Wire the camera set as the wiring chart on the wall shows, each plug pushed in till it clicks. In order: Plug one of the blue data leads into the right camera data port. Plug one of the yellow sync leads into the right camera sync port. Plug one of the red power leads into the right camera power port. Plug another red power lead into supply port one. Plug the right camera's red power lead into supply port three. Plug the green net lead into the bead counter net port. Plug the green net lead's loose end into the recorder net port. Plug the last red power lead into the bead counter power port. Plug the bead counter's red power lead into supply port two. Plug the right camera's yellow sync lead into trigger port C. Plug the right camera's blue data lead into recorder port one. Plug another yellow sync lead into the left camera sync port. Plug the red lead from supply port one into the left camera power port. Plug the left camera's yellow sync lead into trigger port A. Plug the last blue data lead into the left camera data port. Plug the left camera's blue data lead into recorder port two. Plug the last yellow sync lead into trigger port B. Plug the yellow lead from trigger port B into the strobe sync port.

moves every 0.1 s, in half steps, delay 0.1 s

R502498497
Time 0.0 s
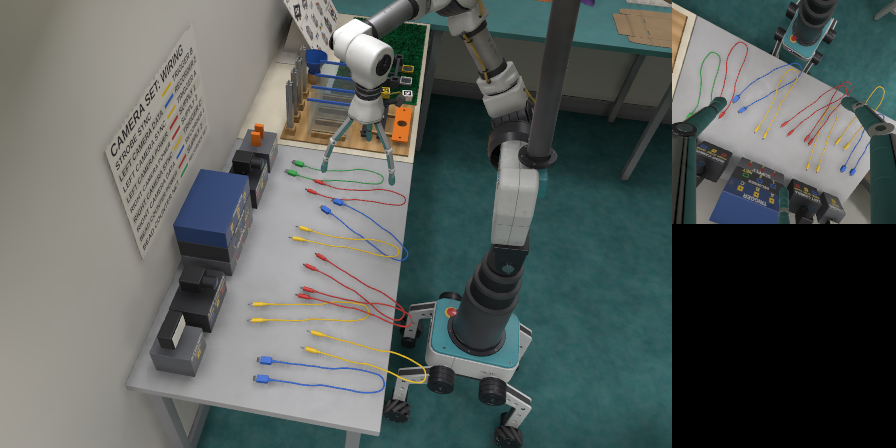C548 R522739514500600500475500403175t500404700i583548700m417548700e578663585

hold
R502500497
Re496498502
hold
Re497488500
Re497484500
R500500497e497480500
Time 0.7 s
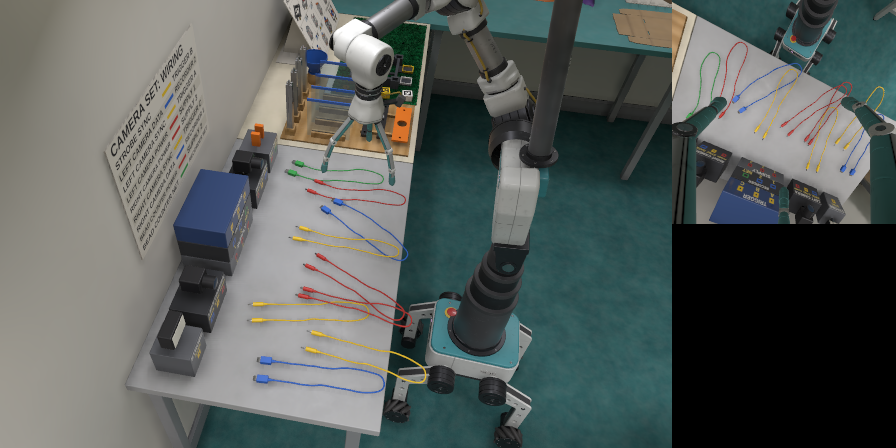C548 R523739514500600500475500403175t500404700i583548700m417548700e578662585

Re497478500
Re496478499
Re494474501
Re494472501
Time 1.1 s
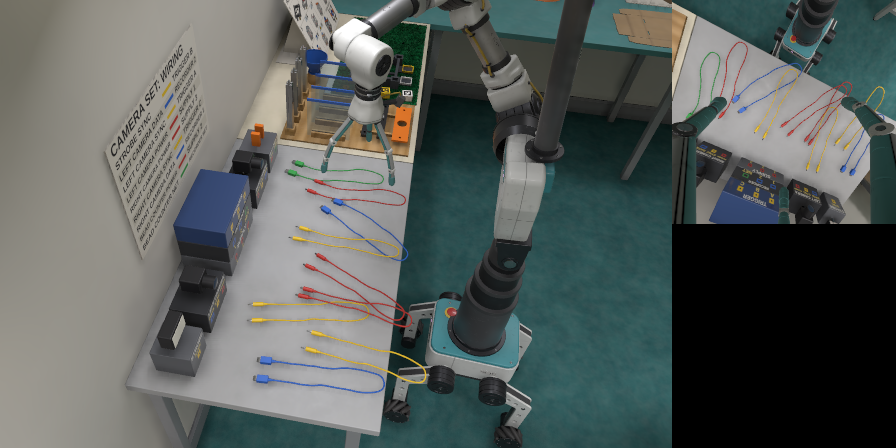C548 R522739514500600500475500403175t500404700i583548700m417548700e578658584

Re494468501
Re494466498
Re493464500
Re491464498
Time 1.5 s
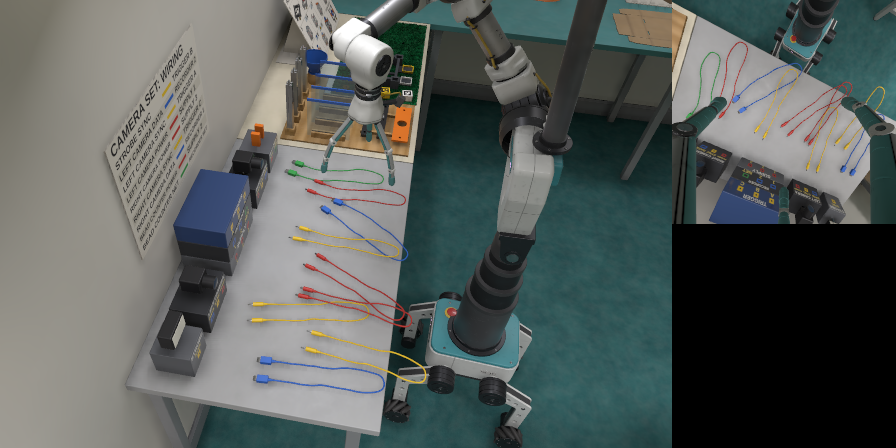C548 R522739514500600500475500403175t500404700i583548700m417548700e577652584

Re491464498
Re491464498
Re490464497
Re488464499
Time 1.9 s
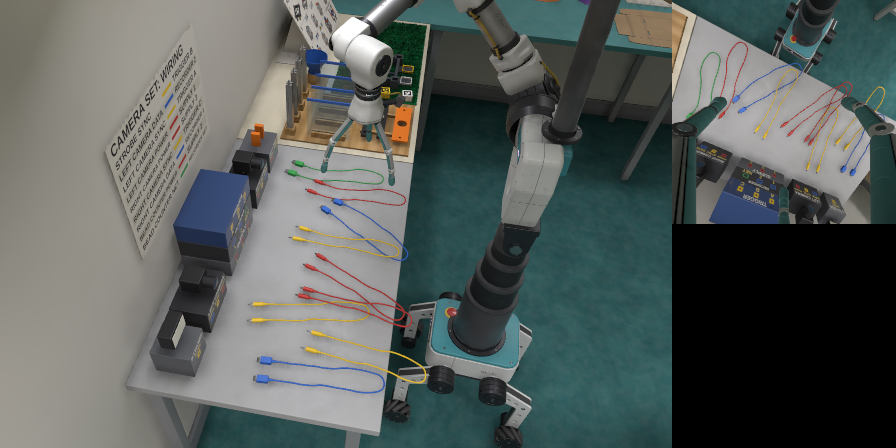C548 R522739514500600500475500403175t500404700i583548700m417548700e576646583

Re488464499
Re488464499
Re487466498
Re486466499
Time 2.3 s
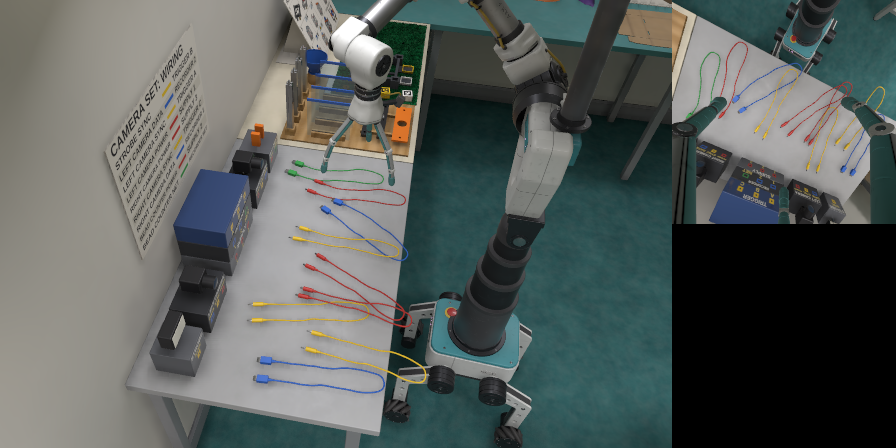C548 R522739514500600500475500403175t500404700i583548700m417548700e574640582

Re484466498
Re484464498
R502498497e482464497
Re482464497
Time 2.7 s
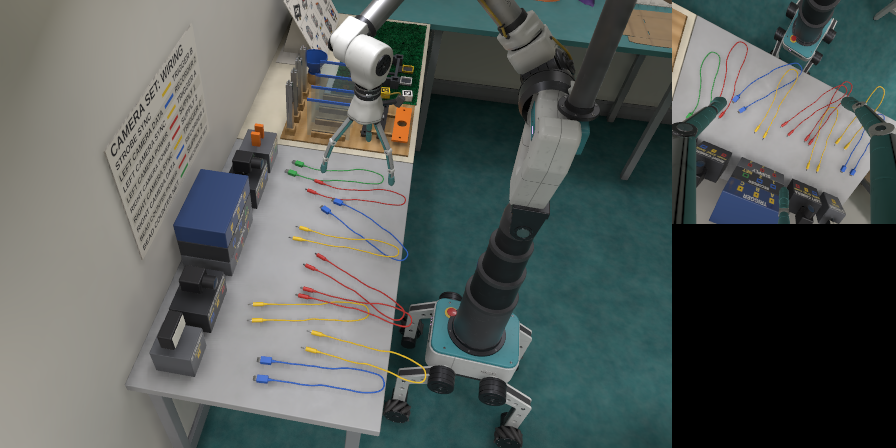C548 R522739514500600500475500403175t500404700i583548700m417548700e572634581

Re482466497
Re482466497
Re481468495
Re481468495
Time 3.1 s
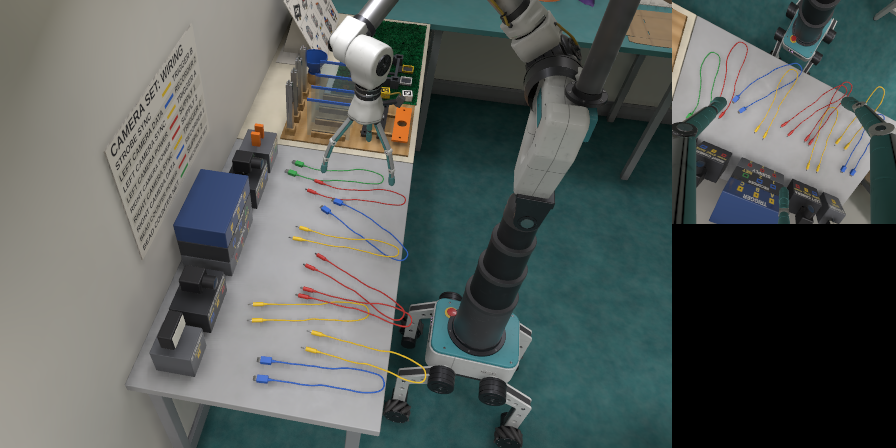C548 R522739514500600500475500403175t500404700i583548700m417548700e569628580

Re481468495
R502498497e482472497
Re485476496
Re487482498
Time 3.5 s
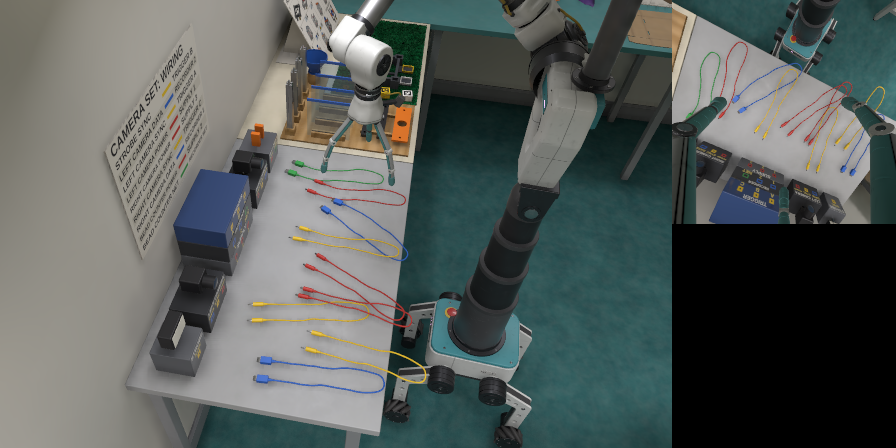C548 R522739514500600500475500403175t500404700i583548700m417548700e566623579

Re488484499
hold
R502496497e493490500
R502496497e494494501
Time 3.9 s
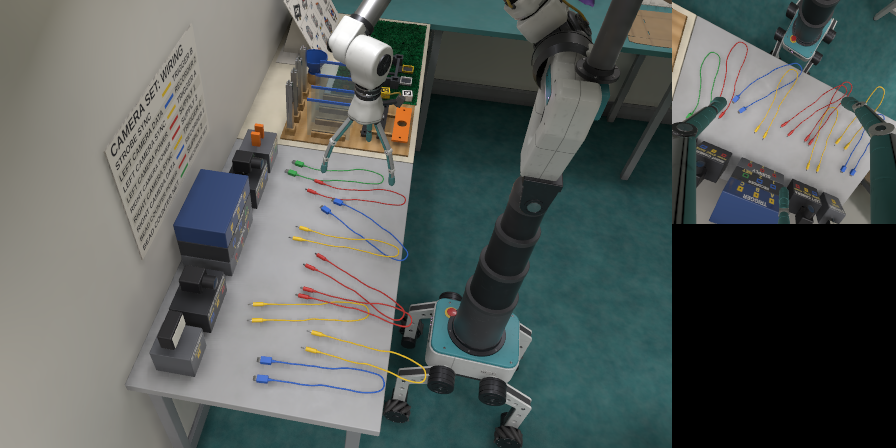C548 R522739514500600500475500403175t500404700i583548700m417548700e565621578

Re496494502
hold
hold
hold
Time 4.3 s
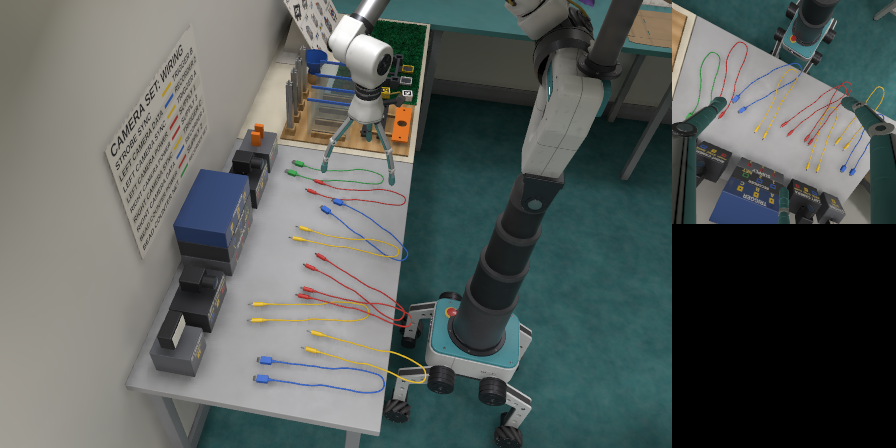C548 R522739514500600500475500403175t500404700i583548700m417548700e564620578

Rt500506500i495497500m505497500
Rt500510501i490494502m510494502
Rt500530507i474485507m526485507
Rt500530505i474485505m526485505
Rt500530504i474485504m526485504
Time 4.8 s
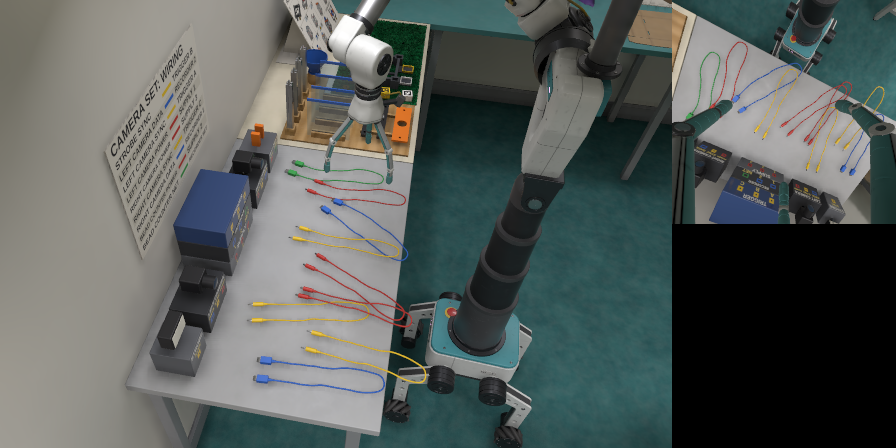C548 R522739514500600500475500403139t500425704i566538704m434538704e564620578

Rt500530501i474485501m526485501
Rt500530499i474485499m526485499
Rt500526498i474485498m526485498
Rt500517496i479488496m521488496
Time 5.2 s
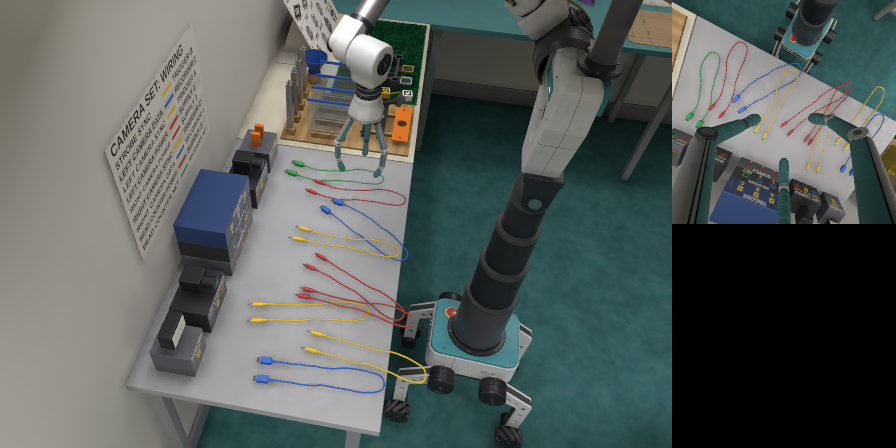C548 R522739514500600500475500403060t500465705i532518705m468518705e564620578

Rt500513495i484491495m516491495
Rt500509496i490494496m510494496
hold
Rt500501499i498499499m502499499
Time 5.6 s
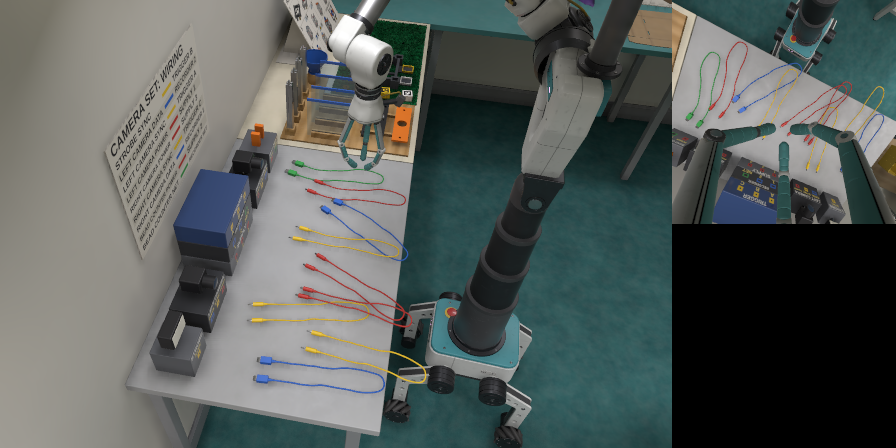C548 R522739514500600500475500403019t500482700i512507700m488507700e564620578

hold
hold
R502498497
R504496495
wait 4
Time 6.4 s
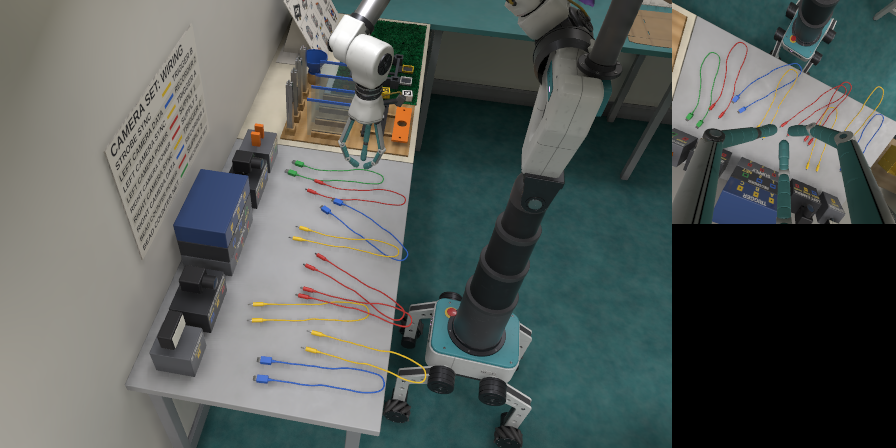C548 R523739514500600500475500403016t500482699i511506700m489506700e564619578

B501502503
B505509513
B510519528
B515530543
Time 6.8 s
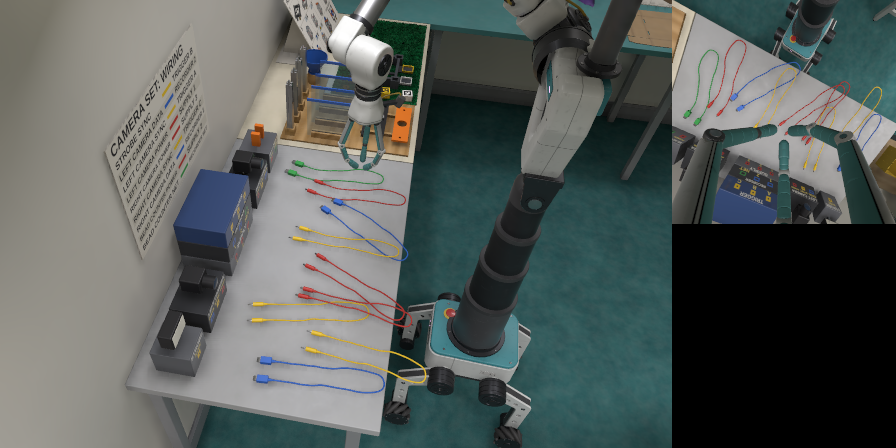C548 R521738509500600499479499402017t500482699i511506700m489506700e559619572

B519539556
B522547566
B524551573
B525553576
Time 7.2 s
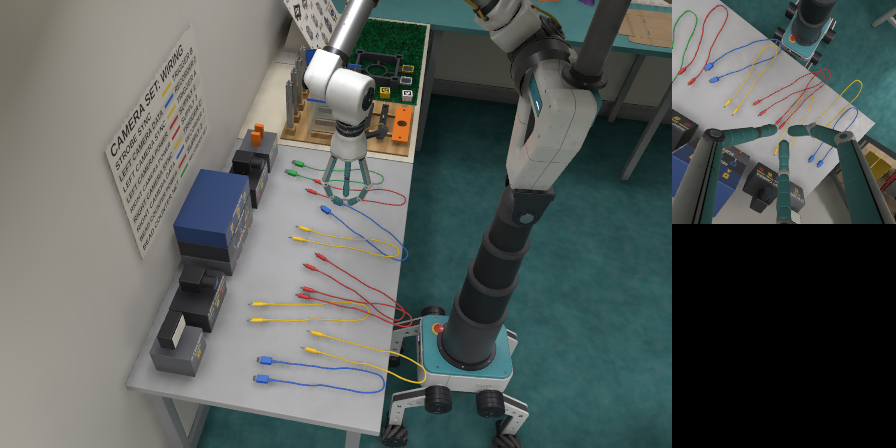C548 R509739471500600500497500400017t500482699i511506700m489506700e536620540

B525552577
B524550574
B522546568
B520540559
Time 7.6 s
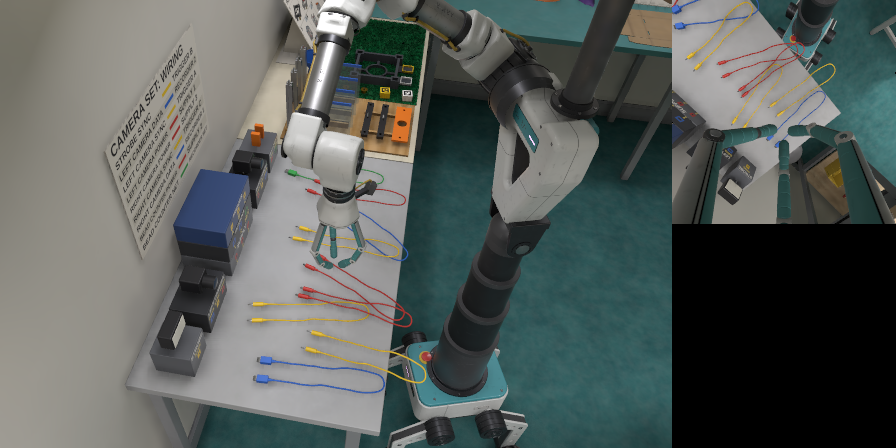C548 R505739427500600500518500402017t500482699i511506700m489506700e517619502

B516532547
B511522533
B506512518
hold
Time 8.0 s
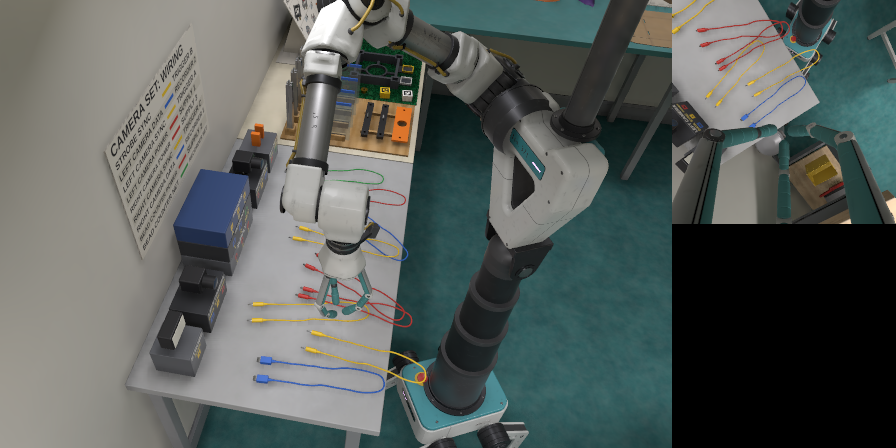C548 R507739404500600501528501404017t500482699i511506700m489506700e510619483

hold
hold
hold
hold
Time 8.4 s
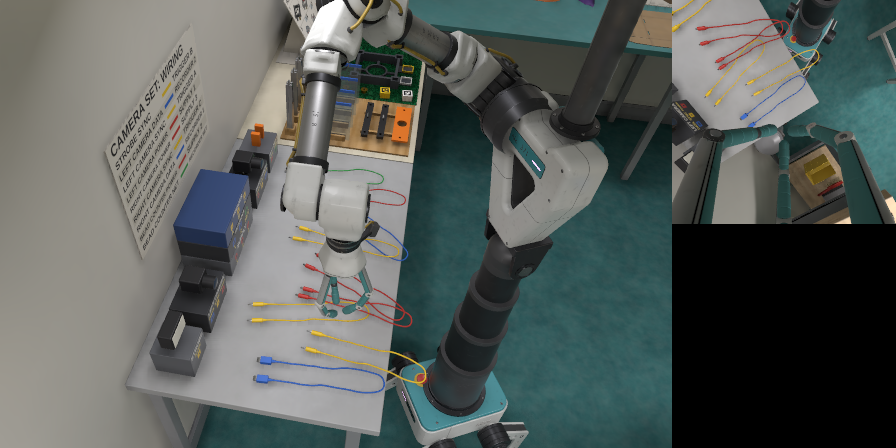C548 R506739407500600500528500404017t500482699i511506700m489506700e510619483

hold
hold
hold
hold
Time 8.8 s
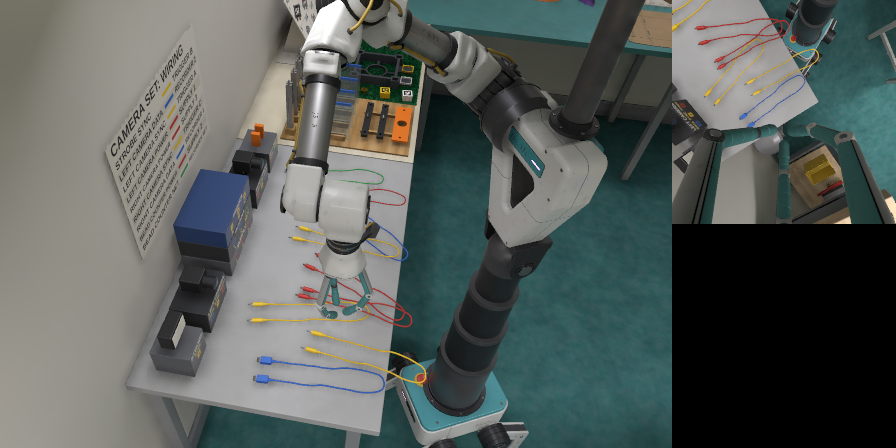C548 R506739406500600500528500404017t500482699i511506700m489506700e510619482

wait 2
R504500498
R506504495497496498500
R509510492494494495500
R513516490490490493500
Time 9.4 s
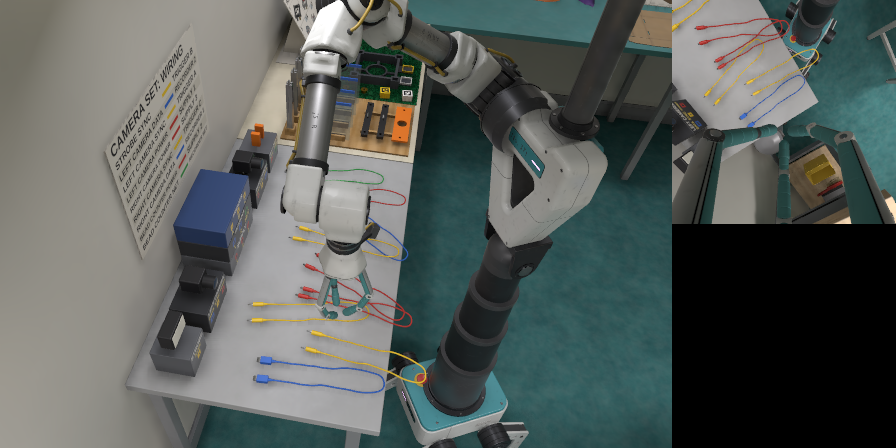C548 R507739406501600499529499404017t500482699i511506700m489506700e509620483

R515522487486486489500
R521528483482482487500
R523534480477478485500e461556535
R525538477472476484500e459564541
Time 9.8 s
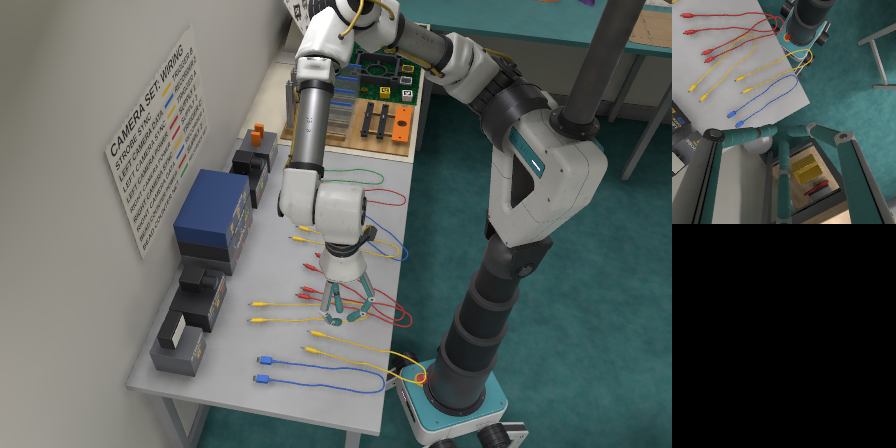C548 R509743403507599492536490407017t500482699i511506700m489506700e504627487

R527540475468474483500e457574550
R529542475462472484500e454588558
R528542473458472486500e455598566
R528544473454474488500e457608573
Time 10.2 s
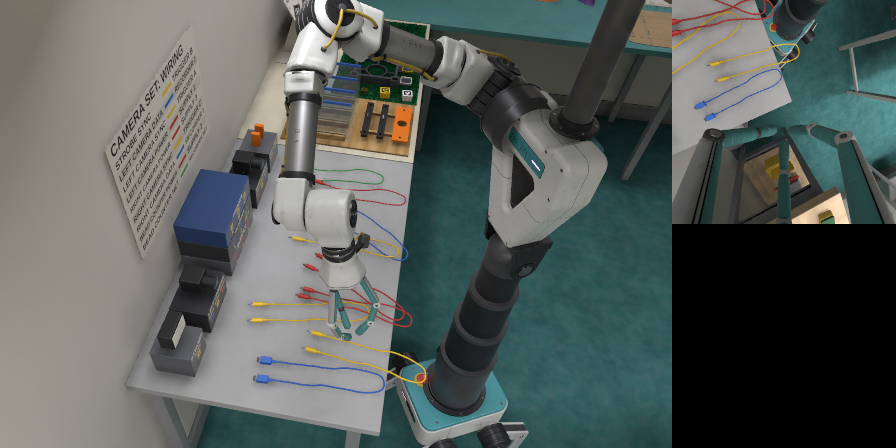C548 R514749398519595476547470417017t500482699i511506700m489506700e497639495

R524544475450476490500e462620579
R521546479448478493500e469628587
R514546485444482498500e479634597
R508546493442486504500e490638606
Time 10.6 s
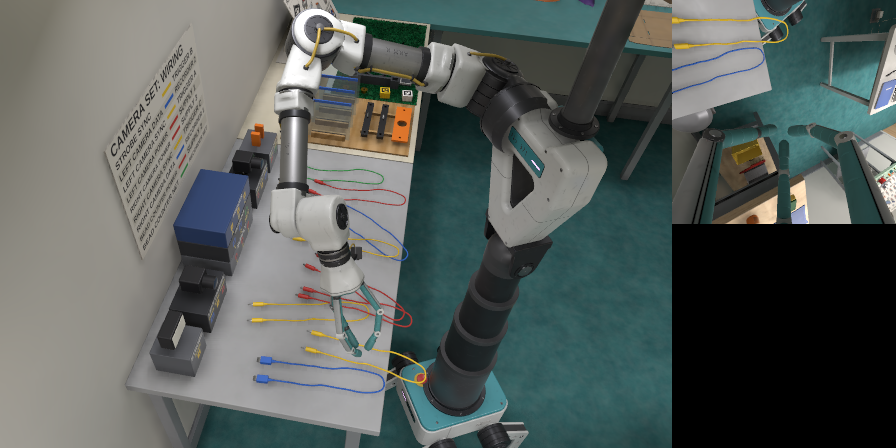C548 R518756393528585455555447435017t500482699i511506700m489506700e492657507

R500548503443490509500e502642610
R492550511445496516500e516640615
R483556525449502521500e530640619
R475560539453508529500e545634622
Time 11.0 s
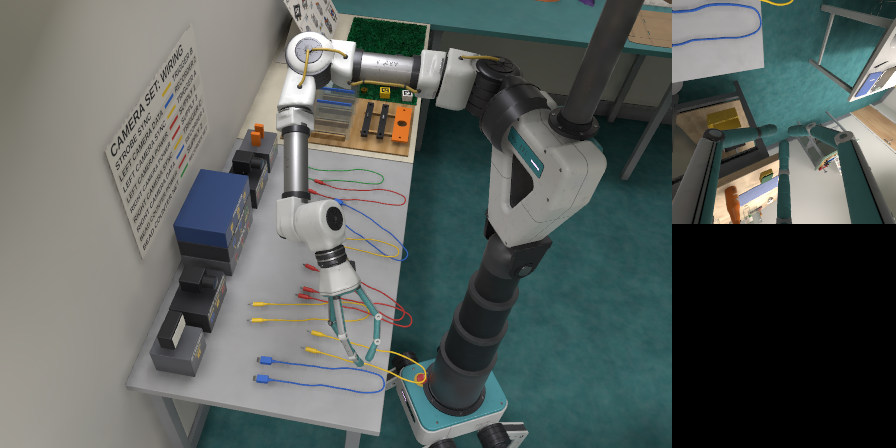C548 R518763392528569433561433457017t500482699i511506700m489506700e493679524

R469566557459512534500e562630630
R466572575467518540500
R464578593475520546500
R465584612486524552500
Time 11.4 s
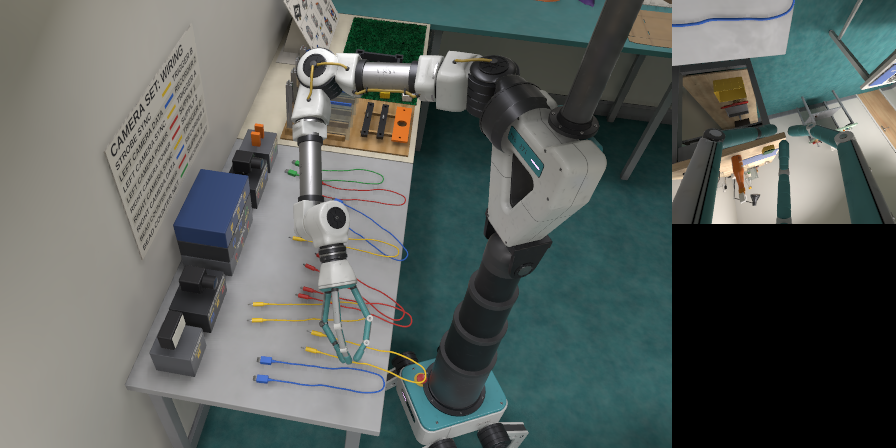C548 R511773400512556418571437468017t500482699i511506700m489506700e503697543

R466588630496524555500e609574628
R473588648506524555500e615558623
R481590664518524556500e624544622
R488586677526520558500e622524613
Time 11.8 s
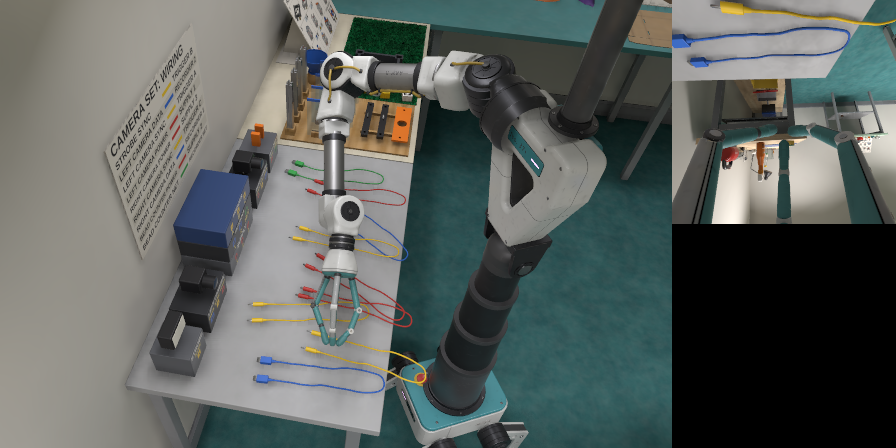C548 R504787421485553417582459459017t500482699i511506700m489506700e520707562

R497580689538518556500e620504604
R507572696544514554500e611484595
R515560702551512552500e606470586
R522550703558506549500e597456577
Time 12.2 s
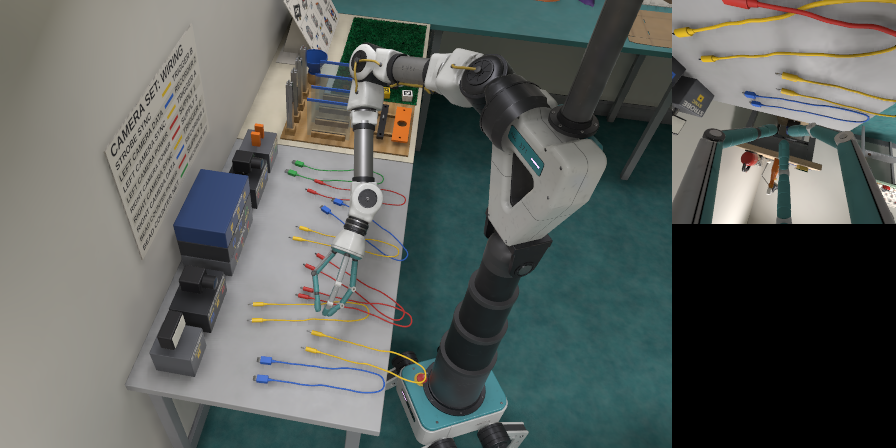C548 R501801453461560430584494447017t500482699i511506700m489506700e538706578

R529536700560502546500e589446568
R534526697564498541500e579438558
R538514687565496537500e568434549
R538502677564494531500e558432539
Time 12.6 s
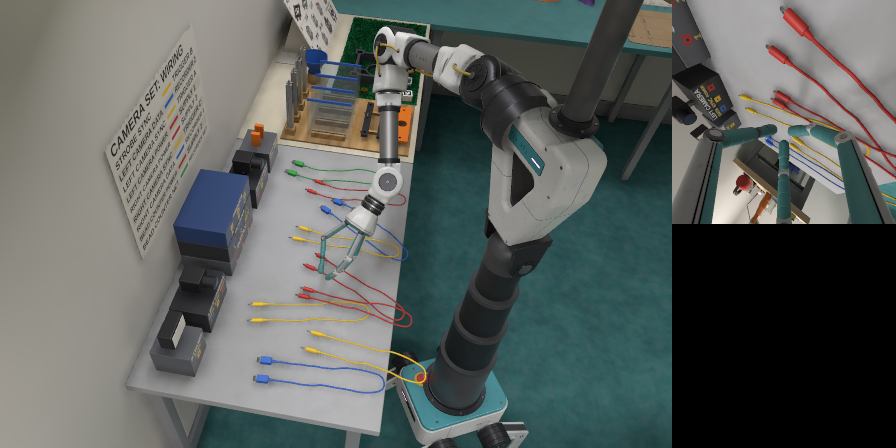C548 R504808487444567452581532450017t500482699i511506700m489506700e551697588

R538492665562492527500
R536482651560488523500
R534478637558488519500
R532474623555488517500
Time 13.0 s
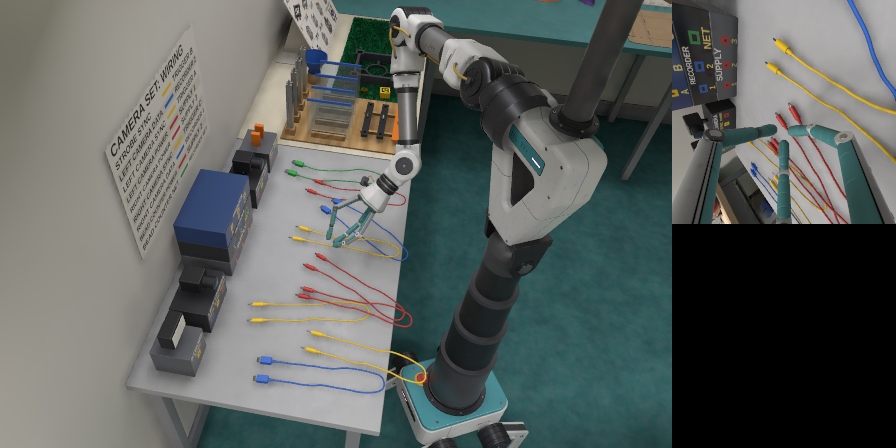C548 R509807515435571473576558470017t500482699i511506700m489506700e558686593

R528472605549488515500
R524472591543488513500
R520474576536490509500
R517476561530492507500
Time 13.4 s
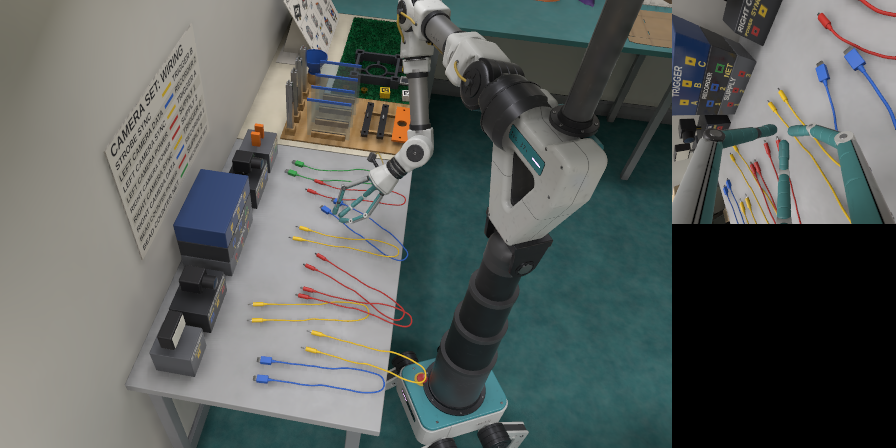C548 R513803533431571487572569493017t500482699i511506700m489506700e561678594

R512480544524494505500
R508484529518494503500
R505490516
hold
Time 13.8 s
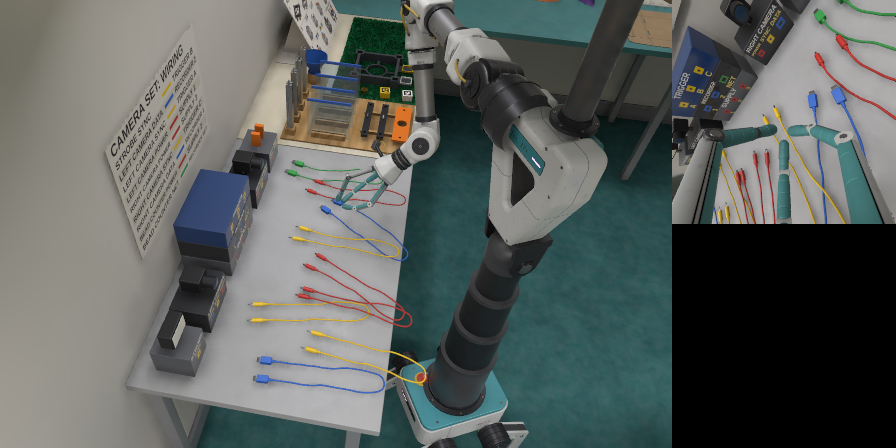C548 R515800541430571494571571504017t500482699i511506700m489506700e562674595

hold
hold
Re491500496
hold
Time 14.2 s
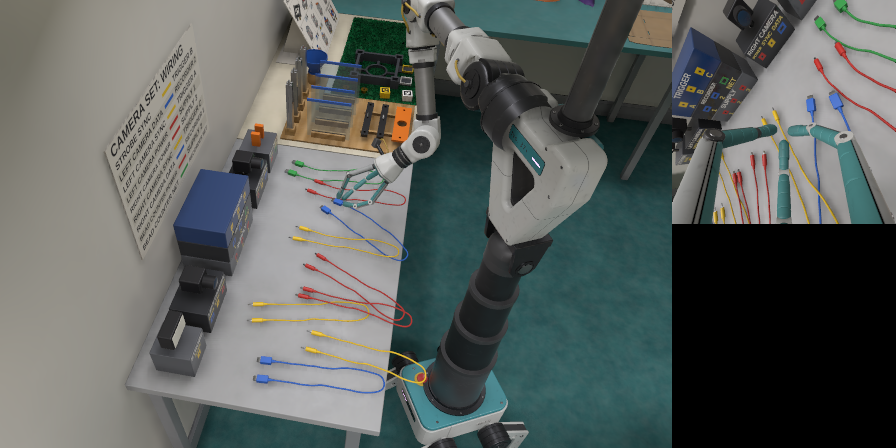C548 R515800542430571494570571506017t500482699i511506700m489506700e562674595

R502500497500502500500
R501510496500508500500
R500520493500518500500
R499528492500530500500
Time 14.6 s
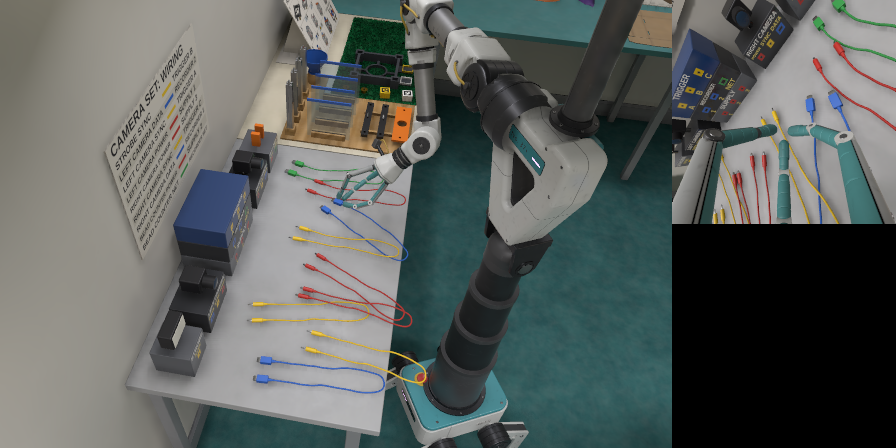C548 R515801542429571496571571503017t500482699i511506700m489506700e561676594

R499526492500540500500
R499524492500546500500
R498520493503548500500
R498520493503550500500
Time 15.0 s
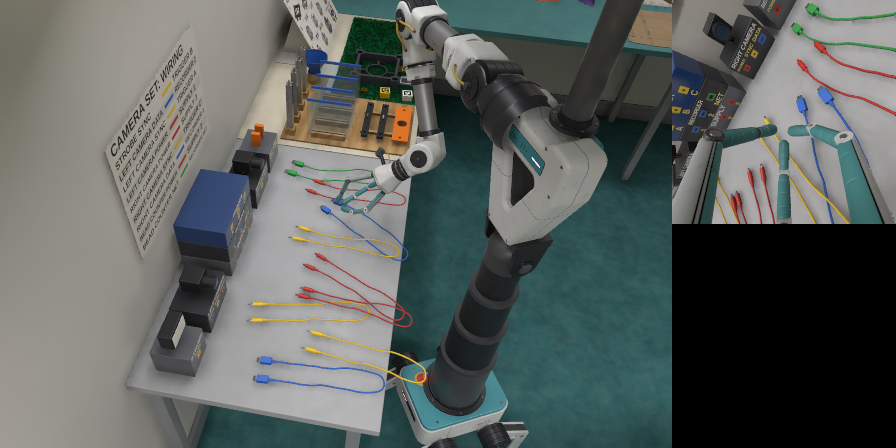C548 R515805542430571512569571486017t500482699i511506700m489506700e559688593

R496520495503550500500
R496520495500550500500
R495518494500550500500
R494520495500550500500
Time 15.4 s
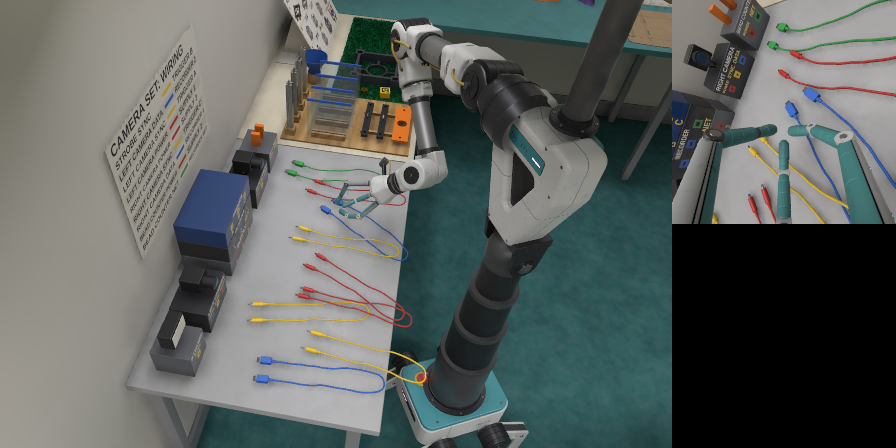C548 R514809542435571529564571471017t500482699i511506700m489506700e558698590

R491520496503548500500e491568473
R490524500503542500500
R490526503501534498500
R493520502500522500500
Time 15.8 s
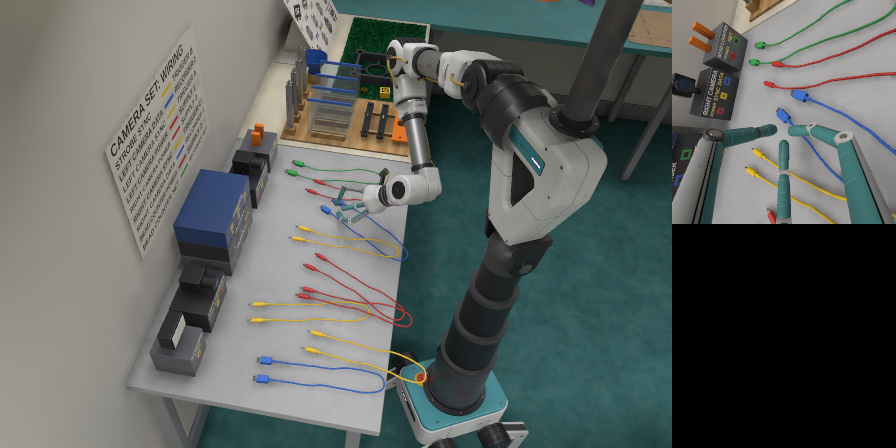C548 R513813544446571546554571455017t500482699i511506700m489506700e555711585

hold
hold
hold
hold
hold
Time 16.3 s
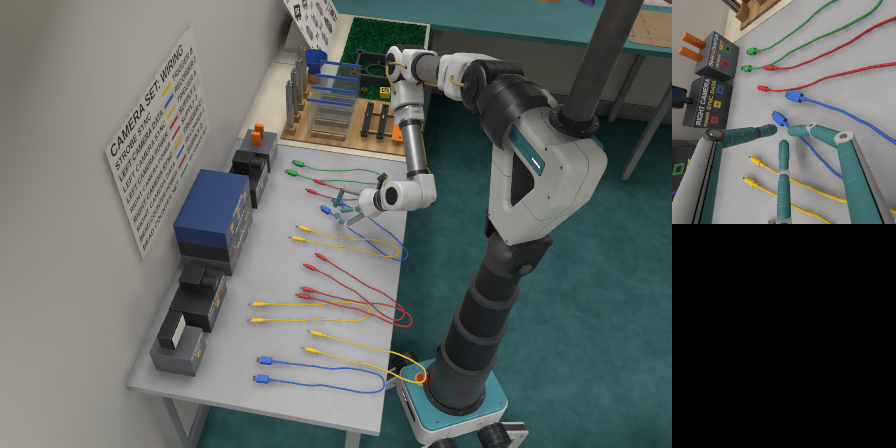C548 R513815544448571548552571452017t500482699i511506700m489506700e555713583

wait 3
R494506505
R485514513
R476522522
R475526526
R476530525
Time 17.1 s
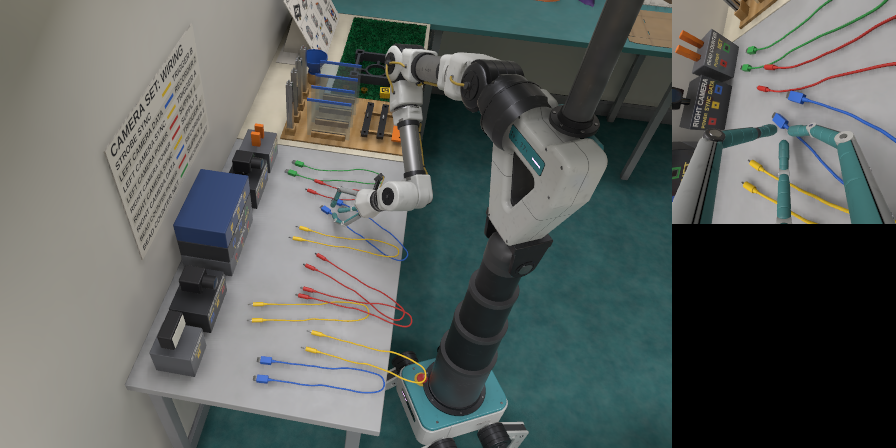C548 R509818547448571548552571452017t500482699i511506700m489506700e555713584

R479534521
R482530517
R486524512
R492514507
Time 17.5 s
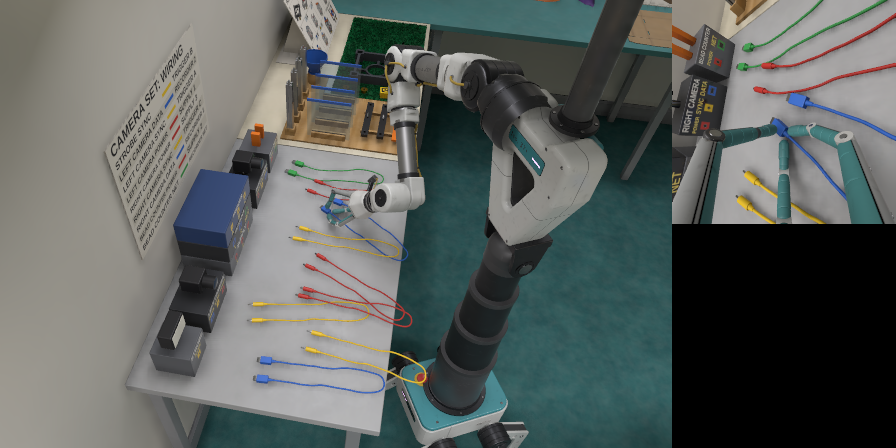C548 R506823550448571548552571452015t500482699i511505699m489505699e554714583

hold
Ri502505502m497505502
Ri503509502m496508502
Ri504512503m495512503
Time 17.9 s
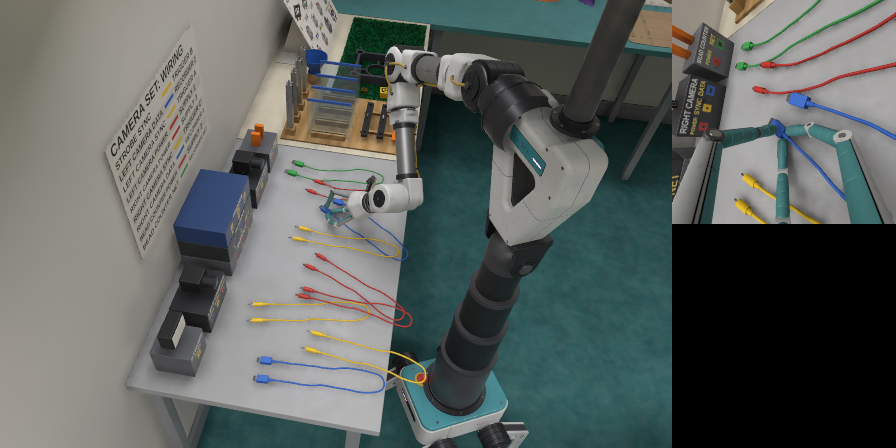C548 R506823550448571548552571452014t500482699i510504698m490504698e554714583

Ri505515504m493514504
Ri507516504m492516505
R500506500
R499508502
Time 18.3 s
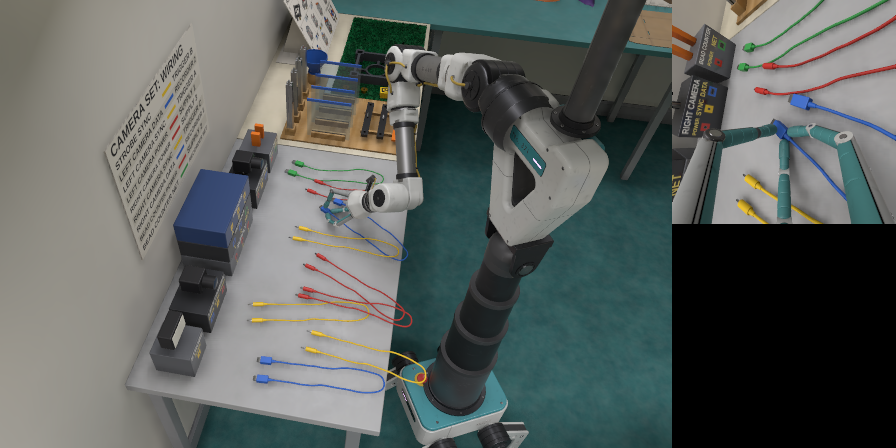C548 R505822551448570548551571452016t500482699i510507699m490507699e554713583

R498510503
R498510503i502499500m497499500
Ri502498501m495497501
Ri503497501m493497501
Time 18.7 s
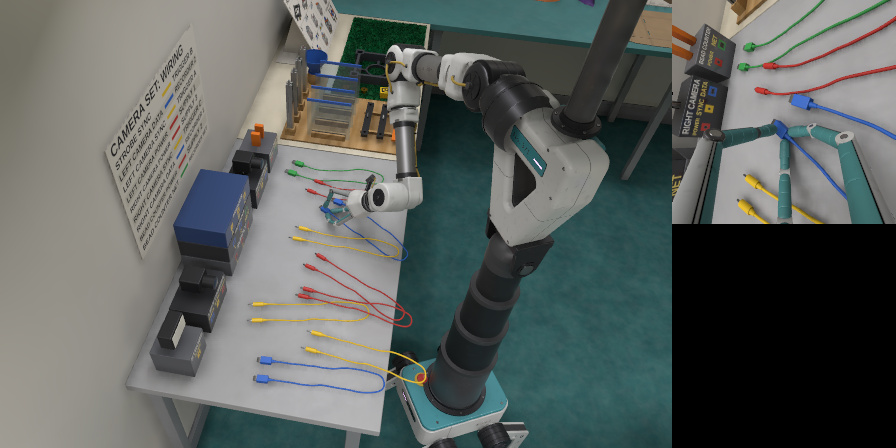C548 R505823551448571548552571452014t500482699i511504698m489504699e554713583

Ri504501502m493501502
Ri505507503m494507503
Ri505512504m496512503
Ri483495493m516497495
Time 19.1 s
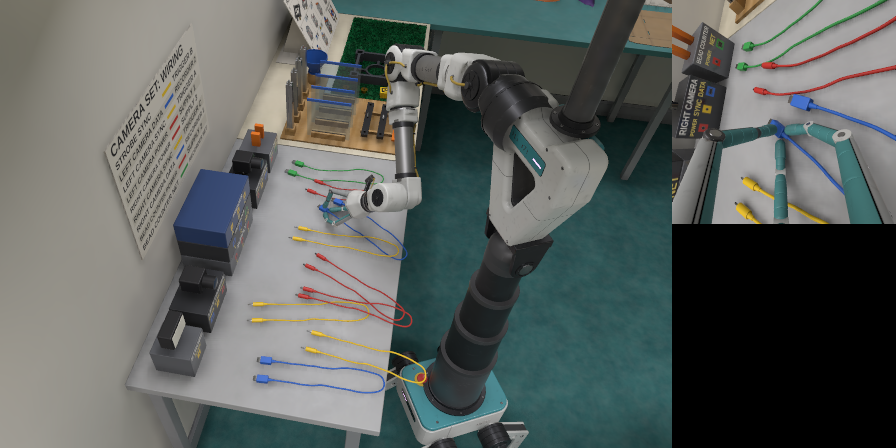C548 R505823551448570548552571452016t500482699i511503699m487502699e554713583

Ri476492489m526493489
Ri478492490m524492490
Ri482496493m519497493
Rt500501500i483498494m518499494
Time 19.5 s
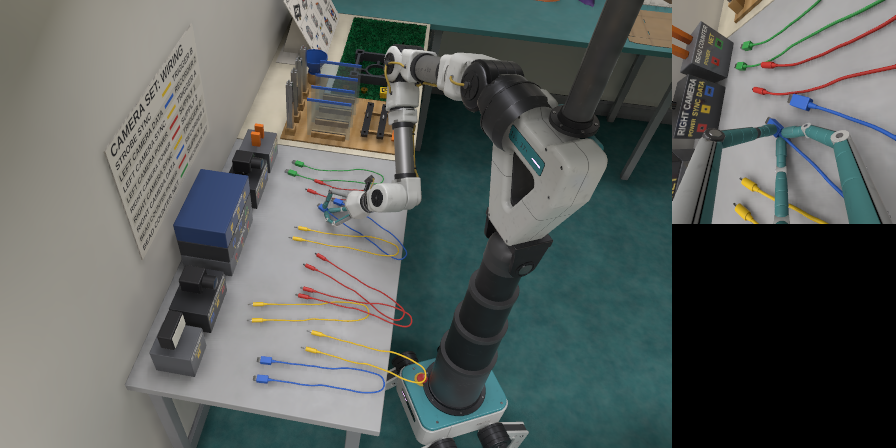C548 R505824551448571548552571452009t500482699i506500696m492500697e554713583

hold
Rt500502501
hold
hold
hold
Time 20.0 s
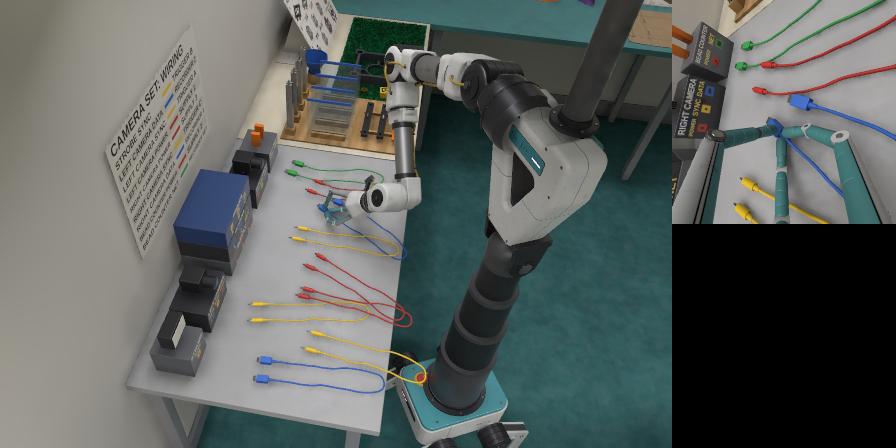C548 R505824551448571548552571452008t500483700i506500697m492500697e554713583

hold
R499480502
R494462508500496500500
R475452529502486501500
R456458554502476501500
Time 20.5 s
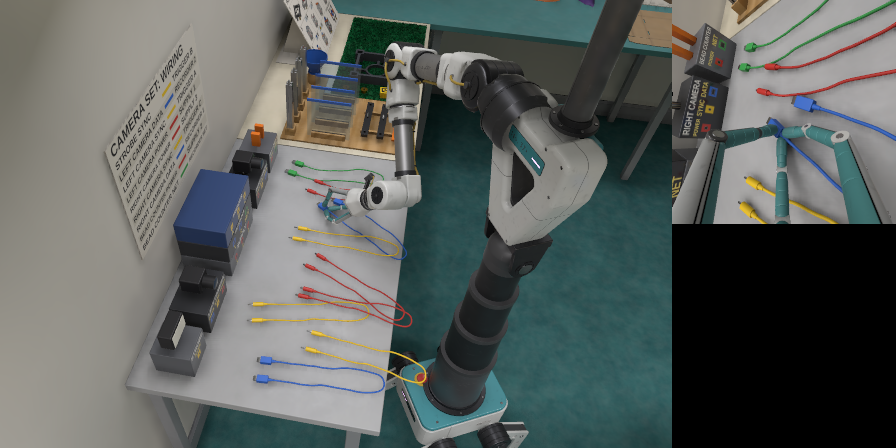C548 R504821552448571547552571452008t500483700i506501697m492501697e554712584

R440470572502466501500
R433482582502458501500
R430490582500454503500
R430494582499452502500
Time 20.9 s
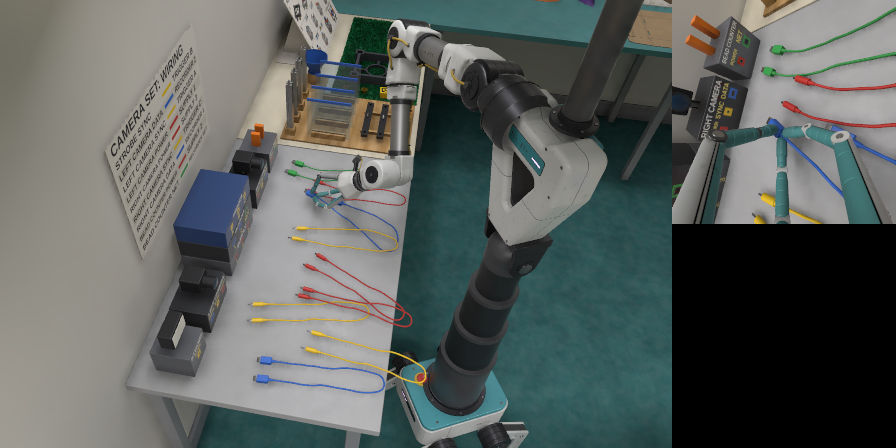C548 R492816564438570536560572465008t500483700i506501697m492501697e556695590

R425496581499454502500
R422496579500454500500
R420496569500460500500
R424496557501468498500
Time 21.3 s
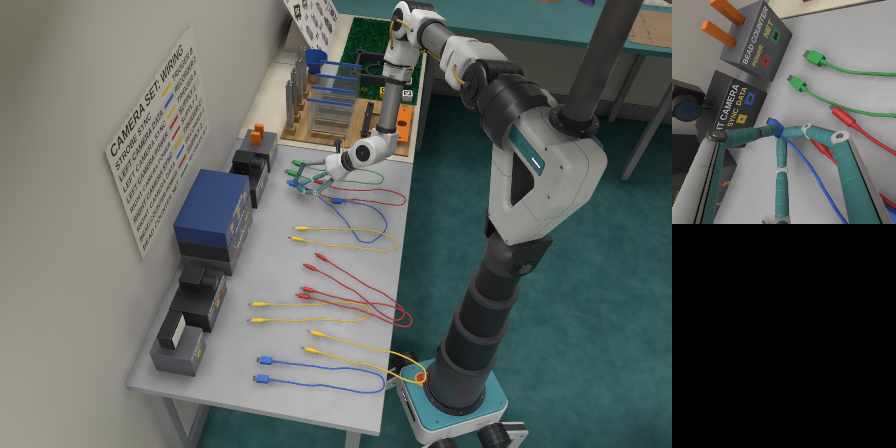C548 R479816575430569519567572481008t500483700i506501697m492501697e557686592

R431496541500480500500
R443496525500488500500
R464496511
hold
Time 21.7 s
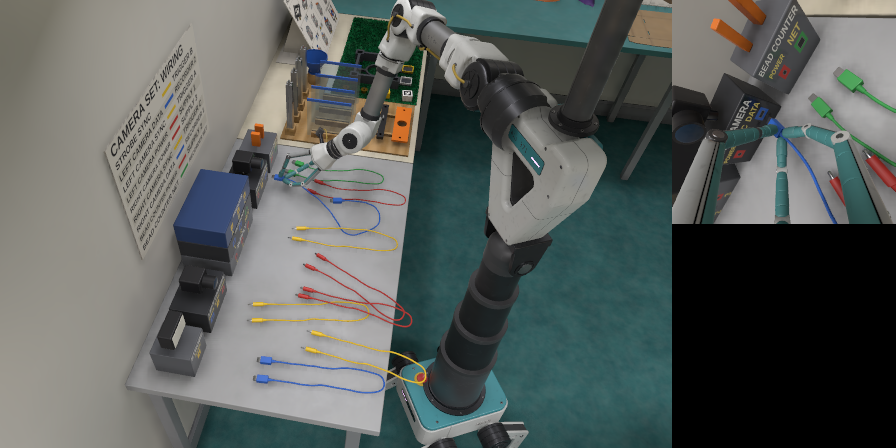C548 R469816581429569513568572488008t500483700i506501697m492501697e557686592

hold
hold
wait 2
R497496498493500502500
R493496500489498502500
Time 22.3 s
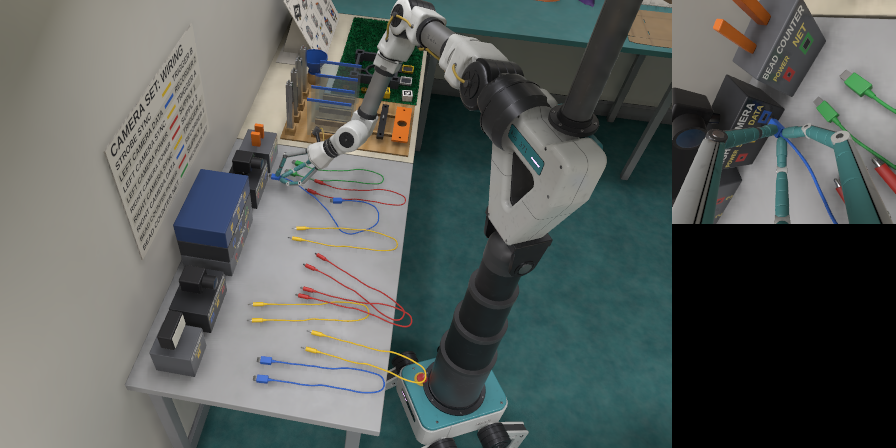C548 R468816581429569513568572488008t500483700i506501697m492501697e557686592

R492496501489498502500
R492496501
R493496500
R490496500
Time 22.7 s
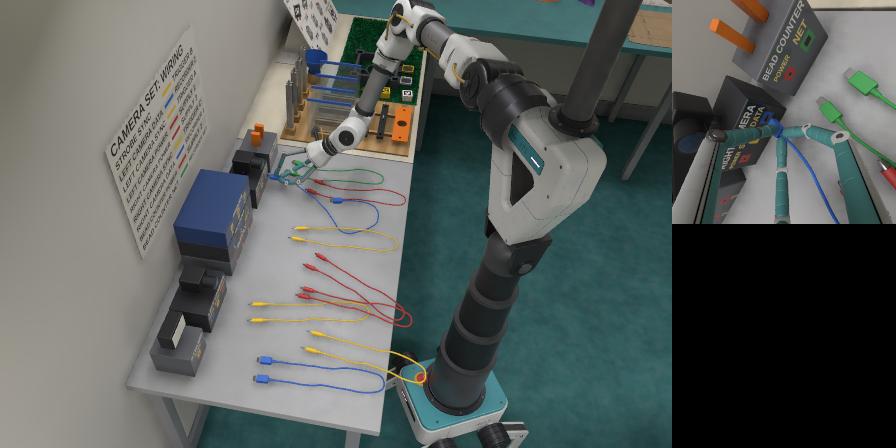C548 R467816581428569508568572484008t500483700i506501697m492501697e556686592

R490494500
R488492499
R488490499
R486490499
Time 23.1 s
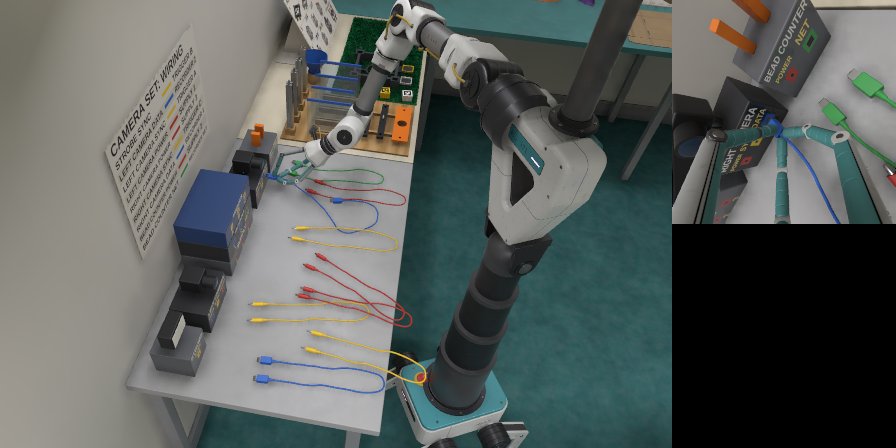C548 R465816581429570508568572484008t500483700i506501697m492501698e556686592

Rt500498498
Rt500498499i483495493m518496493
Ri483493493
Rt500500501m518494493
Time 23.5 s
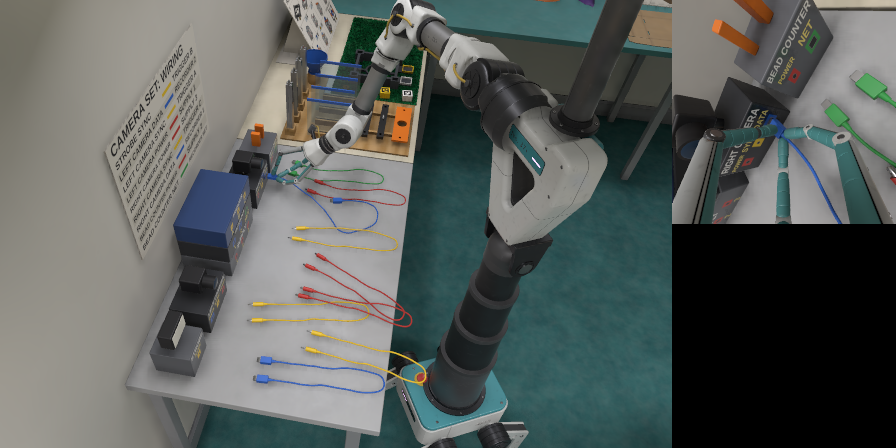C548 R465816581429570508568571484010t500482699i506503697m492503698e556686592

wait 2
R490492500
R484492501
R482490501
R478488503
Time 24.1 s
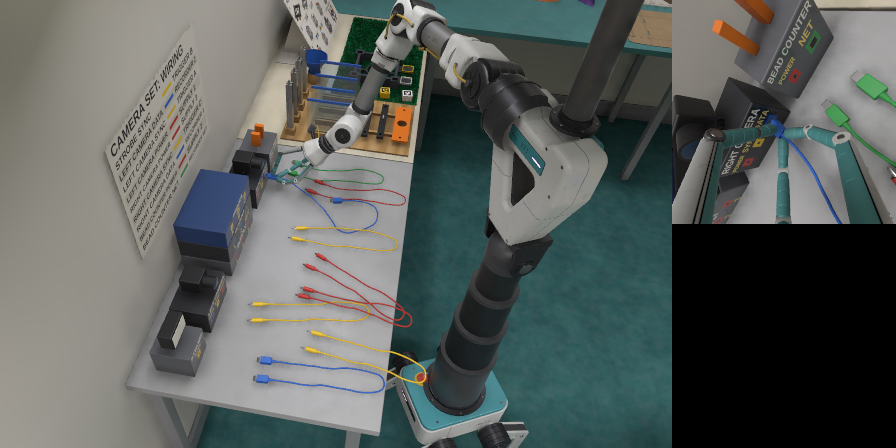C548 R464816582429570508569571484010t500482700i506504697m492503698e556686592

R476488502
R472486504
R470488503
R469488504
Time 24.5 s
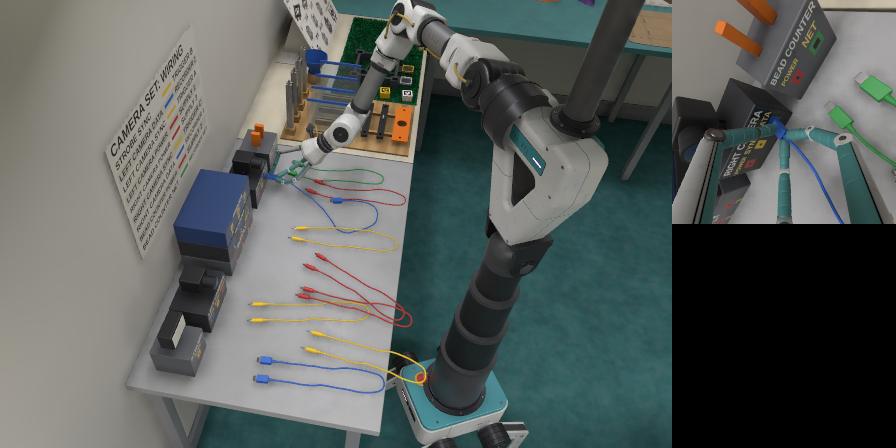C548 R463815582429570508569571484012t500482700i506507697m492506698e556686592

R475492503
hold
R476492502
hold
hold
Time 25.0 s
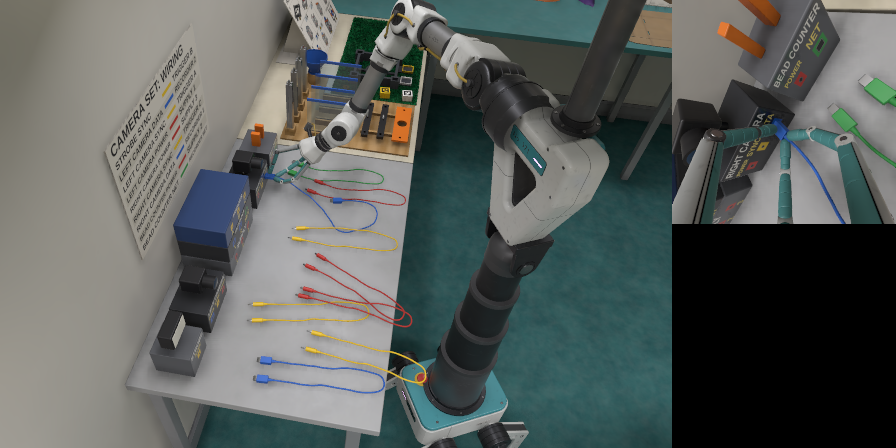C548 R462815582430571507569570484014t500482700i506508697m492507699e556686592

R487496500
R497500498
R505504496
R509506494i483489493
R511504496i483492493m519494493
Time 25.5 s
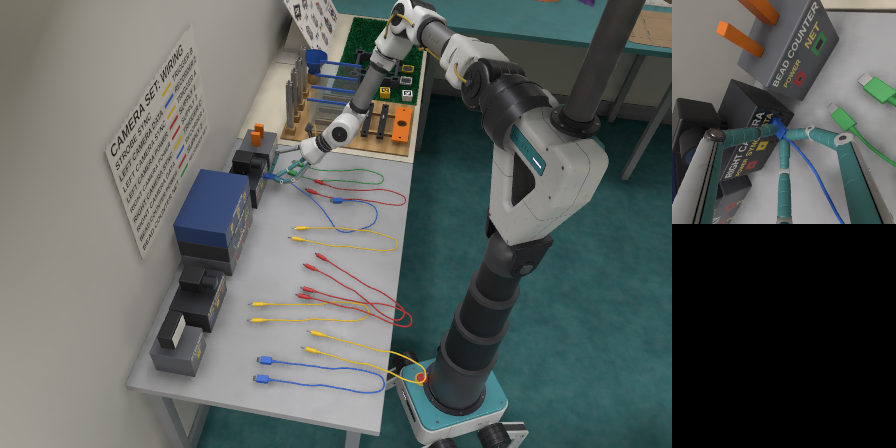C548 R463815582429570508569571484011t500482700i506506697m492505698e556686592

R509502494
R508500496
hold
hold
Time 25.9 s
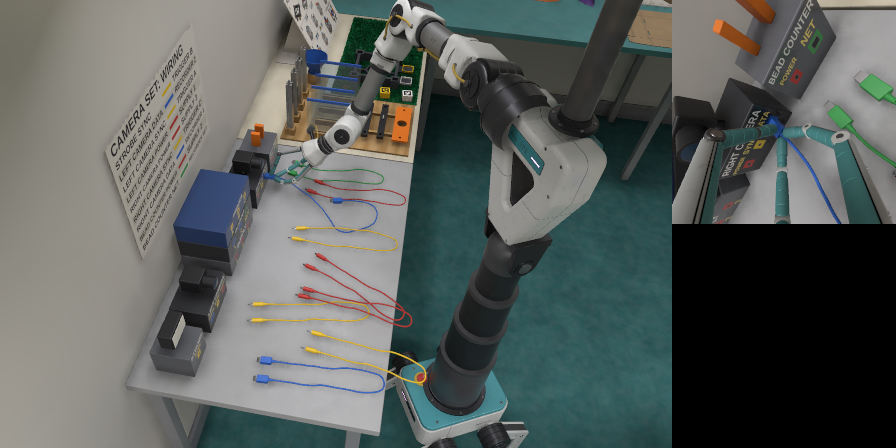C548 R464816582428569508568572484008t500482700i506500697m492501698e556686592

Ri483498494m518499494
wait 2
Ri509505500m490506500
Ri512507499m488507499
Ri510506498m489506498
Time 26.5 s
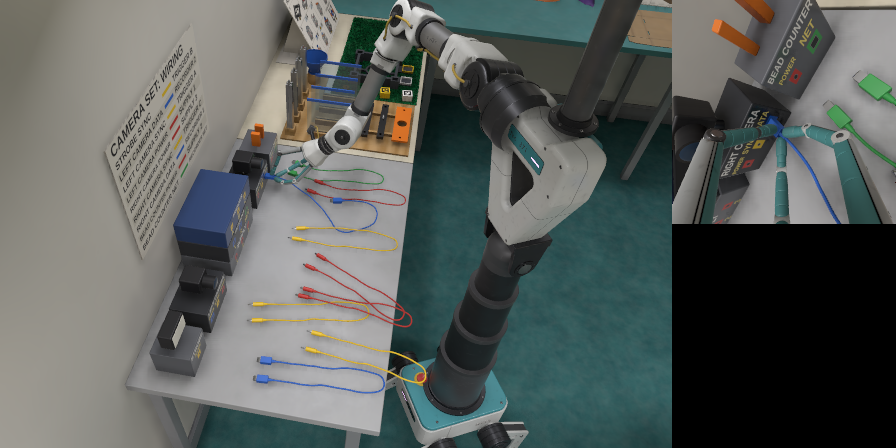C548 R464816582429569508568572484017t500482700i511503696m487504697e556686592

Ri506503500m495502500
Rt500501499i498499501m502498501
Ri496497501m505497501
hold
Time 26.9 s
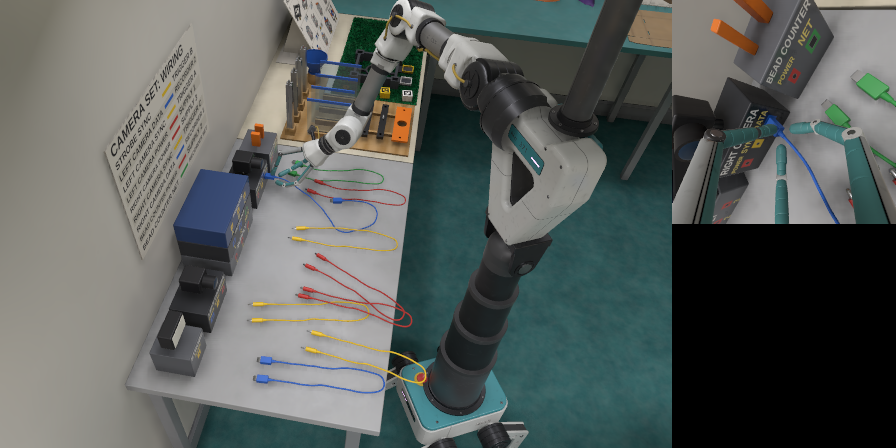C548 R464816582429569508568572484021t500482699i515505697m484505698e556686592

Ri497498500m503499500
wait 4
R501496496
hold
R501494496
hold
hold
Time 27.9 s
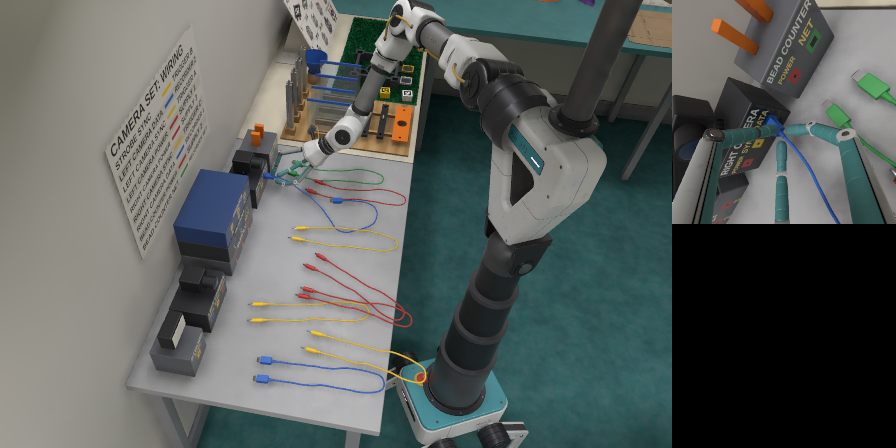C548 R464816582429569508568572484016t500483699i512503697m487504698e556686592

Ri500502501m501501501
Ri500502502m501502501
R509488494i500503502m501502501
R522474487m501501501
R543462470500498500500i499501501m501501501
R561456446503494500500
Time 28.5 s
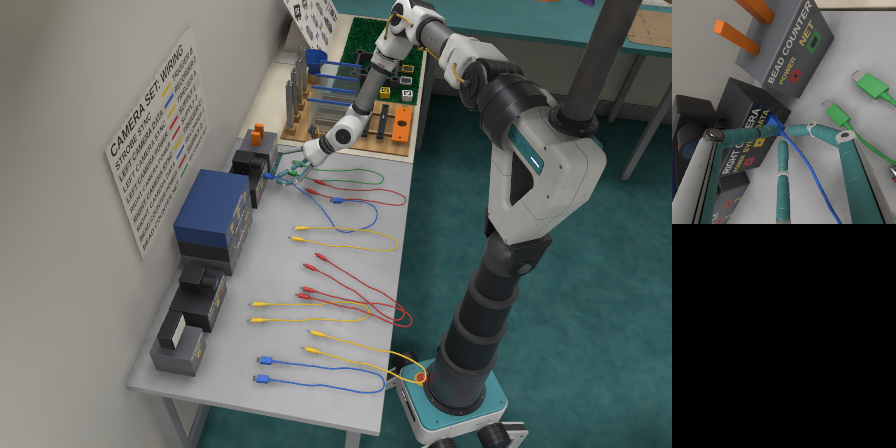C548 R465815581429569508568572484017t500483699i512506699m488506699e557685592

R573462420503488500500
R579474399503484500500
R580484388503482500500
R582494382504482498500
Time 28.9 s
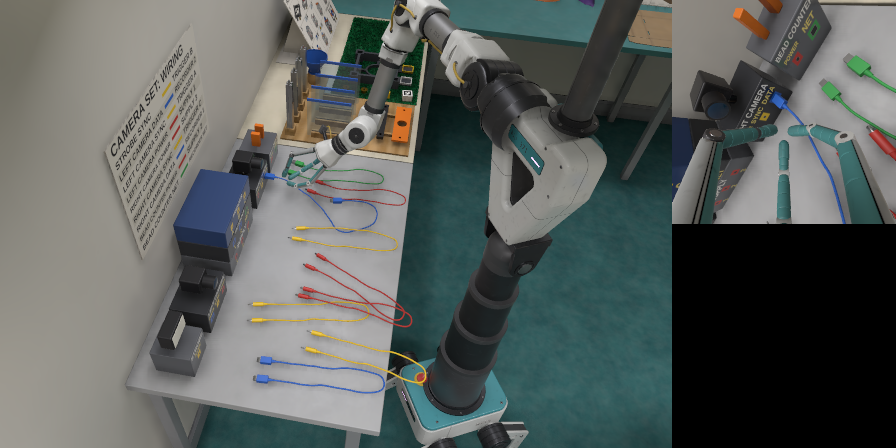C548 R477809569428570505569572490016t500483699i511506699m488507700e559678594

R581496381506482499500
R579500379506482499500
R573504385503482500500
R563514394503486500500
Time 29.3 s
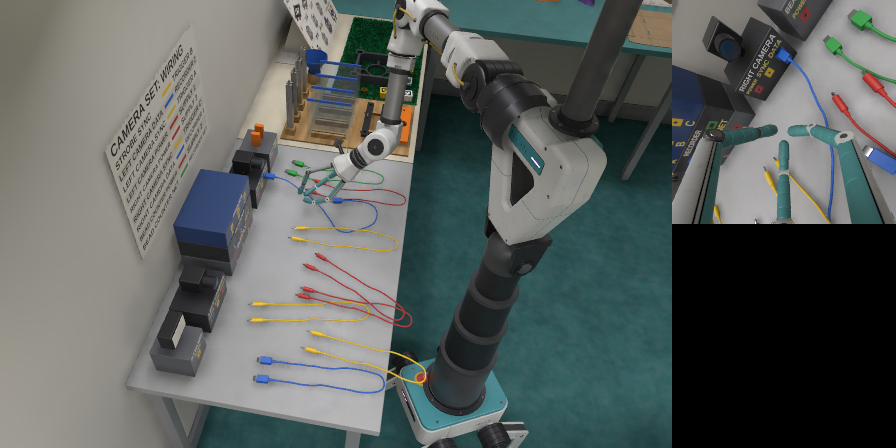C548 R490809549429570500570571499016t500483699i511506699m488507700e558682593

R543526414503490500500
R519534439
R504532465
R498520483
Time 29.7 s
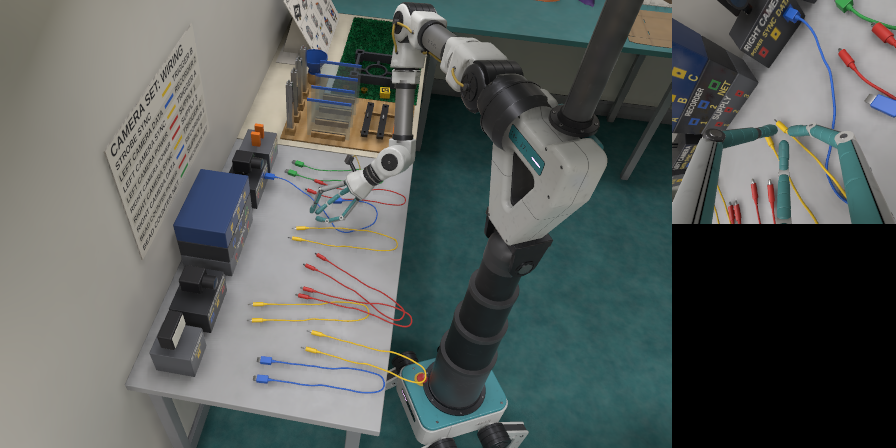C548 R496813536429571497570571503016t500483699i511506699m488507700e558692592

hold
R500500497
hold
hold
hold
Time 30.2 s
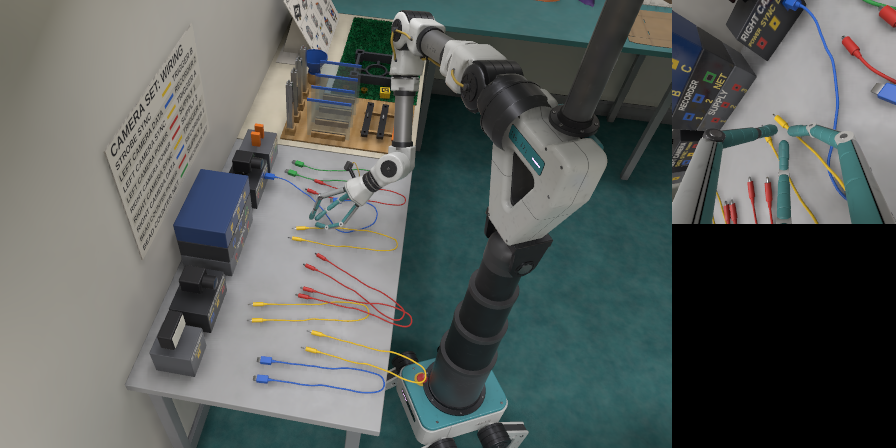C548 R495815535429571497570571503016t500483699i511506699m488507700e558693591

R501498498
hold
R503500500
hold
hold
R501498498
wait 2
R487506498
R474516495
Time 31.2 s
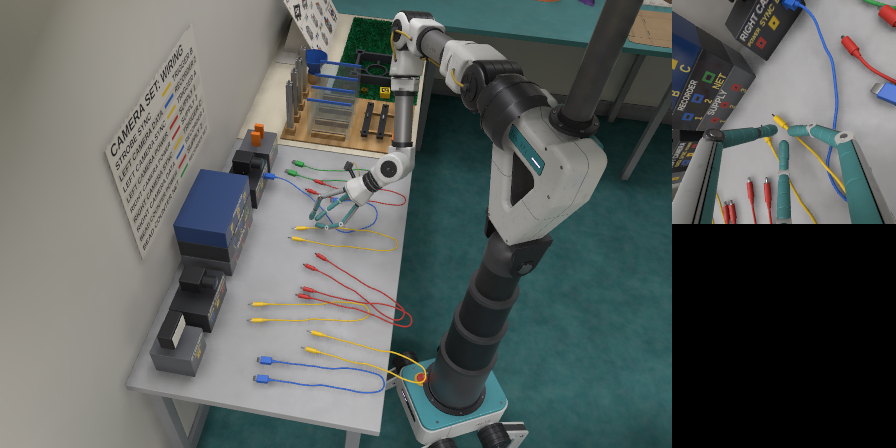C548 R495816535429571497570571503016t500483699i511506699m488507700e558694591

R464528495e486526489
R462534497
R467532497
R475528496
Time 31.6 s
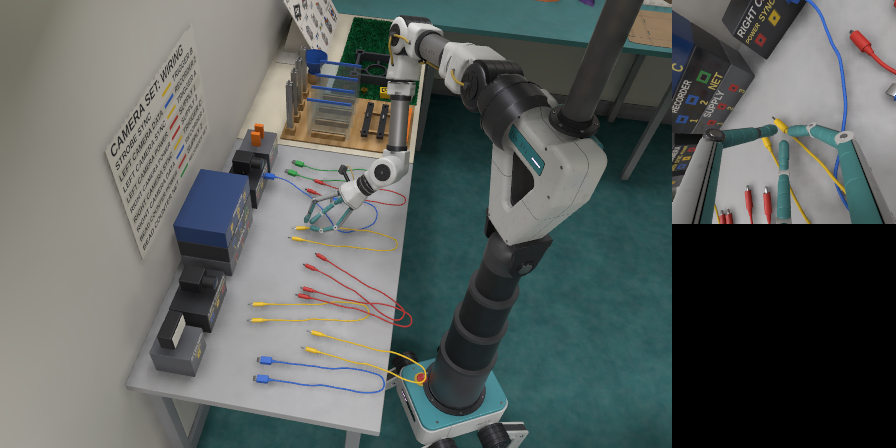C548 R490820535429570497570571503016t500483699i511506699m488507700e556698589

R487518498
R494508498
R500502497498500499500i501502501m500502501
Ri502505502m499505502
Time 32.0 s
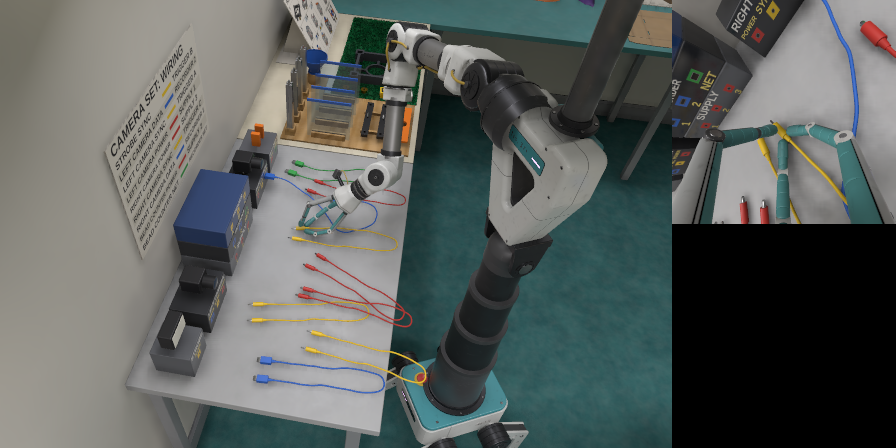C548 R488823535429570497570571503014t500483699i511504699m489504699e555700589

Ri502507502m498507502
Ri503509503m497509503
Ri503511503m495511503
Ri479493491m520493491
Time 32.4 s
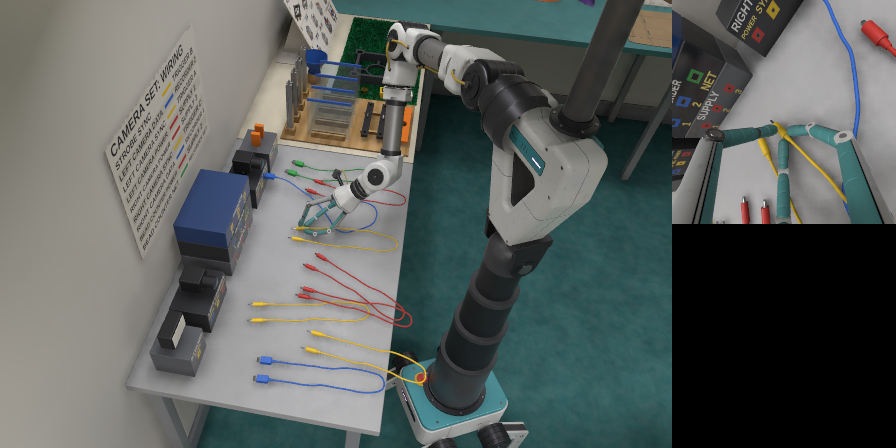C548 R487823535429570496570571503015t500483699i511506699m490506699e555700589

Ri478492490
R501504498i482492492
Ri484498494m516498494
Ri484500495m516500495
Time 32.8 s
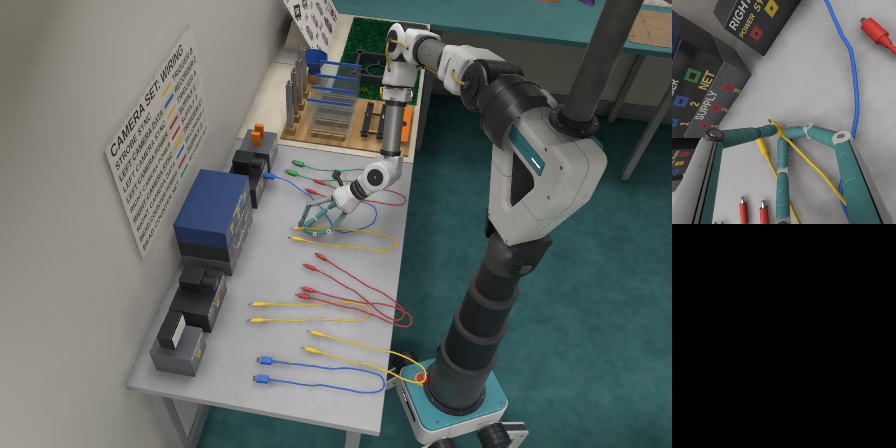C548 R487824535430571496571571503009t500483699i507502697m493502697e555700589

hold
hold
hold
hold
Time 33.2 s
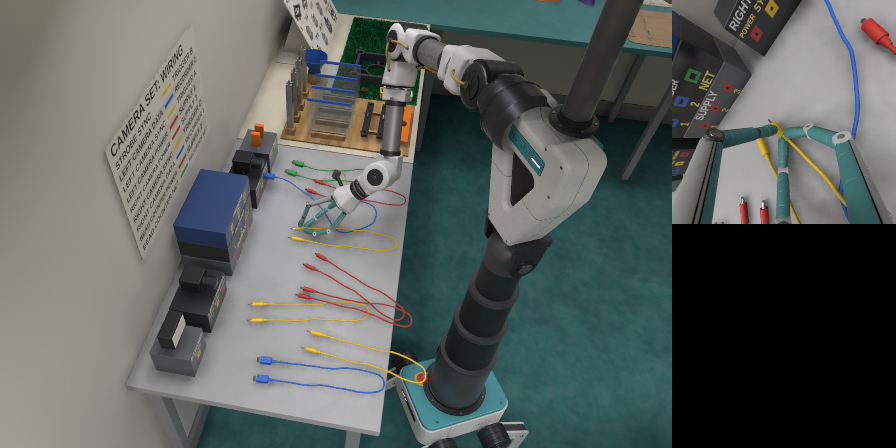C548 R487823535430571496571571503009t500483699i507503697m493503697e555700589

hold
R504480505
R502464517
R496454542502506501500
R484456568502512501500
R470468593502518501500
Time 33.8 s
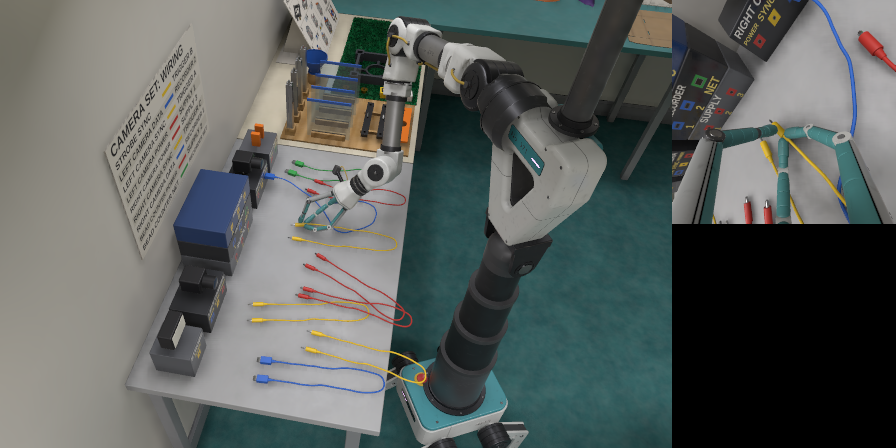C548 R487819539429571497571571502009t500483699i507503697m493503698e556694591

R459480607500522503500
R449490610500526503500
R442494606500526503500
R435494592502522501500
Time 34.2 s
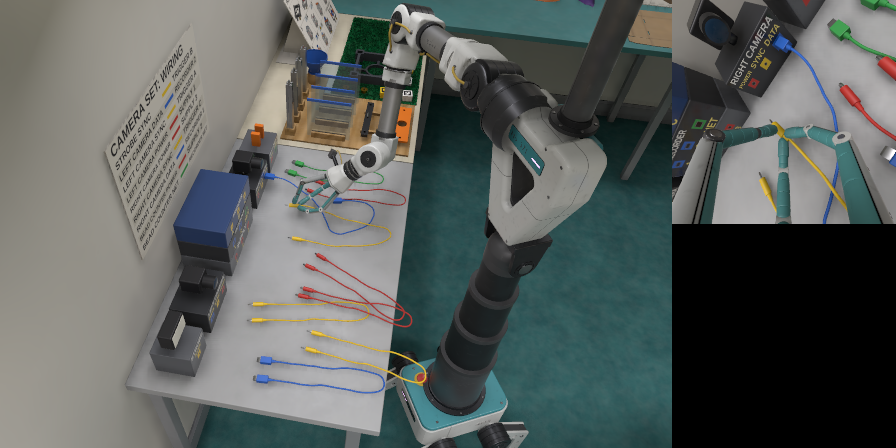C548 R480816556429570506570571494009t500483699i507503697m493503698e557689592

R431494574502518501500
R438494548
R448496528
R466496515
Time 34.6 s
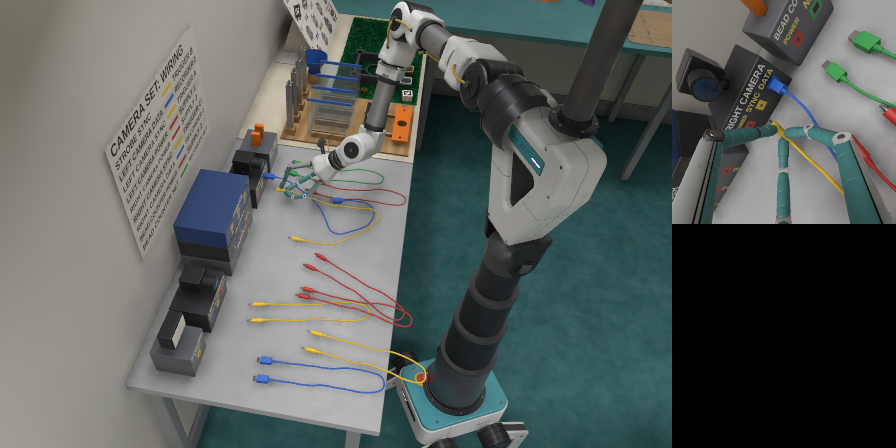C548 R470816568429570513568572488009t500483699i507503698m493503698e556689592

hold
hold
hold
hold
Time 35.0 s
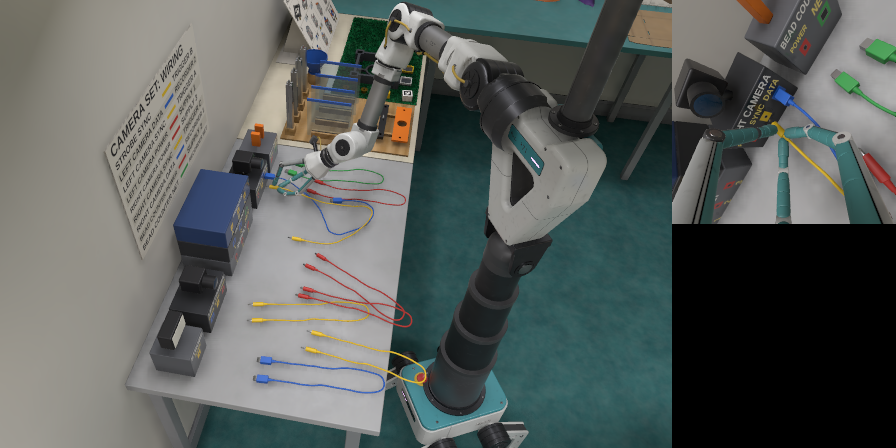C548 R466816570429570513568572488009t500483699i507503698m493503698e555689591

R497496498
R494494498500500497500
R490494500
R492494501
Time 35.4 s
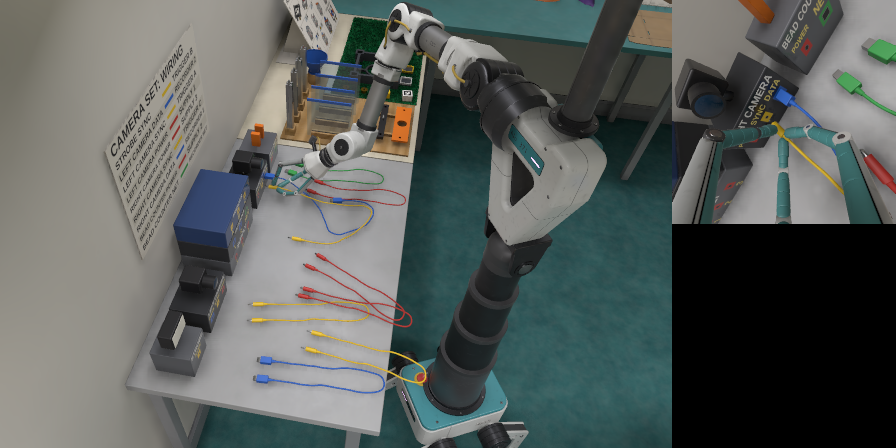C548 R465815570430570513569571488009t500483699i507503698m493503698e555689591

R492496501
R492496501
R490496500
R491496498
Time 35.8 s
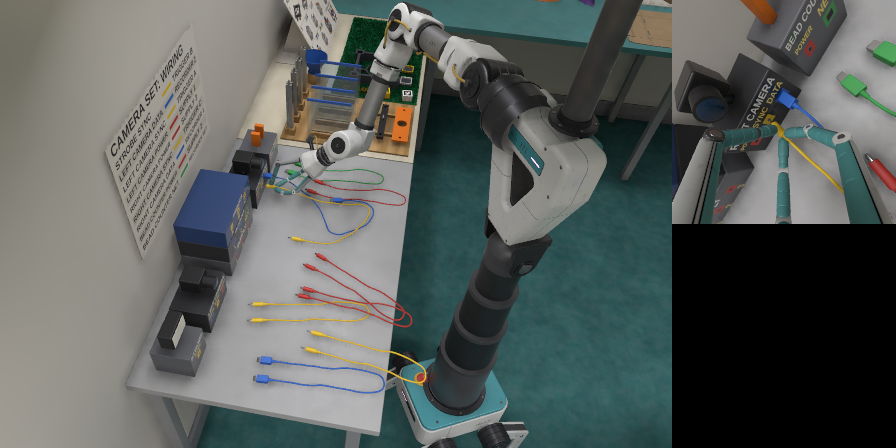C548 R464815570430571513569571487009t500483699i507503698m493503698e555689591

R491494498
R490494500
hold
hold
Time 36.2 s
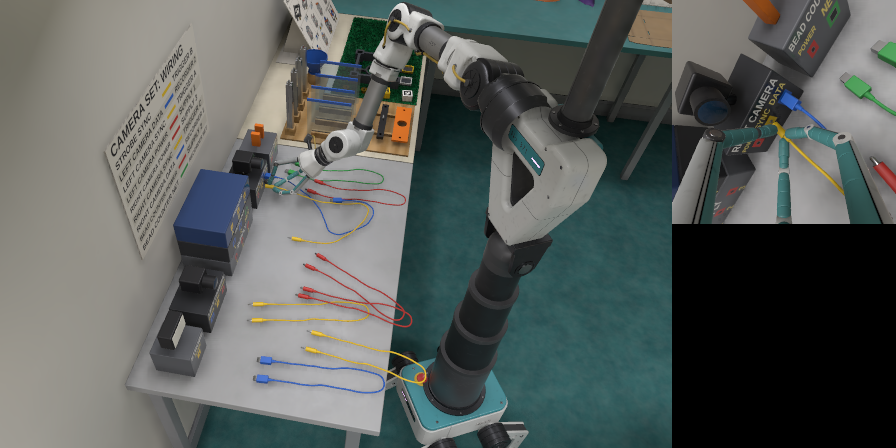C548 R462815570431571513570571487010t500483699i507505698m492505698e555690591

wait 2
R496494499
R492494501
R486494502
R483494502
R482492501
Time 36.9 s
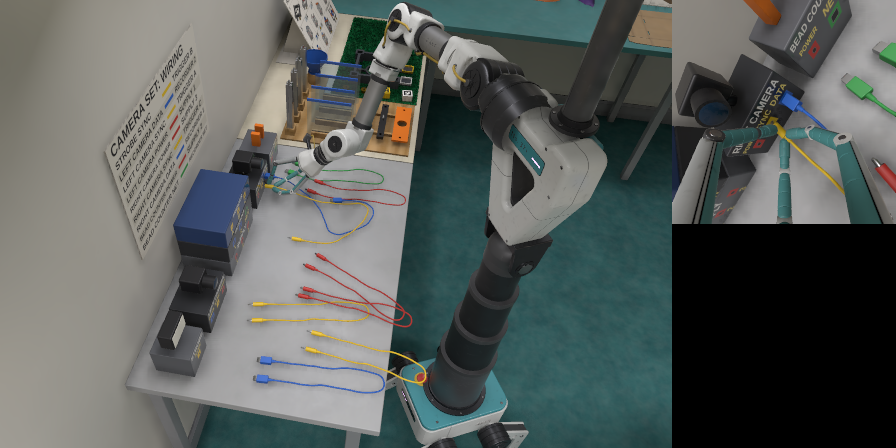C548 R462815570431571513570570487011t500483699i507506698m492506698e555690591

R483492502
R480490503
R479490504
R476490505
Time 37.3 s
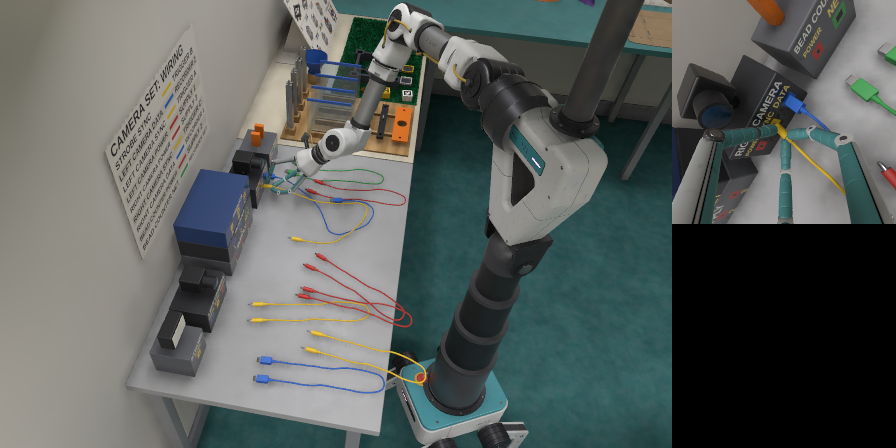C548 R460814571431571513570570487014t500483699i507509698m492508698e555690591

R476490505
R474490505i484491494m516491494
R471492505
R471494505
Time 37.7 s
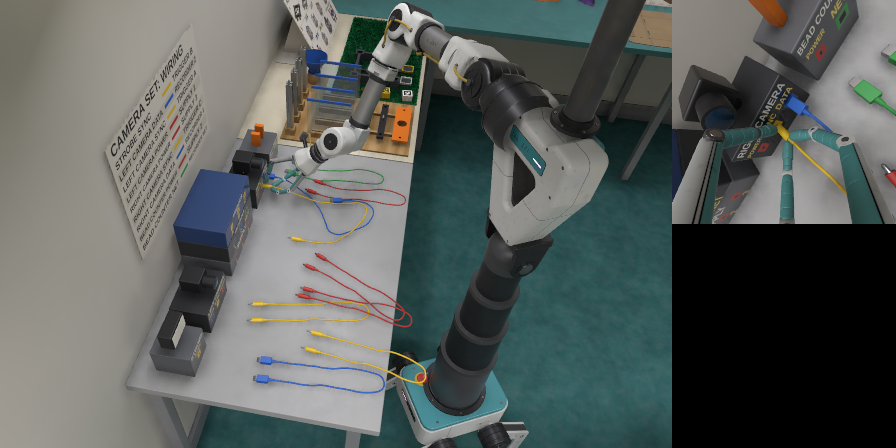C548 R459814571431571513570570487016t500483699i507510698m492510698e554690591

hold
R478494503i484491494m516491494
hold
hold
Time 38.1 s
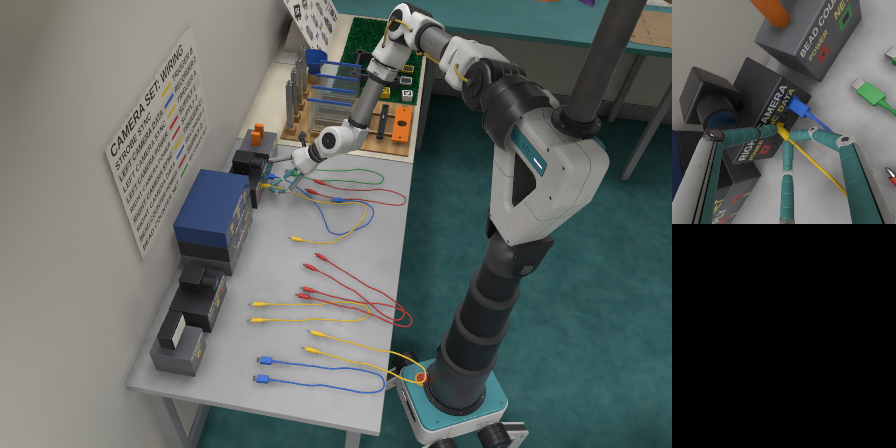C548 R459814571431572513571570487017t500483699i507512698m492512698e554690591

R489498502
R498502499
R505506496
R508508496
R509506494
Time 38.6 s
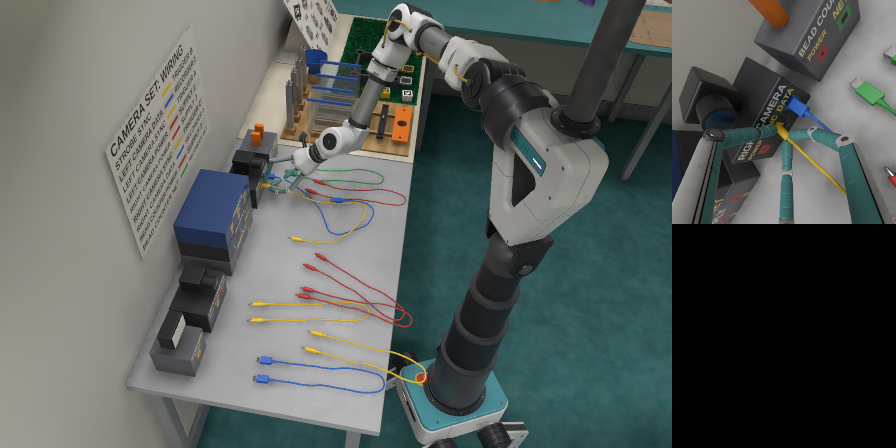C548 R459814571431571513570570487014t500483699i507508698m492508698e554690591

R508504496
hold
hold
Ri484498495m516498495
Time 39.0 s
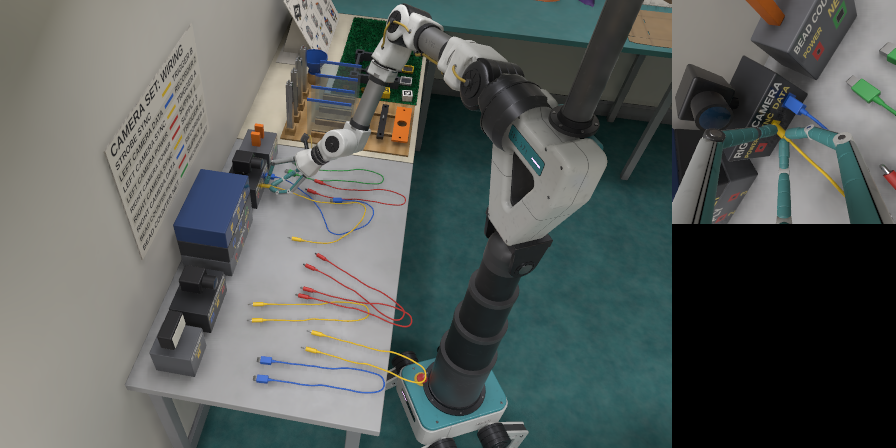C548 R460815571430571513569571487010t500483699i506505698m492504698e554691591

hold
R502498497
hold
Ri507504500m493504500
Ri510506499m490506499
Ri512508499m488507499
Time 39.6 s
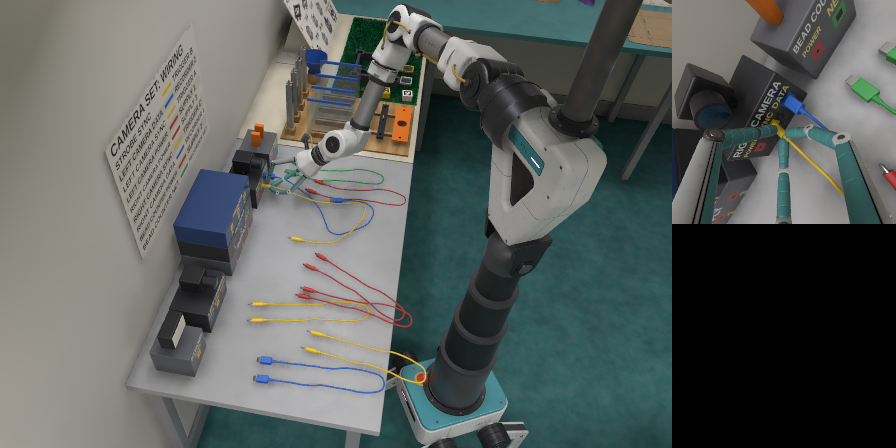C548 R460815571430571513569571487013t500483699i508505698m490505697e554691591

Ri506503500m494503500
Ri498498502m503498502
Ri494496502m506496502
Rm506497502
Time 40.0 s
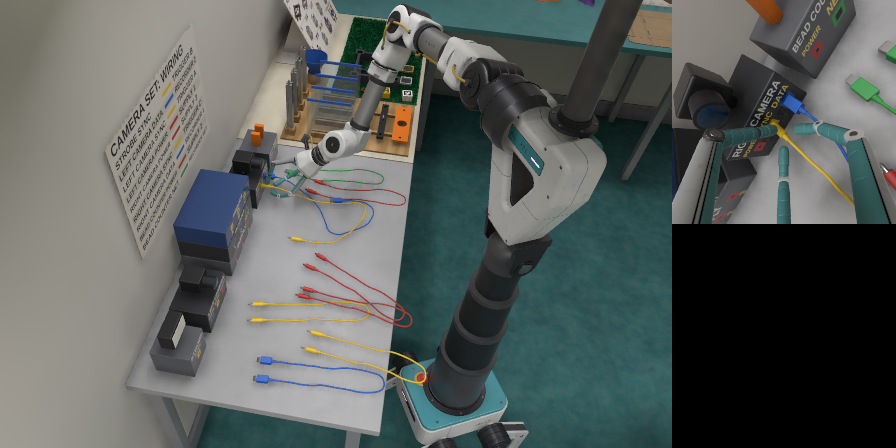C548 R460816571430571513569571487026t500483699i517510698m482510698e554691591

Ri497498501
hold
hold
hold
R514482491
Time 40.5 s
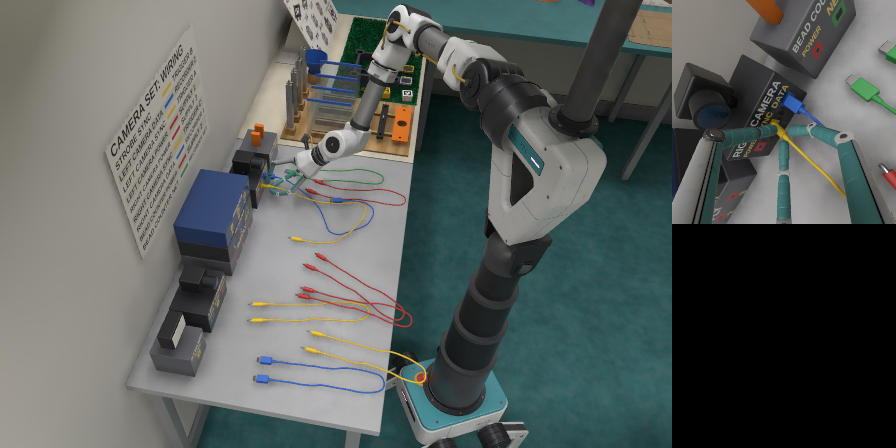C548 R460816571430571513569571487017t500483699i511507700m488507700e554691591

R529466482
R549458459500504500500
R564458436500510500500
R573470410500516500500
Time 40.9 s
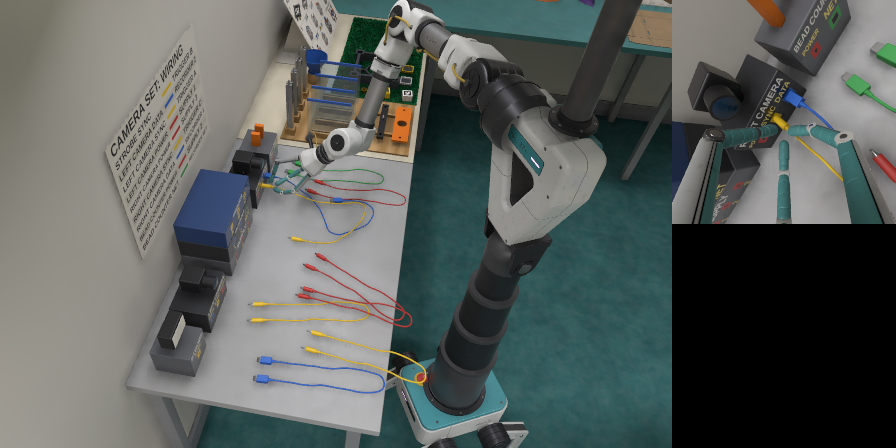C548 R466810566431571514569571486017t500483699i511507700m488507700e556686592

R578480394500520500500
R578490384500522500500
R576496380500524500500e480574477
R576498380500524500500
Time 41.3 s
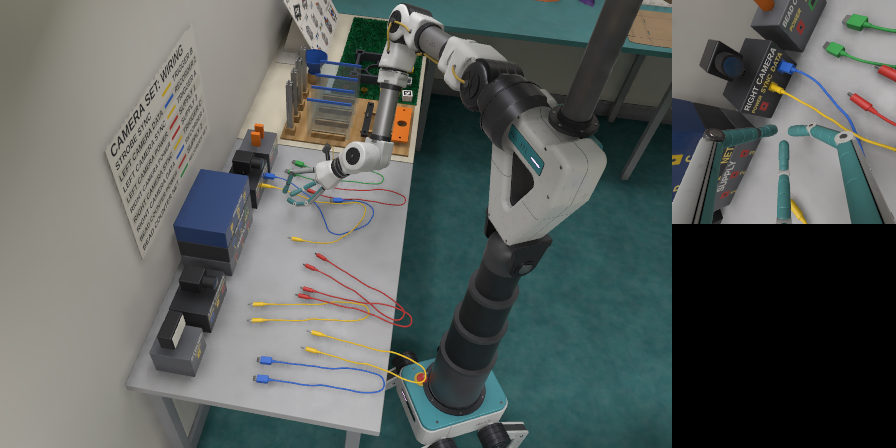C548 R478808549433571522567571478017t500483699i511507700m488507700e555693590

R575498379500524500500
R576498377503524500500
R576498377503526500500
R578498378503526500500
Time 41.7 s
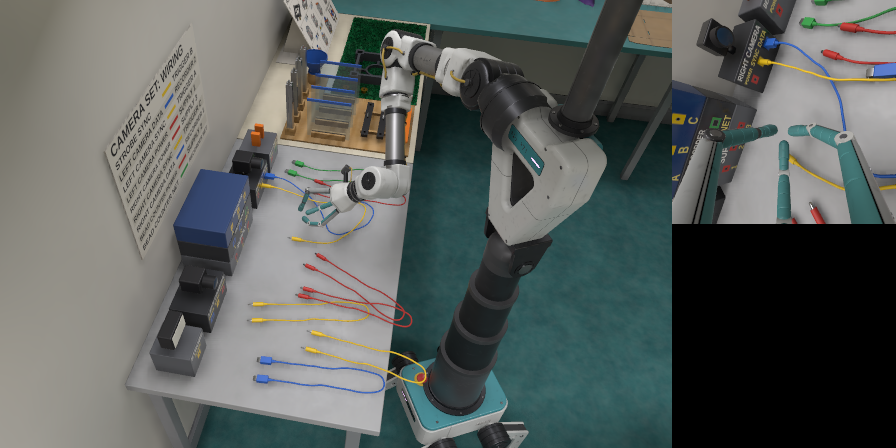C548 R490809530436571530564571469017t500483699i511507700m488507700e551710583

R575498379500526500500
R575500381500524500500
R573502385500522500500
R566510394502518501500
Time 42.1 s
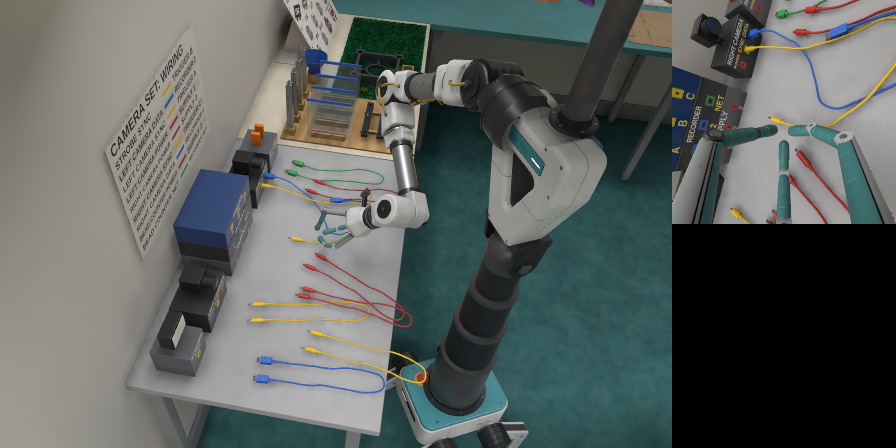C548 R502809512441571538559570461017t500483699i511507700m488507700e550732569

R553520407502514501500e503586414
R533530437e502556438
R514534465500504500500
R502528487
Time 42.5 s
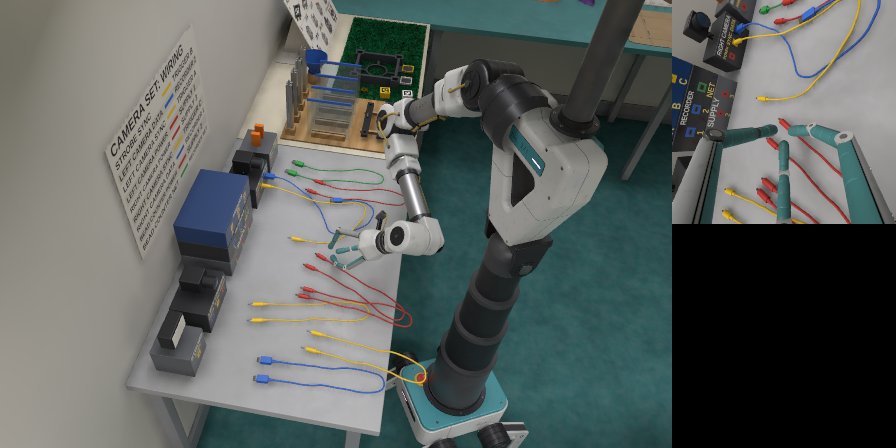C548 R509813500443570543557571458017t500483699i511507700m488507700e550744557

hold
hold
hold
hold
R491508508
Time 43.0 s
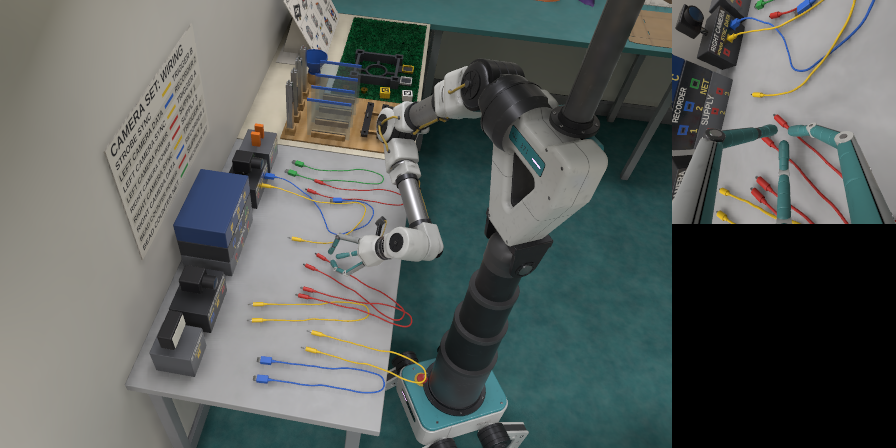C548 R509815500444571542557571458017t500483699i511507700m488507700e550744557

R479518517
R472530524
R470534523500502500500
R475534519
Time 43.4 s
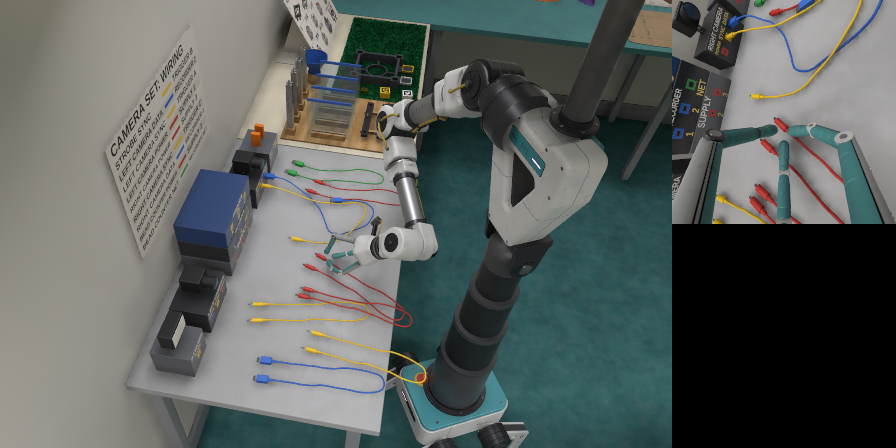C548 R505819503444571543557571458017t500483699i511507700m488507700e550743558

R479530514
hold
R495510504
hold
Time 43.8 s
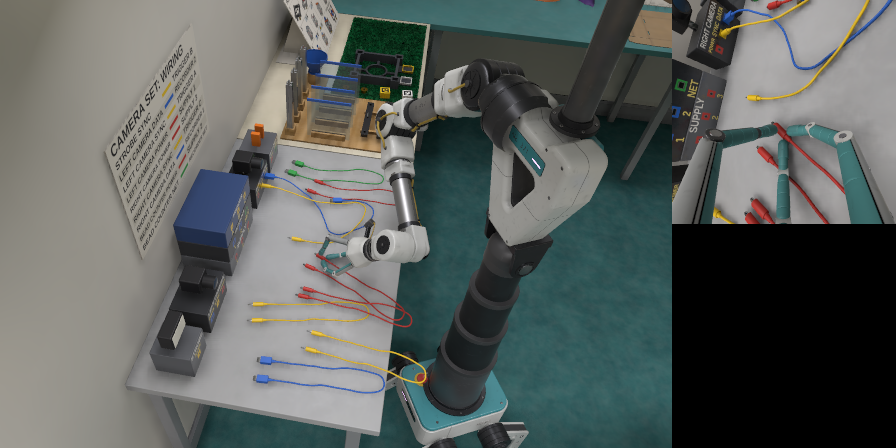C548 R502823505444571543556571457015t500483699i511505699m489505699e549742558

Ri502505501m499504502
R502502501i502508501m498507502
Ri503510502m497509503
Ri503512502m496511503
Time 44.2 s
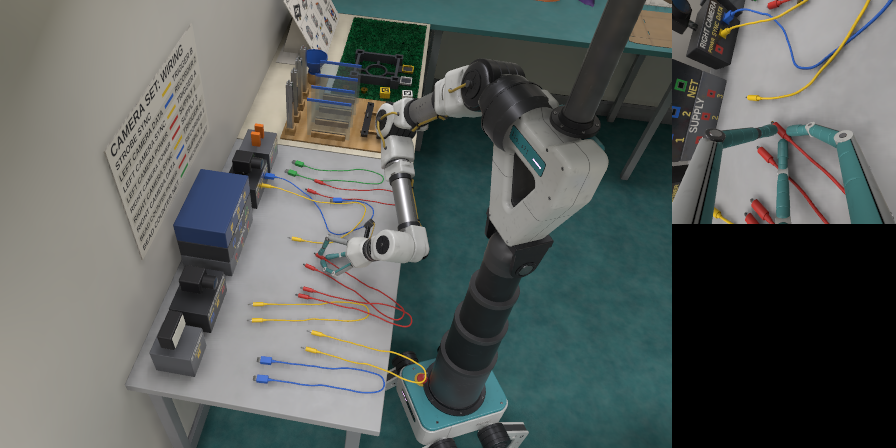C548 R502823505444571543556571457014t500483699i511505699m490505699e549742558

Ri504513503m495512503
hold
Ri499499500m501499500
Ri478486490m521487490
hold
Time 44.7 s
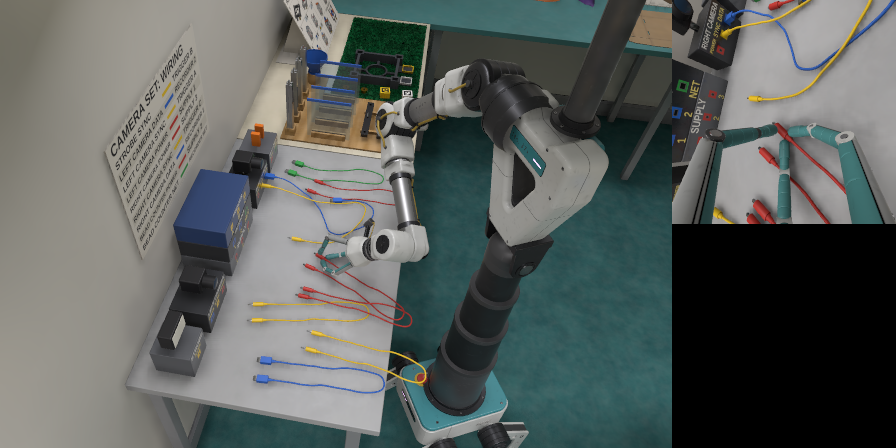C548 R502823505444571543556571457014t500483699i510505699m490505699e549742558

Ri481491491m518491491
Ri484499494m516499494
Rt500500501
hold
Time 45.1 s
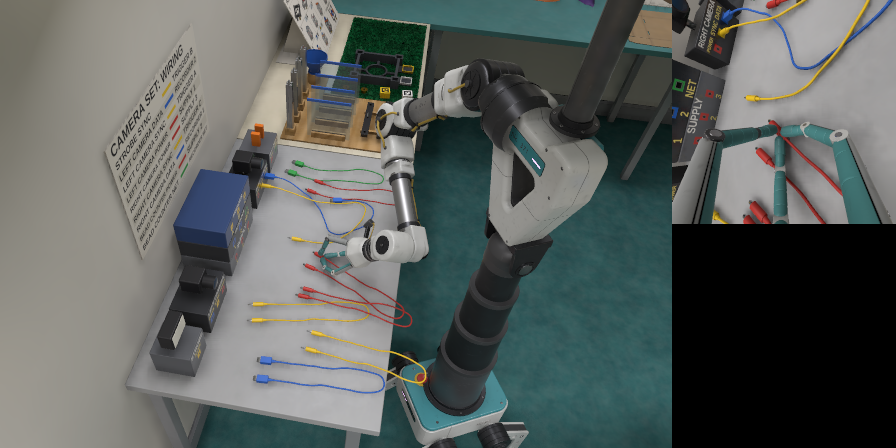C548 R502824505444571543556571457009t500483699i507498696m493498696e549742558

hold
hold
hold
hold
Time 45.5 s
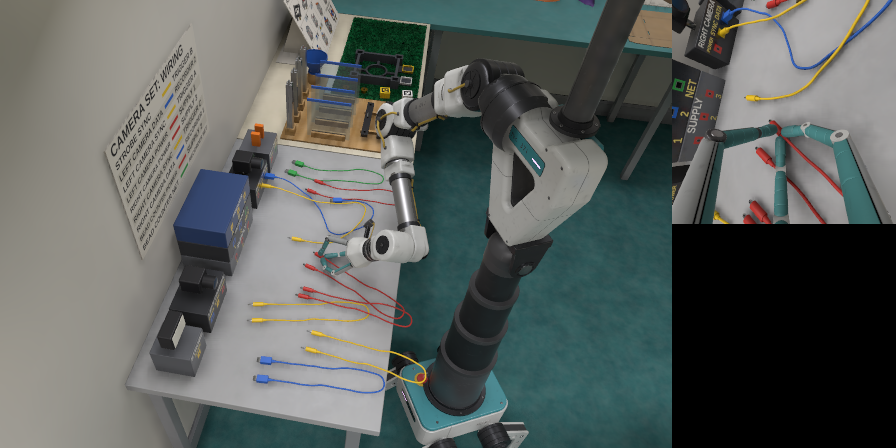C548 R502824505444571543557570457008t500483700i507499697m493498697e549742558

hold
R502478504
R498462513502498501500
R483452542502492501500
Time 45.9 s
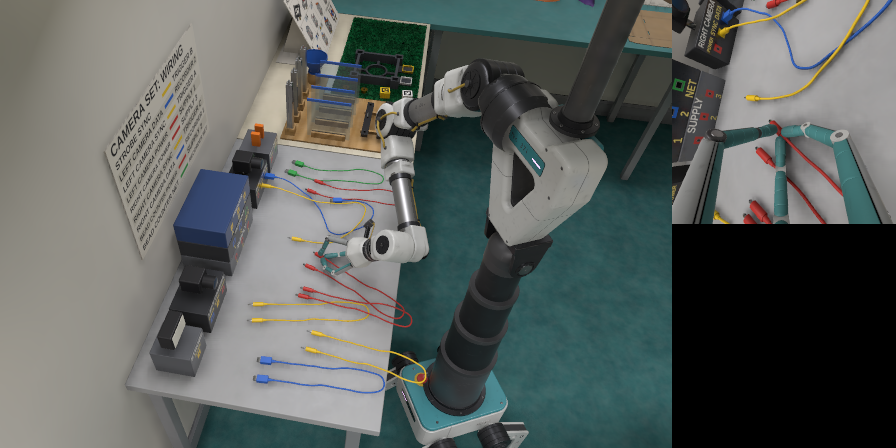C548 R502822505444571543557570457008t500483700i507499697m493498697e549741559

R467458573502486501500
R452472599500478503500
R443484615499474502500
R440492622499470502500
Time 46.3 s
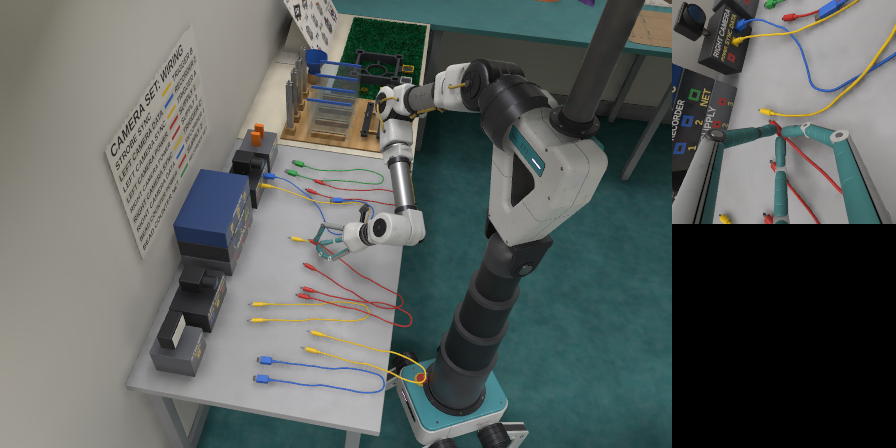C548 R496817516440570538559571462008t500483700i507499697m493498697e549728572

R438494624502466501500
R437496626502466501500
R436498624502466501500
R432498622499466502500
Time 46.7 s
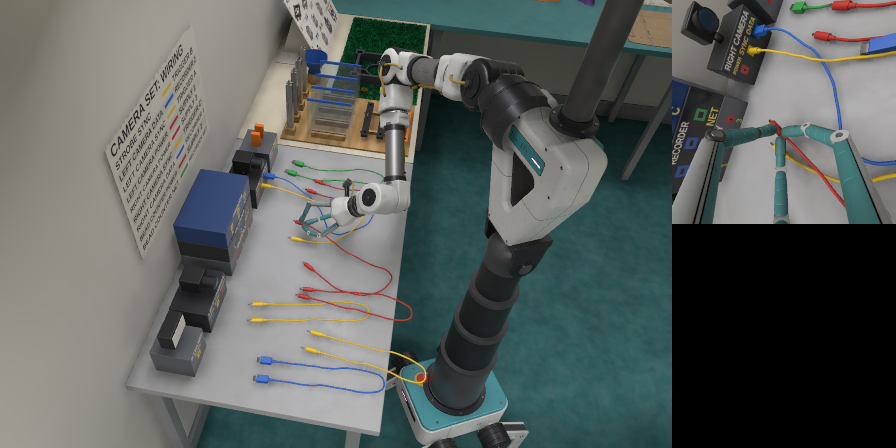C548 R485816536434570528564572473008t500483700i507499697m493498697e552708585

R428496614499468502500
R425496599500474500500
R425496579500480500500
R432496554
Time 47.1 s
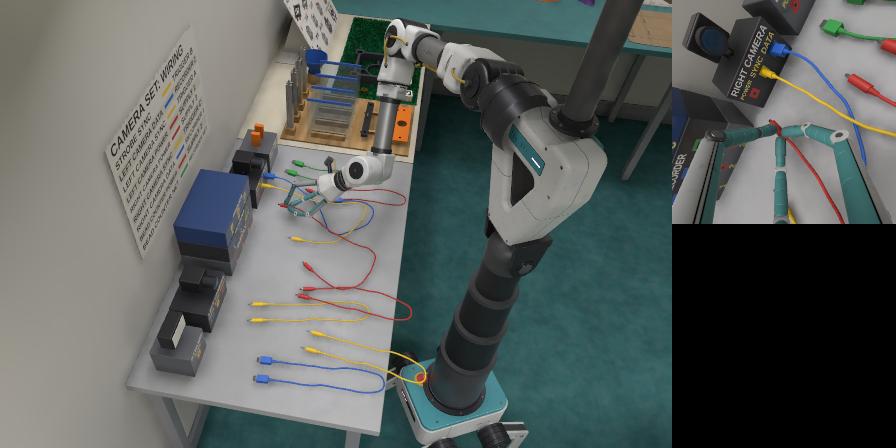C548 R473816553430569516567572484008t500483700i507499697m493498697e554696589

R443496532
R463496515
R482496504500498500500
R494496501
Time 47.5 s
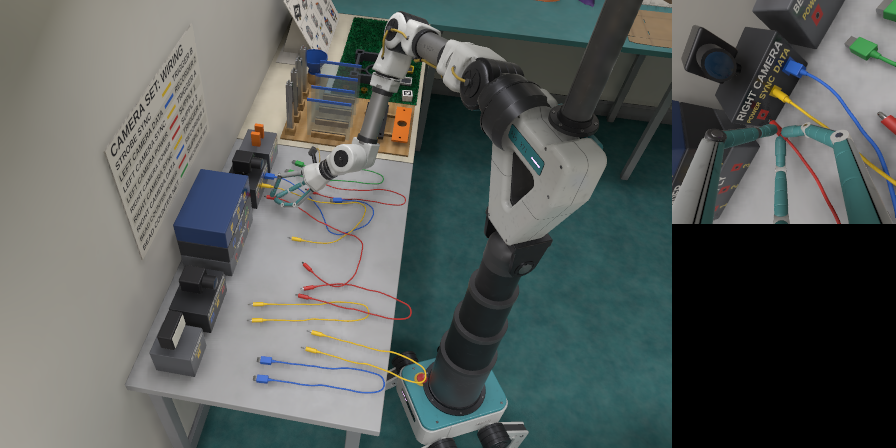C548 R464816558429569514568572487008t500483700i507499697m493498697e553695589

hold
hold
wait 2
R498496499500498503500
R497496500502496504500
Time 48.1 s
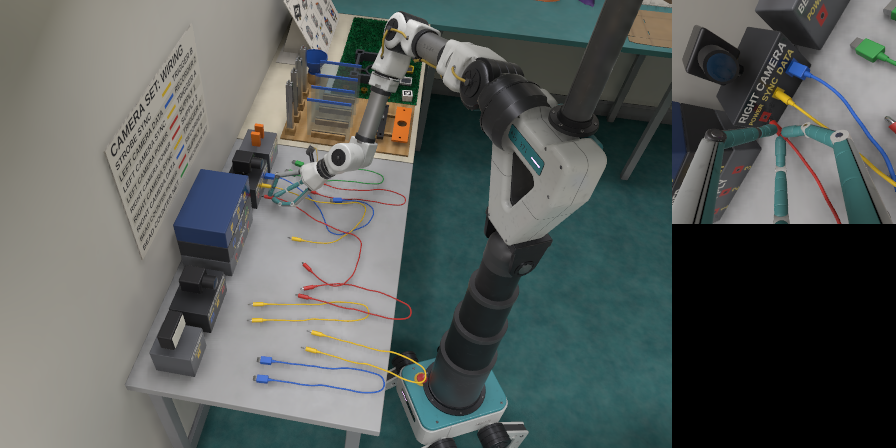C548 R464816559429569513568572487008t500483700i507499697m493498697e553695589

R494496501
R493496500500496503500
R493496500
R490496500
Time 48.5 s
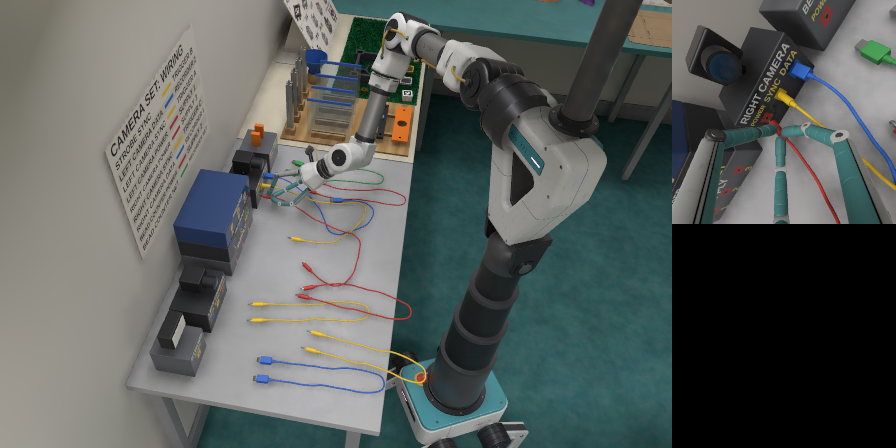C548 R462816559428568512567573489008t500483700i507499697m493498697e553695589

R492494501
R490494500
R493494500
R492494501
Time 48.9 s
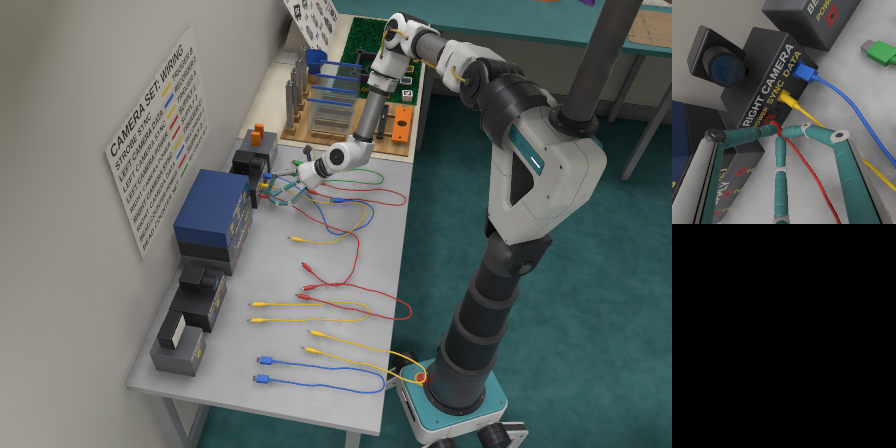C548 R461816559428568512567573489008t500483700i507500697m493499697e553695589

R493494500
hold
hold
hold
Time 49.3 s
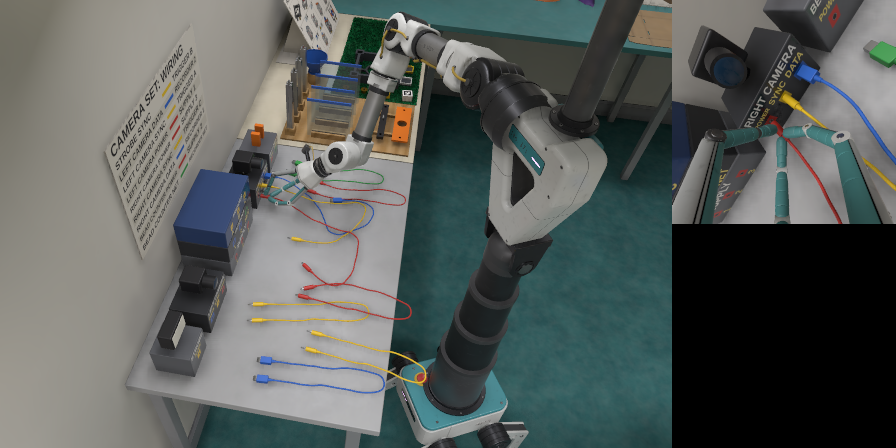C548 R460816559428568511567573489008t500483700i506501697m493501697e553695589

hold
R493494502
R489494504
R486492505
R484492505
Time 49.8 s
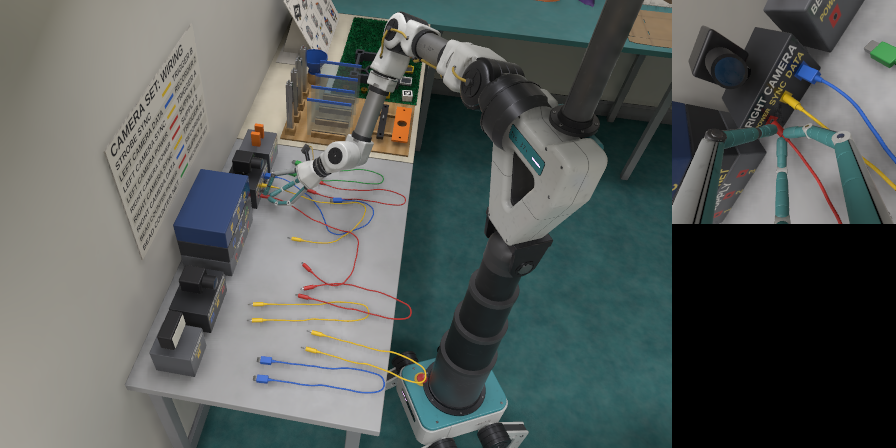C548 R460816559428568511567573489009t500483700i506502697m493501697e553695589

R482492504
R479490504
R478490503
R476488505
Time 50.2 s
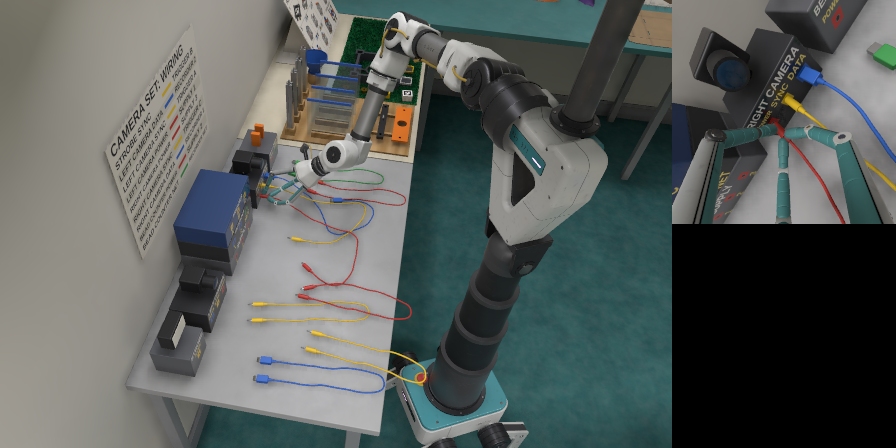C548 R459815560428569511568573489010t500483700i506504697m492504697e553695589

R475488506
R472490507
R471490508i485489493m517491493
R468492509i485490493
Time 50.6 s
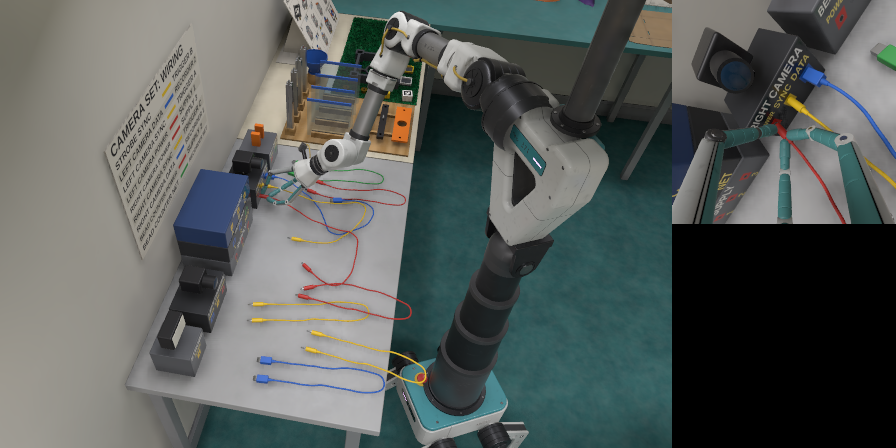C548 R458815560429569511568572489013t500483700i506508697m492507697e553695589

Ri485491494m517491494
Ri485490494
hold
hold
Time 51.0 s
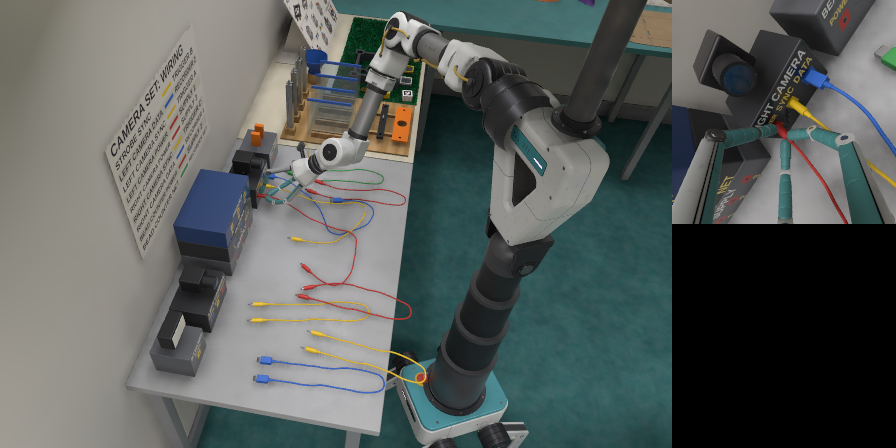C548 R457814560429569511568572489013t500483700i506508697m492507697e553695589

hold
hold
R488498503
R497502500
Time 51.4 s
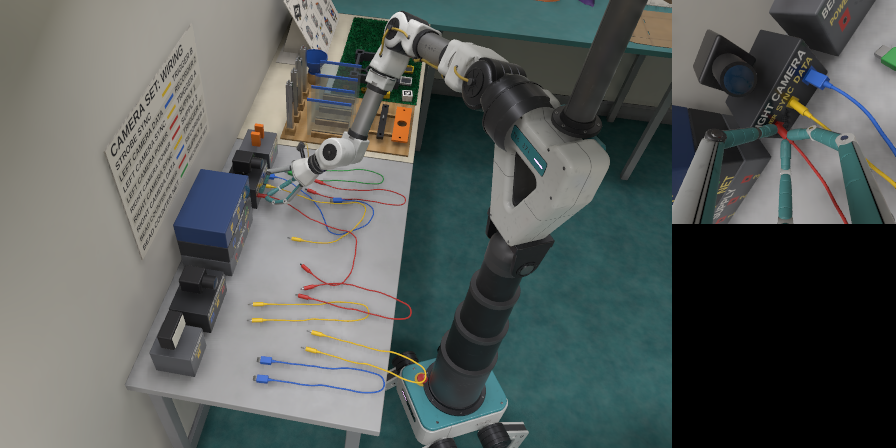C548 R457814560429569511568572489013t500483700i506508697m492507697e553695589

R503504500
R508506499
R508504499
R508502499
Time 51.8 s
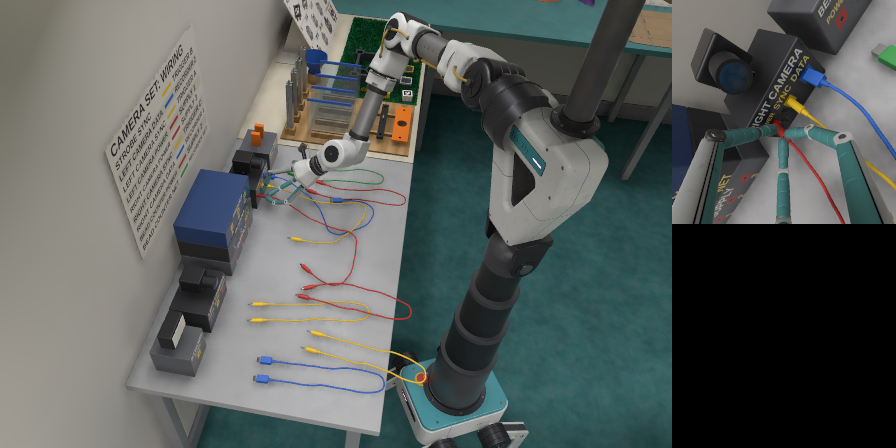C548 R458815560428568511568573489009t500483700i506503697m492502697e553695589

Ri485496495m517497495
R504500498
Ri486498495
hold
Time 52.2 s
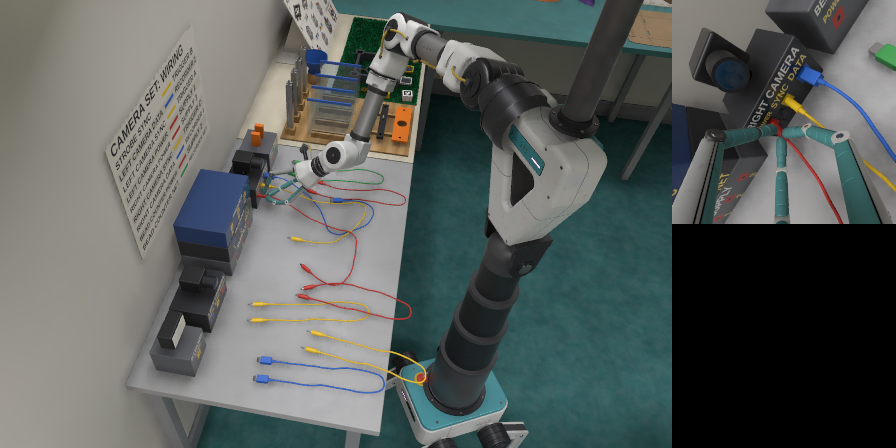C548 R459816560428568511567573489008t500483700i506501697m492500698e553696589

Rm516499494
hold
Ri510506500m490506500
Ri512507499m487507499
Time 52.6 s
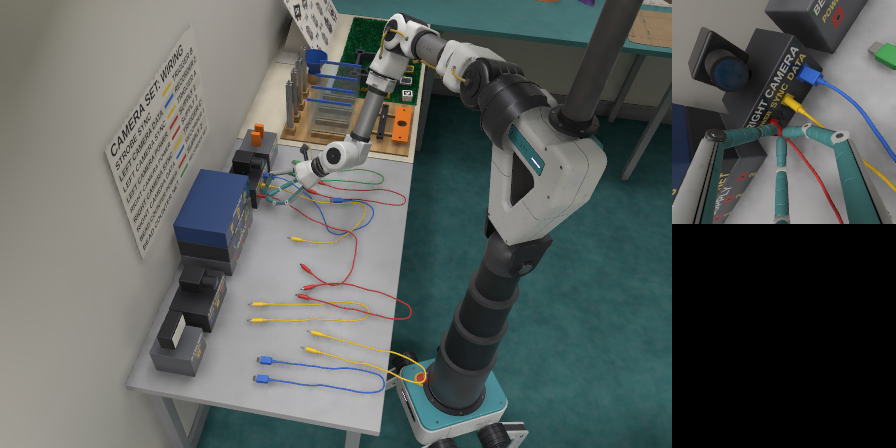C548 R459816560428568512567573489009t500483700i507501697m492500697e553696589

Ri511507498m488507499
Ri505503501m495504501
Ri497500502m504500502
Ri495499504m507499503
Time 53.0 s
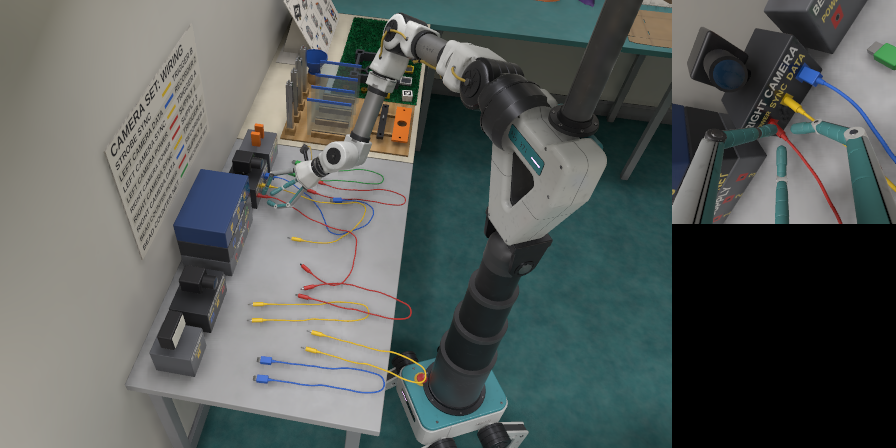C548 R459816560428568512567573489025t500483700i517508697m482508698e553696589

Ri495499502
Rm504499501
Rm502500500
hold
Ri499500501
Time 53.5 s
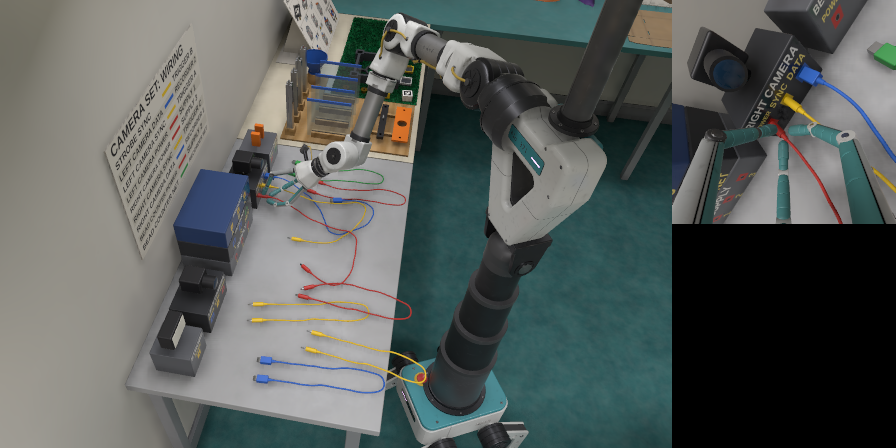C548 R459816560428568512567573489017t500483700i512507699m488506699e553696589

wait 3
R522486494
R544476488
R571466473500496500500
R588462454500492500500
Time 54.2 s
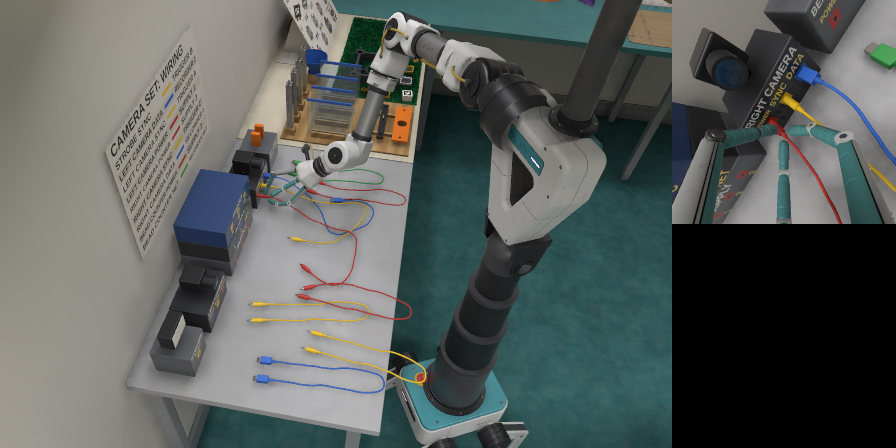C548 R462814559428568512567573489017t500483700i512507700m488506699e554693590

R593464430500486500500
R592472409501484498500
R581480391501480498500
R571488380500480497500
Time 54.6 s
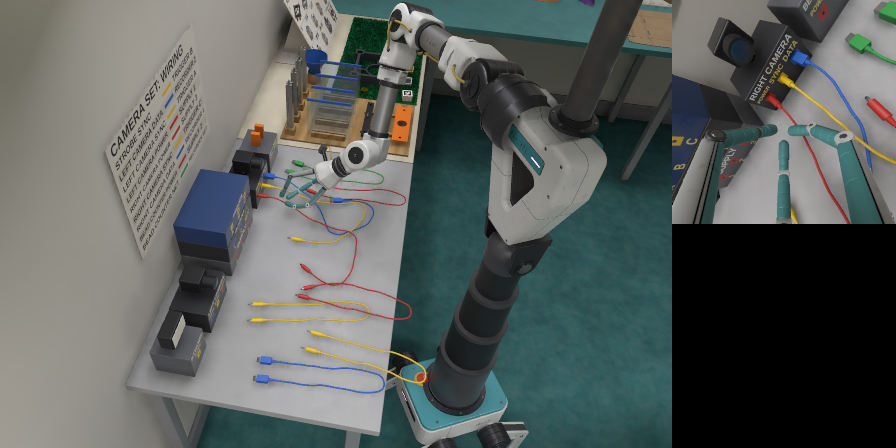C548 R477809548427568507568573494017t500483700i511507700m488506699e556689592

R563492374498478499500
R560496372498478499500e490542487
R558498371498478499500
R557496370501478498500
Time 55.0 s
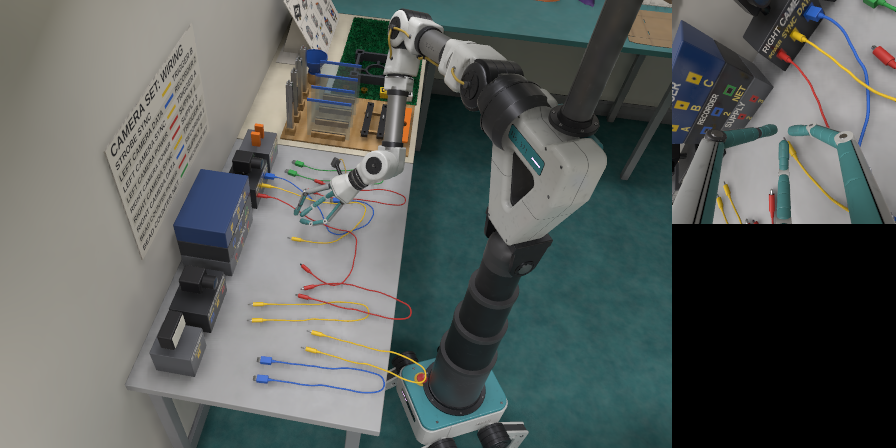C548 R486809530428569499569572501017t500483700i511507700m488506699e556694590

R558496371501478498500
R558496371501478498500
R558498371498480499500
R554502373498480499500
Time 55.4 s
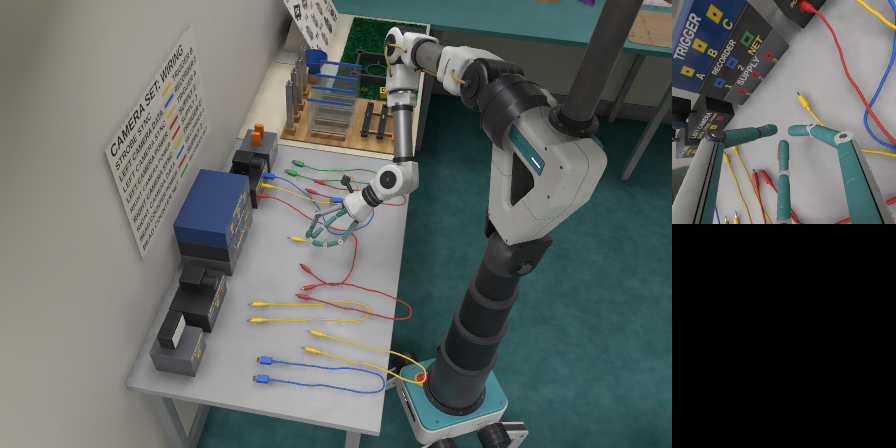C548 R496809507429570490569571511017t500483700i511507700m488506699e553707585

R545512381498484499500e486576459
R533522397501488498500
R515530424501492498500
R500532450
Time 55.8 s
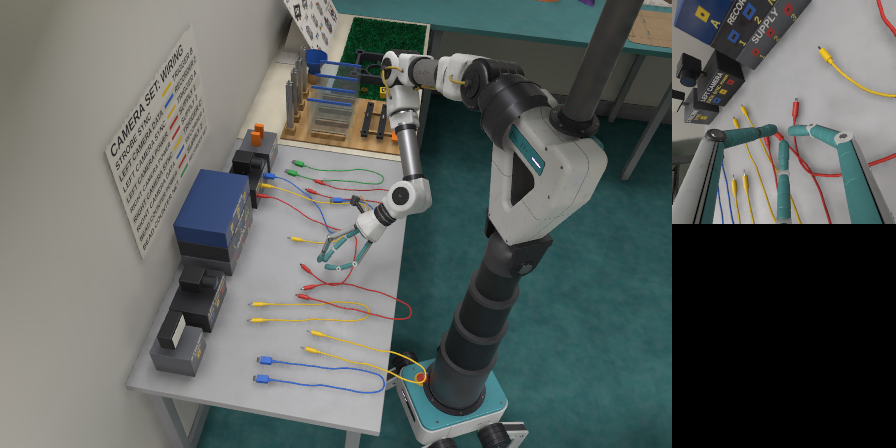C548 R503811488431571483569571516017t500483700i511507700m488506699e551720578

R497526475500498500500
hold
hold
hold
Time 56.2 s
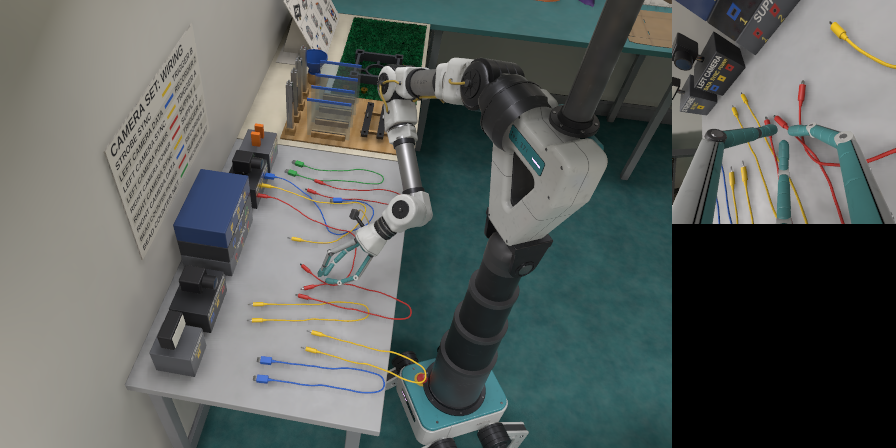C548 R502815483432571483569571517017t500483700i511507700m488506699e551724575

hold
R488508496
R476520492
R466530489
R464536488
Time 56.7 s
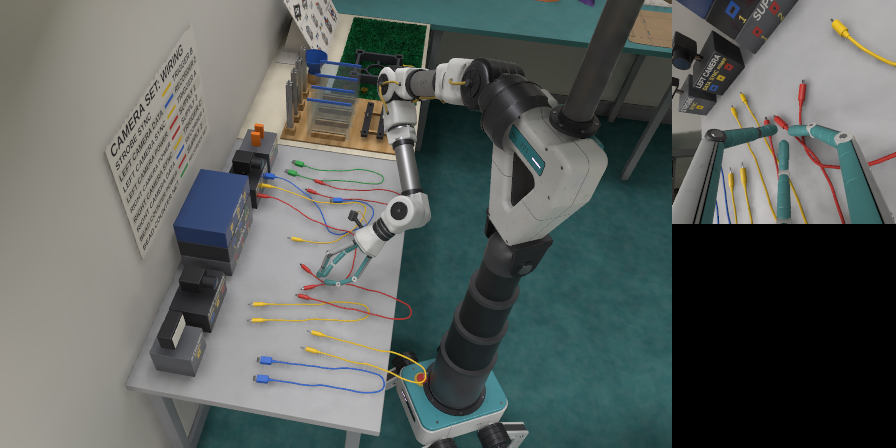C548 R500817483432571483569571517017t500483700i511507700m488506699e550725574

R468534489
R476528492
R486518495
hold
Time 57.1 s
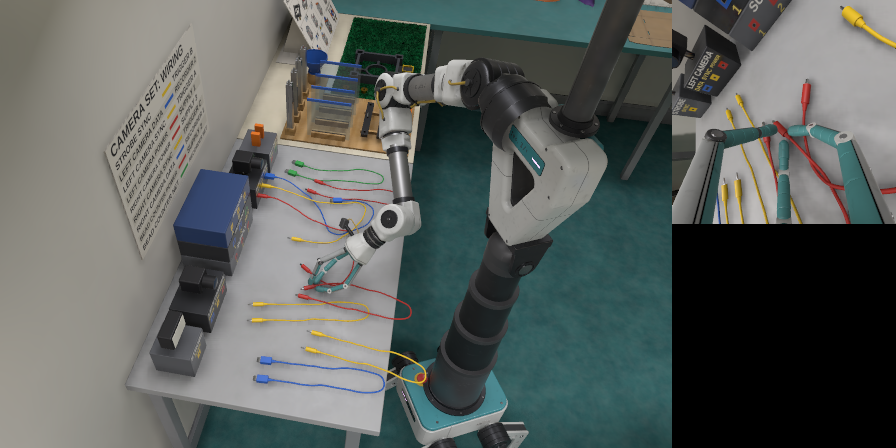C548 R495823481431571483569571517016t500483700i511506700m489506699e548728572

Ri501502500
Ri501505501m499503502
Ri502507501m498505503
Ri502509501m497507503
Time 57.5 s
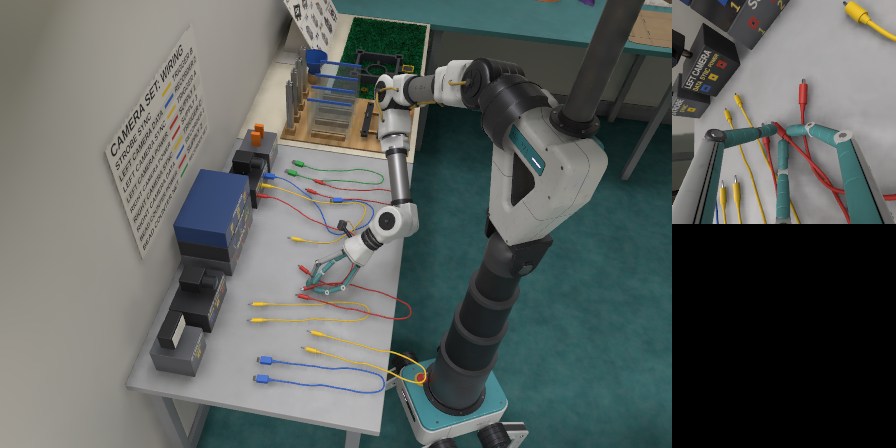C548 R494823481431571482568571517014t500483700i511504699m490505699e548728571

Ri502511502m495509503
Ri502511502m494510502
hold
Ri478486489m519488490
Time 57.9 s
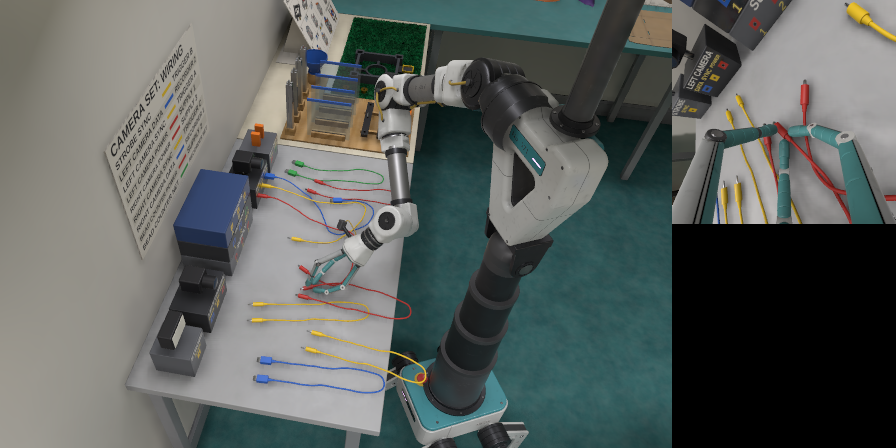C548 R494822481431570482568571517016t500483700i511508699m489507699e548728571

Rm521487490
Ri482487491m519489491
Rt500500499i484498494m518499494
hold
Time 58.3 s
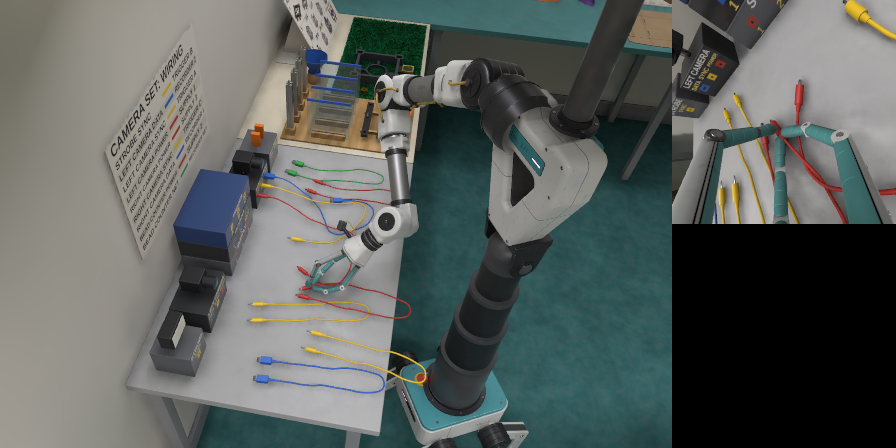C548 R494824481432571482569571517010t500481700i507498696m492499697e548728571

Rt500502498
hold
hold
hold
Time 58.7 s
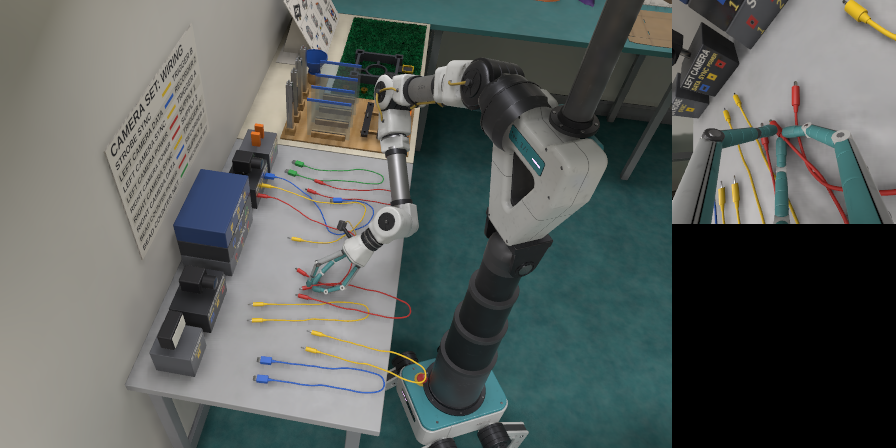C548 R494823481432571483569571517008t500483698i507500696m492500697e548728571

hold
R486484502
R468474506500502500500
R438468513500512500500
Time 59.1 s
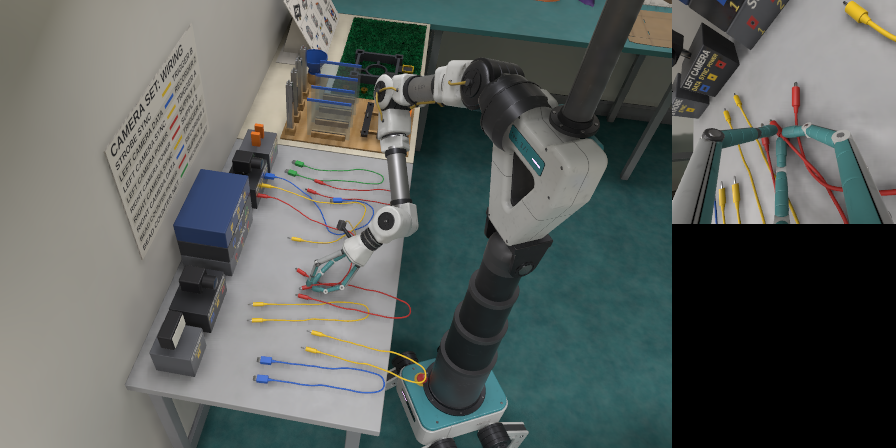C548 R492822482432571483569571517008t500483698i507500696m492500697e548727572

R415474519499524502500
R397480527500536503500
R389486534500542503500
R391486548500546503500e468508473
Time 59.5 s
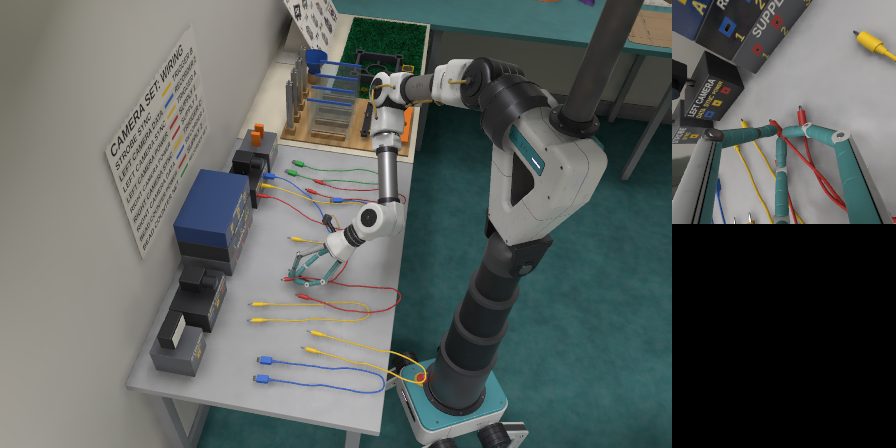C548 R477819486429570494570571506008t500483698i507500696m492500697e544727569

R397490560500546503500
R402490559502540501500
R410492549502532501500
R425494533502520501500
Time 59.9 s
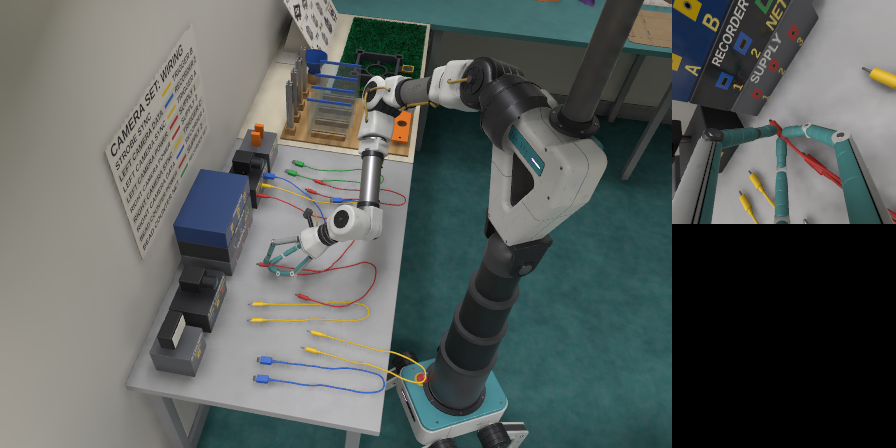C548 R461818497429570510569572490008t500483698i507500696m492500697e539728566

R440494520
R463496512
R481496505500502500500
hold
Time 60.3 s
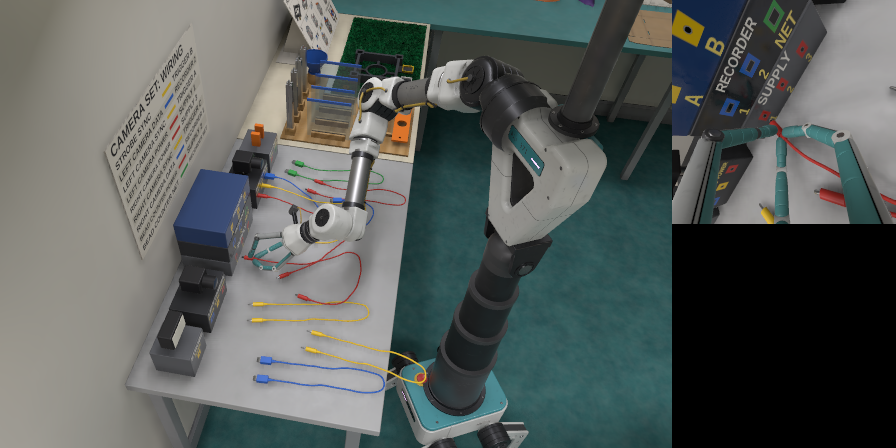C548 R453818500429569513568572487008t500483698i507500696m492500697e537728564

hold
hold
hold
R500500500501496506500
R497502500502492511500
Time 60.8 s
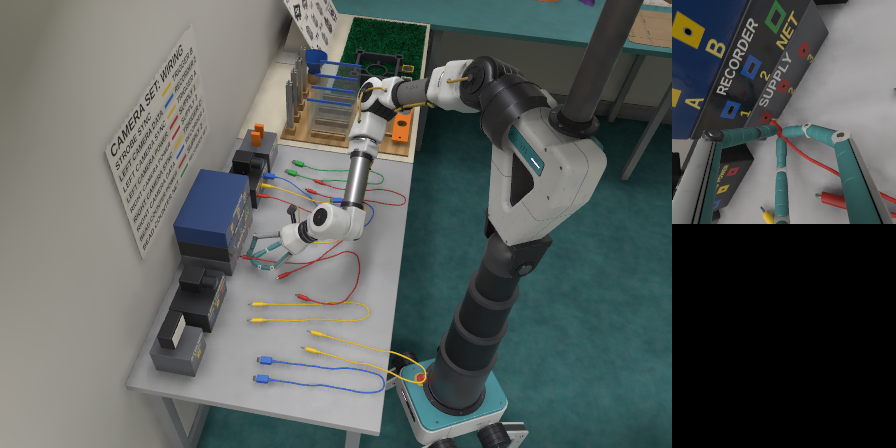C548 R452817500429569514568572487008t500483698i507500696m492500697e537728564

R496504502
R494500501502494507500
R494498501
R493498500
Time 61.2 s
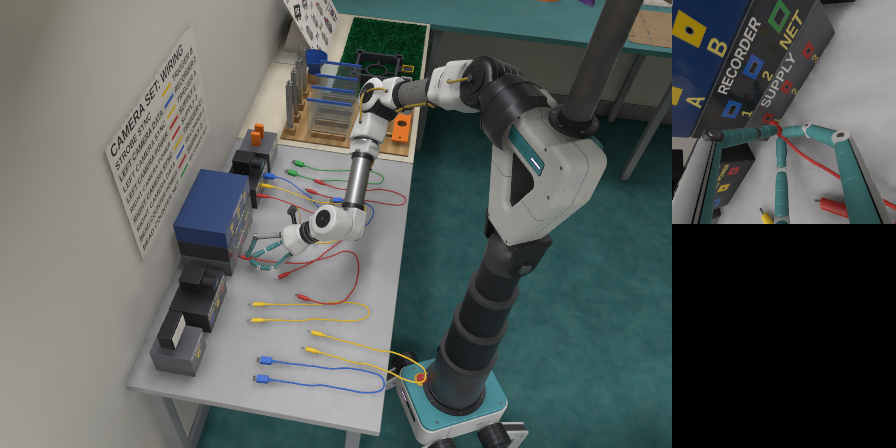C548 R451818500426566511565575490008t500483698i507500696m492500697e538728564

R492496501
R492494501
R492494501
R492494501
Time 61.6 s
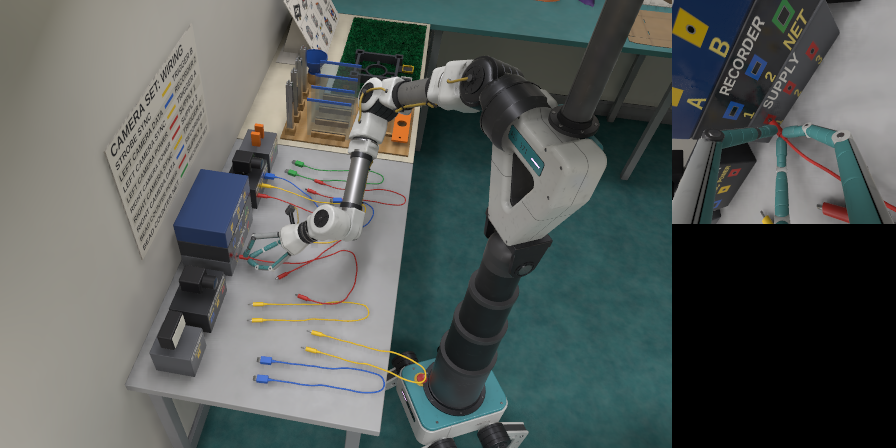C548 R450818500426566511565575491008t500483698i507500696m493500697e538728564

hold
hold
hold
R494496501
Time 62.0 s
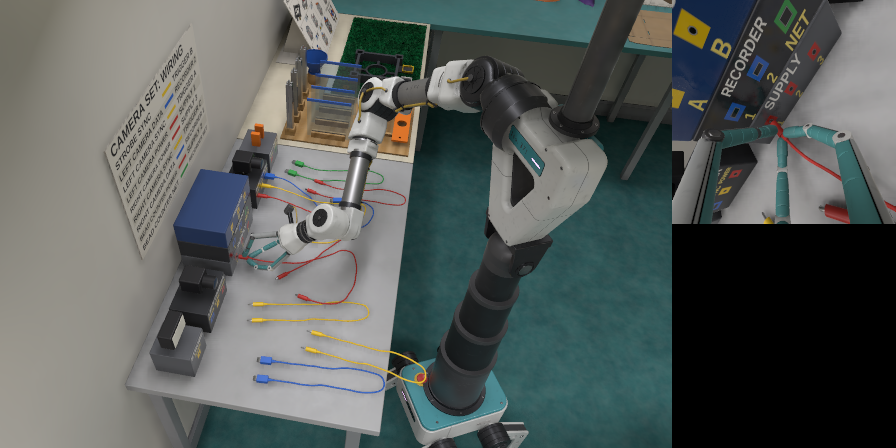C548 R449818500426566511565575491008t500483698i507501696m493501697e537728564

R492494501
R489494502
R486494502
R485494503
R482492504
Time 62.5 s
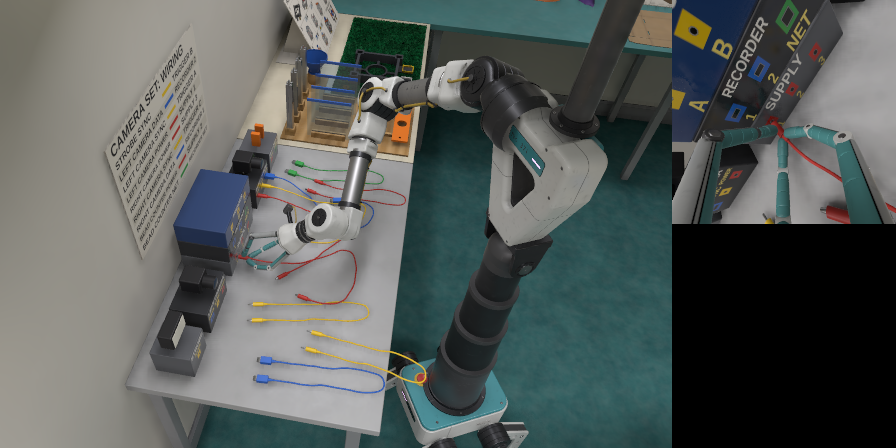C548 R448818500426566511566575491009t500483698i507503696m492503697e537728564

R479490504
R478490506
R477488507
R475490506t500499501
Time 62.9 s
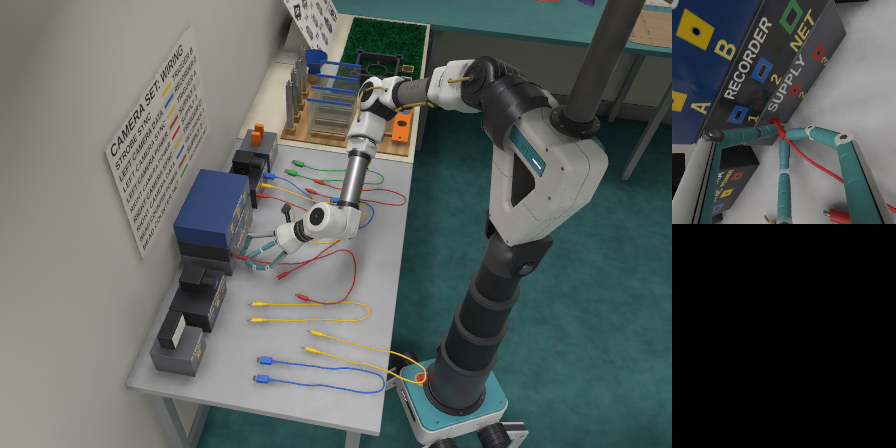C548 R447817500426567511566575491012t500483698i506507696m492506698e537728564

R474488508i485489493m518491493
R471490508
R470490510i484489493m518491493
Rm518490493
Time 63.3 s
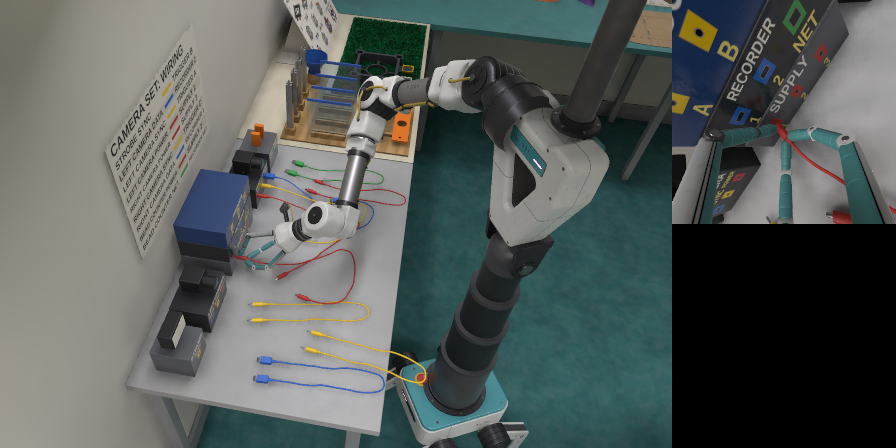C548 R446817500427567511566574491015t500482699i506509696m492509698e536727564

hold
R474492508
hold
hold
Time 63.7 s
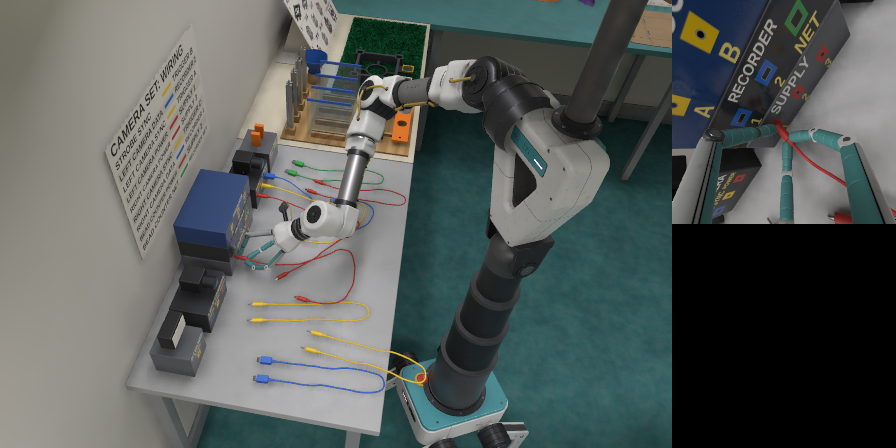C548 R446817501427567510567574491017t500482699i506511696m491511698e536727564

hold
hold
hold
hold
hold
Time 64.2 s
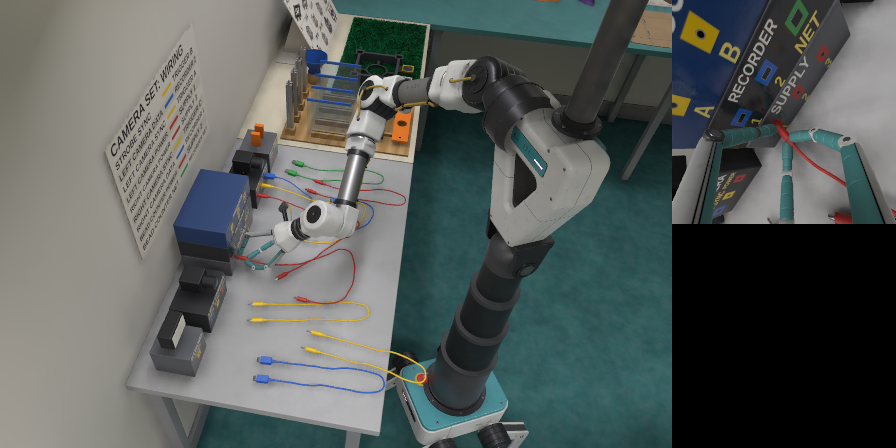C548 R446817500427567510567574491017t500482699i506512696m491511698e536727564

hold
hold
R474490511
hold
R472490511
R472490511
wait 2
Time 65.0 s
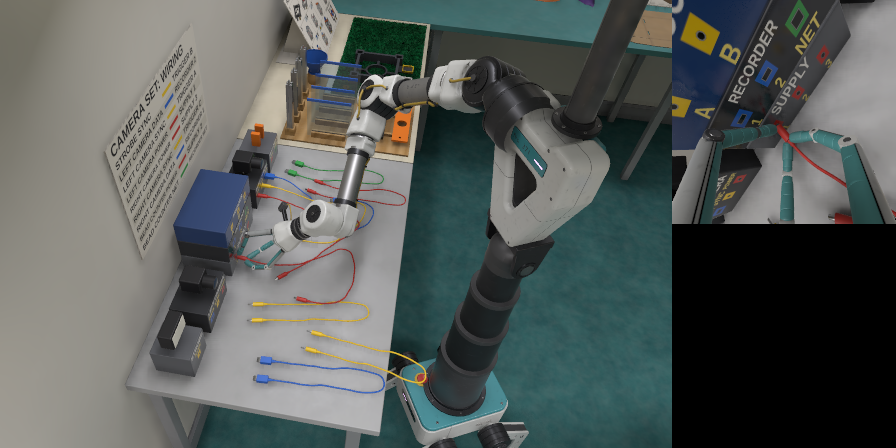C548 R446816501427568510567574491019t500482699i505513696m490512698e536727564

hold
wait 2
R482494507
R491496506
R499500504
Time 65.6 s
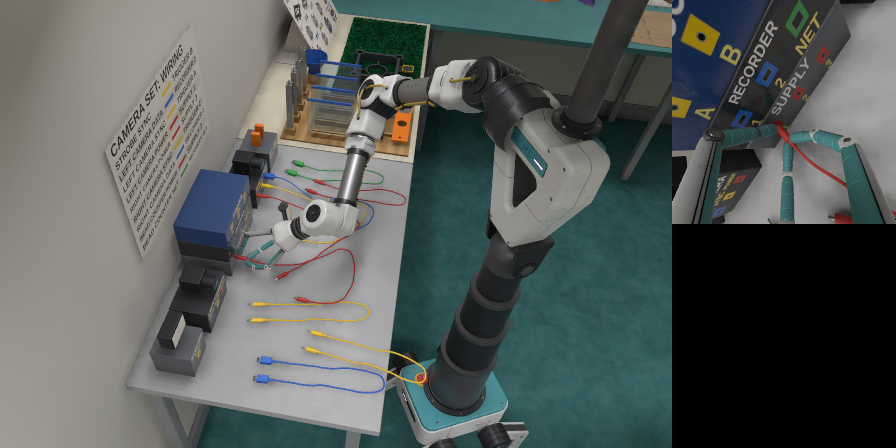C548 R446816501427567511566574491016t500482699i506509696m491510698e536727564

R508504499
R506500499
hold
R502494501i484495494m518495493
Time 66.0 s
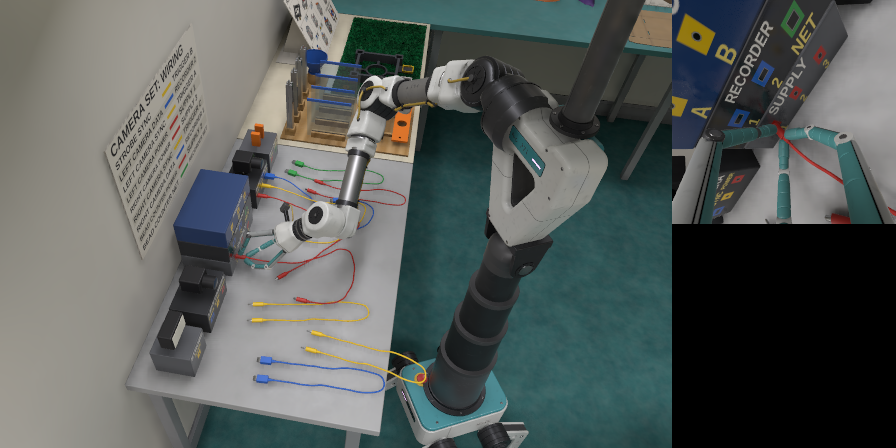C548 R447817501426566511566575491011t500482699i506504696m491505698e537727564

R500492503
hold
hold
hold
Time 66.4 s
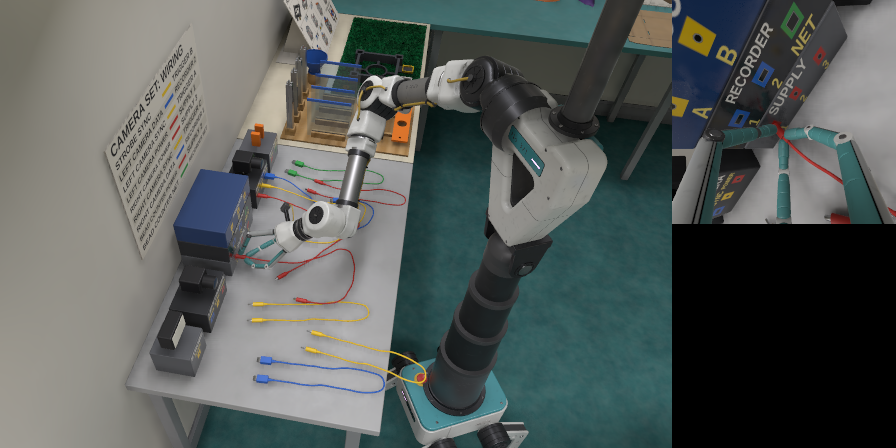C548 R447817501426566511565575491011t500482699i506504696m491505698e537727565

hold
hold
R500500500
R501506498
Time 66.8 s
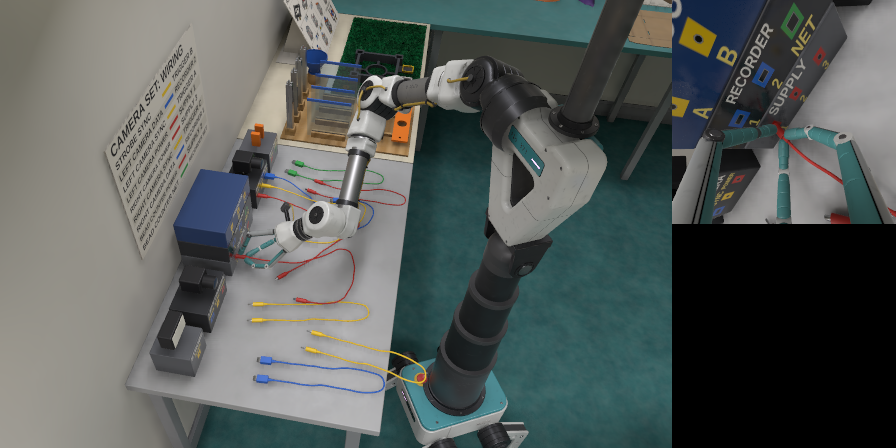C548 R447817501426566511565575491011t500482699i506504696m491505698e537727565

R502508497
R502510497
R502508497
hold
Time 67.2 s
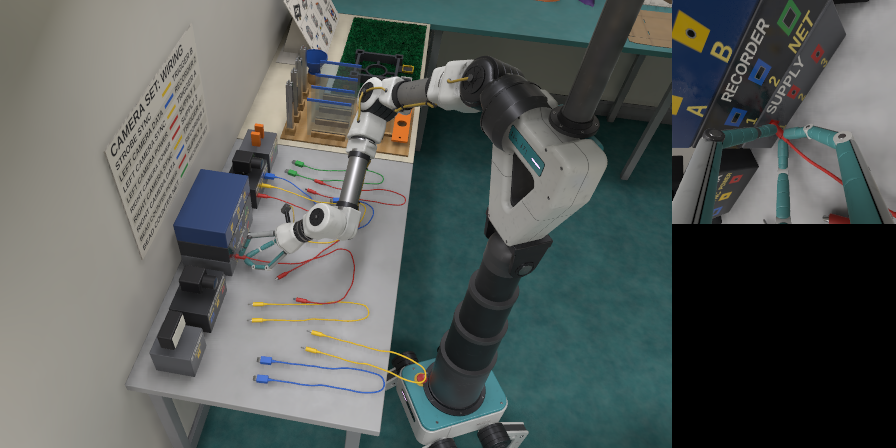C548 R447818501426566511565575491010t500482699i506502696m492503697e537728564

hold
hold
Ri507504500m495503500
Rt500501501i512507500m492505500
Rt500502501i512507499m489507500
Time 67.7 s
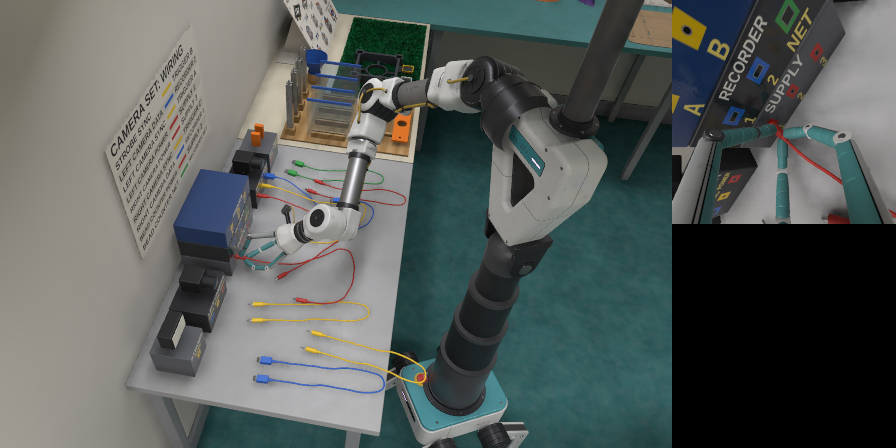C548 R447819501425566511565575491012t500482699i508503695m490503697e537729564

R503500500i507504500m493504500
Rt500503500i498499500m501499500
Rt500503499i495497501m505497500
Rt500503497m505497500
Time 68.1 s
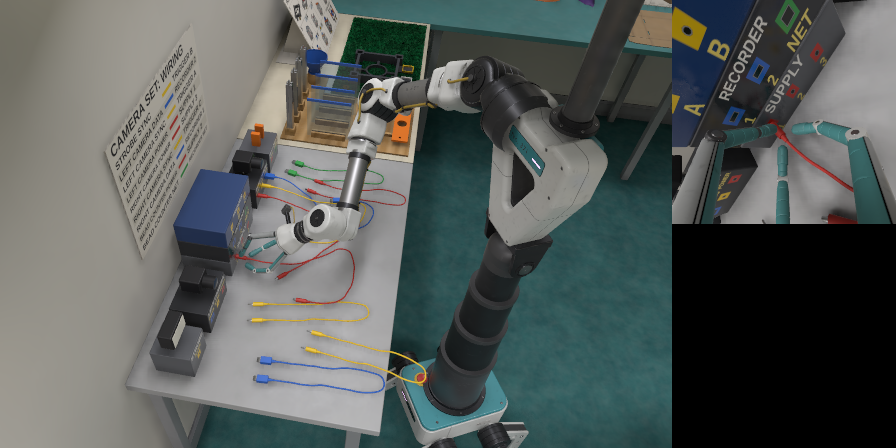C548 R447818501425566511565576491023t500482700i516508695m483507697e537729564

Ri497498500m503498500
Rt500503497
Rt500503499
Rt500503500
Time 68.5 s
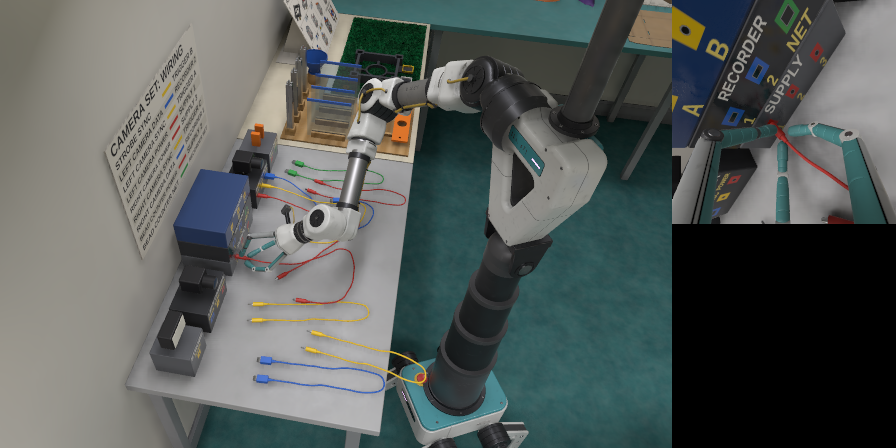C548 R447819501425566511565575491017t500482698i512506696m487505697e537729564

Rt500502502
Rt500503503
Rt500503503
hold
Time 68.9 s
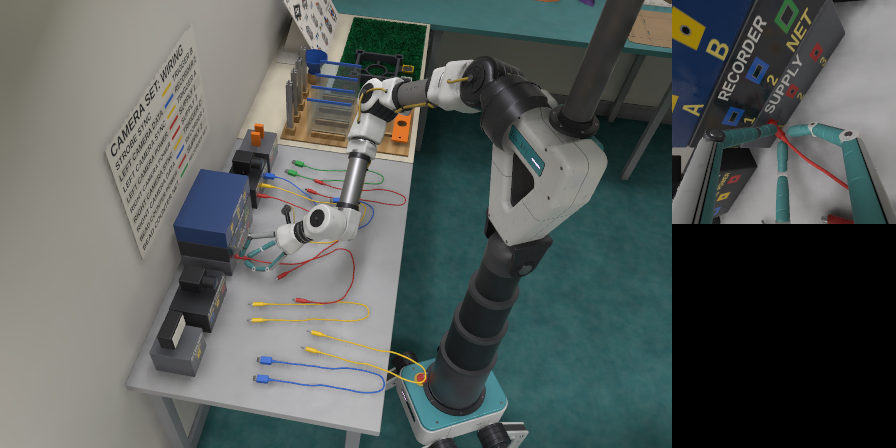C548 R447819501425566511565575491017t500482701i512505696m488505697e537729564

Rt500502499
Rt500502497
Rt500500495
Rt500499495
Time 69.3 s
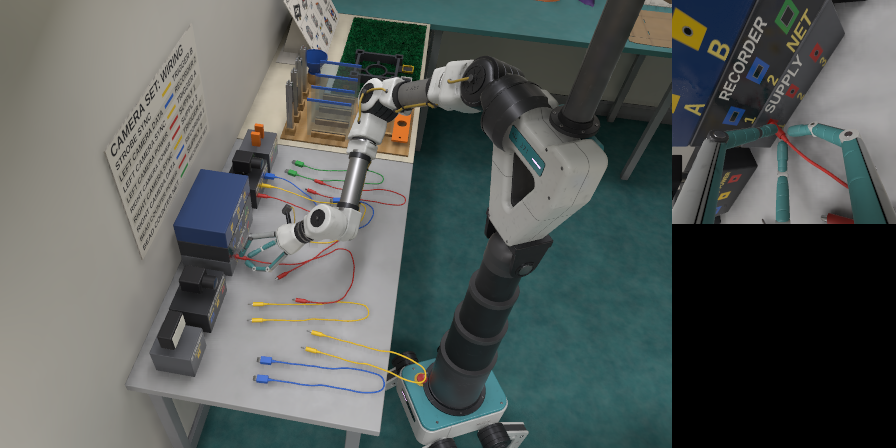C548 R447819501425566511565576491017t500483701i512505696m488505697e537729564

Rt500500496
Rt500501499
Rt500502503
Rt500507504
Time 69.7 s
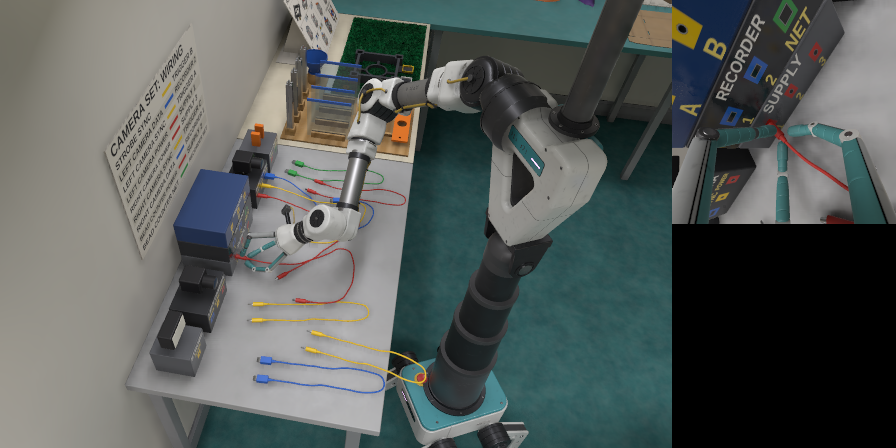C548 R447819501426566511565575491017t500482696i512505696m488505697e537729564

Rt500508503
R507496498t500507503
R524492495t500504502
R542484494500494500500t500501500
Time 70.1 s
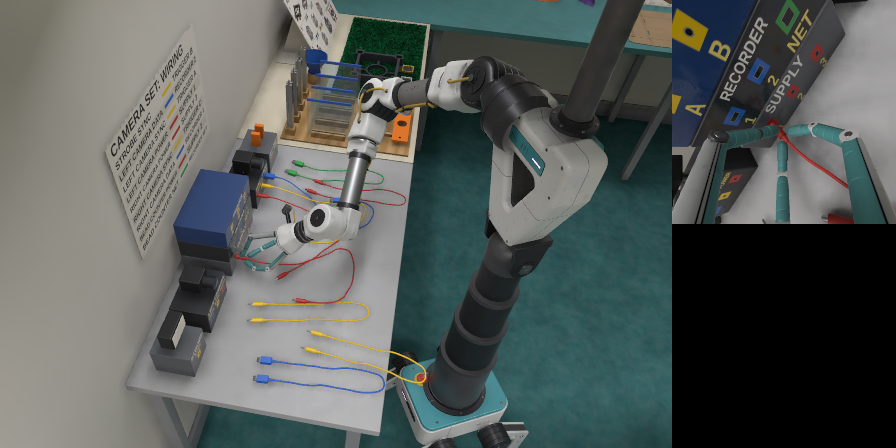C548 R447818501425565511565576491015t500485702i512505696m488505697e538728564

R559478495500480497500t500498497
R565472497500466497500t500492496
R566472500501458496500t500495497i499500501m501501501
R562474502501454496500t500499500i499501503m501501502
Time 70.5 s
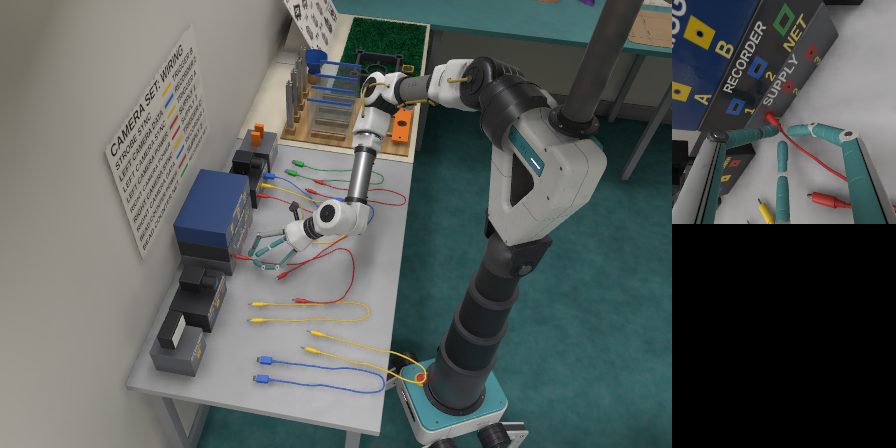C548 R456815500425566503566575498018t500481699i512505696m488505697e541722571

R559478502501452496500m501501502
R556480502501452496500i500501502
R556482502501452496500i500500501m500501501
R555484504501452496500
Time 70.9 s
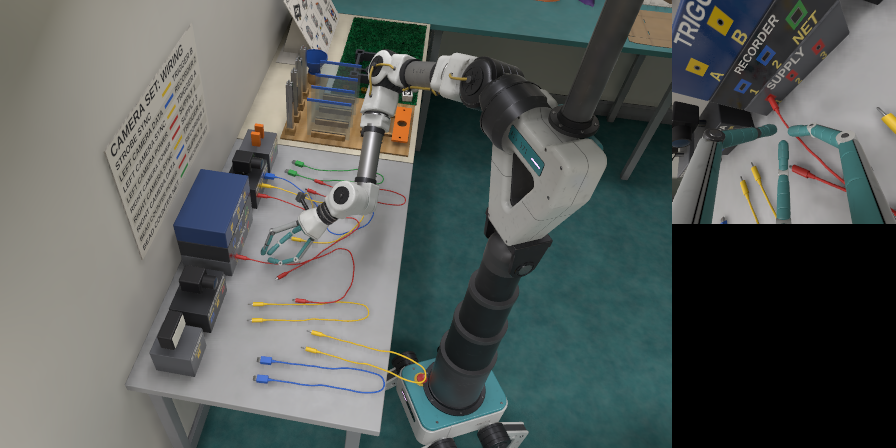C548 R465812499428568485566573516017t500482699i512507699m488506699e546712580

R556486505500452497500
R559492505500452497500
R563500503501454496500
R561510499501458496500
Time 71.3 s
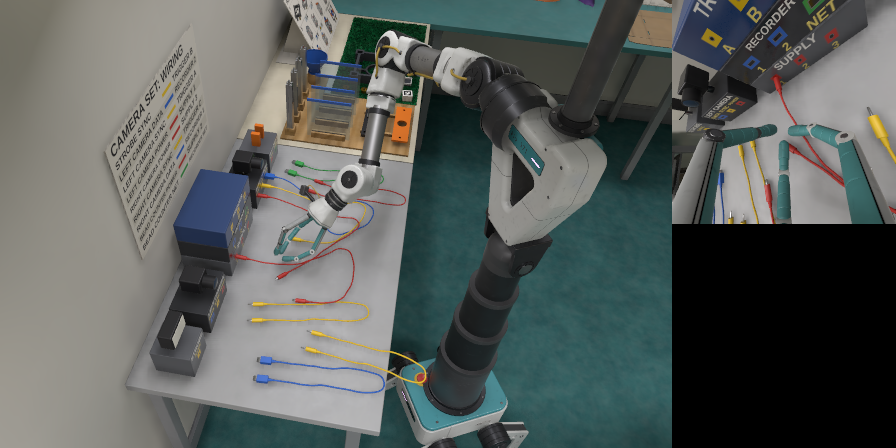C548 R474811499436569467561572533017t500482699i512507699m488507700e550702586

R543522493
R524530491500484497500
R508522489
hold
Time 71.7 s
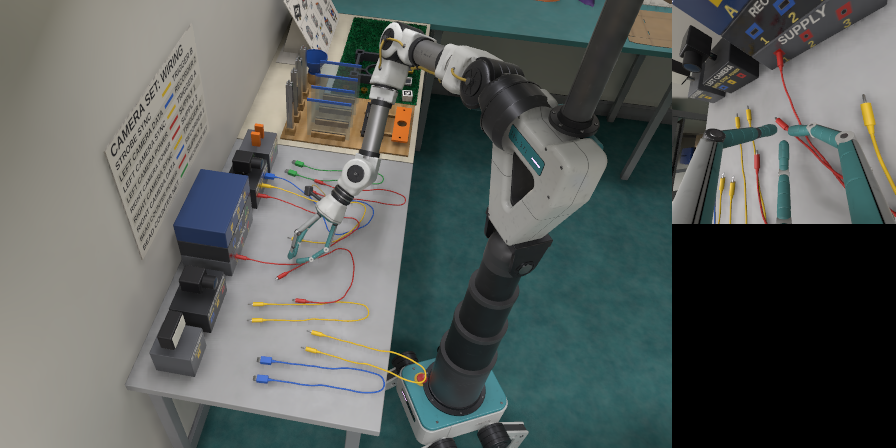C548 R481814498443571459557571542017t500482699i512507699m488507700e551701587

hold
hold
hold
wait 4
R488506489
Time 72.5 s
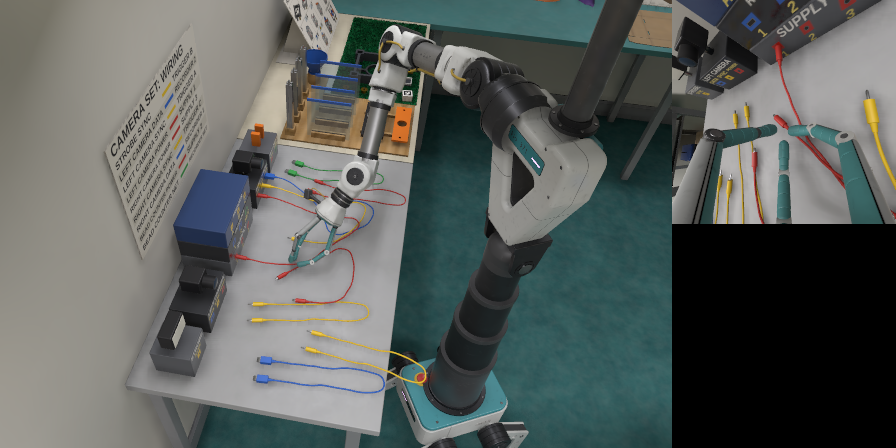C548 R481815497443571458557571542017t500482699i512507699m488507700e551702586

R479516481
R472528474
R472532474500502500500
R475530476e481534478
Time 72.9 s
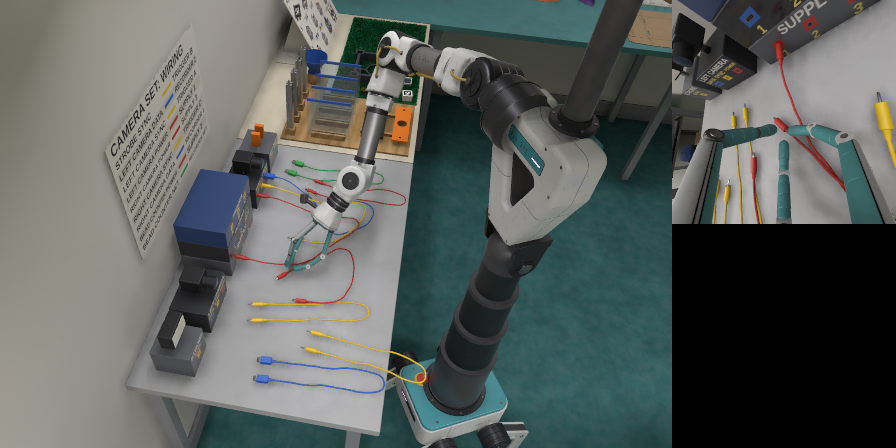C548 R477819495443571458557571542017t500482699i512507699m488507700e549707583

R482526481e485528481
R490516487
hold
Rm500501500
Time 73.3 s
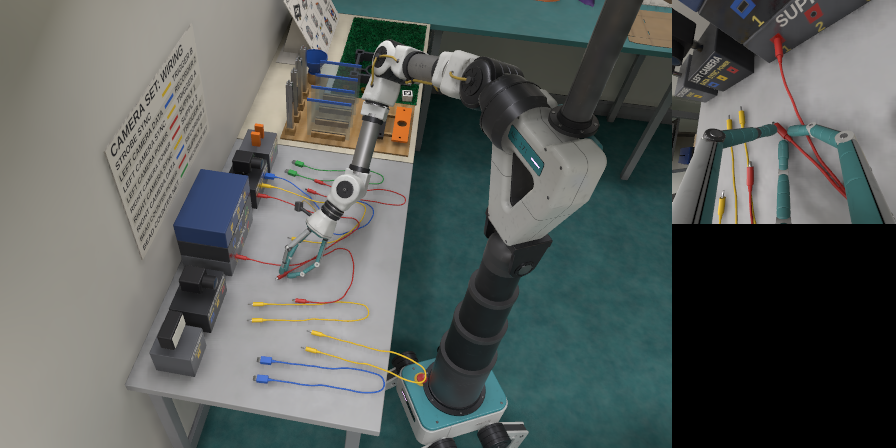C548 R475823492443571458557571542016t500482699i511505699m489505699e547711581

Ri500502501m500503500
Ri501504502m500504501
Ri501505502m500506501
R502500497i502507503m500507502
Ri478491490m523491490
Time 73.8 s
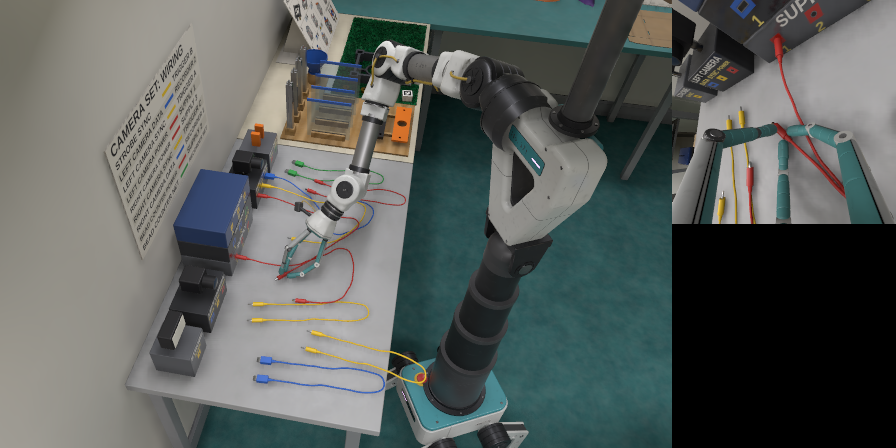C548 R475823492443571458557571542016t500482699i511506699m489506699e546711581

Ri477490490m524490490
Ri480491491m520491491
Ri483499494m517497494
Ri483502495m516499495
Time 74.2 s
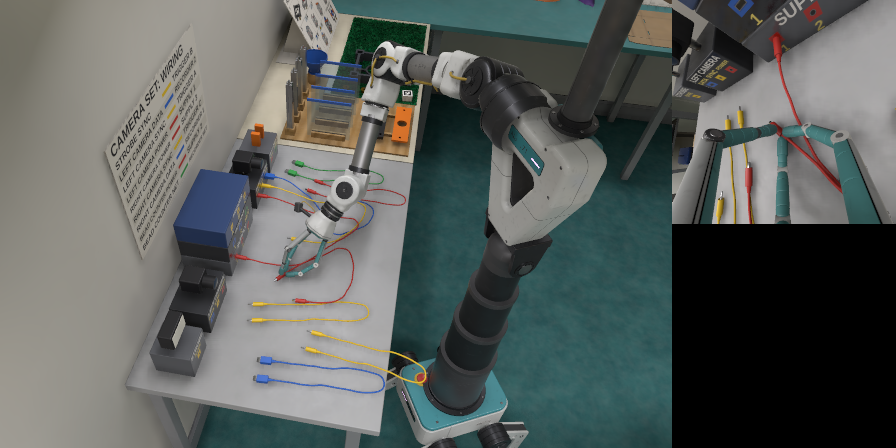C548 R475823492443571458557571542009t500482699i507500697m494501697e546711581

Rm516499494
hold
hold
hold
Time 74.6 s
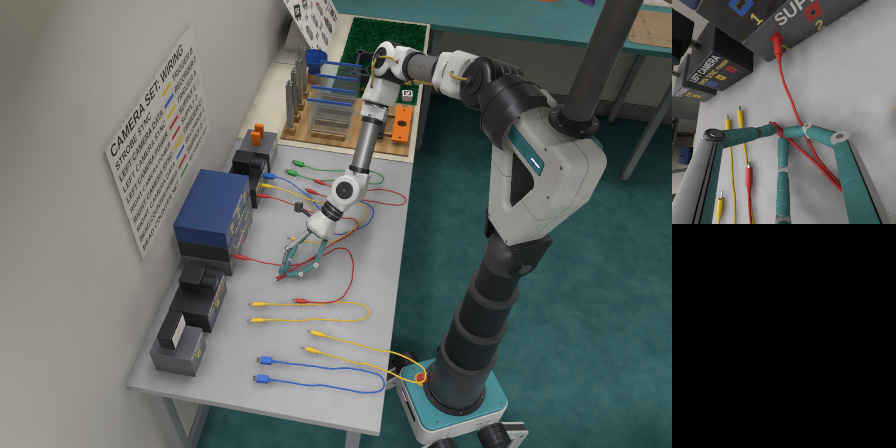C548 R475823492443571458557571542009t500482699i507502698m493502697e546711581

hold
R503478502
R506458512502502501500
R507442538502512501500
R507442563502524501500
R506452585499534502500
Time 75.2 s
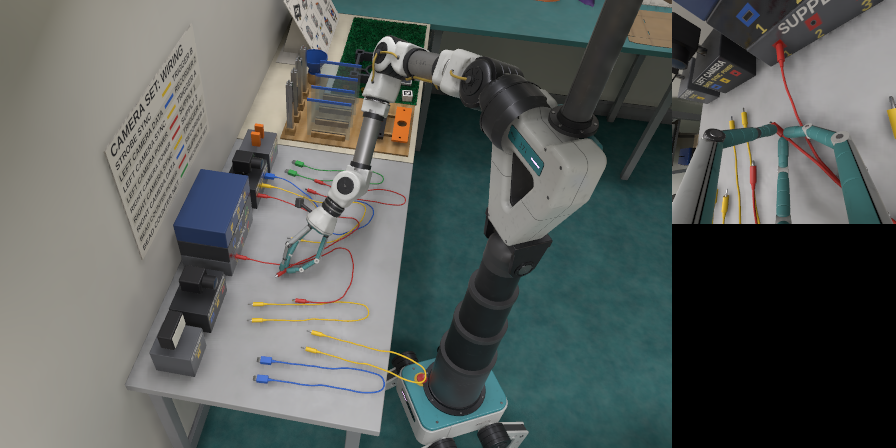C548 R475818496442571460558571540009t500482699i507502698m493503698e548705584

R505464599499540502500
R506478605499544502500
R506486605500546503500
R505492602500548503500
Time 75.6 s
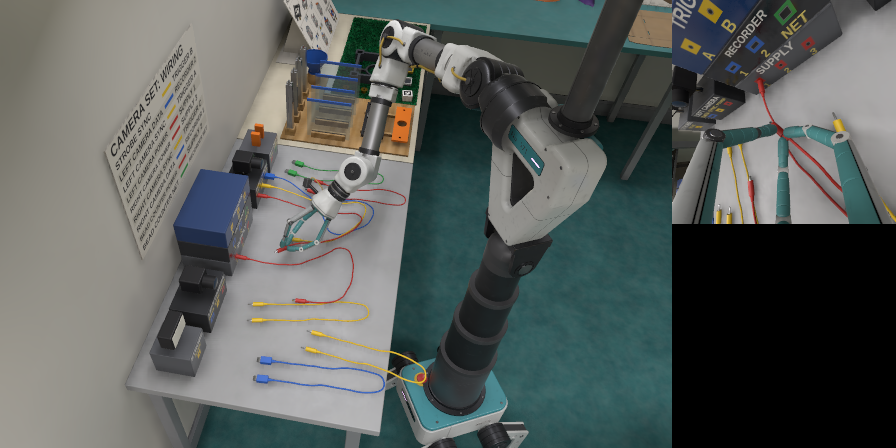C548 R475813513434571473565571526009t500482699i507502698m493503698e552697588

R504496601500548503500
R501502601502548501500
R494508591502548501500
R473516542502548501500
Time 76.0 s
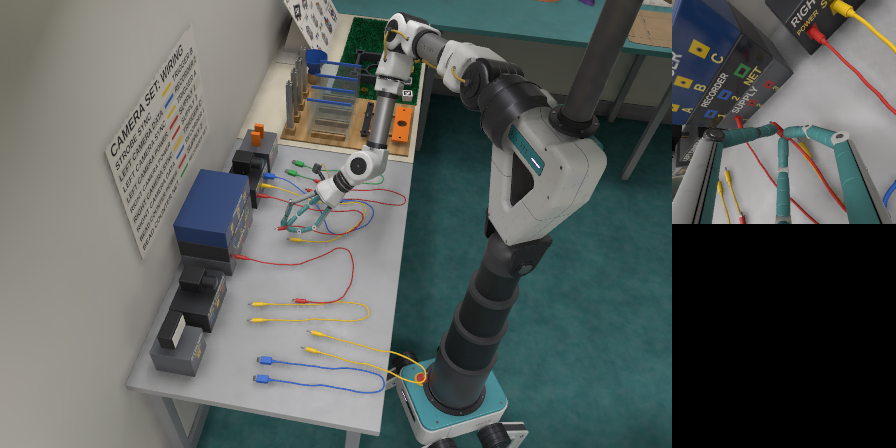C548 R475812530429570491569572509009t500482699i507502698m493503698e554695590

R451524485502546501500
R434522452502540501500
R424516447502532501500e454584448
R430508467
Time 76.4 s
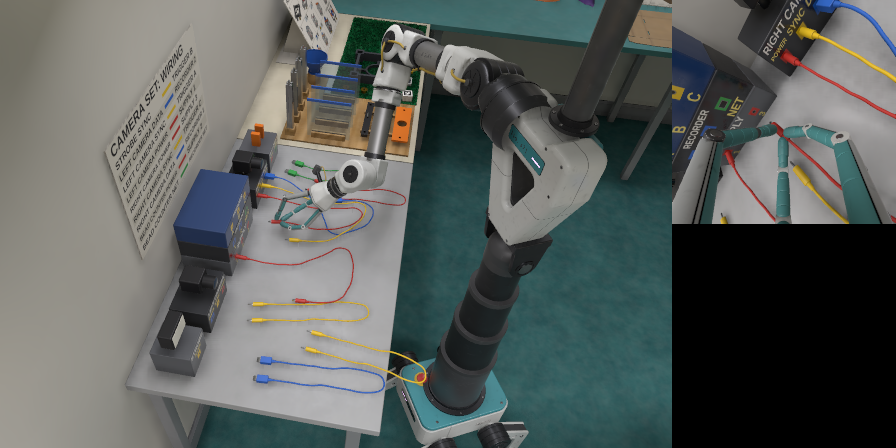C548 R467816532428569509569572492009t500482699i507502698m493503698e550708584

R442502484500510500500
R464500495
R481496498500502500500
hold
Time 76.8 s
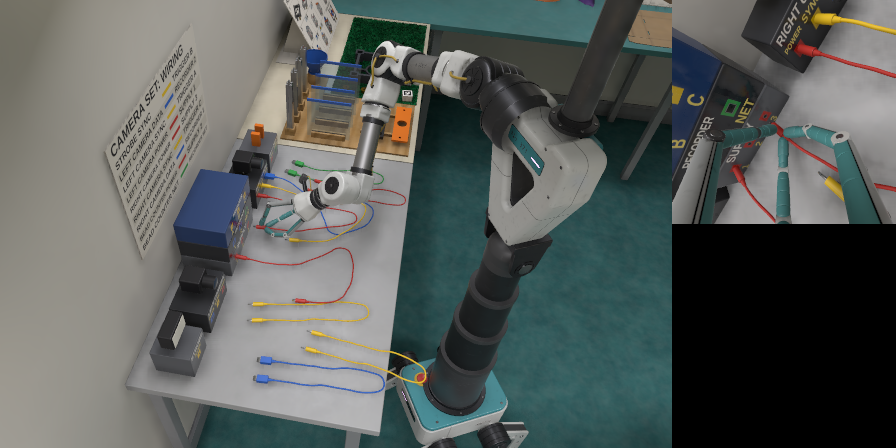C548 R458817529429569513568572487009t500482699i507502698m493503698e546711580

R501496498
hold
hold
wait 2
R503498500
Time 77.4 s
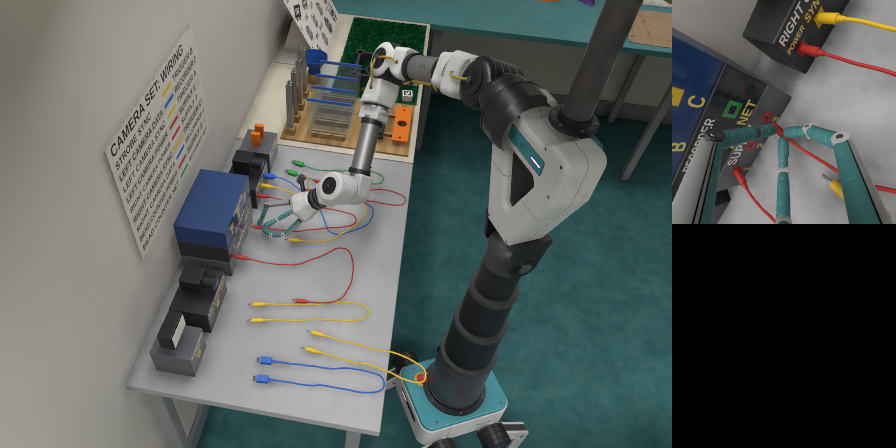C548 R458817529429569514568572487009t500482699i507502698m493503698e546711580

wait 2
R500496500500506503500
R496496499501512506500
R494496498501512506500
R494498498
R493498500502504501500
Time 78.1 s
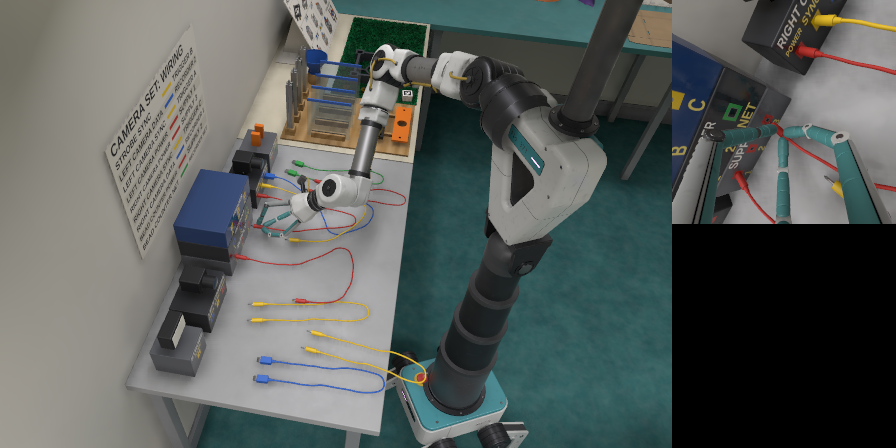C548 R457817529429568517566573484009t500482699i507502698m493503698e545714579

R492496501
R492494501
R492494501
R492494501
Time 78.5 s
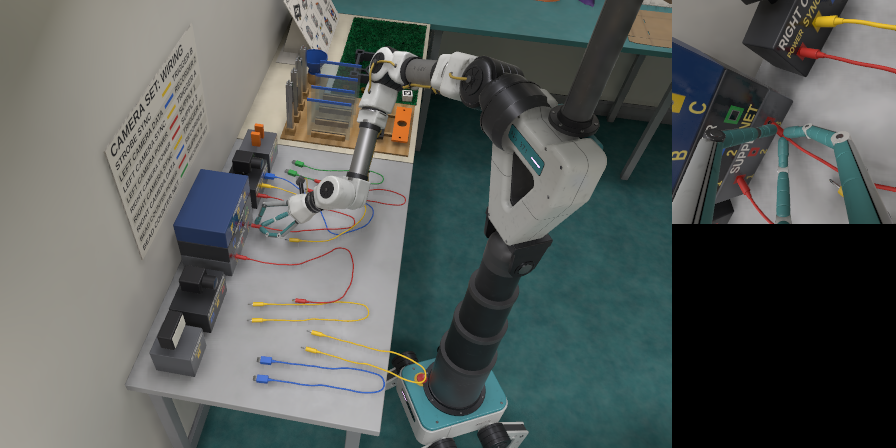C548 R456817530429568519566574484009t500482699i507502698m493503698e545714578

R492494501
hold
hold
hold
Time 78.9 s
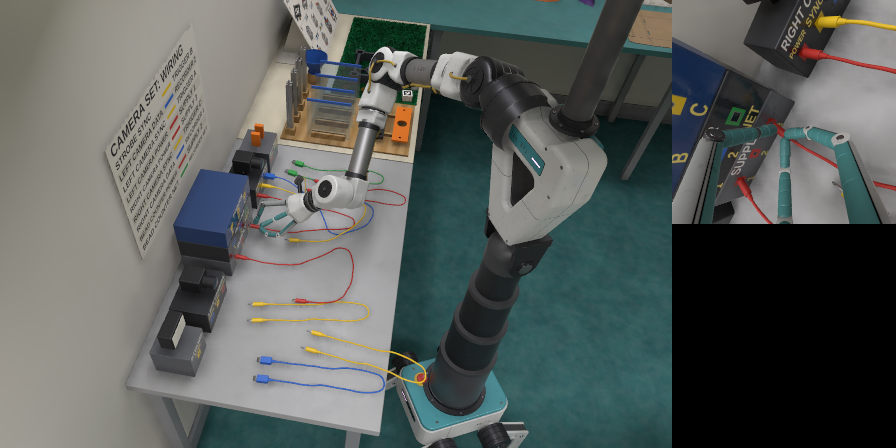C548 R455817530429568518566573484009t500482699i506504698m494505697e544714578

R496492499
R496490499
R496488499
R496488499
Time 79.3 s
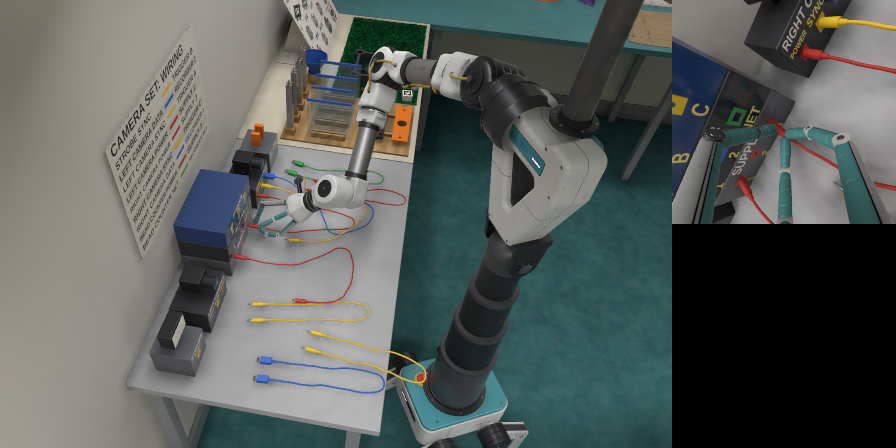C548 R455816530429568518566573484010t500482699i506505698m494506697e544714578

hold
hold
hold
hold
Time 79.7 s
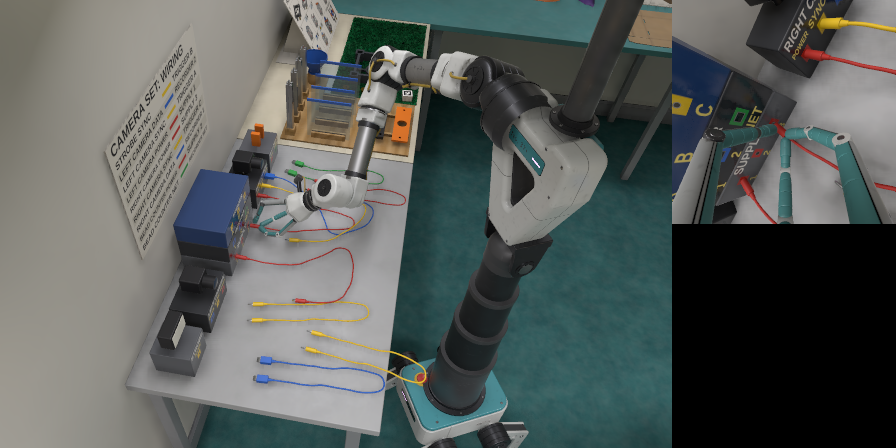C548 R454816530429568518566573484010t500482699i506505698m495506697e544713578

R494494501
R492492501
R487492500
R483490502
R480490503
R479490504i484494494
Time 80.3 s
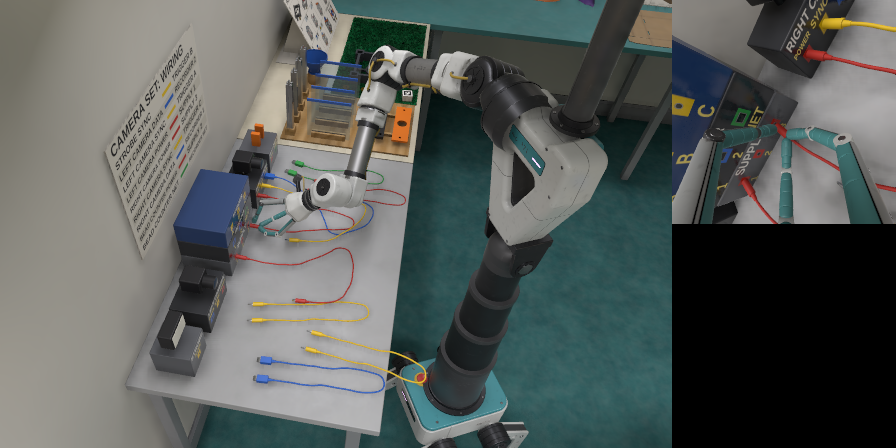C548 R453815530429568518566573484013t500482699i506508698m495508697e544713578

R479490504m515491494
R476488505i484492493
R474488505i484491493m514489493
R471488505i484490493
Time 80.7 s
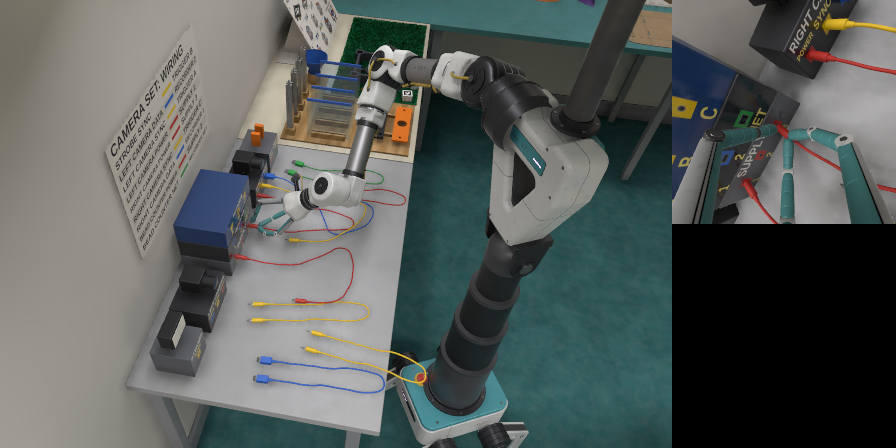C548 R453815530430569518567573484016t500482699i507510699m495511698e544713578

R470488507i483488493m514487493
R471492505
R472492507
hold
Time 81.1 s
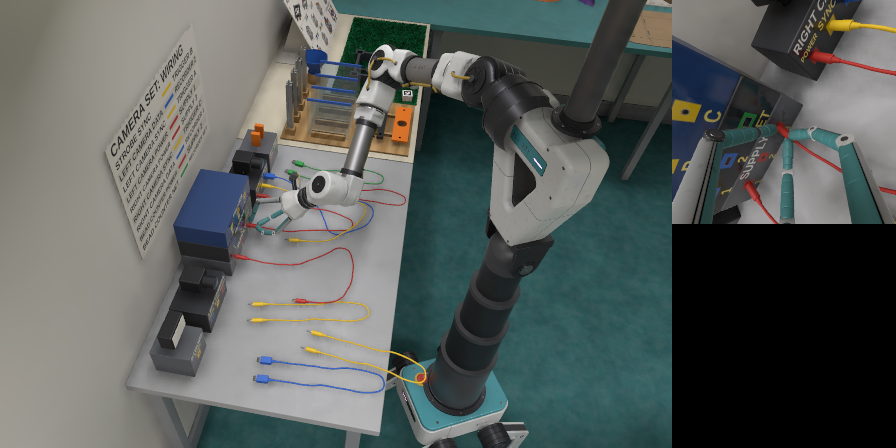C548 R451814530430569518567572484016t500482699i507511698m495510697e543713578

R474492505
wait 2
R485498503
R496502502
R504504498
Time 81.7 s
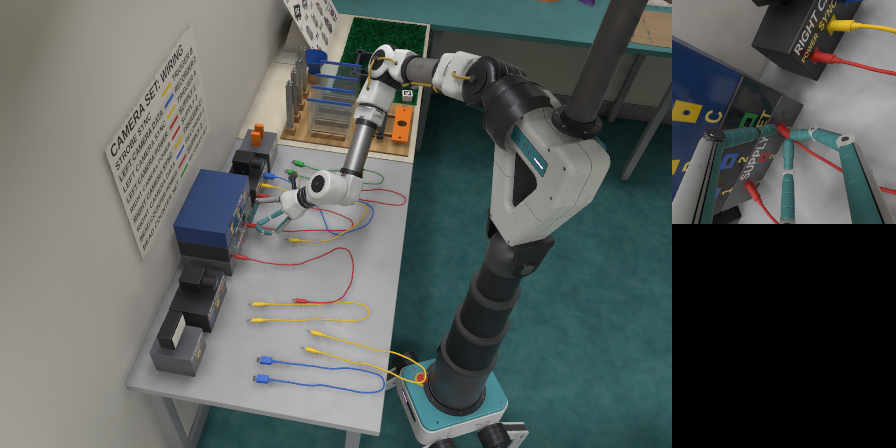C548 R451814530430569518567572484016t500482699i507510698m495510697e543713578

R510506497
R511504496
R511502496
hold
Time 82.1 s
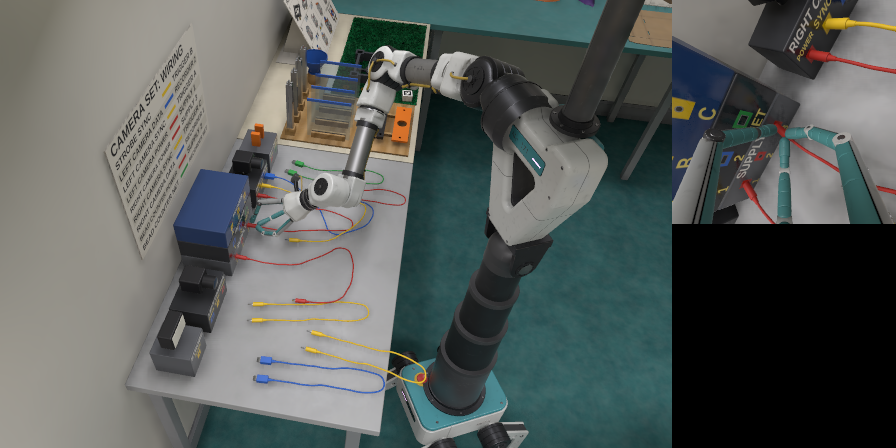C548 R453816530429568519566573484009t500482699i506503698m494503697e544714578

Ri484496494m515496494
hold
Ri484498494m515498494
hold
hold
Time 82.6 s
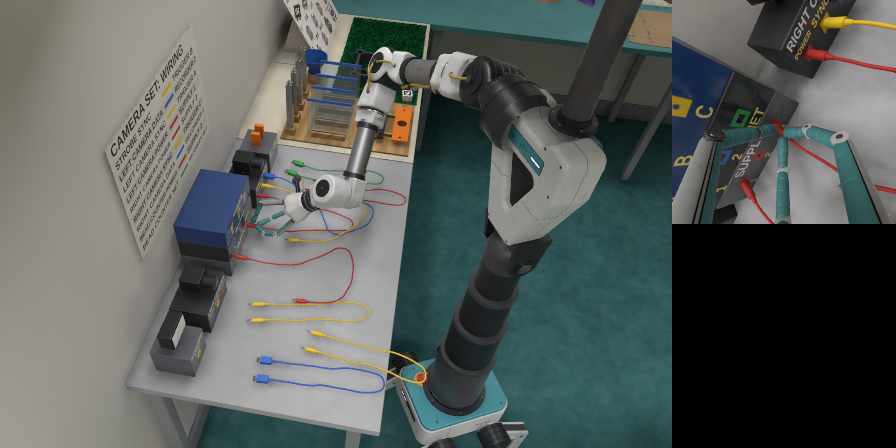C548 R453816530429568519566574484008t500482699i506502698m494502697e544714578

Ri510506500m490506500
Ri512507499m488507499
Ri512507499m488506499
Ri506503501m495502501
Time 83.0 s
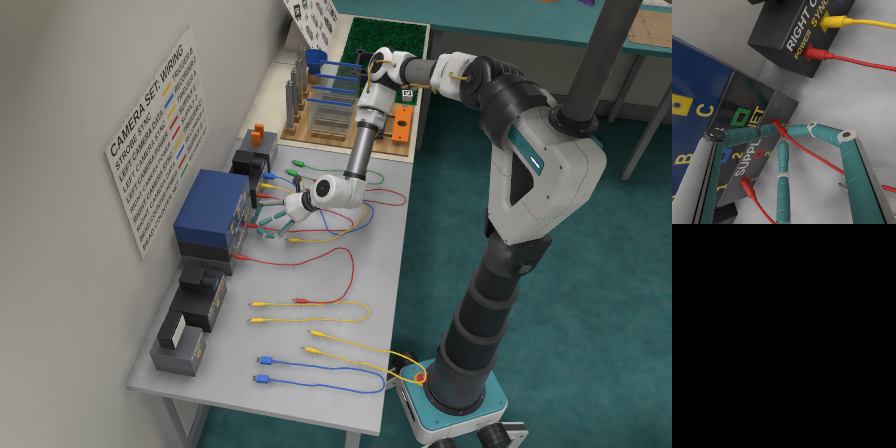C548 R453816529429568519566574484023t500482699i516508697m484508696e544714578

Ri497499502m503499503
Ri495498502m505498503
Ri494498501m505499502
Ri497499501
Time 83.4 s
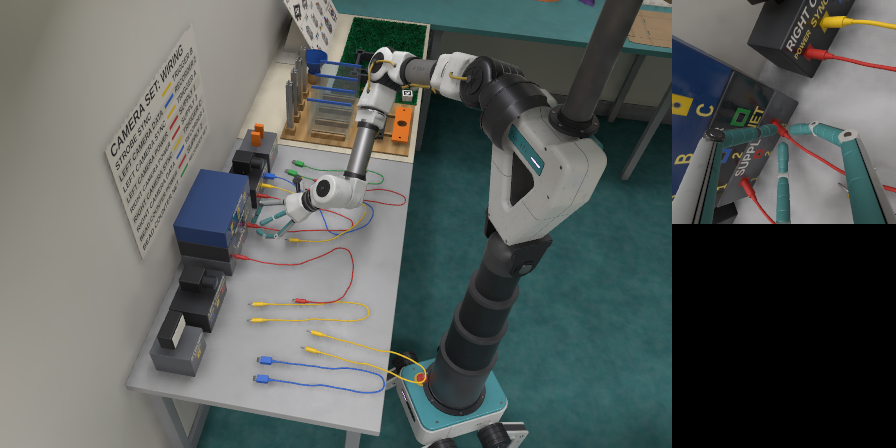C548 R453816530429568519566574484019t500482699i513507699m487507699e544714578

hold
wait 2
R516480502
R532464511
R552454537498504499500
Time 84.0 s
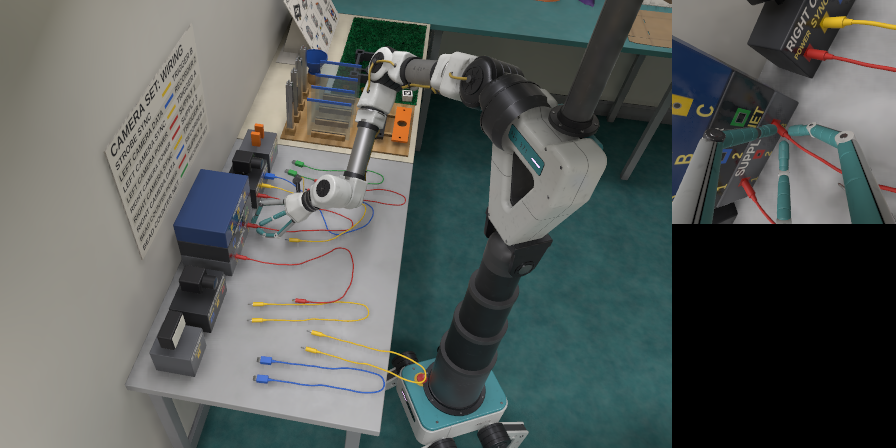C548 R454815530429568519566574484018t500482699i512507700m488507699e545712579

R566458565498506499500
R573470596498508499500
R574484611500510497500
R572492623500512497500
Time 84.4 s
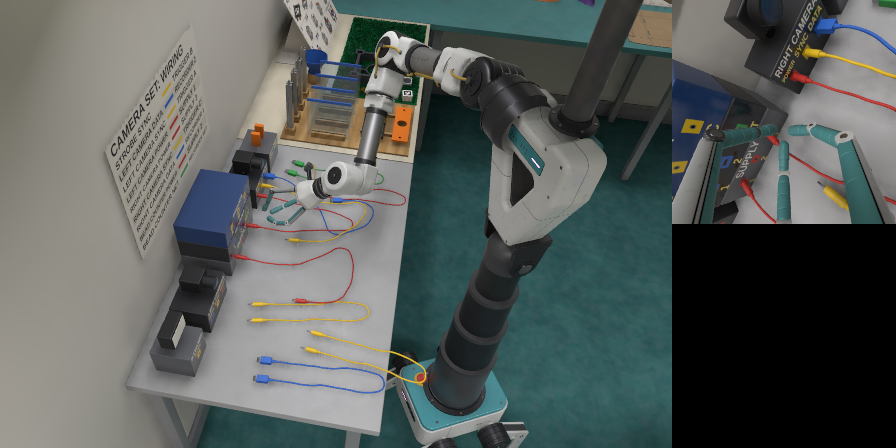C548 R464809541430568520566573481018t500482699i512507700m488507699e551700587

R570494626500512497500
R570496626498512499500
R570496626498512499500
R569498628500512497500
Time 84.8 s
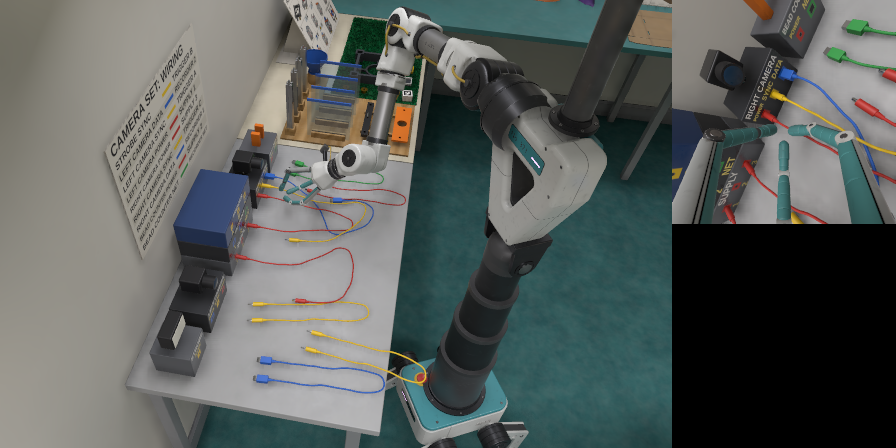C548 R475809561432569524565572476018t500482699i512507700m488507699e556687592

R567496629500512497500
R569498628500512497500
R566500625500512497500
R556510618500510497500
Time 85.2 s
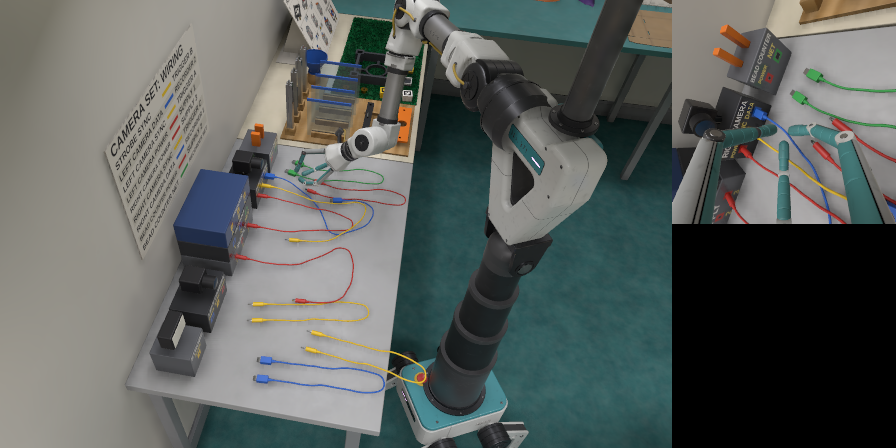C548 R486809582435570528564571472018t500482699i512507700m488507699e559676594

R543518606500508497500
R523530578
R508534552
R498526526
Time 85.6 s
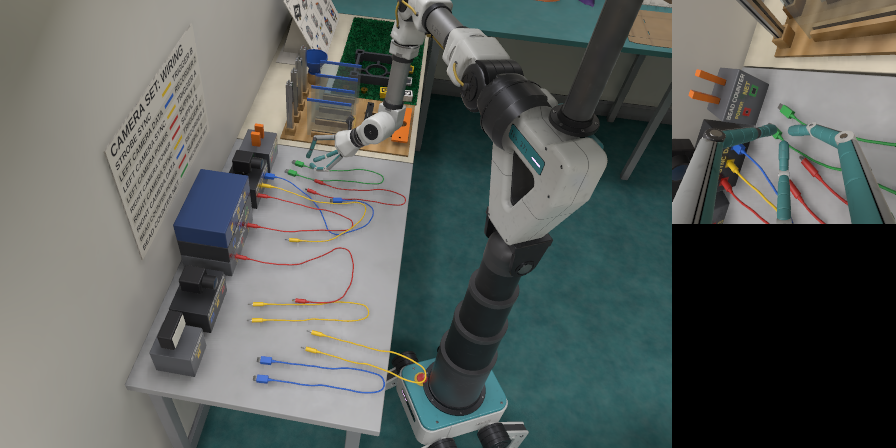C548 R492812599437571531564571469018t500482699i512507700m488507699e560675594

R497514510
hold
hold
hold
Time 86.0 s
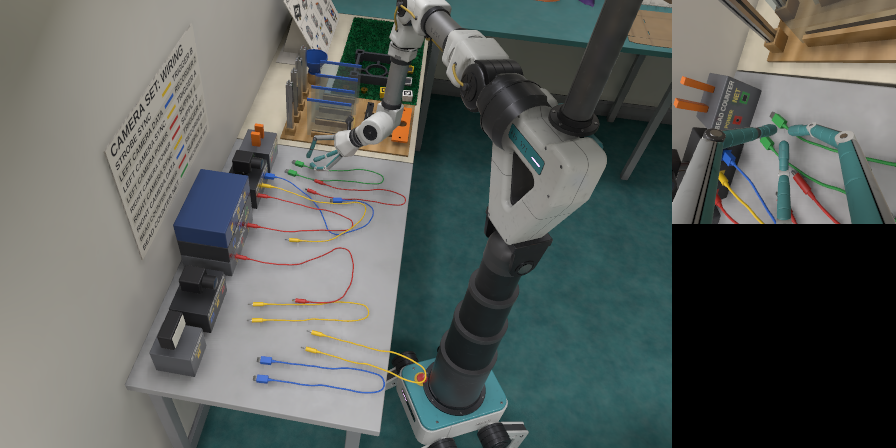C548 R492815601437571531564570469018t500482699i512507700m488507699e560677594

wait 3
R500496497
hold
hold
R488506503
R476518509
R468530513
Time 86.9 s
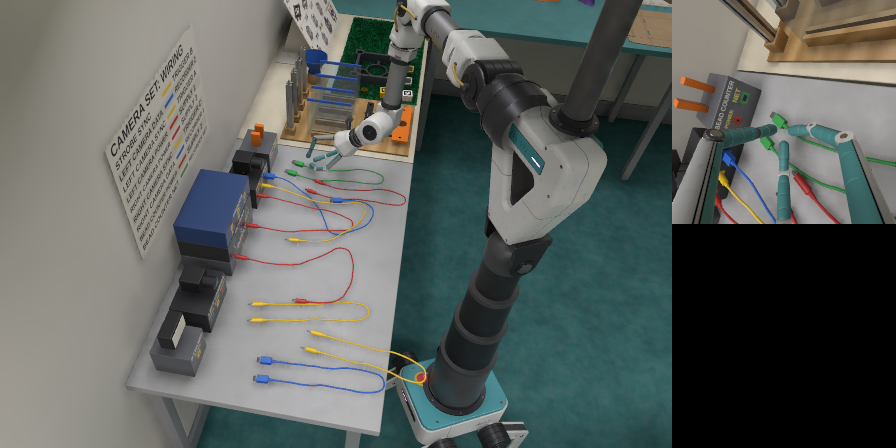C548 R492815601437571531564570469018t500482699i512507700m488507699e560677594

R468534513
R473534509
R478526509500500503500
R486518505
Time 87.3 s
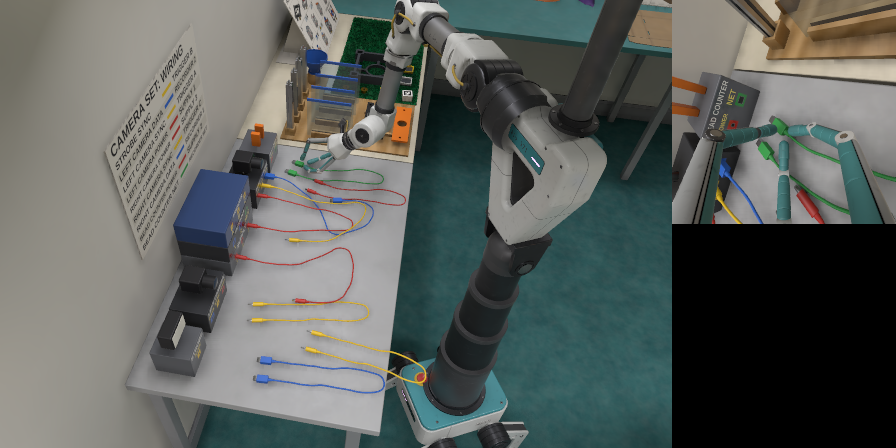C548 R486822604437571531564570469018t500482699i512507700m488507699e558685593

hold
R498502499500500500500m500501501
Ri501505501m500503502
R500500497i501507502m500505503
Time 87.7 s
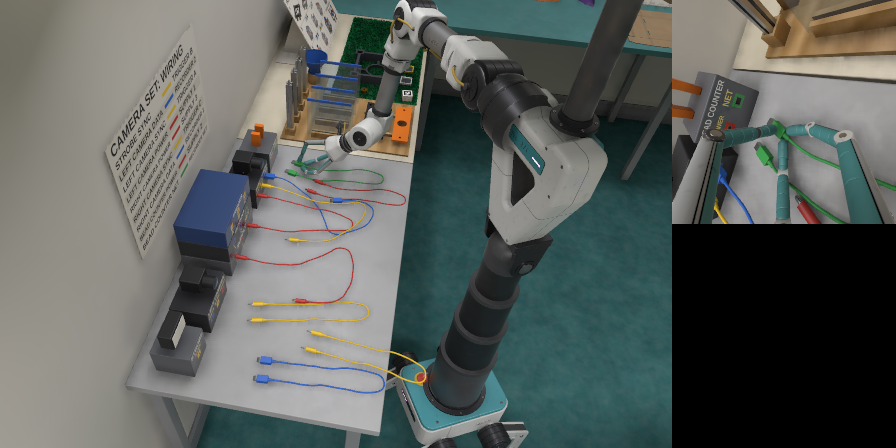C548 R485823604436570531563571469015t500482699i511504699m489504699e558686593

Ri501509502m499507504
Ri502510503m498509504
Ri502511502m496510503
hold
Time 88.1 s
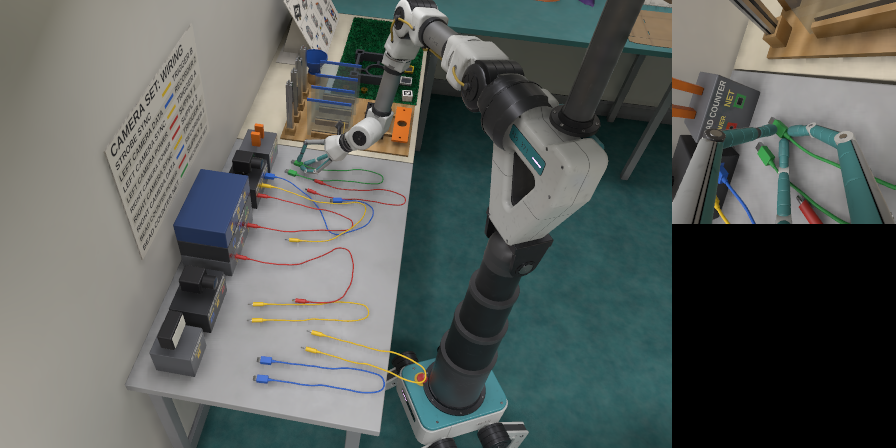C548 R484822604436570531563571469016t500482699i511507700m490506701e558686593

hold
Ri479486490m516489492
Rm517489492
Ri483487492m515491493
Ri486497495m515501495
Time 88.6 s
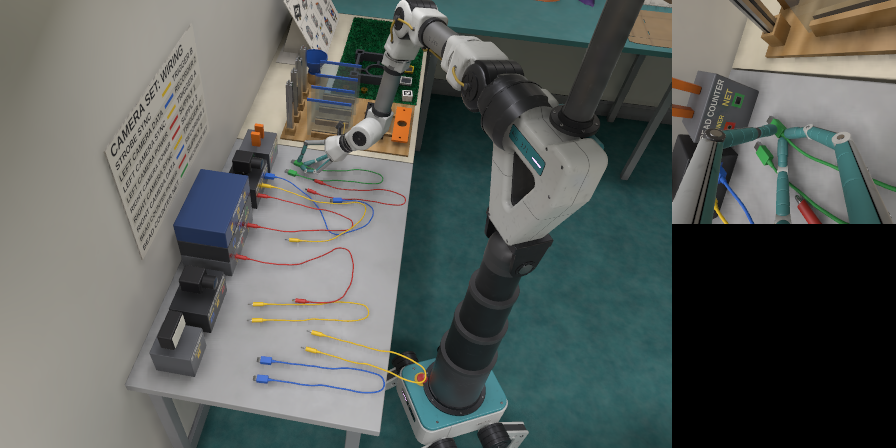C548 R484824604436571531563571469009t500482700i506499697m492498698e558687593

hold
Rt500501500i487499495m514502495
hold
hold
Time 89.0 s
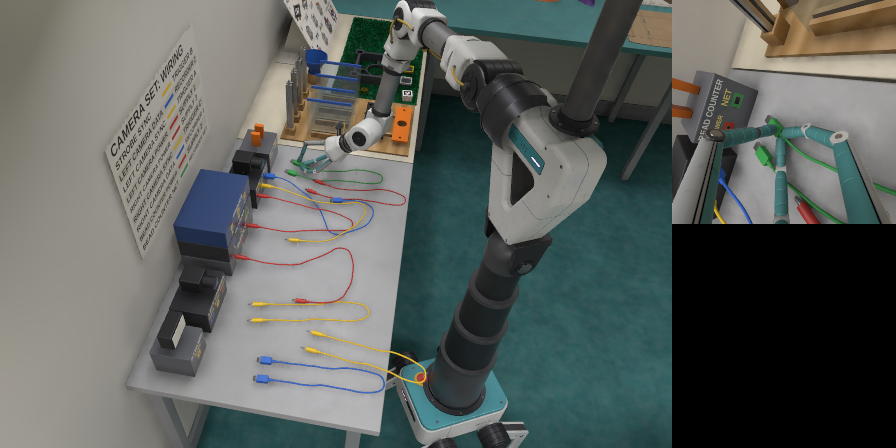C548 R484823604436571531563571469008t500483700i505501697m492500698e558686593

hold
R504480498500496500500
R506464499500492500500
R498452513502480501500
R488454526500470503500
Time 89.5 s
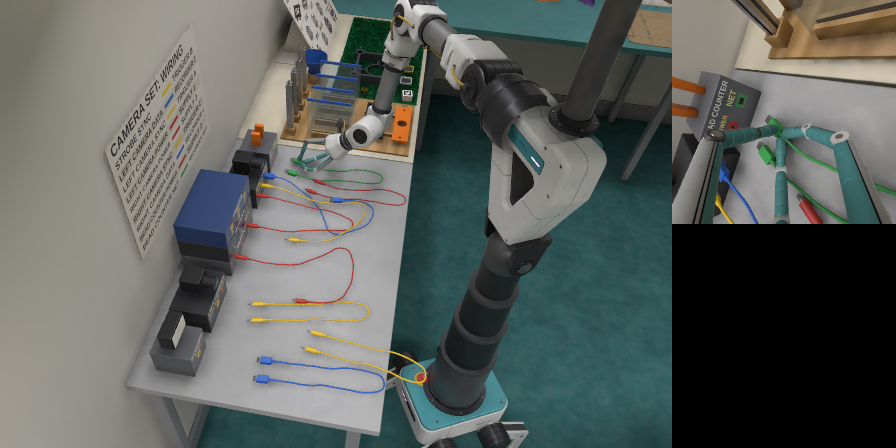C548 R485821604436571529564571470008t500483700i505501697m492500698e558684593

R473466539500464503500
R465482546502464501500
R461492541503472500500
R466496532501482498500
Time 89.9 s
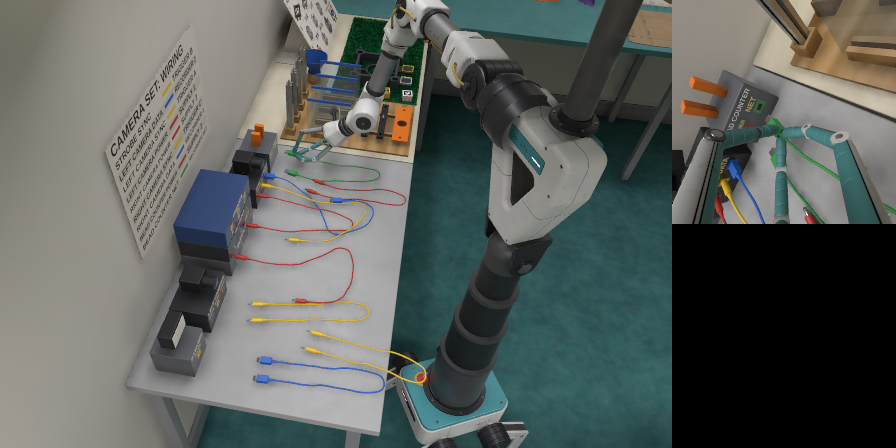C548 R479816610430569516567572485008t500483700i505501697m492500698e559680593

R475496516
hold
hold
hold
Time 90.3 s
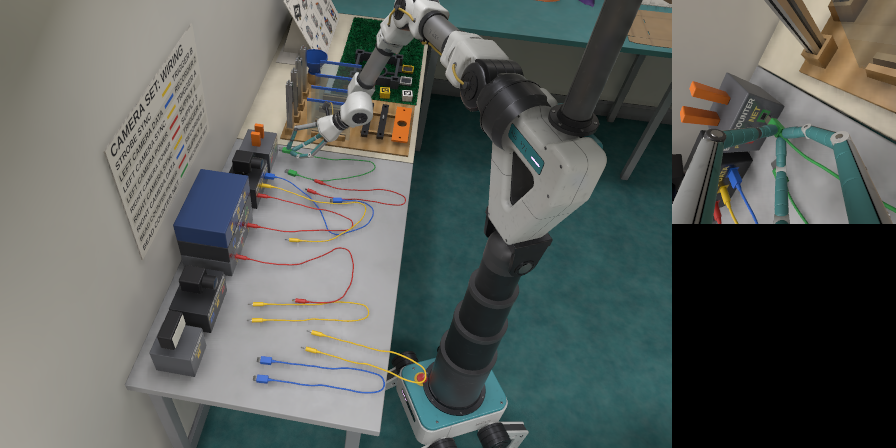C548 R476816613430570513568572487008t500483700i505501697m492500698e558681593

hold
hold
hold
R502496494
R503496492
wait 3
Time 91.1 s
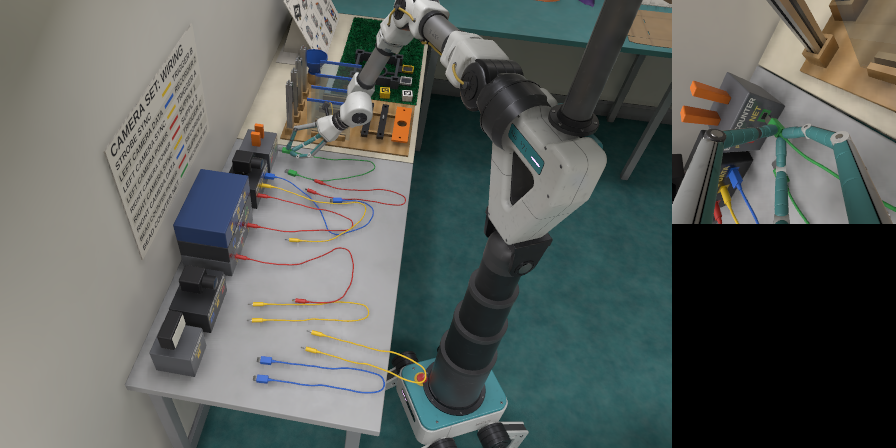C548 R475816613430570513569572487008t500483700i505501697m492500698e558680593

R498496496497492500500
R494496501498486499500
R492496504
R492496504500492497500
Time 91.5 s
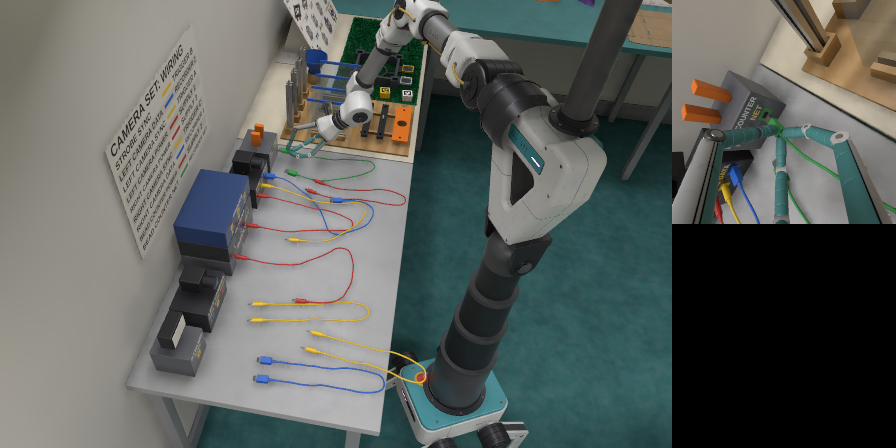C548 R475816612429570510569571489008t500483700i505501697m492500698e558681593

R493496500
R491496498
R492496497
R492494497
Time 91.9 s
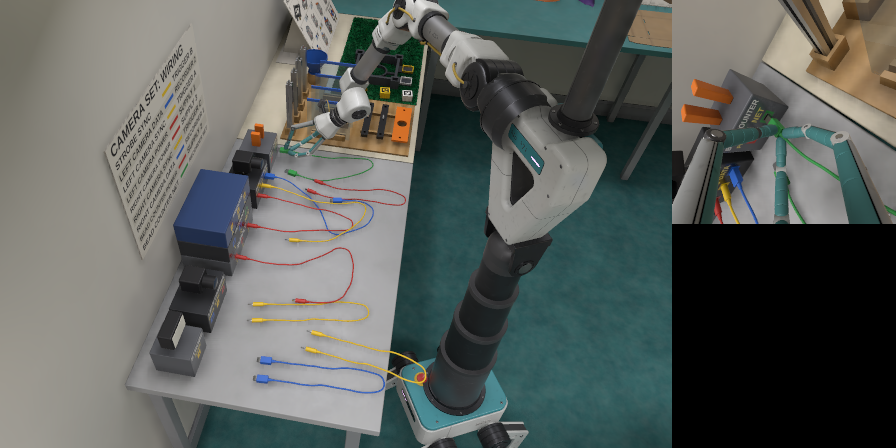C548 R473816613430571508570571491008t500483700i505501697m492500698e558681593

R494494495
R492492497
hold
hold
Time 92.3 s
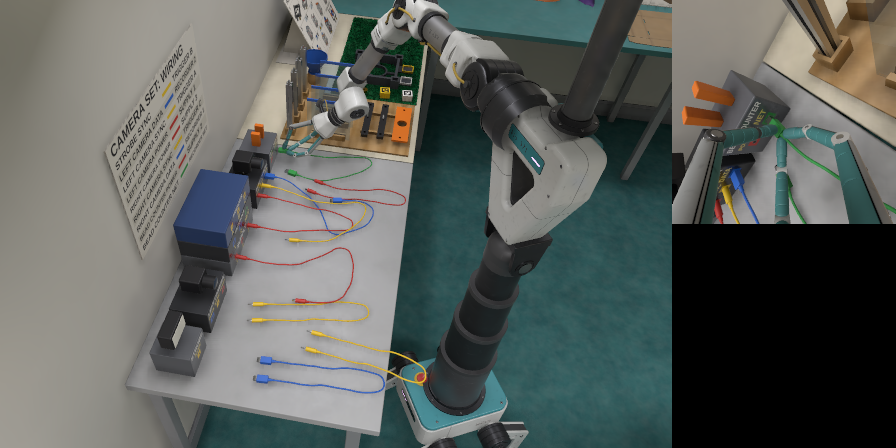C548 R472815614430571508570570491009t500483700i505503697m491502698e557681593

hold
hold
R496496495
R491496496
R488494496
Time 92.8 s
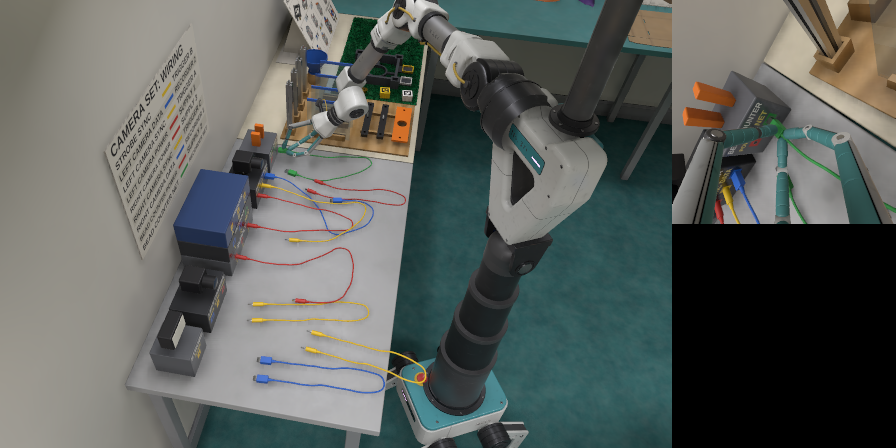C548 R472815614430571508570570491009t500483700i505503697m491502699e557681593

R485492496
R485492496
R482490497
R480490497
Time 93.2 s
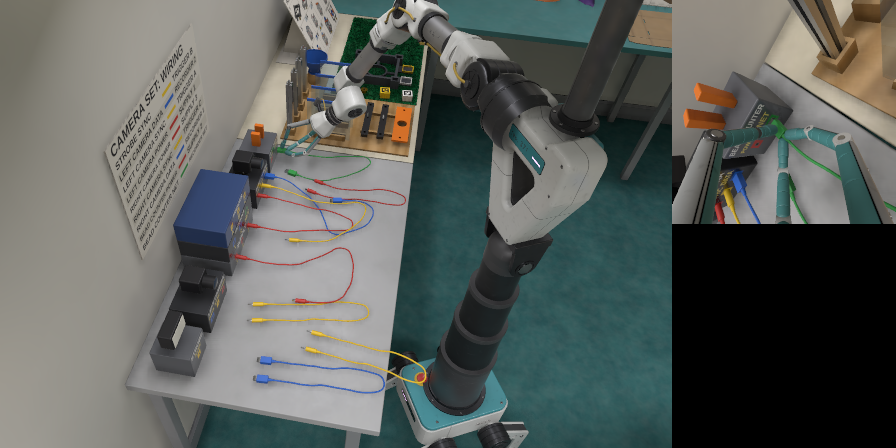C548 R470815614430571508571570491011t500483700i505506697m491505699e557681593

R477488497m515495494
R475488496i488490494
R472488497m515492494
R471488498i489487494
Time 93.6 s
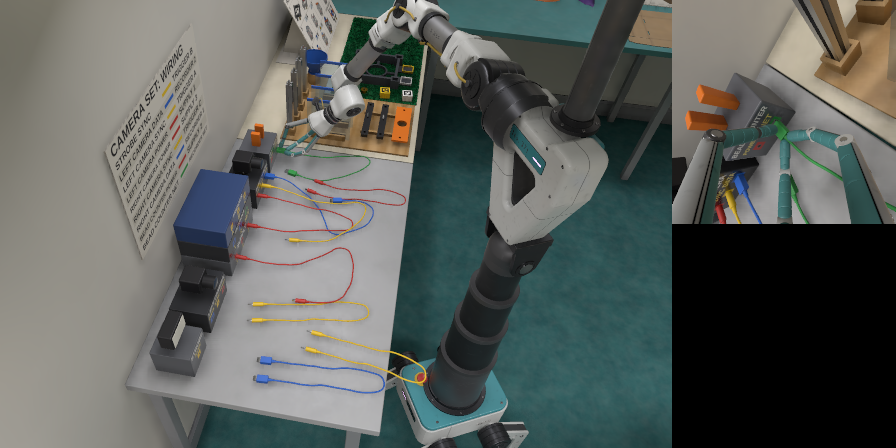C548 R469814614431572508571570491013t500483700i505508697m491507699e557681593

R474490498i489488495m514492494
R474490498
hold
R475492496
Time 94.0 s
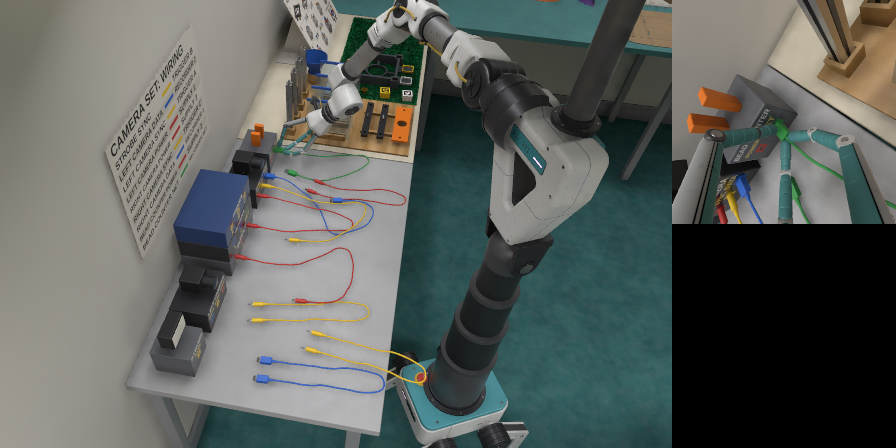C548 R468814614431572508572569491015t500483700i505511697m490509699e557682593

hold
hold
hold
R486498495
R496502495
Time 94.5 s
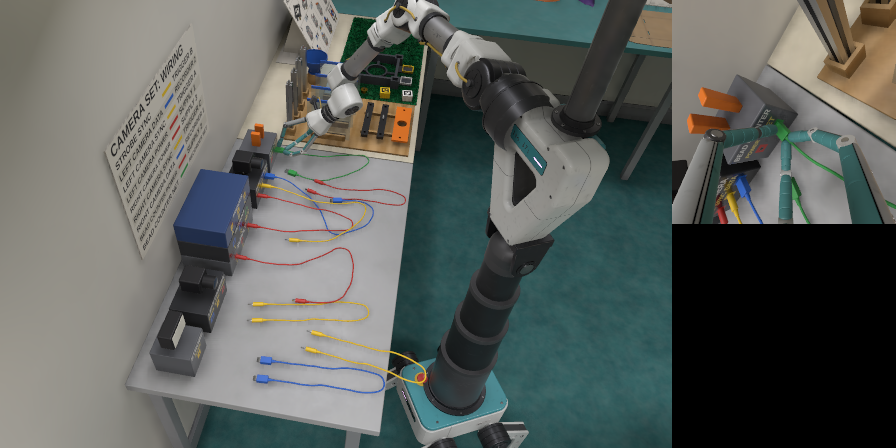C548 R468814614431572508572569491016t500483700i505511697m490509699e557682593

R505506494
R510506493
R512504494
R509502494
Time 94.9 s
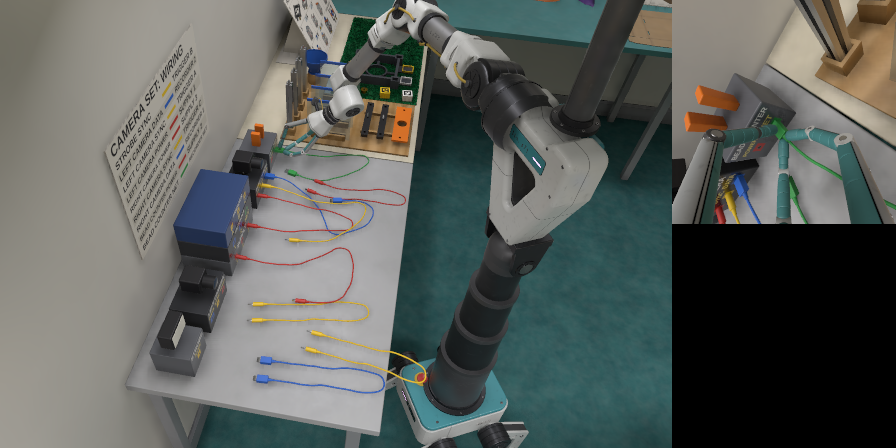C548 R469815614430571508571570491010t500483700i505504697m491503698e557682593

hold
Ri489495496
Rm514499495
hold
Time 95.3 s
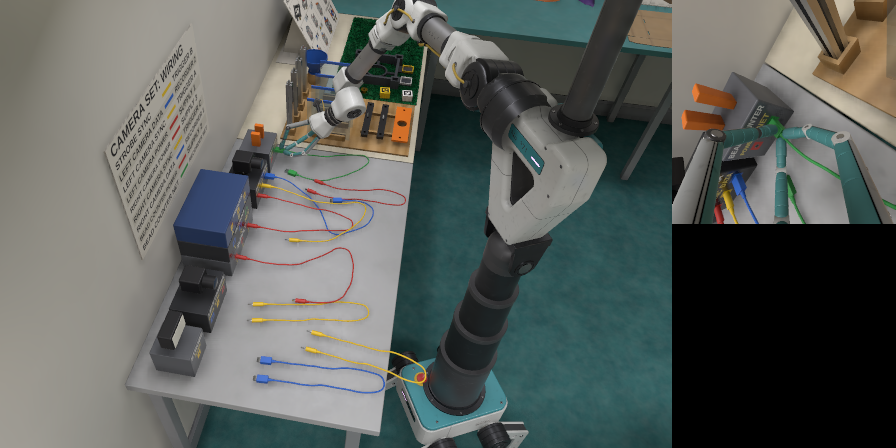C548 R470816614430571508570571491008t500483700i505501696m491500698e557682593

hold
hold
R505496496m513499496
hold
R507496498
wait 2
Ri510506500m494504500
Ri512507499m490506499
Ri511507498m488508499
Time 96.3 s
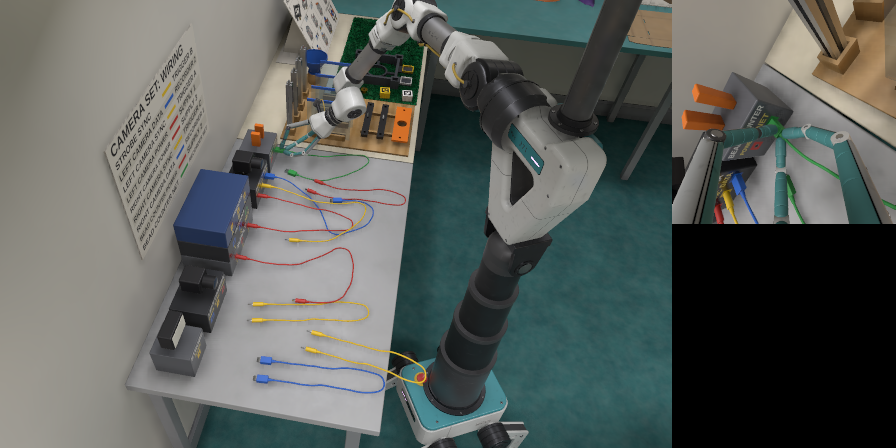C548 R470816614430571508570571491012t500483700i508503696m489501698e557682593

Ri505503501m495504500
Ri498500503m503501502
Ri496499504m507499502
Ri495499502m507499502
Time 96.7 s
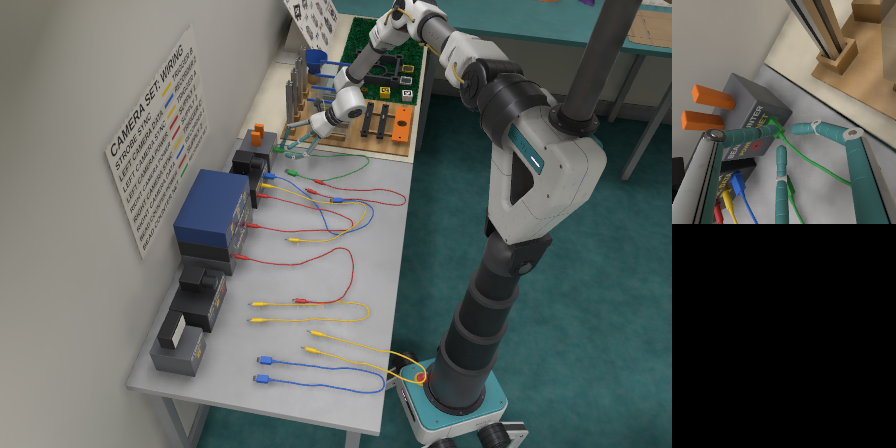C548 R470816614430571508570571491022t500483700i515508698m483507698e557682593

Ri497499501
hold
hold
hold
R523488490
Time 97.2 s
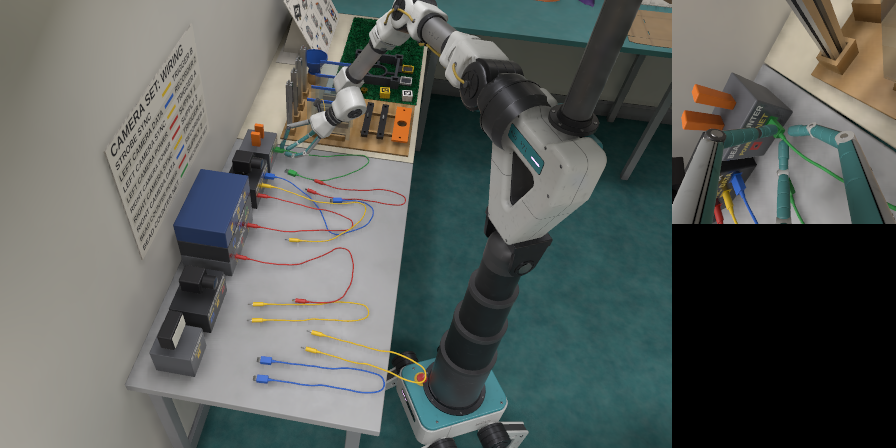C548 R470816614430571508570571491016t500483700i511506699m488506700e557682593

R545476484500504500500
R566468470502512501500
R576462457500522503500
R573468437500530503500
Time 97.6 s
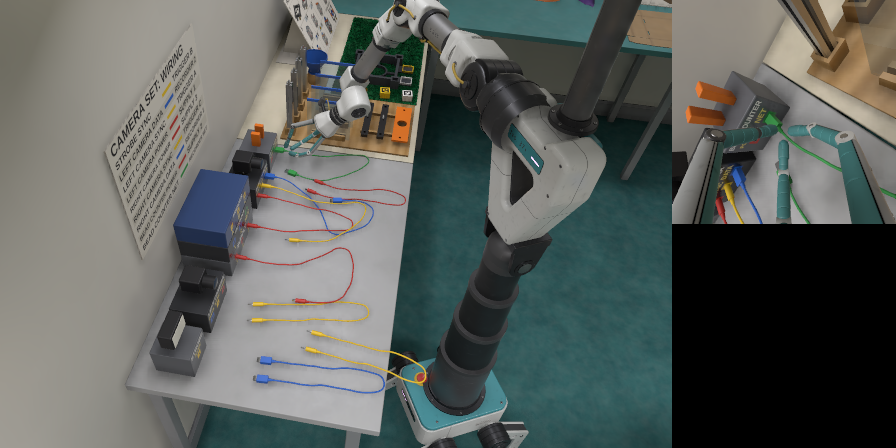C548 R476813612430571510570571489016t500483700i511506699m489506700e559676594

R562476419502538501500
R548488404502540501500
R534504395503540500500
R523518404503534500500
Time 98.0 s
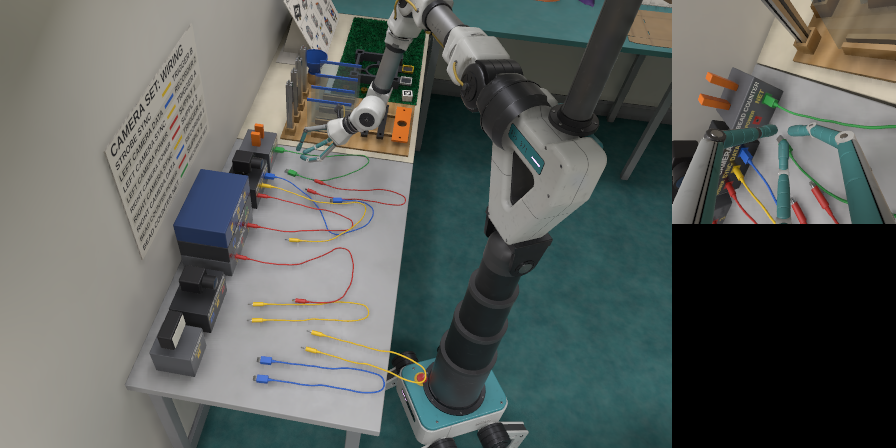C548 R486809600433570524566571475016t500483700i511506699m489506700e560673594

R507532428501524498500
R497534458
R493526480
hold
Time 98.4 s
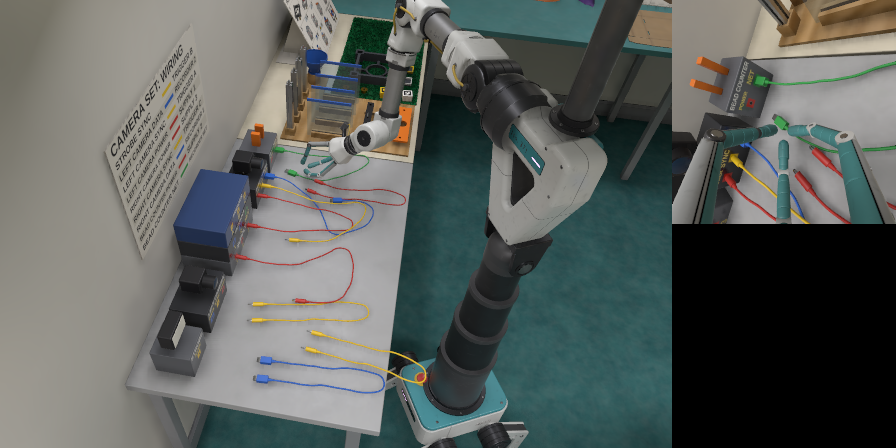C548 R487814589437571532563571467016t500483700i511506699m489506700e559681593

hold
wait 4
R500498500
hold
hold
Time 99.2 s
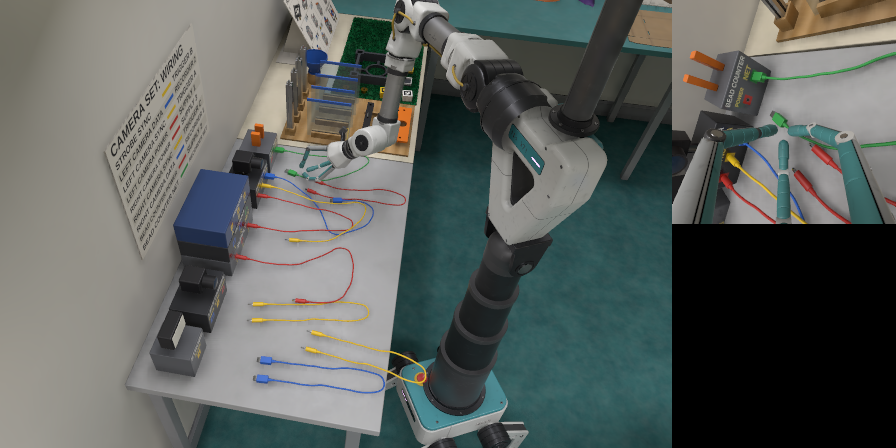C548 R486815589437571533562571467016t500483700i511506699m489506700e558682593

hold
R489506504
R479518511502498501500
R469528517
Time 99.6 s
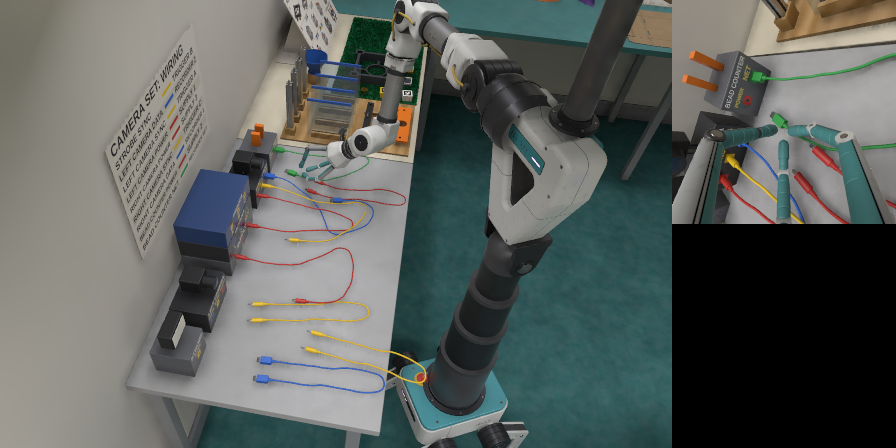C548 R485817590437570532562571467016t500483700i511506699m489506700e558683593

R467534517501498498500
R472532514501498498500
R477526510
R488518506
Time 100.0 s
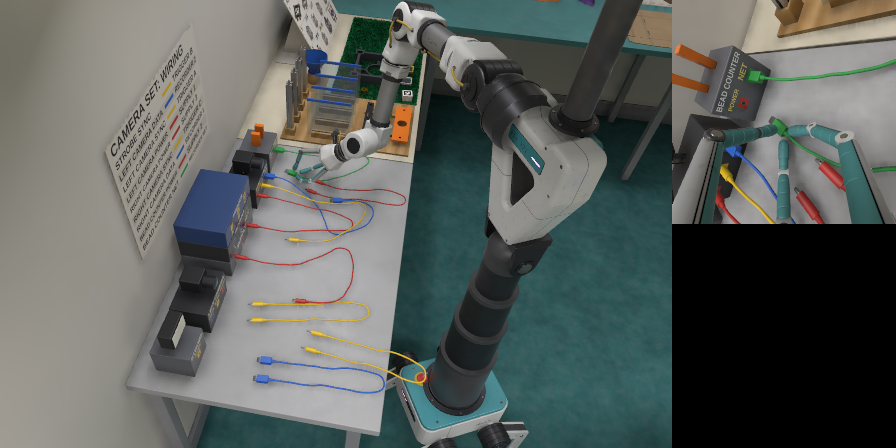C548 R480822593437571532563571469016t500483700i511506699m489506700e557689592

hold
Ri501502501m499503501
Ri502505502m499506501
Ri503507503m498508502
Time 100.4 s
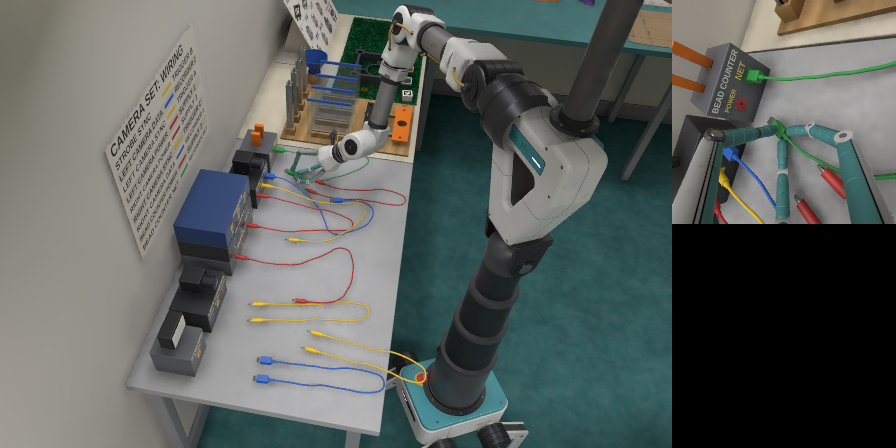C548 R479823593437570532563571469014t500483700i510505699m489504699e557690592

Ri504508504m497511502
Ri479492492m521494491
R502504497i478491490m522492490
Ri481492491m518492492
Ri482498493m516498494
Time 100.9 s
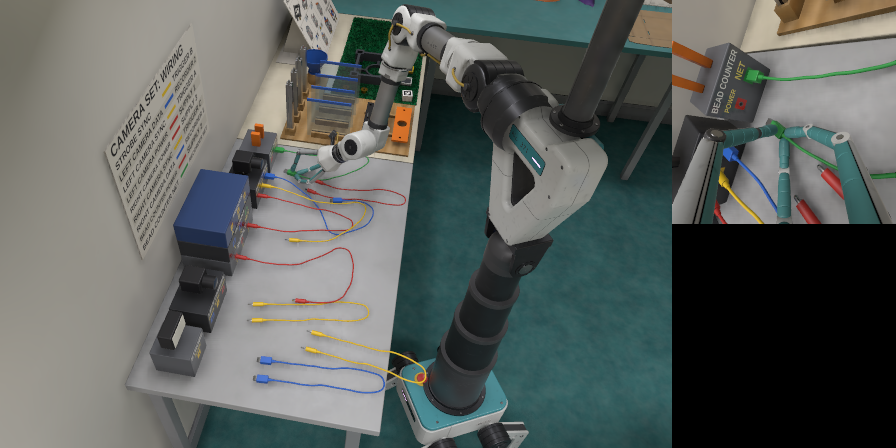C548 R479824593437571532563571469008t500483700i507501698m493502697e557691592

Ri483501494m516500495
hold
hold
hold
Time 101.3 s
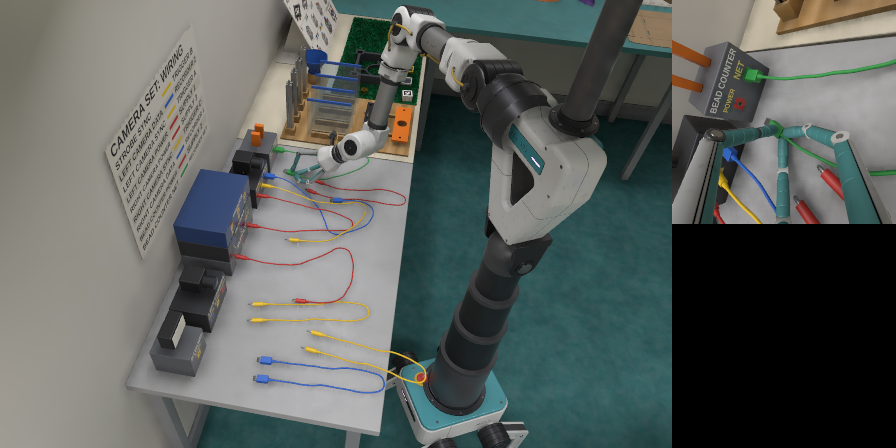C548 R479824593437571532563571469008t500483700i507502698m493503697e557691592

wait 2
R506478492
R508458483
R506438459500496500500
R500430437500492500500
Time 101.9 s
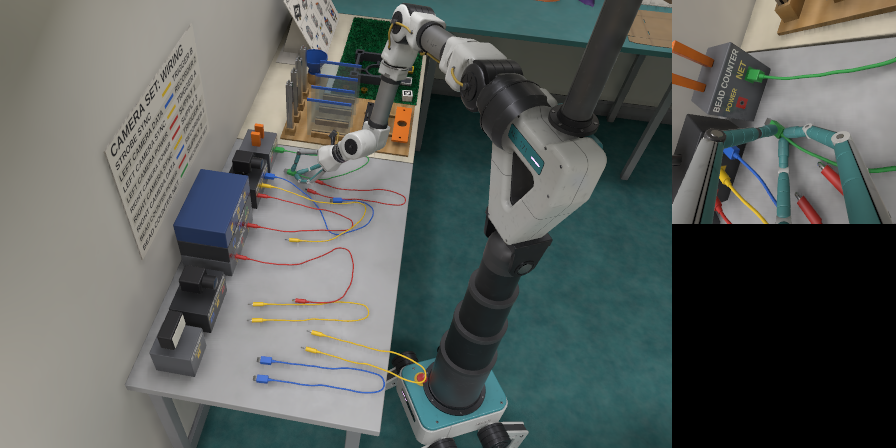C548 R480820592437571532563571469009t500483700i507502698m493503697e558687592

R493432410499488502500
R486438393500486503500
R482448381500486503500
R482456375500484503500
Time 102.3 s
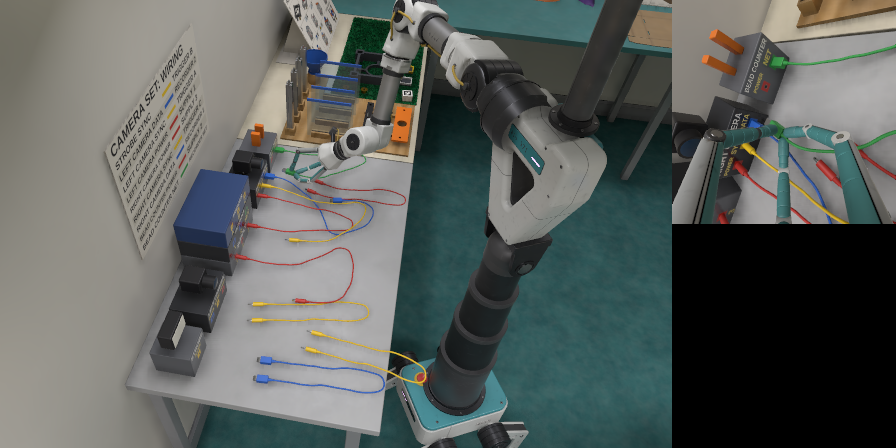C548 R478810578435570528565571473009t500483700i507502698m493503697e558682593

R481466373500482500500
R480470371499482502500
R478476370499482502500
R479480369500482503500e477548485
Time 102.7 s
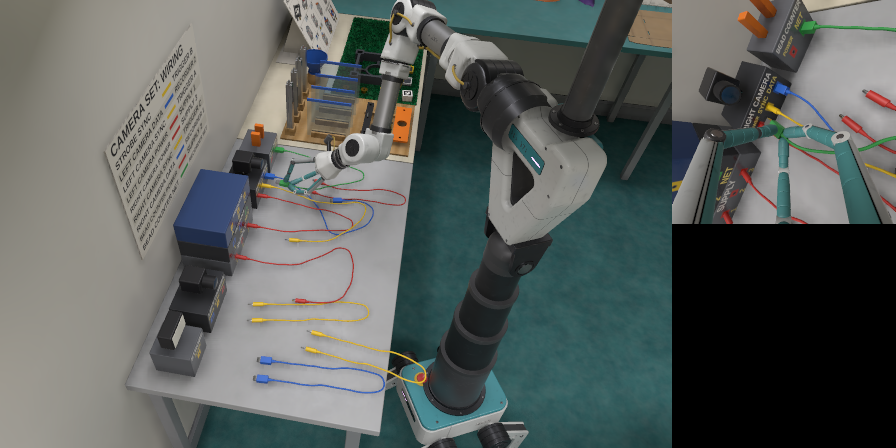C548 R475805557432570522567571479009t500483700i507502698m493503697e556688592

R473482371500484503500e471558478
R466482376500484503500
R454486395500488500500
R446488419500490500500
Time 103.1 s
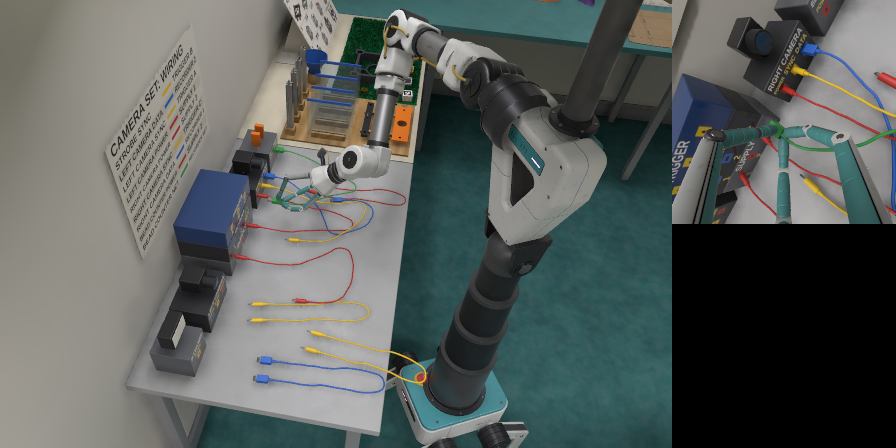C548 R470802537430569516568572485009t500483700i507502698m493503697e551697588

R445490450
R450494477
R466494492
hold
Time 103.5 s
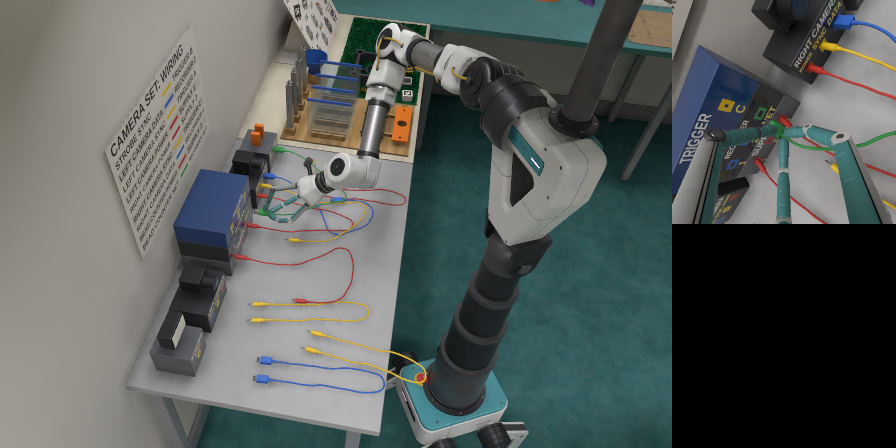C548 R461802529429570513568572487009t500483700i507502698m493503697e548702585

hold
hold
hold
R498496499498504496500
R496496499496510492500
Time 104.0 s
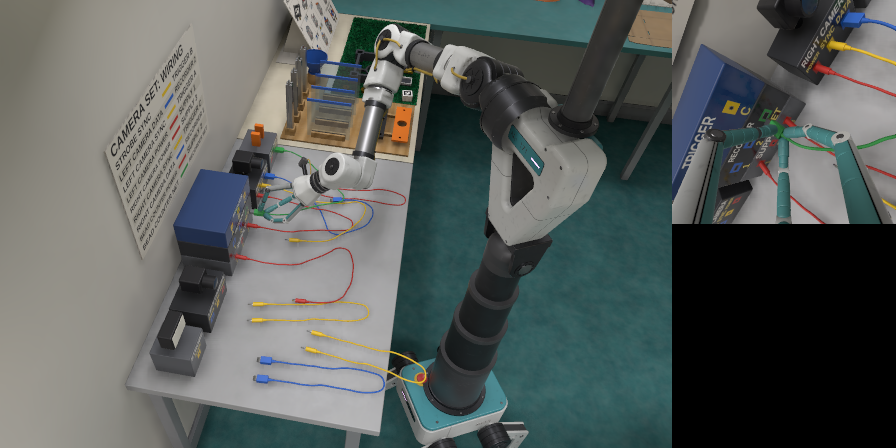C548 R459801529429570513568572487009t500483700i507502698m493503697e548702585

R491496498494512491500
R491496498494512491500
R490496500498508493500
R490496500
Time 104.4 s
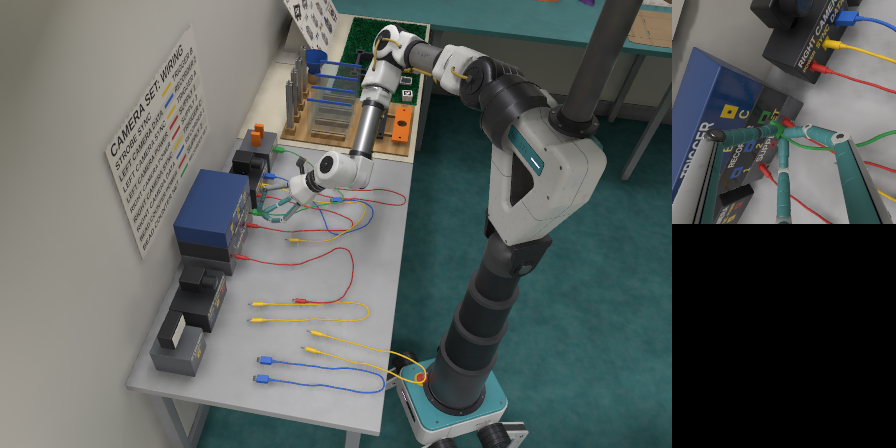C548 R458802529434573515571568481009t500483700i507502698m493503697e546702584

R492498501
R492498501
R494496501
R493494500
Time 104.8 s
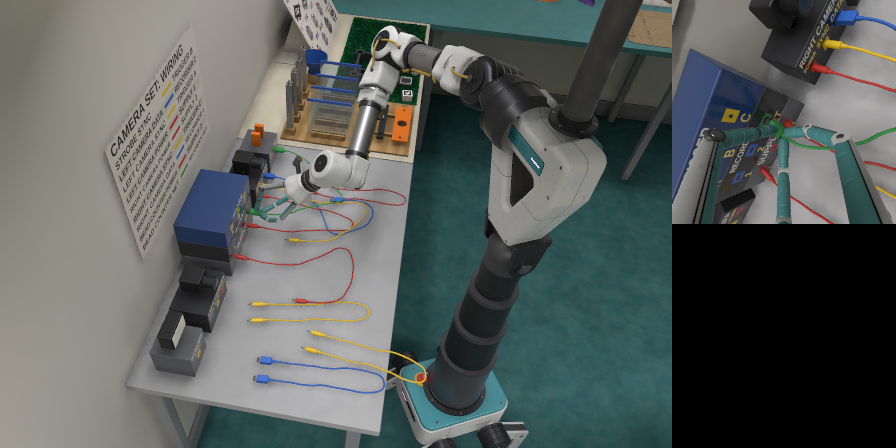C548 R456802530435574516571567480009t500483700i507502698m493503697e546703584

R493494500
R493494500
R494494501
hold
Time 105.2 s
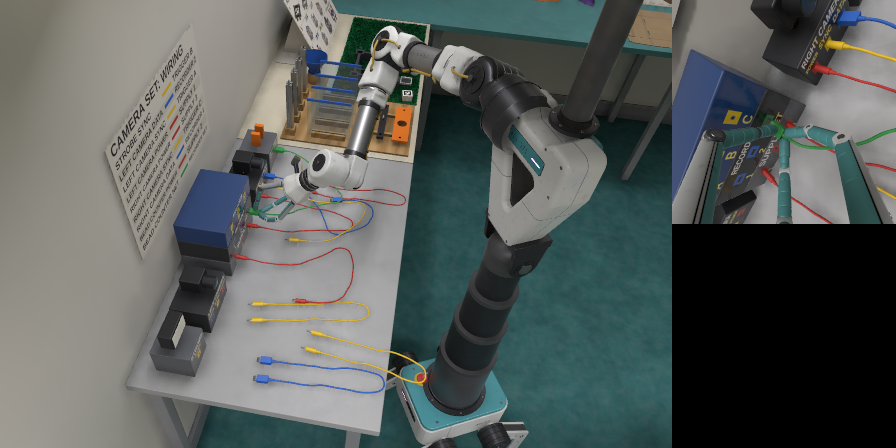C548 R455801530435574516572567480010t500483700i507504698m494505697e545703584

hold
hold
hold
R493496500
R489494502
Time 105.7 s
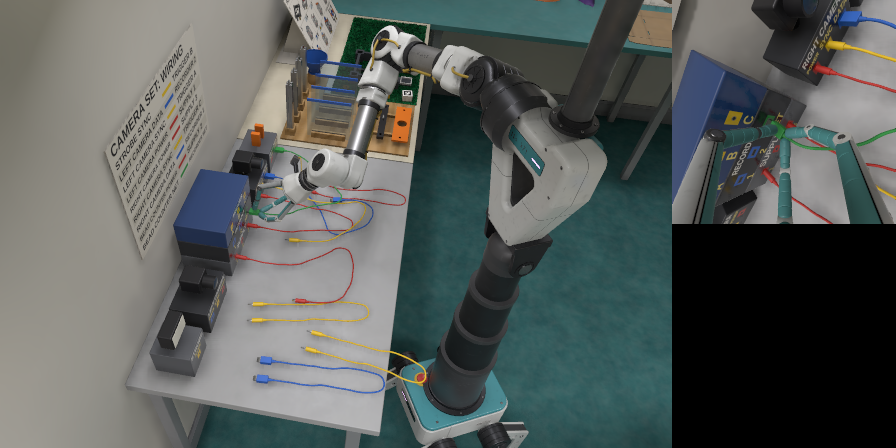C548 R455801530435574516572567480010t500483700i507504698m494506697e545703584

R486492502
R483492502
R484492501
R483490502
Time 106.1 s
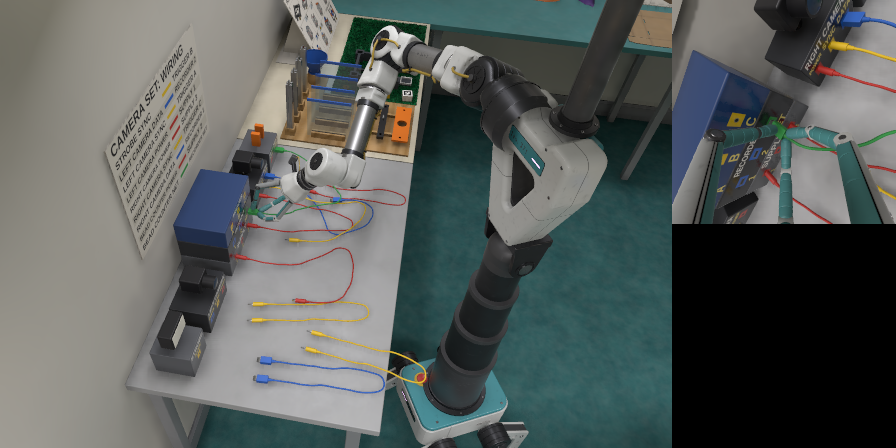C548 R454801530435575516572567480012t500483700i508507698m494508697e545703583

R480490503
R479490504
R476490505
R476488505
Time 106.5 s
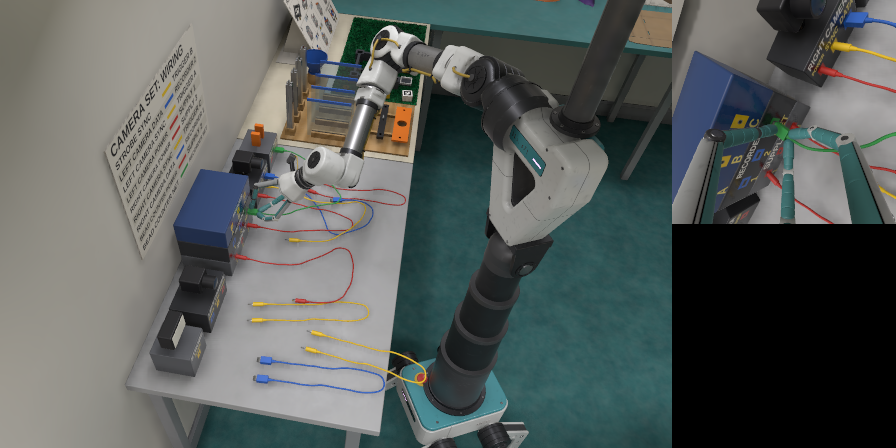C548 R453800530436575516572566480017t500483700i508510699m495512697e545702583

R474490505i481490493m514489494
R471490505m514487494
hold
Ri481490493m515489494
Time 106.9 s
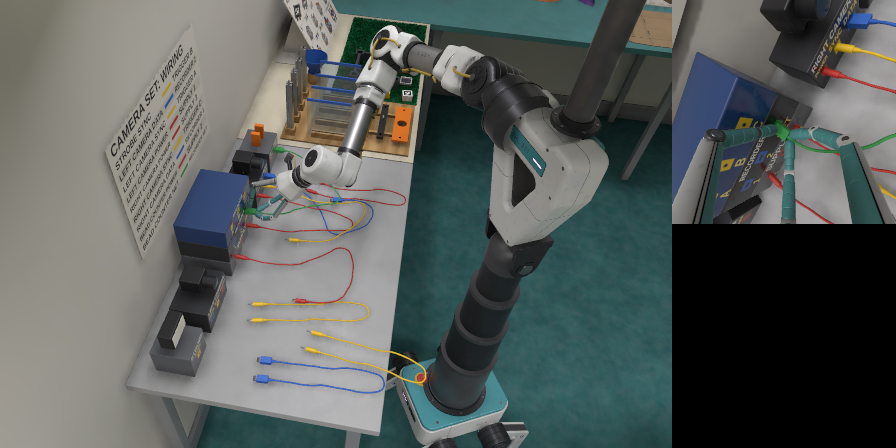C548 R451800530436575516573566480018t500483700i508512699m494513698e544702583

hold
hold
R489500502
R497504500
R503508500
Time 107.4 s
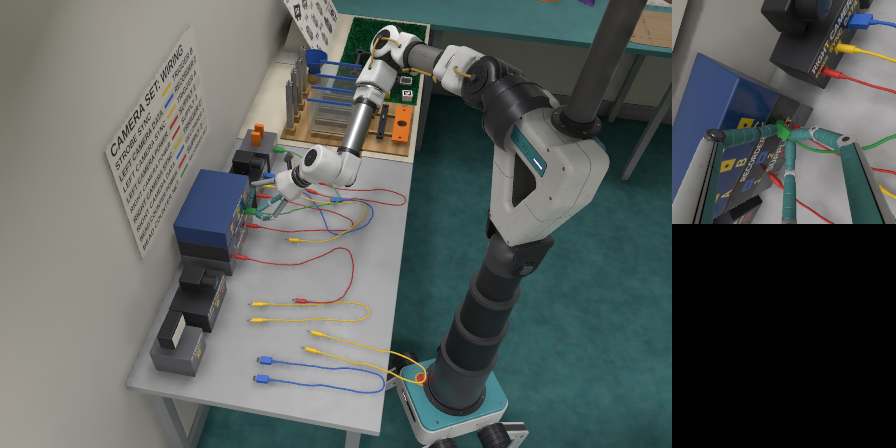C548 R452800530436575516572566480018t500483700i509511699m495513698e544702583

R507510498
R507508498
R506506499
hold
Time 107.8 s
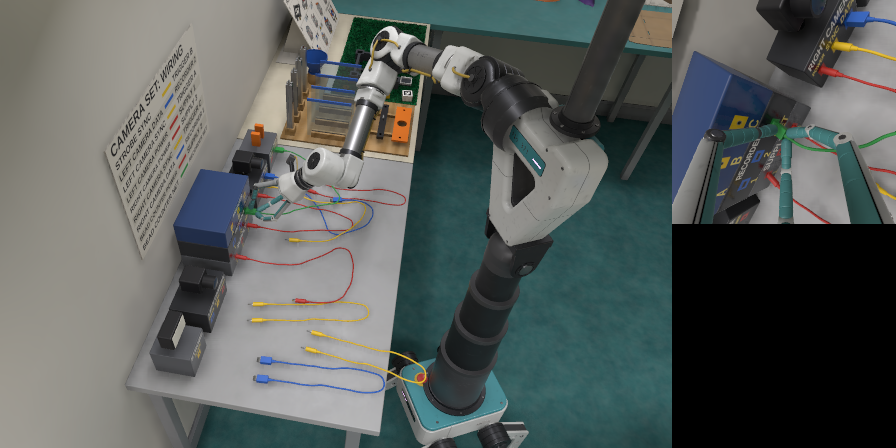C548 R453801530435574516572567480011t500483700i508505698m494507697e545703583

hold
R501500498
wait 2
Ri507504500m493504500
Ri510506500m490506500
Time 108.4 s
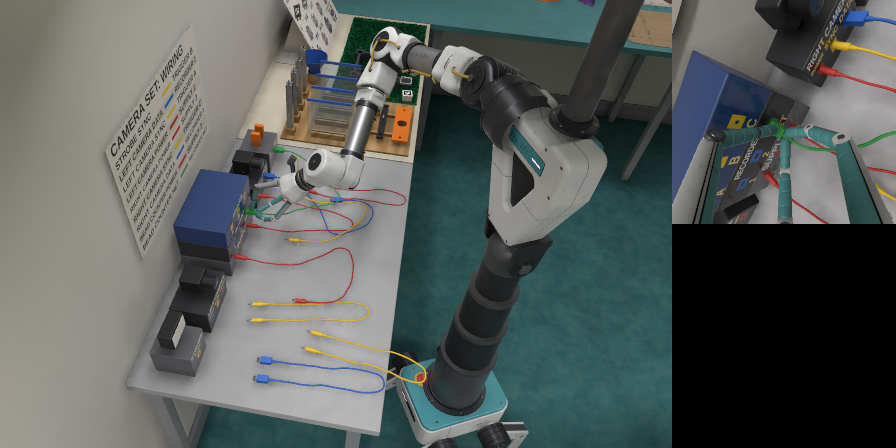C548 R453801530435574516571567480011t500483700i508504698m493506697e545703583

Ri513508500m487508500
Ri506504501m494504501
Ri497499501m502498502
Ri493496501m506495502
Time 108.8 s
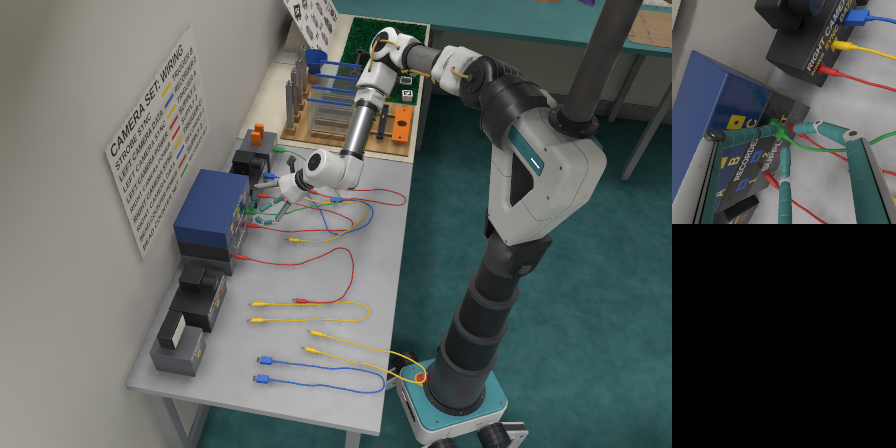C548 R453802530435574516571567480026t500483700i518511699m483512698e545703583

Rm505495501
hold
Ri499499500m501498500
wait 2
R516482499
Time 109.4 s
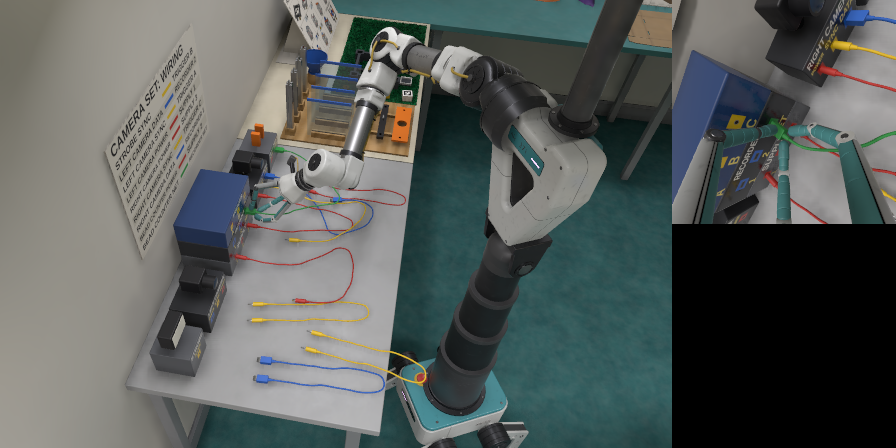C548 R453802530435574516571567480017t500483700i512507699m488507699e545703583

R534468505
R559464522500504500500
R580472543502506501500
R594490564502508501500
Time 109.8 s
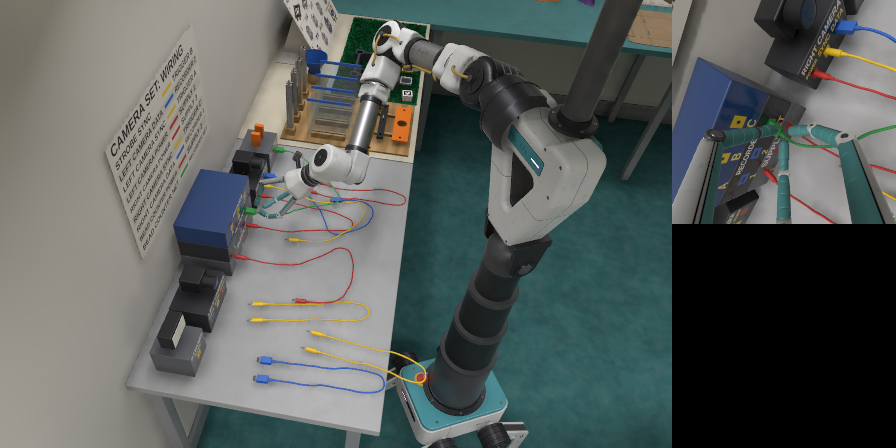C548 R458798532435574517571567479017t500483700i512507699m488506699e547700585

R602504578500510503500
R604516584500512503500
R603522586503514502500
R602526588503514502500
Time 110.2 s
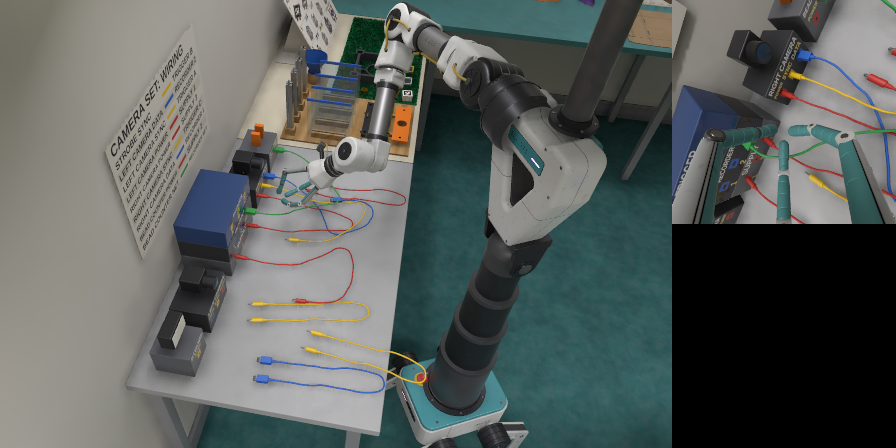C548 R476799546435573521569568475017t500483700i512507699m488506699e555688591

R602526588503514502500
R603526589503514502500
R602524588503512502500
R601528589502512501500
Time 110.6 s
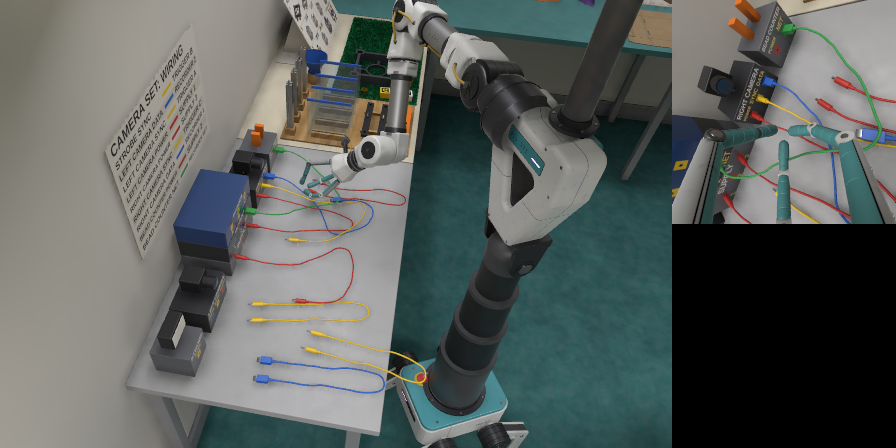C548 R492804561436572528566570471017t500483700i512507699m488506699e558681593

R596530585502512501500
R582536580500510503500
R567542571502508501500
R539544555
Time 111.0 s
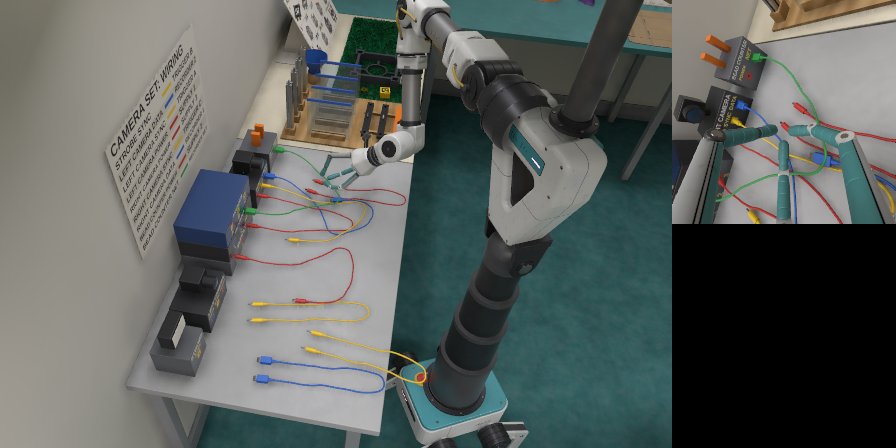C548 R506809575437571531563571468017t500483700i512507699m488506699e560679594

R516542535
R504530518500502500500
hold
hold
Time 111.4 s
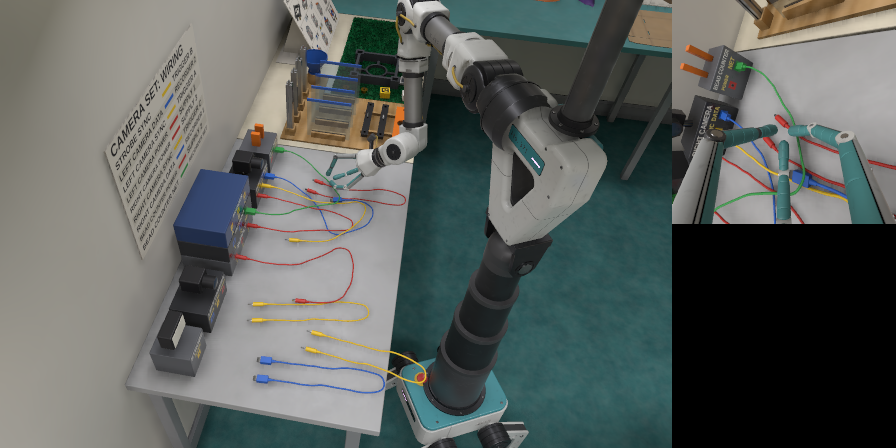C548 R508815580437571532563571467017t500483700i512507699m488506699e560682594

hold
hold
R486502505
R474508511
R463512515
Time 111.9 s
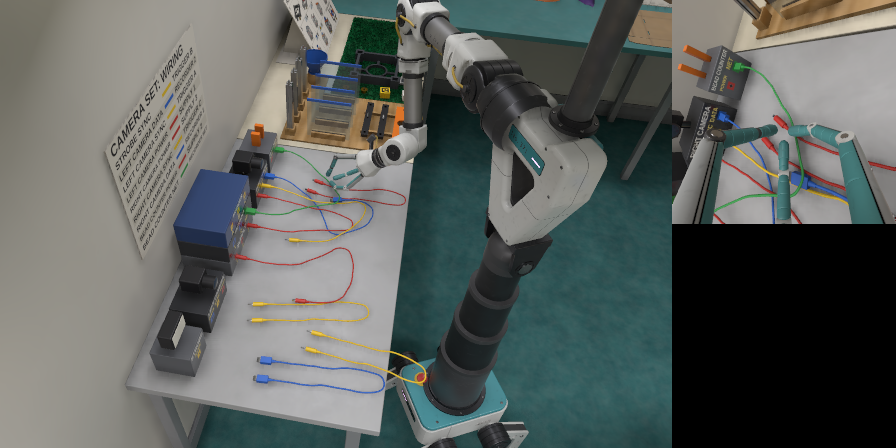C548 R507816580437571532563571467017t500483700i512507699m488506699e560683594

R461516515
R466522515
R474528511
R485530506
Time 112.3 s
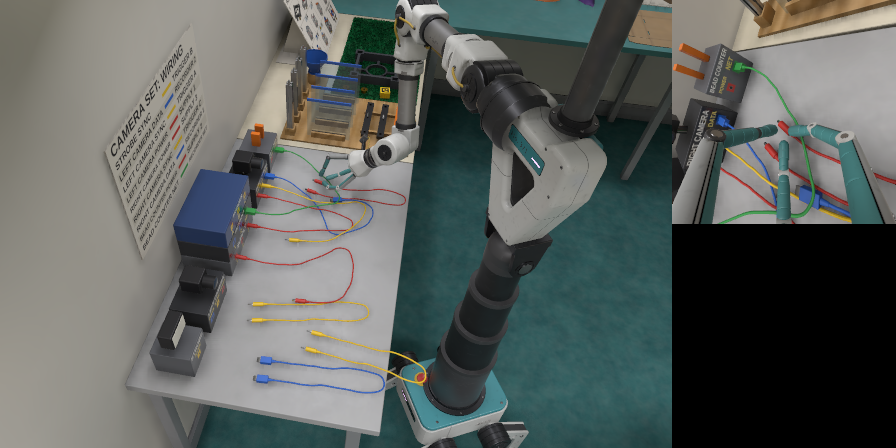C548 R501819583437571532563571467017t500483700i512507699m488506699e559686593

R493528502
R498518499
hold
Ri501503502m501501501
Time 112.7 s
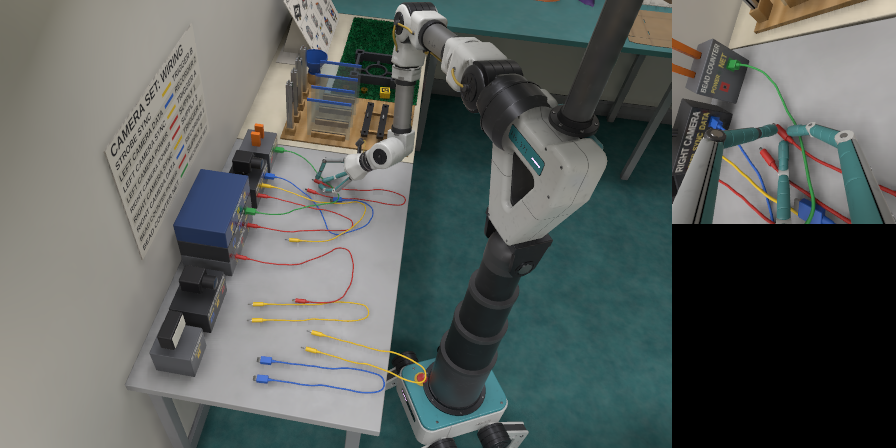C548 R500823583437571533563571467015t500483700i511504698m488505699e559689593

Ri501507503m501503502
Ri501510504m501505502
Ri501514504m501507502
Ri501516503m501508501
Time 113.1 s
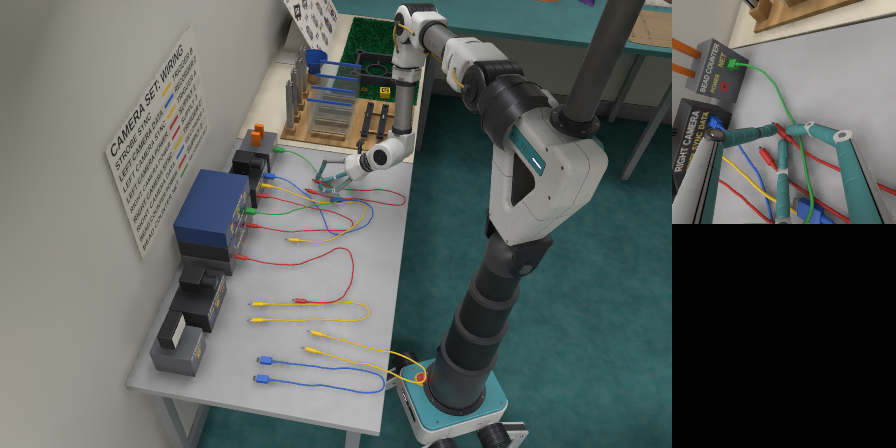C548 R500823583437570533562571467015t500483700i511504700m489505700e559689593

Ri501517502m501509500
Ri501518501
Ri479497491m520492491
Ri478495491m521490491
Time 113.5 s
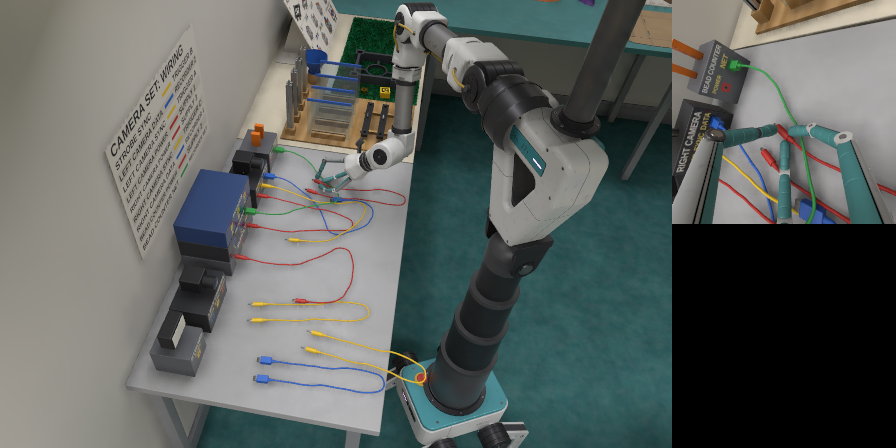C548 R499822584437570533562571468017t500483700i511507700m489508700e559689593

Ri479496493
Ri486503497m513498496
Ri487505497m513501496
Ri488505498
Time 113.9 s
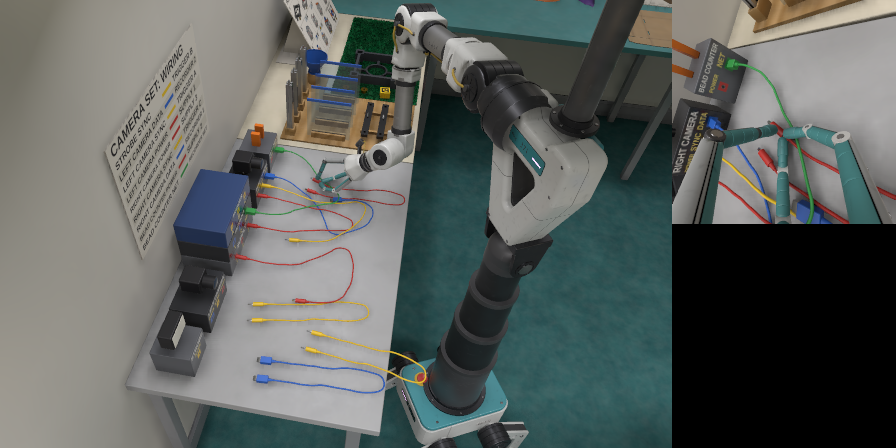C548 R500823584437571533563571467008t500483700i506502697m493502697e559689593

Rm512501497
Ri489504498
Rm511500497
hold
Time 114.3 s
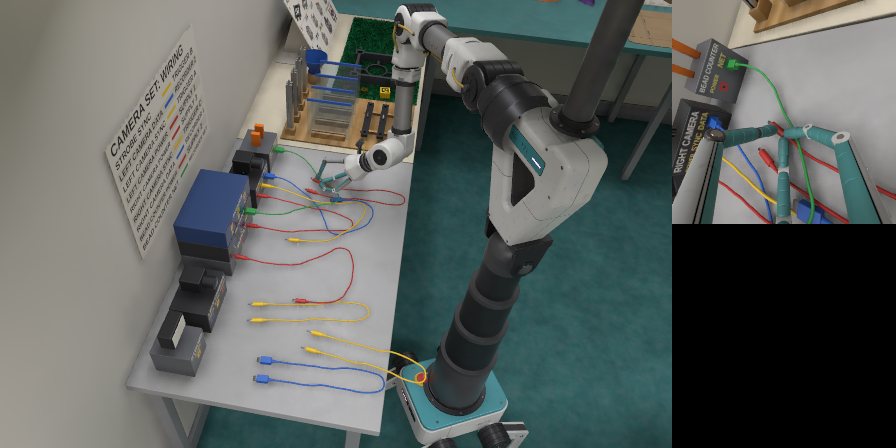C548 R499823584437571533562571467008t500483700i506503697m494503698e559689593

hold
R488492506500498500500
R472484517500496500500
R448480536500488500500
R430480552502478501500
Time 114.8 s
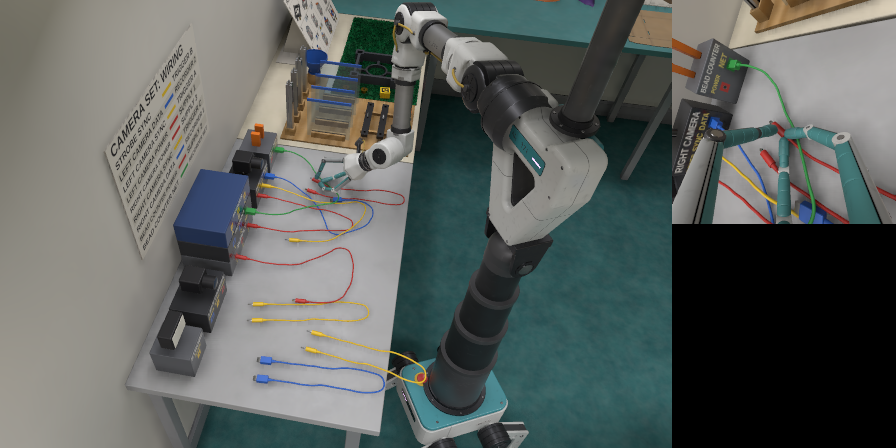C548 R497822585437571532563571468010t500483700i506506698m494505698e559687593

R421474568502468501500
R419468574500462503500
R419468567500462500500
R423474552500468500500
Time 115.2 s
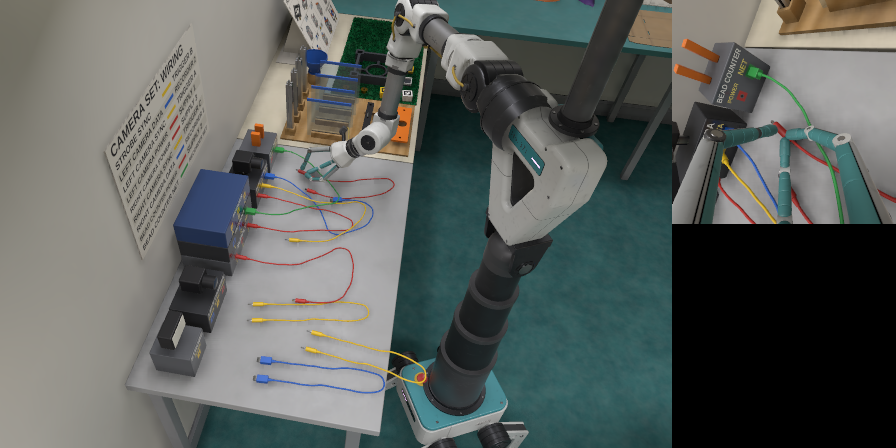C548 R486819593432570523566572477010t500483700i505506698m494505698e559683593

R432484534501480498500
R446490522
R466492509
R482494501
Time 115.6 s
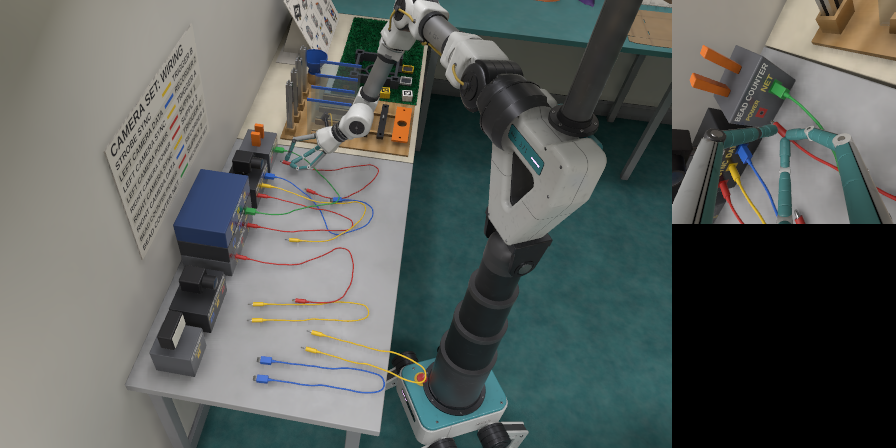C548 R473816600430570513569572487010t500483700i505506698m494505698e558682593

R495496496
hold
hold
hold
hold
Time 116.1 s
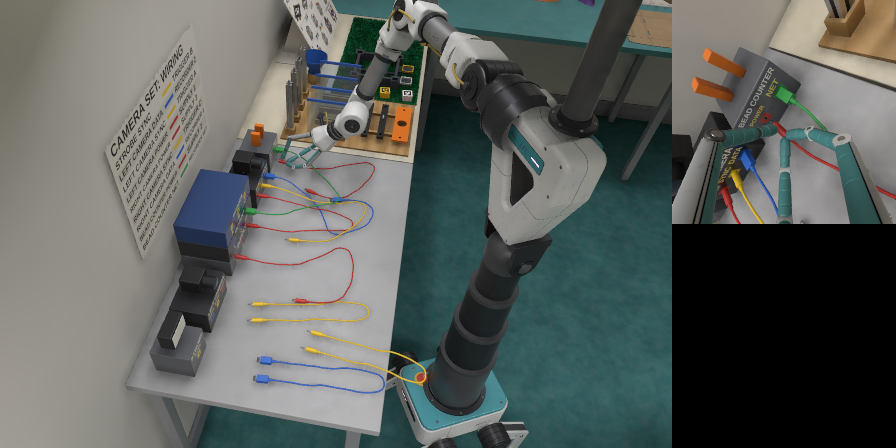C548 R471816601430570513569572487010t500483700i505506698m494505698e558682593

R502496494
hold
R502496494
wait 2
R498492496498496496500
R494490498499494492500
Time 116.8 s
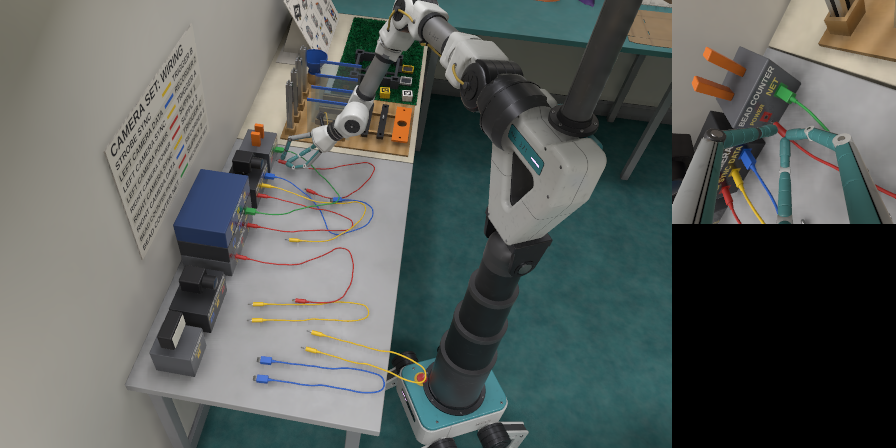C548 R471816600430570513569572487010t500483700i505506698m494505698e558682593

R490486500498494489500
R490488500498496489500
R491488498
R491492498
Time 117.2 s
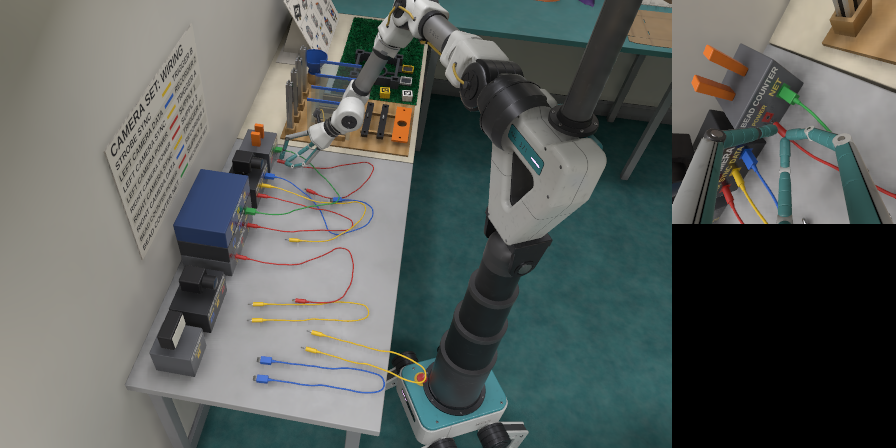C548 R470815601433574510573567489010t500483700i505506698m494505698e558680593

R492494497
R492496497
R491494496
R491494496
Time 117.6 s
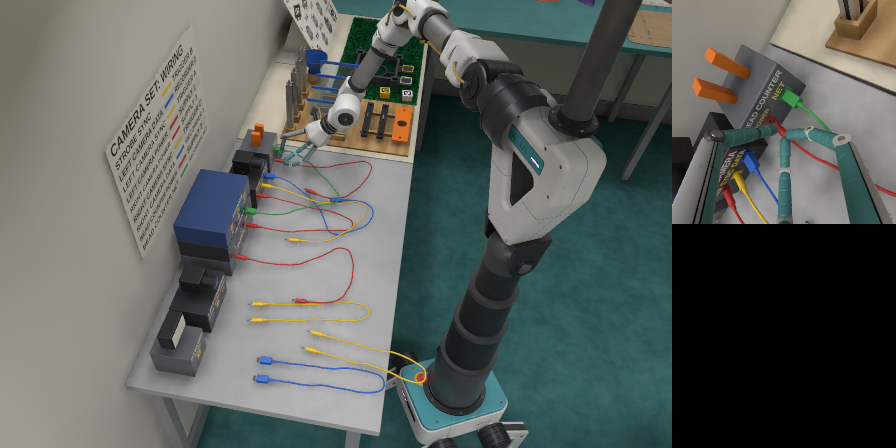C548 R468815601434575510574567489010t500483700i505506698m494505698e558680593

R491492496
R491492496
R494490495500498503500
R495488494501500506500
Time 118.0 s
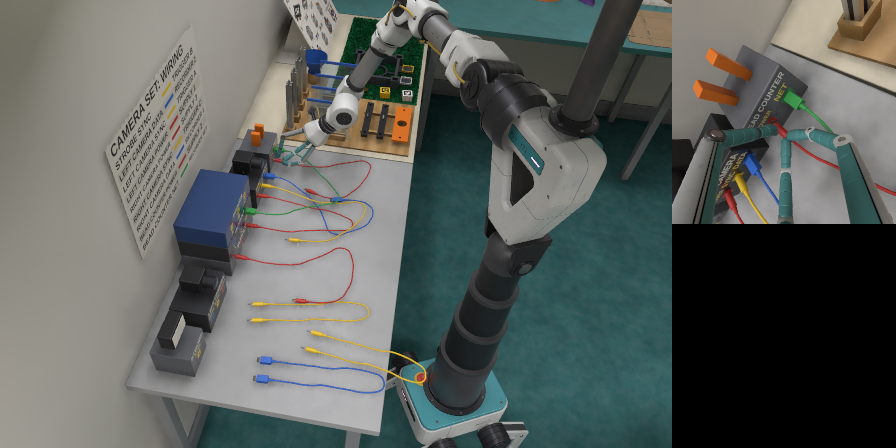C548 R468815601434575510574566489012t500483700i505509698m493508699e557680593

R496488495
R496490495501500506500
hold
hold
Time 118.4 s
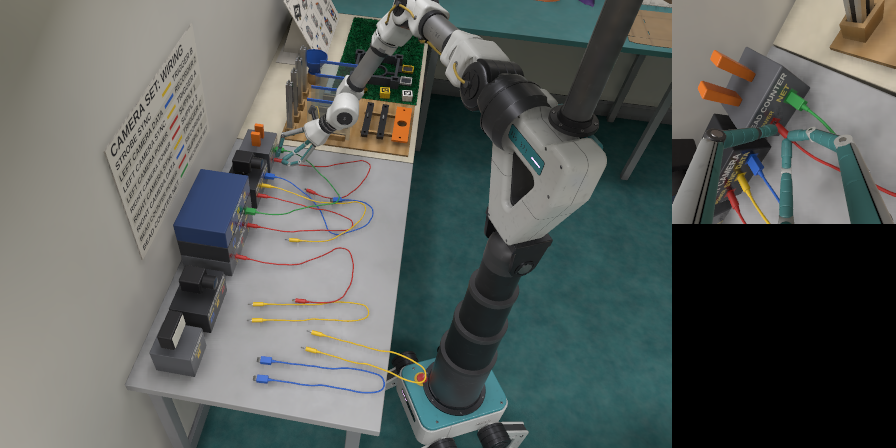C548 R467814601433574510573568489013t500483700i505510699m493508699e557680593

hold
hold
R496494495
R496492495
R494490495
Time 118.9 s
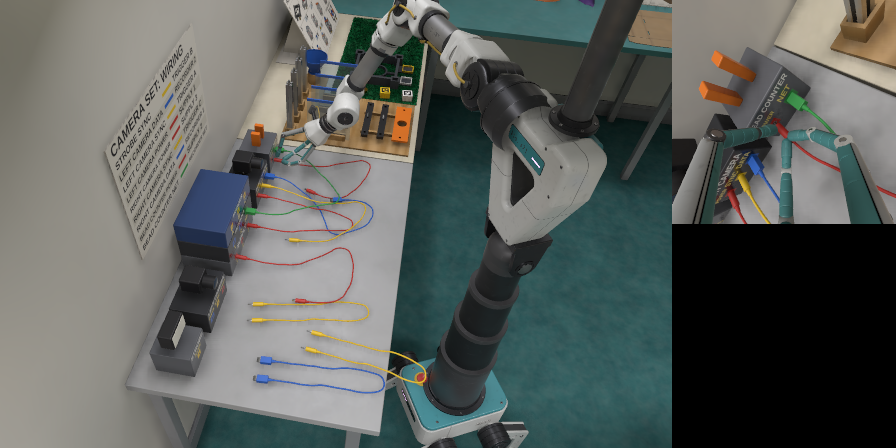C548 R467814601433573510573568489013t500483700i505510699m493508699e557680593

R491490496
R485490496
R482490497
R480490497
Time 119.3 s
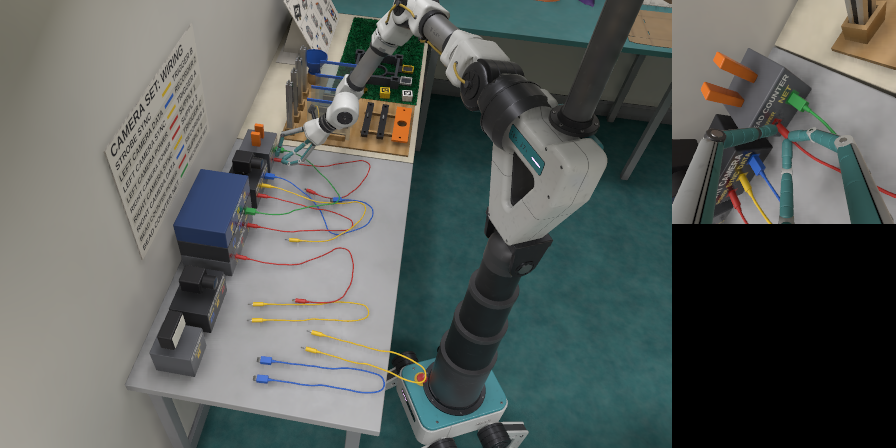C548 R467813601433574510573568489016t500483700i505512699m493510699e557680593

R480488497
R477488497
R477488497i490492496m512491495
R474488498m512489495
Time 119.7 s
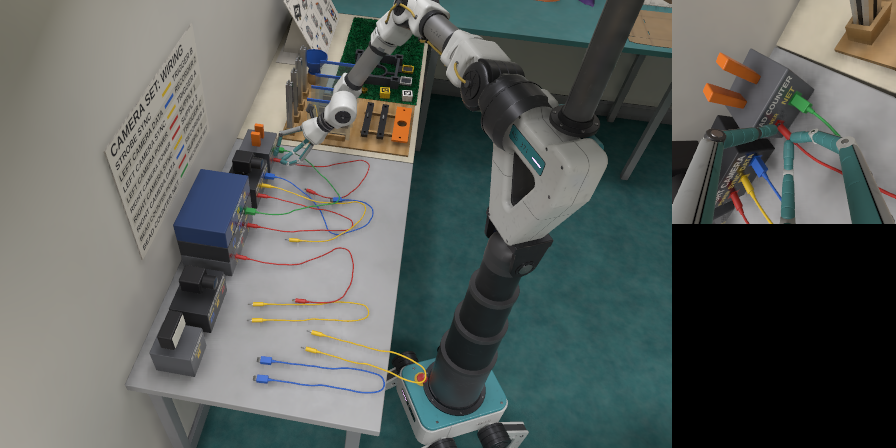C548 R465813601433574509573567489020t500483700i505515699m492513699e557680593

R471488498i491489496
R468488499
R467488500i490491496m513489495
R467490500
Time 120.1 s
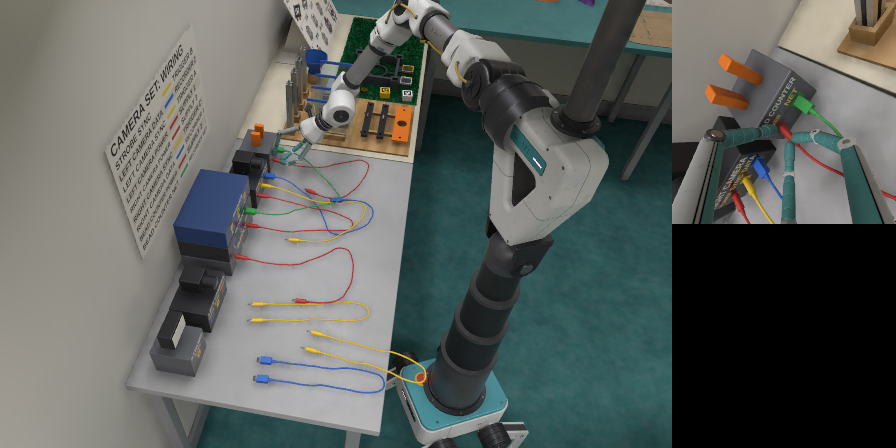C548 R464812602434575509574567489023t500483700i506517699m490515700e557680593

R470490500
Rt500493502
Rt500481505
Rt500472506
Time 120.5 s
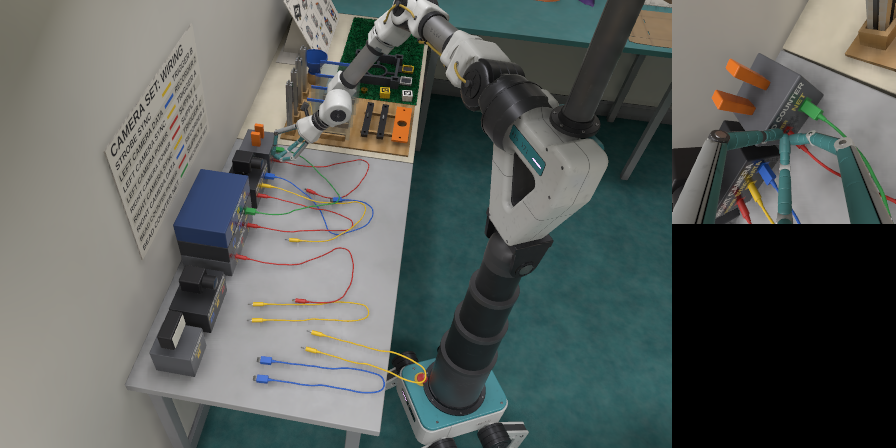C548 R462811602433573510573568489002t500492696i500512697m499502696e557681593

Rt500472506
Rt500472506
Rt500472506
R499498494500500500500t500472506
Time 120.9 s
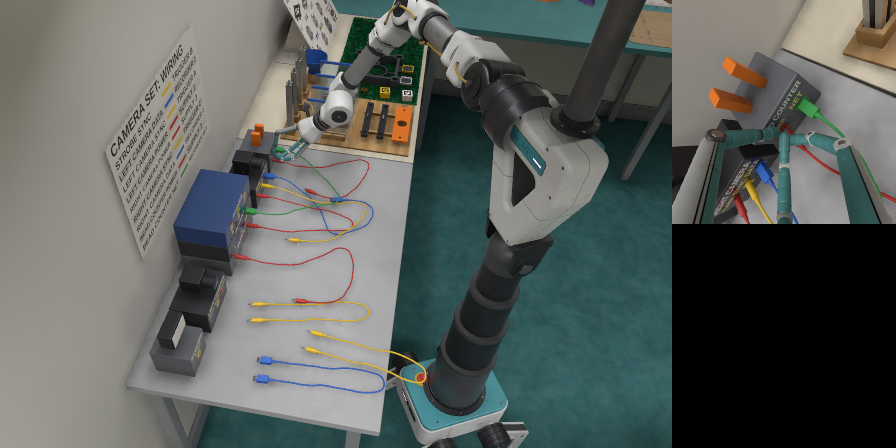C548 R463812602433573510573568489005t500487697i499511697m502500694e557681593

Rt500472506
Rt500472505
Rt500474505
Rt500477505
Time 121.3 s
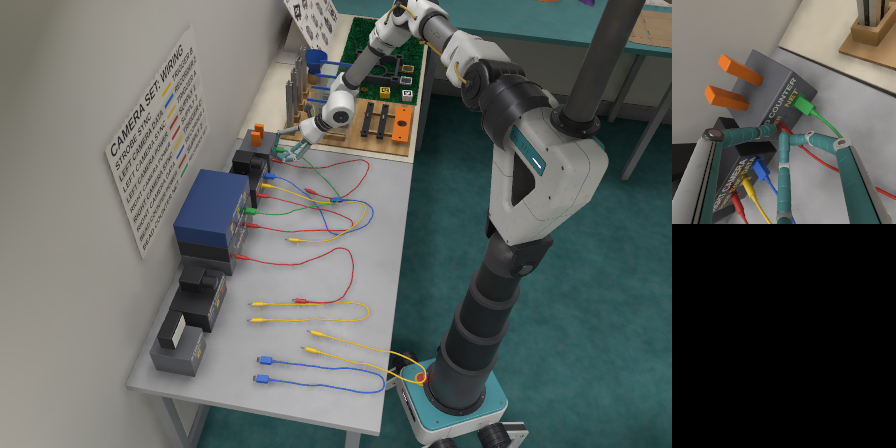C548 R464813602433574509573567490009t500480699i499511697m502499694e557681593

Rt500479505
R488490496t500482504
R494488495t500485503
R499488494t500487503
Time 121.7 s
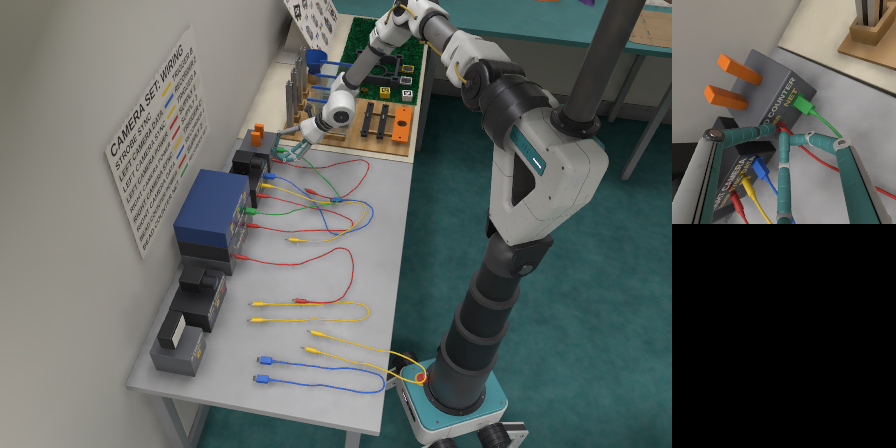C548 R464813602434574509573567489010t500480701i499511697m502499694e557680593

R499486494t500489502
Rt500492501
R496490495t500495500
Rt500498499
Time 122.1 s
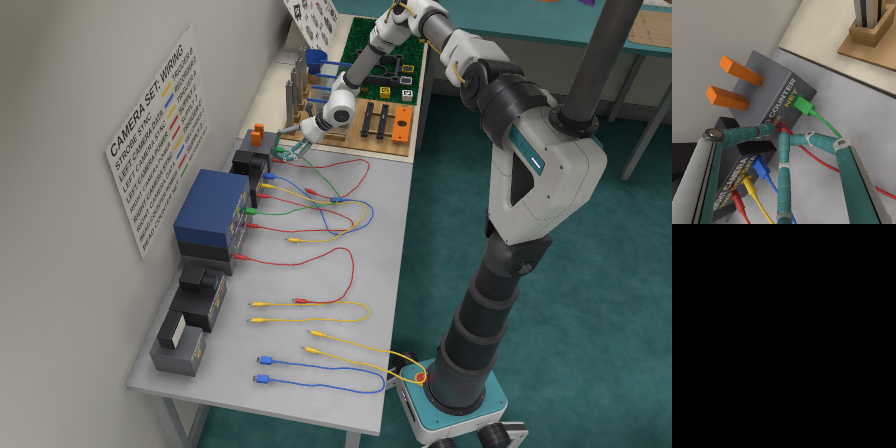C548 R465812602433574509573567489010t500479700i499511697m502499694e557679593

Rt500501499
Rt500502499i509494503m492504505
Rt500504499i512495503m486507505
Rt500504500
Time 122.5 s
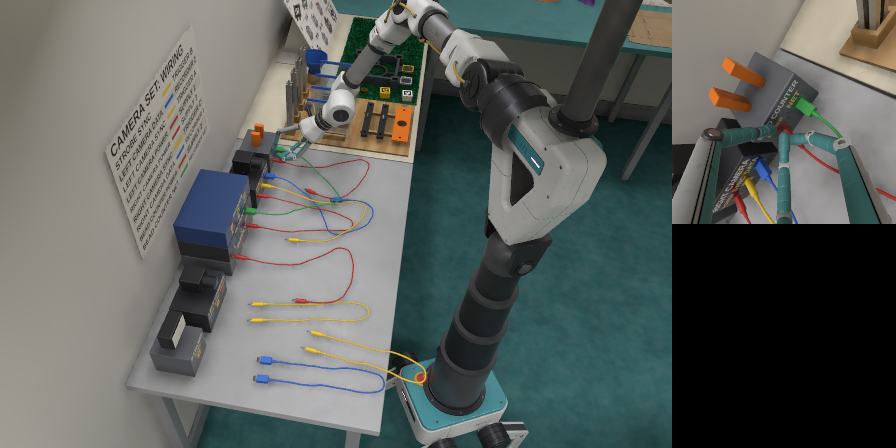C548 R464811602433574509573568489009t500482699i507507699m496502698e557679593

Rt500502501i505499500
Rt500499501
Rt500498501
Rt500498500
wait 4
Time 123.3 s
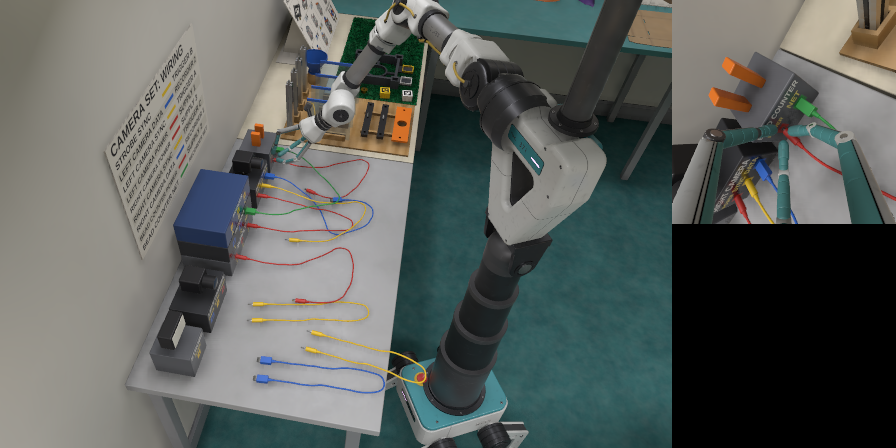C548 R464812602433574509573568489017t500482699i511506699m488506699e557679593

hold
R504496491
hold
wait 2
R509482492
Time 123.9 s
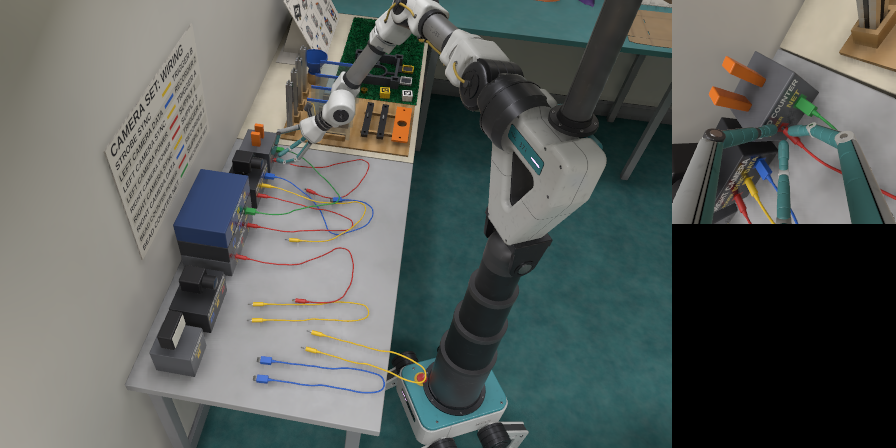C548 R464811602433574509573568489017t500482699i511506699m488506699e557679593

R517468491
R528458489
R538456486
R540462487
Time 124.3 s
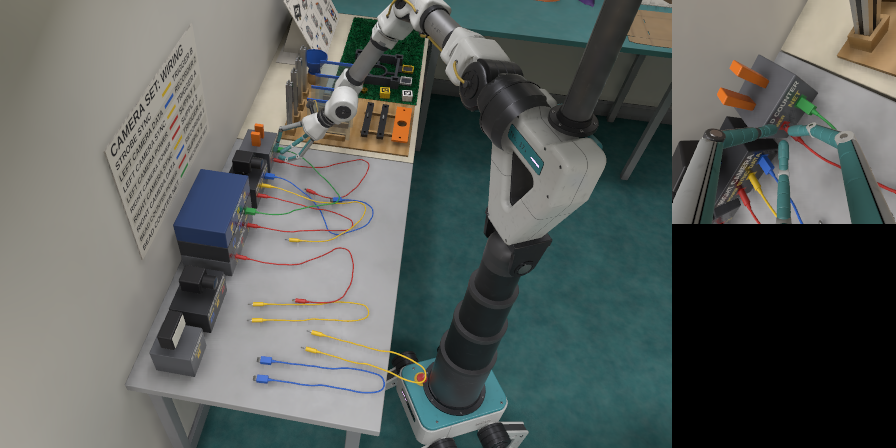C548 R467807601433574510573568489017t500482699i511506699m488506699e559673594

R536468489
R526480489
hold
hold
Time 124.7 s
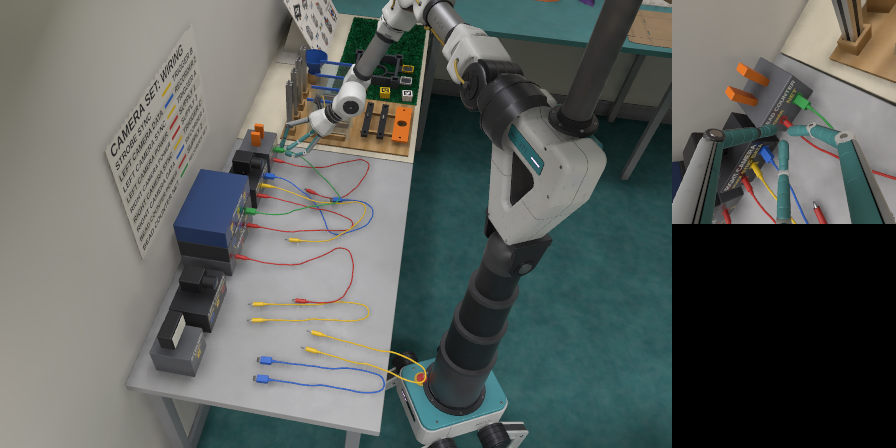C548 R472803600433574510573568489017t500482699i511506699m488506699e560668594

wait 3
R501496496
R500496497
hold
hold
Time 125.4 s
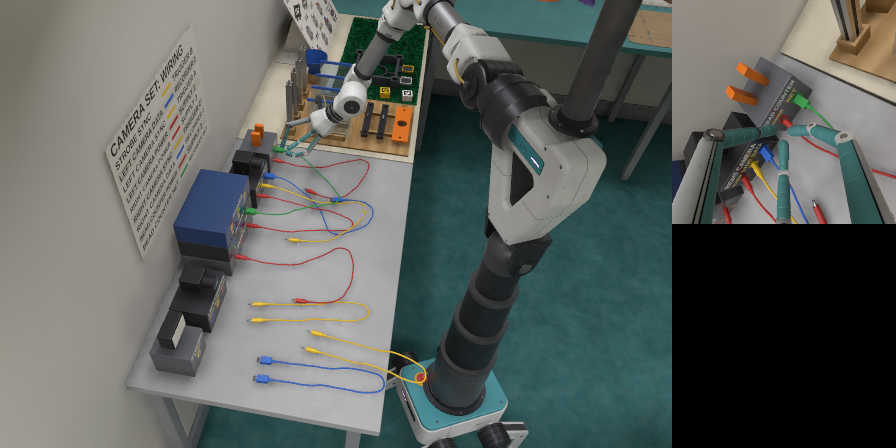C548 R472803601433574510573568489017t500482699i511506699m488506699e560668594

hold
R499512494502502501500
R496526495500502503500
R495542494502504504500
R492546494502504507500
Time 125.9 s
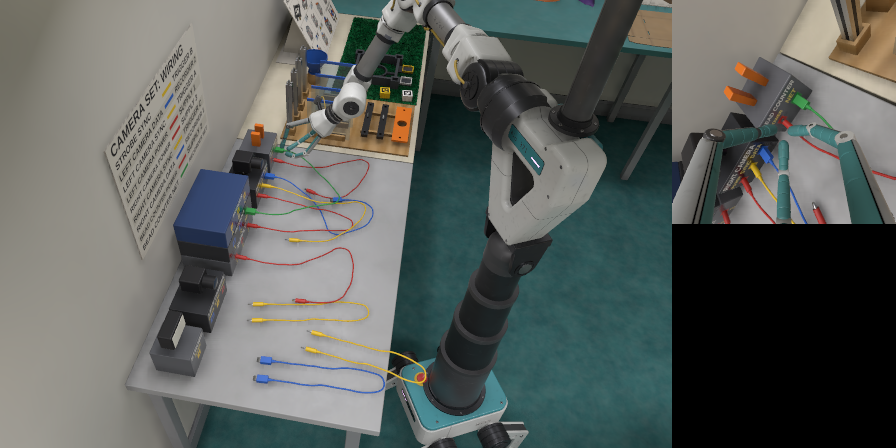C548 R471806601432573510572568489017t500482699i511506699m488506699e559672594

R492548494502506507500
R489546494501506508500
R488538496
R487528498502504504500
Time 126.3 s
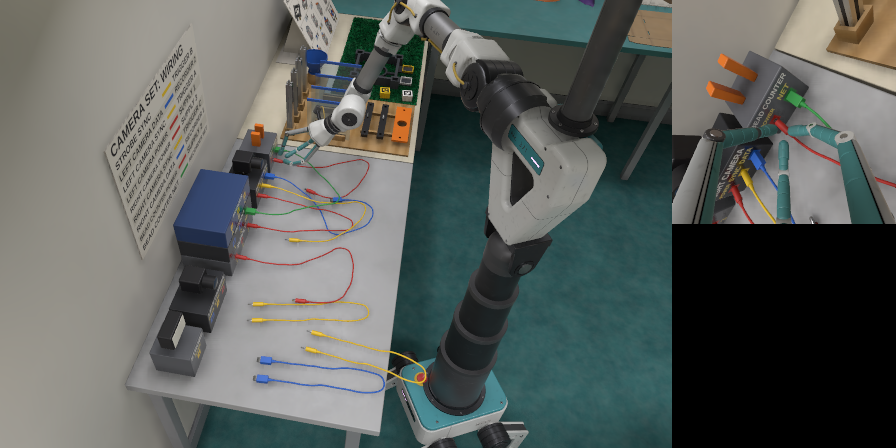C548 R469813601430570513569571487017t500482699i511506699m488506699e558681593

R491514498
R495506496
hold
hold
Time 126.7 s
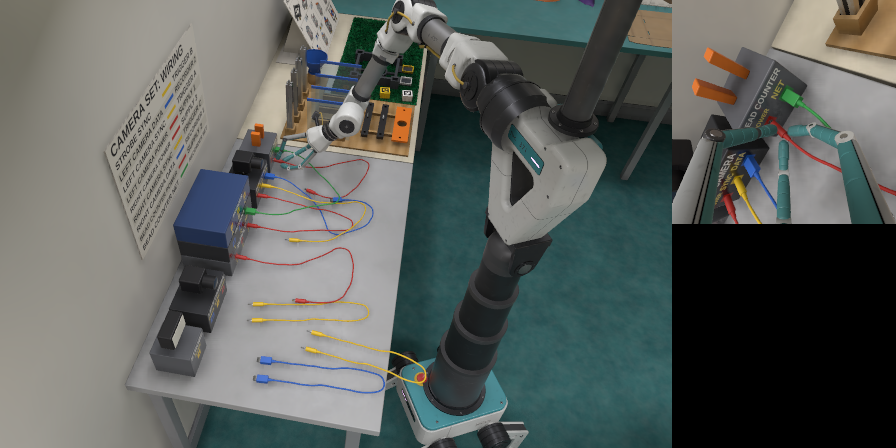C548 R467817601430570514568572487017t500482699i511506699m488506699e557684593

hold
Ri493496497m507496497
hold
Ri493496497m507496497
Ri493496497m508497497
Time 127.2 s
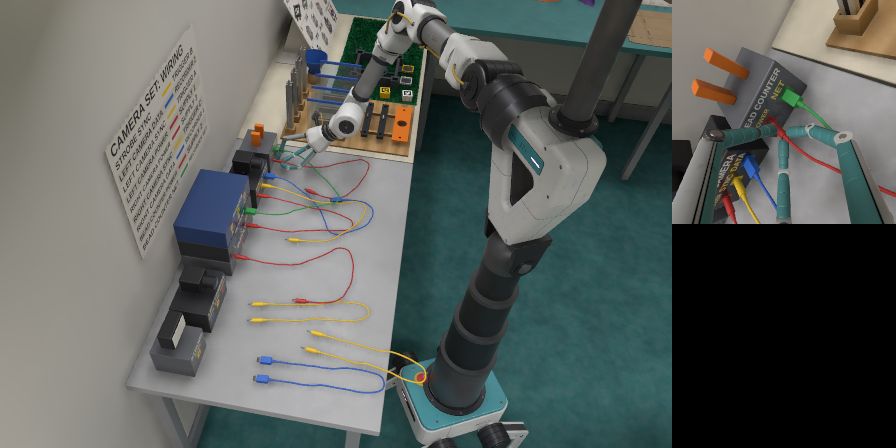C548 R467817601430570514568572487012t500482699i509504698m491504698e557684593

Ri493497497
Rt500501500
hold
hold
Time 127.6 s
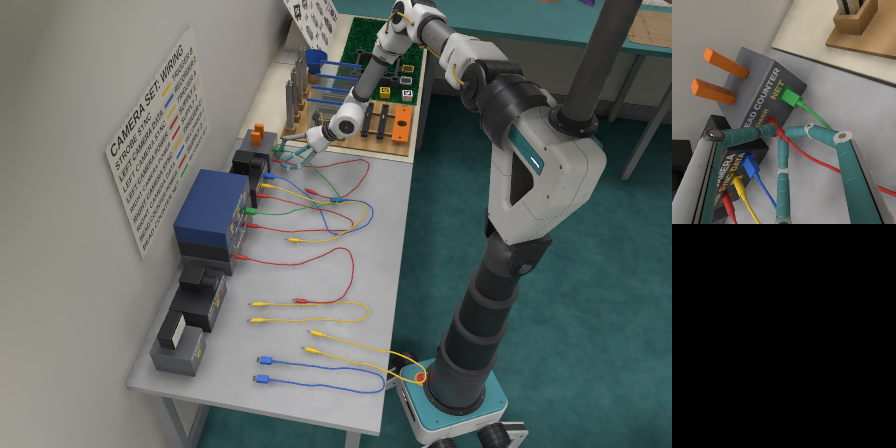C548 R467817601430570514568572487011t500482701i508504697m492503698e557684593

Rt500502501
hold
hold
Rt500500498
Rt500498499
hold
Rt500499499
Rt500501500
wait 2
Rt500501500i479490491m520490491
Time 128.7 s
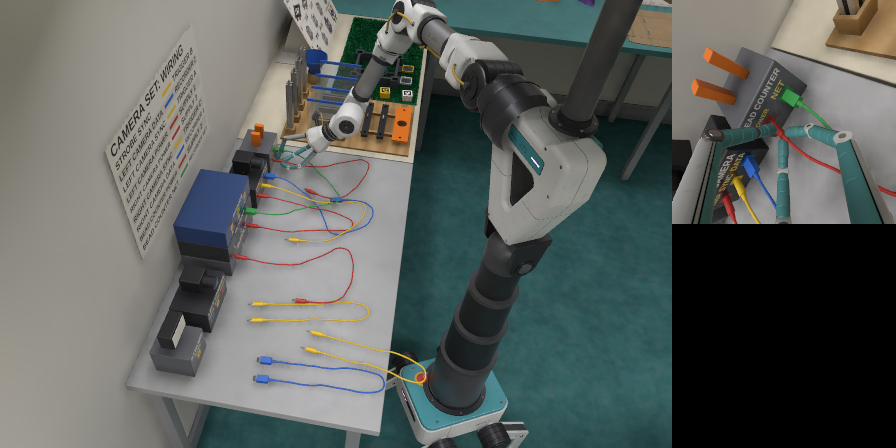C548 R467817601430570514568572487011t500481700i508503697m492503697e557684593

Rt500502500i478490490m521490490
Rt500503500
Rt500505500i480493491m521494491
Rt500507499
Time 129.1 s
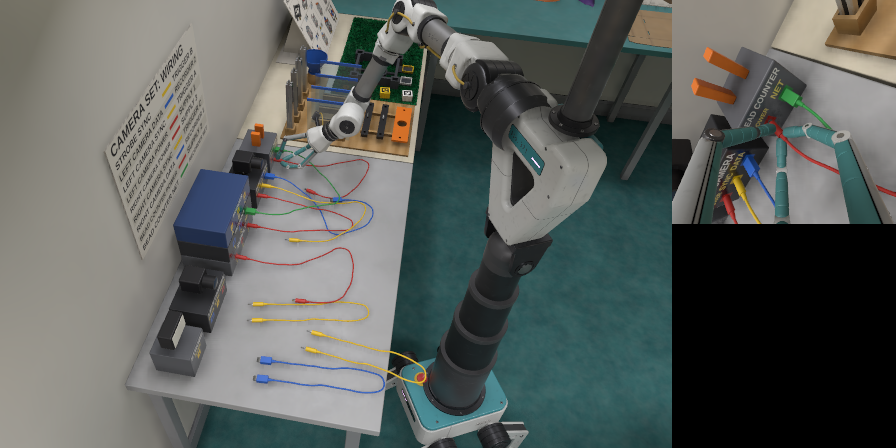C548 R468817601430570514568572487010t500481700i507501697m493500697e557684593

Rt500508498
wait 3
R497496498
R493496500
R490494500
R484492501
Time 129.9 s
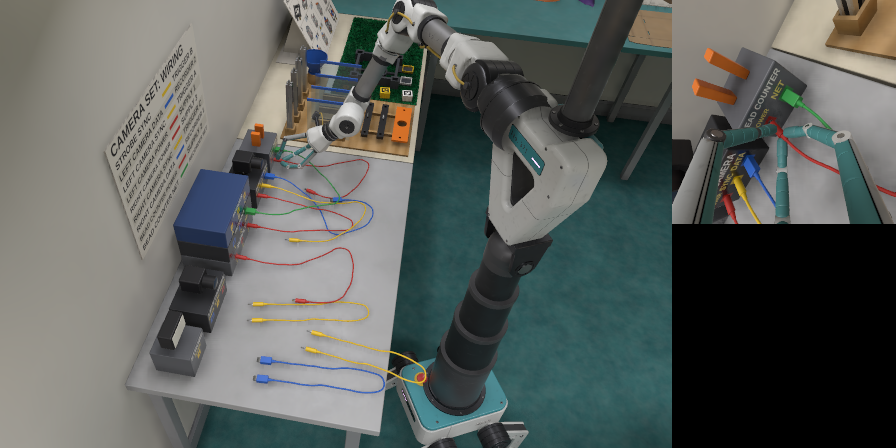C548 R468816601430570514568572487009t500482700i507502697m493502697e557684593

R483492499
R480490500
R477490500
R474488501
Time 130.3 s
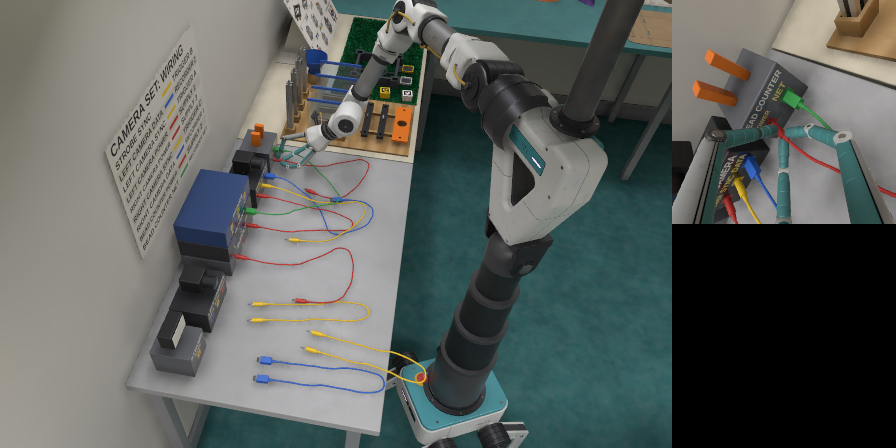C548 R467816601430570514569571487009t500484699i508504697m493504697e557684593

R472488501
R469486501t500497500
R466488502t500493501
R465488503t500490501
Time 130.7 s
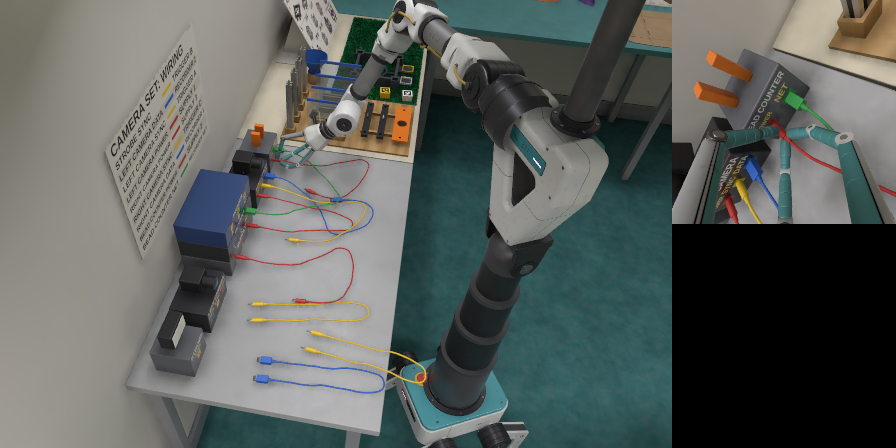C548 R465815601430570514569571487010t500484699i508506697m493505697e557684592

R469490501t500497501
Rt500502500
Rt500505500
hold
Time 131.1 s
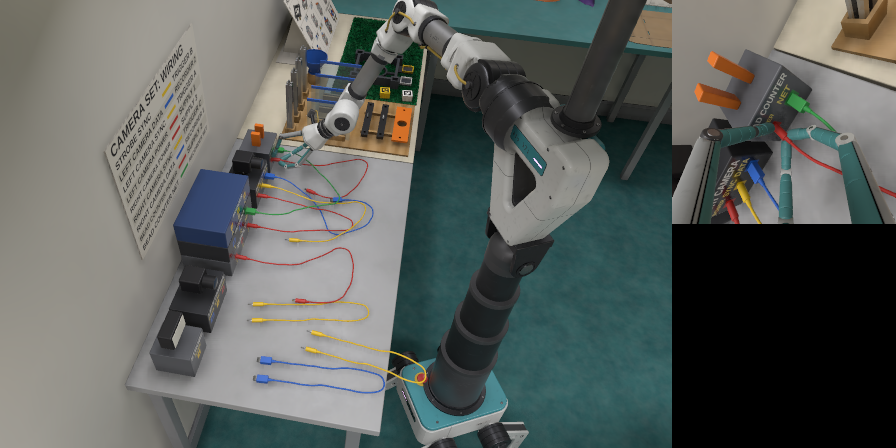C548 R465816602431571514570570487015t500480700i507508697m493508697e557685592

hold
hold
R484494498
R497498498
R506502495
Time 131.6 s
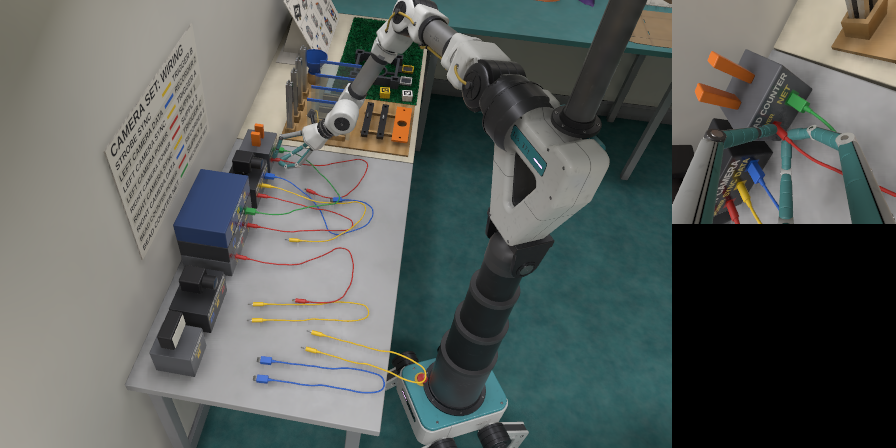C548 R465816602431571514570571487012t500482700i507507697m493507697e557685592

R512504494
R512502494
R512502494t500502498
Rt500505497i479494491m521495491
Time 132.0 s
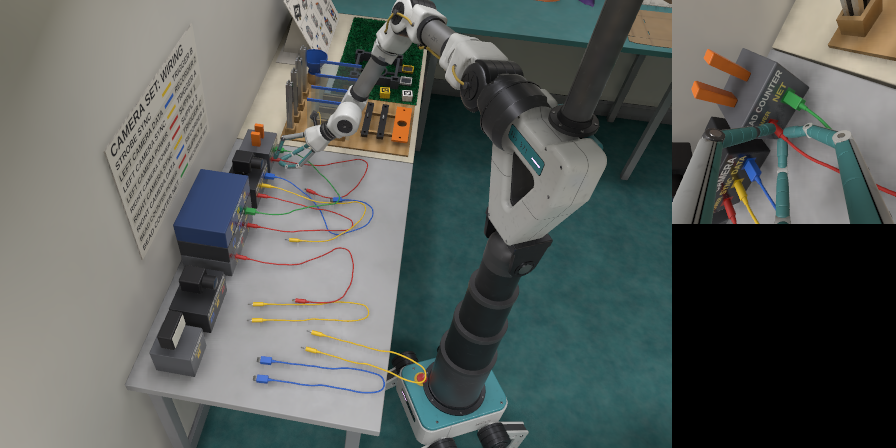C548 R466817601430570514568572487011t500479700i507501696m493501696e557685592

Rt500509497m521496492
Rt500511497i479496492
Rt500512498
Rt500513498
hold
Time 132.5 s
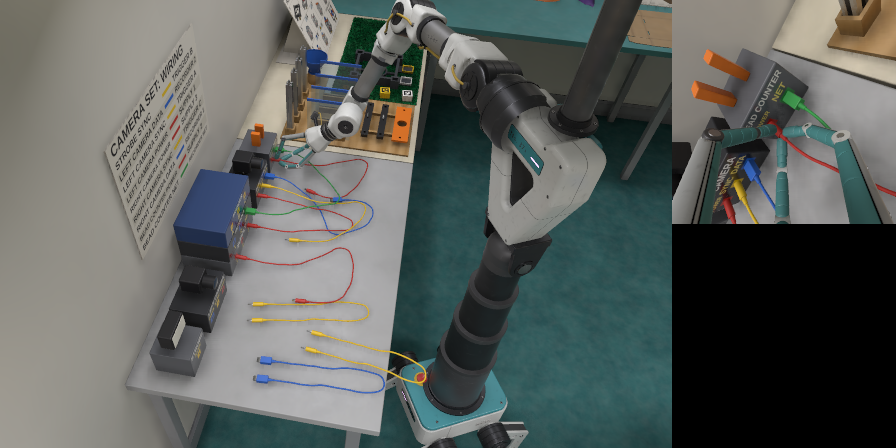C548 R466817601429569514568572487008t500483699i507501697m493501697e557685592

Rt500499501i510505500m490505500
Rt500497500i512505498m488505498
Rt500497500i511504497m489504497
Rt500499499i506502499m494502499
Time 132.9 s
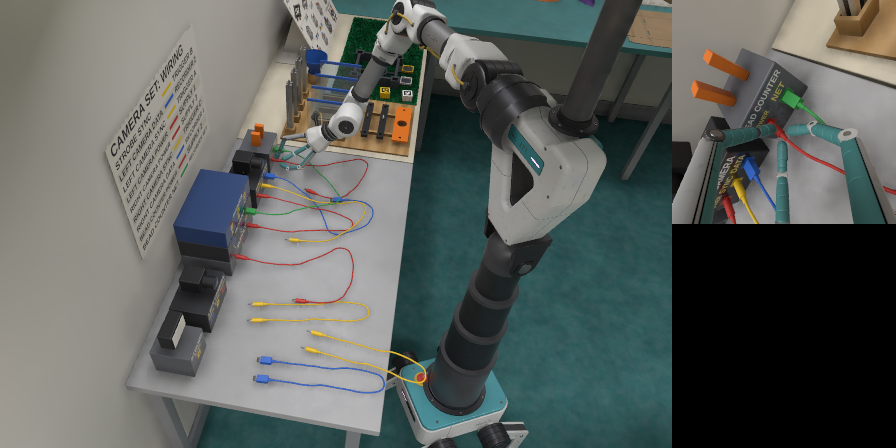C548 R467817601429569514568572487025t500480700i517505695m483506695e557685592

Rt500503499i498499501m502499501
Rt500506498i496499502m505498502
Rt500508499i495498502
Rt500510499
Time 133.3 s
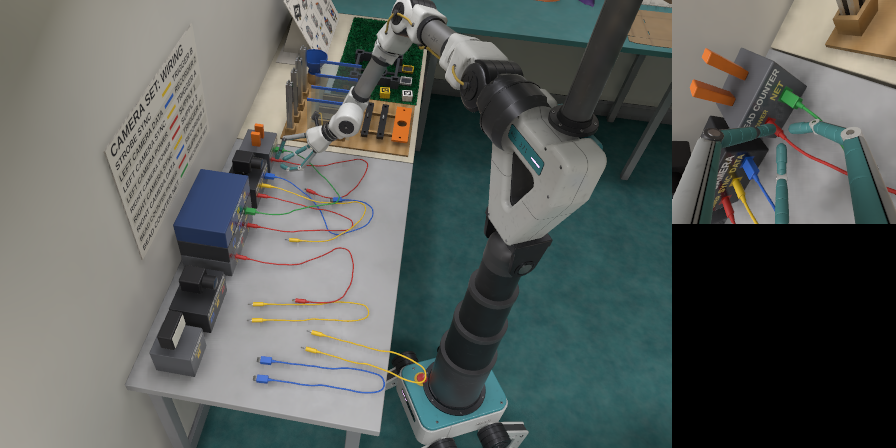C548 R467817601430570514568572487021t500481699i515505696m485505696e557685593

Rt500509499
Rm501500500
Rt500504499
Rt500502499
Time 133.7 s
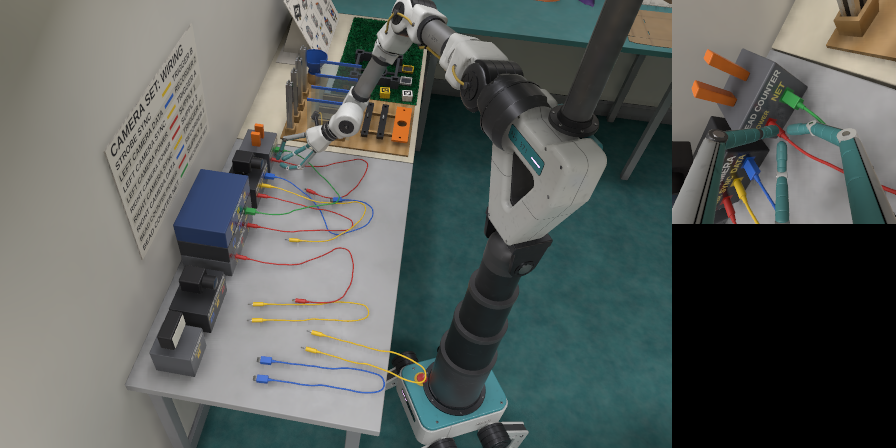C548 R467817601429569514568572487015t500485699i513504697m487504697e557685593

Rt500499499
Rt500497499
R505496494t500496499
R514484491t500496500
R528468483t500498501
R547458465499506502500t500501501i499501500m500501501
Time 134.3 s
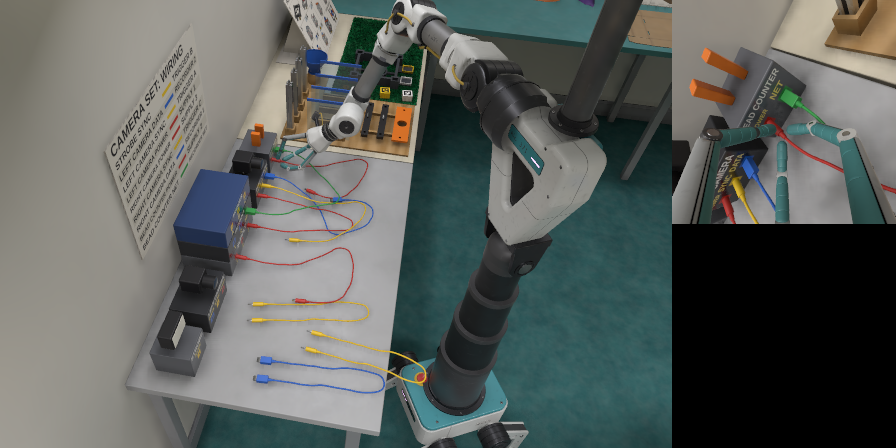C548 R468816601430570514568572487019t500480699i513504697m487504697e557683593

R563456447499512502500i499502501m501502502
R576466427500520500500t500503500i499502502m501502502
R585474414500524500500m501501502
R589484407500528497500i499501501
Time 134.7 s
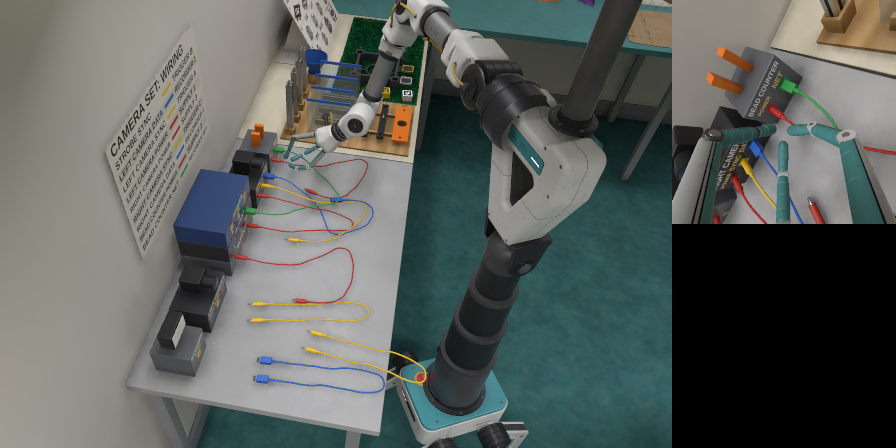C548 R478810593431570518567572482018t500482699i512506699m488506699e559675594

R591492403500530497500
R588496404500530497500
R585502404500528500500
R577510413500524500500
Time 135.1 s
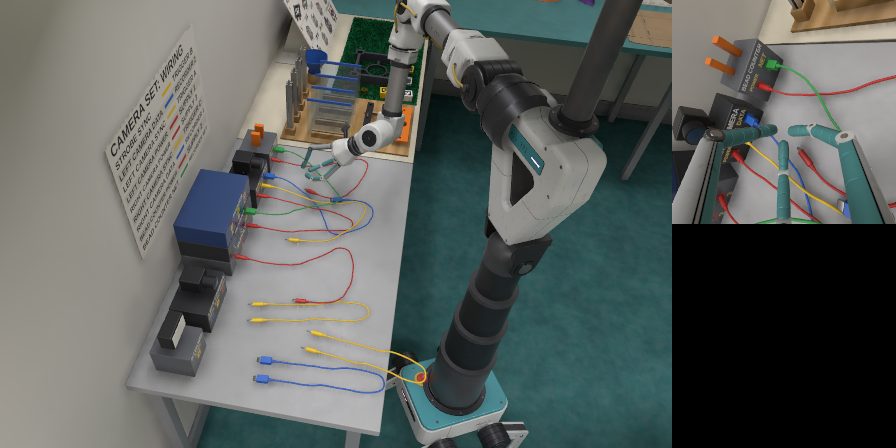C548 R492809578435571528565571471017t500482699i511507699m488506699e559679594

R563520427500518500500
R539528452501512498500
R518534473
R503526490
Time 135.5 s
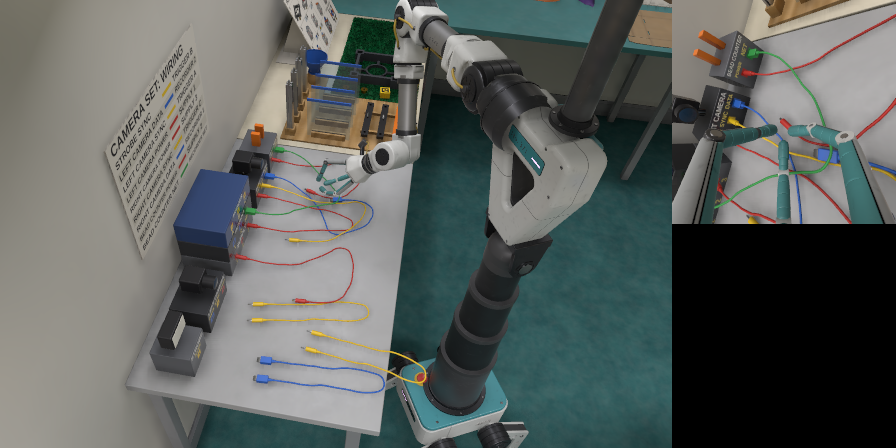C548 R501813568439571535562570465017t500482699i511507699m488506699e559688593

hold
hold
hold
hold
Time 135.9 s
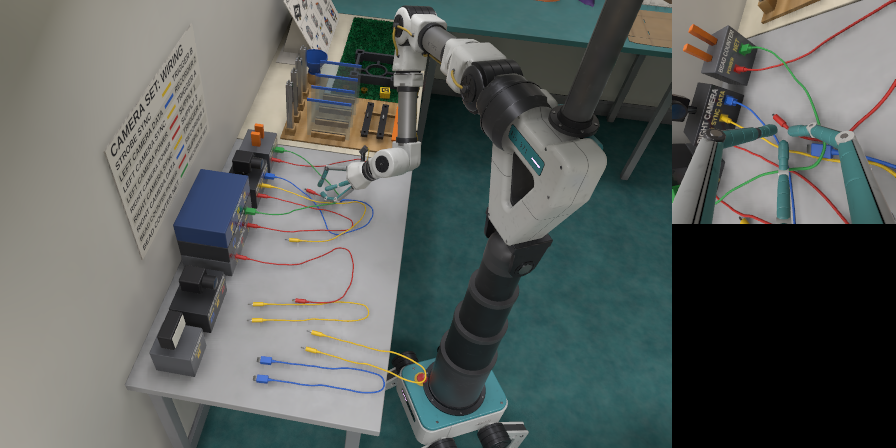C548 R501816568439571535562570464017t500482699i511507699m488506699e559691592

hold
hold
R502498501
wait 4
R489502504
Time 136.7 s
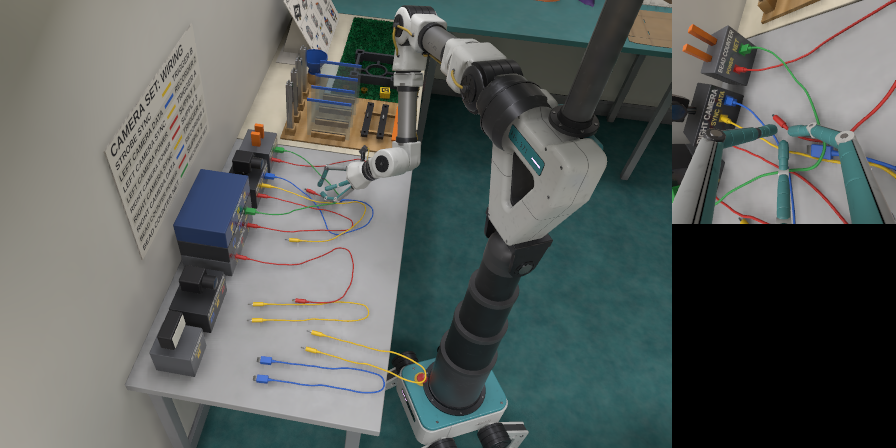C548 R501816568439571535562570464017t500482699i511507699m488506699e559690592

R476504512
R467510517
R465514519
R473524512500500503500
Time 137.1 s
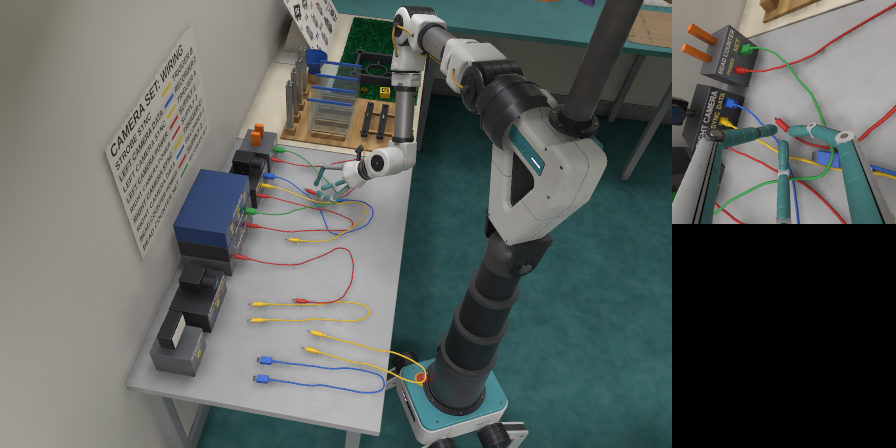C548 R497817570439571535562570465017t500482699i511507699m488506699e558691592

R482532507
R490532503
R493526502
R496516502
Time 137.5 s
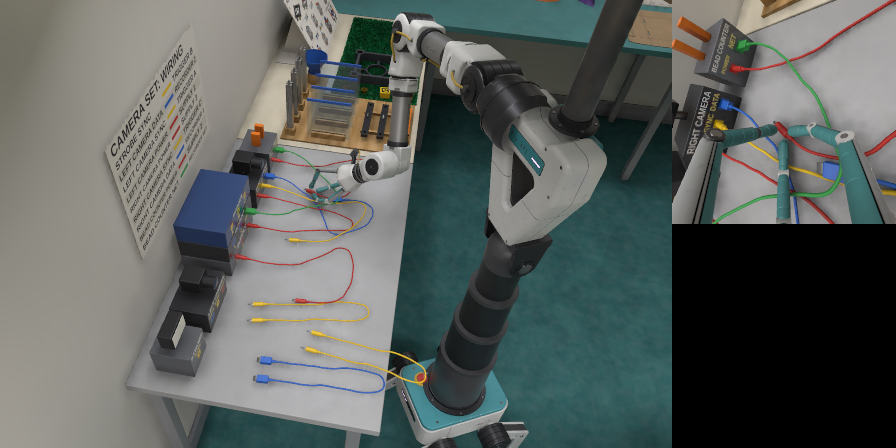C548 R494822572438570535561571465017t500482699i511507699m488506699e558695591

hold
Ri501503502m500503501
Ri502505503m500506502
Ri503508504m499509502
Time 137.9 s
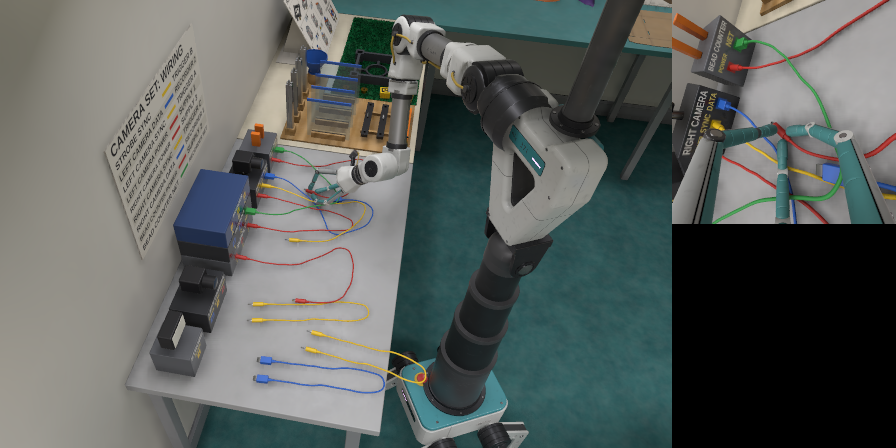C548 R494823572438570535561571465014t500482699i510504699m489504699e558696591

Ri504510504m499511503
Ri505512503m498513502
Ri507513503m497513502
R500506500
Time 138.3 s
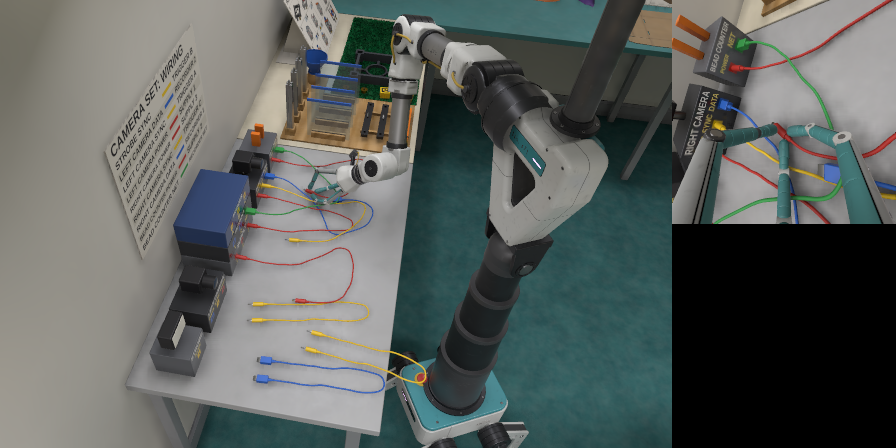C548 R493822572438570536560572465016t500482699i511507700m490507700e558696591

R499506502
R496508502
hold
R499508502
hold
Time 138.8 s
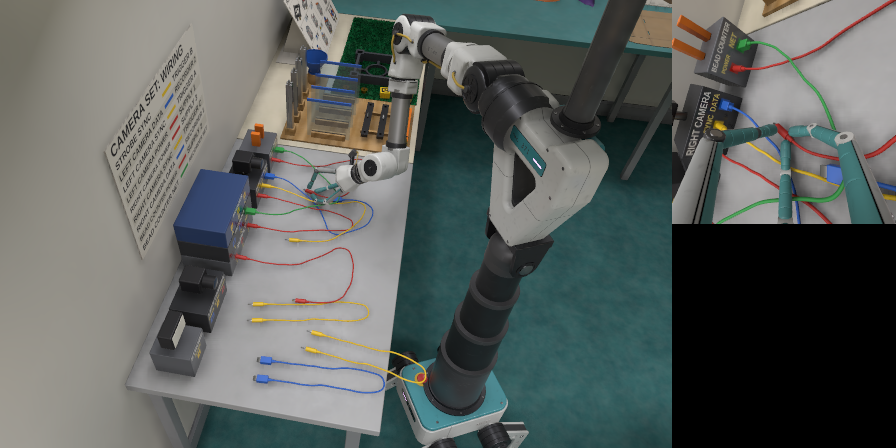C548 R493822572438570535560572465017t500482699i511508700m490509699e558696591

hold
Ri480486491m520483490
Ri479486490
Ri482488491m517485491
Ri484499494m515497494
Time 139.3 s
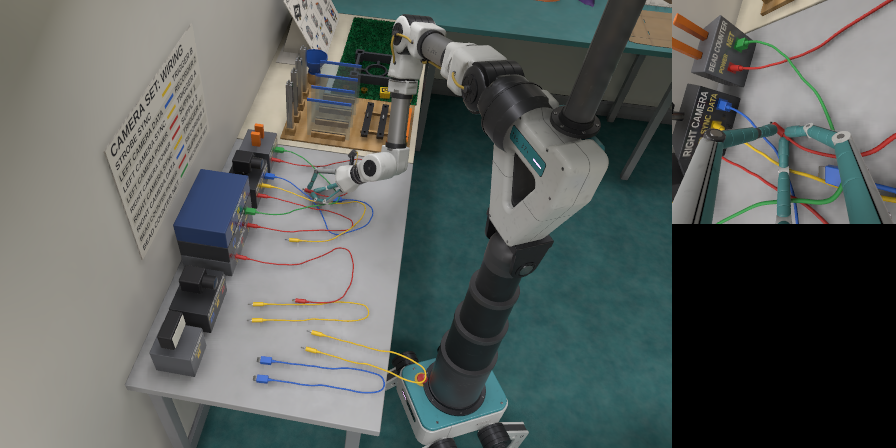C548 R493824572438570535561571465009t500482699i508498697m494497696e558697591

R502496497i486500495m515500495
hold
hold
hold
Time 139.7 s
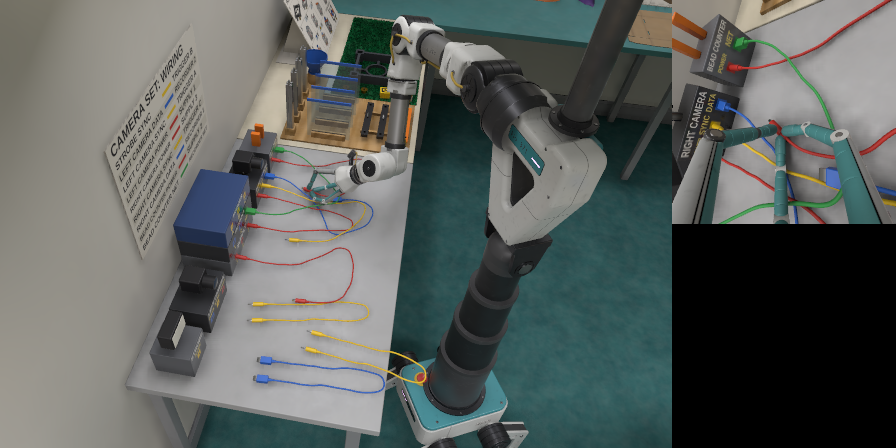C548 R493824572438570535561571465009t500482700i508499697m494498696e558697591

hold
R506476492
R512456484
R515430467500496500500
R517416448500494500500
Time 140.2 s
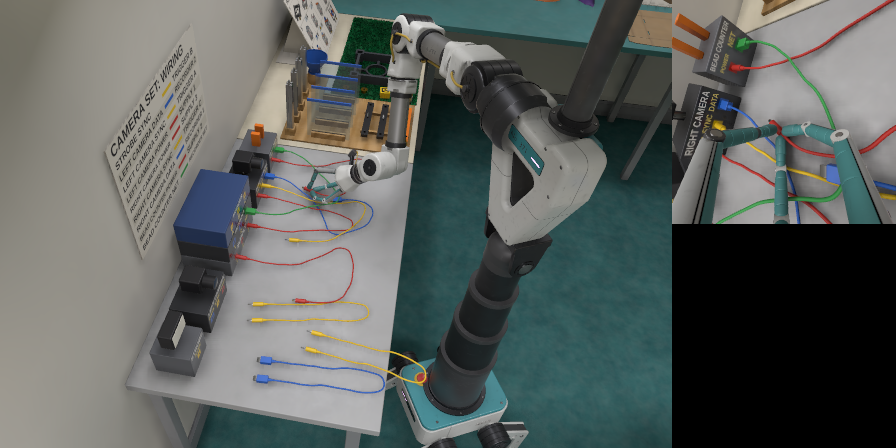C548 R494820571438570535561571465009t500482700i508499697m494498696e558693592

R514410422500490500500
R508414403500486500500
R495430388502484501500
R479448379502482501500
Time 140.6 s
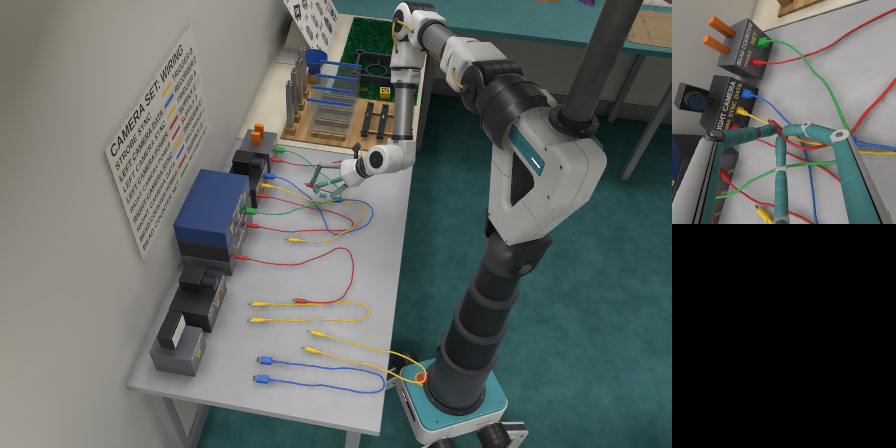C548 R495808561437571532563571467009t500482700i508499697m494498696e558688592

R463468377502482501500
R450484377502482501500e475570476
R439500378500482503500
R434514382499482502500
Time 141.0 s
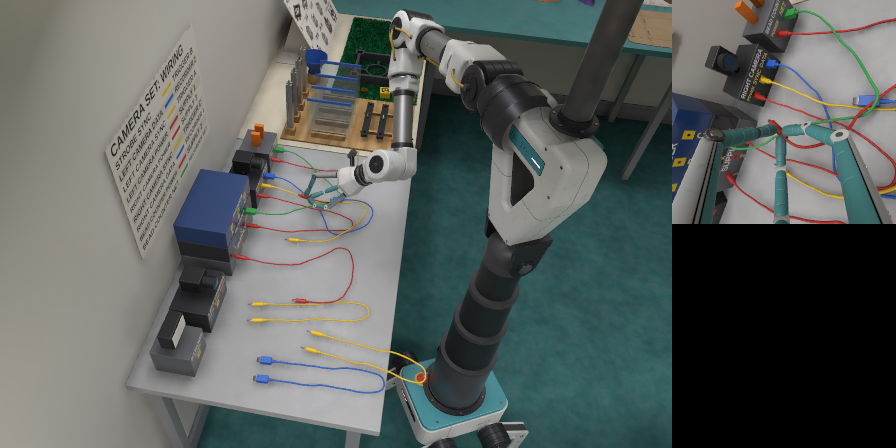C548 R489802539434570526566571475009t500482700i508499697m494498696e555699589

R427530391499482502500
R421544402499482502500
R415558417500482503500
R411564432502484501500
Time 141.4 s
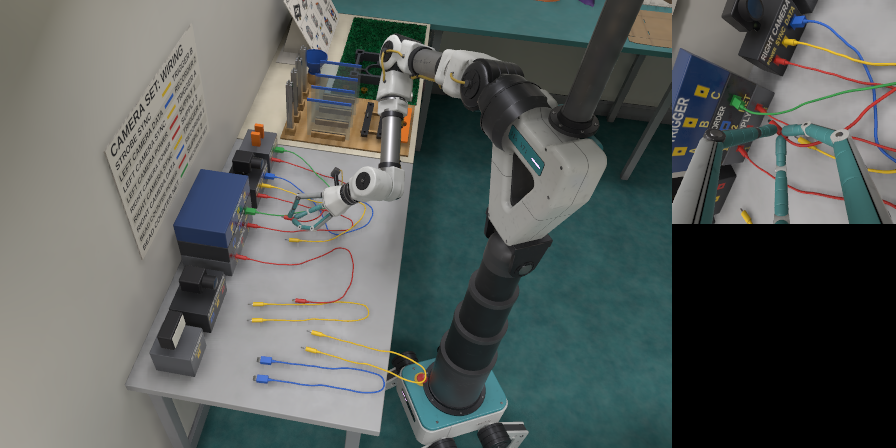C548 R477807522431570519567572481009t500482700i508499697m494498696e549713581

R409558451500486500500
R411544468500490500500
R424526485
R440512497
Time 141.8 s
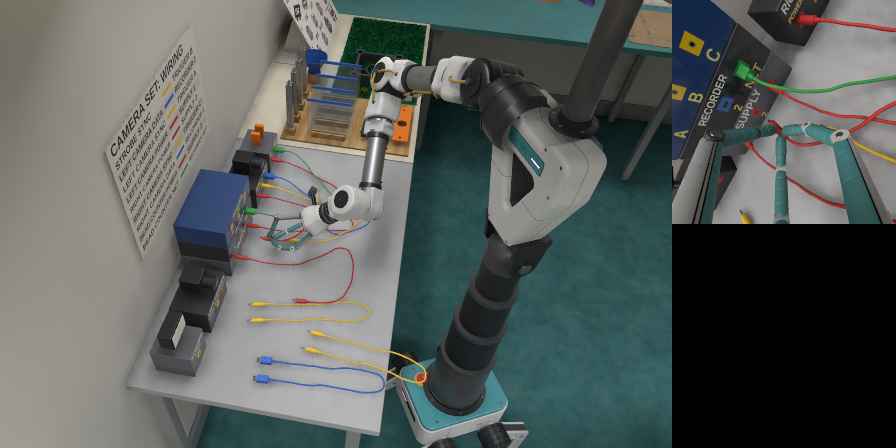C548 R464816514430570515568572486009t500482700i508499697m494498696e546720575

R464502501
R482498501
hold
hold
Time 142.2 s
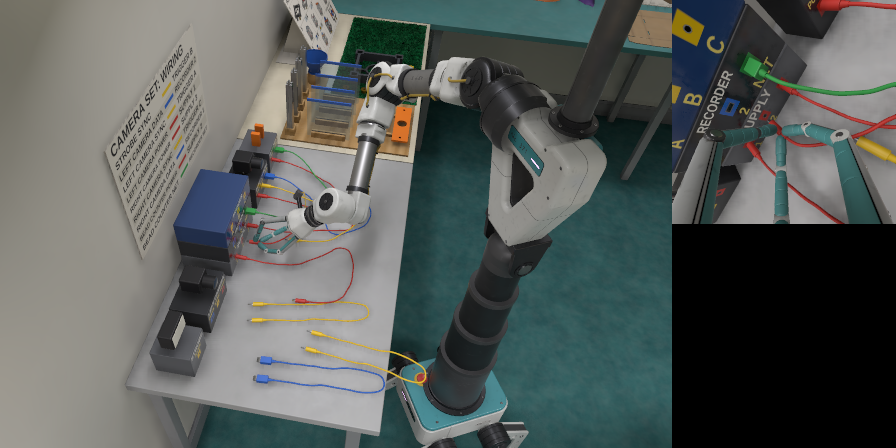C548 R456818514430570514568572487009t500482700i508499697m494498696e543722573

hold
R498498499500502500500
R496498499499504502500
R492498501
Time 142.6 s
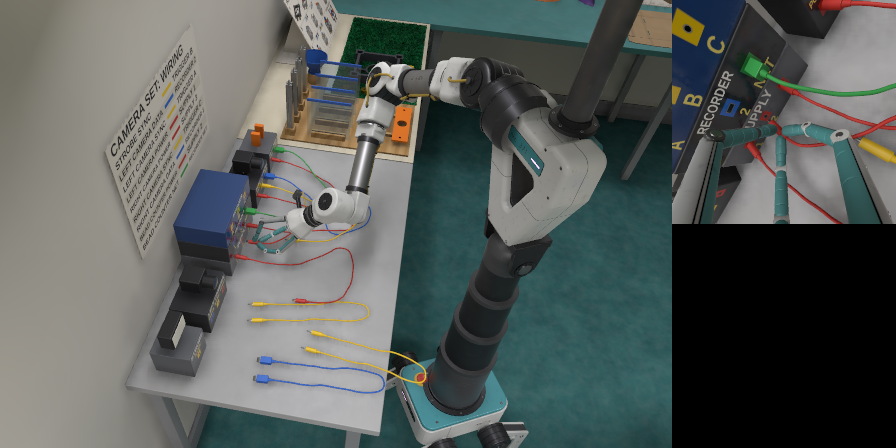C548 R455818514430570514568572487009t500482700i508499697m494498696e543722573

R490498500502504501500
R490498500
R490496500
R492496501500500500500
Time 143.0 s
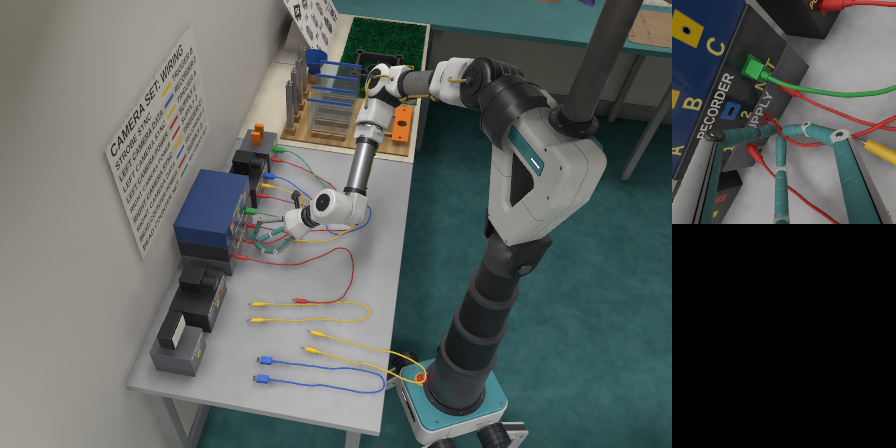C548 R453818514430569516568572485009t500482700i508499697m494498696e542723572

R492494501
R492494501
R492492501
R492492501
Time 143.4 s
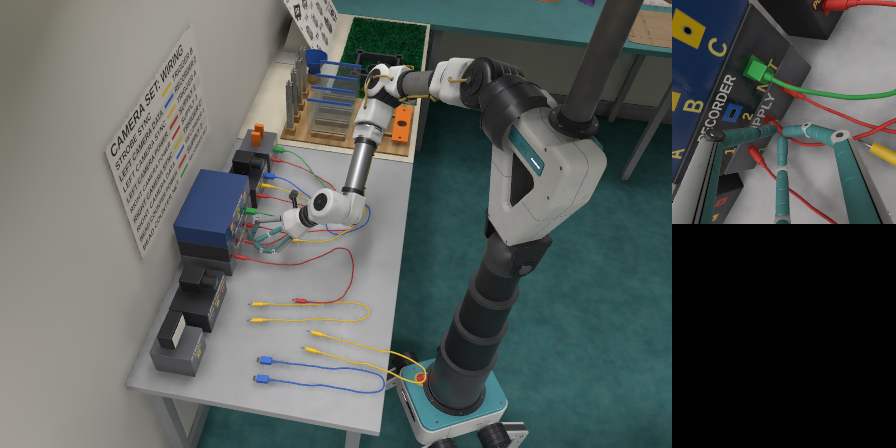C548 R452818515430570515568572485007t500482700i508500697m496500696e542723572

hold
hold
hold
R496492499
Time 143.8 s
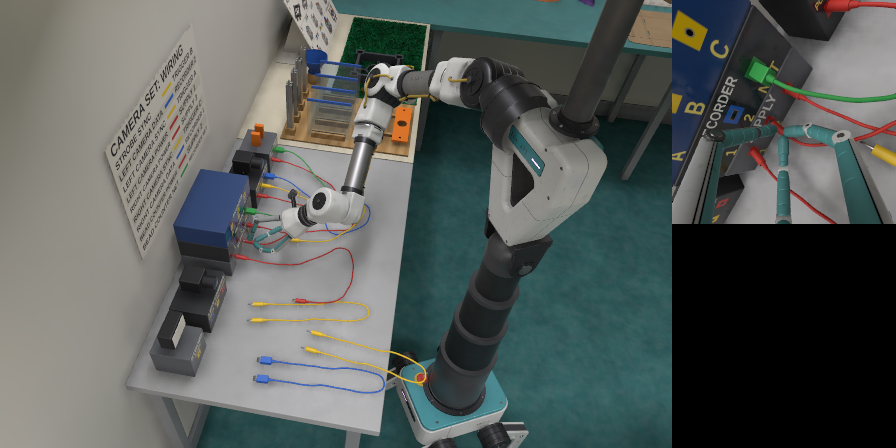C548 R452817515430570515568572485008t500482700i508502697m496502696e542723572

R497488498
R495486496
R495484496
hold
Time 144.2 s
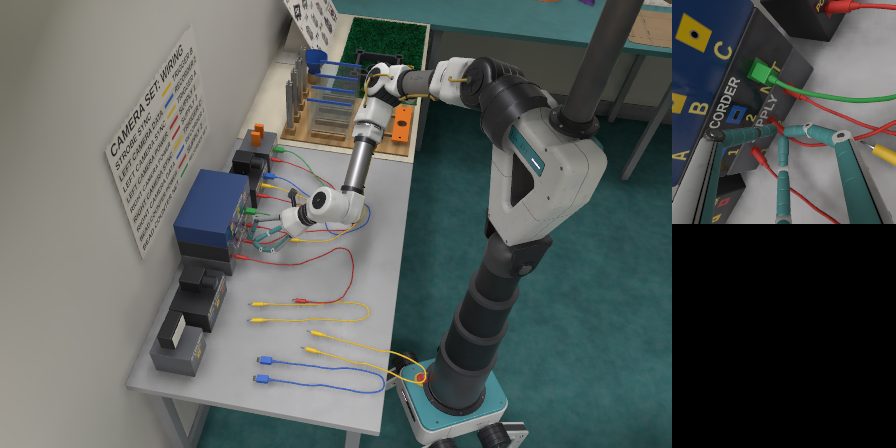C548 R452816515430570515568572485008t500482700i508502698m496501696e542722572

hold
hold
hold
hold
R493498500
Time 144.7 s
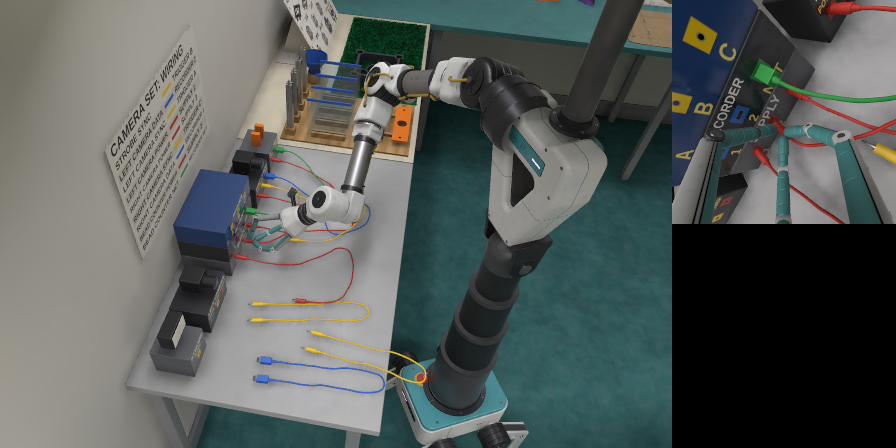C548 R452816514430570515568572485008t500482700i508502698m496501696e542722572

R489498502
R484498501
R483496502
R480494503
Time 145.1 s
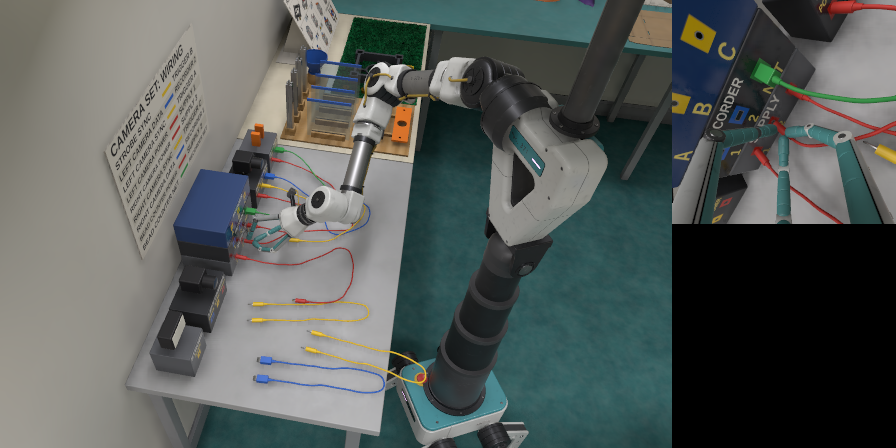C548 R451816514430570515568572485009t500482700i508504698m496503696e541722572

R479492504i485492494
R478492503m512493495
R476490505i485489493m512491494
R474490505i485488493
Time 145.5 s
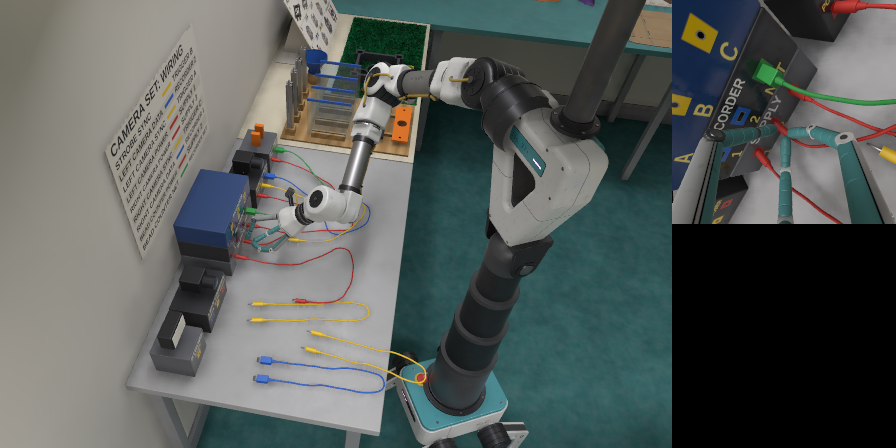C548 R450816514431570515569571485011t500482700i509508698m496506697e541722572

R470488507i485490494m512491495
R467488507
R467490507
hold
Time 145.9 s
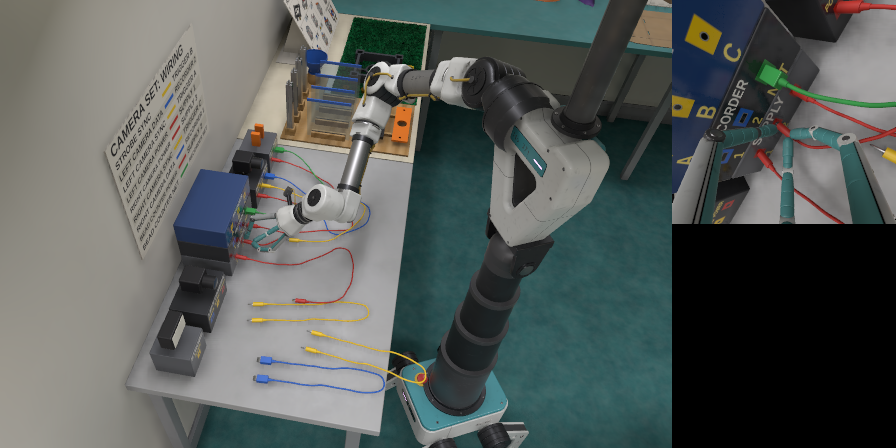C548 R449816515431571515569570485016t500482700i509512699m497510697e541722572

R470492507
hold
hold
R481496505
R492500504
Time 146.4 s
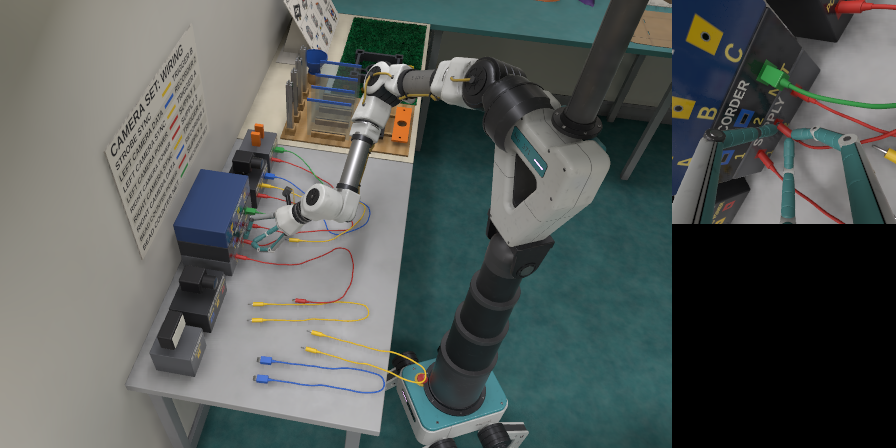C548 R449816515431571515570570485017t500482700i510513699m497511697e540721572

R500502503
R506504499
R503500500
R500496500
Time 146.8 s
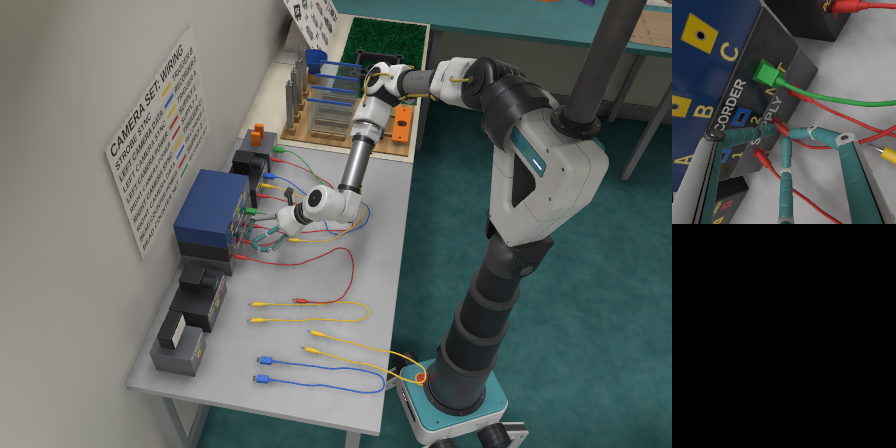C548 R450816515431570515569571485011t500482700i509507698m496505697e541722572

R497492500i485492494m513493495
R496490499m513494495
hold
Rm511495496
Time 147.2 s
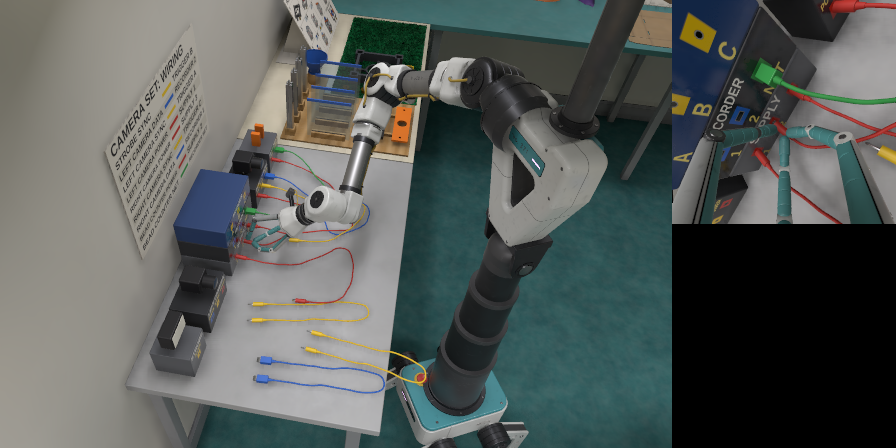C548 R451816514430570515568571485009t500482700i508505698m497503696e541722572

Ri487492494m509496496
hold
Rm503502499
hold
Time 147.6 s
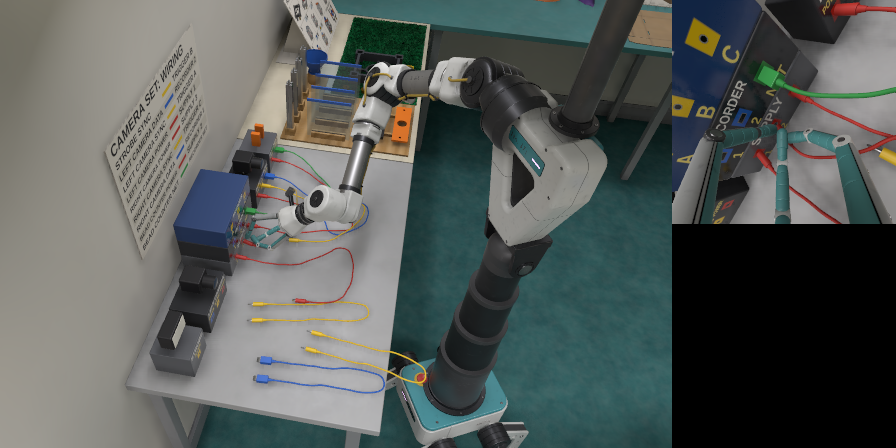C548 R450816515430570515568572485009t500482700i501506695m506493691e541722572

hold
R501498498
hold
Ri495493497
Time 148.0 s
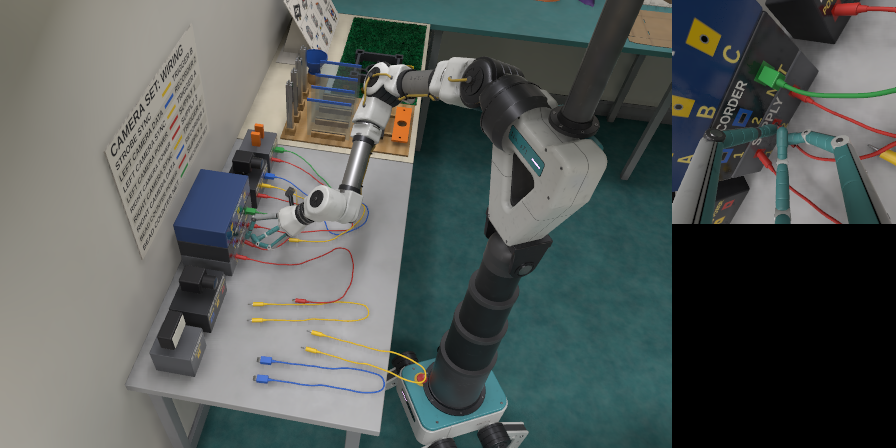C548 R450815515430569515568572485010t500482700i497504694m508492690e541722572

hold
hold
R504496498
Ri516503506m480515510
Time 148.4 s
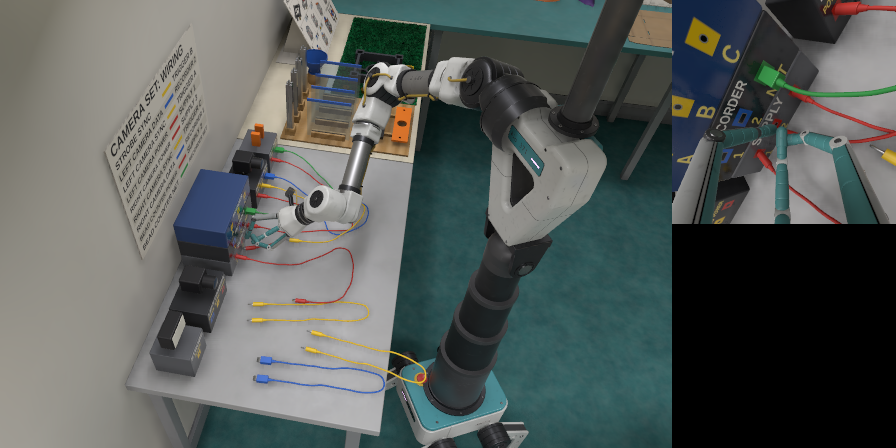C548 R450816515430569515568572485010t500482700i496503694m508492690e541722572

hold
hold
hold
Ri501501500m499501500
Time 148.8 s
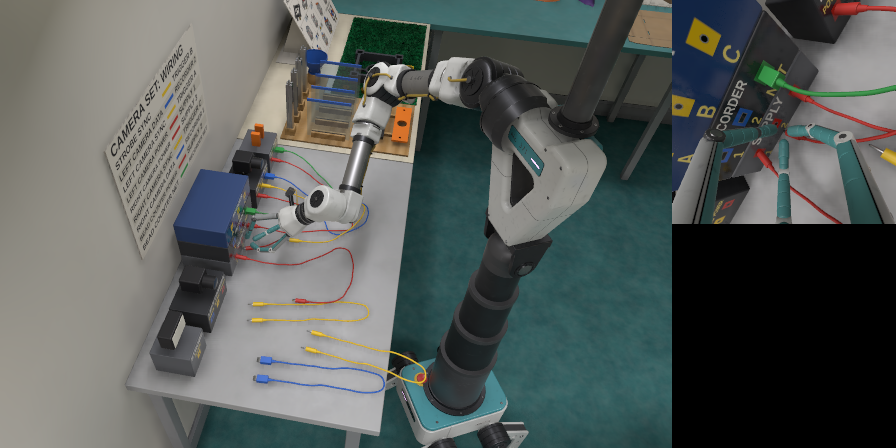C548 R450815515430569515568572485017t500482700i512507700m489507700e541722572

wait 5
R507482498
R512468497
R525456494
R537454491
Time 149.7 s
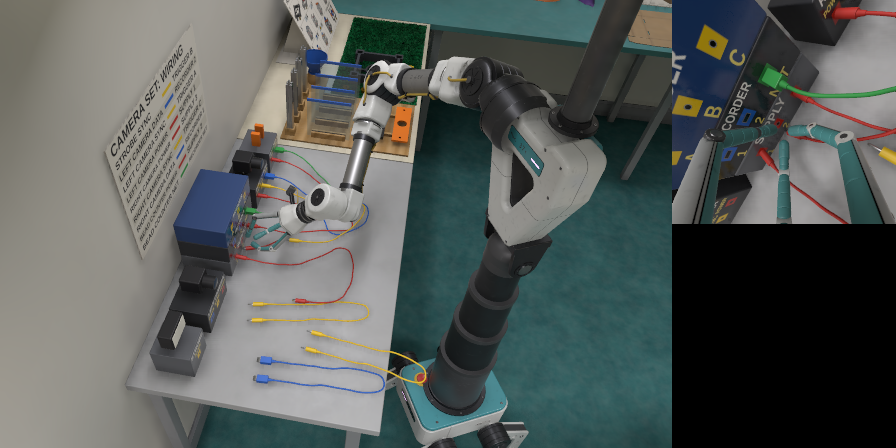C548 R452812514430569515568572485017t500482700i512507700m489507700e542720573

R543460490
R539470492
R526480495
hold
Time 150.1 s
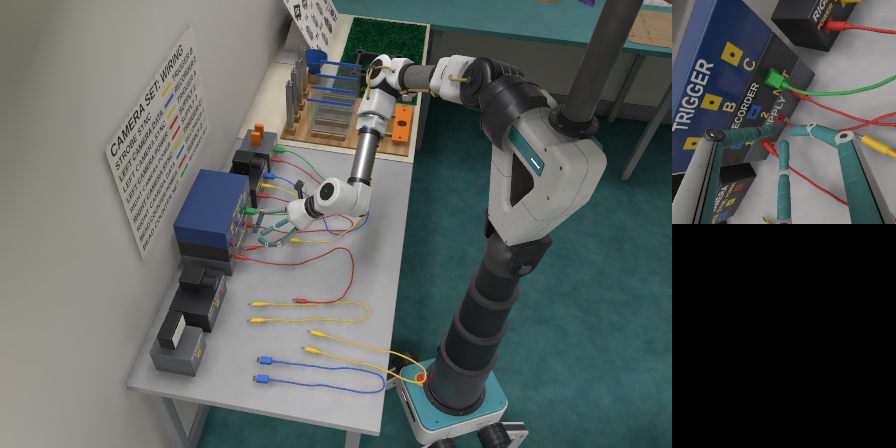C548 R457807513430569515568572485017t500482700i512507700m489507700e543718576

hold
hold
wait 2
R510500503500492500500
R517504508501484498500
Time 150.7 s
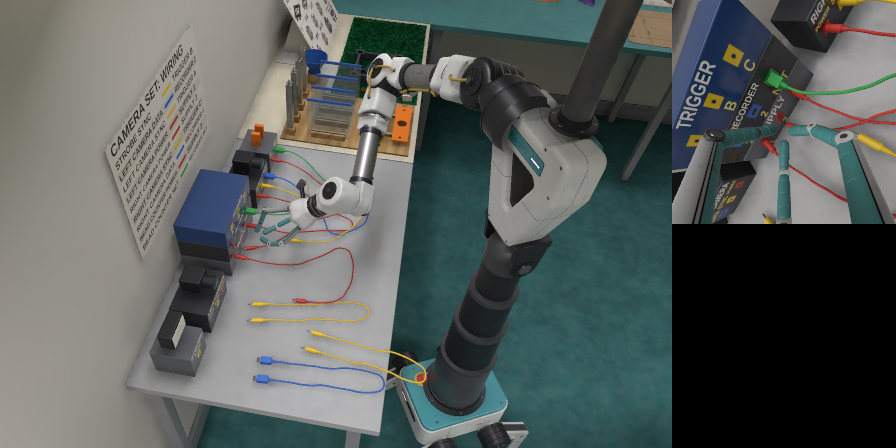C548 R458807513430569515568572486017t500482700i512507700m489507700e544718576

R516512515501472498500
R513518520500464497500
R505524519498458499500
R504528518498458499500
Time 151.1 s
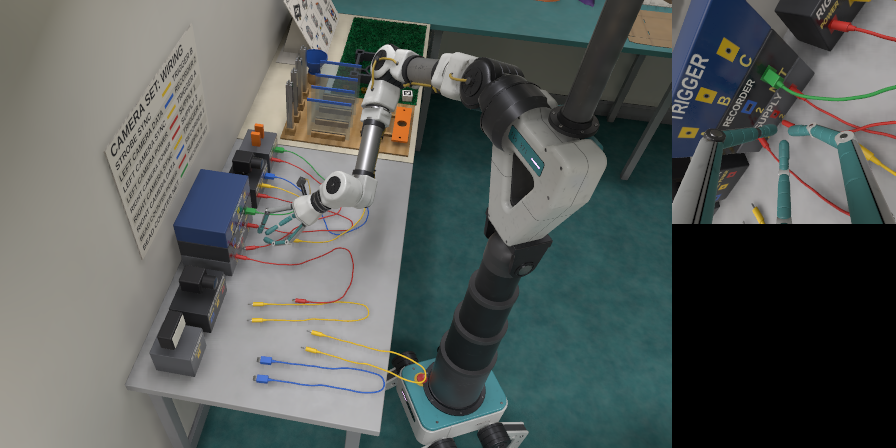C548 R460809515429570503570571498017t500482700i512507700m489507700e547711581

R502530514500462497500
R500530513500470497500
R500522507
R499512504500490500500
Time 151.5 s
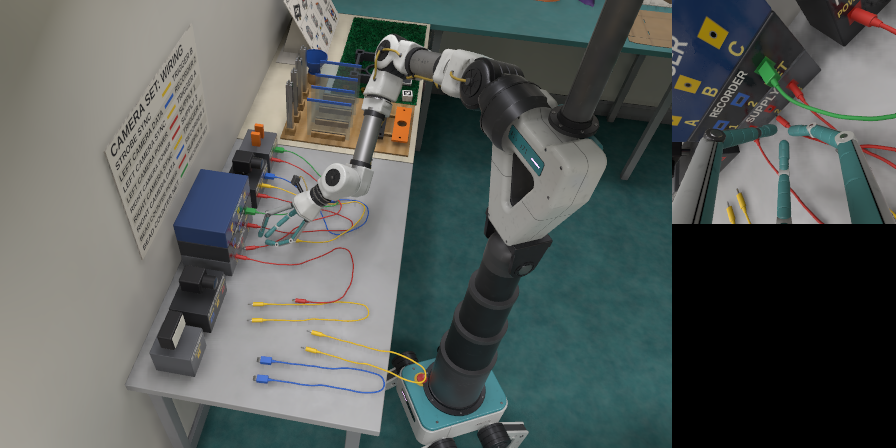C548 R460815517430571490570570510017t500482700i512507700m489507700e548708583

hold
hold
hold
R490506497
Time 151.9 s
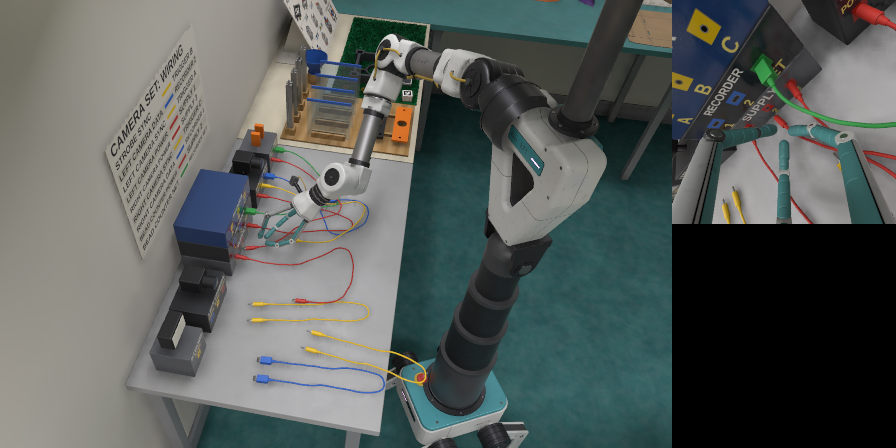C548 R459815517430571489570571512017t500482700i512507700m489507700e549708583

R476516495
R466528492
R463534492
R468532493
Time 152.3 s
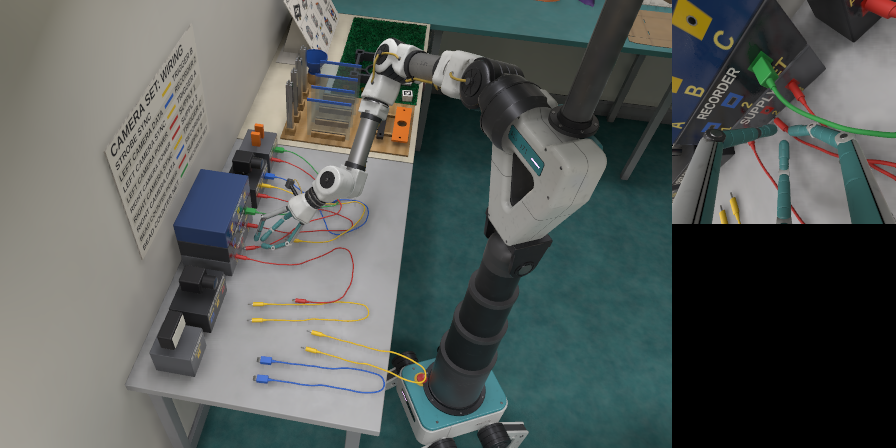C548 R455819516430571489570571511017t500482700i512507700m489507700e547712581

R476528495
R486516495
hold
hold
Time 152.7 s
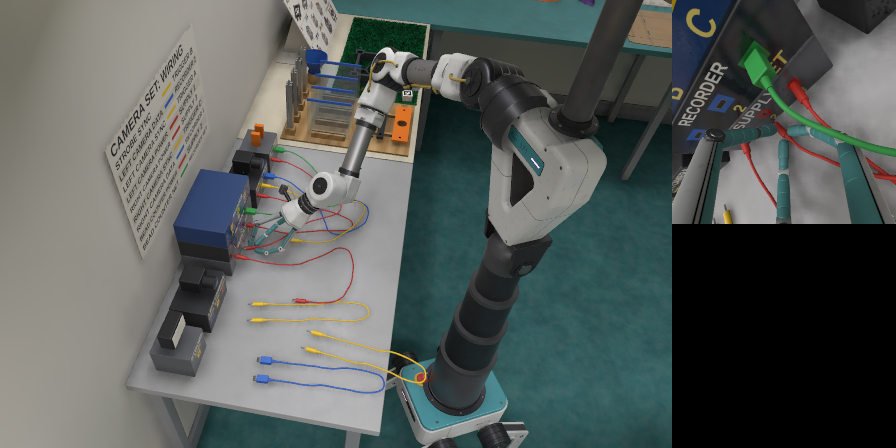C548 R452823516430571489570571511015t500482700i511505699m490505699e546715579

Ri501503501m498503501
Ri501505502m497504502
Ri501506502m496506503
Ri502507503m495507503
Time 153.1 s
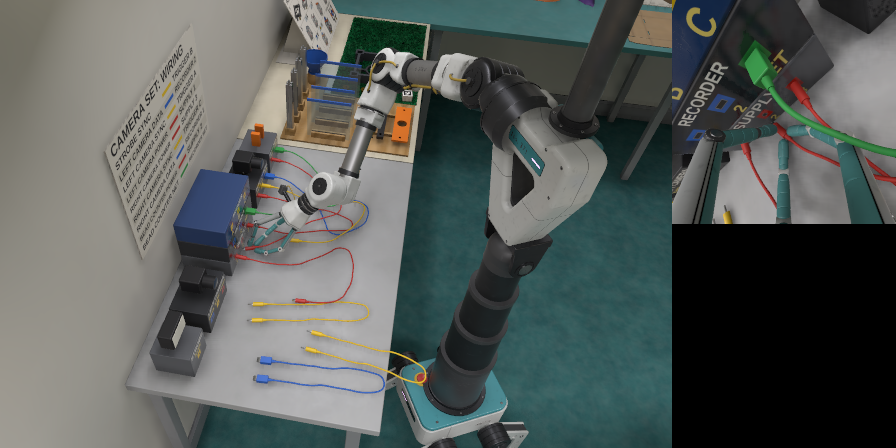C548 R451823515430571489570571512015t500482700i511506699m489506699e546715578

Ri479491491m520491491
Ri478490490m521490490
Ri481491491m519491491
Ri484498494m516497494
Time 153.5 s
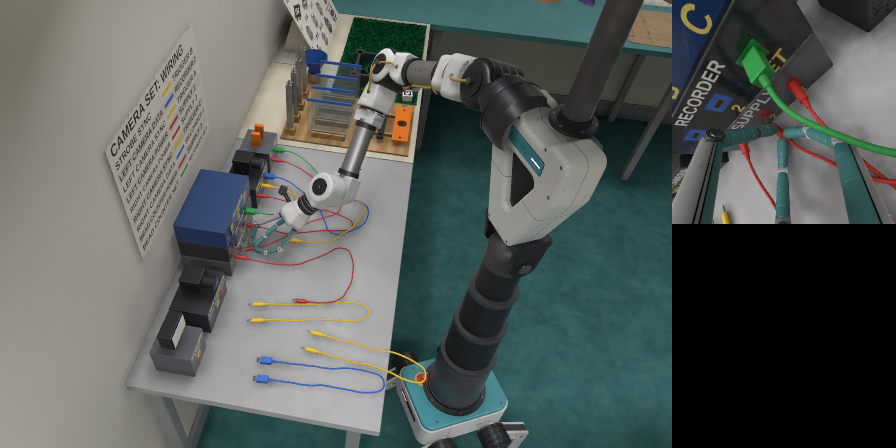C548 R452823515430571489570571511008t500482700i506500697m493501697e546715578

Ri485501495
Rm515498495
hold
hold
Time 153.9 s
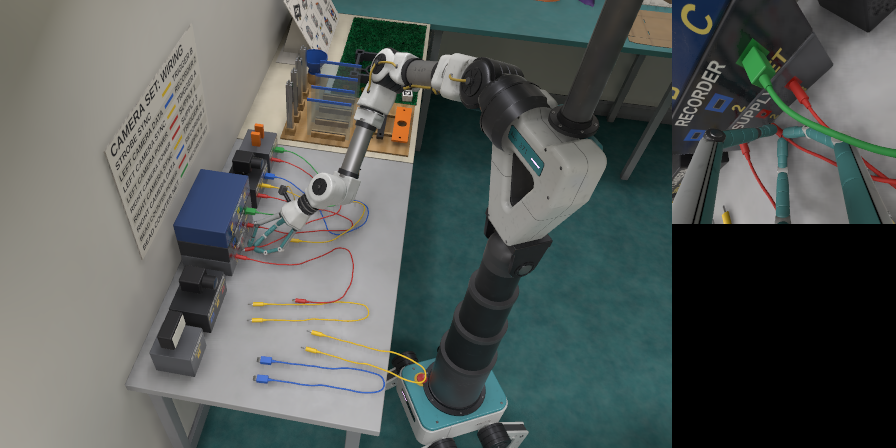C548 R452823515430571489570571511009t500482700i506501697m492502697e546715578

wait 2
R508490496500508500500
R515482494499516502500
R518476489499526502500
R520476487500532503500
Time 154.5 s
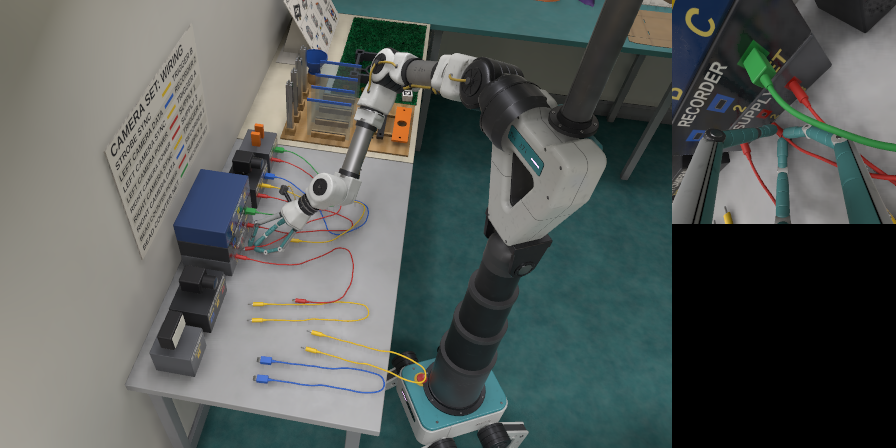C548 R452822515430571492570571508009t500482700i506502697m492502697e546716578

R518478486500538503500
R517480488500538503500
R512480491500534503500
R505482496502528501500
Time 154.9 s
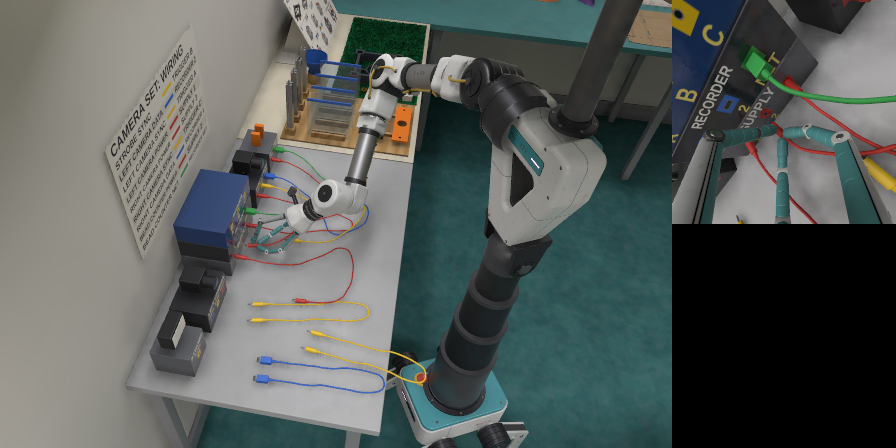C548 R455819514429570506569572494009t500482700i506502697m492502697e545720575

R501486498502518501500
hold
hold
hold
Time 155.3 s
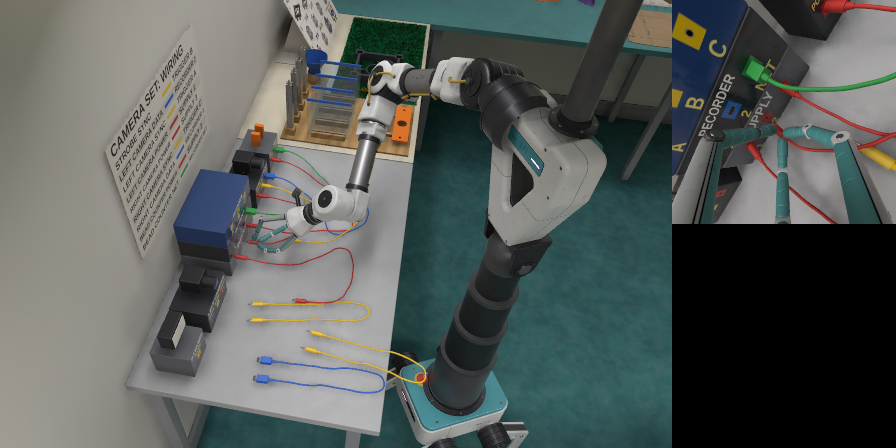C548 R455817515429569513568572487009t500482700i506502697m492502697e544722574

hold
R497496498502508501500
R494496498500512503500
R492496497500512503500
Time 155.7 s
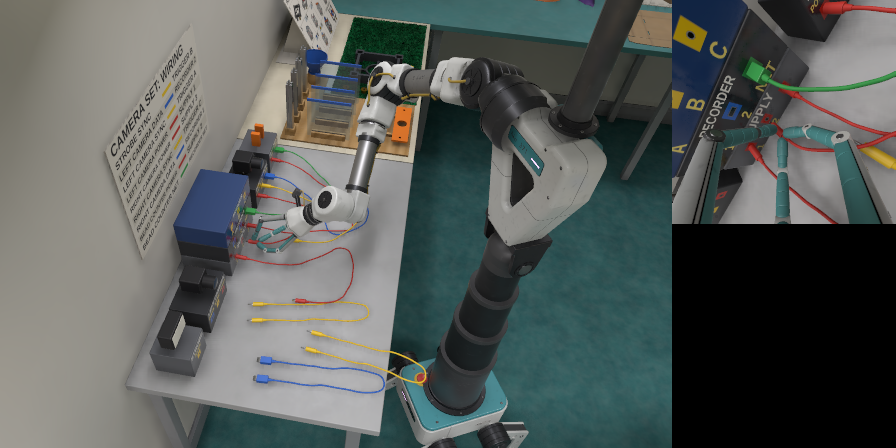C548 R455817515429569514568572486009t500482700i506502697m492502697e544722573

R493498500
R493498500500504500500
R492496501
R492494501
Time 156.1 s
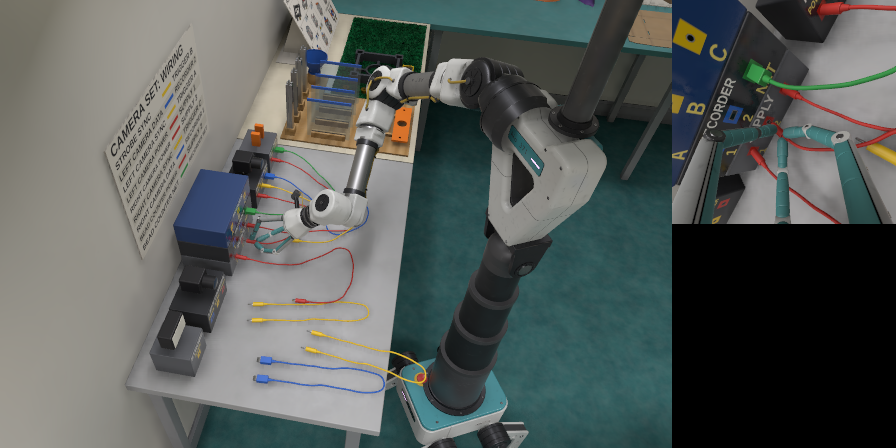C548 R453817515429569517567573483009t500482700i506502697m492502697e543724571

R492494501
R492494501
R490494503
hold
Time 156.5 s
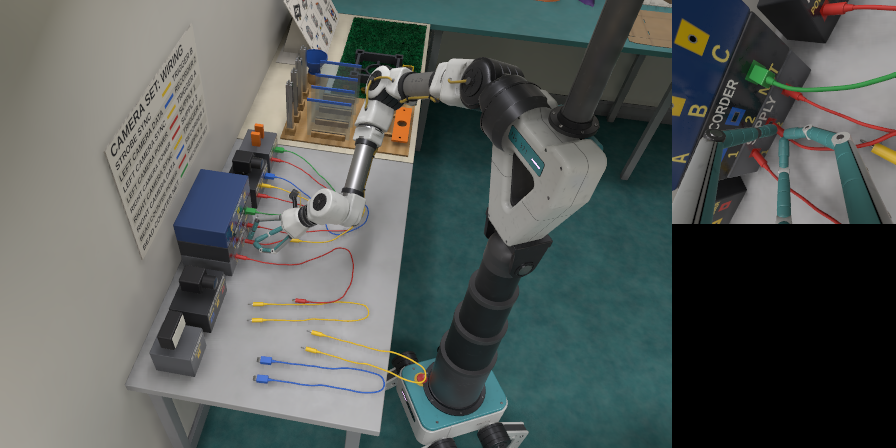C548 R452817515430569517567572483009t500482700i506503697m494504697e543724571

hold
hold
Ri507504500m495503500
Ri512507500m492505500
Ri512506499m488506500
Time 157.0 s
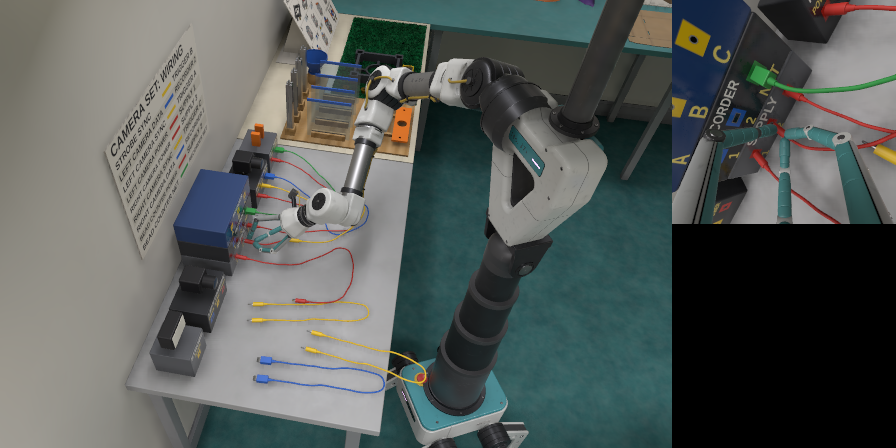C548 R451816515430569518567572483012t500482700i507506697m493506697e543724571

Ri508504500m494502501
Ri498498501m501498501
Ri495497502m504496502
Ri494496502m504497501
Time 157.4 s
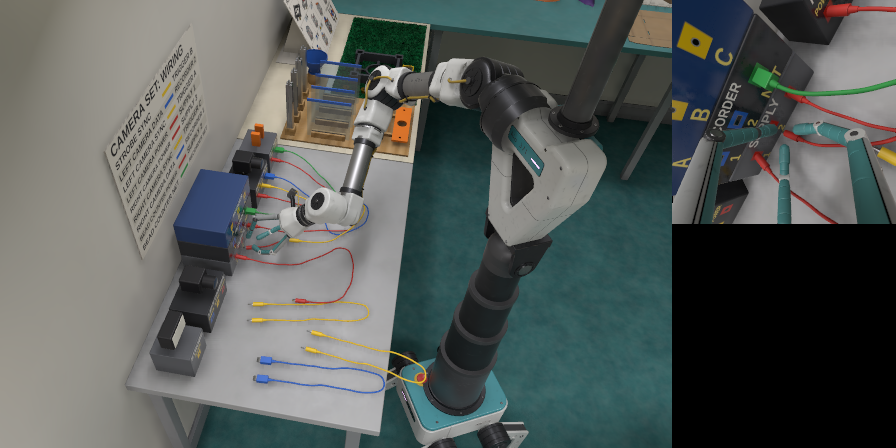C548 R451816516430569518567573483023t500482700i516510698m486509698e543724571

hold
hold
hold
R511490498500492500500
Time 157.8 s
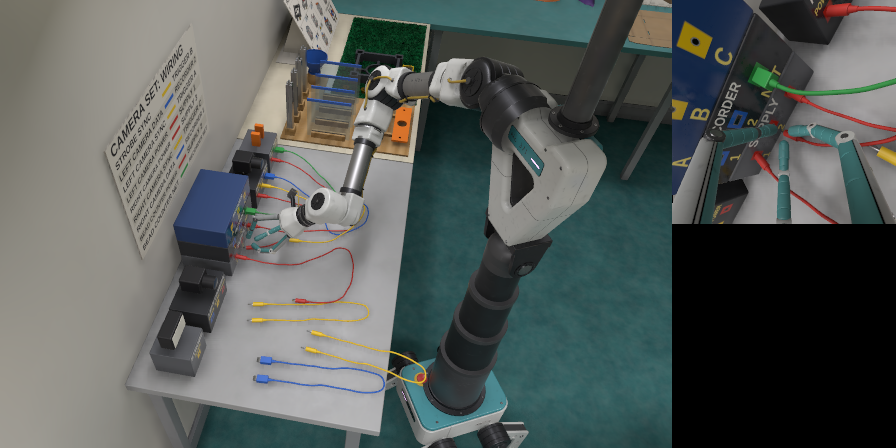C548 R451816516430569518567573483017t500482700i511507699m488507699e543724571

R520482500500484500500
R529480505501474498500
R532484507501468498500
R532490507500464497500
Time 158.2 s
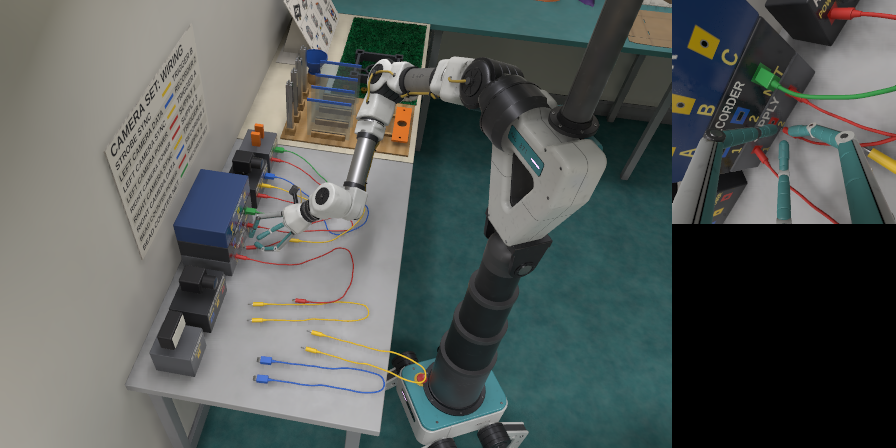C548 R454814515428569510569572491017t500482700i511507699m489507699e545719576

R533494510500464497500
R531500509500468497500
R527506508500474497500
hold
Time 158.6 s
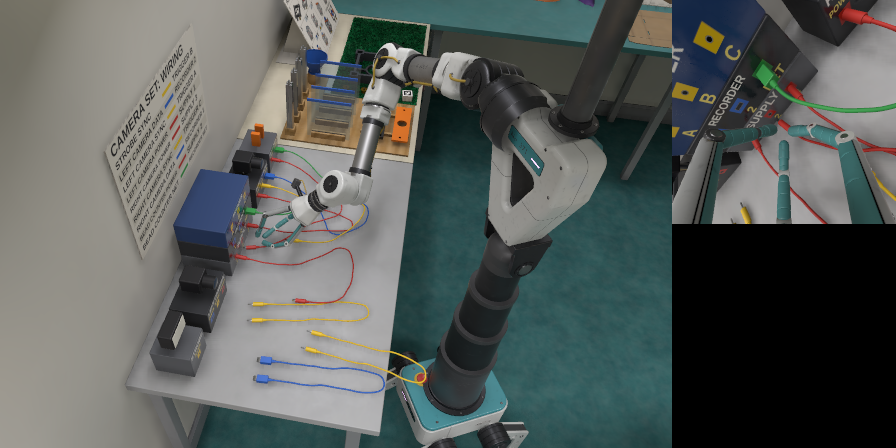C548 R459814516429570497570571503017t500482700i511507699m489507699e548711581

hold
R506500499500496500500
hold
hold
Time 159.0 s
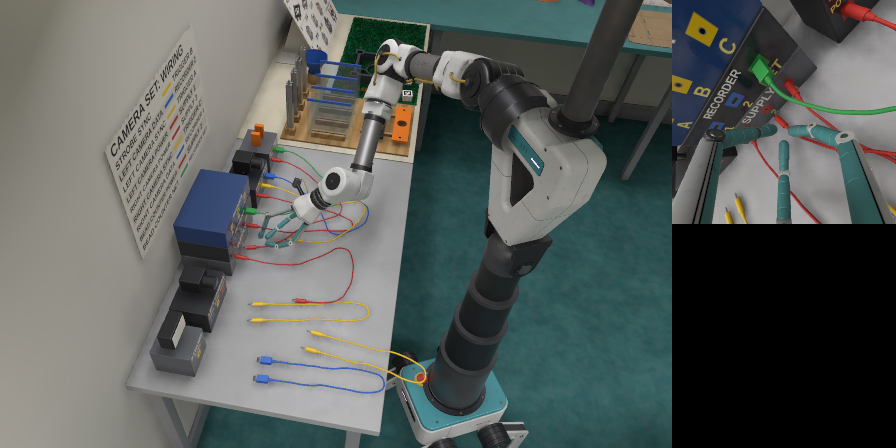C548 R460815516430571494570571506017t500482700i511507699m489507699e549710582

R501496498
R494502498
R480510497
R470522497
R464530495
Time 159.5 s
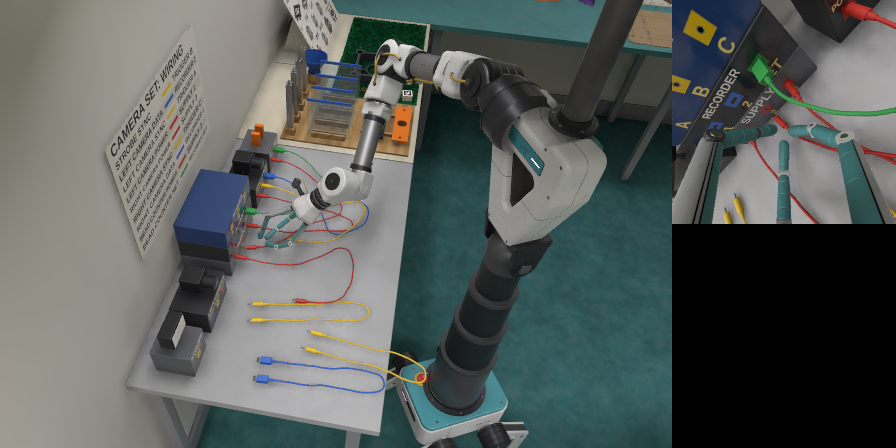C548 R458816516429571494570571506017t500482700i511507699m489507699e548712581

R468534496e483524479
R472530497
R482522497
R490512497
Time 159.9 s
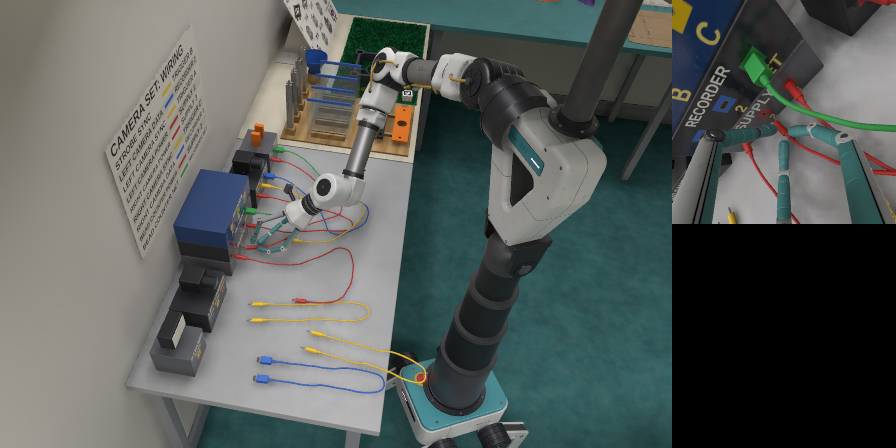C548 R453822516429571494570571506017t500482700i511507699m489507699e545716578

hold
Ri501502501m499501501
R501500498i501503502m499503503
Ri502505503m498504504
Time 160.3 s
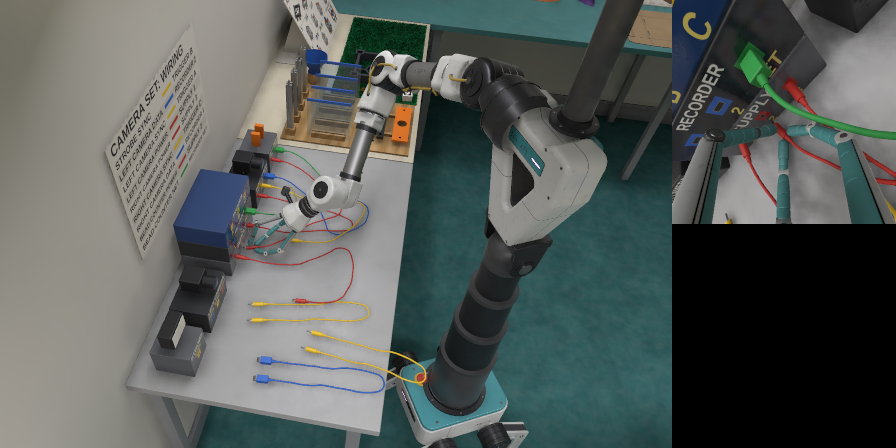C548 R452823516429571494570571506015t500482700i511505699m489505699e545716577

Ri502506503m497506504
Ri503507503m496507503
Ri503508502m495509501
Ri487493494m513493493
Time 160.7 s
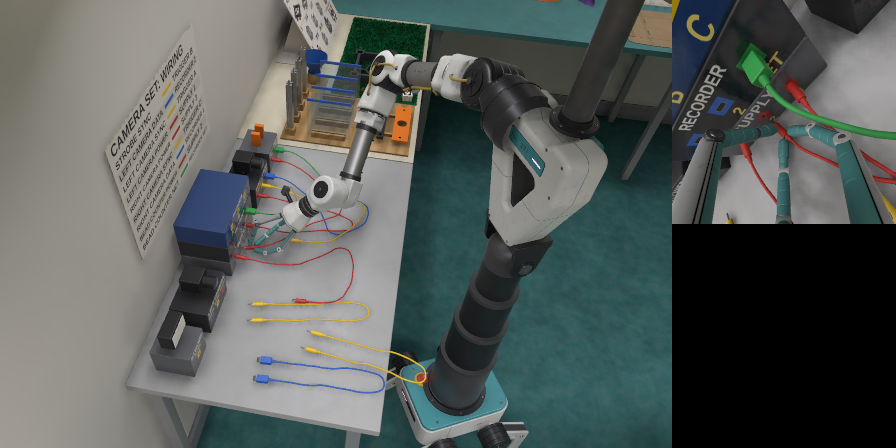C548 R452822516429570494570571506015t500482700i511506700m490506701e545716578

Ri481489491m518490492
Rm517490493
Ri485495494m513495495
Ri486498495m513498495
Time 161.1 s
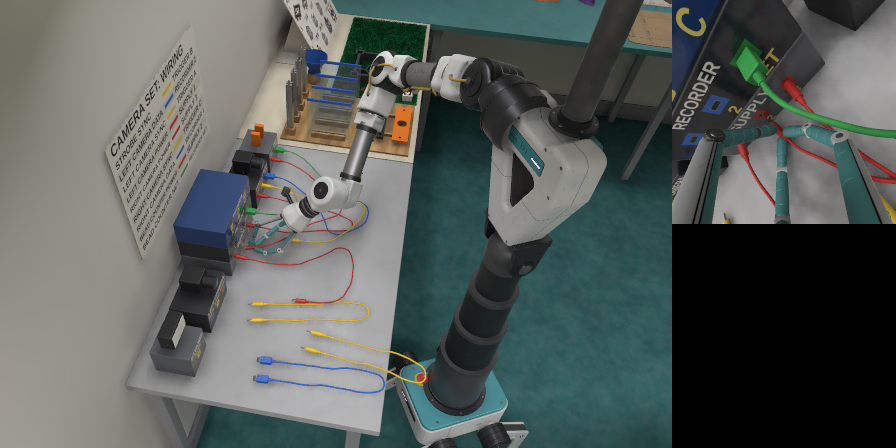C548 R452823516430571494571571506009t500482700i507500698m492501698e545717577

Ri486499496
hold
hold
hold
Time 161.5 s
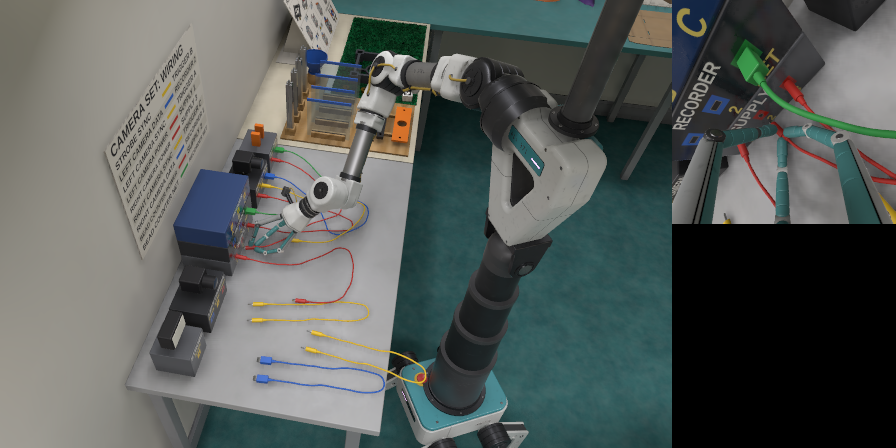C548 R452823516430571494571571506009t500482700i507502698m492502698e545717577

hold
R506486495499510502500
R514476491500520503500
R521468486500530503500
R524468485500536503500
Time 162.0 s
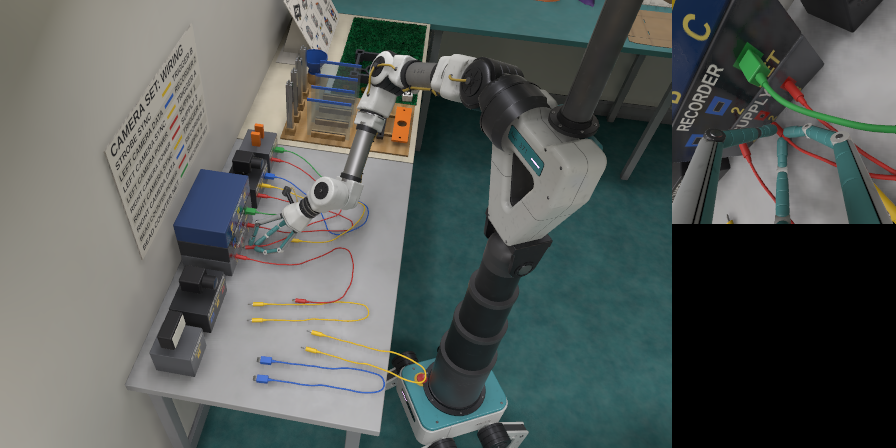C548 R453822515429570498570571502009t500482700i507502698m492501698e545717577

R517470488500536503500
R508474489500532503500
hold
hold
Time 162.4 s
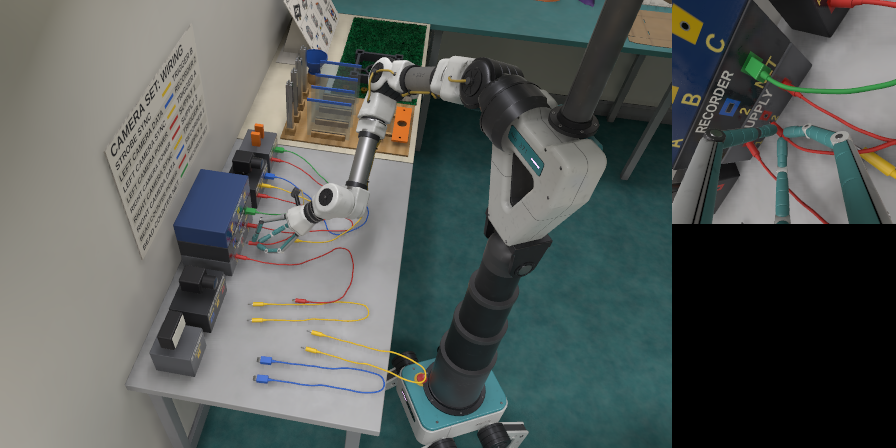C548 R455817515429569511568572489009t500482700i507502698m492501698e544721574

hold
hold
R501496498
hold
R498498499500502497500
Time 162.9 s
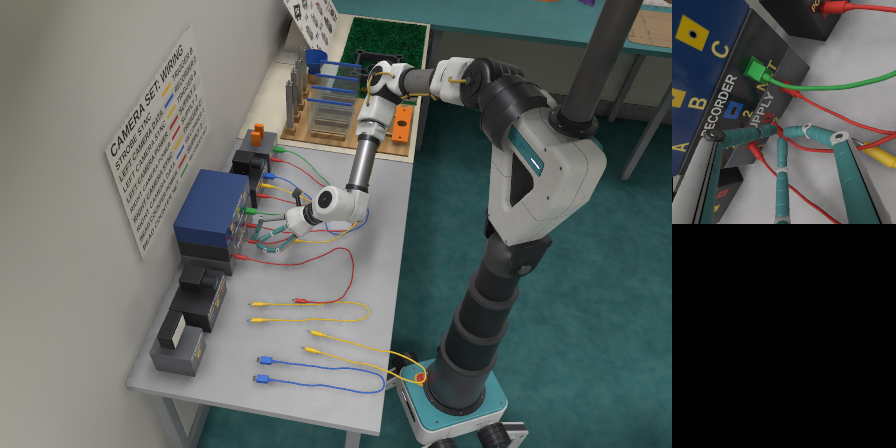C548 R455817514429569513568572487009t500482700i507502698m492501698e544722573

R496498499499504494500
R493498500499506494500
R492498501
R492498501500502497500
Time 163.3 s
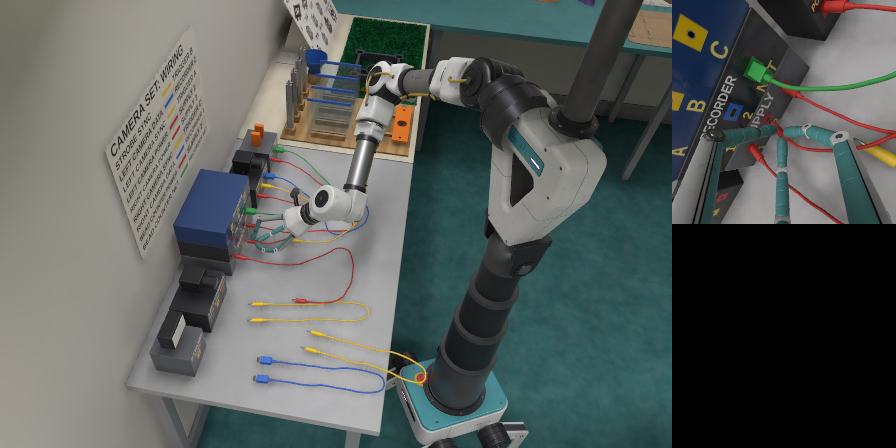C548 R454817515431571514569570485009t500482700i507502698m492501698e543722573

R492498501
R493496500
R493496500
R493494500
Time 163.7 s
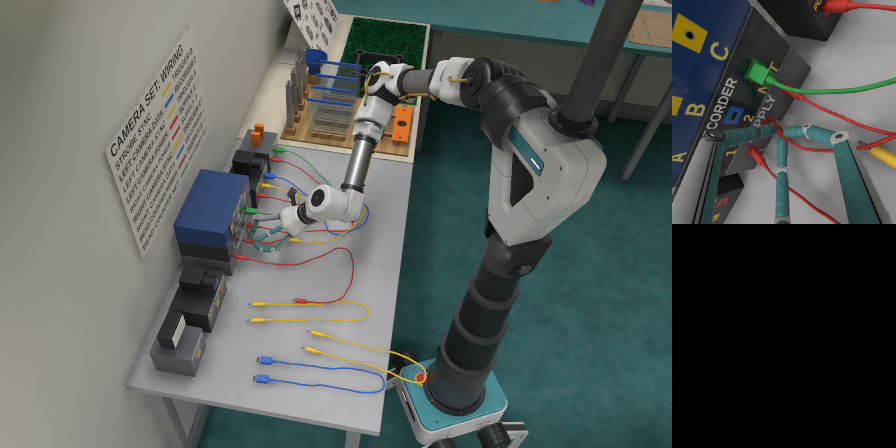C548 R452817515432572514570570485009t500482700i507502698m492502698e542722573

R492492501
R492494501
R493494502
hold
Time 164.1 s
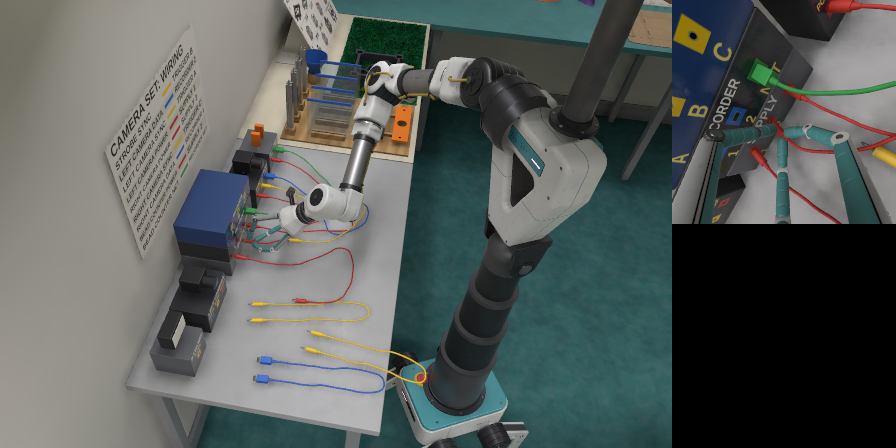C548 R452817515432572514570570485010t500482700i507503698m492502698e542721573

hold
R493496502
R489494504
R486494505
R484492505
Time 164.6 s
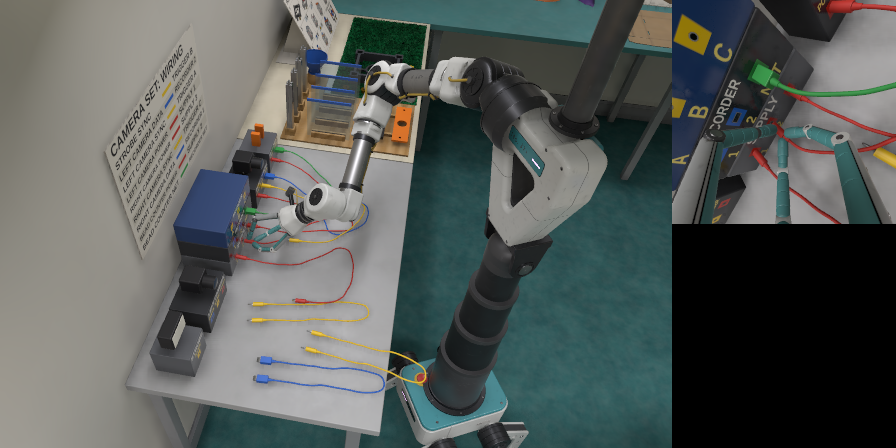C548 R451817515432572514570569485010t500482700i507504698m492503698e542721573

R481492505
R478490506
R477490507
R474488508
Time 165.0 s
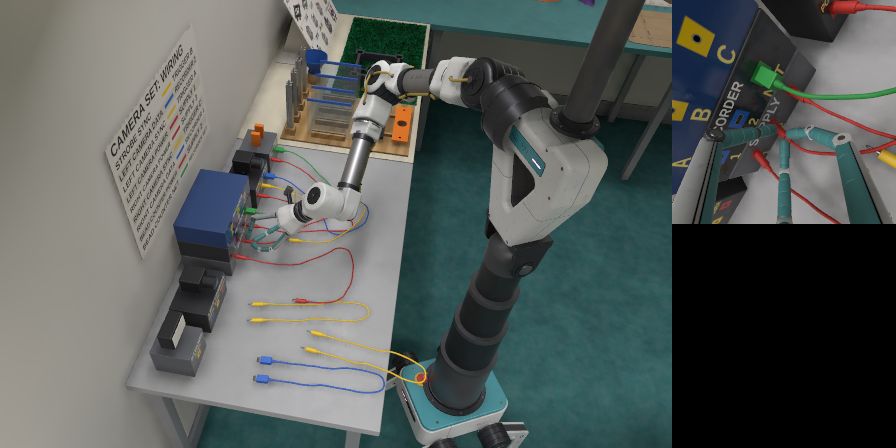C548 R450816515432572514571569485013t500482700i507507699m492507698e541721572

R474490508i487490495m514491495
R471490508m513489494
R471492508i486490495m514490495
Ri486491495m513491495
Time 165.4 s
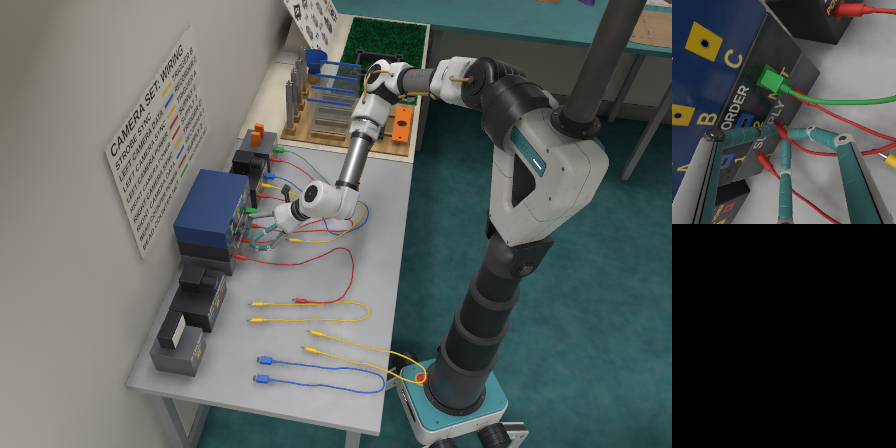C548 R449816516433573514571569485014t500482700i507508699m492508698e541721572

hold
R478494506
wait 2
R489498504
R498502503
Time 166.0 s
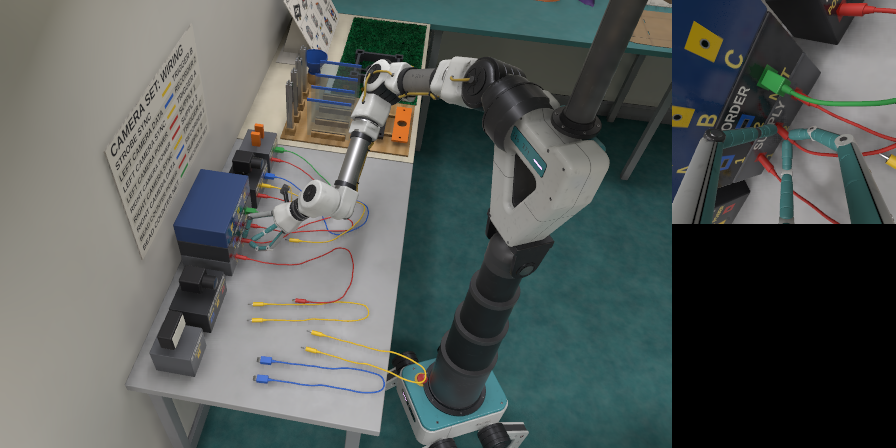C548 R448815516433573514571569485016t500482700i507510699m492510698e541720572

R506506502
R510506500
R510506500
R508504499
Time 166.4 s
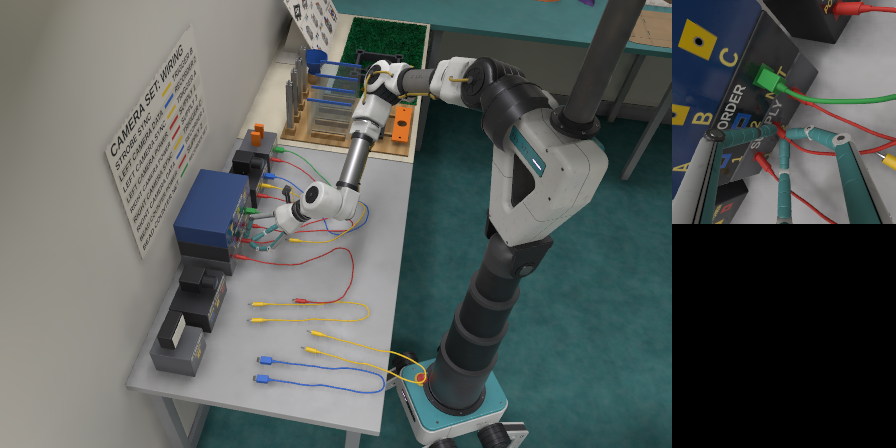C548 R450816516432572514570569485011t500482700i506504699m491504698e542721572

Ri487497496m514497496
Ri488499496
Rm514499496
hold
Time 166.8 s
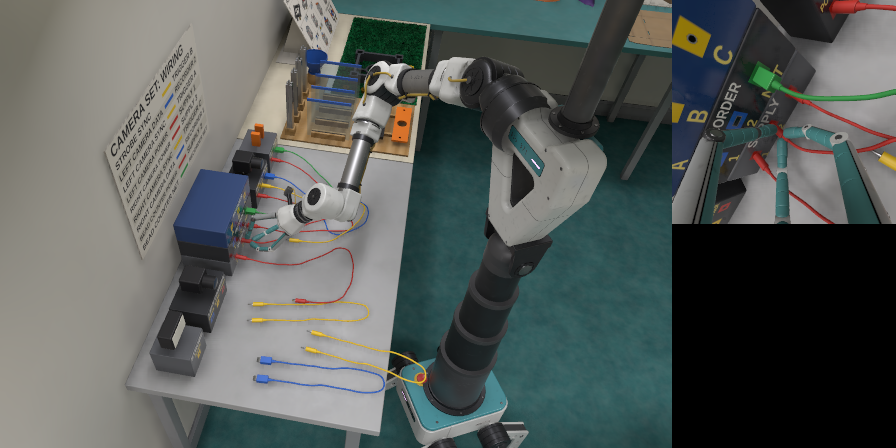C548 R450817516432572514570570485009t500482700i506502699m491502698e542722572

hold
Ri510506500m493504500
Ri512507499m490506500
R504498498i512507498m487508499
Ri504502500m495503500
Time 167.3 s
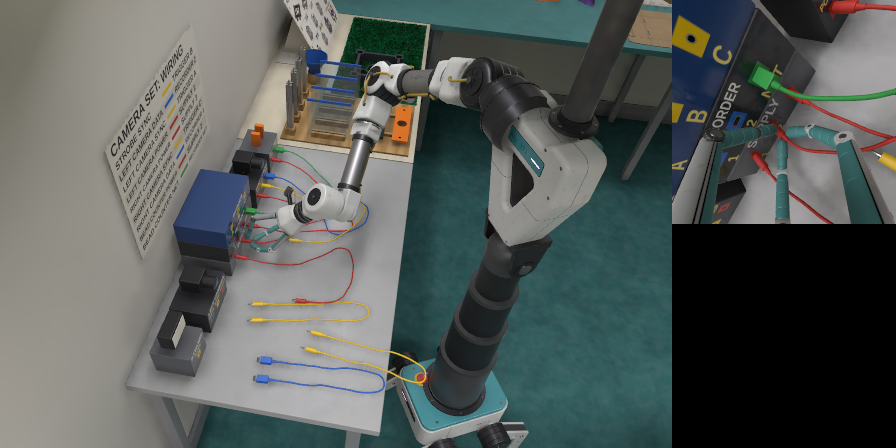C548 R450817516432572514570570485018t500482700i512506698m487505698e542722572

Ri497499502m504499501
Ri495497502m508498502
Ri495498501
hold
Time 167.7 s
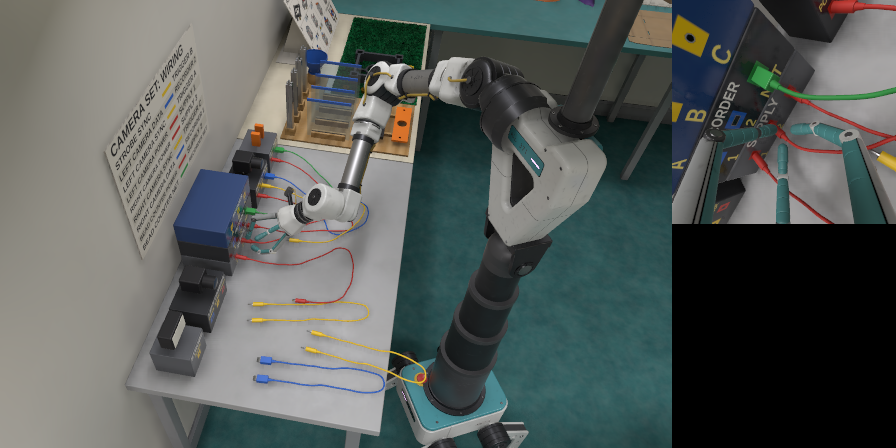C548 R450817516432572514570570485021t500482700i514508699m485507699e542722572

Rm502499500
hold
hold
R521488496
R540478493
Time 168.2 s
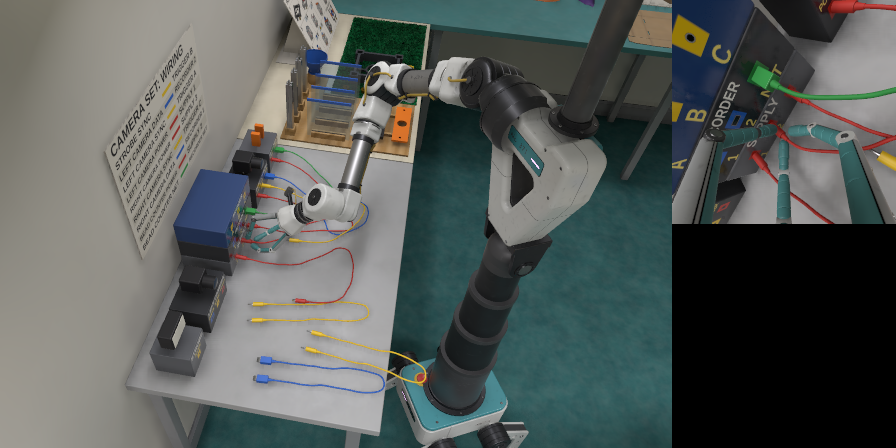C548 R451817516432572514570570485017t500482700i512507699m489506699e542722572

R569468492502498501500
R592462495502496501500
R613464500502494501500
R625468507502492501500
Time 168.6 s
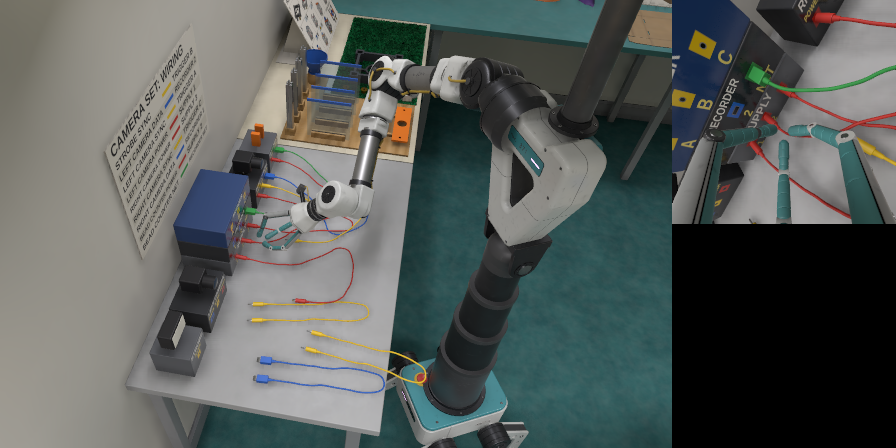C548 R461813515431571514570570486017t500482700i512507699m489506699e545719576

R631478517500492500500
R630486524500490503500
R617500528
R599514528502494501500
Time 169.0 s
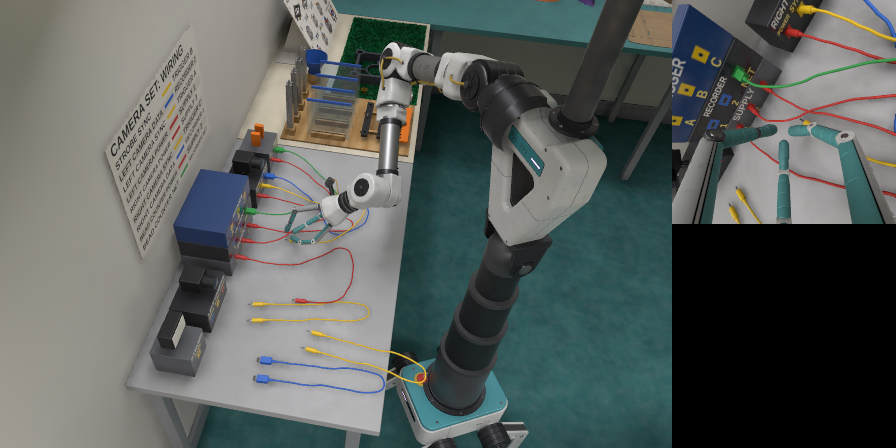C548 R483810518430571510570571490017t500482700i512507699m489506699e553711584

R563528523500496500500
R532534514
R510528507
hold
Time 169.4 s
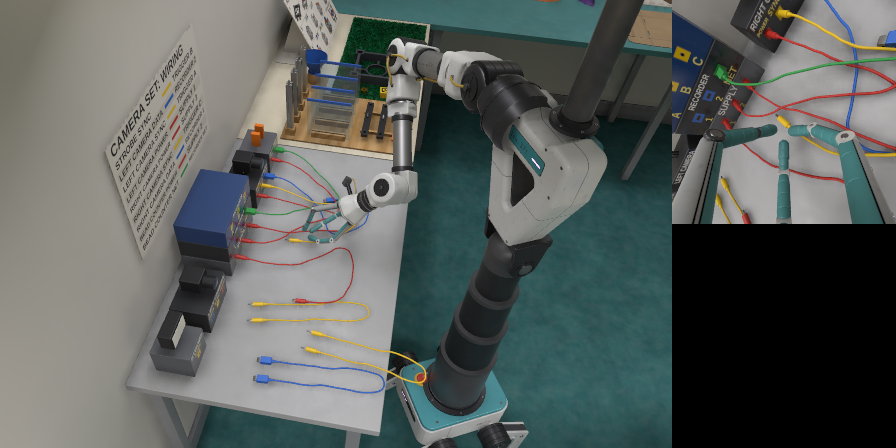C548 R491814521430571509570571491017t500482700i512507699m489506699e556710585

hold
hold
hold
R486500499
R472504501
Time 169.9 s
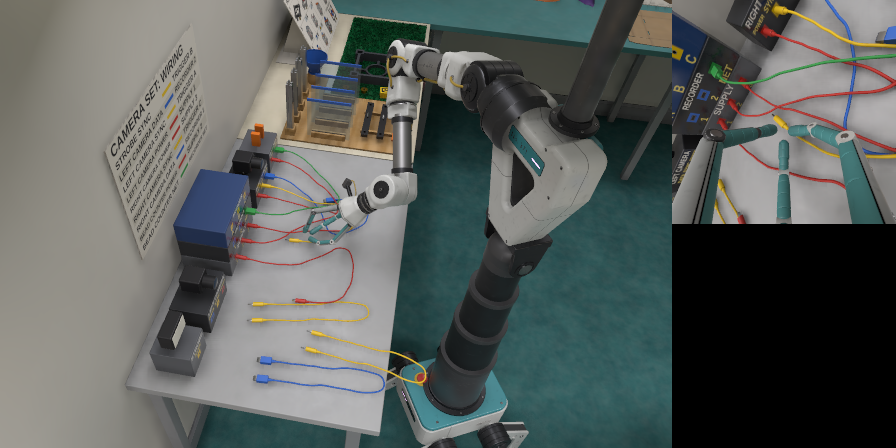C548 R491815521430571509570571491017t500482700i512507699m489506699e556711585

R460508503
R460516503
R472526501
R483534502e491516488
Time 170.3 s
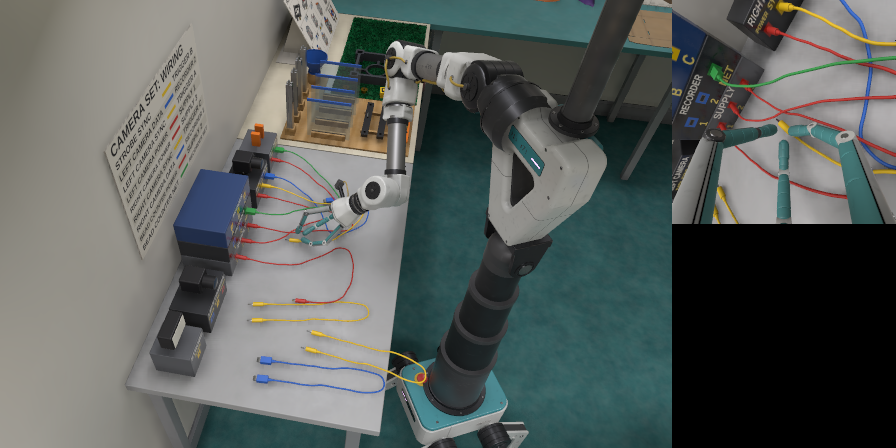C548 R485818522430571509570571491017t500482700i512507699m489506699e554712584

R492534501
R493528500
R496516499
hold
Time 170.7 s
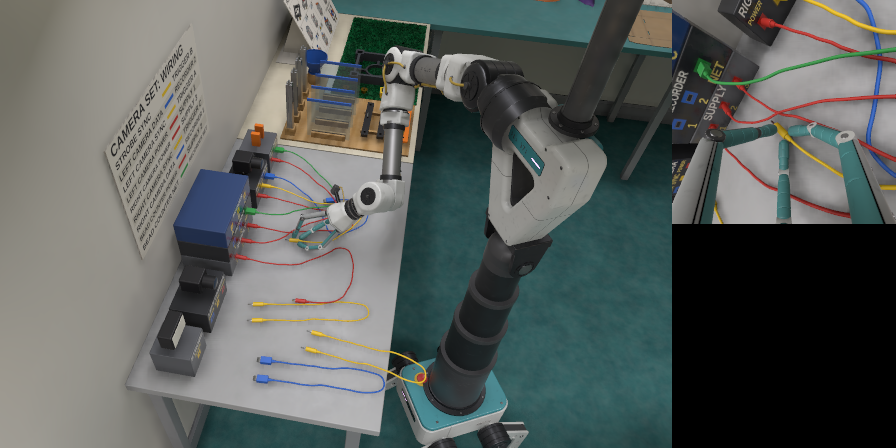C548 R483823522430571509570571491015t500482700i511505699m489505699e553715582

Ri500502502m499503501
Ri500504503m498505502
Ri501505503m497507502
Ri502508503m497508502
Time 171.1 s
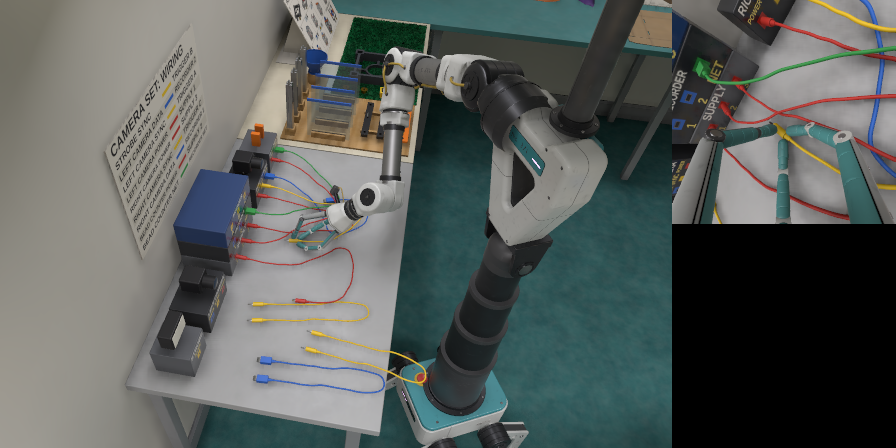C548 R483823522430570509570571491015t500482700i510504700m489505699e553715582

Ri503510502m496509502
R501504498i505511501m496510502
Rt500502500i483495492m520492491
Ri482493492m521491491
Ri484494493m518491492
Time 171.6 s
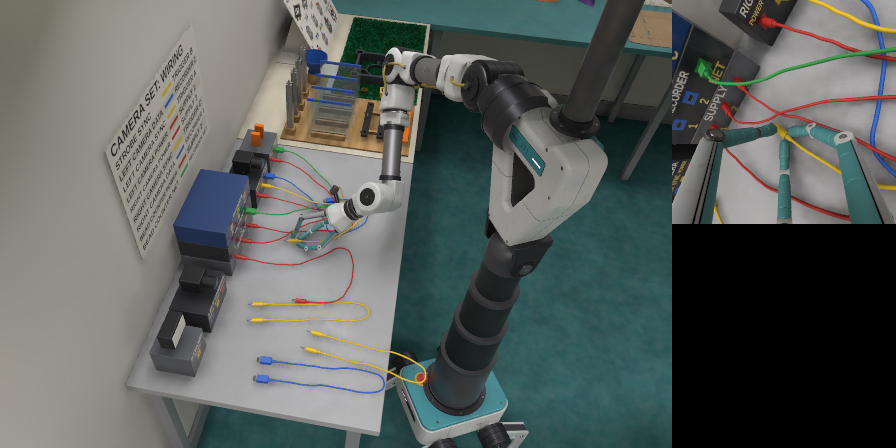C548 R483823522430571509570571491010t500483699i508505698m493505697e553715582

Ri486499495m514498495
Ri486501496m513501496
hold
hold
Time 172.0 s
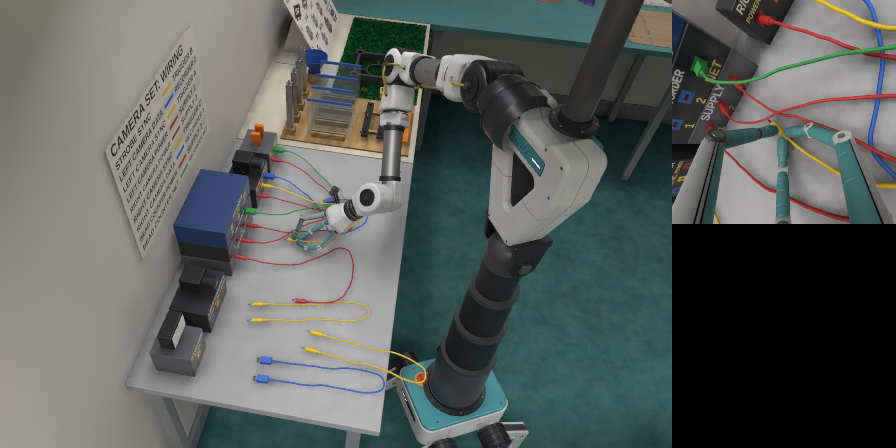C548 R483823522430571509570571491008t500484699i508503698m494502697e553715582

hold
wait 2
R515480497
R524458495
R522424497500502500500
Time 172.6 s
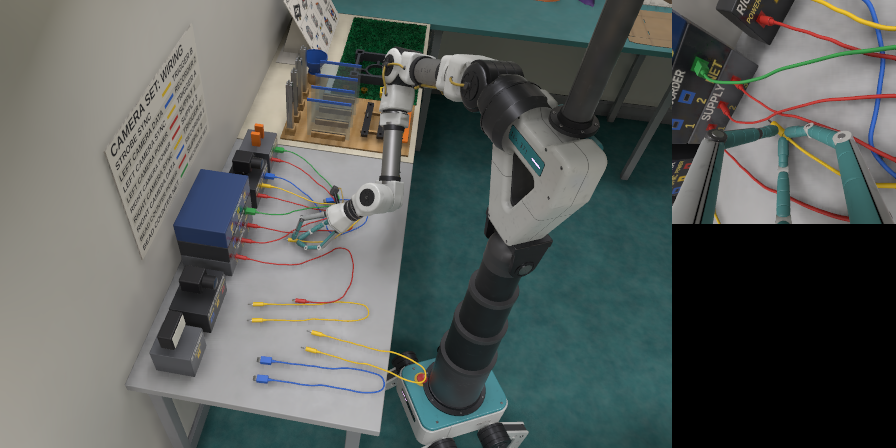C548 R483822522430571509570571491008t500484699i508504698m494503697e554714583

R507398500500504503500
R478380506500506503500
R450376512500506503500
R425380519500506503500
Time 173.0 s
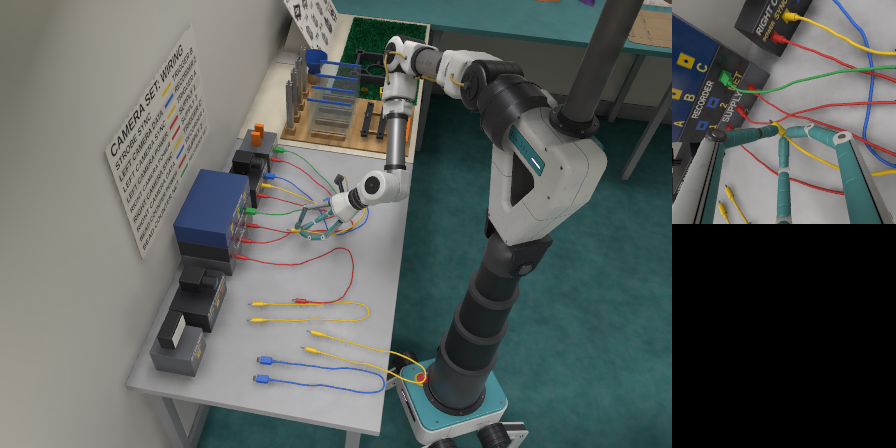C548 R483807522430570510569571490009t500484699i508504698m494503697e554704587

R413392522500506503500
R407412523
R409432521500504503500
R418456518
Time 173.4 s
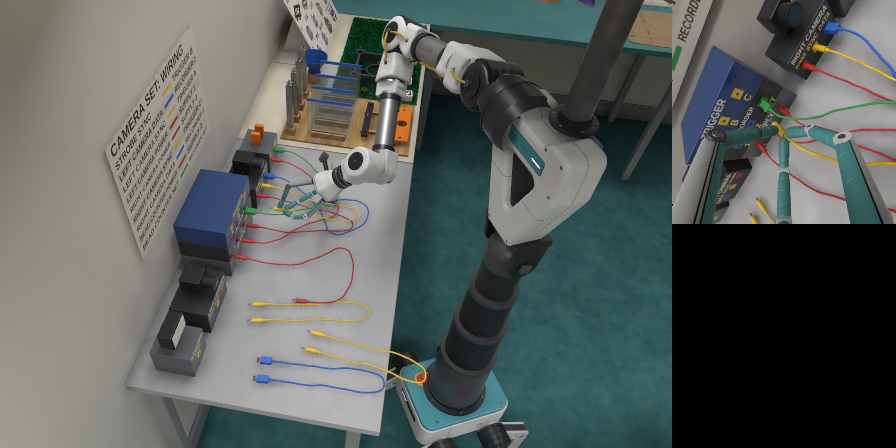C548 R470791526429570513568572488009t500484699i508504698m494503697e552695589

R435474513
R458488509
hold
hold
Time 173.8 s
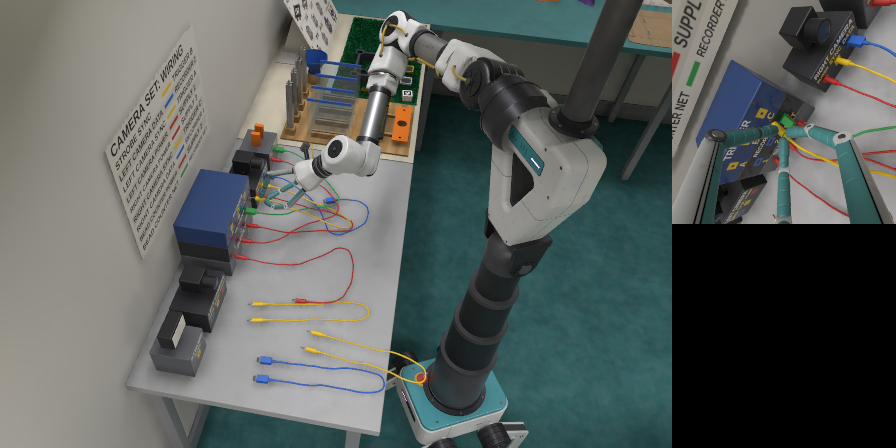C548 R459787529429569513568572487009t500484699i508504698m494503697e551695588

R501496498
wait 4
R504498498
hold
hold
R500496497500506500500
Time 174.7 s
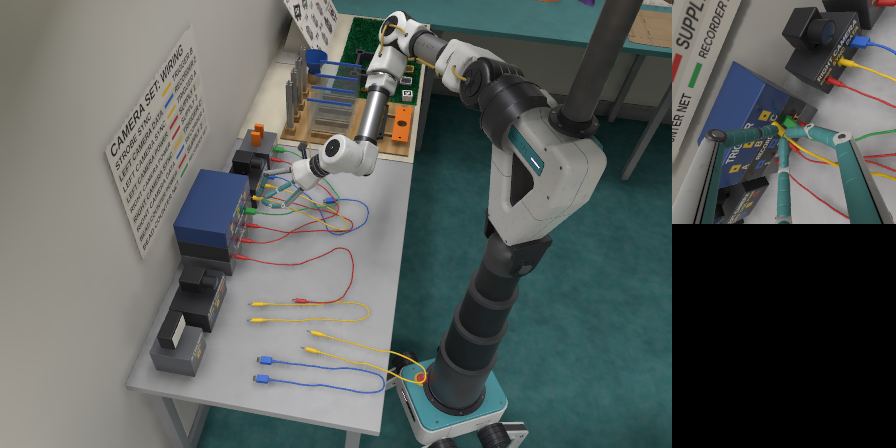C548 R459787529429569513568572487009t500484699i508504698m494503697e550695588

R495494496500510503500
R491492496
R491494498
R490496500
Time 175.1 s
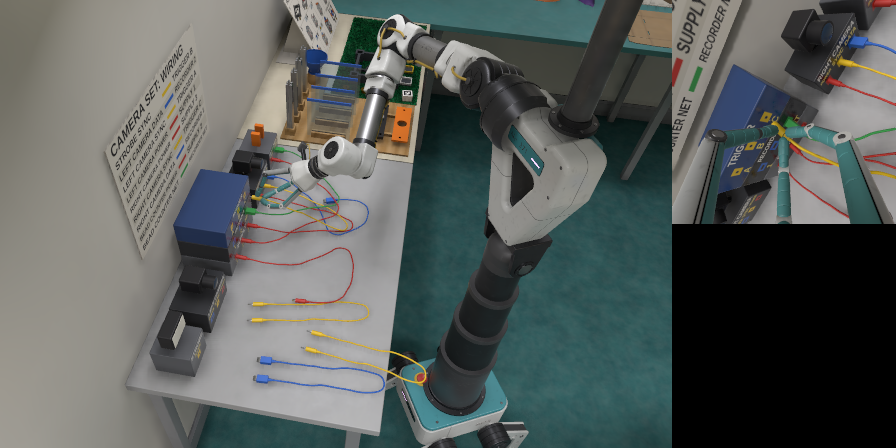C548 R457786529429568516567573484009t500484699i508504698m494503697e549697587

R492496501
R490496500
R490494500
R492494501
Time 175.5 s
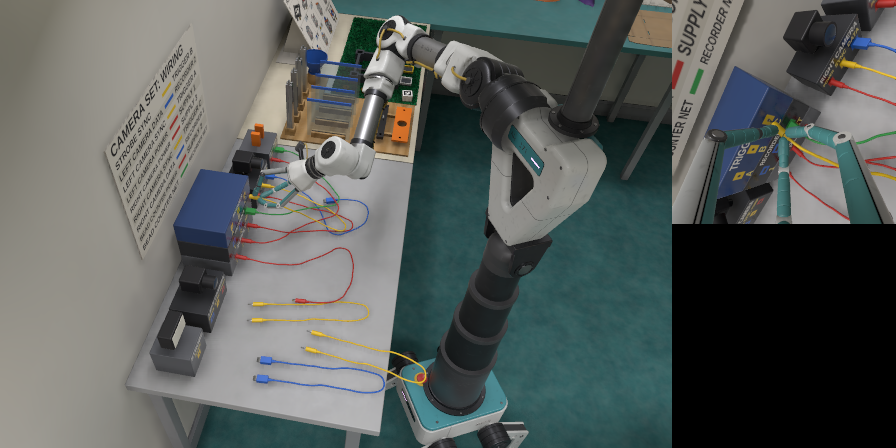C548 R456786529429568516566573484009t500484699i508504698m494503697e549698587

R492494501
hold
hold
hold
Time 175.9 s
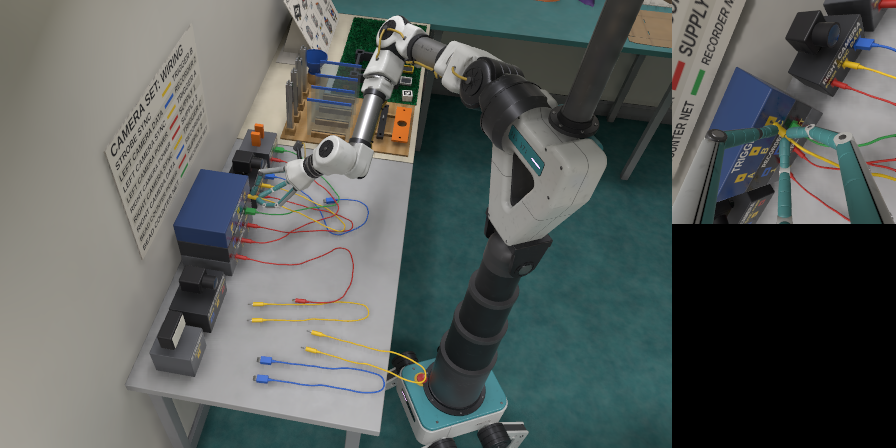C548 R455786529429568516567573484010t500484699i508506698m494505697e549698587

hold
R497496500
R493494502
R489492502
R486492502
R483492502
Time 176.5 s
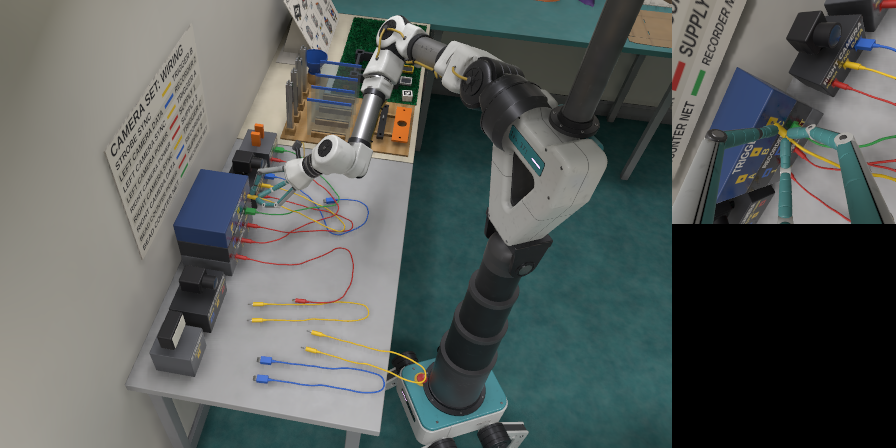C548 R454785530429569516567573484011t500484699i508507698m494507697e549697587

R483494502
R485492503
R482492504
R479492504
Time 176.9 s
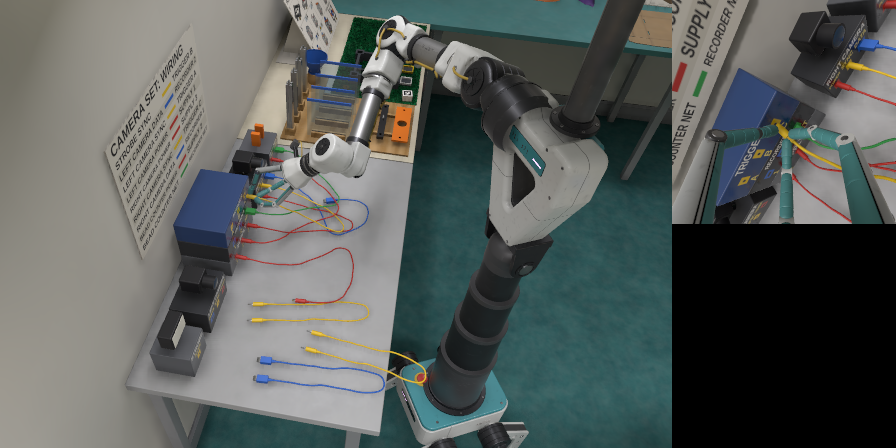C548 R453785530429569516567573484014t500484699i508510698m494509697e548697587

R476492505
R475492506
R472494507i486490495m513490495
R472496507i486490495m513490495
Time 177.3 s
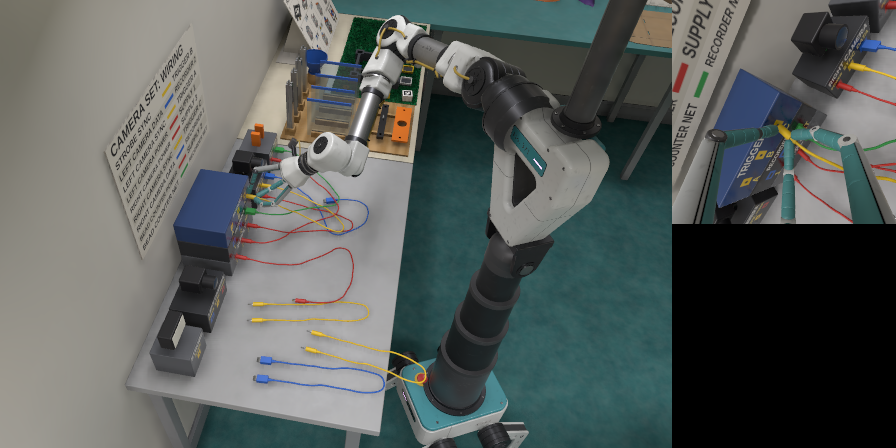C548 R452784530430569516567572484018t500484699i509514699m495513697e548697587

hold
hold
Ri485489495
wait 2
R475496506
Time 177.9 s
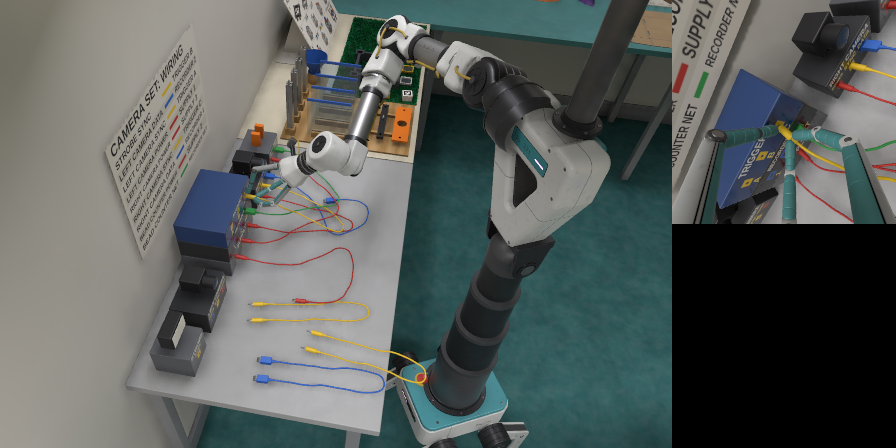C548 R451784530430570516568572484020t500484699i509515699m495514697e548697587

R471496508
R470494507
hold
R471496508
hold
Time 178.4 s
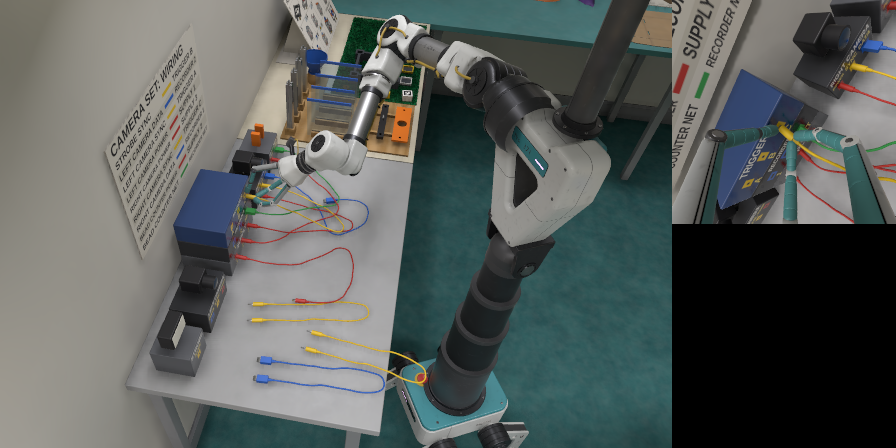C548 R451784530430570516568572484022t500484699i509517699m495516697e548697587

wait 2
R474496508
R474494508
R471494508
R468494509
hold
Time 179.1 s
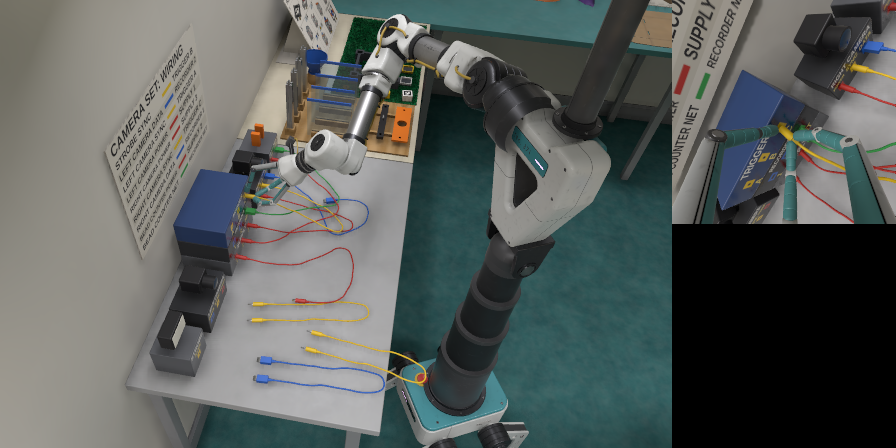C548 R450784530430570516568572484020t500484699i509516699m495515697e548697587

R497500498500500500500
hold
hold
hold
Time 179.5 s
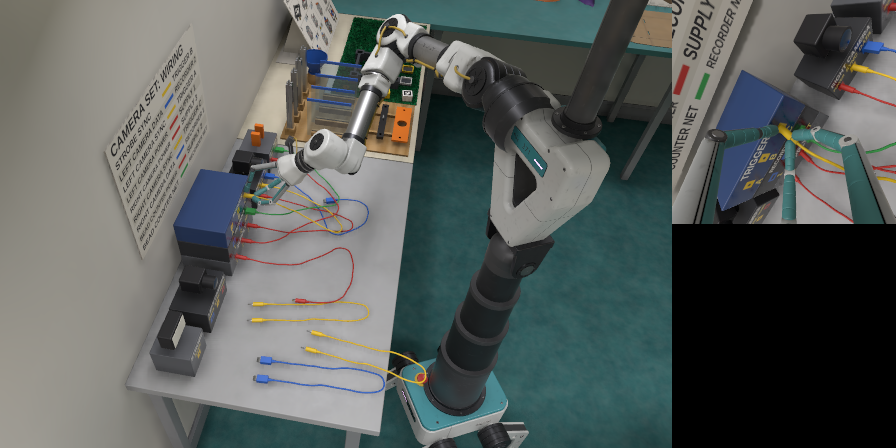C548 R451784530431571515569571484017t500484699i509513699m495512697e548697587

hold
hold
R497498498
R502502497
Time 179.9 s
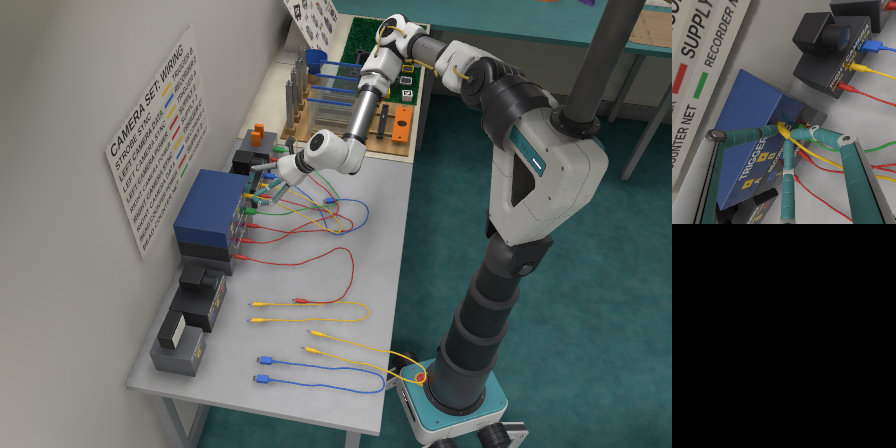C548 R451784530431571516569571484016t500484699i509512699m495511697e548697587

R507504498
R508504496
R508502496i485495495m513495495
R508500496i486498496m513497496
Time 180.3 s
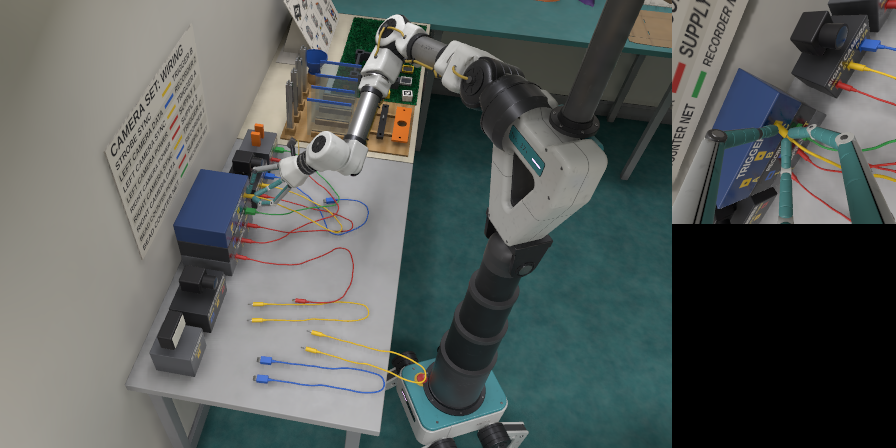C548 R452785530430570516568571484011t500484699i509507698m495506697e548697587

R505500496m513498496
hold
Rm512499496
hold
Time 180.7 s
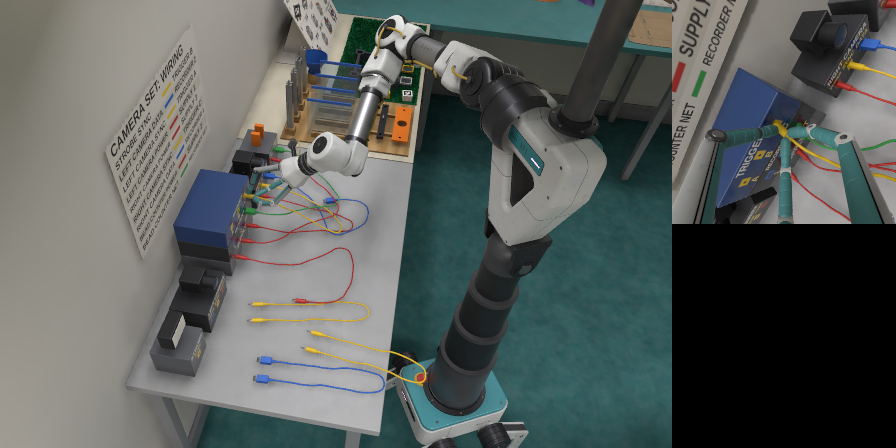C548 R452785530430570516568572484011t500484699i509507699m495506697e548697587

hold
Rt500498500i500500501m490506500
Ri501500500m488507499
Ri500500499m489507498
Ri499501499m495502500
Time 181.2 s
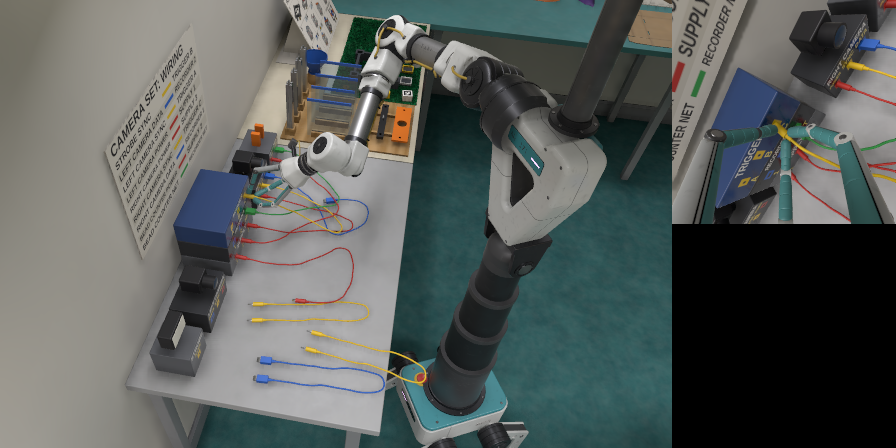C548 R452785530430570516568571484019t500483700i510506699m486511697e548697587

Ri497501499m503498501
Ri496502499m505497501
Ri495502500
Ri495502500
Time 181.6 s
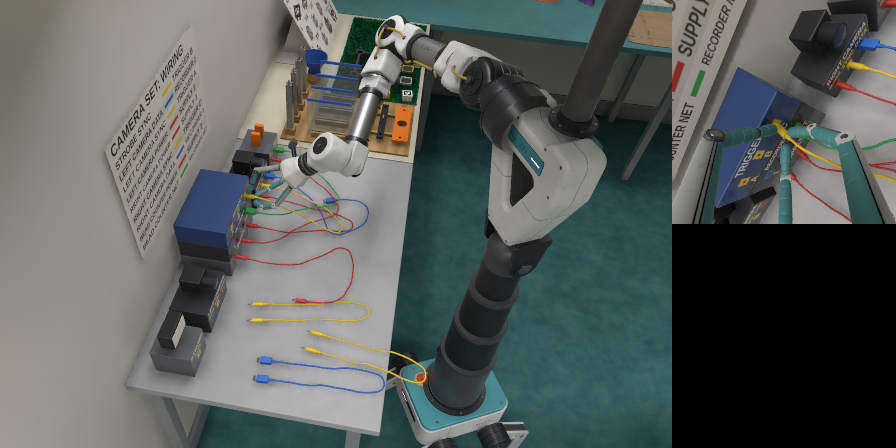C548 R452785530430570516568572484018t500482700i510507698m487510697e548697587

Ri495501500m501499500
Ri495500500
Ri496499499
Ri497498499
Ri497498498
Ri498498497
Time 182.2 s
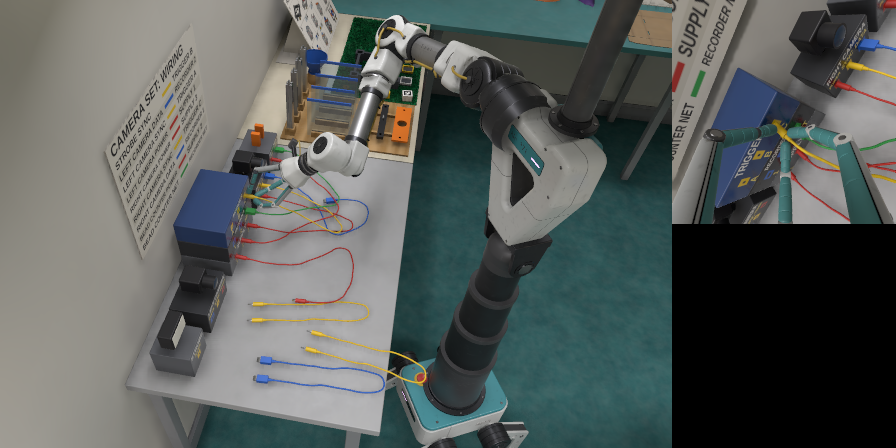C548 R452785530430570516568571484016t500482700i509507699m489509697e548697587

R511490498
R528476499i499499497
R556472510500496500500i499501499
R586482525500492500500i501502502m500500501
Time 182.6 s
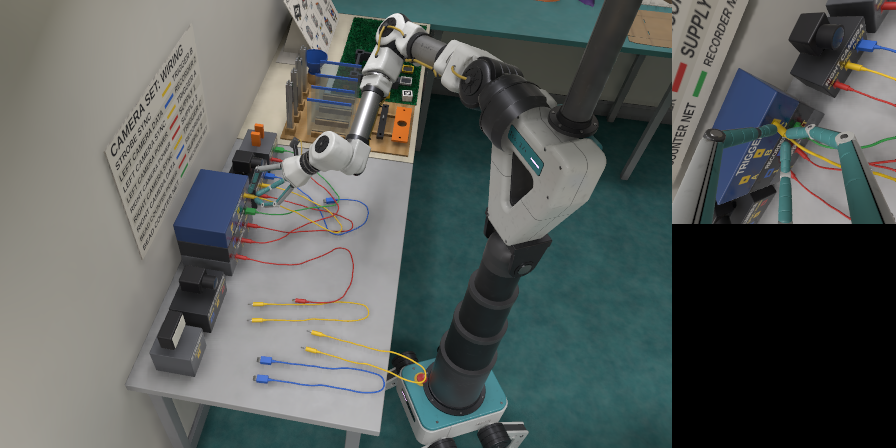C548 R455783530430570515568572484015t500482700i507506696m489509697e550694588

R608504547500488500500i503501503m500499502
R618524560500484500500m500498502
R620540566500482500500i502499501
R621548569501478498500m500498501
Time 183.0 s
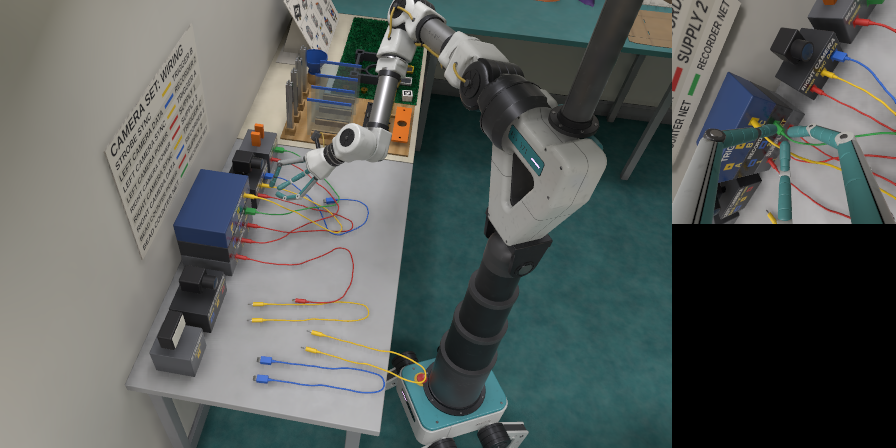C548 R472785538429569510569572489017t500482700i510507699m489508699e557679593

R622552570501478498500
R624554572500476497500
R624556572500476497500
R624554572500476497500
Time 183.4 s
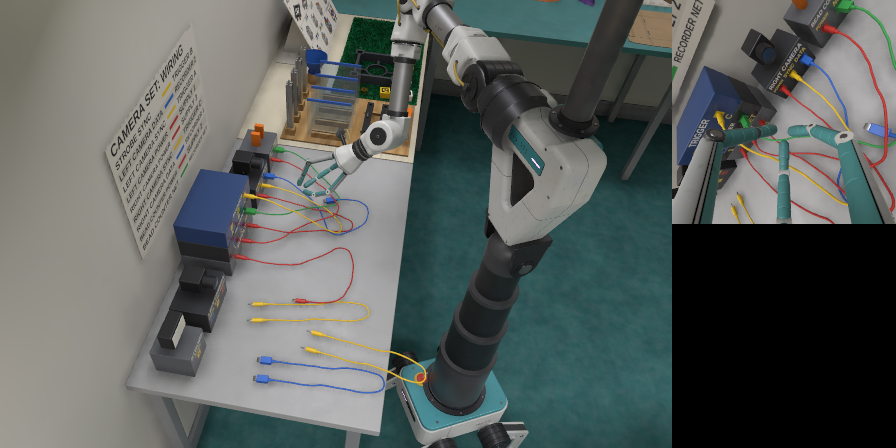C548 R492794549428570502570572498017t500482700i511506699m488507700e560669594

R622556570500478497500
R621556569500478497500
R612560565500482497500
R595562557500484500500
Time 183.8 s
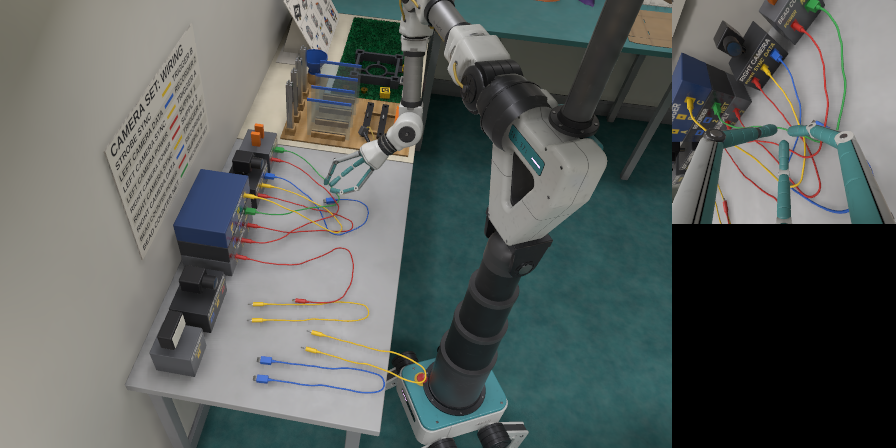C548 R511804560429570493570571507017t500482700i511506699m488507700e561668594

R567564544500488500500
R537560528
R513546512
hold
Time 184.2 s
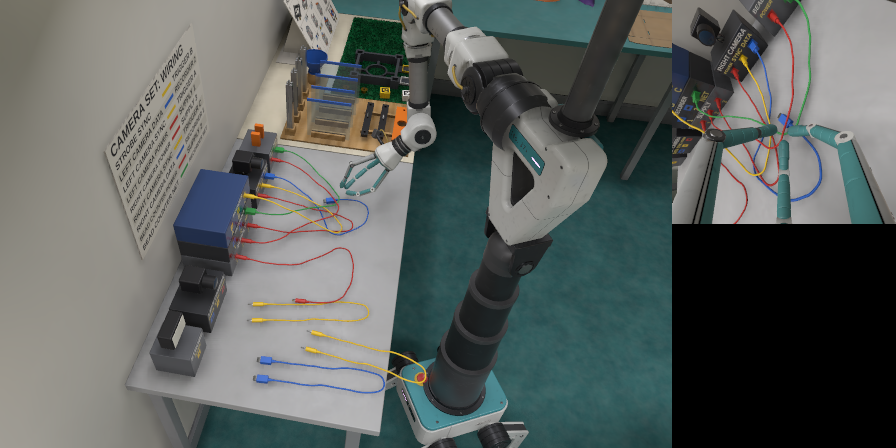C548 R519814566430570489569571510017t500482700i511506699m488507700e561676594

R500510497
R500502497
hold
hold
hold
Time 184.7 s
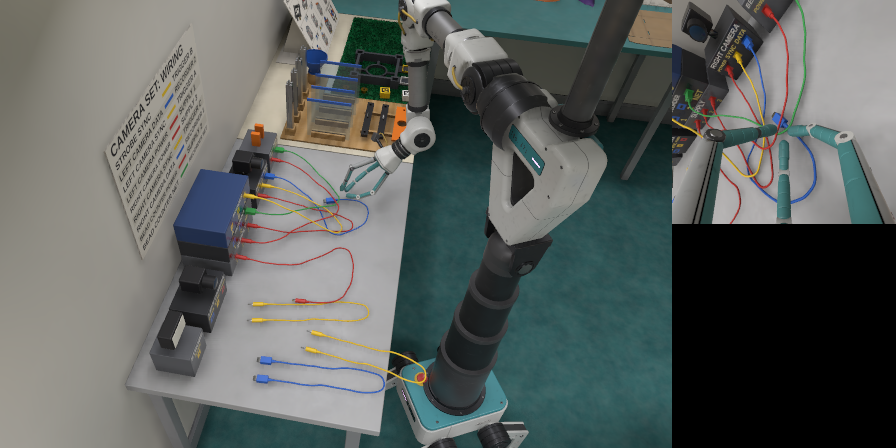C548 R519815566430571490570571510017t500482700i511506699m488507700e561677594

hold
hold
R498496499
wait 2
R500498497
hold
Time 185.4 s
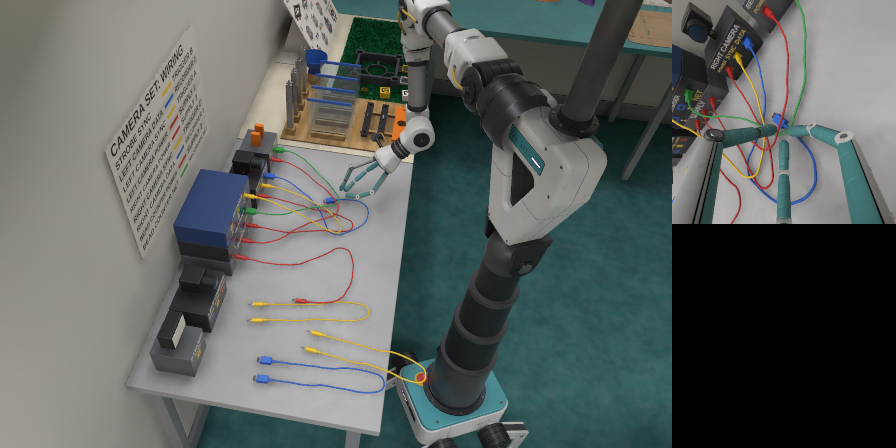C548 R518815566430571490570571510017t500482700i511506699m488507700e561677594

hold
R502494497504494488500
R505492496508490476500
R505488496511484466500
R504490495512480461500
R501490496514478458500
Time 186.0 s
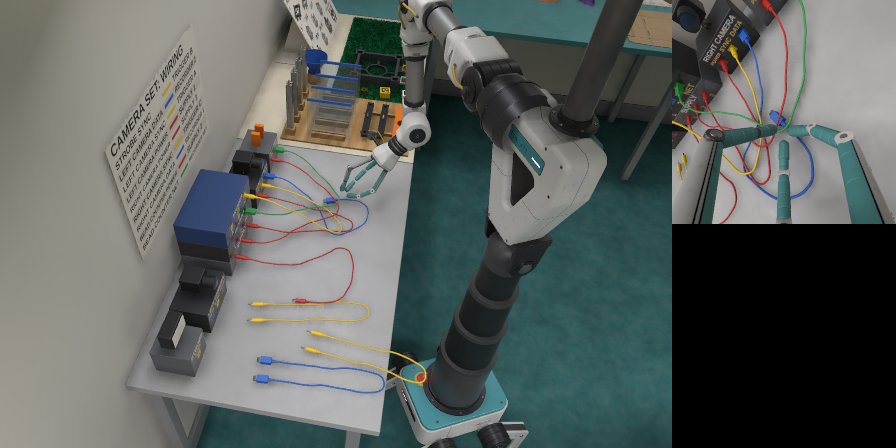C548 R520815566440579489577561517017t500482700i511506699m488507700e561669594

R501492496514478458500
R498492496516478457500
R499492494514480458500
R499492492512482461500
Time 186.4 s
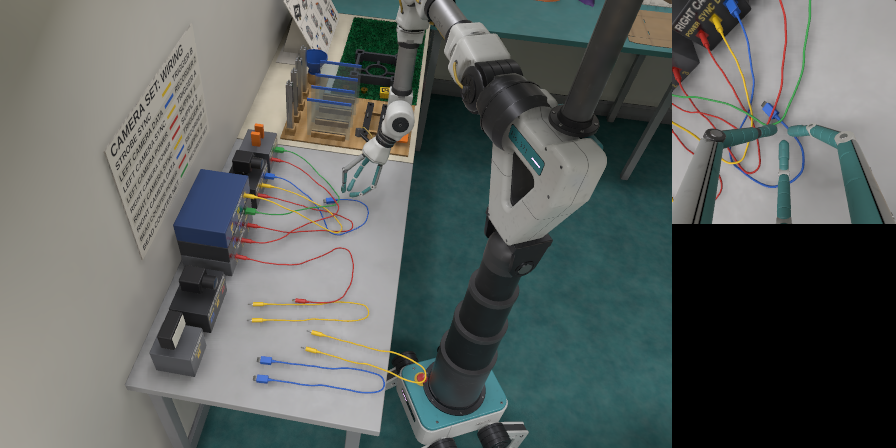C548 R521815566461591490586540531017t500482700i511506699m488507700e560661593

R502494491511484466500e464478485
R500494490509484469500
R502498491509484472500
R503500492509486472500
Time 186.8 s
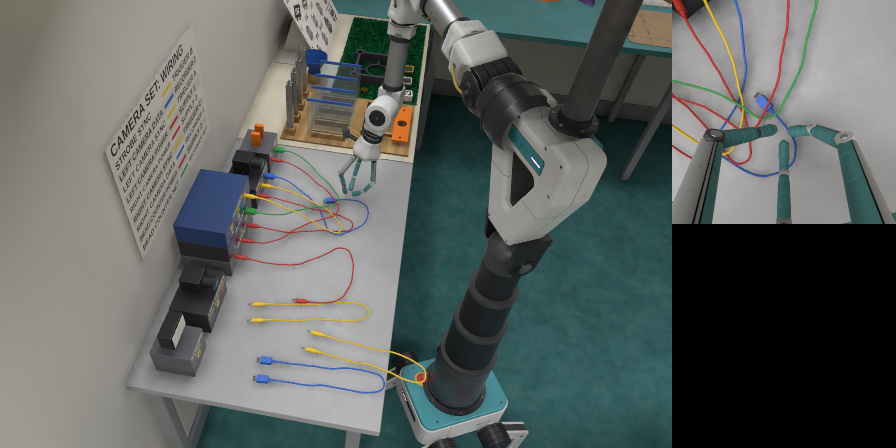C548 R522815566480598493589521541017t500482700i511506699m488507700e552656589

R503502492507488478500e431490465
Re459498479
hold
hold
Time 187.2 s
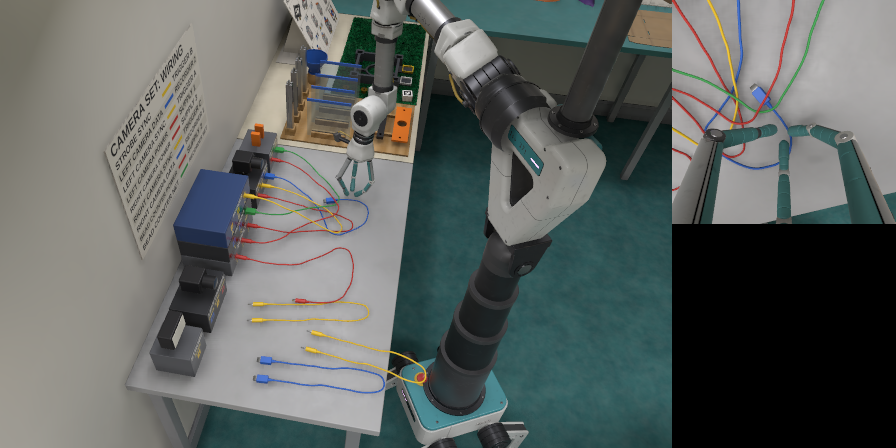C548 R523815565492600495588509547017t500482700i511506699m488507700e542655584

hold
R501498498
R501500498
R497510498501504498500
R492520497501510498500
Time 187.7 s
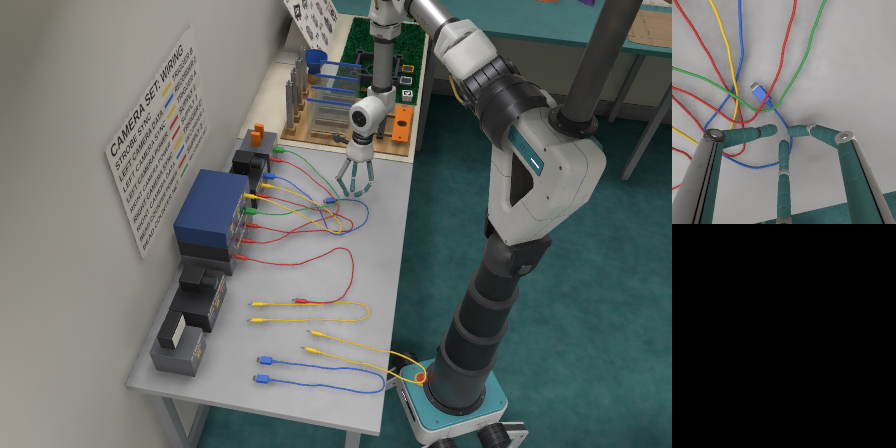C548 R523816565492600495588509547017t500482700i511506699m488507700e541655584

R492530497501514498500
R494534498502518501500
R498530499502514501500e510542513
R501524498502510501500e509532512
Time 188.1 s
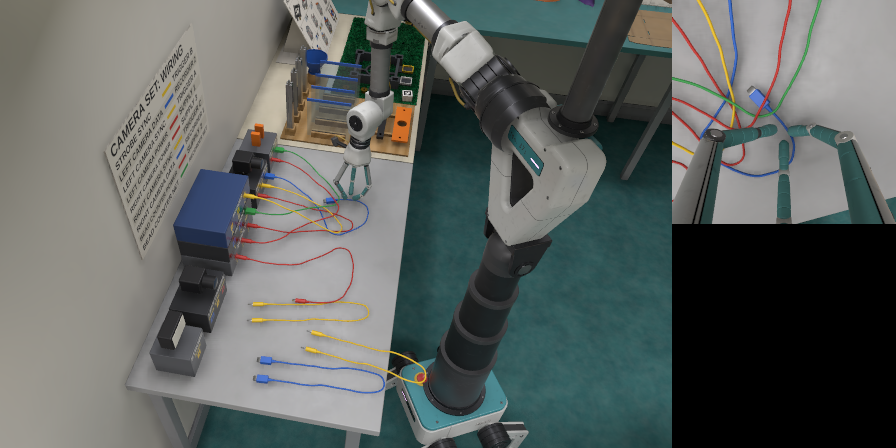C548 R522820565493600497591508541017t500482700i511506699m488507700e539660584

hold
hold
hold
R501498498
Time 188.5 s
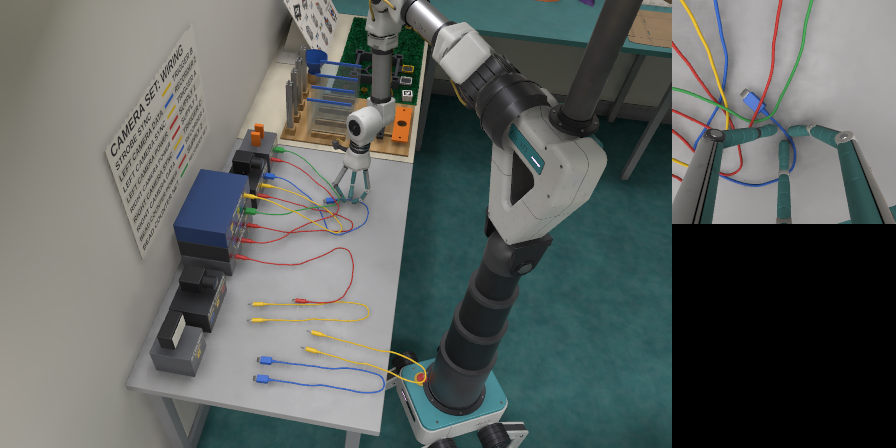C548 R522823565492600497592508538016t500482700i511506699m489507700e540662585

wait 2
R501500498
R501504498m500500499
R503506500
hold
Ri501501501m500500501
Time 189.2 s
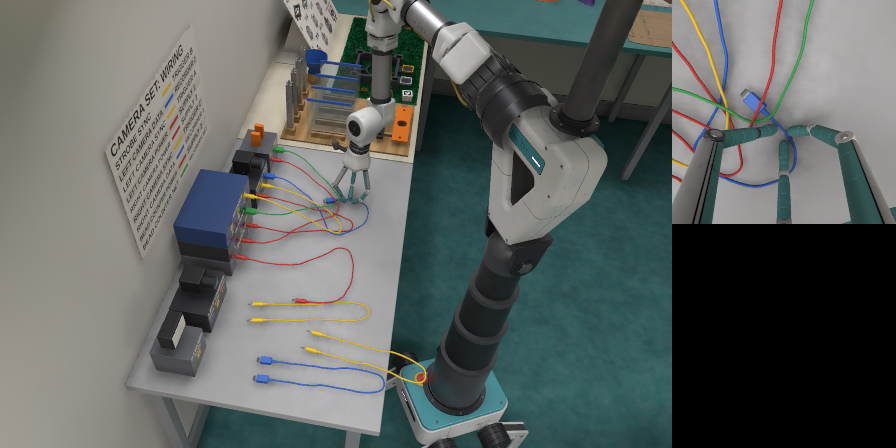C548 R522823565492600498592508538016t500482700i511506699m489506698e539663585

Ri502502502m500501502
Ri503503503m500501503
Ri503505504m499502504
Rt500516498i484493495m517491495
Rt500519497i477489490m522488491
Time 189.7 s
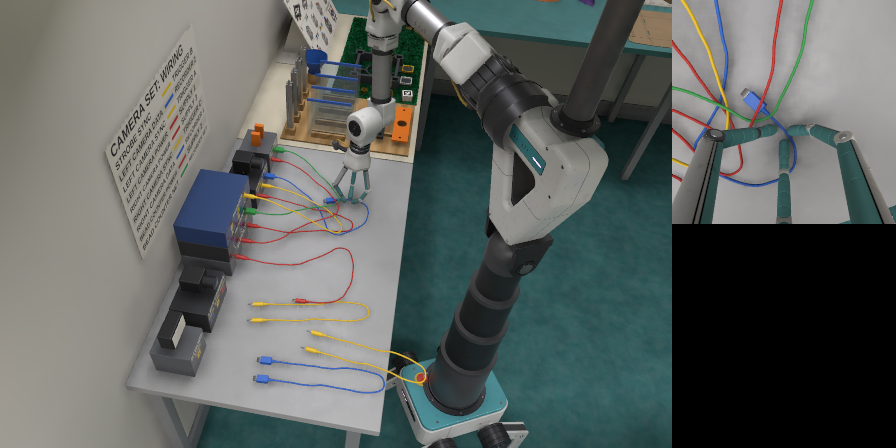C548 R522823565492600498592508538016t500483699i511506700m490506700e539662585

Rt500518496i479489490m519490491
Ri482493492m516493492
Rm517492492
Ri481492492m518491492
Ri481491491m519490491
hold
Rm520490491
hold
Ri480491491
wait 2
R507490498
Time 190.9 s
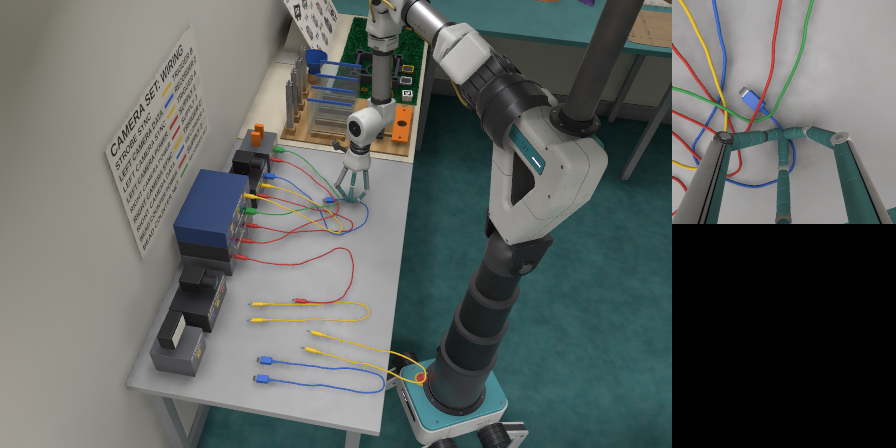C548 R522824565492600498592508538000t500493699i506502698m495502698e540663585

R514482498
R530480497
R544482496
R555490494499500502500
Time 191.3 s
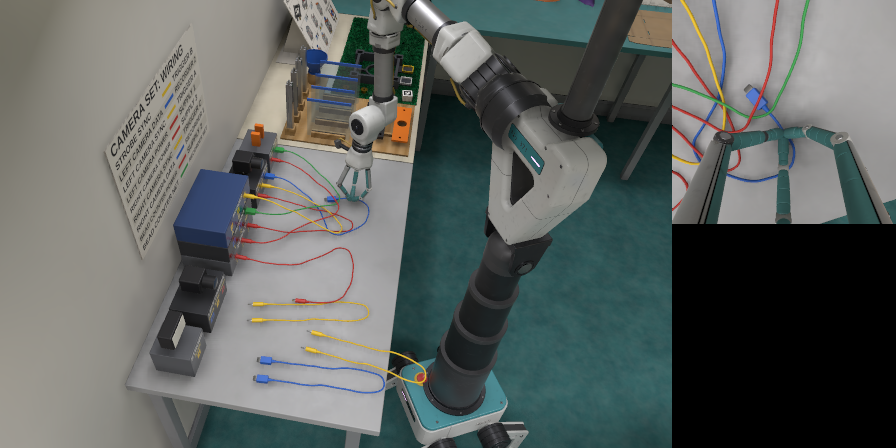C548 R525821565492600498592508538000t500493699i506502698m496501698e542661586

R560494493
R563498493497500500500
R559502495
R552506494
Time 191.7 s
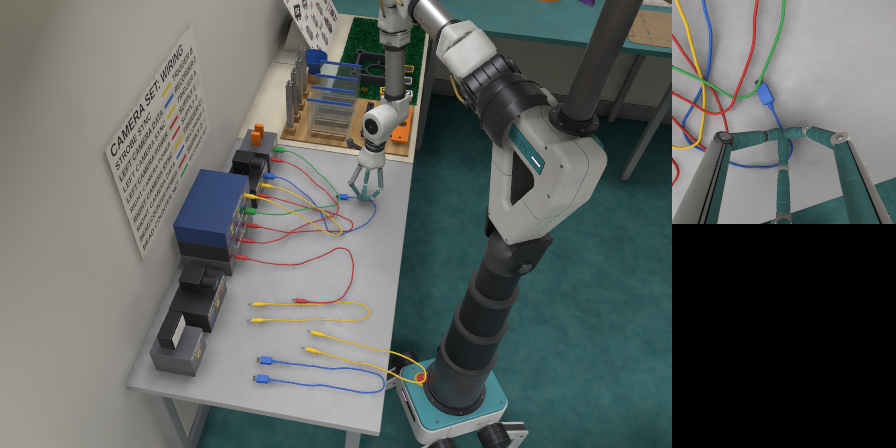C548 R534821564492600496592509538000t500493699i506502698m496501698e547661588

R542508494
R528508496
hold
hold
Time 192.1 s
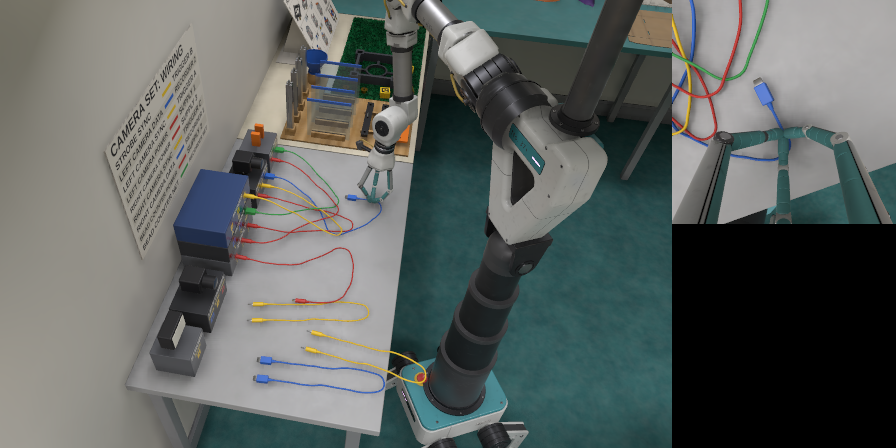C548 R540822564492600496592509538000t500493699i506502698m496501698e550663590

hold
hold
Rt500489501i503503501m496504501
Ri505504501m494505501
hold
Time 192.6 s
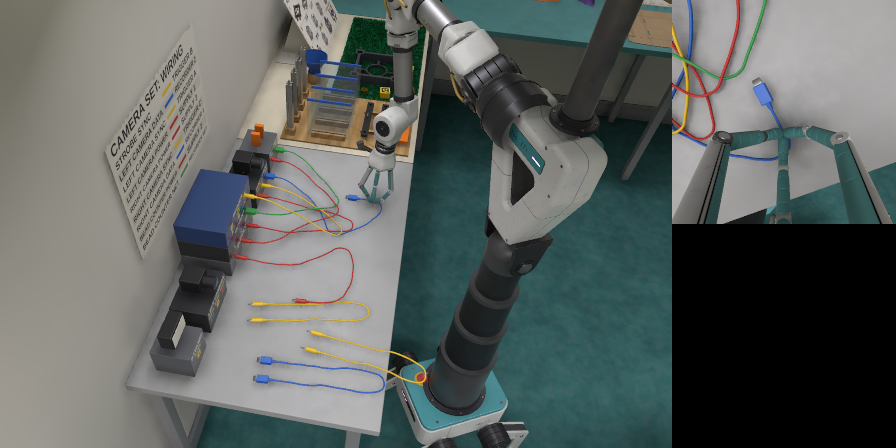C548 R540823564492600496592509538008t500486699i508504699m493503698e550663590

Rm495503501
hold
hold
hold
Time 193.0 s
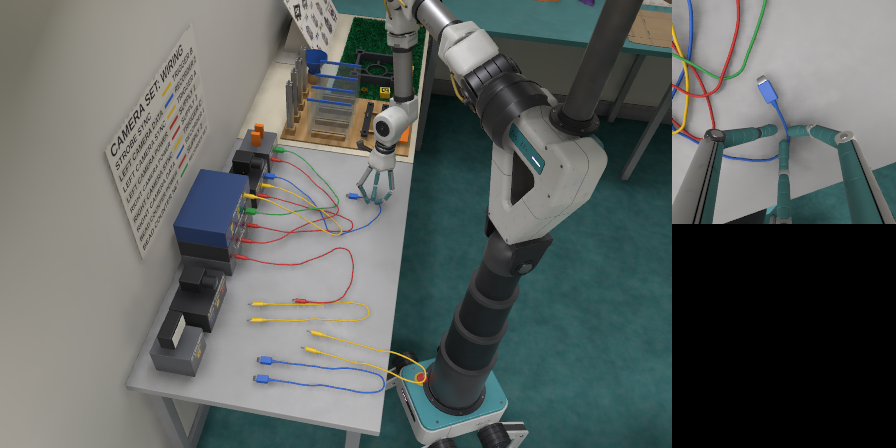C548 R540823564492600496592509538016t500483700i511506699m489506699e550663590

hold
hold
R502490497500508510500
R502484497500514520500
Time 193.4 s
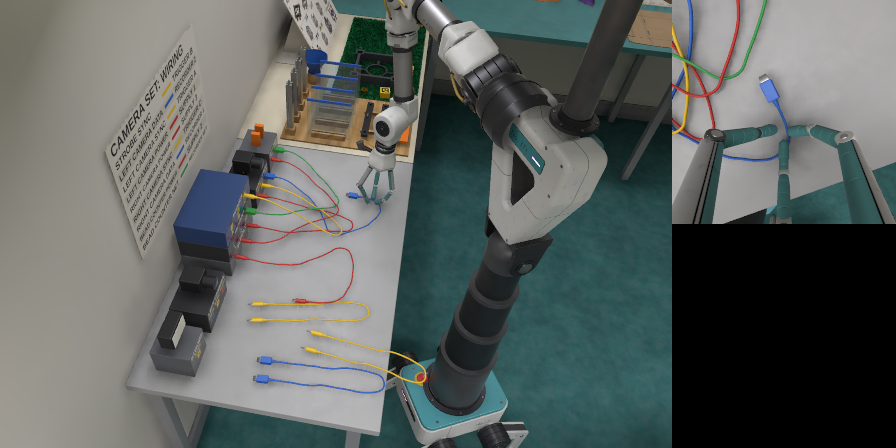C548 R540822564491600496592510537016t500483700i511506699m489506699e550663590

R505482496498522529500
R506484495496528535500
R506488495497530538500
R506488495495532539500
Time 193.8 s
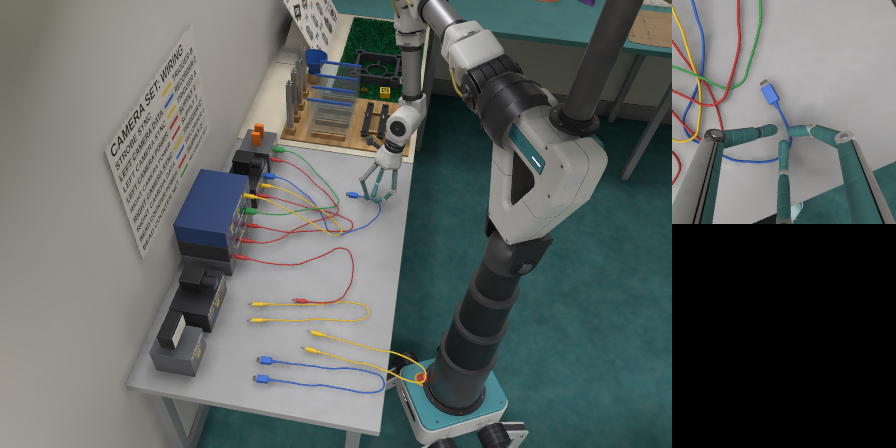C548 R539820565474597498594526524016t500483700i511506699m489506699e556664592

R505490496494530541500
R505490496494530541500
R506492499497532540500
R506492499497532540500
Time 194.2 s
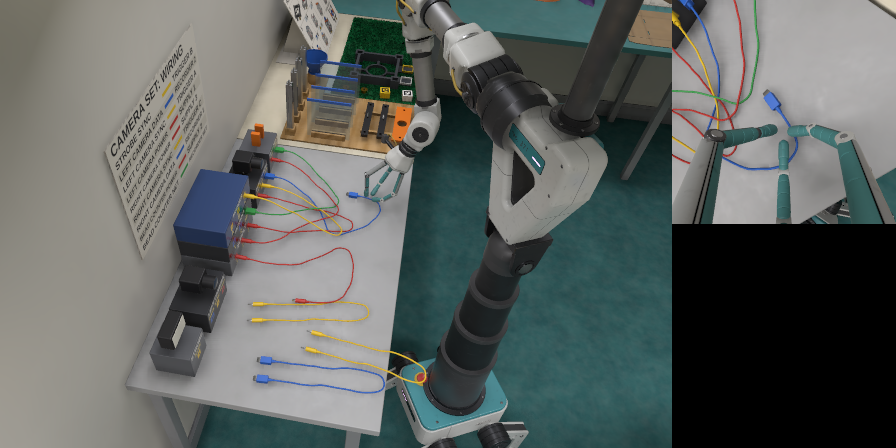C548 R539818565453588501588546507016t500482700i511506699m489506699e559670594

R504494501497532540500
R502494504497530540500
R501492506498528536500
R498490509499524532500
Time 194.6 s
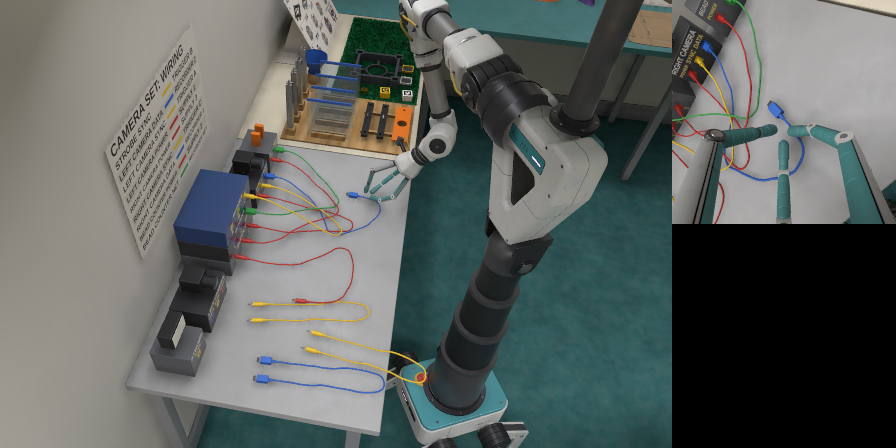C548 R538817566438578508578562494016t500482700i511506699m489506699e561679594

R498490506499516522500
hold
hold
hold
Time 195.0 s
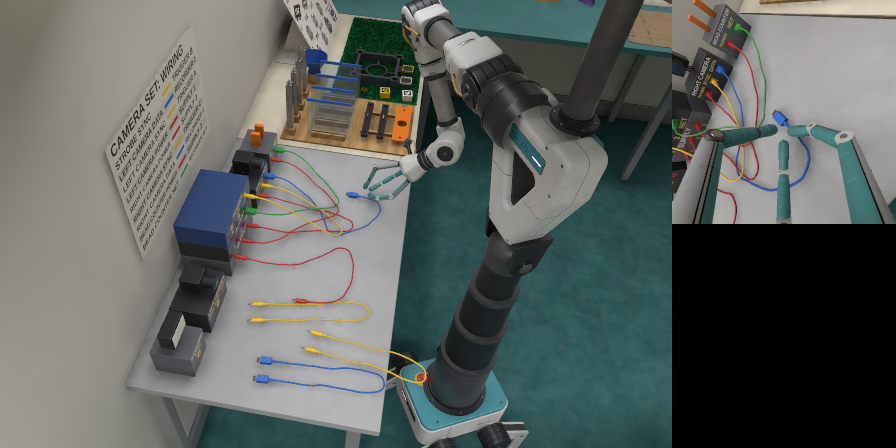C548 R537815567430571513569571487016t500482700i511506699m489506699e564686594

hold
R486510502500502500500
R474520505501504498500
R461530508501506498500
R462534507501508498500
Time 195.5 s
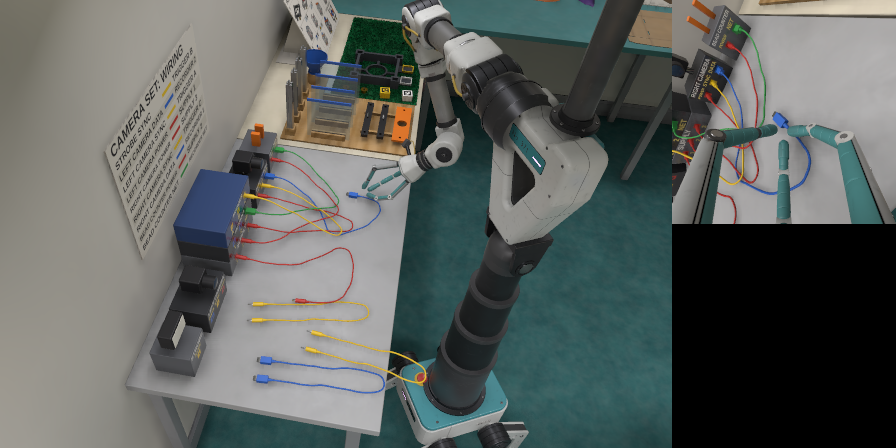C548 R535817568431571514569571486016t500483700i511506699m489506699e564687594

R467534507
R475530503500504500500
R483520502
hold
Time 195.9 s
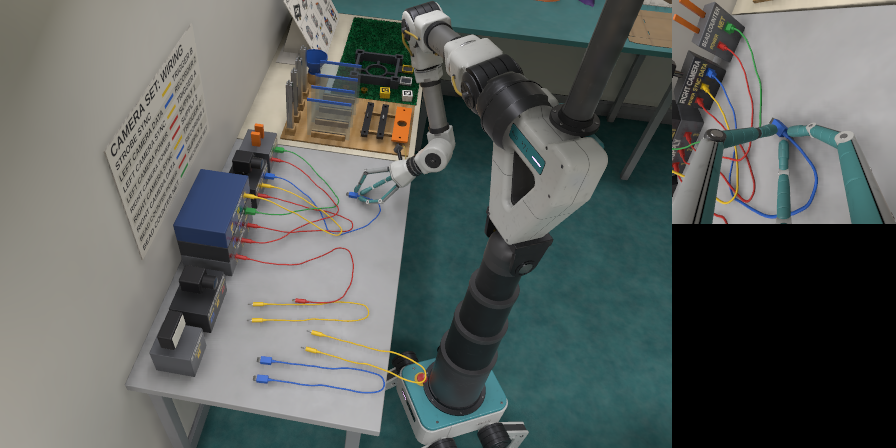C548 R529823570431571517569571484016t500483700i511506699m489506699e564691594

Ri501502502m499503501
Ri502505503m498506502
Ri503508504m497509503
Ri505511504m496512504
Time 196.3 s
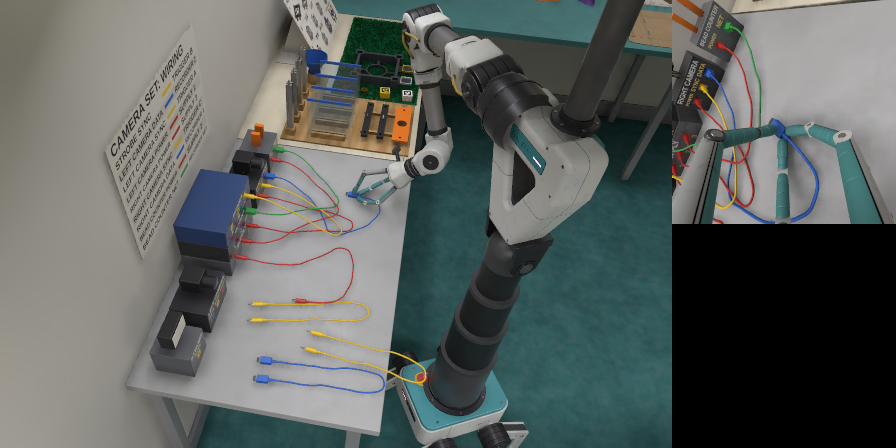C548 R529823569431571517569571484013t500482700i510503699m490504699e564691593

Ri506514503m495514504
Ri507515503m493515504
Ri483496492m518495493
Ri481495492m519493492
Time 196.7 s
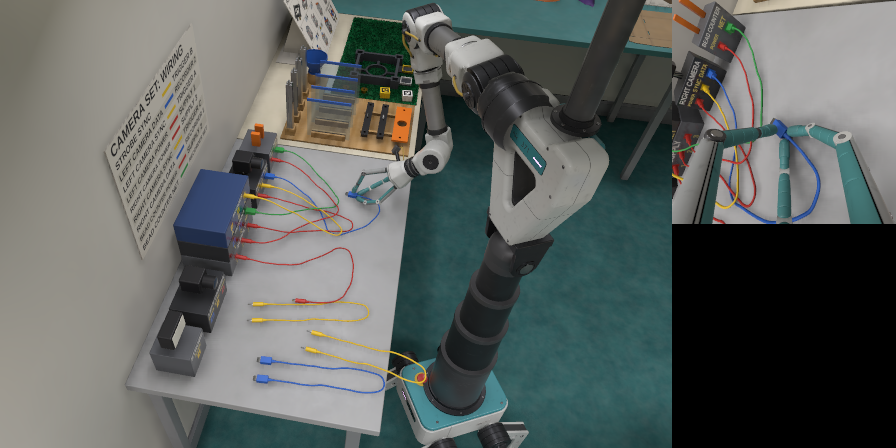C548 R528822569431570517568571484015t500482700i511506700m491507699e564691593

Ri483495493
Ri487500496m514499495
Rm513501496
hold
hold
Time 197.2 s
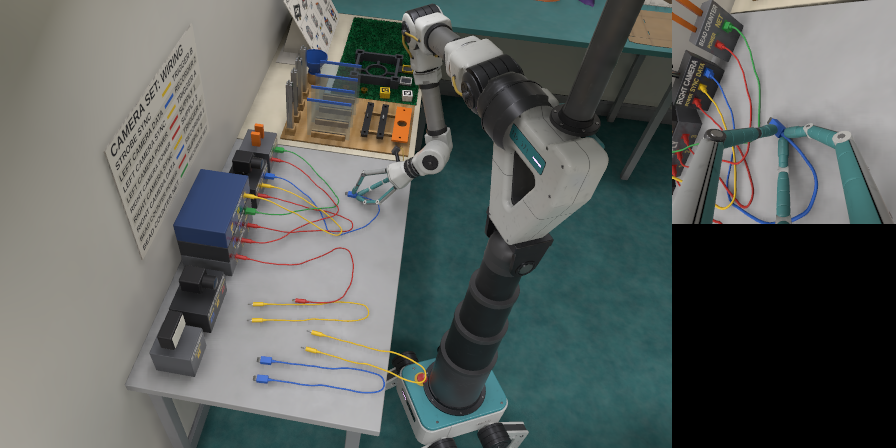C548 R529823570431571517569571484009t500482700i507503697m494503697e564691593

Ri488501497m513501496
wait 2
R502478491
R503454480
R496430456
R486416432
R473414409
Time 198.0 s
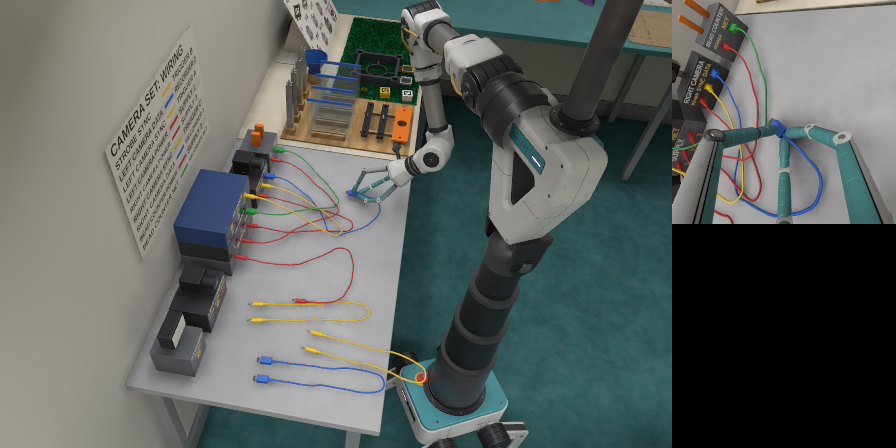C548 R529817566432571517569570484010t500482700i508505698m494505698e563686594

R463420394
R453434384500498503500
R443446376
R438460373500496503500
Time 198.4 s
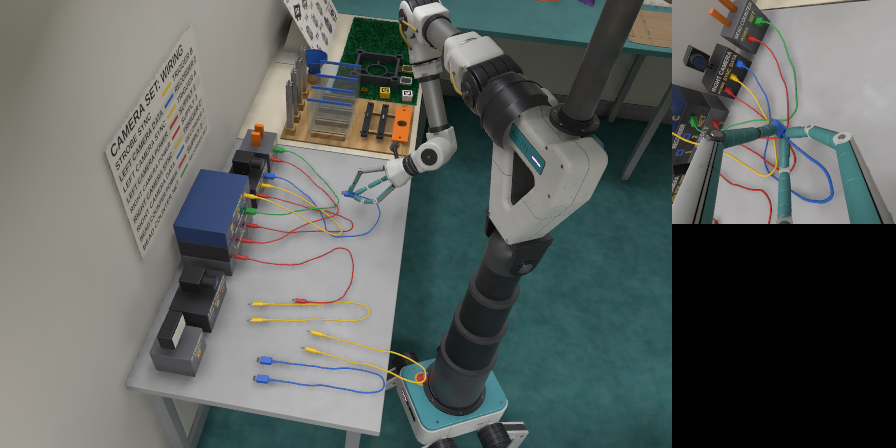C548 R522805550431571517569571484010t500482700i508505698m494505698e562686594

R434470372
R427480374e490592477
R420486377499498502500e485598471
R412490385
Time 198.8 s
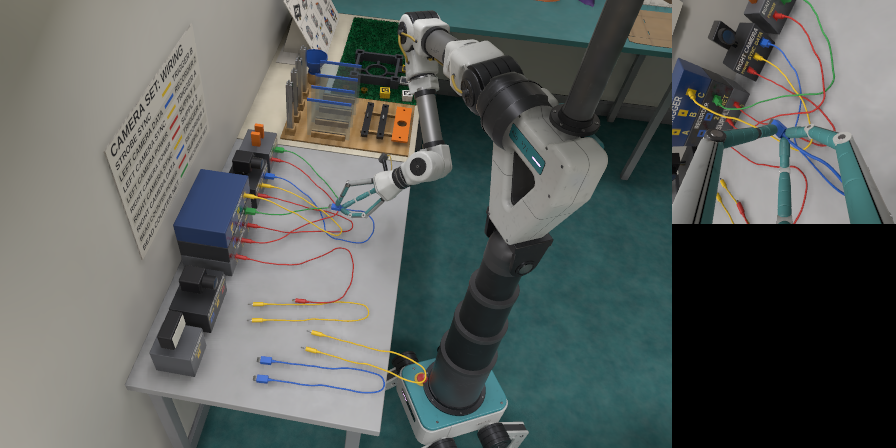C548 R511800530431570516569571485010t500482700i508505698m494505698e561701590

R403492393499496502500
R390496406
R382500418
R375502427
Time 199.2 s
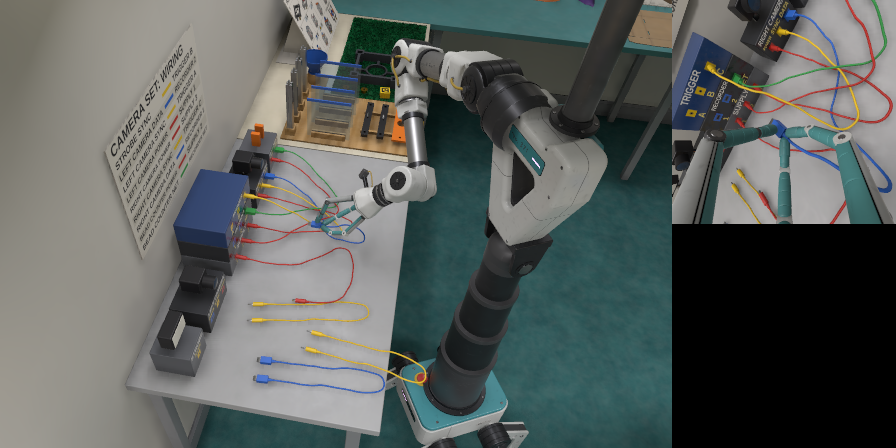C548 R495800513430570515569571486010t500482700i508505698m494505698e556716583

R371504435499498502500
R368502442
R369504451
R376502461500498500500
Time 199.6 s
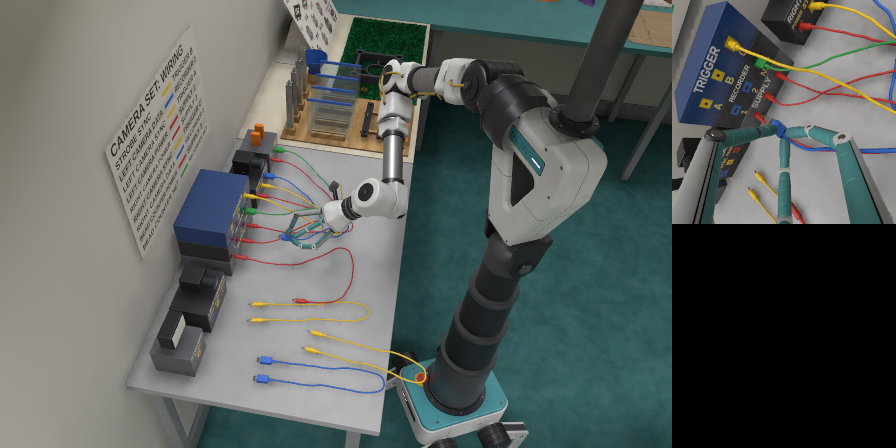C548 R474801503430570514568572486010t500483700i508505698m494505698e549725574

R388500475
R410498487
R431498498
R460496500
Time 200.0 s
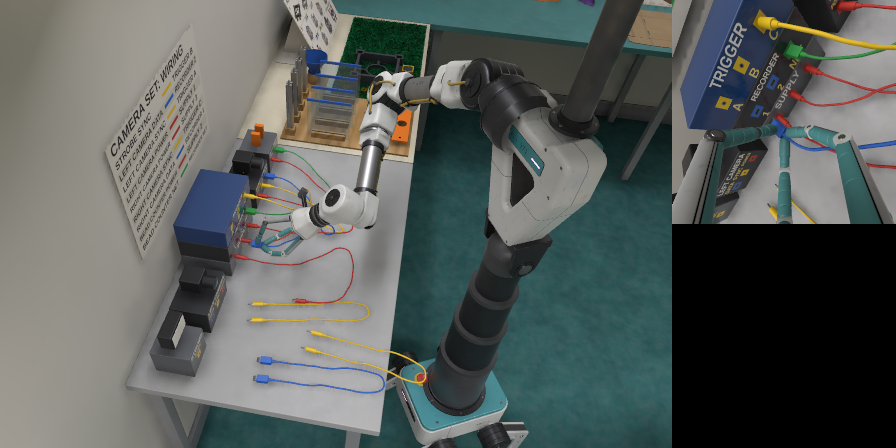C548 R456802499430570514569571487010t500482700i508505698m494505698e543728568

R480496500
R496496499
hold
hold
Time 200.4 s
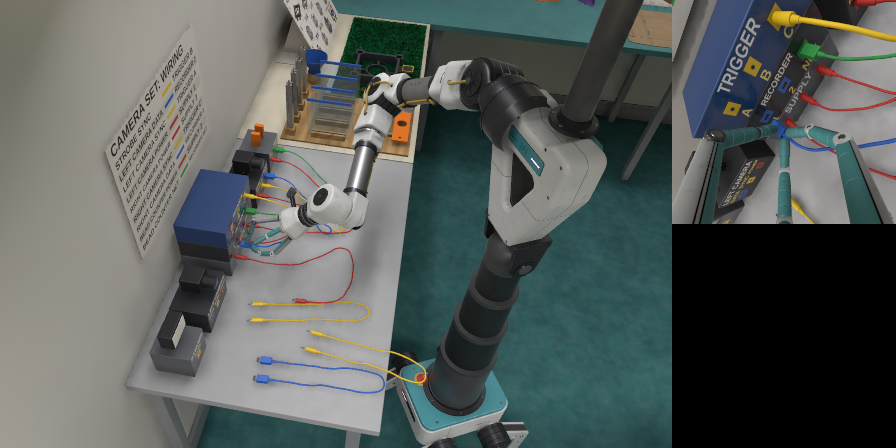C548 R452801499430570514569572487010t500482700i508505698m494505698e542728568

hold
hold
R503498500
R504498501
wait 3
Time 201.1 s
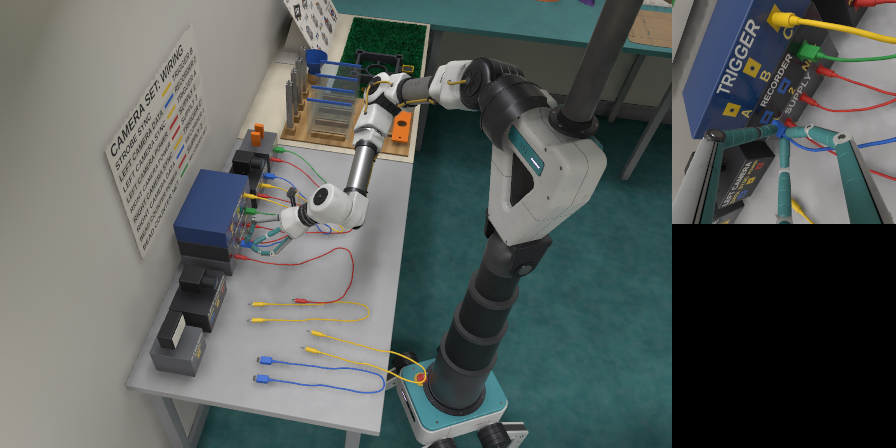C548 R453801500430570514569572487010t500482700i508505698m494505698e542728568

R498494499
R494492498498502499500
R491490498
R490494500
R490496500
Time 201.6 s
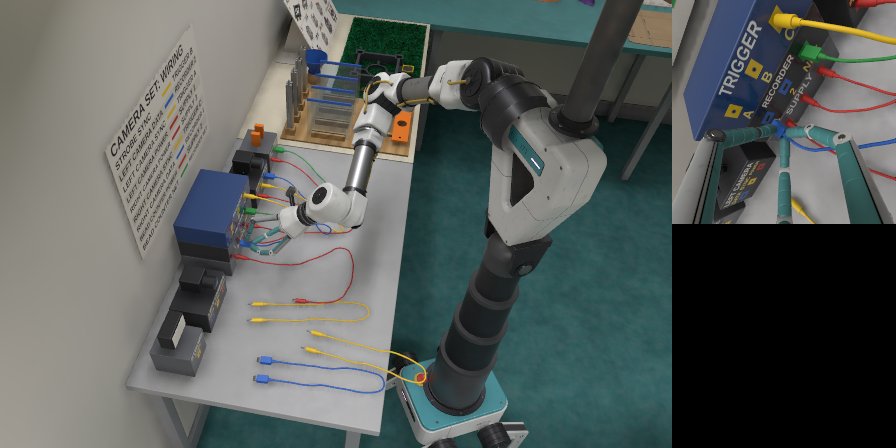C548 R451801500430570514569571486010t500482700i508505698m494505698e541727568

R492496501500502500500
R492494501
R492494501
R492492501500500500500
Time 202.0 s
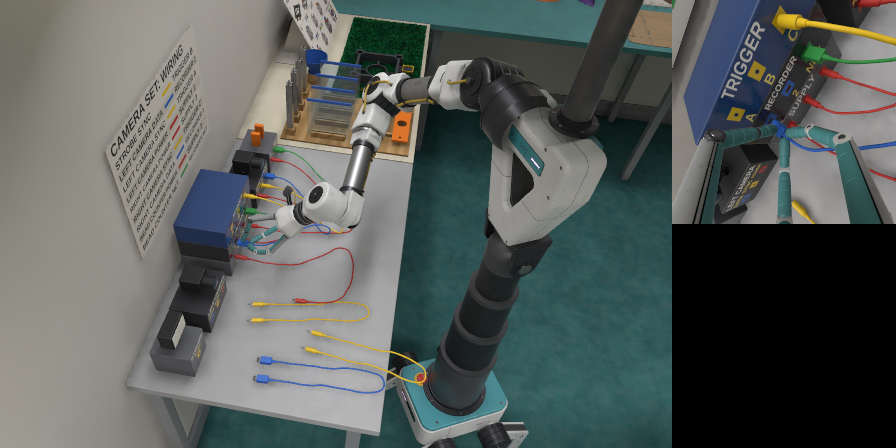C548 R450801500430570514569571485011t500482700i508505698m494505698e541727567

R490492500
hold
hold
hold
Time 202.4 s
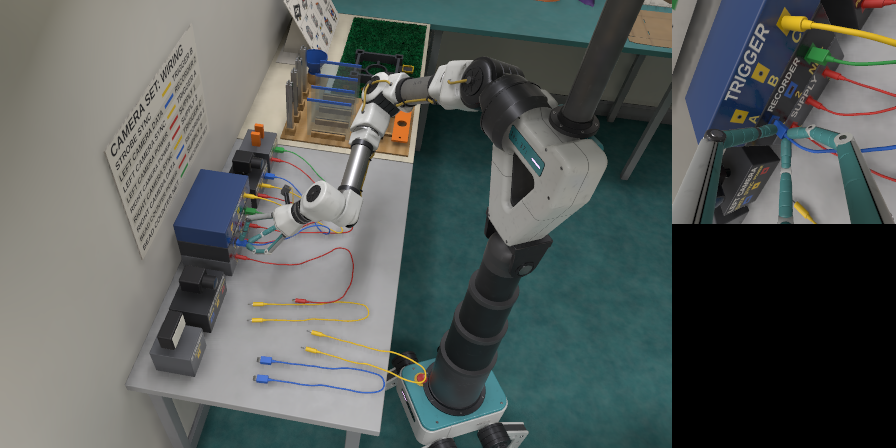C548 R449800500431571514569571485013t500482700i508507699m494508698e540727567

hold
R494498501
R489498502
R486496502
R483494502
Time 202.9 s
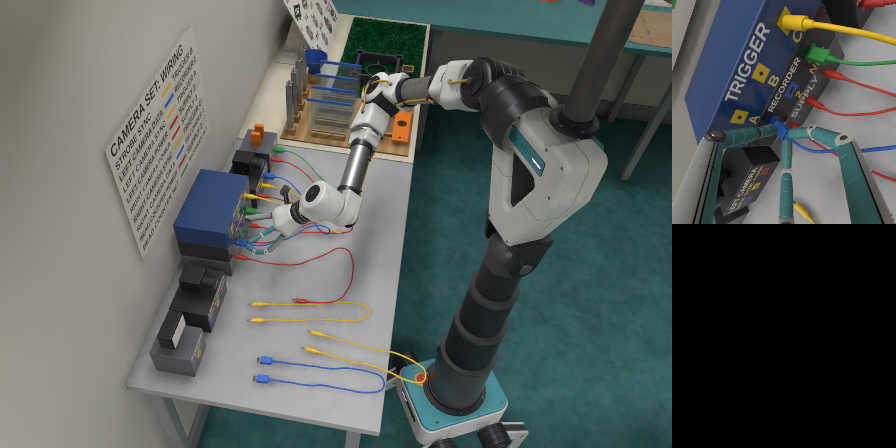C548 R448800500431571514569570485015t500482700i508509699m494509698e540727567

R482492504
R482490504
R481490505
R478490506
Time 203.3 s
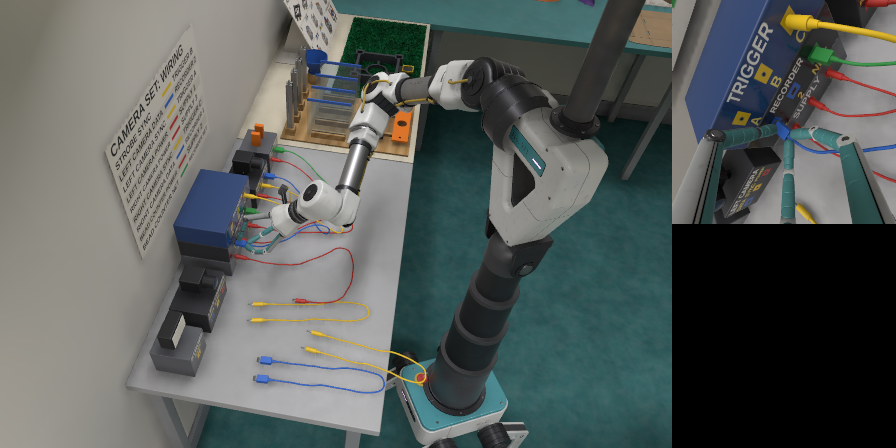C548 R447800500431571514570570485018t500482700i509512699m494513698e539727567

R478492506
R475492506
hold
hold
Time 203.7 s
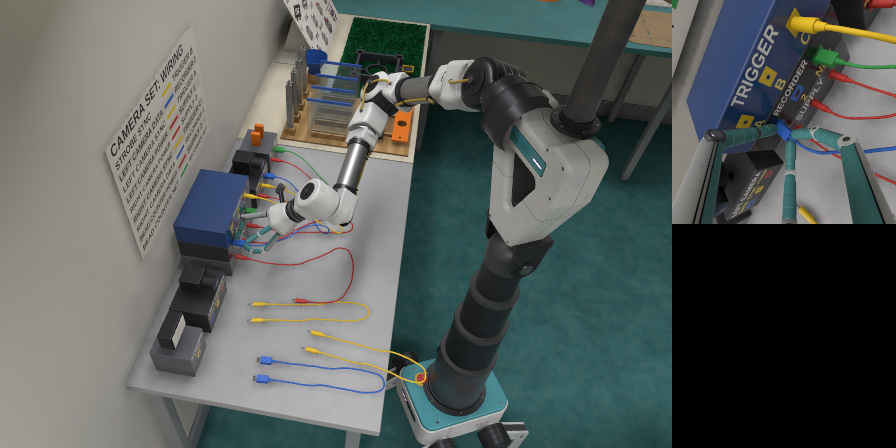C548 R446800501432572514570570485021t500482700i509514699m495515698e539726567

hold
hold
R493498502
R500500500
R507504498
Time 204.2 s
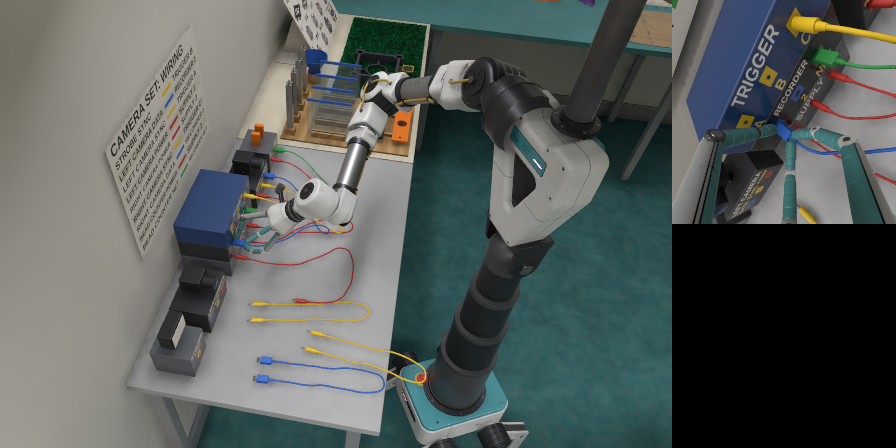C548 R446800501432572514570570485020t500482700i509513699m495514698e539726567

R510504497
R510504497
R510502497
Ri487497496m512496496
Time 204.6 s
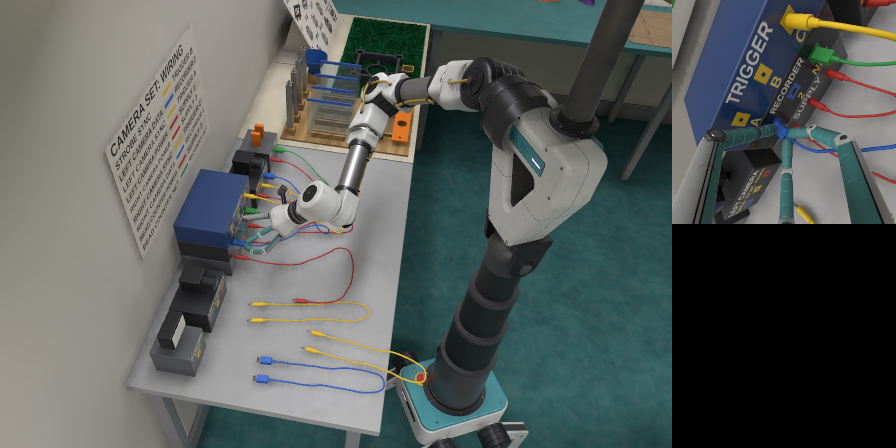C548 R447801500431571514569571485013t500482700i509507699m494508698e540727567

Rm512498496
Ri488499496m513499495
Rm515498495
Rm515498494
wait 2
Ri503502500m495503500
Ri504503500m491505500
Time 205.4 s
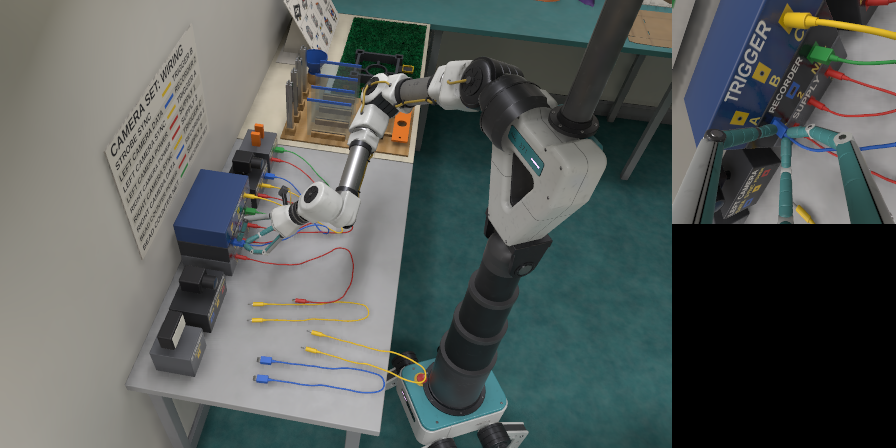C548 R447801500430570514569571485012t500482700i509506699m495507697e540727567

Ri506504500m488507500
Ri504502500m493504501
R501496498i500499500m500498501
Ri498497501m504495502
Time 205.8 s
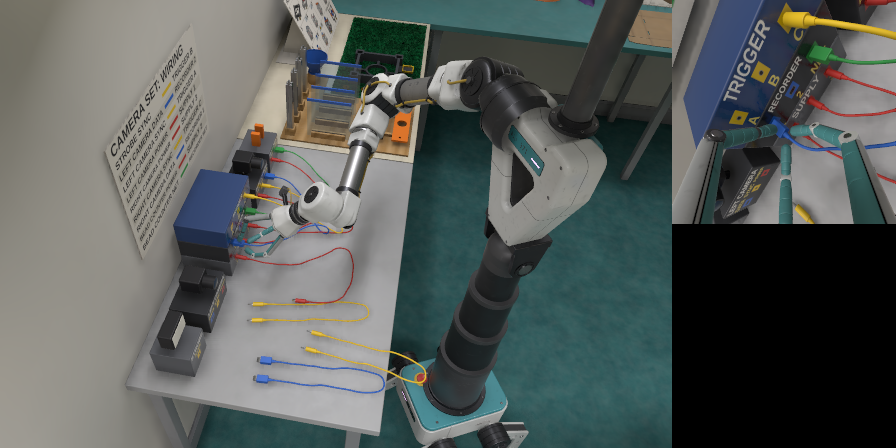C548 R448801500431571514569571485024t500482700i514510699m484513698e540727567

Ri497497501
Rm502497501
hold
hold
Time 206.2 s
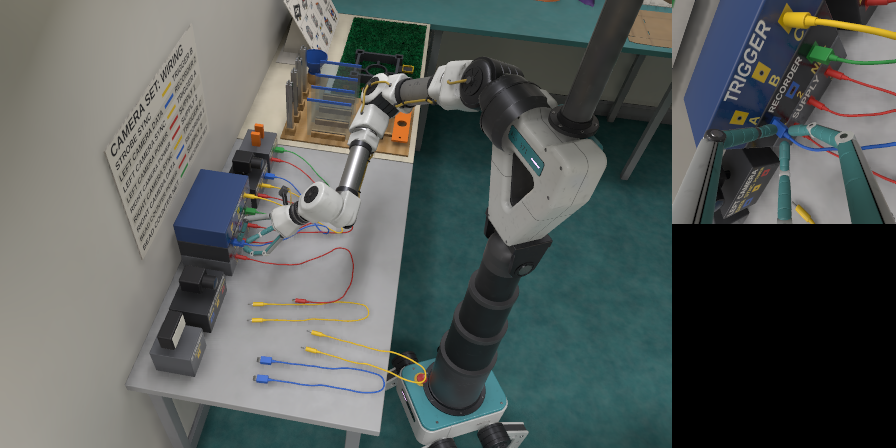C548 R447801500431571514569571485017t500482700i511507700m488507700e540727567

R516482492
R532472481500498500500
R553472457500494500500
R565486434500488500500
R574510413500482500500
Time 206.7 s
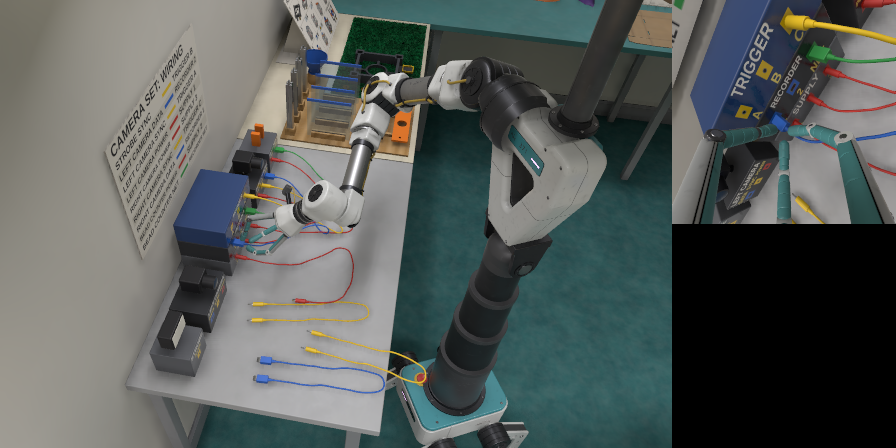C548 R452798497430571513569571486017t500482700i511506700m488507700e541728567

R574528400502478501500e503538470
R573542395502474501500
R567550395502474501500
R555556404500478500500
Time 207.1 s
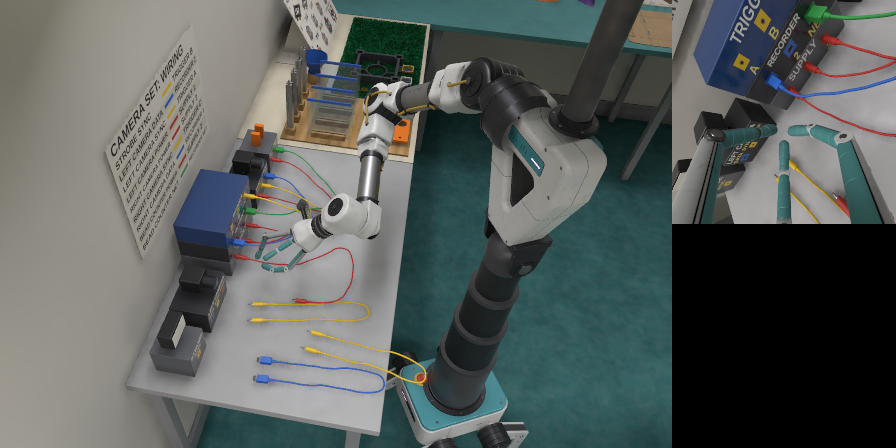C548 R463802481429570505570571495017t500482700i511506700m488507700e541735560

R542560419500482500500
R522556441
R507550465
R498532483
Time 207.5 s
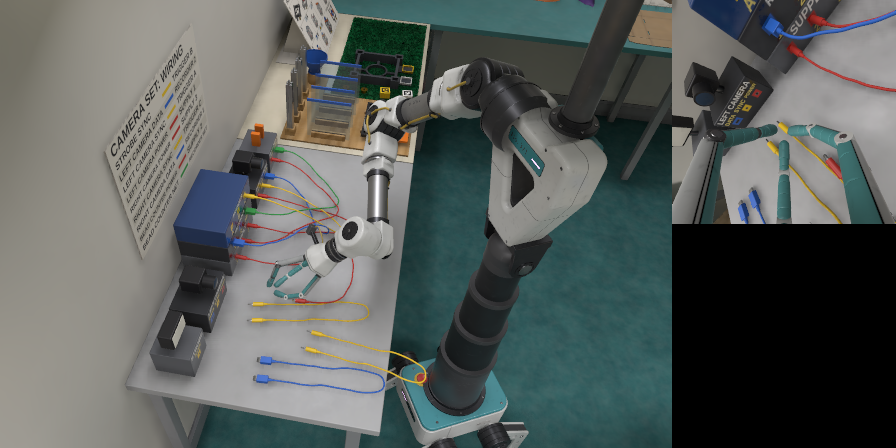C548 R469812468429570498570571502017t500483700i511506700m488507700e542742554

hold
hold
hold
hold
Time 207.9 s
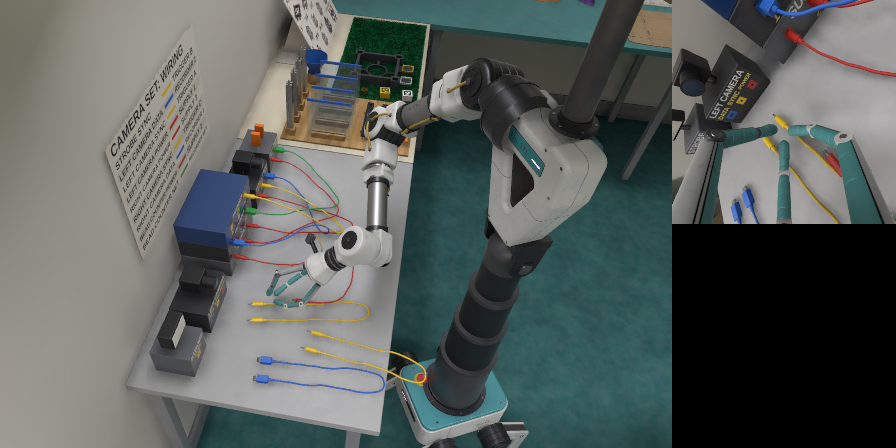C548 R469815467429570498570571502017t500482700i511506700m488507700e542743553

R488508499
R475520496501500498500
R465532496
R462536497
R470534497
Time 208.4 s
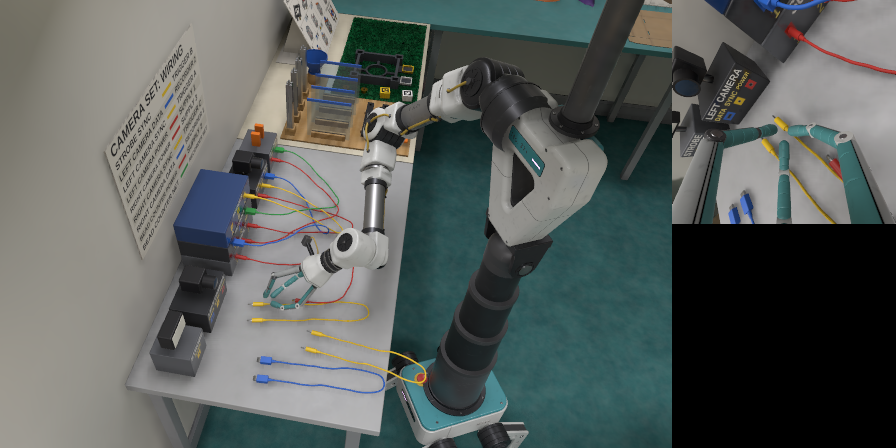C548 R466818466429571498571571502017t500482700i511506700m488507700e541743551

R477528497
R486518499
hold
Ri501502500
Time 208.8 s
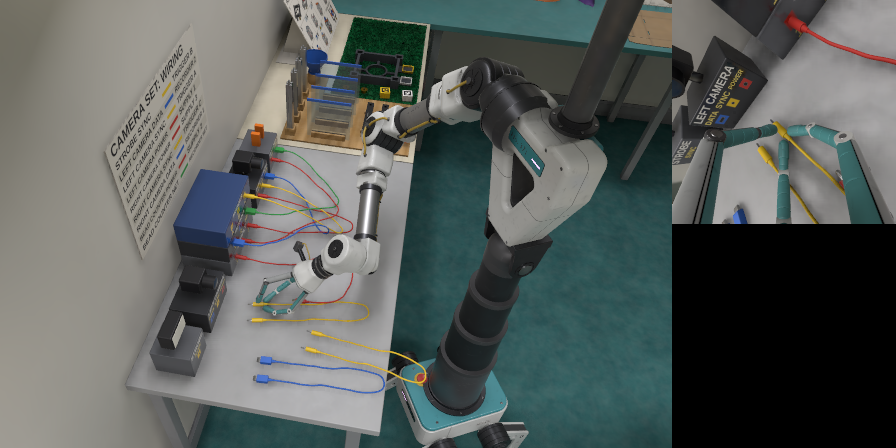C548 R461823466429571498571571502015t500482700i511505699m489505699e540744548

Ri502505501m499504502
Ri503507501m498506502
Ri504508502m497507503
Ri504509502m496509503
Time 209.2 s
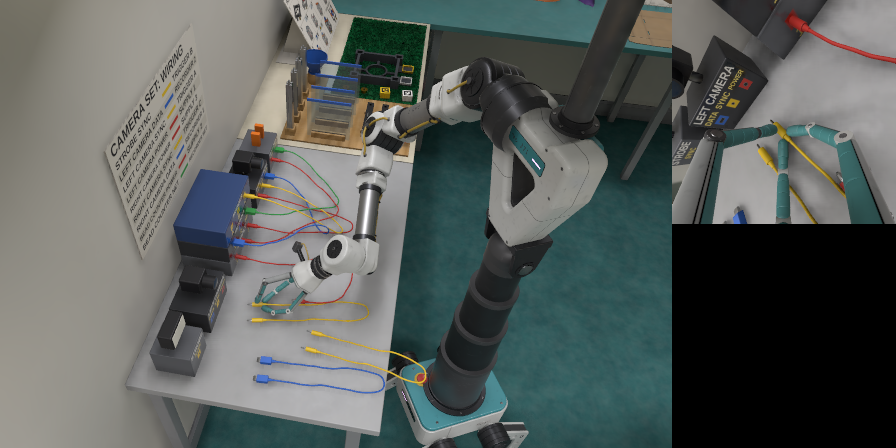C548 R461823466429571498571571502015t500482700i511506699m490505699e540744548

Ri504510503m495509503
Ri479492491m519492491
Ri478490491m520491491
Ri482491492m518492492
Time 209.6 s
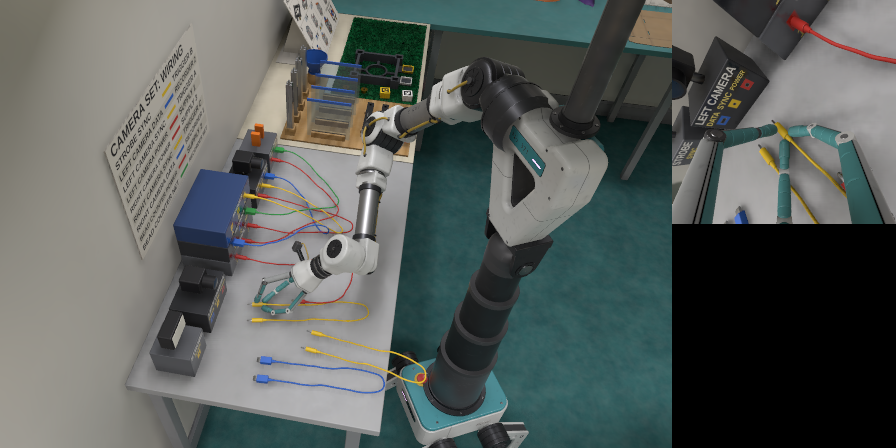C548 R461823466429571498571571502011t500482700i507505698m492504698e540744548

Ri485498495m517499494
Ri485501495
Rm516501495
hold
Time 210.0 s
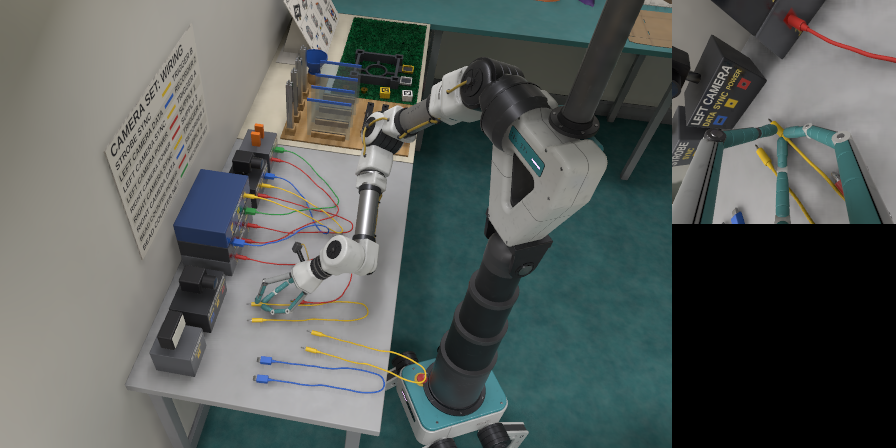C548 R461824466430571498571571502009t500482700i507502697m493502697e540744548

hold
hold
hold
R502476491500502500500
R500454480500506500500
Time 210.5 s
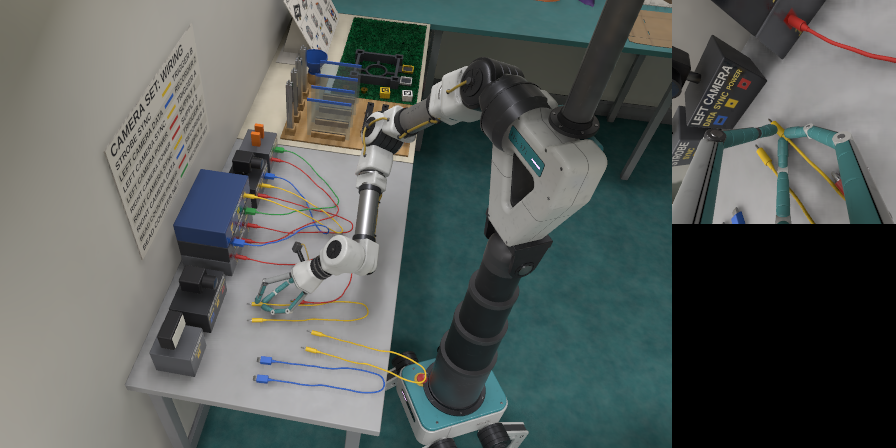C548 R461823466430571498571571502009t500482700i507503697m493502698e540744548

R489436452499516502500
R476436429500526503500
R452460438500532503500
R434488465500532503500
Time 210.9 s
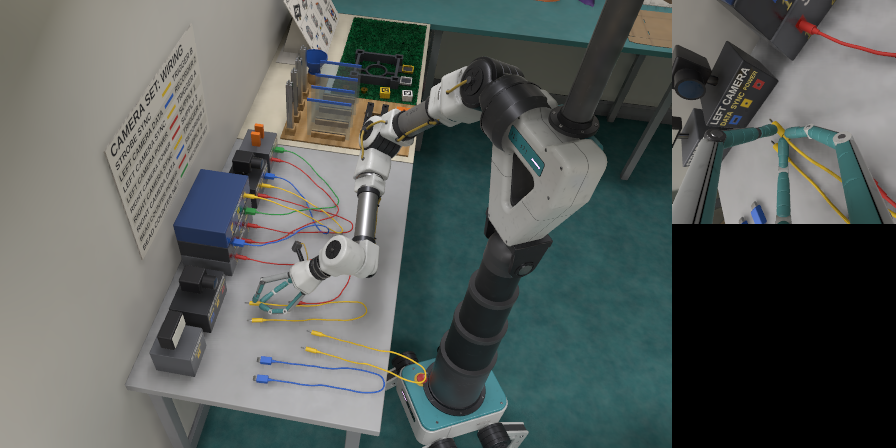C548 R458815460429570504570571496010t500482700i507504697m493503698e536748538

R429506494500524503500
R438508508
R460504510
hold
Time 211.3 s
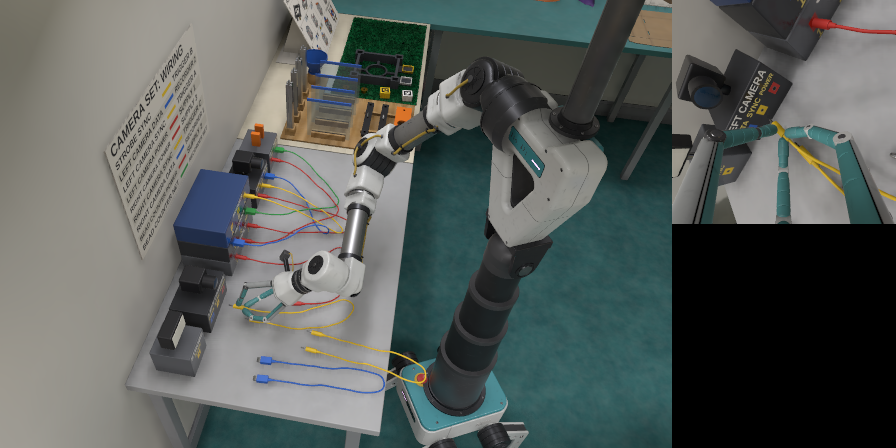C548 R447815458429570513568572487010t500482700i507504697m493503698e533749531

hold
hold
hold
R496496502499496494500
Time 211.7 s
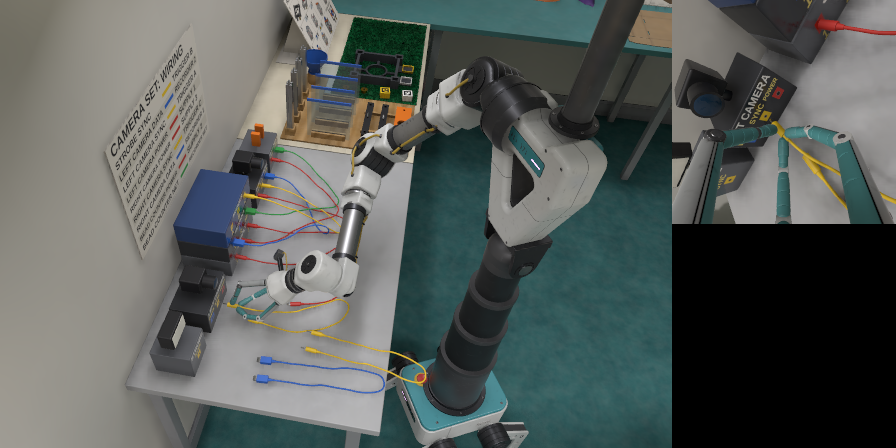C548 R446815459429570513568572487010t500482700i507504697m493503698e533748531

R490494503500490490500
R486492505
R486494502499494494500
R490494500
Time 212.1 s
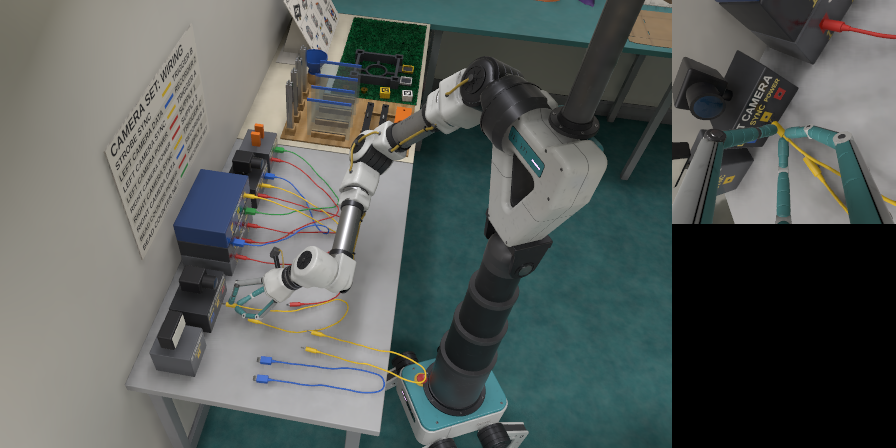C548 R444815459432572510572569489010t500482700i507504697m493503698e531746533

R490496500
R492496501
R492496501
R492494501
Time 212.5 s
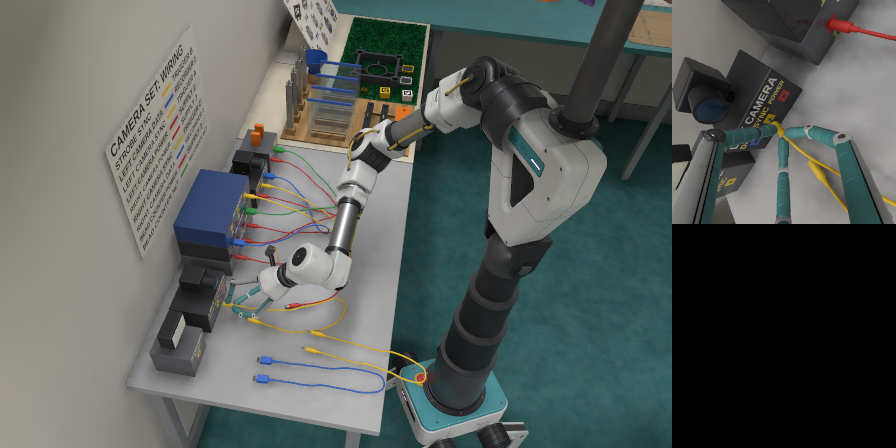C548 R442815460432573510572568489010t500482700i507504697m493503698e530746532

R492494501
hold
hold
R497496500500500500500
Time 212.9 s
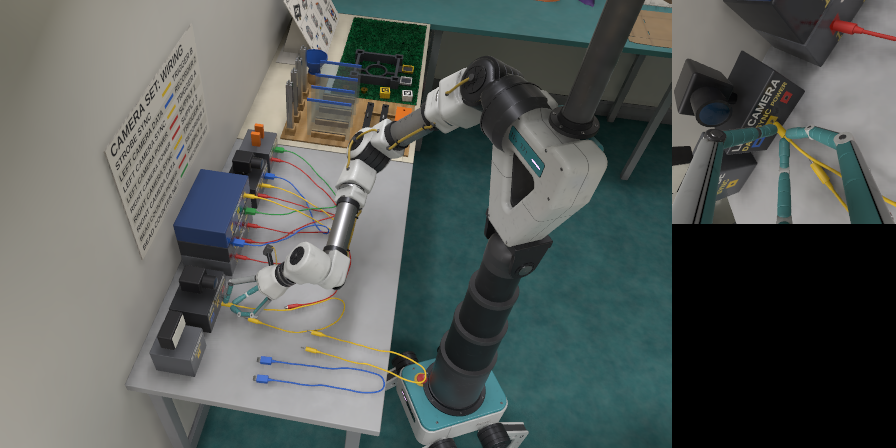C548 R441815460432573510572568489011t500482700i507506697m493505698e530746532

hold
hold
R497498500
R494498501
R492498501
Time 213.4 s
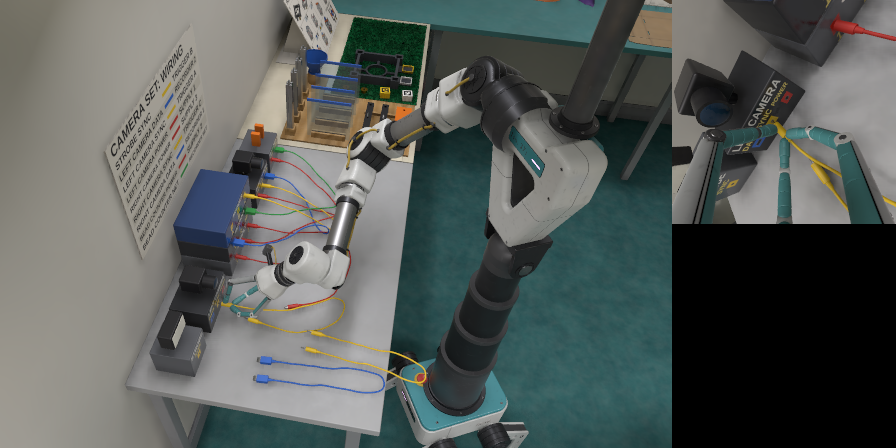C548 R441815460433573509573568490011t500482700i507506697m493505698e530746532

R489496502
R486496502
R485494503
R485494503
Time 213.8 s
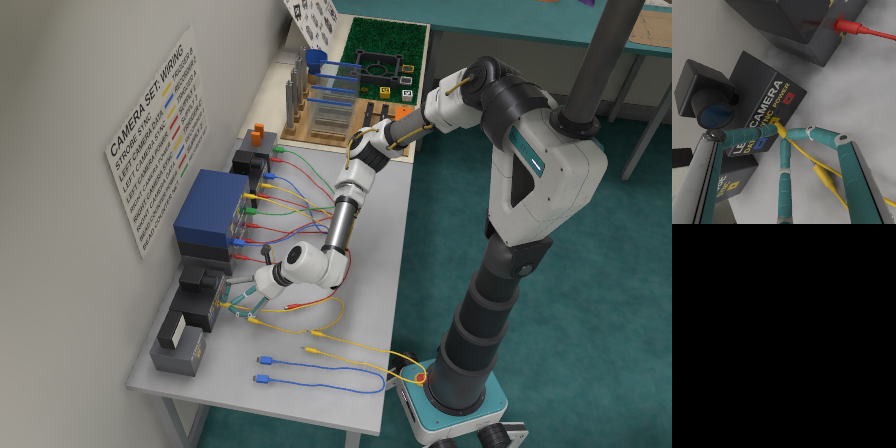C548 R440815460433573509573568490012t500482700i507507698m493507698e529745532

R484492505
R481492505
R480492507
R477490507
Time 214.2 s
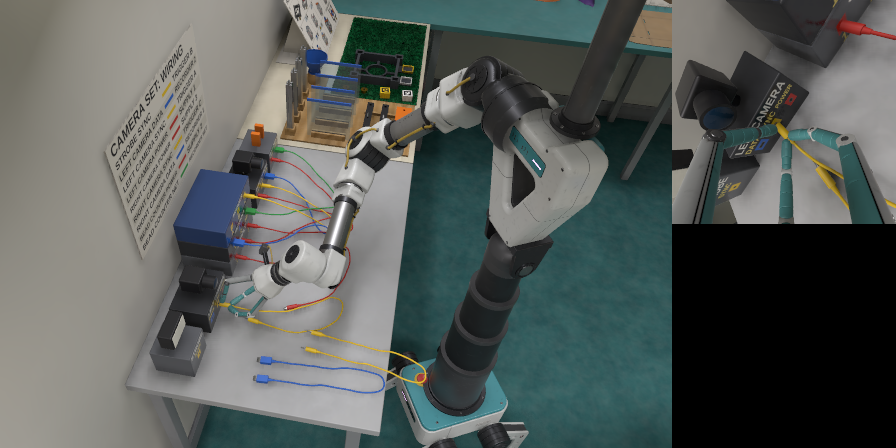C548 R439814460433574509573568490016t500482700i507511698m493510698e529745532

R476492509
R474492508
R474494508i485489494m516490494
Ri485489494
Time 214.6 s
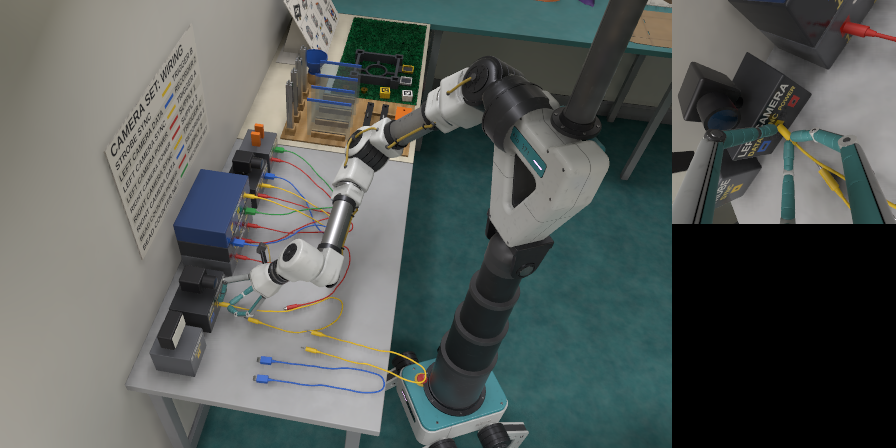C548 R438814460433574509573567490019t500483700i507513698m493512698e528744532

Rm516490494
hold
hold
R492500504
R500504503
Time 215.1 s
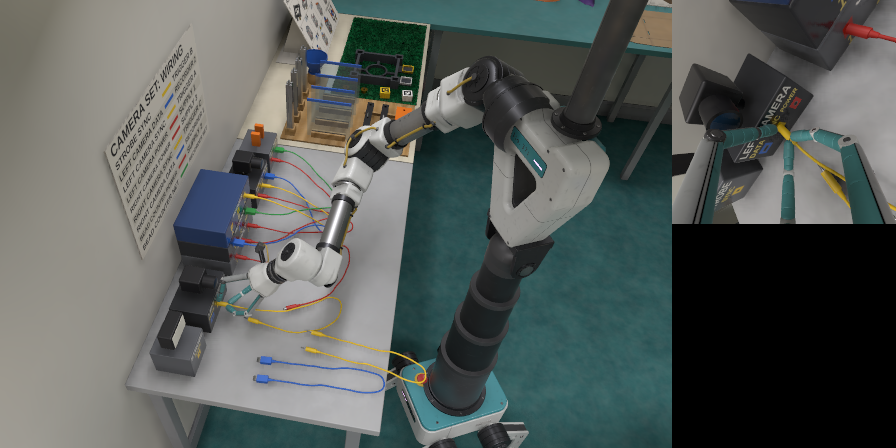C548 R437813460433574509573567490018t500482700i507513698m493512698e528744532

R507508500
R510508500
R510506500
R508504499
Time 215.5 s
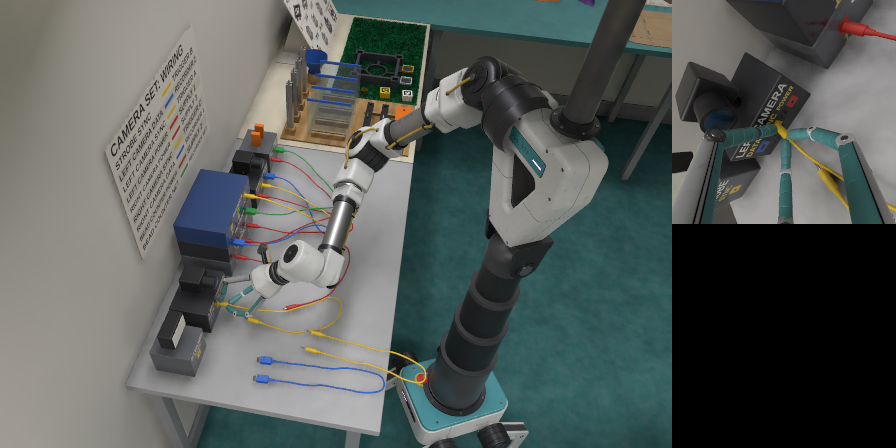C548 R439815460433573509573568489012t500482700i507507697m493506698e529745532

hold
Ri485497495m516498495
hold
hold
Ri507504500m493504500
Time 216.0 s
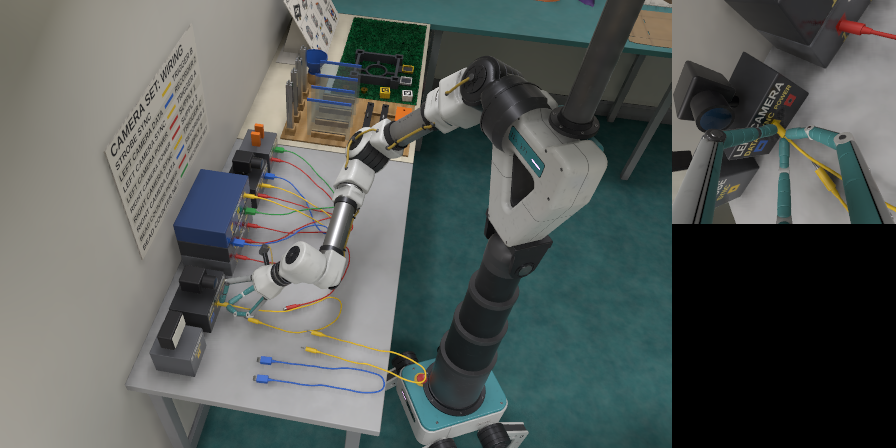C548 R439815460432573510572568489010t500482700i507505697m493505698e529745532

Ri510506500m490506500
Ri512507499m488507499
Ri505503500m494503500
Ri498498501m503498501
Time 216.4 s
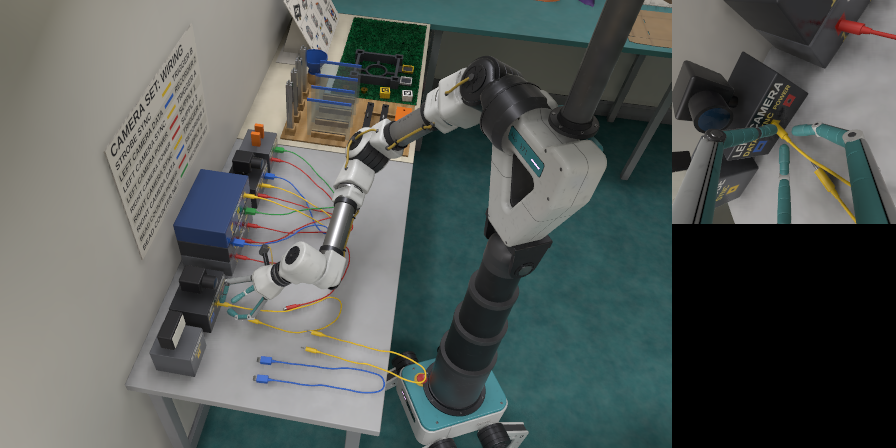C548 R439815460432573510572568489027t500482700i517512697m482511697e529745532

Ri495495502m506496502
Ri495496502
Rm503498501
hold
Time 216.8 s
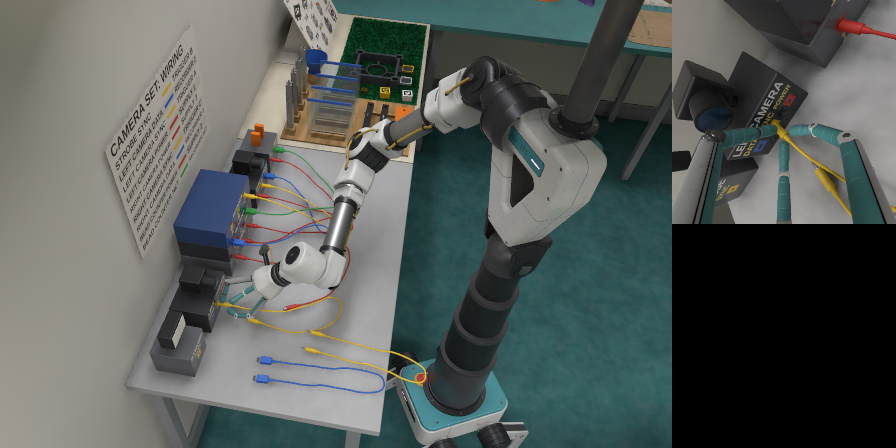C548 R439815460432573510572568489018t500482700i512507699m487507699e529745532

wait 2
R517482498
R534468498500498500500
R565460504500492500500
R589460512500484503500
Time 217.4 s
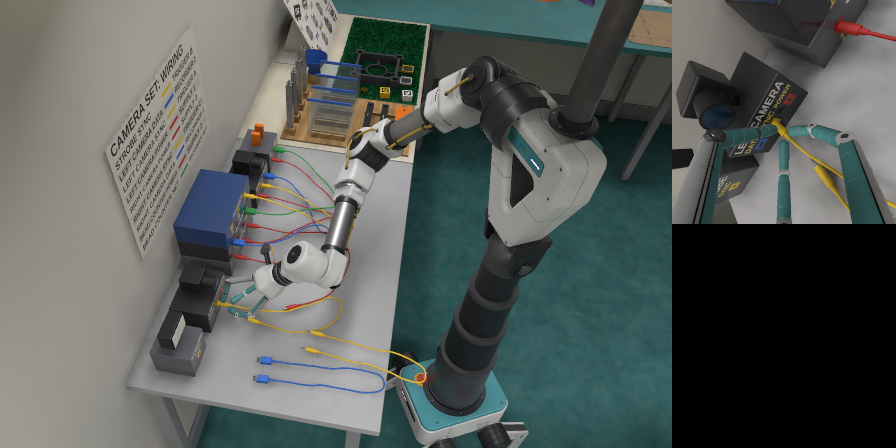C548 R442813460432573509572568490017t500482700i511507699m488507700e530745535

R614472519500474503500
R626480523500468503500
R633492526500464503500
R635496527500462503500
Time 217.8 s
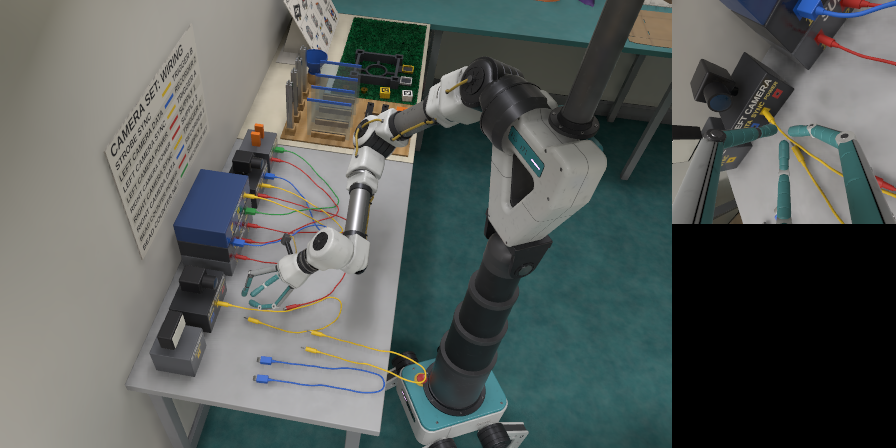C548 R459808462431572500572569500017t500482700i511507699m488507700e538742549

R637502529500462503500
R634504529500464503500
R622512525499468502500
R604522519499476502500
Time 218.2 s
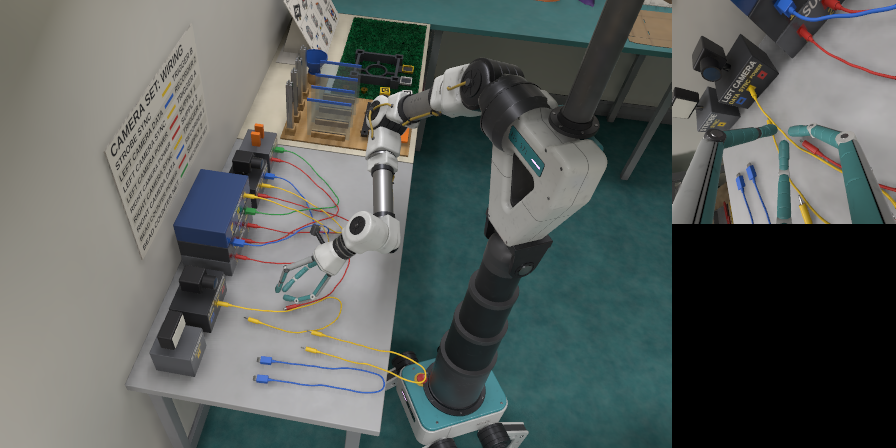C548 R480809466431571486570570515017t500482700i511507699m488507700e547736564

R568532509499484502500e524484531
R534538501
R511528498
R502516497
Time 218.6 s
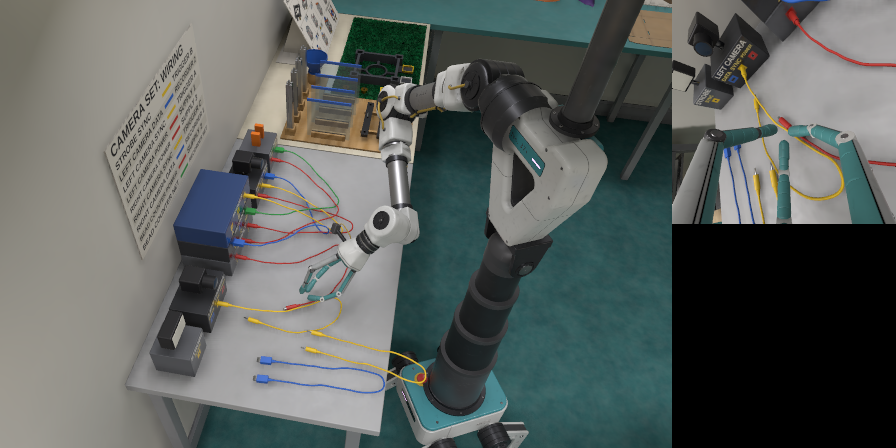C548 R491814468432570479567571520017t500483700i511507699m488507700e550735567

hold
hold
hold
R516500509
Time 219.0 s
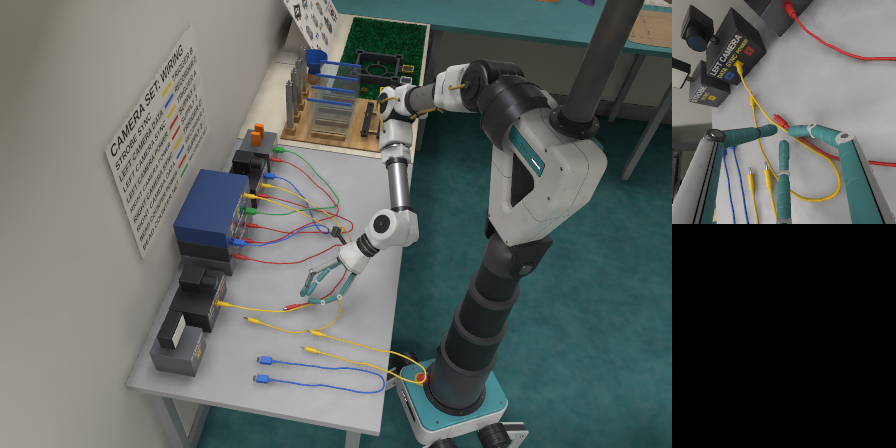C548 R491815467432570479567571520017t500482700i511507699m488507700e550735566

R531504519
R545506530
R553508533
R553508536
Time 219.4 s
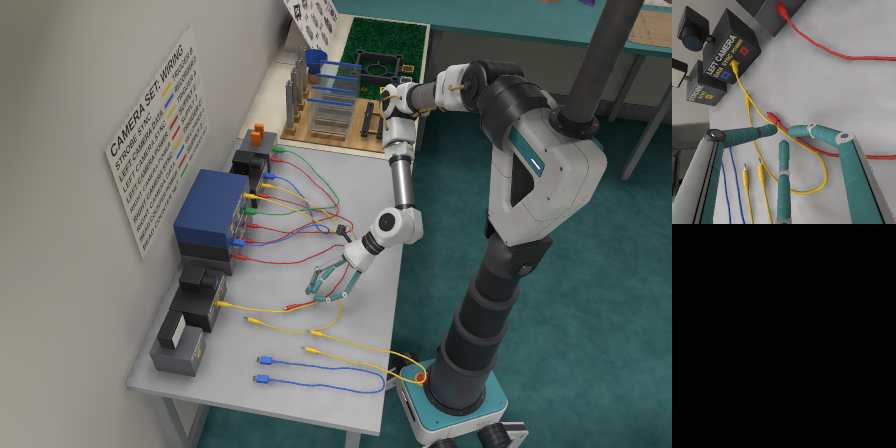C548 R496816471432570479568571520017t500482700i511507699m488507700e553734570

R555510534501500498500
R550516533
R545522530
R533528520
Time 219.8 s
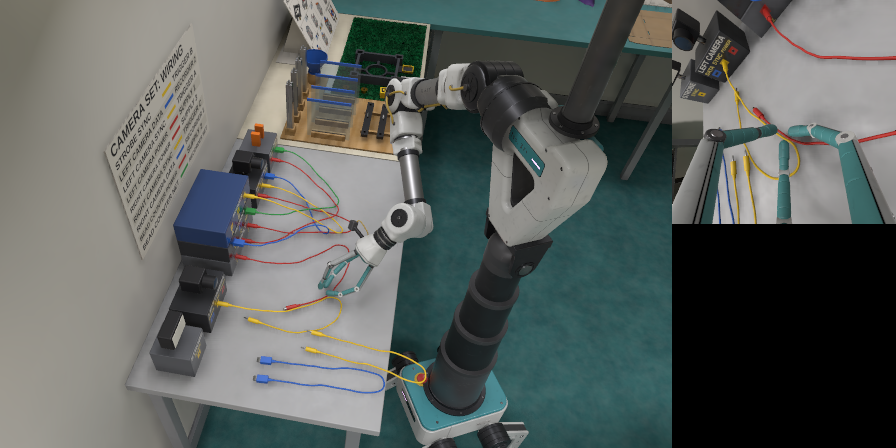C548 R504819477433571479568570521017t500482700i511507699m488507700e557731573

R518528509
R508520503
hold
hold
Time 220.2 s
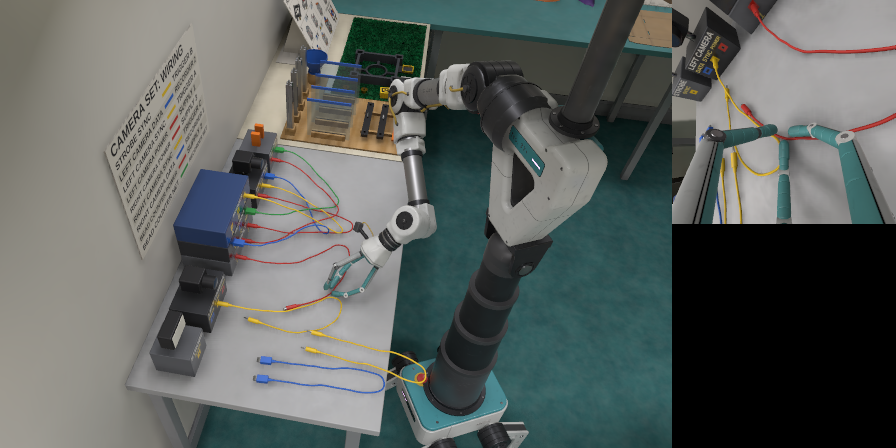C548 R506823478433571479568570521016t500482700i511506699m489506699e558732573

Ri500500501
Ri501501502m500502501
Ri501502502m500503500
R498500493i502503502m501505501
R491500486i502505502
R483500477i503506501m500506501
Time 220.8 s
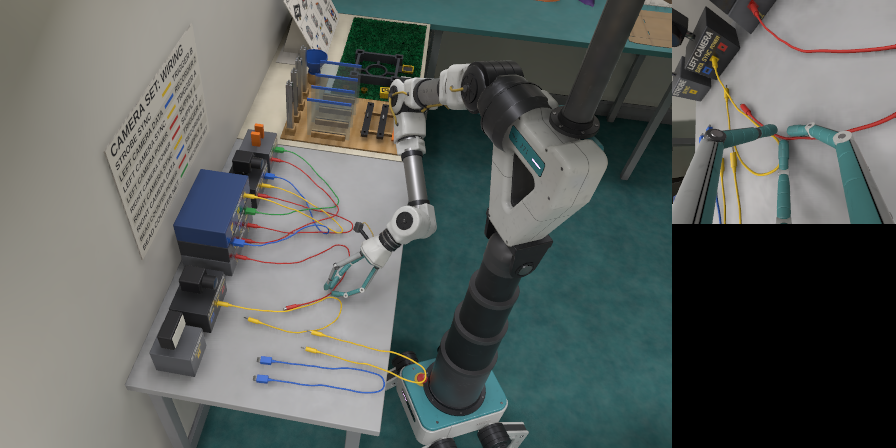C548 R506823478433571479568570521015t500482700i511505700m490506699e558732573

R476502472
R473502469
R470502470
R466502472
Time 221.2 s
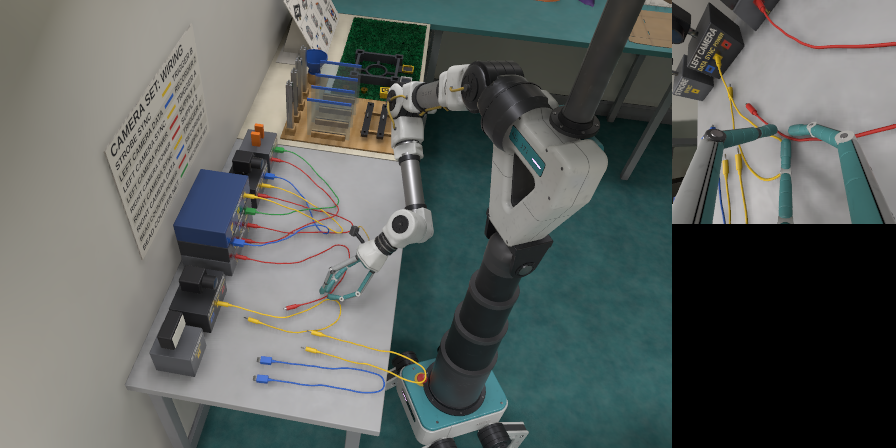C548 R502822474433571479568570521016t500482700i513507700m492508699e556735570

R465502473
R464504478
R464504478
R463504479
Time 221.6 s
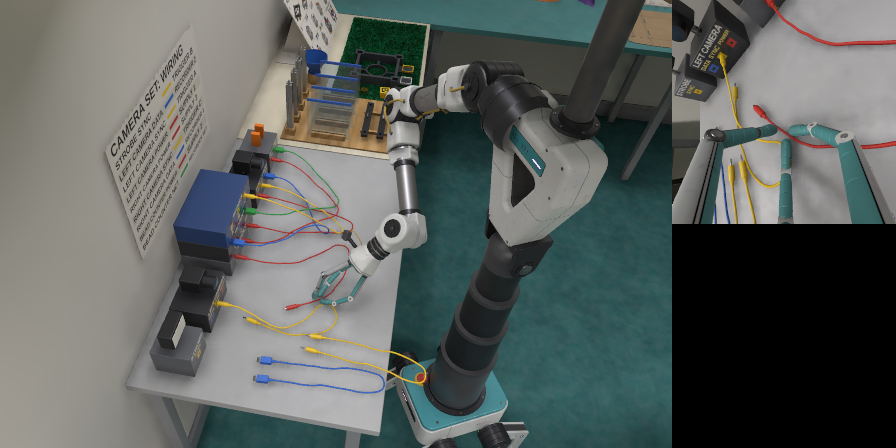C548 R497822470433571479568570521016t500482700i512507700m492508699e554737567

R462502481
R461502483502500501500
R461504483
R461504485
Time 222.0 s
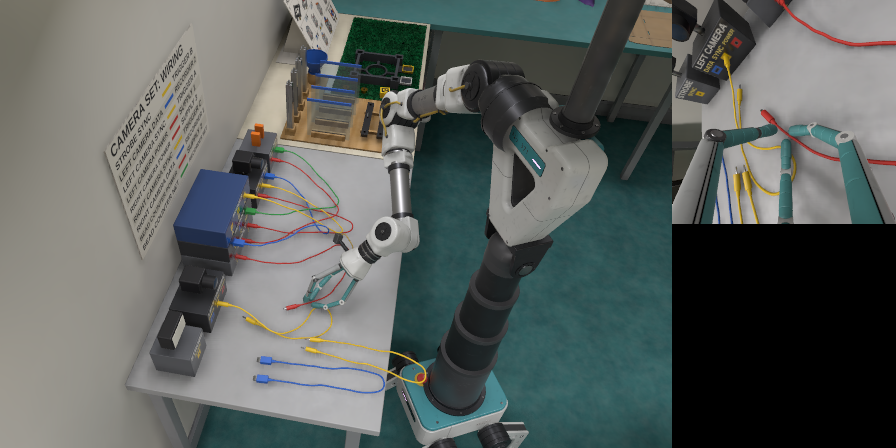C548 R491822467432571480568571521016t500482700i512507700m492508699e551738564

R460504487
R460504490
R464506491
R473506492
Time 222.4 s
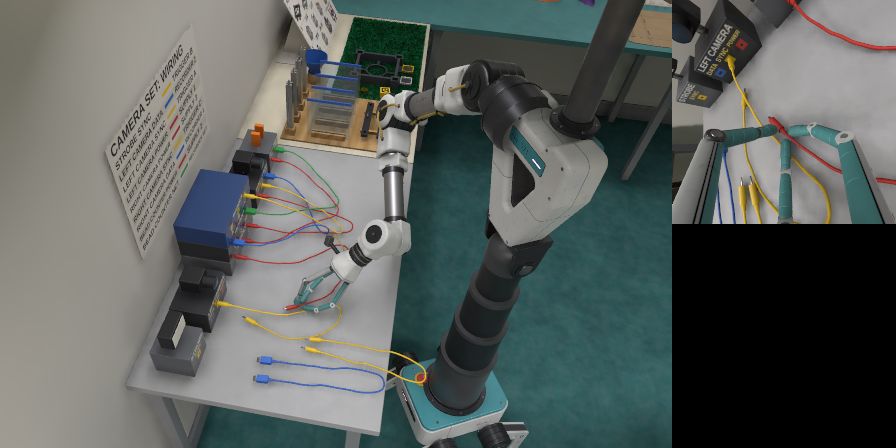C548 R485822466432571480567571521016t500482700i512507699m492508699e549739562

R484506495
hold
hold
Ri500500501m494498502
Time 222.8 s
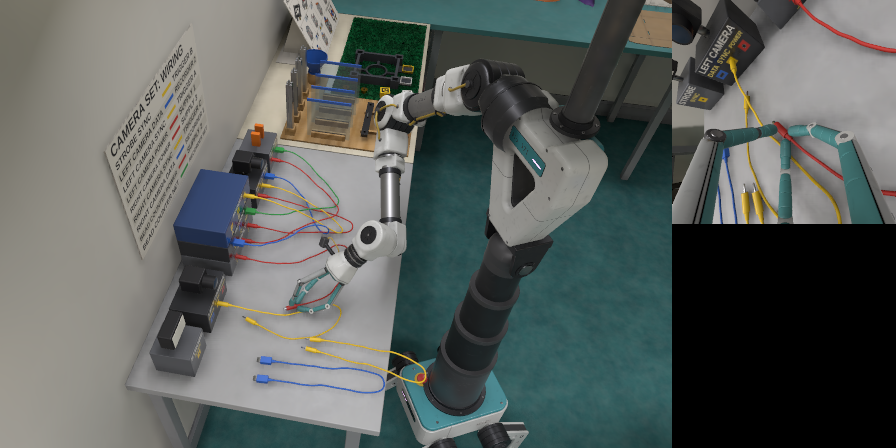C548 R483822465432571480567571521015t500482700i511507699m492507699e548739562

R498506499m491497502
Rm489498503
Rm491502503
Ri503506502m496506502
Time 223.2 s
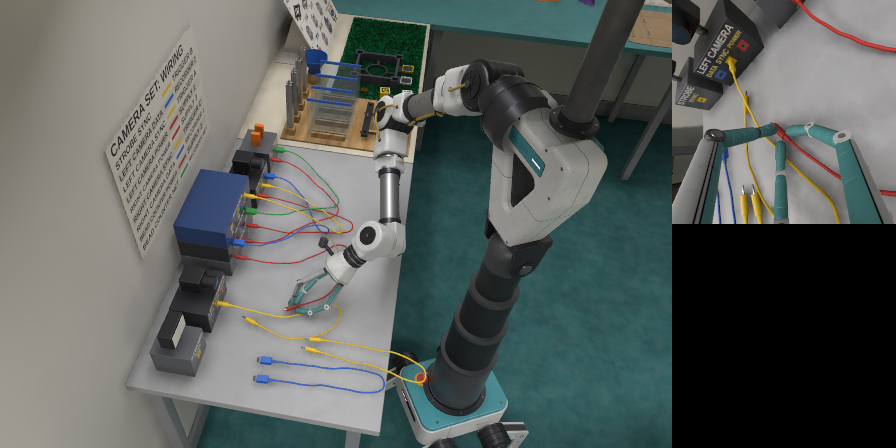C548 R483823465432571480567571521017t500482700i510504699m483502700e548739561

Ri504509502m502510501
Ri482492492m516498496
Ri478489490m527493490
hold
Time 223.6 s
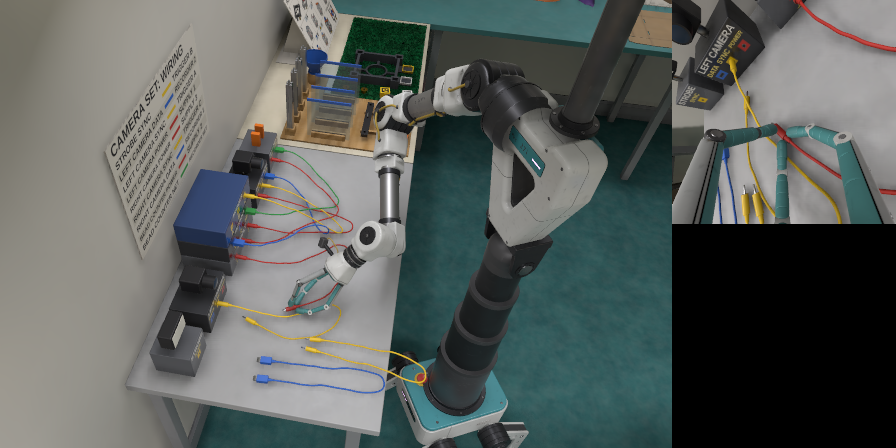C548 R483823465432571480568571521009t500482700i504500696m490502699e548739561

Ri487498495m520497493
Ri486504496m517498494
Ri486505496m516498494
Ri487504496m516496494
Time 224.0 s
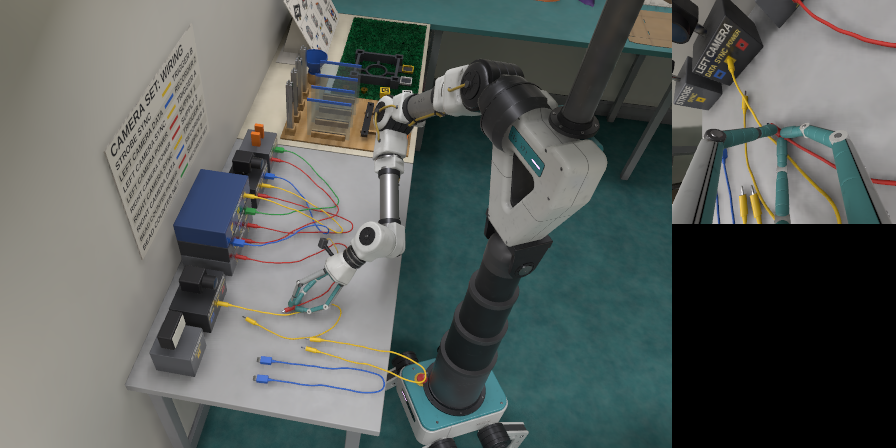C548 R483823465432571480568571521008t500482700i505499696m492502698e548739561

hold
Rm515495494
hold
hold
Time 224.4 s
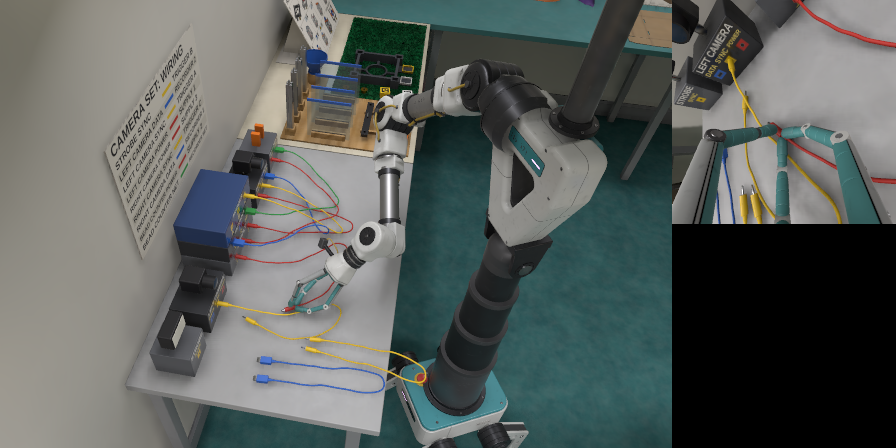C548 R483823465432571480568571521008t500482700i505500696m492502698e548739561

hold
R499480502500502500500
R492462504500504500500e488480513
R465452506499514502500
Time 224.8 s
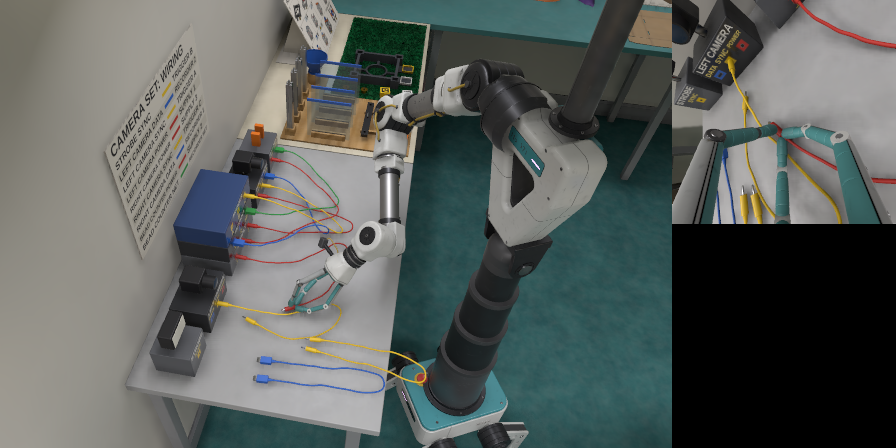C548 R482822466432571480568571520008t500482700i505500696m492501698e548739562

R439456504499526502500
R418472503499538502500
R409482501500546503500
R408492503500548503500
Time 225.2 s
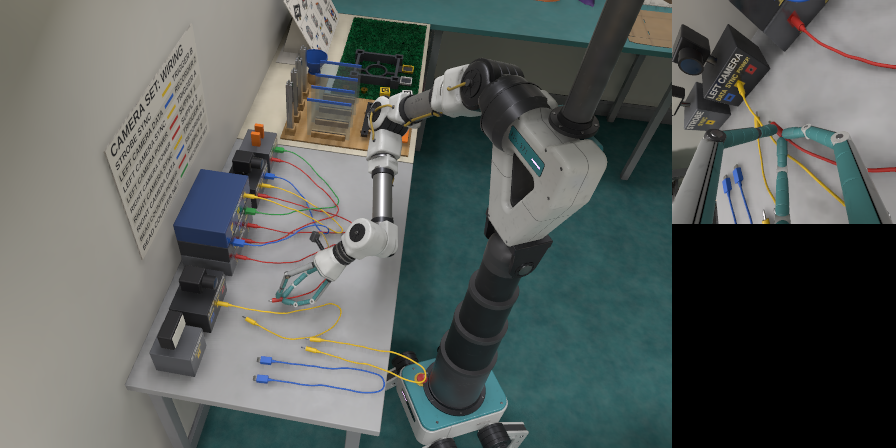C548 R471816467429570491570571508008t500482700i505501696m492501698e544741557

R408494503500548503500
R406496504502544501500
R408496505500538500500
R420496507500526500500
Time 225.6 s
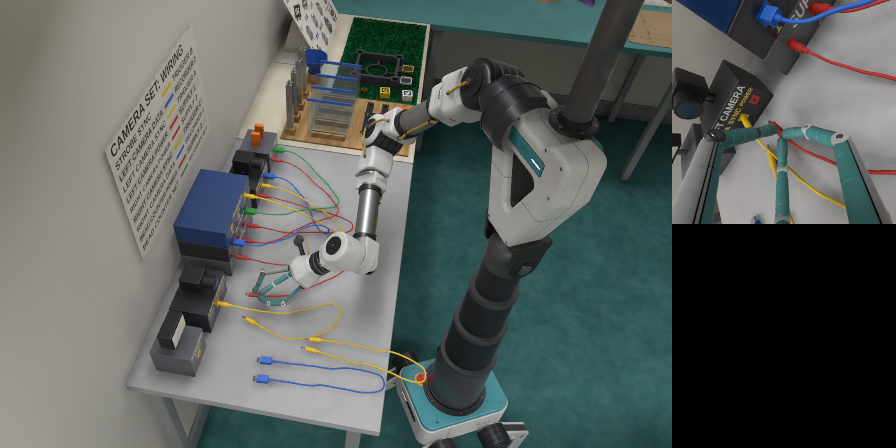C548 R457816469429570507569572493008t500482700i505501696m492501698e540745547

R440498507
R462496507
hold
R494496501
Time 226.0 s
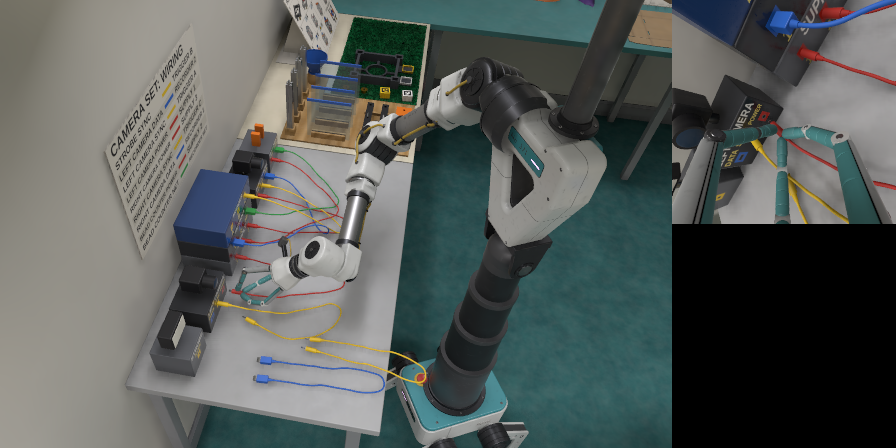C548 R447816470430570513569572487008t500482700i505501696m492501698e536746540

hold
hold
hold
R496494499499500494500
R493490500499500492500
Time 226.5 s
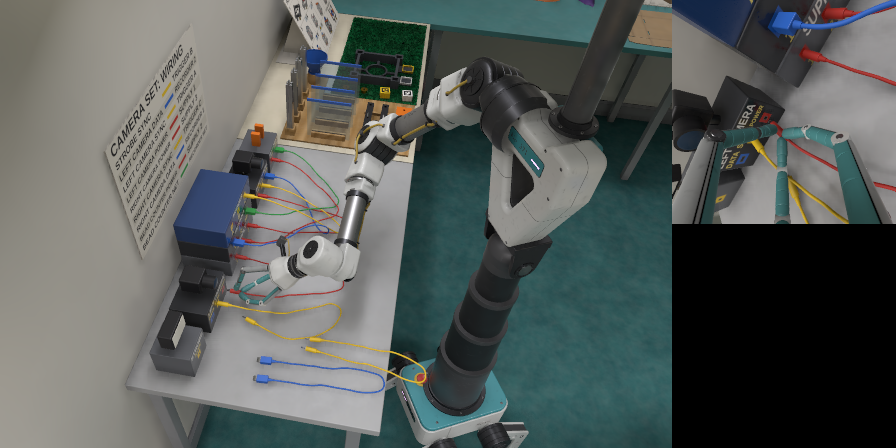C548 R447816470430570513569571487008t500483700i505501696m492501698e535746540

R488490499497500490500
R490494500
R492496501500500497500
R492496501
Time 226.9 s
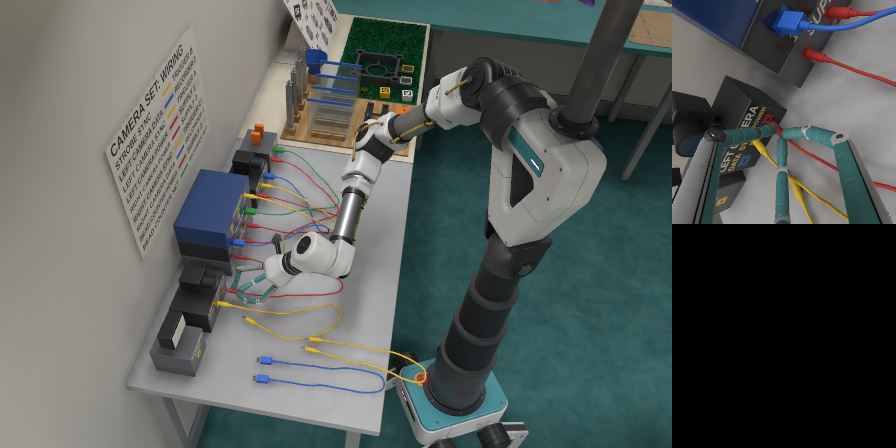C548 R445815471433573513572568486008t500482700i505501696m492501698e534745540

R492496501
R493494500
R492494501
R492494501
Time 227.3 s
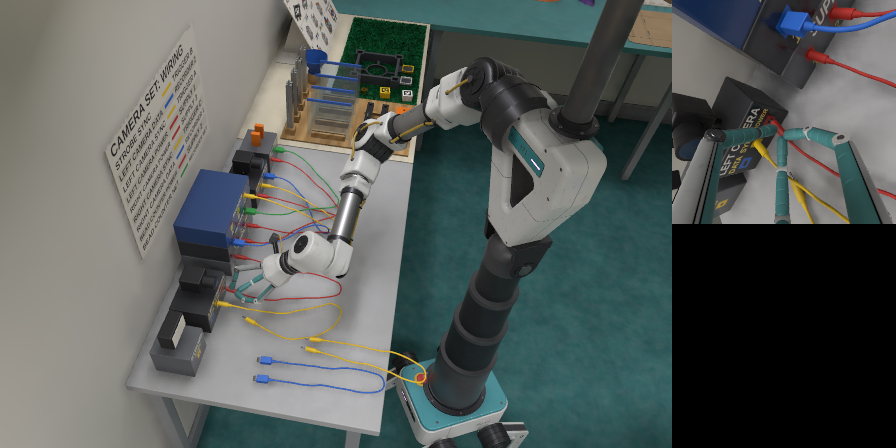C548 R444815471433573513572568486008t500482700i504504697m493501698e533745540

R492494501
hold
hold
hold
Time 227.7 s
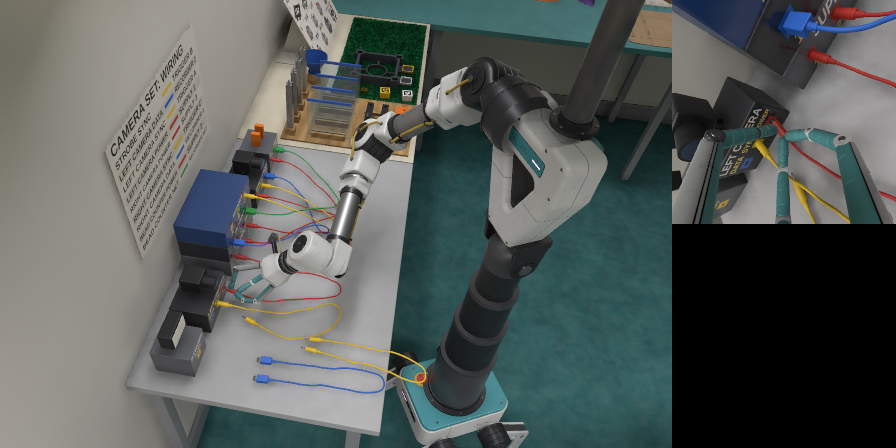C548 R444815471433573513572568486009t500482700i504506697m493503698e533744540

R496496502
R499496502
R502496501
R504496501
R507496500
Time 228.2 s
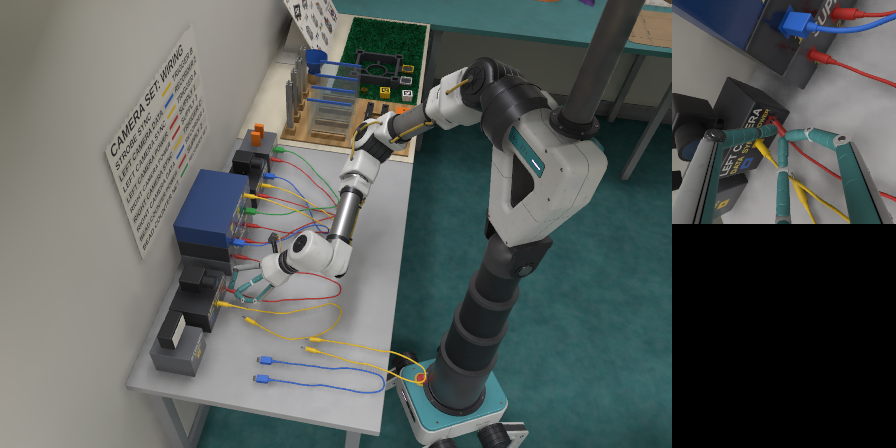C548 R444815471433573513572568486009t500482700i504506697m493502698e533744540

R510496500
R508498499
hold
R505498496
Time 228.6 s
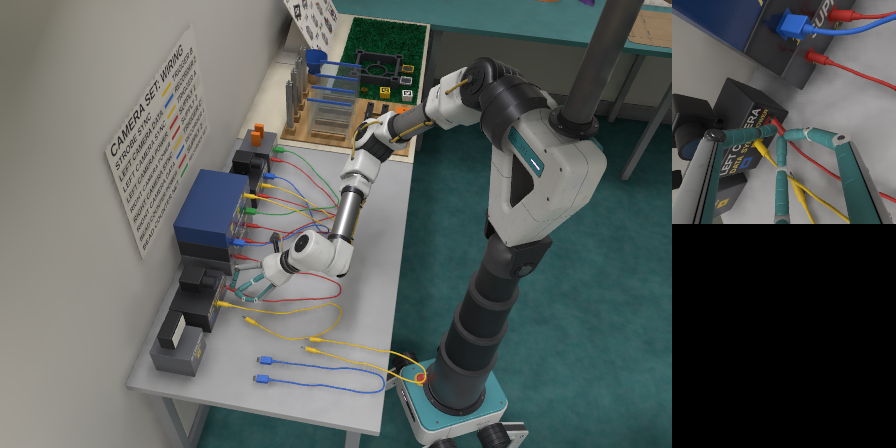C548 R445815471433573513572568486008t500482700i504504697m493500698e534745541

hold
hold
hold
hold
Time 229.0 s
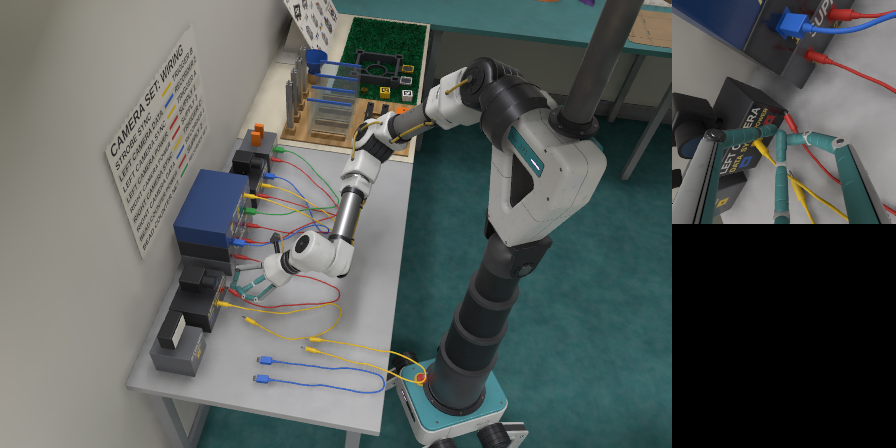C548 R445815471433573513572568486010t500482700i495506694m506494692e534745540

hold
hold
hold
Ri516501506m484512508
Rm482513508
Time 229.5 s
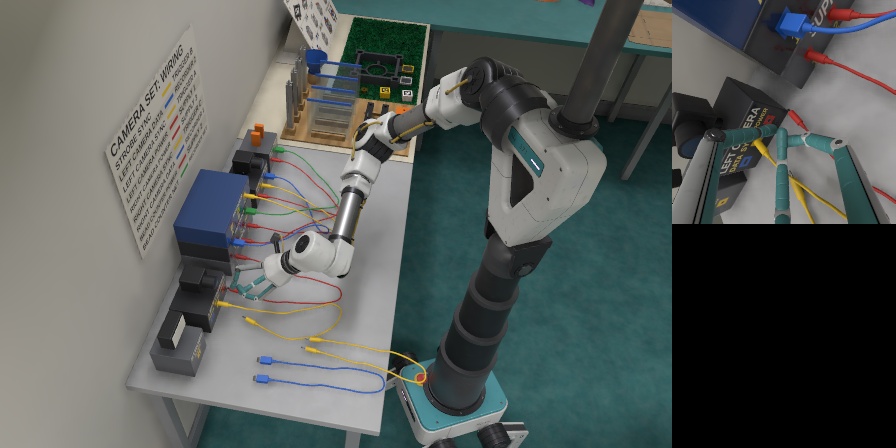C548 R445815471433573513572568486010t500482700i496507695m506494693e534745540

hold
hold
hold
hold
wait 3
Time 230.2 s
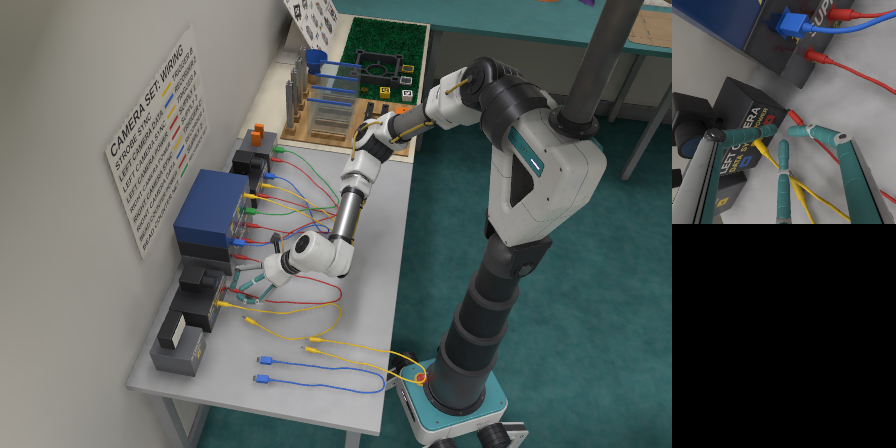C548 R445815471433573513572568486016t500482700i511507700m489506700e534745540

R505506514502506501500
R506516525500512503500
R504530528502520504500
R501538521501524506500
R496538512502522504500
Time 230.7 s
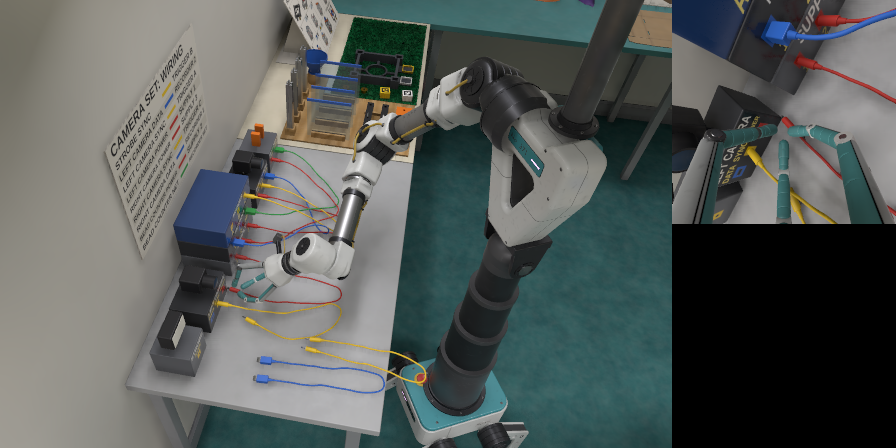C548 R445819475433572519569569480016t500482700i511507700m489506700e535747539

R492532507502516504500
R492520504
hold
Ri501501500
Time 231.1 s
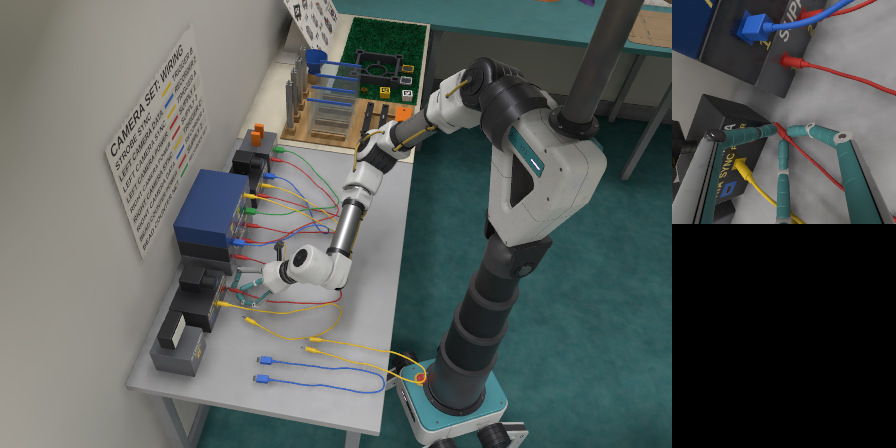C548 R444823476433571524567571476015t500482700i510505699m489505699e535749535

Ri502503500m499503500
Ri503505501m498505501
Ri504507501m498507501
Ri480492491m521492491
Ri478491490m522491490
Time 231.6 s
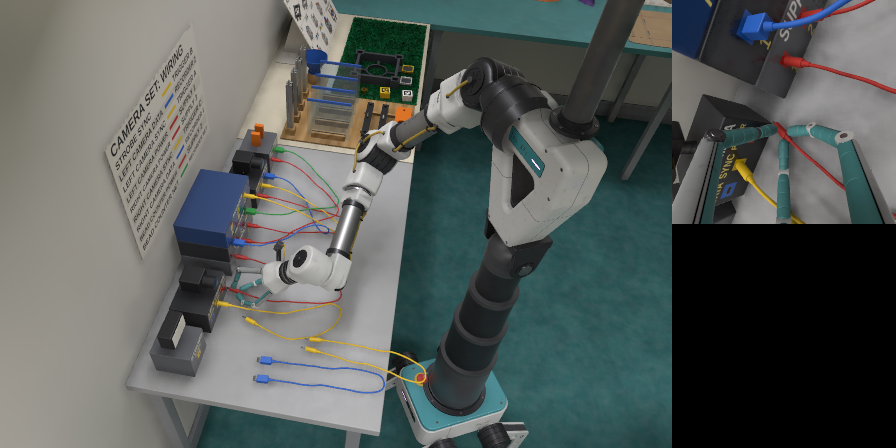C548 R444823476433571524566571476013t500482700i509506698m492506698e535749534

Ri481491492m519491492
Ri484498494m516497494
Ri485500495m516500495
Ri485501495
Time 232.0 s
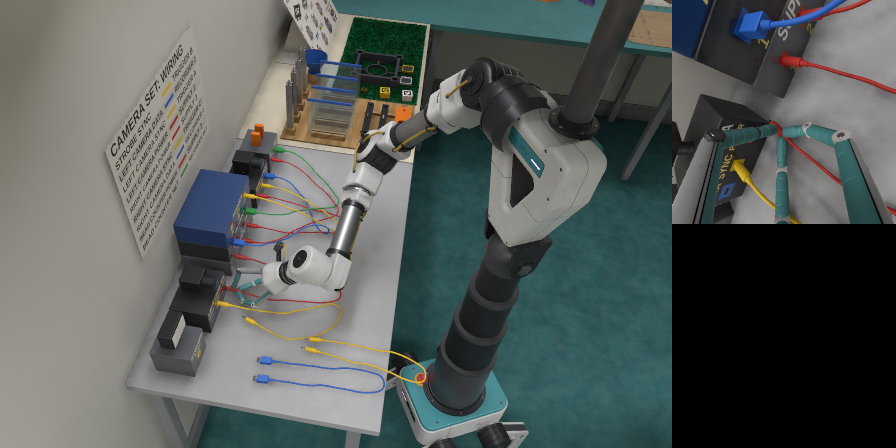C548 R444823476434571524567571476008t500482700i507500696m493500696e535749534

hold
hold
hold
hold
R515490494500496500500
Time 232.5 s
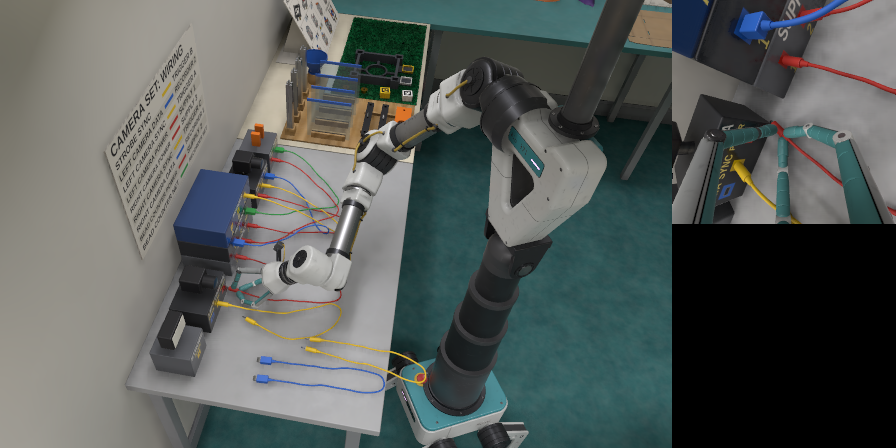C548 R444823476434571524567571476009t500482700i507502697m493502697e535749535

R528480486499492502500
R535468477500482503500
R530458470500476503500
R515460471500476503500
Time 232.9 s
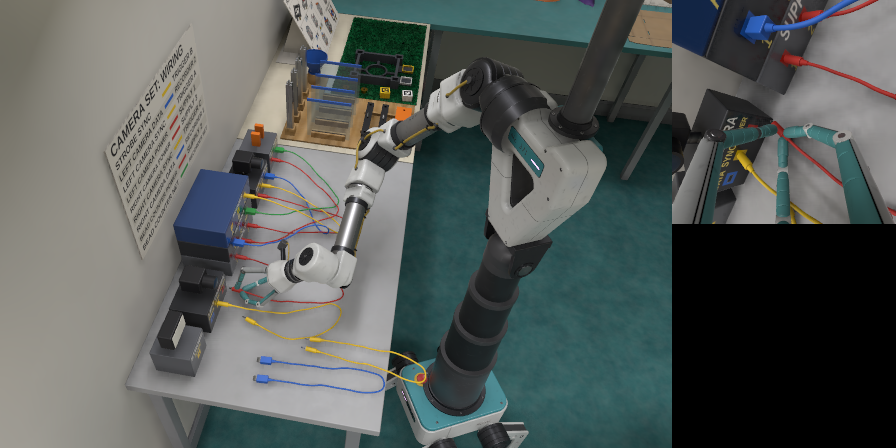C548 R448820473431570519568571481009t500482700i507502697m493502697e537748538

R497468478500482503500
R491480486
R493488492
hold
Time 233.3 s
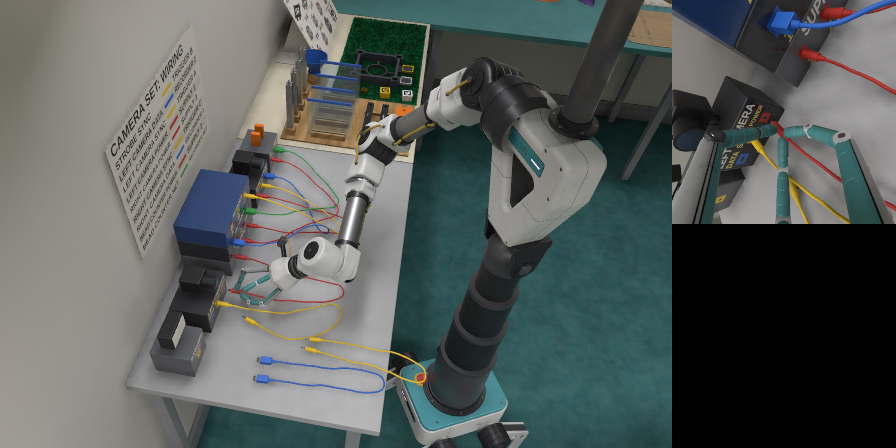C548 R447816470429569514568572486009t500482700i507502697m493502697e536746540

hold
hold
hold
R496496499500498497500
R492496501
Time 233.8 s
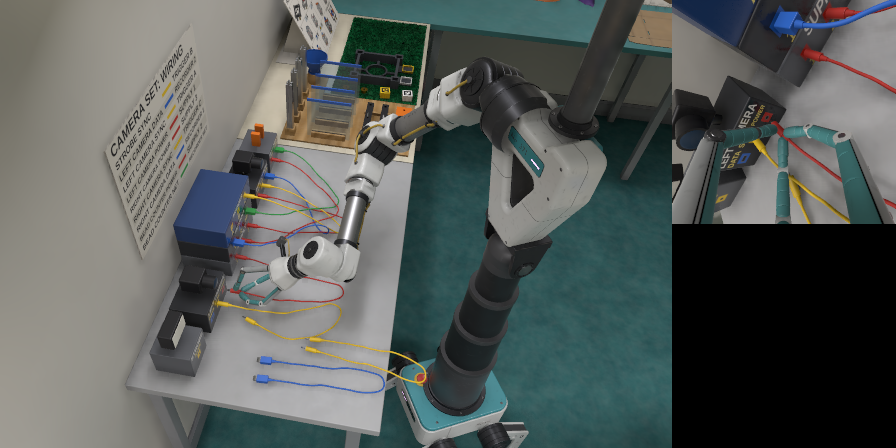C548 R447816470429570513568572487009t500482700i507502697m493502697e535746540

R489496502500498497500
R492498501
R492498501
R494496501
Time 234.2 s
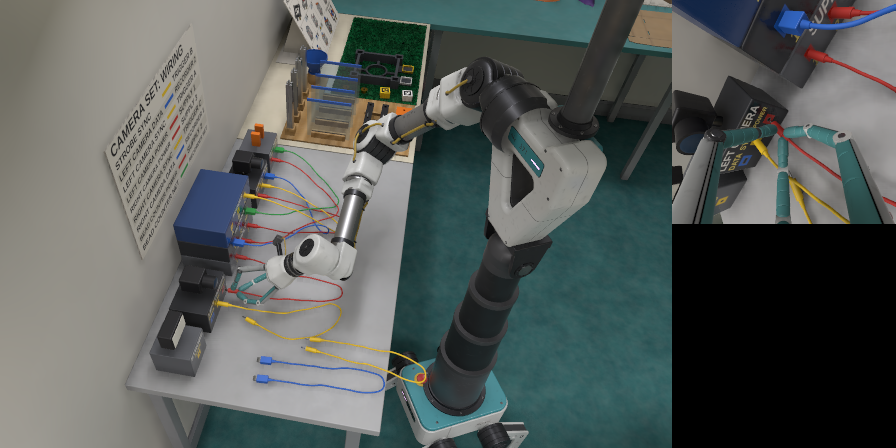C548 R445816470430571513569571487009t500482700i507502697m493502697e535745540

hold
hold
R501498498
R501498498
hold
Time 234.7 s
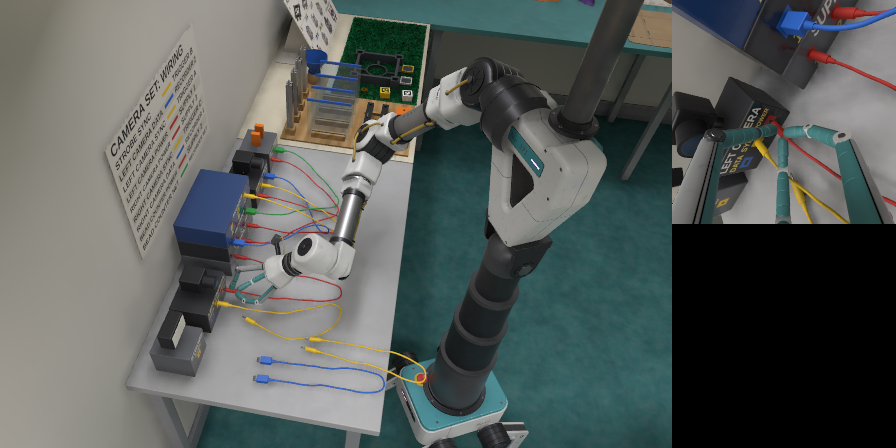C548 R444815471430571513569571487009t500482700i507502697m493502697e534745540

hold
hold
R500498500
R497496500
R494494501
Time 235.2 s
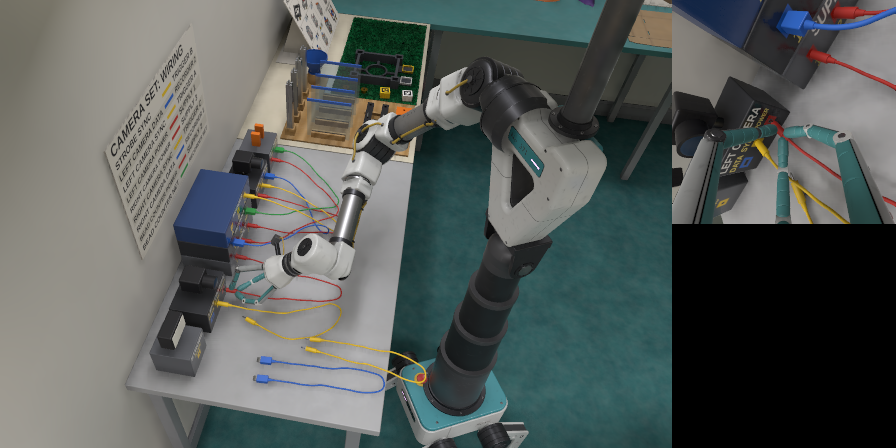C548 R444815471430571513569571487009t500482700i507502697m494502697e534745540

R492494501
R492494501
hold
hold
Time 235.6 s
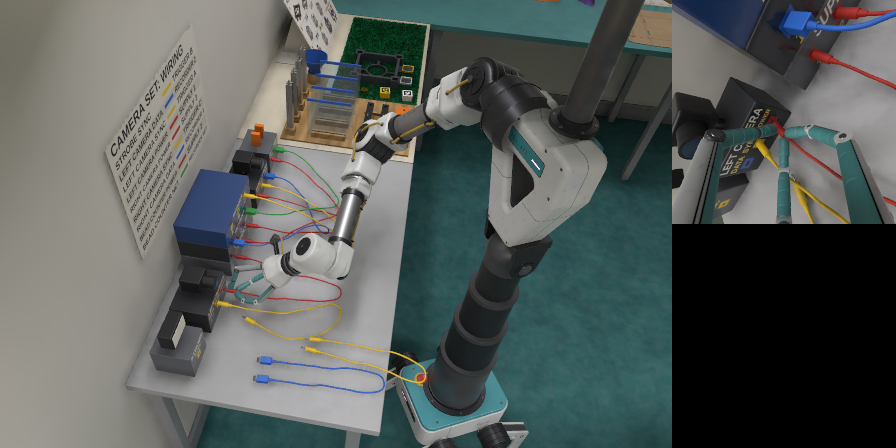C548 R443815471430571512569571487010t500482700i508504697m494504697e534745540

hold
R499498502
R502498501
R503500500
R506500499
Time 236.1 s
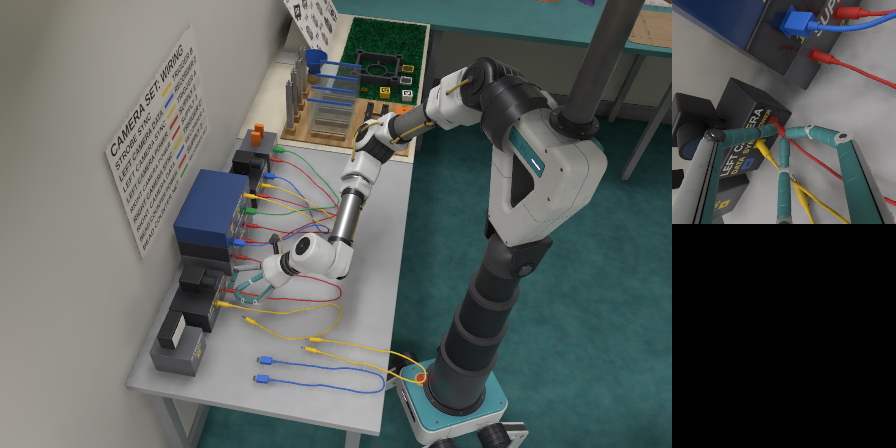C548 R443815471430571512569571487010t500482700i508504697m494504697e534745540

R510500497
R512500497
R514498495
R514498495
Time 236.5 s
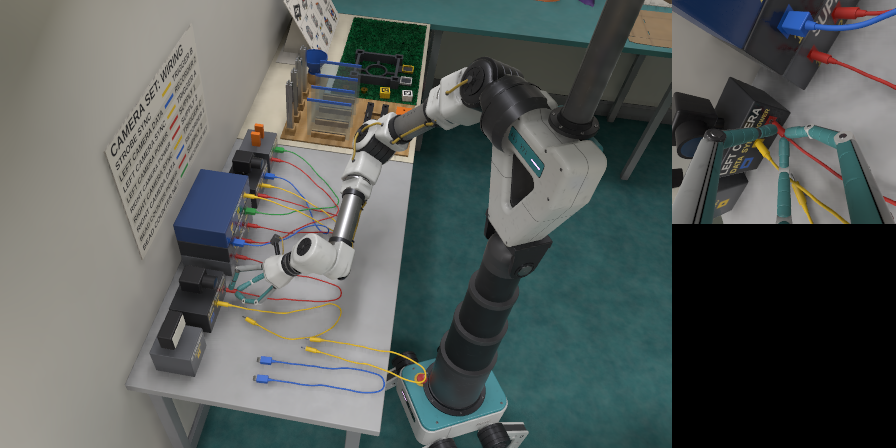C548 R444815471430571513569571487010t500482700i508504697m494504697e534745540

hold
R507498498
hold
hold
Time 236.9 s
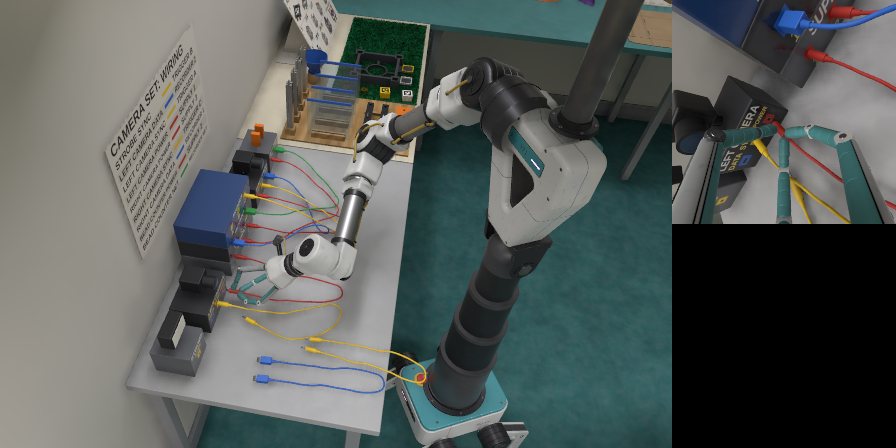C548 R445816470430571513569571487010t500482700i508504697m494504697e535746540

R501496498
R500494500500498500500
hold
R497494500
R496496499
R493496500
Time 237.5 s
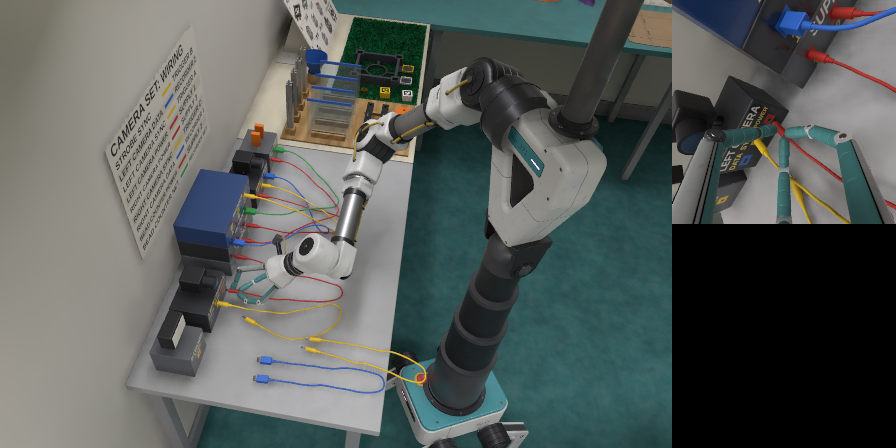C548 R445815470430571512570571487010t500482700i508504697m494504697e535745541

R493496500
R494496501
R493494502
R493494502
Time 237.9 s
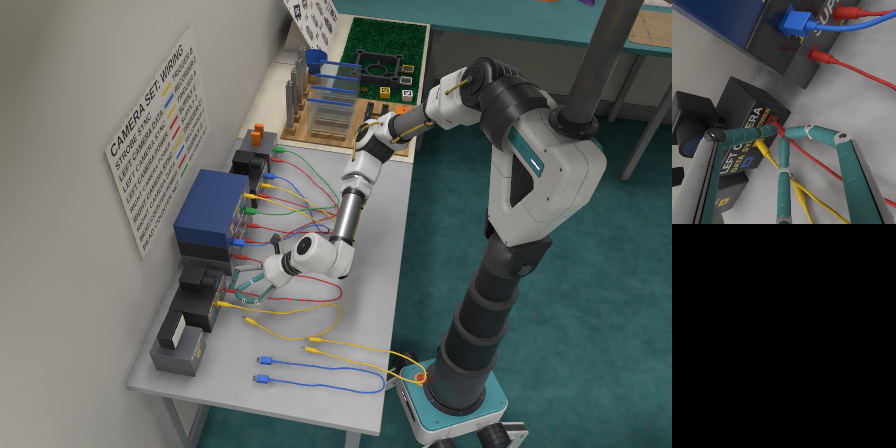C548 R443815471430571512570571488010t500482700i508504697m494504697e534745541

hold
R494496501
hold
hold
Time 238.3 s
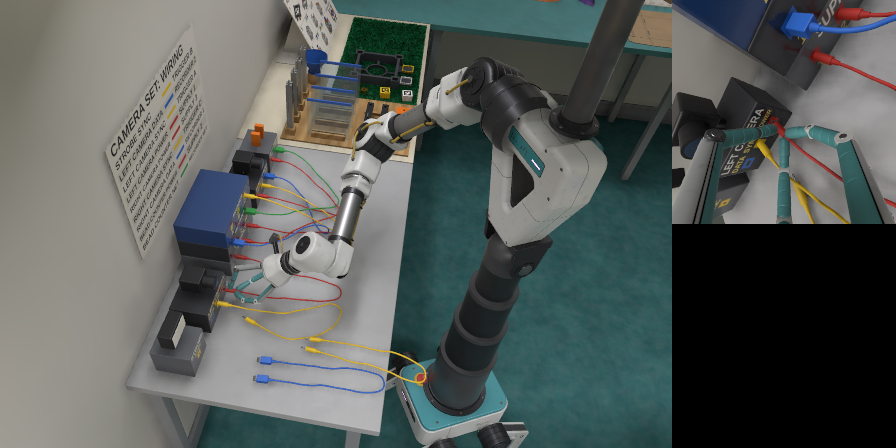C548 R443815471430571512570571488010t500482700i508504697m494504697e534745541

hold
R497498500
R497500500
R496500499
R492498501
R486496502
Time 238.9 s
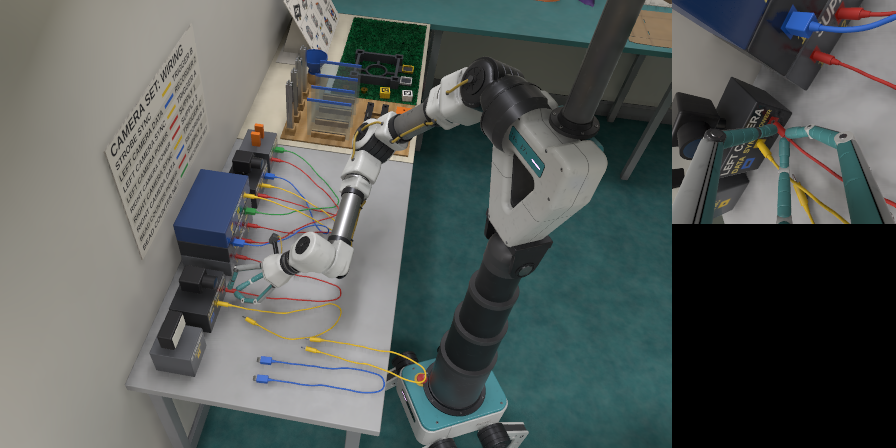C548 R443815471430571512570571488010t500482700i508504697m494504697e534745540

R485494503
R482492504
R479490504
R478490506
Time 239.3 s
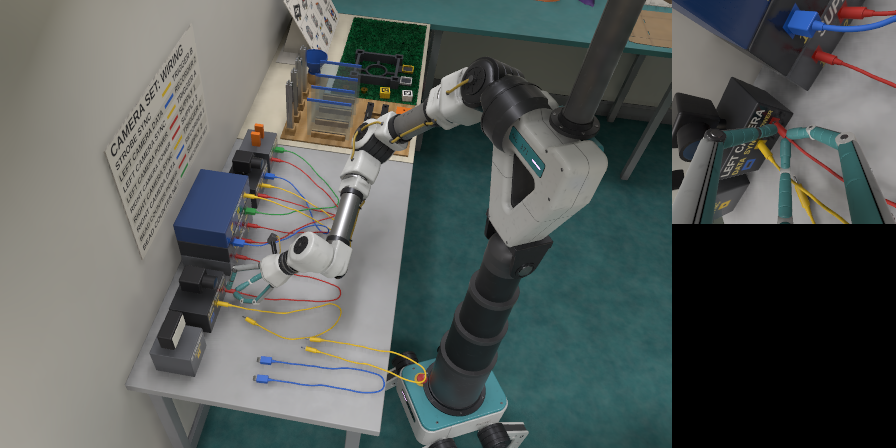C548 R442815471431571512570570488012t500482700i507507697m494507697e533744540

R477488507
R476490509
R473492509i485490494m516490494
R474494508i486488494m516489493
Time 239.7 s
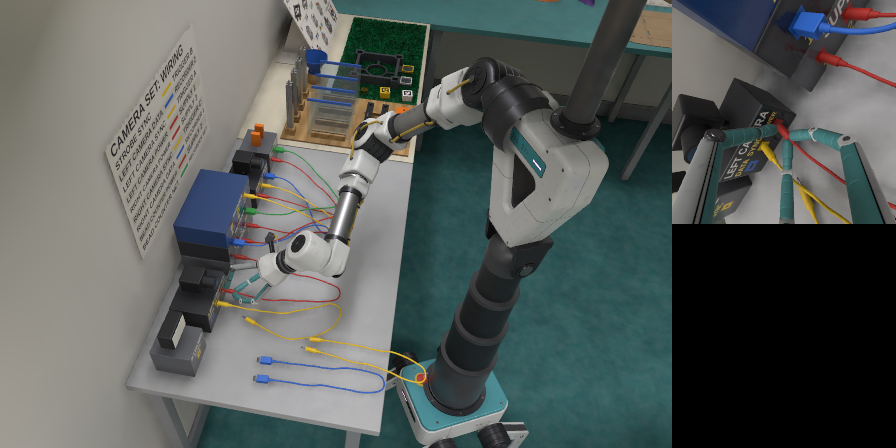C548 R440814471431572511570570488017t500482700i507512697m493511698e532744540

Ri485489494m516489494
hold
hold
hold
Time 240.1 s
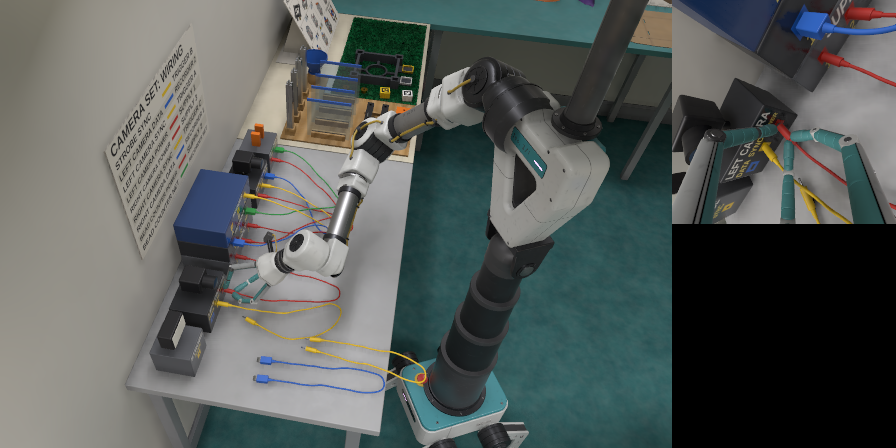C548 R440814471431572511571569488019t500482700i507513697m493512698e532744540

R477494510
R479494511
R478492513
R480496510
R477494510
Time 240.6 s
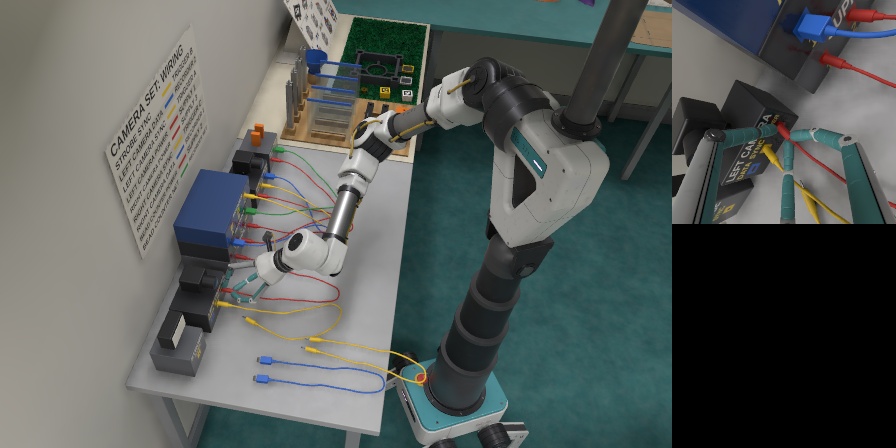C548 R439814471431572511571570488018t500482700i507512697m493512698e532743540

hold
hold
R500500500500500500500
hold
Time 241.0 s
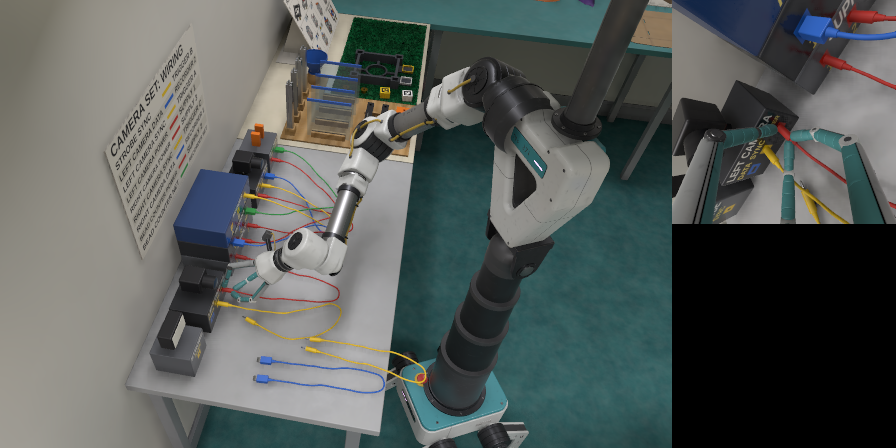C548 R439814471431572511571569488018t500482700i507513697m493513698e532743541

hold
hold
hold
hold
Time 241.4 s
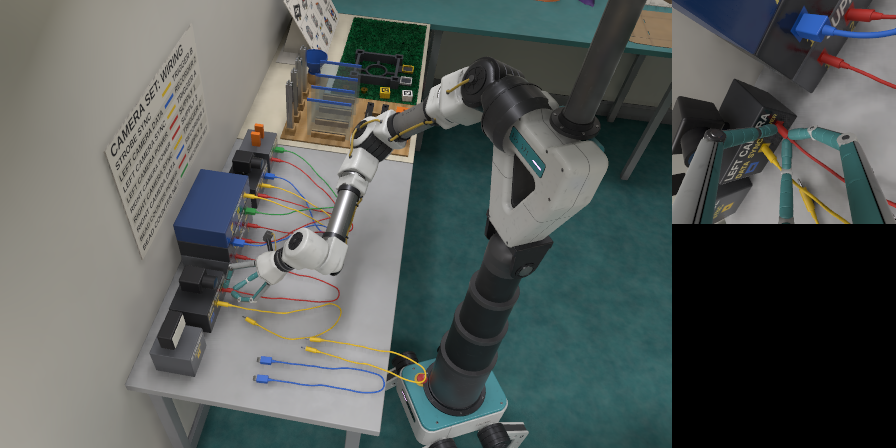C548 R440814471432573511571569488014t500482700i508509697m494508698e532743541

R498500499
R502502497
R507506498
R508506496
R508504496
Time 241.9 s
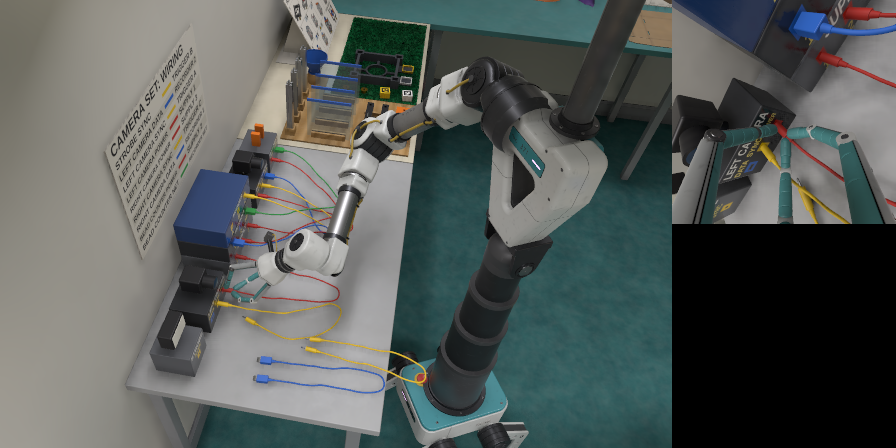C548 R441815471432572511571569488011t500482700i508506697m494505697e533744541

R508502496i484498495m515497495
hold
Rm514499495
R504500498
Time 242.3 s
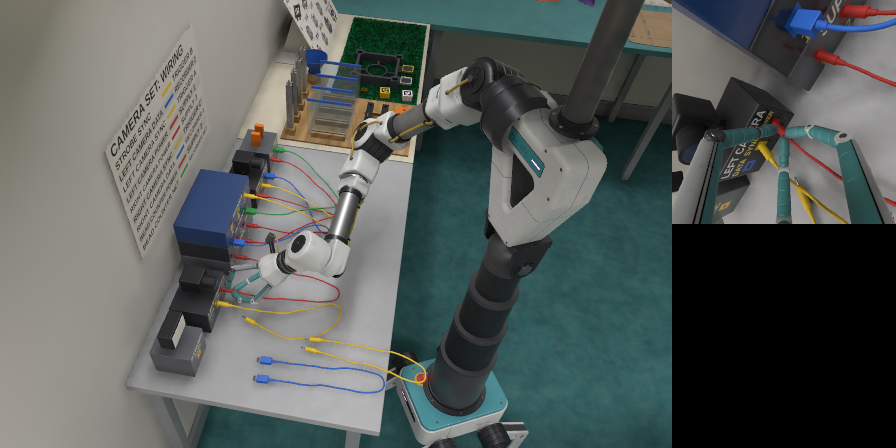C548 R441815471431572511571570488009t500482700i508504697m494503697e533744540

hold
hold
Ri507504500m490506500
Ri510506500m488507499
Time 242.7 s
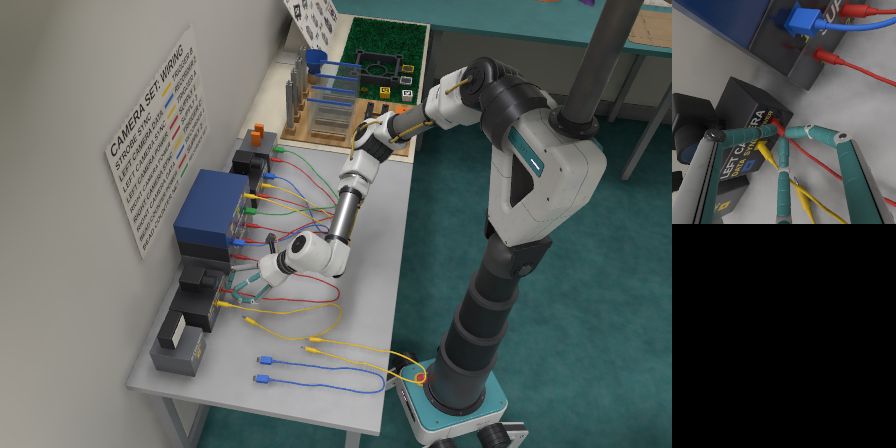C548 R441816471431572511571570488009t500482700i508504697m494503697e533744540

Ri513508499m489507498
Ri506503501m495502501
Ri497499502m503498502
Ri493496503m505497503
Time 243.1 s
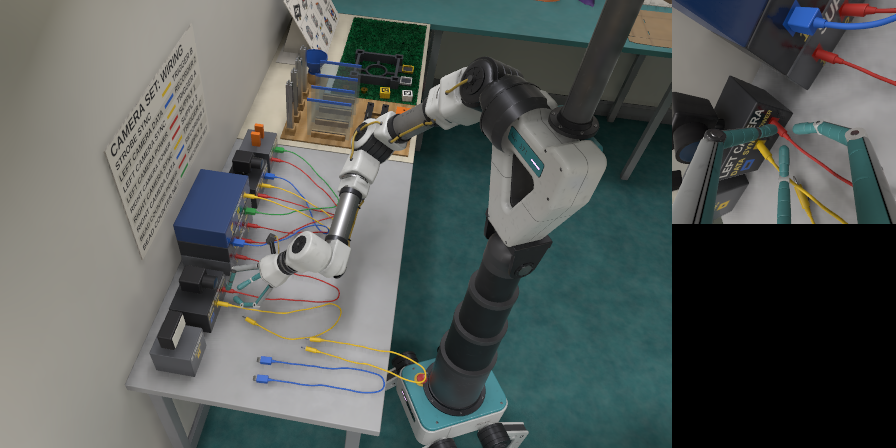C548 R442816471431572511571569488027t500482700i519510697m483510697e533744540

Rm505497502
Ri496498501
hold
hold
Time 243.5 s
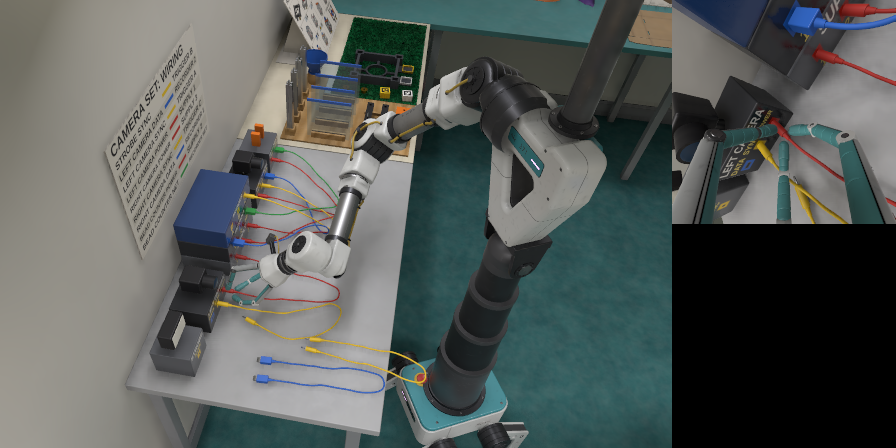C548 R442816471431572511571569488017t500482700i511507700m488507699e533744540

hold
R514484495
R527470488500502500500
R546460470500510500500
R559458452502518501500
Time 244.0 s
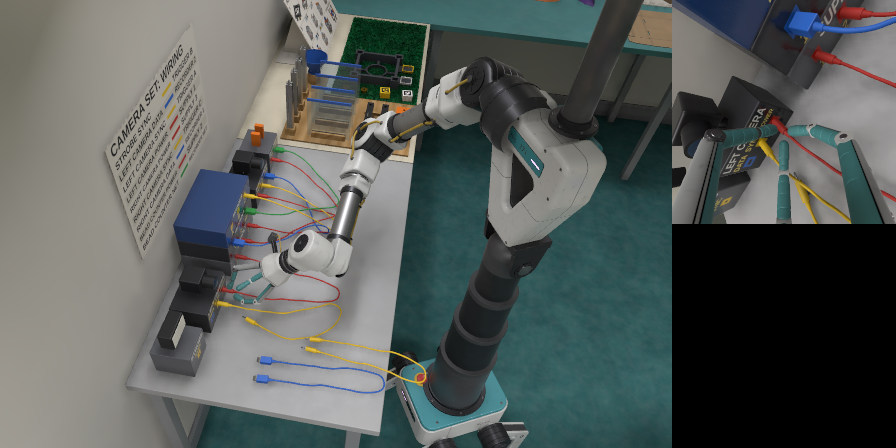C548 R445812469432572512571569487017t500482700i511506700m488507699e533745540

R568464431502530501500
R573474417503538502500
R575484409503542502500
R574492406503542502500
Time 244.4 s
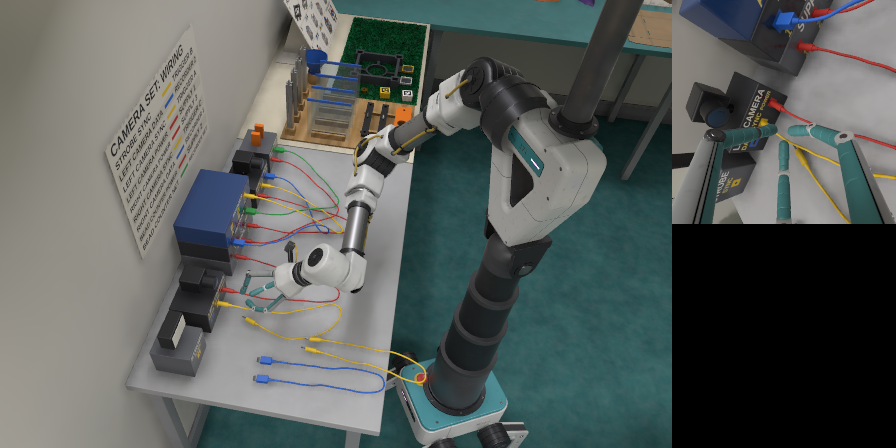C548 R455808458434571524567570475017t500482700i511507700m488507699e535752525

R568502414502534501500
R557512425502526501500
R536524449502516501500
R516530472
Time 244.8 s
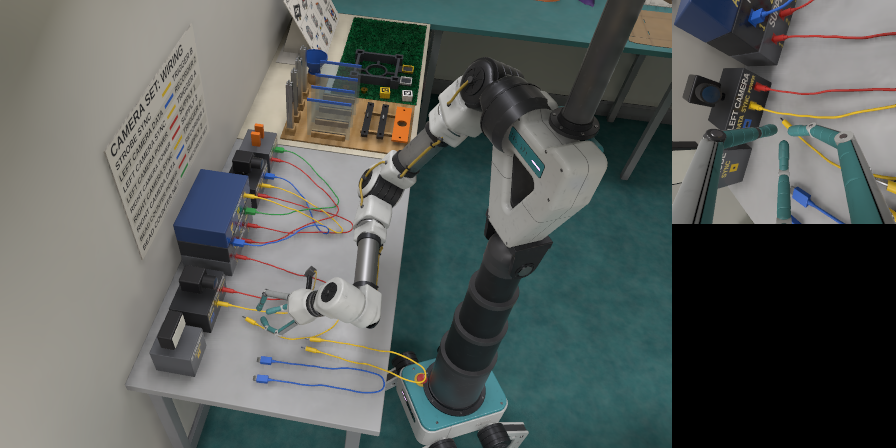C548 R465810447439571535561571465017t500482700i511507700m488507699e537757507

R504524491500504500500
hold
hold
hold
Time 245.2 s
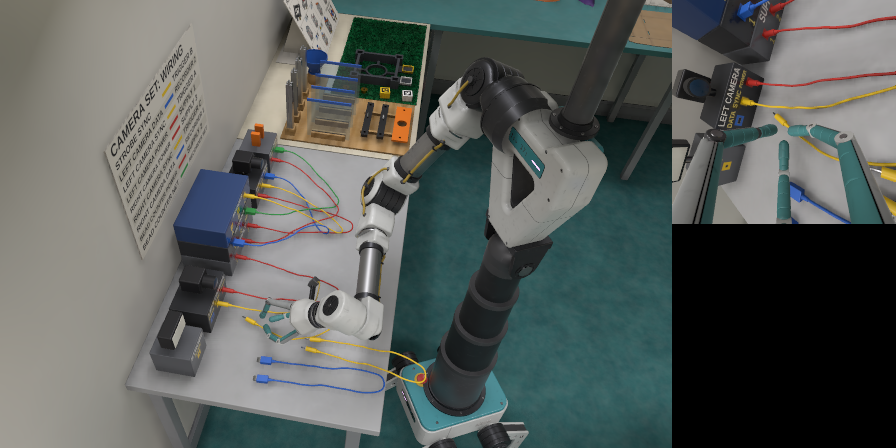C548 R465813446439571536561571464017t500482700i511507700m488507699e538758505

hold
R488498506
R475500513
R461500521
R459502524
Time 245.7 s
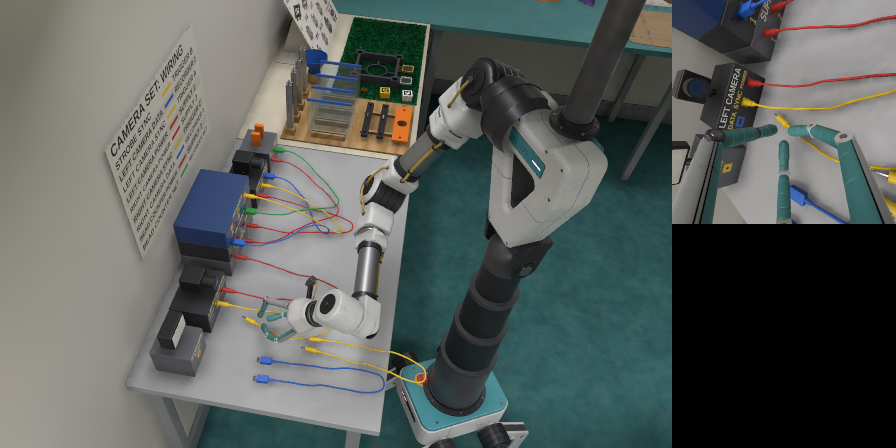C548 R462813447439571536561571464017t500482700i511507700m488507699e537757506

R466514522
R476526515
R487540508
R495544504
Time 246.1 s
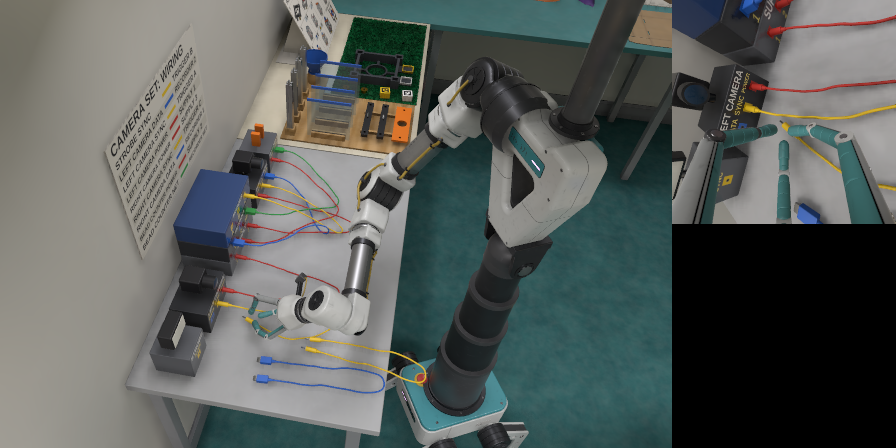C548 R457817451439571537561571464017t500482700i511507700m488507699e536756507

R497542500
R498532503
R496518502
R499508502
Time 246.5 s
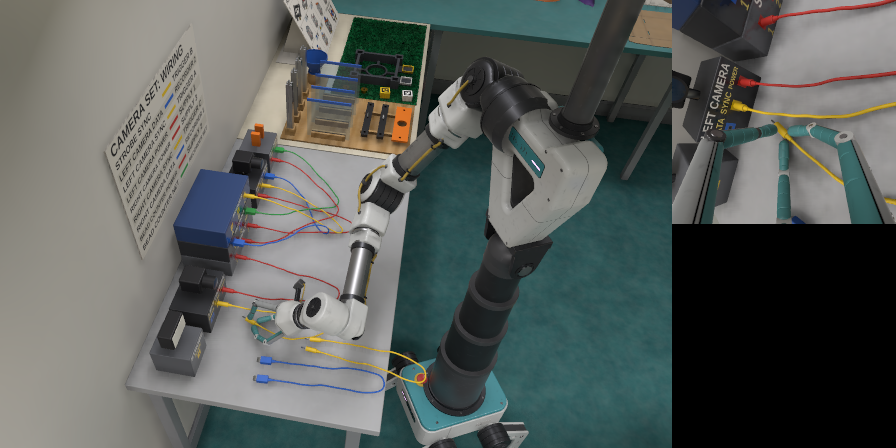C548 R456823451439571536561571464016t500482700i511505699m489506699e537757506

hold
Ri501504501m500503502
Ri502506501m499505502
Ri502508502m499507503
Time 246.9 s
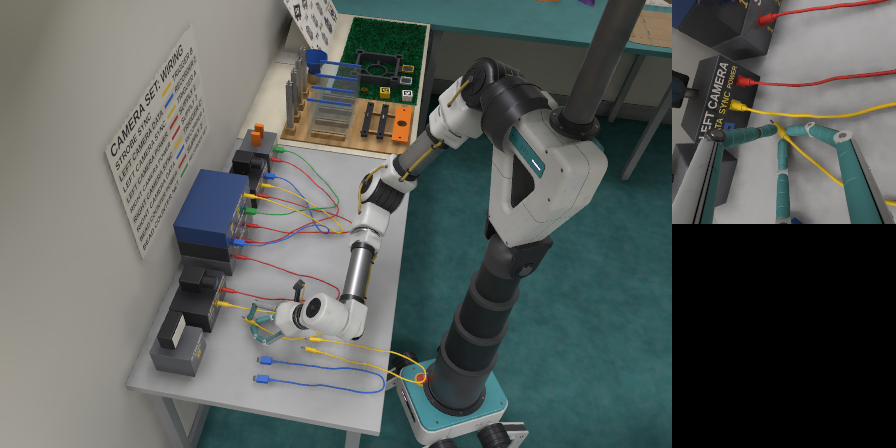C548 R456823451439571536561571464015t500482700i511505699m490504699e537757506

Ri502510502m498509503
Rt500502500i478493491m521493491
Ri477492490
Ri482493492m518493492
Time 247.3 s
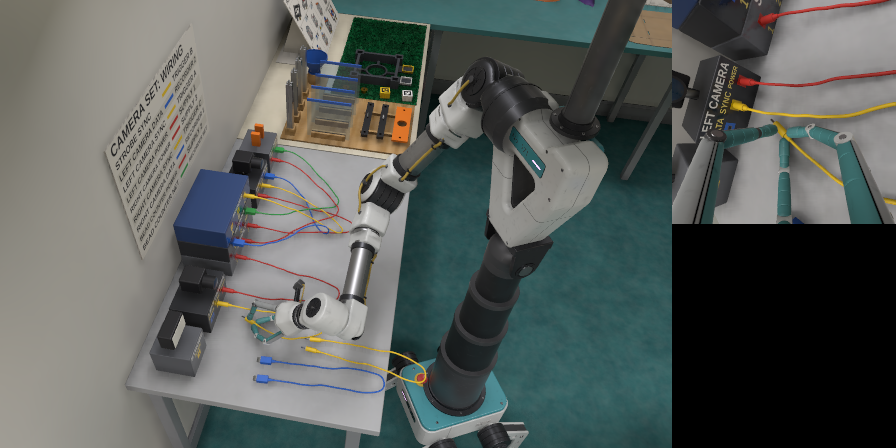C548 R456823451439571536561571464008t500484700i507503697m493502698e537757506

Ri484498494m517499494
Rm517501494
hold
hold
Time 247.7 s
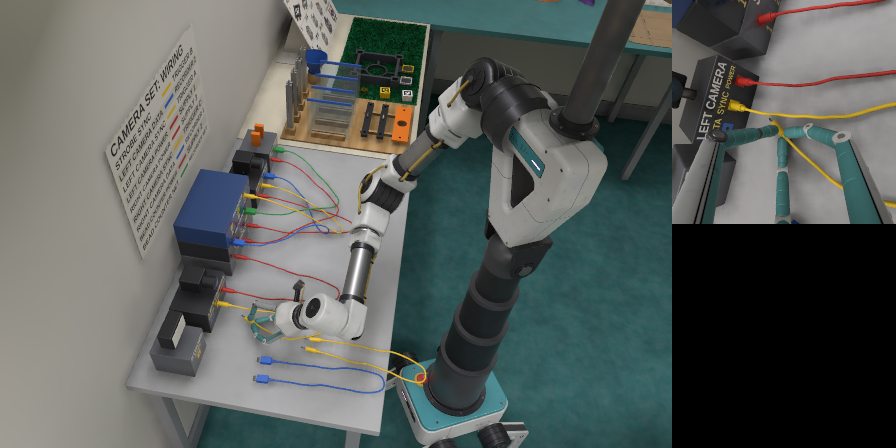C548 R456823451439571536561571464008t500484700i507503697m493502698e537757506

hold
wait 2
R510478493
R517456491
R524424498500494500500
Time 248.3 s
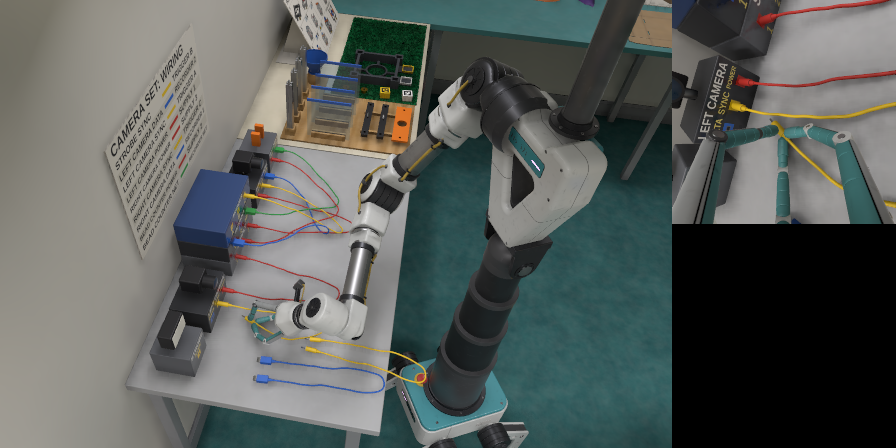C548 R457821450439571536561571464008t500484700i507503697m493502698e537757506

R526404515500490500500
R524398548502484501500
R521404581502480501500
R516418608502478501500e502460652
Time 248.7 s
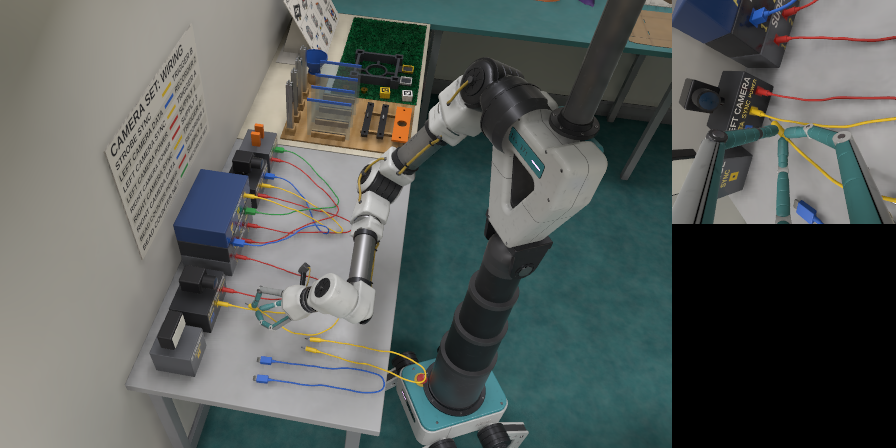C548 R460806456437571531563571468008t500484700i507503697m493502698e536755518

R514430624502476501500
R512436630500476503500
R511442631502476501500
R506442630502476501500
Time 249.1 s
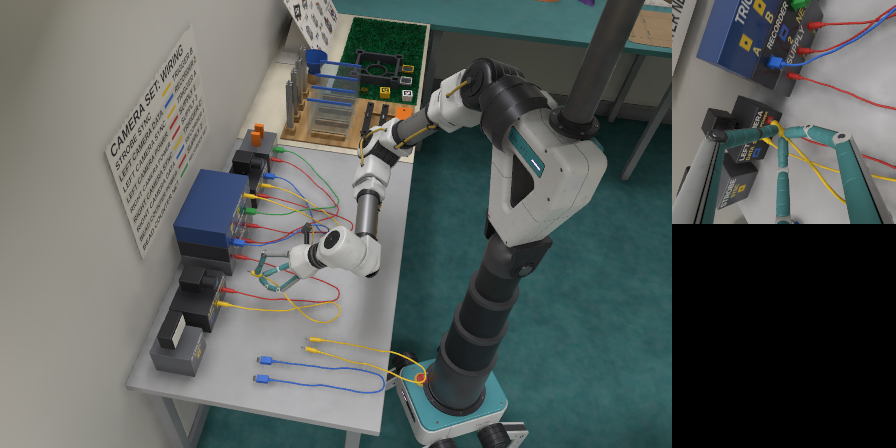C548 R462796475432570522566571477008t500484700i507503697m493502698e538746545

R499444627502478501500
R482450612502480501500
R469460594502484501500
R456472564
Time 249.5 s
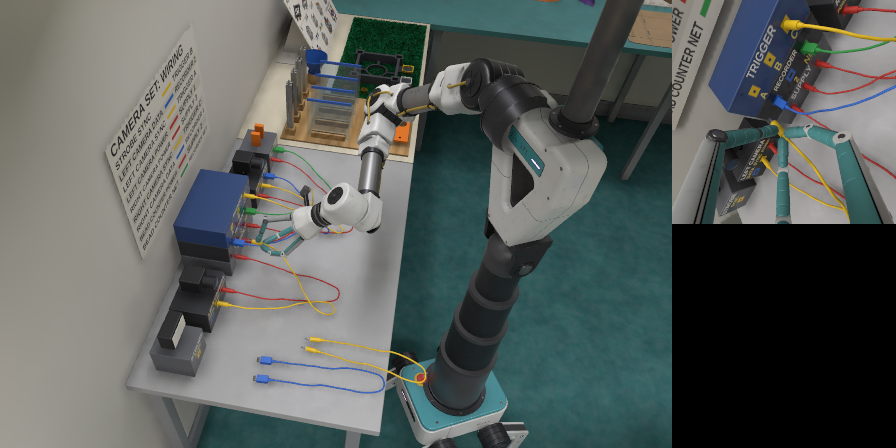C548 R459788494430570515568572485008t500484700i507503697m493502698e543730567

R455484539
R468490519
hold
R496496502
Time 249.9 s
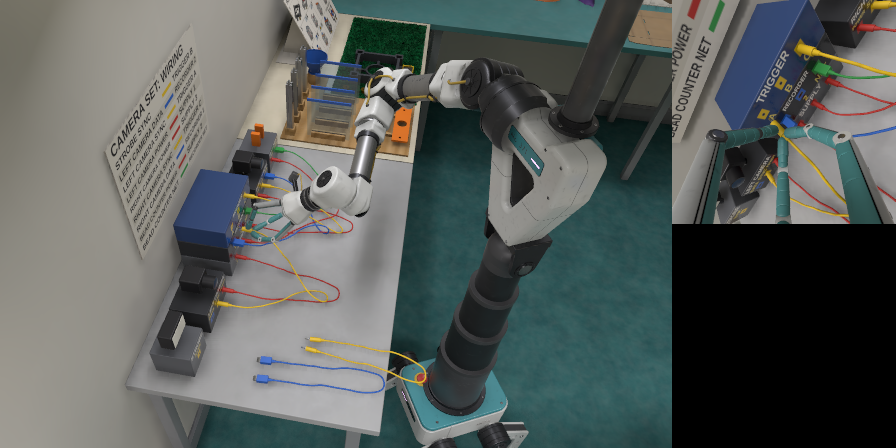C548 R454787499430570514568572487008t500484700i507503697m493502698e542725570

hold
R501498498
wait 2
R497496500500494497500
R494494501498488496500
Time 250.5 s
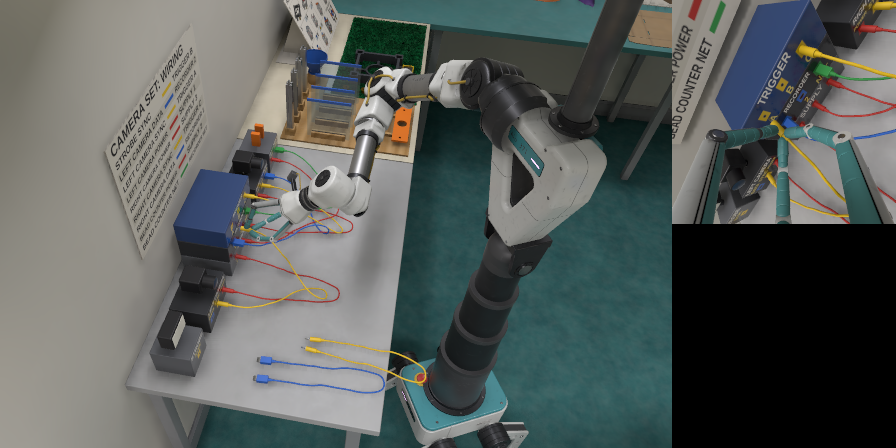C548 R453787499429570514568572487008t500484700i507503697m493502698e542725570

R490494503498488496500
R492494501
R490496500
R490496500
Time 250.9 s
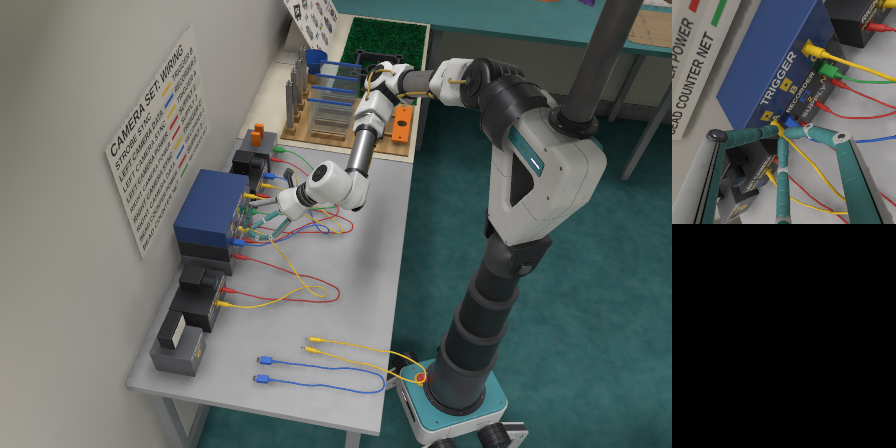C548 R452786500430571509570570490008t500484700i507503697m493503698e542722572

R490496500
R492496501
R492494501
R492494501
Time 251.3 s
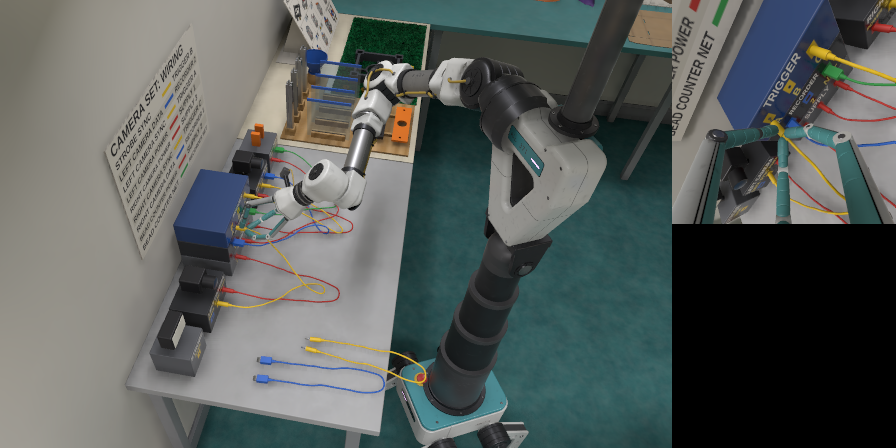C548 R450786500430571509571570490008t500484700i507504697m493503698e542722572

hold
hold
hold
hold
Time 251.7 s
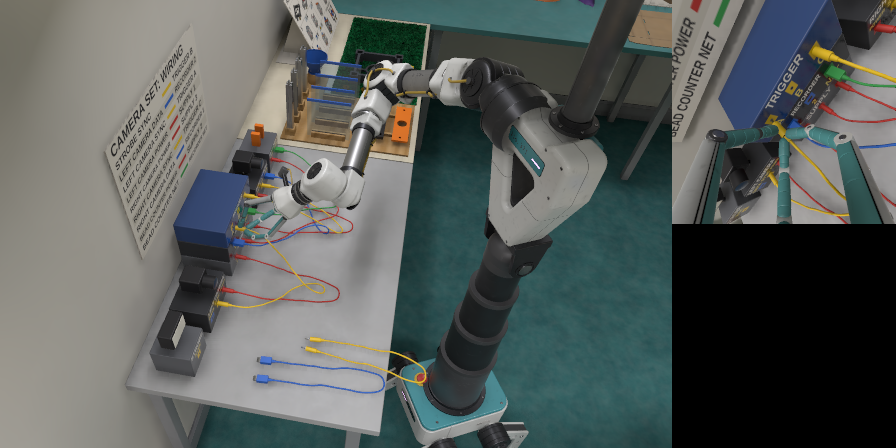C548 R449786500430571509571570490009t500484700i507505697m493505698e541721572

R501498498
R504500498
hold
R507500498
R512500497
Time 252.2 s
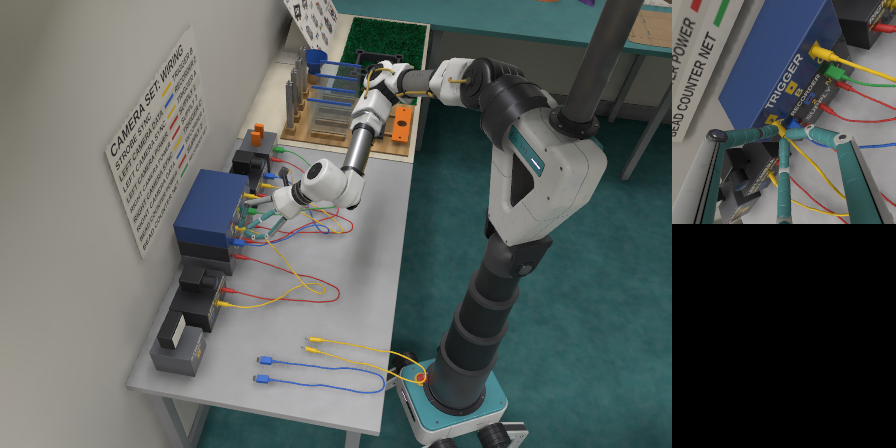C548 R449786500430571509570570490009t500484700i507505697m493505698e541722572

R515498497
R515498497
hold
hold
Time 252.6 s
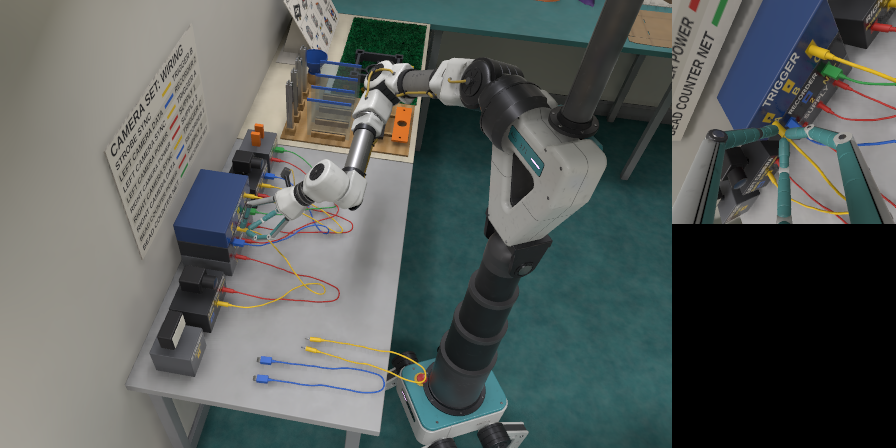C548 R451786500430571509570570490009t500484700i507505697m493504698e542722572

hold
hold
R510494497
R515492497500502500500
hold
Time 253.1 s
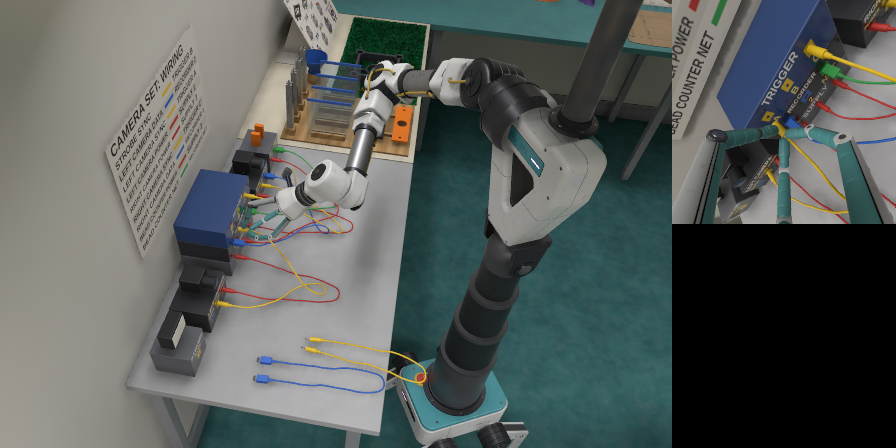C548 R452786499430571509570570490009t500484700i507505697m493504698e542722573

R510494497
hold
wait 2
R498496499500498500500
R494496501
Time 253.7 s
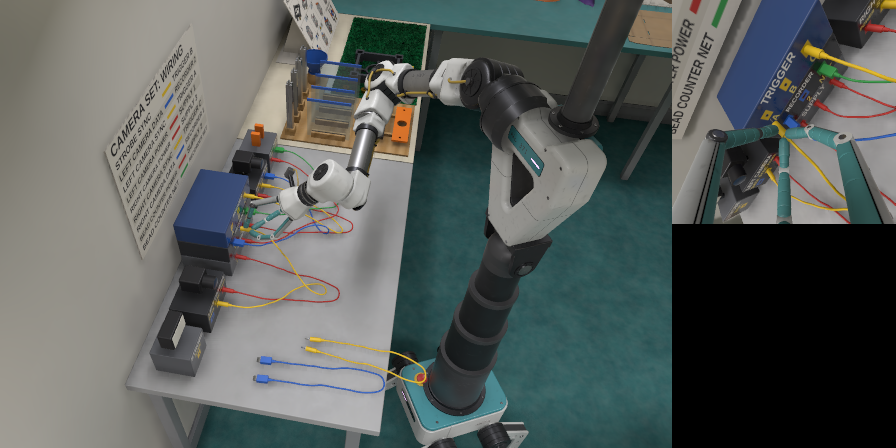C548 R453786499430571510570570490009t500484700i507505697m493504698e542722573

R492496501
R492496501
R492496501
R492496501
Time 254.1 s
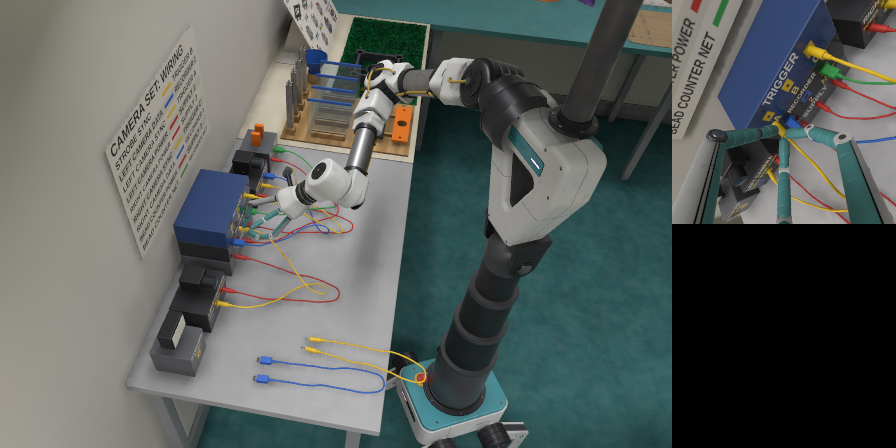C548 R451785500430571509571570490009t500484700i507505697m493504698e542721573

R492496501
R492496501
R492496501
R493494500
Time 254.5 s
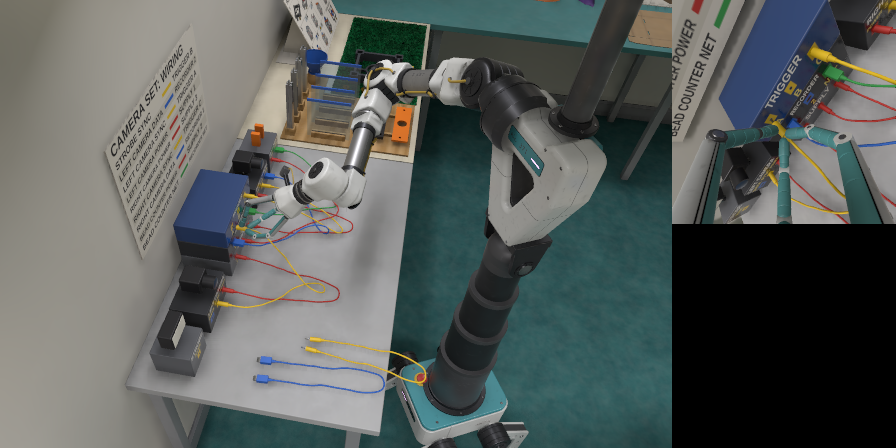C548 R450785500431571509571570490009t500484700i507505697m493505698e542721572

R493494500
hold
hold
hold
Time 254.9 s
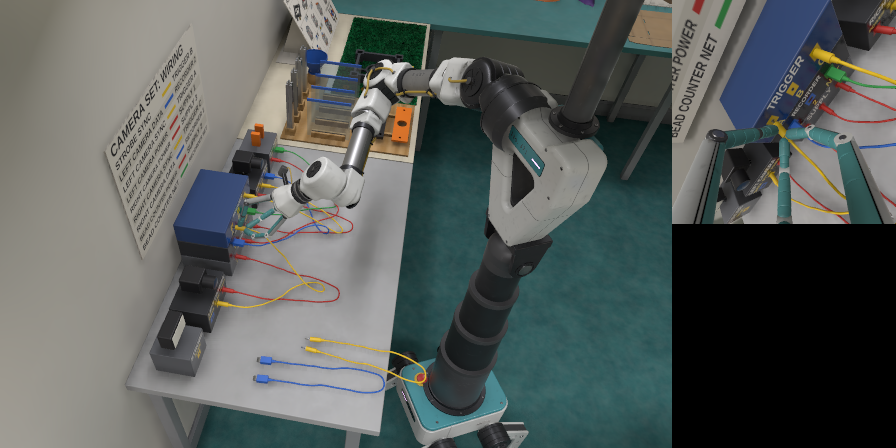C548 R449785500431572509571570490009t500484700i507506697m493505698e541721572

R501498498
R504500498
R507500498
R507500498
R511500496
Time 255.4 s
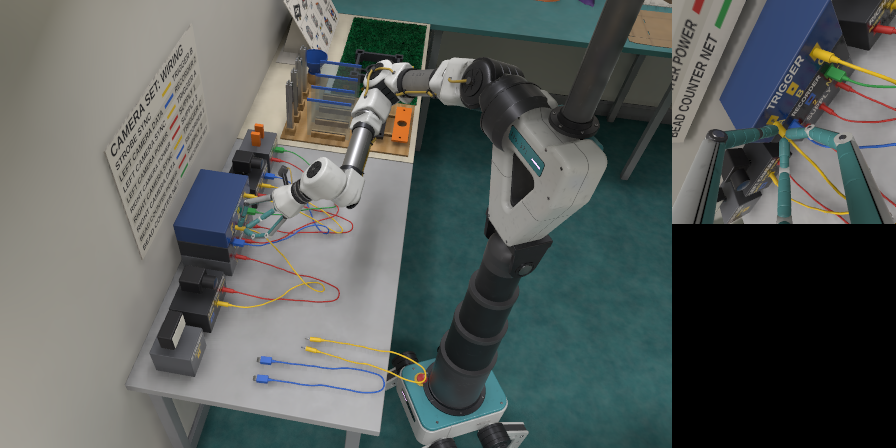C548 R449785500430571509571570490009t500484700i507505697m493505698e541721572

R512500497
R515498497
R515498497
hold
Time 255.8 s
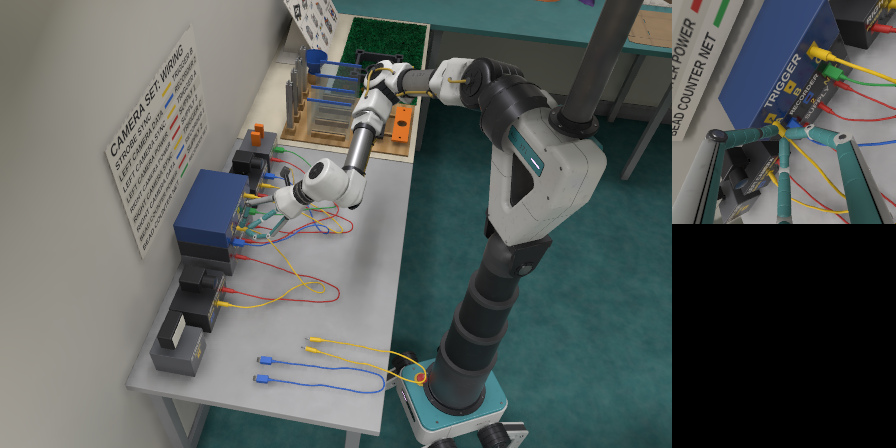C548 R451786500430571509571570490009t500484700i507505697m493505698e542721573

hold
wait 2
R501496498
R500494500500502500500
hold
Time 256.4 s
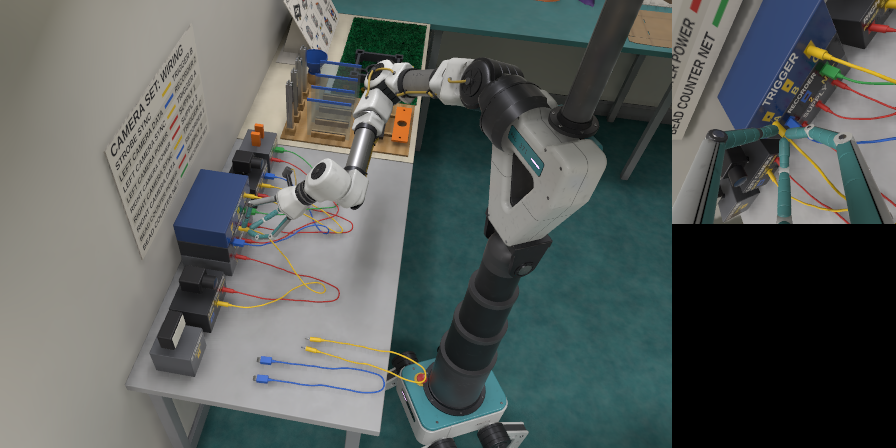C548 R452786500430571509571570490009t500484700i507505697m493505698e542721573

hold
R498496499
R496498499
R493496500
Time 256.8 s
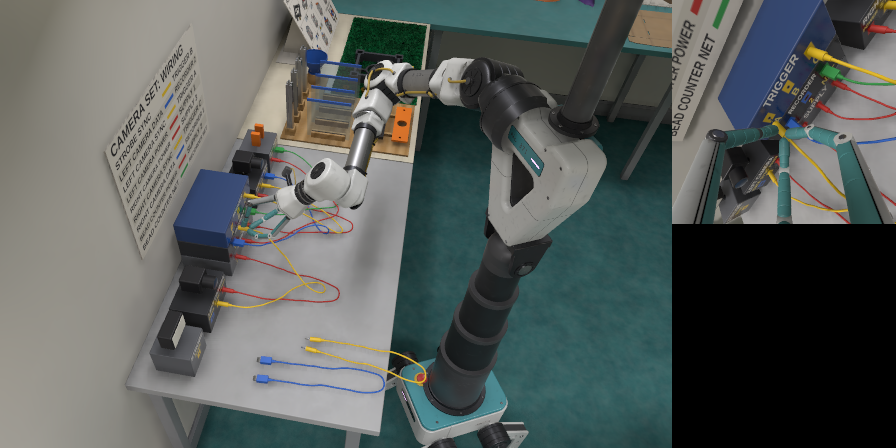C548 R451785500431571510571570489009t500484700i507505697m493505698e542721573

R490496500
R490494500
R492494501
hold
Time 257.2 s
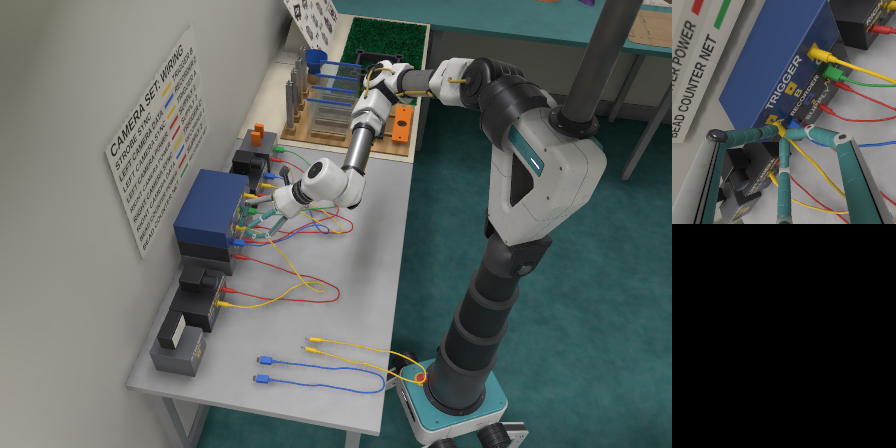C548 R449785500431571510571570489009t500484700i507505697m493505698e541721572

hold
hold
R498498499
R498500499
R498502499
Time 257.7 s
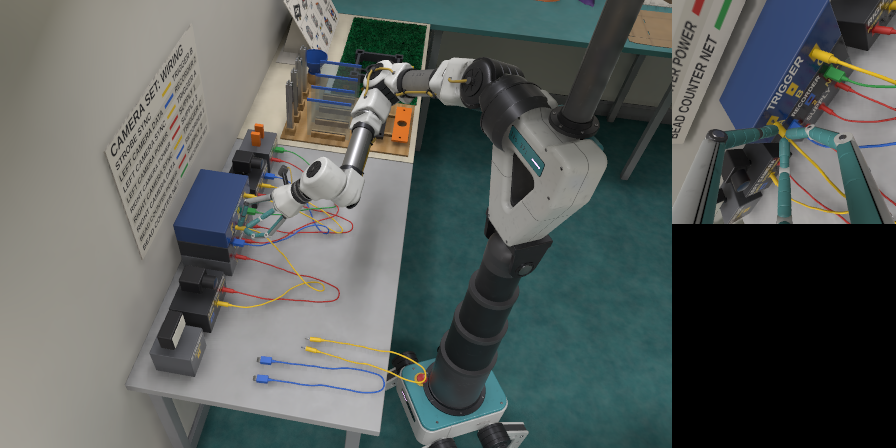C548 R449785500431572510571570489009t500484700i507506697m493505698e541721572

R494502501
R490500500
R487498500
R484494501
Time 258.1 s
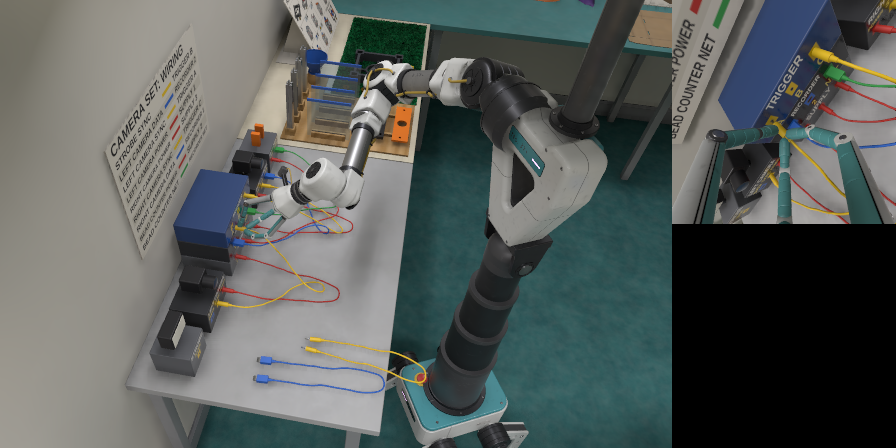C548 R449786500431572510571570489010t500484700i507507697m493506698e541722572

R482494504
R485494503
R481494505
R479492504
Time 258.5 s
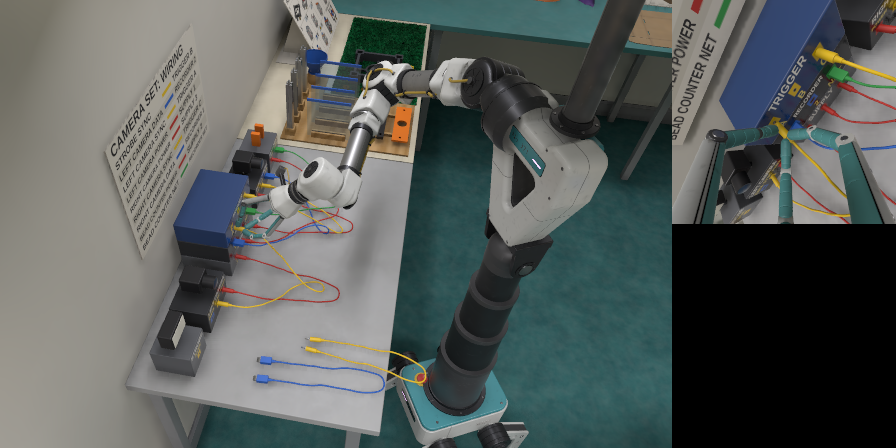C548 R447785500431572509571570489012t500484700i507509697m493508698e540721572

R478492506
R475492506i484490494
R472494507i484488494m517490494
R471494508i484489494m517491494
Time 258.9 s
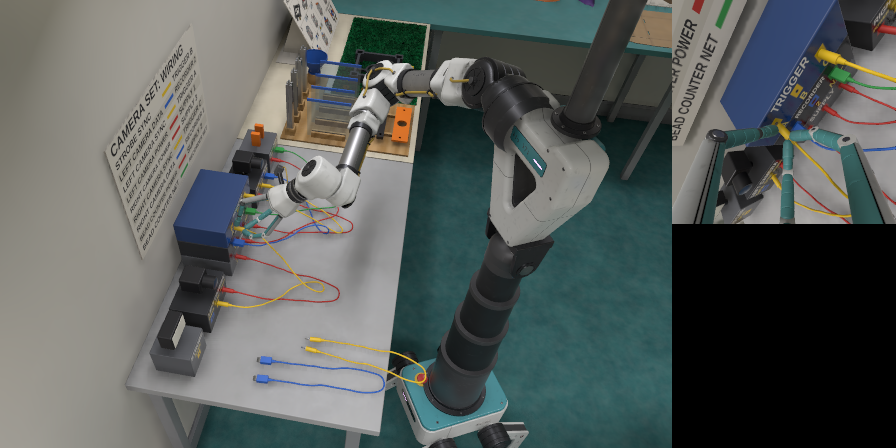C548 R447785500432572509572569490017t500484700i507513698m493512698e540721571

hold
hold
R474498508
hold
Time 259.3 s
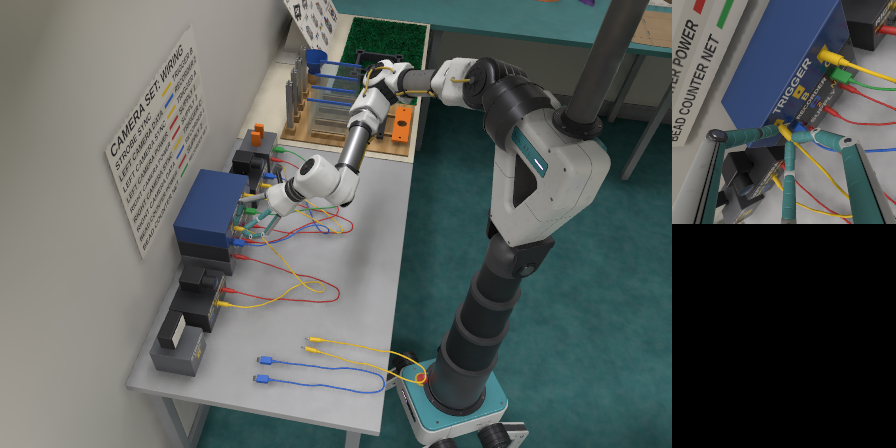C548 R446785500432573509572569489020t500484700i507515698m493515698e540721572

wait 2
R474496508
R471496508
R468496509
R467496510
hold
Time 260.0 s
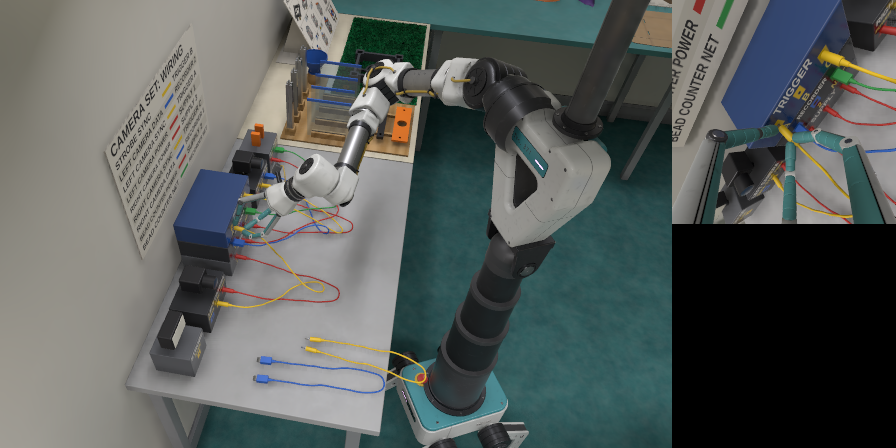C548 R446784500432573509572568489022t500484700i506517698m493516698e539720572

hold
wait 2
R466498509
R464496511
R462496511
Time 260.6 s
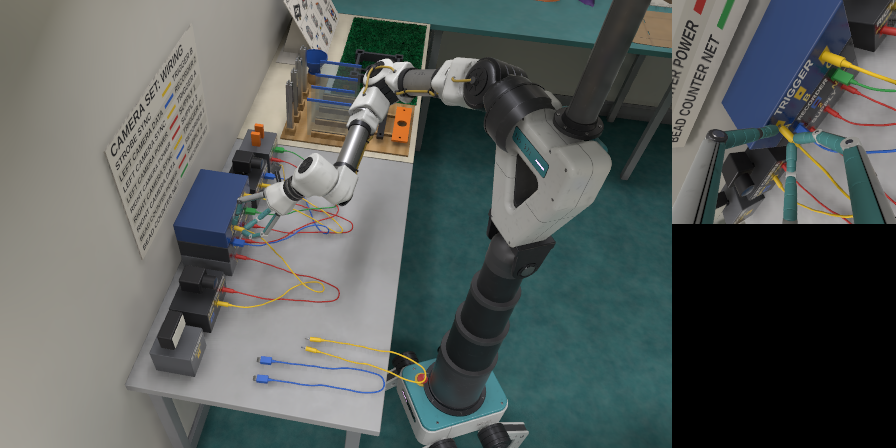C548 R445784501432573509572568490024t500484700i506519697m492518698e539720572

R464496511502502507500
hold
hold
hold
R480502507
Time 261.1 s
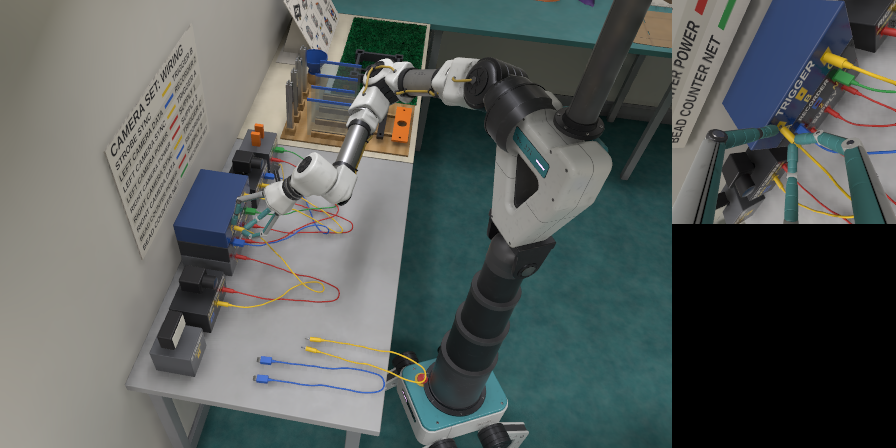C548 R445784501433573509573568490026t500484700i506520697m492520698e539720572

R495506504
R509508502
R521508499
R522506497
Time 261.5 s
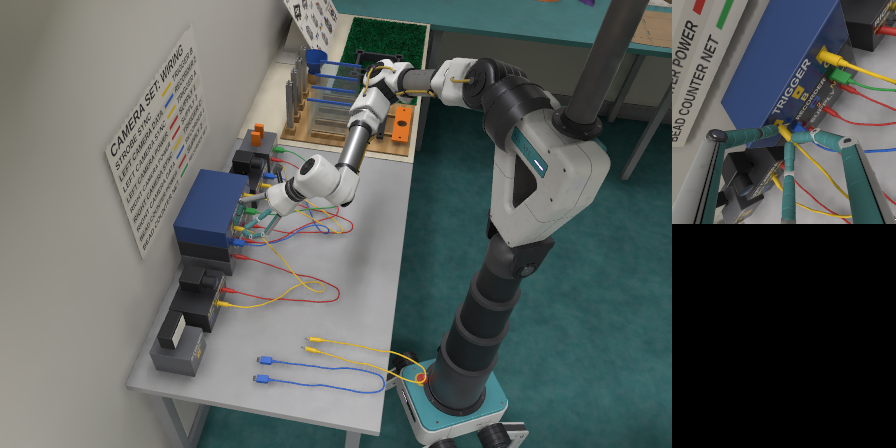C548 R447785501432572509572569490017t500484700i506513698m492513699e540720572

R522502497i485491494m518493494
R524500495i485496495m516497495
R525498494i485499495m515500495
R523498493i486501496m514502496
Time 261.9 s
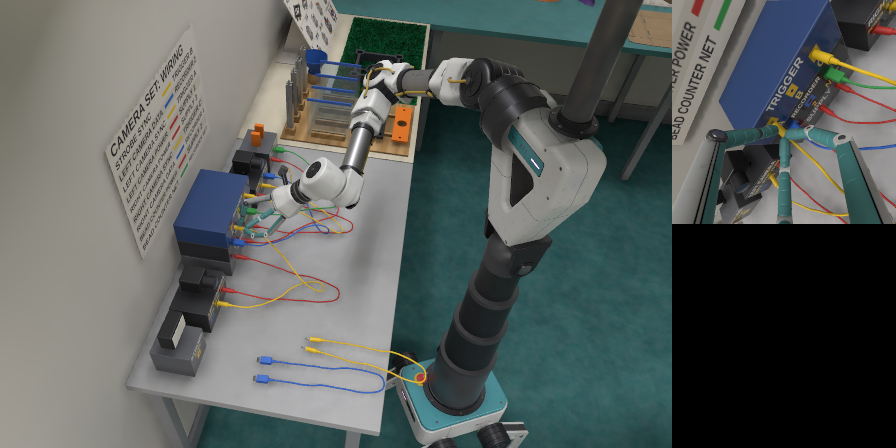C548 R449785501430571510570570489008t500484700i506505697m494505698e541721572

R518498493i485501495
Rm514503496
hold
hold
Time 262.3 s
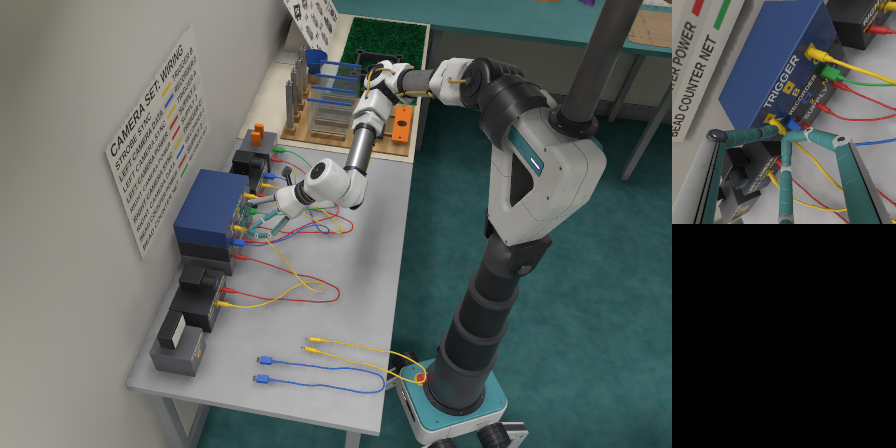C548 R451785500430571510570570490008t500484700i503507697m497507698e542722572

hold
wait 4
Rt500498500i508499503m493499501
hold
hold
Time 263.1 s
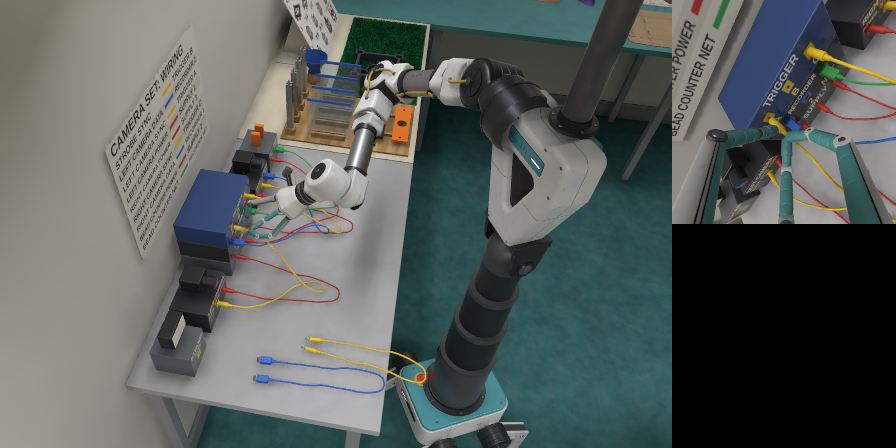C548 R451785500430571510570570490010t500483700i505506698m493507699e542722572

hold
hold
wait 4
R511482496500502503500
R522466494502504504500
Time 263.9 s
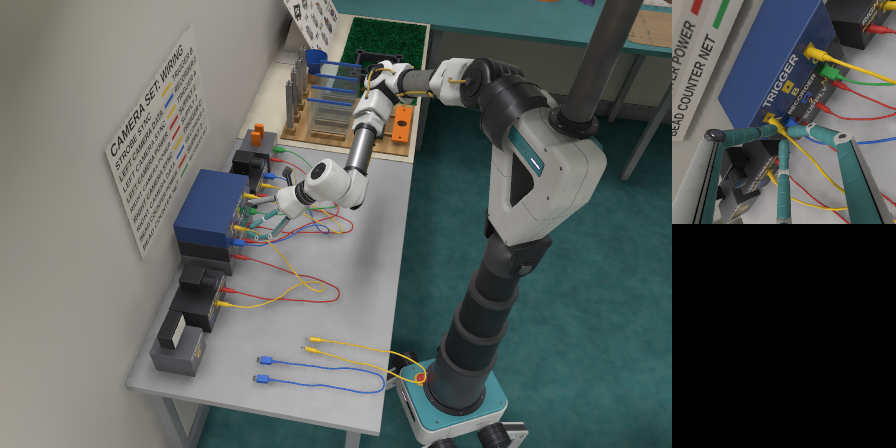C548 R451785500430571510570570490016t500482700i511506700m489506699e542722572

R532458491502506504500
R534460491502508504500
R526472492
hold
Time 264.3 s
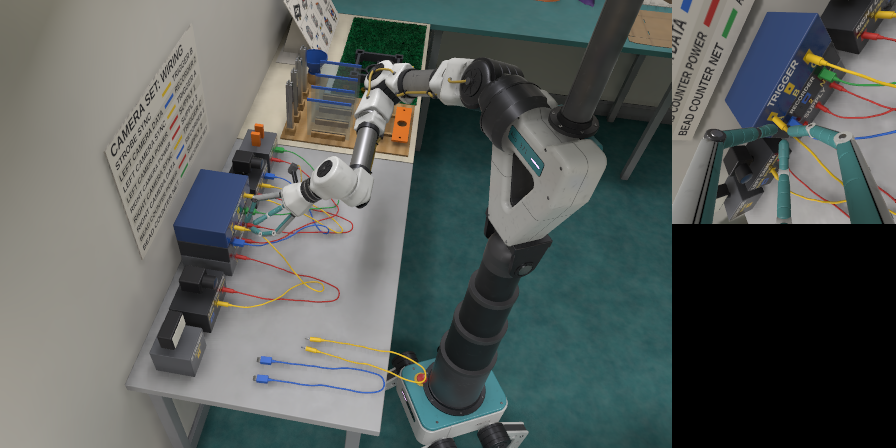C548 R455780499429570513568572488016t500482700i511506700m489506699e542722572

hold
hold
R503498500
hold
R494504501
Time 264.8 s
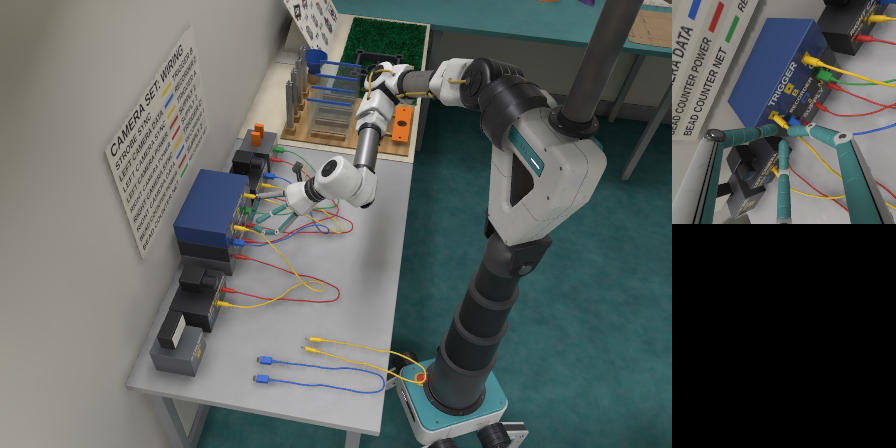C548 R456779499429569514568572487016t500482700i511506700m489506699e542722572

R483512502
R472524504
R466532505
R468534506
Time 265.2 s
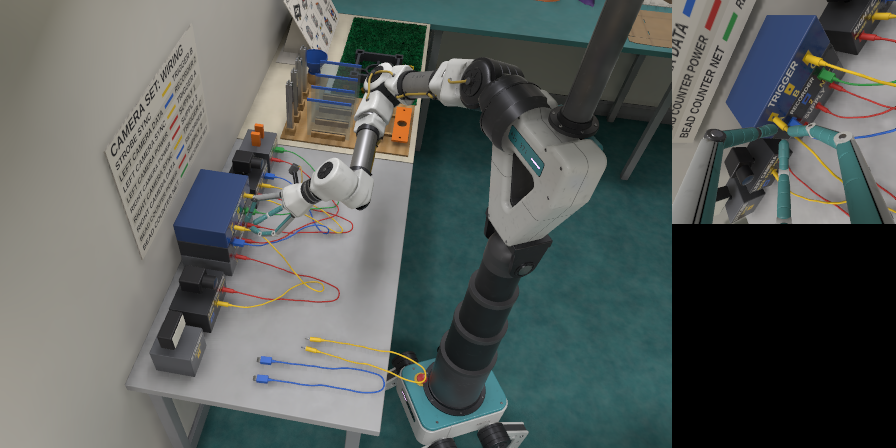C548 R453782500429569514568572487016t500482700i511506700m489506699e542723571

R472530504
R482522501
R490512500
hold
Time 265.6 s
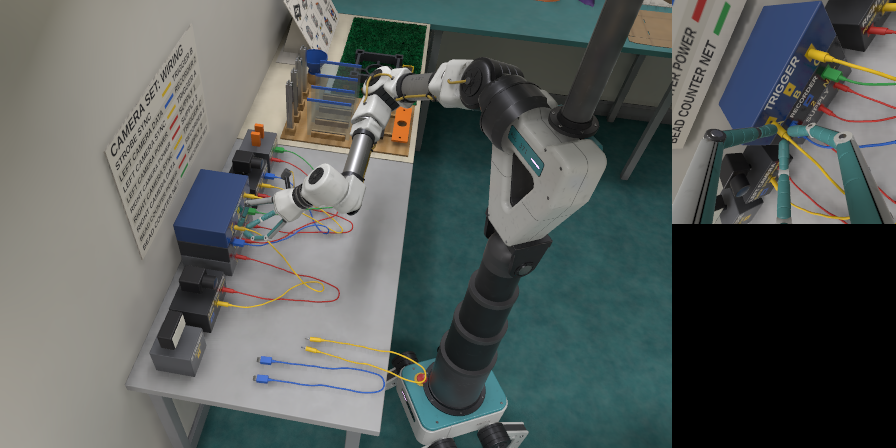C548 R449787500429569514568572487016t500482700i511506700m489506699e541725570

hold
hold
Rt500502499i493496497m507496497
hold
Rt500502500i493496497m507496497
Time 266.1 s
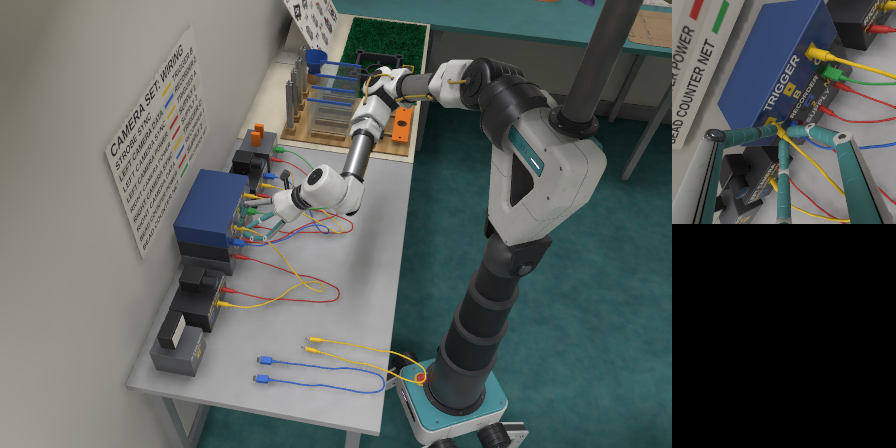C548 R449787500429569514568572487011t500484699i508505699m491504698e541725570

Ri493496497m507496497
Rt500502501m507497497
Rt500503500
hold
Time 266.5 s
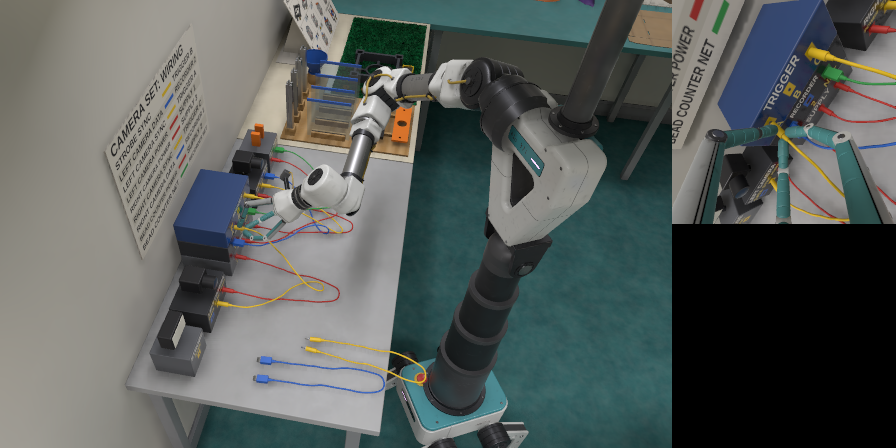C548 R449787500429569514568572487010t500484700i508504698m492504698e541725570

Rt500504499
hold
hold
Rt500501499
Rt500501498
hold
hold
Rt500503499
Rt500503501
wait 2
Rt500501500i480490490m520490491
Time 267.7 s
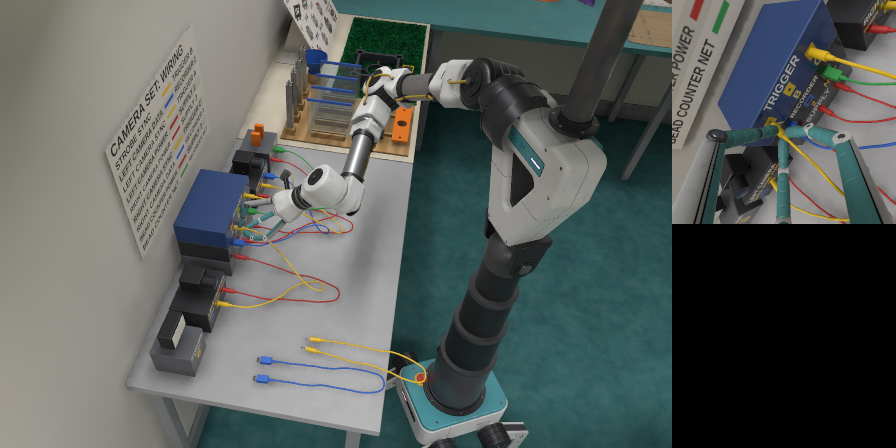C548 R449787500429569514568572487009t500485700i508504698m492504697e541725570

Ri479490490m521489490
Rt500500499m521490490
Rt500503499i480493491m520493491
Rt500505498
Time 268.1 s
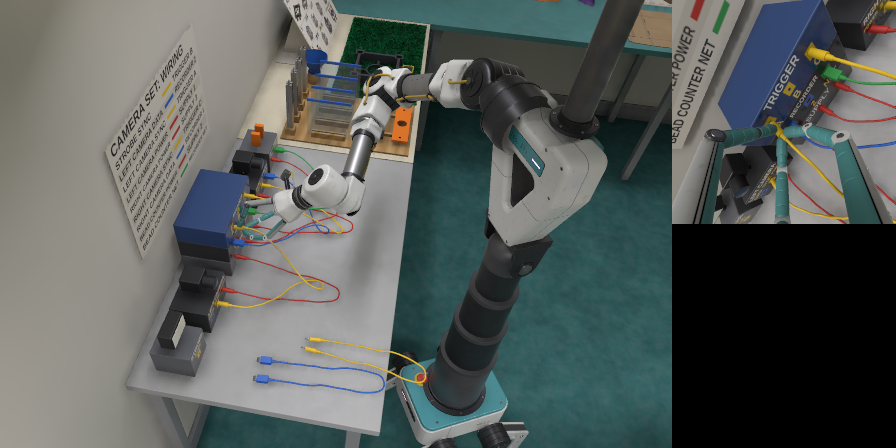C548 R449787500429569513568572487009t500482700i507501697m493501697e541725570

Rt500508498m520494491
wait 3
R498498499
R494498501
R490496500
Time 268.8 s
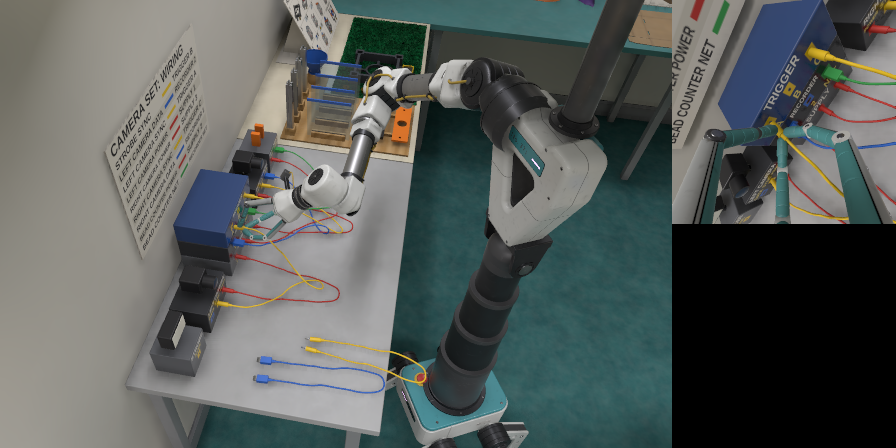C548 R449787500429569514568572487008t500484699i507502697m493501697e541725570

R486496502
R483494502
R482494504
R481494505
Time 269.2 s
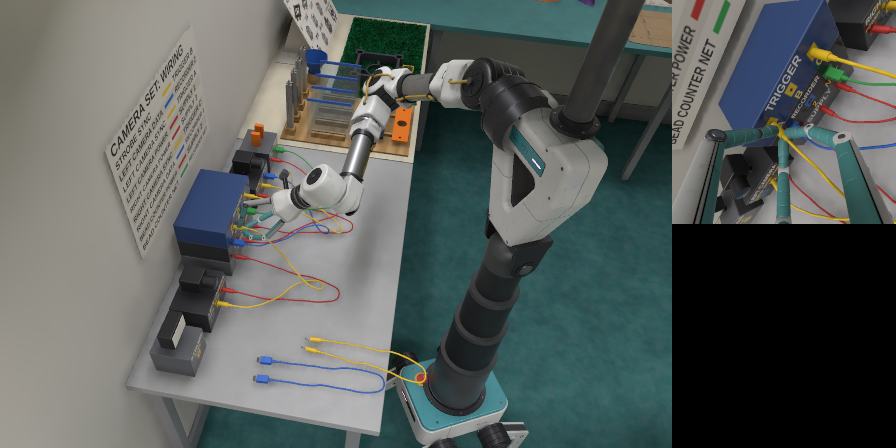C548 R448786500429569513568572487008t500485699i507504697m493503697e541724570

R478494506
R477494507
R474494508t500496502
R478494506t500494503
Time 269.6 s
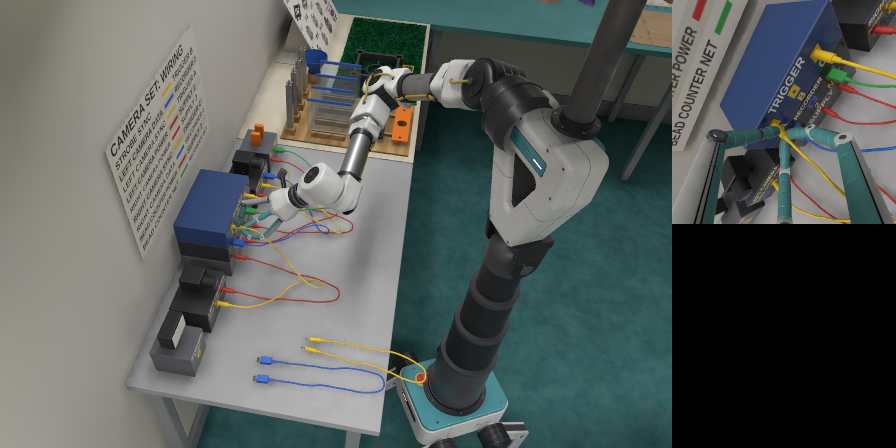C548 R446786501430570513569572487008t500487698i507506697m493506697e540724569

Rt500492503
Rt500494502
Rt500501499
Rt500504498
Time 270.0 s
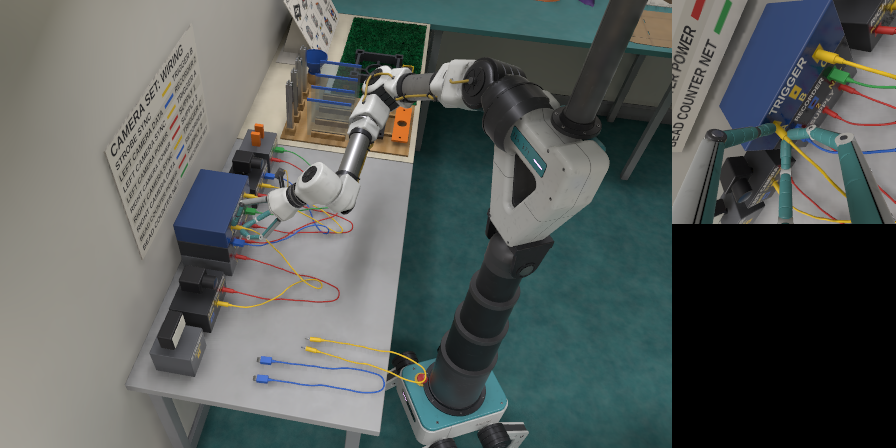C548 R446786501430570513569571487015t500479702i507507697m493507697e540724569

hold
R484494505
R490498503
R499502502
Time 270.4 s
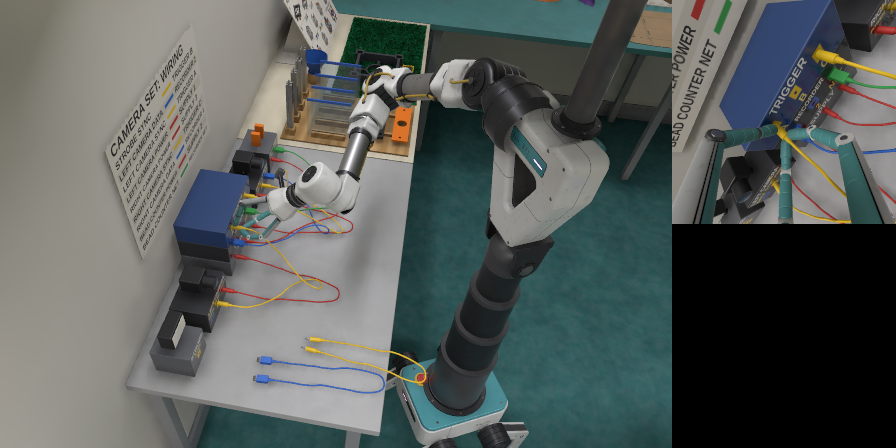C548 R446786501430570513569571487012t500483700i507508697m493507697e540724569

R506504499
R510504497
R510504497t500503499
R510502497t500506499m521492491
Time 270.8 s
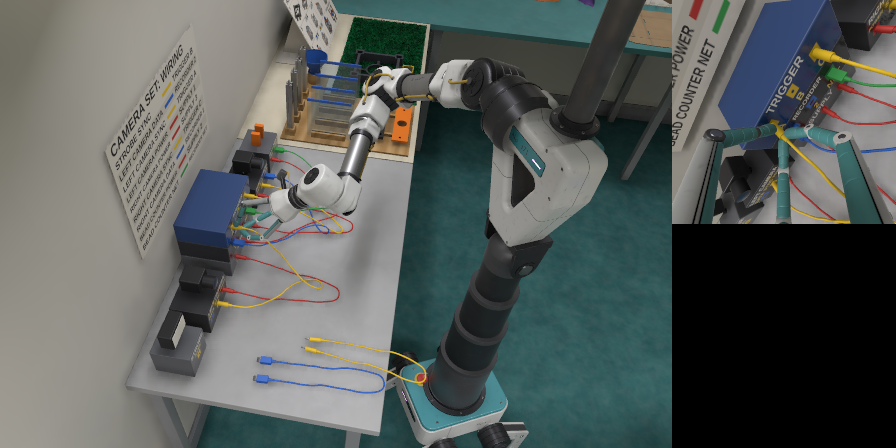C548 R447787501429569513568572487010t500481700i507502697m493502696e541725570

R507500498500500500500t500510498i480493492
R507500498t500514497i480494492m521494491
Rt500518496i480495492
Rt500520494m521495491
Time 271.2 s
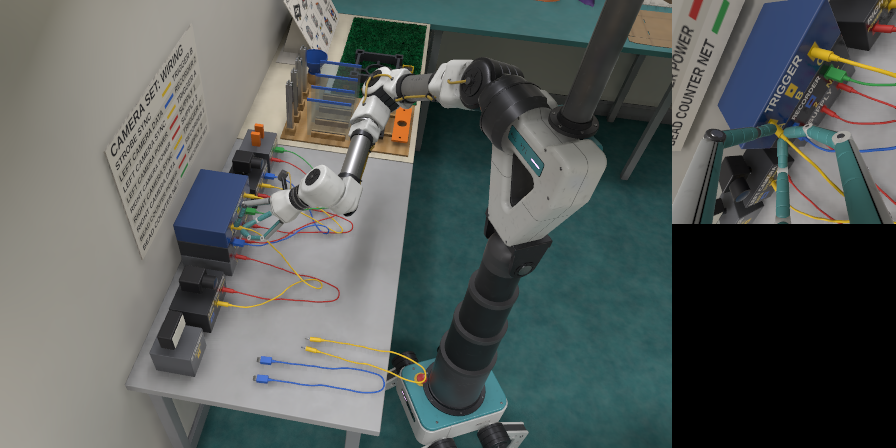C548 R447787501429569513568572487009t500482701i507502697m493502696e541725570

hold
hold
Rt500494501i506503500m490505500
Rt500490501i510505499m488506498
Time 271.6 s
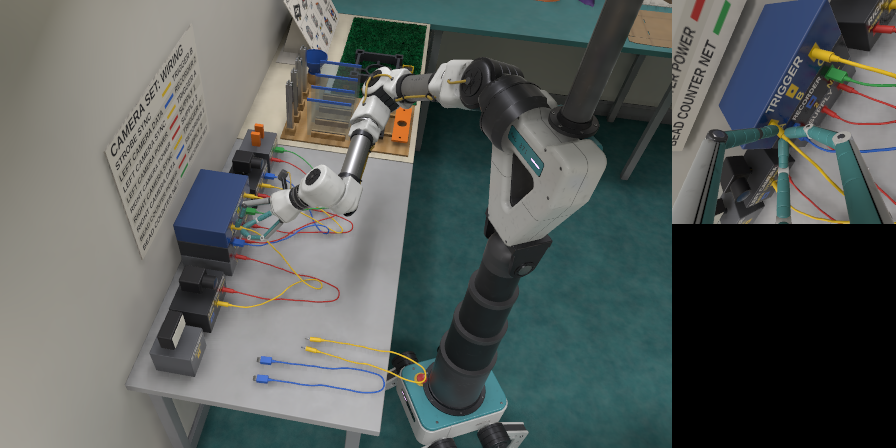C548 R447787501429569514568573487009t500484700i508503698m492503697e541725570

Rt500487502i513507499m489505497
Rt500491501i507503500m494503499
Rt500501500i498499501m502499502
Rt500508499i493497502m505498504
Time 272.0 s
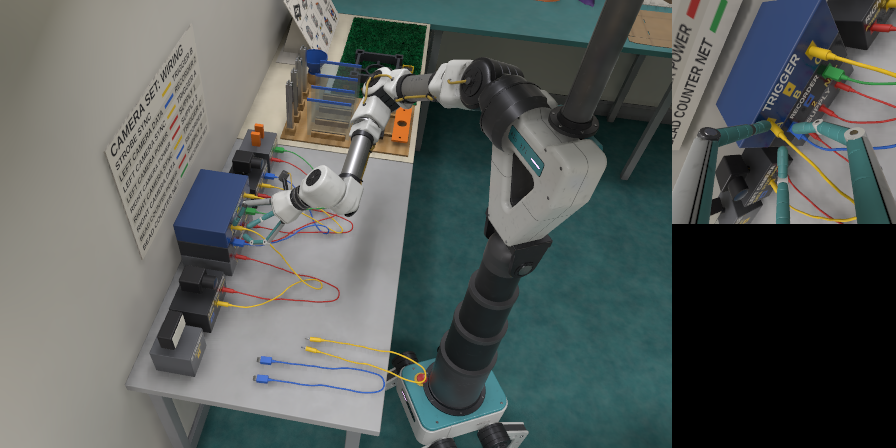C548 R448788501429569513568572487032t500472701i517508697m482509695e541725569

Rt500509499i494498502m506498504
Rt500506499
Rt500508498
Rt500511496
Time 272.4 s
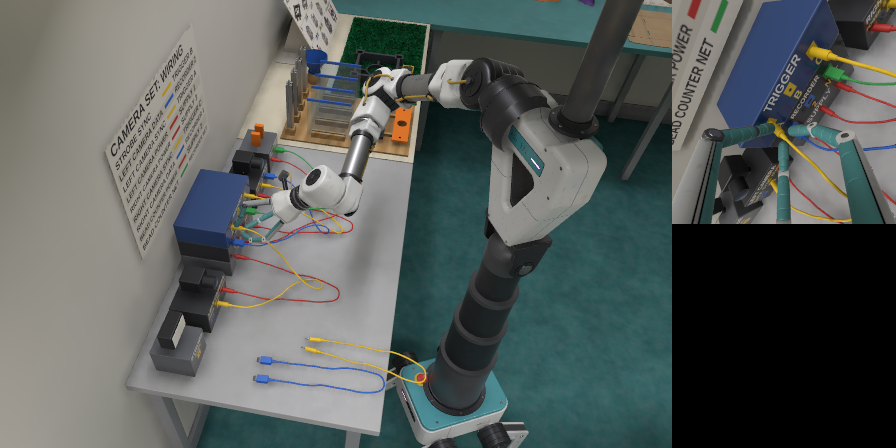C548 R448787501429569513568572487019t500480700i512506699m488507699e541725569

Rt500513495
Rt500512496
Rt500508498
Rt500503501
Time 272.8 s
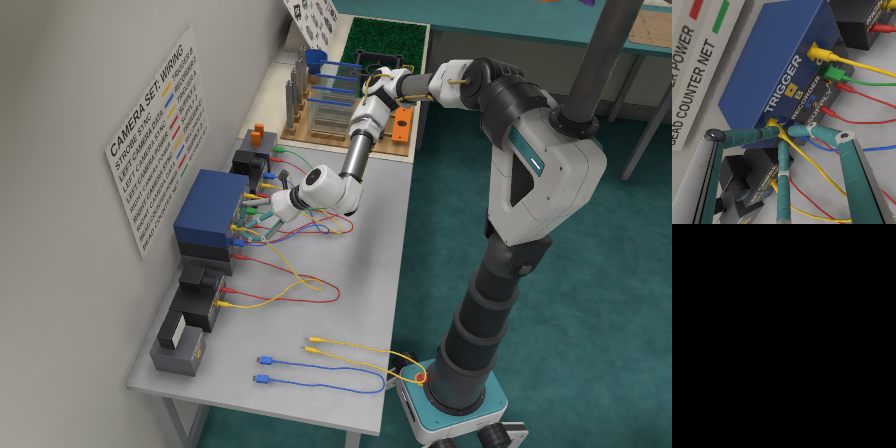C548 R447787501429569513568572487014t500487697i512506699m488507699e541725570

R512494494t500498503
R524478488t500494504
R537472468t500492503
R549476439500498500500t500493501
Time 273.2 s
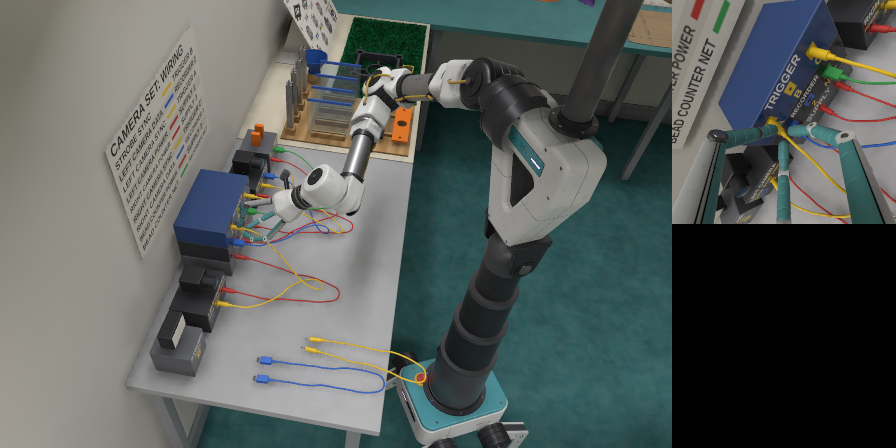C548 R450785499429569513568572487018t500481702i512506699m488507699e541725570

R556496410t500500498
R555516388500498500500t500503498
R553532377501498498500t500504498
R551540373501496498500
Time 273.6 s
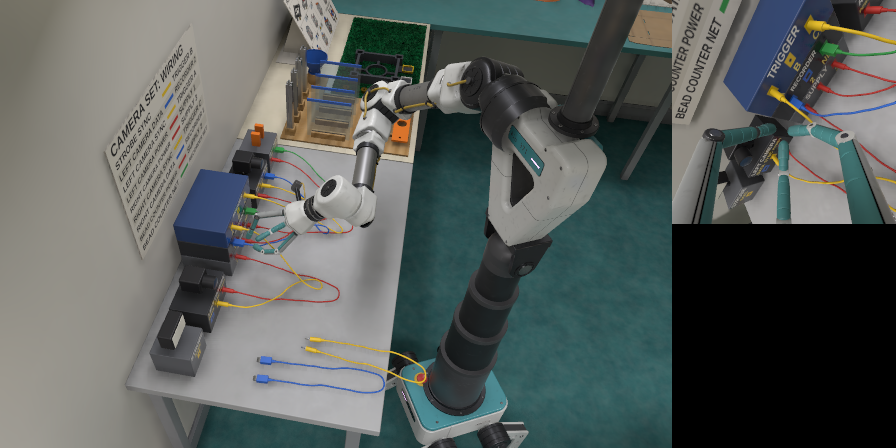C548 R458786484429570512569572488018t500481700i512506699m488507699e539735559

R551544373
R551544373500496500500
R550544372498496499500
R550544372498496499500
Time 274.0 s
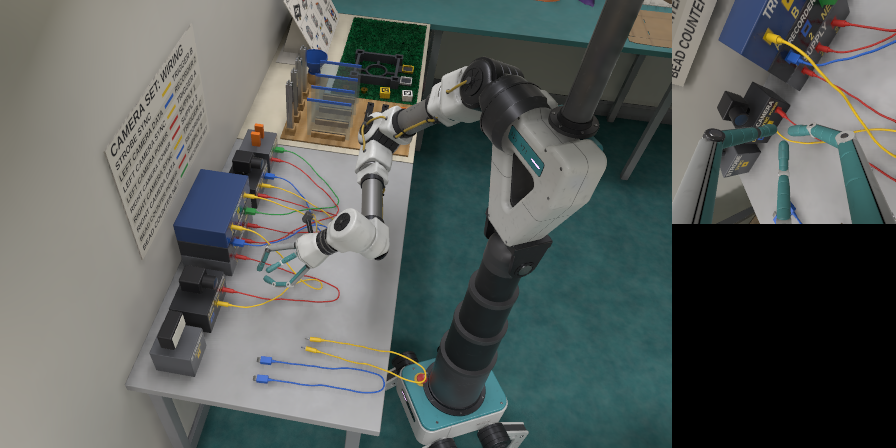C548 R466794463430570511569571489017t500482699i512506699m488507699e538747542

R550546372498496499500
R551546373500496500500
R550546375500496500500
R550544375500496500500
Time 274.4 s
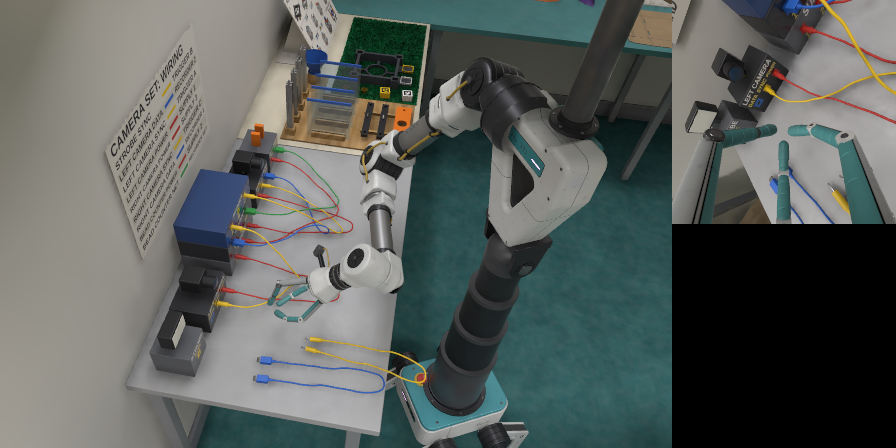C548 R473802443430570510570571491017t500482699i512506699m488507699e539755524

R542548381498496499500
R532554396498496499500
R517556422
R501554453
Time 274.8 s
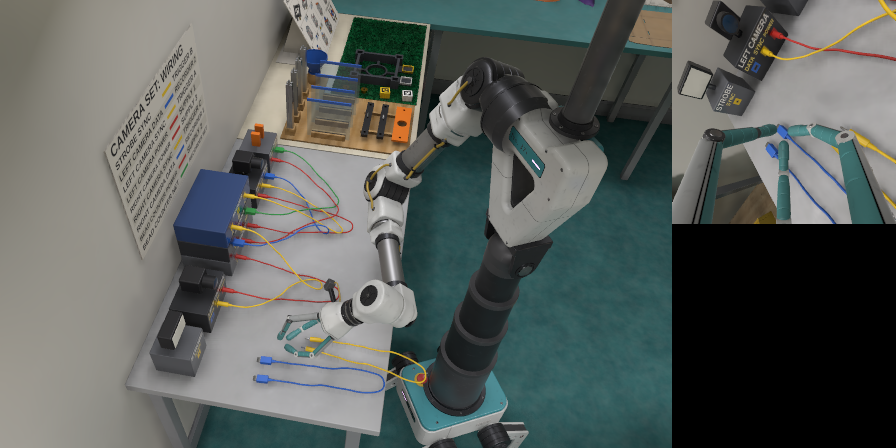C548 R479810426430571508570571492017t500482699i512506699m488507699e541759509

R494542478
hold
hold
hold
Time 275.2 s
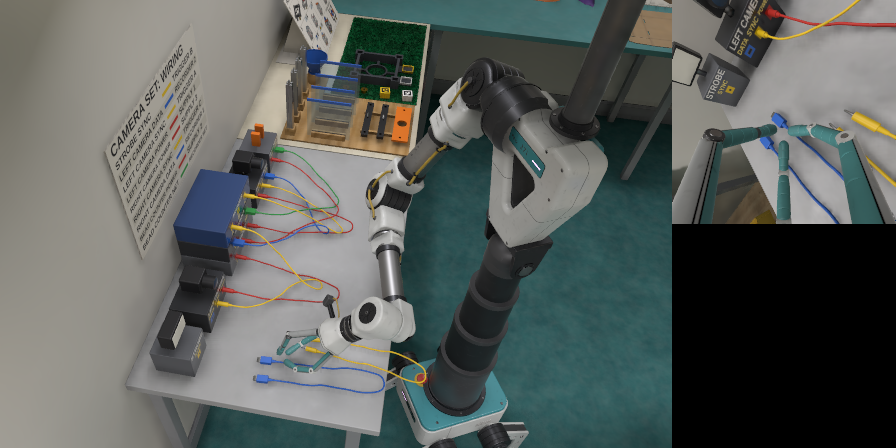C548 R478816423430571508570571492017t500482699i512506699m488507699e542759506

hold
R501498498
R498500499
R487506500
R473516502
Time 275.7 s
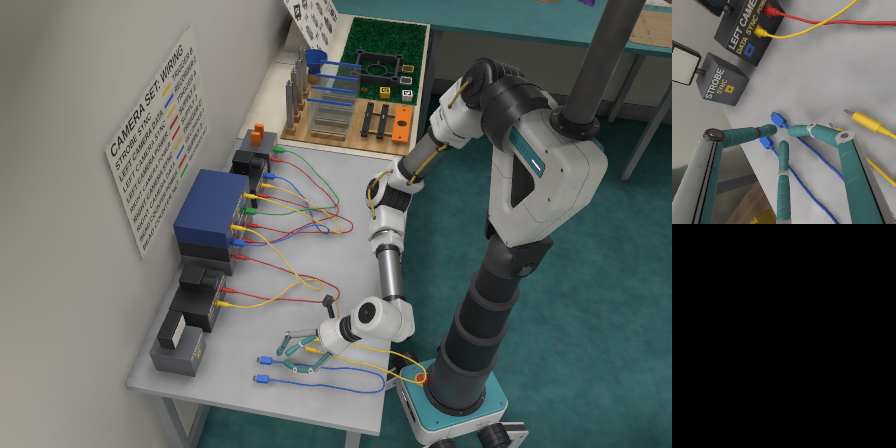C548 R477816423430571508571570492017t500482699i512506699m488507699e541759506

R465526503
R462532504502500501500
R468532503
R474528501
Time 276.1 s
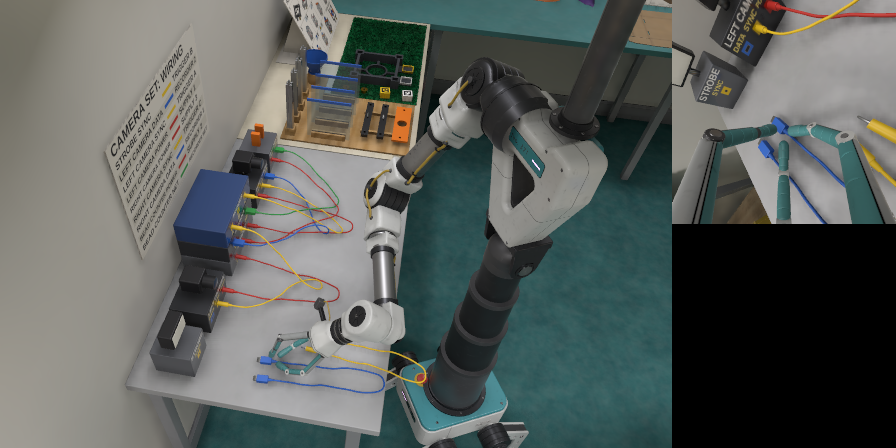C548 R472820424430571508570571492017t500482699i512506699m488507699e540759506

hold
hold
R500504500i500501501m500501501
R500502500i500503502m500503502
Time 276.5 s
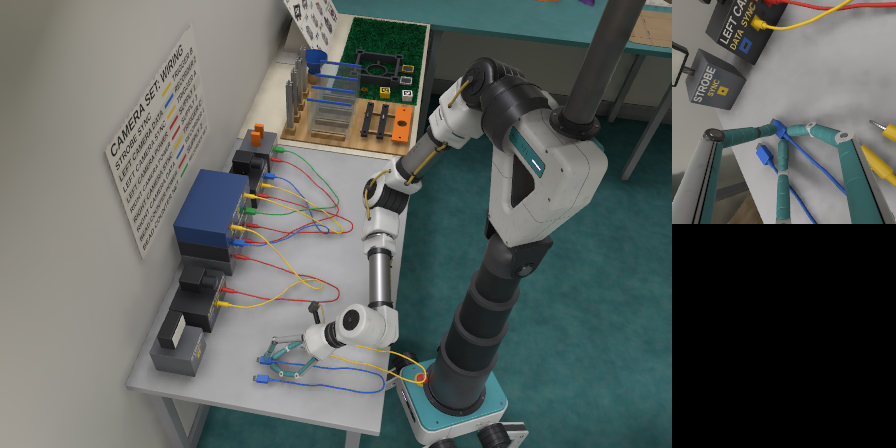C548 R469823424430571508570571492016t500482699i511505699m489505699e540758505

Ri500504503m500504503
Ri501506503m499506503
Ri502508503m498508503
Ri502509501m496509502
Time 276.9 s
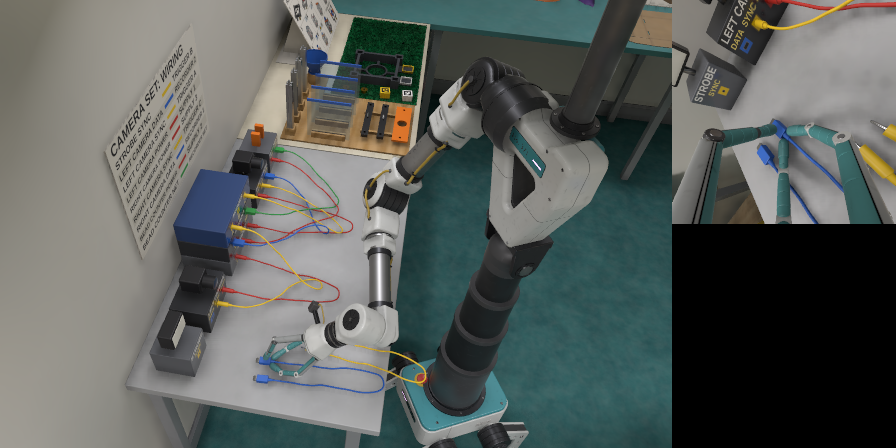C548 R469823424429570508570571492015t500482699i511505700m490505700e539758505

Ri481494491m519493491
Ri480493491m519491491
Ri484493494m517492493
Ri486498495m516498494
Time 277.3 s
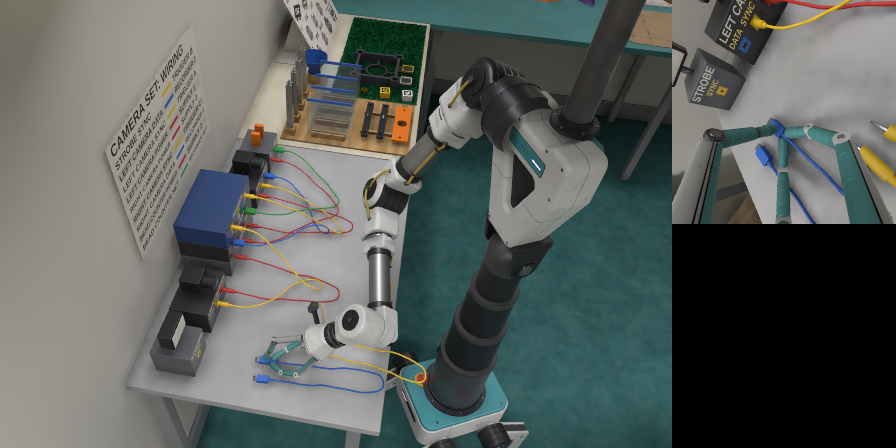C548 R469823424430571508570571492009t500482699i507502698m493502698e539758505

Ri487500496m515500495
hold
hold
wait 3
R494482501e485492506
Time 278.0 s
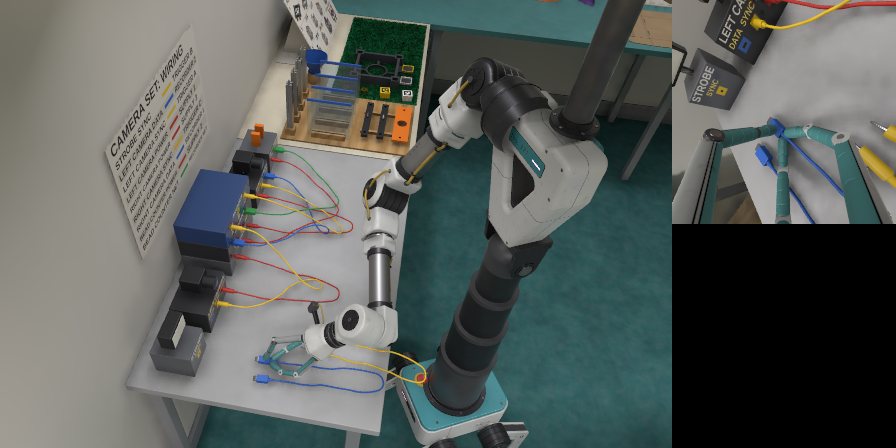C548 R469823424430571508570571492010t500482699i507503698m493502698e540758505

R482468504
R456460512
R435462523500504500500
R419470541502506501500
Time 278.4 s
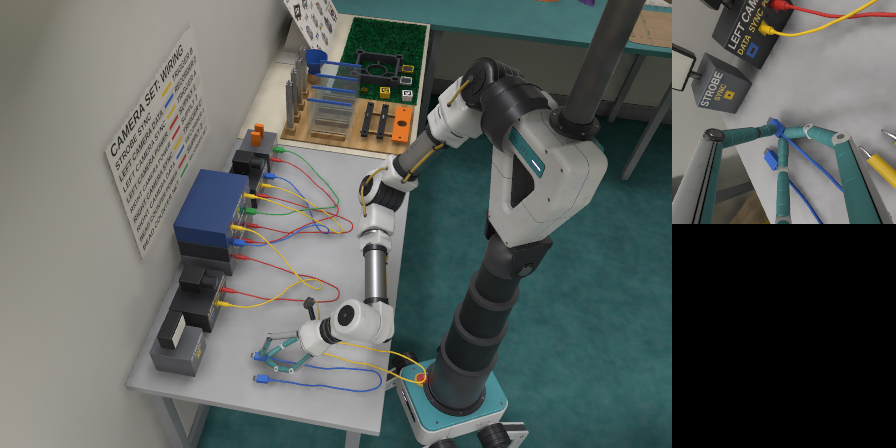C548 R465819425430571508570571492010t500482699i507503698m493503698e537757506

R416478557500508503500
R434484580500508503500
R457488596499508502500
R465490592499506502500
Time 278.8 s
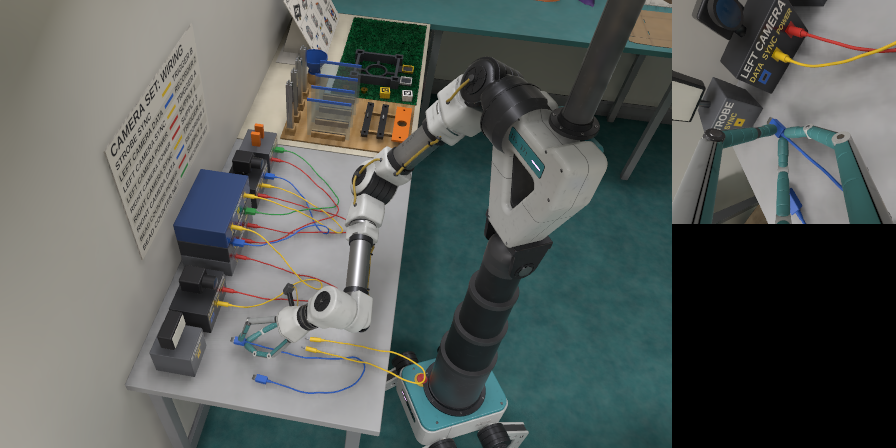C548 R452816437430570512569571489010t500482699i507503698m493503698e532753513

R461494574500506503500
R454496548
R455496526
R470498513
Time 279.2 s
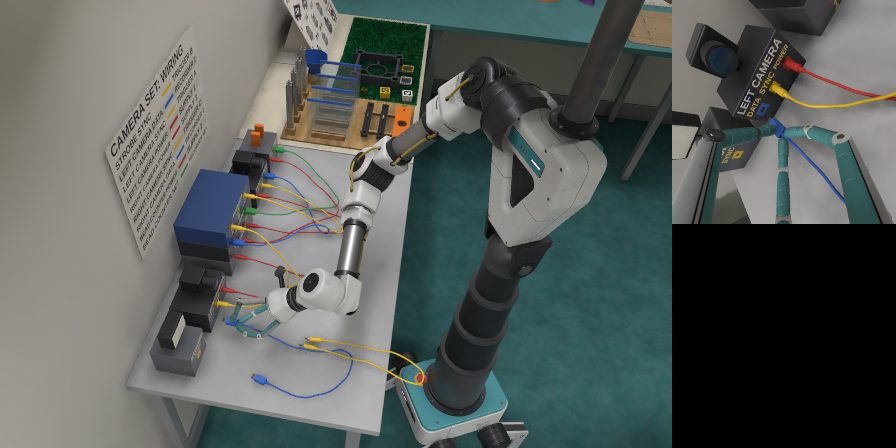C548 R445815447429569513568572487010t500482699i507503698m493503698e531751520

R486496505500500500500
hold
hold
hold
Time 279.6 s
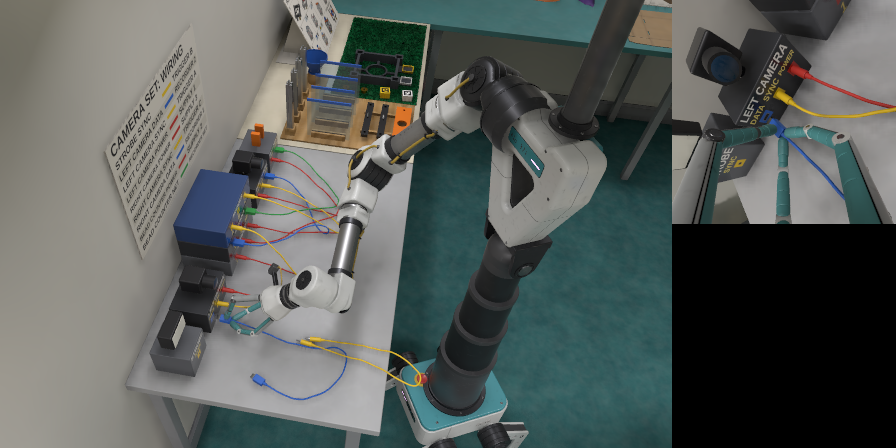C548 R443815448429569513568572487010t500482699i507503698m493503698e530750520

hold
R501498498
R501498498501500498500
R496498499500498493500
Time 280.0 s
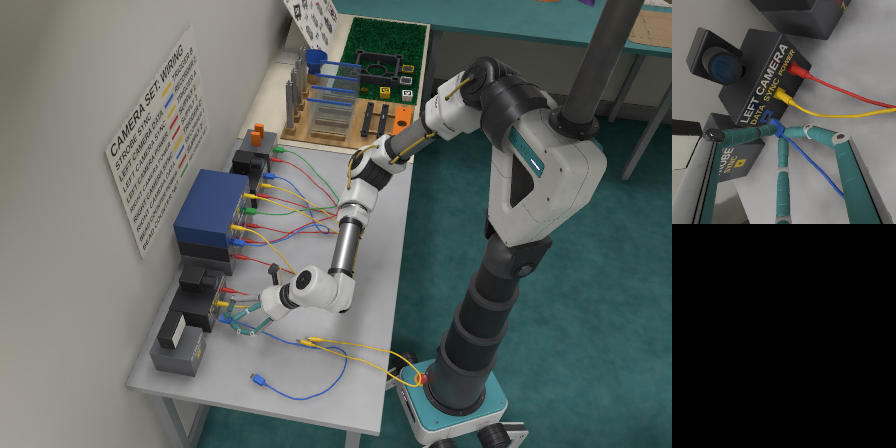C548 R443815448429570513568572487010t500482699i507503698m493503698e530750520

R490496500501496486500
R486496499500496487500
R486496502
R489498502
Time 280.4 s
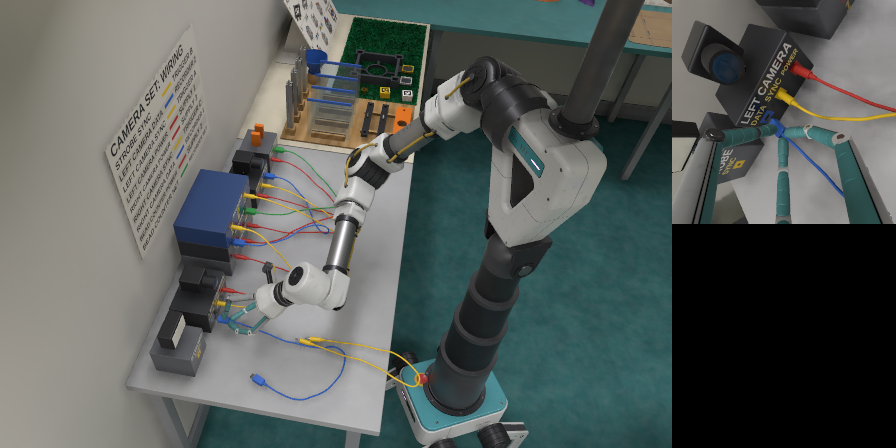C548 R441816448434574512573567489010t500482699i507503698m493503698e528749520

R490496503500500497500
R492496501
R492494501
R490494503
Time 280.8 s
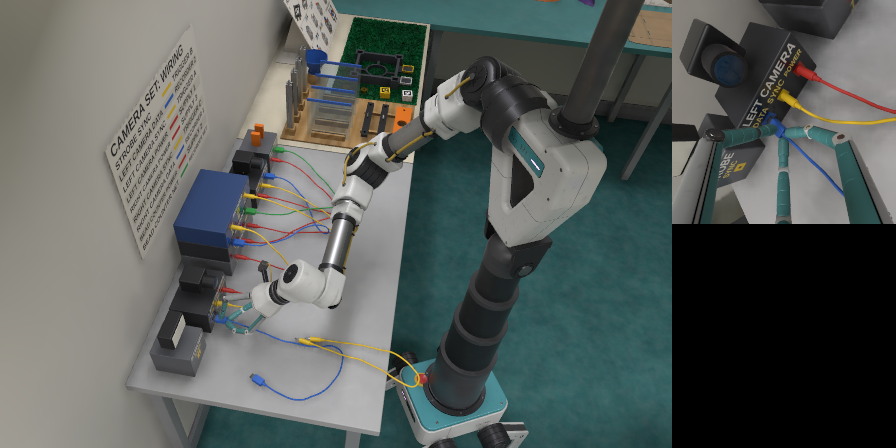C548 R440816448435575512574566489010t500482699i507505698m493504698e527748520

R489494502
hold
hold
hold
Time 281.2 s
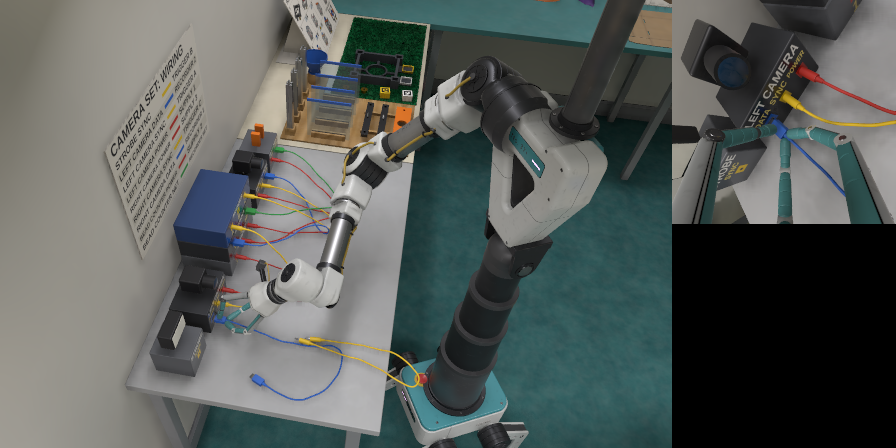C548 R439815448435575512574566489013t500482699i507507698m493506698e527748519

R499496502
R503498500
R506500499
R507502498
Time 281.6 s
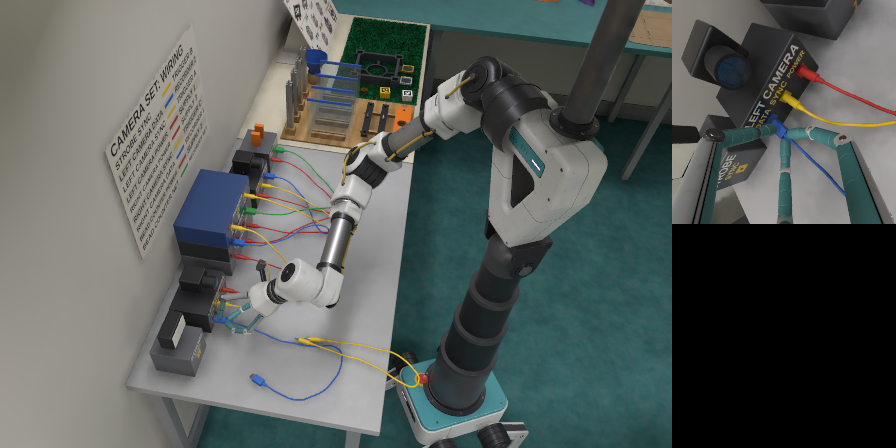C548 R439815448435575512574566489012t500482699i507507698m493506698e527748520

R510502497
R512500497
R515498497
R515498497
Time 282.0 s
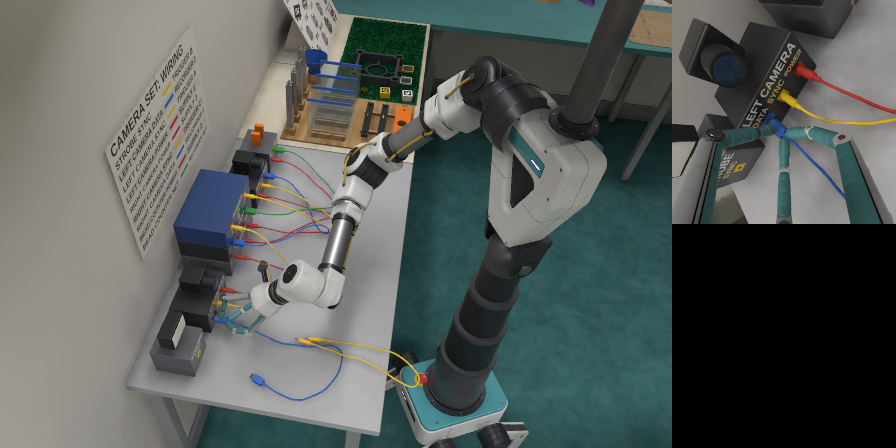C548 R440816448435575512574566488011t500482699i507505698m493504698e528748520

hold
hold
hold
hold
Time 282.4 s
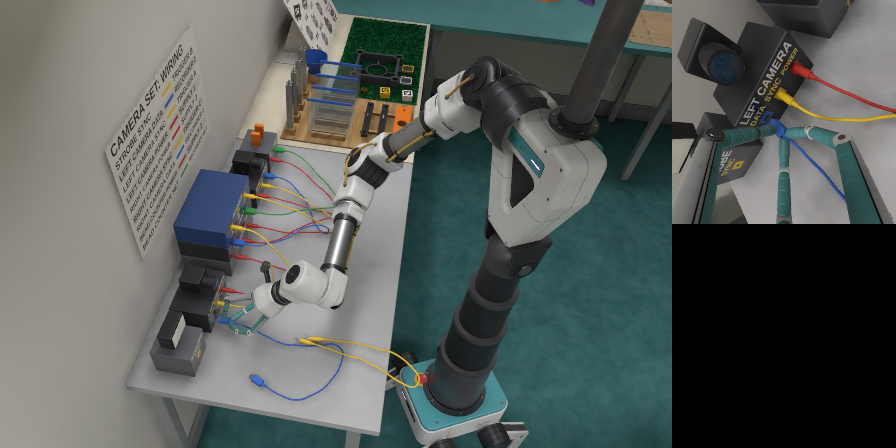C548 R441816448435575512574566488011t500482699i507505698m493504698e528748520

hold
hold
hold
hold
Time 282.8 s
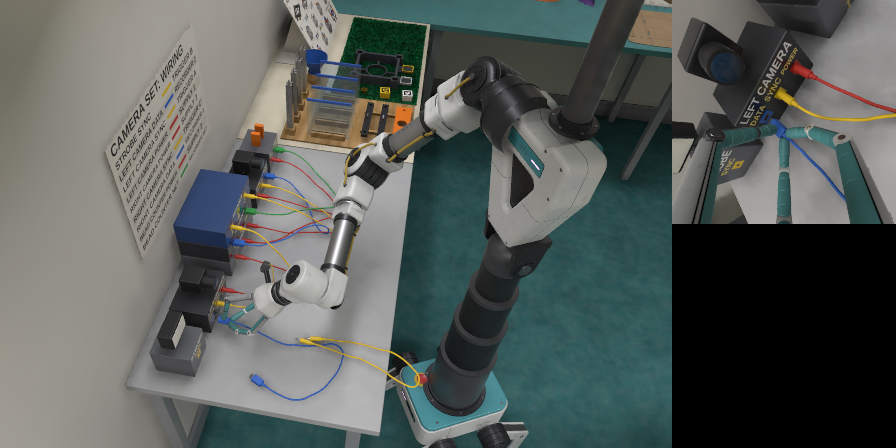C548 R441816448435575512574566488011t500482699i507505698m493504698e528748520

hold
hold
R498494499501498498500
R496492499501498496500
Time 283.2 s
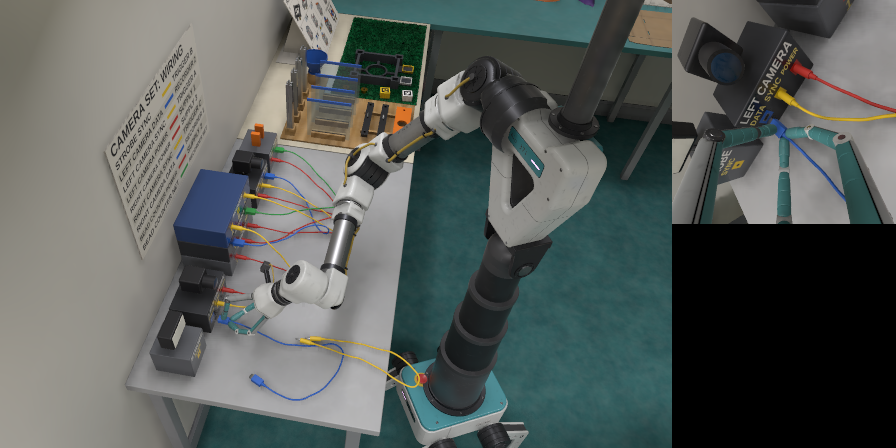C548 R441816448435575512574566489011t500482699i507505698m493504698e528748520

R494492501
R494494501
R494496501501500498500
R493496500
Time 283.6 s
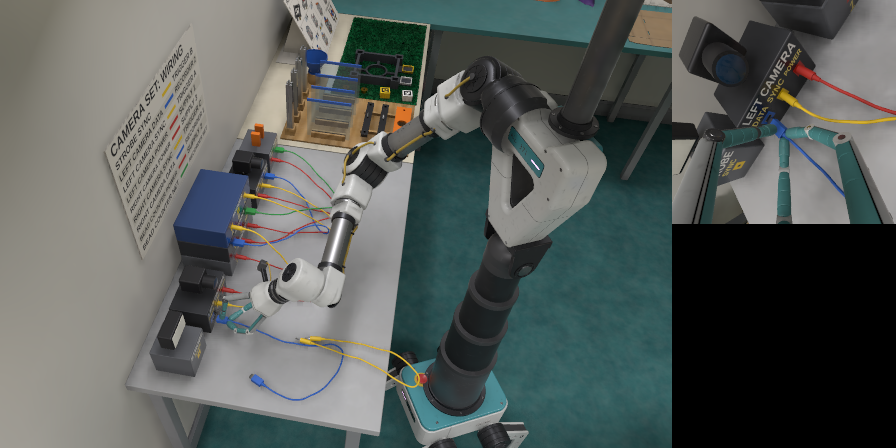C548 R440815448436576512575565489011t500482699i507505698m493504698e527748520

R493496500
R492496501
R490494503
R490492503
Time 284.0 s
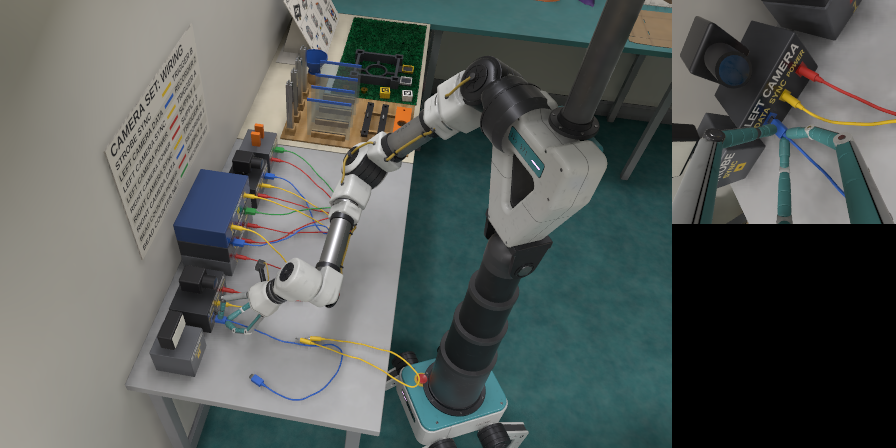C548 R439815448437576512576564490012t500482699i507506698m493505698e526747519

hold
R493494502
hold
hold
R497498500
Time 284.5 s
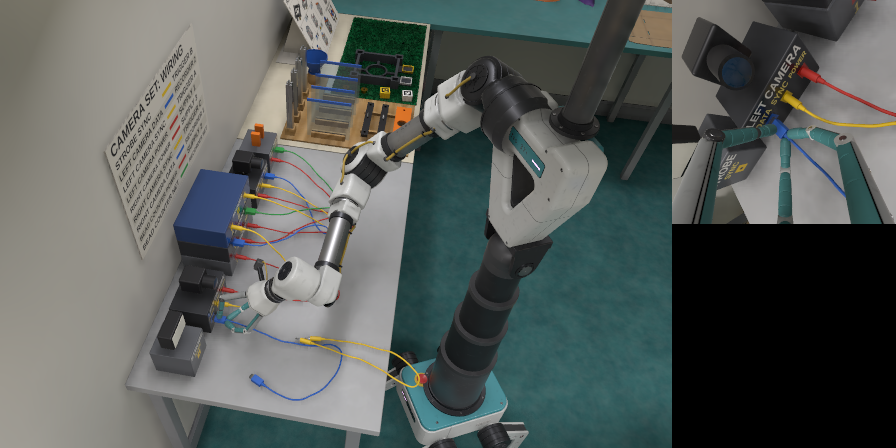C548 R439815448437577512576564490013t500482699i507508699m493506698e526747519

R500498500
R503500500
R506502499
R508502499
R512500497
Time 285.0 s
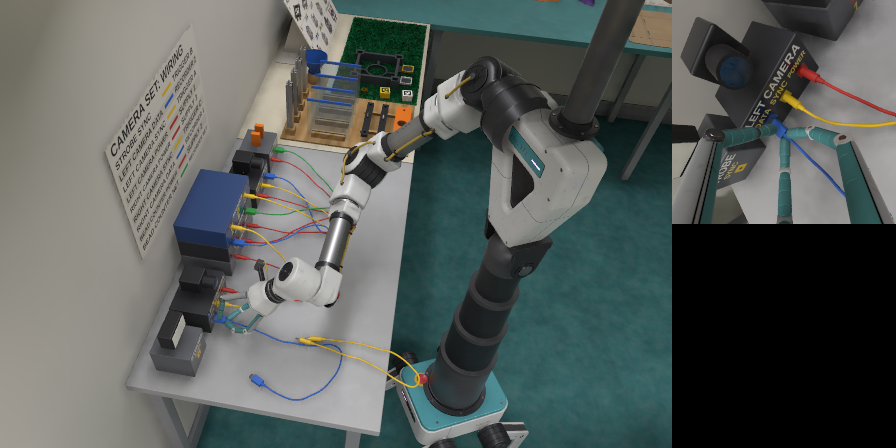C548 R439815448437576512576565490011t500482699i507506698m493505698e526747519

R515498497
R515498497
hold
hold
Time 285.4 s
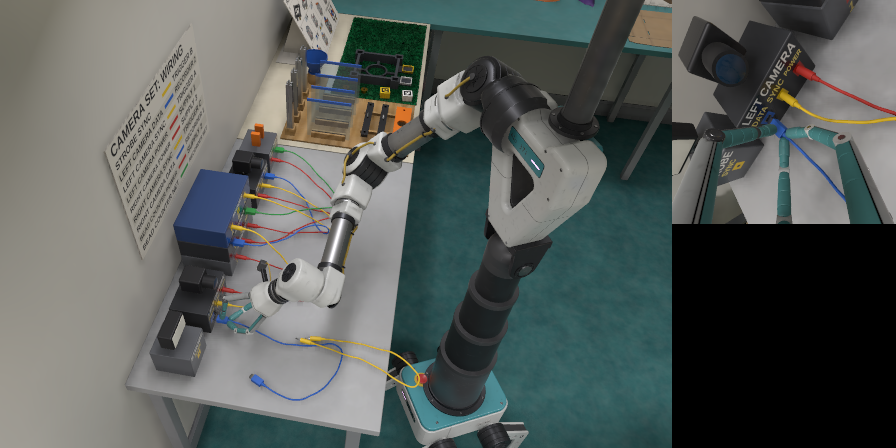C548 R441815448436576512576565489011t500482699i507505698m493504698e527748520

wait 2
R501496498
R498494499
hold
R498496499
R497496500
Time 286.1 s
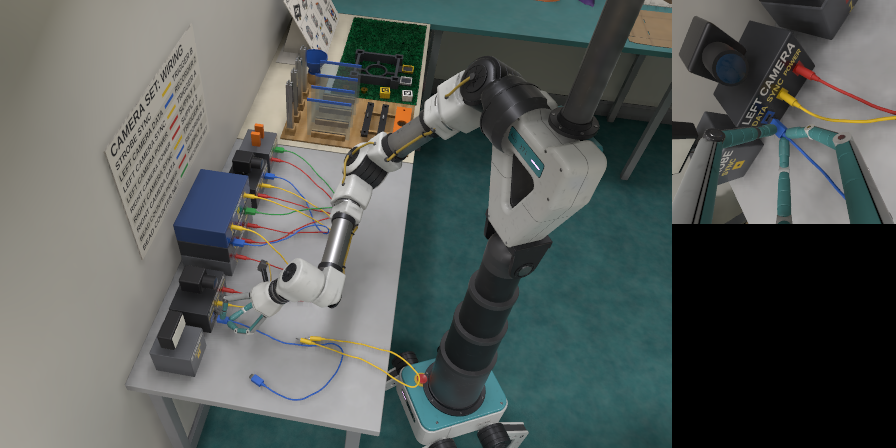C548 R441815448436576512576565490011t500482699i507505698m493504698e527748520

R494496501
R492496501
R492494501
R492494501502500501500
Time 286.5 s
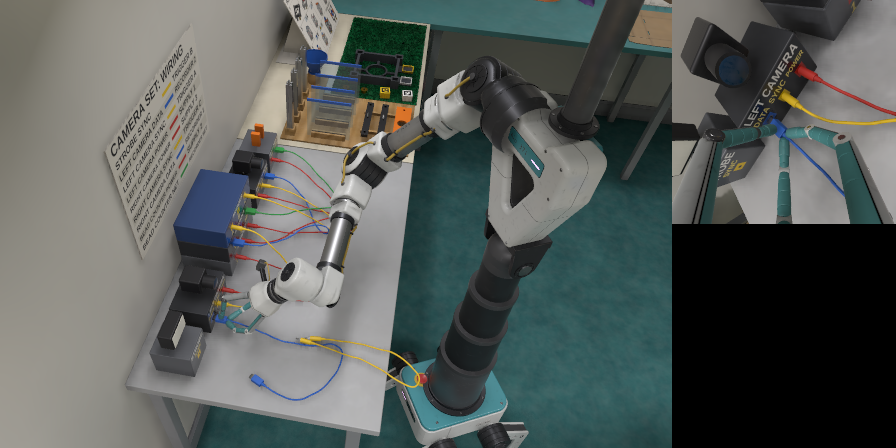C548 R440815448437576512576565490011t500482699i507506698m493504698e526747519

R492492501
R492494501
hold
hold
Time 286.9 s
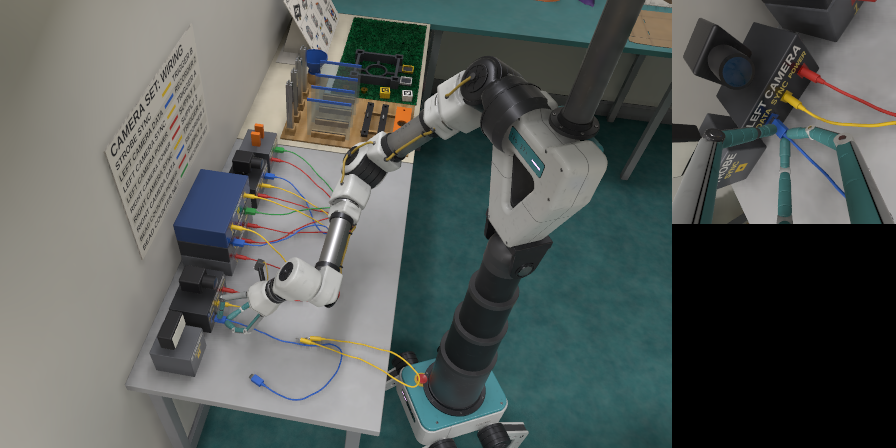C548 R439815448436576512576565490012t500482699i507507699m493506698e526747519

hold
R493496502
R489496504
R486494505
R484492505
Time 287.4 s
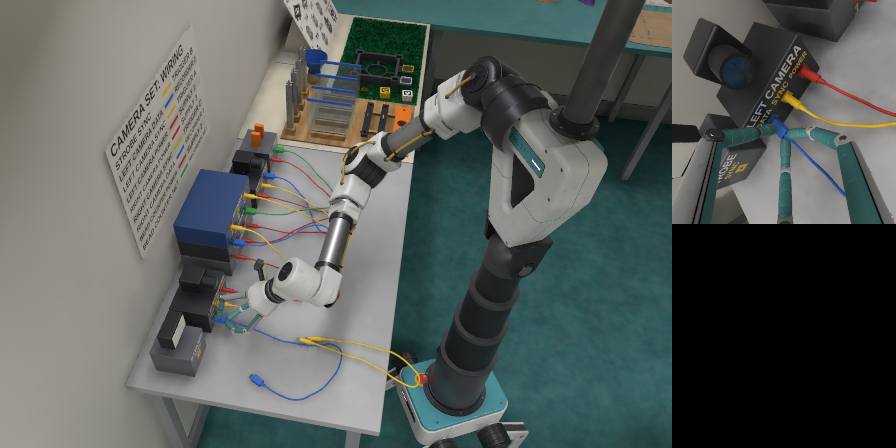C548 R439815448437576512576564490013t500482699i507508699m493507698e526747519

R481490505
R480490507
R478490506
R477490507
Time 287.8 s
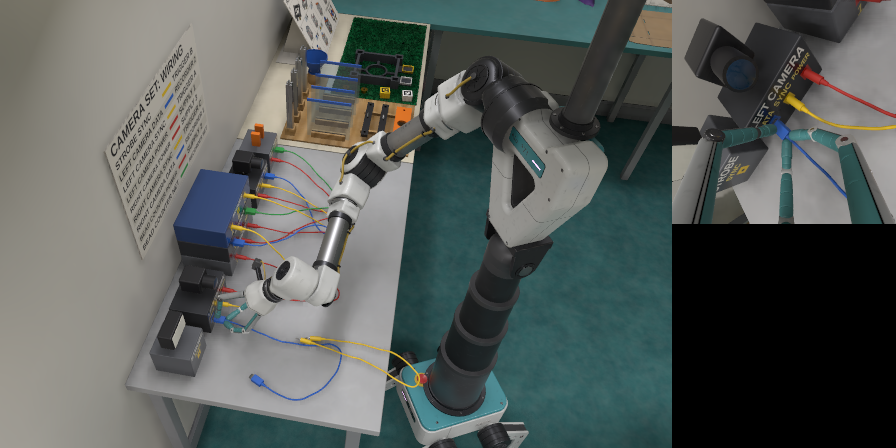C548 R438814448437577512576564490016t500482699i507512699m493510699e525747519

R477492507
hold
hold
Ri488486495m515488494
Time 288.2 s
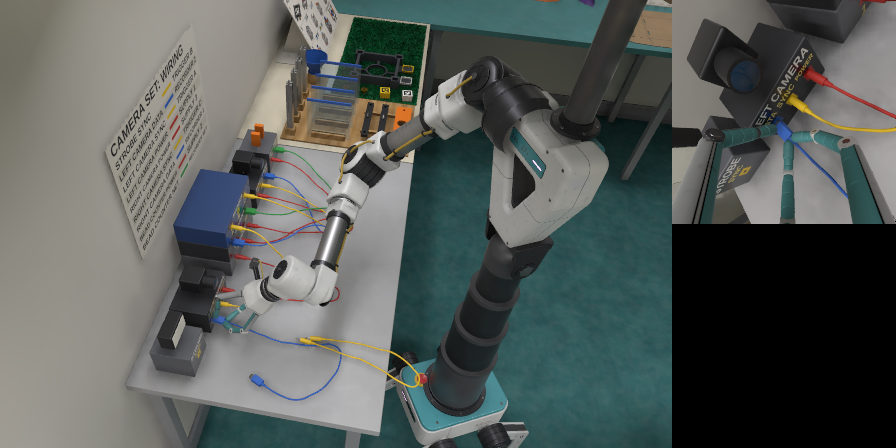C548 R436814448437577512576564490021t500482699i506516699m492513699e525746519

hold
Rm515489494
R484494508
R490496507
R496498505
R502500504
R503500502
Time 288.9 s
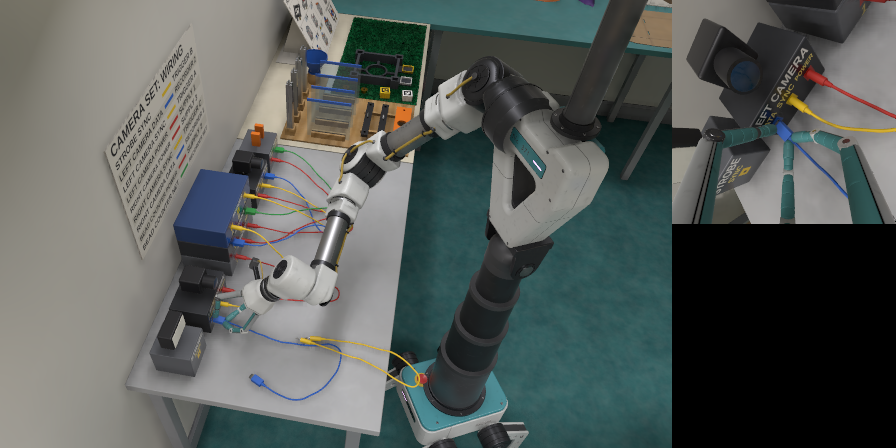C548 R437814448437577512576564490020t500482699i506515699m492512699e525746519

R502498504
R499494504
R498492506
R498490506
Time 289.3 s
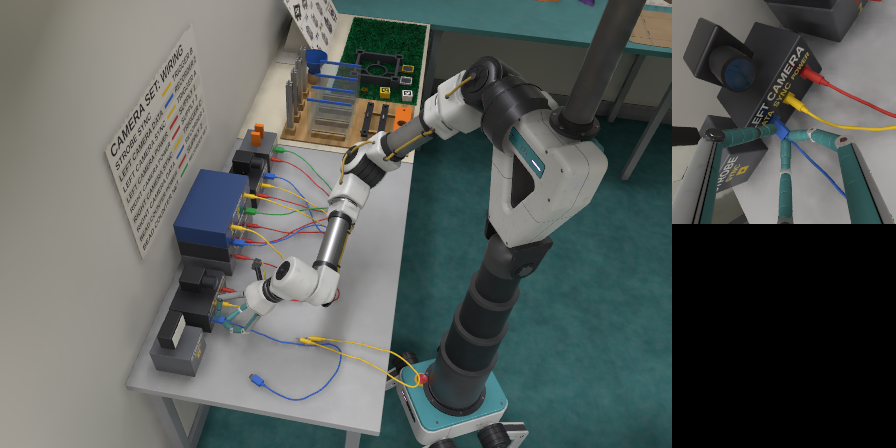C548 R438815449437577512576564490015t500482699i506510699m492508699e526747519

hold
hold
hold
hold
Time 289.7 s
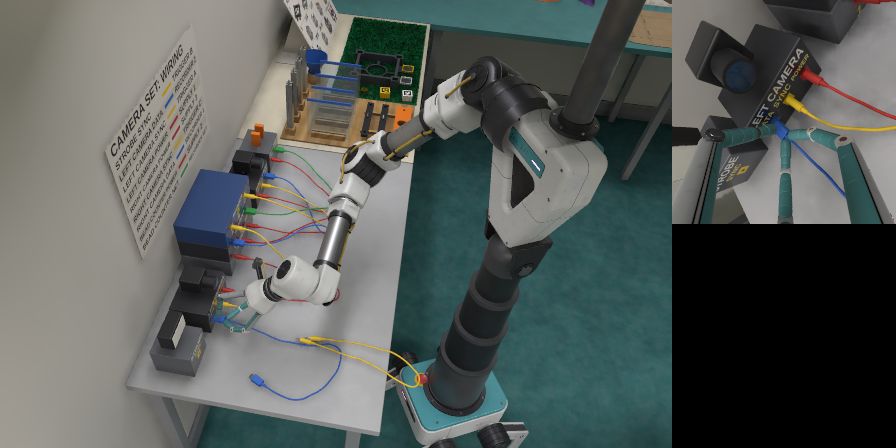C548 R438814449437576512576564490015t500482699i506510699m492508699e526747520

R495494504
R495492506
R494490505
R490490507
R487488508
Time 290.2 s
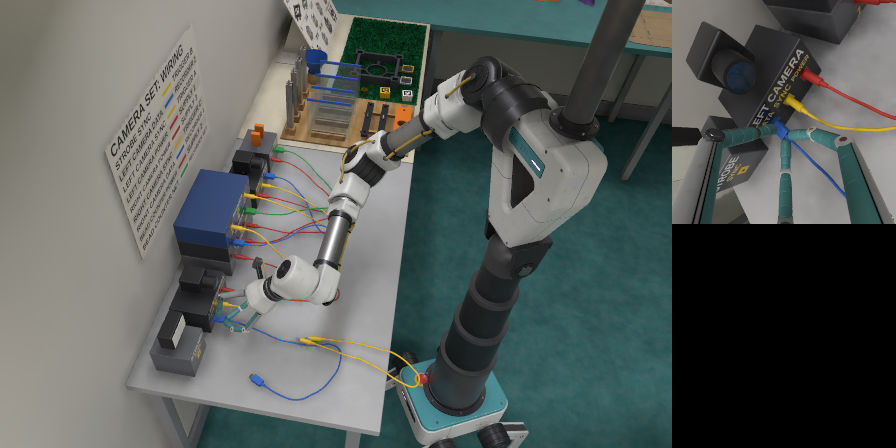C548 R438814449437576512576564490015t500482699i506510699m492508699e526746520

R482488507
R481488508
R478490509
R476492509
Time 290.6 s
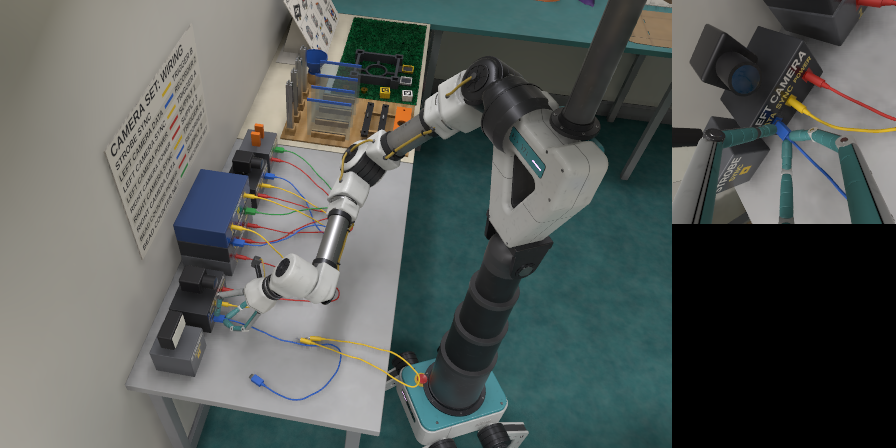C548 R437813449437577512576564490018t500482699i506513699m492511699e525746520

R474492511
R477494510
R480494510
hold
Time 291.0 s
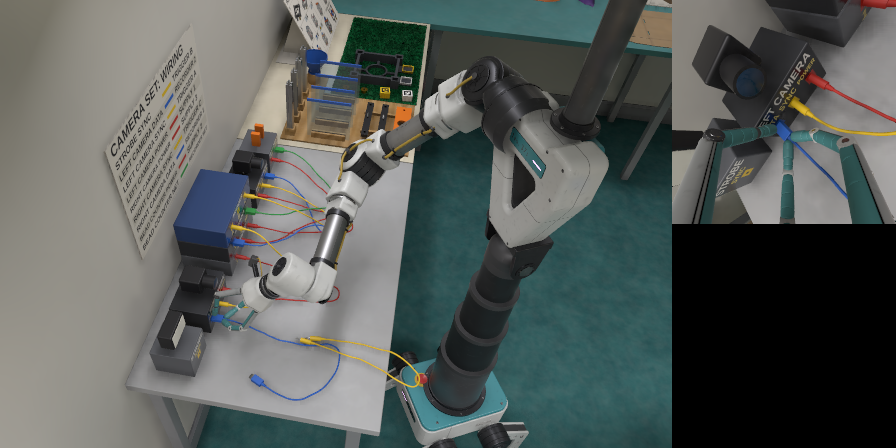C548 R436813449437577512576564490020t500482699i506515699m492512699e524746520

hold
hold
R492498507
R499500504
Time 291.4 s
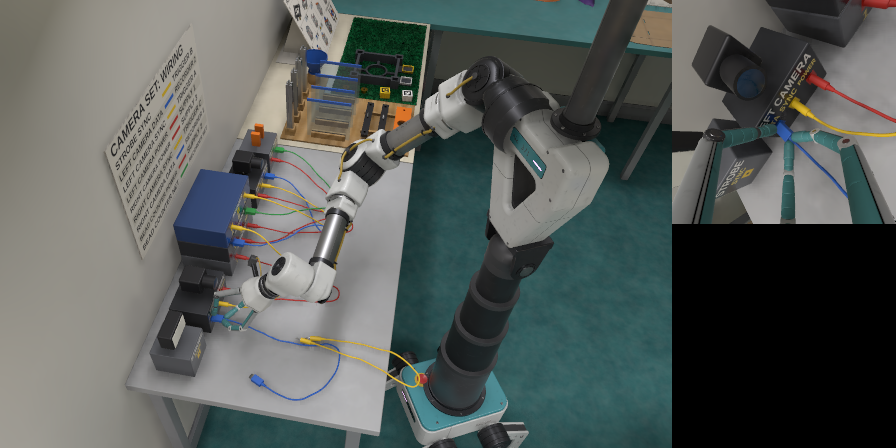C548 R436813449437577512577564490021t500482699i506515699m492513699e524745520

R505504504
R509506502
R509504502
R506502502
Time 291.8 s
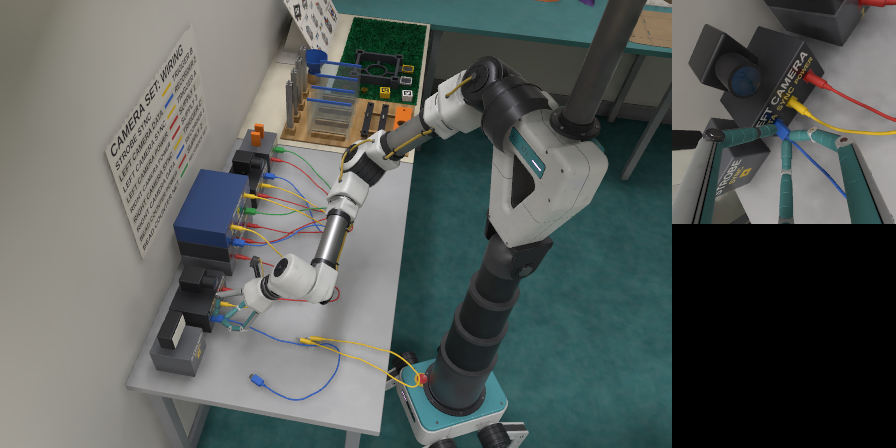C548 R437814449437577512576564490014t500482699i506509699m492508699e525746520

Ri488494495m516496494
R503498502i488496496
Rm515498495
hold
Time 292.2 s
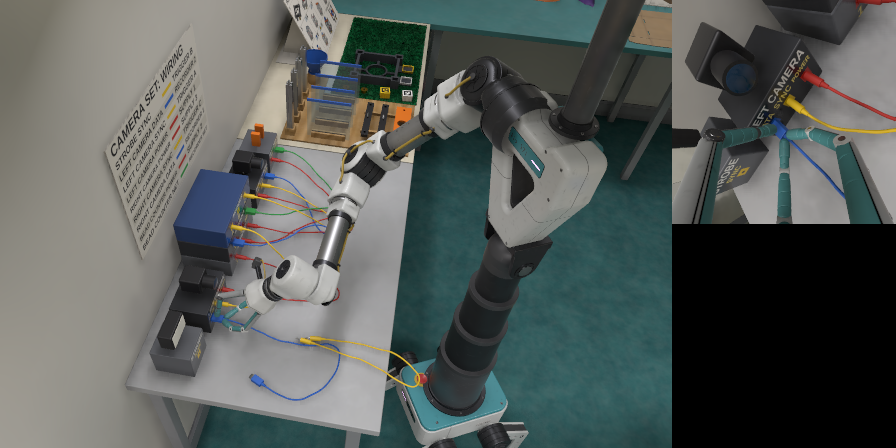C548 R437814449436576512575565490012t500482699i506507699m492506699e526747520

hold
Ri507504500m497502500
Ri511506500m495503500
Ri513507499m494504500
Ri505503500m495504500
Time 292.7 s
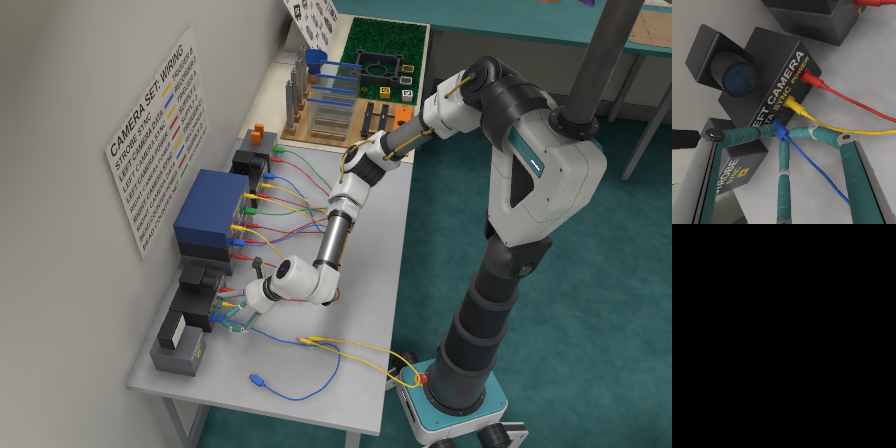C548 R437814450436576512575565490022t500482699i515512698m487508699e526747520

Ri497498500m500500501
Ri494495501m503498500
Ri496495501m503497500
Ri498496501m502498500
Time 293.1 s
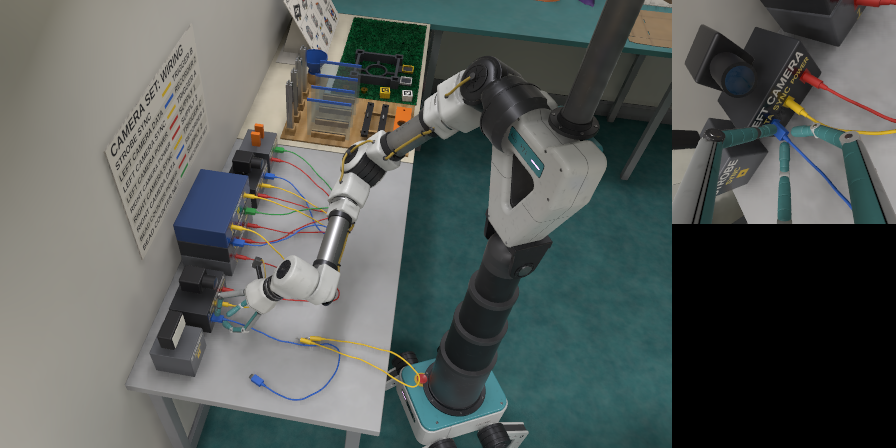C548 R437814450436576512575565490019t500482699i512509699m488508699e526747520

hold
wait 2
R514480491
R530464480500502500500
R552456454500510500500
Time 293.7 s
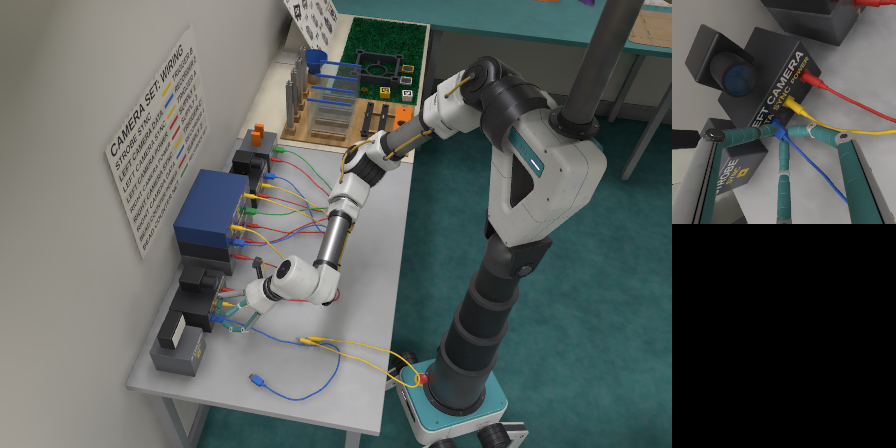C548 R438813449436576513575565490017t500482699i511507700m488507699e526747520

R569460426500518503500
R579474399501528506500
R584486383502534507500
R586496374502538507500
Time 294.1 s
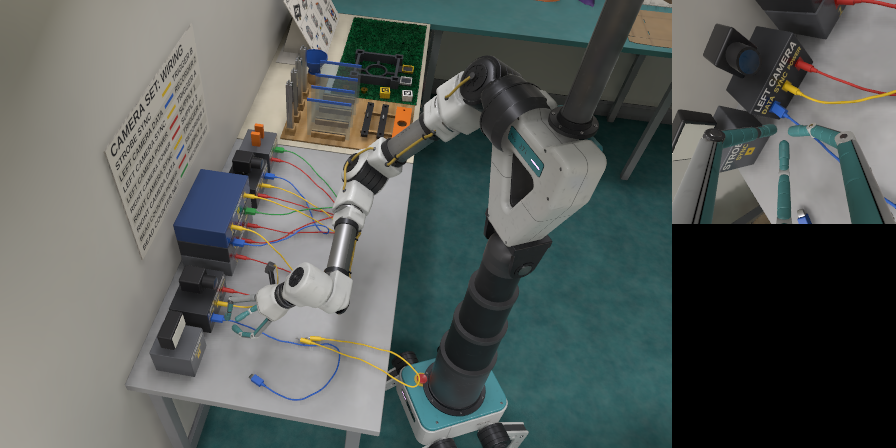C548 R448808438437575519573566482017t500482699i511507700m489507699e528751506

R585500371502540507500
R584502373500538507500
R581506373500538507500
R573512385500532507500
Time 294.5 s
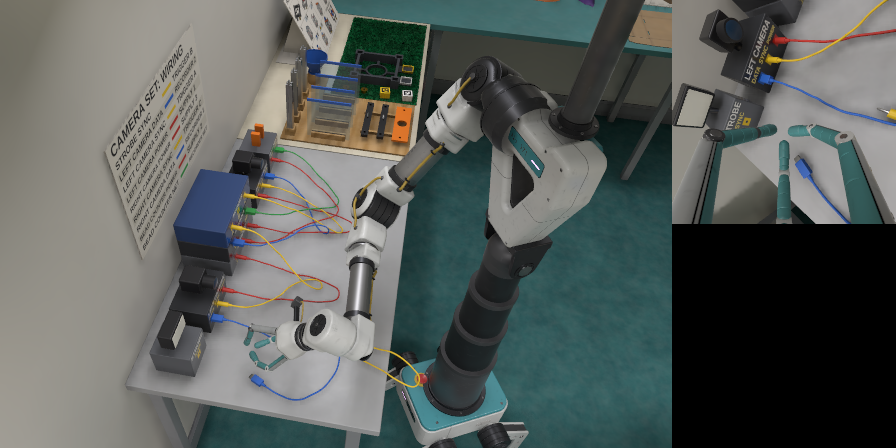C548 R461808419440573532565569468017t500482699i511507700m489507699e535752478

R562522399501526506500
R540532430
R519538462
R505530486
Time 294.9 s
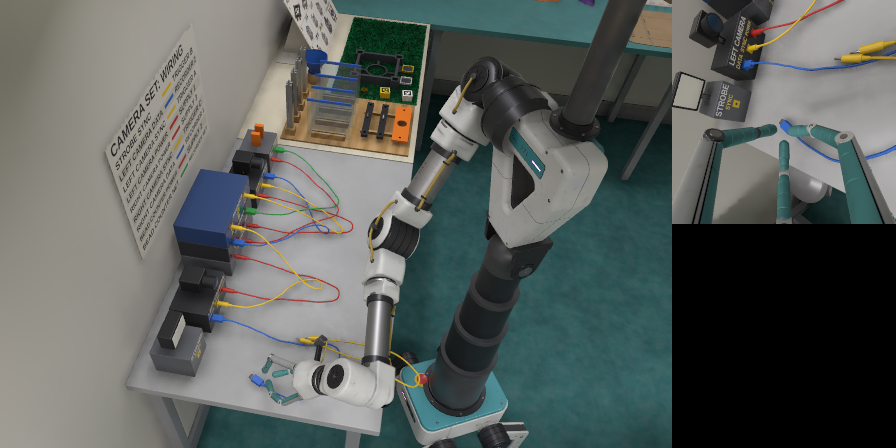C548 R471812404442571541558571460017t500482699i511507700m489507699e541748459

hold
R501504498498500499500
hold
hold
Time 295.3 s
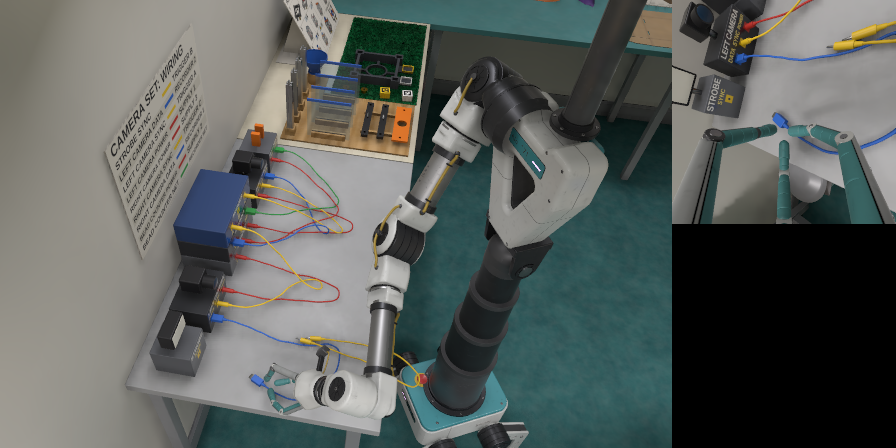C548 R471815404443571541558570459017t500482699i511507700m489507699e542748458

hold
R491508508
R479520517
R470532523
R470536523500502503500
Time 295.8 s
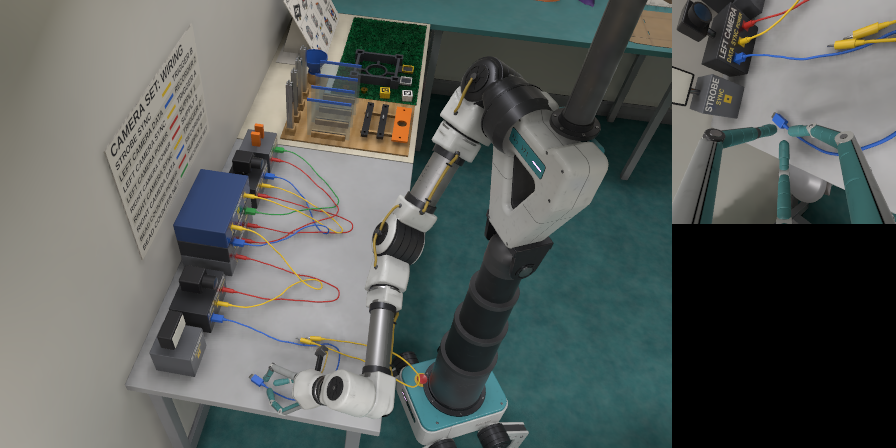C548 R469816404443571541558570459017t500482699i511507700m489507699e542748459

R475534519
R481528515
R488518509
hold
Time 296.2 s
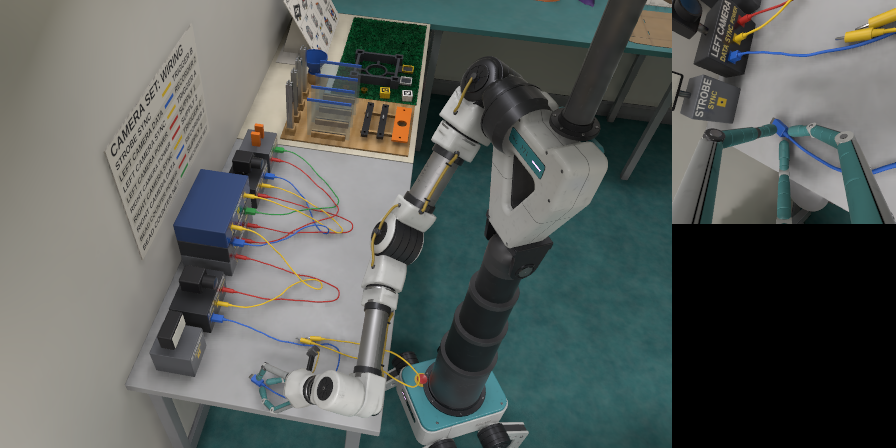C548 R464822408443570542557571459017t500482699i511506699m489507699e541747458

hold
Ri501504501m498503502
Ri502505501m497504502
Ri502507502m496506503
Ri478492491m520491492
Ri477491490m521490491
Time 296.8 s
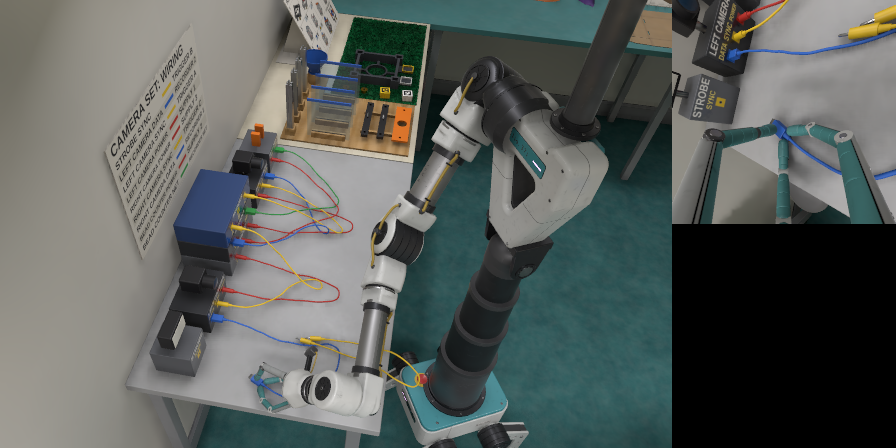C548 R464823408442570541557571459015t500482699i511505699m490505699e541747458

Ri481492491m519492491
Ri484498494m518498493
Rt500501500m518501494
hold
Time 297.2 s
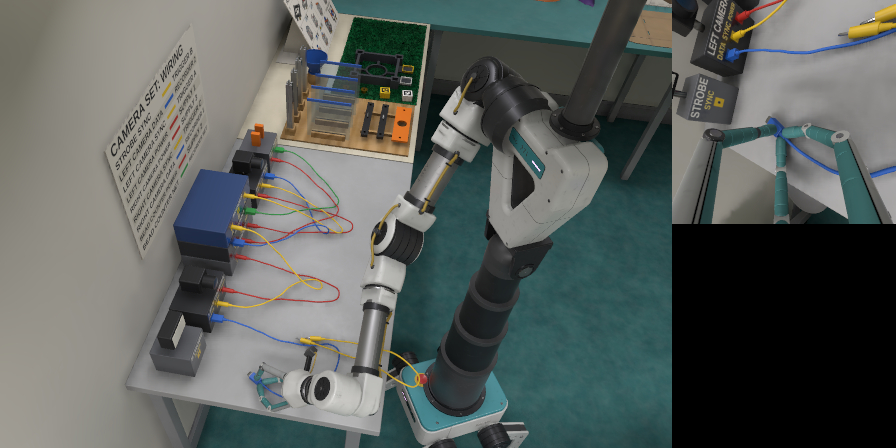C548 R464823408442571541557571459009t500482699i506501697m493500697e541748458

hold
hold
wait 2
R499474502
R495448506500498500500
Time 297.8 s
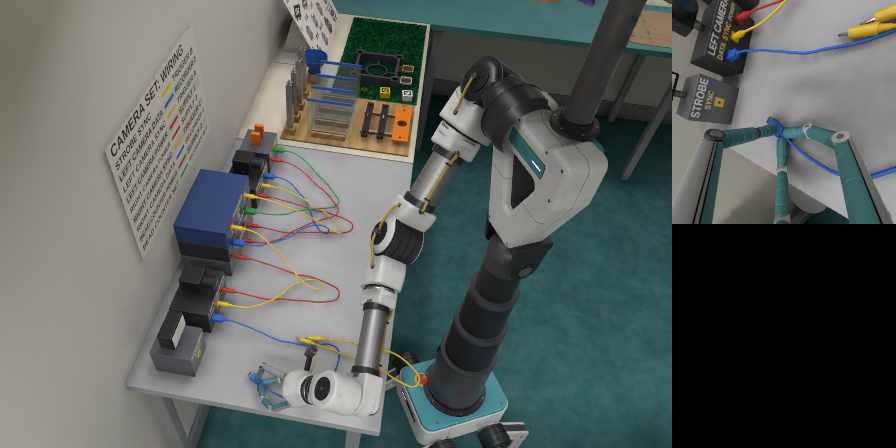C548 R464823408443571541557571459008t500483699i506502697m493501698e541748459

R488414513502496501500
R483392522502494504500e458500556
R476376532505492506500
R474370543507492510500
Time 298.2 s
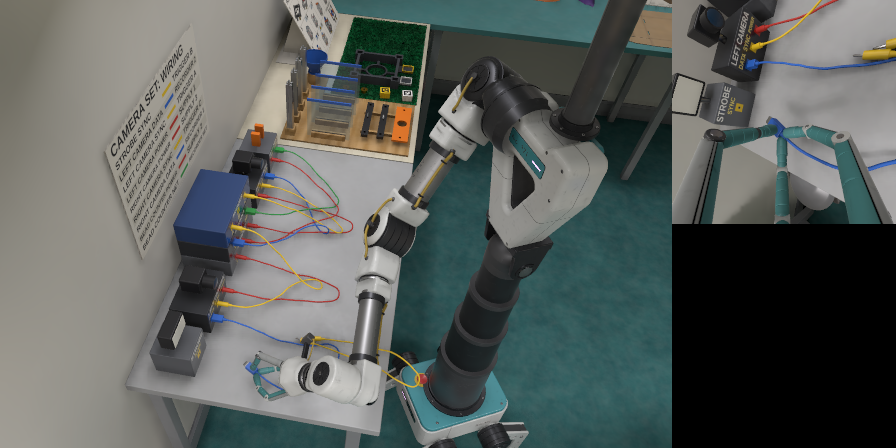C548 R462810410441570540557571460008t500483699i506502697m493501698e537748464

R478372559509490512500
R487380576509490514500
R503396595509488514500
R517416613509488512500
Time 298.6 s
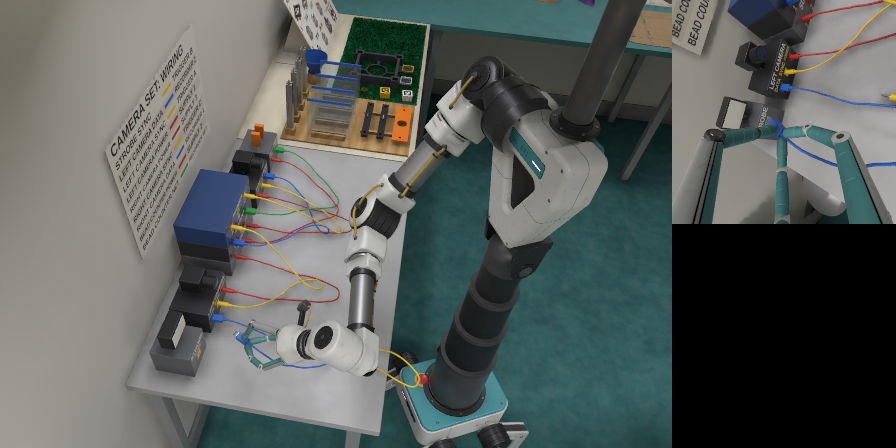C548 R458790420434565539555576466008t500483699i506502697m493501698e530748477

R533438625506488509500
R544452634504488505500e513520645
R550466636503488502500e526520651
R553474638503488500500
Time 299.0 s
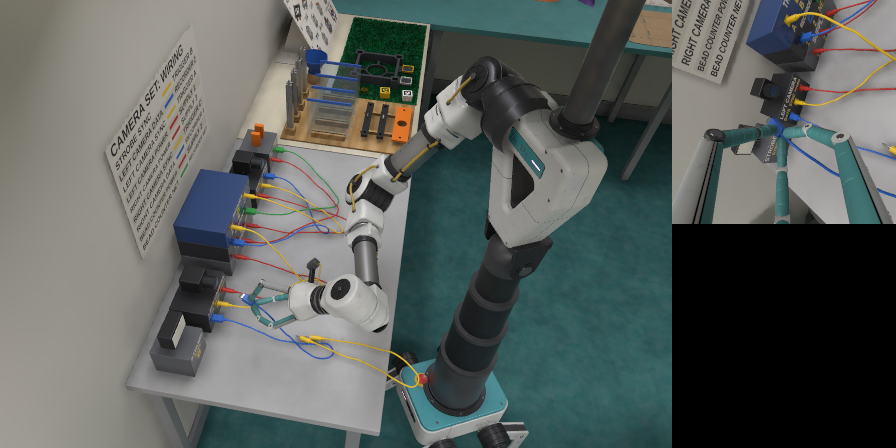C548 R463780442428561534554579473008t500483699i506502697m493501698e530752505

R556486638501488498500
R557496636501488496500
R560510636499488494500
R561518634499488494500
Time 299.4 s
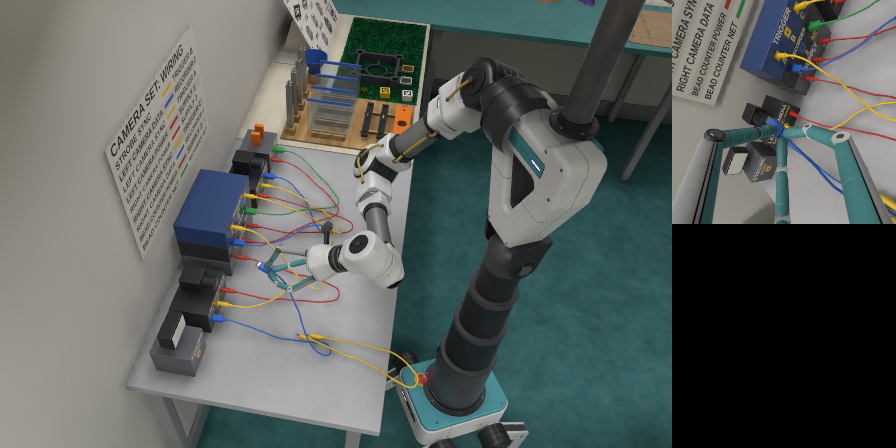C548 R471779464427562529558578477008t500483699i506502697m493501698e536751531

R562528633498486493500
R559532630499486492500
R549540630499488492500
R530546629499488492500
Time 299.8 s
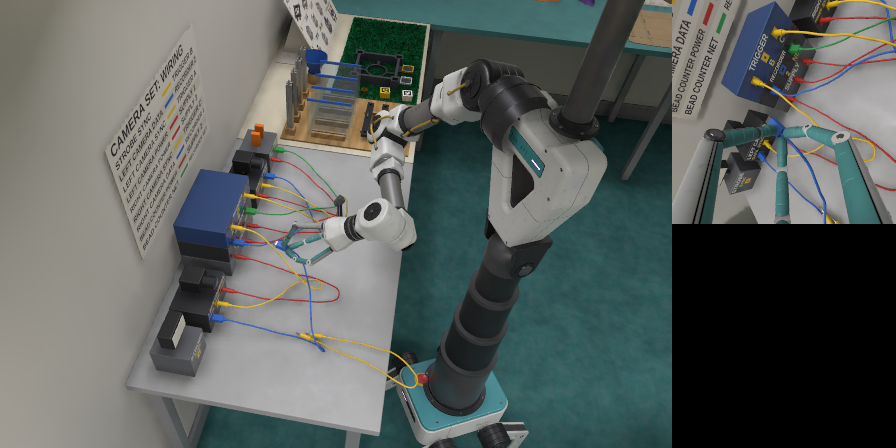C548 R480784485428565522562576481008t500483699i506502697m493501698e547742557

R497556623499488492500
R462560612499488492500
R429562597499490494500
R407556580499490494500
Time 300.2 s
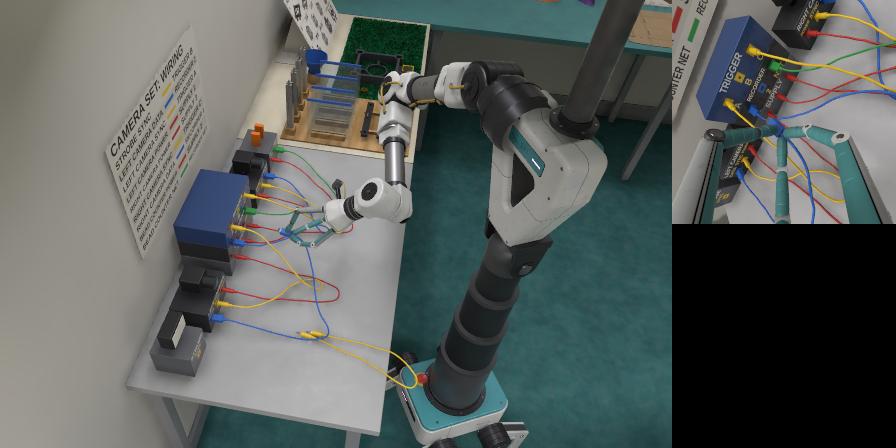C548 R477794504429568518567573484008t500483699i506502697m493501698e551725575

R399546564498490496500
R400532549
R416520534498494499500
R436508522
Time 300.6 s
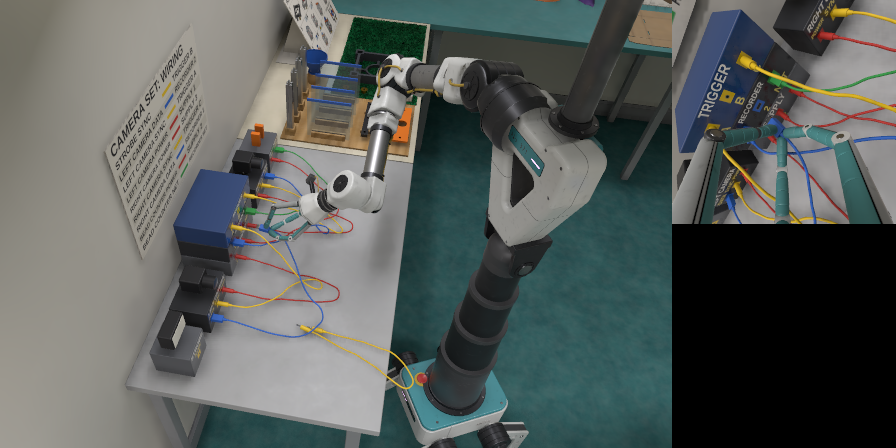C548 R461801513430570514569572487008t500483699i506502697m493501698e549719578

R459500511
hold
hold
hold
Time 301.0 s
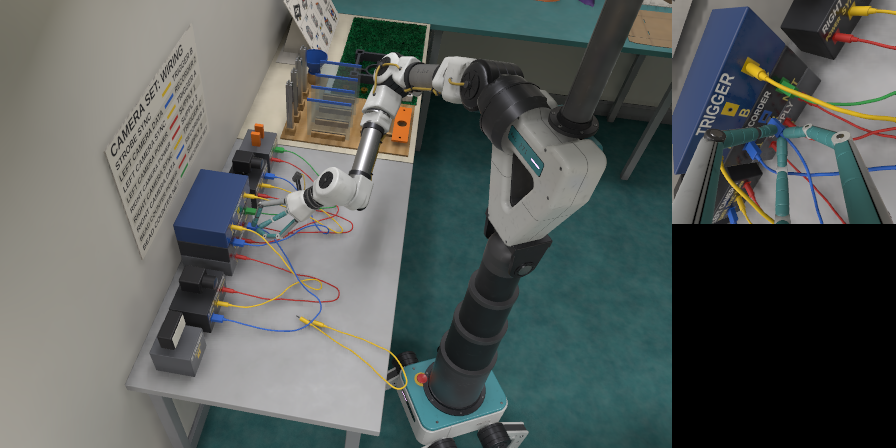C548 R456802514430570513569571487008t500483699i506502697m493501698e548719578

hold
hold
hold
hold
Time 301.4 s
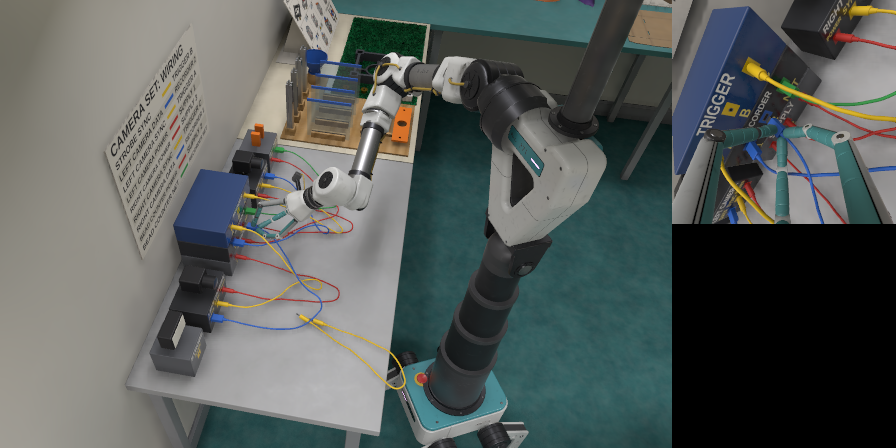C548 R456802514430570513569572487008t500483699i506502697m493501698e548719578

hold
hold
R500496500499496494500
R496494502498492486500
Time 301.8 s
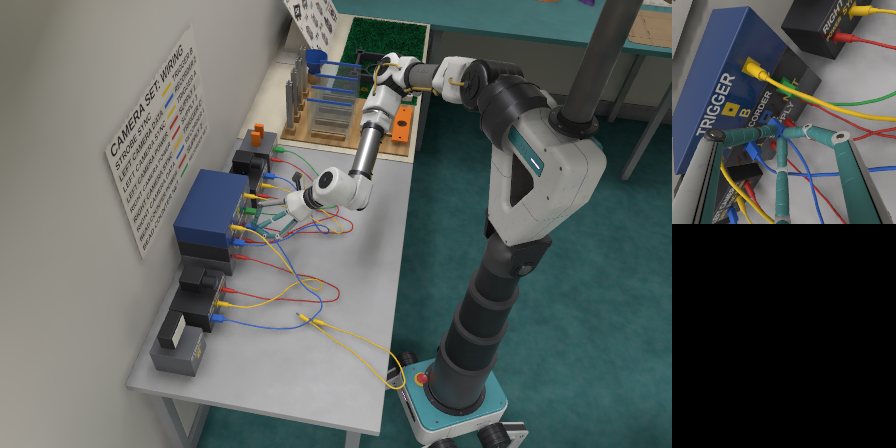C548 R456802514430570513569571487008t500483699i506502697m493501698e548719578

R492492504498488483500
R490492503498488483500
R493494500500492487500
R493494500
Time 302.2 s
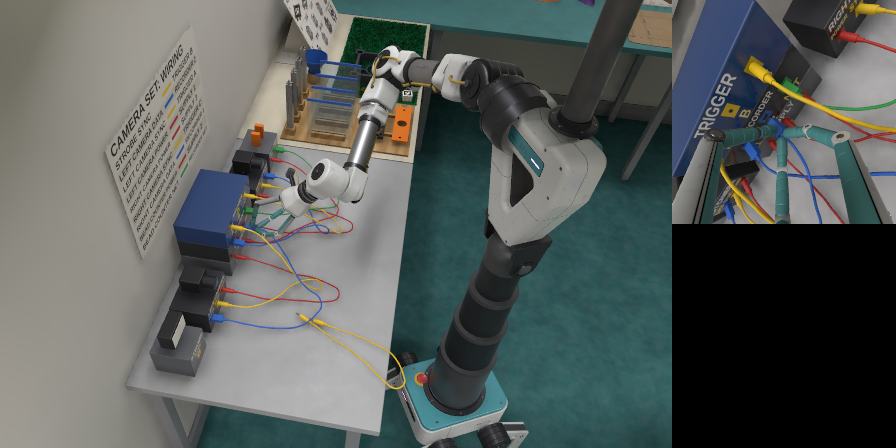C548 R454802515436576508576565491008t500483699i506502697m493501698e547714580

R494496498
R493496500498500499500
R492496501
R492494501
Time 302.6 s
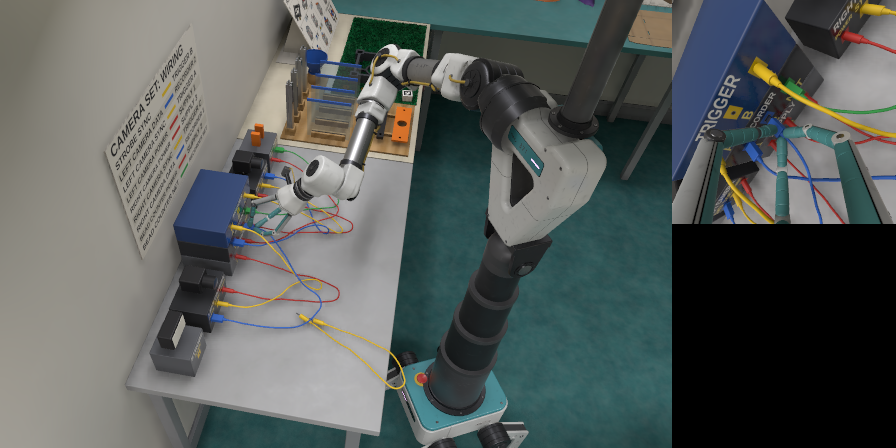C548 R453802515437577508577563491008t500483699i506502697m493501698e546714579

R492492501
R492492501
hold
R494494501
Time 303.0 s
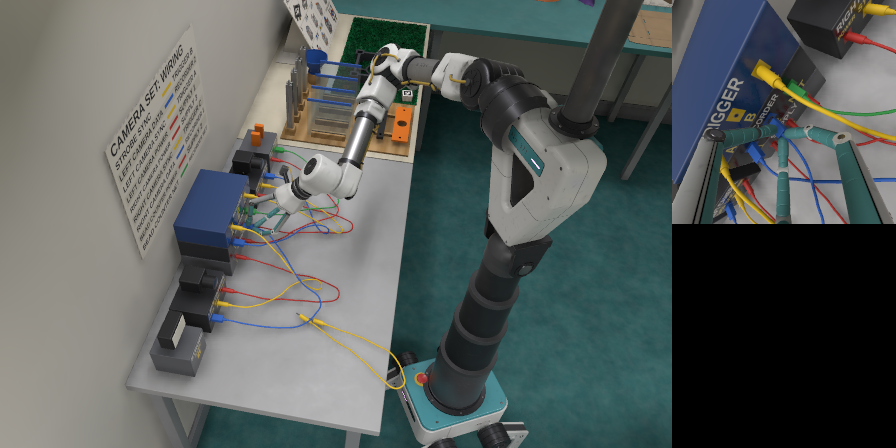C548 R452801515437578507577563491009t500483699i506504697m493503698e546713579

hold
hold
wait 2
R493496502
R490496503
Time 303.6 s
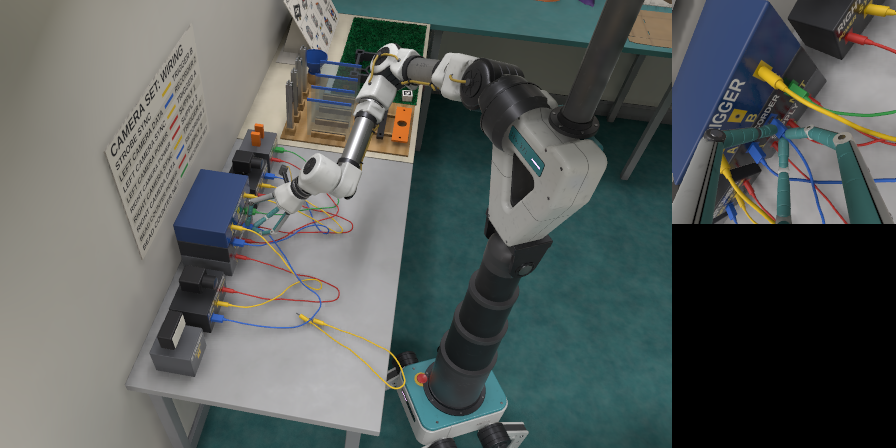C548 R452801515438578507577563491010t500483699i506505697m493504698e546713579

R486494505
R485494503
R482492504
R482490504
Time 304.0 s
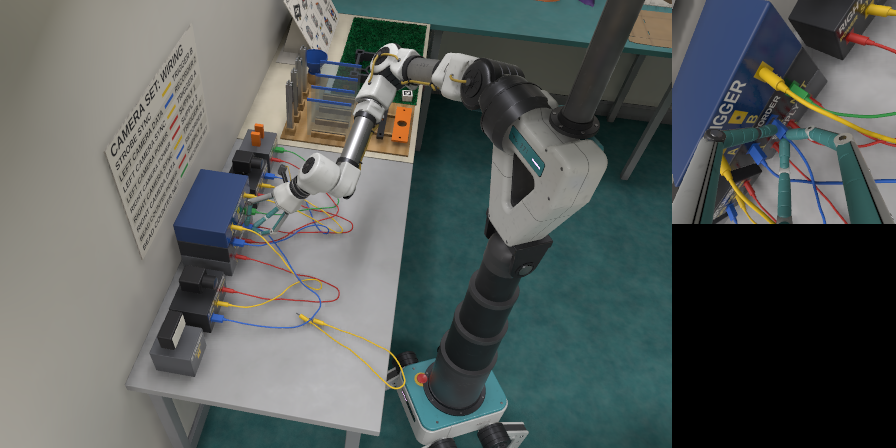C548 R451801515438578507577563491012t500483699i506507697m492506698e545713579

R481490505
R478490506
R477492507
R477492507
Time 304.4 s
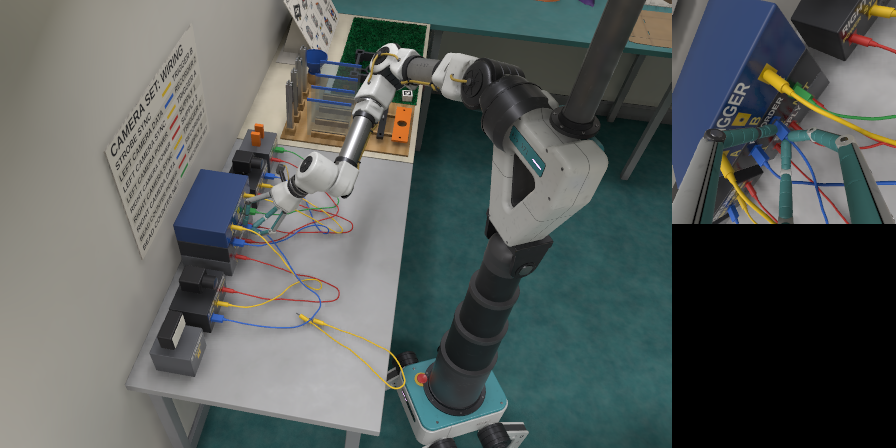C548 R450800515438578507578562491016t500483699i505511698m491510699e545713579

R478492506
hold
hold
hold
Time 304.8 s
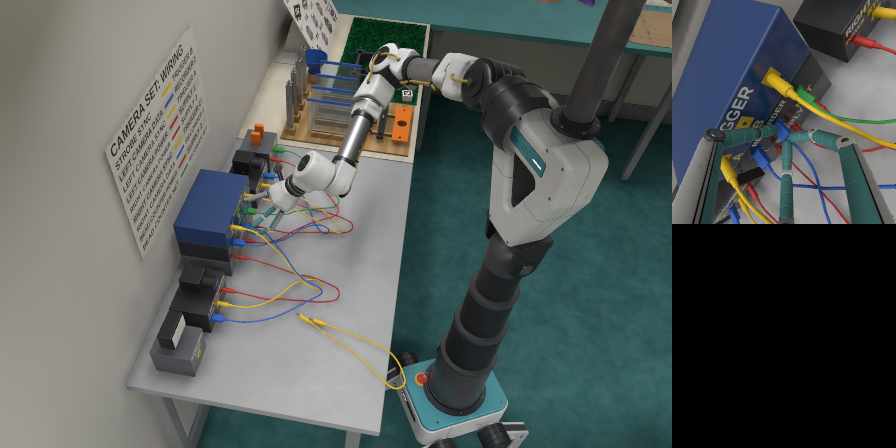C548 R449800516438578507578562491017t500483699i505512698m491510699e544713579

hold
hold
hold
R493498502
R499500502
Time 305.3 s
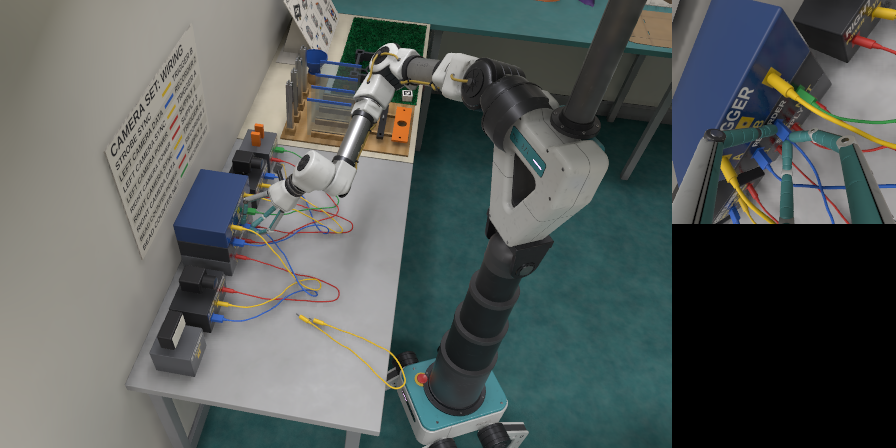C548 R449800516438578507578562491017t500483699i505512698m491511699e544713579

R504502501
R507502500
R507502500
R507500500
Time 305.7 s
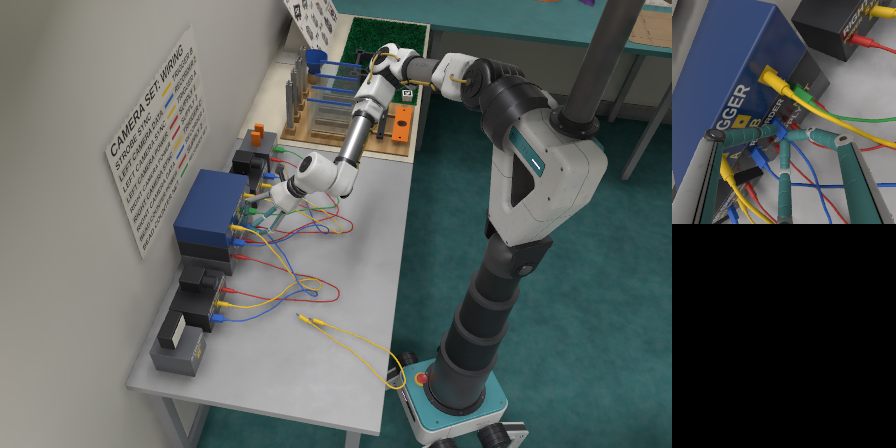C548 R450801516438578507577563491011t500483699i505507697m492506699e545713579

hold
hold
Ri485495494
hold
hold
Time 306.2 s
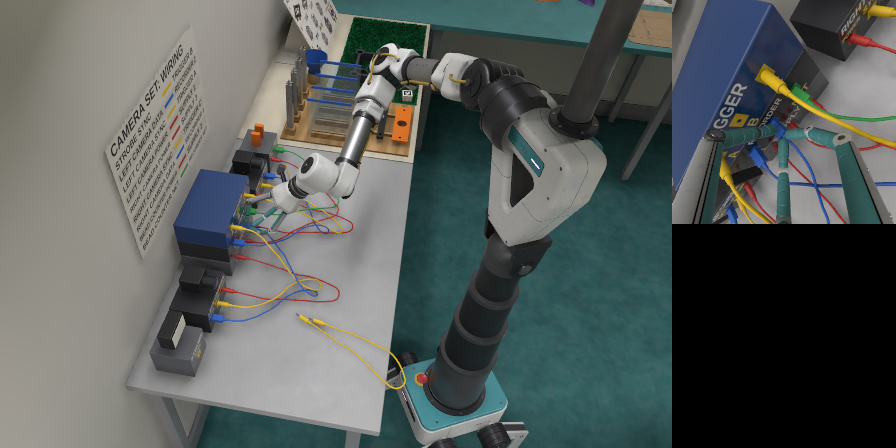C548 R450801516437578507577563491010t500483699i505505697m492504699e545713579

Ri510506500m497502500
Ri512507499m495503500
Ri511507498m493504500
Ri505503500
Ri498498501m500500501
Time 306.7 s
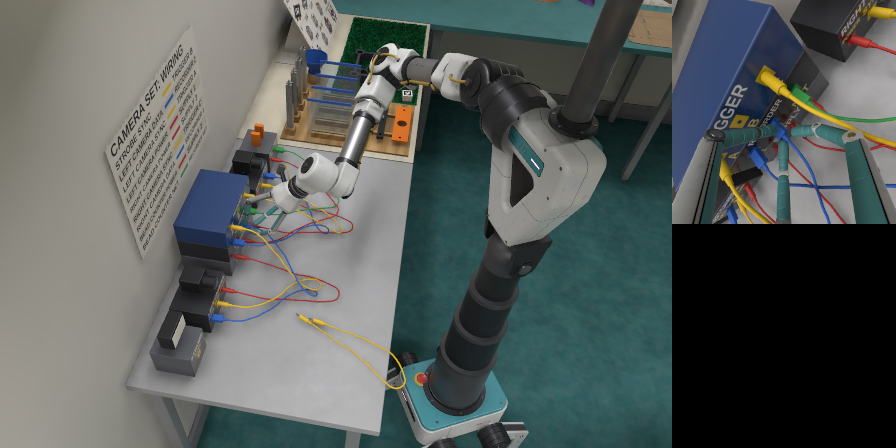C548 R450801516437577508577563491023t500483699i516511696m486507699e545713579

Ri496496503m503499501
Ri496496503
Ri497497502
hold
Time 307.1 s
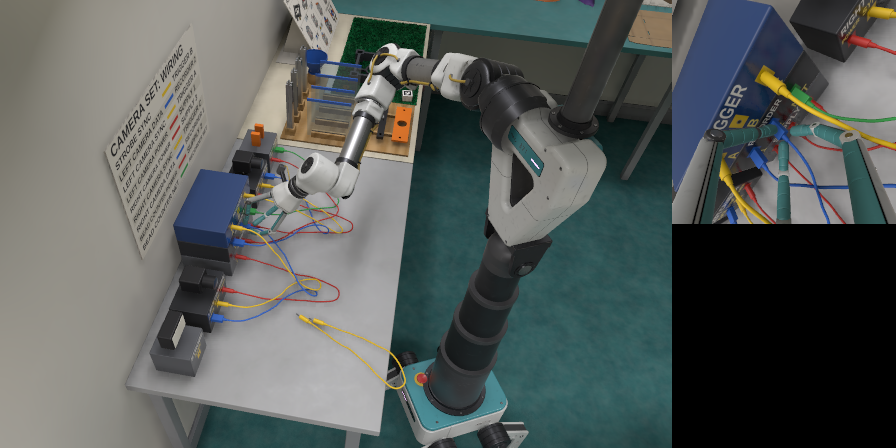C548 R450801516437577508577563491018t500483699i513508699m488507700e545713579

hold
hold
R522488494
R546476490
R575468474502504501500
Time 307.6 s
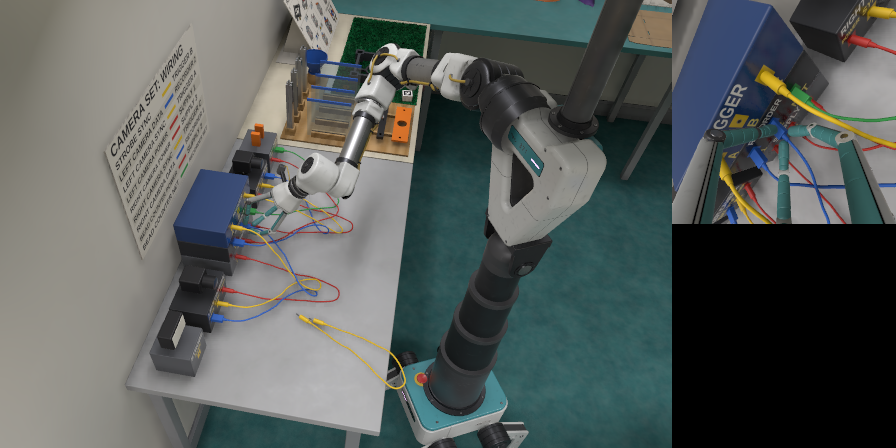C548 R451800516437577507577563491017t500483699i511507699m488507700e546712580

R597468455502506504500
R605478432502510504500
R608490411502510504500
R600504395502512504500
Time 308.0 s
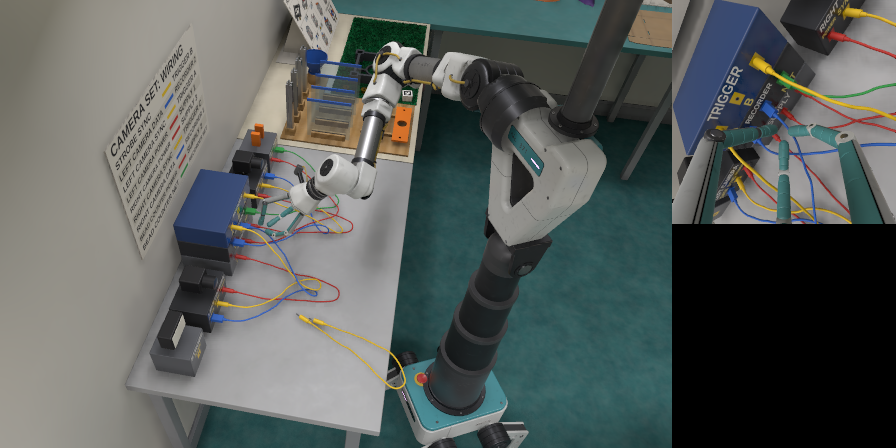C548 R466796509436576510576564489017t500483699i511507699m488507700e548717579

R594514386501514506500
R589522379501514506500e500622404
R586524380502514507500e502620391
R585524379502514507500
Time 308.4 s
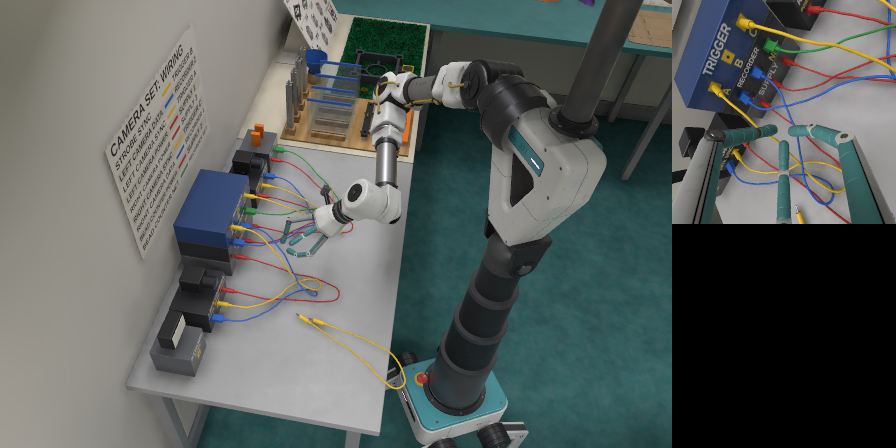C548 R480799491435575515573566484017t500483699i511507699m488507700e548736565

R585524379502514507500
R586524377502514504500
R586524377502514504500
R585526379502514504500
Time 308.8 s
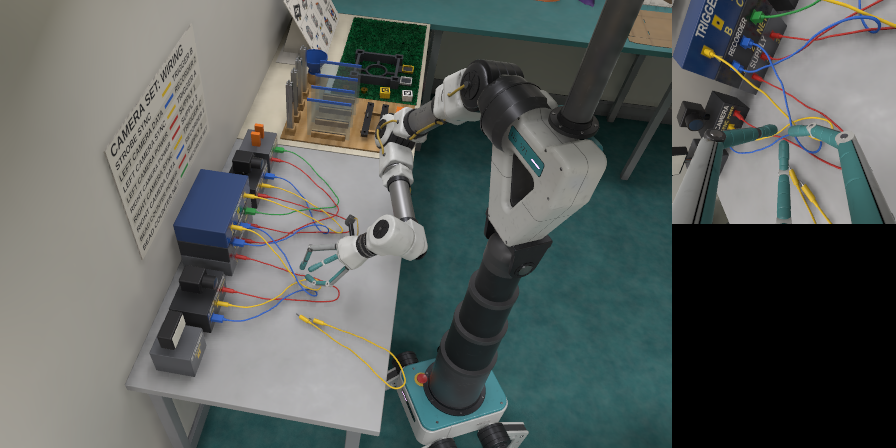C548 R494803472434573521569569479017t500483699i511507699m488507700e551754543

R582528382501512506500
R572536392501510506500
R560542408500508503500e558546401
R536546437e565536431
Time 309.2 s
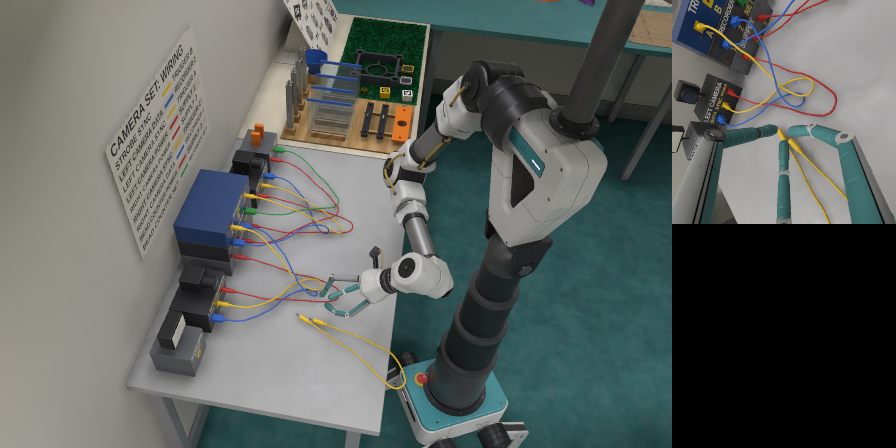C548 R506808454434571526566571475017t500483699i511507699m488507700e557764523

R515546464e562526462
R502534484e541514486
hold
hold
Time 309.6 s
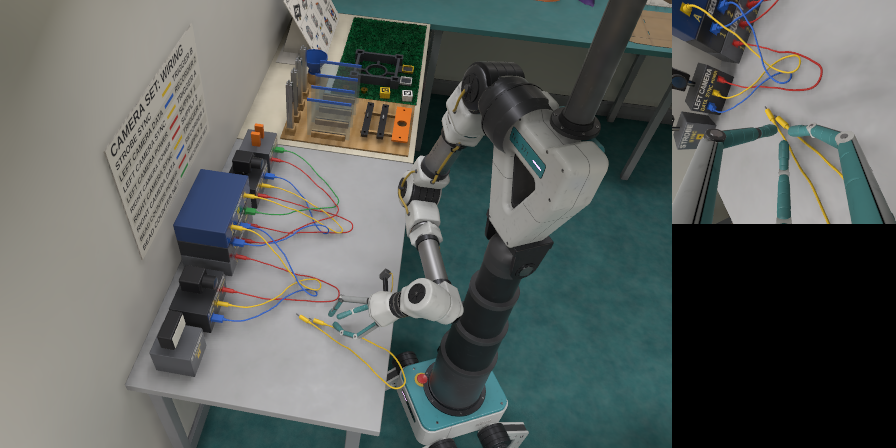C548 R509815448434570527565571474017t500483699i511507699m488507700e565767517

hold
hold
R494506505
R484516508
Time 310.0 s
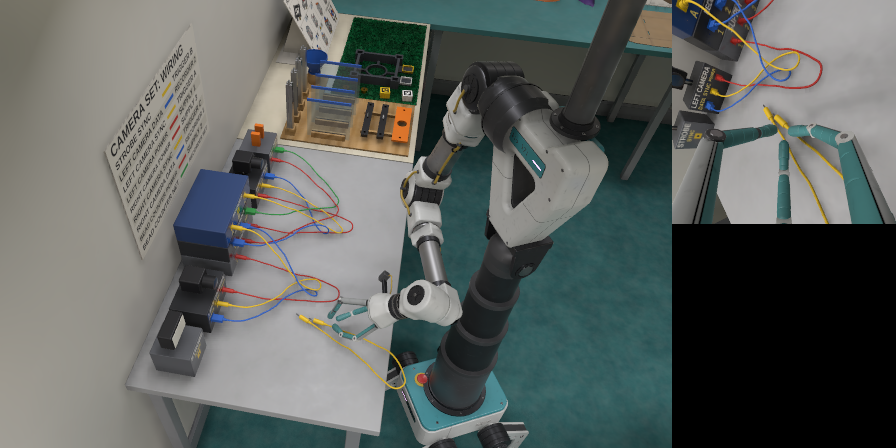C548 R508815448434571527566571474017t500483699i511507699m488507700e565767518

R477526510
R477530510
R481532508
R484530508
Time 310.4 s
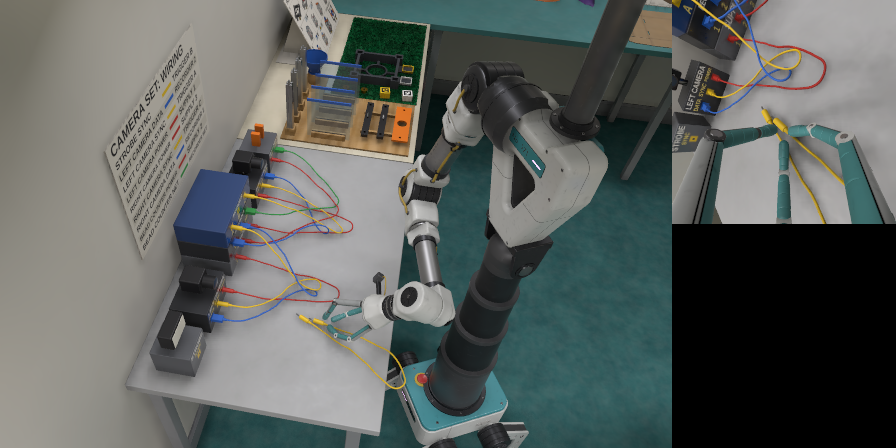C548 R504820450434571527565571474017t500483699i511507699m488507700e564767519

R482522507
R480514507
R484506505
R491502506500502500500i501502501m499502501
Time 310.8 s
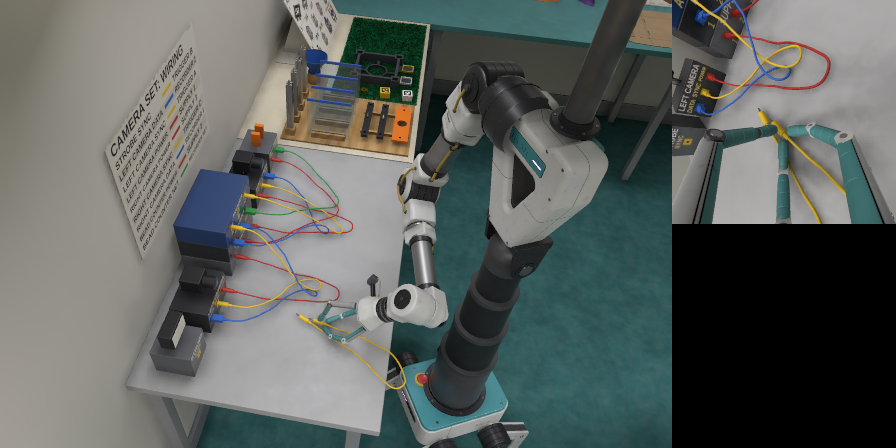C548 R501823451434570527565571474014t500483699i510505699m489505699e563766520

R496502502i502504502m498504502
Ri503506503m497507502
R500502500500500500500i505507504m497508503
Ri505509504m496510503
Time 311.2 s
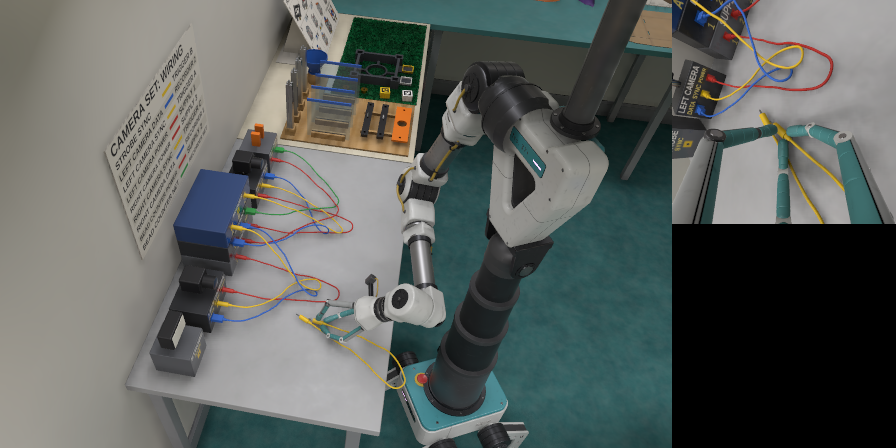C548 R501823451434570527565571473014t500483699i510505699m490505699e563766520

Ri506510503m495511503
hold
Rt500502500i481489491m519488490
Ri480488491m520487490
Ri482490492m517488492
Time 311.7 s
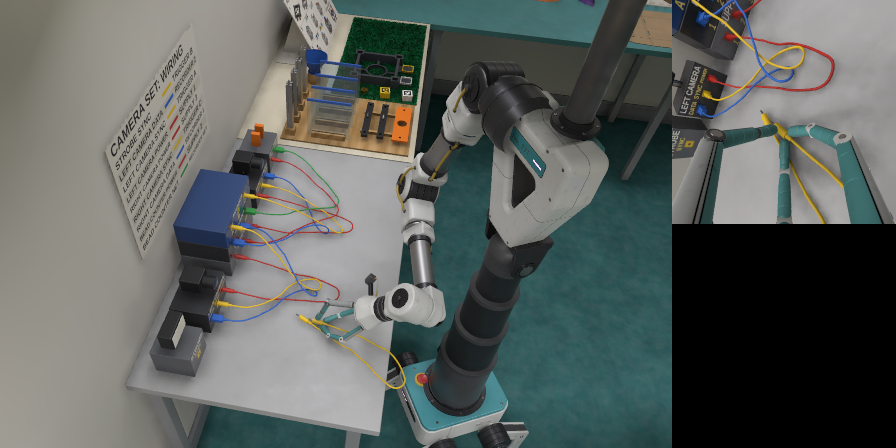C548 R501823451434571527565571473009t500484699i508503698m493503698e563766520

Ri486500495m514498495
Rm514501496
Rt500502500
hold
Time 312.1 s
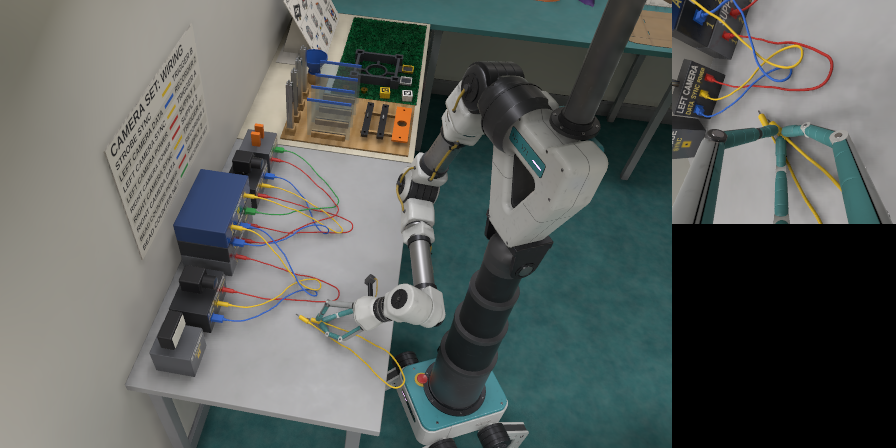C548 R501823452434571527565571473007t500484700i508500698m493500697e563766520

hold
hold
hold
R504476501
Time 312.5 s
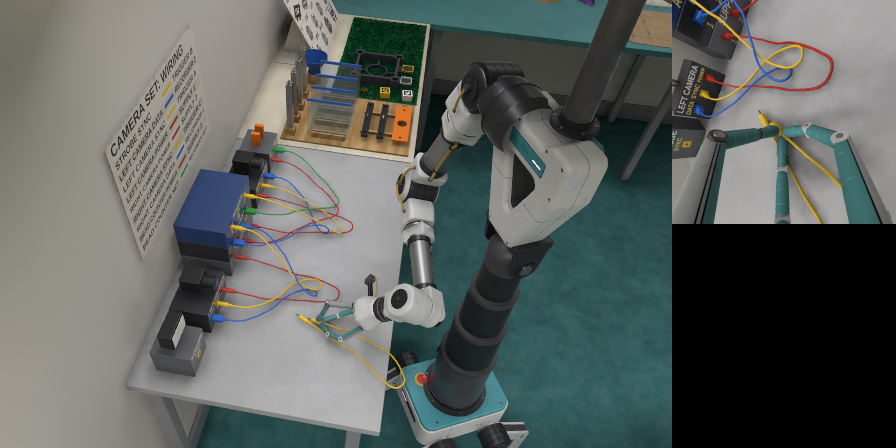C548 R501823451434571527565571473006t500485700i508501698m494501697e563766520

R505454506
R497428523500498500500
R486412542500496500500
R470404563502494501500
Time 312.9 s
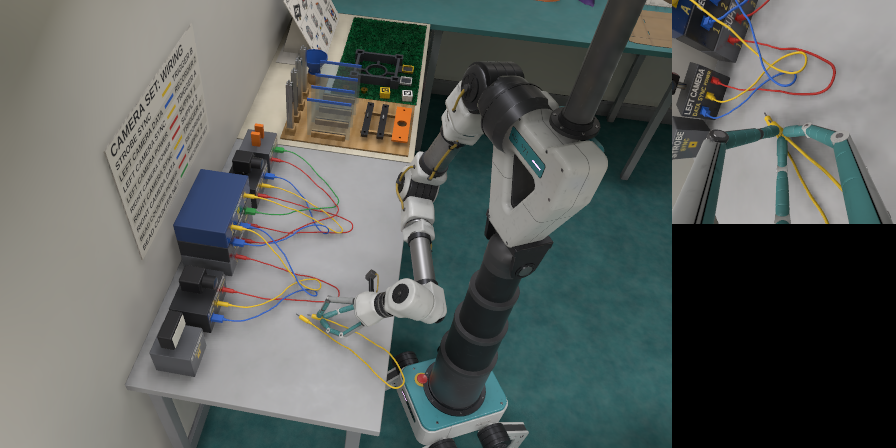C548 R501816453434571526566571473006t500486700i508501698m494501697e562765524

R460402575500492503500
R451408588500490503500
R446416594500490503500
R442428602502490501500
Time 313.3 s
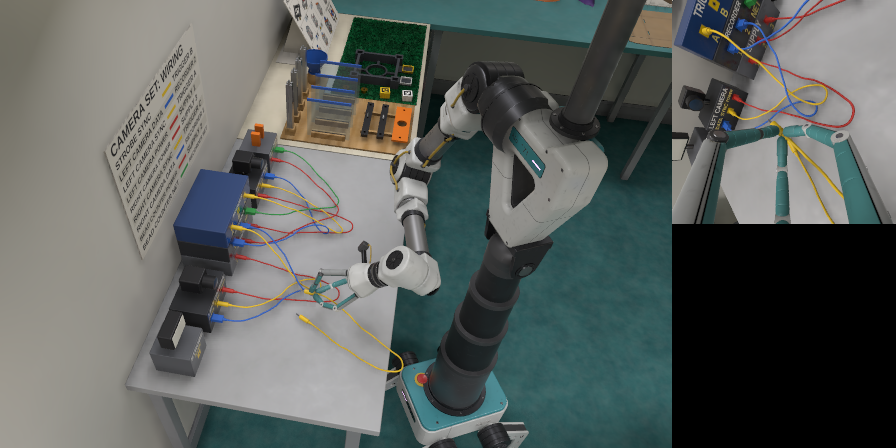C548 R494802465433570523566571476006t500486700i508501698m494501697e557758539

R439440607502490501500
R436452610502490501500
R434462613502490501500
R433470615502490501500
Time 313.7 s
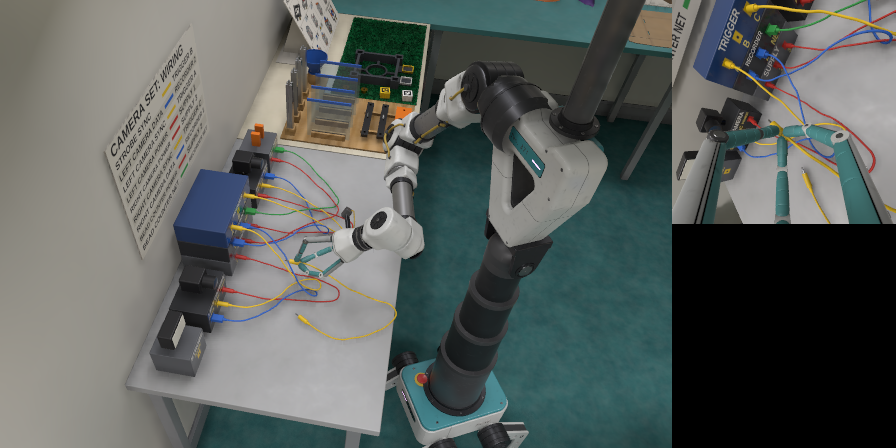C548 R484793482432570519567571480006t500486700i508501698m494501697e554746558

R432474616500490503500
R428478614500490503500
R425478609500490503500
R423482592500492500500
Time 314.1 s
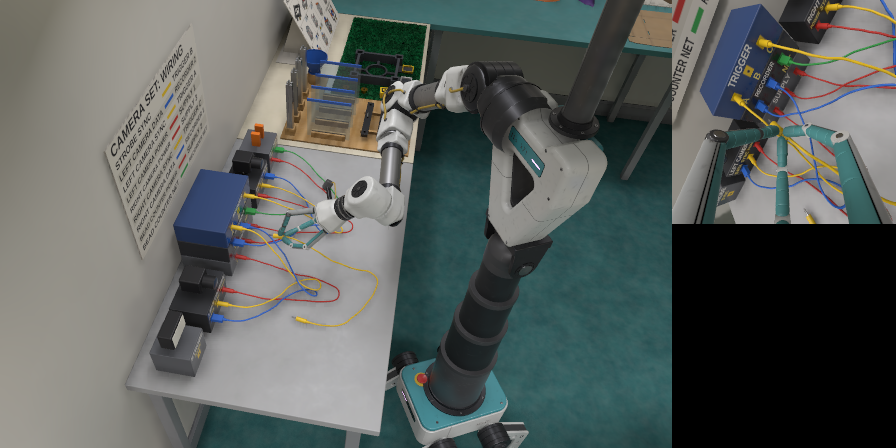C548 R472789501430569516568572484006t500486700i508501698m494501697e553727575

R423484572500494500500
R431488548500496500500
R443492529
R465494513
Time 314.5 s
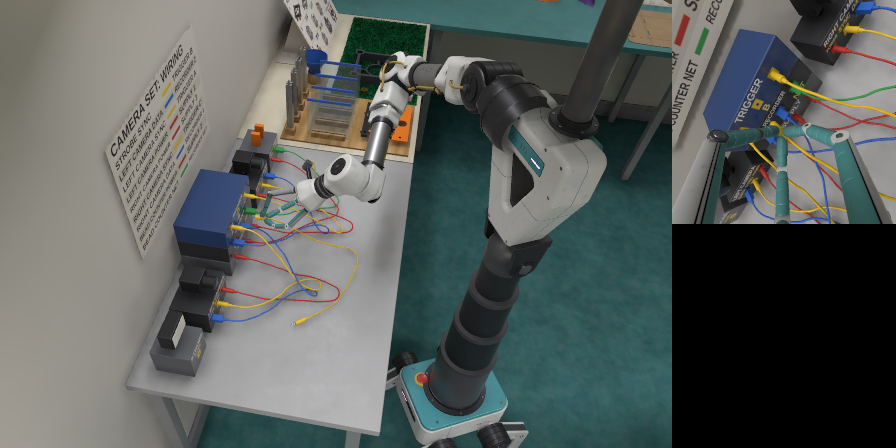C548 R460787512429569514568572487006t500486700i508501698m494501697e552717580

hold
hold
hold
hold
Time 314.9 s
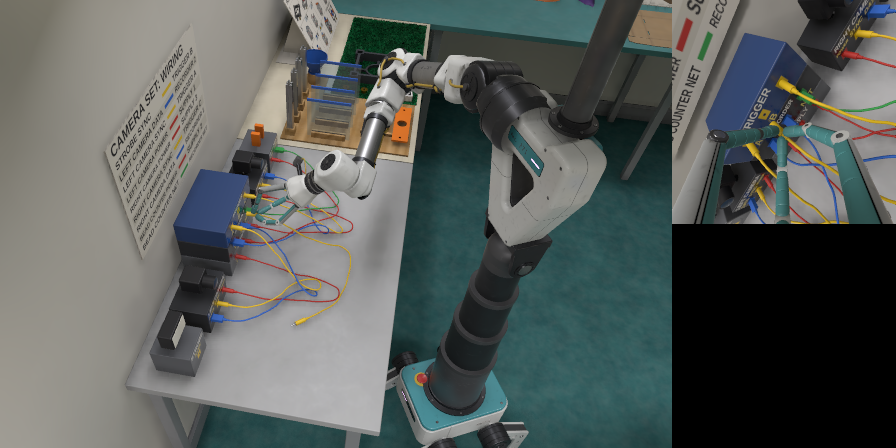C548 R456787514429569513568572487006t500486700i508501698m494501697e551717580

R497494500500504500500
R495492504500506500500
R490492503
R492494501500504500500
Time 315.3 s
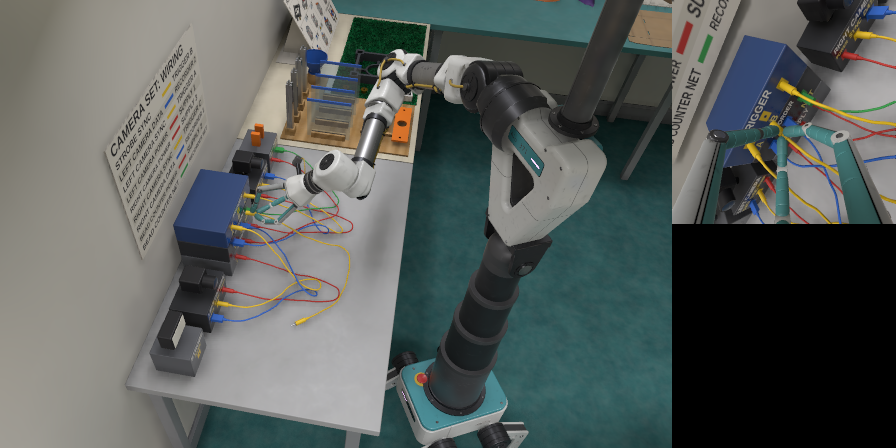C548 R455786514430569515568572485006t500486700i508501698m494501697e551718580

R492496501
R492496501
R492496501
R492494501
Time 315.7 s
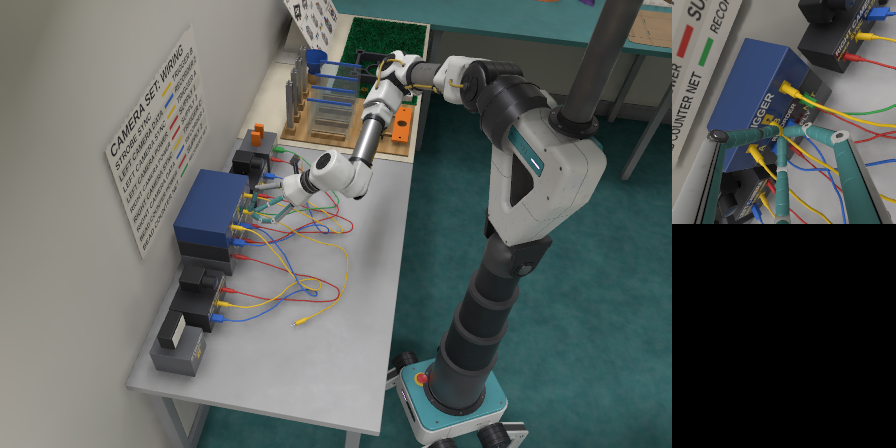C548 R453786515430570515568572485006t500486700i508501698m494501697e550718579

R493494500
R492492501
hold
hold
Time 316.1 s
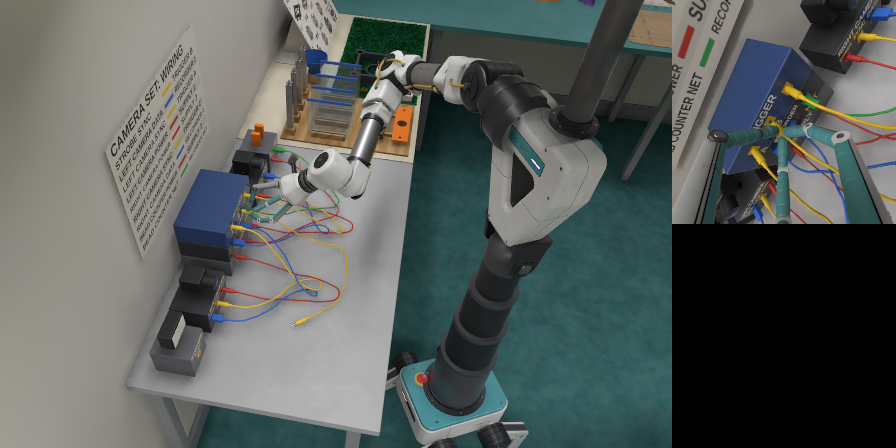C548 R452786515430570515568572485007t500486700i508502698m494503697e550718579

hold
hold
R496498499
R492498501
R489498502
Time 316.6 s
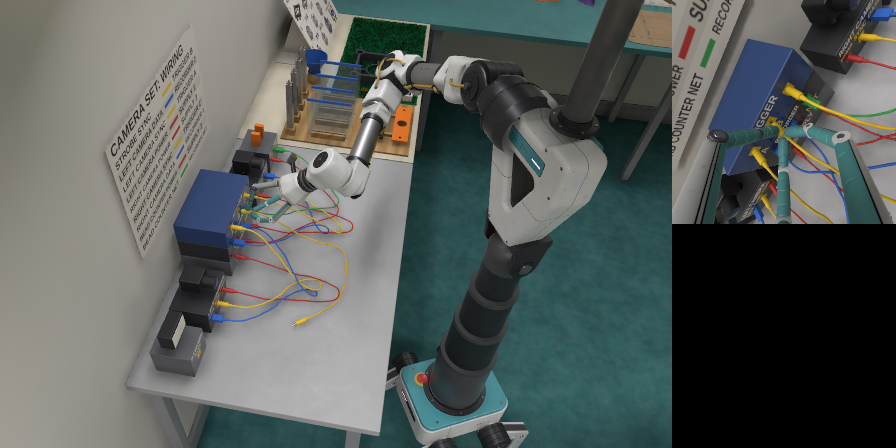C548 R452786515430570515568572485007t500486700i508503698m494503697e549718579

R486496502
R486494502
R485492503
R482492504
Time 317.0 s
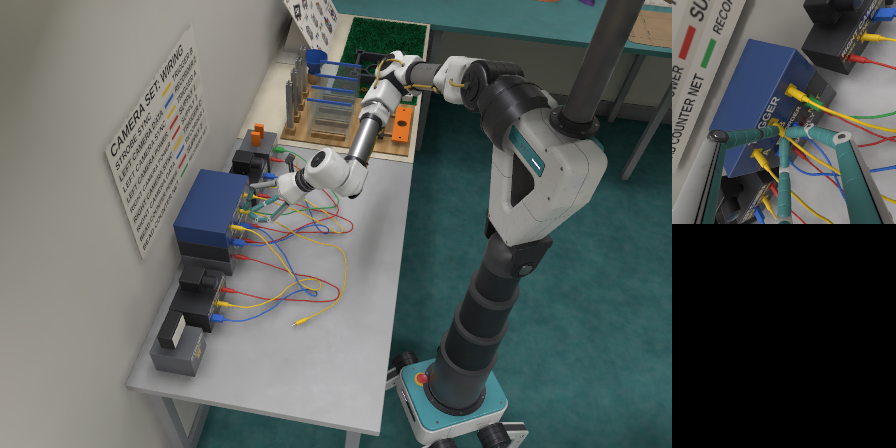C548 R451785515430570515568572485008t500486700i508505698m494505698e549718579

R482492504
R479492504
R478492503t500499500m513492495
R476492505i485491494m513491495
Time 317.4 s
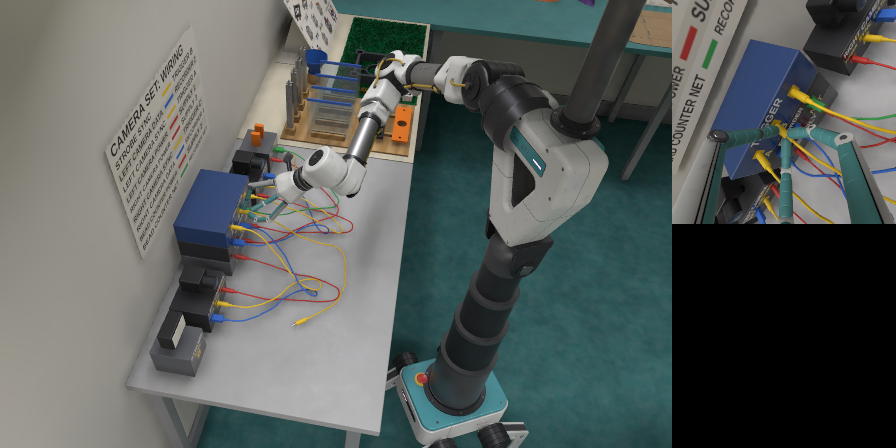C548 R449785515430570515568571485011t500486700i508508698m494508698e548718578

R475494506
R478494506
hold
Ri485491494m513491495
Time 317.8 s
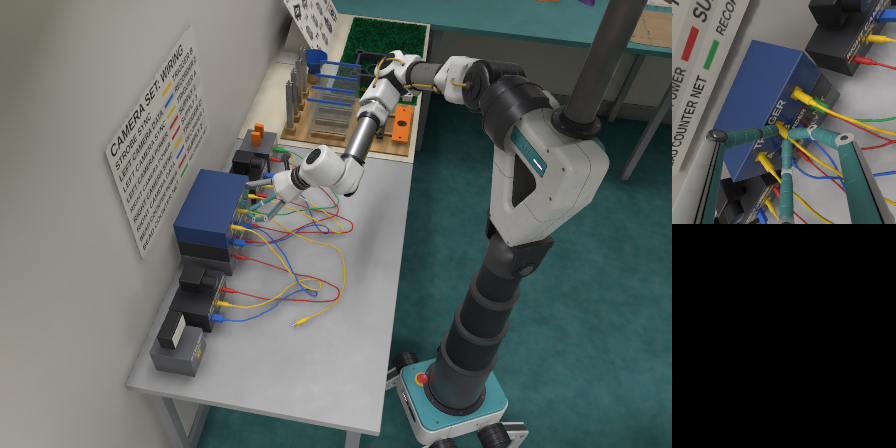C548 R448784515431571515569571485013t500485700i508509698m494509698e548718578

hold
hold
R492502504
R502506501
R507508500
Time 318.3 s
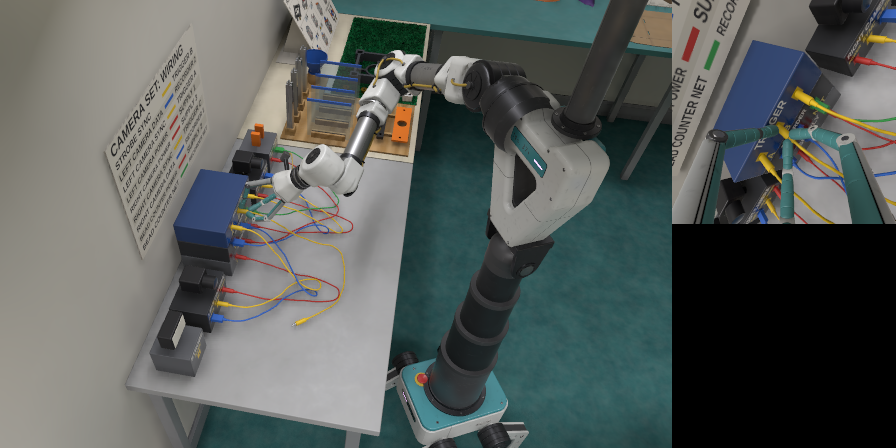C548 R449785515430570515569571484013t500485700i508509698m494509698e548718578

R511508498
R511506498
R510504497
Ri486497495m514497496
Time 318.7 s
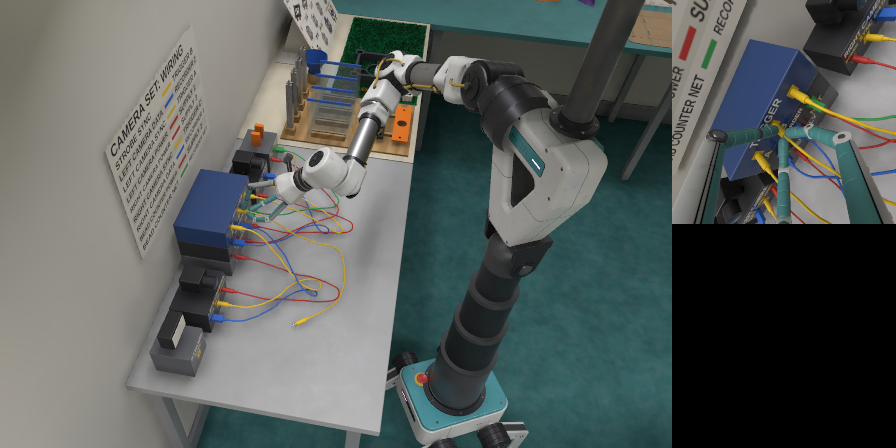C548 R450786515430570515568572485008t500485700i507503698m493503697e549718579

R507502498m514499496
Ri487499496
hold
hold
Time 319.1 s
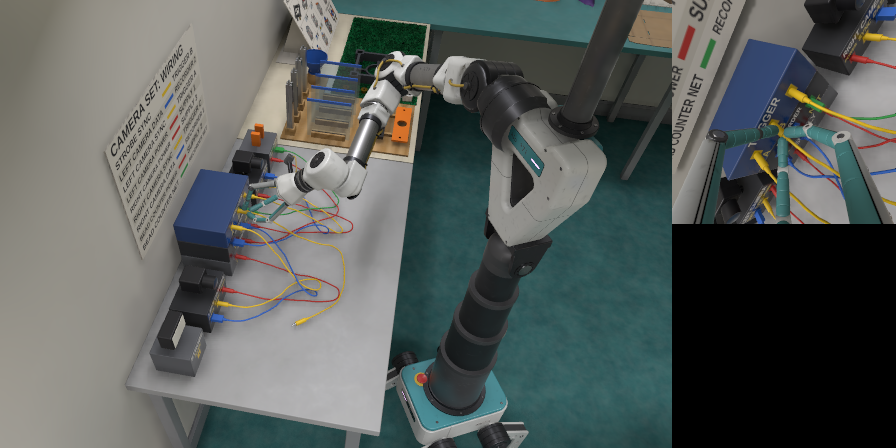C548 R450786515430569515568572485007t500485700i507502698m493502698e549718579

hold
Rt500498500i507504500m490506500
Ri510506500m488507499
Rt500498500i513508499m489507498
R501496498500500500500i505504501m495503501
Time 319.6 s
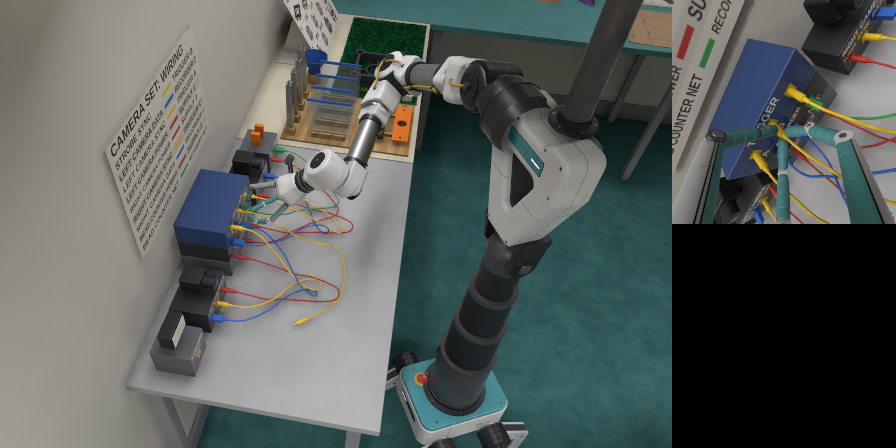C548 R451786515430570516568572485020t500483700i514506698m485507697e549718578

Ri497499501m503499502
Ri493497502m506498503
hold
hold
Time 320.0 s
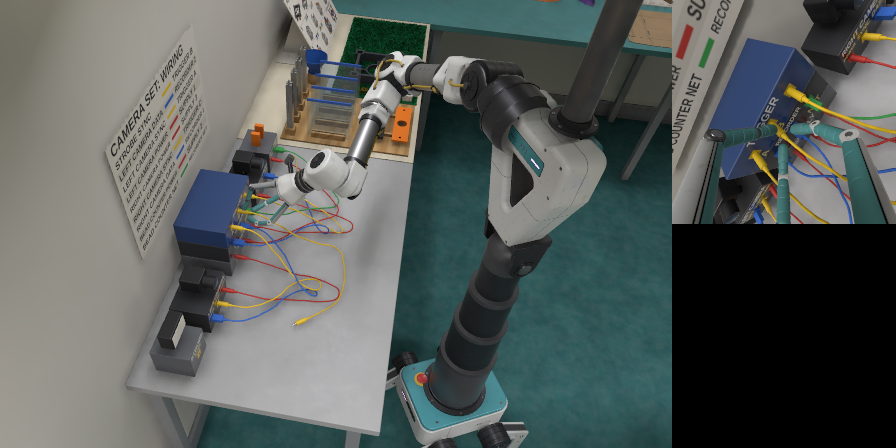C548 R450786515430570515568572485020t500483700i513507699m486508699e549718578

Rm502499500
hold
hold
R523488493
R545478487500498500500
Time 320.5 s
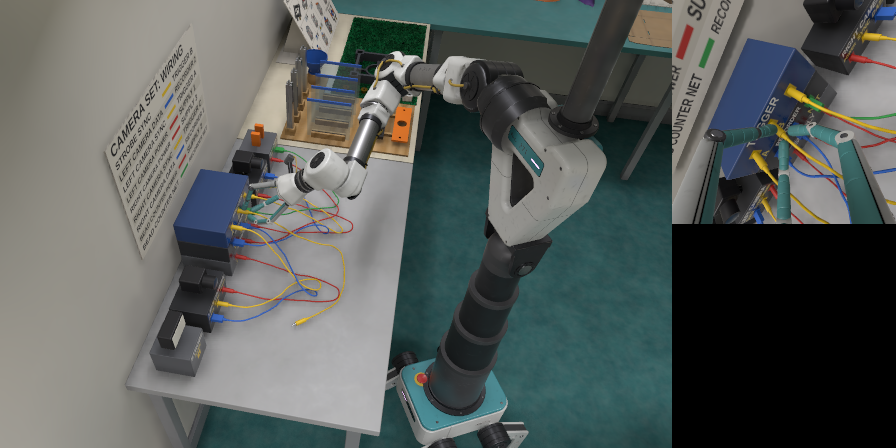C548 R451786515430570515568572485017t500483700i512506699m489506699e549718579

R575474471500490500500
R594478456500480500500
R602494435500472500500
R602512419500466500500
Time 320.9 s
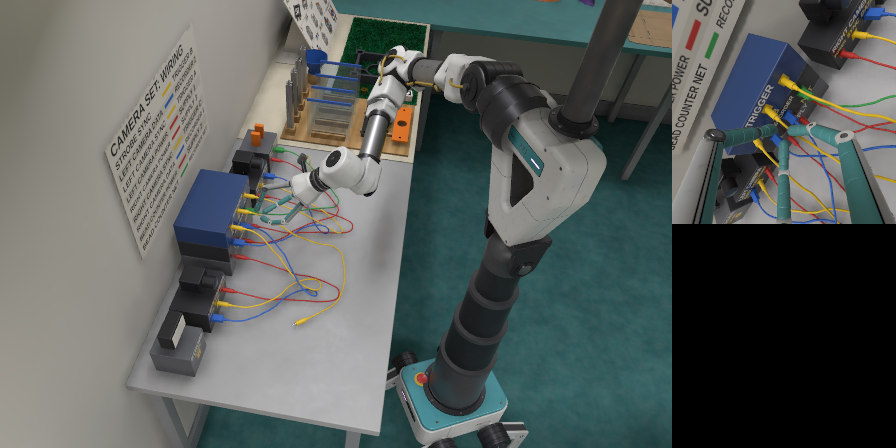C548 R463783509429570510569572490016t500482700i512506699m489506699e552715582

R593534407501462498500
R584548400501458498500
R578554398500456500500
R576558397500456500500
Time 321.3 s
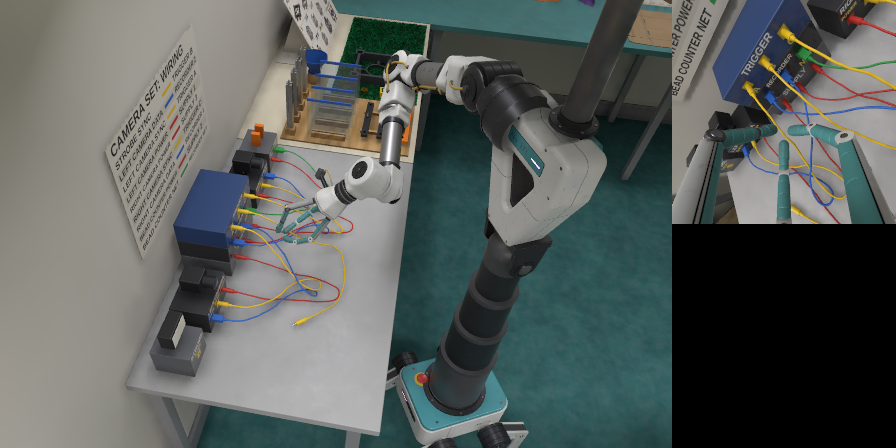C548 R477790493429570494570571506016t500482700i512506699m489506699e556720580

R574560396498456499500
R573560395498456499500
R572562396498458499500
R568564398500460500500
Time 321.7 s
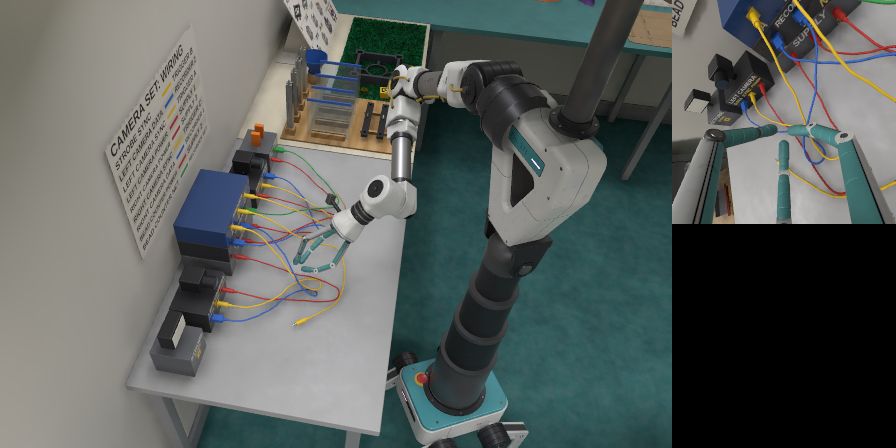C548 R489800475433570478567571522016t500482700i512506699m489506699e558728576

R556566407500466500500
R542566419500472500500
R520560440
R506550459
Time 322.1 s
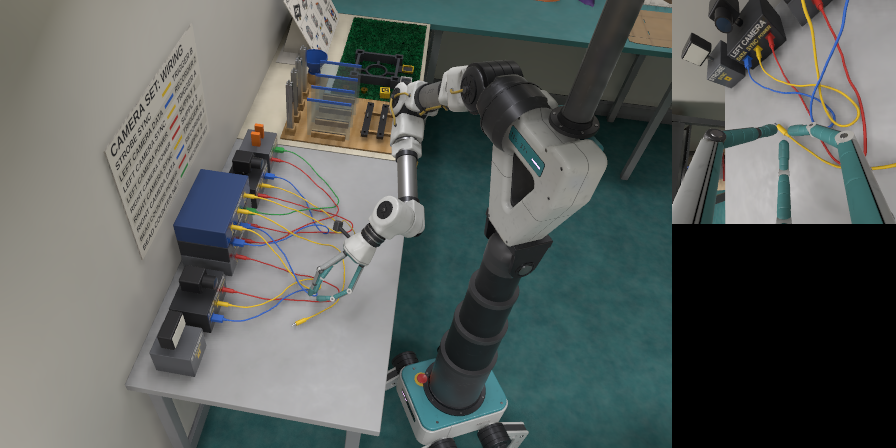C548 R496811461437570467562571533016t500482700i512506699m489506699e559737570

R498532476
R498516489
hold
R501500498
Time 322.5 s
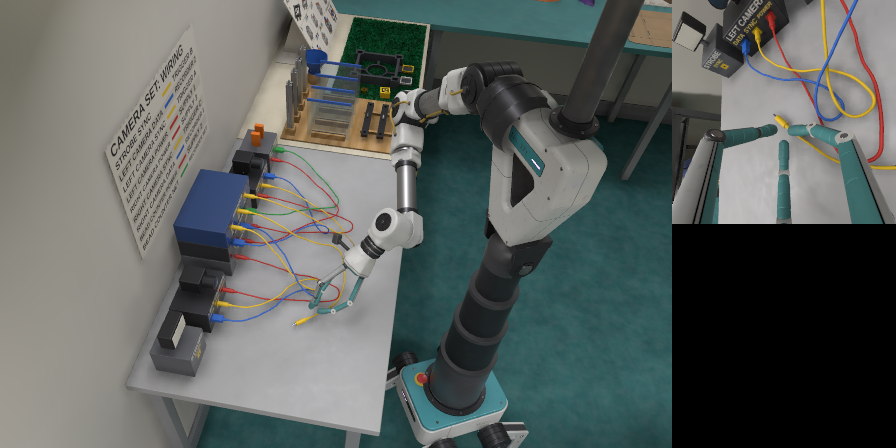C548 R496815458438571466562571534016t500482700i512506699m489506699e560740567

hold
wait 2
R490508493
R478518486
R469530481
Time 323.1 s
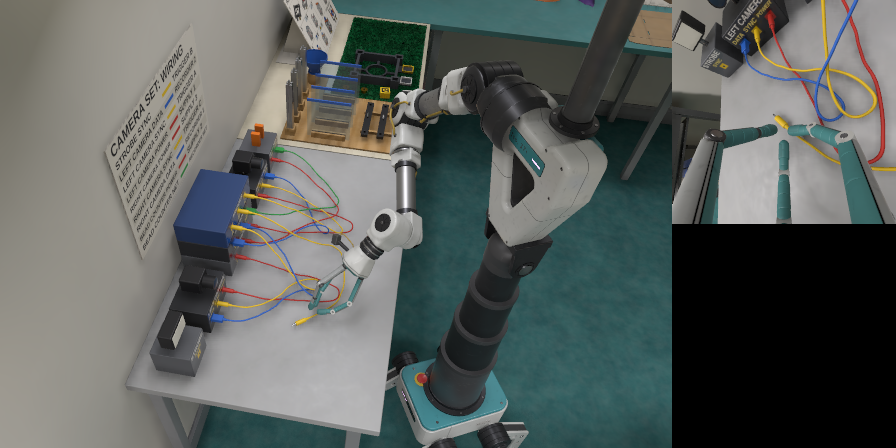C548 R495816458438570466562571534016t500482700i512506699m489506699e559741566

R467536480501500498500
R473534482
R478528486
R489518492
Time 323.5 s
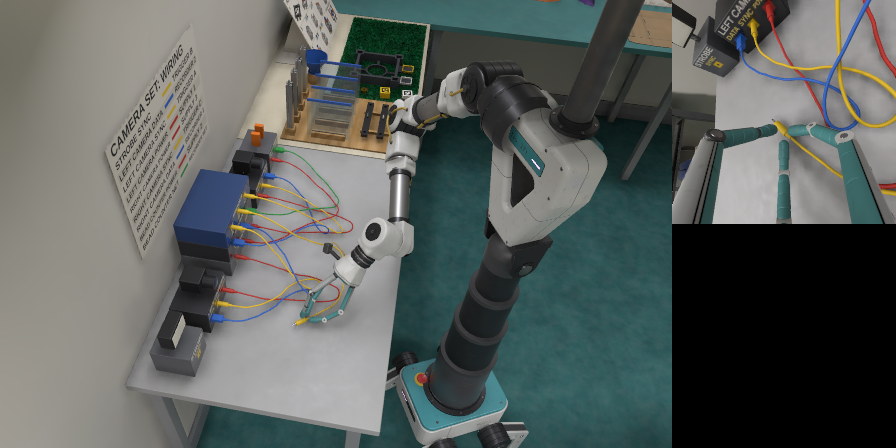C548 R490822455438571467562570534016t500482700i512506699m489506699e557744562

hold
Ri500501501
Ri500503501m499503502
Ri500505502m498504503
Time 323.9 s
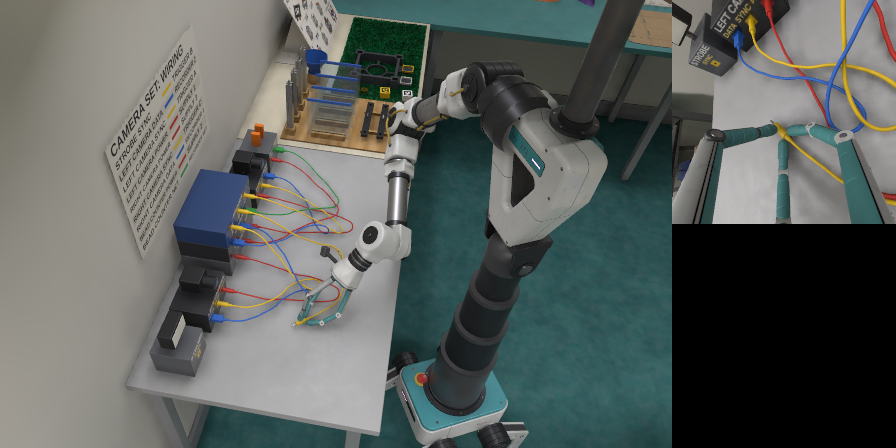C548 R489823455438571466562570534015t500482700i511505699m489505699e557744561

Ri501507502m498506503
R500502500i501508502m497507503
Rm496508502
Ri479492491m519492492
Ri478491490m520491491
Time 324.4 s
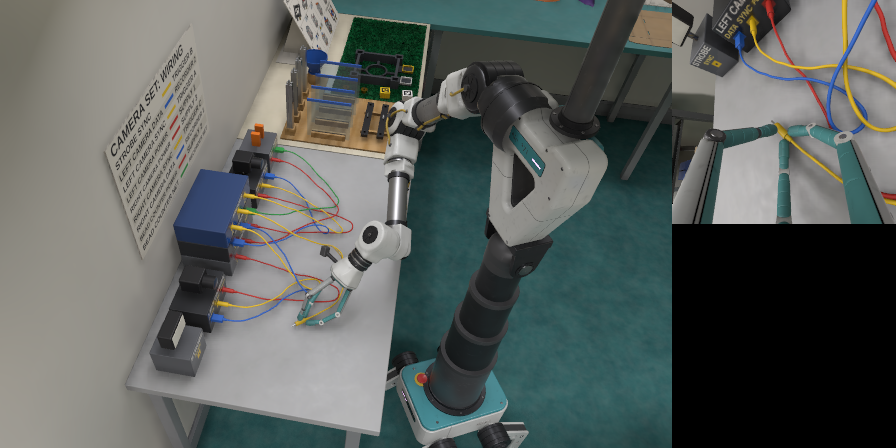C548 R489822454438571466562571534016t500482700i511507700m489506700e557744561

Ri483492492m517492492
Ri486498495m515499495
Ri487500496m515501495
Rm514502496
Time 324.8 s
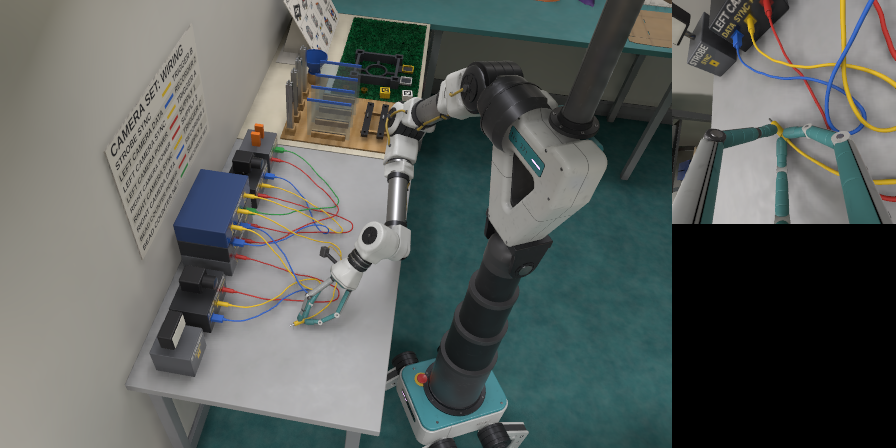C548 R489823455438571466563570534009t500482700i506502697m492501698e557744561

hold
hold
hold
hold
R502476494
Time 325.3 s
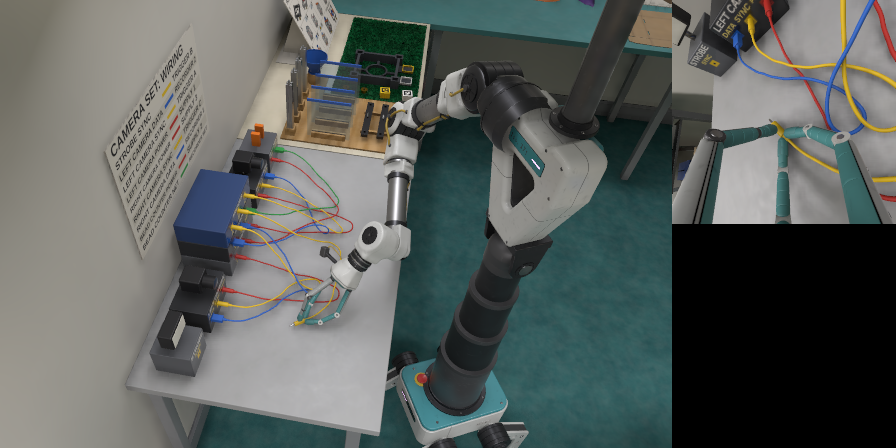C548 R489823455438571466563570534009t500482700i506503698m492503698e557744561

R501452488500502500500
R496422472500508500500
R491404456500518500500
R485398431500526503500
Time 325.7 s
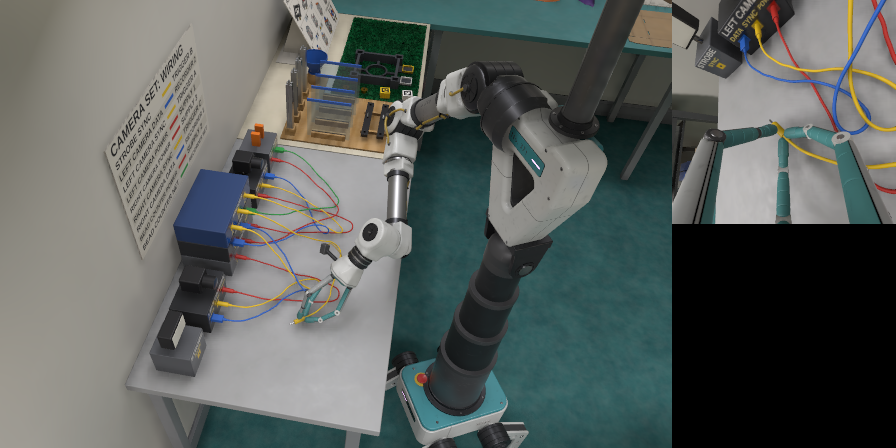C548 R488816453438571468563570532009t500482700i506503698m492503698e555744559

R477402412500532503500
R459420396500538503500
R440444391502540501500
R420478394502542501500
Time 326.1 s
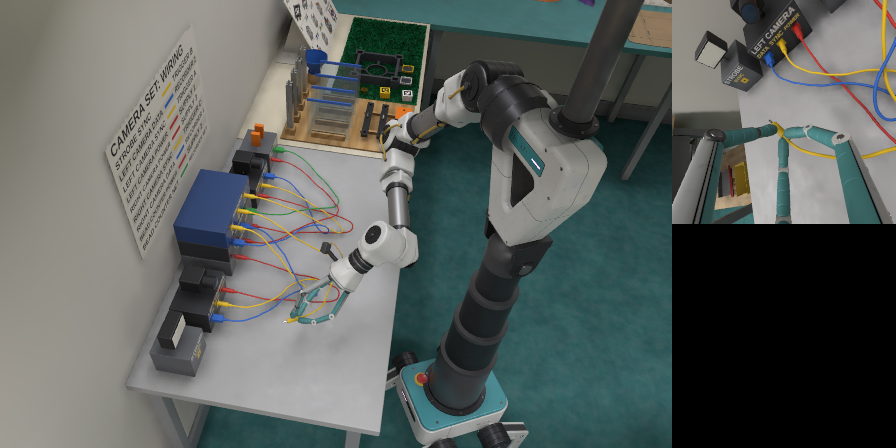C548 R483801440432570479567571521009t500482700i507503698m492503698e550755539

R407506401502542501500
R397532414499542502500
R393546426499542502500
R390560446499540502500
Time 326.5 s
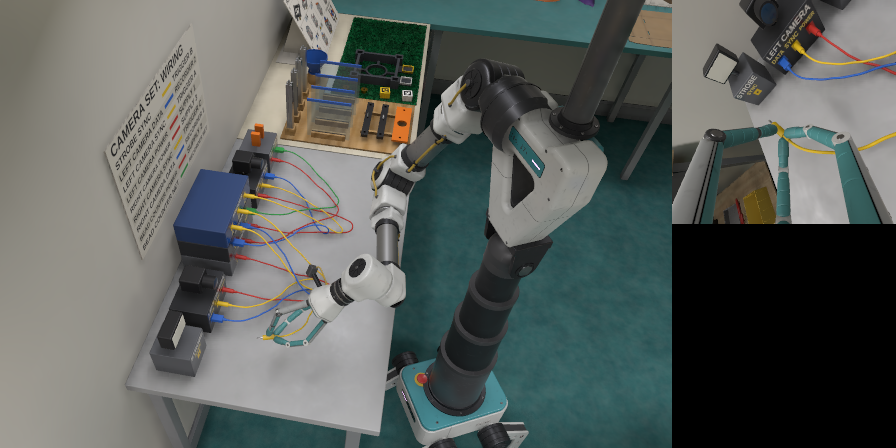C548 R467803426429570496570571505009t500482700i507503698m492503698e544760512

R389566464499536502500
R394558484499530502500
R401544498499524502500
R415524506
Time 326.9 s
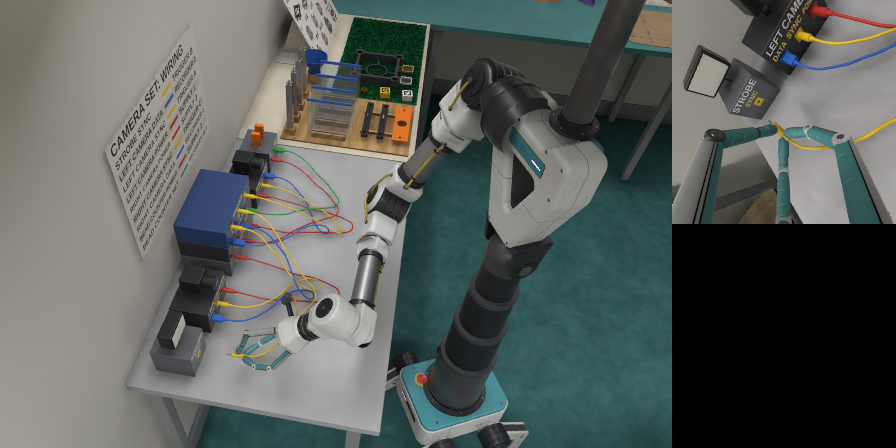C548 R449813421429570510569572491009t500482700i507503698m492504698e539758494

R435512506
R461502505500502500500
hold
hold
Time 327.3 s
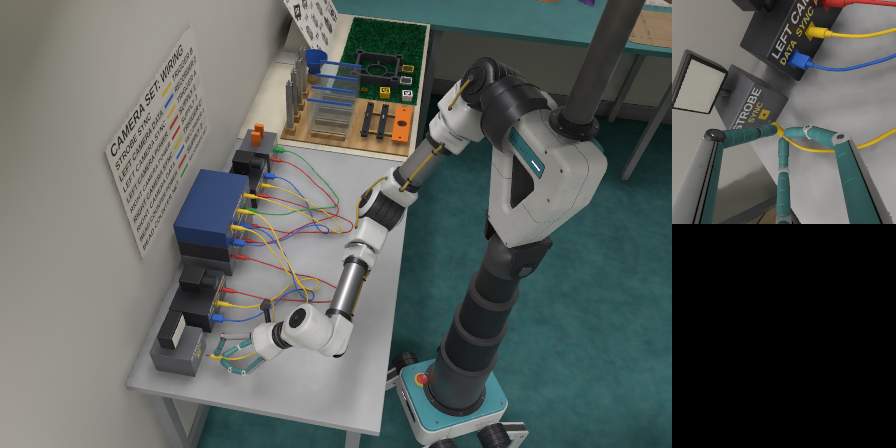C548 R439815422429569513568572487009t500482700i507503698m492504698e535755490

R500498500
hold
hold
R497496500500502497500
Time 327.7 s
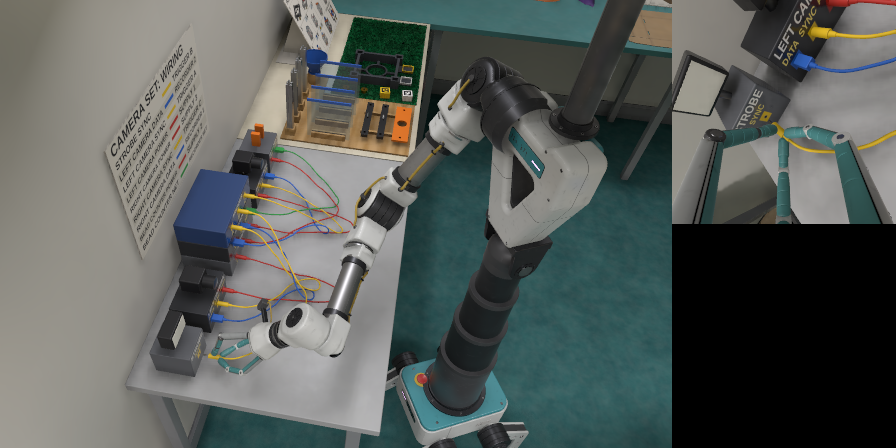C548 R438815422429570513568572487009t500482700i507503698m492504698e535755490

R493494500498504496500
R488494499498506496500
R488496499500504497500
R490498500
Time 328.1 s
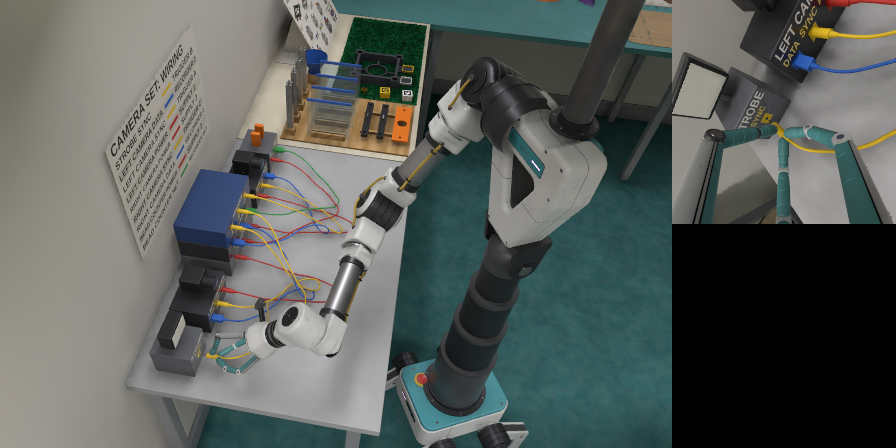C548 R437815423431571514569570485009t500482700i507503698m492504698e534754489

R492498501
R492496501
R492496501
R492494501
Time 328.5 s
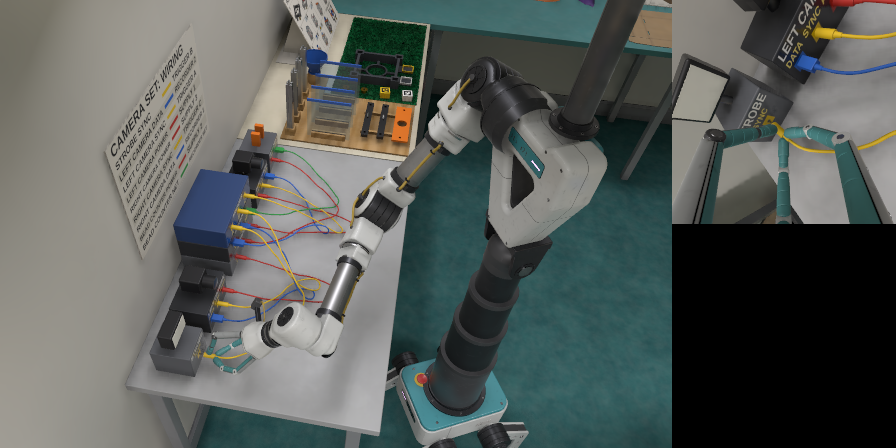C548 R435815423431571515570570485010t500482700i507503698m492504698e533753488

R492494501
R493494502
hold
hold
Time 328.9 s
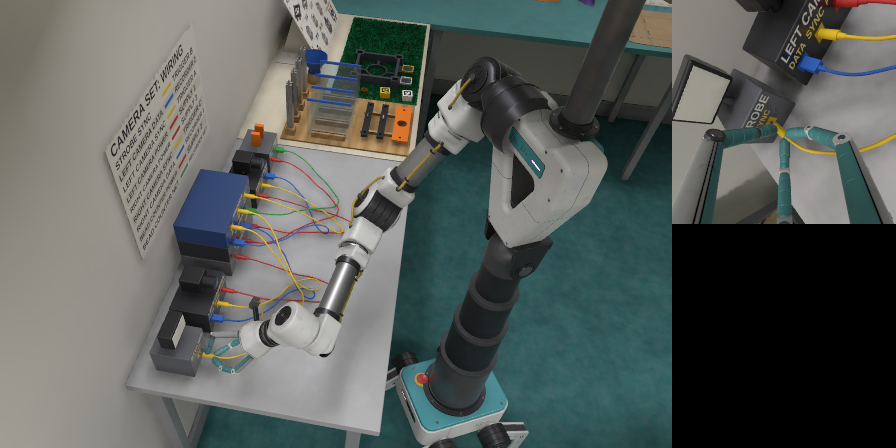C548 R434815423432571515570570485011t500482700i507505698m493506699e533753488

hold
R494496501
R492498501
R489496502
R486496502
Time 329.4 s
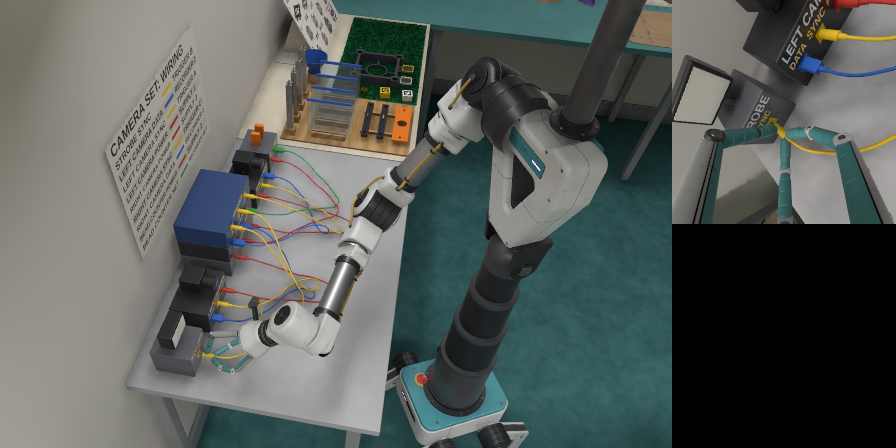C548 R434815423432572515570570485012t500482700i507506698m493507699e532753488

R485494503
R485494503
R484492505
R481492505
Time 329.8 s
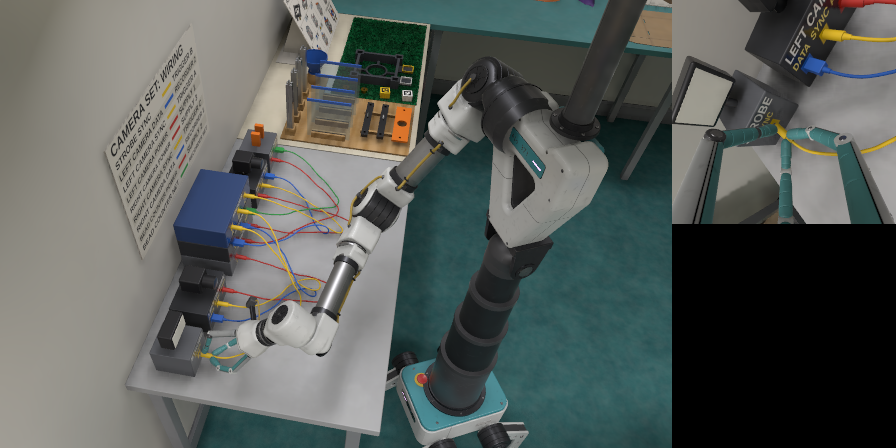C548 R433814423432572514570570485014t500482700i507508698m493509699e532752488

R481492505
R480492507
R478494509i486491495m513492495
R476496509i486490495m513491495
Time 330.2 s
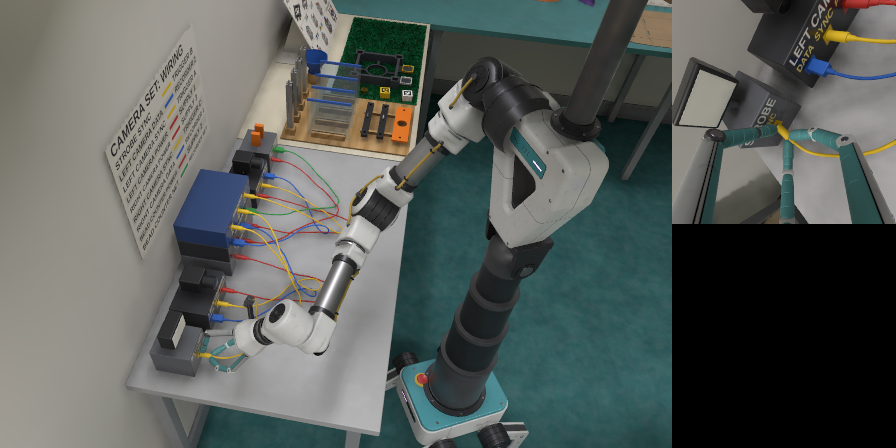C548 R431814423432572514570569485017t500482700i507511698m493512699e531752488

Rm513490495
Ri486491495m513492495
hold
R484498505
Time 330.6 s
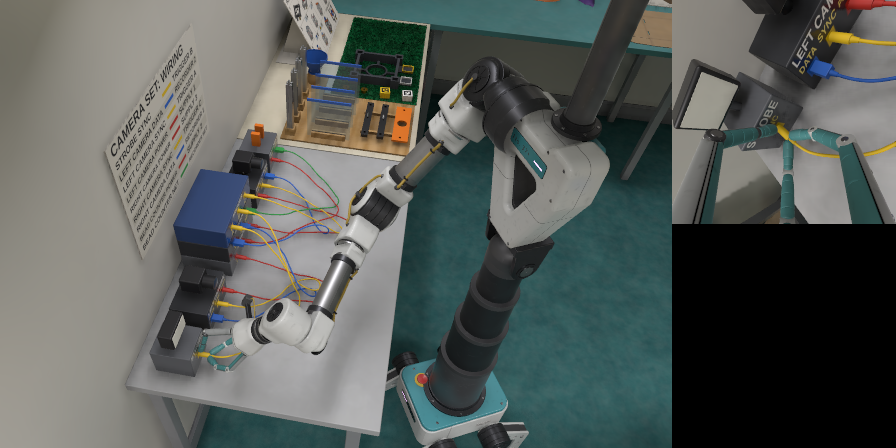C548 R431814424432572514571569485017t500482700i507511698m493512699e530751488

R484498505
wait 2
R492502504
R500504503
R506506502
R510508500
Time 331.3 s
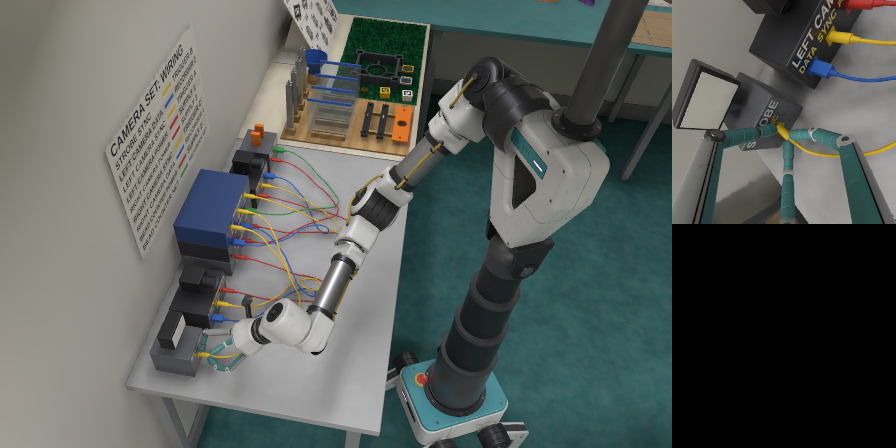C548 R431814423432572514570569485015t500482700i507509698m493510698e531752488

R508506499
R508504499
hold
Ri487497496m513498496
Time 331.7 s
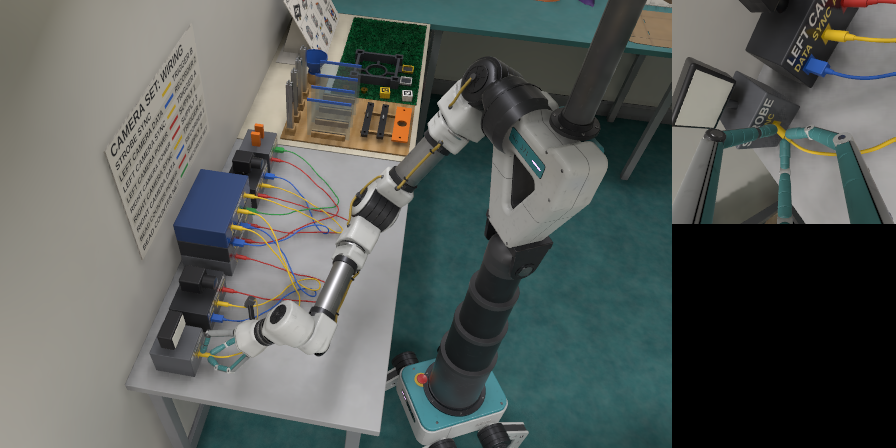C548 R432815423431571514570570485011t500482700i506505698m492506698e532752488

Ri487498496
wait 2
Ri507504500m497502500
Ri510506500m495503500
Ri513508500m494504500
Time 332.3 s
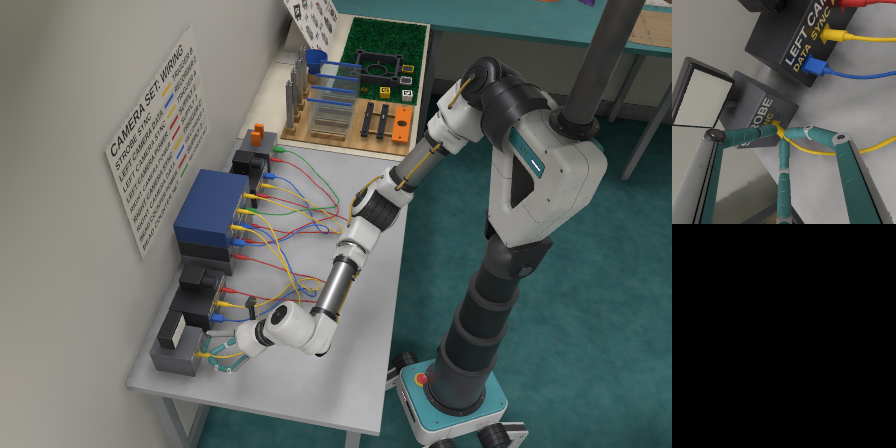C548 R432815423431571515570570485011t500482700i507504698m492505698e532752488

Ri506503500
Ri498498501m500500501
Ri494496501m502498501
R501498498
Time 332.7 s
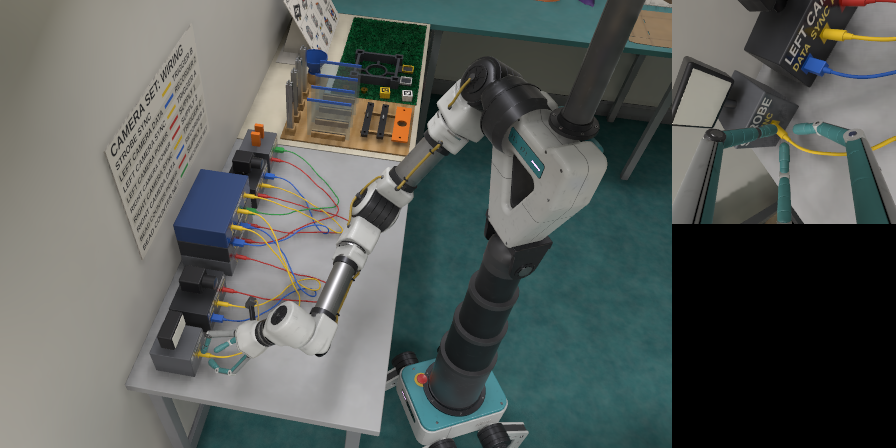C548 R432815423431571515570570485022t500482700i516509698m487509699e532753488

Ri497498501
hold
hold
hold
R514480498
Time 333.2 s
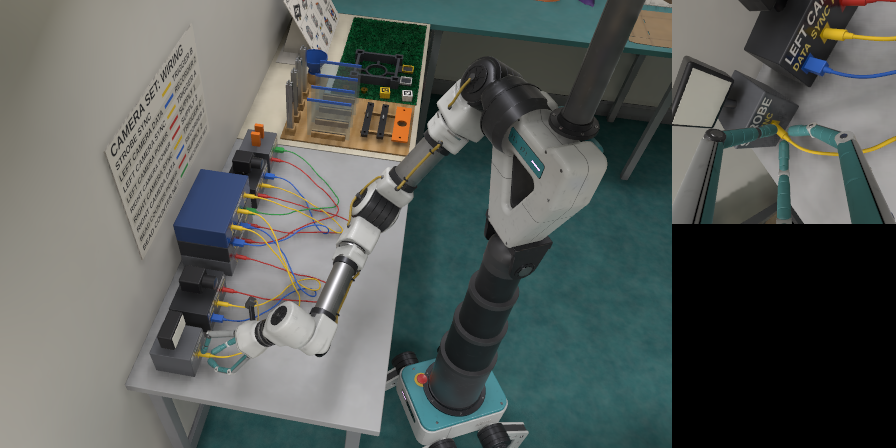C548 R432815423431571515570570485017t500482700i511507700m488507699e532752488

R529462502
R552446512500500503500
R571440526
R590446543502500504500
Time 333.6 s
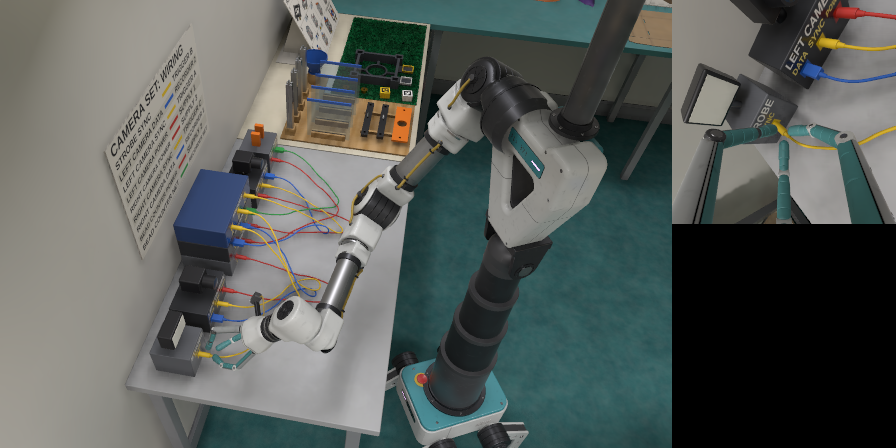C548 R438809425431571514569571485017t500482700i511507700m488507699e534755493

R602454558502500504500
R609466568504498505500
R613474573502498507500
R613478576502500507500
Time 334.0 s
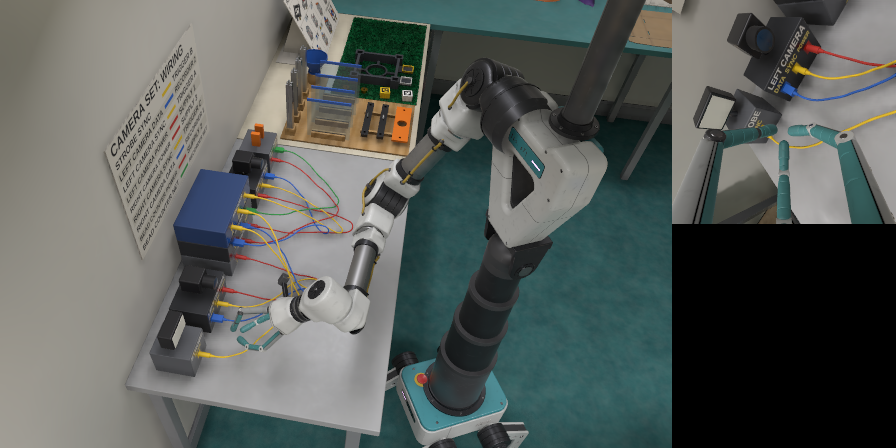C548 R454802435429569514568572487017t500482700i511507700m488507699e542760507

R612480578502500507500
R610480576
R610482576504500505500
R611482575501500506500
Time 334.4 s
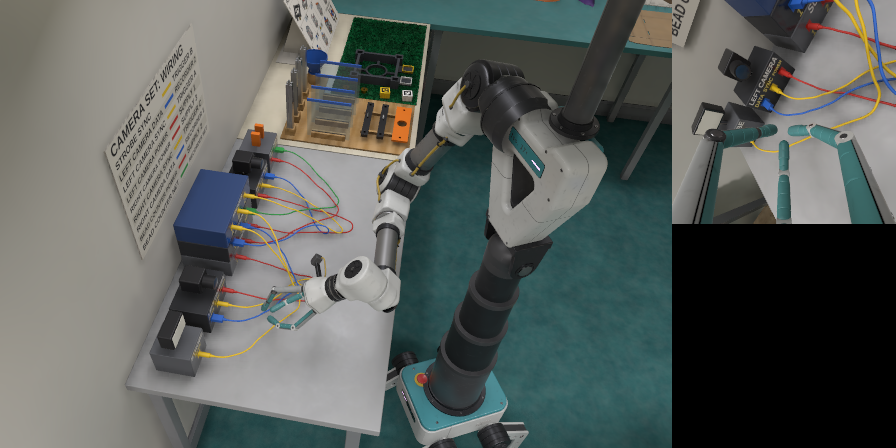C548 R472799447427567514565575487017t500482700i511507700m488507699e552762522

R609482575502500507500
R600482566
R588484559
R570486546
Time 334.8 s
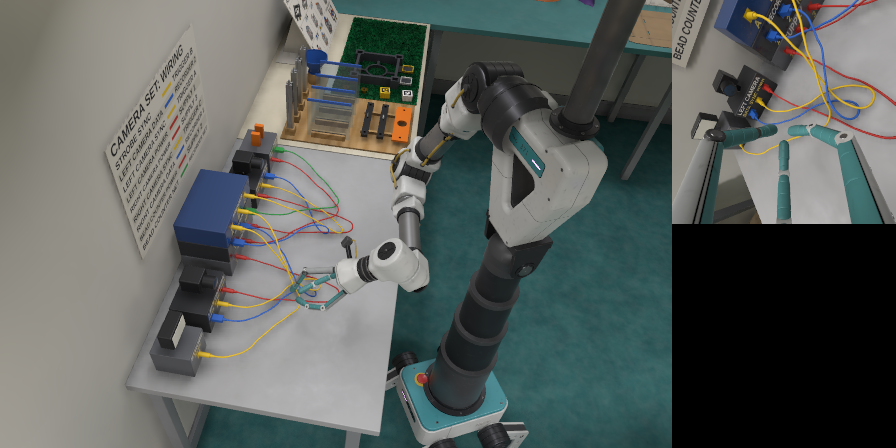C548 R486797458425565514563576488017t500482700i511507700m488507699e559762533

R555490537
R533492523
hold
hold
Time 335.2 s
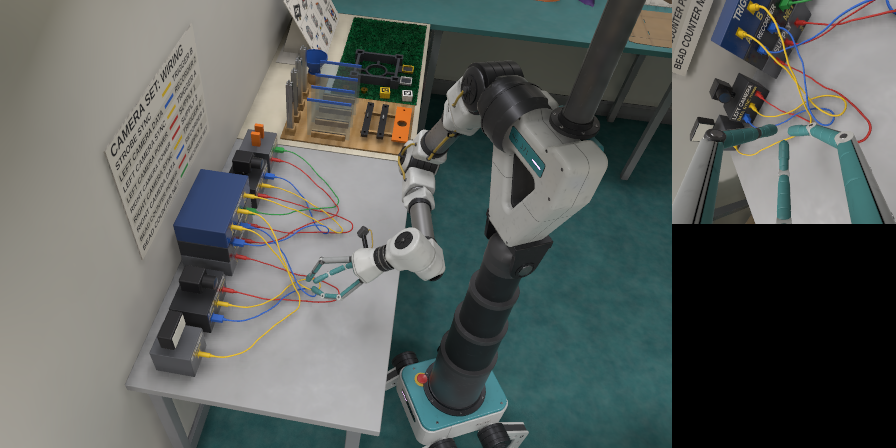C548 R495796464425564514563577488017t500482700i511507700m488507699e565760540

R503498500
hold
hold
hold
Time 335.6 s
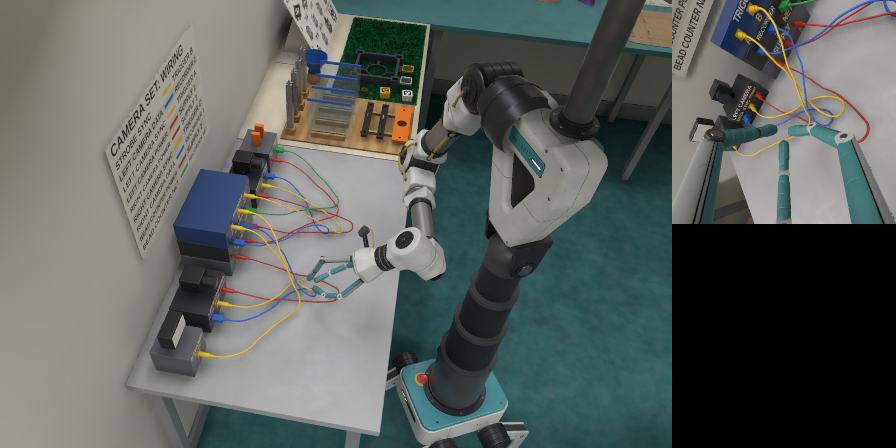C548 R495796464425564514563577488017t500482700i511507700m488507699e565760540

hold
hold
hold
hold
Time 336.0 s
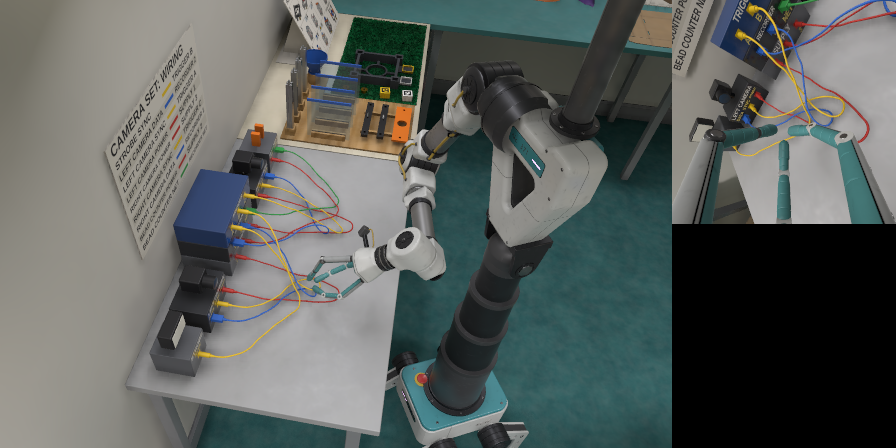C548 R495796464425564514563577488017t500482700i511507700m488507699e565760540

done
